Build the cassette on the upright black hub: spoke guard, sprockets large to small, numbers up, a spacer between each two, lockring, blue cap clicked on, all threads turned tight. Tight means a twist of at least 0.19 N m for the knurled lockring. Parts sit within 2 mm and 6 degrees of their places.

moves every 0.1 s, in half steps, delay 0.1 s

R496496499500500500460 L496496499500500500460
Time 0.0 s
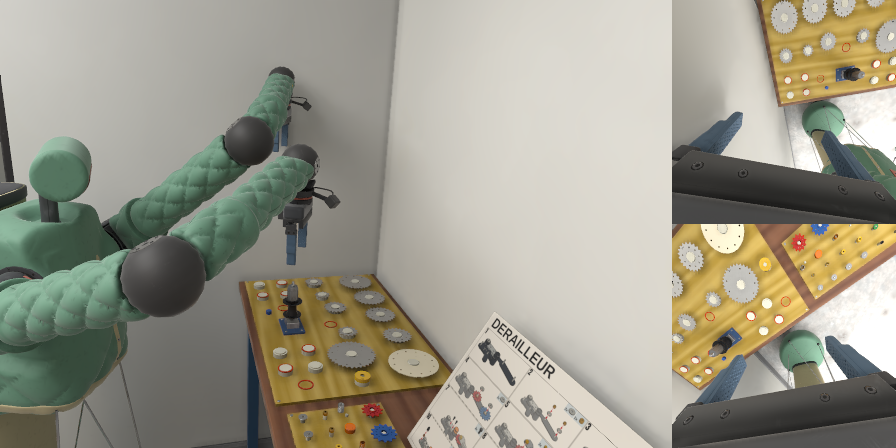C517 R486614544500600500487500401110e443578427 L458577690500600500487500401110e450551569

R495500492500502500460 L501498496500500500460
R495504479499504497460 L507500492501500498460
R492512454500506496500 L520506486499502497460
R485518428498510495460 L534510479500502496460
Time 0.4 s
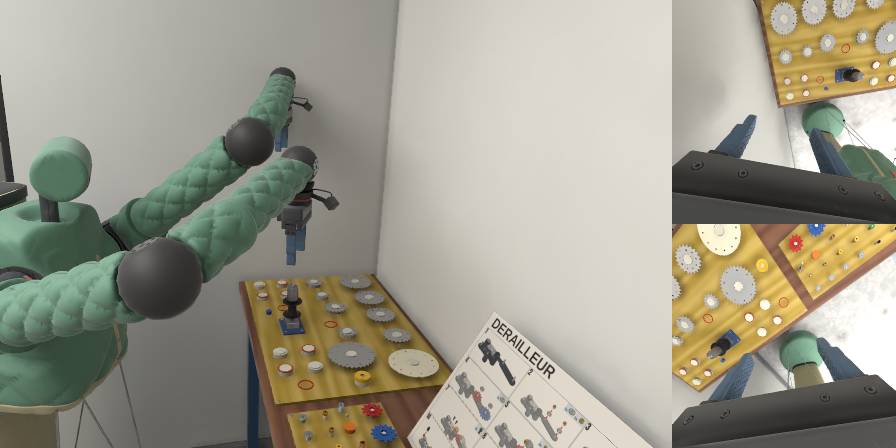C517 R485615541501600499485499401077e442579425 L460578689501600500487500401064e450551568

R482524409497514492460e462520425 L547512473500502496460
R480528402497516492460e456520421 L550514470500502496464
R482528403497516492470e453524422 L549514472500502494500
R481528400497516492500e451528423 L551516475498502493500
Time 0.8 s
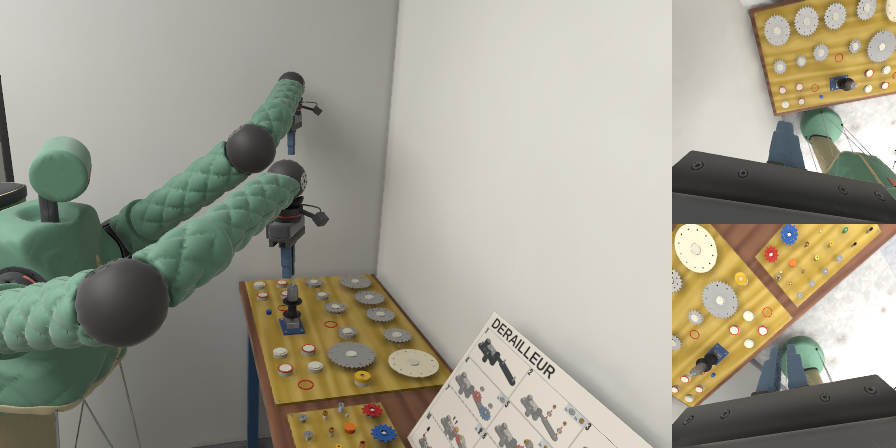C517 R482622521506600497474499403000e432582407 L471582684504600499485500401000e452556564

R480528402497516492500e448530424 L552516475498504493500
R481526405497516492500e448532428 L550516476
R480528407497516492500e447534432 L551516475500502496500
R482528403495516492500e442532433 L552518475498502493500
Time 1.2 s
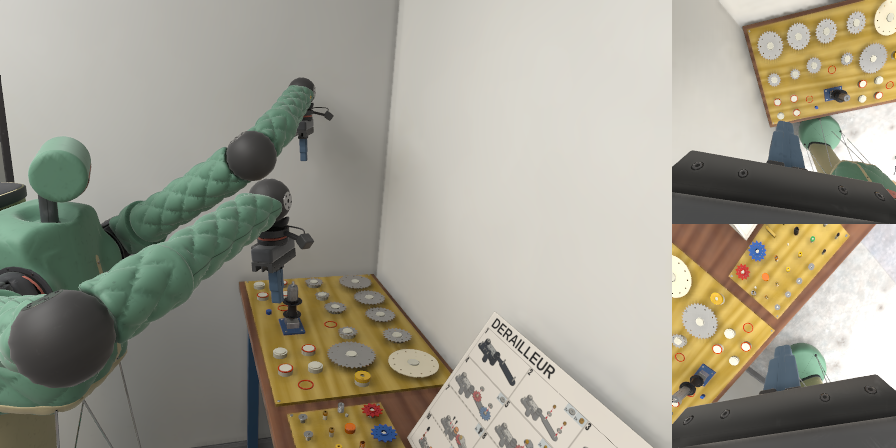C517 R479627503511599494465498406000e423586395 L481585679507600499483500401000e453558561

R481528405494516493500e441532436 L552518475498504493500
R481526405494516493500e438534437 L552516477498504493500
R481528405497516492500e437540441 L552516477
R481526405497516492500e434540442 L552516477498502495500
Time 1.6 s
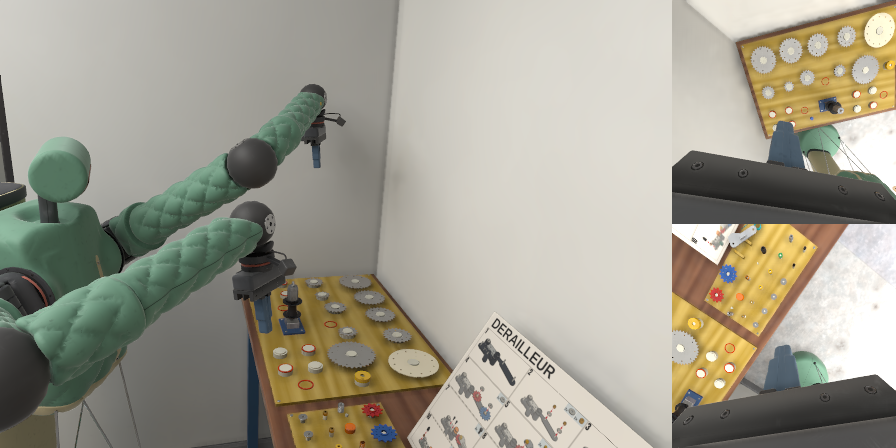C517 R476634483515598490454498411000e409592380 L492588673511599498481500402000e454562558

R481528405497516492500e431540445 L552518477498502493500
R481528405495516492500 L551518479498502493500e518538488
R480528407495516492500 L552518477500504494500e520540488
R482526407494516493500 L552518477500504496500e521544489
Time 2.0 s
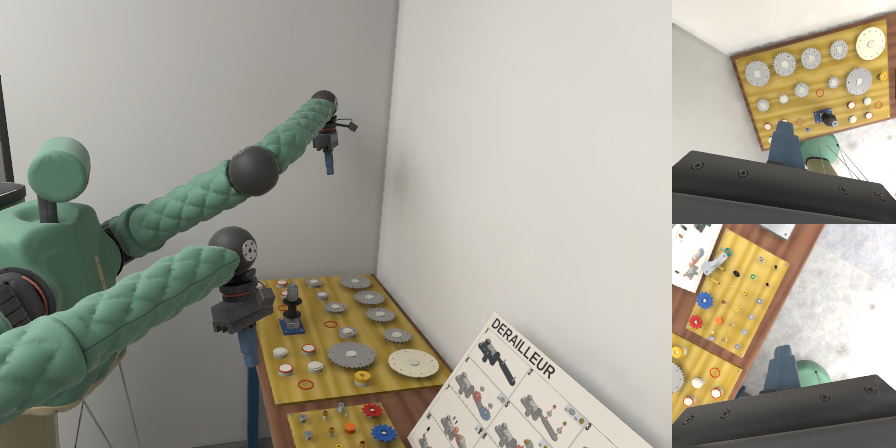C517 R472640462520597485444499417000e393600368 L503592668515599497480500402000e456566555

R482526407496516494500 L549516478498502495500e521544489
R482526409497516492500 L549516478498502495500
R485520428497512492500 L539512483498502495500
R488512453498508495500 L526508489500502496500e516532493
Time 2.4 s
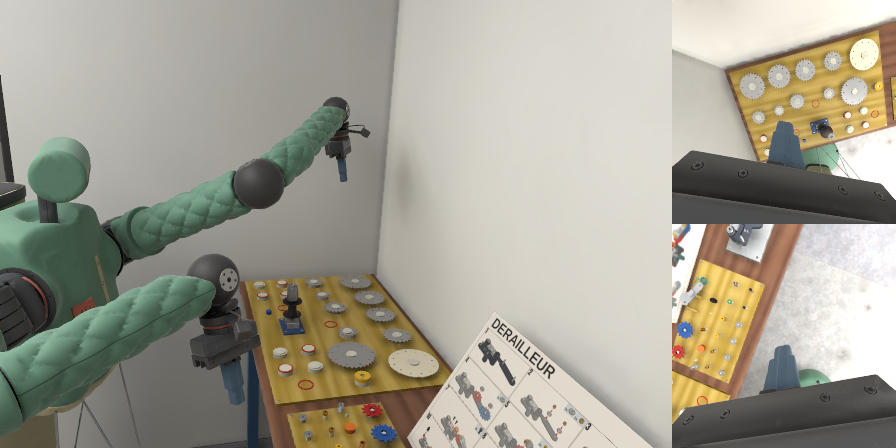C517 R469646443523595481435500424000e377608359 L514596663518598496478500403000e459573553

R493504478 L511504498e516532498
R497500492498502499500
hold
hold
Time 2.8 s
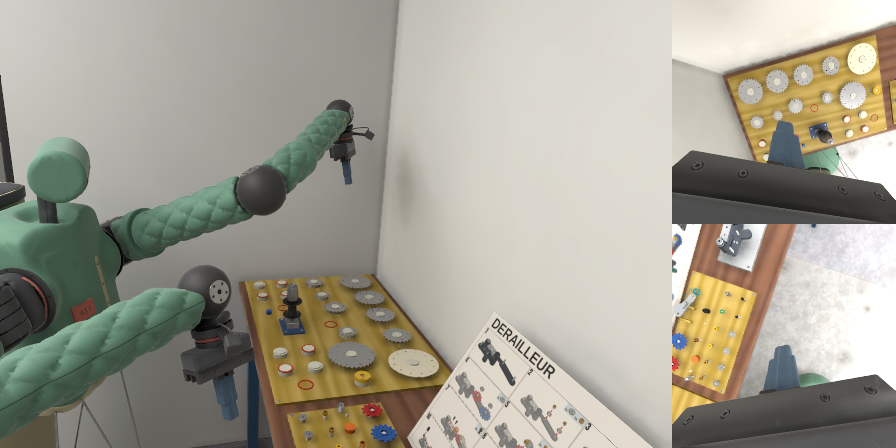C517 R468648438524595479433500426000e371612357 L517597662519598496477500403000e461577553

hold
hold
R499496504
R498494506 L496496505
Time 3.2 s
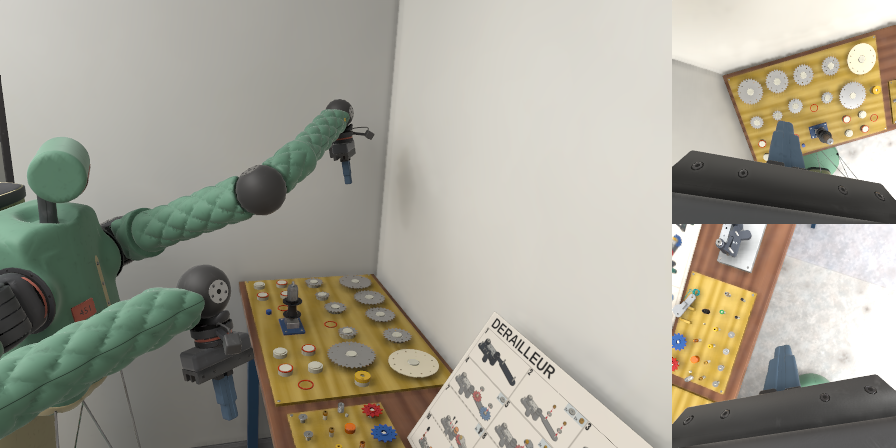C517 R468648438524595479433500426000e371612357 L517597661519598496477500403000e461577553

hold
hold
L497498503
hold
hold
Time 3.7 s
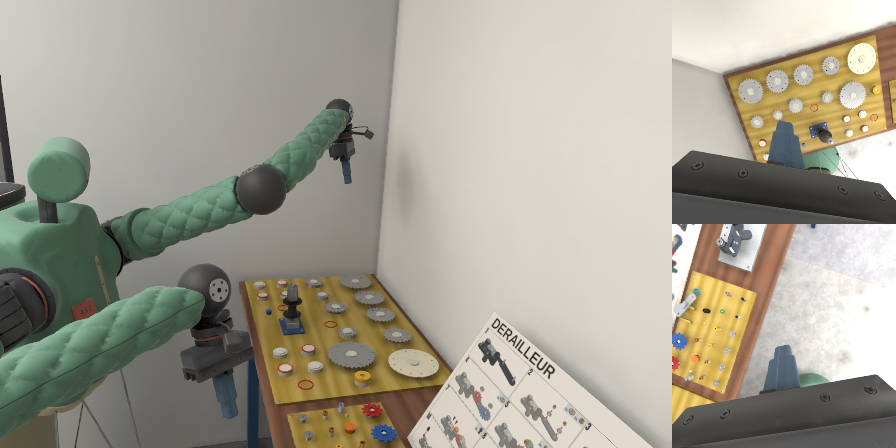C517 R468647438524595479433500426000e371611357 L516597662519598496477500403000e461576553

R499492504 L497496503
R499486504e507490503 L497490503e504500500
R497478503e506480502 L499480504e504490500
R497472501e506474500 L499472504e505482498
R497466501e508470501 L497468503e505476498
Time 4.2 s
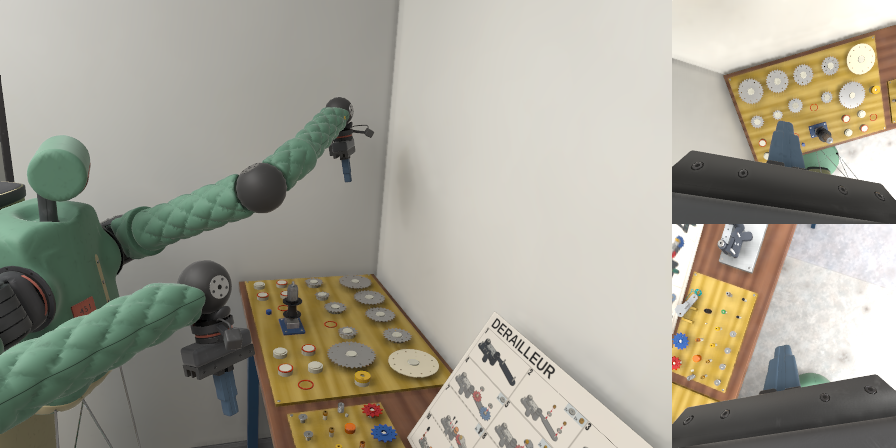C517 R468645438524595479433500426000e371609357 L516595662519598496477500403000e460575553

R499460502e508464501 L497462503e505470498
R499452504e507456503 L497454503e504464500
R499446504e507454503 L499446504e504460501
R497440503e509454504 L499442504e502460501
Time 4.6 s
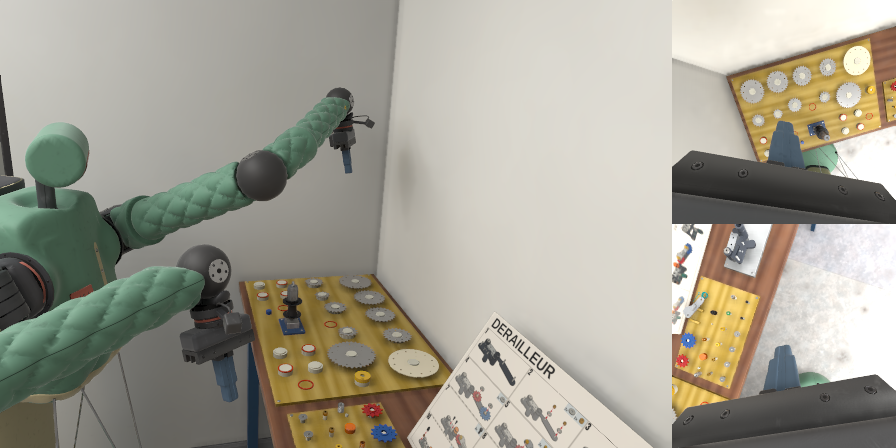C517 R468636438524595479433500426000e371599357 L516586662519598496477500403000e461564553

R497442503e507456503 L497446503e504462501
R497450501e508458501 L497452503e503464499
R499456502e508460501 L497456501e505466498
R499452502e510456502 L499452502e504462500
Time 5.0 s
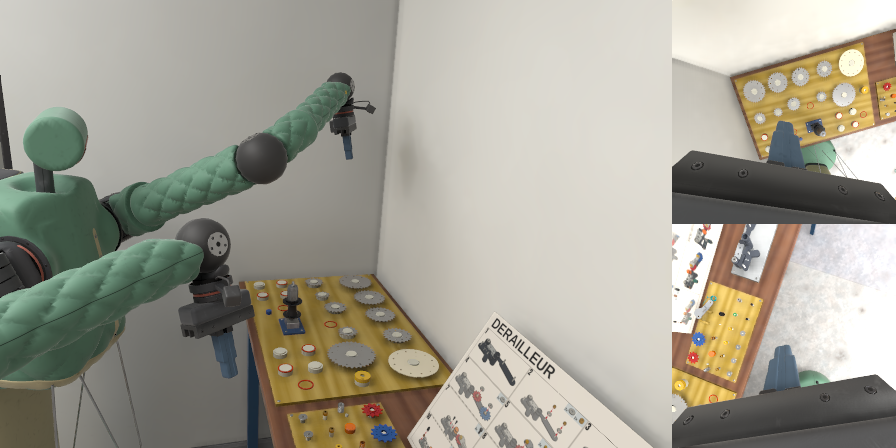C517 R468627438524595479433500426000e371592357 L516576662519598496477500403000e460557553

R499450504e507454503 L499452504e504462500
R497448503e507456503 L496452505e504462500
R497448503e508456501 L497450503e504462500
R497450503e508456501 L497450503e504462500
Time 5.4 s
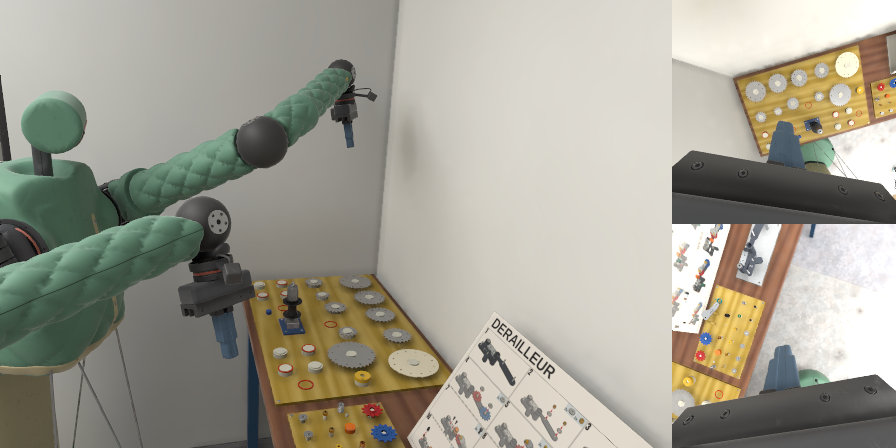C517 R468617438524595479433500426000e371582357 L516567662519598496477500403000e460547553

R499452504e507456503 L499452504e504462500
R499454504e507458503 L497458503e504466500
R499454502e508460501 L499458504e504468500
R497456501e508460501 L497458503e505468498
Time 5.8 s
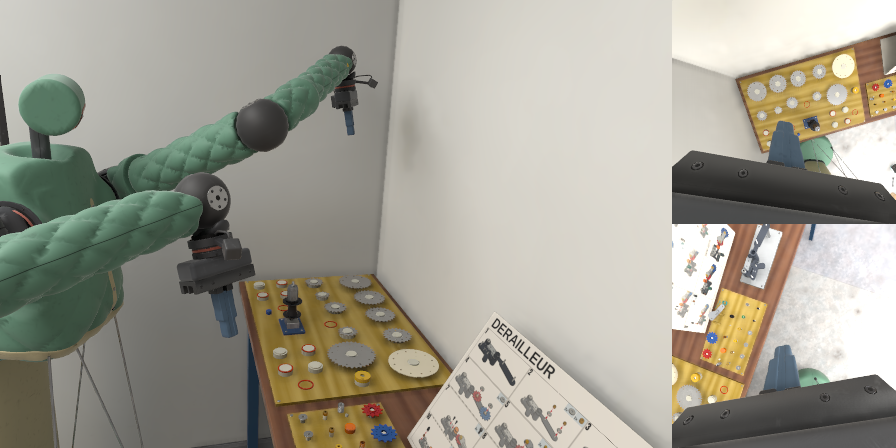C517 R468608438524595479433500425000e371573357 L516557662519598496477500403000e460538553

R497452503e508458501 L497454503e504464500
R497452503e510456502 L497454503e503464499
R497454503e510458502 L497454503e504466500
R499452504e510458502 L499454504e504464500
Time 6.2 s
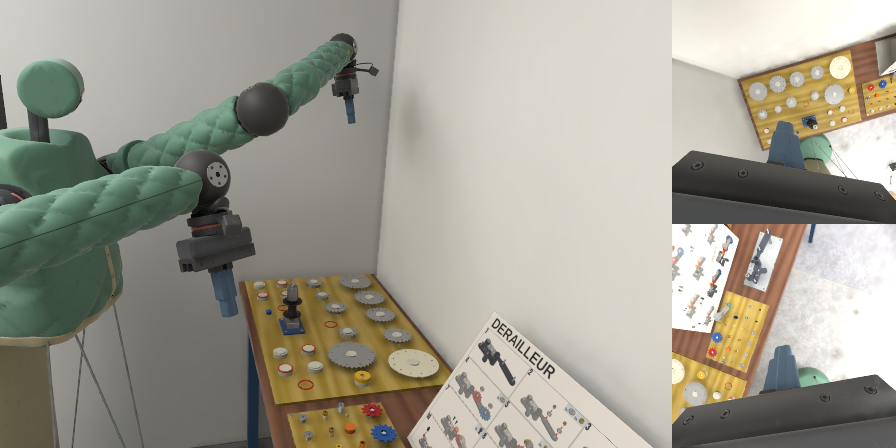C517 R468599438524595479433500426000e371564357 L516549662519598496477500403000e460529553

R499452504e510456502 L499454504e504464500
R499452504e509456504 L499454504e504464500
R497454503e508458501 L497456503e504466500
R497450503e508458501 L497452503e504464500
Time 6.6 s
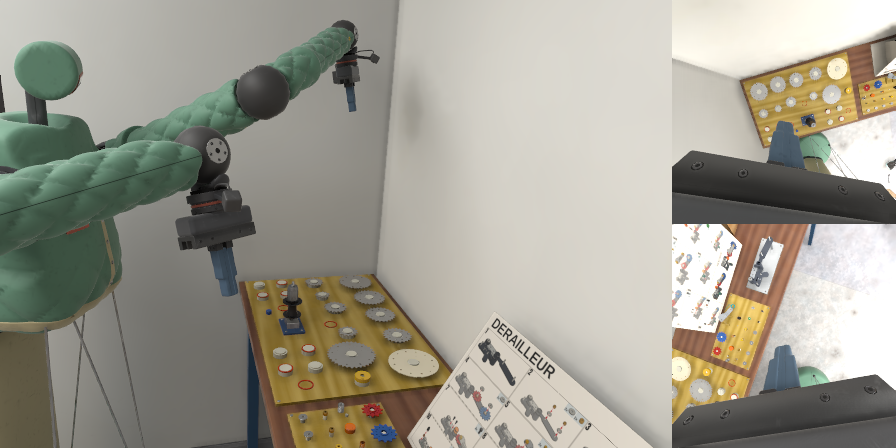C517 R468590438524595479433500426000e371555357 L516540662519598496477500403000e460520553

R497450503e508458501 L497452503e504464500
R497450503e510456502 L497452503e504464500
R499452504e510456502 L497454503e504464500
R499452504e510456502 L497454503e504464500
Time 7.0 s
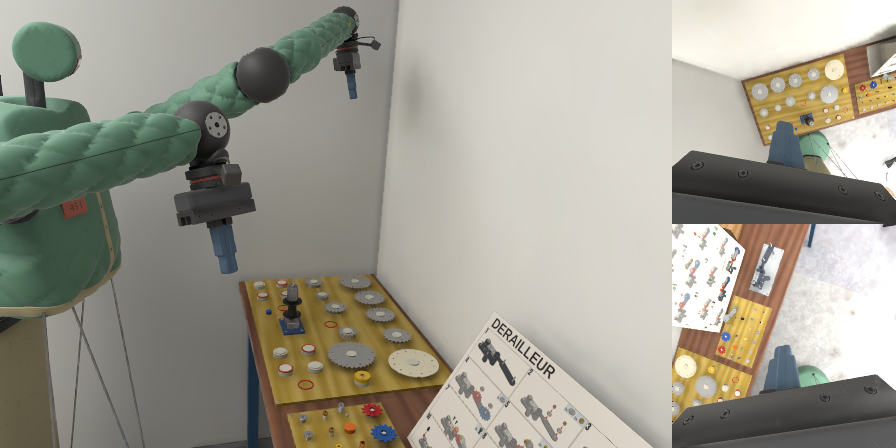C517 R468581438524595479433500426000e371546357 L516530662519598496477500403000e460511553

R499452504e510456502 L498452506e504464500
R497452503e508456501 L498454506e504464500
R497450503e508456501 L497452503e504464500
R497450503e510456502 L497452503e505464498
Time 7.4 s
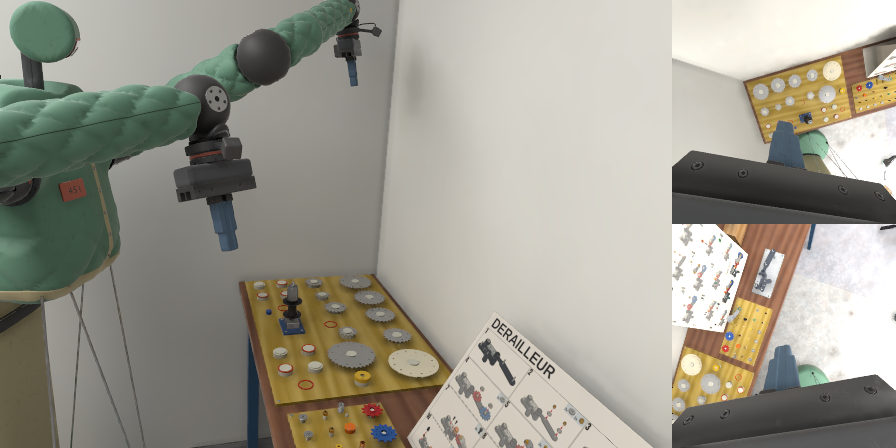C517 R468570438524595479433500426000e371534357 L516520662519598496477500403000e460499553

R497450503e510456502 L497450503e504462500
R497452503e510456502 L497454503e504464500
R499458504e510458502 L497460503e505468498
R499464504e510460502 L498466506e506470496
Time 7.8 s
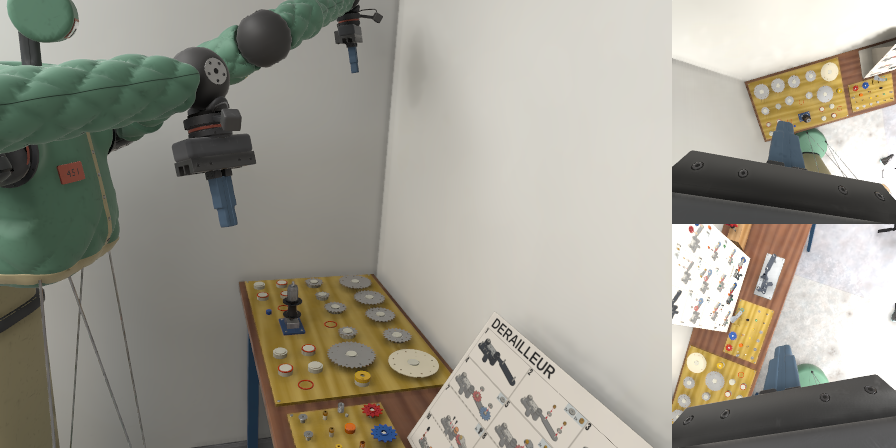C517 R468561438524595479433500426000e371525357 L516510662519598496477500403000e460490553

R499472504e510470502 L498474506e505478498
R497478503e508482501 L497482503e505490498
R497486503e509492504 L497490503
hold
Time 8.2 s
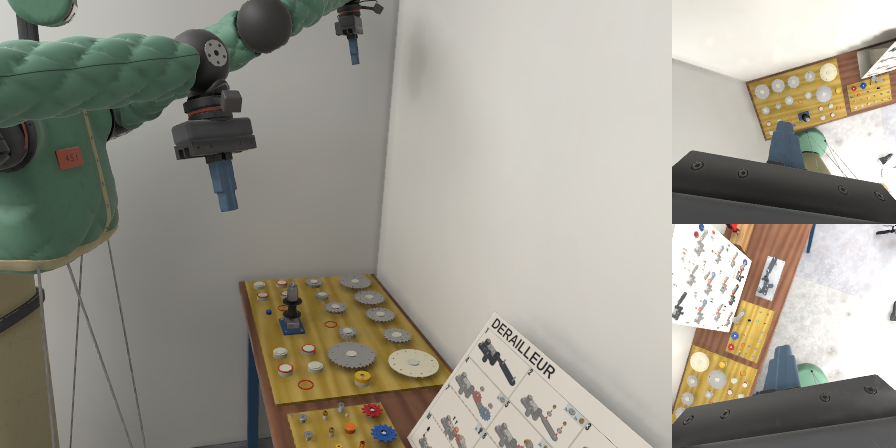C517 R468557438524595479433500426000e371520357 L516506662519598496477500403000e461485553

hold
hold
hold
hold
L493498506
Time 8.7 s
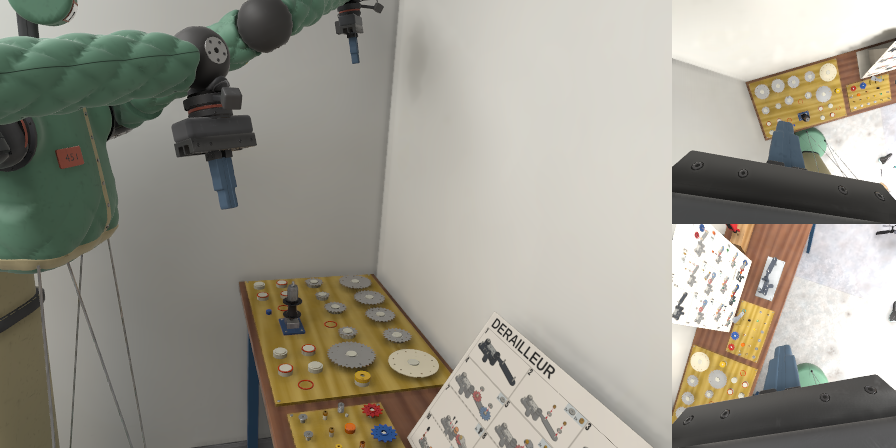C517 R468556438524595479433500426000e371520357 L516506662519598496477500403000e461485553

L492500510501500503500
L488504515504502506500
L486506518506502507500
L483508521505502508500
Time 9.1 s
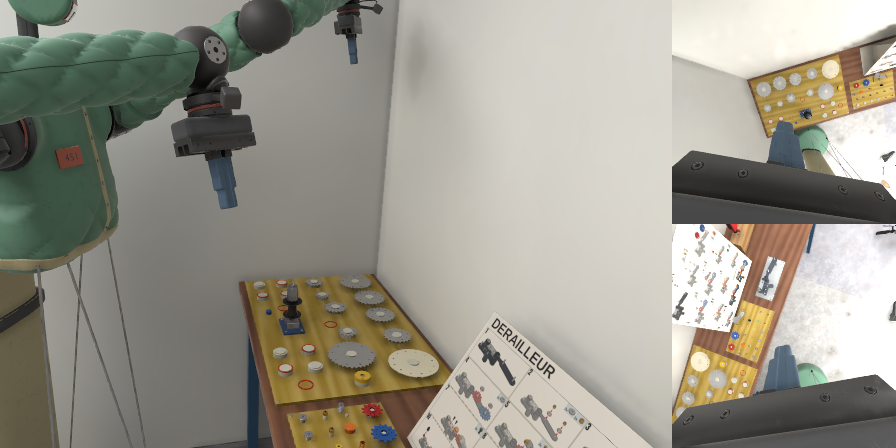C517 R468556438524595479433500426000e371520357 L515507664516599498476502403000e461486554

L480510524507504509500e518530505
L474514528508504512500e521536506
L471514531509504514500e521538506
L467512535511504517500e521538508
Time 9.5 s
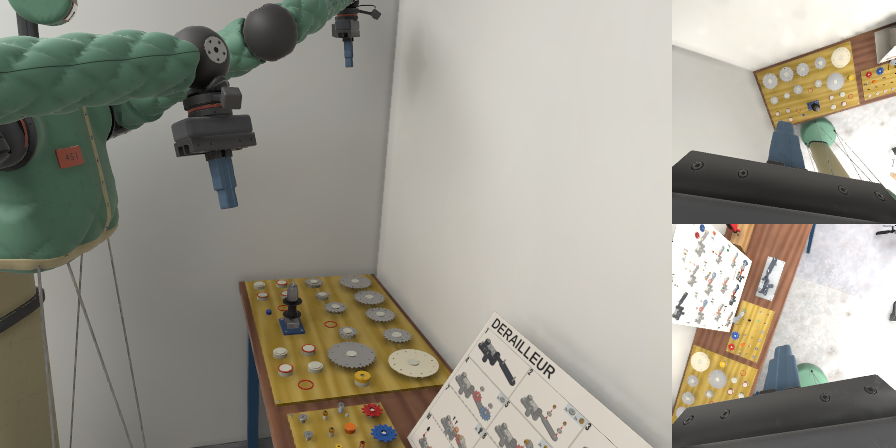C517 R468556438524595479433500426000e371520357 L511509668509600502474505404000e464490555

L465512536512506520500e522542509
L460512536511506521500e524546511
L456512536512506524500e524548511
L453512538511506526500e524550511
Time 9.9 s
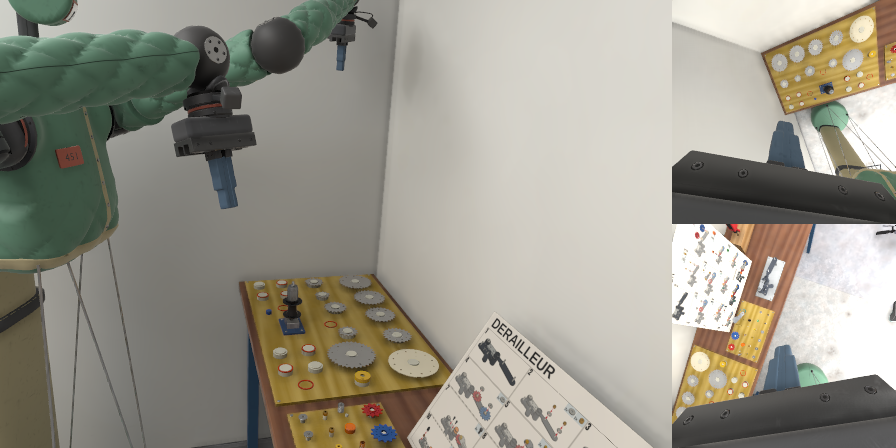C517 R468556438524595479433500426000e371520357 L503512675493599511469509405000e468498558

L450508541513508528500e527556515
L448504540512508530500e528562517
L444502538511508532500e526564516
L441498535510508534500e526570516
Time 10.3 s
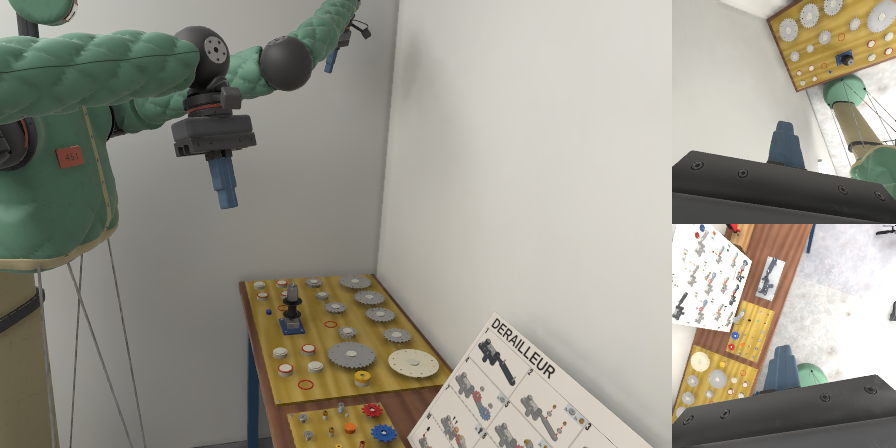C517 R468556438524595479433500426000e371520357 L494514682476595519463509408000e472505560

L440494533511506539500e525570518
L437488529509506542500e523576518
L437482525507506543500e522576521
L439478519505504543500e520580521
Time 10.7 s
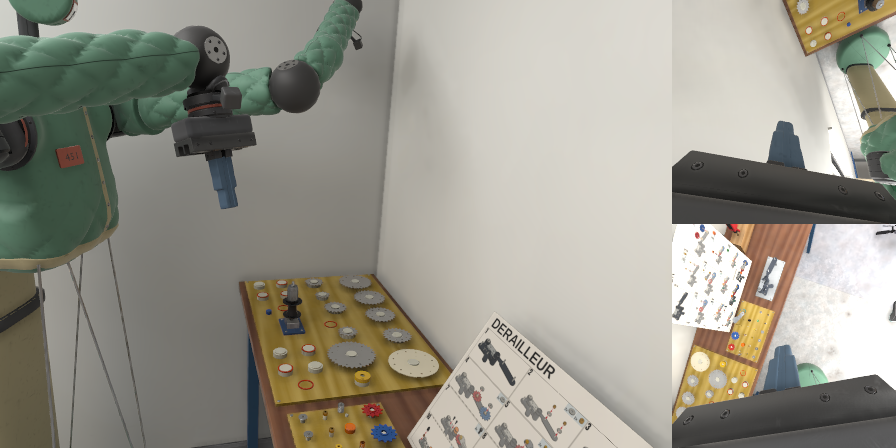C517 R468556438524595479433500426000e371520357 L482512687453584527456504410000e477517564

L441472514503502546500e519586522
L443468508503502548500e517586524
L447464499500500549500e514594525
L450458491499496551500e513594528
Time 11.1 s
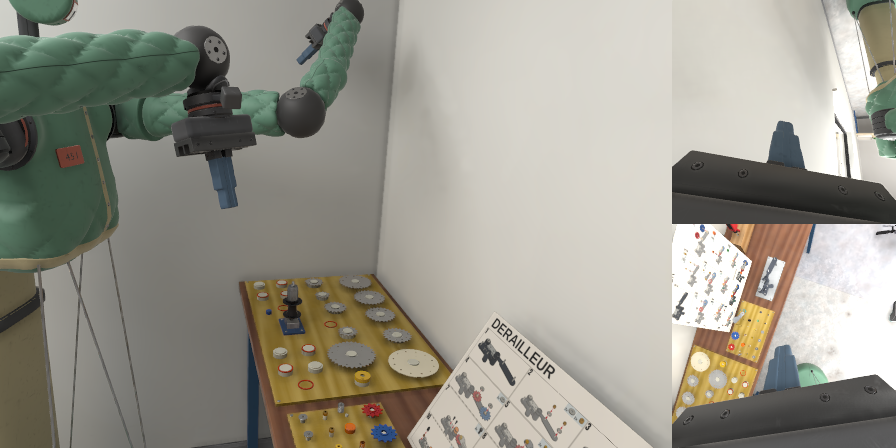C517 R468556438524595479433500425000e371520357 L469506689427561530455490411000e481537570

L456452481497494552500e509596531
L463452473497492552500e504598527
L471448465495488552500e501602530
L478446462498486551500e499600536
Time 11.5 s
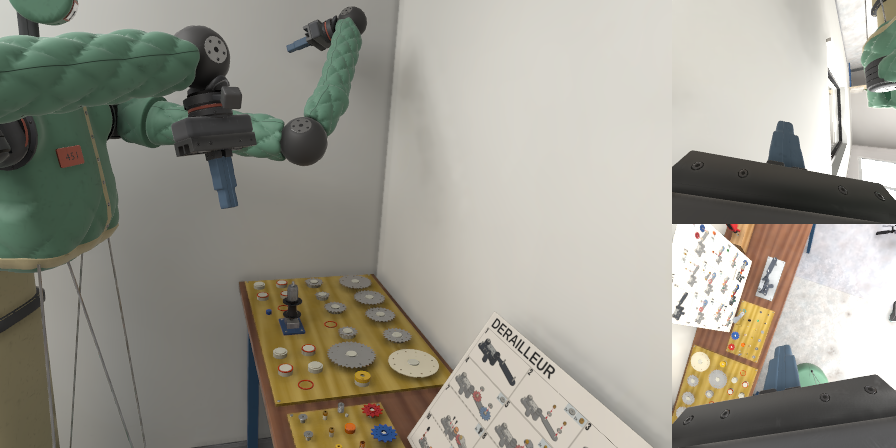C517 R468556438524595479433500426000e371519357 L463497684410535525465475410000e482550574

L484442457498484551500e496600543
L492440454500482549500e492602548
L501438447502480550500e488604553
L510436442506480552500e484604563
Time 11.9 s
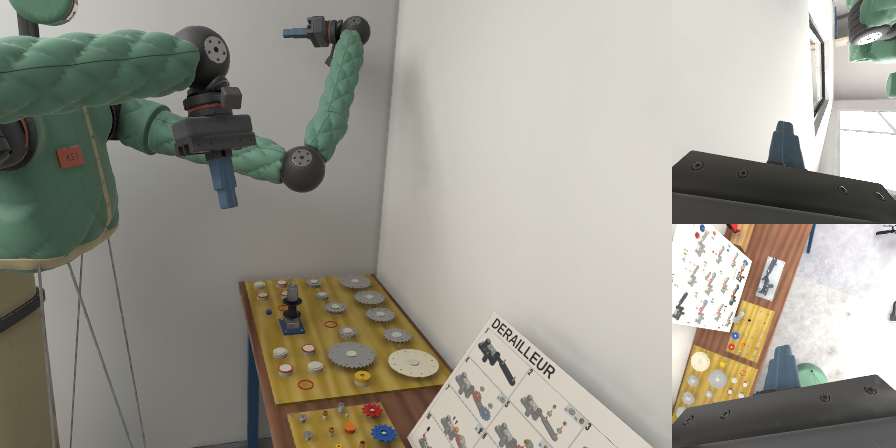C517 R468556438524595479433500426000e371520357 L461486674401502514486465407000e482569583

L518434438506476552500e480604574
L525432441505474553500e477598588
L531432454502470550500e476584600
L531436471502470546500e477564605
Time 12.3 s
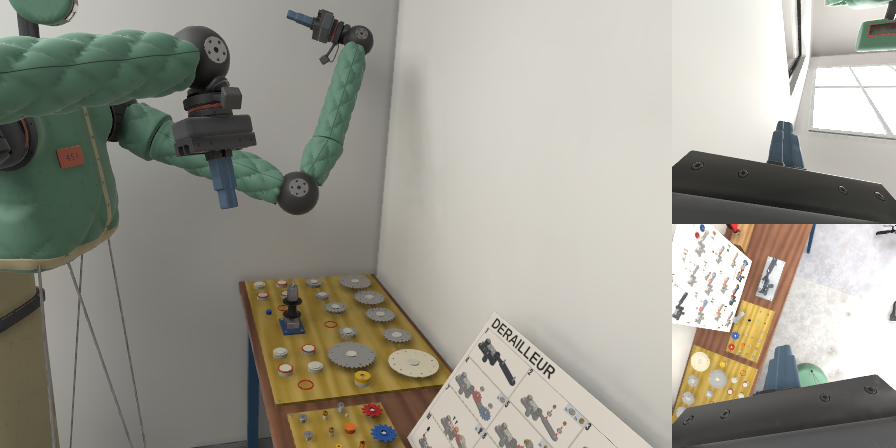C517 R468556438524595479433500425000e371520357 L466472661406467498513468406000e478589597

L533438481501470541500e477548609
L539444477500468539500e474542606
L553450456498460538500e470540606
L582468410500448534500e463544600
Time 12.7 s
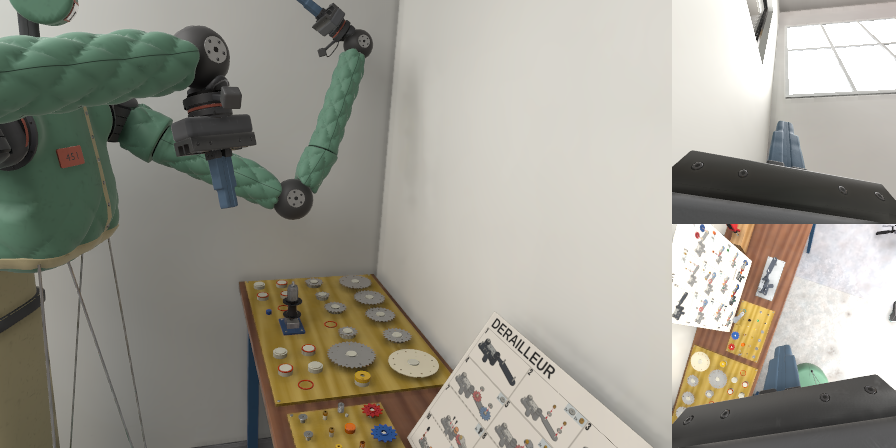C517 R468556438524595479433500426000e371520357 L474461655421442479542475413000e474599619

L607502353503442525500e463546580
L619544310508440512500e463546556
L616578296514442501500e465544540
L611606292519442495500e466540538
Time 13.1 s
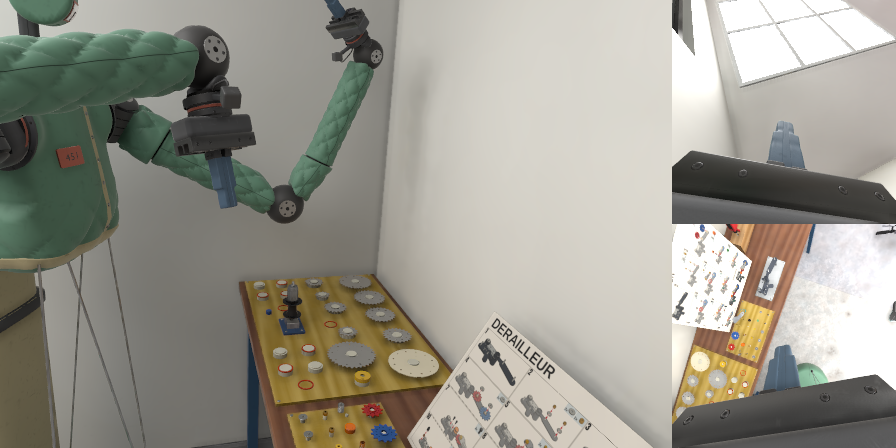C517 R468556438524595479433500426000e370520357 L496464623444433450575485436000e466608635

L601632301522444487500e467538536
L587656309525450480500e466536532
L569672306530456473500e475528520
L549684285537462461500e487520499
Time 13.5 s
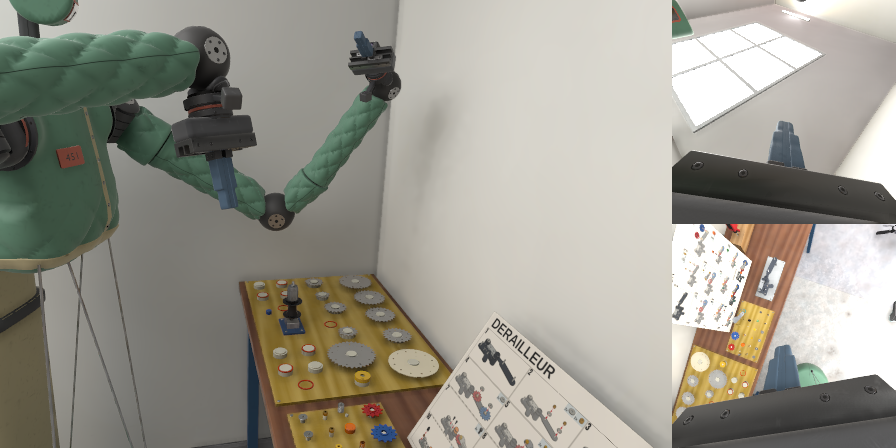C517 R468556438524595479433500426000e371520357 L518497577463451421593482468000e457618643

L526682274541470449500e504506474
L503678276544480442500e514498458
L485676290543490439500e518494453
L473678309542498437500e520494450
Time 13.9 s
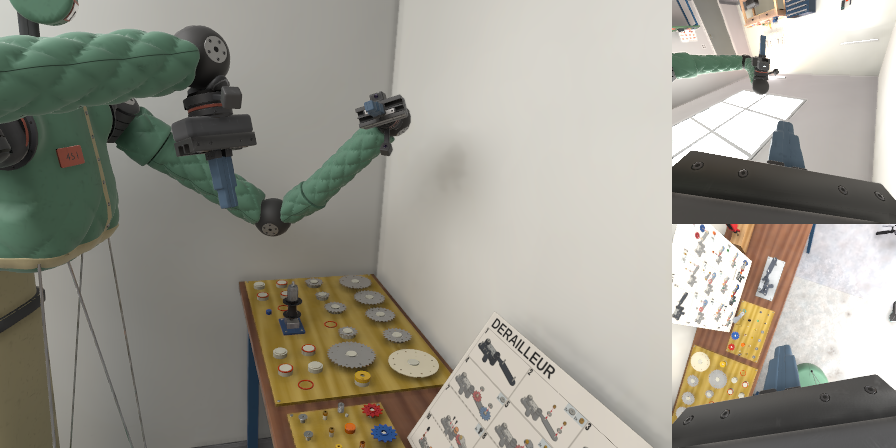C517 R468556438524595479433500426000e370520357 L521530537465484407588459474000e457620639

L467676335542504435500e519492452
L462678354541510434500
L457674374538514435500
L455672390538520435500
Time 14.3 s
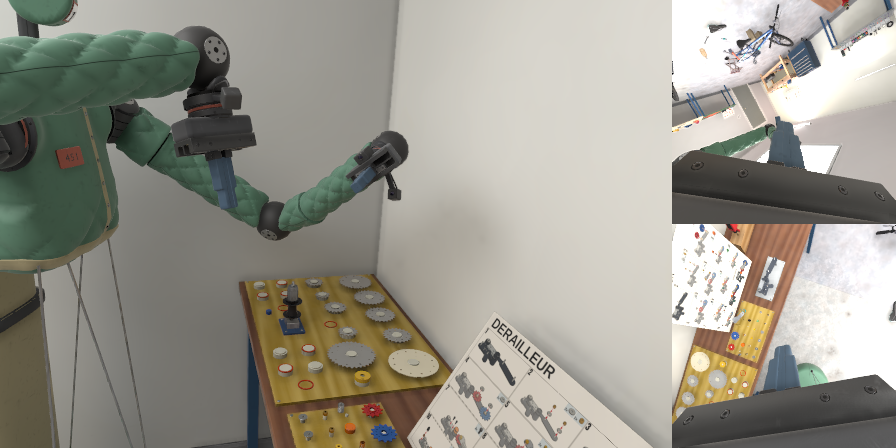C517 R468556438524595479433500426000e371520357 L516567503464526410562435456000e460620631

L455666405537524437500e513492449
L458658421535528438500e512494447
L457648438532530444500e510496452
L462634453531532448500e510494457
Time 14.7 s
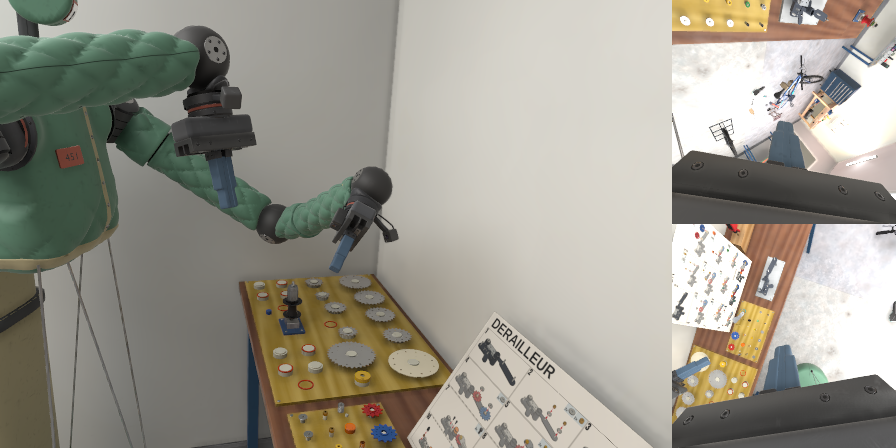C517 R468556438524595479433500426000e371520357 L507602484469561427521430432000e462620623

L466626465530534450500e508494458
L472614474530532451500e507494460
L481592482526528456500e507492464
L491576486522526459500e509490467
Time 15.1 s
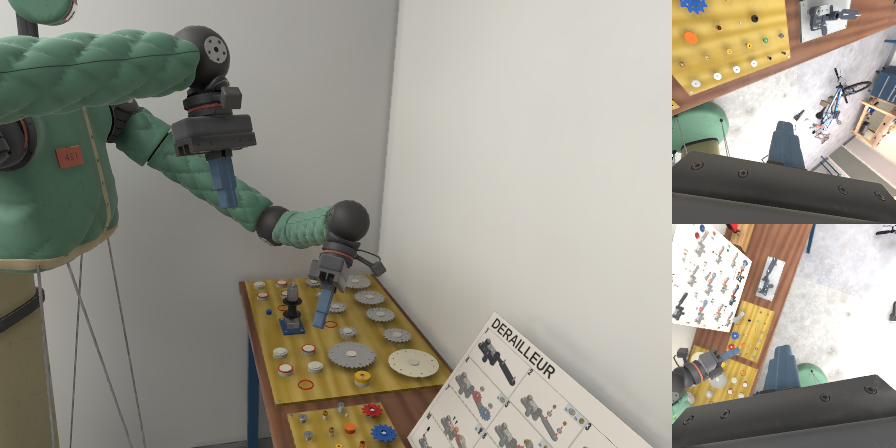C517 R468556438524595479433500426000e371519357 L501628477480584449482446418000e463619616

L499560491519522462500e509488471
L502550494517520466500e508490473
L506542496517518468500e508492473
L506534496516518470500e508492475
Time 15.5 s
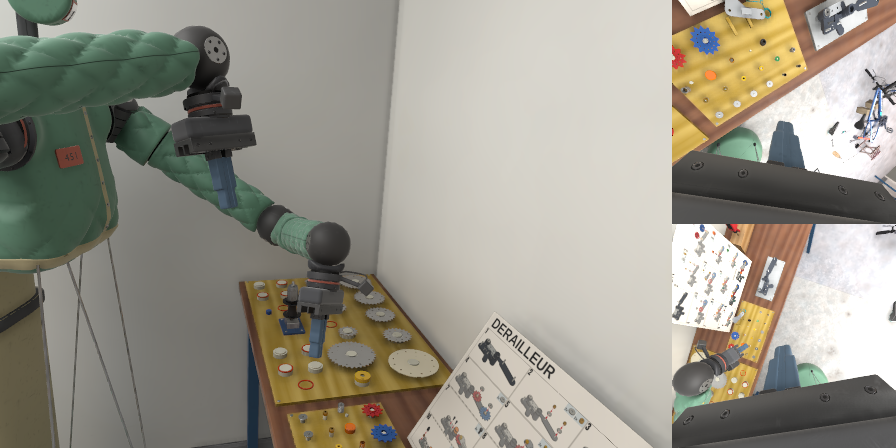C517 R468556438524595479433500426000e371519357 L501641475496593463457465417000e464617613

L508528497513516473500e507490477
L507522498511514476500e506490479
L506520500511512478500e504494480
L506516500510512480500e504496480
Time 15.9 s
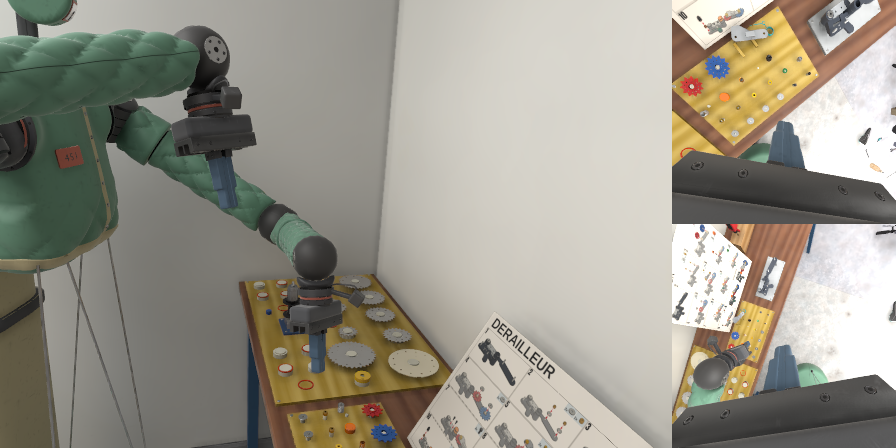C517 R468556438524595479433500426000e371519357 L503647473510596472442483420000e465616610

L506514500509510482500e503496482
L504512501508508484500e503496482
L502506501507508488500e502496484
L502504501505506491500
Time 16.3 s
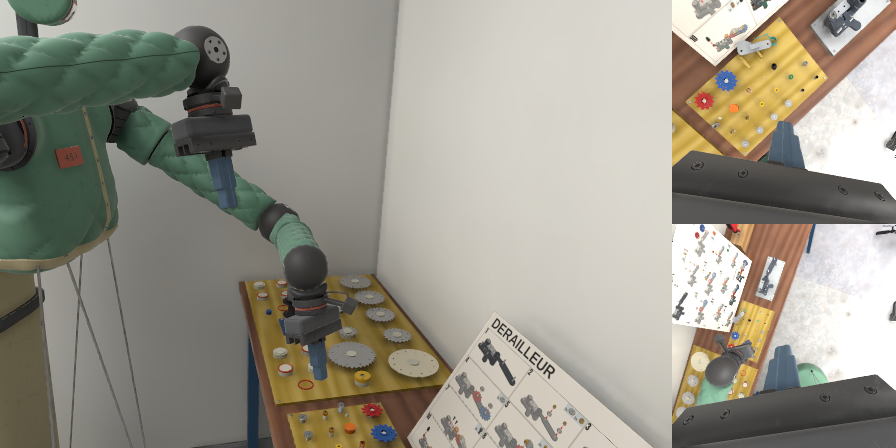C517 R468556438524595479433500426000e371519357 L505650473520595477436495424000e466615608

L502502501503504493500
L499500502502502494500
hold
hold
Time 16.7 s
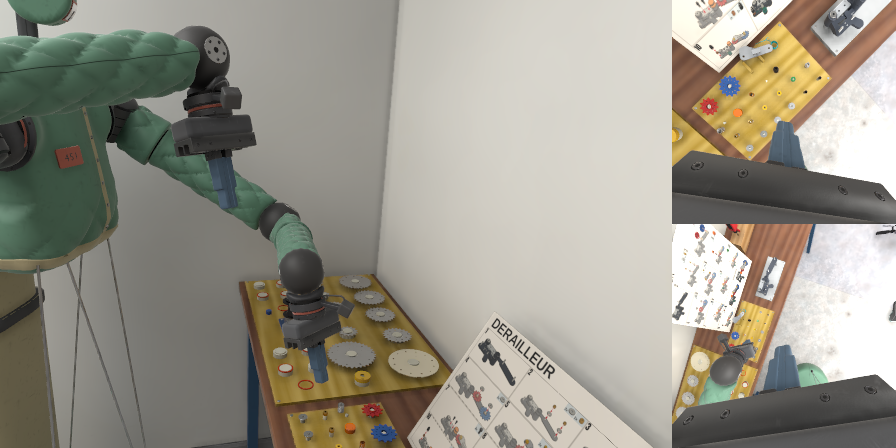C517 R468556438524595479433500426000e371519357 L505651473523595479433500425000e466614608

hold
B501499502
B502495507
B504490515
B507485523
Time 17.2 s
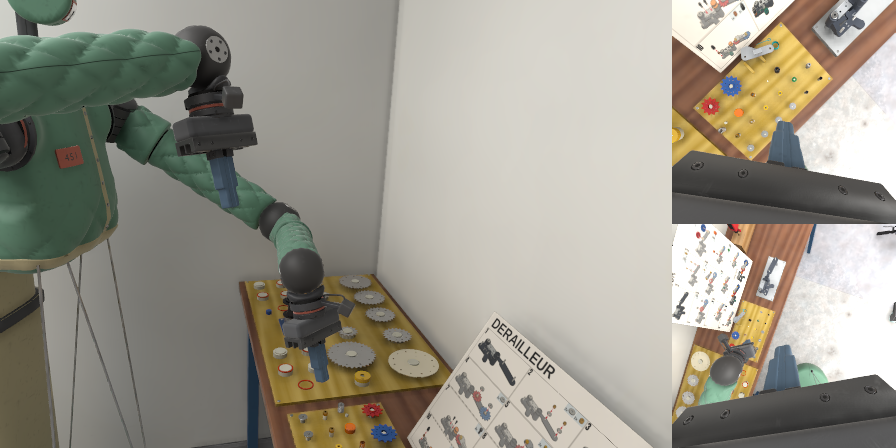C517 R469556439524595479434500425000e373519357 L506651474524595479434500425000e466614608

L500498500 B510479531
B512475537
B514470545
B517466552
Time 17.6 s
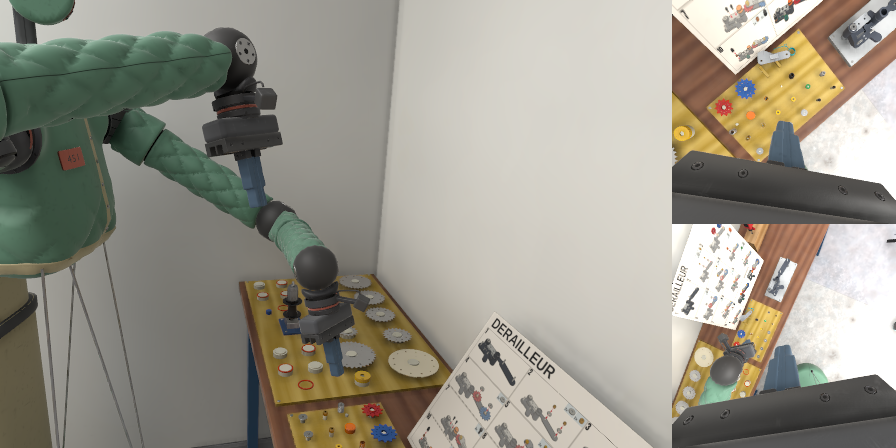C517 R480556442525595481440500420000e391520353 L514651480525595481440500420000e464614611

B519462558
B521459563
B522456568
B523454571
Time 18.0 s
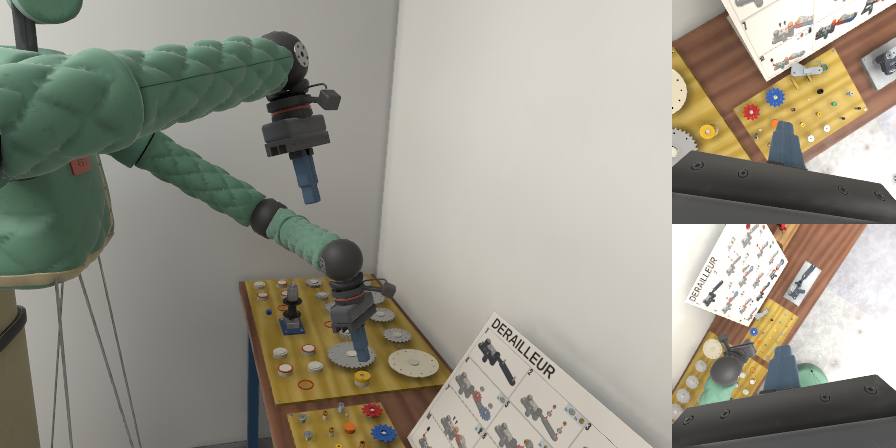C517 R504556455528595486456500410000e439519351 L530651498528595486456500410000e455614618

B525452575
B526450577
B526450576
B526450578
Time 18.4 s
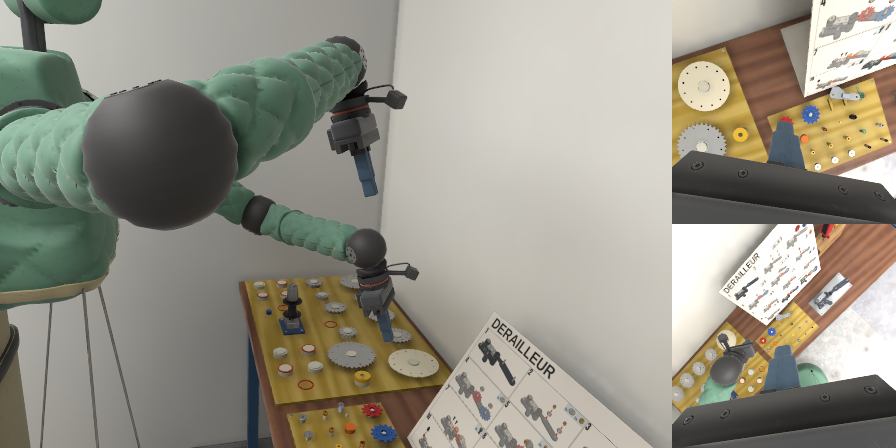C517 R525556471530595492473500404000e475519356 L543651519530595492473500404000e448614622

B526451577
B525452573
B524453571
B523456569
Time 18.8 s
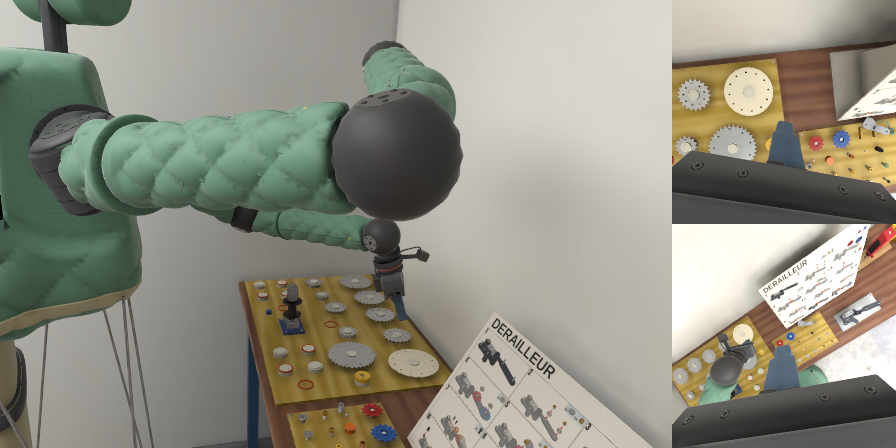C517 R545556495531595498495500400000e521519372 L553652545531595498495500400000e438614626

B521460563
B519462559
B516466551
B514470546
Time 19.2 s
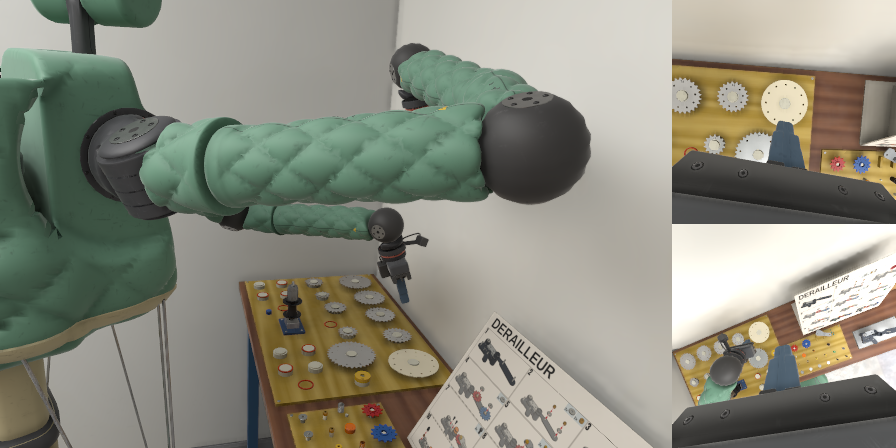C517 R558556519531595504513500401000e557519393 L556652569531595504513500401000e428614628

B512474539
B510479532
B508484524
B505490515
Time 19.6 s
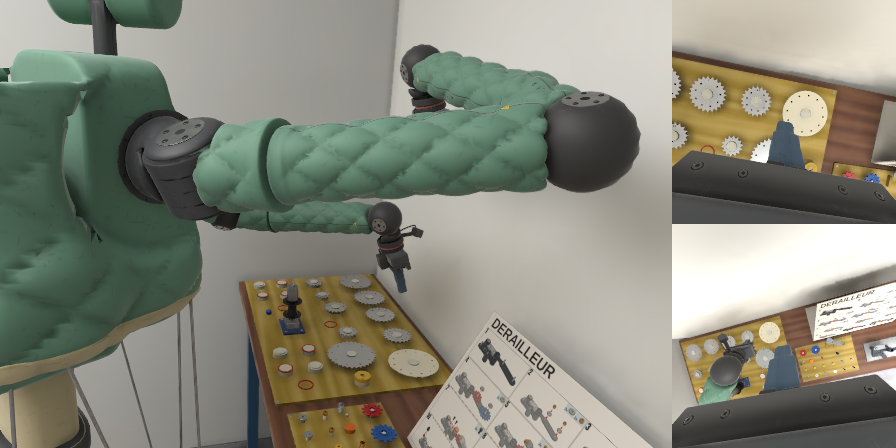C517 R564556534531595508524500403000e577519409 L556651584530595508525500403000e422614628

B502496507
hold
hold
hold
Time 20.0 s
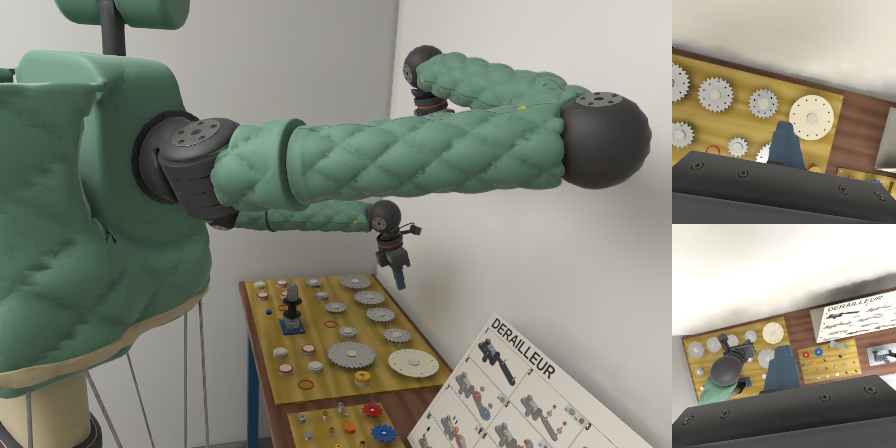C517 R565556538530595509527500404000e582519413 L556651588530595509527500404000e421614628

hold
hold
R500518500 L503516499
R499542502 L503536499
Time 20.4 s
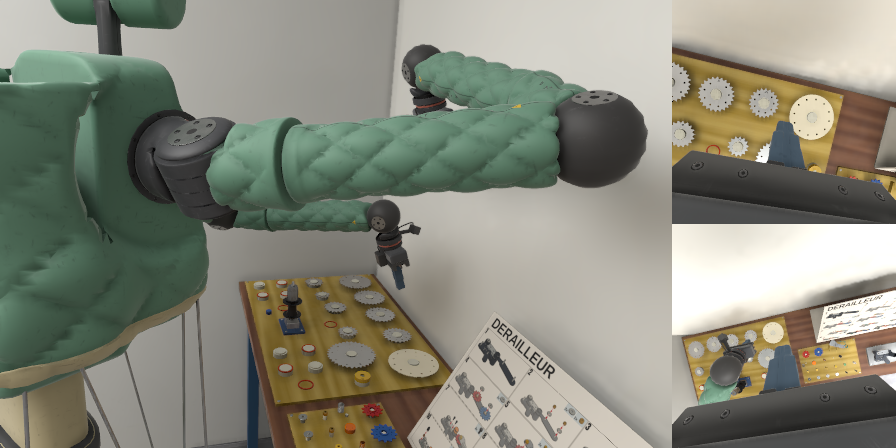C517 R565556538530595509527500404000e582520413 L556652588530595509527500404000e421614627

R499572504 L505568498
R500592506 L510588497e509536467
R502606507 L511602494e510544459
R504610506 L511606494e511540459
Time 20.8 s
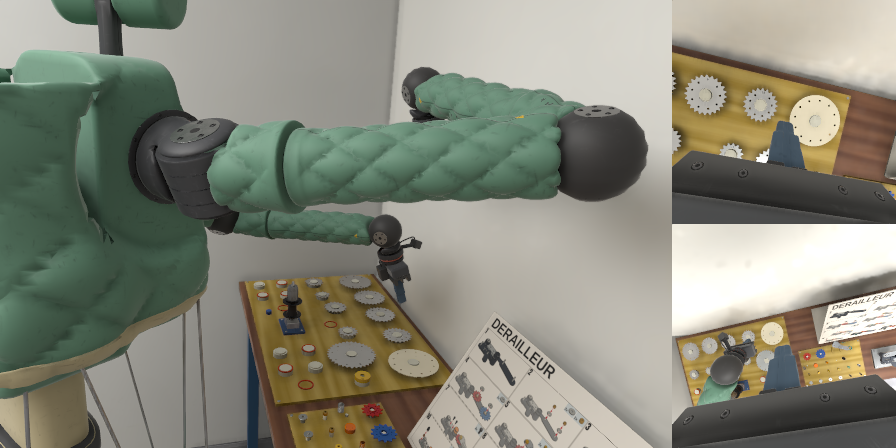C517 R566570539530595509527500404000e583524413 L558664588530595509527500404000e421618625

R504610506 L508596497e512532464
R502610505 L507580498e513526466
R500610506 L503558497e513520473
R502608507 L501538498
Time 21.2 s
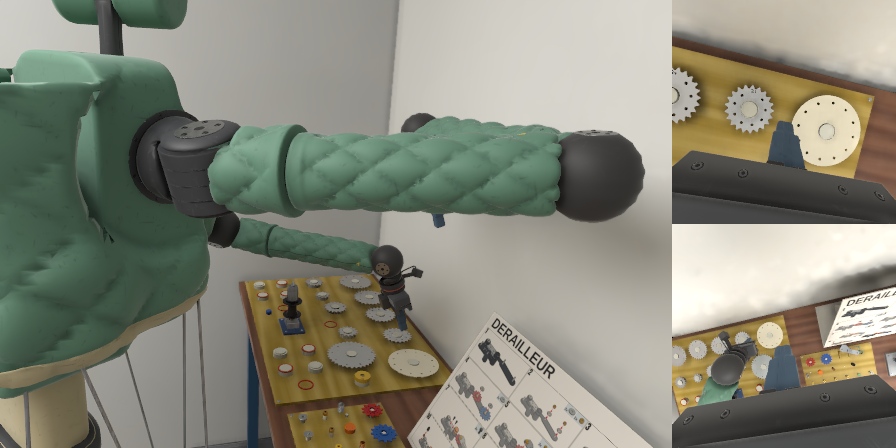C517 R567593540530595508527500404000e584531415 L560684587530595508527500404000e422625618

R502610507e509530527 L498516499
R502608505
R502606505
R502610505
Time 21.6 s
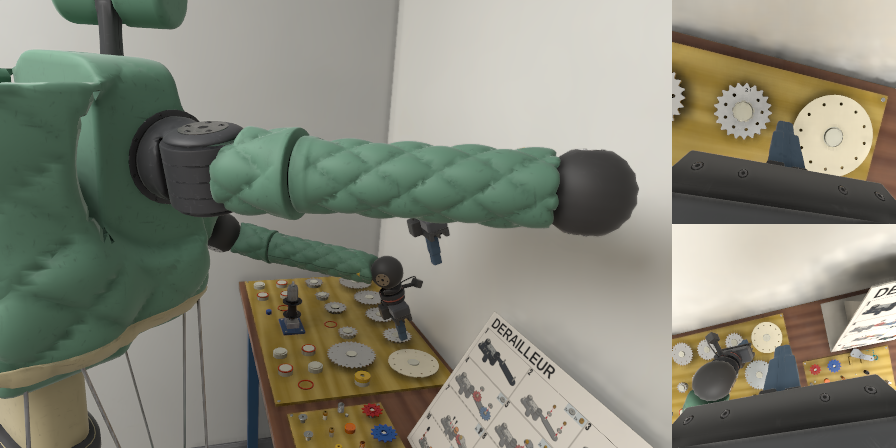C517 R568616542530595509527500404000e585538418 L561690587530595509527500404000e422627616

R504610506
R502610505e507540542
R504610506e508534546
R502606507
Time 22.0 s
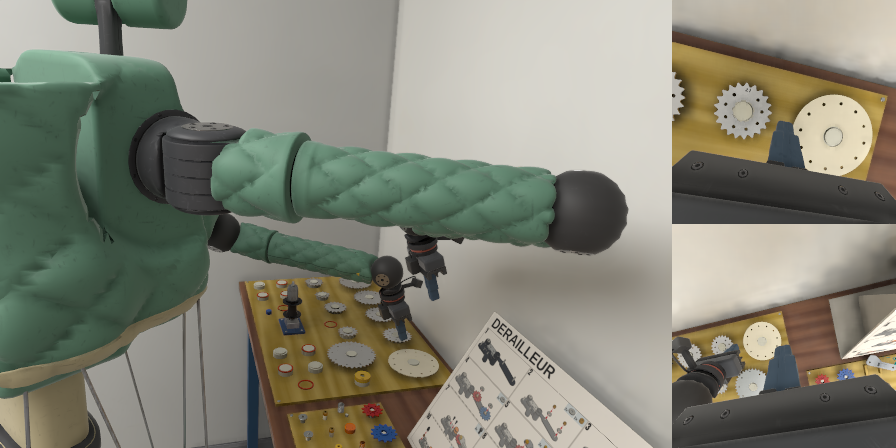C517 R570643543530595508527500404000e587547426 L561690587530595509527500404000e422627616

R502606507
R502608505
R502608505
R503608503e501546552
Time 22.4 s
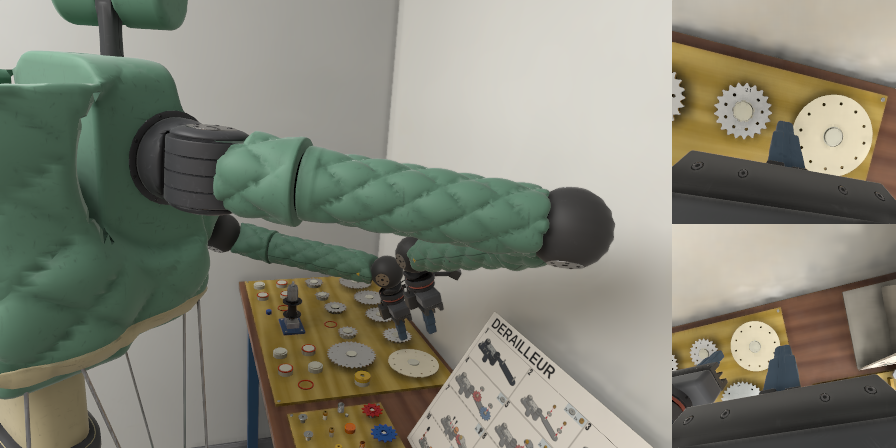C517 R571663544530595508527500404000e588554432 L560690587530595509527500404000e422627617

R502598505e500544549
R502584505e498544544
R499562502e498536533
R498542499
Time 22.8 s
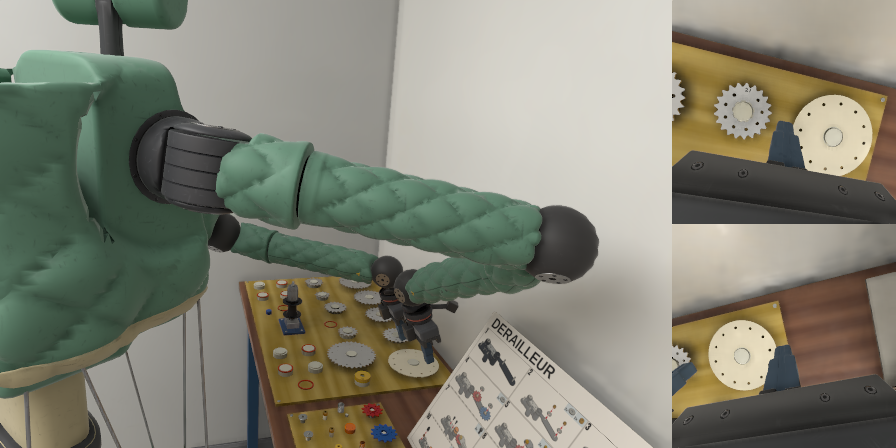C517 R572684546530595508527500404000e588563439 L561690587530595509527500404000e422627616

R499516502
hold
R496496499
hold
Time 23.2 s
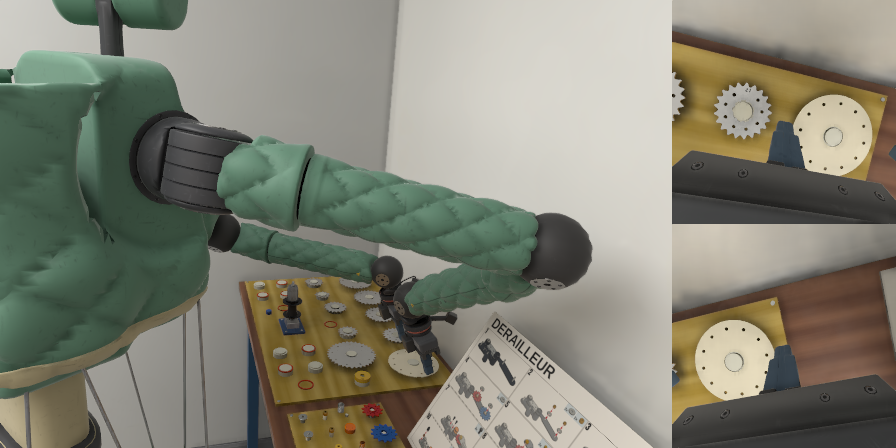C517 R572690546530595509527500404000e587566442 L560690587530595509527500404000e422627616

hold
hold
L497496501
L499496502
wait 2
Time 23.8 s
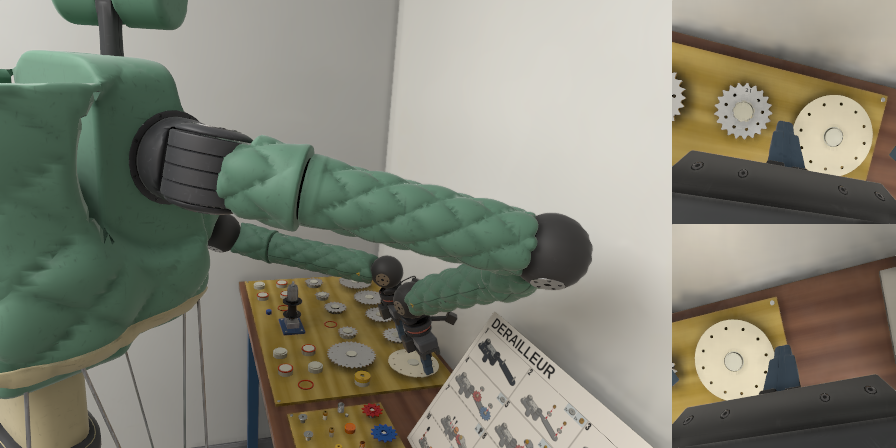C517 R572690546530595509527500404000e587566441 L561690587530595509527500404000e422627616

hold
R495512502 L495512496
R493526506 L495526496
R493530506 L495530496
R497524503 L496524499
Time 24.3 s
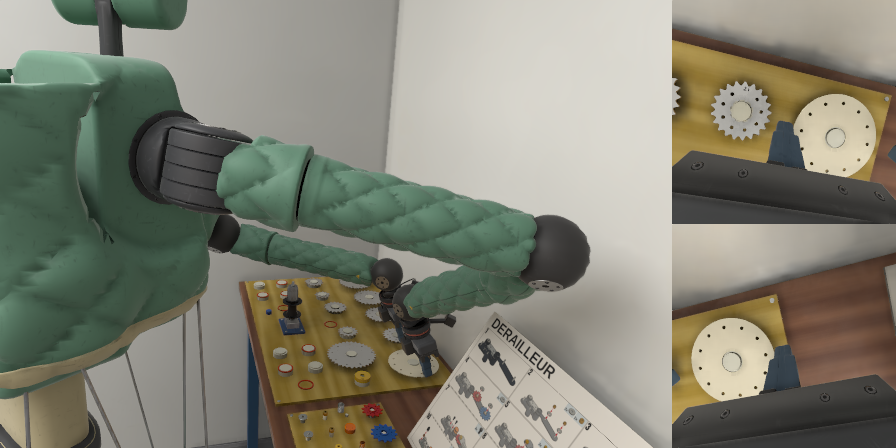C517 R572693546530595509527500404000e587568443 L560693587530595509527500404000e422628616

R496516499 L496516499
R496508499 L497510497
R495500507 L499502491
R495498513 L501498487
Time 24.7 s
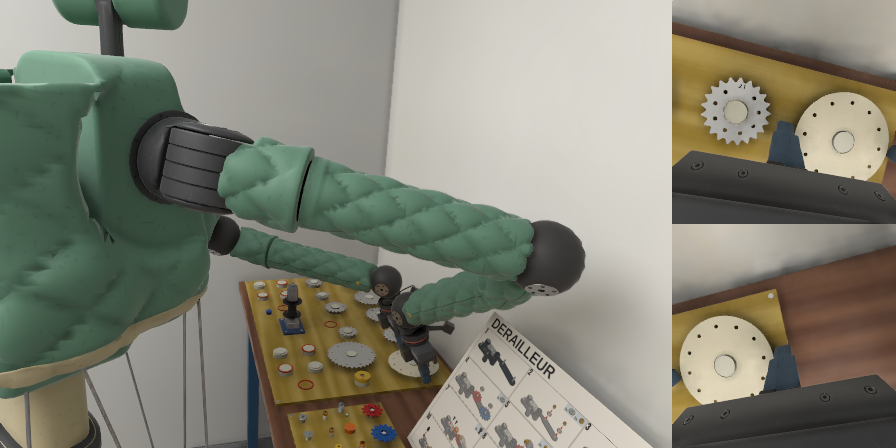C517 R572697546530595509527500404000e587570444 L560697586530595509527500404000e422629615

R495498513 L502496488
R496496509 L501496492
R495490509 L500490489
R492482510 L497482490e511500489
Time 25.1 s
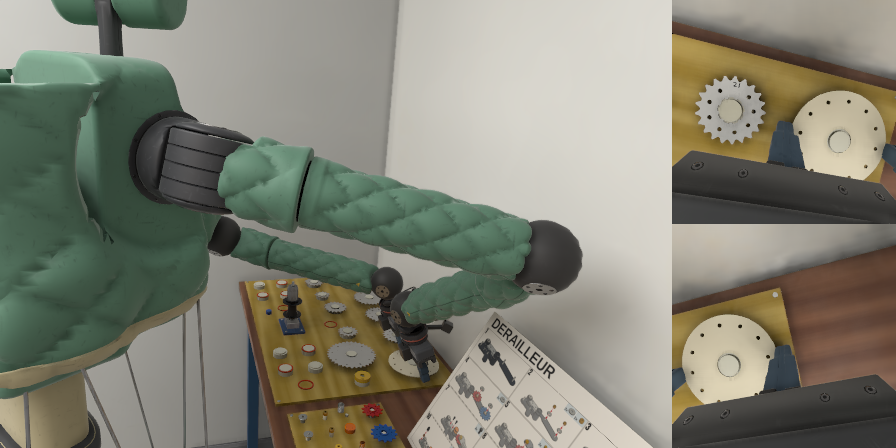C517 R571697548530595508527500404000e587570446 L561697585530595509528501404000e423629614

R481468516502498501500 L486470499e499498502
R465456525 L467458507e483494517
R439444536 L445444519e462490537
R420432546 L426434529e445486547
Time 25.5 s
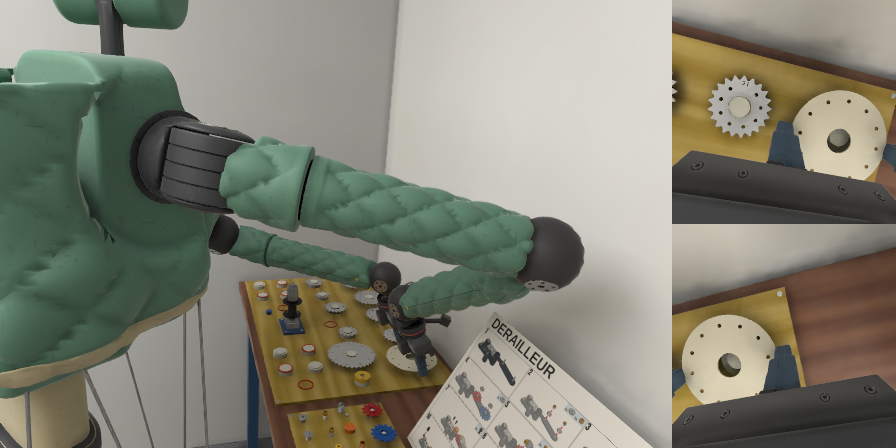C517 R569693550530595508527499404000e587569447 L558693586530595510528501404000e420628616

R409428553 L415430538e435484552
R405428556 L412430539e430480552
R405432556 L410434538e427478549
R406434554 L410436538e426476546
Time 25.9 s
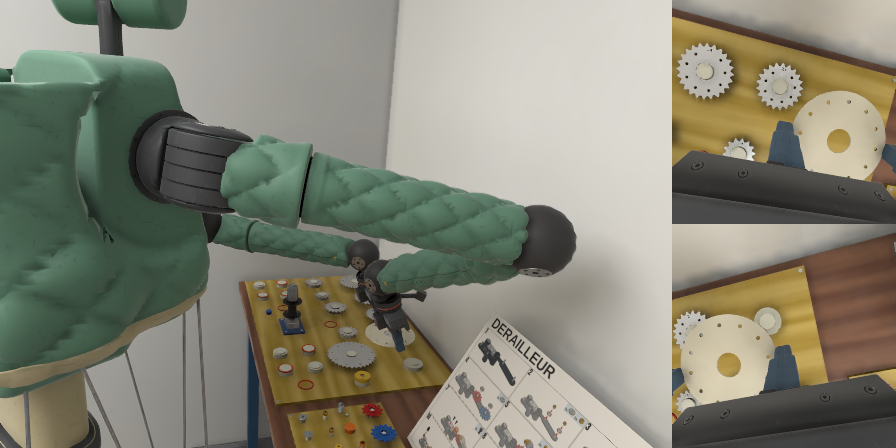C517 R552680558531595508527499404000e587566456 L542679595530595510528501404000e405625628

R404436553 L410436538e423476543
R402438554 L410438538e421474542
R401438556 L407440541e418472539
R400442558 L405444540e415470536
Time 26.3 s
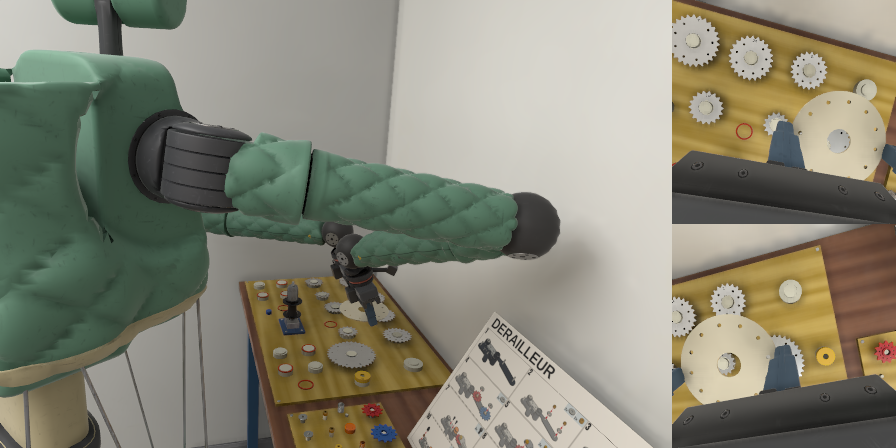C517 R534668568531595508527499404000e586565471 L524667605530595510528501404000e387619638

R398444557 L404446542e410468532
R397450556 L402450541e410468527
R396454558 L400456543e403466524
R391460559 L397462544e398466520
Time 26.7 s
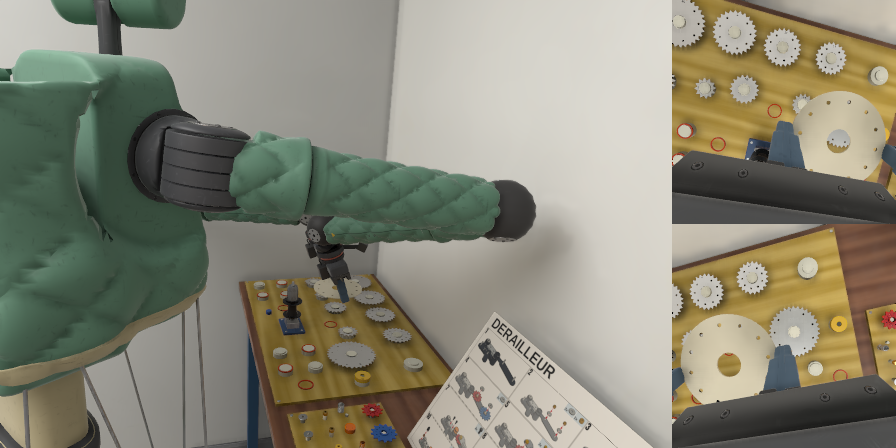C517 R512656579531595507527499404000e580564495 L502656616530595510528501404000e362610647

R391472561 L396476546e394466513
R393490559 L399492544e395470506
R407520552 L411520536e409482497
R429544539 L435544524
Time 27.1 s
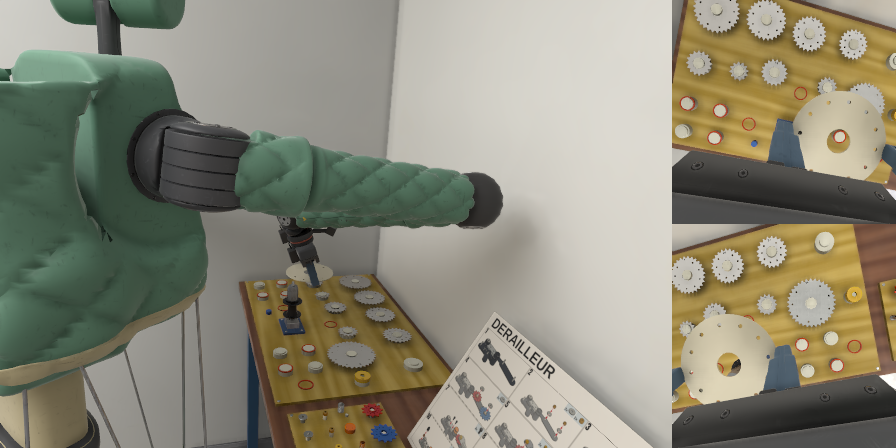C517 R494652589531595507527499404000e573566511 L483652626530595510528501404000e344605649

R461550523 L465550508
R483542511 L487544495
R497528503 L501530487
R499514502 L501516487
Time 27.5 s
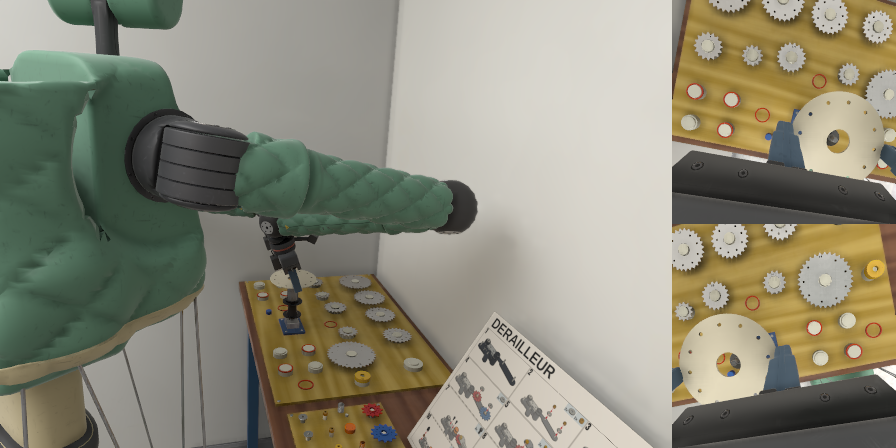C517 R484663594531595507527499404000e566575520 L474662631530595510528501404000e334605646

R496506505 L500506489
R494502504 L500504489
hold
hold
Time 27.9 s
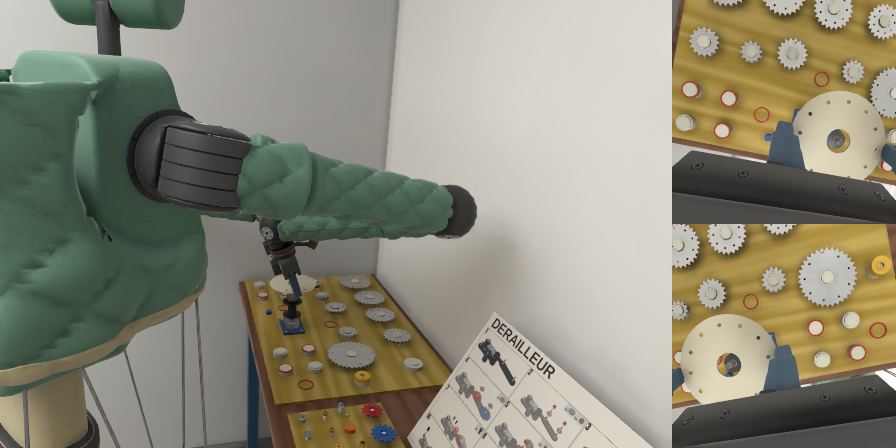C517 R484665594530595507527499404000e566575521 L474664631530595510528501404000e333605646

hold
hold
R499498502 L505498487
R499500502 L505500487
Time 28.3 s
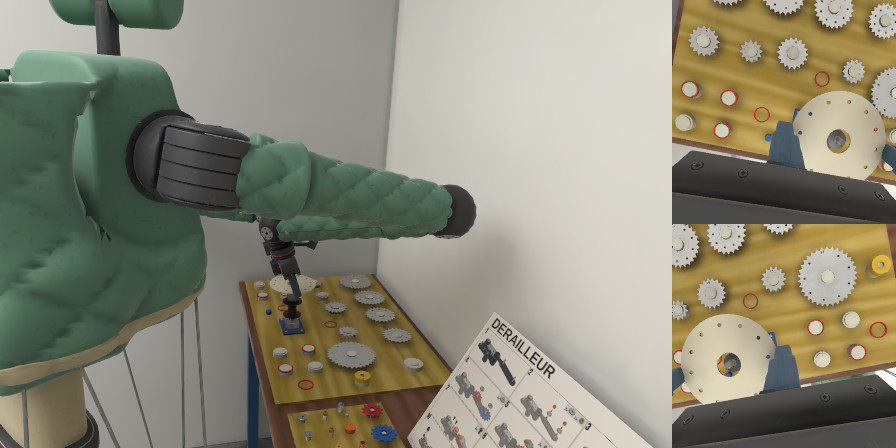C517 R484665594530595507527499404000e566576521 L474664631530595510528501404000e333606646

R499504502 L503504486
R499508504 L502508488
R499510504 L502512488
R498512506 L502514488
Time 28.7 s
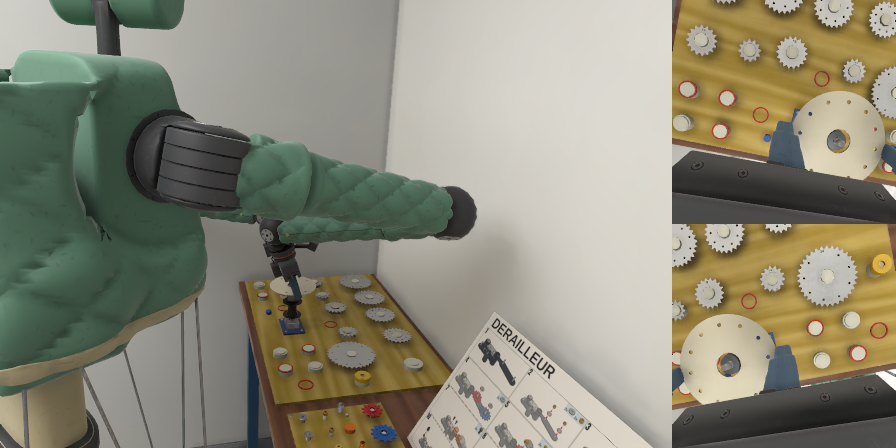C517 R484666593530595507527499404000e566576520 L474666630530595510528501404000e334606646

R499516504 L502520488
R499520504 L502522488
R499522504 L502524488
R497524503 L502524488
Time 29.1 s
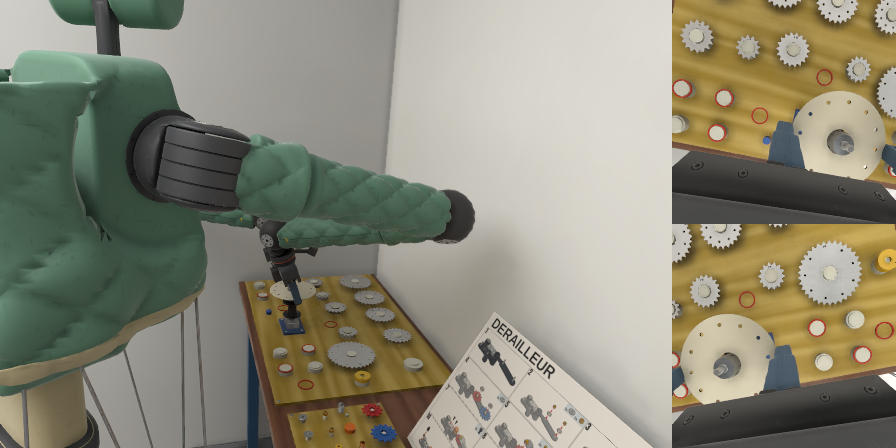C517 R484671594530595507527499404000e565579520 L474670630530595510528501404000e334608645

R497522503 L502522488
R499518504 L501520487
R499512504 L501514487
R499506502 L502508490
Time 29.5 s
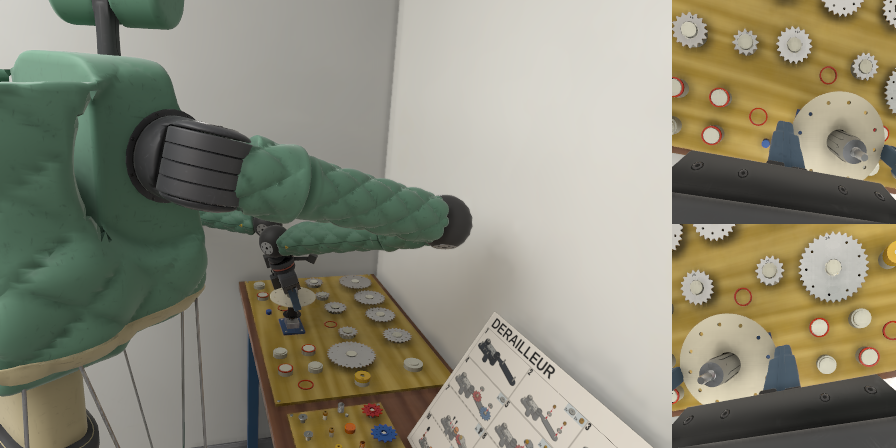C517 R484675593530595507527499404000e564581520 L474675630530595510528501404000e334609644

R500500494 L501502498
R506496485 L497496507497500501500
R518496475500494504500 L495474507496496505500
R536498467496488509500 L501450496495490507500
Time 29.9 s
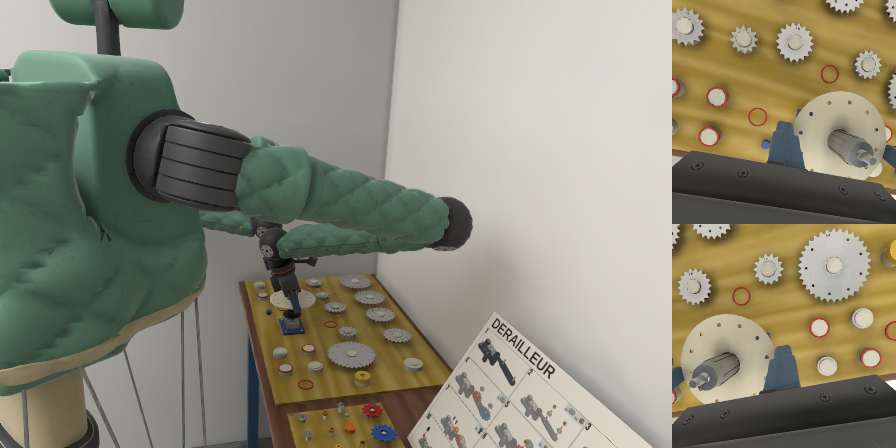C517 R485676592530595508527500404000e565582519 L474676631530595509528500404000e334610644

R563504454495484513500 L520426476496488509500
R583512440495484513500e553470409 L540420453496486511500
R593518433495484513500e548472403 L558444433496486511500
R593520433494484510500 L570478418494486510500
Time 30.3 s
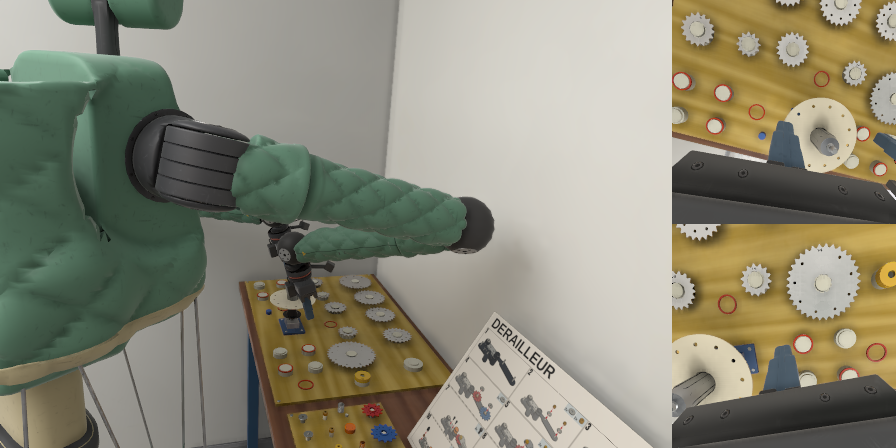C517 R496678584522597508537499407000e574578504 L477664627524597508535499406000e341607647

R589524436494484510500 L571512416494486510500e616548478
R590524439494484510500 L569530417496486511500e613554469
R591526437493486512500 L566548418496488511500
R589526436494486510500 L565556422496488509500
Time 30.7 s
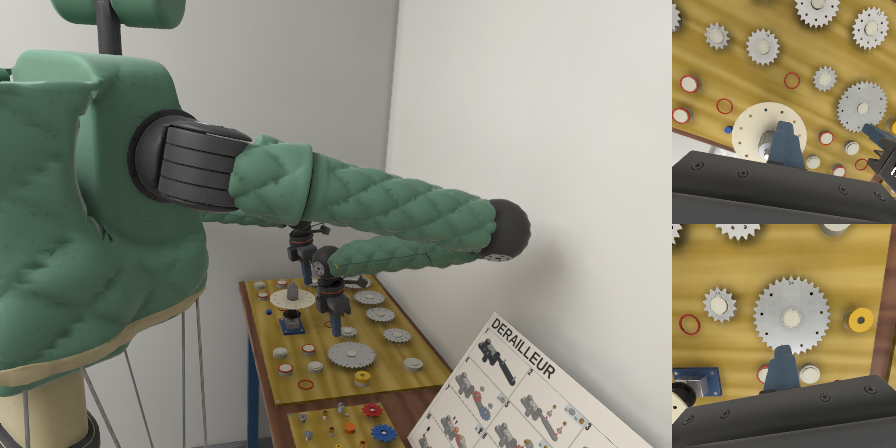C517 R515683571514599506547499412000e582572484 L492664611515599506545498411000e362616643

R581526441496484511500 L561566427495486509500
R570526448494484510500 L555572431495486509500
R547524462494484510500 L545574445496486509500e572548448
R528518479494486510500 L534570457496486509500e557544452
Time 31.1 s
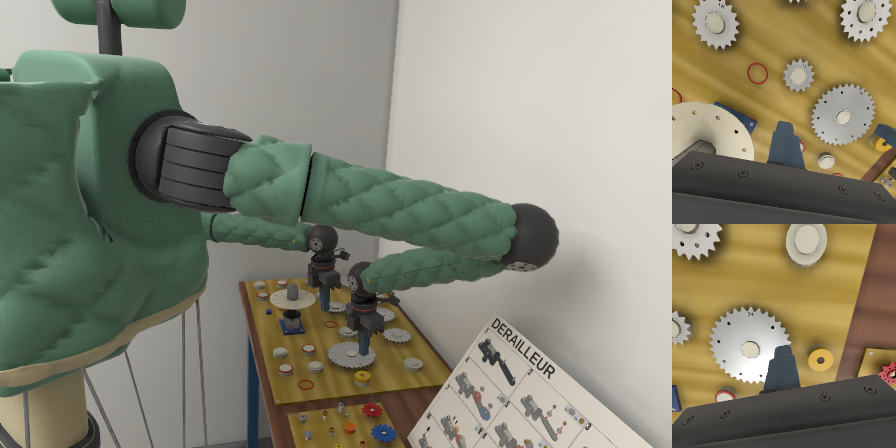C517 R533689559505600503557499418000e586569465 L505678596507600503553499415000e381625635

R510508491 L517558472495488509500
L505540487495488509500
R496496499500500500500 L500518496
L497504497
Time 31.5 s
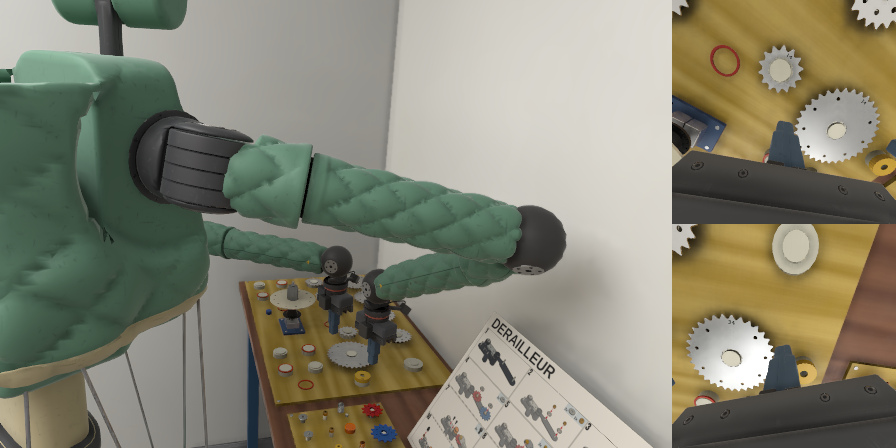C517 R537692556500600500562500421000e587569462 L511691590500600500561500421000e390632628

hold
hold
R496508500 L499508497
R495520502 L501518496500498500500
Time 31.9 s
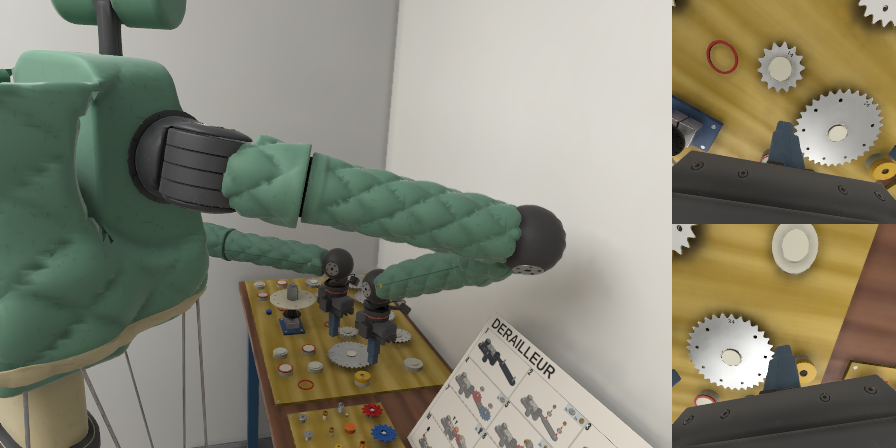C517 R537692556500600500562501421000e587569461 L511692589499600500562500421000e390632627

R495524502e494514526 L499522497
R496518500 L498518499
R497510501 L498512499
R496506500 L499506497
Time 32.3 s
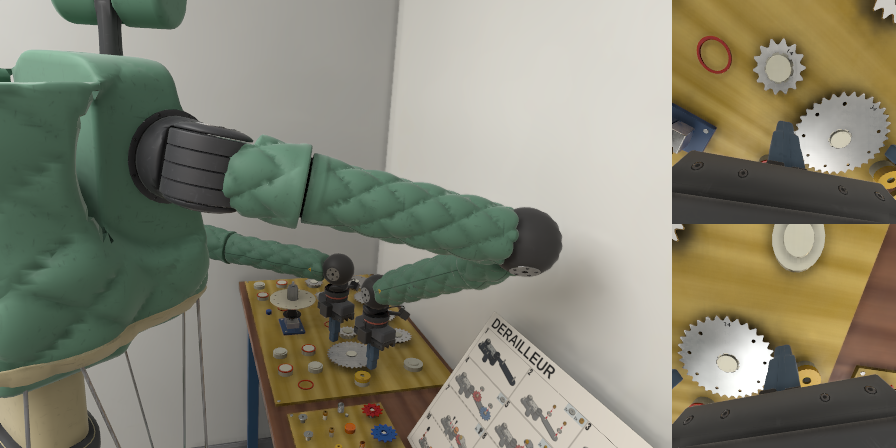C517 R536696557500600500562500421000e586570464 L511696589499600500562500422000e390634626

R493500506 L502500494
R490498509 L504500491
R489498511 L506498490
R491496507 L504496491
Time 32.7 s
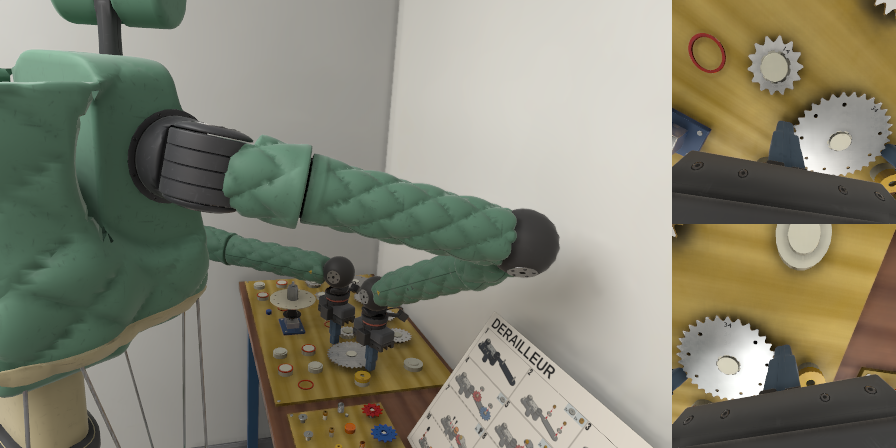C517 R536697558500600500562500421000e586572465 L512697588499600500562500422000e391634625

R492490505 L503490493
R491480507 L500482494
R484468513 L494468500e501498503
R474454522 L484454507e490492509
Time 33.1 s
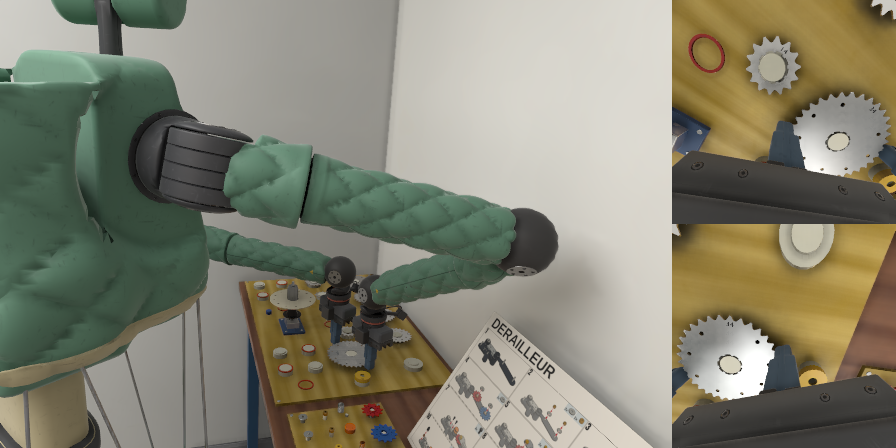C517 R535696558500600499562499421000e586571466 L512696588499600501562501422000e392634625

R459436533 L469436520e476482523
R446422545 L457424533e465472534
R438414555 L448416540e454468540
R435414556 L445416543e452464539
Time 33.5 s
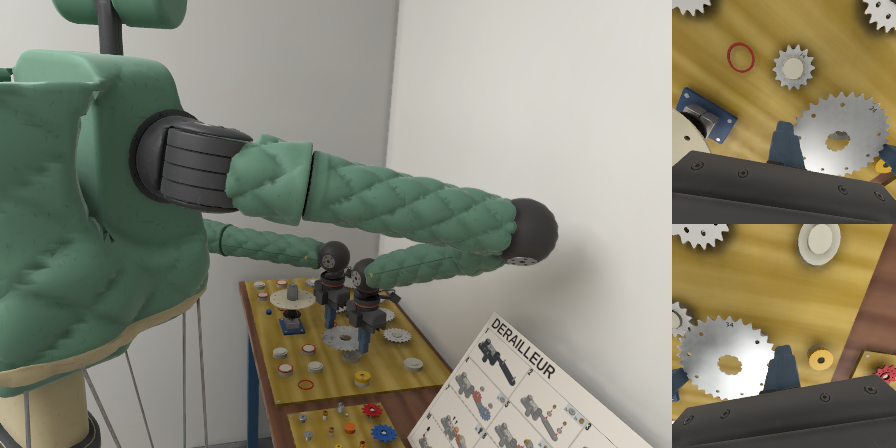C517 R529685563501600499562499421000e586567471 L506685593499600501562502422000e386630630

R433416558 L442414544e449462538
R430418559 L441418546e446464535
R427420560 L441420548
R427422562 L438424549
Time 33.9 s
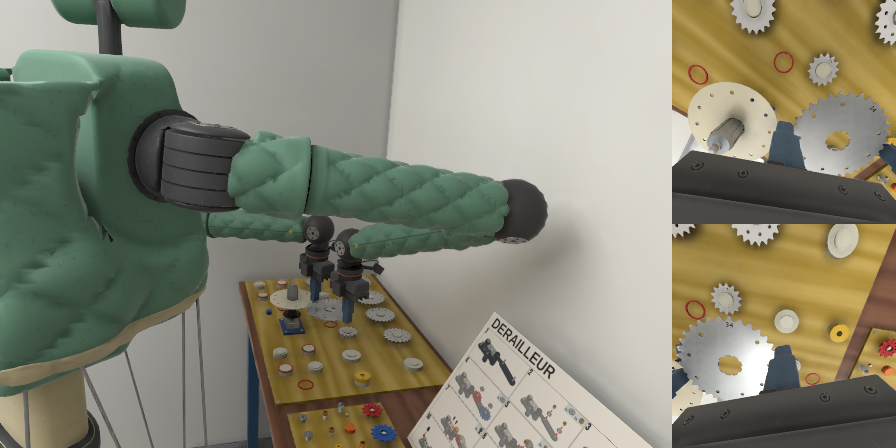C517 R518670574501600499562499421000e585561482 L494669603499600501562502422000e374622638

R424428563 L436428550
R423436567e472480590 L432436553
R418454569 L428454558
R417472571 L428474558e420472512
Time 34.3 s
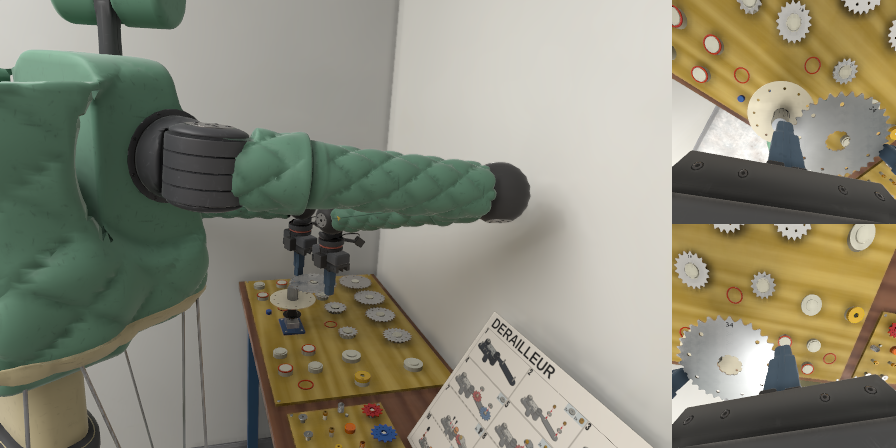C517 R502655587501600499562499421000e579555502 L479655617499600501562502422000e355611646

R430510559 L440512545e434490500
R452542539 L462544526e456508492
R475550520 L484552509
R488538508 L500538496
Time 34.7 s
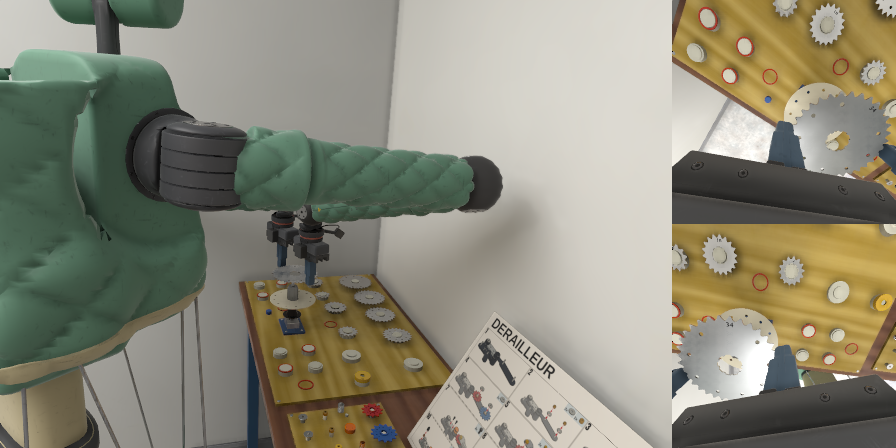C517 R491658597501600499562498421000e574559512 L468657626499600501562501422000e344609646

R497524503 L504522489
R495514502 L504514489
R492504503 L502506490
R492500503 L502502490
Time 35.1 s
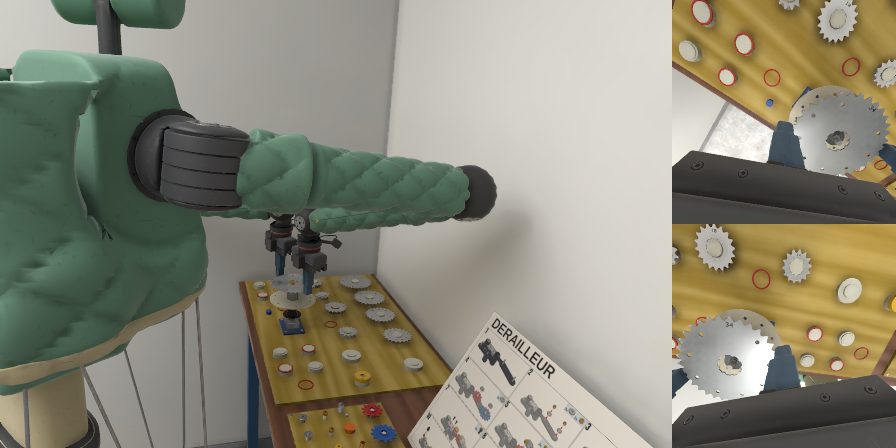C517 R491664597501600499562499421000e572563514 L467664627499600501562502422000e343611645

R492498503 L504500491
hold
hold
hold
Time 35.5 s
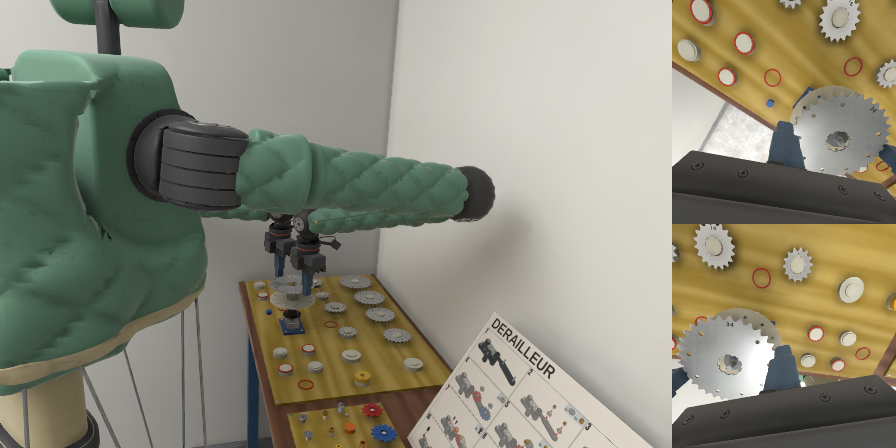C517 R490665597501600499562499422000e572564514 L467665627499600501562502422000e343611645

R497496501
L507496488
R497498501501498503500 L508498486
R497498501 L507500488
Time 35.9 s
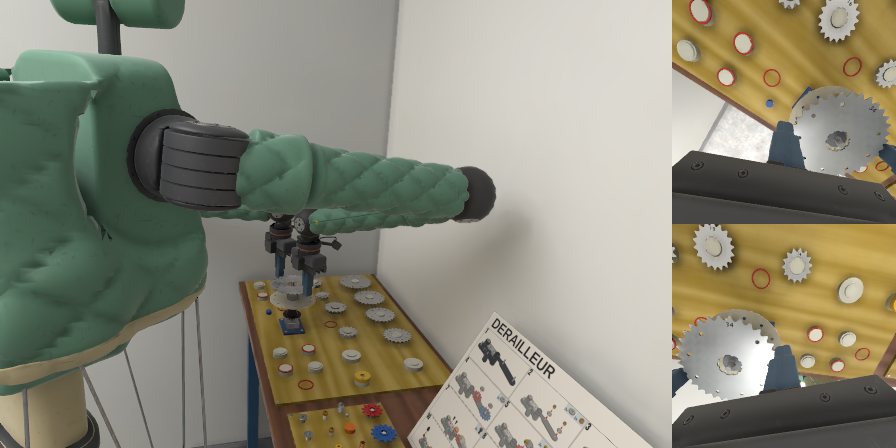C517 R490665597501600499562499422000e572564514 L467665627499600501562502422000e343611645

R496500500 L505502487
R495504502504500501500 L504506489
R495508502 L504508489
R495510502 L506510490
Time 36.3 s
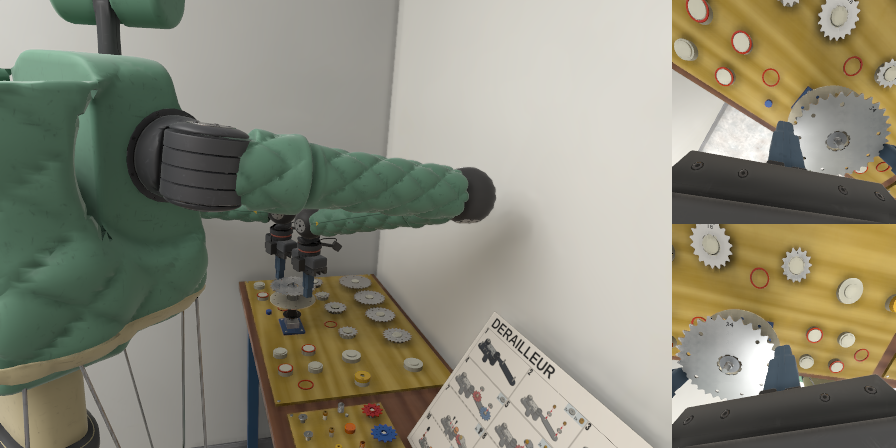C517 R491666597501600498563498422000e572564514 L467666626499600501562502422000e343612645

R495512502 L506514490
R497516503 L504518489
R497518503 L504518489
R495520502 L504518489
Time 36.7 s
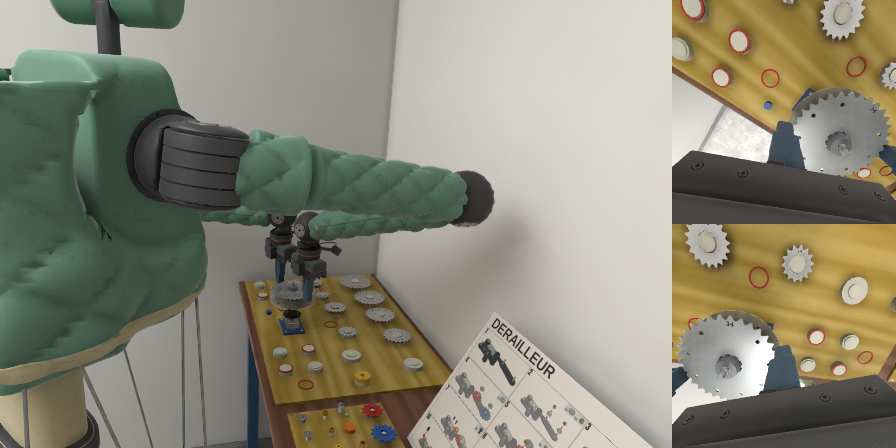C517 R491670597501600499563499422000e572567514 L467670627499600501562502422000e343613644

R495518502 L506518490
R495514502 L506514490
R495508502 L504510489
R497504501 L504506489
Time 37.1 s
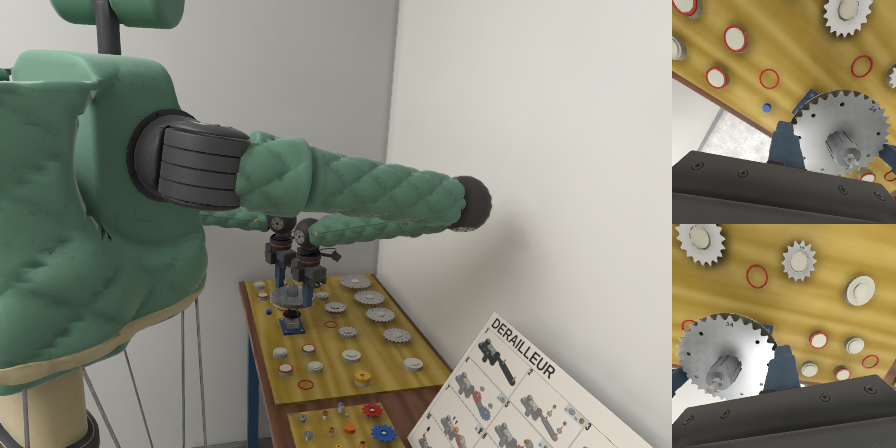C517 R491674597501600499563499422000e571569514 L467674627499600501563502422000e343614643

R502500494 L500500496
R507494488 L496496505
R507482483502508501500 L503488520500498496500
R505472481502518501500 L516484536505496493500
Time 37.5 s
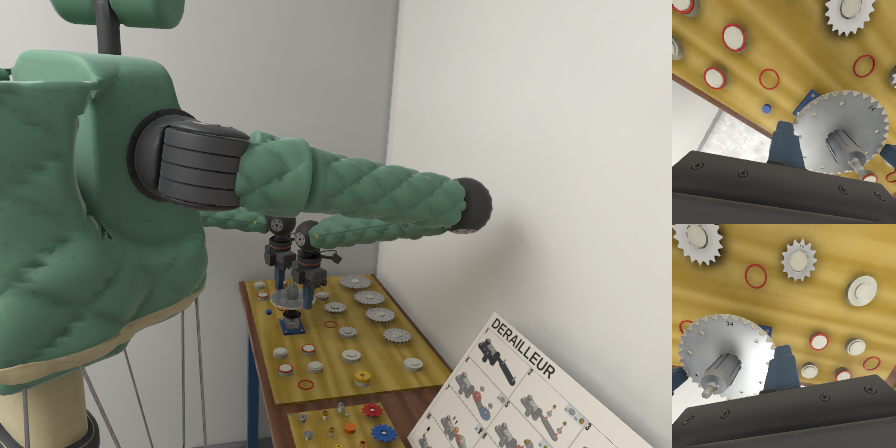C517 R491675596500600499563499422000e572570513 L467675627499600500562501422000e342614643

R505486459502522501500 L535486559507496492500
R508514436500522500540 L549498579507496494500e541502505
R506544429500522500540 L557504591505496493500e548504504
R505562438500522500540 L558510593507496494500e552504503
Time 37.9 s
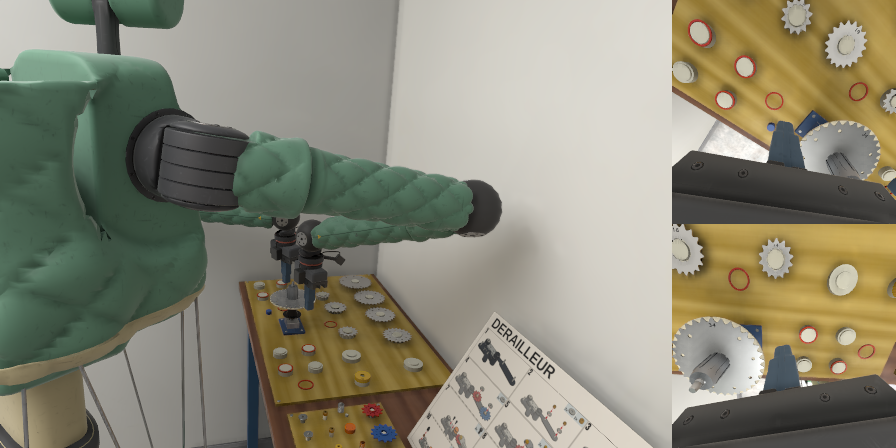C517 R492673589500600500551500414000e575570506 L473674639504600504564501423000e345612644

R502568449500522500532 L557512597507496492500
R501560464500522500500e496542483 L556516593507498492500
R501544477500524500500 L556516595507498492500
R501530487500522500500 L556518595507496492500
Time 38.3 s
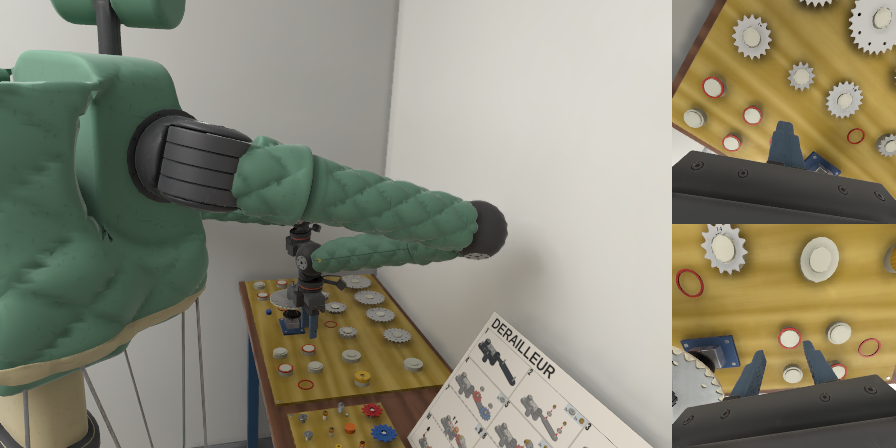C517 R493688578500600500535500406052e576580498 L486677661509599508566500425000e357612646

R500514496500514500500 L556516593507496492500
L558520593507496492500
L555520590509496493500e583506491
L556522593509496493500e589506487
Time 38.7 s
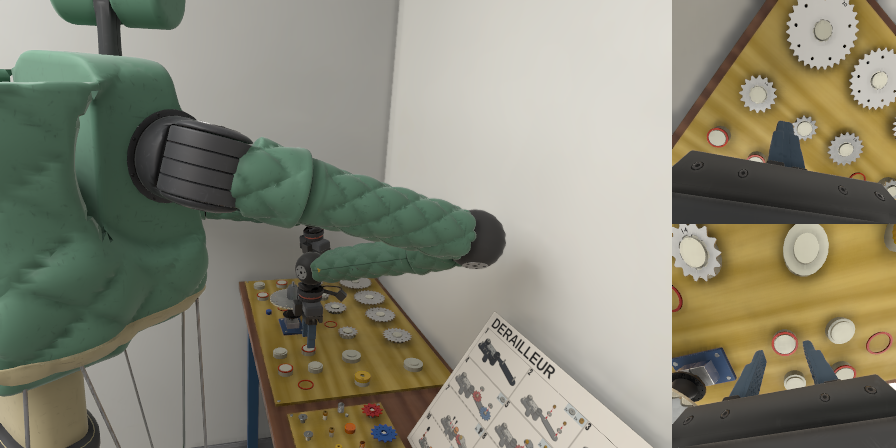C517 R493691577500600500527500404052e575582498 L498682681513598512568500427000e369612646

L556524593507498492500e596504486
L556524593507498492500
L550522582509496493500
L542520568509496493500
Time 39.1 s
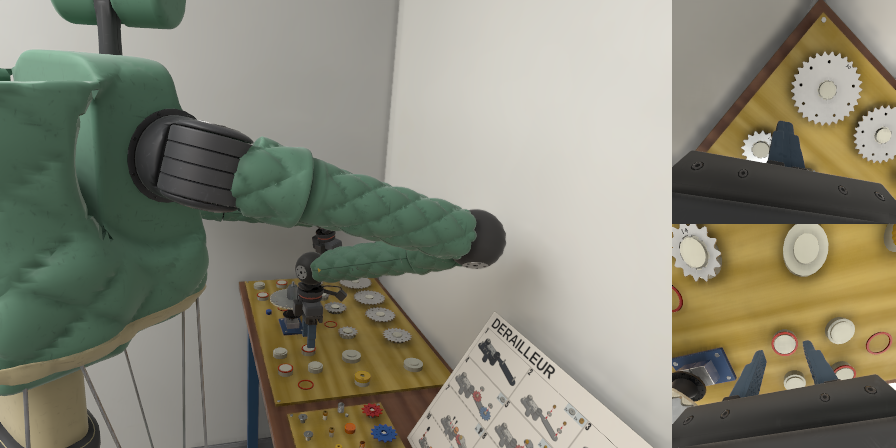C517 R493691577500600500527500404052e575582498 L508687698517597516570500428000e381612644

L532518551507496492500
L520512531507496494500
L508506514506498496500
hold
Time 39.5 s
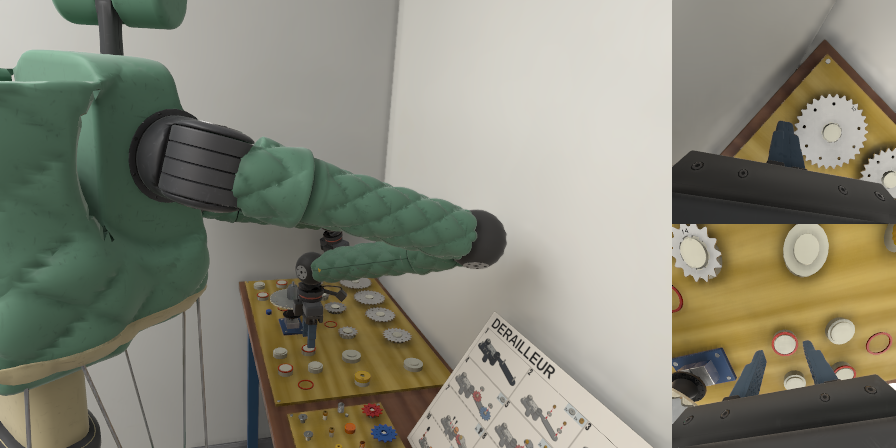C517 R493691577500600500527500404052e575582498 L515692710521596521572500430000e391611642

hold
hold
hold
hold
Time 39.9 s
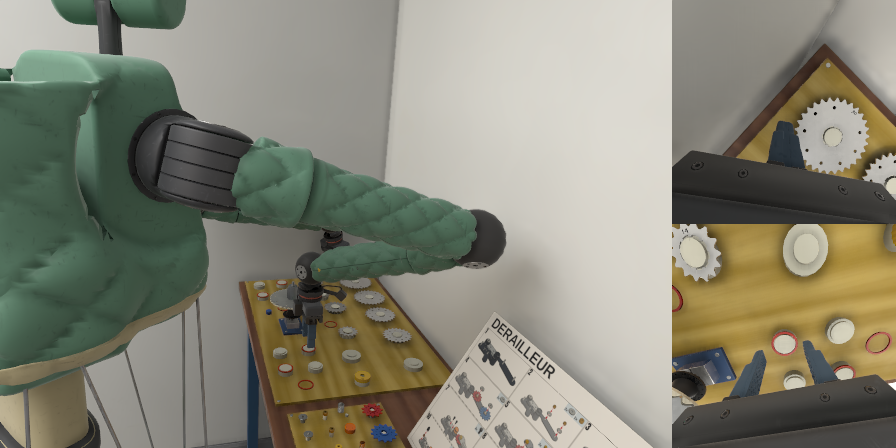C517 R493691577500600500527500404052e575582498 L515692711522595523572500430000e391611642

R501498498
R501498496 L500496496
hold
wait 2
R499508497
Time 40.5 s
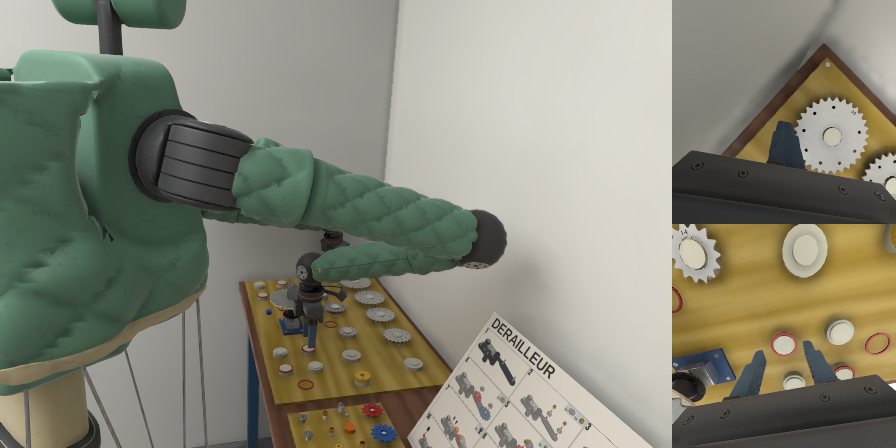C517 R494691577500600500527500404052e575582497 L515692710522595523572500430000e391611642

R499520497
R499524497
R500518500
R500512500
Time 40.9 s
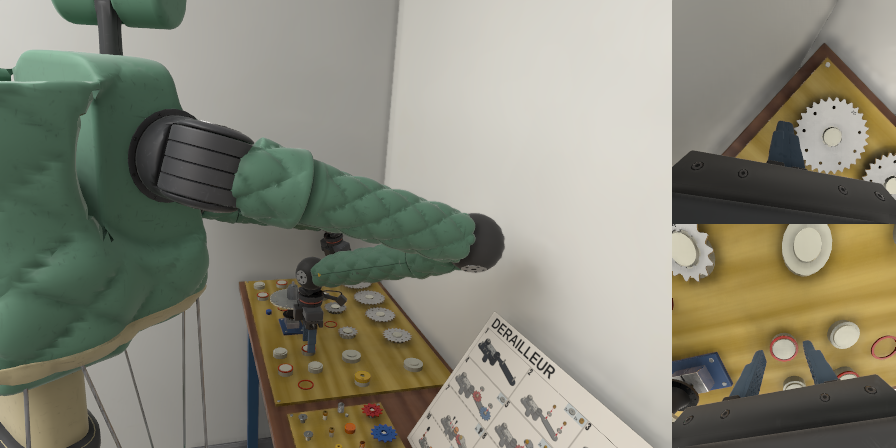C517 R494695577500600500527500404052e575584498 L515692710522595523572500430000e391611642

R499506497
hold
R499498497
R499498497500500500485
hold
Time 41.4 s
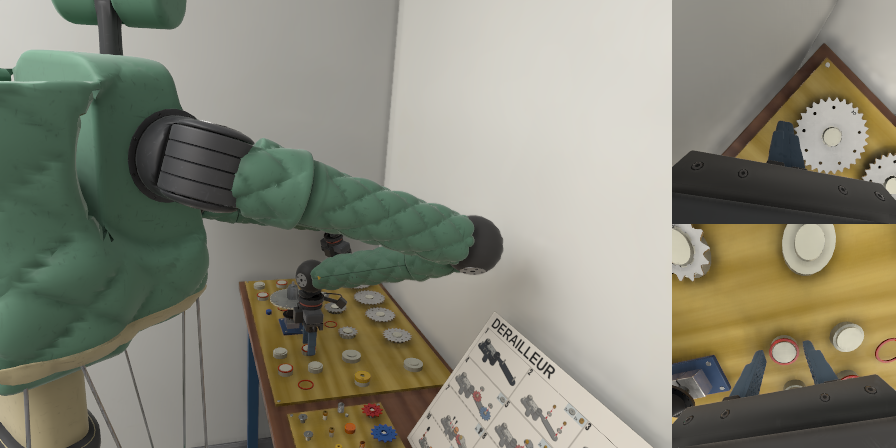C517 R494696577500600500527500404052e574585498 L515692710522595523572500430000e391611642

hold
hold
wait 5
R498494499
R498488499
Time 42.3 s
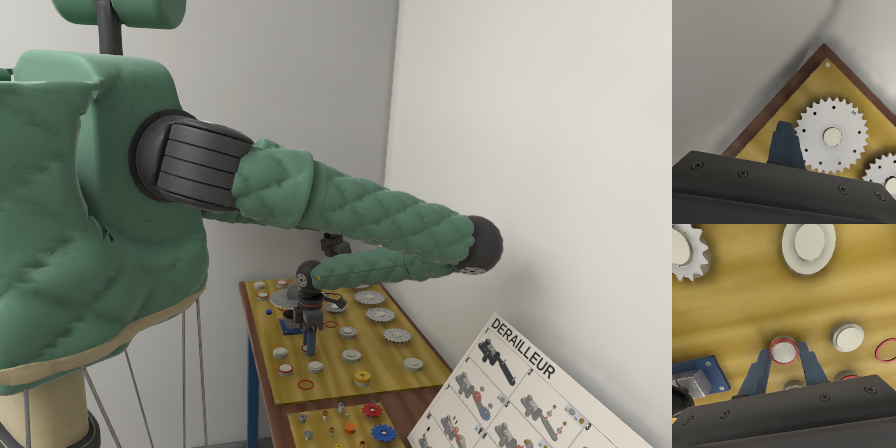C517 R494696577500600500527500404039e574585498 L515692710522595523572500430000e391611642

R499478497
R500468500
R497458501
R495448509500500500495
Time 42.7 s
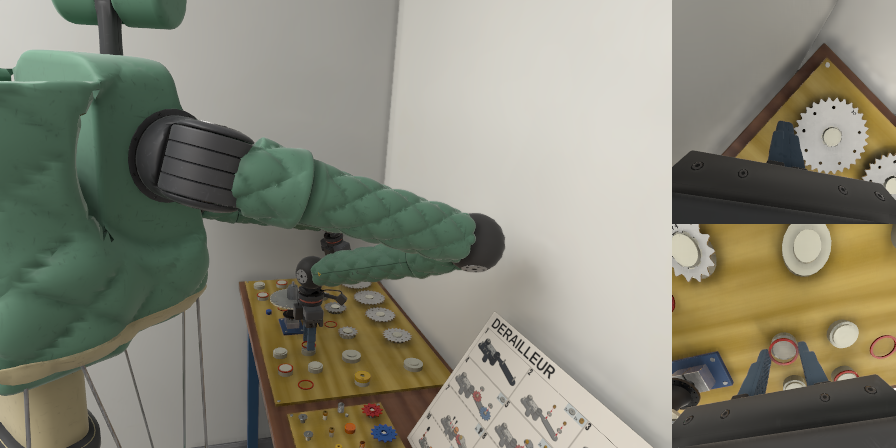C517 R494692577500600500527500404039e575582497 L515692710522595523572500430000e391611642

R489428522
R484412537e499454536
R476404551
R471408559
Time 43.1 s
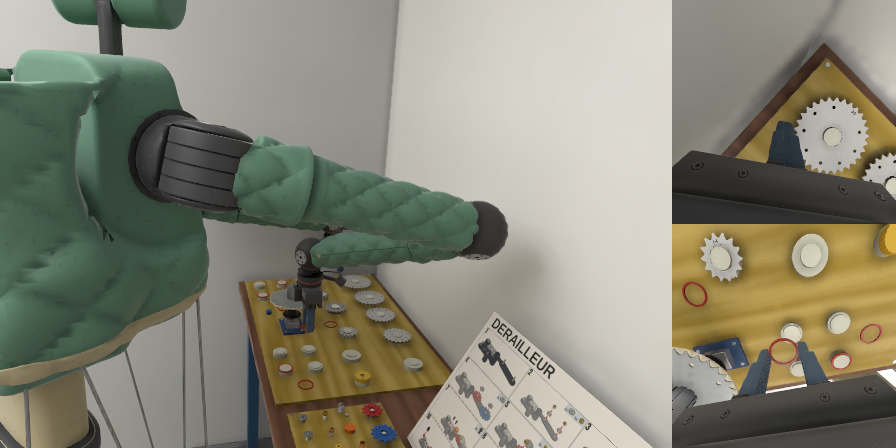C517 R492679582500600500527500404039e576576501 L515692710521595523572500430000e391611642

R468412567 L499496497
R468418571
R465432579
R461448584
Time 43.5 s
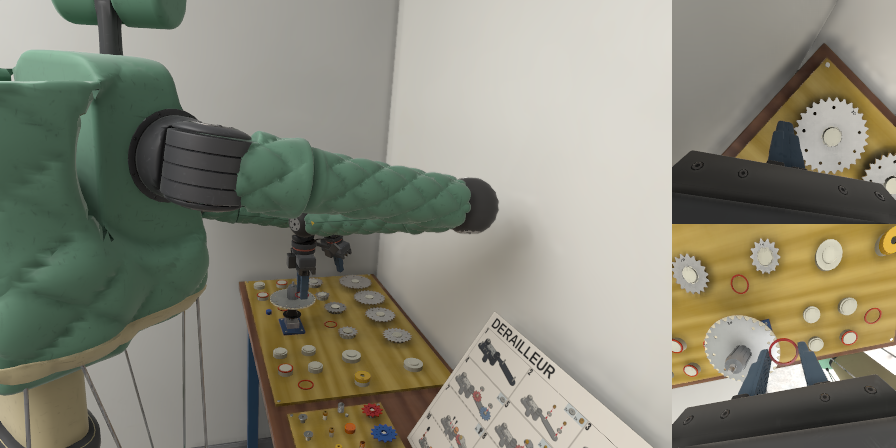C517 R486662595500600500527500404039e572568512 L515692710522595523572500430000e391611642

R466492571
R475532553
R487548527
R496538509e483524517
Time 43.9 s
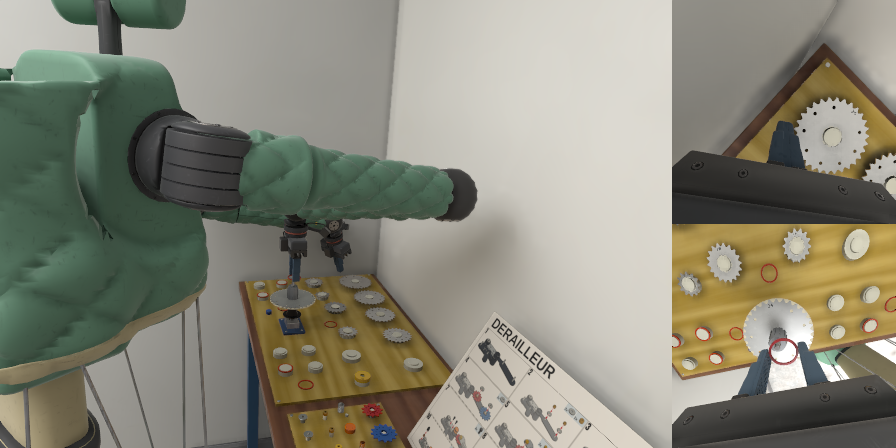C517 R479659610500600499527499404039e565568525 L515692710522595523572500430000e391611642

R501520498
hold
hold
hold
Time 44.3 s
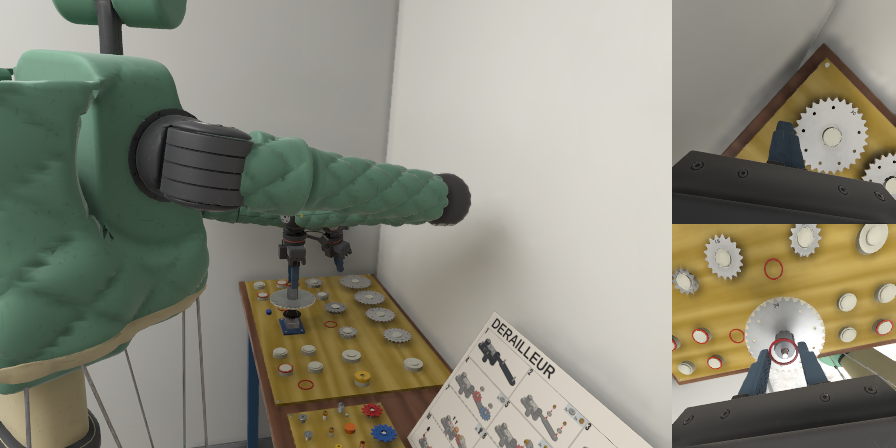C517 R479665612500600500527500404039e563570527 L515692710522595523572500430000e391611642

R500500496501500498500
R500502496501500496500
R500506496501500496500
R500508496
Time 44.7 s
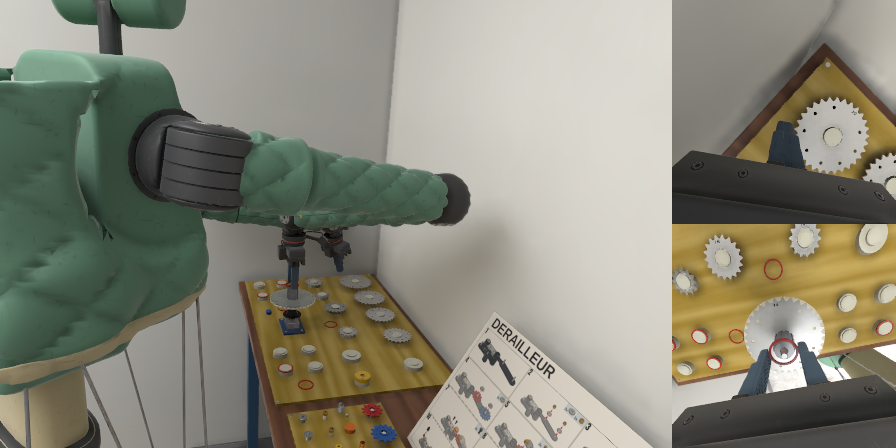C517 R479665612501600500527500404039e563570527 L515692710522595523572500430000e391611642

R500512496
R501516498
R501520498
R499522497
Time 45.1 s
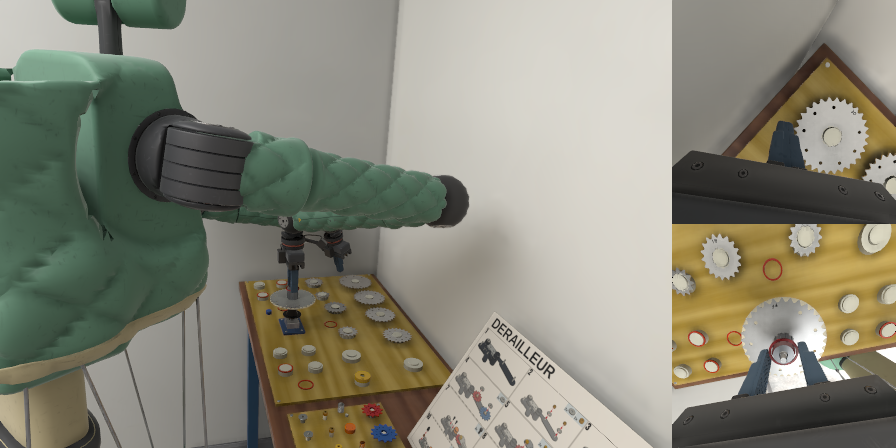C517 R479668612502600500527500404039e562572527 L515692710522595523572500430000e391611642

R499520497
R499518497
R499514497
R499510497500500500511
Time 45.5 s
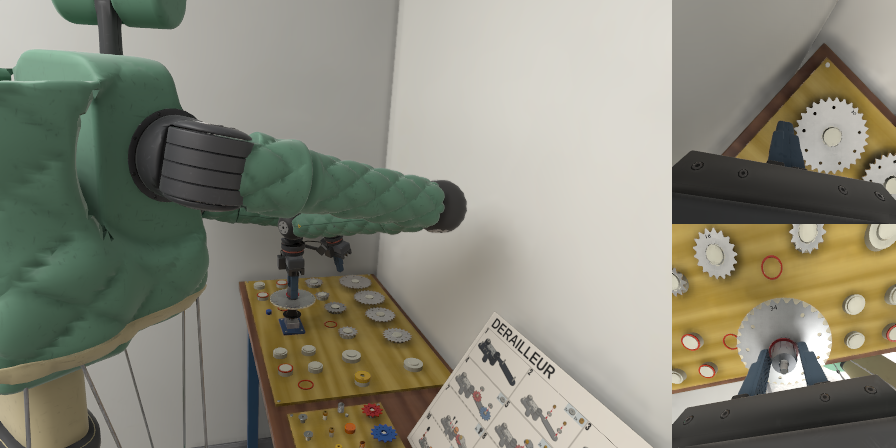C517 R479673612502600500527500404039e561575527 L515692710522595523572500430000e391611642

R499504497
R499502497
hold
R501494496503498499500
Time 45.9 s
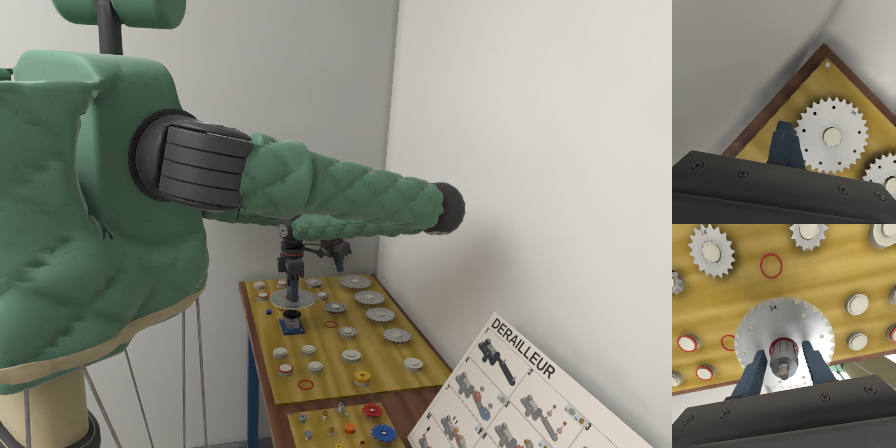C517 R478675612502600500527500404050e561576528 L515692710522595523572500430000e391611642

R503472499503494497500
R507448503504490495500
R519422518503488493500
R534412535503486493500
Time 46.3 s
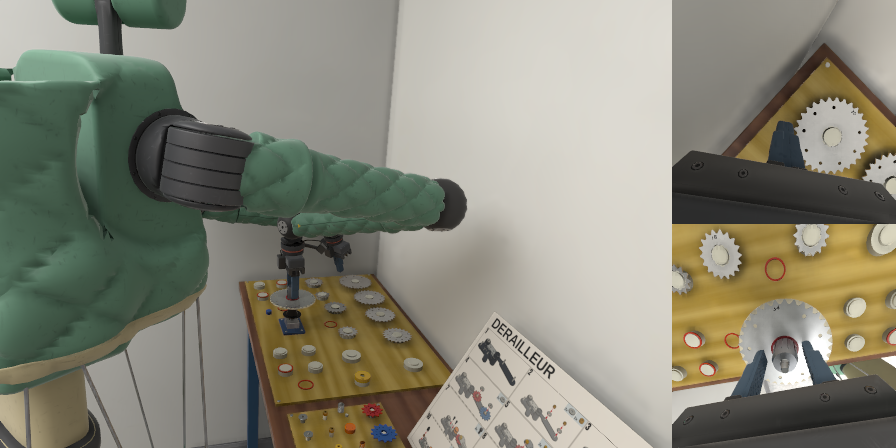C517 R480668613504600502532501405050e562570528 L515692710522595523572500430000e391611642

R553428557505486493500
R570456574504488495500
R578484582504488495500
R579504584505486493460
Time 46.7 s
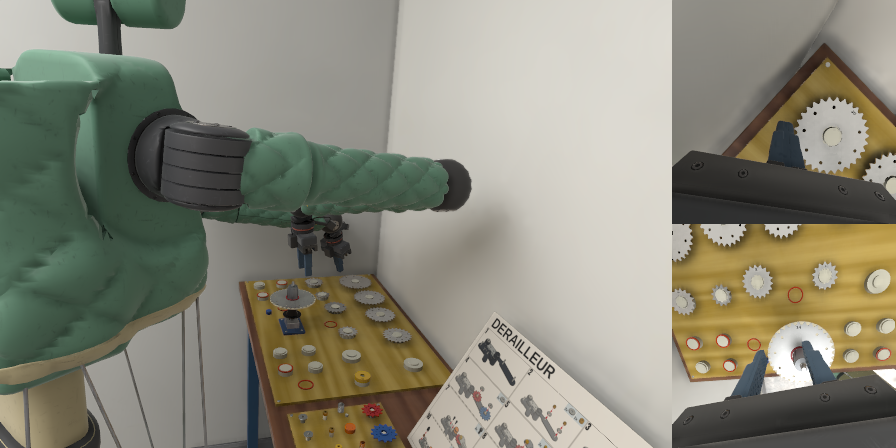C517 R489657623508600505540502408050e563562529 L515692710522595523572500430000e391611642

R576520581505486493460
R576530581505486491460
R575536578505488491462e466524538
R573542578505488493500e460530542
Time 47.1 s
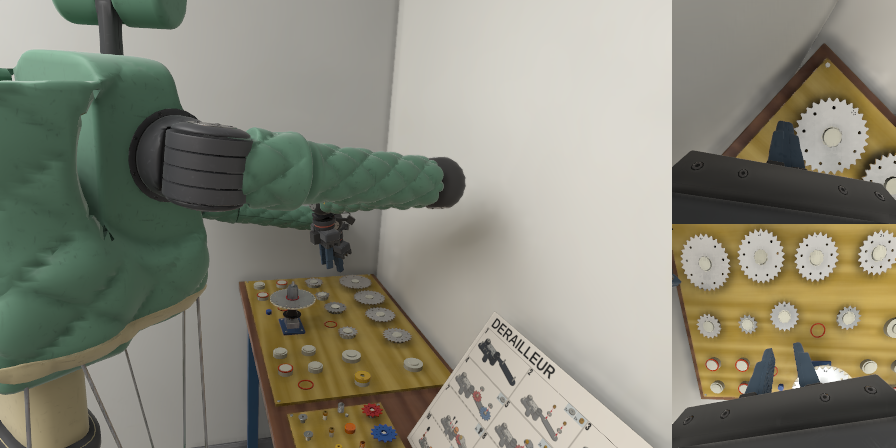C517 R505660641512599509549502413016e560563533 L515692710522595523572500430000e391611642

R573546578505486493500
R571550577505486493500
R572554575505486491500
R569556572507488492500
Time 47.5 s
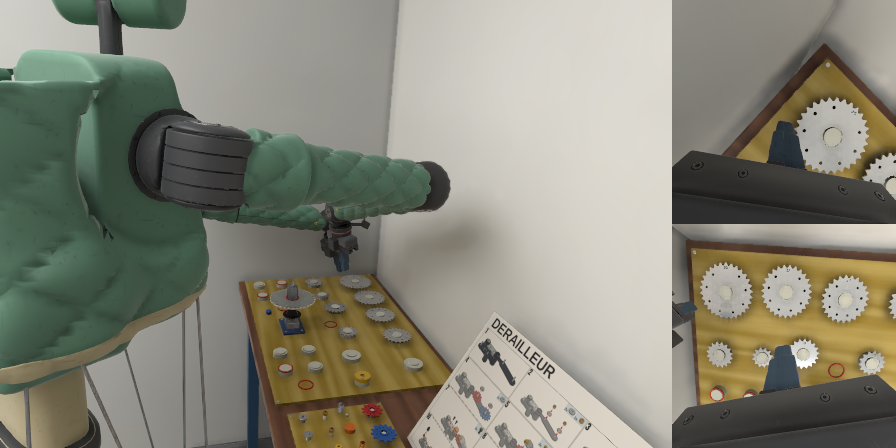C517 R522671660515598513558501418000e551569542 L515692710522595523572500430000e391611642

R569558572507486492500
R567560571505486491500
R557558563505486493500
R550554554505488493500
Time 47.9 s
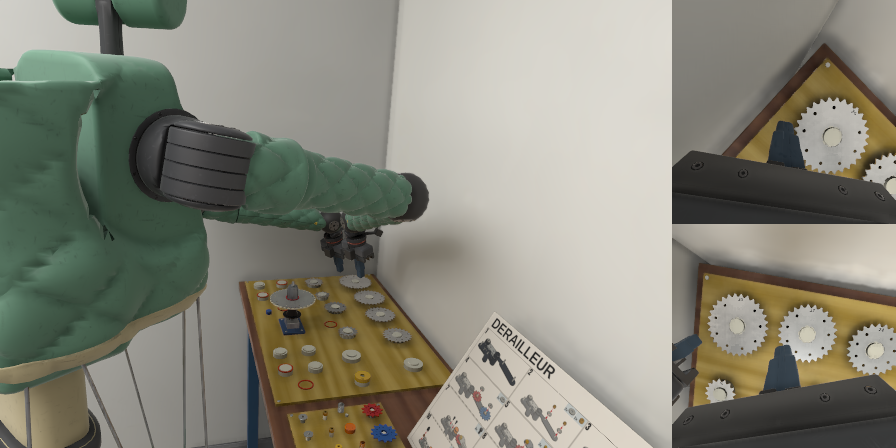C517 R535683676519597517565501424000e539579551 L515692710522595523572500430000e391611642

R539540539505488491500
R522526521505488491500
R510512508504492495500
R503504497503496497500
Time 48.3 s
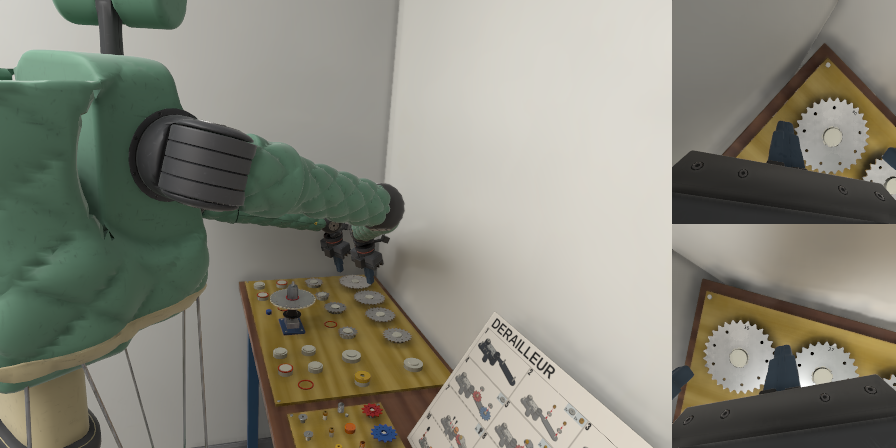C517 R542691684521595521571500429000e531584554 L515692710522595523572500430000e391611642

hold
hold
R498504499 L501506496
R496514500 L503516497
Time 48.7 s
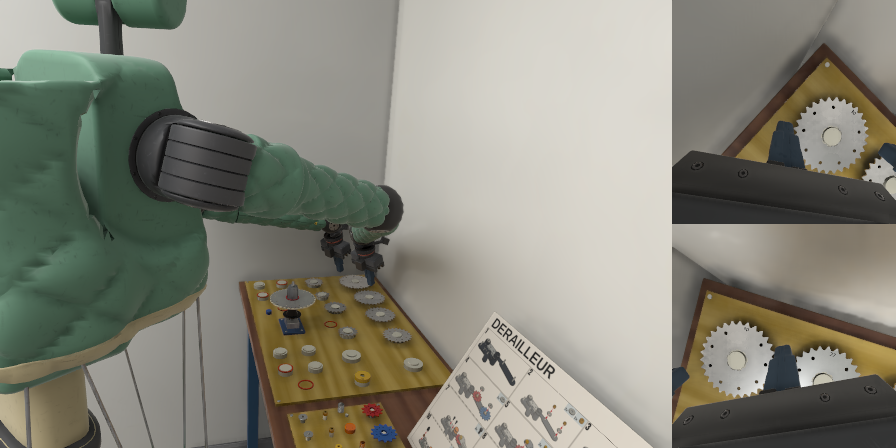C517 R543692684522595523572500431000e531585554 L515692710522595523572500430000e391611642

R494518498 L502520494
R497514497 L501514496
R498508495 L499508497
R498502495 L500502496
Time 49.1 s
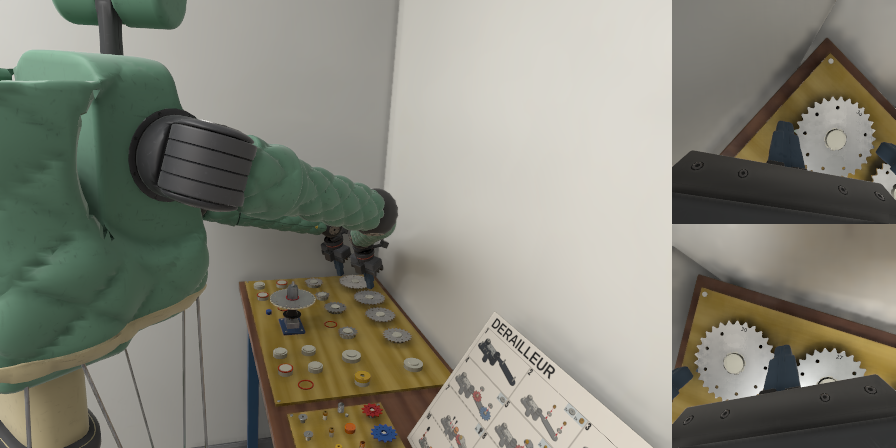C517 R542696684522595522572500431000e528588555 L516696710522595522572500430000e393612641

R496498499 L503500493
R490496505 L509496488
R487494506 L511496489
R490492503 L508494490
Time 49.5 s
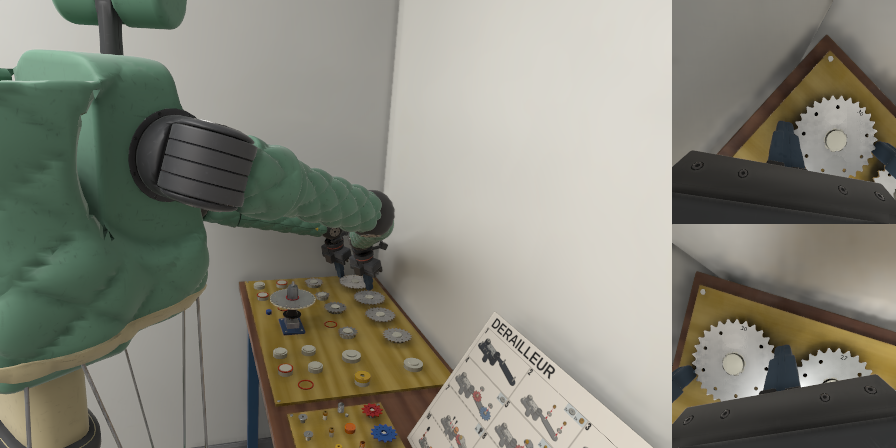C517 R541697685522595523572500431000e526589556 L516697709522595523572500430000e393613641

R493486502 L506488490
R491478501 L506480490
R489462496 L502466484e517500496
R482450486 L495452474
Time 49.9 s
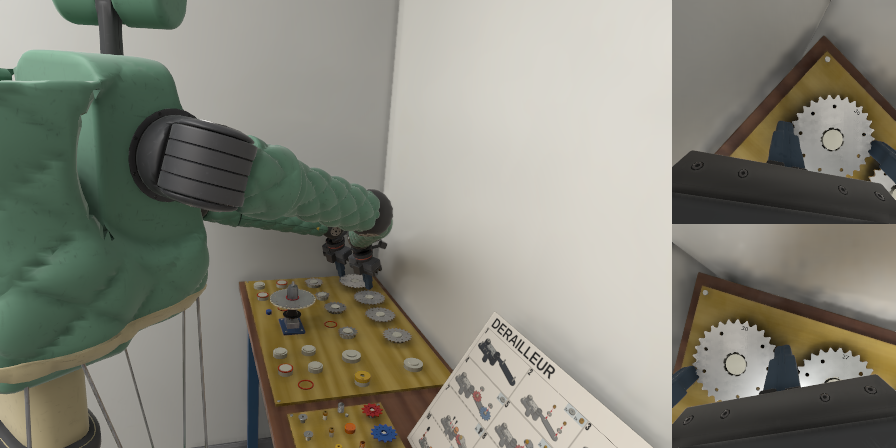C517 R541696685523595522572499430000e526588557 L517696709521595523572501431000e393612641

R471434465 L484436453
R459422445 L473424436
R451418432 L465420420
R447424426 L462424415e445500509
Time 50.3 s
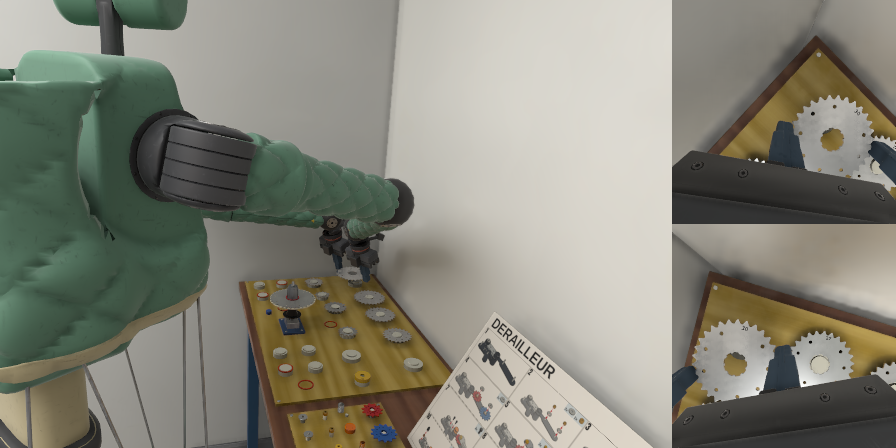C517 R536683677523595522572499430000e543575548 L512683700521595524572501431000e379610645

R444430423 L459432411e449504504
R443434420 L458436409
R443438420 L457440411
R444442418 L457442406
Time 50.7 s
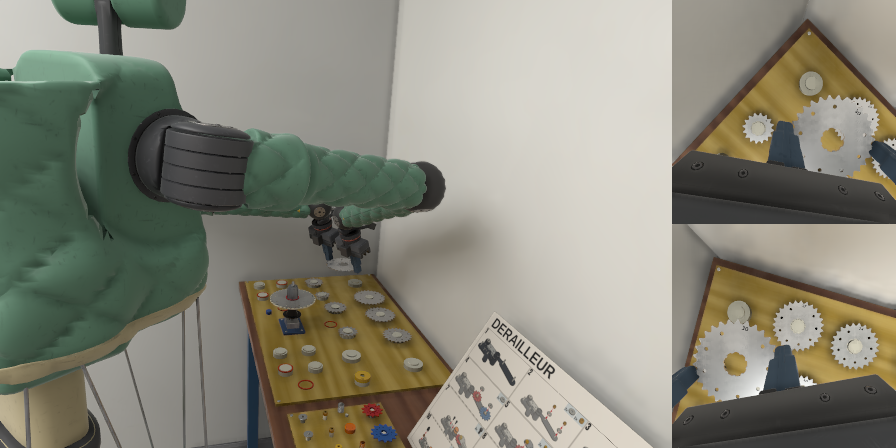C517 R528671663523595523572499430000e553566540 L503671686521595524572502431000e368610647

R442442417 L456446404
R441446415 L454448403e460502499
R440448412 L452452402e461504496
R440452412 L453454400e463504496
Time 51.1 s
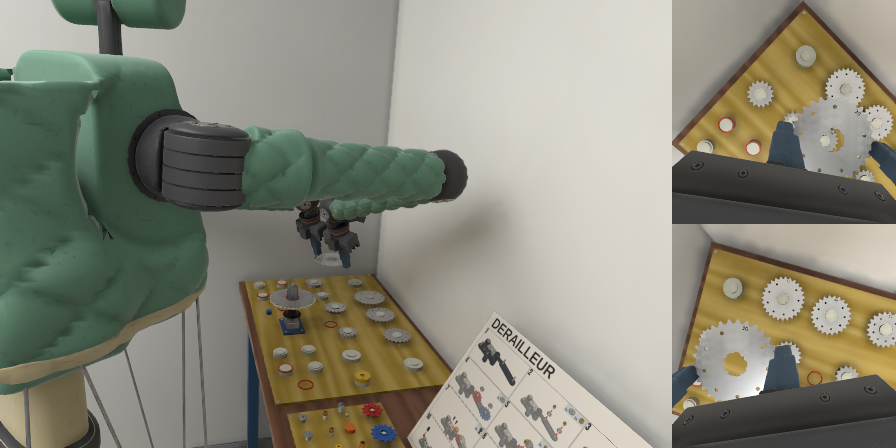C517 R518661646523595522572499430000e562558531 L493661669521595524572502431000e355608648

R438456411 L451458399e465502495
R437464407 L451464395
R437470407 L451470395
R438478405 L449478394
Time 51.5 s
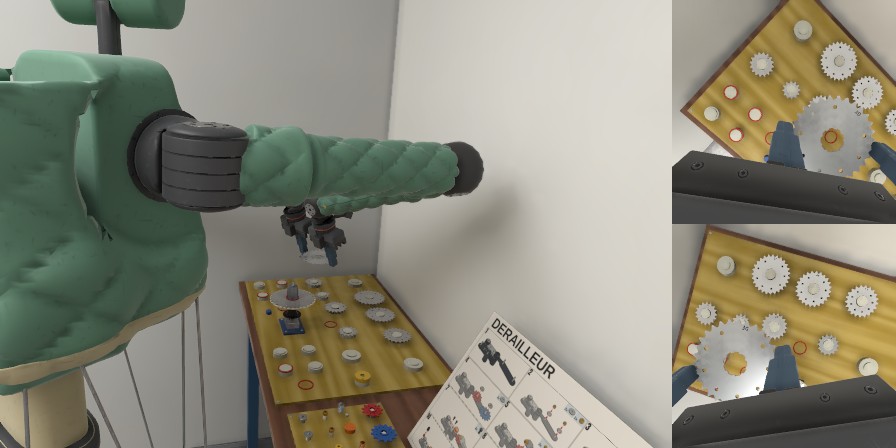C517 R505652625523595522572499430000e569552522 L481652648521595524572502431000e343607647

R436492406 L449494394
R439510410 L451512399
R447536426e500532496 L460536414
R463552451 L474552439e483536476
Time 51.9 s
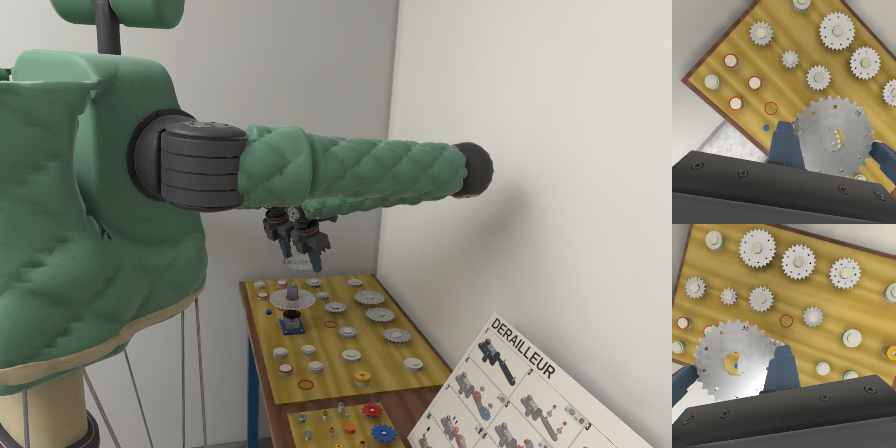C517 R494653606523595522572499430000e571554518 L470652629521595524572502431000e336609645

R478552474 L487554461
R485540490 L498544478
R492522499 L504524489
R492514499 L504514489
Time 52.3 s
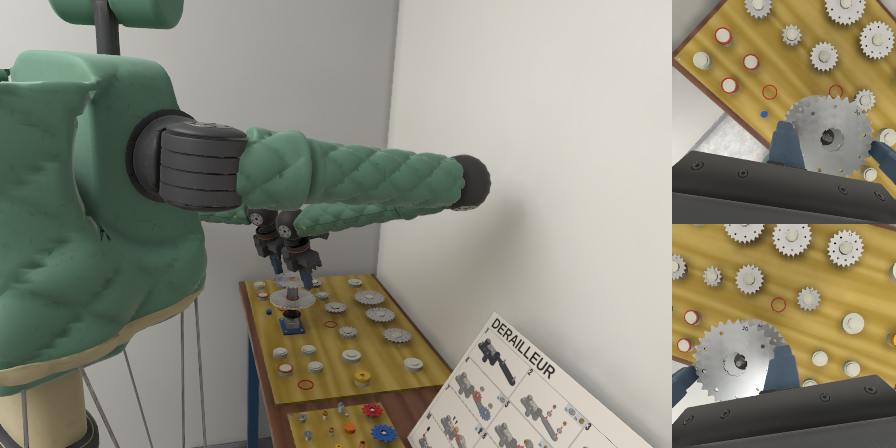C517 R491662601523595522572499430000e570559519 L467662624521595524572502431000e334613642

R494506500 L504506489
R493502502 L504502489
hold
hold
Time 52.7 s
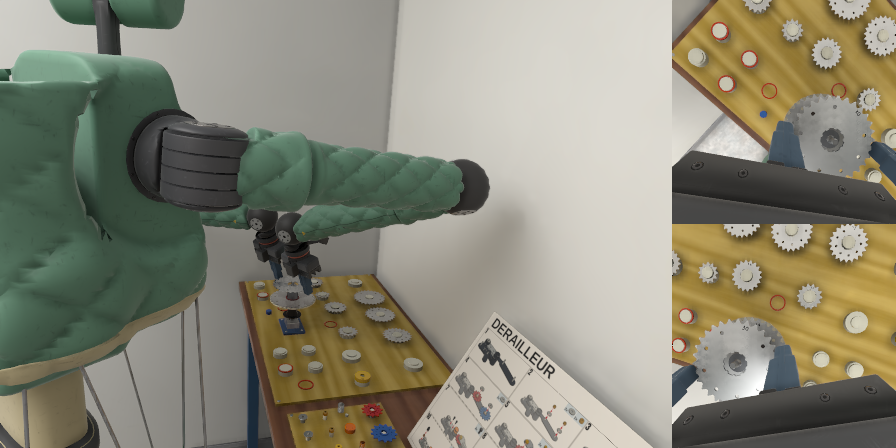C517 R491665600523595522572499430000e570561519 L467665624521595524572502431000e333614641

hold
R495496502 L506498490
R496498500 L506500490
R496502500 L506504490
R493506502 L506508490
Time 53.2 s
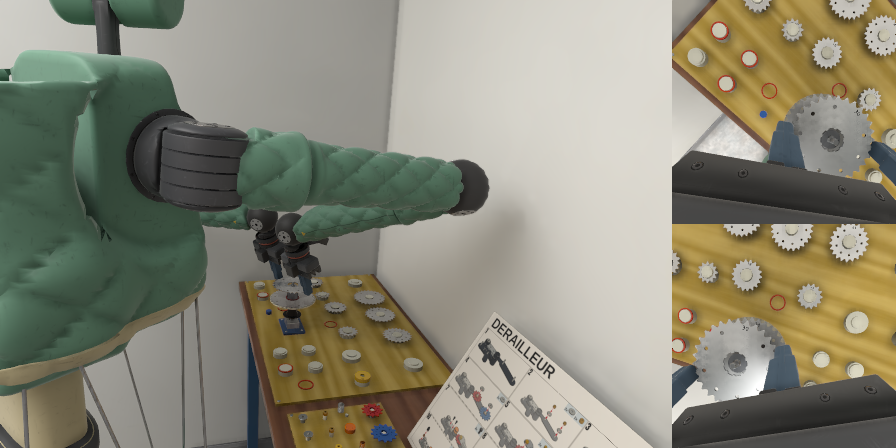C517 R491666600523595522572499430000e570562519 L467665624521595523572502431000e334614641

R493510502 L504512489
R493512502 L504514489
R495516502 L505516491
R495518502 L505518491
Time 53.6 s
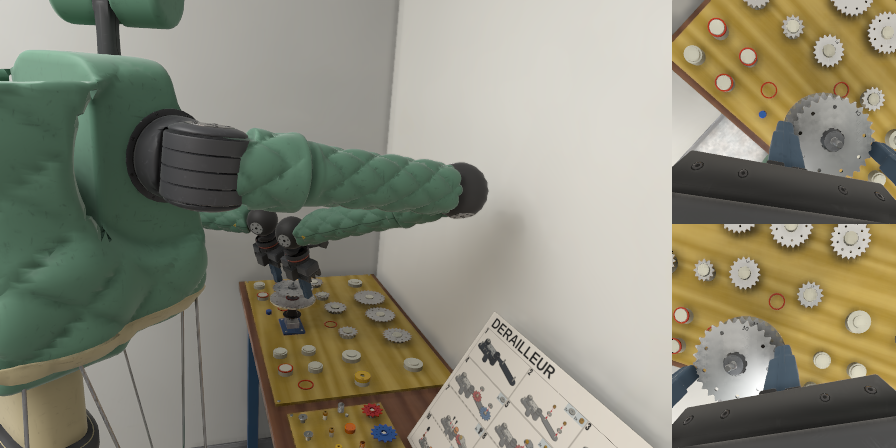C517 R491668600523595522572499430000e570563519 L467668624521595524572502431000e333615641

R495518502 L506520490
R495516502 L506518490
R493512502 L505512491
R495506502 L503506493
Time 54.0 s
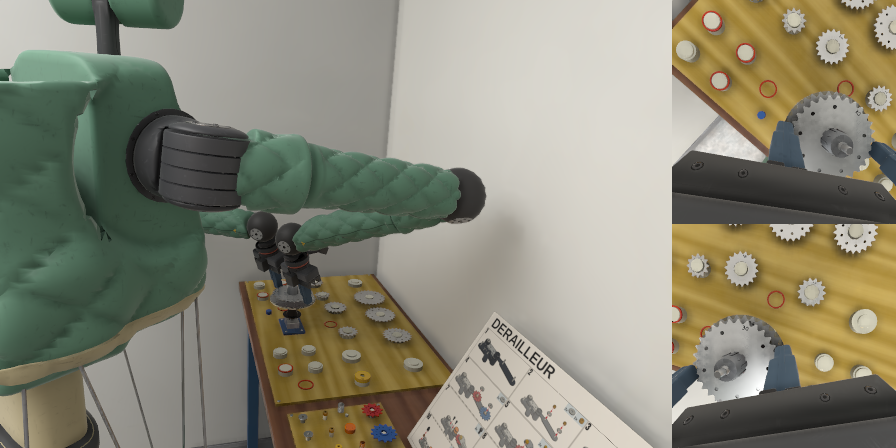C517 R491673600523595522572499430000e569566519 L467673624521595523572502431000e333616640

R501500496 L497502497
R510496491 L492496505498502499500
R517482496500502504500 L493488517497510503500
R525472512497504507500 L499484530495518509500
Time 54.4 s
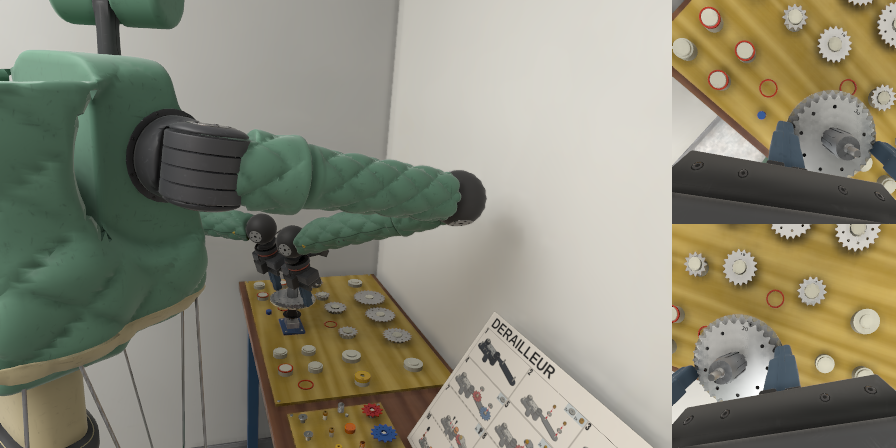C517 R492674600522595522572499430000e569567518 L466674624521595523572501430000e332616640

R548476538495504509500 L505496553491524512500
R568490557493504508500 L509516576490524513540
R581504568493504508500 L510530590492524514540
R580512570495502509500 L511536588493524512540
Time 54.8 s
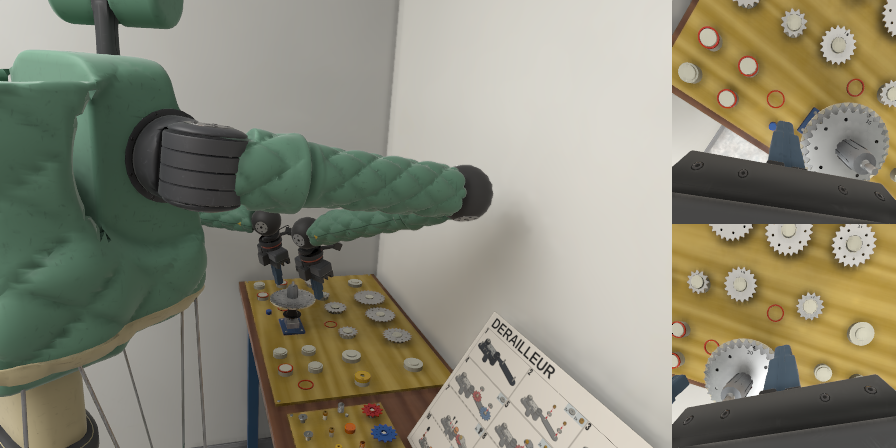C517 R501670607518597518570500428000e571563516 L467674635517597515560502420000e333610643

R581518568495504507500e488508519 L509542587493524512540e538498508
R580522565493504506500 L507542582493524512521e543502506
R578524565493504506500 L505540571493524512500e549504506
R580526565495504507500 L505538560493524512500
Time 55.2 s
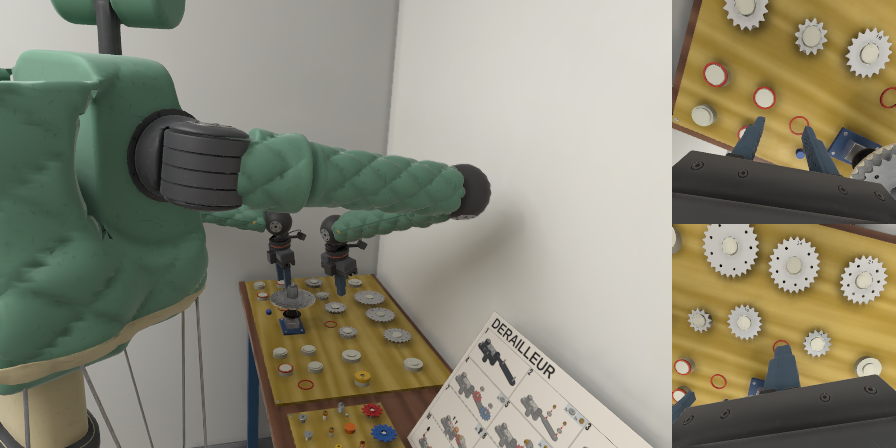C517 R520675623513599512568500426000e569564519 L469684656509599506544502410052e340608646

R579528567495504507500 L504530540493524512500
R578530565495504507500 L501520520493522512500
R576534564495504507500 L500510506496514509500
R574534563495504507500 L499500502
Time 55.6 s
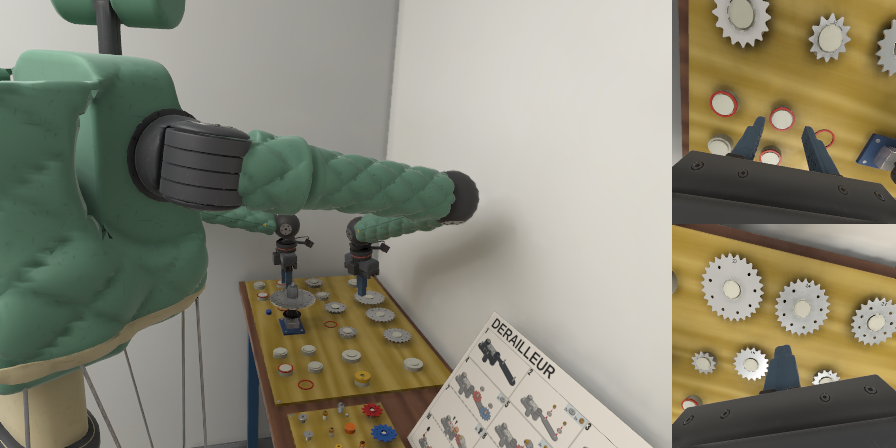C517 R534681636508599508566500425000e566569523 L469690663501600500530500405052e345608647

R567532558495504507500 L499496497
R558532548493504506500
R541526533493504506500
R524520520495504507500
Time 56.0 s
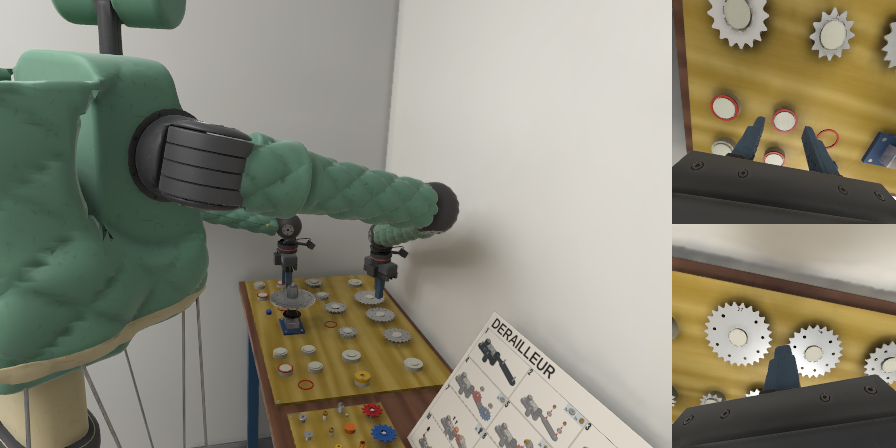C517 R549689650502600502563500423000e555579534 L469691664499600500528500404052e346608647

R510510506
hold
hold
hold
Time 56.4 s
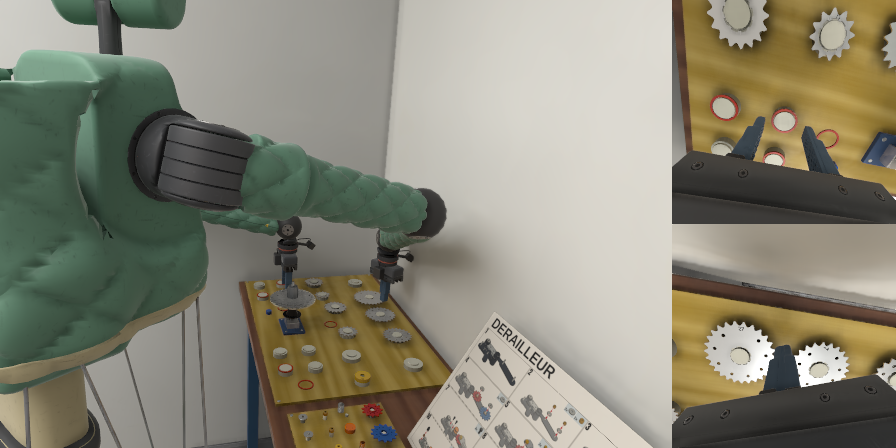C517 R551692652500600500562501422000e553581535 L469691664499600500528500404052e346608647

hold
hold
R501496498
hold
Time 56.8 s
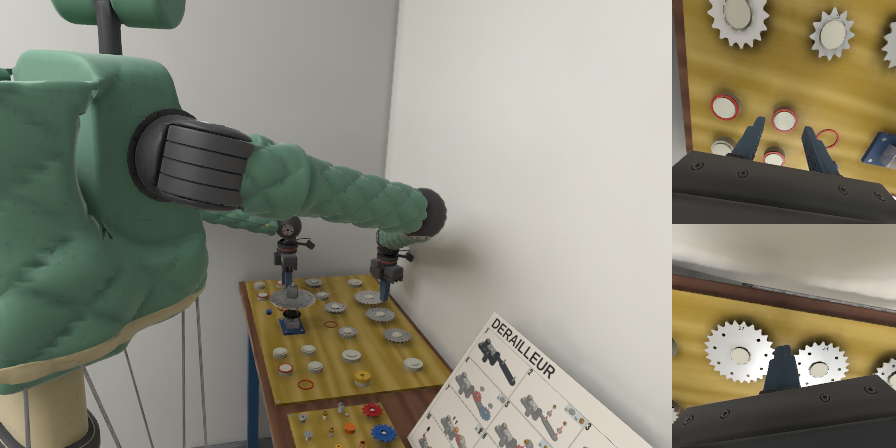C517 R551692652500600501562501422000e553581535 L469691664499600500528500404052e346608647

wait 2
L500506496
L499518497
L501522498
L501516498
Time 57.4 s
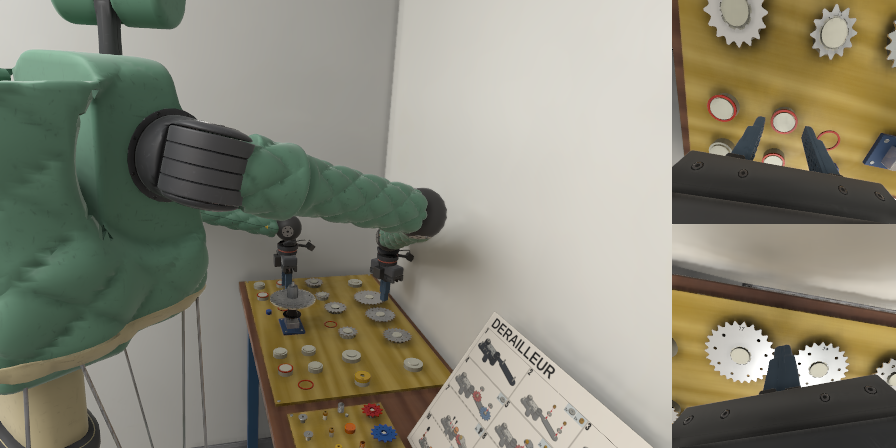C517 R551692652500600501562501422000e553581535 L469694664499600500528500404052e347609647

L501510496
L499506497
hold
hold
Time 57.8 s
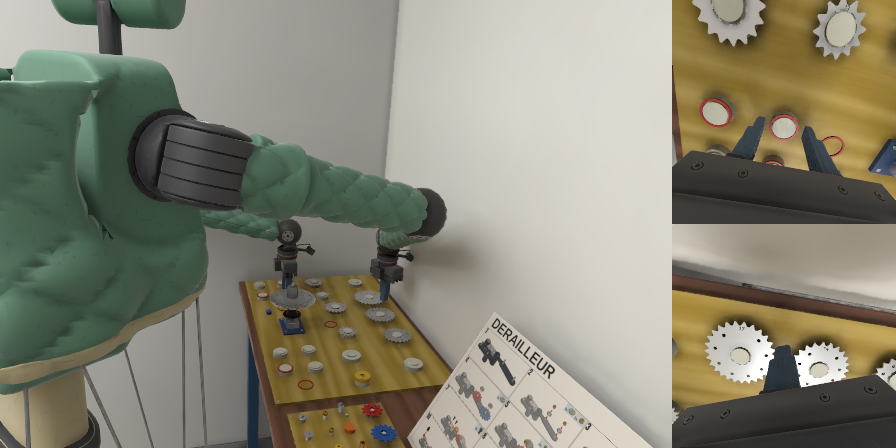C517 R551692652500600501562500422000e553581535 L469696664499600500528500404052e347610646

L501496498501500498485
hold
hold
hold
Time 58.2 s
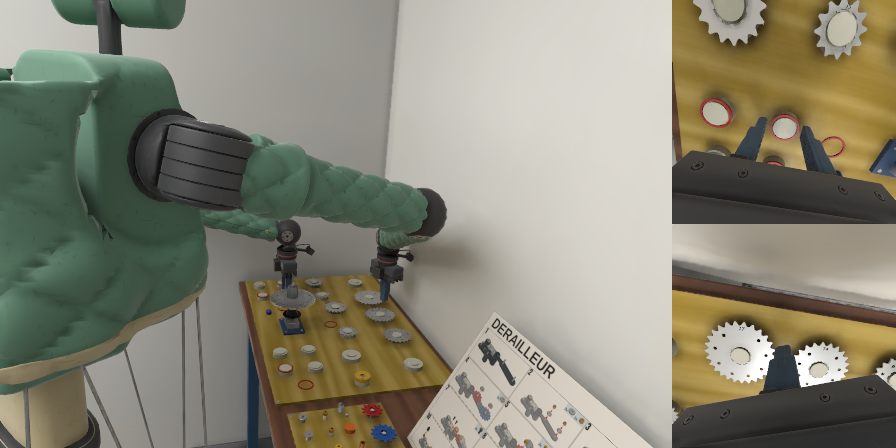C517 R551692652500600501562500422000e553581535 L469696664500600500528500404039e347610646

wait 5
L499492497
L499486497
L501476498
L501470496
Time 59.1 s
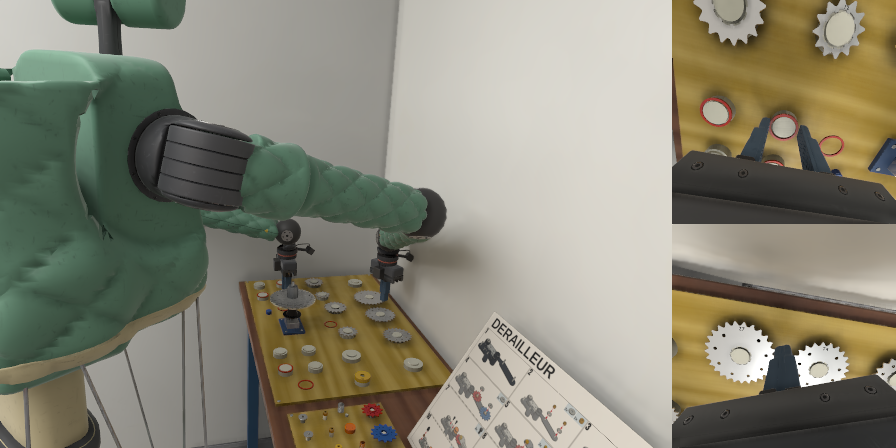C517 R551692652500600501562500422000e553581535 L469695664500600500528500404038e347609646

L502466488
L501476486
hold
L500496496
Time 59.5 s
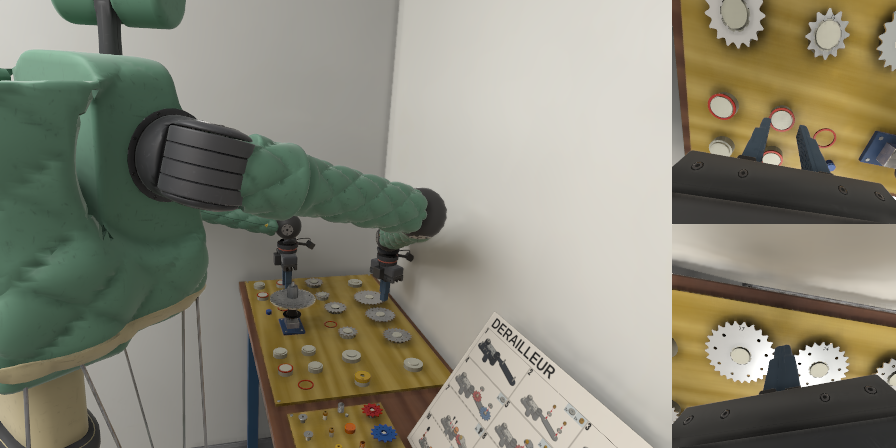C517 R551692652500600501562500422000e553581535 L470690663500600500528500404037e346607647

hold
R500496496 L500498500500500500515
L499504502
R500496496 L499508504
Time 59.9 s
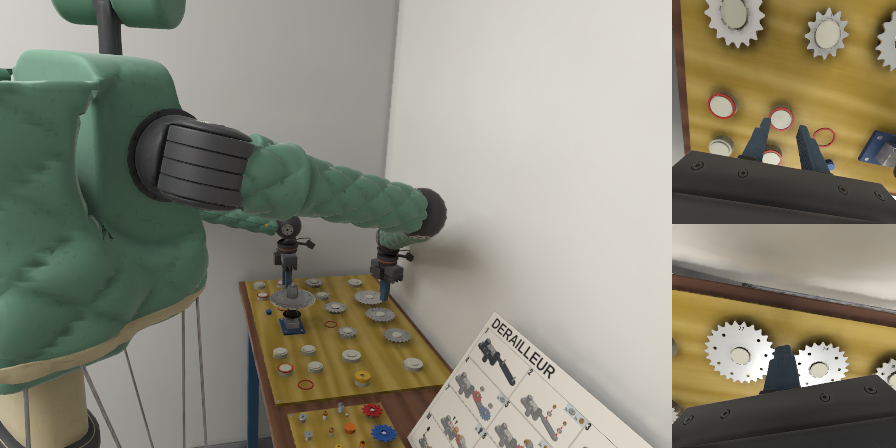C517 R551692652500600501562500422000e553581535 L470690663500600500528500404037e346607647

L499514502
L499518502
L498518499
L499514497
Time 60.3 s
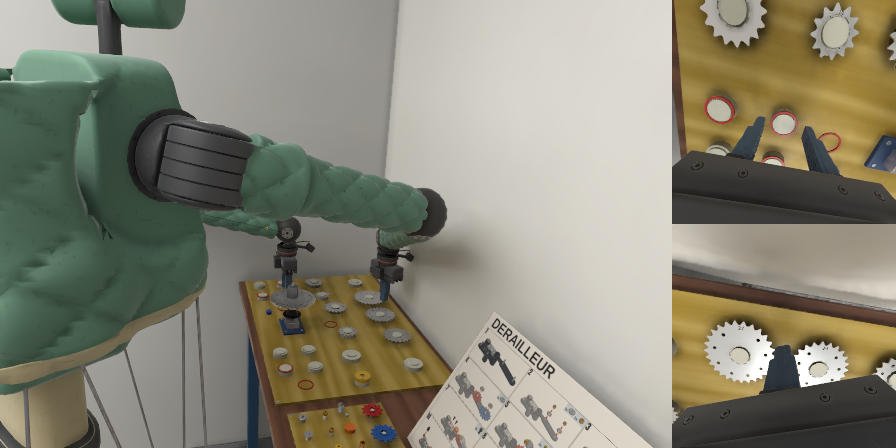C517 R551692651500600501562500422000e553581535 L469694664500600500528500404052e347608647

L501508496
L501504496
hold
L501498498500500500485
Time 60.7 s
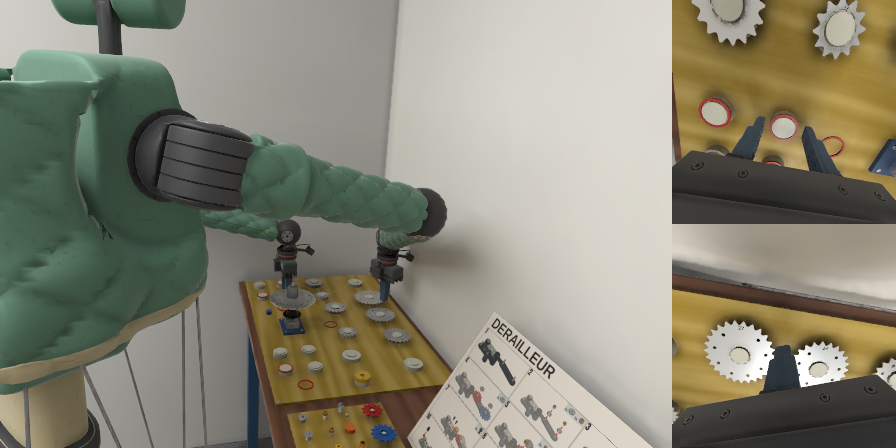C517 R551692651500600501562500422000e553581535 L469696664500600500528500404052e347609646

hold
hold
L499496497
hold
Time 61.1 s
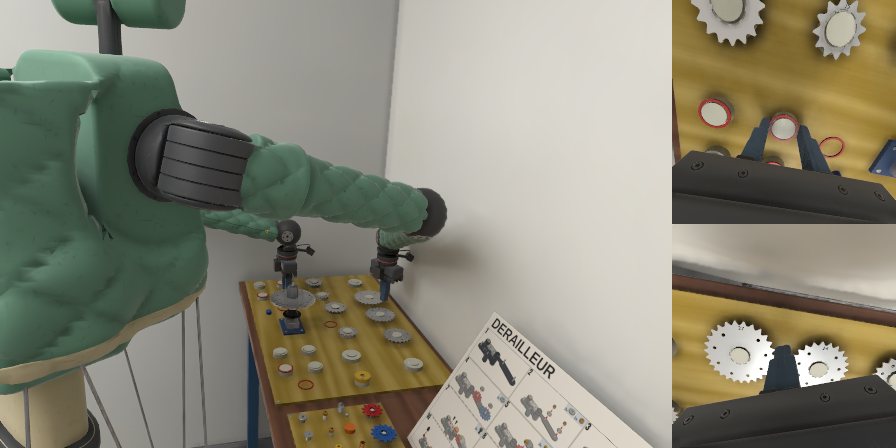C517 R551692651500600501562500422000e553581535 L469696664500600500528500404039e347610646

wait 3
L501492498
L501488498
L499478497
L500470496
L503462486
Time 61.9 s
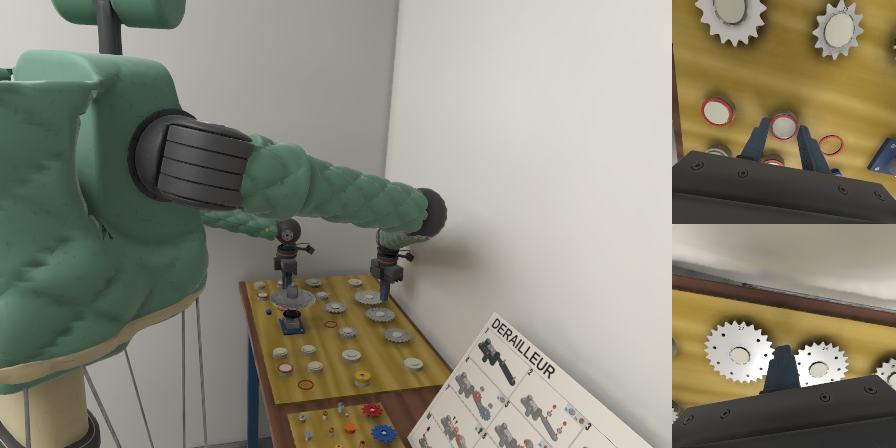C517 R551692652500600501562500422000e553581535 L469694664500600500528500404039e346608647

L505456472502502501495
L507444453
L512430436500500500500
L514424426
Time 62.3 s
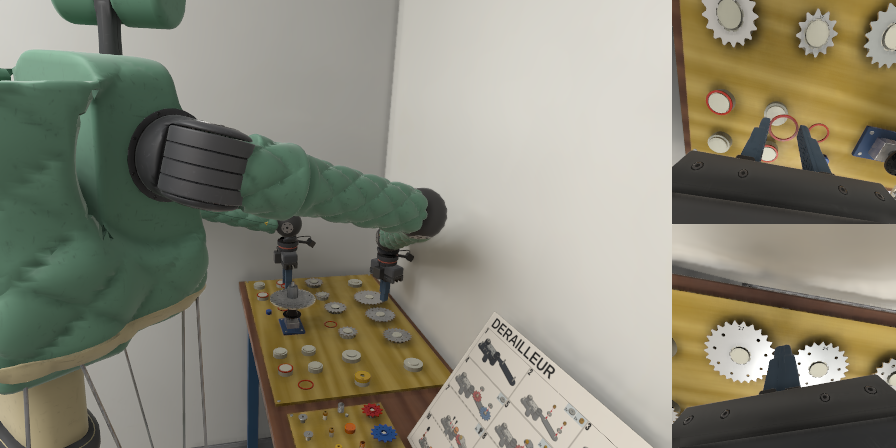C517 R551692651500600501562500422000e553581535 L470686659500600501527501404039e346606648

L514422420
L513426417
L514430415
L515432411e536504501
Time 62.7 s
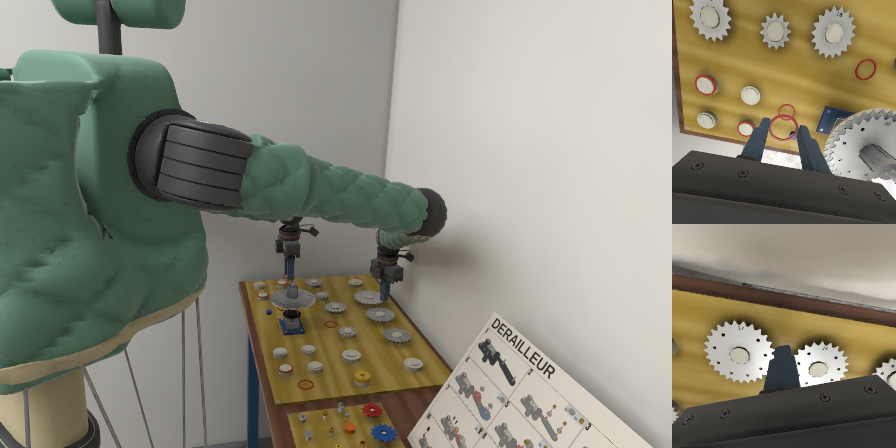C517 R551692651500600501562501422000e553581535 L473671644500600501527500404038e347603649

L518436410499500502500e541510499
L519446402
L519462402
L513498417
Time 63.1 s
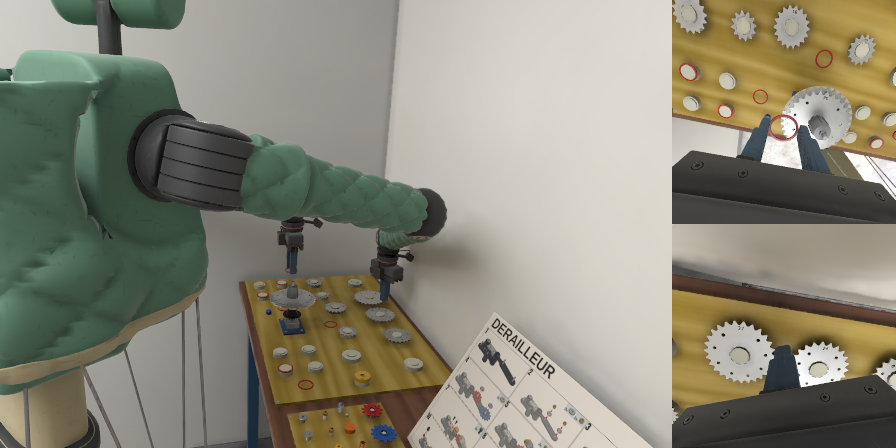C517 R551692651500600501562500422000e553581535 L476659625500600500527500404038e353604650

L510528435
L504540461
L502532484
L500520496
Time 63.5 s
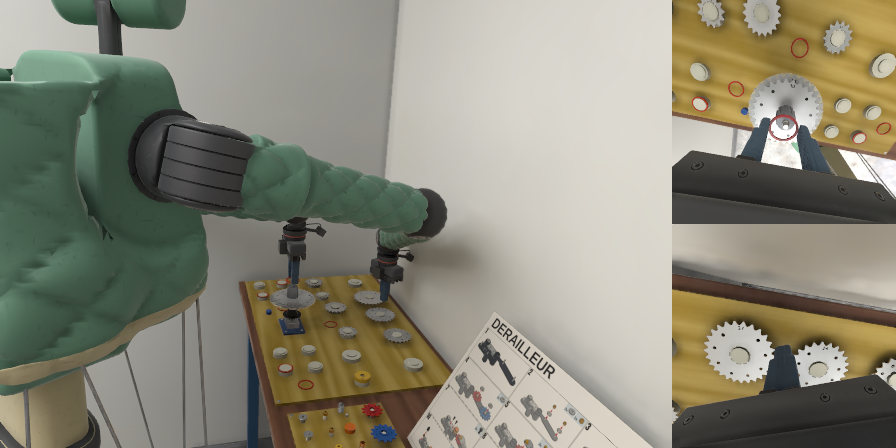C517 R551692651500600501562501422000e553581535 L479662612500600500527500404038e358609648

hold
hold
hold
hold
hold
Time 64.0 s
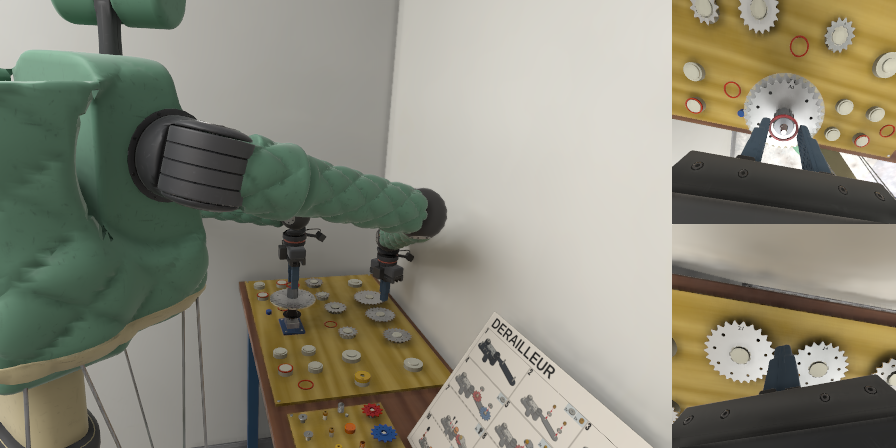C517 R551692651500600501562501422000e553581535 L479665612500600500527500404038e358610647

L501498496
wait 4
L499500497
L499504497
L501508498
L501512498
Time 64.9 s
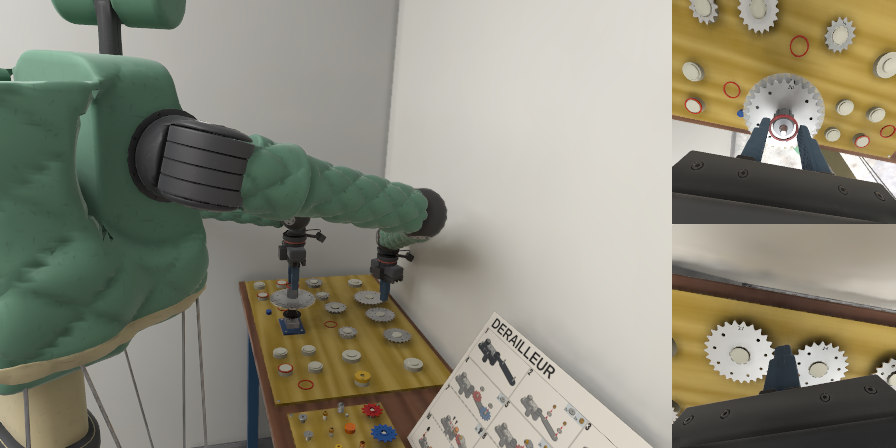C517 R551692651500600501562500422000e553581535 L479665612500600500527500404038e358610647

L501514498
L500516496
L500518496
L500518496
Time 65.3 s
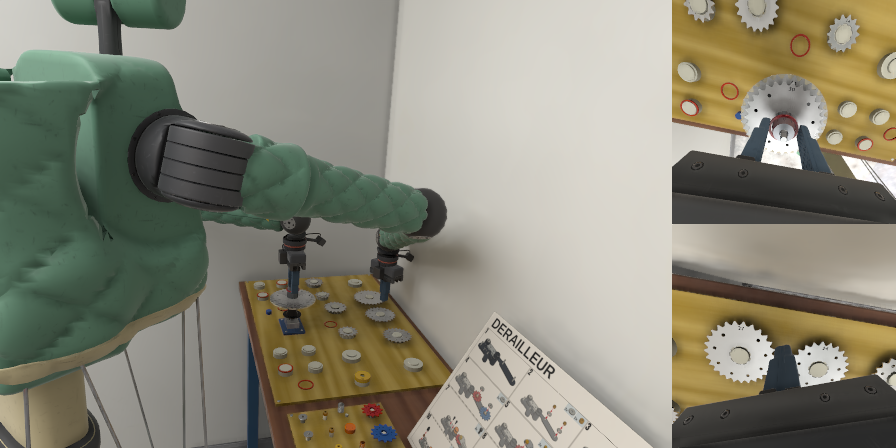C517 R551692651500600501562500422000e553581535 L479669612500600500528500404038e358611646

L501518498
L501512498
L499508497500500500511
L500504496
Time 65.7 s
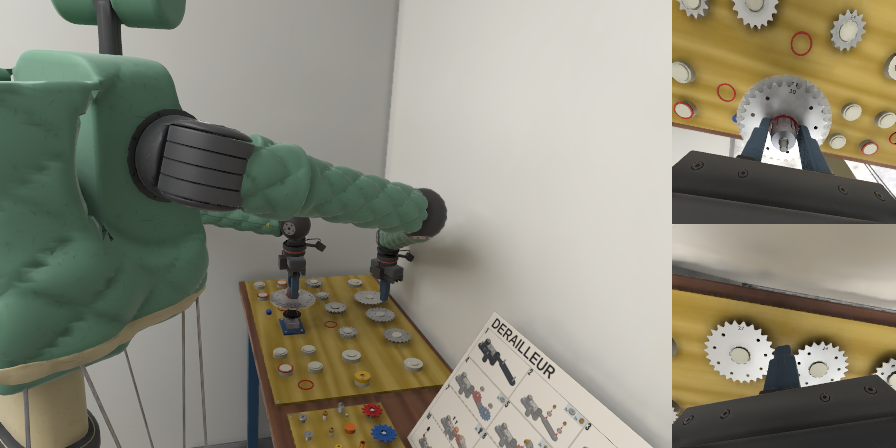C517 R551692651500600501562500422000e553581535 L479673612500600500527500404038e358612645

hold
hold
L501494498
L503476499500496500500
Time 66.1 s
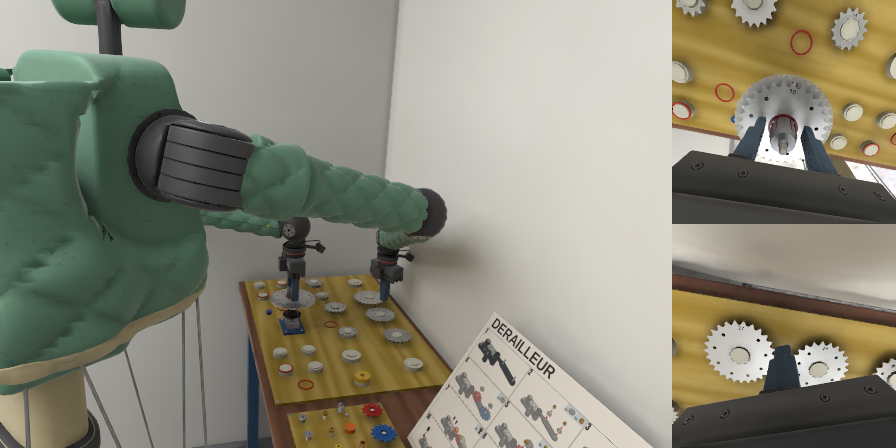C517 R551692651500600501562500422000e553581535 L479674612500600500527500404049e358613645

L504452501500492500500e509494504
L512428513500490500500e518484509
L523416528500490500500e527474515
L542424551500490500500e541472516
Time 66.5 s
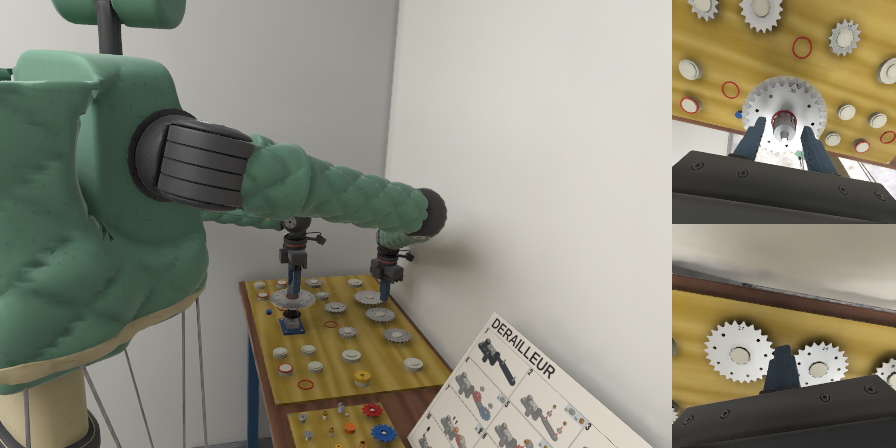C517 R551692651500600501562500422000e553581535 L480666613500600500532500405049e358611646

L553450568500490500500
L562482578502490501500
L563504580502490501460
L563520580500490500460
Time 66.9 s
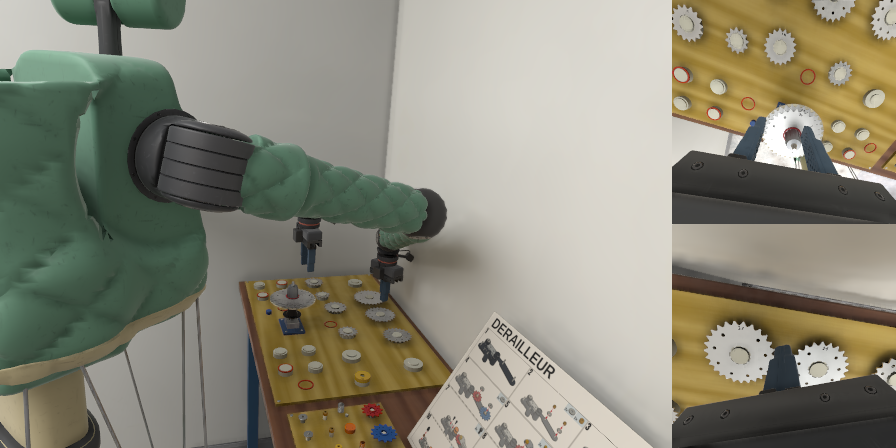C517 R551692651500600501562500422000e553581535 L490655626500600500539500408049e366605649

L563530580501490498460
L562538578501490498475e565510487
L561544575503490499500e569514482
L558550572503490499500e573516479
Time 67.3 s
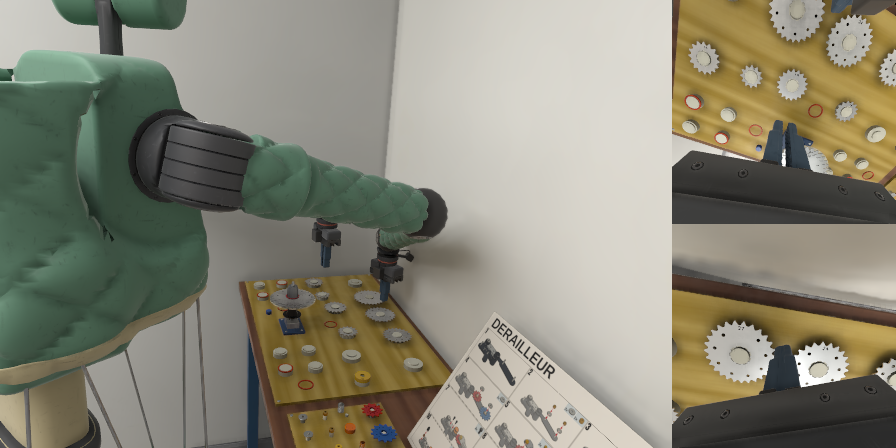C517 R551692652500600501562500422000e553581535 L503661644500600499545499411000e376605649

L557552574503490499500
L557556574503490499500
L556558571502492501500
L555562569500490500500
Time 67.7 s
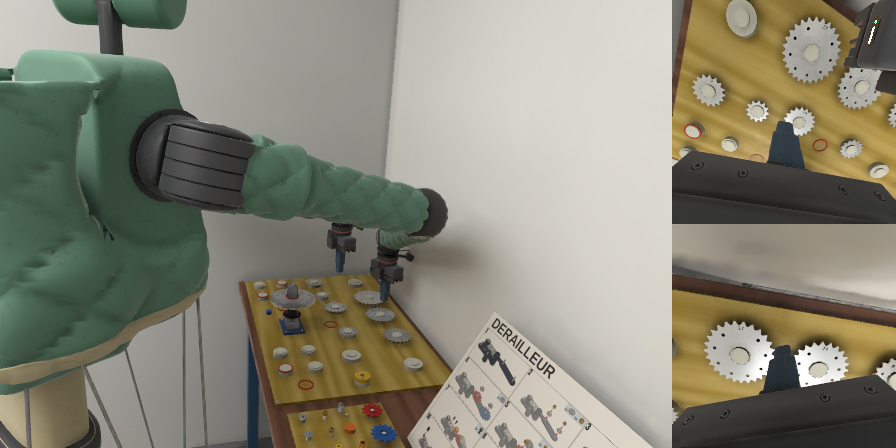C517 R551692651500600501562501422000e553581535 L515672659500600499551500414000e388607645

L554560566501490498500
L546556559503490499500
L538552551503490499500
L526540534503490499500
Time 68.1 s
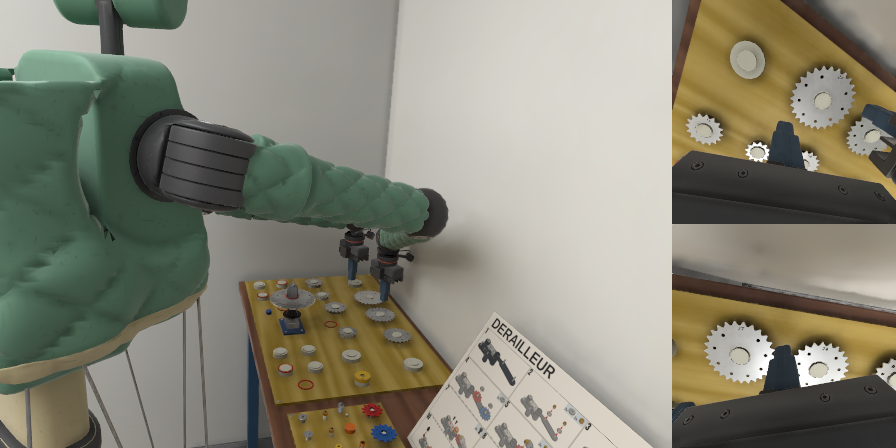C517 R551692651500600501562501422000e554581535 L526685673499600499557499418000e404607640

L514526518503492499500
L506512507
L499502502503498499500
L499498497
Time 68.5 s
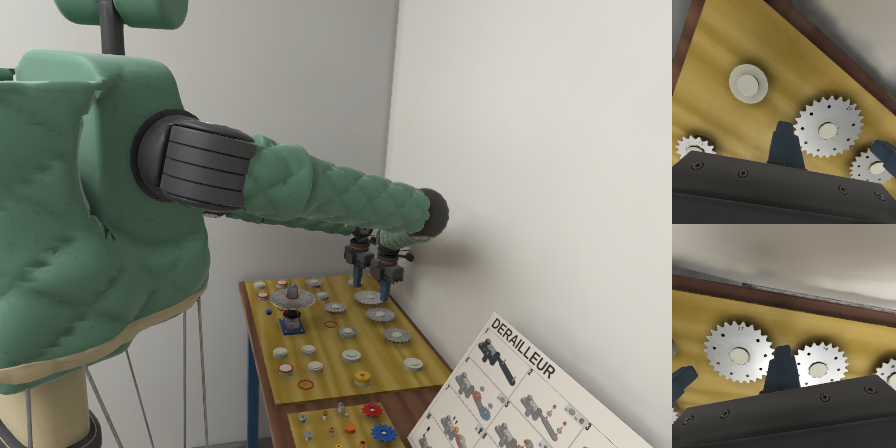C517 R551692651500600501562501422000e554581535 L530692679500600499561500421000e412607637

hold
R499498497 L500500496
R498508499 L500508496
R497516501 L501516496
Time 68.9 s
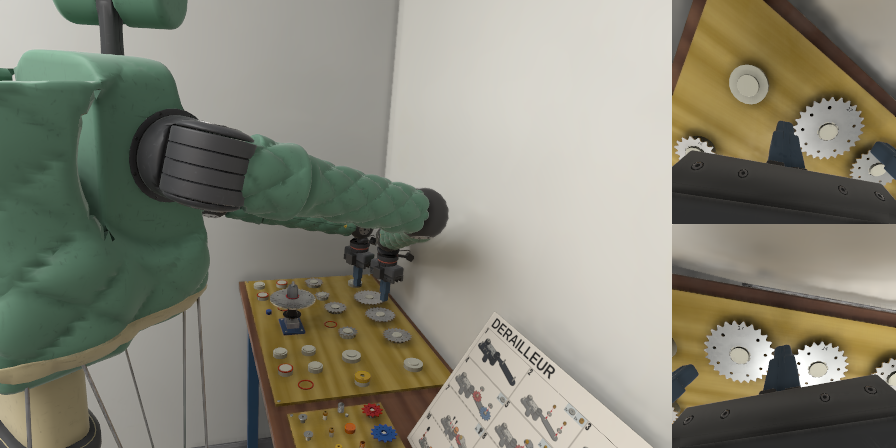C517 R551692651500600501562501422000e554581535 L530692679500600500562500421000e412608637

R496520499 L500520496
R498516499 L500516496e541512473
R497512497 L499512497
R496504499 L499504497
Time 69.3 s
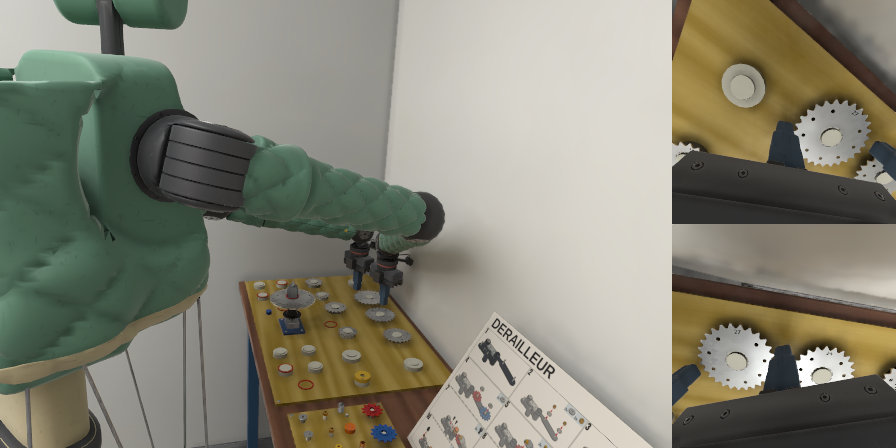C517 R551696652500600500562500422000e552584536 L530696678500600500562500421000e413609635

R495500502 L502498494
R491498507 L507496488
R491496507 L507496488
R493494506 L506494490
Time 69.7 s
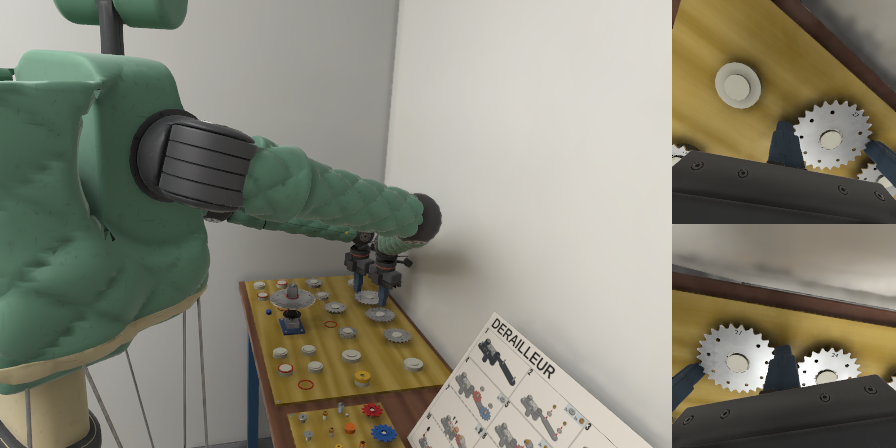C517 R550697653500600500562500422000e550585537 L531697677500600500562500421000e414610634

R493488506 L506488490
R490480503 L504480489498500499500
R481466493 L495468481
R469454481 L482456469
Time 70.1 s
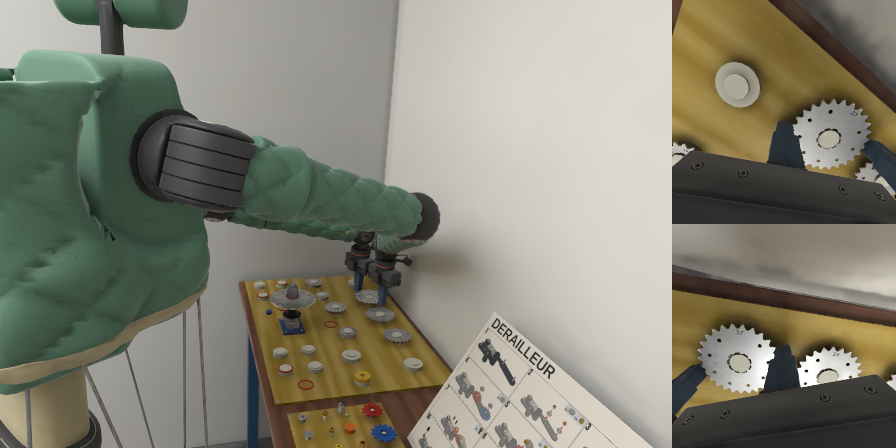C517 R550696653500600500562499422000e550584538 L531696677499600501562501421000e414610634

R450438468 L462440453
R434424455 L448426441
R425420445 L438420433e430502524
R424422442 L435422430e433504519
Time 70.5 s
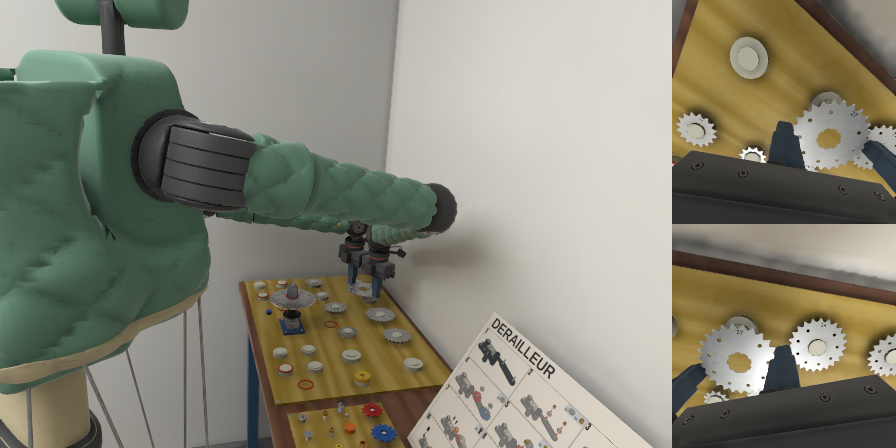C517 R542686646501600500562499422000e558576531 L523686671499600501562501422000e400609641

R422426442 L433428429
R420428441 L433430429
R420430441 L432432426
R419432438 L430434426
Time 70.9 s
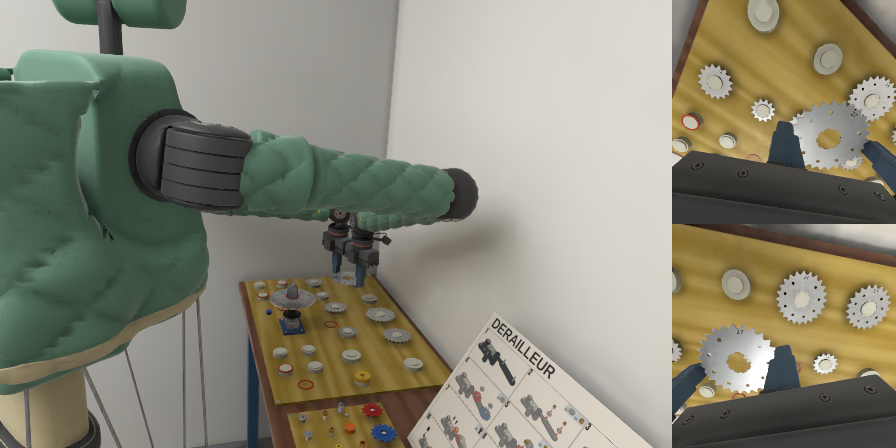C517 R528671634501600500562499422000e567566523 L509671658499600501562501422000e382608646

R418434436e514470486 L429436423e441498507
R414438434 L427438422e442500505
R412444434 L423444421e443500504
R410452433 L422452420
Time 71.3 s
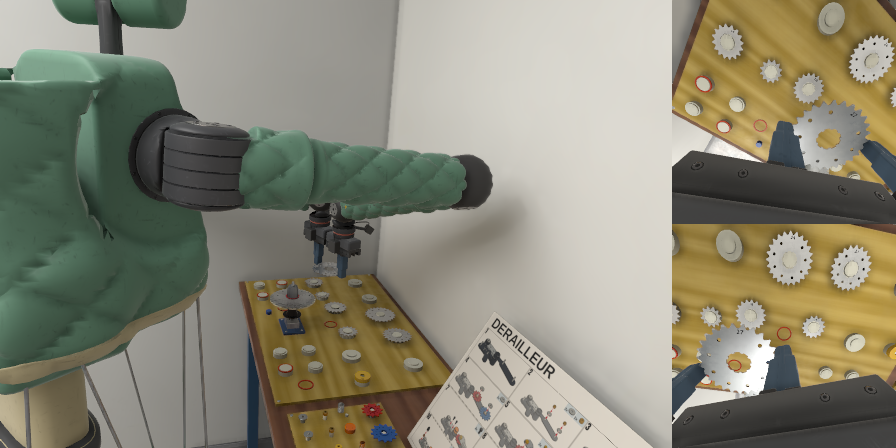C517 R513659621501600500562499422000e571557518 L493659645500600501562501422000e367606649

R411464431 L421468416
R411484431 L421486416
R423516440 L434518427
R440544455 L453544445
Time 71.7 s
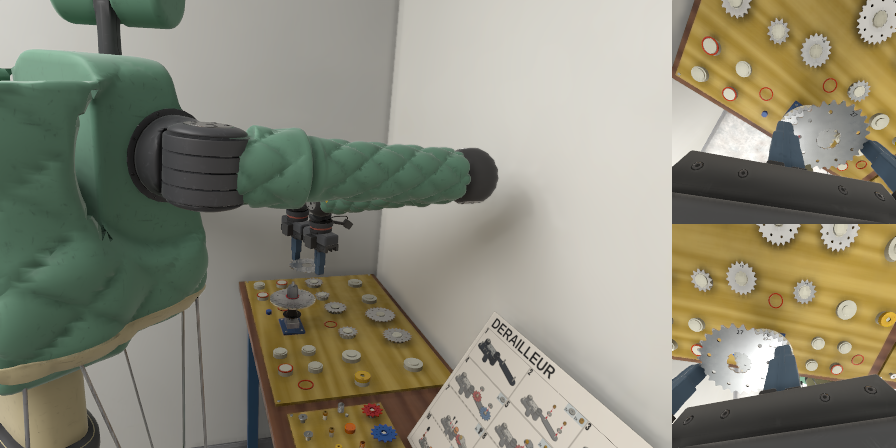C517 R496653606501600500562499422000e572555516 L477653631499600501562501422000e352604649

R466550478 L475554465
R482544491e489532511 L492546477
R494526500 L503526486
R495514502 L505514487
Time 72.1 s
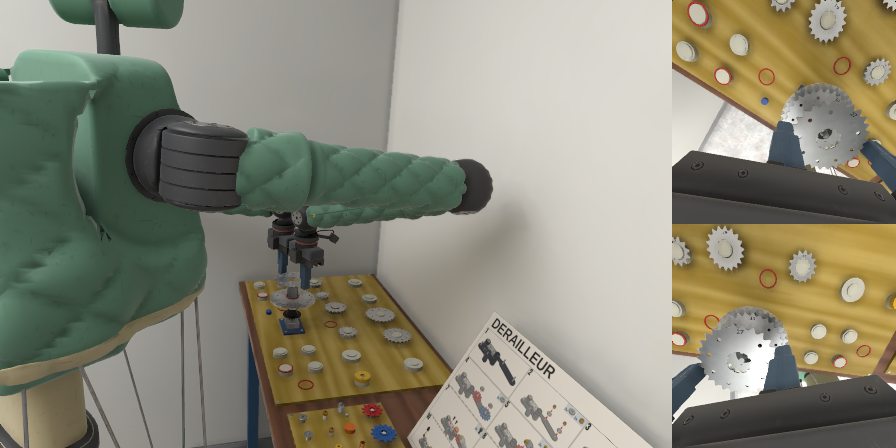C517 R488662600501600499562499422000e571561517 L469662624499600501562501422000e346608647

R495504502 L505506487
R493500502 L502502488
L504500489
hold
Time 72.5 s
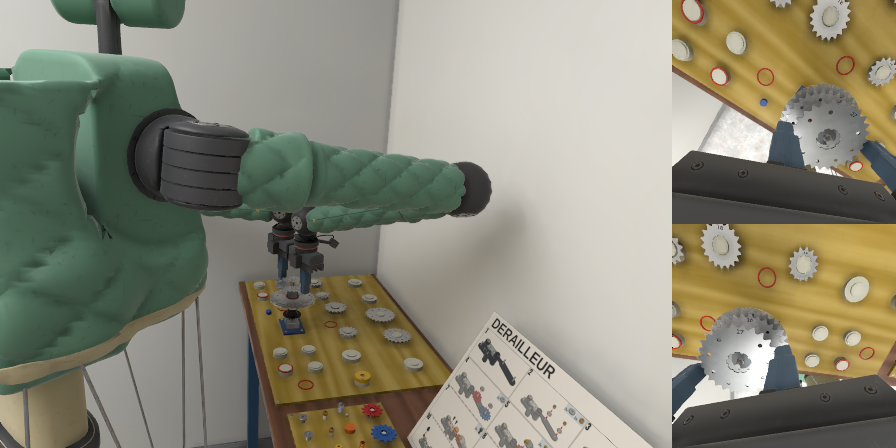C517 R488665600501600499562499422000e571562517 L469665624499600501562501422000e346609647

hold
hold
R497498503502498501500 L505500487497498497500
R497500501 L505502487
R495502502502498501500 L505504487497498497500
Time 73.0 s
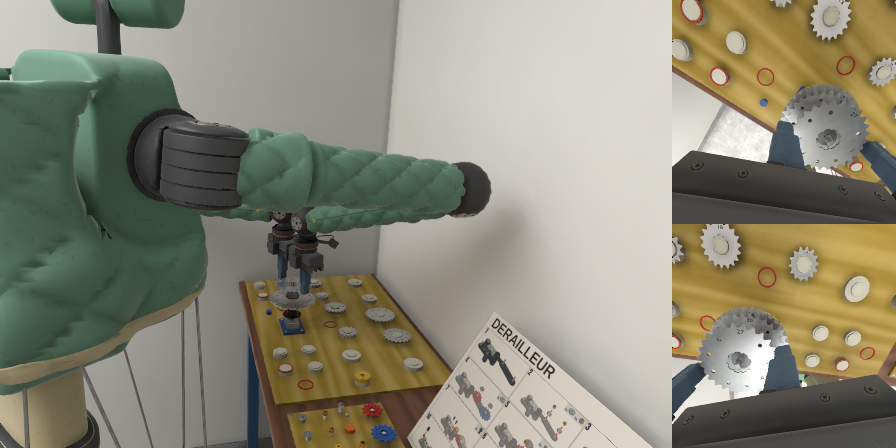C517 R488665600501600499562499422000e570562517 L469665624499600501562501422000e346609646

R495504502 L505506487
R495508502 L504510489
R493512502 L504514489e508520490
R493516502 L504518489e508520490
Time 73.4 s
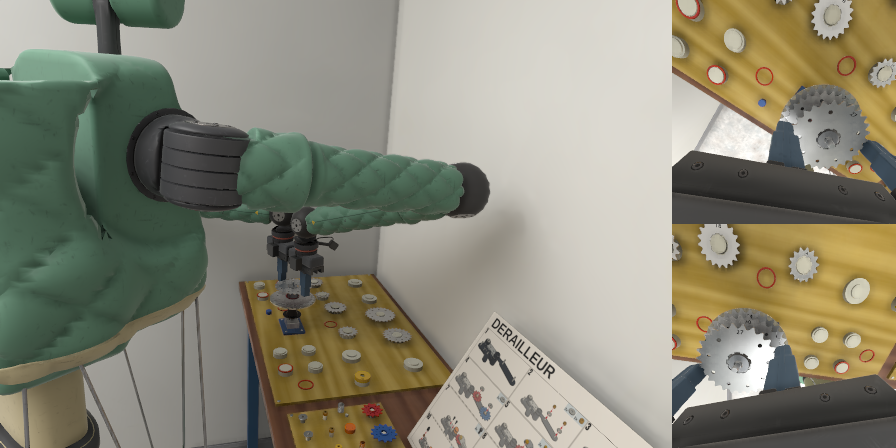C517 R489667600502600499563498422000e570563518 L469667624500600500563500423000e345610646

R495518502 L504520489
R495516502 L506518490
R496514505 L504516489
R494510504 L504512489
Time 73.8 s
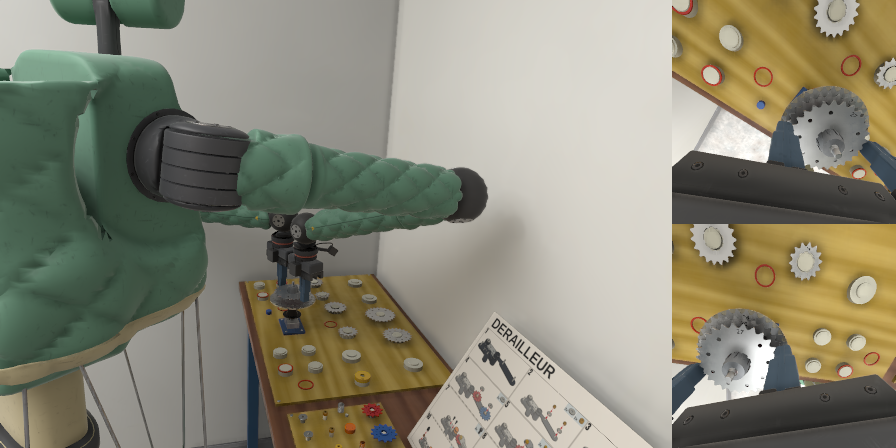C517 R488671600502600499563498422000e570566518 L469671624500600500563500423000e345612645

R496506500 L504508489
R500500494 L500502496
R508496490 L493496506
R517482494502506501500 L492488521498492499500
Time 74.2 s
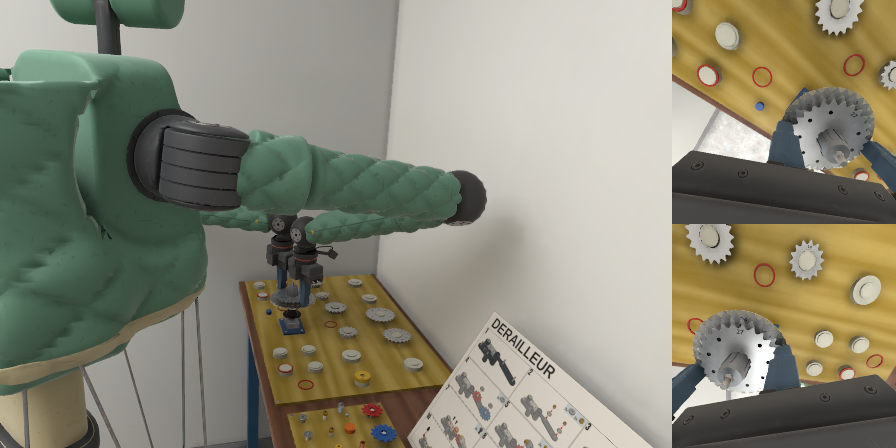C517 R489673600501600499563498422000e569567518 L469674624500600500563500422000e345613644

R529472507502512501500 L494484536500484500500
R555478530502514501500 L498492559500478500500
R579494546500514500500 L499512579500478500540
R593510553500514500500e501502498 L503544576500478500540
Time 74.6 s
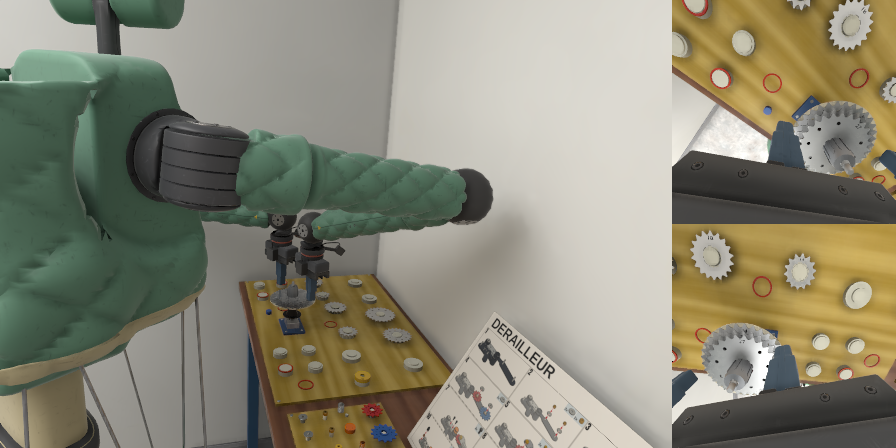C517 R495670602501600500558500419000e572565515 L468672631501600499570499428000e342611645

R592520555500514500540 L505570553500480500540
R593526553502514501540 L506582524502478501540
R591530553502514501540 L506576502502478501500
R592534551502514501540 L505556487502478501500
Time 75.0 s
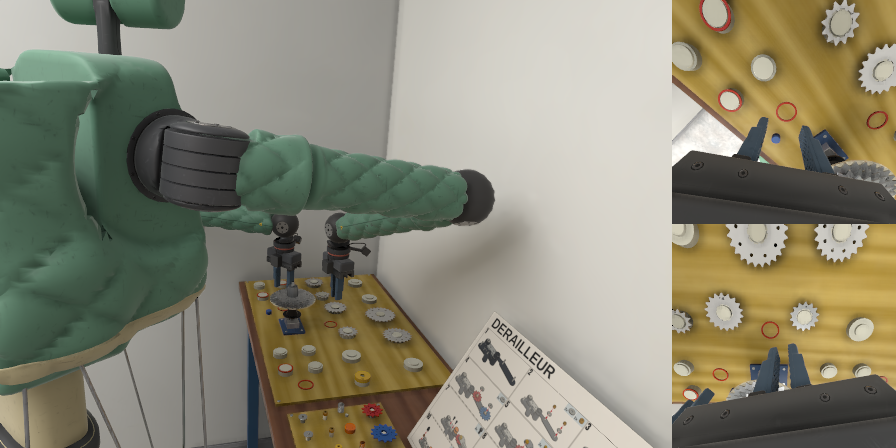C517 R514674614500600500550499413025e572566514 L469685644500600499580499440052e343614643

R587536551500514500540 L503534486502480501500
R587540551501514498540 L502516490
R583542552503514499526
R579542546503514499500
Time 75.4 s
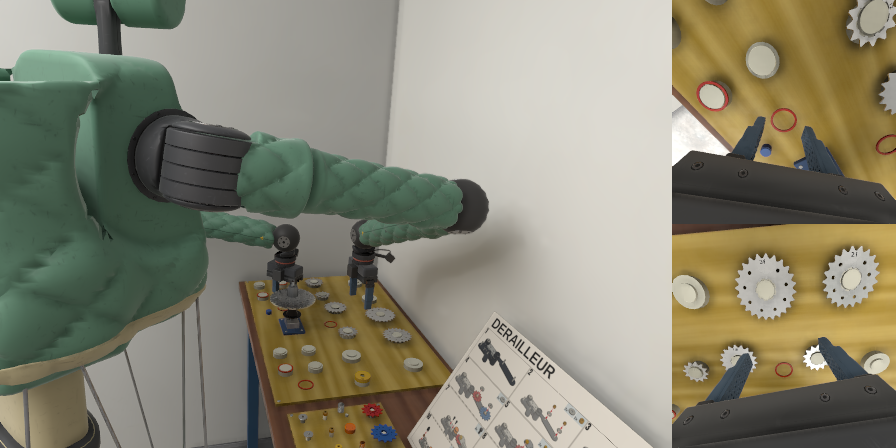C517 R532682625500600499541500409103e569572516 L470694642500600500587500451052e344618640

R567538539502514501500
R547532527500514500500
R528522515503514499500
R512510507503508499500
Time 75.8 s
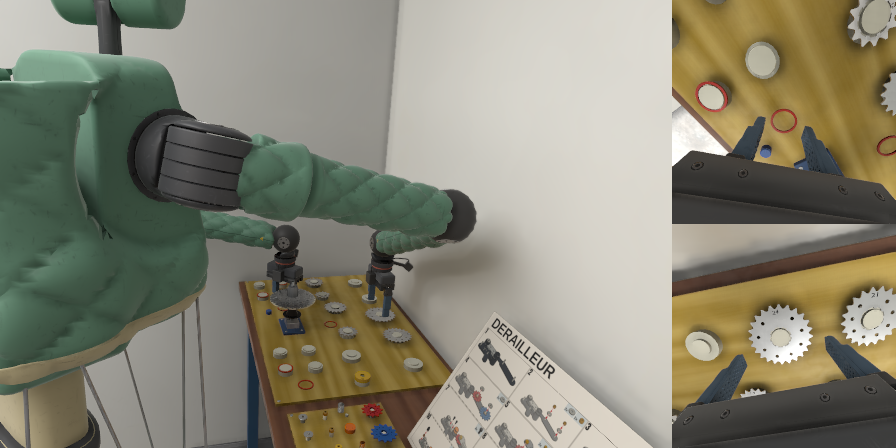C517 R546690633499600500531500405109e565578520 L470694642500600500587500451052e344618640

hold
L501496498500498500500
hold
hold
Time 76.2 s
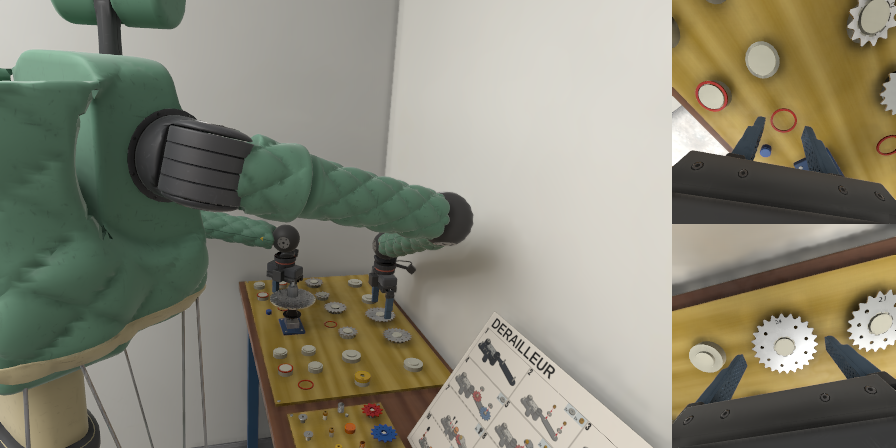C517 R548692635500600501528501404109e564579521 L470694642500600500587500451052e344618640

L499508497
L499518497e513518490
L499522497
L501518498
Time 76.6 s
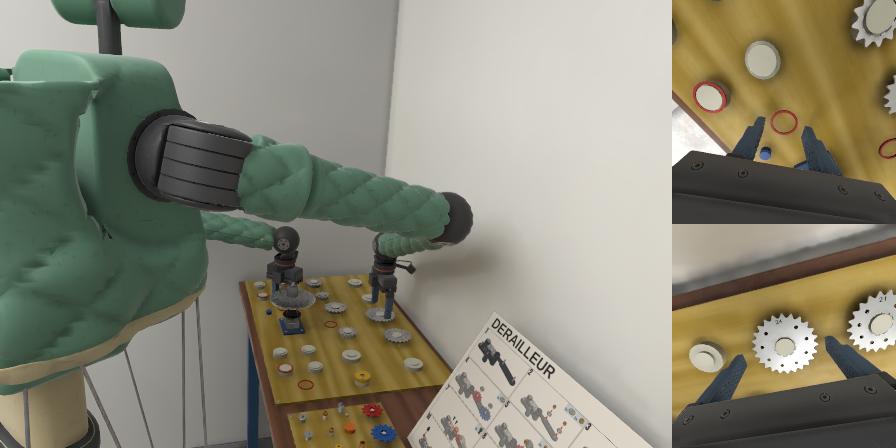C517 R548692635500600501528501404109e564579521 L469696642500600500588500452052e344620640

L501510498
L500506496
L500502496
L499502497
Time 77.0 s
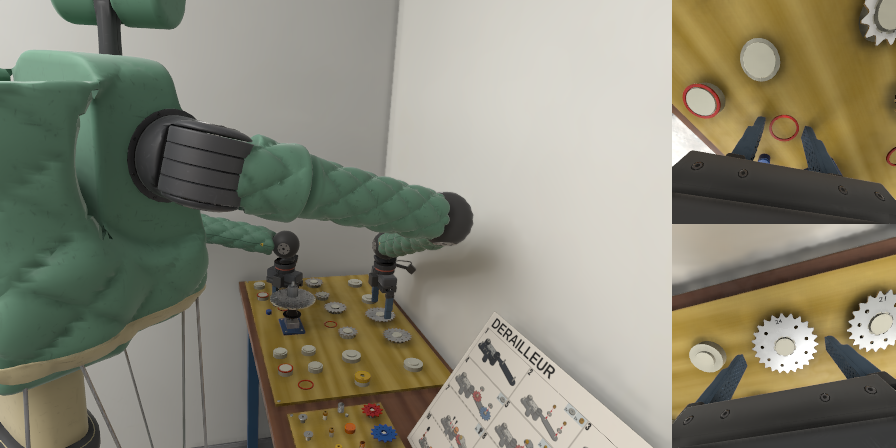C517 R548692635500600501528501404109e564579521 L469699642500600500588500452052e345621639

hold
L501502498500500500482
hold
hold
hold
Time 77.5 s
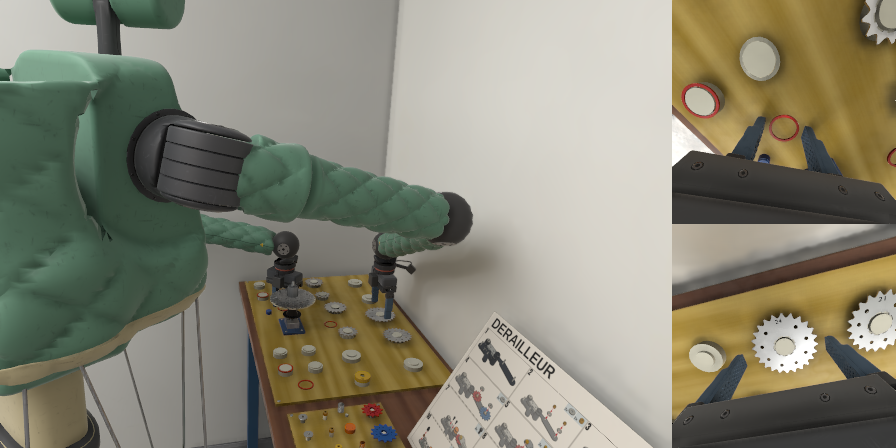C517 R548692635500600501528501404109e564580521 L469699642500600500588500452041e345621639

hold
L499502497
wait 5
L499498497
L499492497
L497474501
R500496496 L497452507
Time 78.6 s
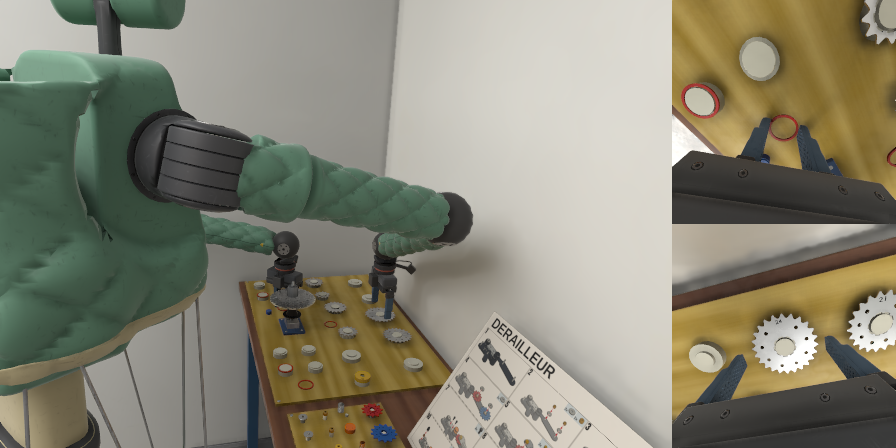C517 R548692635500600501528501404109e564580521 L469699642500600500588500452038e344621639

L497424507
L499408502
L501394492
L506394479
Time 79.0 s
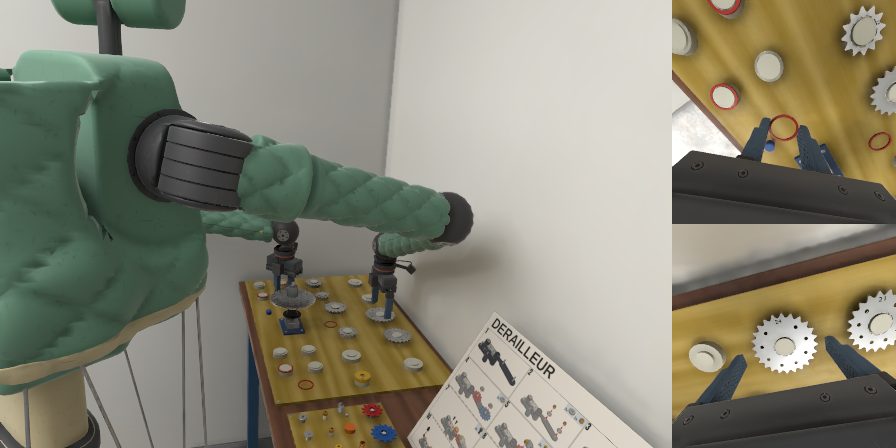C517 R548692635500600501528501404109e564579521 L469686644500600500588500452038e343616642

L513398462e523484513
Re486506518 L517408446e531492508
L520422431e539500504
L525432420
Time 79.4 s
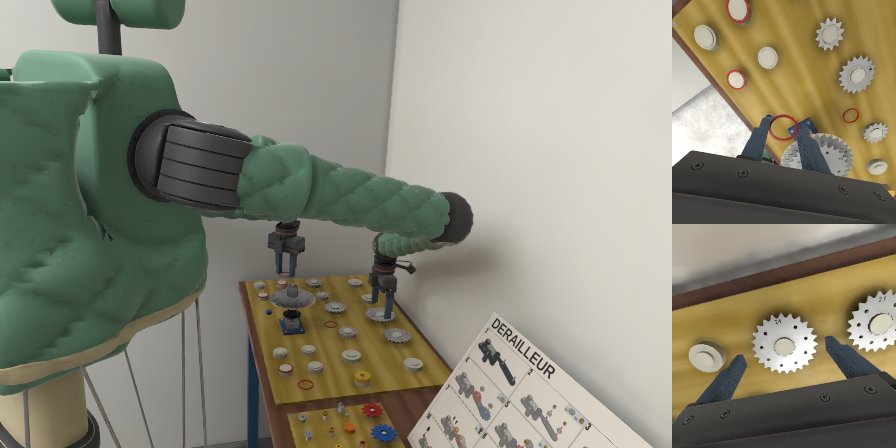C517 R548692634500600501528501404109e564579521 L471666637500600500588500452038e345611645

L527454408
L527476408
L523508419
L518534438
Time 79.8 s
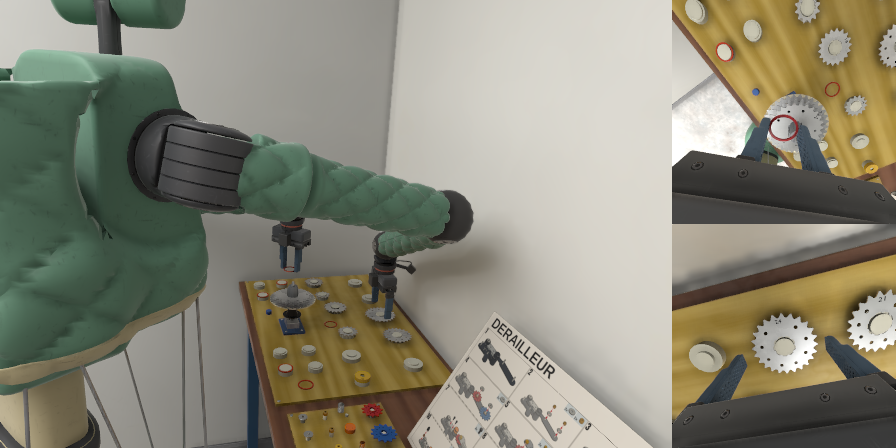C517 R548692635500600501528501404109e564578521 L476657620500600500588500452038e353613645

L507542464
L504532484
L500516494
L500506496
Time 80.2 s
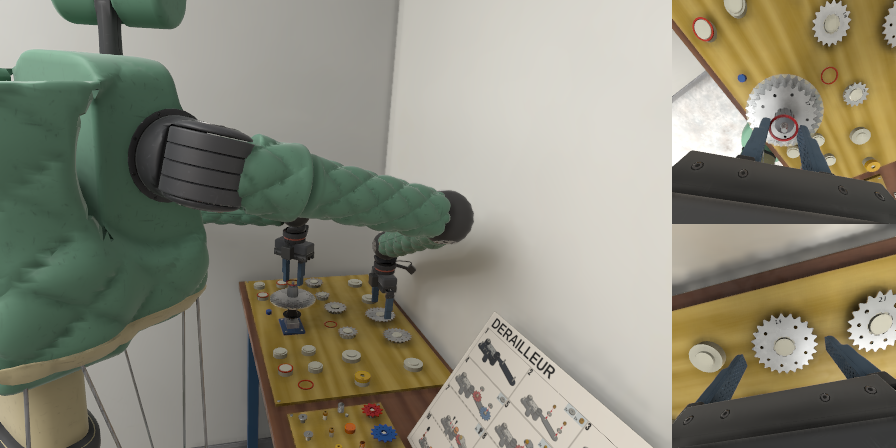C517 R548692635500600501528501404109e564578521 L479664612500600500588500452038e357617642

hold
hold
L501498498
L501500498
L501504498
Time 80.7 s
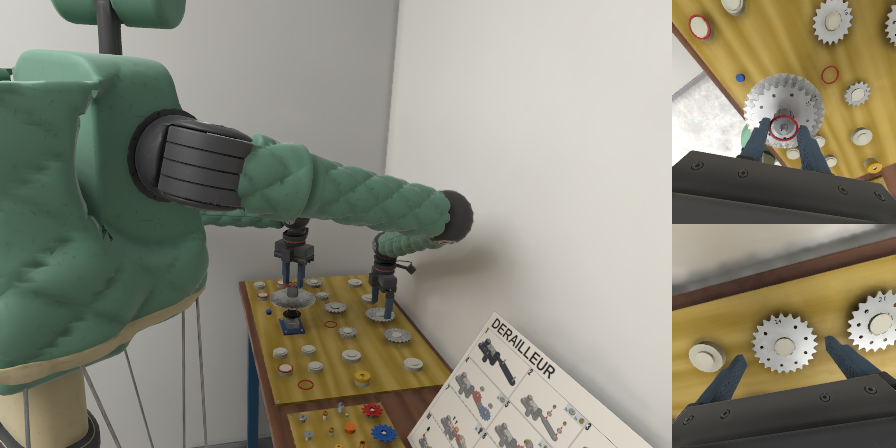C517 R548692635500600501528501404109e564578521 L479665612500600500588500452038e357618642

R499498497 L499508497
R499508497 L499510497
R499518497 L500512496
R500522496 L501514496
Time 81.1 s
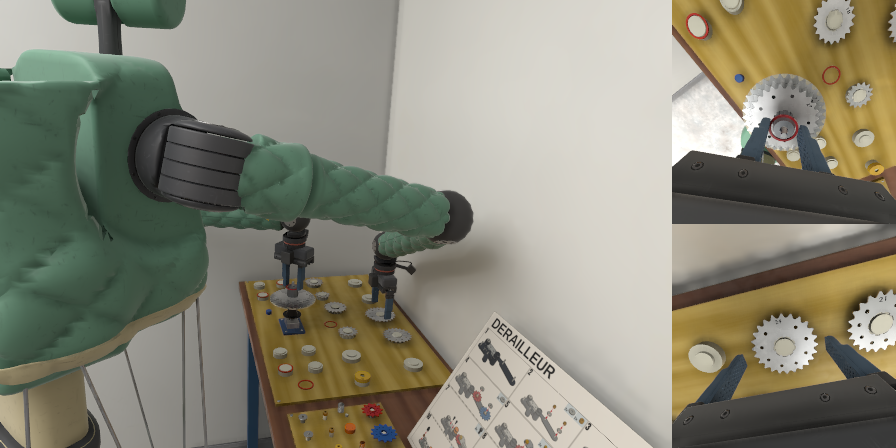C517 R548693635500600501528501404109e564579522 L479667612500600500588500452038e356618642

R501518498 L501516498e507514492
R501510498 L501516498
R499504497500500500475 L499514497
R499500497 L499510497
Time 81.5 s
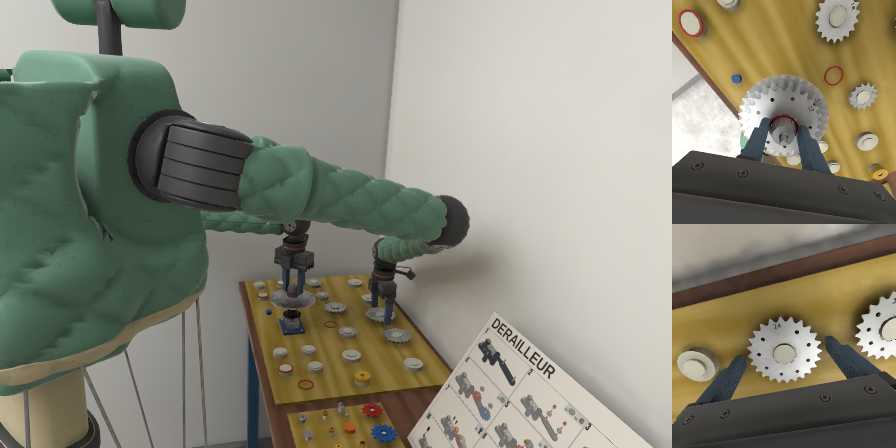C517 R548697635500600501528501404109e563582522 L479671612500600499588500452039e356620640

R499500497 L499506497500500500511
L501502496
L501500498
L501500498
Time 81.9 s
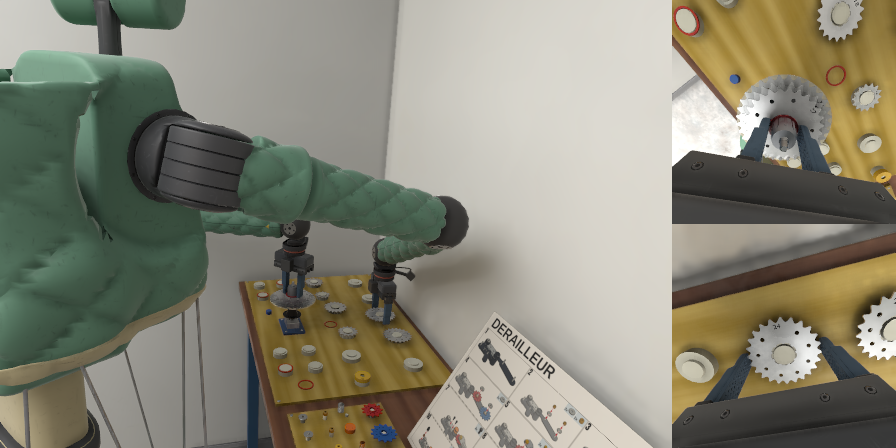C517 R548698635500600500528500404095e563582522 L479672612500600499587500452039e356621640

hold
R499492497
R497482497 L499492497
R488468493 L499474497502504501500
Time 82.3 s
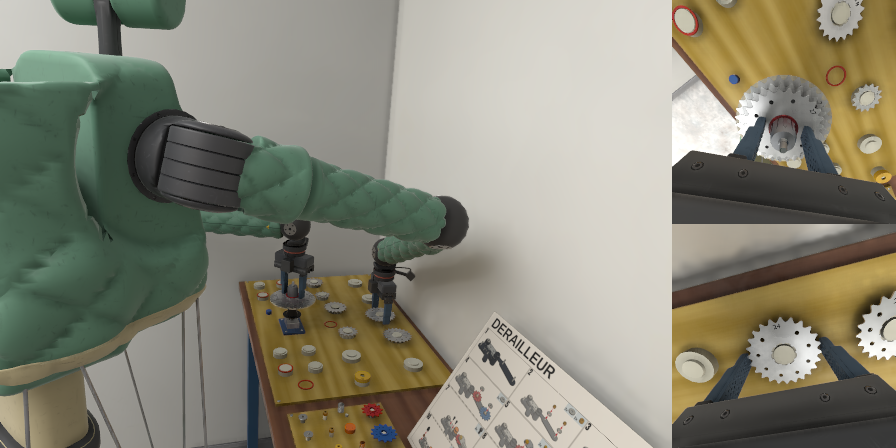C517 R548697634500600500528501404095e563581522 L479673612500600499587500452050e356621640

R471458487 L499452504502508501500
R448444480 L496428520500512500500
R427432474 L495418541500512500500
R415426471 L490442571500510500500
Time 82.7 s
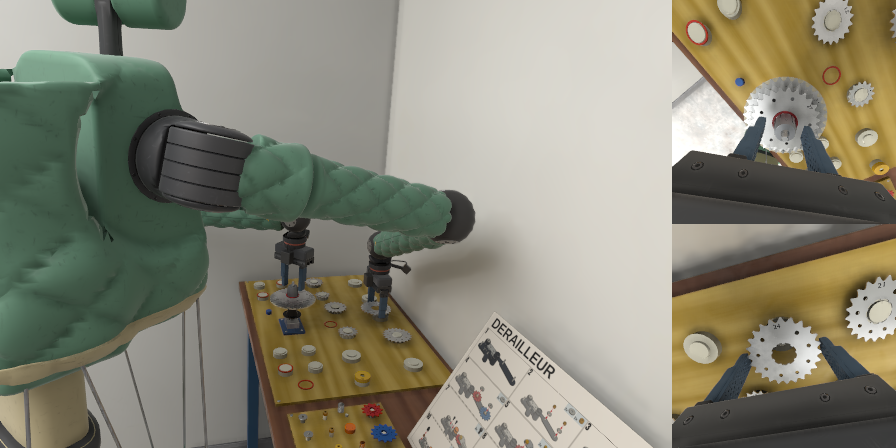C517 R542690633500600501528501404095e565577520 L479665614500600500585500447050e356617643

R409428469 L487482594500510500503e479472515
R412434468 L484522601500510500500
R409434469 L486544596500510500500
R407438468 L488560587500510500500
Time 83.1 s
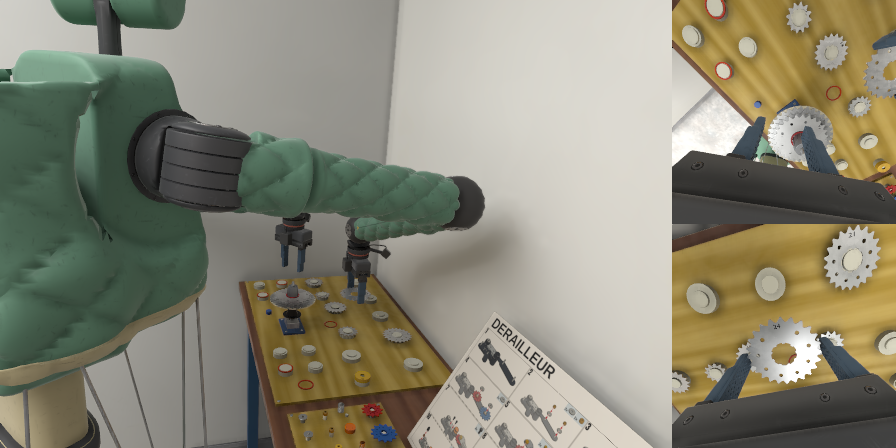C517 R524676627500600501528501404095e569569519 L476660631500600500581500441053e351610647

R405438468e491476522 L490568582500510500500
R402442464e491474522 L490570569503510499500
R400446463 L494564555503510499500
R397458462 L496552533503512499500
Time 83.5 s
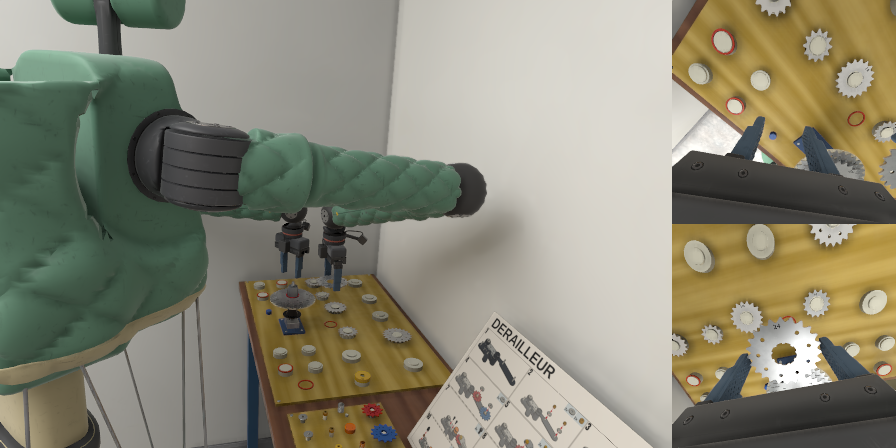C517 R505664620500600501528501404095e569562520 L474673649500600499576500435053e348609646

R400470465 L498534516500510500500
R409498469 L499518504500506500500
R428524474
R455538483
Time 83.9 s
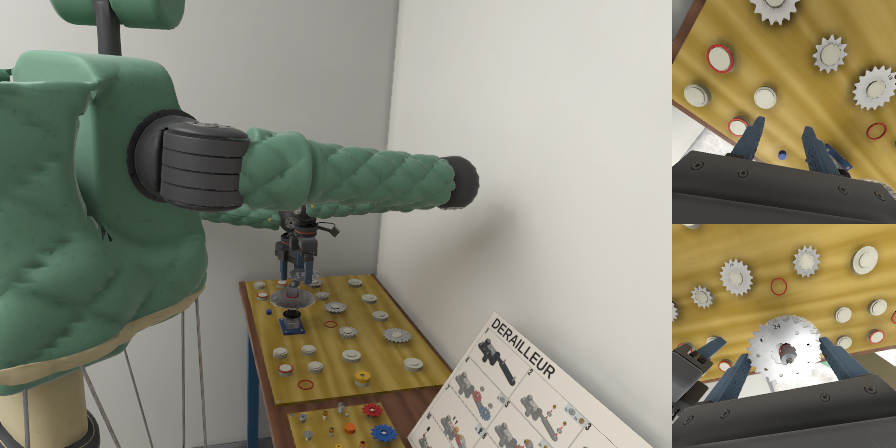C517 R483660613500600501528501404095e565563527 L473682654500600499572500430053e348611646

R480534490
R495520496
hold
hold
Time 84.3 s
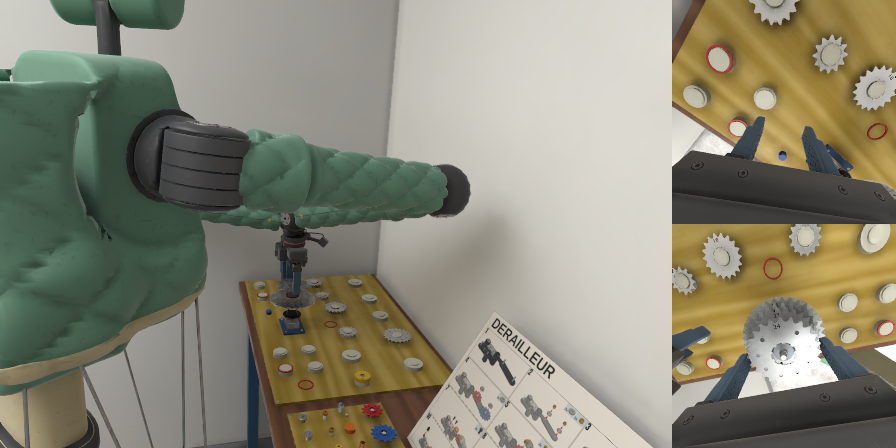C517 R479666612500600500528500404095e563566528 L473682654500600499572500430053e348611646

R501496496
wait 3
R501498496
hold
hold
R500496496
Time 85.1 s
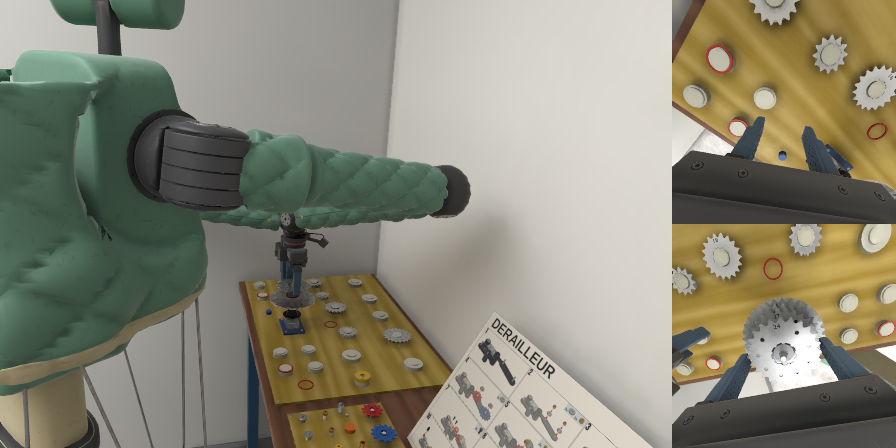C517 R479666612500600500528501404095e563566528 L473682654500600499572500430053e348611646

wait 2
R501500498
R501504498
R499508497
R499510497
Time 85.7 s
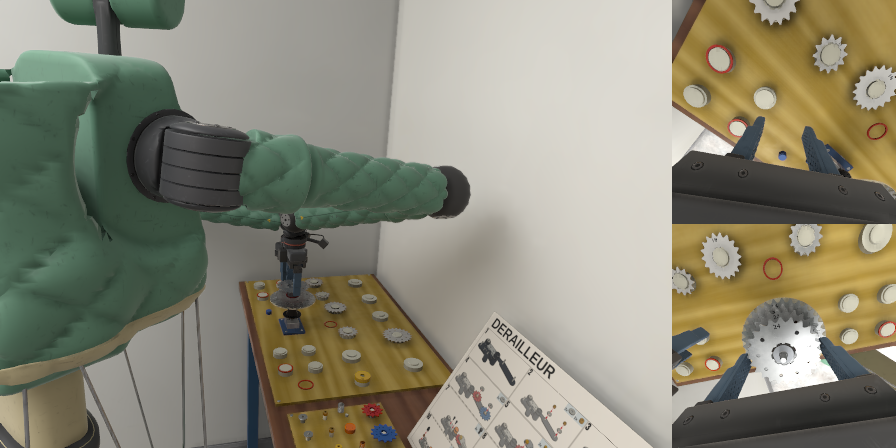C517 R479667612500600500528501404095e563567528 L473682654500600499572500430053e348611646

R500512496
R500514496 L492494499
R500514496 L476492501
R500514496 L450500506
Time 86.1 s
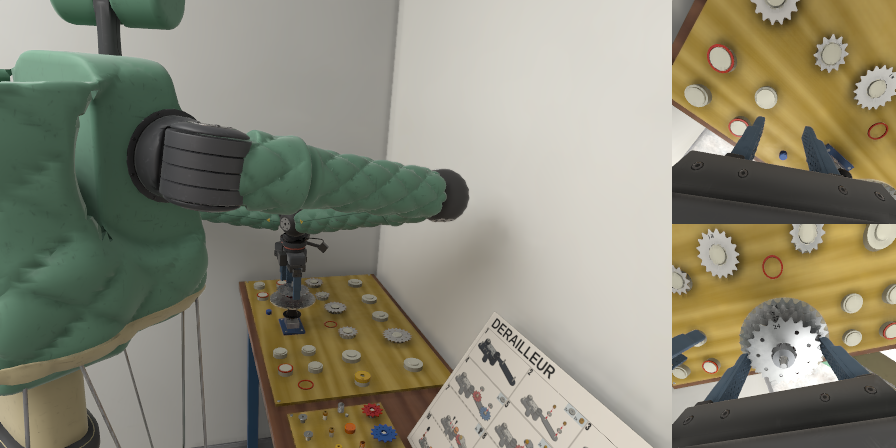C517 R479670612499600501528501404095e563569528 L472682654500600500572500430053e347611646

R500510496 L425514512
R500506496500500500511 L413526514
L422530513
R500500496 L443528508
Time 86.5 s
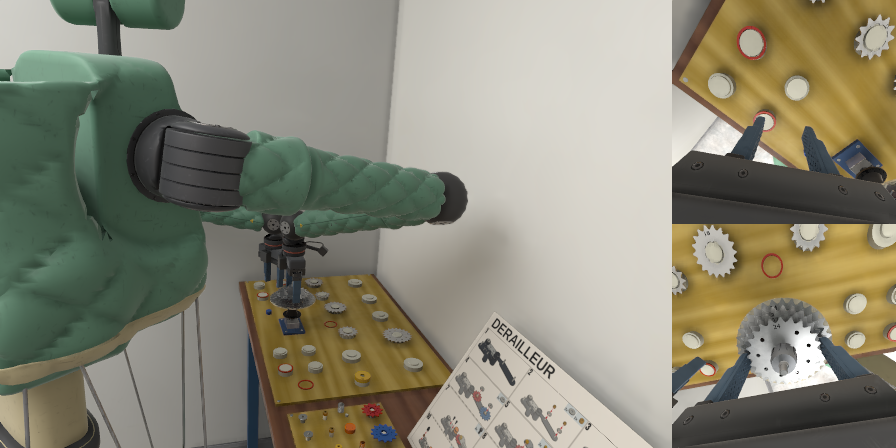C517 R479672612500600501528501404095e562570528 L457686657500600500572500431053e335608645

L464524505
R508488497 L480518501
R516470498
R539462494
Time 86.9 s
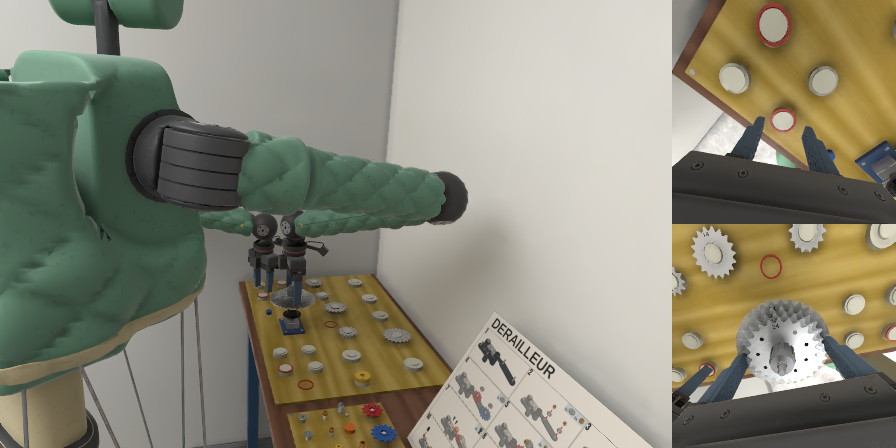C517 R480670611499600501528501404106e563569527 L450691658500600499572500430053e328607644

R573468488e529472464
R601486483 Le510510495
R612504483
R610518483
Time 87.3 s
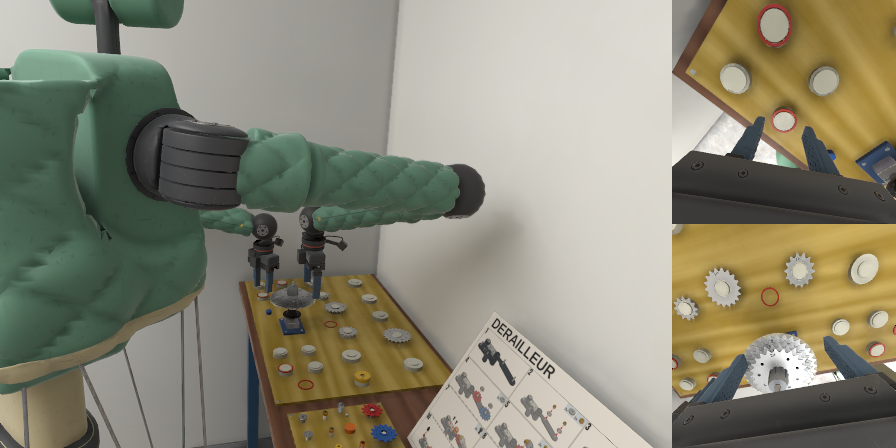C517 R498667609499600501528501404106e571564517 L450691658500600499572500431053e327608643

R612526483
R609530484501500498492
R605534485
R605536485
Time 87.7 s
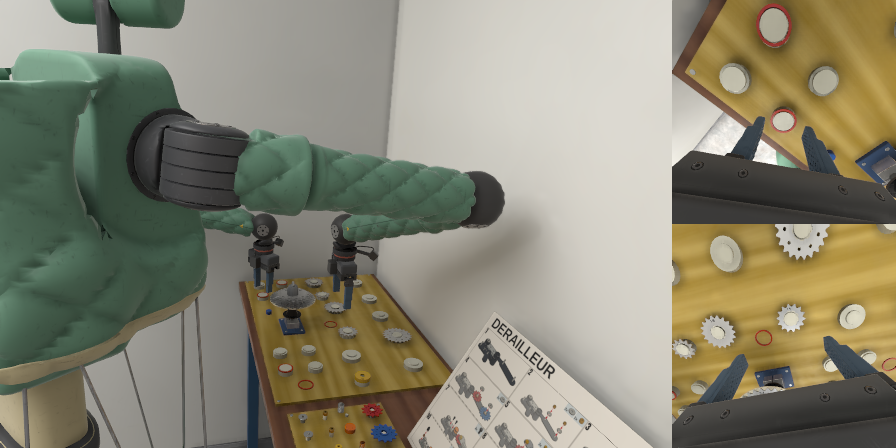C517 R518673607500600501528501404106e575565508 L450691658500600499572500431053e327608643

R605540485
R605542485e506518479
R603544484
R598544486
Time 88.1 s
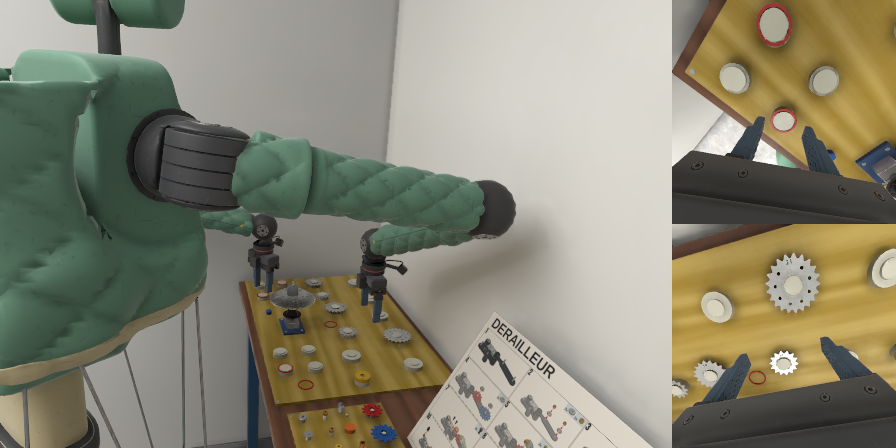C517 R539682605500600501528501404098e578567499 L450691658500600500572500430053e327608643

R587542486
R569536488
R547528490
R524516494
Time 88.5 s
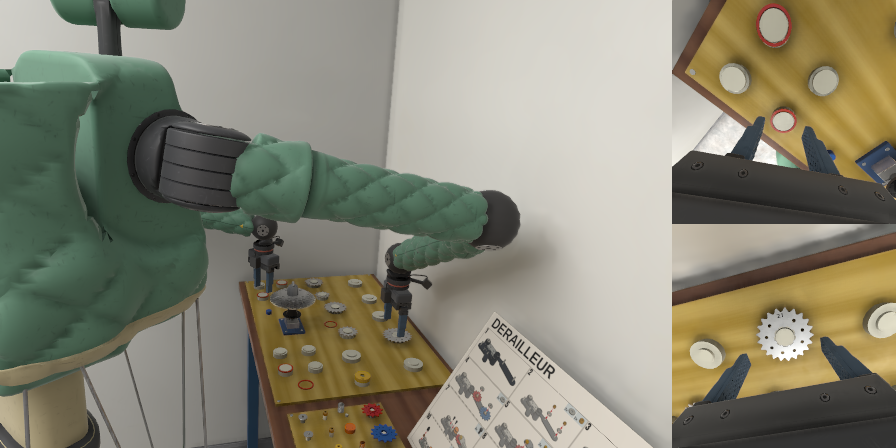C517 R556691602500600501528501404098e579571494 L450691658500600499572500430053e327608643

R508506497
hold
hold
hold
hold
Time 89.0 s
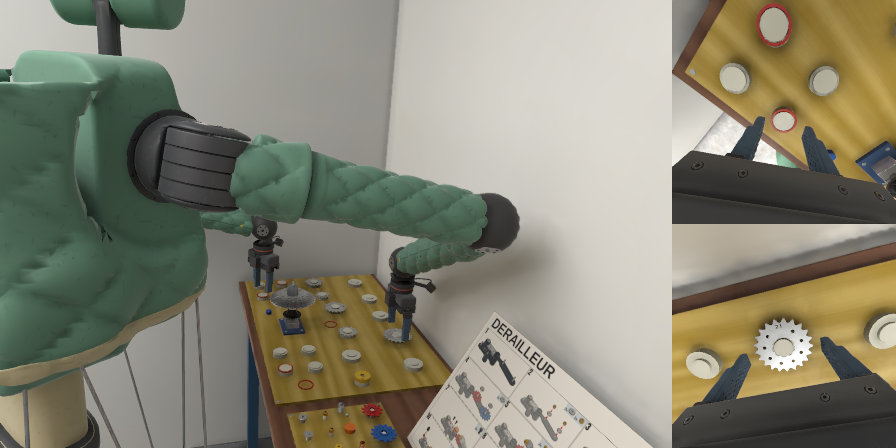C517 R558693602500600501528501404098e579573494 L450691658500600499572500430053e327608643

L499508497
L499518497
L499522497
L501516498
L501510498
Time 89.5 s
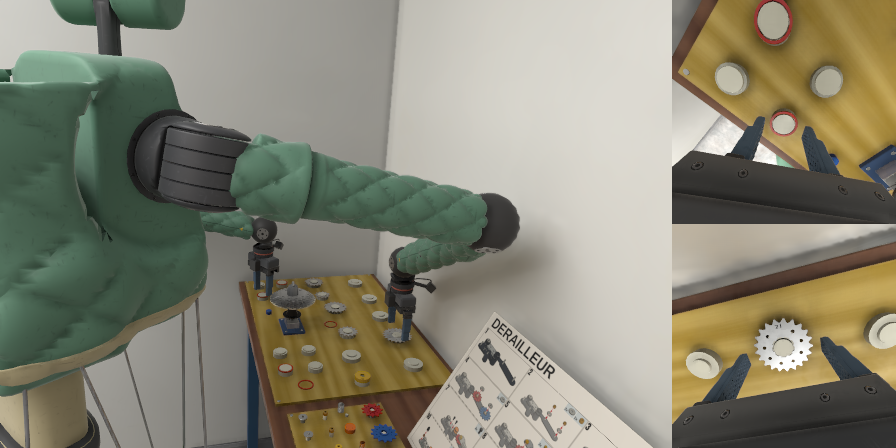C517 R558693602500600501528501404098e579573494 L450694658500600499572500430053e327609643

L499504497
L499500497
hold
L501498498502500501485
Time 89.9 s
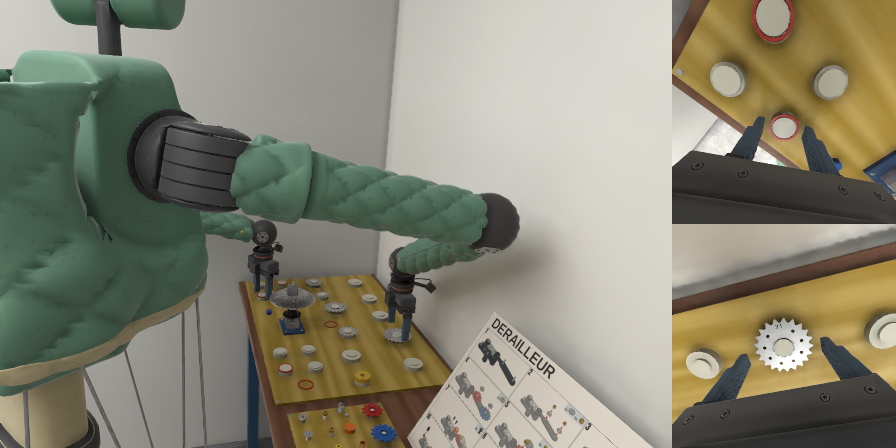C517 R558693602500600501528501404098e579573494 L450696658500600499572500430053e328610642

hold
L501496498
hold
hold
hold
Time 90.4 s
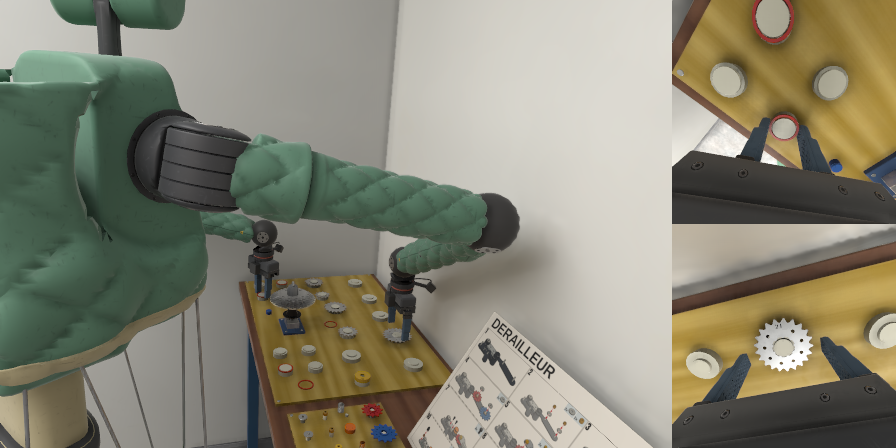C517 R558693602500600501528501404098e579573494 L450696658500600500572500430039e328610642

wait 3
L499492497
L499486497
L501478498
L501470496
L507462488
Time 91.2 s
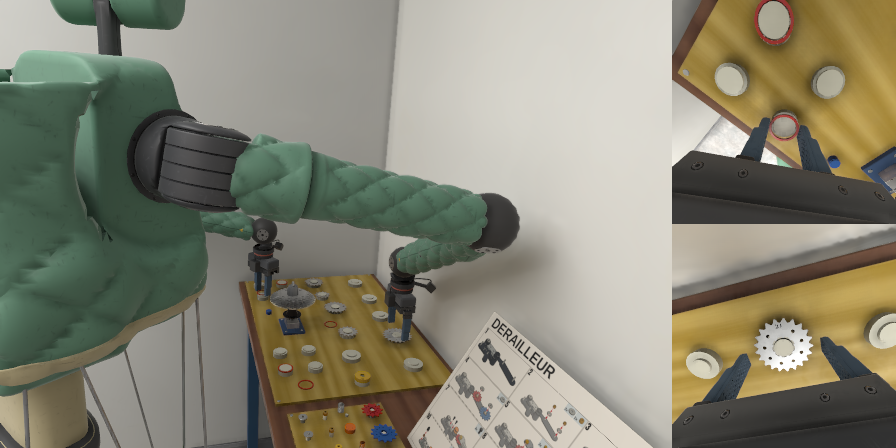C517 R558693602500600501528501404098e579573494 L450694658500600500572500430039e328609643

L514458475500500500494
L526444456
L533430442
L542422430
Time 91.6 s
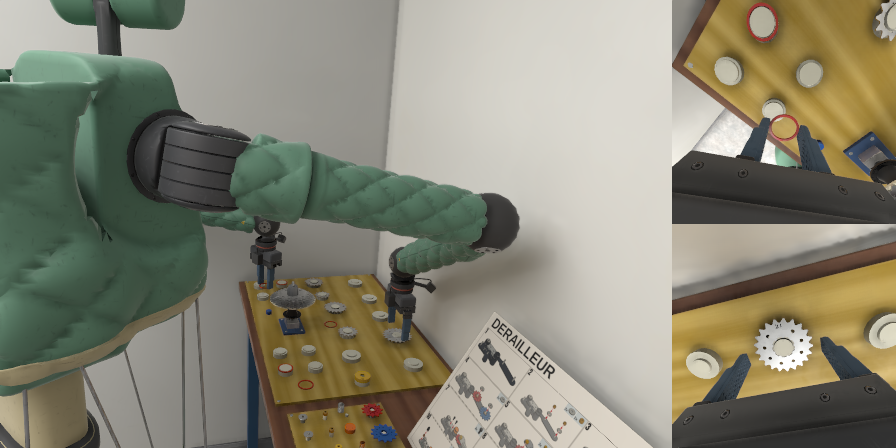C517 R558693602500600501528501404098e579573494 L454684653500600500572500431039e328607644

L541426428
L544426425
L544428425
L546432421
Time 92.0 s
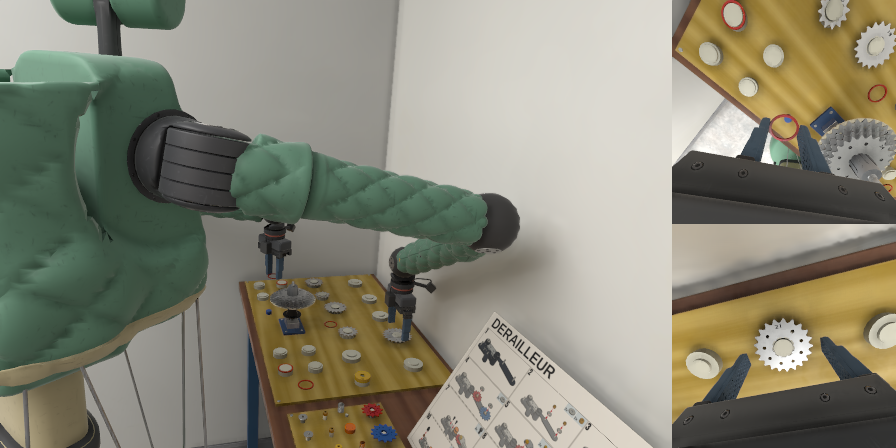C517 R558693602500600501528501404098e579573494 L463669638500600500572500431039e335607646

L548438420
L550448414
L550462414e578526492
L544496425
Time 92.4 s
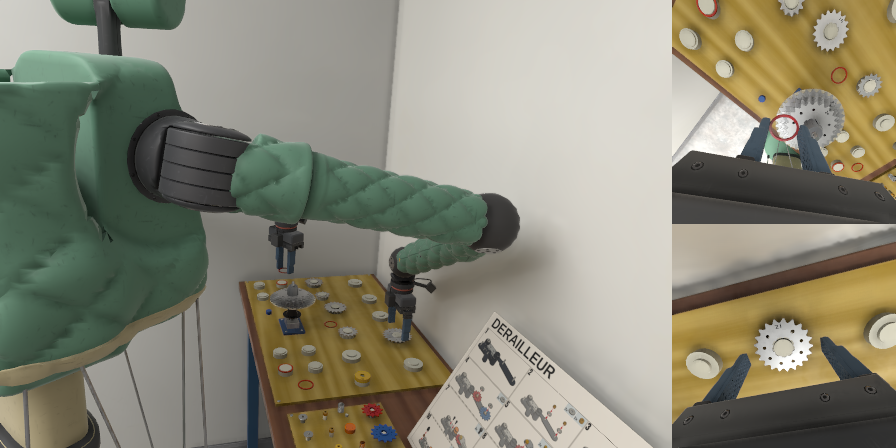C517 R558693602500600501528501404098e579573494 L473658622500600500572500431039e348608647

L534526440
L517540466
R498496499 L505532487
L500520496
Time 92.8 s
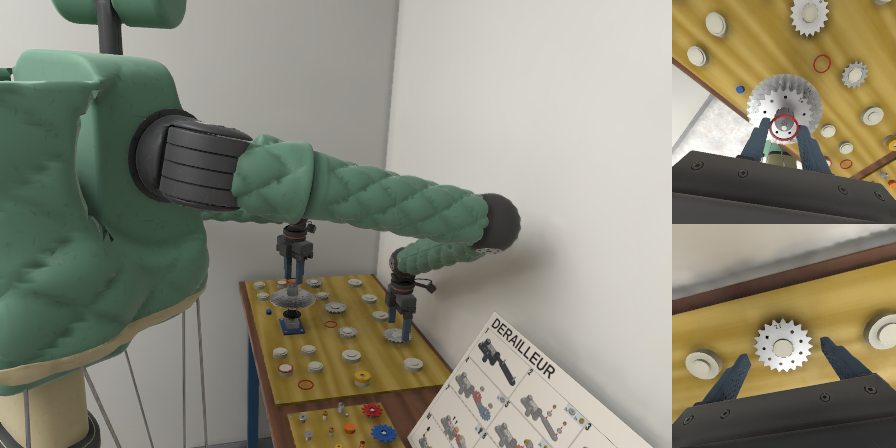C517 R558693602500600501528501404098e579572494 L479662612499600500572501431039e357614644

hold
hold
L498498499
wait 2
L496498499
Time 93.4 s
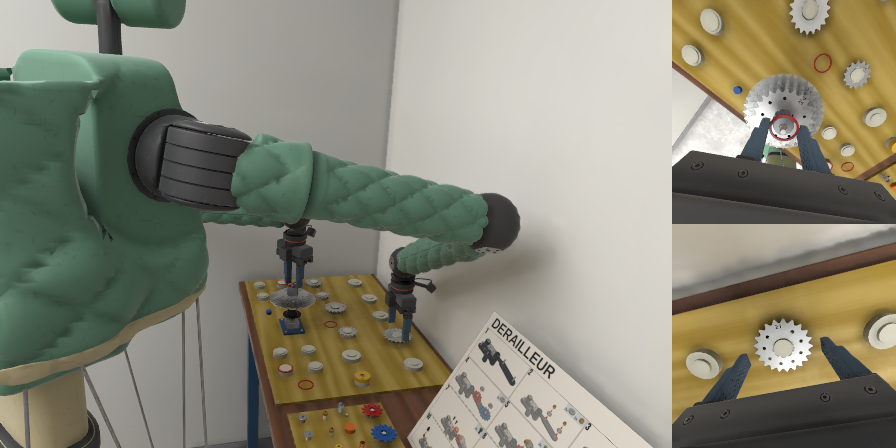C517 R558693602500600501528501404098e579572494 L479664612500600500572500431039e357615644

L496498500
hold
hold
hold
R498506499 L499500497
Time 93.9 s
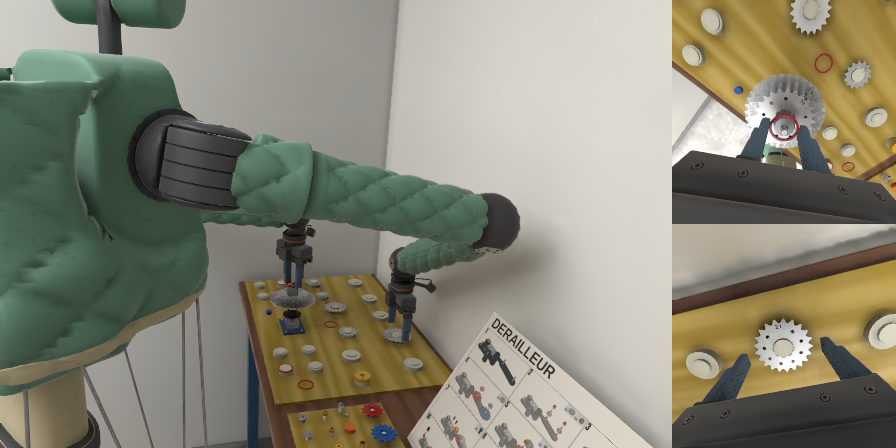C517 R558693602500600501528501404098e579572494 L479665612500600500572500431039e357615644

R498518499 L499502497
R499522497 L498506499
R501518498 L498508499
R500510500 L498512499
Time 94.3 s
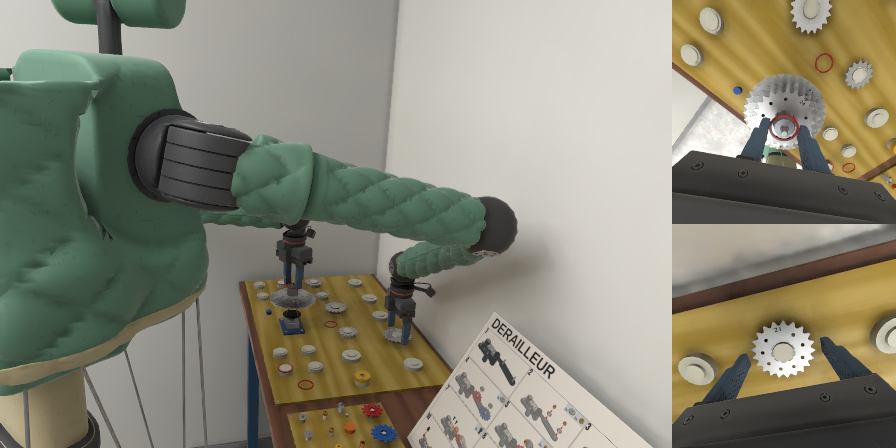C517 R558696602500600501528501404098e578574495 L479666612499600500572500430039e357615644

R498504499500500500475 L499514497
R499500497 L499516497
L498516499
L498514499
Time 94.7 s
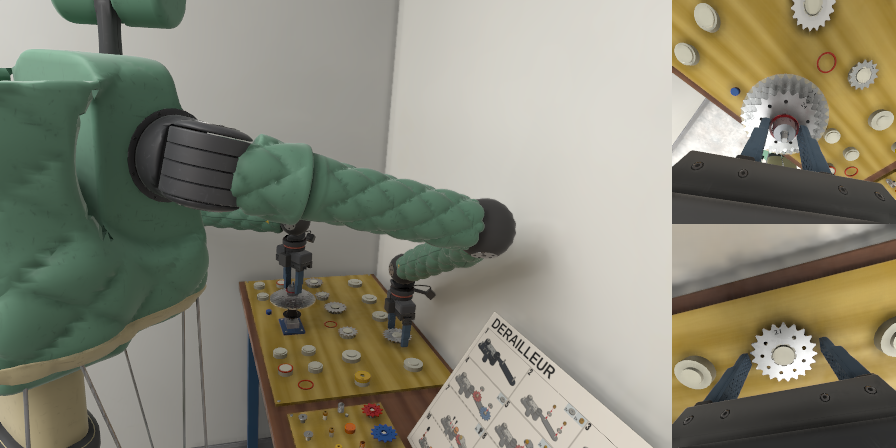C517 R558698602500600501528501404085e578575495 L479669612499600500572500430039e356616643

L498510499500500500510
R499490497
R496482499 L498500499
R486472499
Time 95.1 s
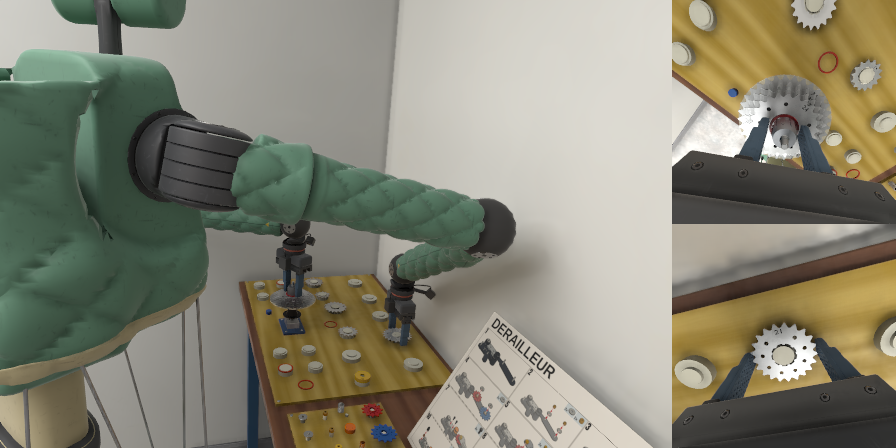C517 R558697602500600501528501404083e578575495 L479671612500600500572500430049e356617642

R470462501 L497494497
R445448504 L496476499
R424438509 L497452503
R413436509e493478534 L495424519e505476515
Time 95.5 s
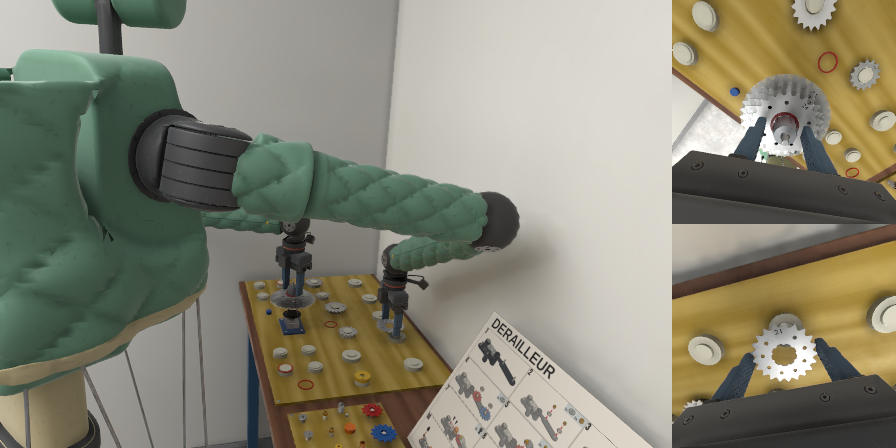C517 R551689603500600501528501404083e579572495 L478669612499600500572500431049e356617643

R408436509e492476538 L491410539e498466521
R408438509 L484430569e485462522
R404438510 L481458593
R404442510 L477494603
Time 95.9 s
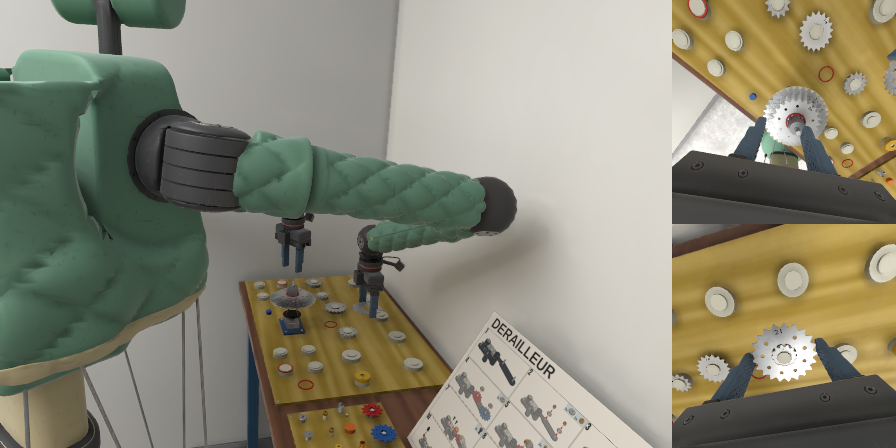C517 R530675606500600501528501404083e578564502 L476654625500600500572500430049e352608648

R405446508 L477516603500500500503
R401444511 L477534603
R404448510 L479544597
R400454508 L478552595
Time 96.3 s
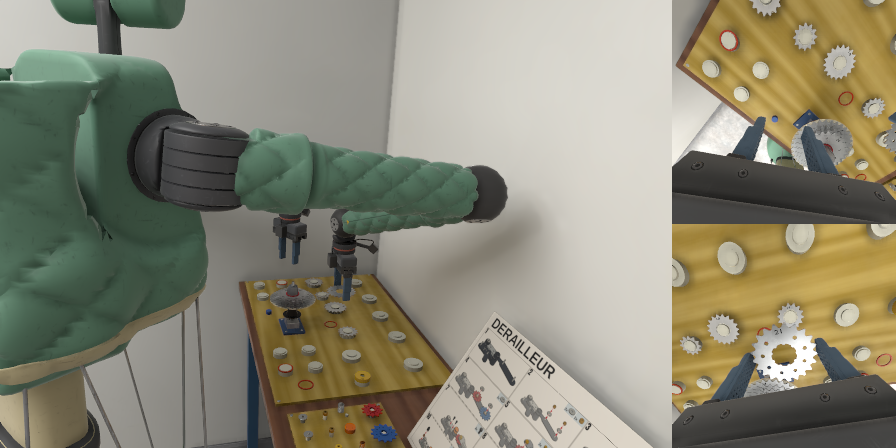C517 R513666608500600501528501404083e576562507 L472659644500600499572500430052e346604649

R398458508e471492559 L479556593
R396466509e463496567 L480558589
R399480510 L481562587
R412506506 L483564583
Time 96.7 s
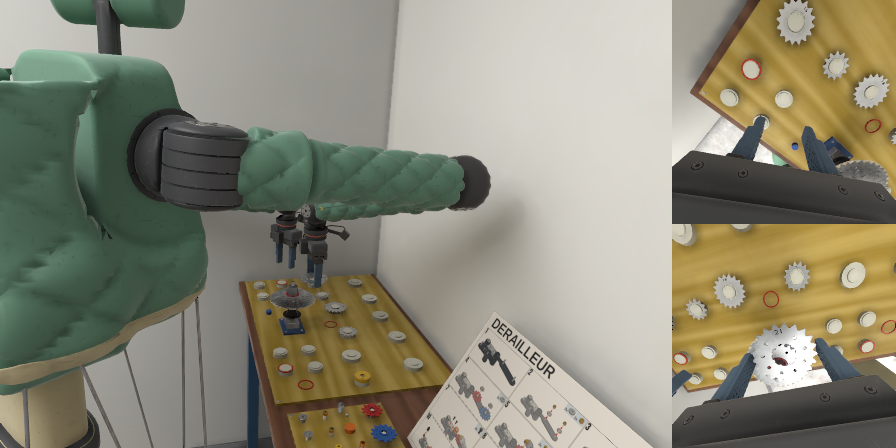C517 R491658610500600501528500404083e570559519 L468671664500600499572500430052e342604649

R431528506 L484566580
R459538501 L486564574
R483532500 L489556562
R497518497 L492542542
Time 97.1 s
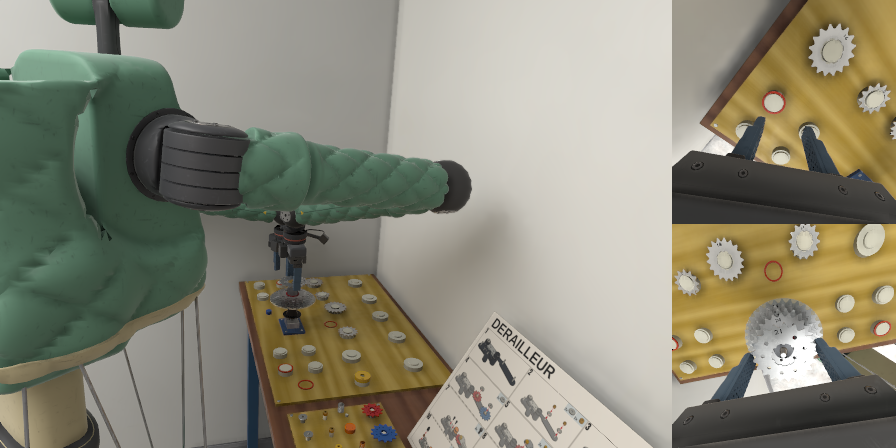C517 R479664612500600500528500404083e564564528 L464685680499600499572500430052e343606648

L495528524e523520492
L496512509
hold
hold
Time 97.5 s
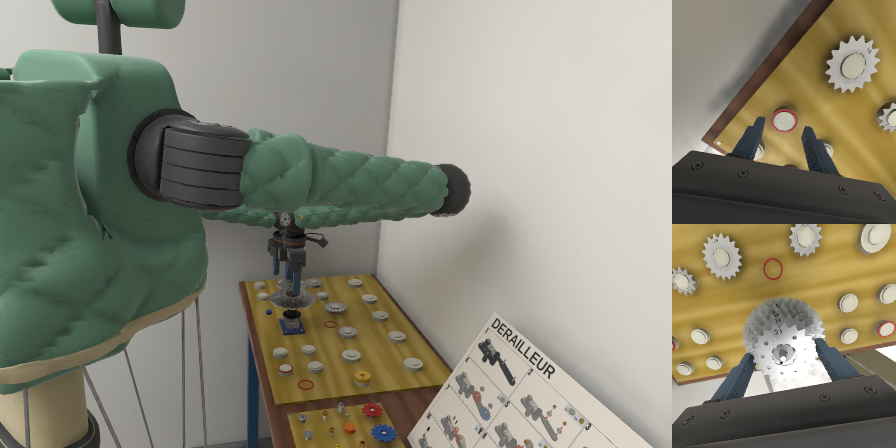C517 R479666612500600501528501404083e563566528 L463691686500600499572500430052e345608647

hold
hold
R501498496
L501494496
L502494494
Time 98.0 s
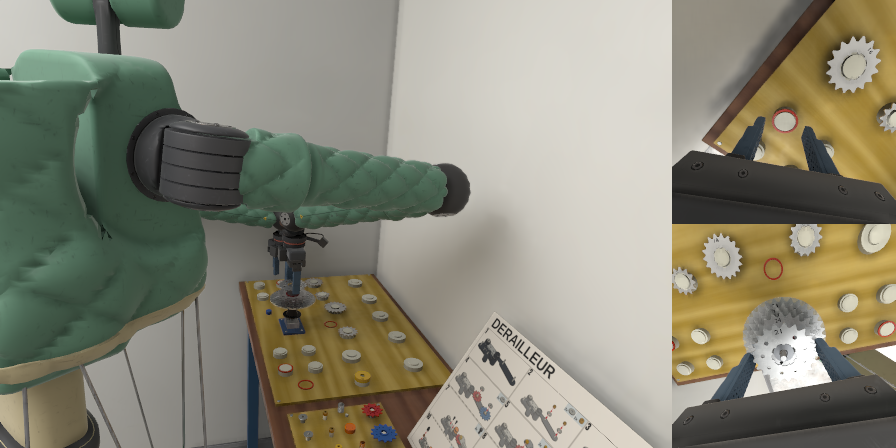C517 R479666612500600501528501404083e563566528 L463691686500600500572500430052e345608647

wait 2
L501496498
hold
R501500496 L501502498
R501500498 L499512497
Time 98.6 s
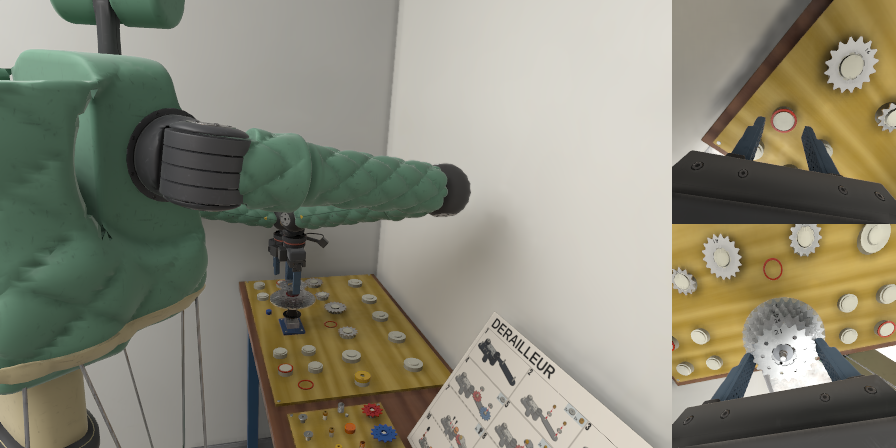C517 R479666612500600501528501404083e563566528 L463691685500600500572500430052e345608647

R501502498 L499520497
R501504498 L501520498
R501508496 L501512496
R500510496 L500506496
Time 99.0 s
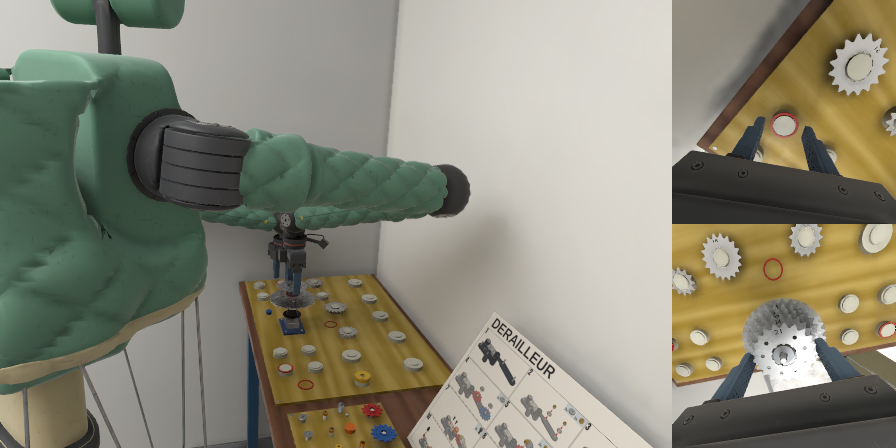C517 R479667612500600501528501404083e563566528 L463695686500600500572500430052e346610646

R500512496 L500502496
R500514496
R500512496 L501498498501500498485
R500508496 L501496498
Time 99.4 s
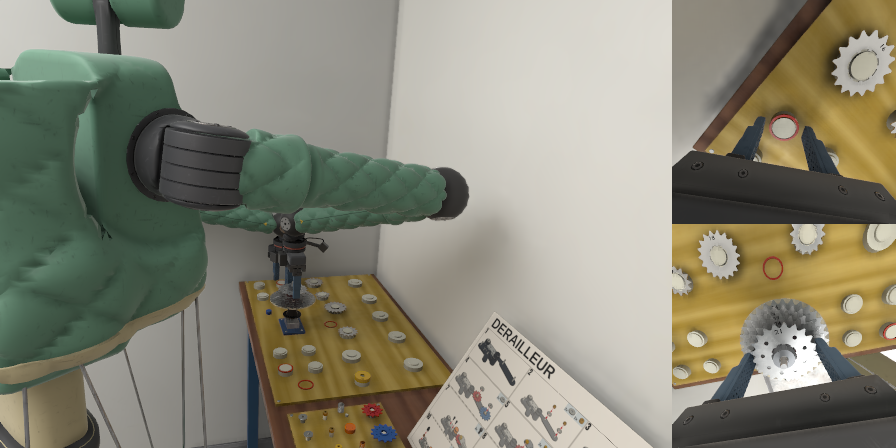C517 R479670612500600501528501404083e563568528 L463696685500600500572500430052e346610646

R501504496500500500511
R501502496
hold
hold
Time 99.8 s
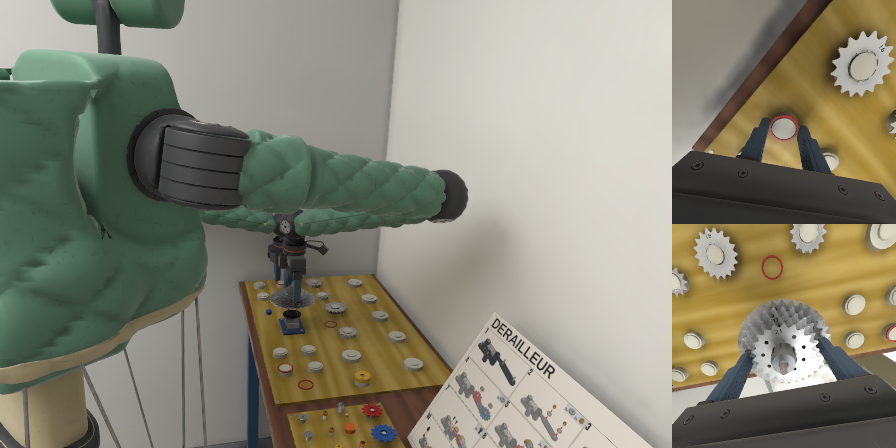C517 R479672612500600501528501404094e562569528 L463696685500600500572500430039e346610646

hold
hold
R500484496 L499494497
R500464494 L499488497
R504440478 L501480498
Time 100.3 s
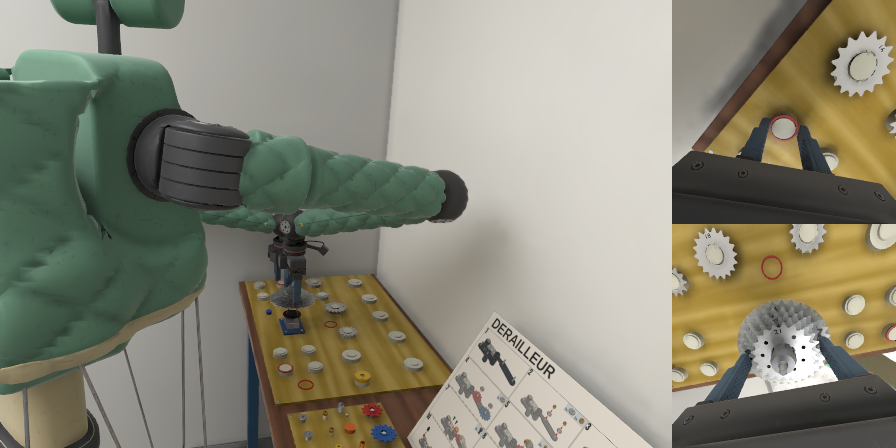C517 R479671612500600501528501404094e562569528 L463696685500600500572500430039e346610646

R508426452e525458475 L501474496
R516432425 L502466488
R518456404 L504460474
R521486390 L507452453499500502494
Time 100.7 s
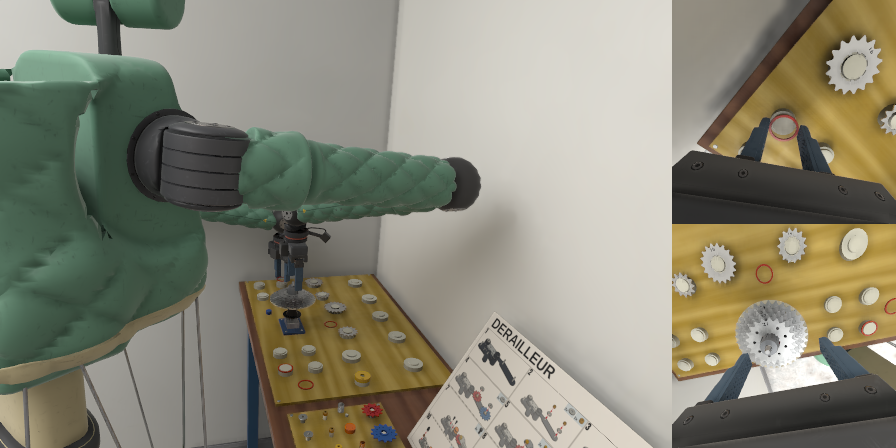C517 R481658604500600501528501404094e568560522 L464692685501600500572500430039e345609647

R523508386 L514442430
R523522391498500499460 L518434415
R522532393498500499460e530516428 L520430405
R519540396500500500463e525518430 L519432400500500500500
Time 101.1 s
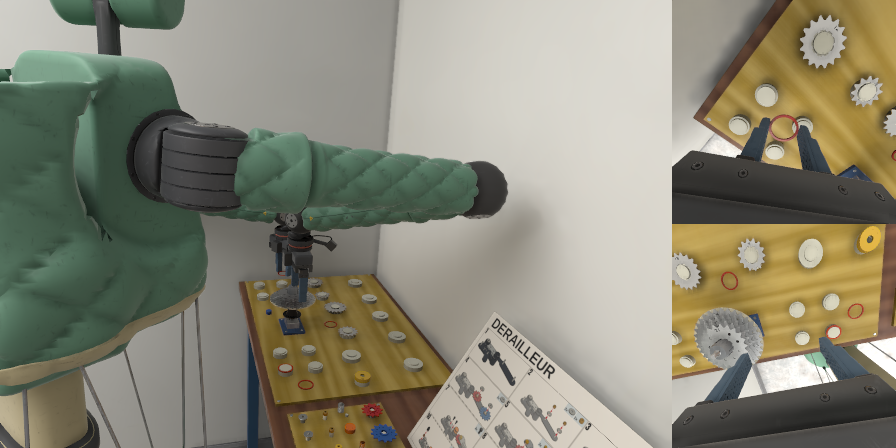C517 R486659582500600501528501404089e577560506 L466681672500600500572500430039e343606647

R518548398 L519436400
R519554400 L520438398
R519560400 L523442397e531512497
R518564410 L523446397
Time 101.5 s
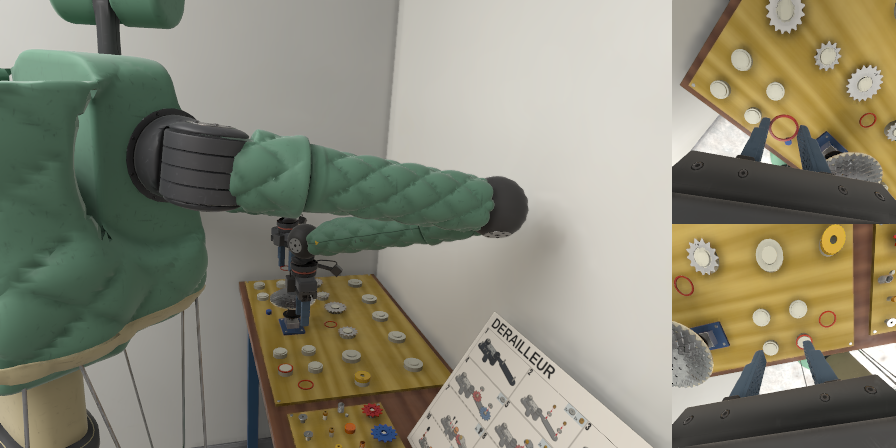C517 R490669561500600501528501404052e582565490 L470668652500600500572500430039e344605648

R517572412 L522450393
R516576425 L521458390
R512572440e499534465 L522468388
R507564460 L519488396
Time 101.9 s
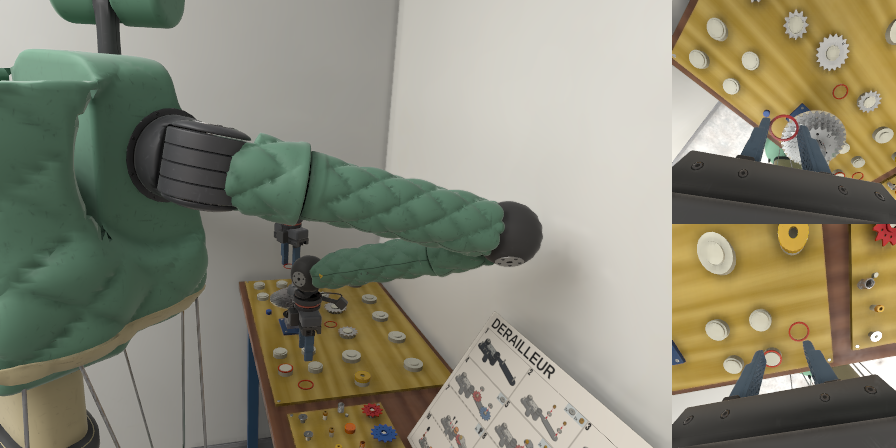C517 R494683544500600501528501404052e584573476 L475658631500600500572500431039e350608648

R504548478 L517516412
R499530491 L510536435
R497512497 L505540465
L499528491
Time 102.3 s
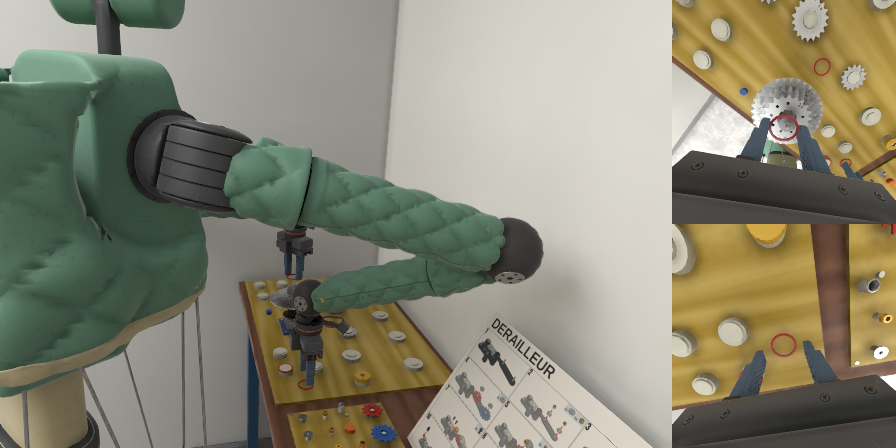C517 R495694538500600501528501404052e583578472 L479660613499600500572500430039e357613645

L497514497
hold
L498498499
hold
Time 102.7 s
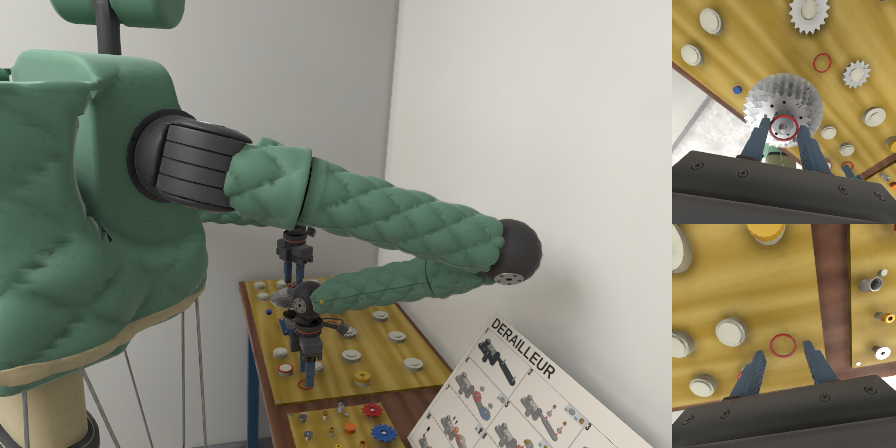C517 R495694538500600501528501404052e583579472 L479664612500600500572500430039e357615644

R500498500
hold
R497498503 L496498500
hold
hold
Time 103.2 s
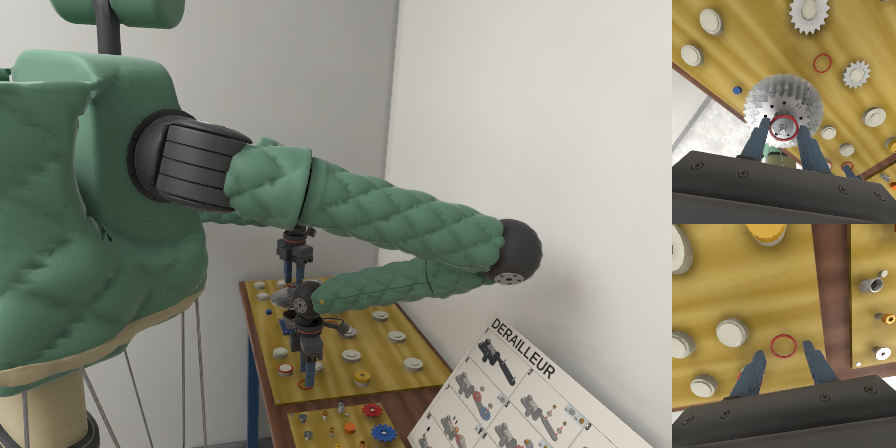C517 R495694539500600501528501404052e583579473 L479664612500600500572500430039e357615644

hold
L498500499
L498502499
R498498499 L498504499
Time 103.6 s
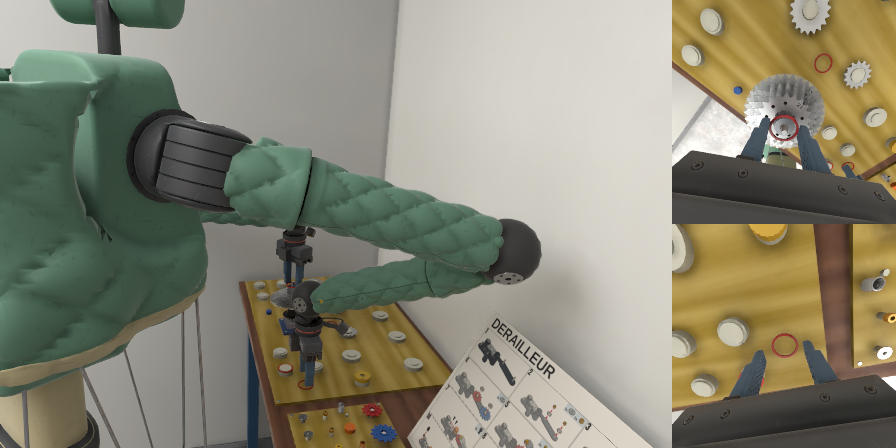C517 R495694539500600501528501404052e583579473 L479665612500600500572500430039e357615644

L498506499
L498510499
L499512497
L499514497
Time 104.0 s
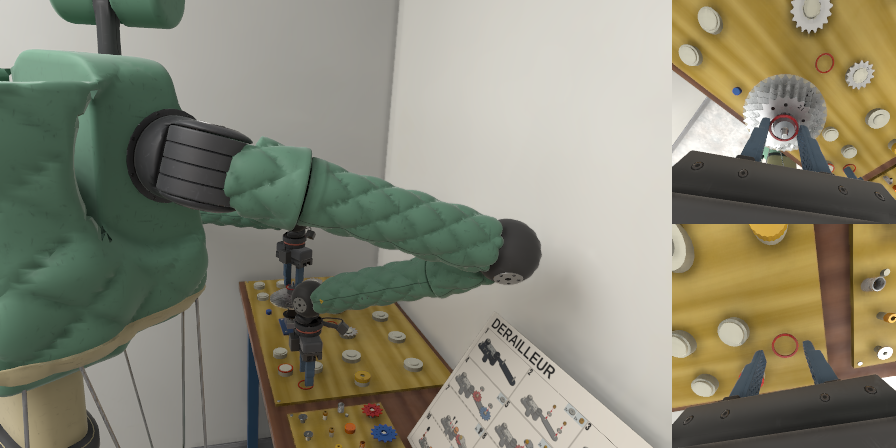C517 R495695539500600501528501404052e583579473 L479667612500600500572500430039e357615644

L498514499e505512491
L498510499
L498506499500500500510
L498504499
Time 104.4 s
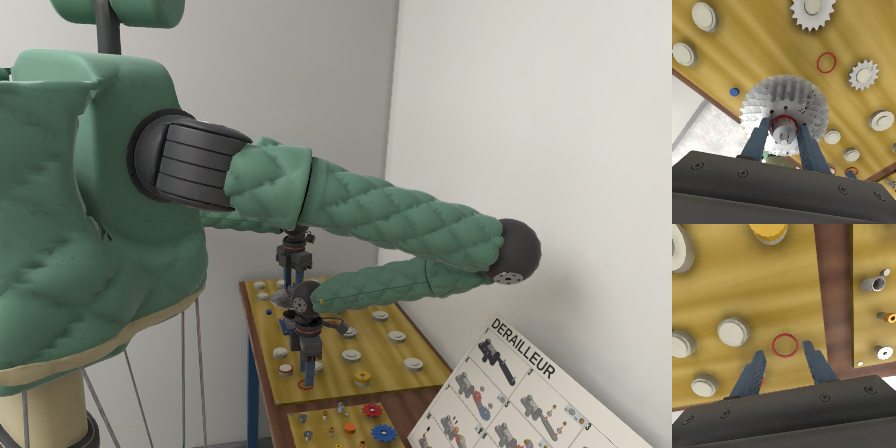C517 R495694539500600501528501404052e583579473 L479670612500600500572500430039e356617642

hold
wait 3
L500496500501502498500
L508484507501508498500
L519474518500516500500
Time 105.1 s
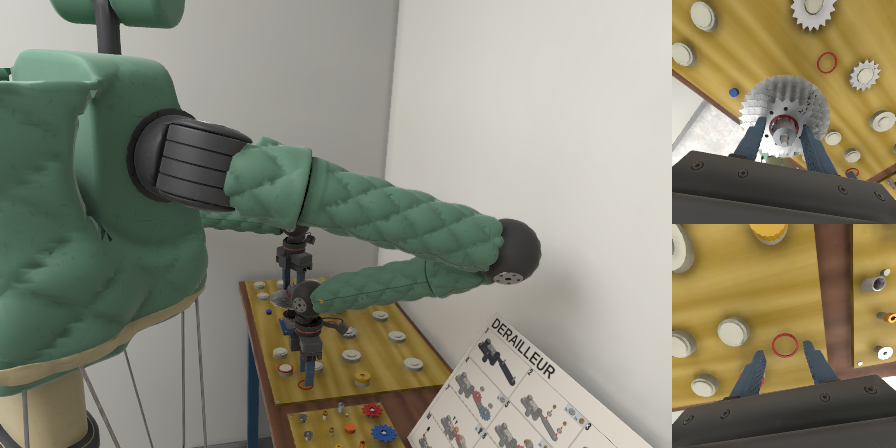C517 R495695539500600501528501404052e583579473 L479670612500600500572500430049e356617642

L541472539500520500500
L561482558500520500500
L574496569500522500500
L576512570502522501537e573492500
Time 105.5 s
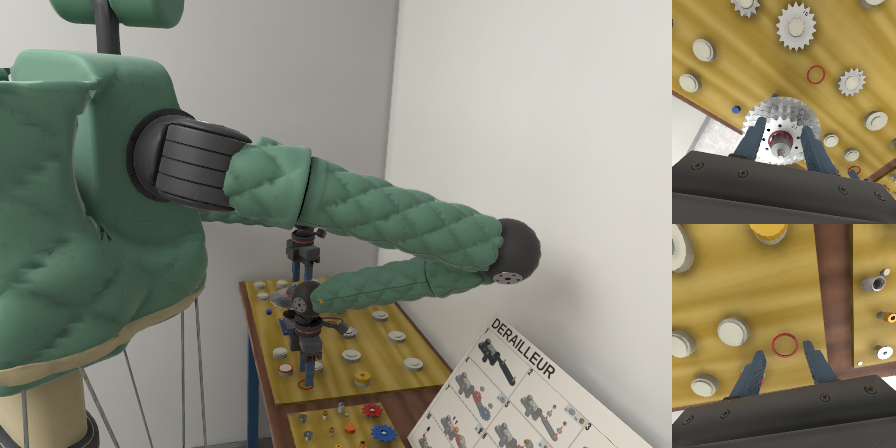C517 R495694539500600501528501404052e583579473 L487666620500600500562500422049e363613645

L572526569502520501500
L567538565501520498500
L562554561501522498500
L551568550501522498500
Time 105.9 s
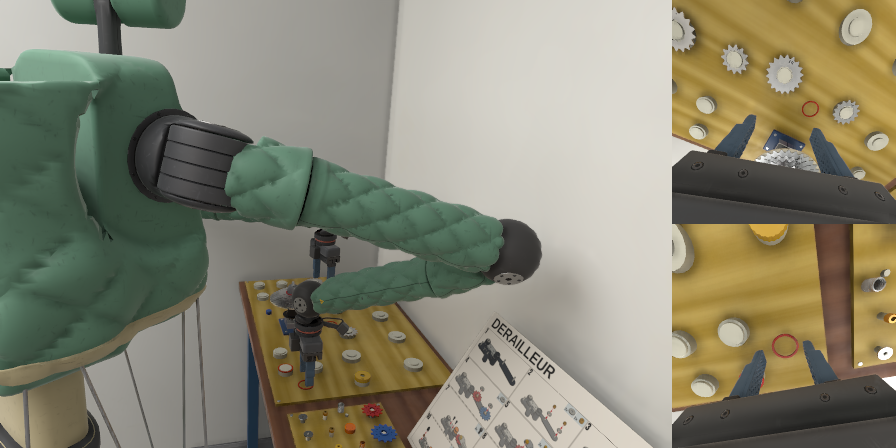C517 R495695539500600501528501404052e583579473 L502672634499600500550500413086e376611645

L538576536501522498500
L523574524501520498500e541524477
L508560512503520499500
L501540503503520499500
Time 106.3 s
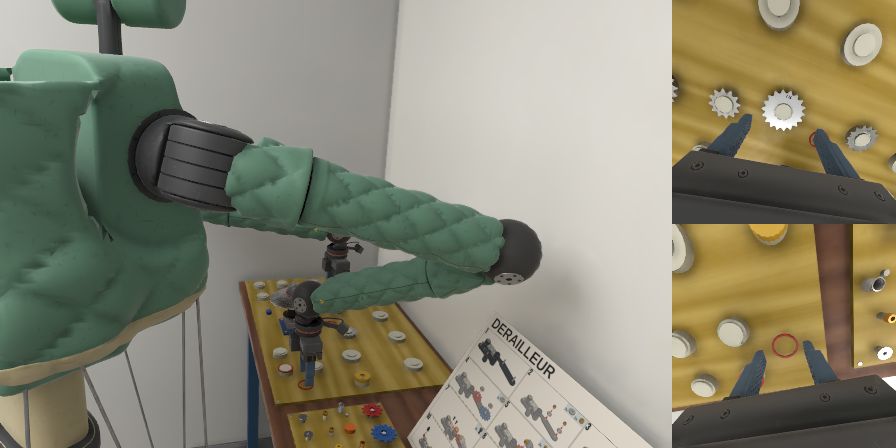C517 R495695539500600501528501404052e583579473 L511687643500600499536500407086e385613642

L498518499
L496506499500504500500
hold
hold
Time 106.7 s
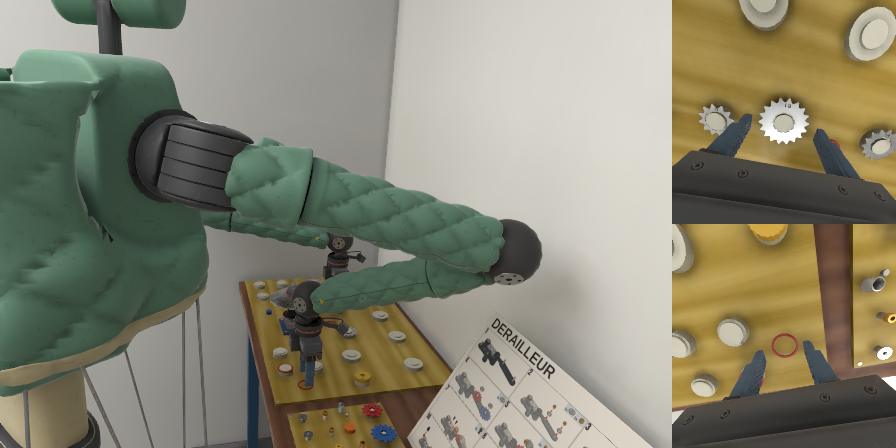C517 R495694539500600501528501404052e583579473 L511692643500600500527500404086e386615641

L498508499
L498518499
L498520499
L498516499
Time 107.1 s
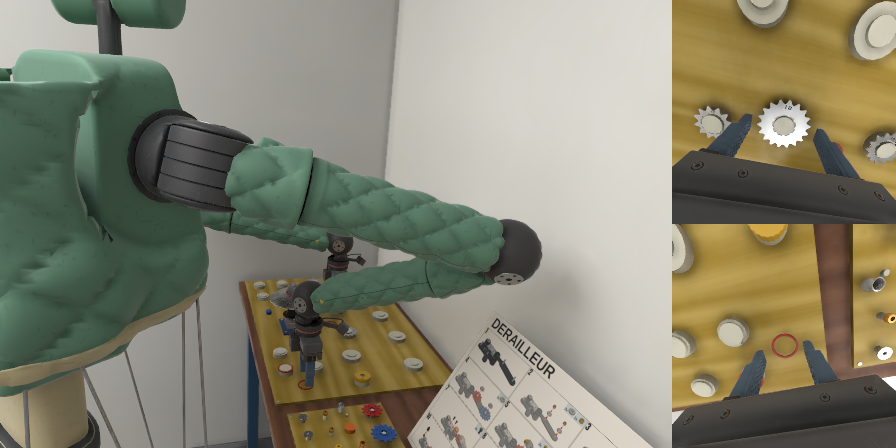C517 R495695539500600501528501404052e583579473 L512696643499600500527500404086e387616640

L498510499
L496506499
hold
L497498501500500500475
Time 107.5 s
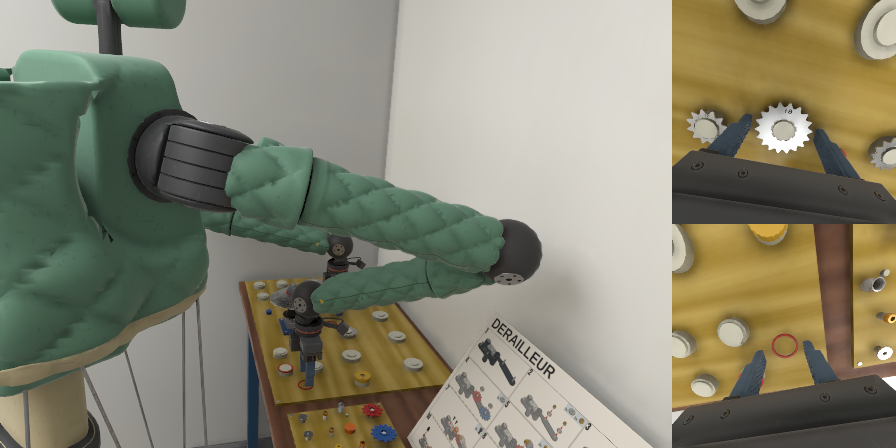C517 R495694539500600501528501404052e583579473 L512698643500600500527500404086e387616640

L497498501
hold
hold
hold
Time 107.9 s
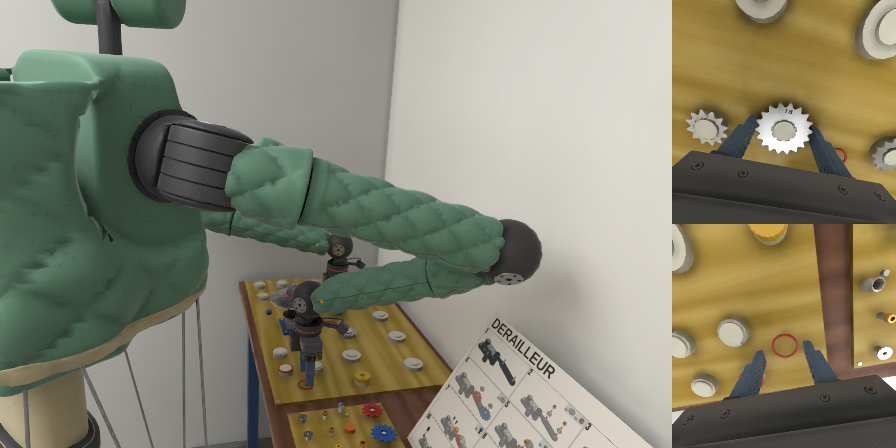C517 R495695539500600501528501404052e583579473 L511698643500600500527500404072e387616640

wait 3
L498496499
L498490499
L496480499
L491464495
L484450485
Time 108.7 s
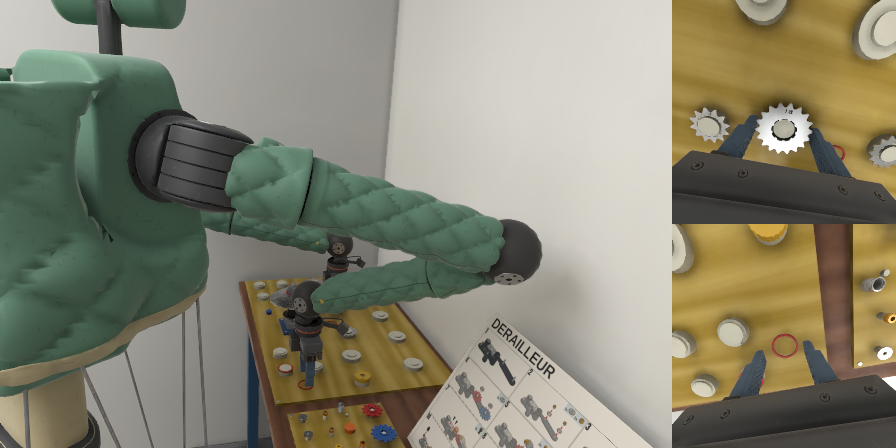C517 R495695539500600501528501404052e583579473 L511694643499600500527500404071e386615641

L469428471e476488512
L454412458
L444406450
L440408445
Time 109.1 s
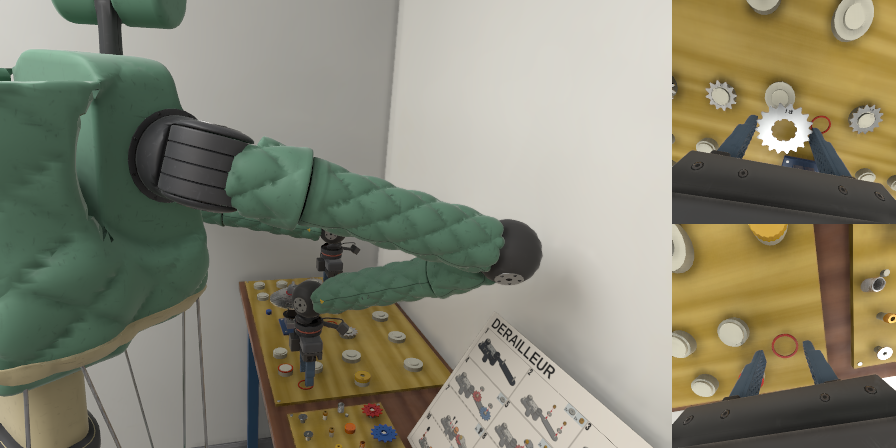C517 R495694539500600501528501404052e583579473 L505681637500600501527501404071e380612644

L437412441
L434418438
L431428435e456490509
L426440431e455496504
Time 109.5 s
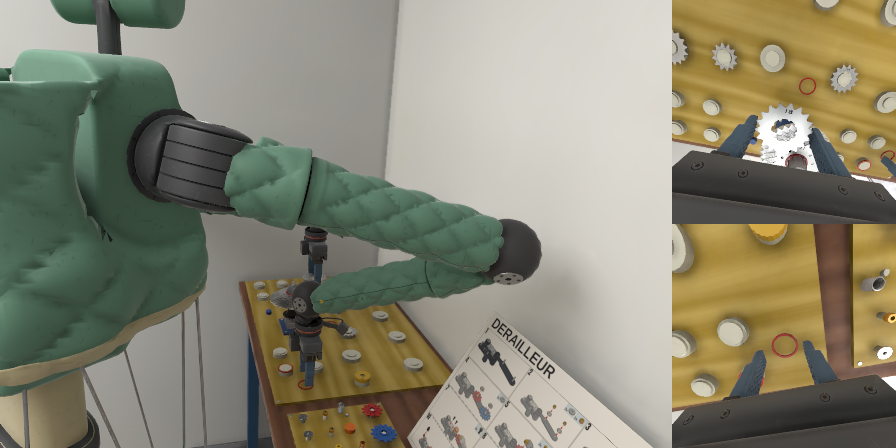C517 R495694539500600501528501404052e583579473 L492664625500600501527501404071e369607648

L431478435e458508499
L442516445
L462540464
L482538485
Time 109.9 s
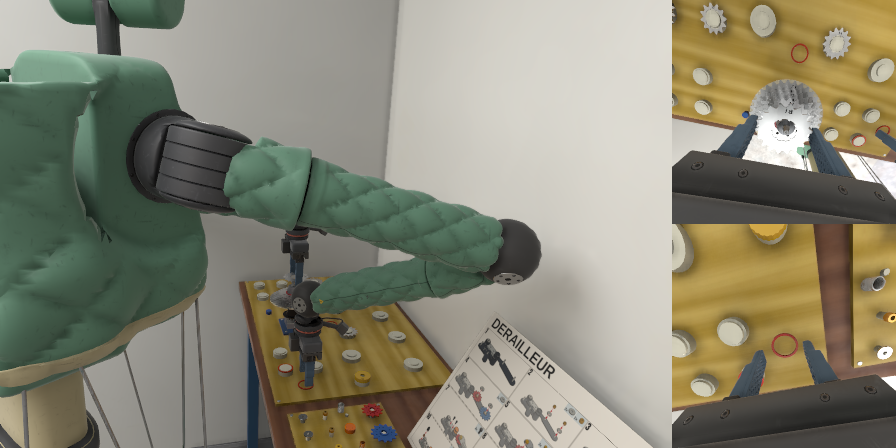C517 R494694539500600501528501404052e583579473 L479663612500600500527500404071e358609648

L497522497
hold
hold
hold
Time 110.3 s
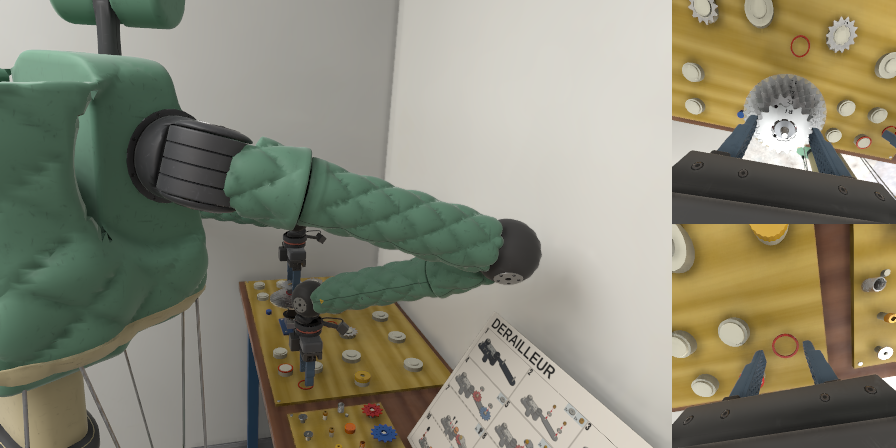C517 R495695539500600501528501404052e583579473 L479666612499600500527500404071e358610647

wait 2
R499508497 L496500499
R499518497498500499500 L496502499
R498522499 L498506499
R498516499 L498508499
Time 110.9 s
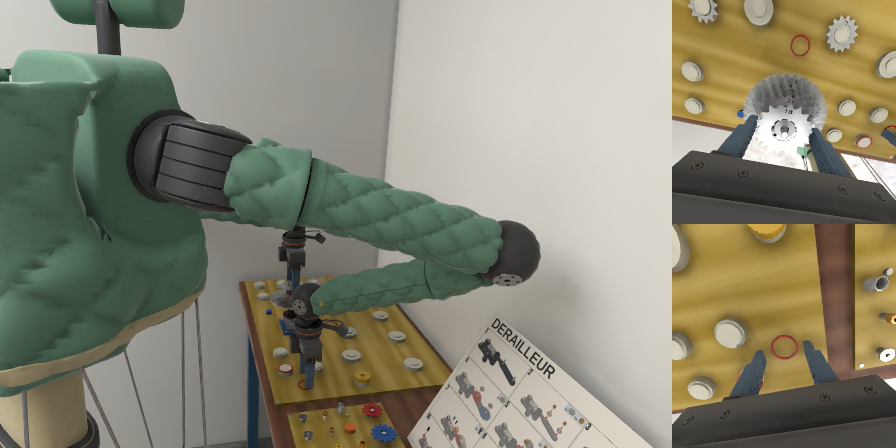C517 R495697539500600500528500404052e582581474 L479667612500600500527500404071e358610647

R498512499 L499512497
R496506499 L498512499
R496504499 L498510499
L498506499501500498511
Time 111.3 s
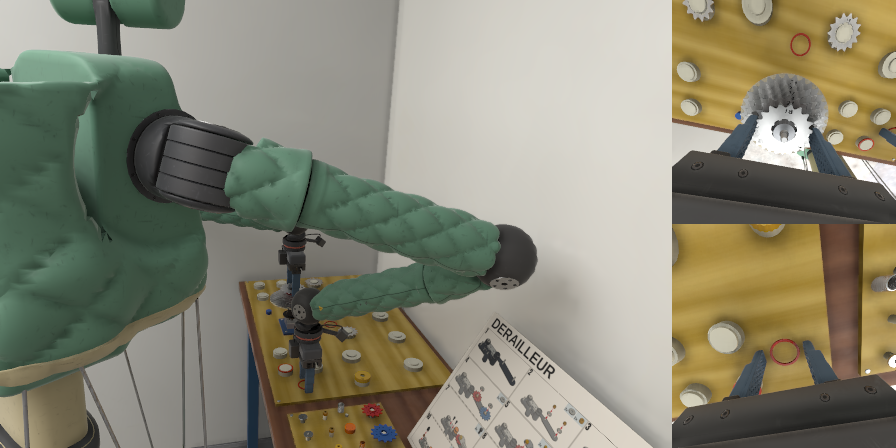C517 R495700539500600500528500404052e582582474 L479669612500600500527500404071e358611646

L498504499
R498502499 L498502499500500500500
hold
hold
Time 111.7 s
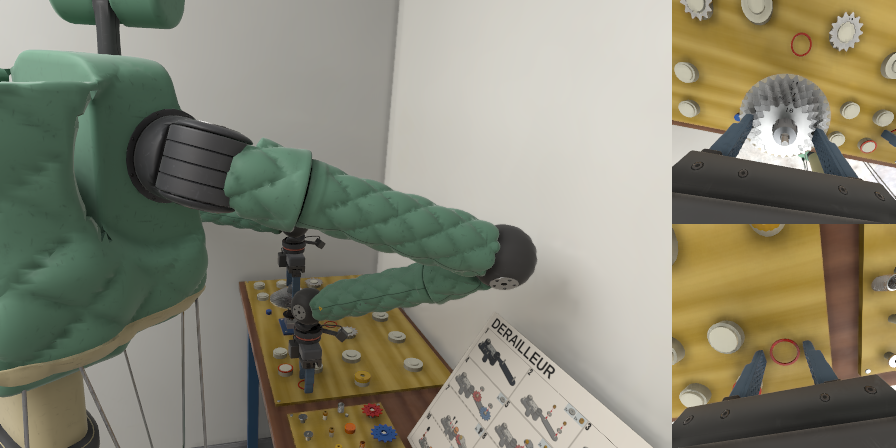C517 R495700539500600500528500404052e582582474 L479671612500600500527500404082e357611646

R498502499500500500482
hold
R498504499
hold
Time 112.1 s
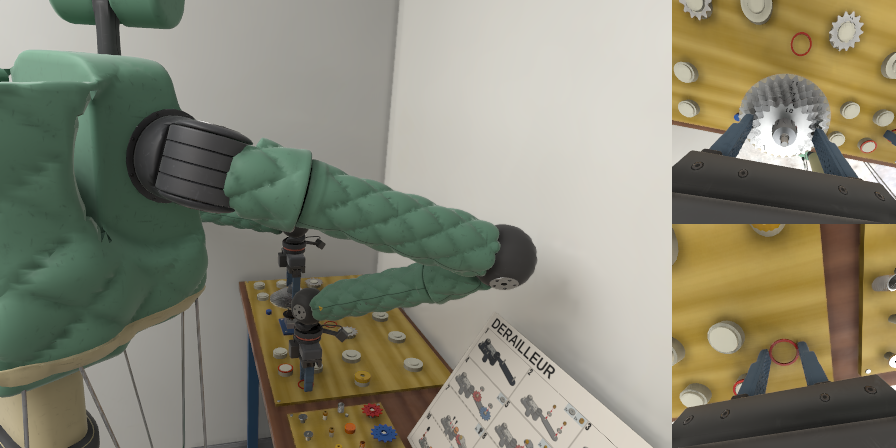C517 R495700539500600500528500404039e582582474 L479671612500600500527500404082e357611646

L498494499
R499504497500500500495 L497476501500494500500
L499454508500488500500
L504438534500486500500
L510436562500486500500
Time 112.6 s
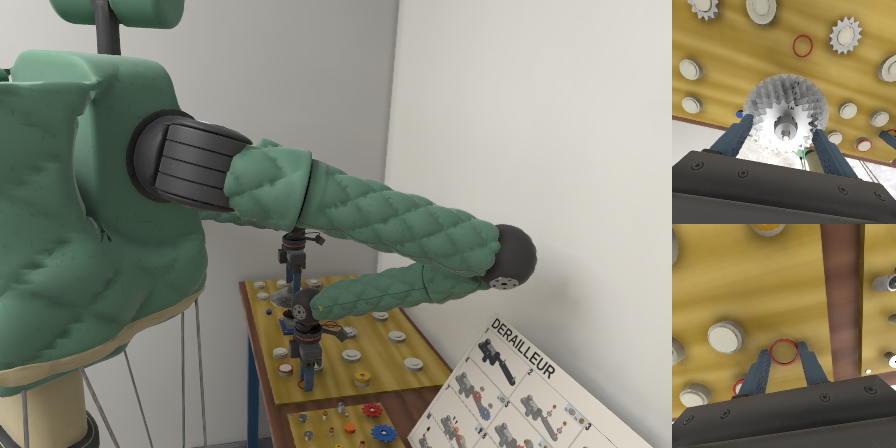C517 R495700539500600500528500404039e582582474 L479666613500600500531500405082e357610647

R499500497 L514458587500486500500
R498494499 L517486601500486500500e506488507
R496476505 L516512603500486500500
R494456515e505474515 L516526603500484500495
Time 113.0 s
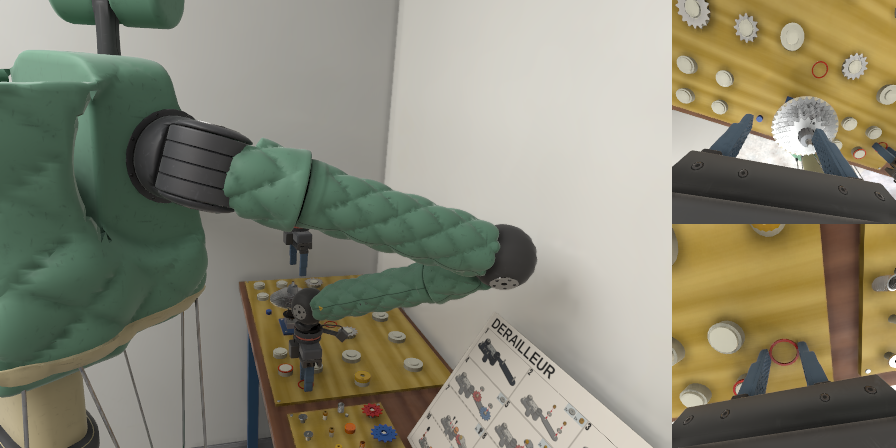C517 R495699539500600500528500404039e582581474 L482659632500600500541500409082e357605650

R491436535e505462532 L516534603501484498500
R487426555e501460548 L514540598503486499500
R482422568e497462559 L512546595503486499500
R480422578e493460568 L514550598502486501500
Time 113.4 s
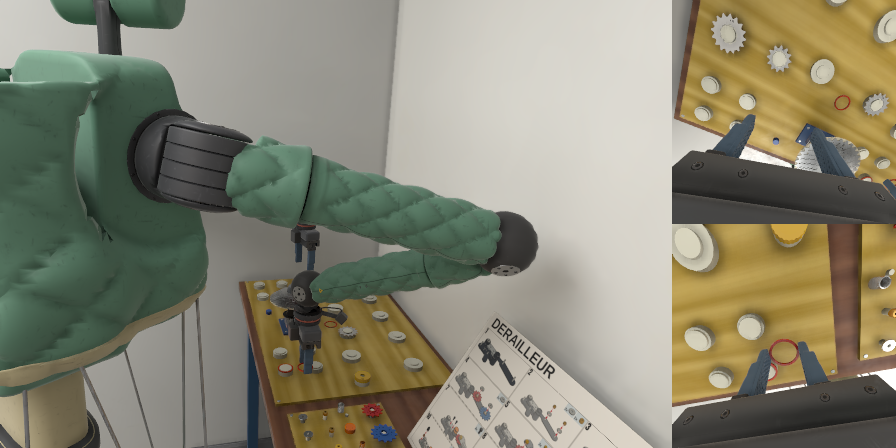C517 R493686547500600500528500404039e582574482 L485667653500600500551500414077e359605650

R480428585e489462573 L515552594500486500500
R480434585e486468570 L516552592501486498500
R481436587e483468571 L516556592503484499500
R480438589e478472573 L515558587503484499500
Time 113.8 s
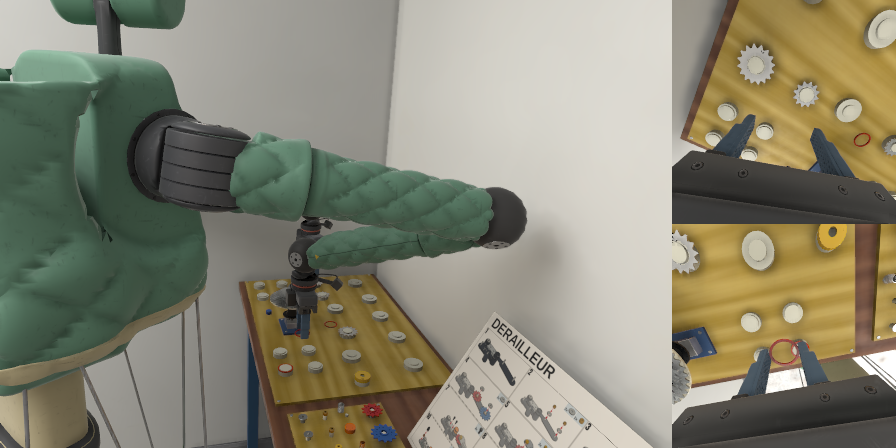C517 R489674563500600500528500404039e581568493 L488676670500600499559499419077e364606649

R479440593502500501500e476472572 L513556578503486499500
R479446593e472476573 L511550566503486499500
R478452596 L508538546502486501500
R478460595 L507524526502486501500
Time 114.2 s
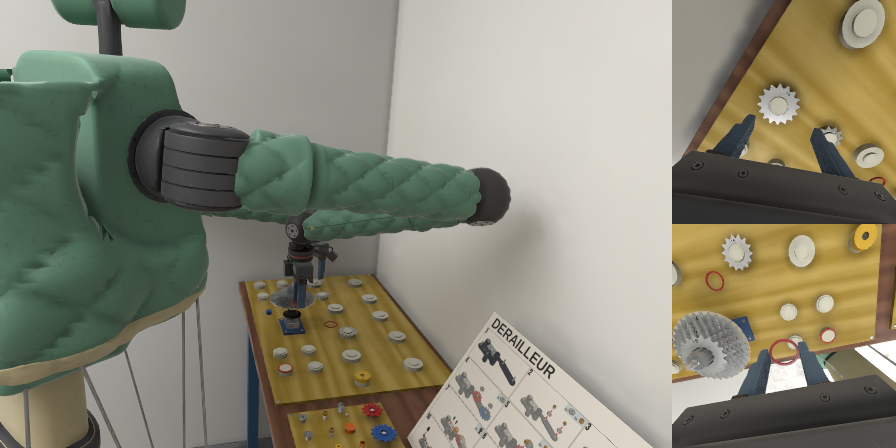C517 R485662582500600500527500404039e576562507 L491688687500600499567500426077e372609647

R479468599 L503512510
R479482599
R481510583 L501496498501500498500
R486532563
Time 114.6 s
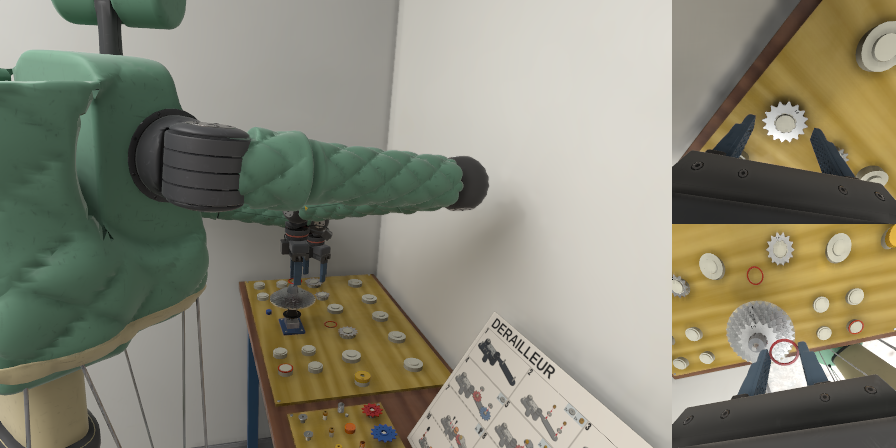C517 R481656603500600500528500404039e568560522 L491692691500600500571500430077e375610646

R493540534
R498536512
R501520498
L500496496
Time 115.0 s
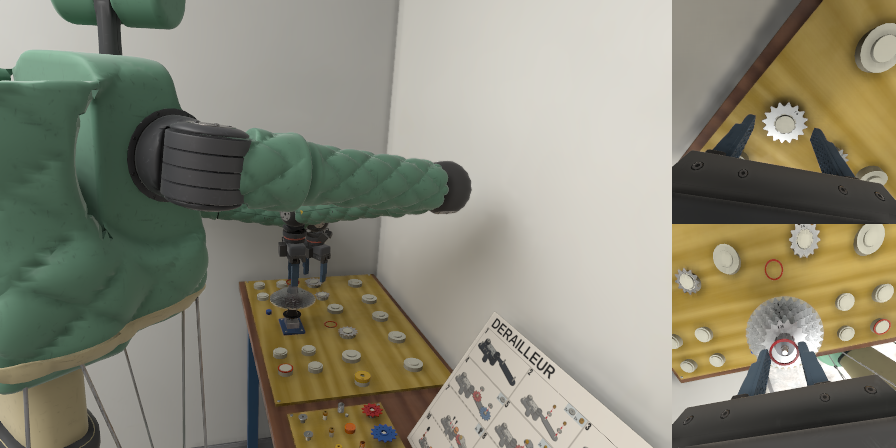C517 R479664612500600500527500404039e563565528 L492692691500600500571500430077e375610646

hold
R499498497
hold
hold
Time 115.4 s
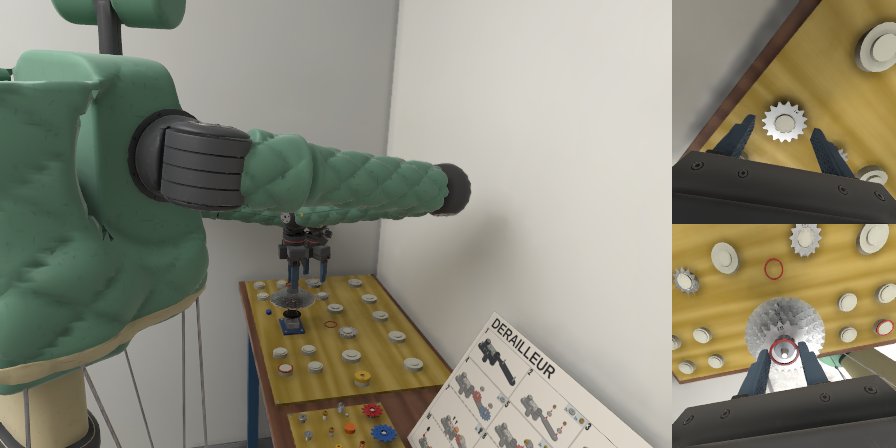C517 R479665612500600500528500404039e563565528 L491692691500600500571500430077e375610646

L501496496
R500498494 L502494494
hold
hold
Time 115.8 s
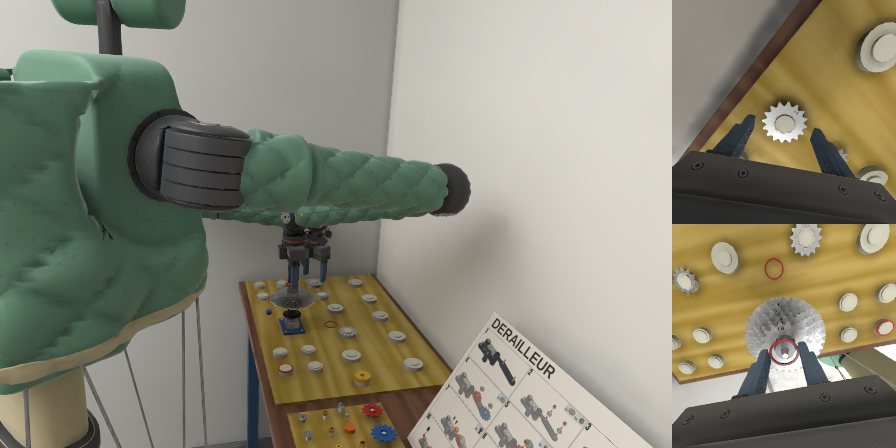C517 R479665612500600500528500404039e563565528 L492692691500600500571500430077e375610646

hold
R501498498 L501508498
R501500498 L501518498
R501506496 L500522496
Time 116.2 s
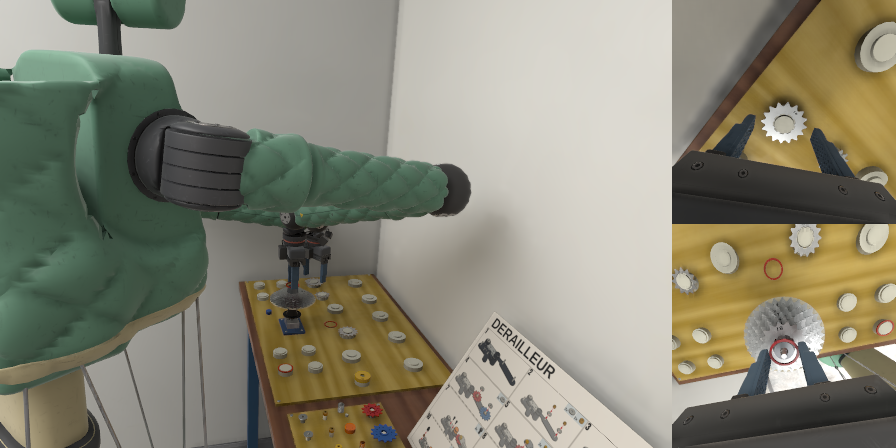C517 R479665612500600500527500404039e563566528 L492694691500600500571500430077e375610646

R501510496 L499516497
R501512496e493508508 L499510497
R499512497 L499504497500500500475
R499512497 L499500497
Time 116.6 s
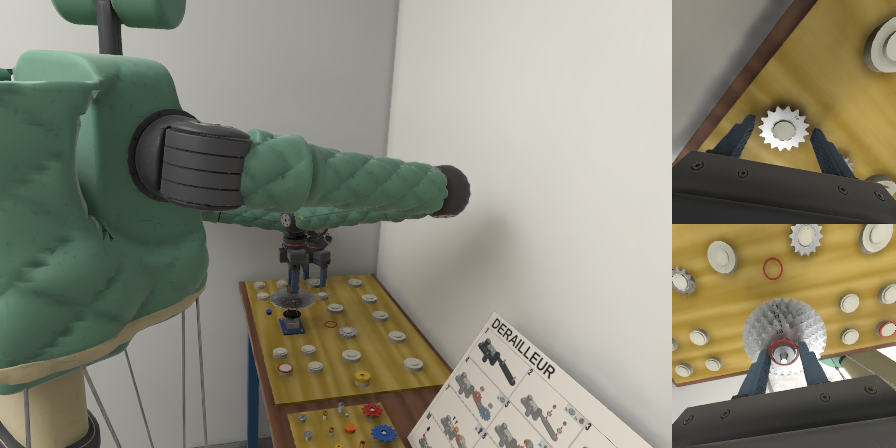C517 R479667612500600500527500404039e563566528 L492697691500600500571500430077e376611645

R500508496500500500510
R500504496 L501498496
L501496496
R499500497 L501490496
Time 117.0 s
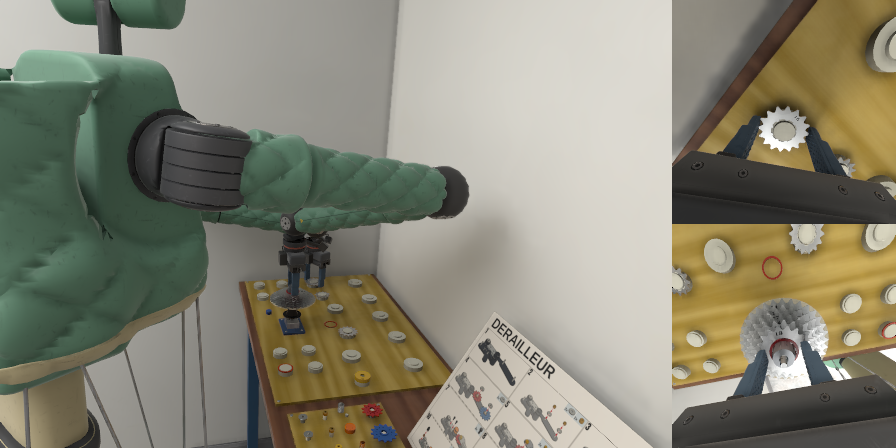C517 R479669612500600500527500404049e562567529 L492698691500600500571500430064e376612645

R501496498 L500482496
R500478496 L498470484
R500456489 L493462467
R499434470 L489450444
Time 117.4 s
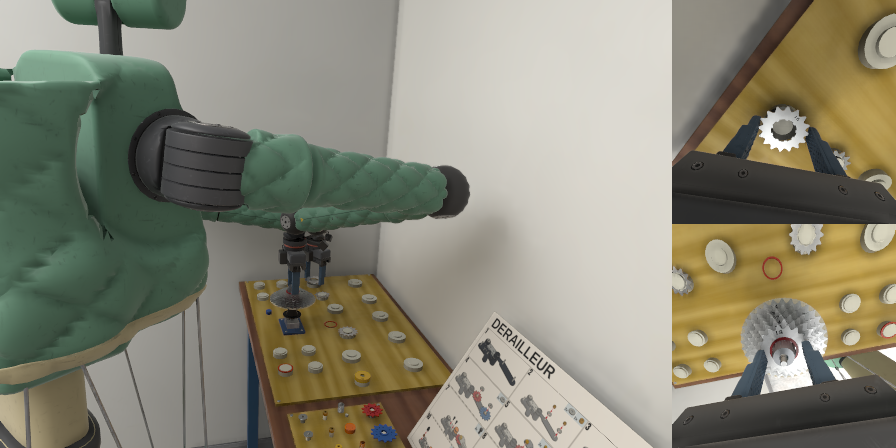C517 R479667612500600500527500404049e563567529 L492694689500600500571500430064e375611646

R502430445 L487440424
R502452417 L485432411
R502488400 L486436409e481504499
R502518396 L487438407
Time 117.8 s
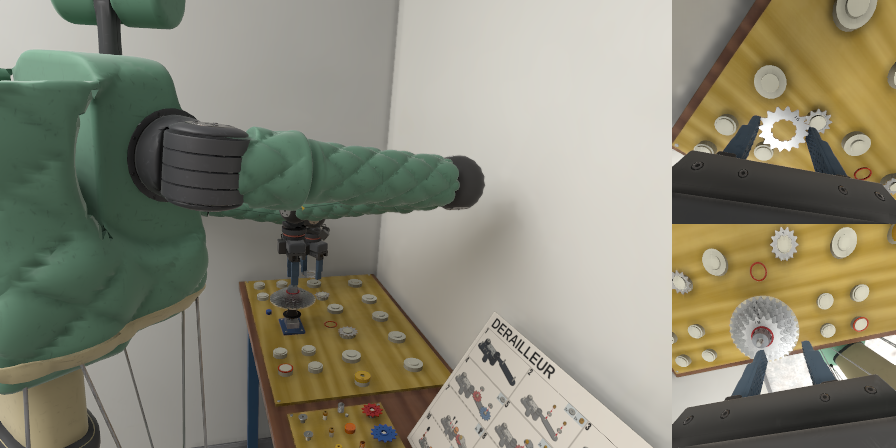C517 R479657596500600501527501404049e570560519 L488681672501600500571500430064e364609648

R502536400500500500503 L487442407
R503548405 L484442408
R501554404e516532455 L484444404
R499558408 L483446399
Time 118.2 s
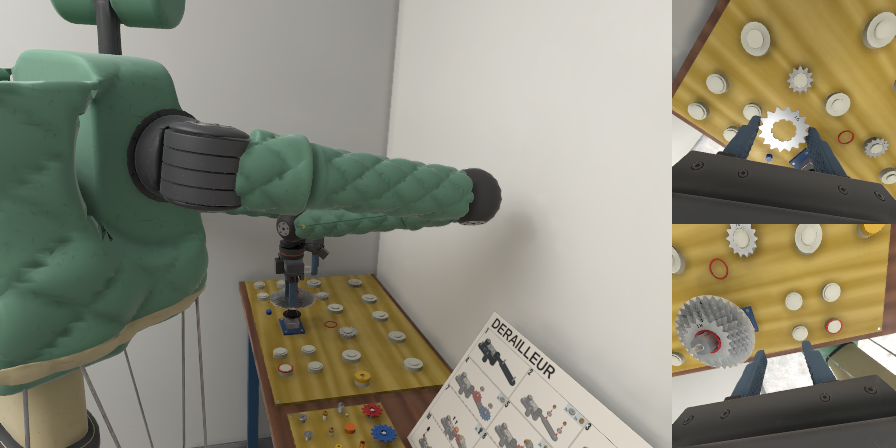C517 R480665579500600501527501404052e574564510 L486671655501600500571500430064e360608648

R500560412 L483450399
R501566415 L484454397
R502568417 L485458395
R502566430 L484470393e513518490
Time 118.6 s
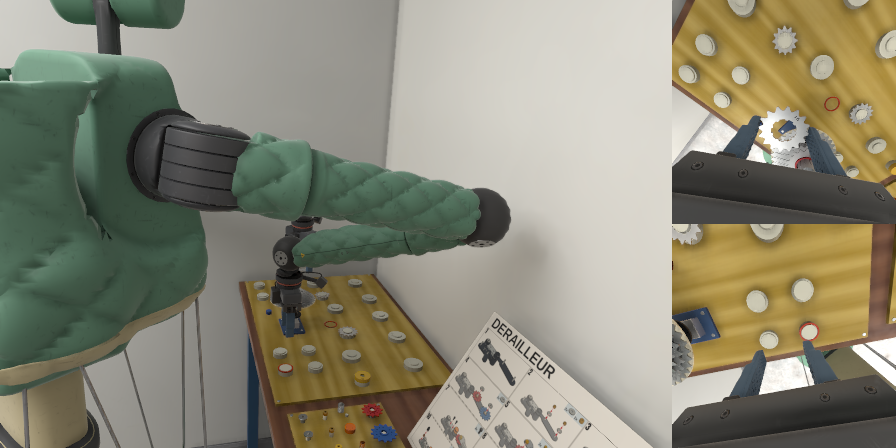C517 R480678562500600501527501404052e577572500 L482661635501600500571500430064e356607648

R501560442 L483482395e514526486
R500548461 L485506406
R500534478 L489528429
R501516492 L493538458
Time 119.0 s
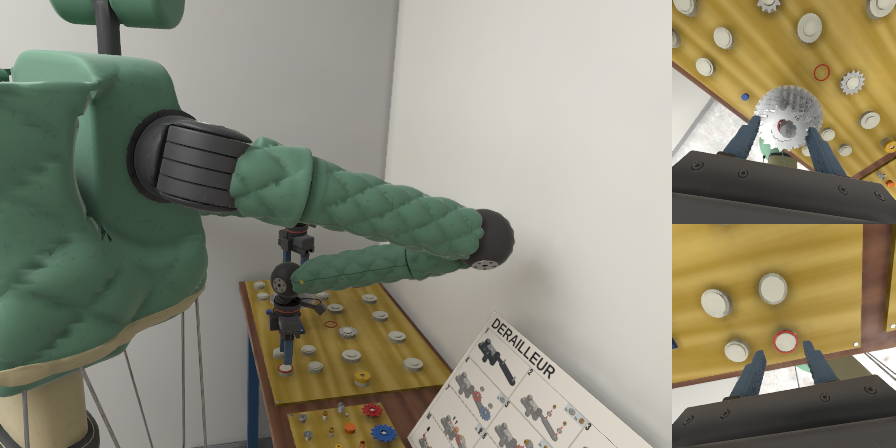C517 R480689552500600501528501404052e578580493 L479660615500600500571500430064e357611646

R499504497 L496534481
L498518495
hold
hold
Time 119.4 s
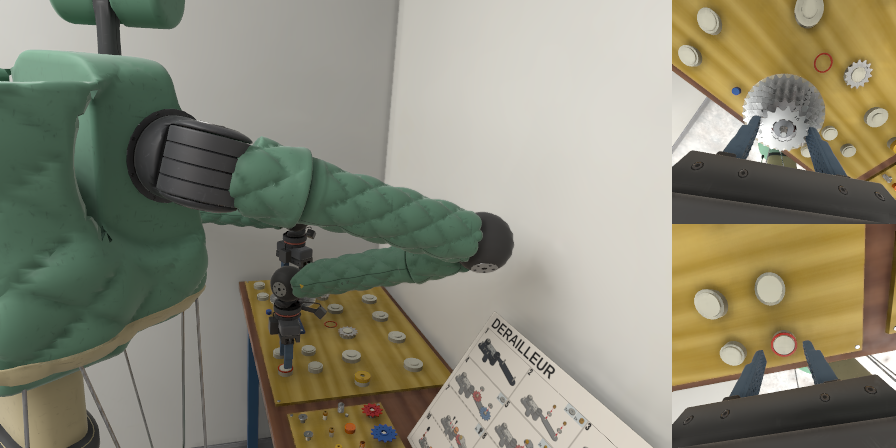C517 R480691551500600501527501404052e577582492 L479666612500600500571500430064e357615644

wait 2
R499508497 L500500500
R499518497 L500502500
R499522497e495508509 L499504497
R501518498 L499506497
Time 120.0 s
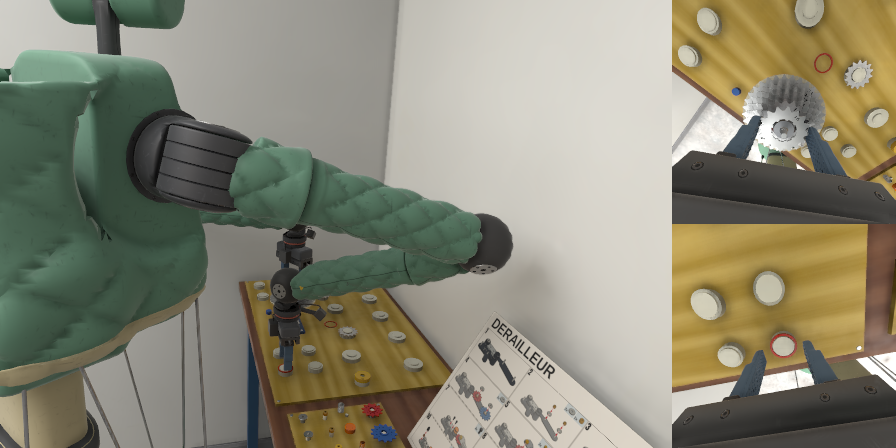C517 R480693551500600500527501404052e577583492 L479666612500600500571500430064e357615644

R501512498 L499508497
R499508497 L499508497
L499506497
R499500497 L499506497
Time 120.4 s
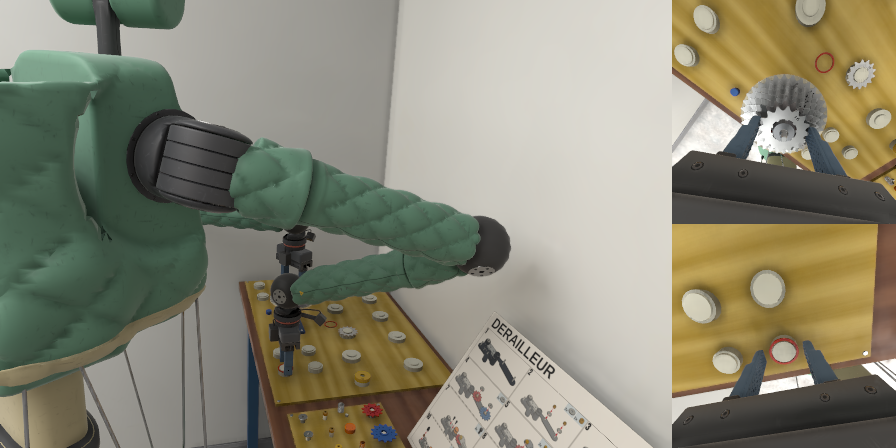C517 R480696551500600501527501404052e576584493 L479668612500600500571500430064e357616643

hold
hold
R499498497500500500485 L501496498500500500511
hold
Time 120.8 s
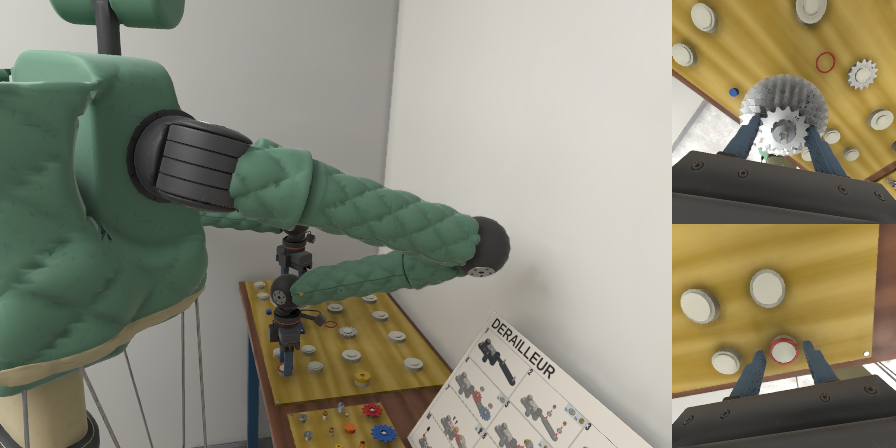C517 R480696551500600501527501404052e576584493 L479669612500600500571500430064e357616643

L498498499
hold
hold
hold
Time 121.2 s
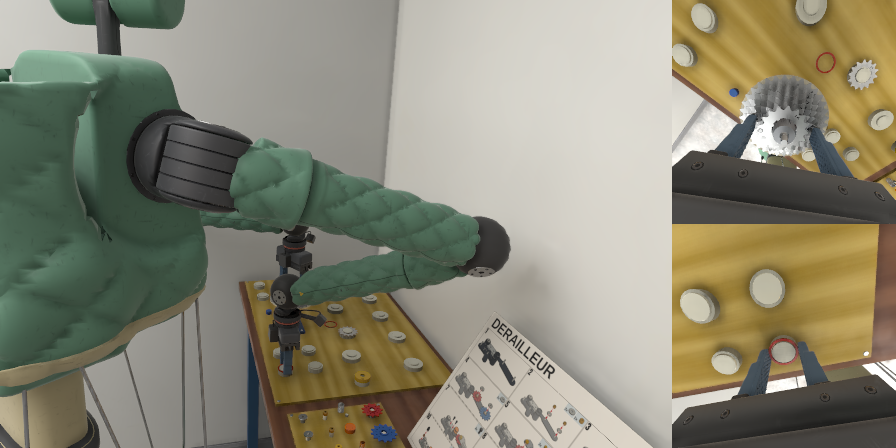C517 R480696551500600501527501404039e576584493 L479670612500600500571500430075e356616643

L501496498502502501500
L507482503502508501500
L517470511500516500500
R499494497 L542472529500520500500
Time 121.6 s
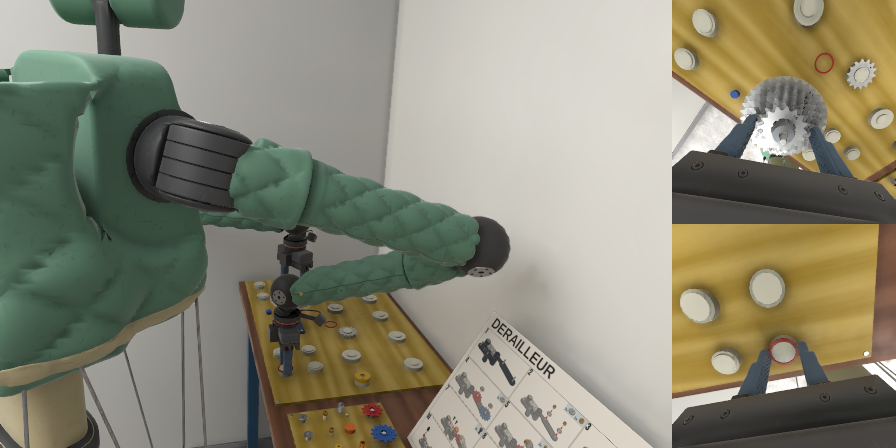C517 R480696551500600501527501404039e576584493 L480667613500600500567500426075e358614644

R499488497 L565486547500522500500
R501478498 L580504559500520500500e575492501
R500472500 L583516562500520500495e576496497
R499464513 L580526559500520500500e576498493
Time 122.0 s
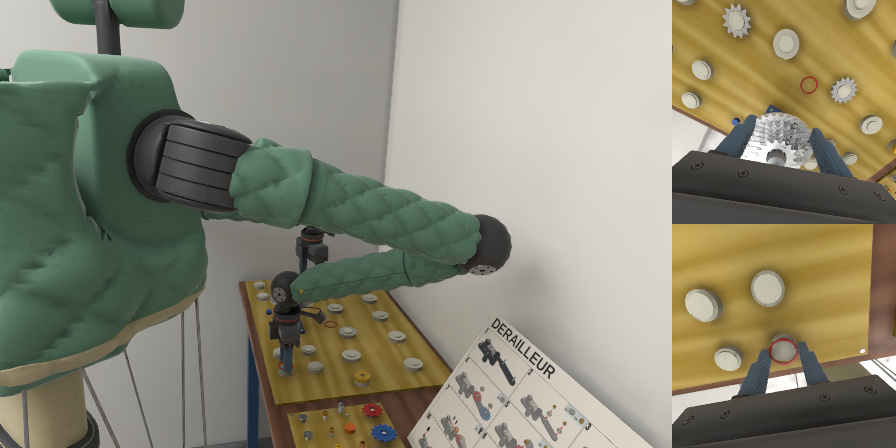C517 R480694551500600500527501404039e577583493 L493667623500600500557500418075e367612646

R498456527500500500495 L578530558501522498500e578496492
R497440552 L574534557501522498500e580498488
R496428571 L573538556501520498500
R495422586 L566538551503520499500
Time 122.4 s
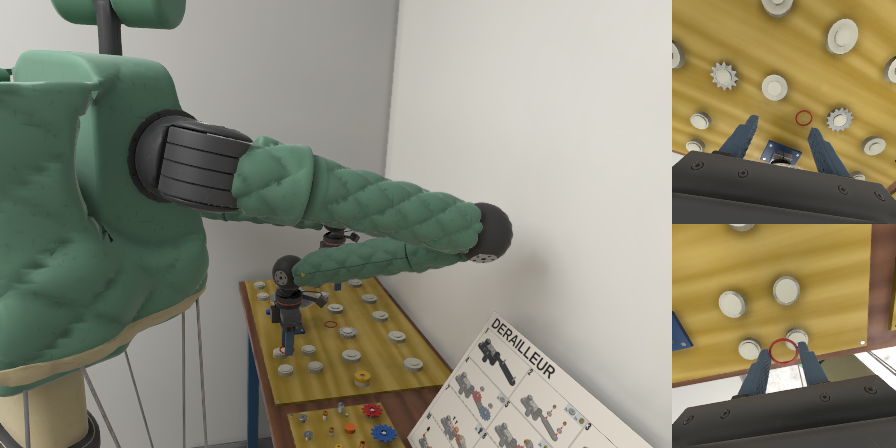C517 R480684559499600501527501404039e577578496 L509674635499600499544500410070e381611645

R496426588 L552536542503520499500
R495428590 L536528529501520498500
R497428591 L521518517501520498500
R494434592e477460560 L509510505
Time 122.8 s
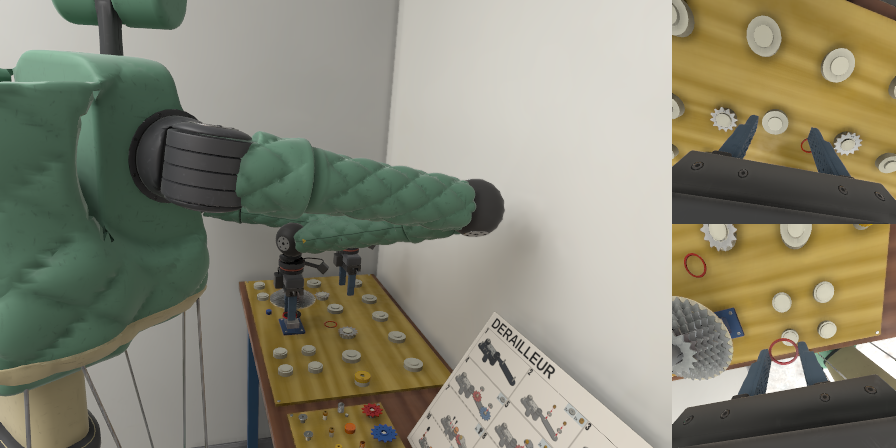C517 R480669577499600500527500404039e575568507 L520681643500600499531499405070e393610643

R494438598
R494448603
R496462604
R498492594
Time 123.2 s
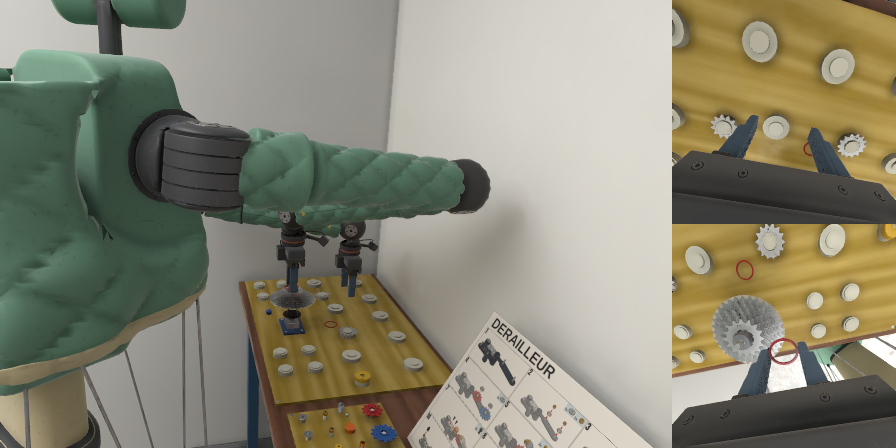C517 R479658598499600500527500404039e570561519 L521682644500600500528500404070e395609642

R500524573
R499540542
R500534517
R500522500
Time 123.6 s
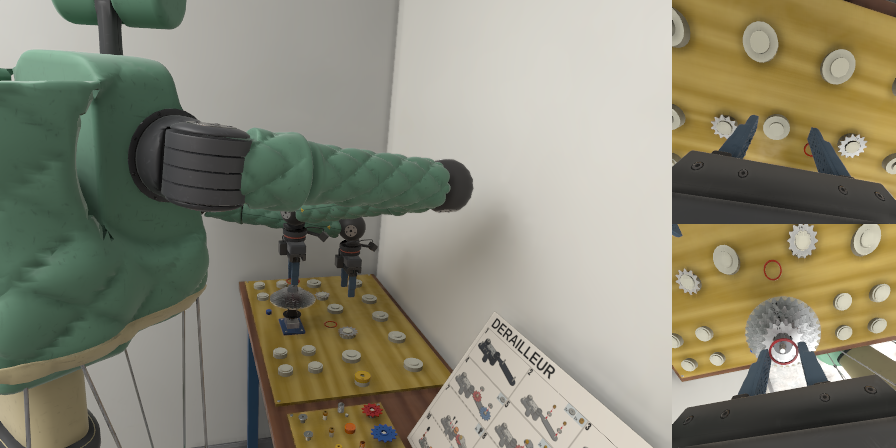C517 R479662612500600500527500404039e564563528 L521682644500600500528500404070e395609642

hold
hold
hold
R499500497
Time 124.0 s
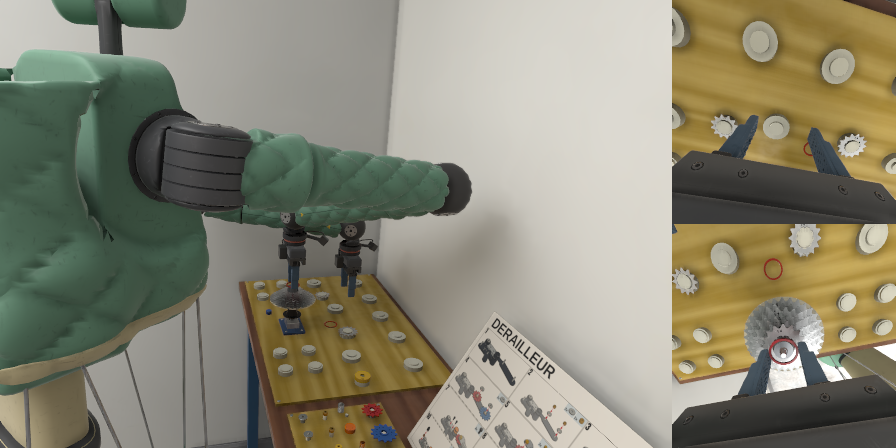C517 R479664612500600500527501404039e563565528 L520682644500600500528500404070e394609642

R499502497
R500504496
R500506496
R500508496
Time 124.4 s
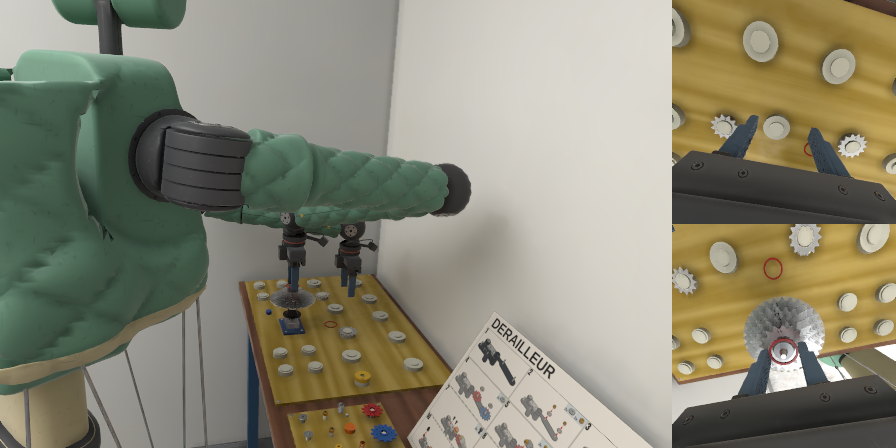C517 R479665612500600500527500404039e563565528 L520682644500600500528500404070e394609642

R501510498
R501508498
R499506497500500500511
R499504497
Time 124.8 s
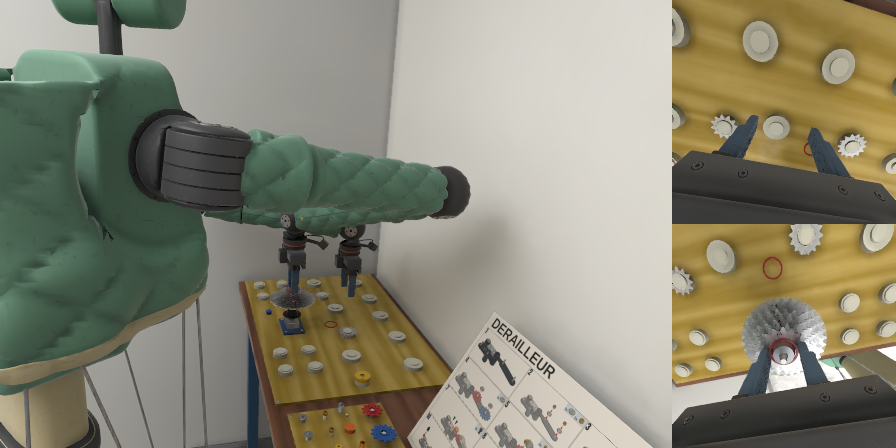C517 R479668612500600500527500404039e563567528 L520682644500600500528500404070e394609642

hold
hold
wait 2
R500494496
R500476496500492500500
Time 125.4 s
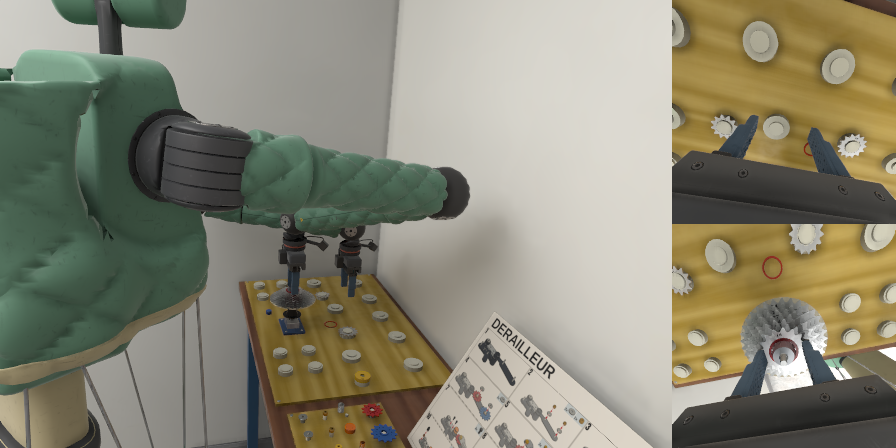C517 R479668612499600500527500404050e562567529 L520682644500600500528500404070e394609642

R502454490501484498500
R510432474501480498500e518452486
R519426452500478500500 L498496493
R531458426500478500500 L499494476
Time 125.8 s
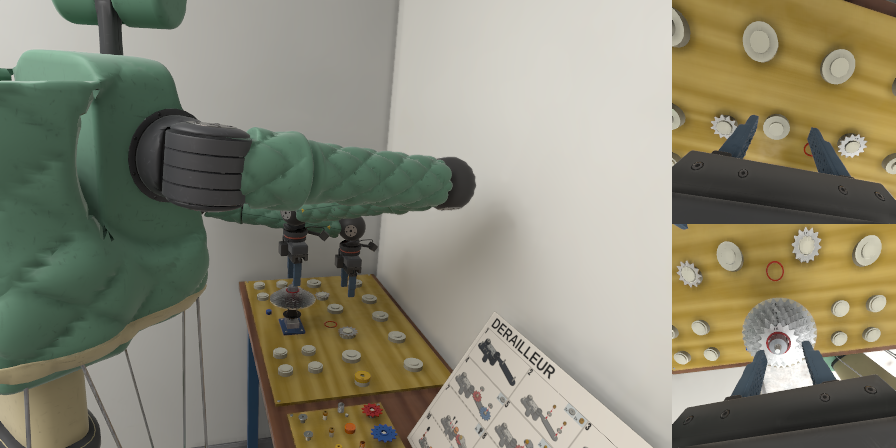C517 R480659608500600501538500407050e565561527 L521682644500600500528500404070e394609642

R535504409500480500503 L501494453
R537540405498480499500 L504502424e518524481
R535558411497480501500 L504512401e521532474
R533570416499480502500 L503522387500502500500e523538468
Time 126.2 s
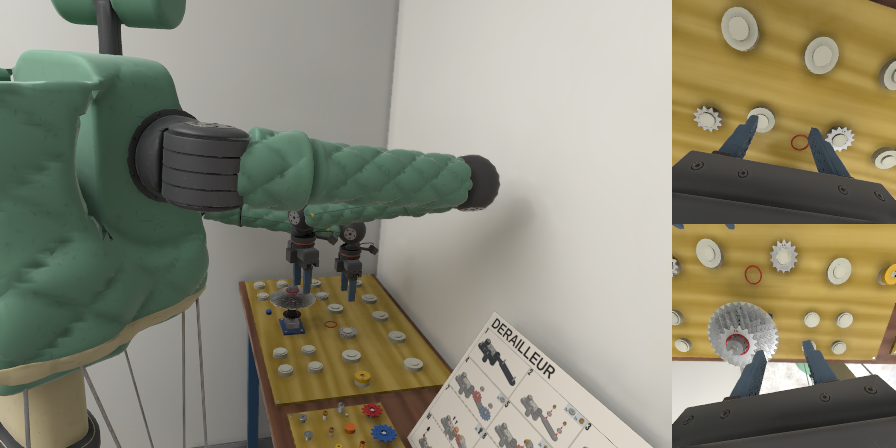C517 R487660591500600500551500414053e573558514 L521682633500600500528500404070e395611641

R532574424500480500500 L501524387
R525570435501478498500 L499528399
R519564445500478500500 L500528412
R513550462498478499500 L499526435
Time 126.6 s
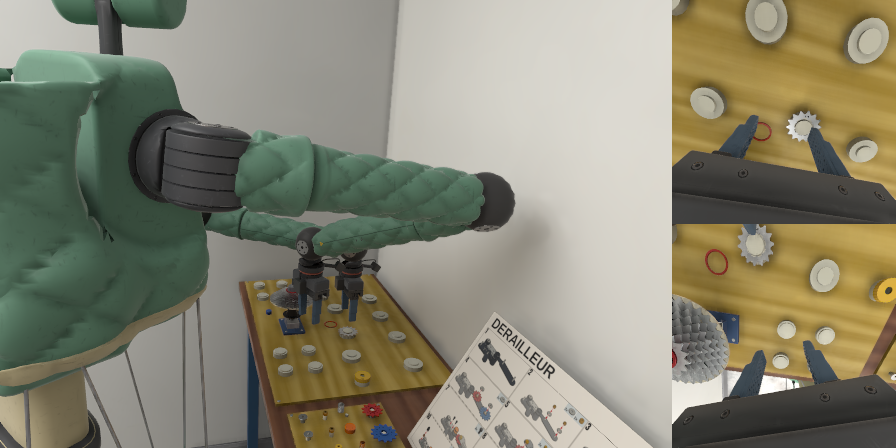C517 R494675577500600501564501423053e578564503 L521688611500600500527500404070e397618636

R506534479498482499500 L497520463
R502518490501488498500 L496510483
hold
hold
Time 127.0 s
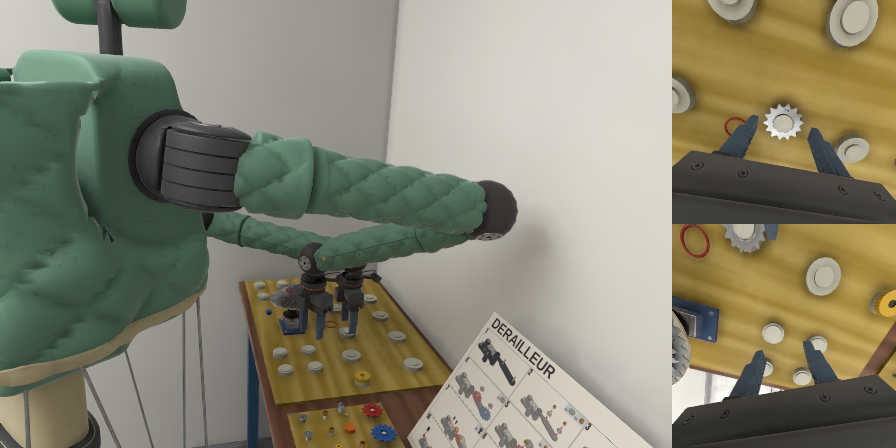C517 R495682572500600501572500430053e578567499 L521692604500600500527500404070e399621633

hold
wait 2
R496496500 L497498501
R495496502
L496498500
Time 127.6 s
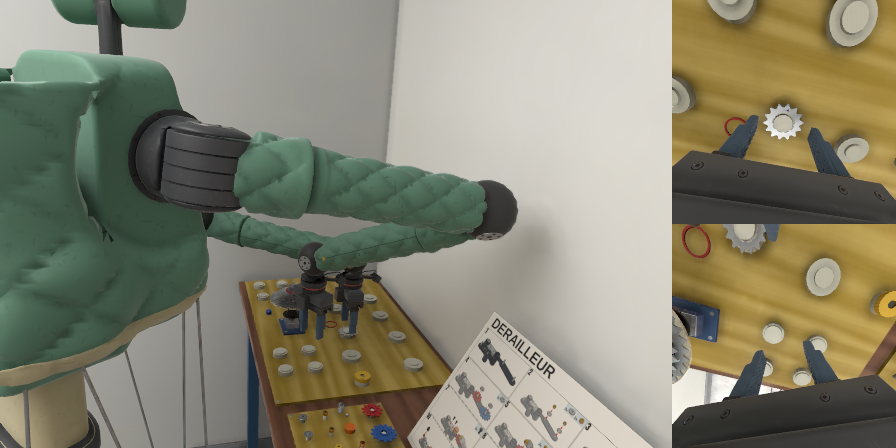C517 R495682572500600501572500430053e578567499 L522692604500600500527500404070e399621633

R496498500
hold
hold
L498506499
L498518499
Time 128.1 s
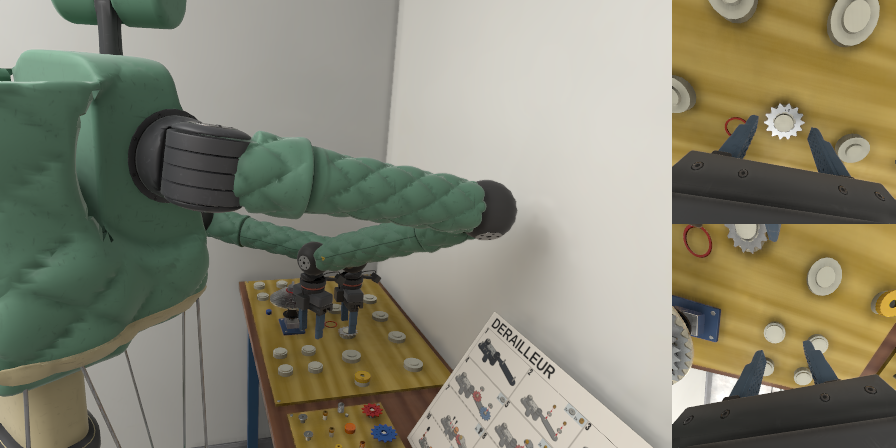C517 R495682573500600501572500430053e578567499 L521692604500600500527500404070e399621633

L498522499
L498518499
L498510499
L496504499
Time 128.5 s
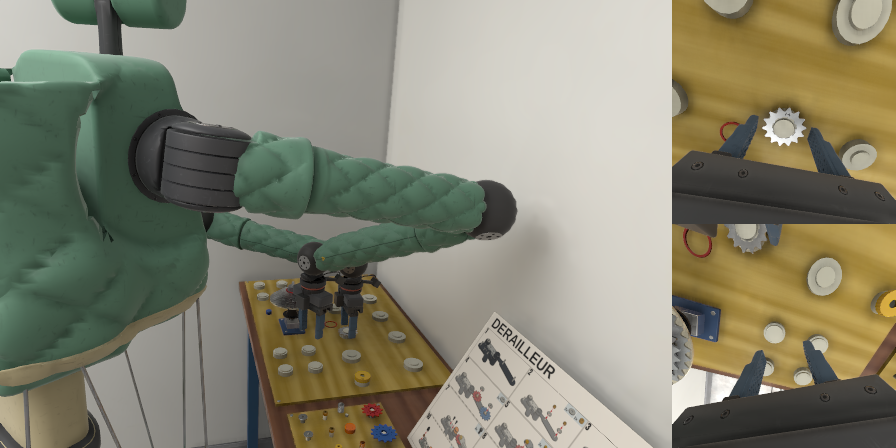C517 R495682573500600501572500430053e578567499 L521696604500600500527500404070e399623632

L497500501
L496498500500500500475
L498498499
L498498499
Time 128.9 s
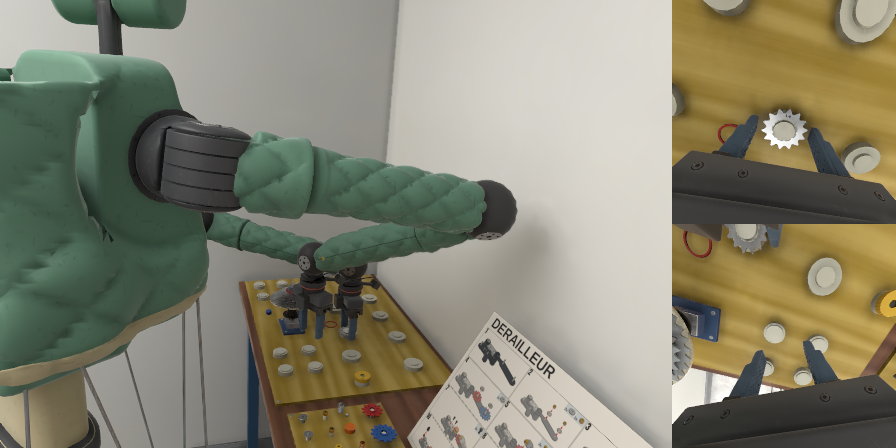C517 R495682573500600501572500430053e578567499 L521697604500600500527500404067e399623632

hold
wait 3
L498492499
L496482500e506502496
L489466500
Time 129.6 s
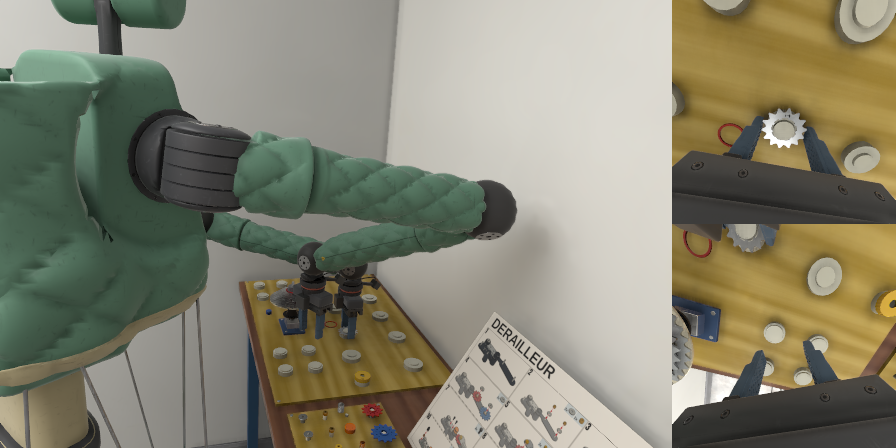C517 R495682573500600501572500430053e578567499 L521697604500600500527500404056e399623632

L480450503
L461426506
L443410510
L428406513e445472537
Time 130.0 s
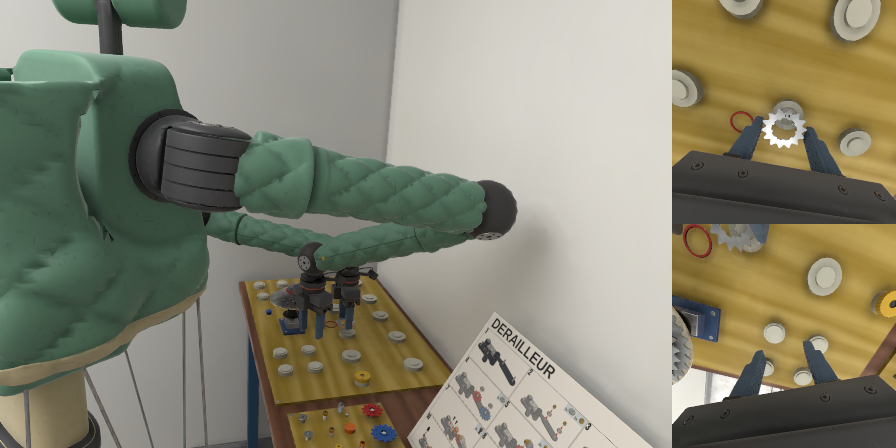C517 R495682573500600501572500430053e578567500 L518688605500600500527500404056e395620635

Re497496507 L421406515e439472534
L418414513
L414414516
L405426517
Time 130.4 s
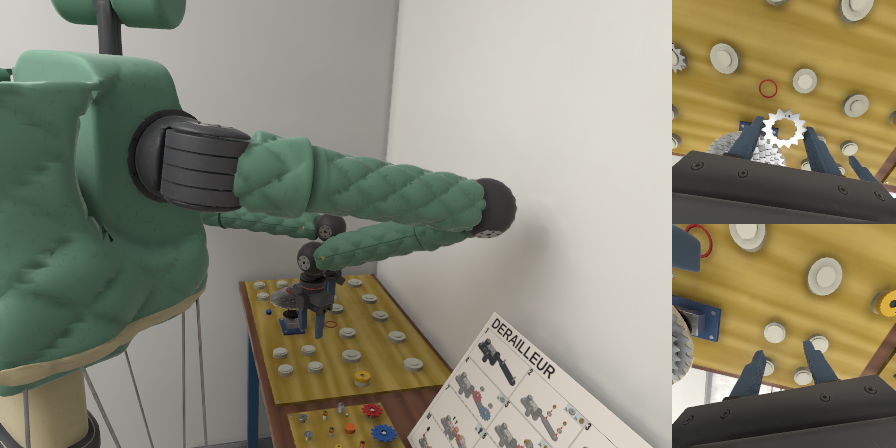C517 R495682573500600501572500430053e578566500 L503670608501600500527500404056e381613643

L406442515
L411478515499498502500
L427516512
L455538506e460516493
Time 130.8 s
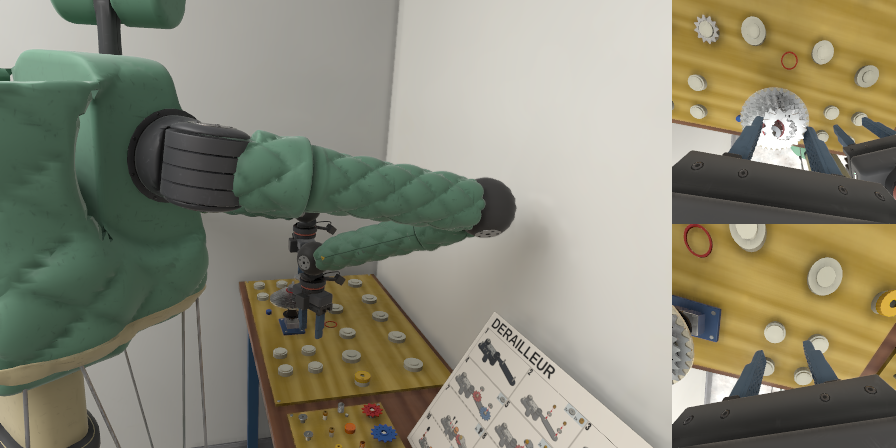C517 R495682573500600501572500430053e578566500 L482659611500600500528500404056e360607649

L480538501
L498522499
hold
hold
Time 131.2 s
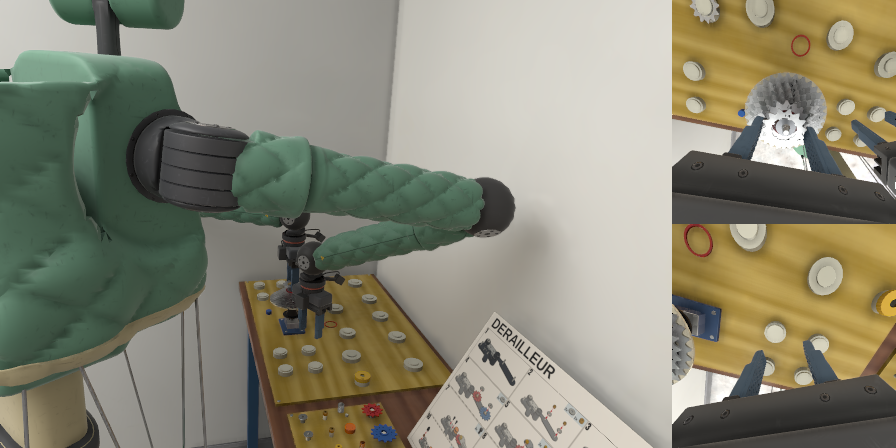C517 R495682573500600501572500430053e578566500 L478666612500600500528500404056e358609647

L498498495
hold
hold
hold
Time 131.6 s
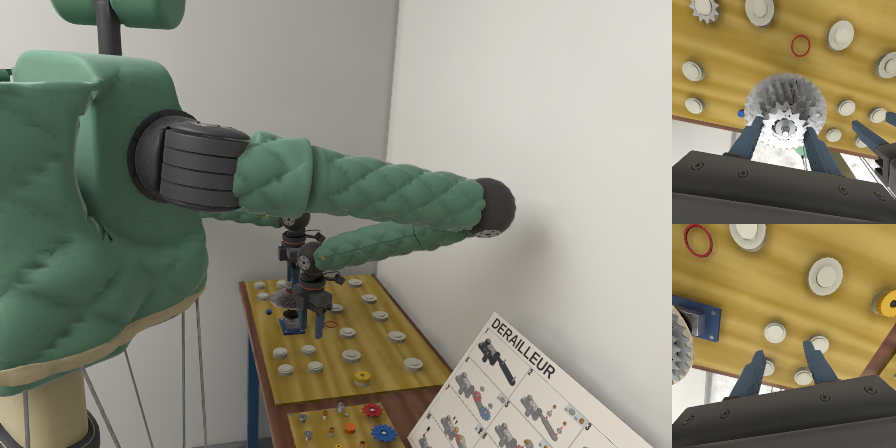C517 R495682573500600501572500430053e578566500 L478666612500600500528500404056e357609647

L500498496
hold
hold
hold
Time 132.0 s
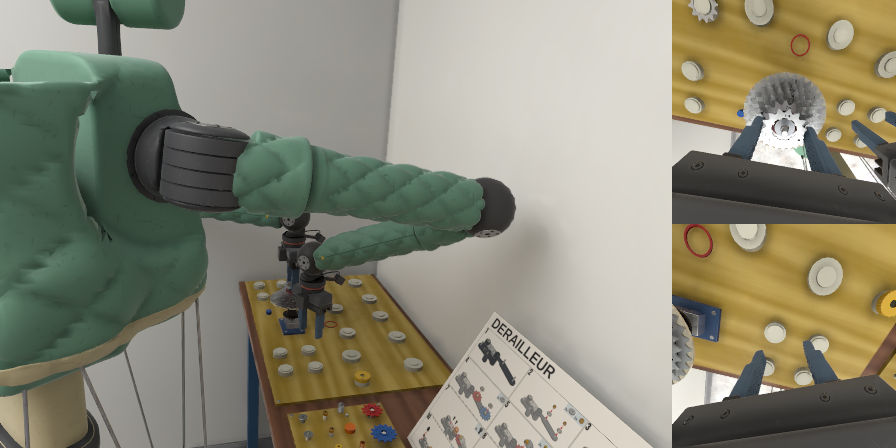C517 R495682573500600501572500430053e578566500 L478666612500600500528500404056e358609647

L499500497
L499502497
L499504497
L499506497
L499508497
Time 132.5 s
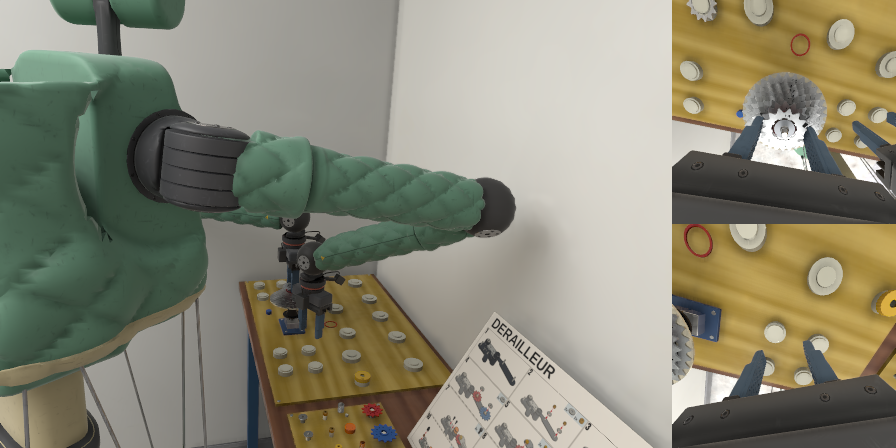C517 R495682573500600501572500430053e578566500 L478667612500600500528500404056e357610647

L499506497500502500511
L498504499
L498502499500500500500
hold
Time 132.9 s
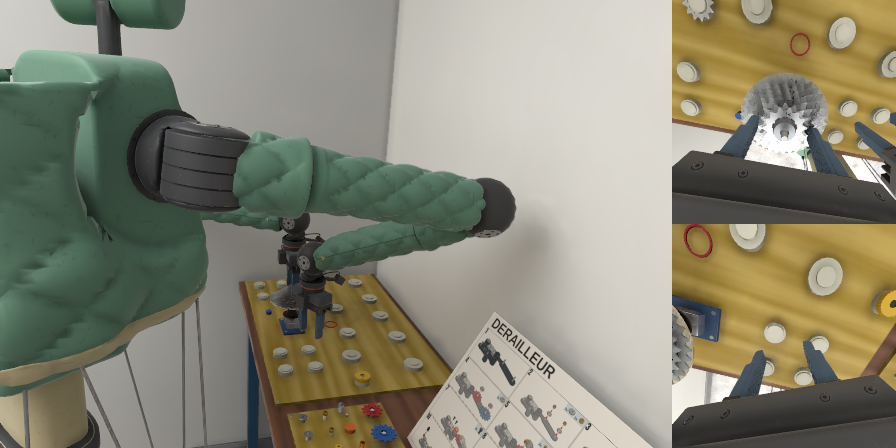C517 R495682573500600501572500430053e578566500 L478669612500600500527500404067e357610647

R500496500 L499494497
R508488514 L502476501500492500500
R516478530 L505456508500486500500
R527472558 L515450538500482500500
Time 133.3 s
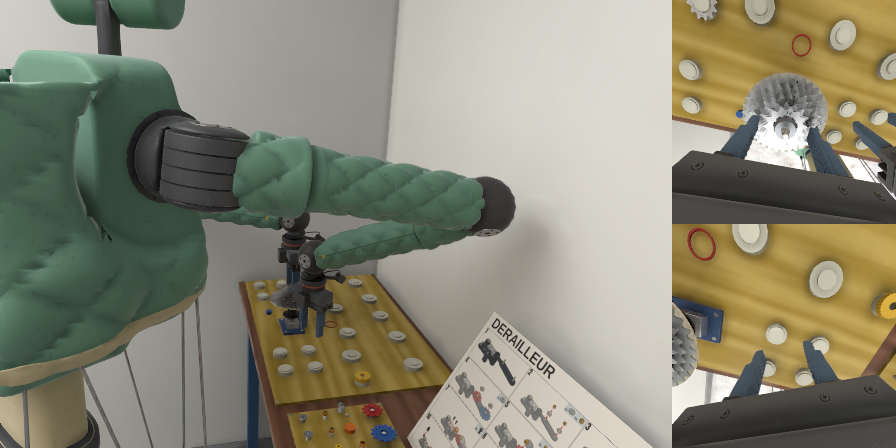C517 R496681575500600501572500430053e578566500 L479666612500600500531500405067e357610647

R536474578 L528460567502482501500
R542478596 L538484590502482501500
R541486598e479492550 L538516594500482500495
R541494599500500500500 L536538595500482500500e529512492
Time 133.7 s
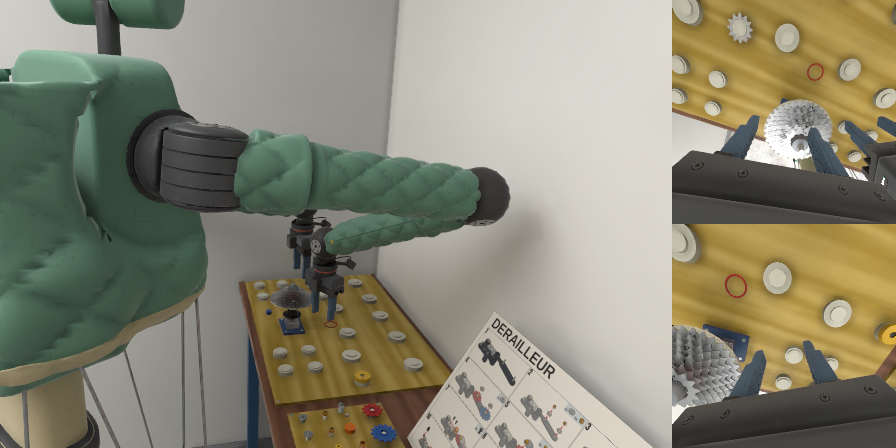C517 R503676592500600500572500430053e577562506 L485661627499600500542500409067e360606649

R537504598 L535546591501482498500
R528524593 L536554585501482498500
R519542584 L535560582503480499500
R502560561 L533564580502482501500
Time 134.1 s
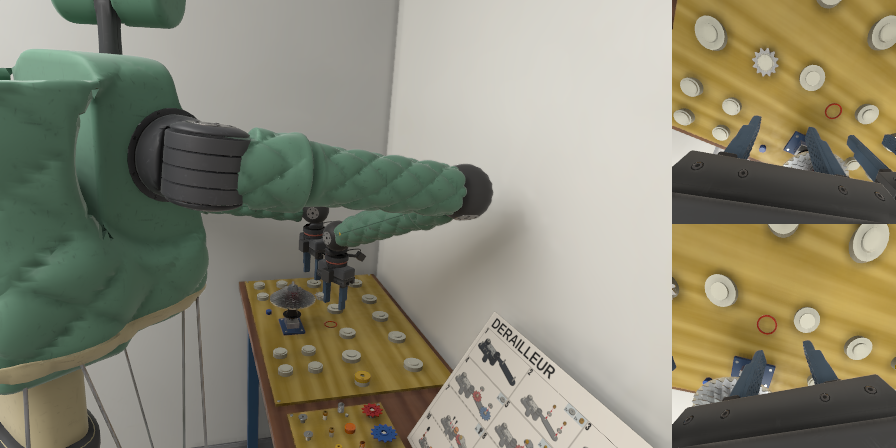C517 R510680612500600500572500430053e571563516 L492671646500600499554499416062e365607648

R491568535 L531566574502482501500
R485560511 L528566567503482499500
R487540501 L523562552503482499500
R491518496 L516548532501482498500
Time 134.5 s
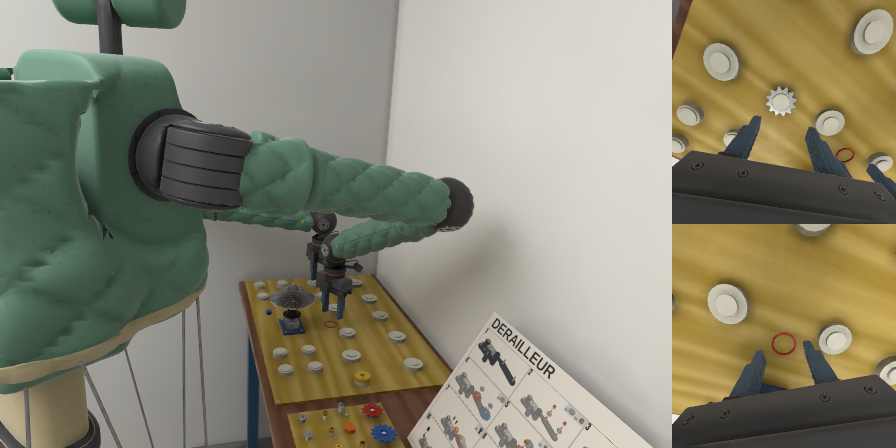C517 R509692620500600500572500430053e564572524 L498685662500600499564500424062e373610646

L509534516501482498500e533526481
L502518505
L501504498
hold
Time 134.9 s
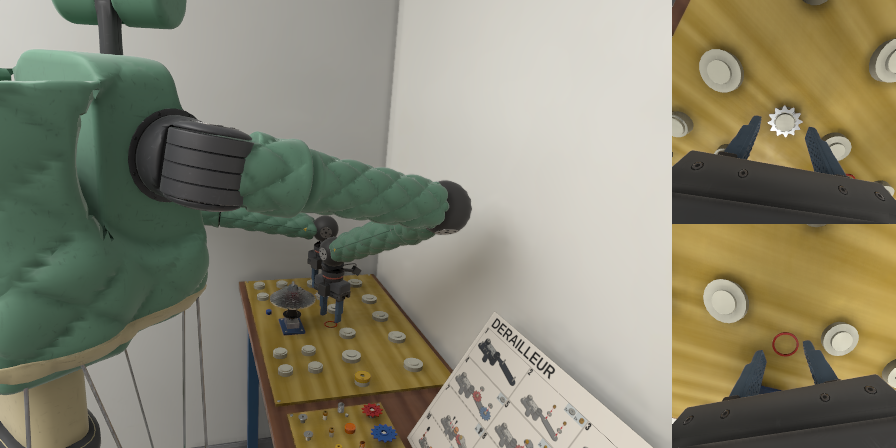C517 R508694619500600500572500430053e563574525 L500692665500600499572499430062e376614643

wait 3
R502496494 L501496496
L503494497
R502496494
hold
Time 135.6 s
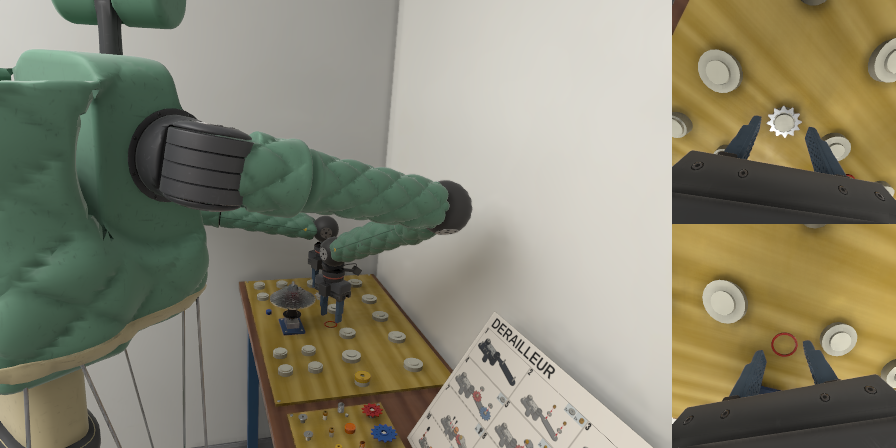C517 R508694619500600500572500430053e564574524 L500692665500600500571500430062e376614643

hold
R501498498
R501504498
R499514497
R499520497
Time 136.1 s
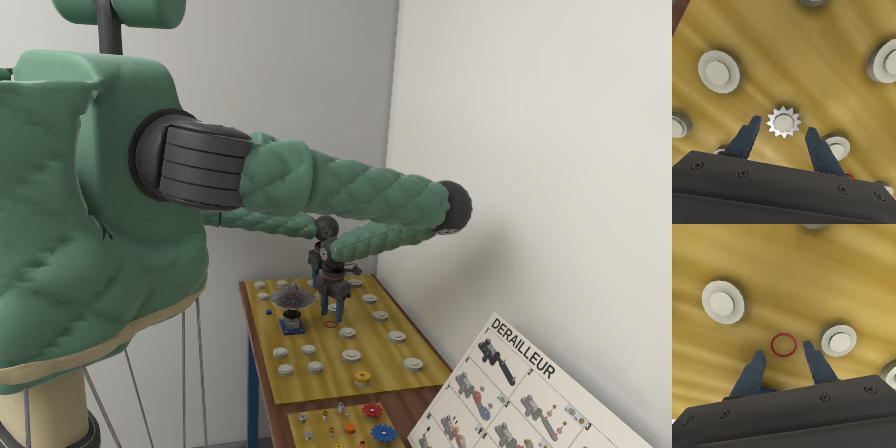C517 R509694619500600500572500430053e564574524 L500692665500600500571500430062e376614643

R499520497
R501514498
R499508497
R500504496
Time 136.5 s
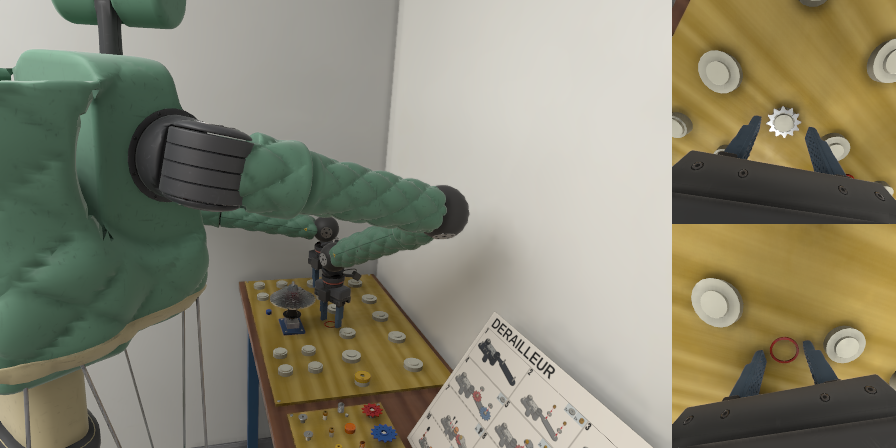C517 R508699619500600500572500430053e562577525 L500692665500600500571500430062e376614643

R500502496
R501500496
R501500498
R501500498500500500482
hold
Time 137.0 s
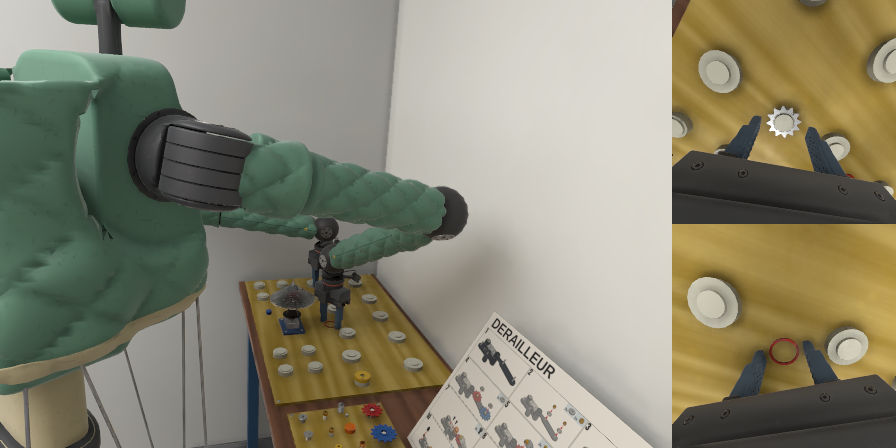C517 R508699619500600500572500430052e562578525 L500692665500600500571500430062e376614643

hold
hold
hold
R501500496500500500495
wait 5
R501496496
R503482497
R507460498e503482503
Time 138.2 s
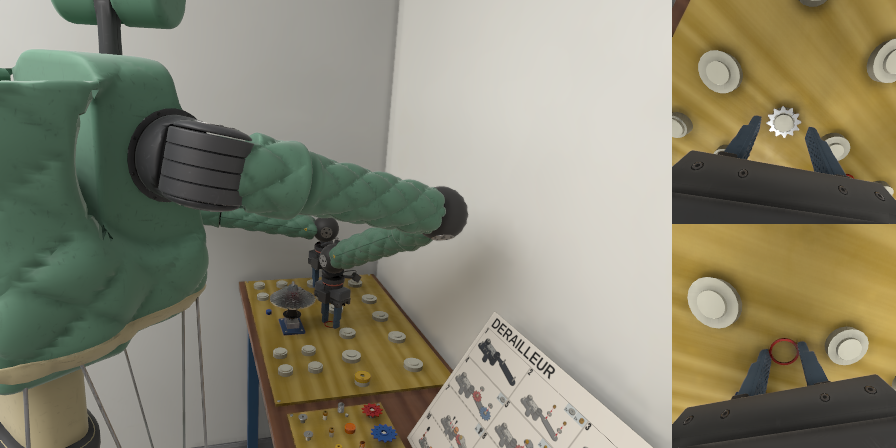C517 R508699619500600500572500430039e562578525 L500692665500600500571500430062e377614643

R504430500e511462500
R493406497
R475390492
R460390487
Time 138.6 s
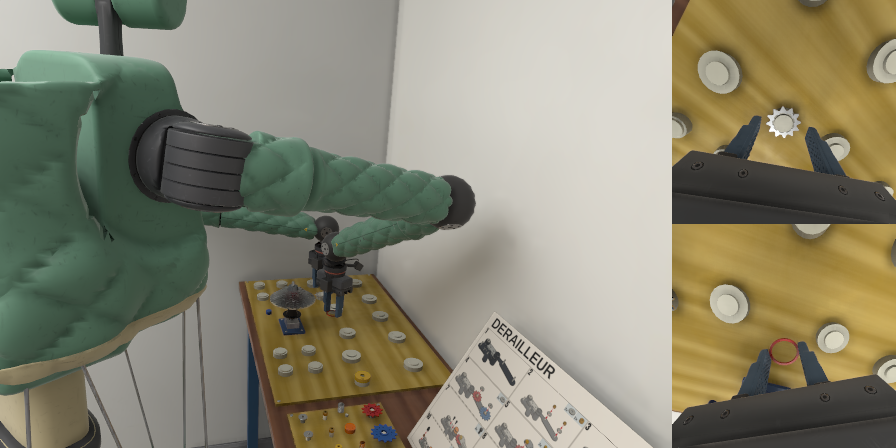C517 R509687619500600500572500430039e565569524 L500692665500600500571500430062e376614643

R448394484
R438400482
R426410480e493460519
R415426476e485466528
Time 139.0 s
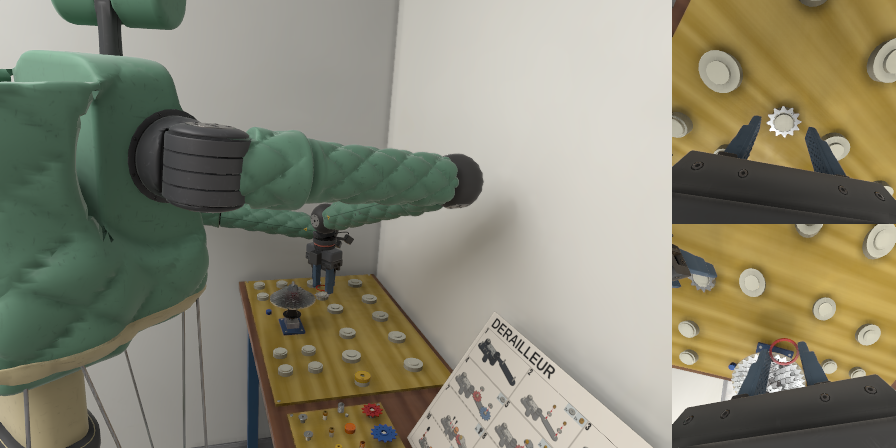C517 R499666617500600500572500430039e567558524 L500692665500600500571500430062e376614643

R414458477
R424506479
R446538483
R474544490
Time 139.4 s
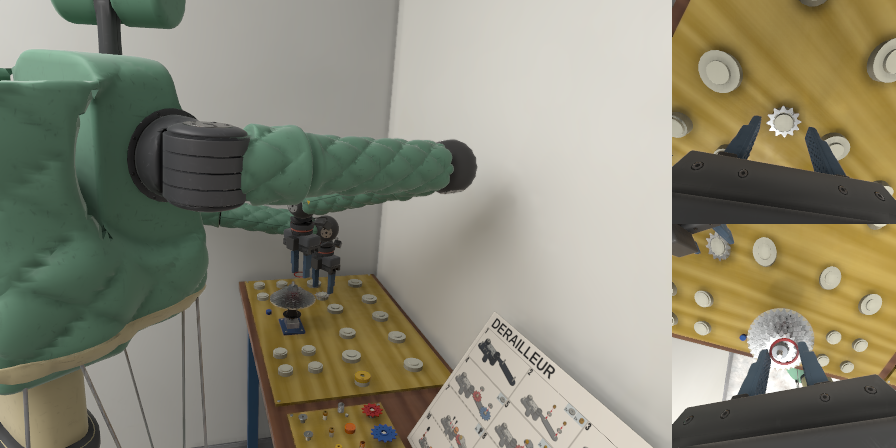C517 R482658613500600500572500430039e564553530 L500692665500600500571500430062e377614643

R493530495
R501512496
hold
hold
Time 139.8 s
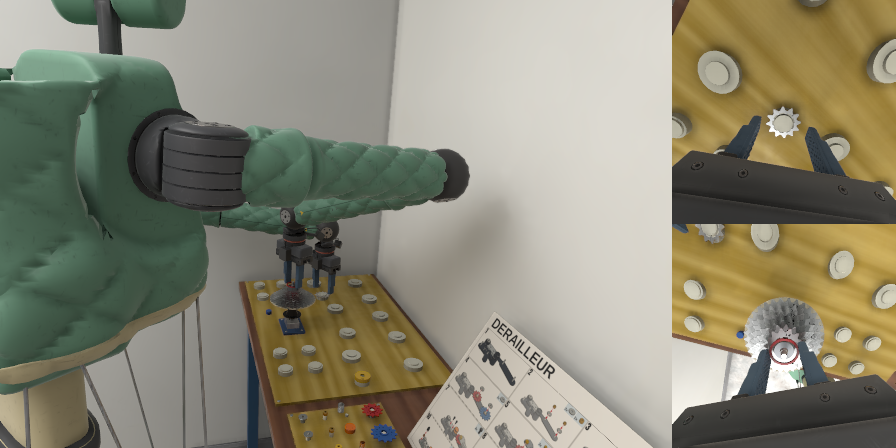C517 R479665612500600500572500430039e562558531 L500692665500600500571500430062e377614643

R499498497
hold
hold
R501498498
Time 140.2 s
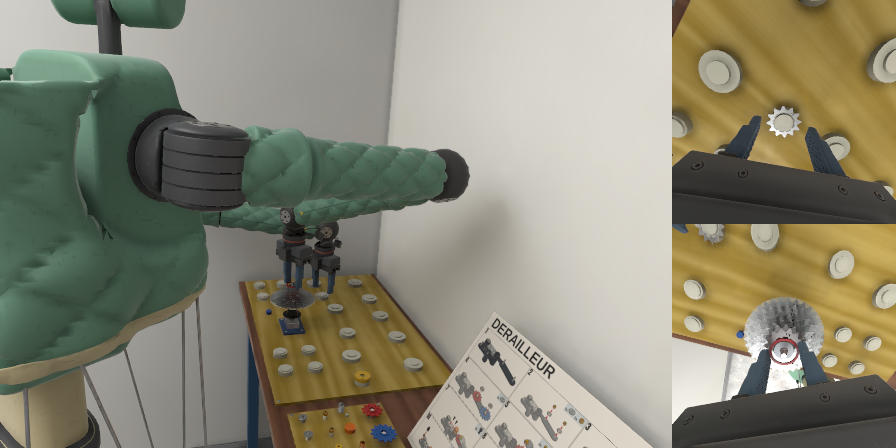C517 R479665612500600500572500430039e562558532 L500692665500600500571500430062e377614643

hold
hold
hold
R499500497 L499508497
R497502497 L499518497
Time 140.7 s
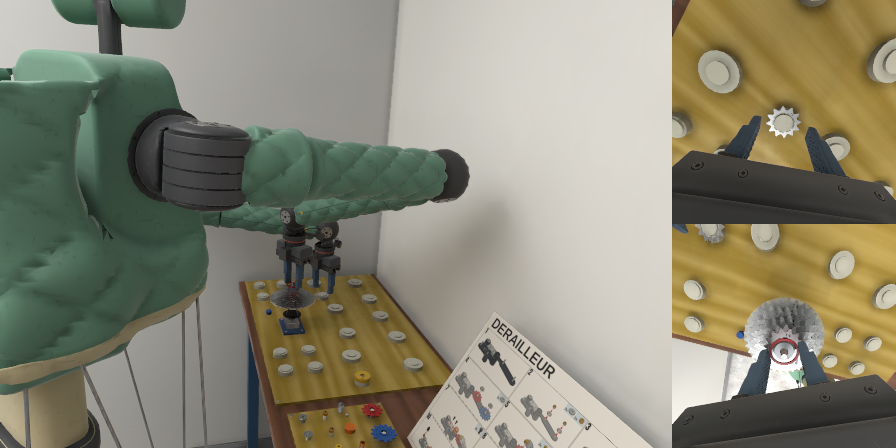C517 R479665612500600500572500430039e562558532 L500692665500600500571500430062e377614643

R499506497 L499522497
R500508496 L501516498
R500508496 L501512498
R500506496500500500510 L499506497502498501475
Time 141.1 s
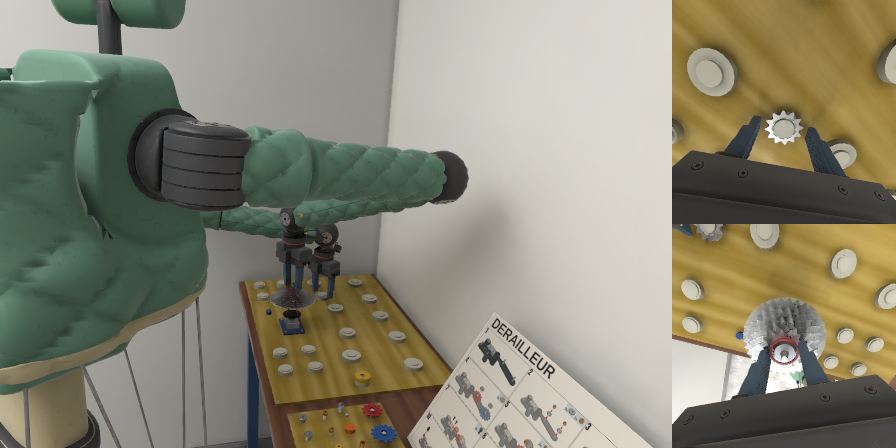C517 R479667612500600500572500430039e562560532 L500697665500600500571499430062e378616642

R499504497
L499498497500500500500
hold
R501494496
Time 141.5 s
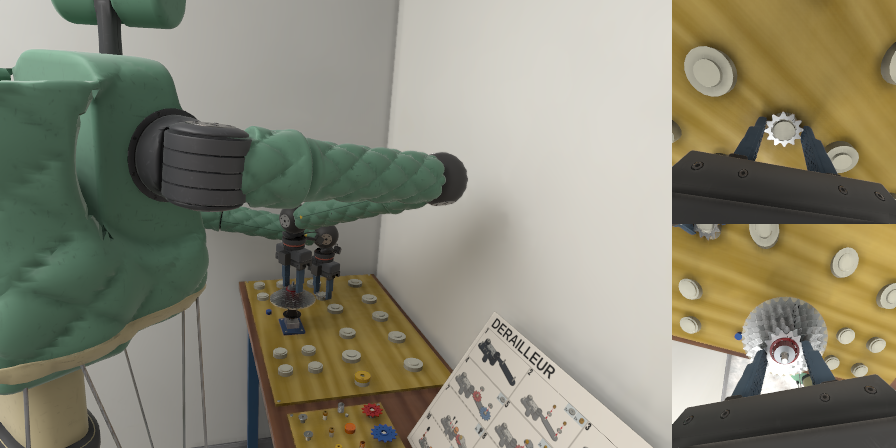C517 R478668612500600500572500430049e561560532 L500697665500600500572500430048e377616642

R502474494502506501500 L501490498
R507452488502512501500 L500482496
R524438466500514500500 L496466488
R543438439500514500500 L492452476
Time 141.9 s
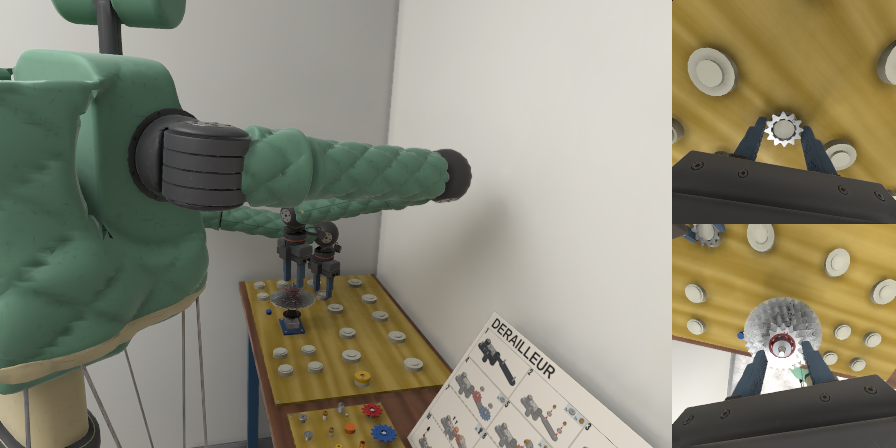C517 R480662610500600500568500426049e563558530 L500696665500600500572500430048e377615642

R558462422500514500500e551472423 L485432456
R565492409500514500500 L477420437
R568514408500516500500 L471416426
R569528406498516499505 L467418419e476494506
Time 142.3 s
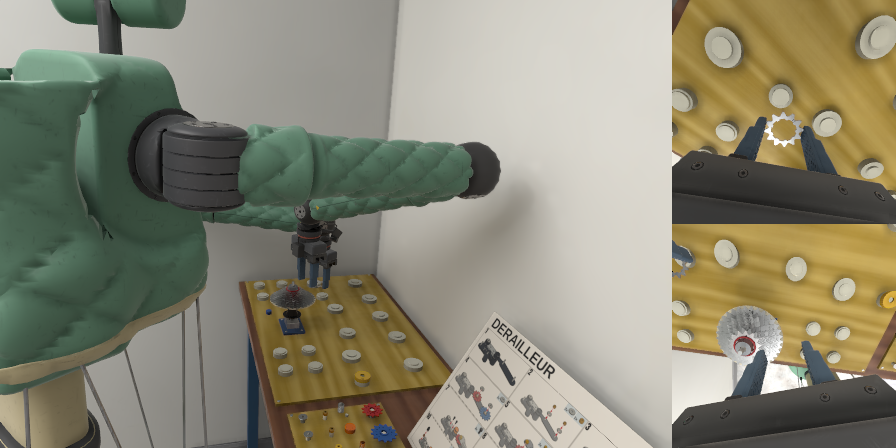C517 R492656595500600501560501420049e573551515 L496682656500600500572500430048e371612645

R564538411498514499500 L466422416
R564544413500514500500 L465428413
R564548413500514500500e528522410 L465430409
R563550415500516500500e523522414 L464436405
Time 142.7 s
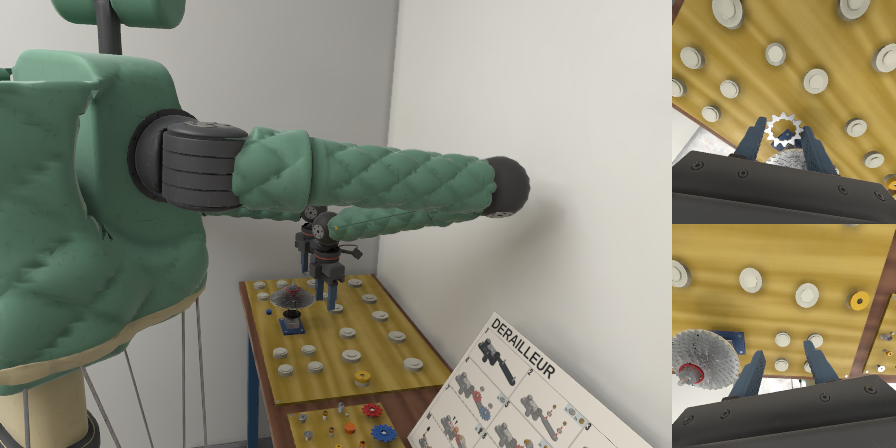C517 R507666575500600500550500413054e583556490 L489665636501600500572500430048e362609647

R560552418500514500500e518520419 L460448403
R560556418500514500500 L459462401
R559558420498514499500 L464496411
R556558421498516499500 L472526429
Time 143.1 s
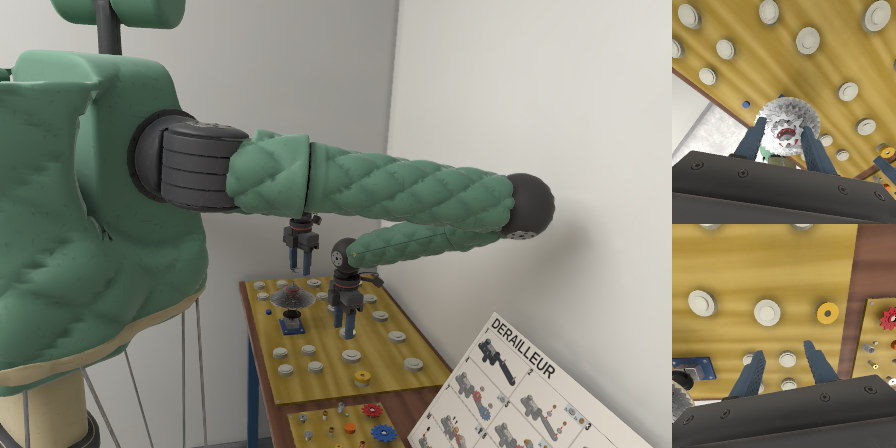C517 R518676560500600501542501409054e586558476 L482657619501600500572500430048e359610647

R550556432500514500500 L482540459
R545554440500514500500 L490538481
R531540458501514498500 L497522497
R517528472501514498500e500510483
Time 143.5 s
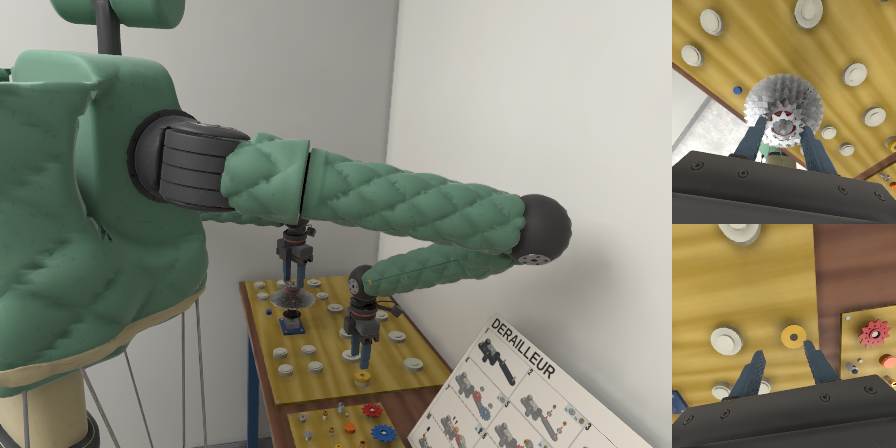C517 R529688547499600500532500405054e588564460 L479665612500600500572500430048e357613645

R507512488500510500500
hold
L496498499
hold
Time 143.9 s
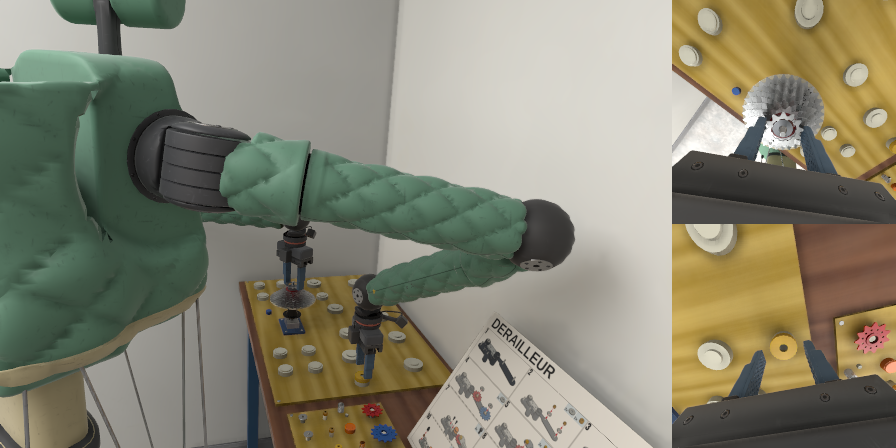C517 R531691544499600500527500404054e588565456 L479666612500600500572500430048e357614645

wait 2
R496496500 L496498500
L495498502
R496496500
R496496500
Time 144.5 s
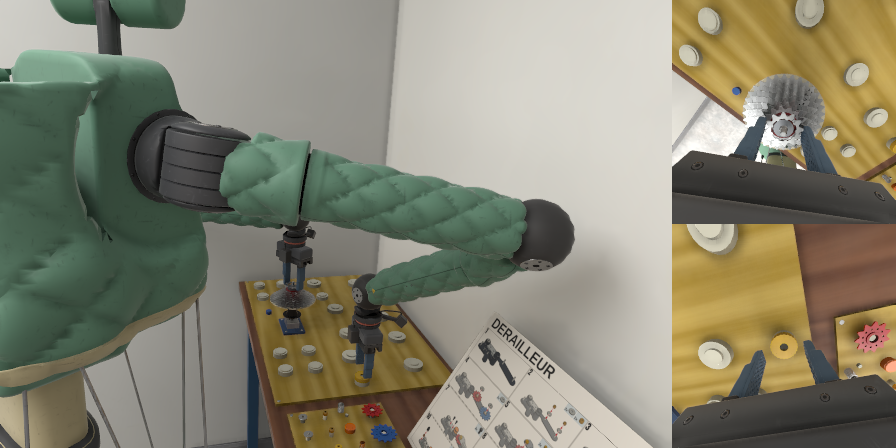C517 R530690545500600500527500404054e588565456 L479666612500600500572500430048e357614644

hold
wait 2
R498500499 L497500501
R498508499 L497504501
R498518499 L496506499
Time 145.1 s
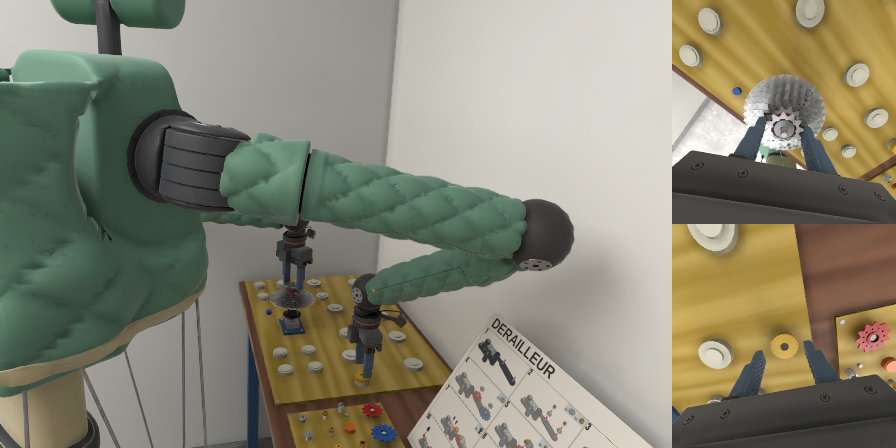C517 R530691545499600500527500404054e588565457 L479666612500600500572500430048e357614644

R496520499 L496504499
R496518499 L496504499500500500511
R498512499
R498506499
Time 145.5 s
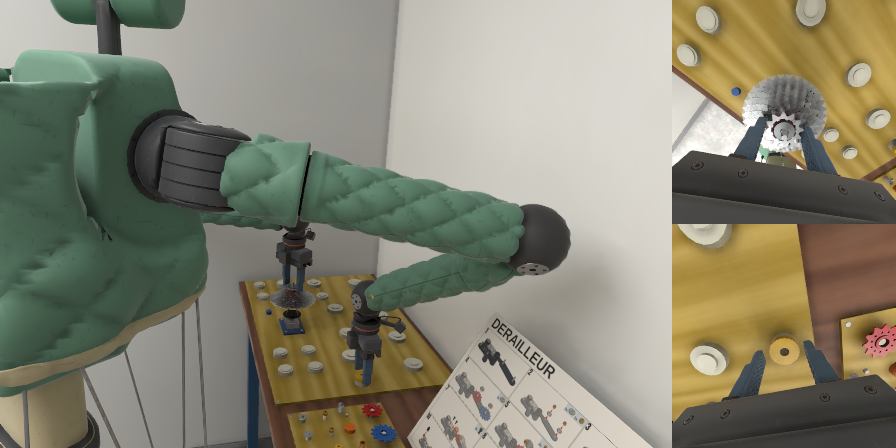C517 R530695545499600500527500404054e587568458 L479667612500600500572500430048e357614644

hold
R498498499
R498498499500500500475 L498498499
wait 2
R498498499
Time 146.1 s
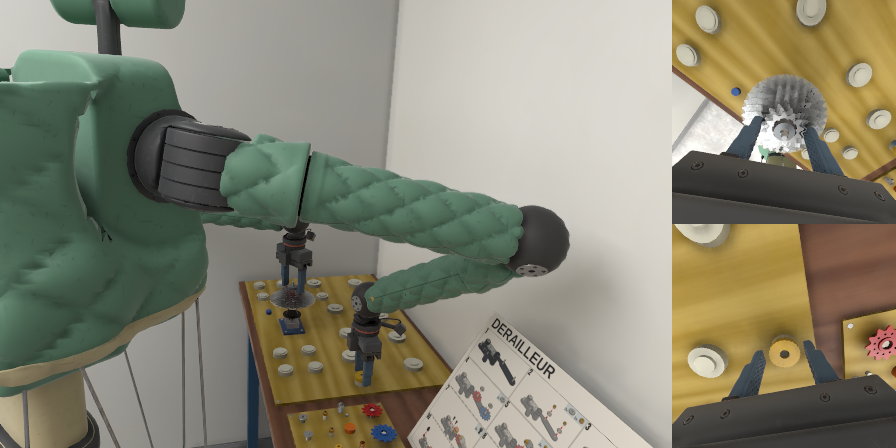C517 R530696545499600500527500404051e587568458 L479668612500600500572500430059e357614644

hold
hold
L496494499500490500500e507510494
L496488499500476500500e505514491
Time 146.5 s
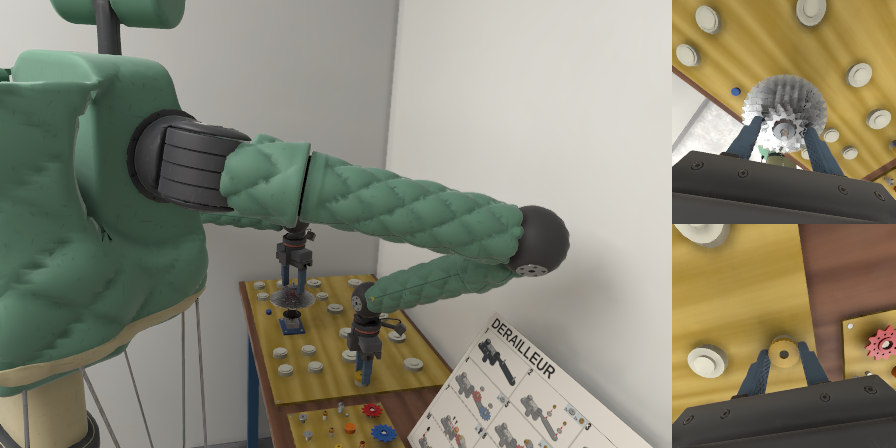C517 R530696545499600500527500404040e587568458 L479668612500600500572500431059e357614644

R496494499 L496480500500464500500e505514491
R496488499 L496470505501462498500
R495478502501492498500 L492464510500460500500
R489468511501476498500 L485460516500460500500
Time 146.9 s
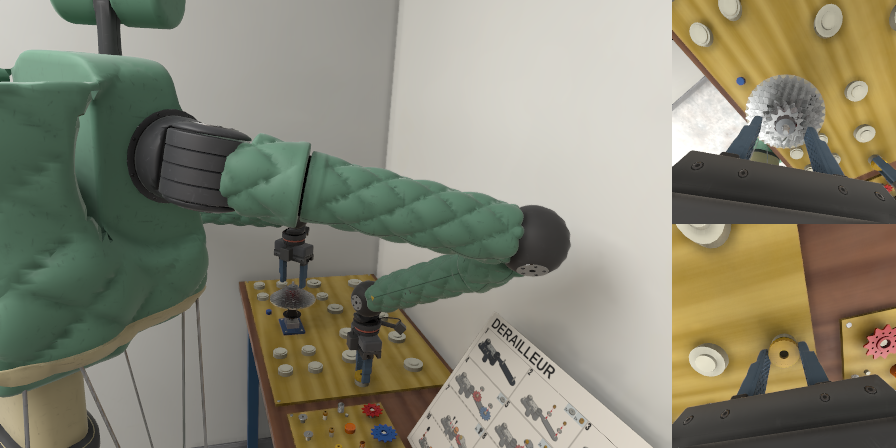C517 R530695545499600500527500404040e587568458 L478663613500600500587500450059e356617643

R477456525500466500500 L477464525500460500500
R463446546498462499500 L469474535500460500500
R453442561498462499500e497466585 L464488542500460500500
R447442565500462500500e491470591 L464500542500460500500
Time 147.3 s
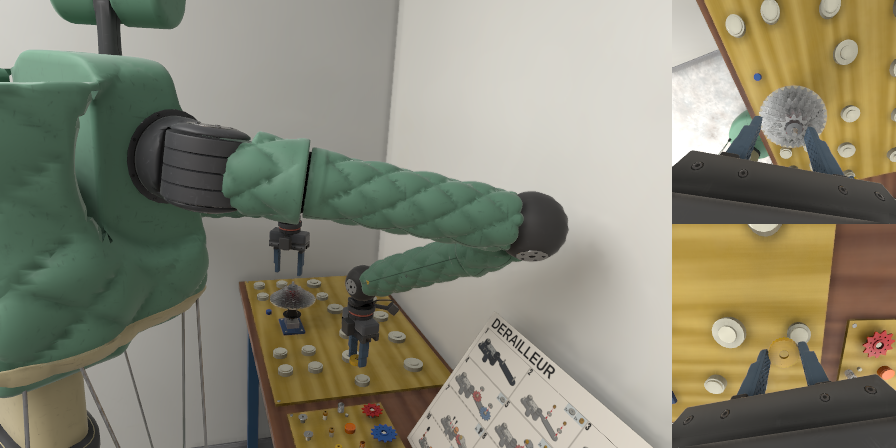C517 R525686551500600500549500413040e587563463 L474657618500600500597500477059e351615643

R446444567500462500500e489470590 L464506542500460500500
R443446568500462500500e483476592 L468510539500462500500
R443448568500462500500e481476593 L466516538502462501472
R445450569500464500500e477476592 L468516537502462501500
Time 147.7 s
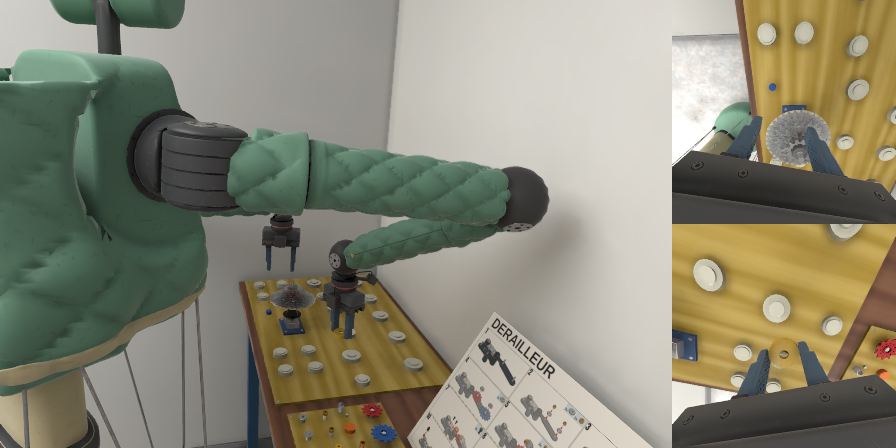C517 R514675565500600500571500429040e585557481 L467659627500600499600500505059e343615642

R443452570500462500500e475476591 L469520535500460500500
R444454573500462500500e471474592 L470520538501460498500
R444456573502462501500 L469524535500460500500
R444458573502464501500 L472524534500460500500
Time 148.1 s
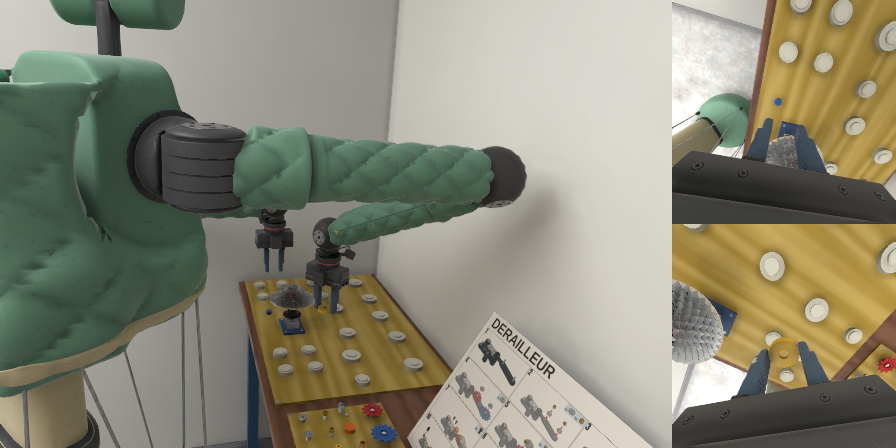C517 R501665583500600500589500454040e579549503 L460665636500600500593500536031e334616640

R442462572500462500500 L472526534502460501500
R441464574500462500500 L472526534502460501500e482516485
R441472574500462500500 L474526533500462500500
R441478576502462501500 L473530530500460500500
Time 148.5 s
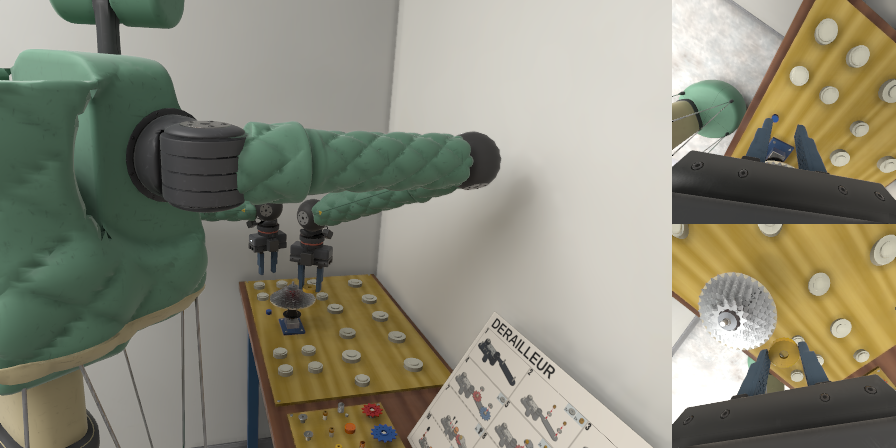C517 R491659596500600500597500476040e573547516 L455670643500600500581500558031e329617638

R445490571502462501500 L475528531502460501500
R452506558502462501500e452514569 L475528527502460501500
R468520539500462500500e459516555 L481522522501462498500
R481526521500462500500 L482522519501460498500
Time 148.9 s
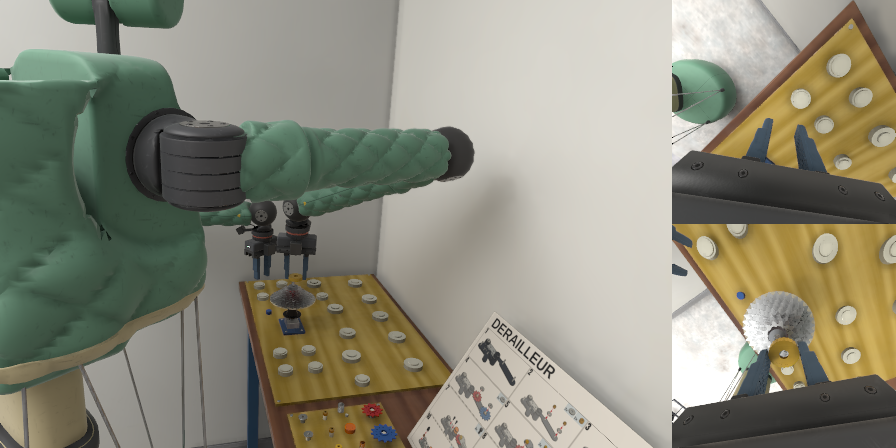C517 R480658610500600500600500503040e563547531 L450676649500600500562500579031e325619635

R494520504502472501500 L487518516502460501500
R499510497502486501500 L489514511502460501500
L493510506500462500500
L494508504500460500500
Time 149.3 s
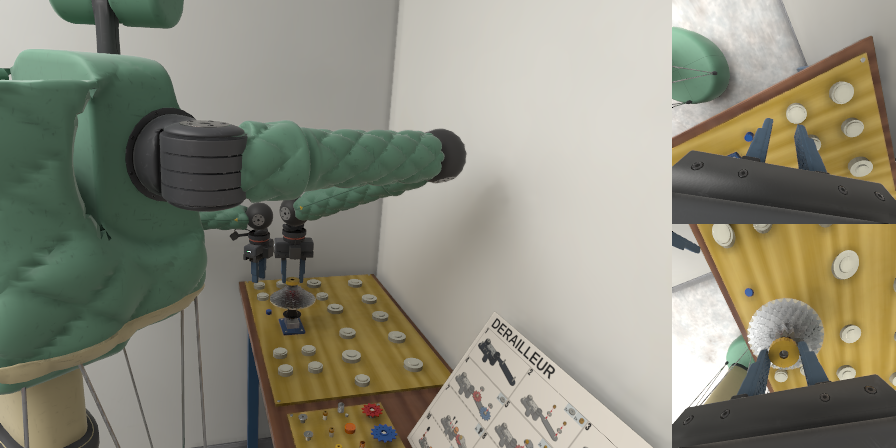C517 R478662612499600500598500520040e560548535 L447681653500600500537500593031e322622632

L497506503500470500500
L498502499500484500500
hold
R501496496
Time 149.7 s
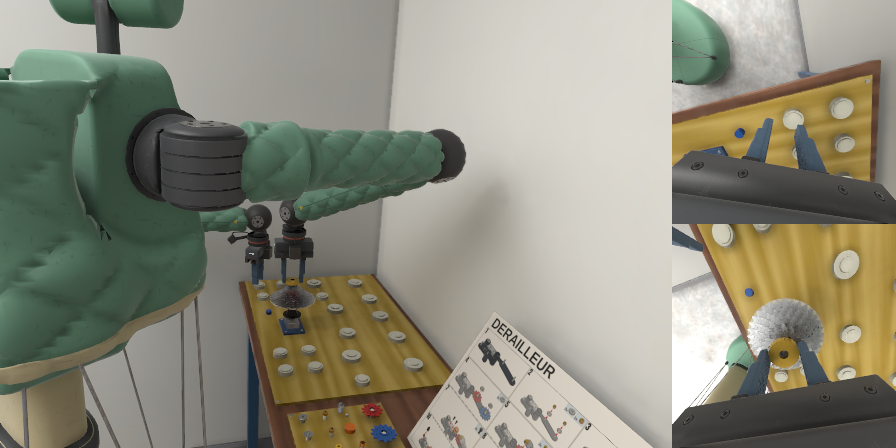C517 R478662612500600500598500520040e560549535 L446682654500600499520501598031e322624630

hold
hold
hold
R502498494 L501496496
hold
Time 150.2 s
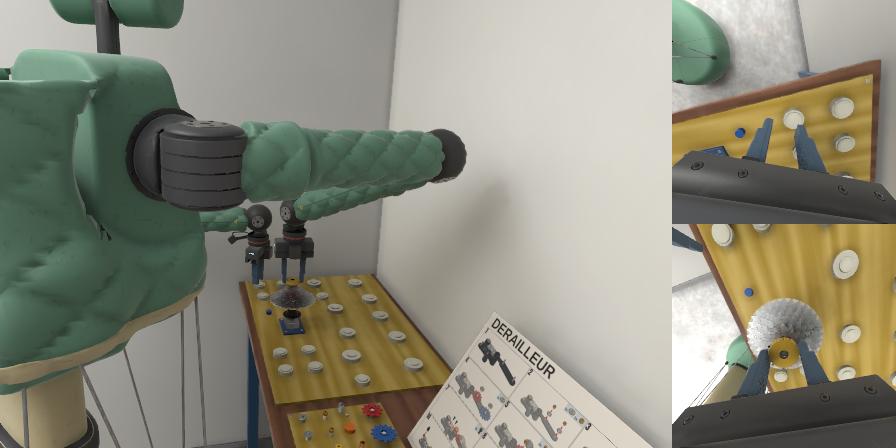C517 R478662612500600500598500519040e560548535 L446682654500600500520500598031e322624630

L501496496
R500496496
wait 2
R499498497
R499500497
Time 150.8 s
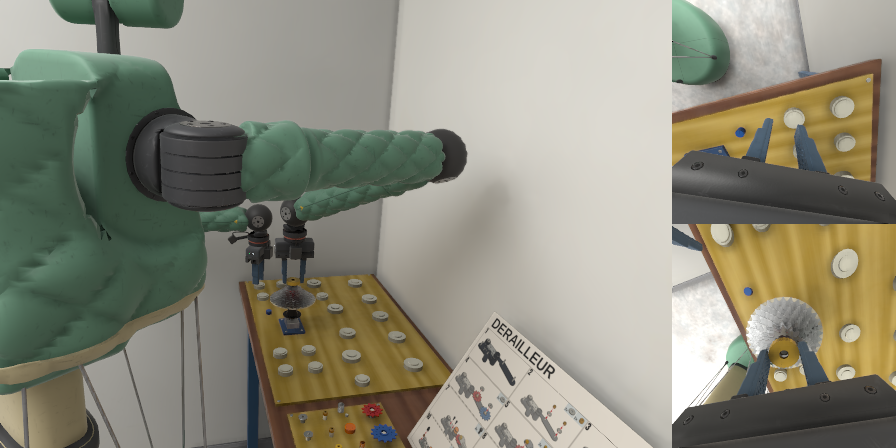C517 R479662612500600500598500519040e561548534 L447682653500600500520500598031e322624630

R499504497
R500508496
R501508496
R501506498501502498500
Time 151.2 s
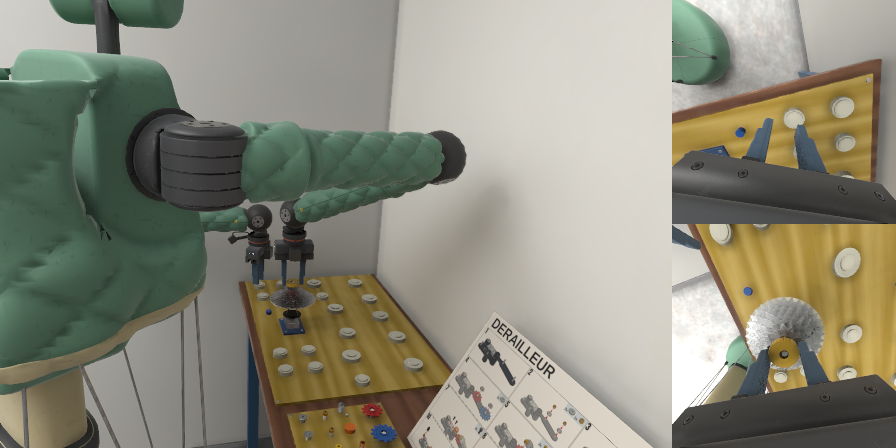C517 R479664612500600500598500519040e560550535 L447682653500600499520500598031e322624630

R501502498501534498500
R499500497500574500500
R499498497502602501500
R500498496502610501500e502526494
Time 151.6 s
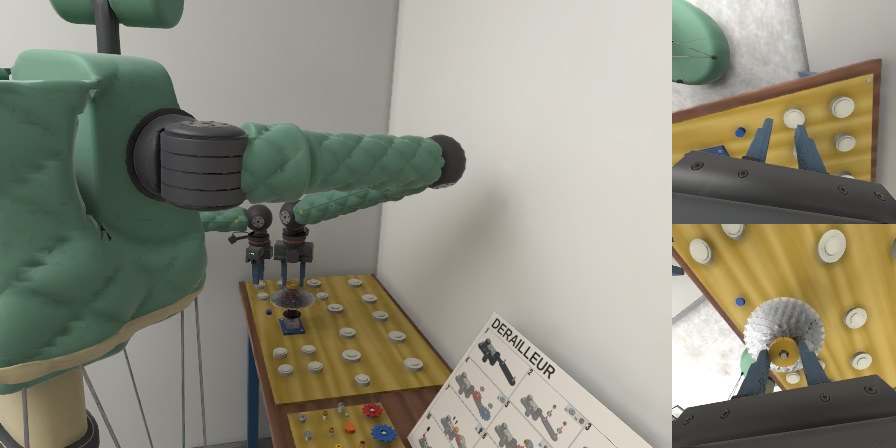C517 R479665612500600500599500486040e560551534 L447682653500600499521500598031e322624631

R500498496499610502500
R499498497499610502500
R499498497500608500500
R499498497502610501500
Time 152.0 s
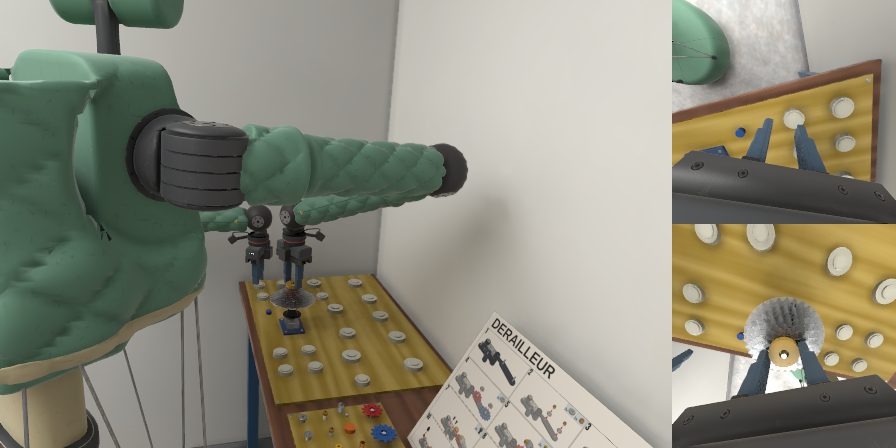C517 R479665612500600500553499415040e562557532 L447682653500600499520500598031e322624631

R500498496502610501500
R500498496500608500500e500530494
R500498496500608500500
R500498496500608500500
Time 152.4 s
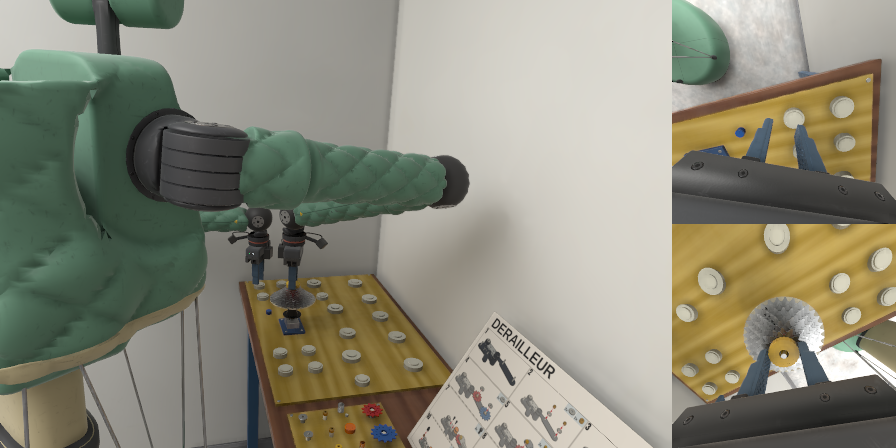C517 R479665612500600500489500401040e563562530 L447682653500600499520500598031e322624631

R500498496500610500500
R500498496500610500500e498534493
R500498496500612500500 L501496496
R500498496500608500500
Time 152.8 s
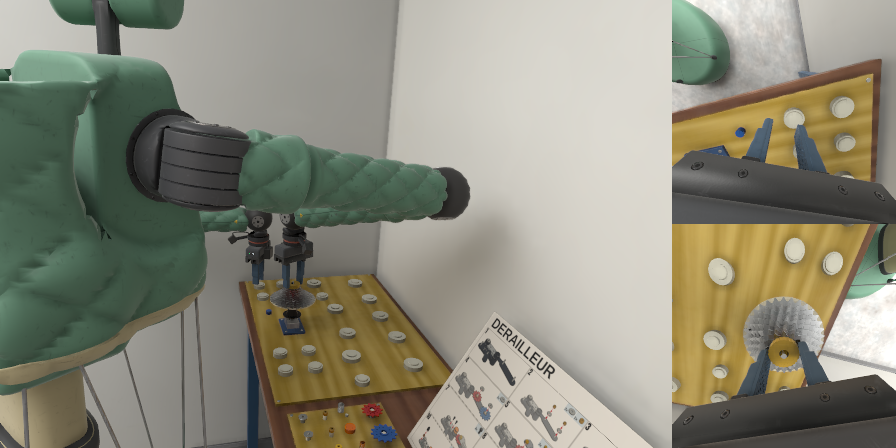C517 R479665612500600500423500437040e563568527 L447682653500600499520500598031e322624631

R500498496500610500500
R500498496500610500500e495538492
R500498496500610500500
R500498496500608500500
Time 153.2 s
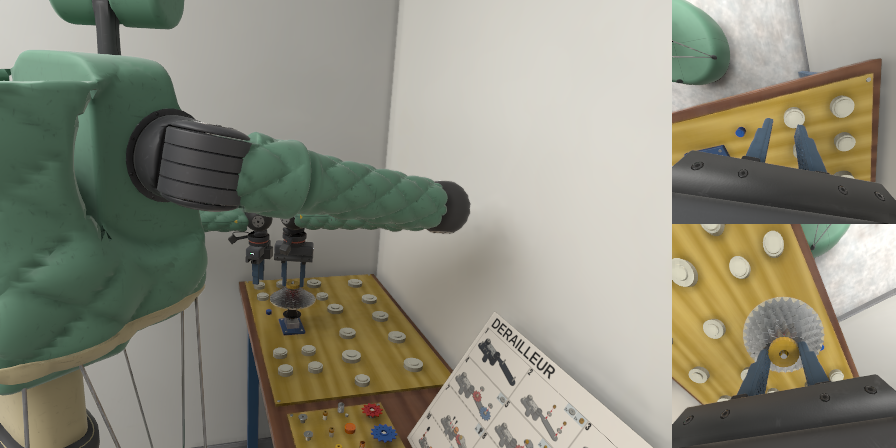C517 R479665612500600500400500509040e564574525 L447682653500600500520500598031e322624631

R498498495500610500500
R498498495500610500500e492540493
R498498495500608500500
R498498495500610500500 L499496497
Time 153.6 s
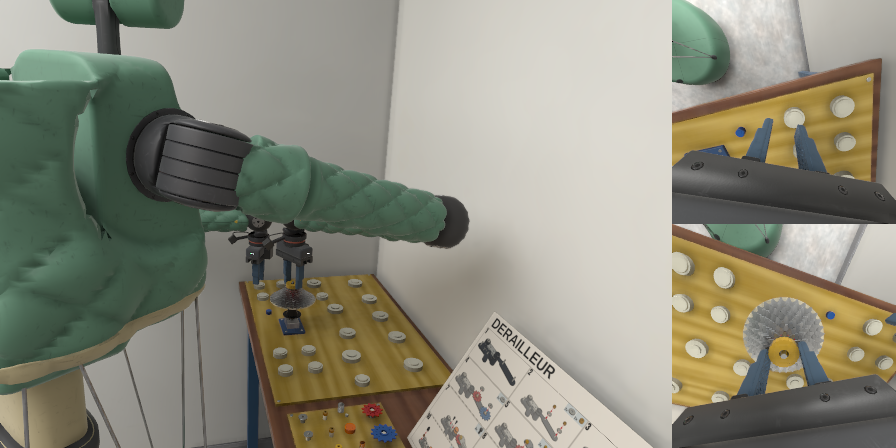C517 R479665612500600500435500576040e563582522 L447682653500600499520500598031e322624631

R498498495500610500500
R498498495499610502500e489544489
R498498495501610503500
R498498495500606500500
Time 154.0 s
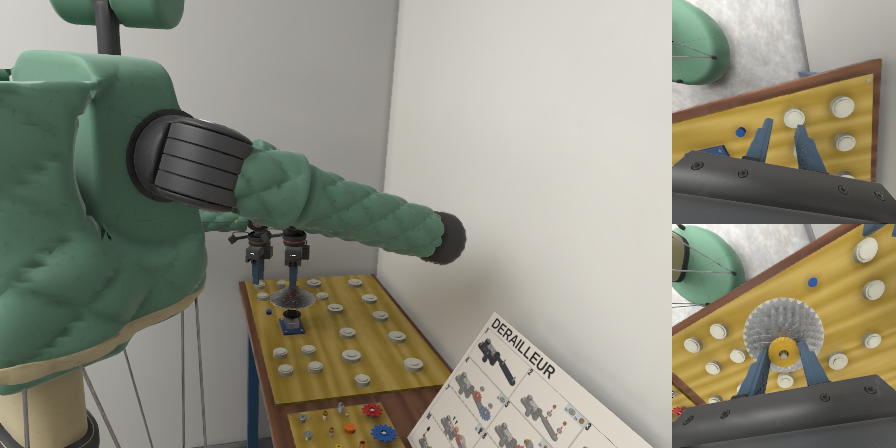C517 R479665612500600500507500600040e562590519 L447682653500600499520500598031e322624631

R498498495500574500500
R498498495499534502500
hold
hold
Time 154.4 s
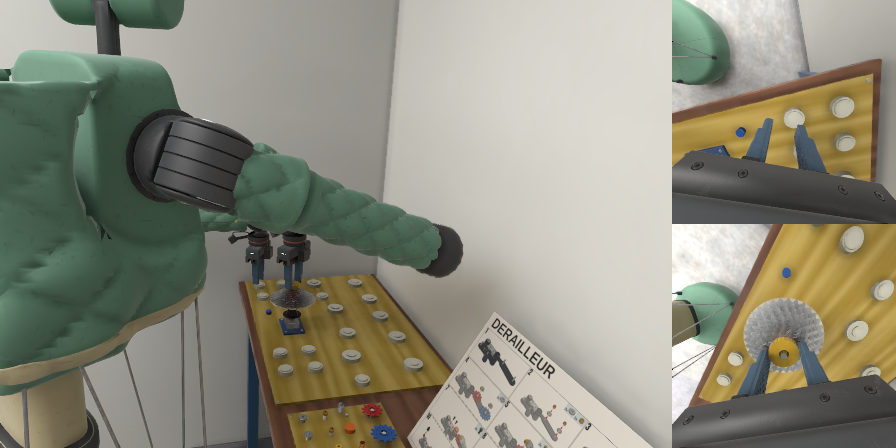C517 R479665612500600500548500588040e561596516 L447682653500600499520500598031e322624631

R499498497500500500524
R499498497500496500500
R499496497500456500500e501478515
R499496497500412500500
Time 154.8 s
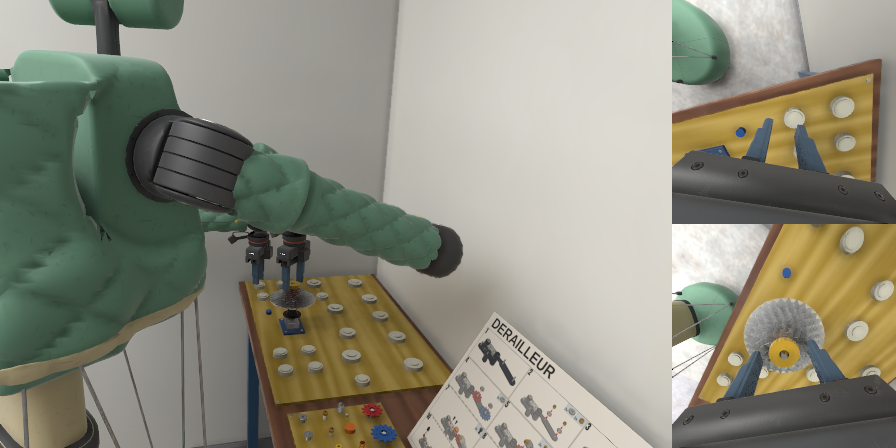C517 R479665612500600500546500589064e561596516 L447682653500600500520500598031e322624631

R501496498500386500500
R500498496500384500500
R501496498500384500500e505456521
R499496497500382500500
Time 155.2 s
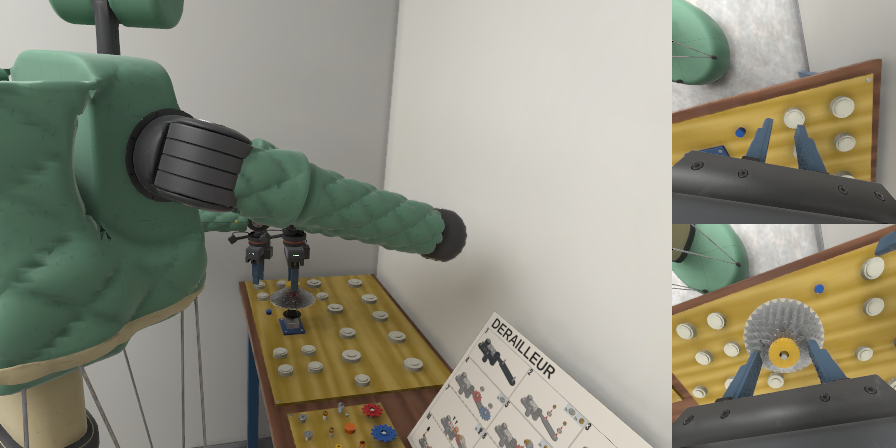C517 R479665612500600500470500595064e562588519 L447682653500600499520500598031e322624631

R501496498500384500500
R500498496500382500500
R501496496500382500500e498462521
R499496497500380500500
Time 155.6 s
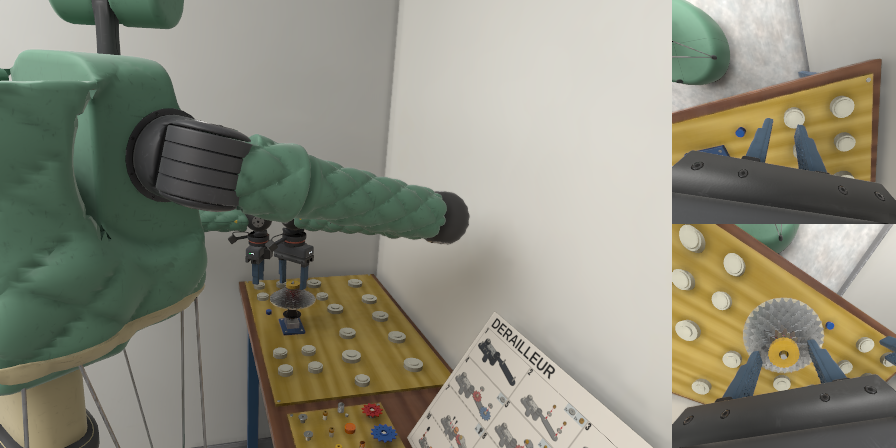C517 R479665612500600500405500532064e563577523 L447682653500600500520500598031e322624631

R501496498500382500500
R499498497500382500500
R500498496500384500500e495468519
R499496497500384500500
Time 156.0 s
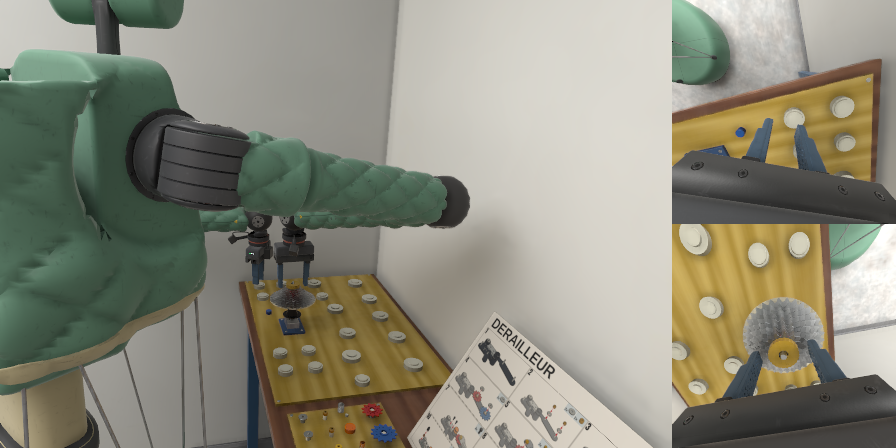C517 R478665612500600500412500452064e563570527 L447682653500600499520500598031e322624631

R501496496500382500500
R501496496500384500500
R499496497500382500500e493472519
R499496497500382500500
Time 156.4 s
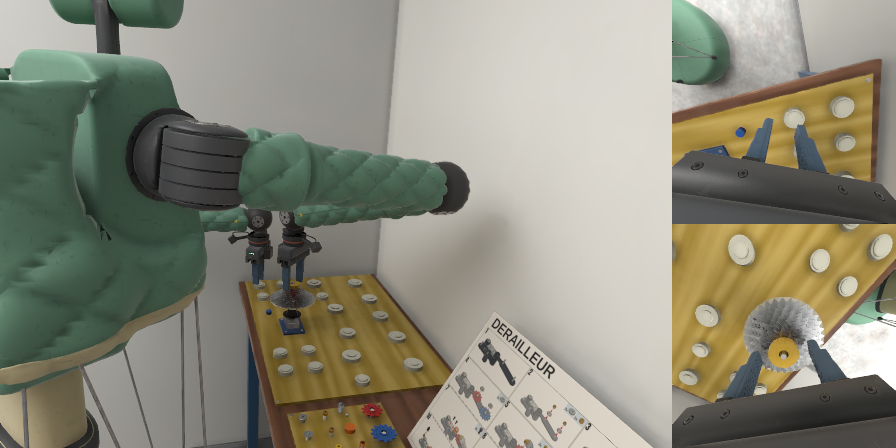C517 R479665612500600500477500403064e563563530 L447682653500600500520500598031e322624631

R499496497500384500500
R501498496500382500500
R501498496500382500500e488476519
R501498496500382500500
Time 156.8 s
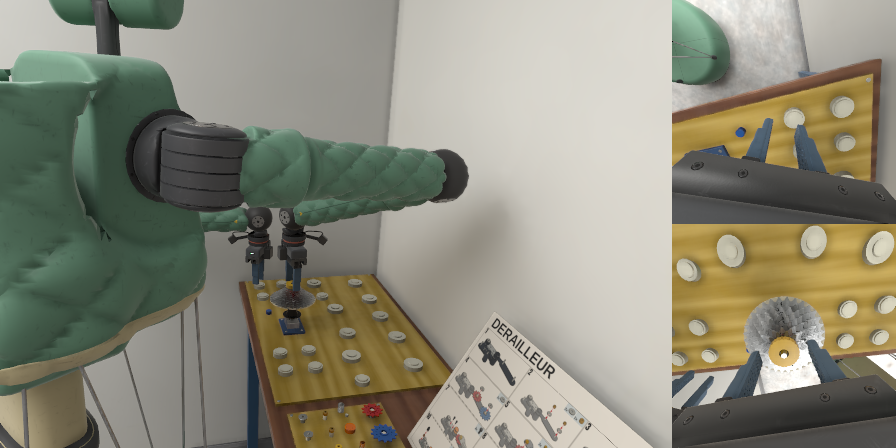C517 R479665612500600500557500418064e562557532 L447682653500600499520500598031e322624631

R501496498500384500500
R499498497500382500500
R499496497500384500500
R499496497500384500500
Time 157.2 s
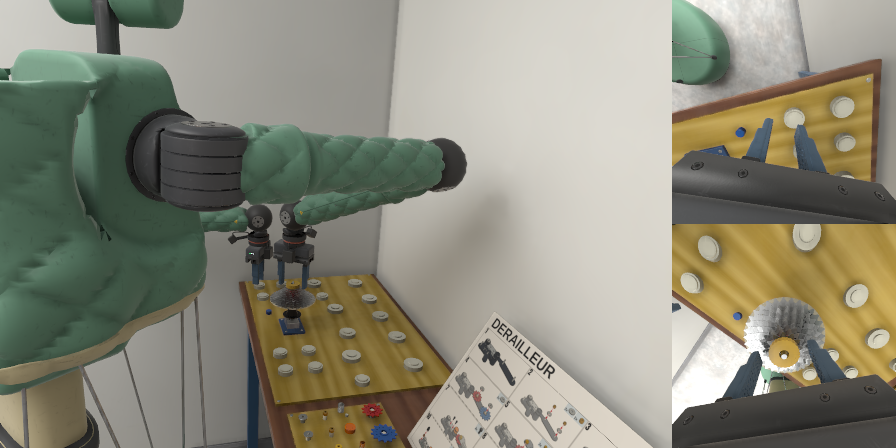C517 R479665612500600500597500476064e561553534 L447682653500600499520500598031e322624631

R500498496500384500500e486484518
R501498496500390500465
R501496498500432500500
R500496496500482500500
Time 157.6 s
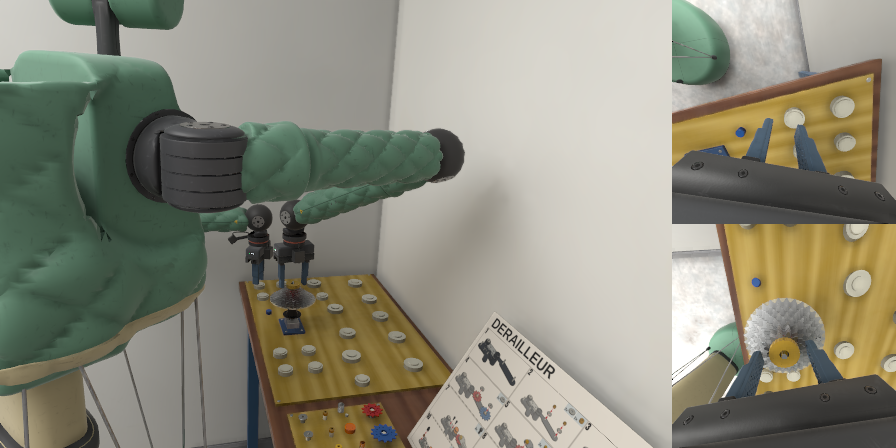C517 R479665612500600500586500551048e560548536 L447682653500600499520500598031e322625631

R500498496500544500500
R500498496500590500500
R500498496500614500500
R500498496500618500500e498528499
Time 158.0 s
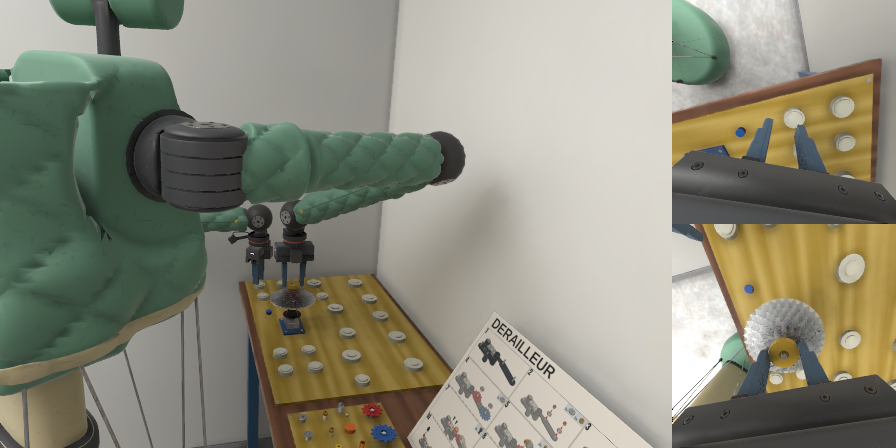C517 R479665612500600500598500517040e560550535 L447682653500600499520500598031e322624631

R500498496500620500500
R498498495500616500500
R498498495500616500500
R498498495500618500500
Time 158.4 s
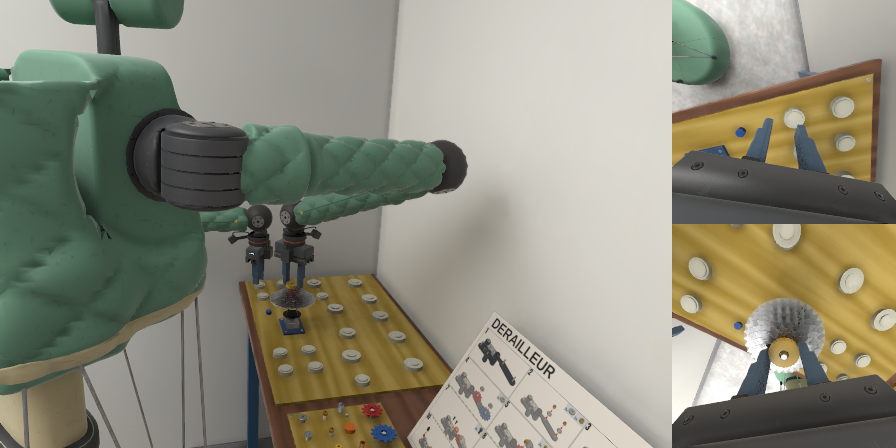C517 R479665612500600500579500439040e561554533 L447682653500600499520500598031e322624631

R497498497499616502500e500530496
R497498497499618502500
R497498497499618502500
R497498497500616500500
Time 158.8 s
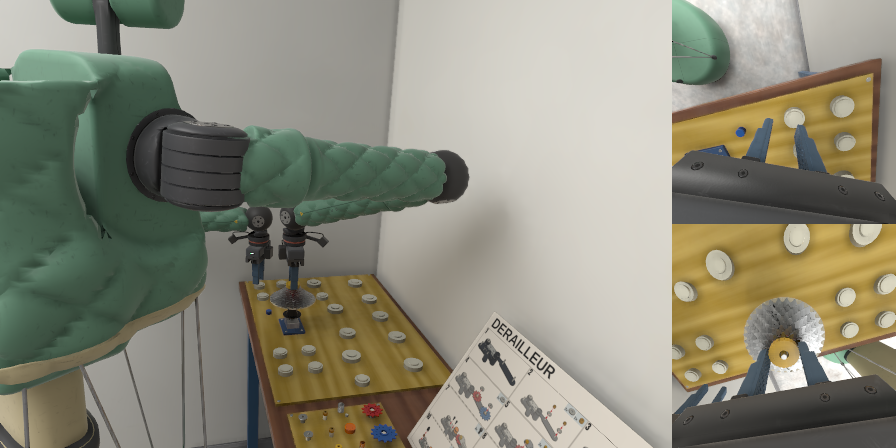C517 R479665612500600500509500400040e562559531 L447682653500600500521500598031e322624631

R497498497500616500500
R497498497500618500500
R497498497501618503500e500538489
R499498497501620503500
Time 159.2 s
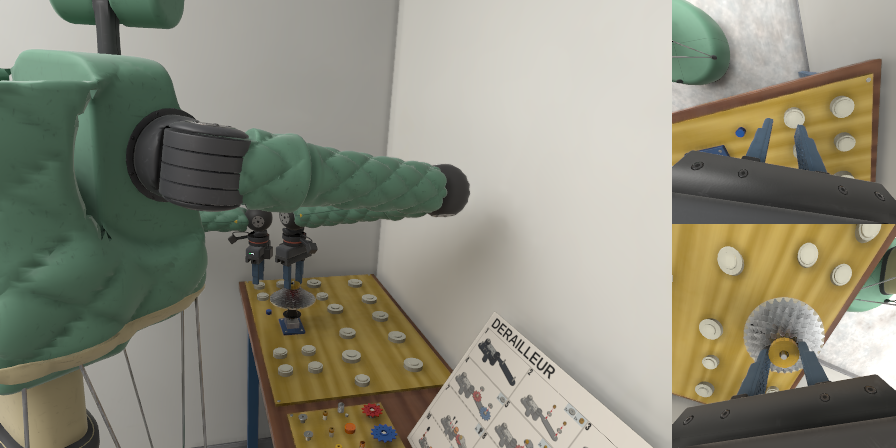C517 R479665612501600500433500426040e563566528 L447682653500600499520500598031e322624631

R499498497502616501500
R499498497500616500500
R499498497500618500500e495542492
R499498497500616500500
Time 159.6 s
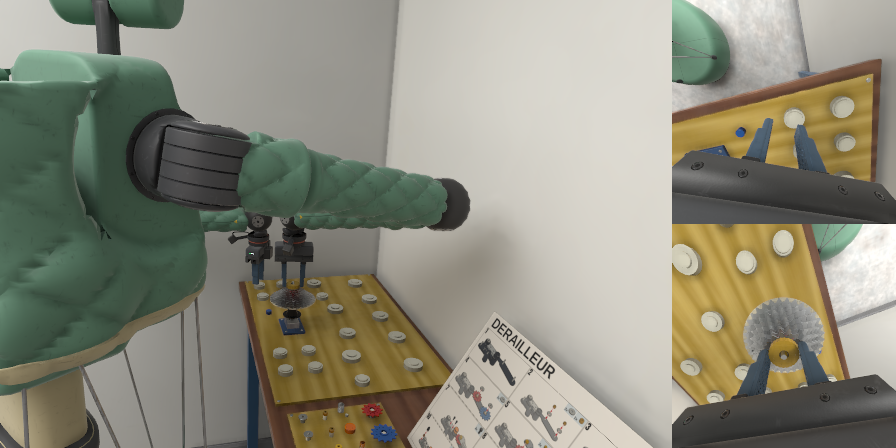C517 R479665612500600500400500510040e563575525 L447682653500600499520500598031e322624631

R499498497502616501500
R499498497502616501500e494542489
R499498497500618500500
R499498497499618502500
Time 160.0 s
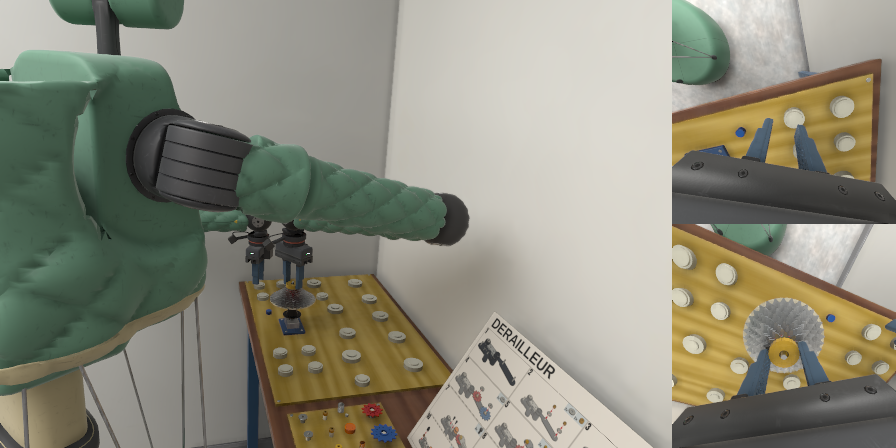C517 R479665612501600500431500573040e563581522 L447682653500600500520500598031e322624631

R499498497501616503500
R499498497502614501500e487548489
R499498497500616500500
R499498497500610500500e487544490
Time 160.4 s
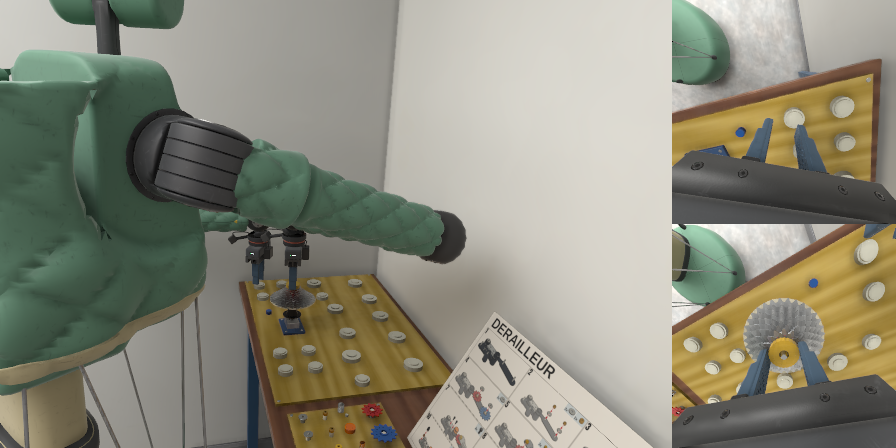C517 R479665612500600500507500600040e562589519 L447682653500600499520500598031e322624631

R500498496502570501500
R500498496502528501500
hold
R500498496500500500500
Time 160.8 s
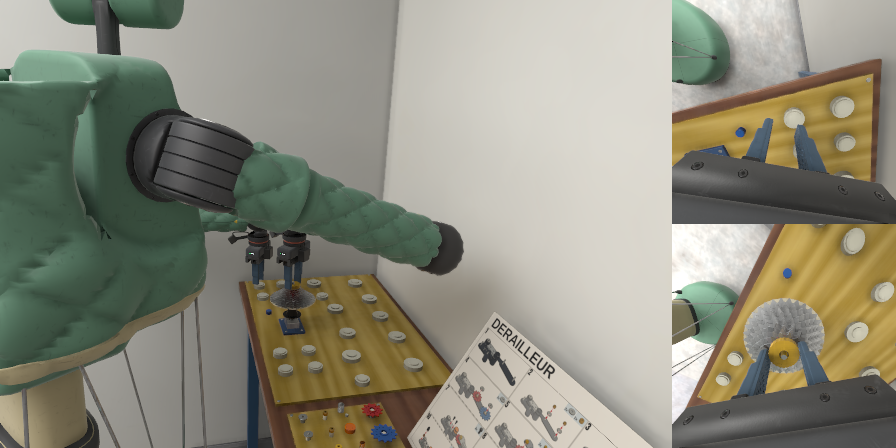C517 R479665612500600500547500588040e561595517 L447682653500600499520500598031e322624631

R500498496500500500524
R500498496500502500500
R500498496500496500500
R500498496500456500500
R500498496500412500500
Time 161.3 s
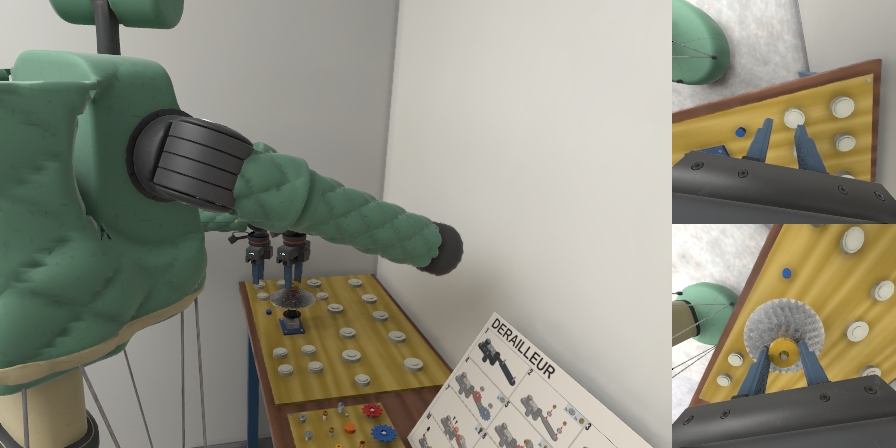C517 R479665612500600500545500589040e561594517 L447682653500600499520500598031e322624631

R500498496500386500500e504458523
R501498498500382500500
R501496498500380500500
R499496497500382500500e502458522
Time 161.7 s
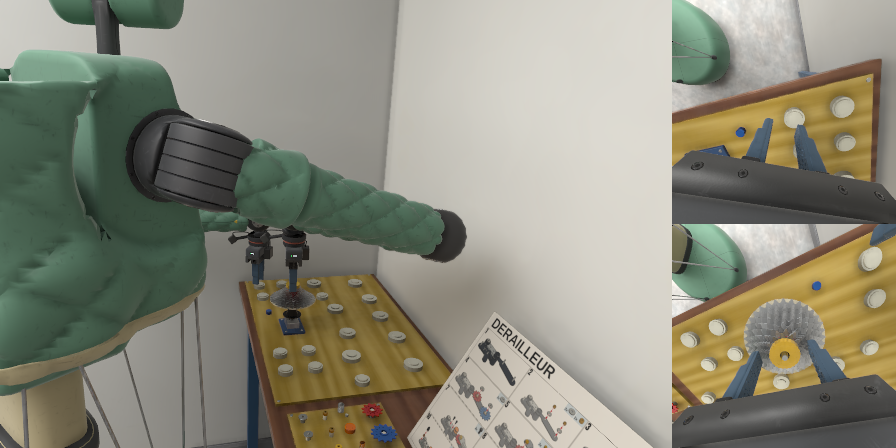C517 R479665612500600500479500598064e562588520 L447682653500600500520500598031e322624631

R501496498500382500500
R501496498500382500500
R500498496500384500500e499464519
R499496497502380501500
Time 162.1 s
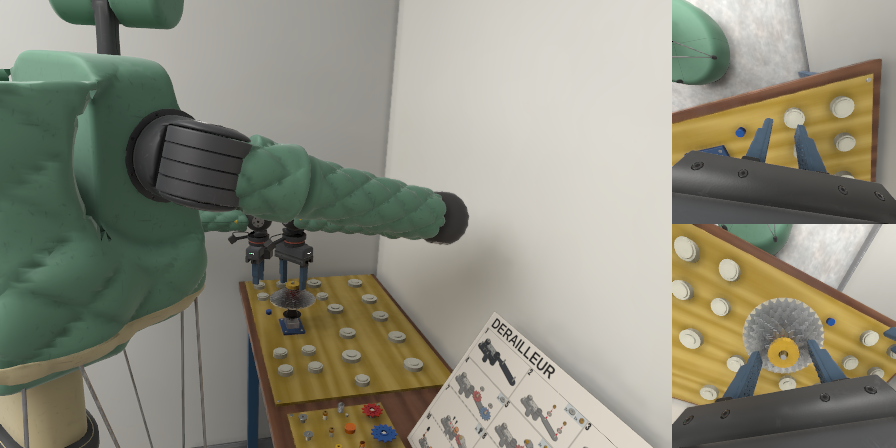C517 R479665612500600499414500551064e563579523 L447682653500600499520500598031e322624631

R500496496500382500500
R501496496500384500500
R501496498500384500500e495468519
R501498498500382500500
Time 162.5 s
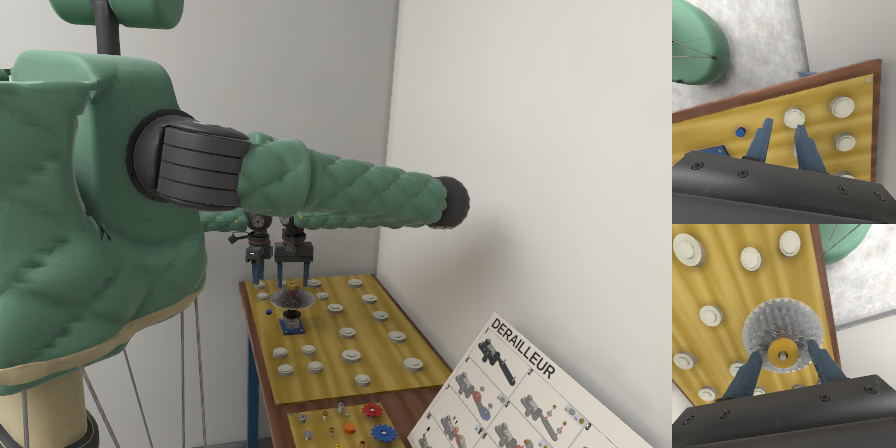C517 R479665612500600500404500471064e563571526 L447682653500600500520500598031e322624631

R499498497500380500500
R500498496500384500500
R500496496500382500500e493470517
R501496496500384500500
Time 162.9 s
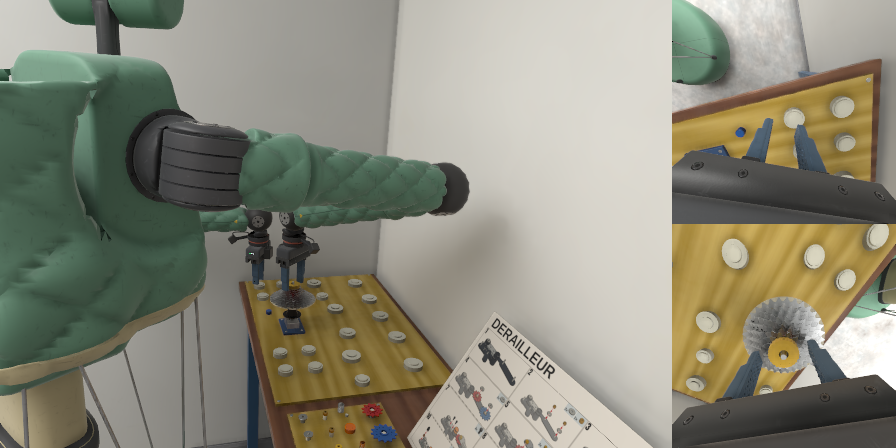C517 R479665612500600500459500409064e563565529 L447682653500600499520500598031e322624631

R501496498500382500500
R499498497500382500500
R499496497500384500500
R500496496500384500500e488476519
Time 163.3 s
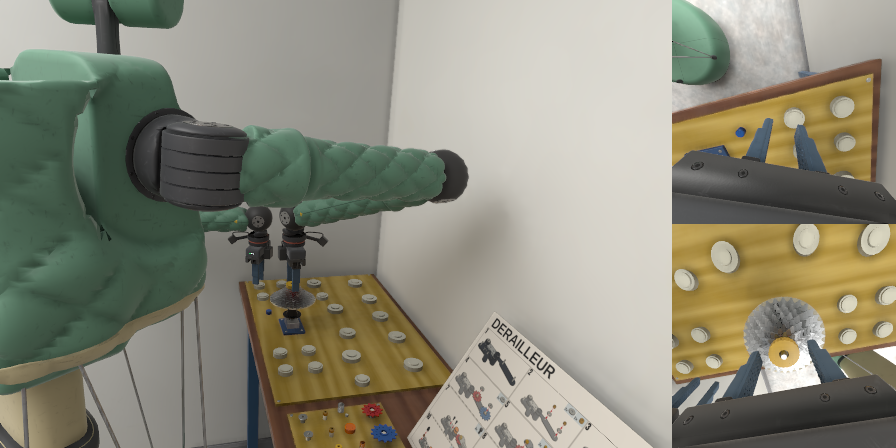C517 R479665612500600500539500408064e562558532 L447682653500600499520500598031e322624631

R501496498500386500500
R501496498500380500500
R500498496500382500500
R500496496500384500500
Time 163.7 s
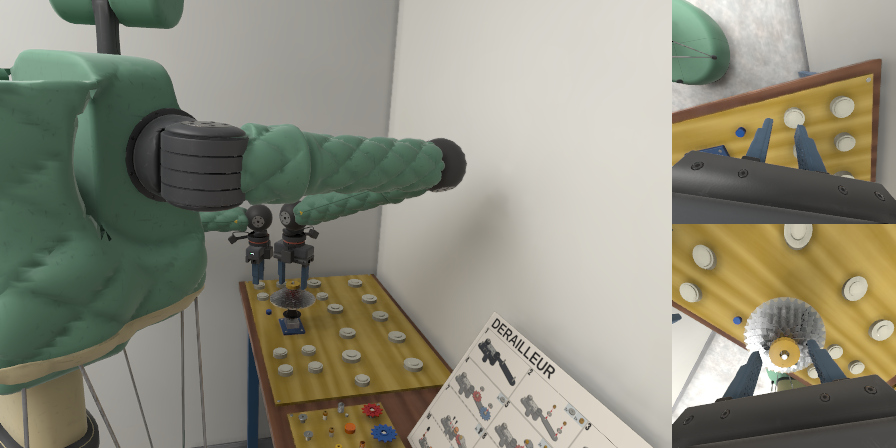C517 R479665612500600500595500467064e561553534 L447682653500600499520500598031e322624631

R500498496500384500500e486482518
R501498498500390500465
R501496498500432500500
R499498497500482500500
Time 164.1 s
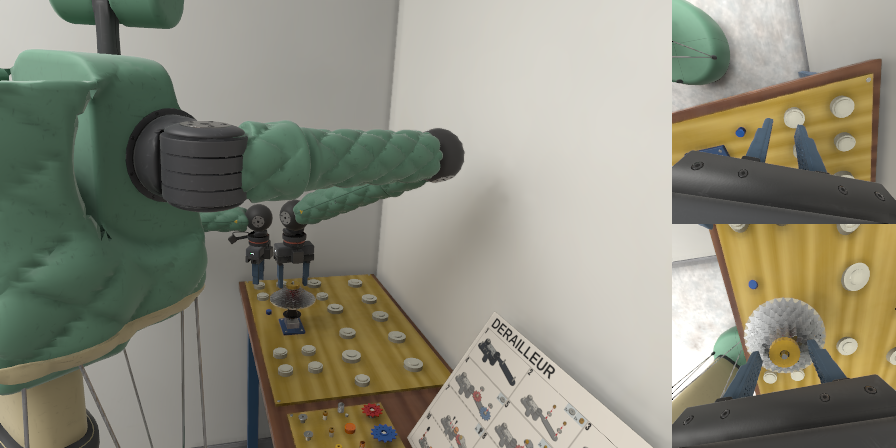C517 R479665612500600500589500545059e559548536 L447682653500600500520500598031e322624631

R500496496500544500500
R500496496500590500500
R500496496500614500500
R500496496500616500500
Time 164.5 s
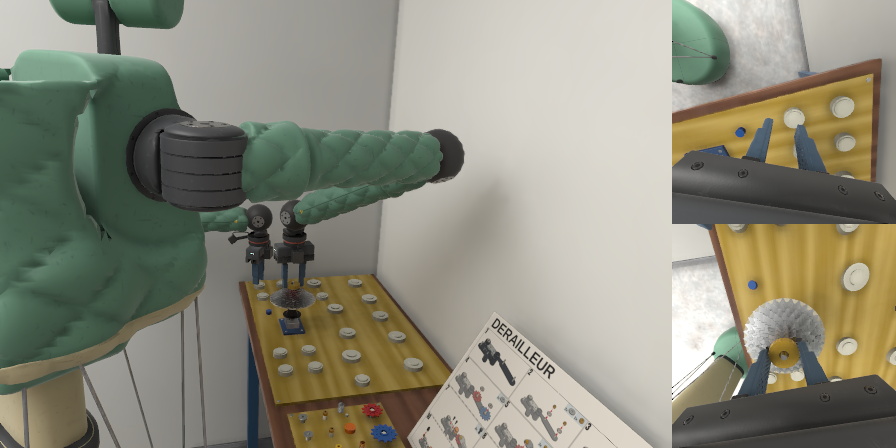C517 R479665612500600500596500527039e560549535 L447682653500600499520500598031e322624631

R500496496500616500500e502528494
R498496495500616500500
R498496495500616500500
R498496495500616500500
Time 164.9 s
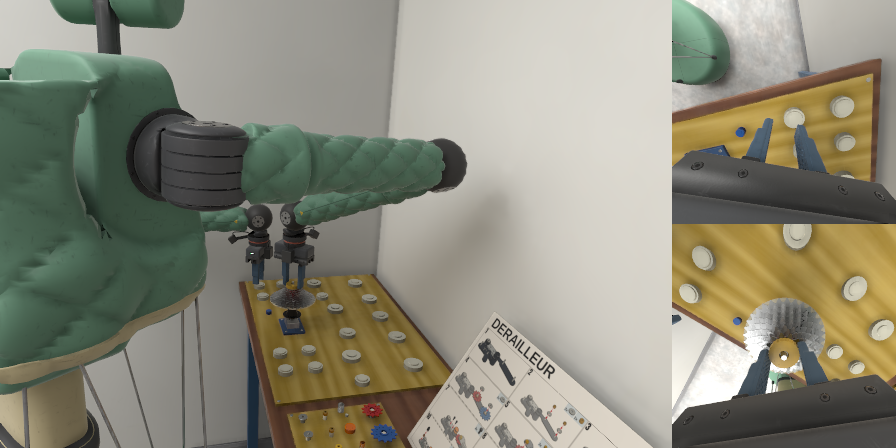C517 R479665612500600500585500448039e561554533 L447682653500600500520500598031e322624631

R497498497500616500500e500532496
R497498497500620500500
R497498497499618502500
R497498497499620502500e501534492
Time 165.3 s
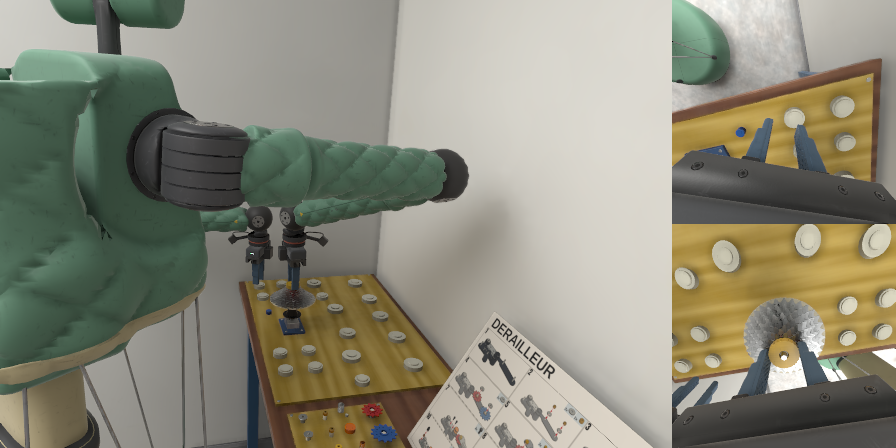C517 R479665612501600500510500400039e562561530 L447682653500600500521500598031e322624631

R497498497500616500500
R497498497500618500500
R497498497501616503500
R499498497501620503500
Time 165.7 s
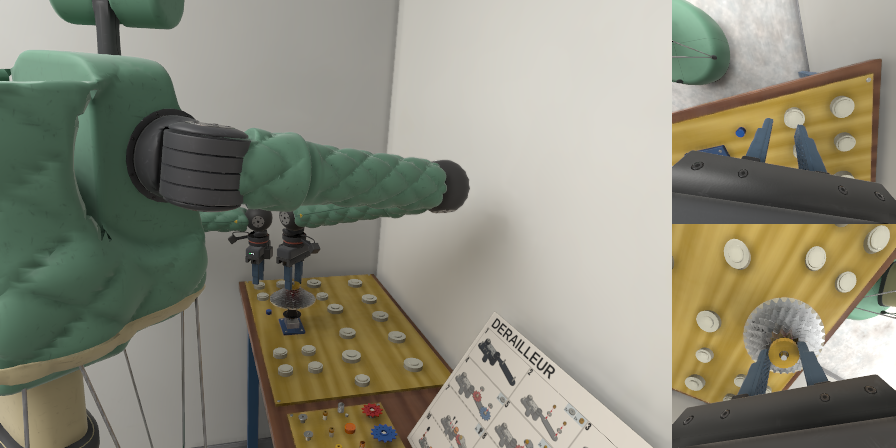C517 R479665612501600500442500418039e563565529 L447682653500600499520500598031e322624631

R499498497502618501500
R499498497500618500500e497538490
R499498497500618500500
R499498497500618500500
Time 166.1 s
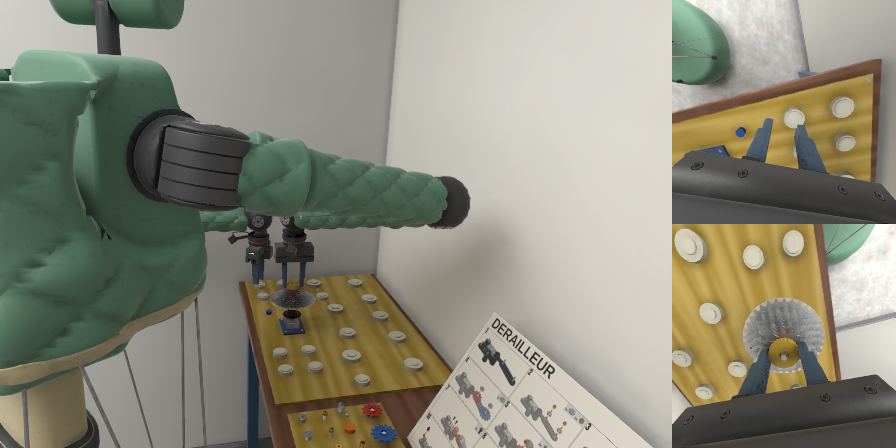C517 R479665612500600500401500488039e563573526 L447682653500600500520500598031e322624631

R499498497500616500500
R499498497502618501500e493542491
R499498497502618501500
R499498497500616500500
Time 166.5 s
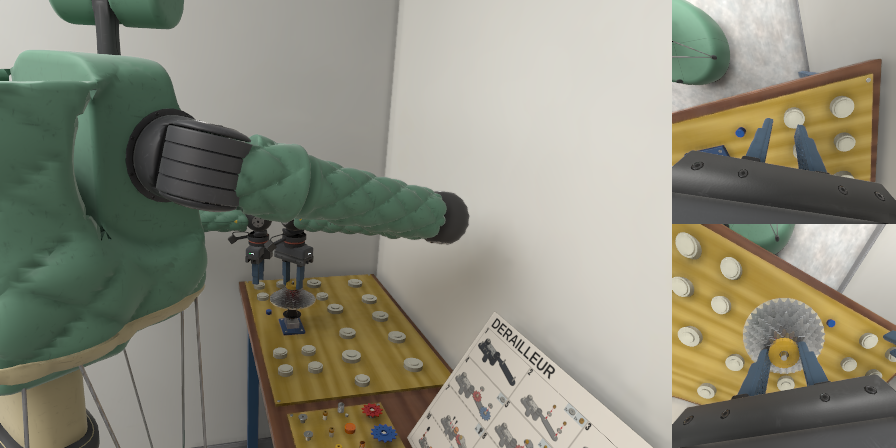C517 R479665612500600500431500572039e563582522 L447682653500600499520500598031e322624631

R499498497499618502500e490546487
R499498497500616500500
R499498497500618500500
R499498497502610501500
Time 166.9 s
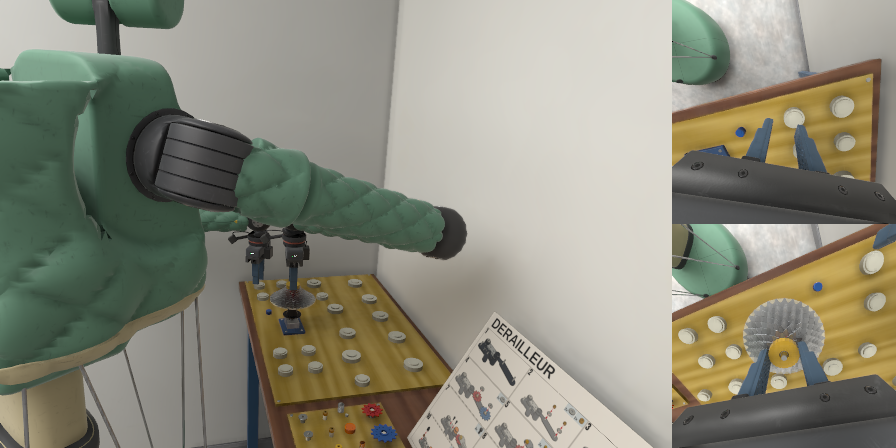C517 R479666612501600500506500600039e561591519 L447682653500600500520500598031e322624631

R500498496502572501500
hold
R500498496500506500500
hold
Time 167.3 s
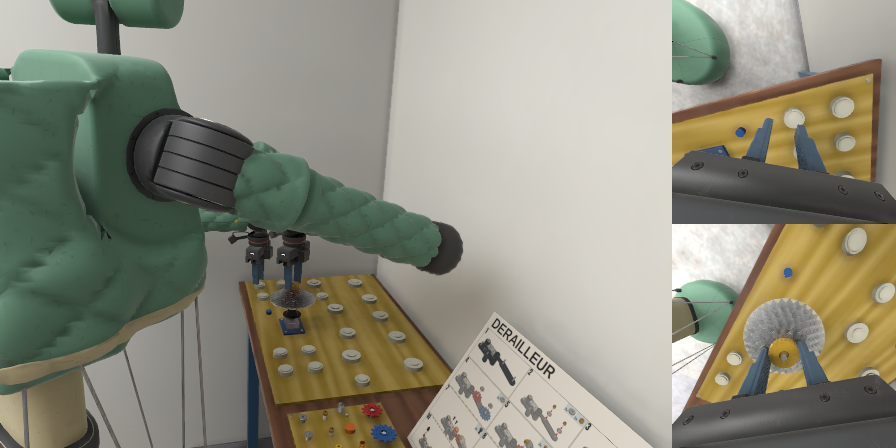C517 R479666612500600500546500589039e561595517 L447682653500600499520500598031e322624631

hold
R500498496502500501525
R500498496502496501500
R500498496500456500500e501480513
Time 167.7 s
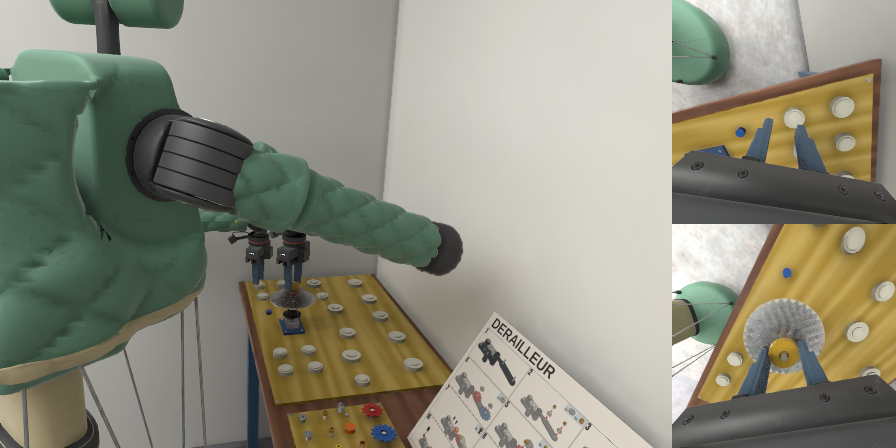C517 R479666612500600500547500588039e561595517 L447682653500600499520500598031e322624631

R500498496500412500500
R501494498500388500500
R501496498500382500500e504458523
R501496498500384500500
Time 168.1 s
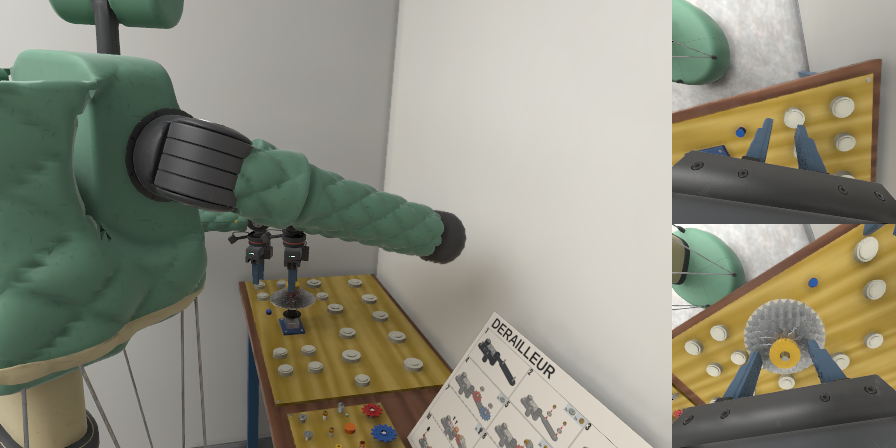C517 R478666612500600500489500599064e562589519 L447682653500600500520500598031e322624631

R501498498500382500500
R501496498500382500500e500458522
R501496498500382500500
R500496496500384500500
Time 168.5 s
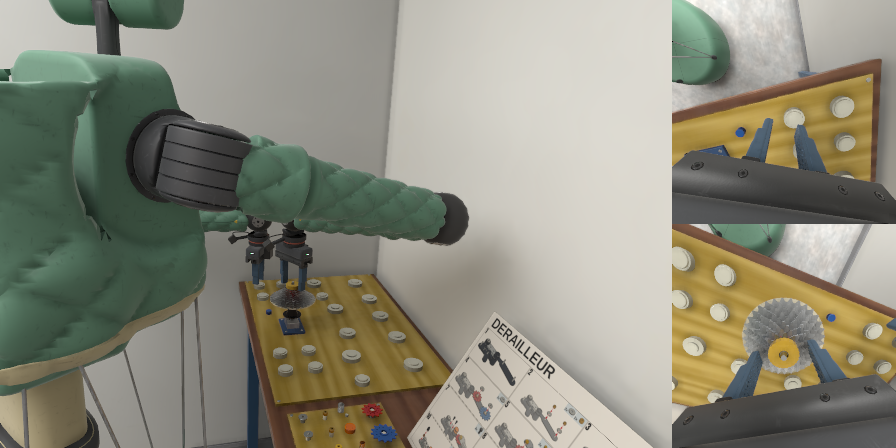C517 R479666612500600500419500559064e563580523 L447682653500600499520500598031e322624631

R500498496500382500500
R499496497500384500500e497466518
R499496497500382500500
R499496497500384500500
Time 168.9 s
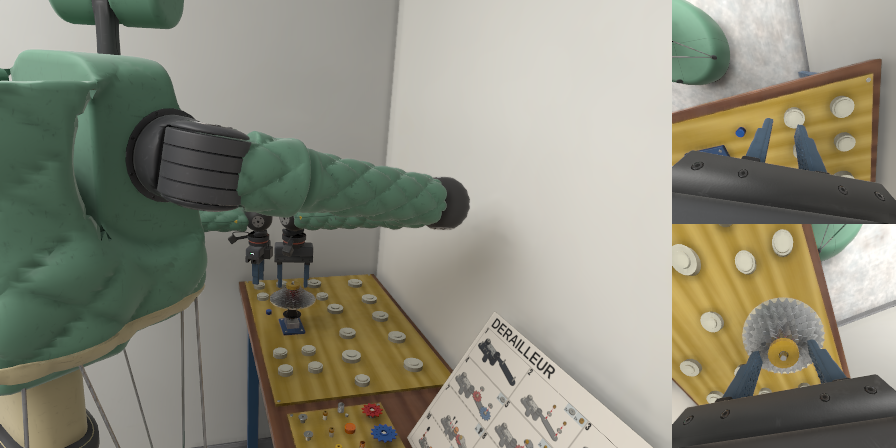C517 R479666612500600500402500479064e563572526 L447682653500600500520500598031e322624631

R501498496500384500500
R501496498500384500500e496470516
R501496496500384500500
R499496497500384500500
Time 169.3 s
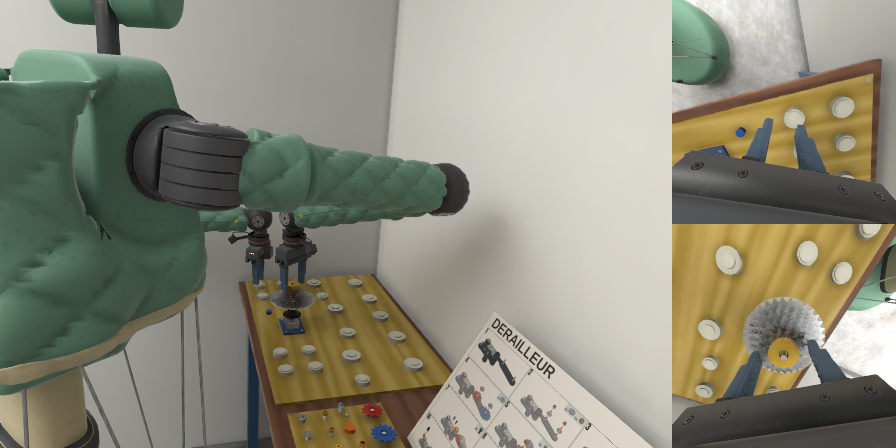C517 R479666612500600500458500409064e563564529 L447682653500600499520500598031e322624631

R499498497500382500500
R499498497500382500500e491476518
R501496496500382500500
R501496496500382500500
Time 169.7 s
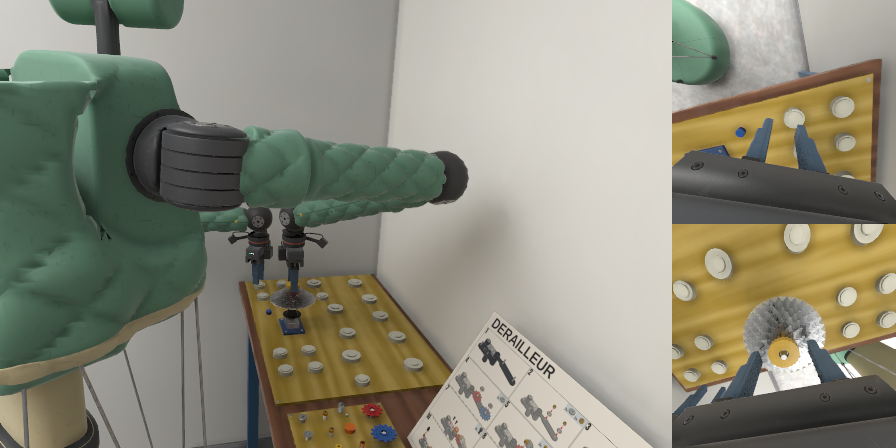C517 R479666612500600500530500405064e562560531 L447682653500600499520500598031e322624631

R500498496500384500500
R499496497500382500500e489480517
R499498497500382500500
R501496498500384500500
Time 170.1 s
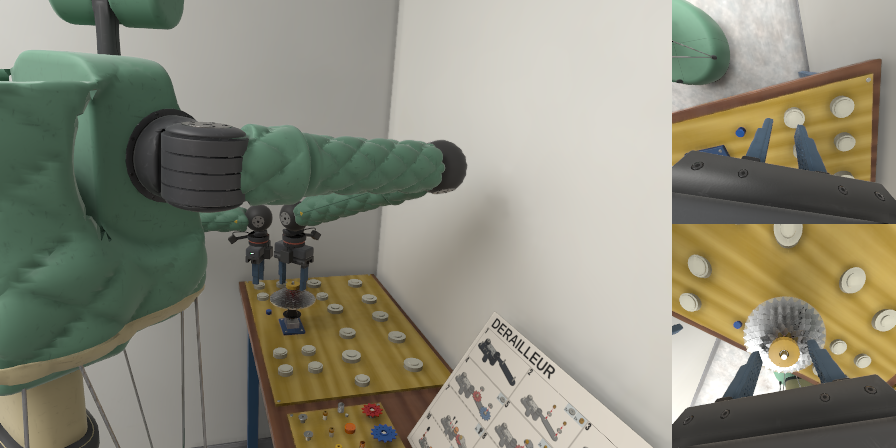C517 R479666612500600500590500457064e561554533 L447682653500600500520500598031e322624631

R501498498500382500500e486484518
R501498496500384500500
R500496496501390498465
R500496496500430500500
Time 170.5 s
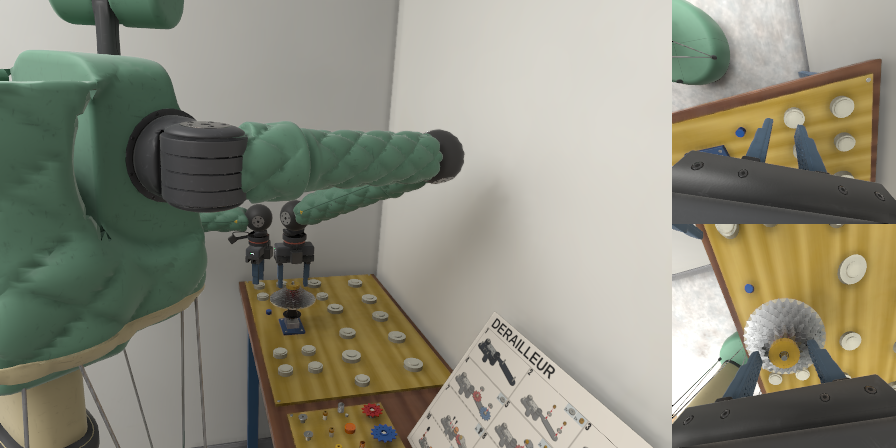C517 R479666612500600500593500537064e559549536 L447682653500600499520500598031e322624631

R499496497500482500500
R501498498500544500500
R500498496500590500500
R500498496500612500500e501526496
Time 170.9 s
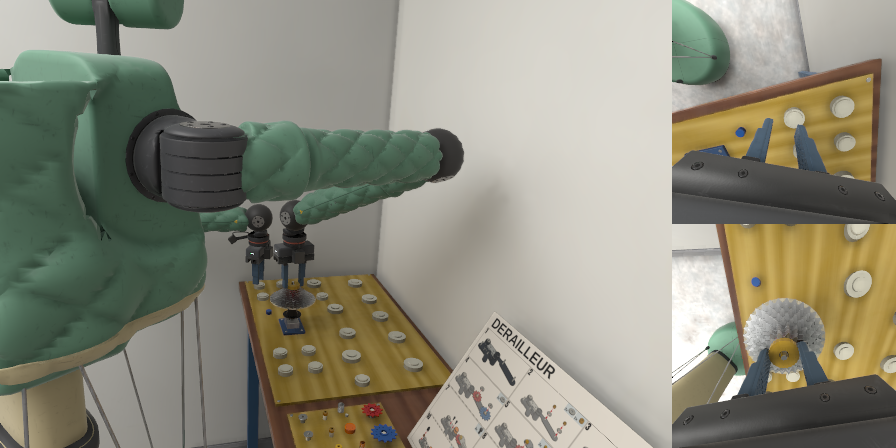C517 R479665612500600500593500537039e559548536 L447682653500600499520500598031e322624631

R500498496500616500500
R500498496500618500500
R500498496500618500500
R498498495500618500500e499530497
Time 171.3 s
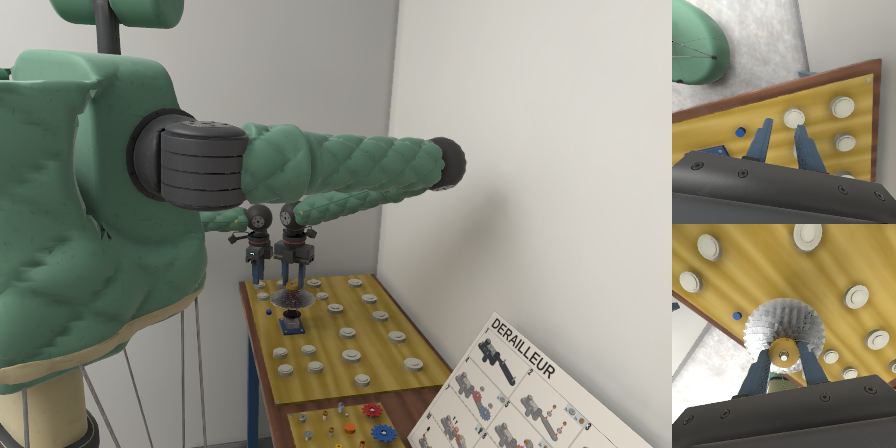C517 R479666612500600500591500457039e561553534 L447682653500600499520500598031e322624631

R497498497500618500500
R497498497500614500500
R497498497500618500500
R497498497500618500500e501536492
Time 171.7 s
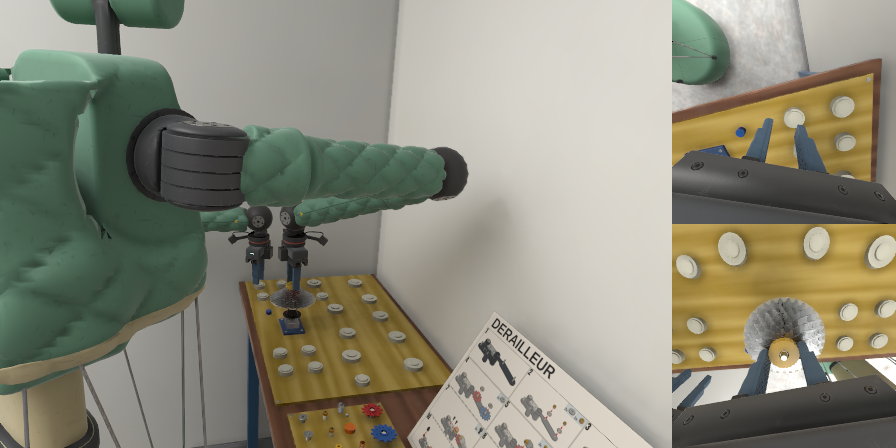C517 R479666612500600500520500402039e562559531 L447682653500600500521500598031e322624631

R497498497499618502500
R497498497499618502500
R499498497500618500500e499538491
R499498497500618500500
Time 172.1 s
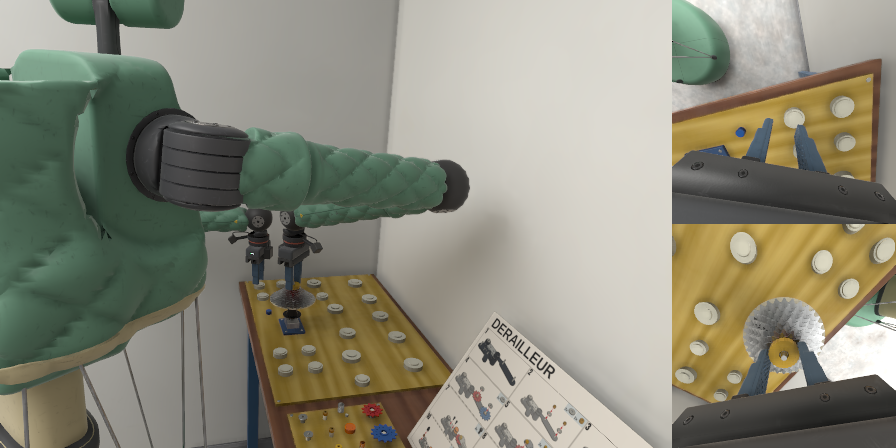C517 R479666612500600500450500413039e563564529 L447682653500600499520500598031e322624630

R499498497502616501500
R499498497502616501500e497538492
R499498497502618501500
R499498497500616500500
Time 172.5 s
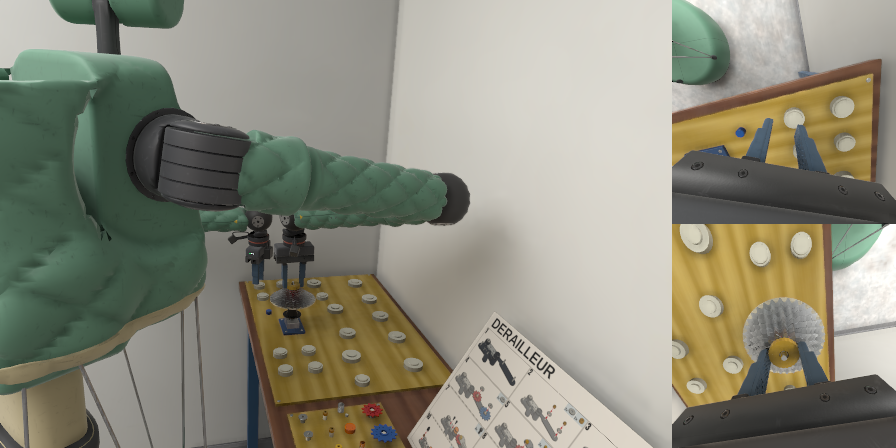C517 R479666612500600500401500488039e563572526 L447682653500600499520500598031e322624630

R499498497500616500500
R499498497502614501500e495540490
R499498497502618501500
R499498497500616500500
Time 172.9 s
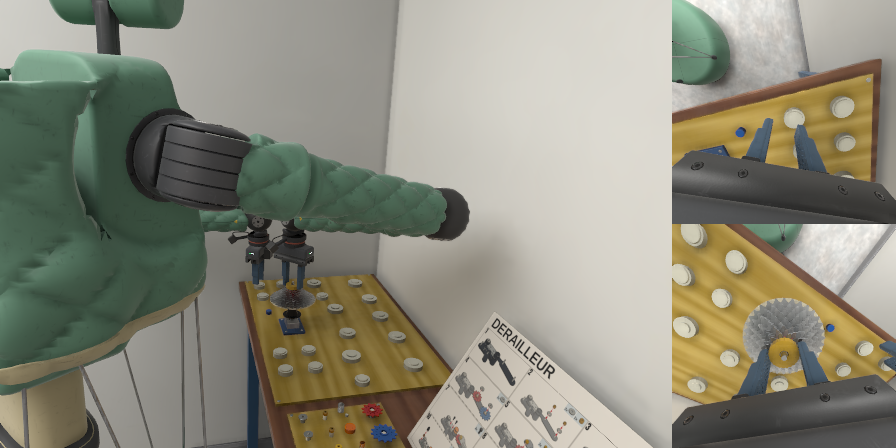C517 R479666612500600500424500565039e563580523 L447682653500600499520500598031e322624631

R499498497500618500500
R499498497500616500500e489546489
R499498497500616500500
R499498497502618501500e488548487
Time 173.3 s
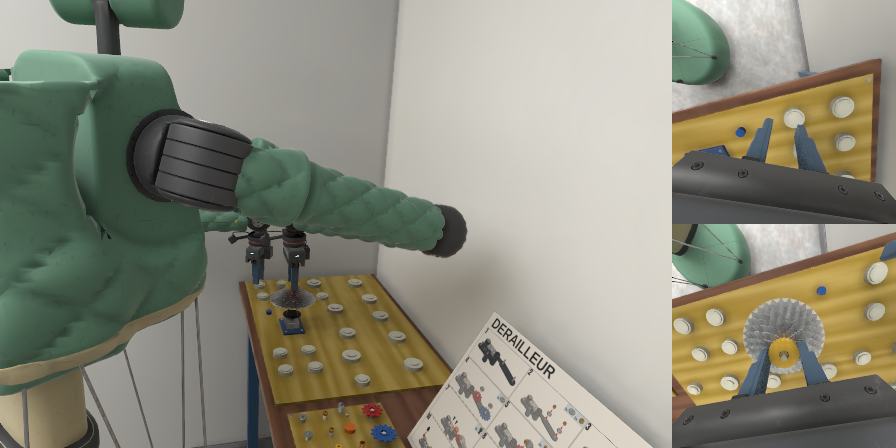C517 R479666612500600500486500599039e562586520 L447682653500600500520500598031e322624631

R499498497502610501500
R500498496499570502500
R500498496501528503500
hold
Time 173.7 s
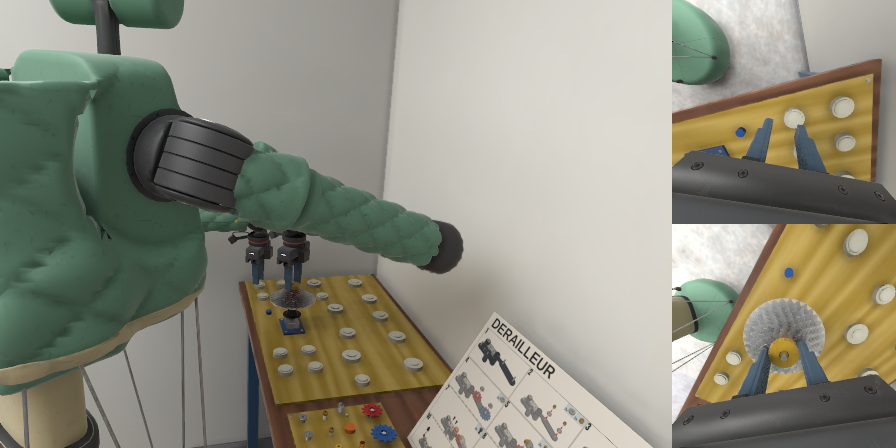C517 R479666612500600500546500589039e561595517 L447682653500600499520500598031e322624631

R500498496500500500500
hold
R500498496500500500525
hold
R500498496500496500500
R499498497500460500500e501480515
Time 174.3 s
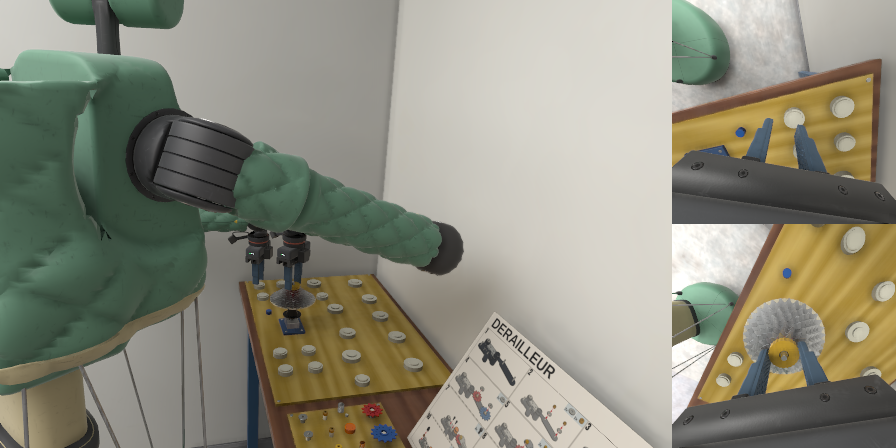C517 R479666612500600500547500588046e561595517 L447682653500600499520500598031e322624631

R501498498500418500500
R503496499500396500500
R501498498500392500500
R501496498500390500500e502458522
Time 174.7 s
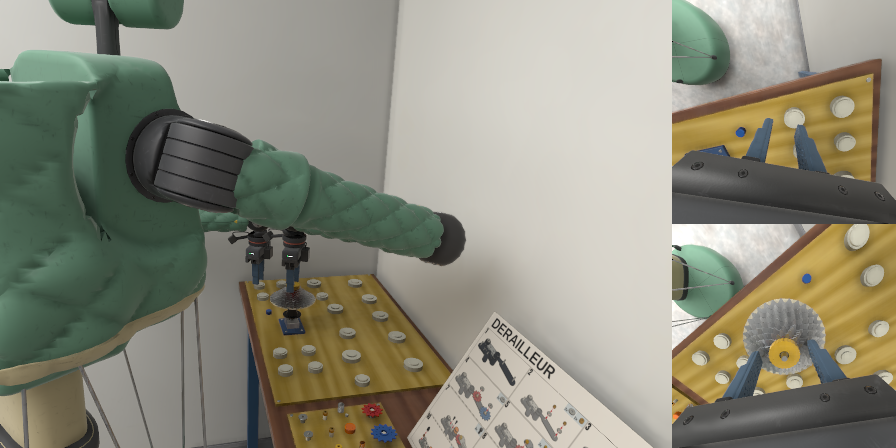C517 R479666612500600500503500600064e562589519 L447682653500600499520500598031e322624631

R500496496500390500500
R500496496502390501500
R500498496500390500500
R499496497500390500500e498464521
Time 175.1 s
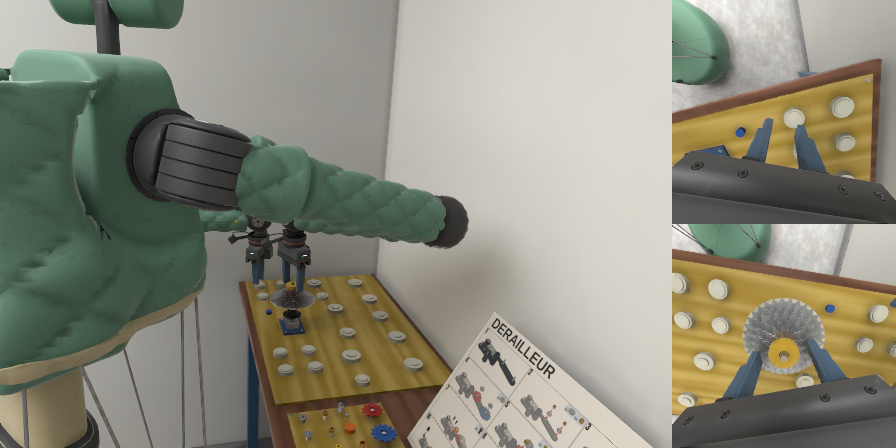C517 R479666612500600500432500573064e563581522 L447682653500600499520500598031e322624631

R501496498500390500500
R499498497500392500500
R499496497500390500500
R499496497502390501500e495470518
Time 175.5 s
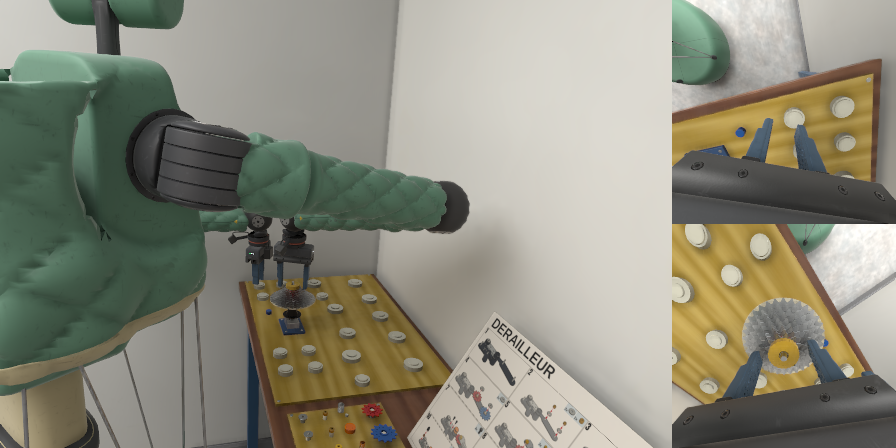C517 R479666612500600500400500505064e563574525 L447682653500600499520500598031e322624631

R501496496502390501500
R501498496500390500500
R501498496500398500465
R501496498500434500500
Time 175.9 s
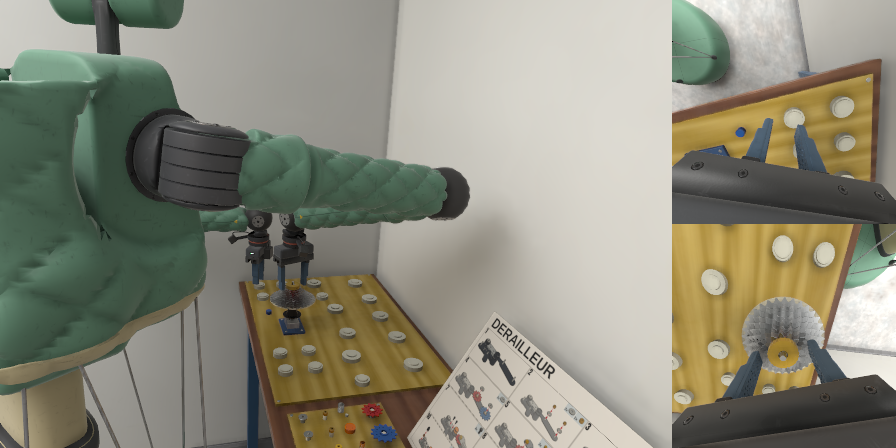C517 R479666612500600500425500434064e563567528 L447682653500600500520500598031e322624631

R499496497500486500500
R499496497500542500500e494514504
R499498497500586500500
R500498496500608500500
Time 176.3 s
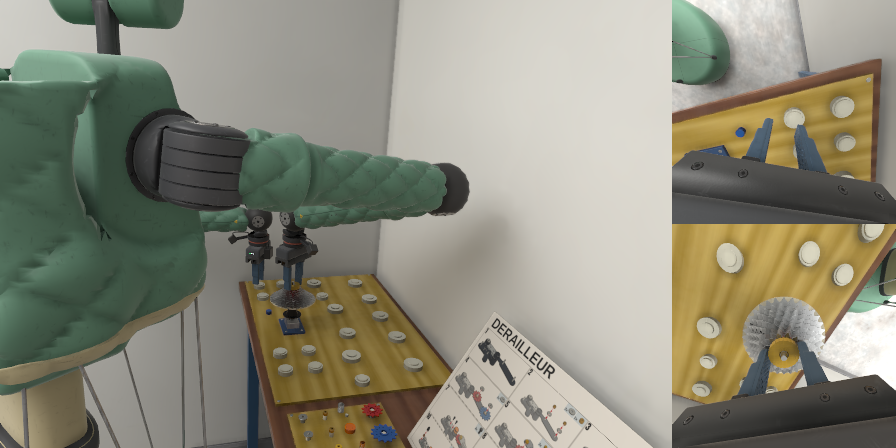C517 R479666612500600500438500422039e563566529 L447682653500600499520500598031e322624631

R500498496500612500500e497538492
R500498496500612500500
R499498497500612500500
R499498497500614500500e495540492
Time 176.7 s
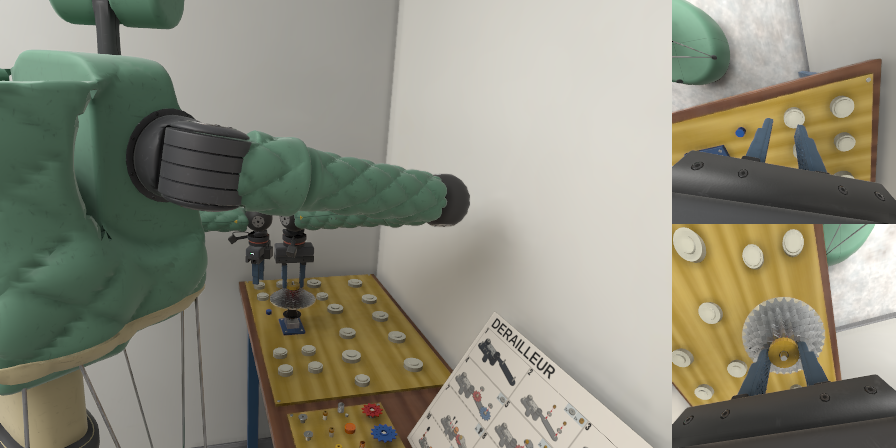C517 R479666612500600500401500487039e563572526 L447682653500600499520500598031e322624631

R499498497500614500500
R499498497500614500500
R499498497500610500500
R499498497500612500500e491542490
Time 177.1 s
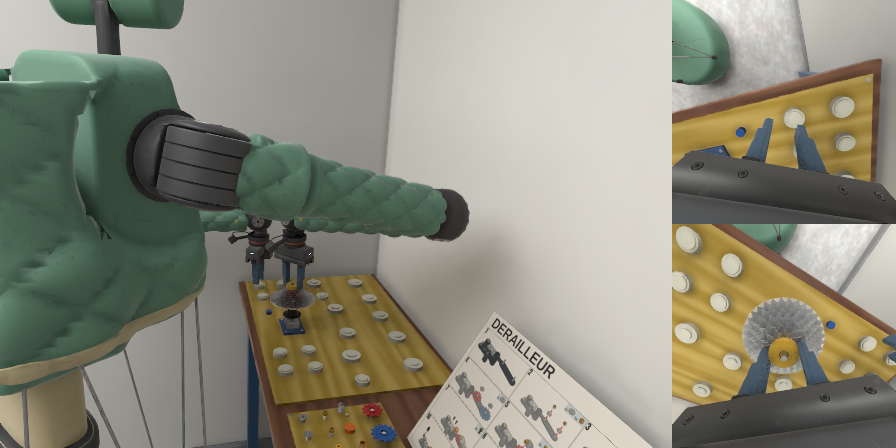C517 R479666612500600500421500562039e563579523 L447682653500600500520500598031e322624631

R499498497500612500500
R499498497500610500500
R499498497500604500500e491542490
R499498497500568500500
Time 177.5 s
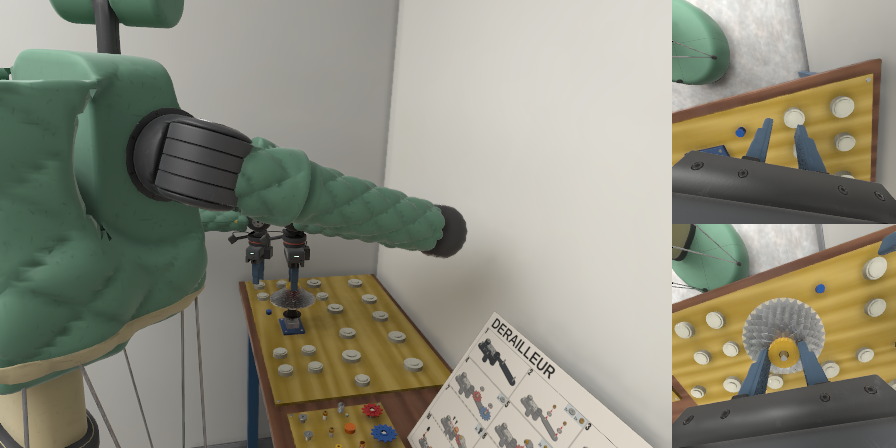C517 R479666612500600500489500599039e562588520 L447682653500600500520500598031e322624630

hold
hold
hold
R499498497502502501525
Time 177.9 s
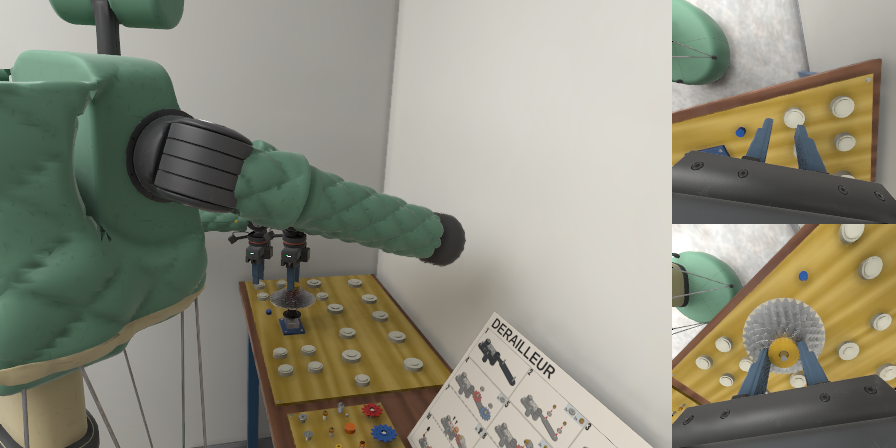C517 R479666612500600500519500598039e562591519 L447682653500600500520500598031e322624631

R499498497502496501500
R499498497500460500500
R500496496500420500500
R501496496500396500500e503460520
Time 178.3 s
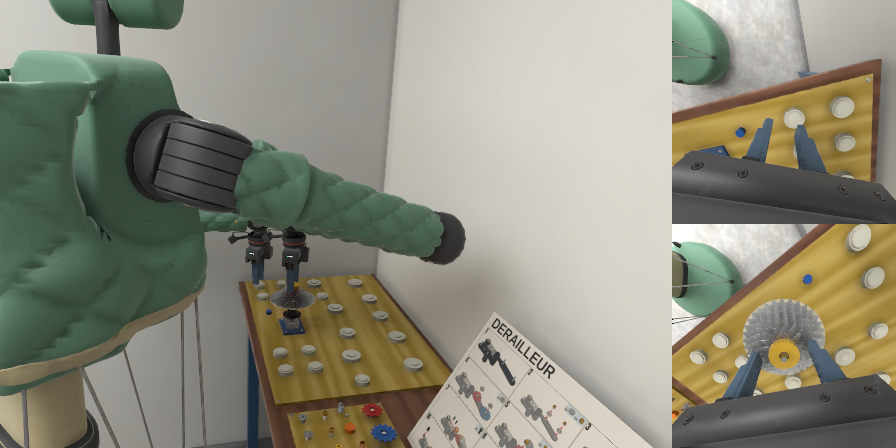C517 R478666612500600500501500600064e562590519 L447682653500600499520500598031e322624631

R501496496500394500500
R501496498500390500500
R499498497500390500500
R499496497500392500500e499466519
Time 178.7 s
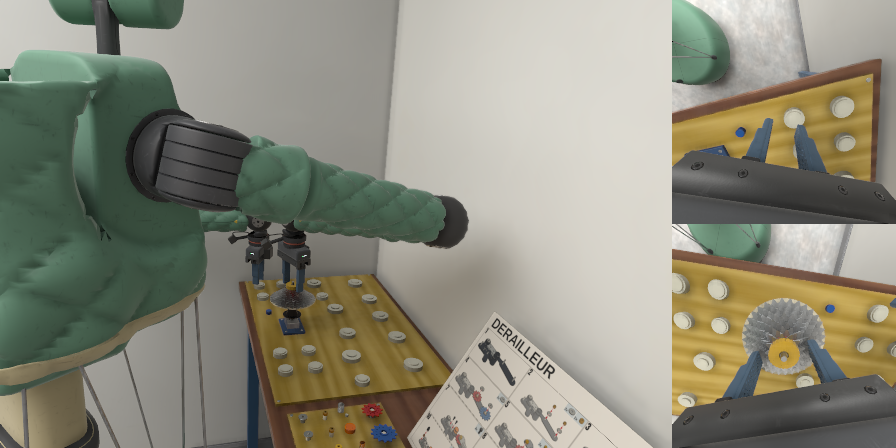C517 R479666612500600500432500573064e563582522 L447682653500600500520500598031e322624631

R499496497500394500500
R501496498500392500500
R500498496500392500500e495470519
R500498496500390500500
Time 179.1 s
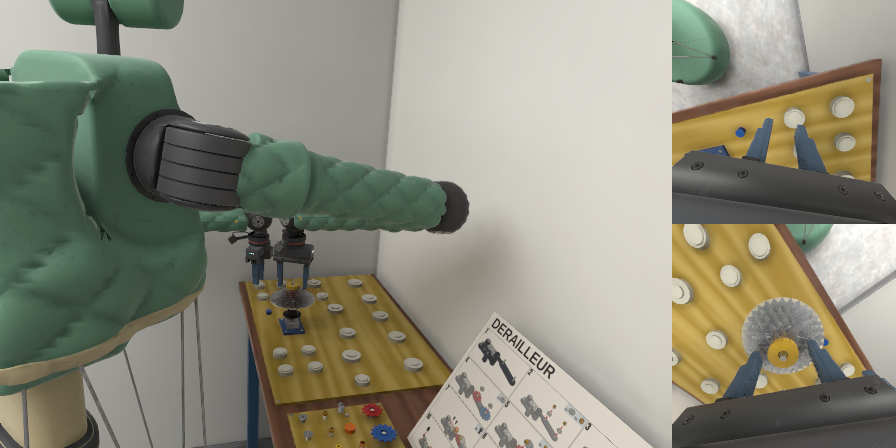C517 R479666612500600500400500506064e563575525 L447682653500600499520500598031e322624631

R499496497502400501465
R501496496500436500500
R501496496500484500500
R501496498500544500500
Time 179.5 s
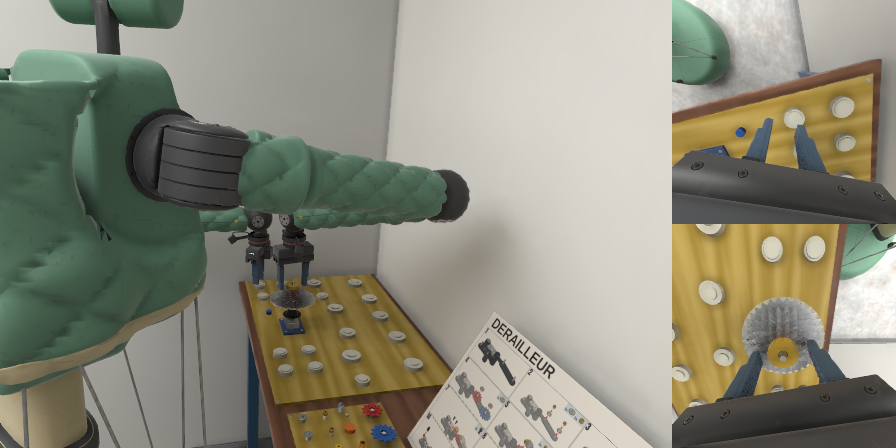C517 R479666612500600500413500452052e563569527 L447682653500600499520500598031e322624631

R501498498500588500500e498528493
R500498496499610502500
R500498496500612500500
R499498497500614500500e495540490
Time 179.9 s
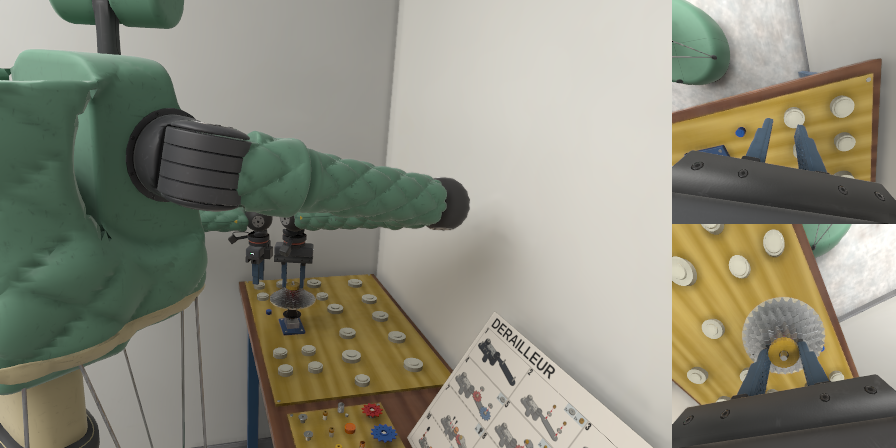C517 R479666612500600500400500510039e563573526 L447682653500600499520500598031e322624631

R499498497502612501500
R499498497500612500500
R499498497500612500500
R499498497500612500500e491544490
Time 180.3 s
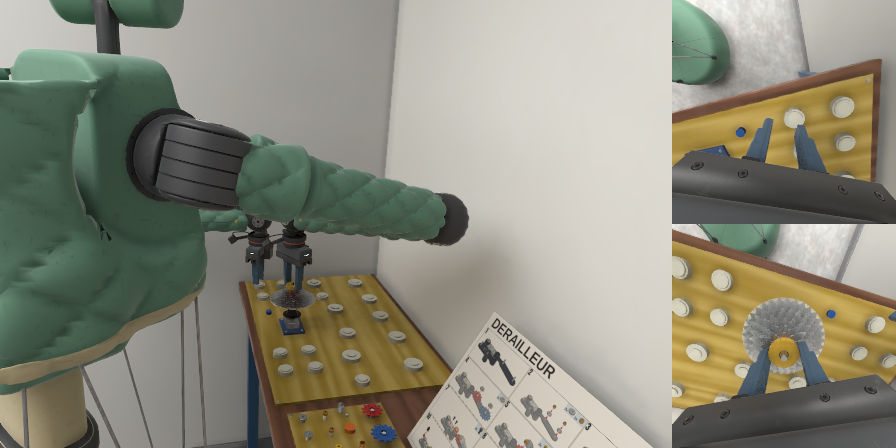C517 R479666612500600500437500578039e563581522 L447682653500600500520500598031e322624630

R499498497500606500500
R499498497502568501500
hold
R499498497499504502500
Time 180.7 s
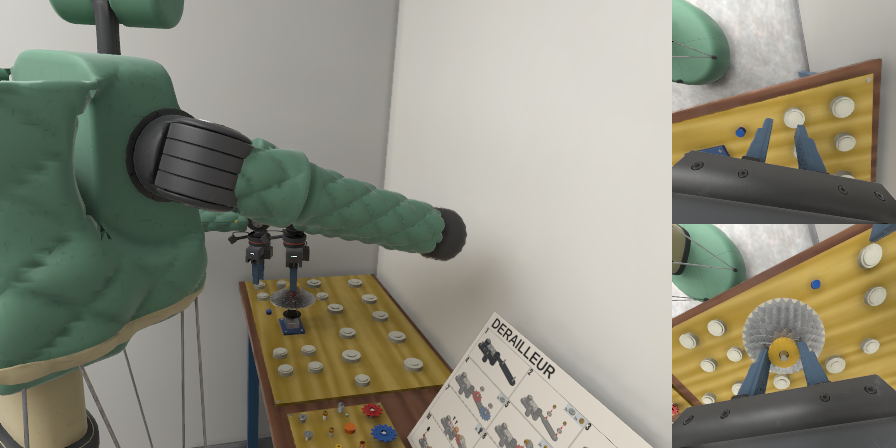C517 R479666612500600500492500600039e562588520 L447682653500600499520500598031e322624631

hold
hold
R499498497500502500525
R499498497500498500500
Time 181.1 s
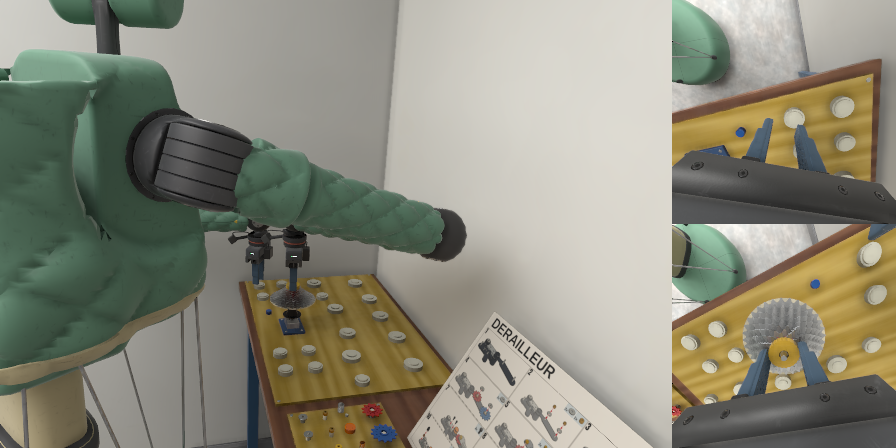C517 R479666612500600500493500600039e562588519 L447682653500600500520500598031e322624631

R499498497502462501500e499482513
R500496496502420501500
R501496496500396500500
R500496496500392500500
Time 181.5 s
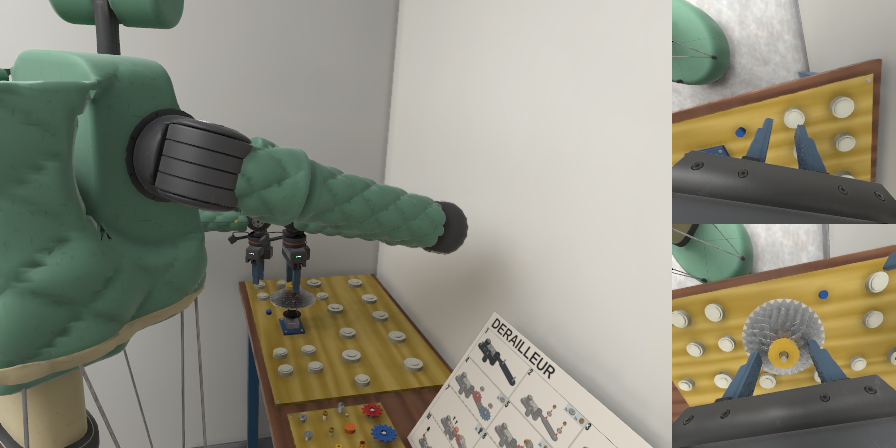C517 R478666612500600500458500591064e563585521 L447682653500600499520500598031e322624631

R501496498500394500500
R499496497500392500500e498464521
R501496498500390500500
R499496497502390501500
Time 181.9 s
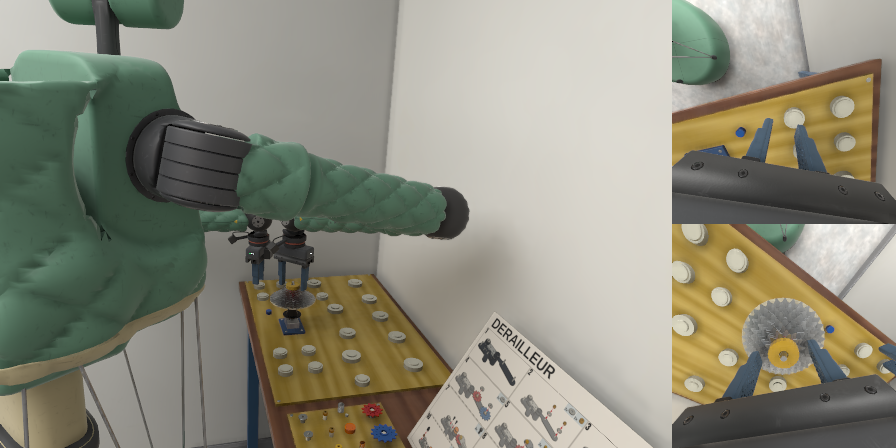C517 R479666612500600500407500537064e563577524 L447682653500600500520500598031e322624631

R500498496502394501500
R500498496500394500500e495470519
R501496498500394500500
R501496498500398500464
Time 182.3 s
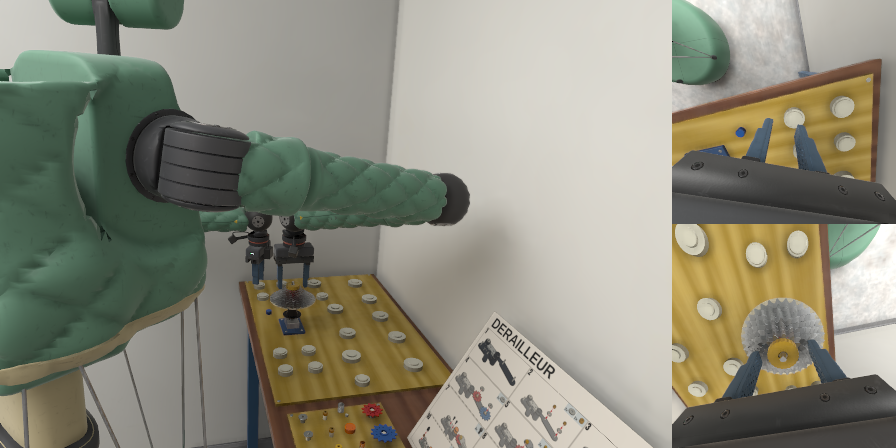C517 R478666612500600500407500462064e563571527 L447682653500600500520500598031e322624631

R501498496500436500500
R500496496500484500500
R499496497500542500500
R499496497500586500500e498526495
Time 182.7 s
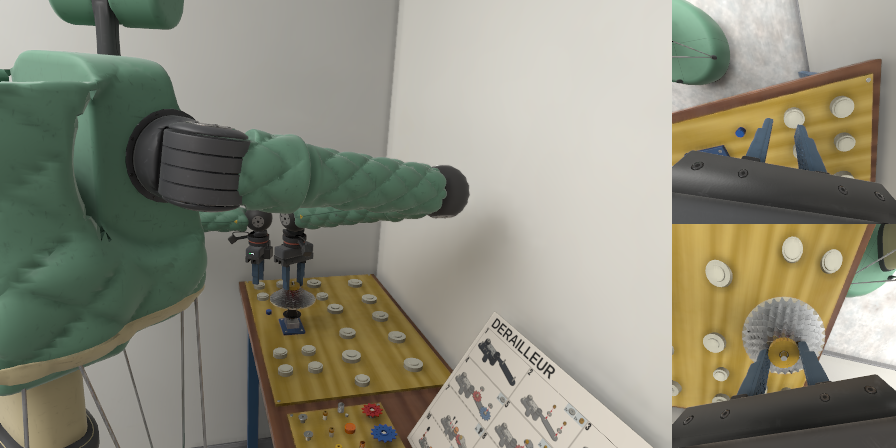C517 R479666612500600500420500440040e563568528 L447682653500600499520500598031e322624631

R499496497502608501500
R499496497500616500500
R500496496500614500500
R499496497500614500500e495538492
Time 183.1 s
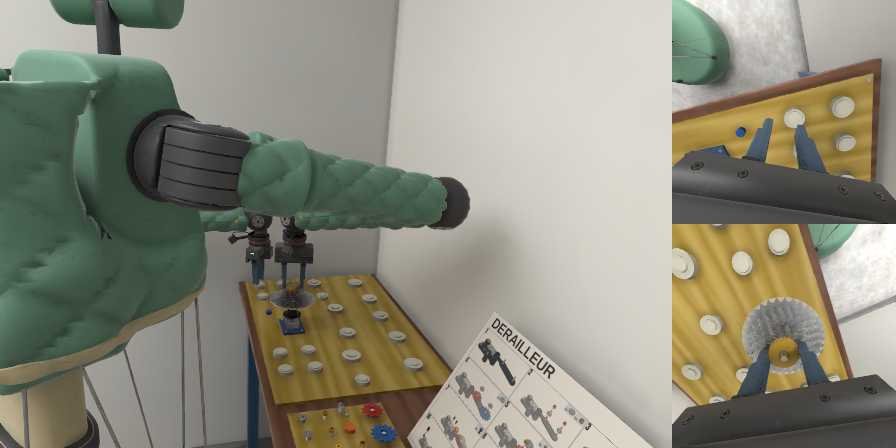C517 R479666612500600500401500514040e563575525 L447682653500600500520500598031e322624631

R499496497500612500500
R499496497500610500500
R498498495500584500500
R501498498500488500500
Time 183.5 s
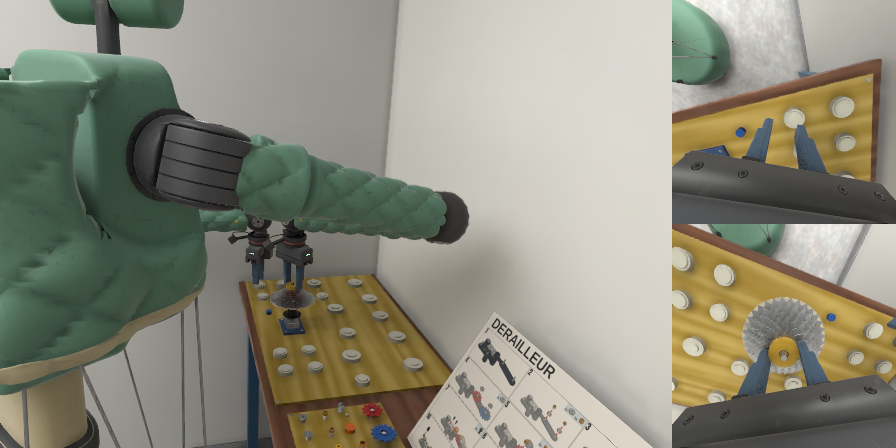C517 R479666612500600500430500572040e563580523 L447682653500600500520500598031e322624631

R501498498
hold
hold
hold
R500498496500532500525
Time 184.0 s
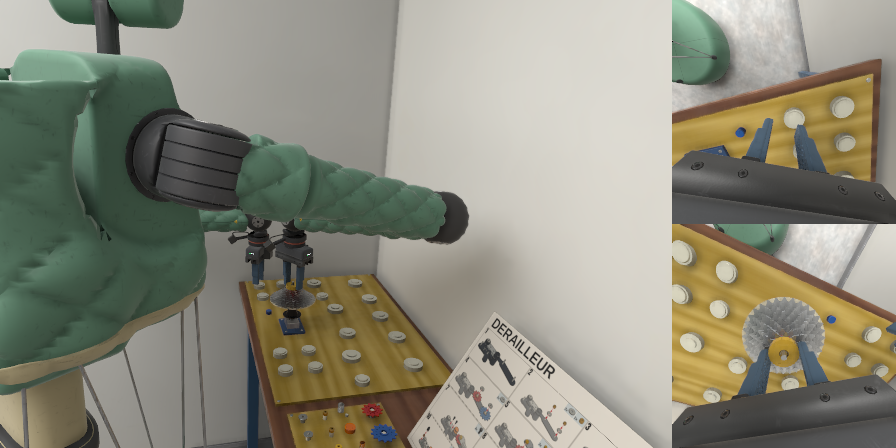C517 R479666612500600500422500563039e563580523 L447682653500600499520500598031e322624631

R500498496500562500500e494520498
R499498497500562500500
R501498498500544500500
R501498498500524500500
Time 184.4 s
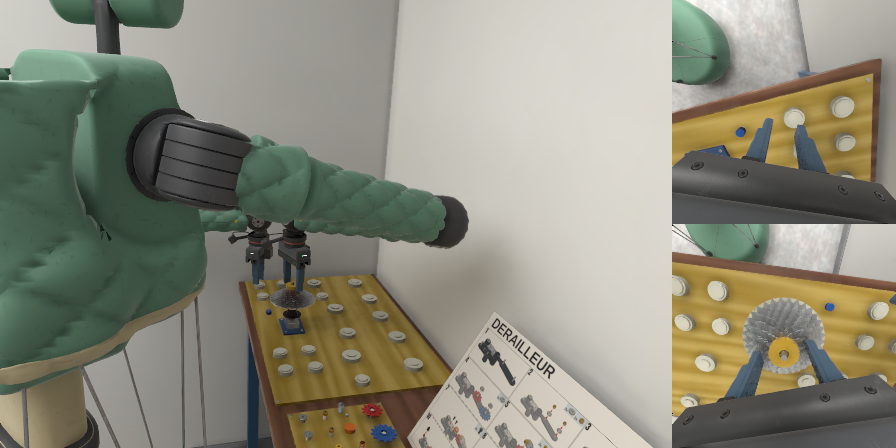C517 R479666612500600500445500584064e563582522 L447682653500600500520500598031e322624631

hold
hold
R500496496
R500496496500500500465
hold
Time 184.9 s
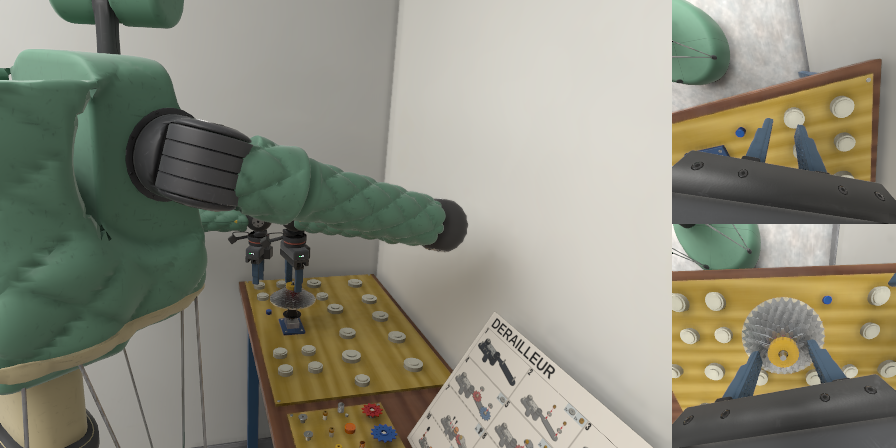C517 R479666612500600500454500589064e563584521 L447682653500600499520500598031e322624630

hold
hold
hold
hold
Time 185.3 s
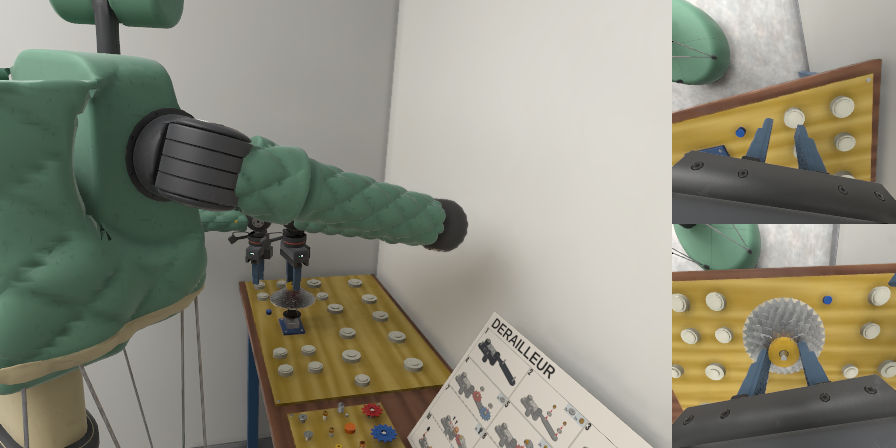C517 R479666612500600500454500589039e563583521 L447682653500600500520500598031e322624630

R501498498502504501500
R501498498502524501500
R501498498500544500500
R499498497500550500500
R497498497500544500500
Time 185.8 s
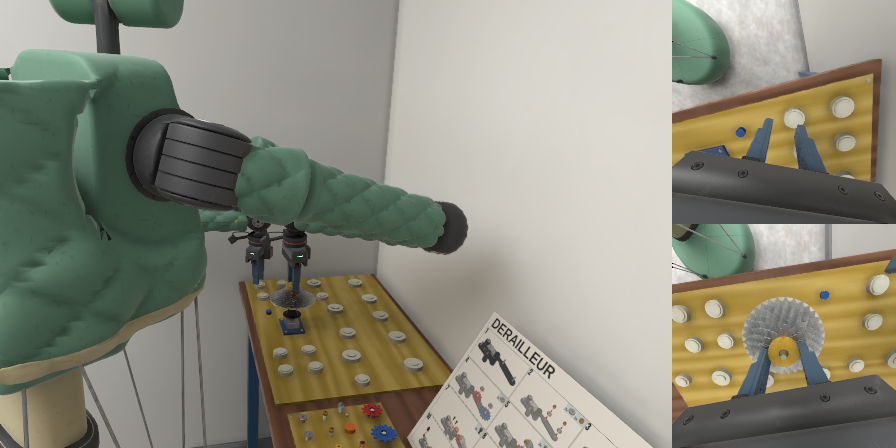C517 R479666612500600500468500595039e563585520 L447682653500600500520500598031e322624630

R499498497500528500500
R499498497500512500500
hold
hold
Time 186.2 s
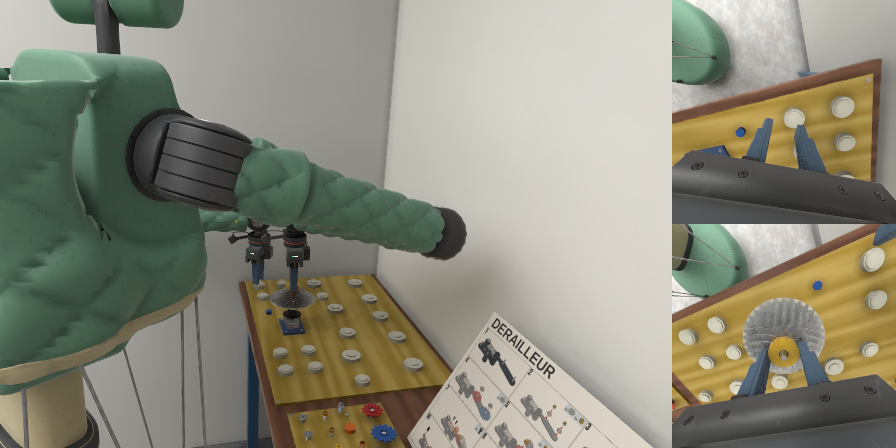C517 R479666612500600499487501599040e562588520 L447682653500600500520500598031e322624630

R501498498502502501511
hold
hold
R499496497
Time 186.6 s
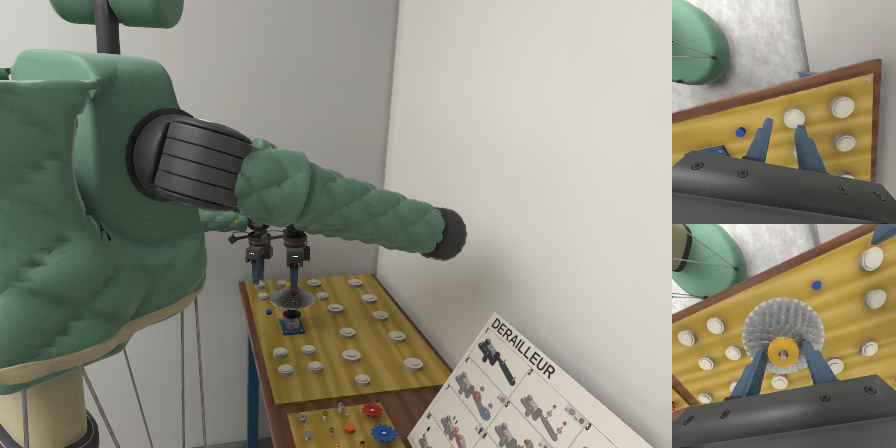C517 R479666612500600500488500599051e562588519 L447682653500600499520500598031e322624630

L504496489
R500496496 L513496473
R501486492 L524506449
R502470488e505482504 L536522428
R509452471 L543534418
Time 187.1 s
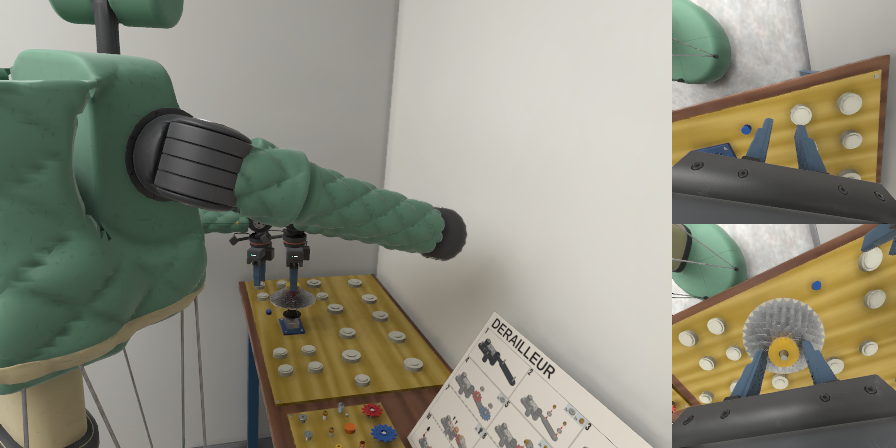C517 R479665612500600500488500599051e562588519 L449682649500600500520500598031e324626630

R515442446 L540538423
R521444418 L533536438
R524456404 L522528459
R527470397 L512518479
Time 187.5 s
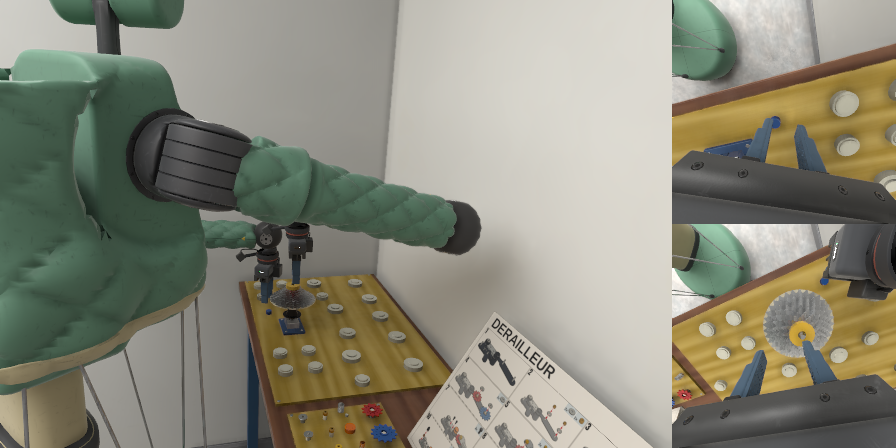C517 R482655602500600501488499599051e569582512 L457690634500600499520500598031e331633626

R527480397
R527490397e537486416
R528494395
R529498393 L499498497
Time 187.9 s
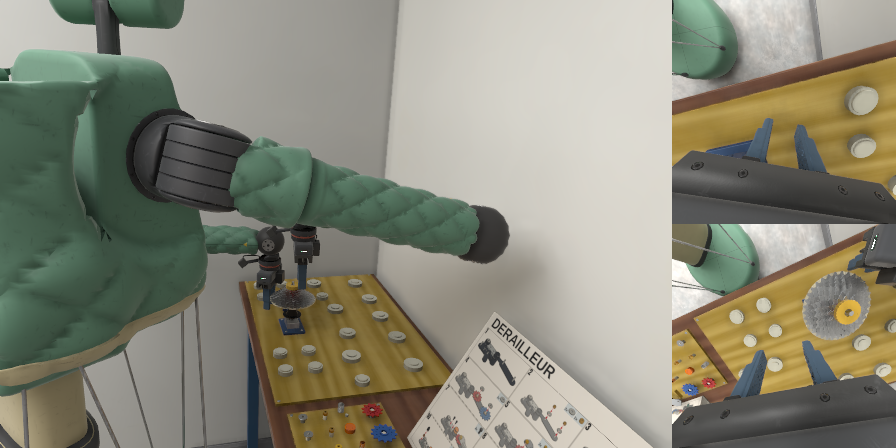C517 R487651581500600501488499599051e577579495 L459693632500600500520500598031e332635625

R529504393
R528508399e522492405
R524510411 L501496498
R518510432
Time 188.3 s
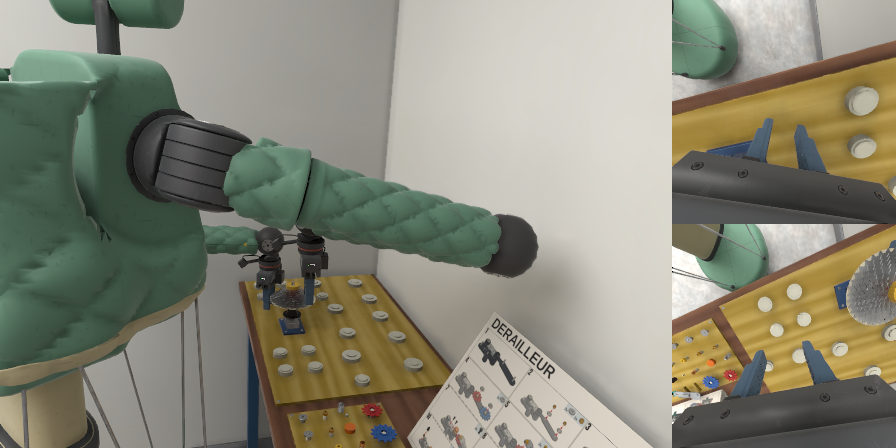C517 R493652560500600501488499599051e583577474 L459693631500600500520500598031e332635625

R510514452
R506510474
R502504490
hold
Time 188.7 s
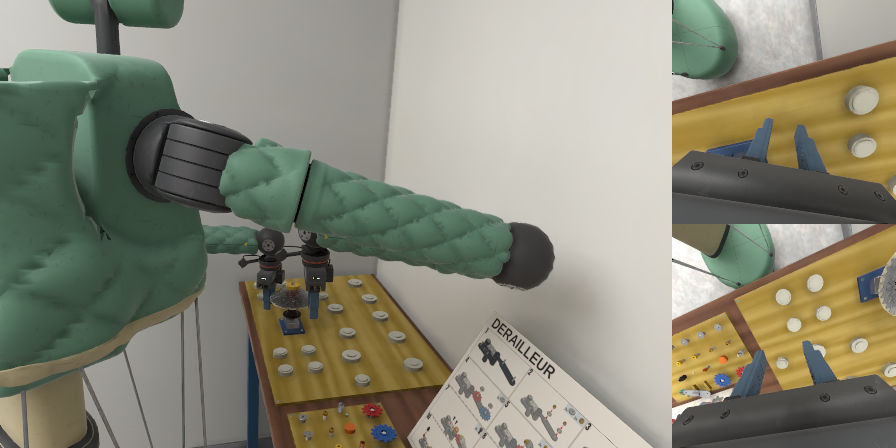C517 R496654549500600500488500599051e585577462 L459693631500600500520500598031e333635625

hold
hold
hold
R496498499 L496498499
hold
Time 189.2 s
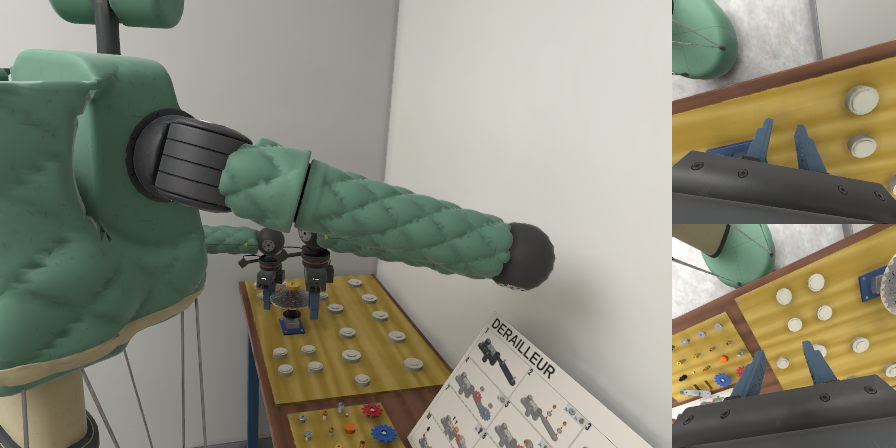C517 R497654549500600500488500599051e585577462 L459693632500600500521500598031e333635625

hold
hold
L504490506500516500500
L512484513500530500500
L529482524500538500500
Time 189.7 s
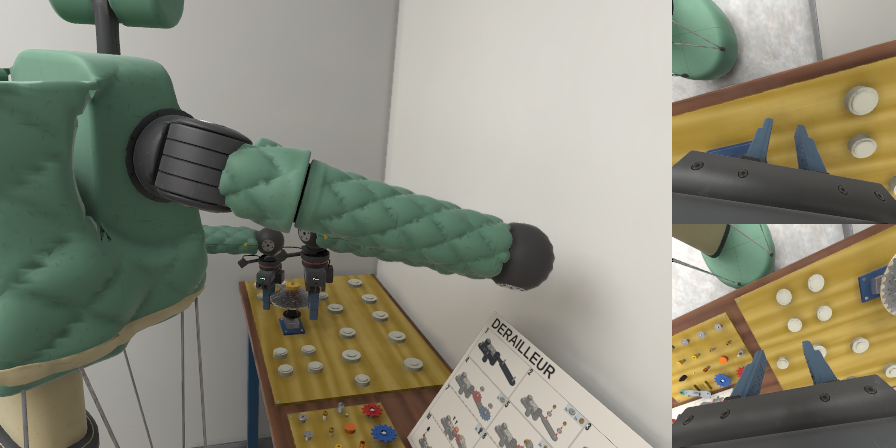C517 R496654549500600500488500599051e585577463 L459693632500600499524500597031e333634625

L544486530500538500500
L558490533500540500500e567494520
L558496533500540500500
L553502525501540498500
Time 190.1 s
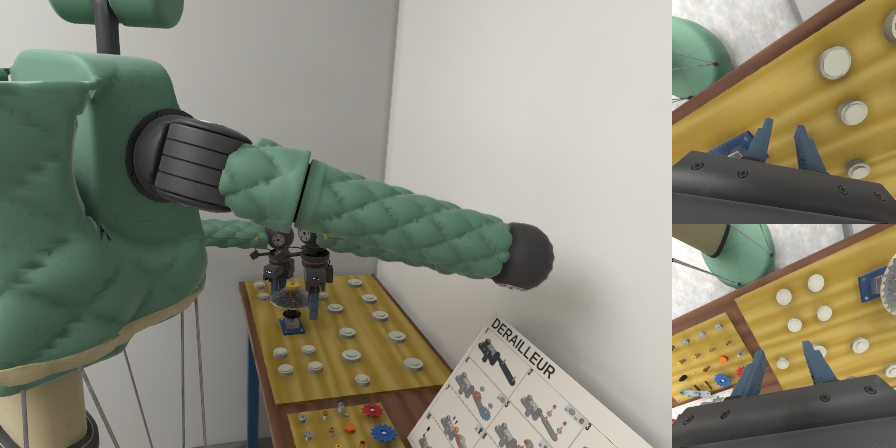C517 R496655549500600500488500599051e585577463 L469690639500600499552501585031e344631631

L541504520501538498500
L529508509501538498500
L514508501500536500500
L504506500500522500500
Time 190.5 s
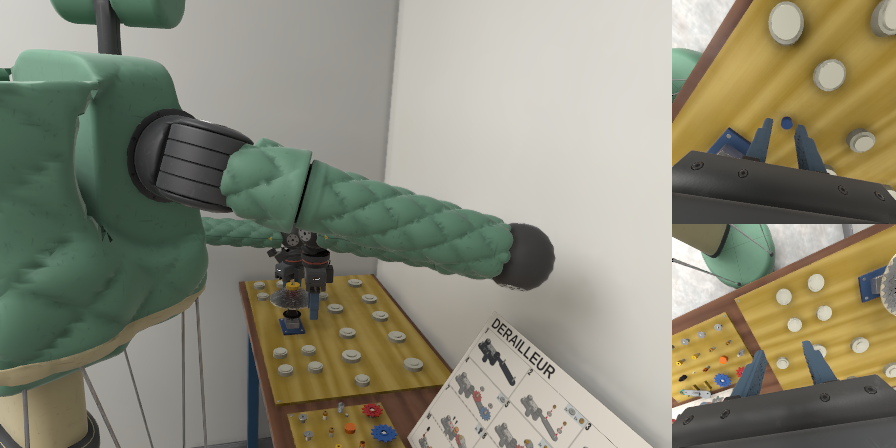C517 R496655549500600500488500599051e585577463 L477692643500600499574500568031e351629634

hold
hold
hold
L498508499
L498518499
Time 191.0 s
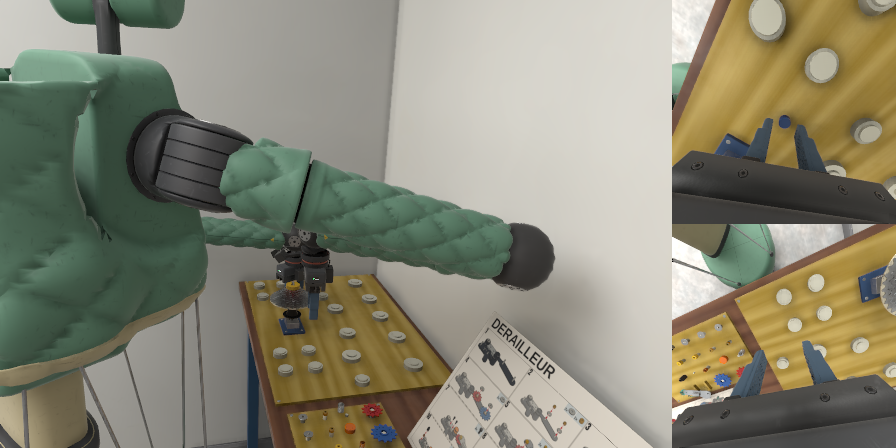C517 R496654549500600500488500599051e585577463 L477693643500600499578500563031e351628634

L498522499
L498518499
L498512499
L499506497500502500477
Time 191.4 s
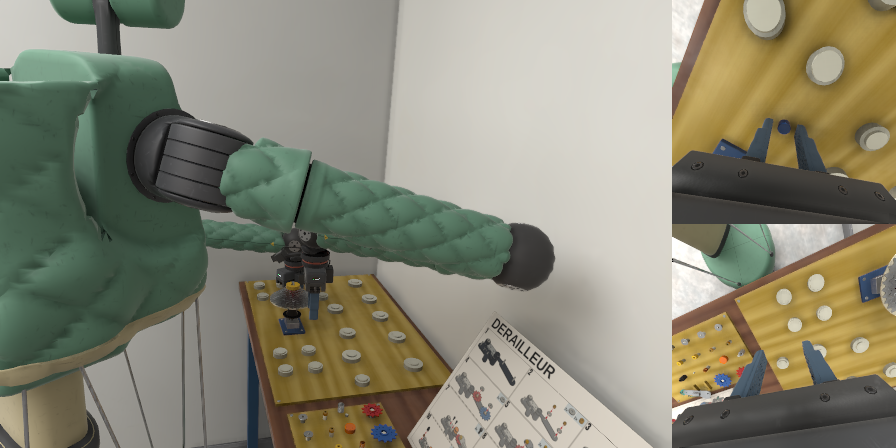C517 R496655549500600500488500599051e585577463 L477697643500600499578500563031e351629633

hold
L499500497
hold
L498498499
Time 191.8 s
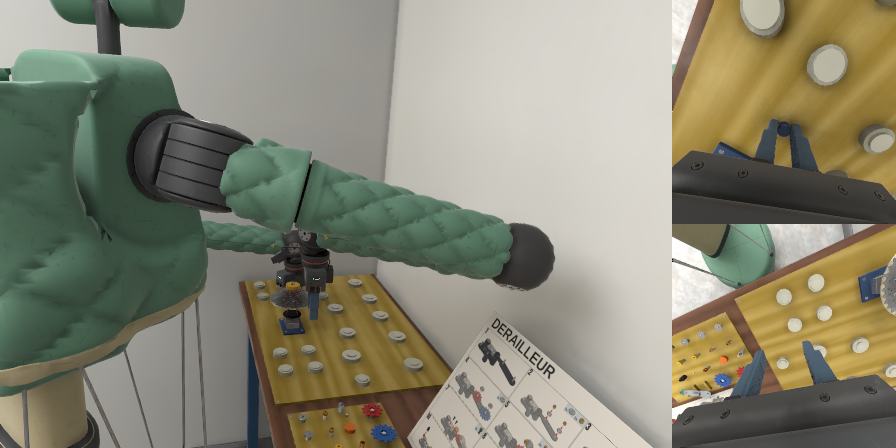C517 R496654549500600500488500599051e585577463 L477698643500600499578501562017e352630633

L498492499
L498482499
L499466502
L499452504
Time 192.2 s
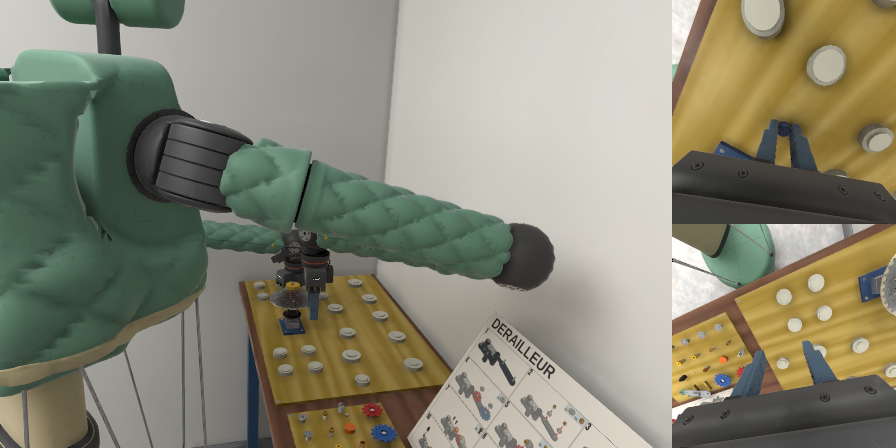C517 R496655549500600500488500599051e585577463 L477697643500600499578501562017e351629633

L498428499e506486511
L499408487e506484513
L500400468
L499406452
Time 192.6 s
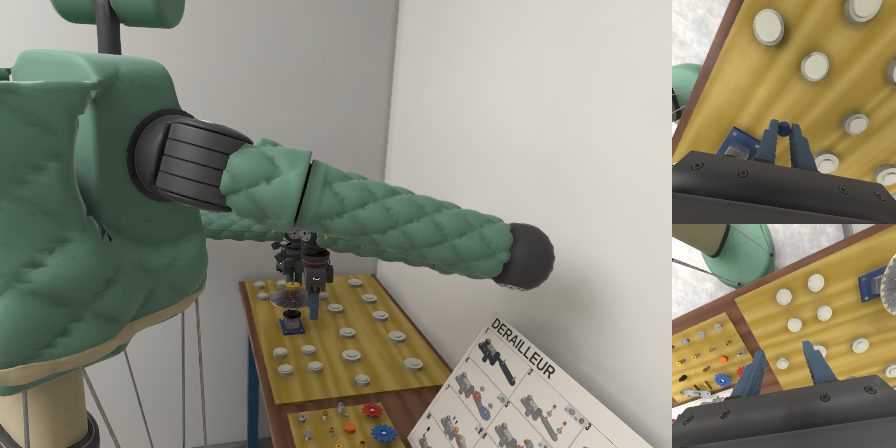C517 R496654549500600500488500599051e585577463 L477681642500600500578500562017e350625637

L502410441
L503416432
L503424422500500500500
L503434415
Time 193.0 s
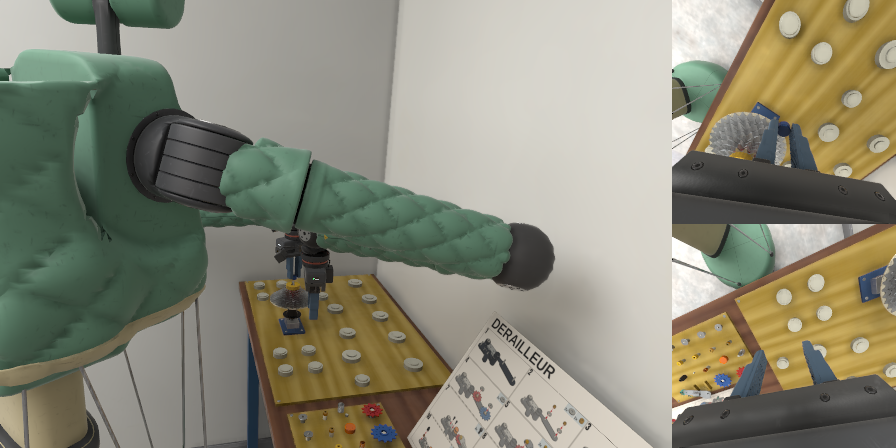C517 R496654549500600500488500599051e585577463 L478666631500600500578500562017e352623638

L503458415e531492508
L501480425e528486511
L499506452
L499518476
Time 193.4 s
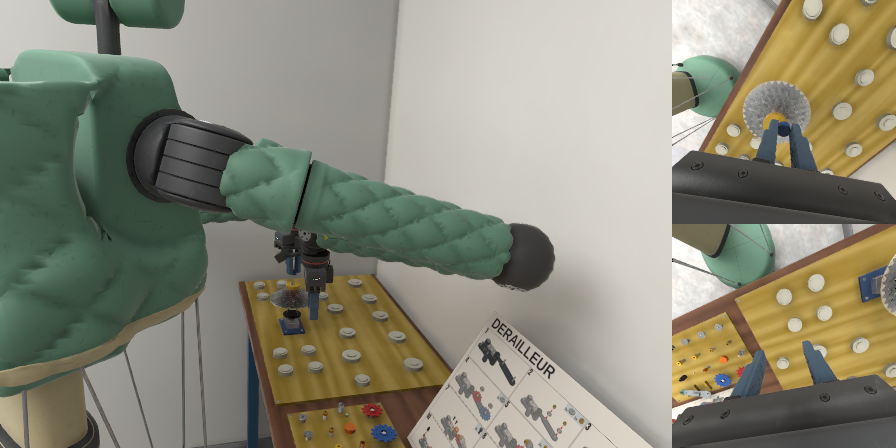C517 R496654549500600500488500599051e585577463 L479657615500600500578500562017e356621640

L498516493
hold
hold
L496498499
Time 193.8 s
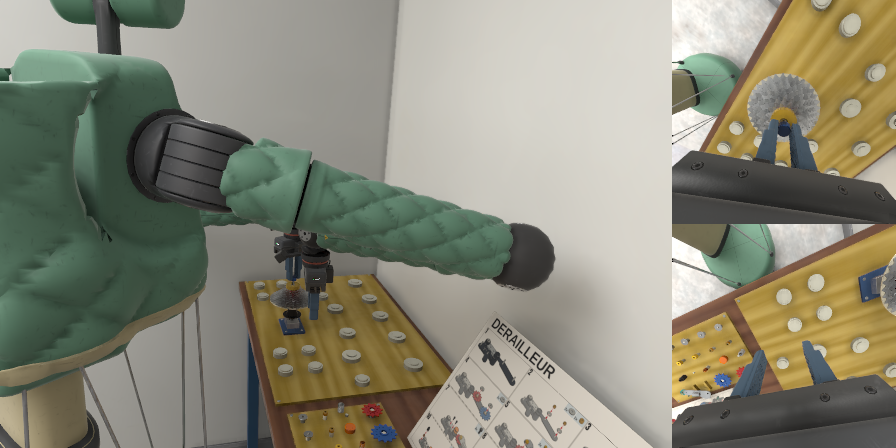C517 R496655549500600500488500599051e585577463 L479659612500600500578500562017e357622639

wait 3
L496500499
hold
L496500500
L496502500
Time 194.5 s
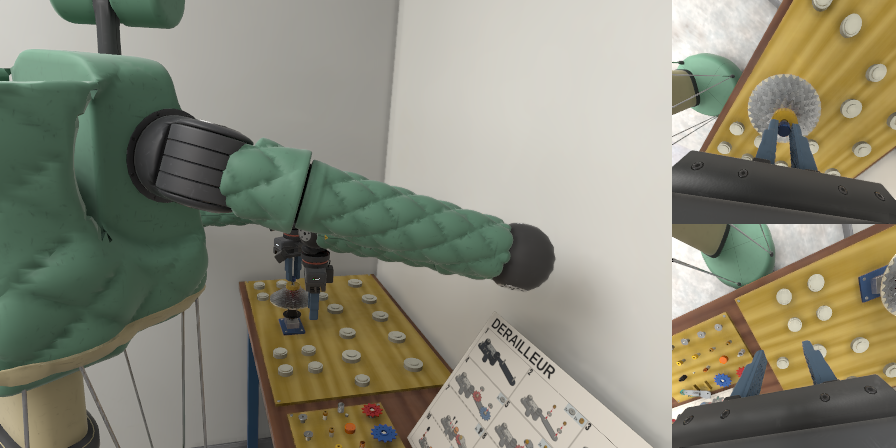C517 R496655549500600500488500599051e585577463 L478660612500600500578500562017e356622639

L496504499
L498504499
L498504499
hold
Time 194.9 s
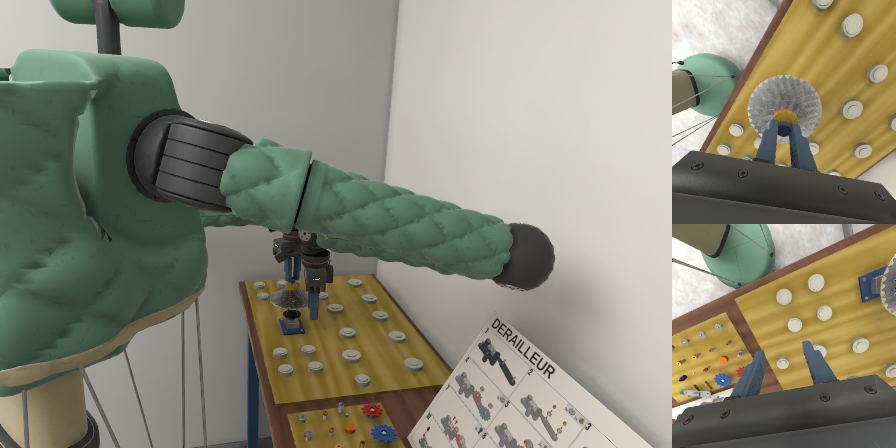C517 R496654549500600500488500599051e585577463 L478661612500600500578500562017e356622639

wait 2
L498504499
hold
L496504499
hold
L497504501
L500504500
hold
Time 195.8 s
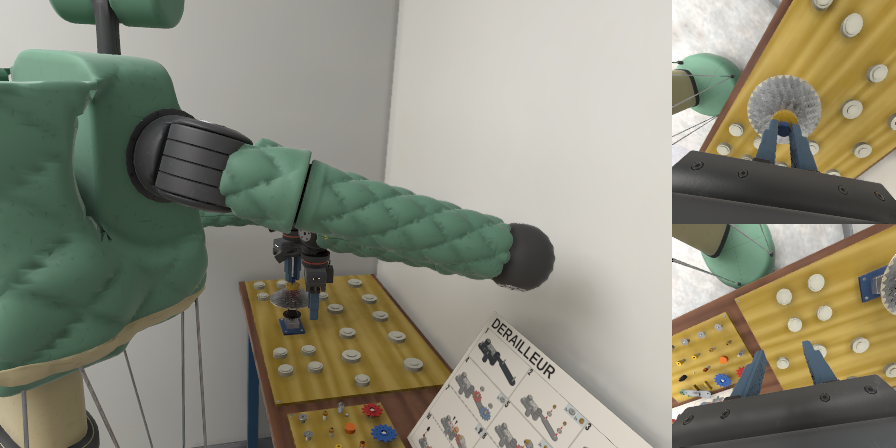C517 R496655549500600500488500599051e585577463 L478661612500600500578500562017e356622639

L499504497
L498504495
hold
L497502497
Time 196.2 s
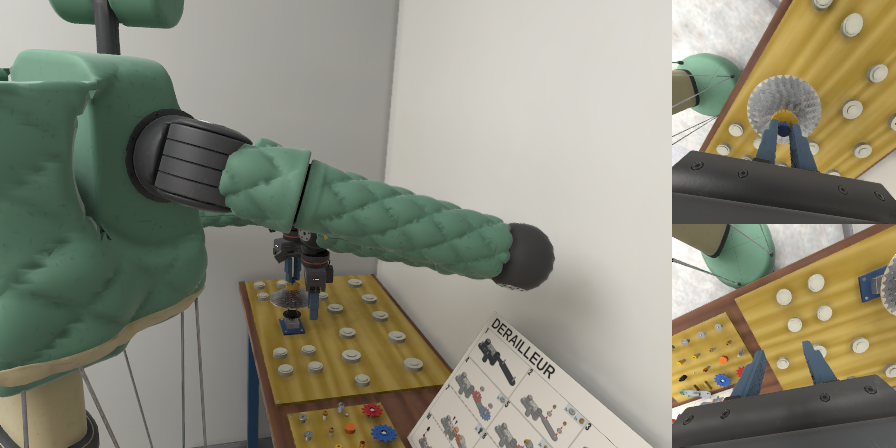C517 R496655549500600500488500599051e585577463 L478661612500600500578500562017e356623639

L498498499
R496496499 L498500499
L498502499
L496506499
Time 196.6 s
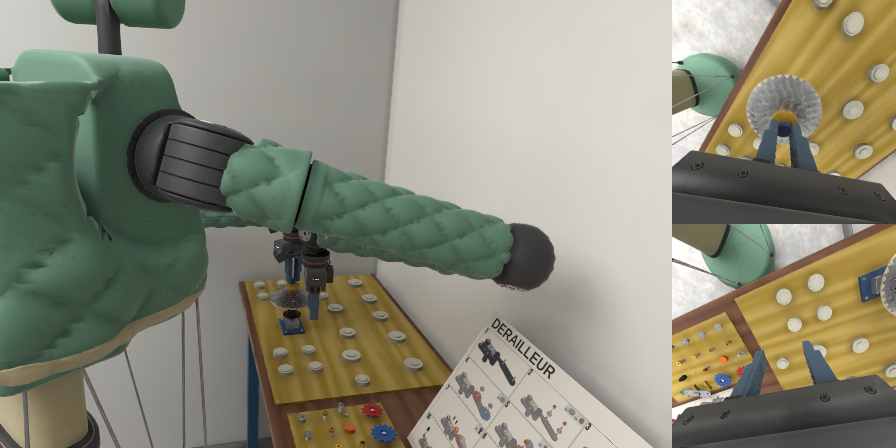C517 R496654549500600500488500599051e585577463 L479662612500600500578500562017e356623639

L498508499
L498510499
L498510499502500501500
L497512501
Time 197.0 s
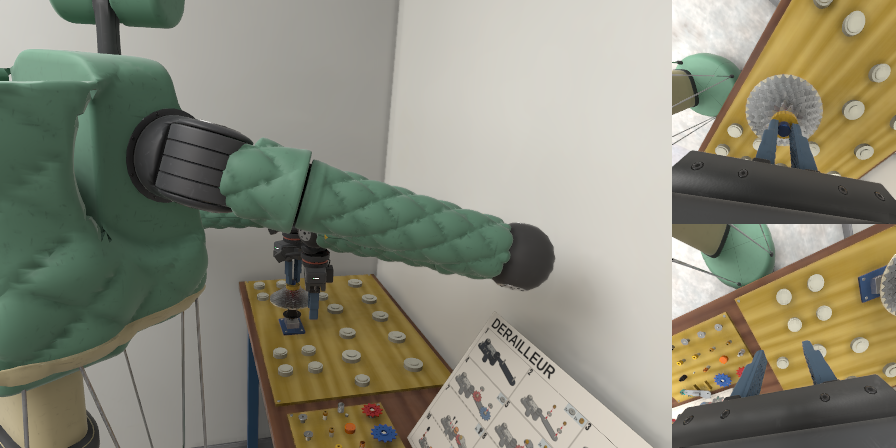C517 R496654549500600500488500599051e585577463 L479663612500600500578500562017e356623638

L497510501
hold
L496506499
hold
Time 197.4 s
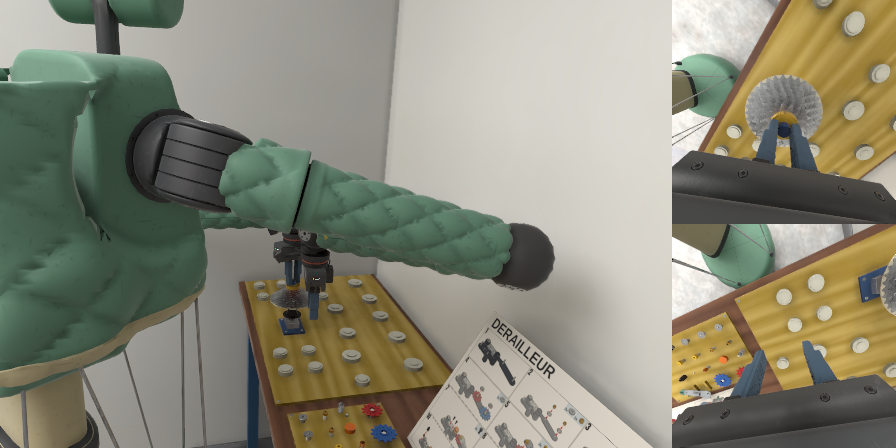C517 R496654549500600500488500599051e585577463 L479663612500600500578500562017e356623638

hold
L498498499
hold
L498498499
hold
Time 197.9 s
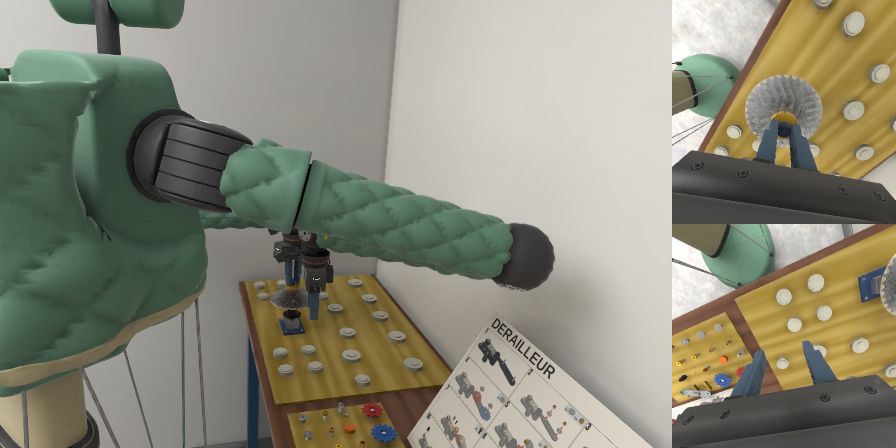C517 R496654549500600500488500599051e585577463 L479663612500600500578500562017e356623639

hold
L496498499500500500510
hold
L498498499
hold
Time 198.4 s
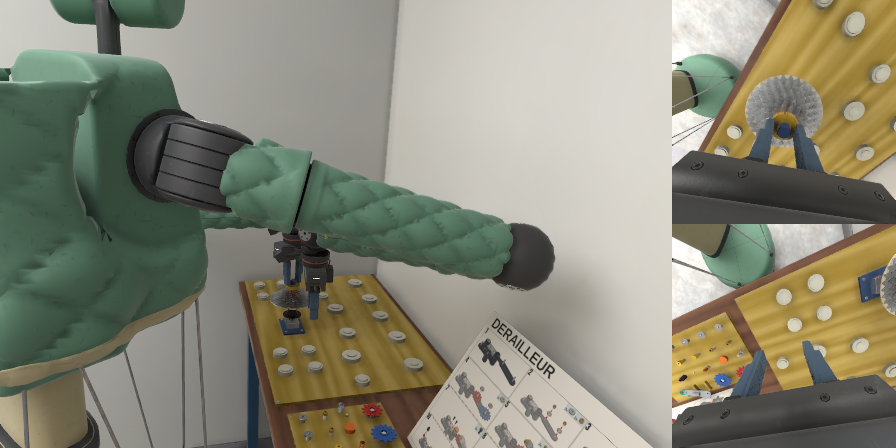C517 R496654549500600500488500599051e585577463 L478663612500600500578500562027e356623638

L498492499
L498484499
L498480499
L498482499
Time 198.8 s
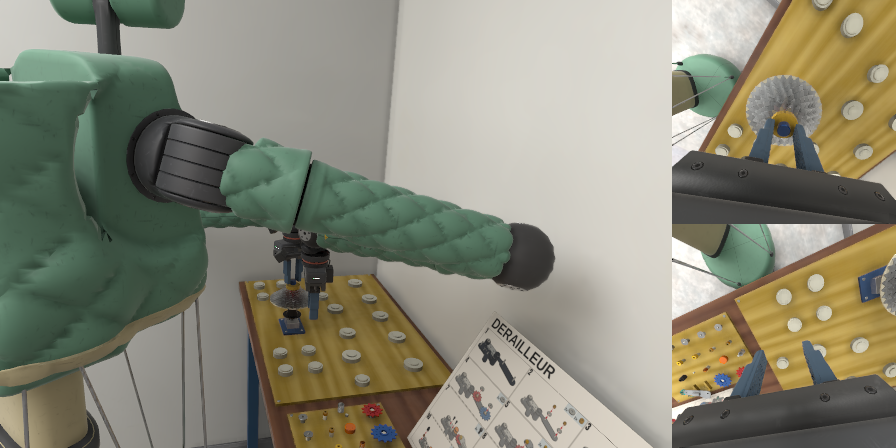C517 R496654549500600500488500599051e585577463 L478661612500600500578500562027e356622639

L498486499
hold
hold
L497498497500500500473
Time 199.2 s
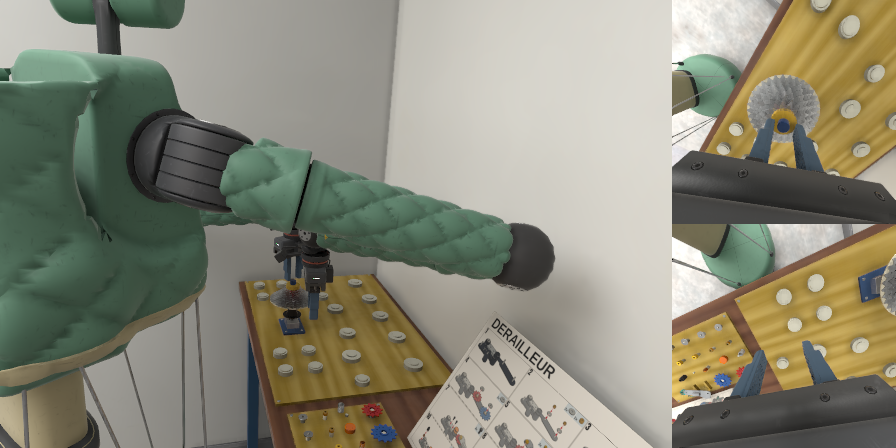C517 R496654549500600500488500599051e585577463 L479660612500600500578500562027e357622639

hold
L496500499
hold
hold
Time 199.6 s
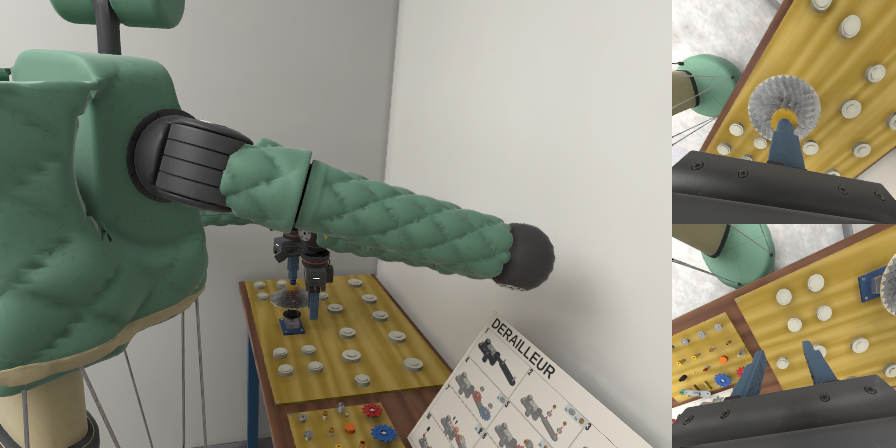C517 R496654549500600500488500599051e585577463 L478660612500600500578500562000e357622639

L498498499
L498500499
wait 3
L499500497
L499506497
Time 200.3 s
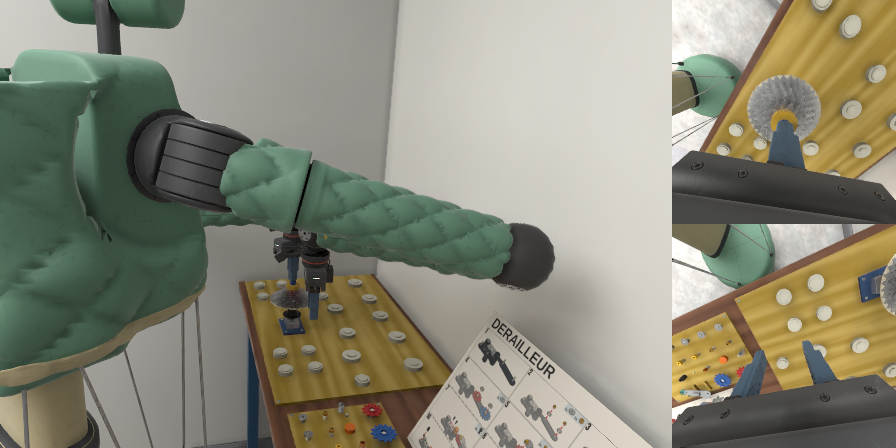C517 R496654549500600500488500599051e585577463 L478660612500600500578500562000e356622639

L498512499
L498514499
L498520499
L498526499
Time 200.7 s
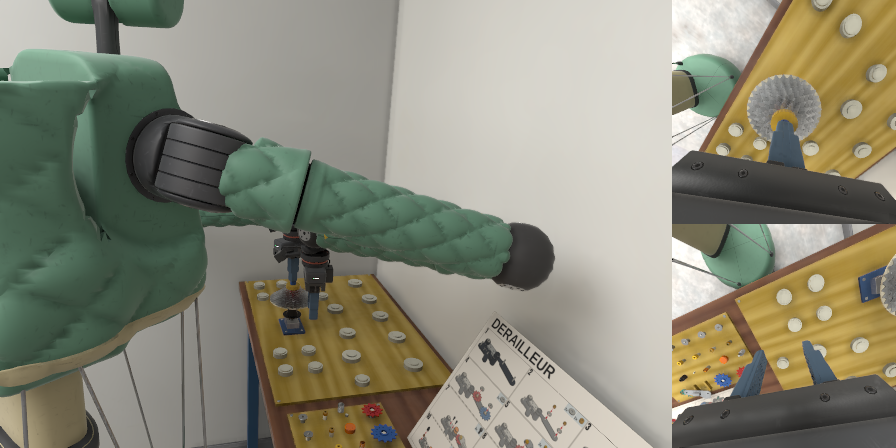C517 R496654549500600500488500599051e585577463 L478661612500600501578500562000e356622639

L498530499
L498532499
L498534499
hold
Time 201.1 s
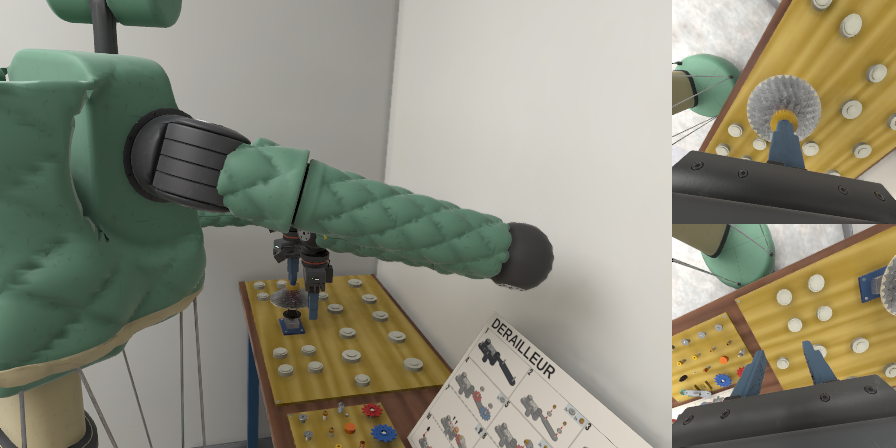C517 R496654549500600500488500599051e585577463 L478661612500600501578499562000e357622639

hold
R499498502500500500540 L498528499
R500498500500500500540 L498524499
R498496499500500500540 L498514499
R496496499500500500540 L496506499
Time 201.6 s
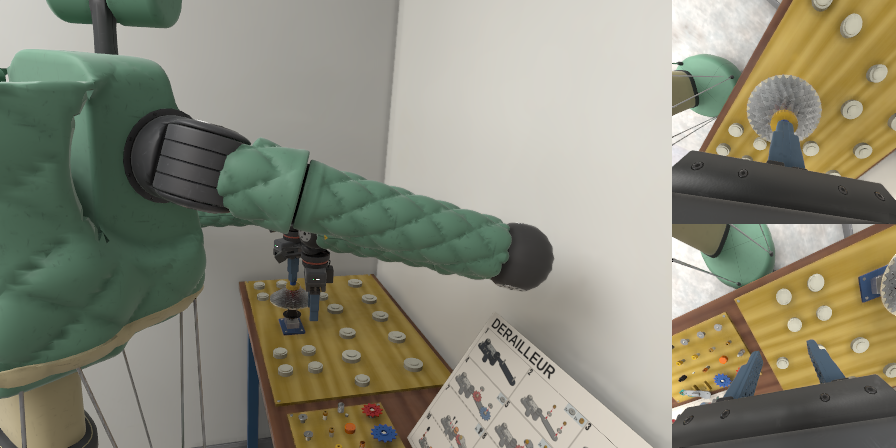C517 R497655549500600500488500599073e585578463 L478661612500600500578500562000e357622639

R496496499500500500526 L496494499
L497484501
L496470511
L491462524501500498540
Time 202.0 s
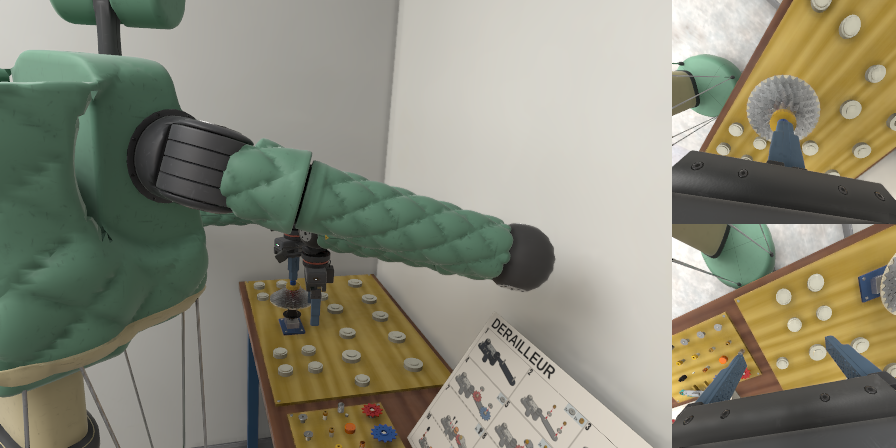C517 R497655550499600500488500599110e585578463 L479660613500600500578500562000e357622640

L485456550501500498540
L481454572500500500540
L480450589500500500540
L480454591500500500540
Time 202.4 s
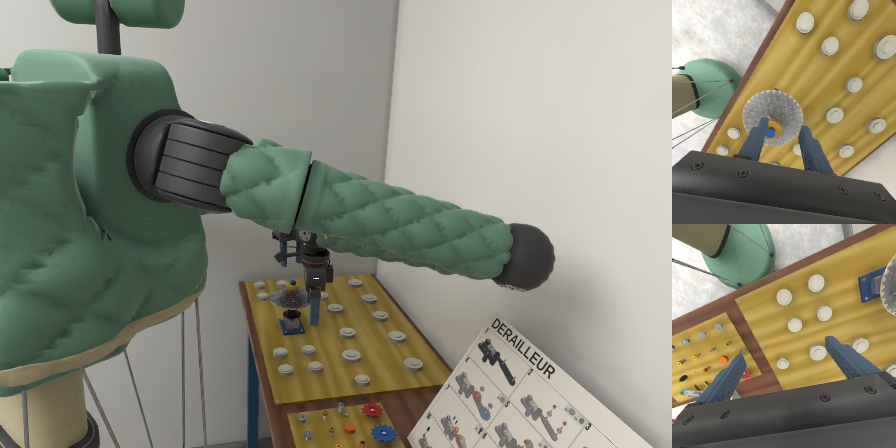C517 R496654549500600500488500599110e585577463 L476651624500600500578500562052e353616643

L480464585500500500540
L483472573500500500527e487480510
L487486551
L491494535
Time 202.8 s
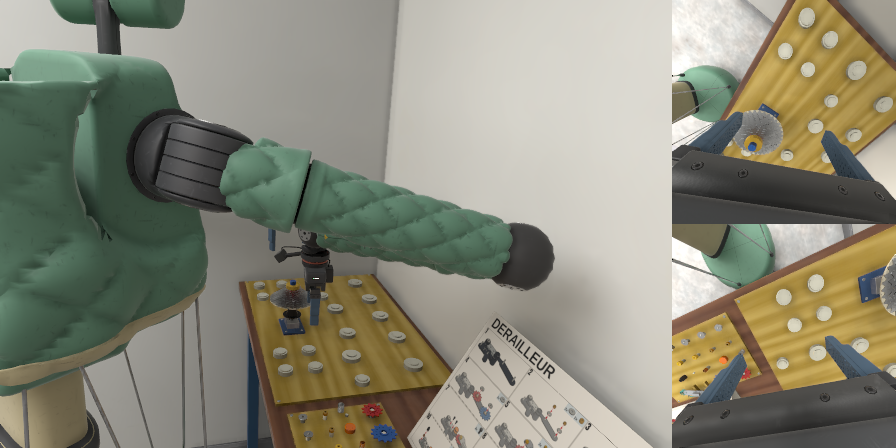C517 R496654549500600500488500599110e585578463 L472644641500600500578500562110e348608647

L497498514
hold
L499498497
hold
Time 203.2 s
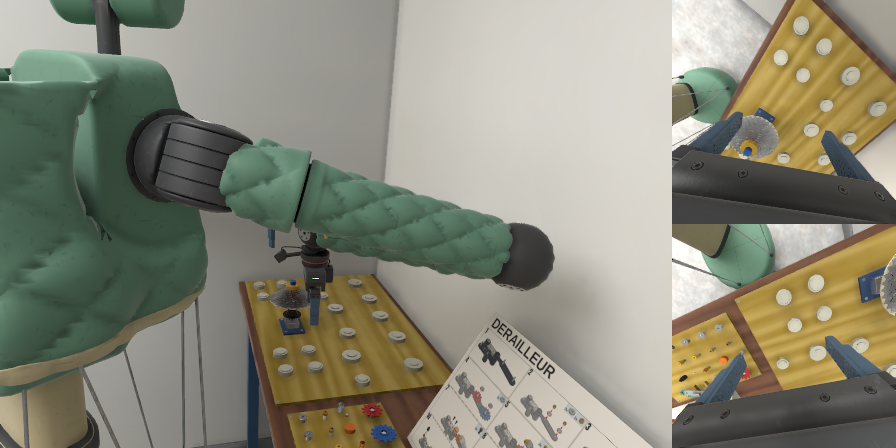C517 R496654549500600500488500599110e585578463 L472644644500600500578500562110e346607647

hold
hold
hold
hold
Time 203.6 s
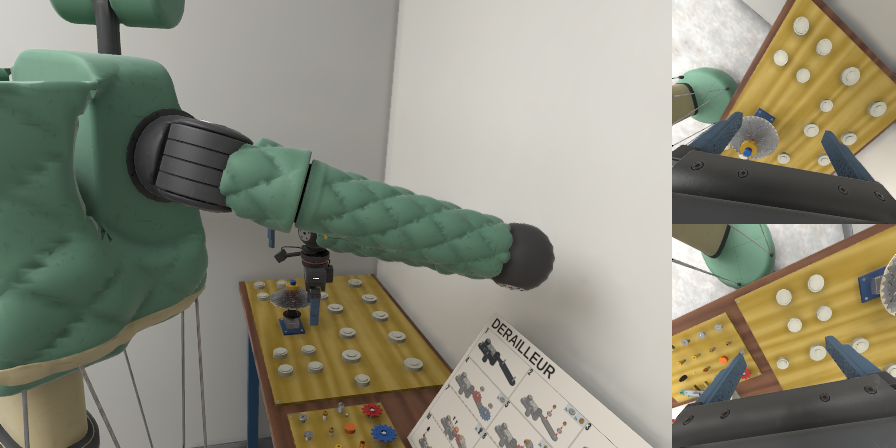C517 R496654549500600500488500599110e585578463 L471644644500600500578500562110e346607647

hold
hold
hold
hold
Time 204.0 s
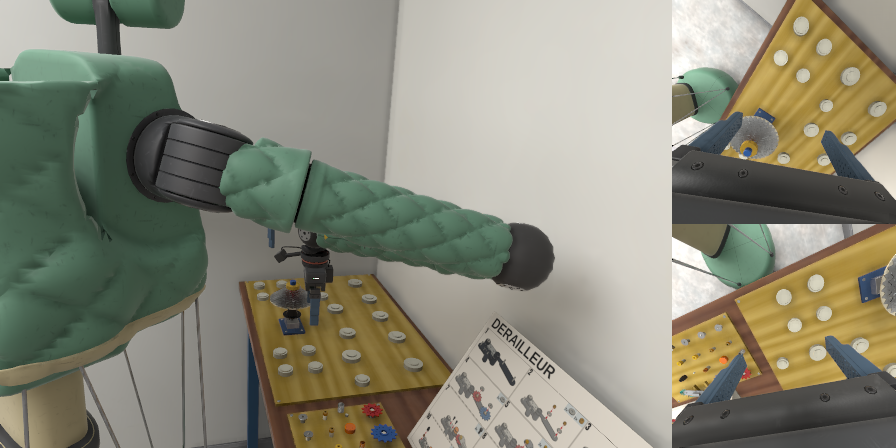C517 R496654549500600500488500599110e585578463 L471644644500600500578500562110e346607647

done
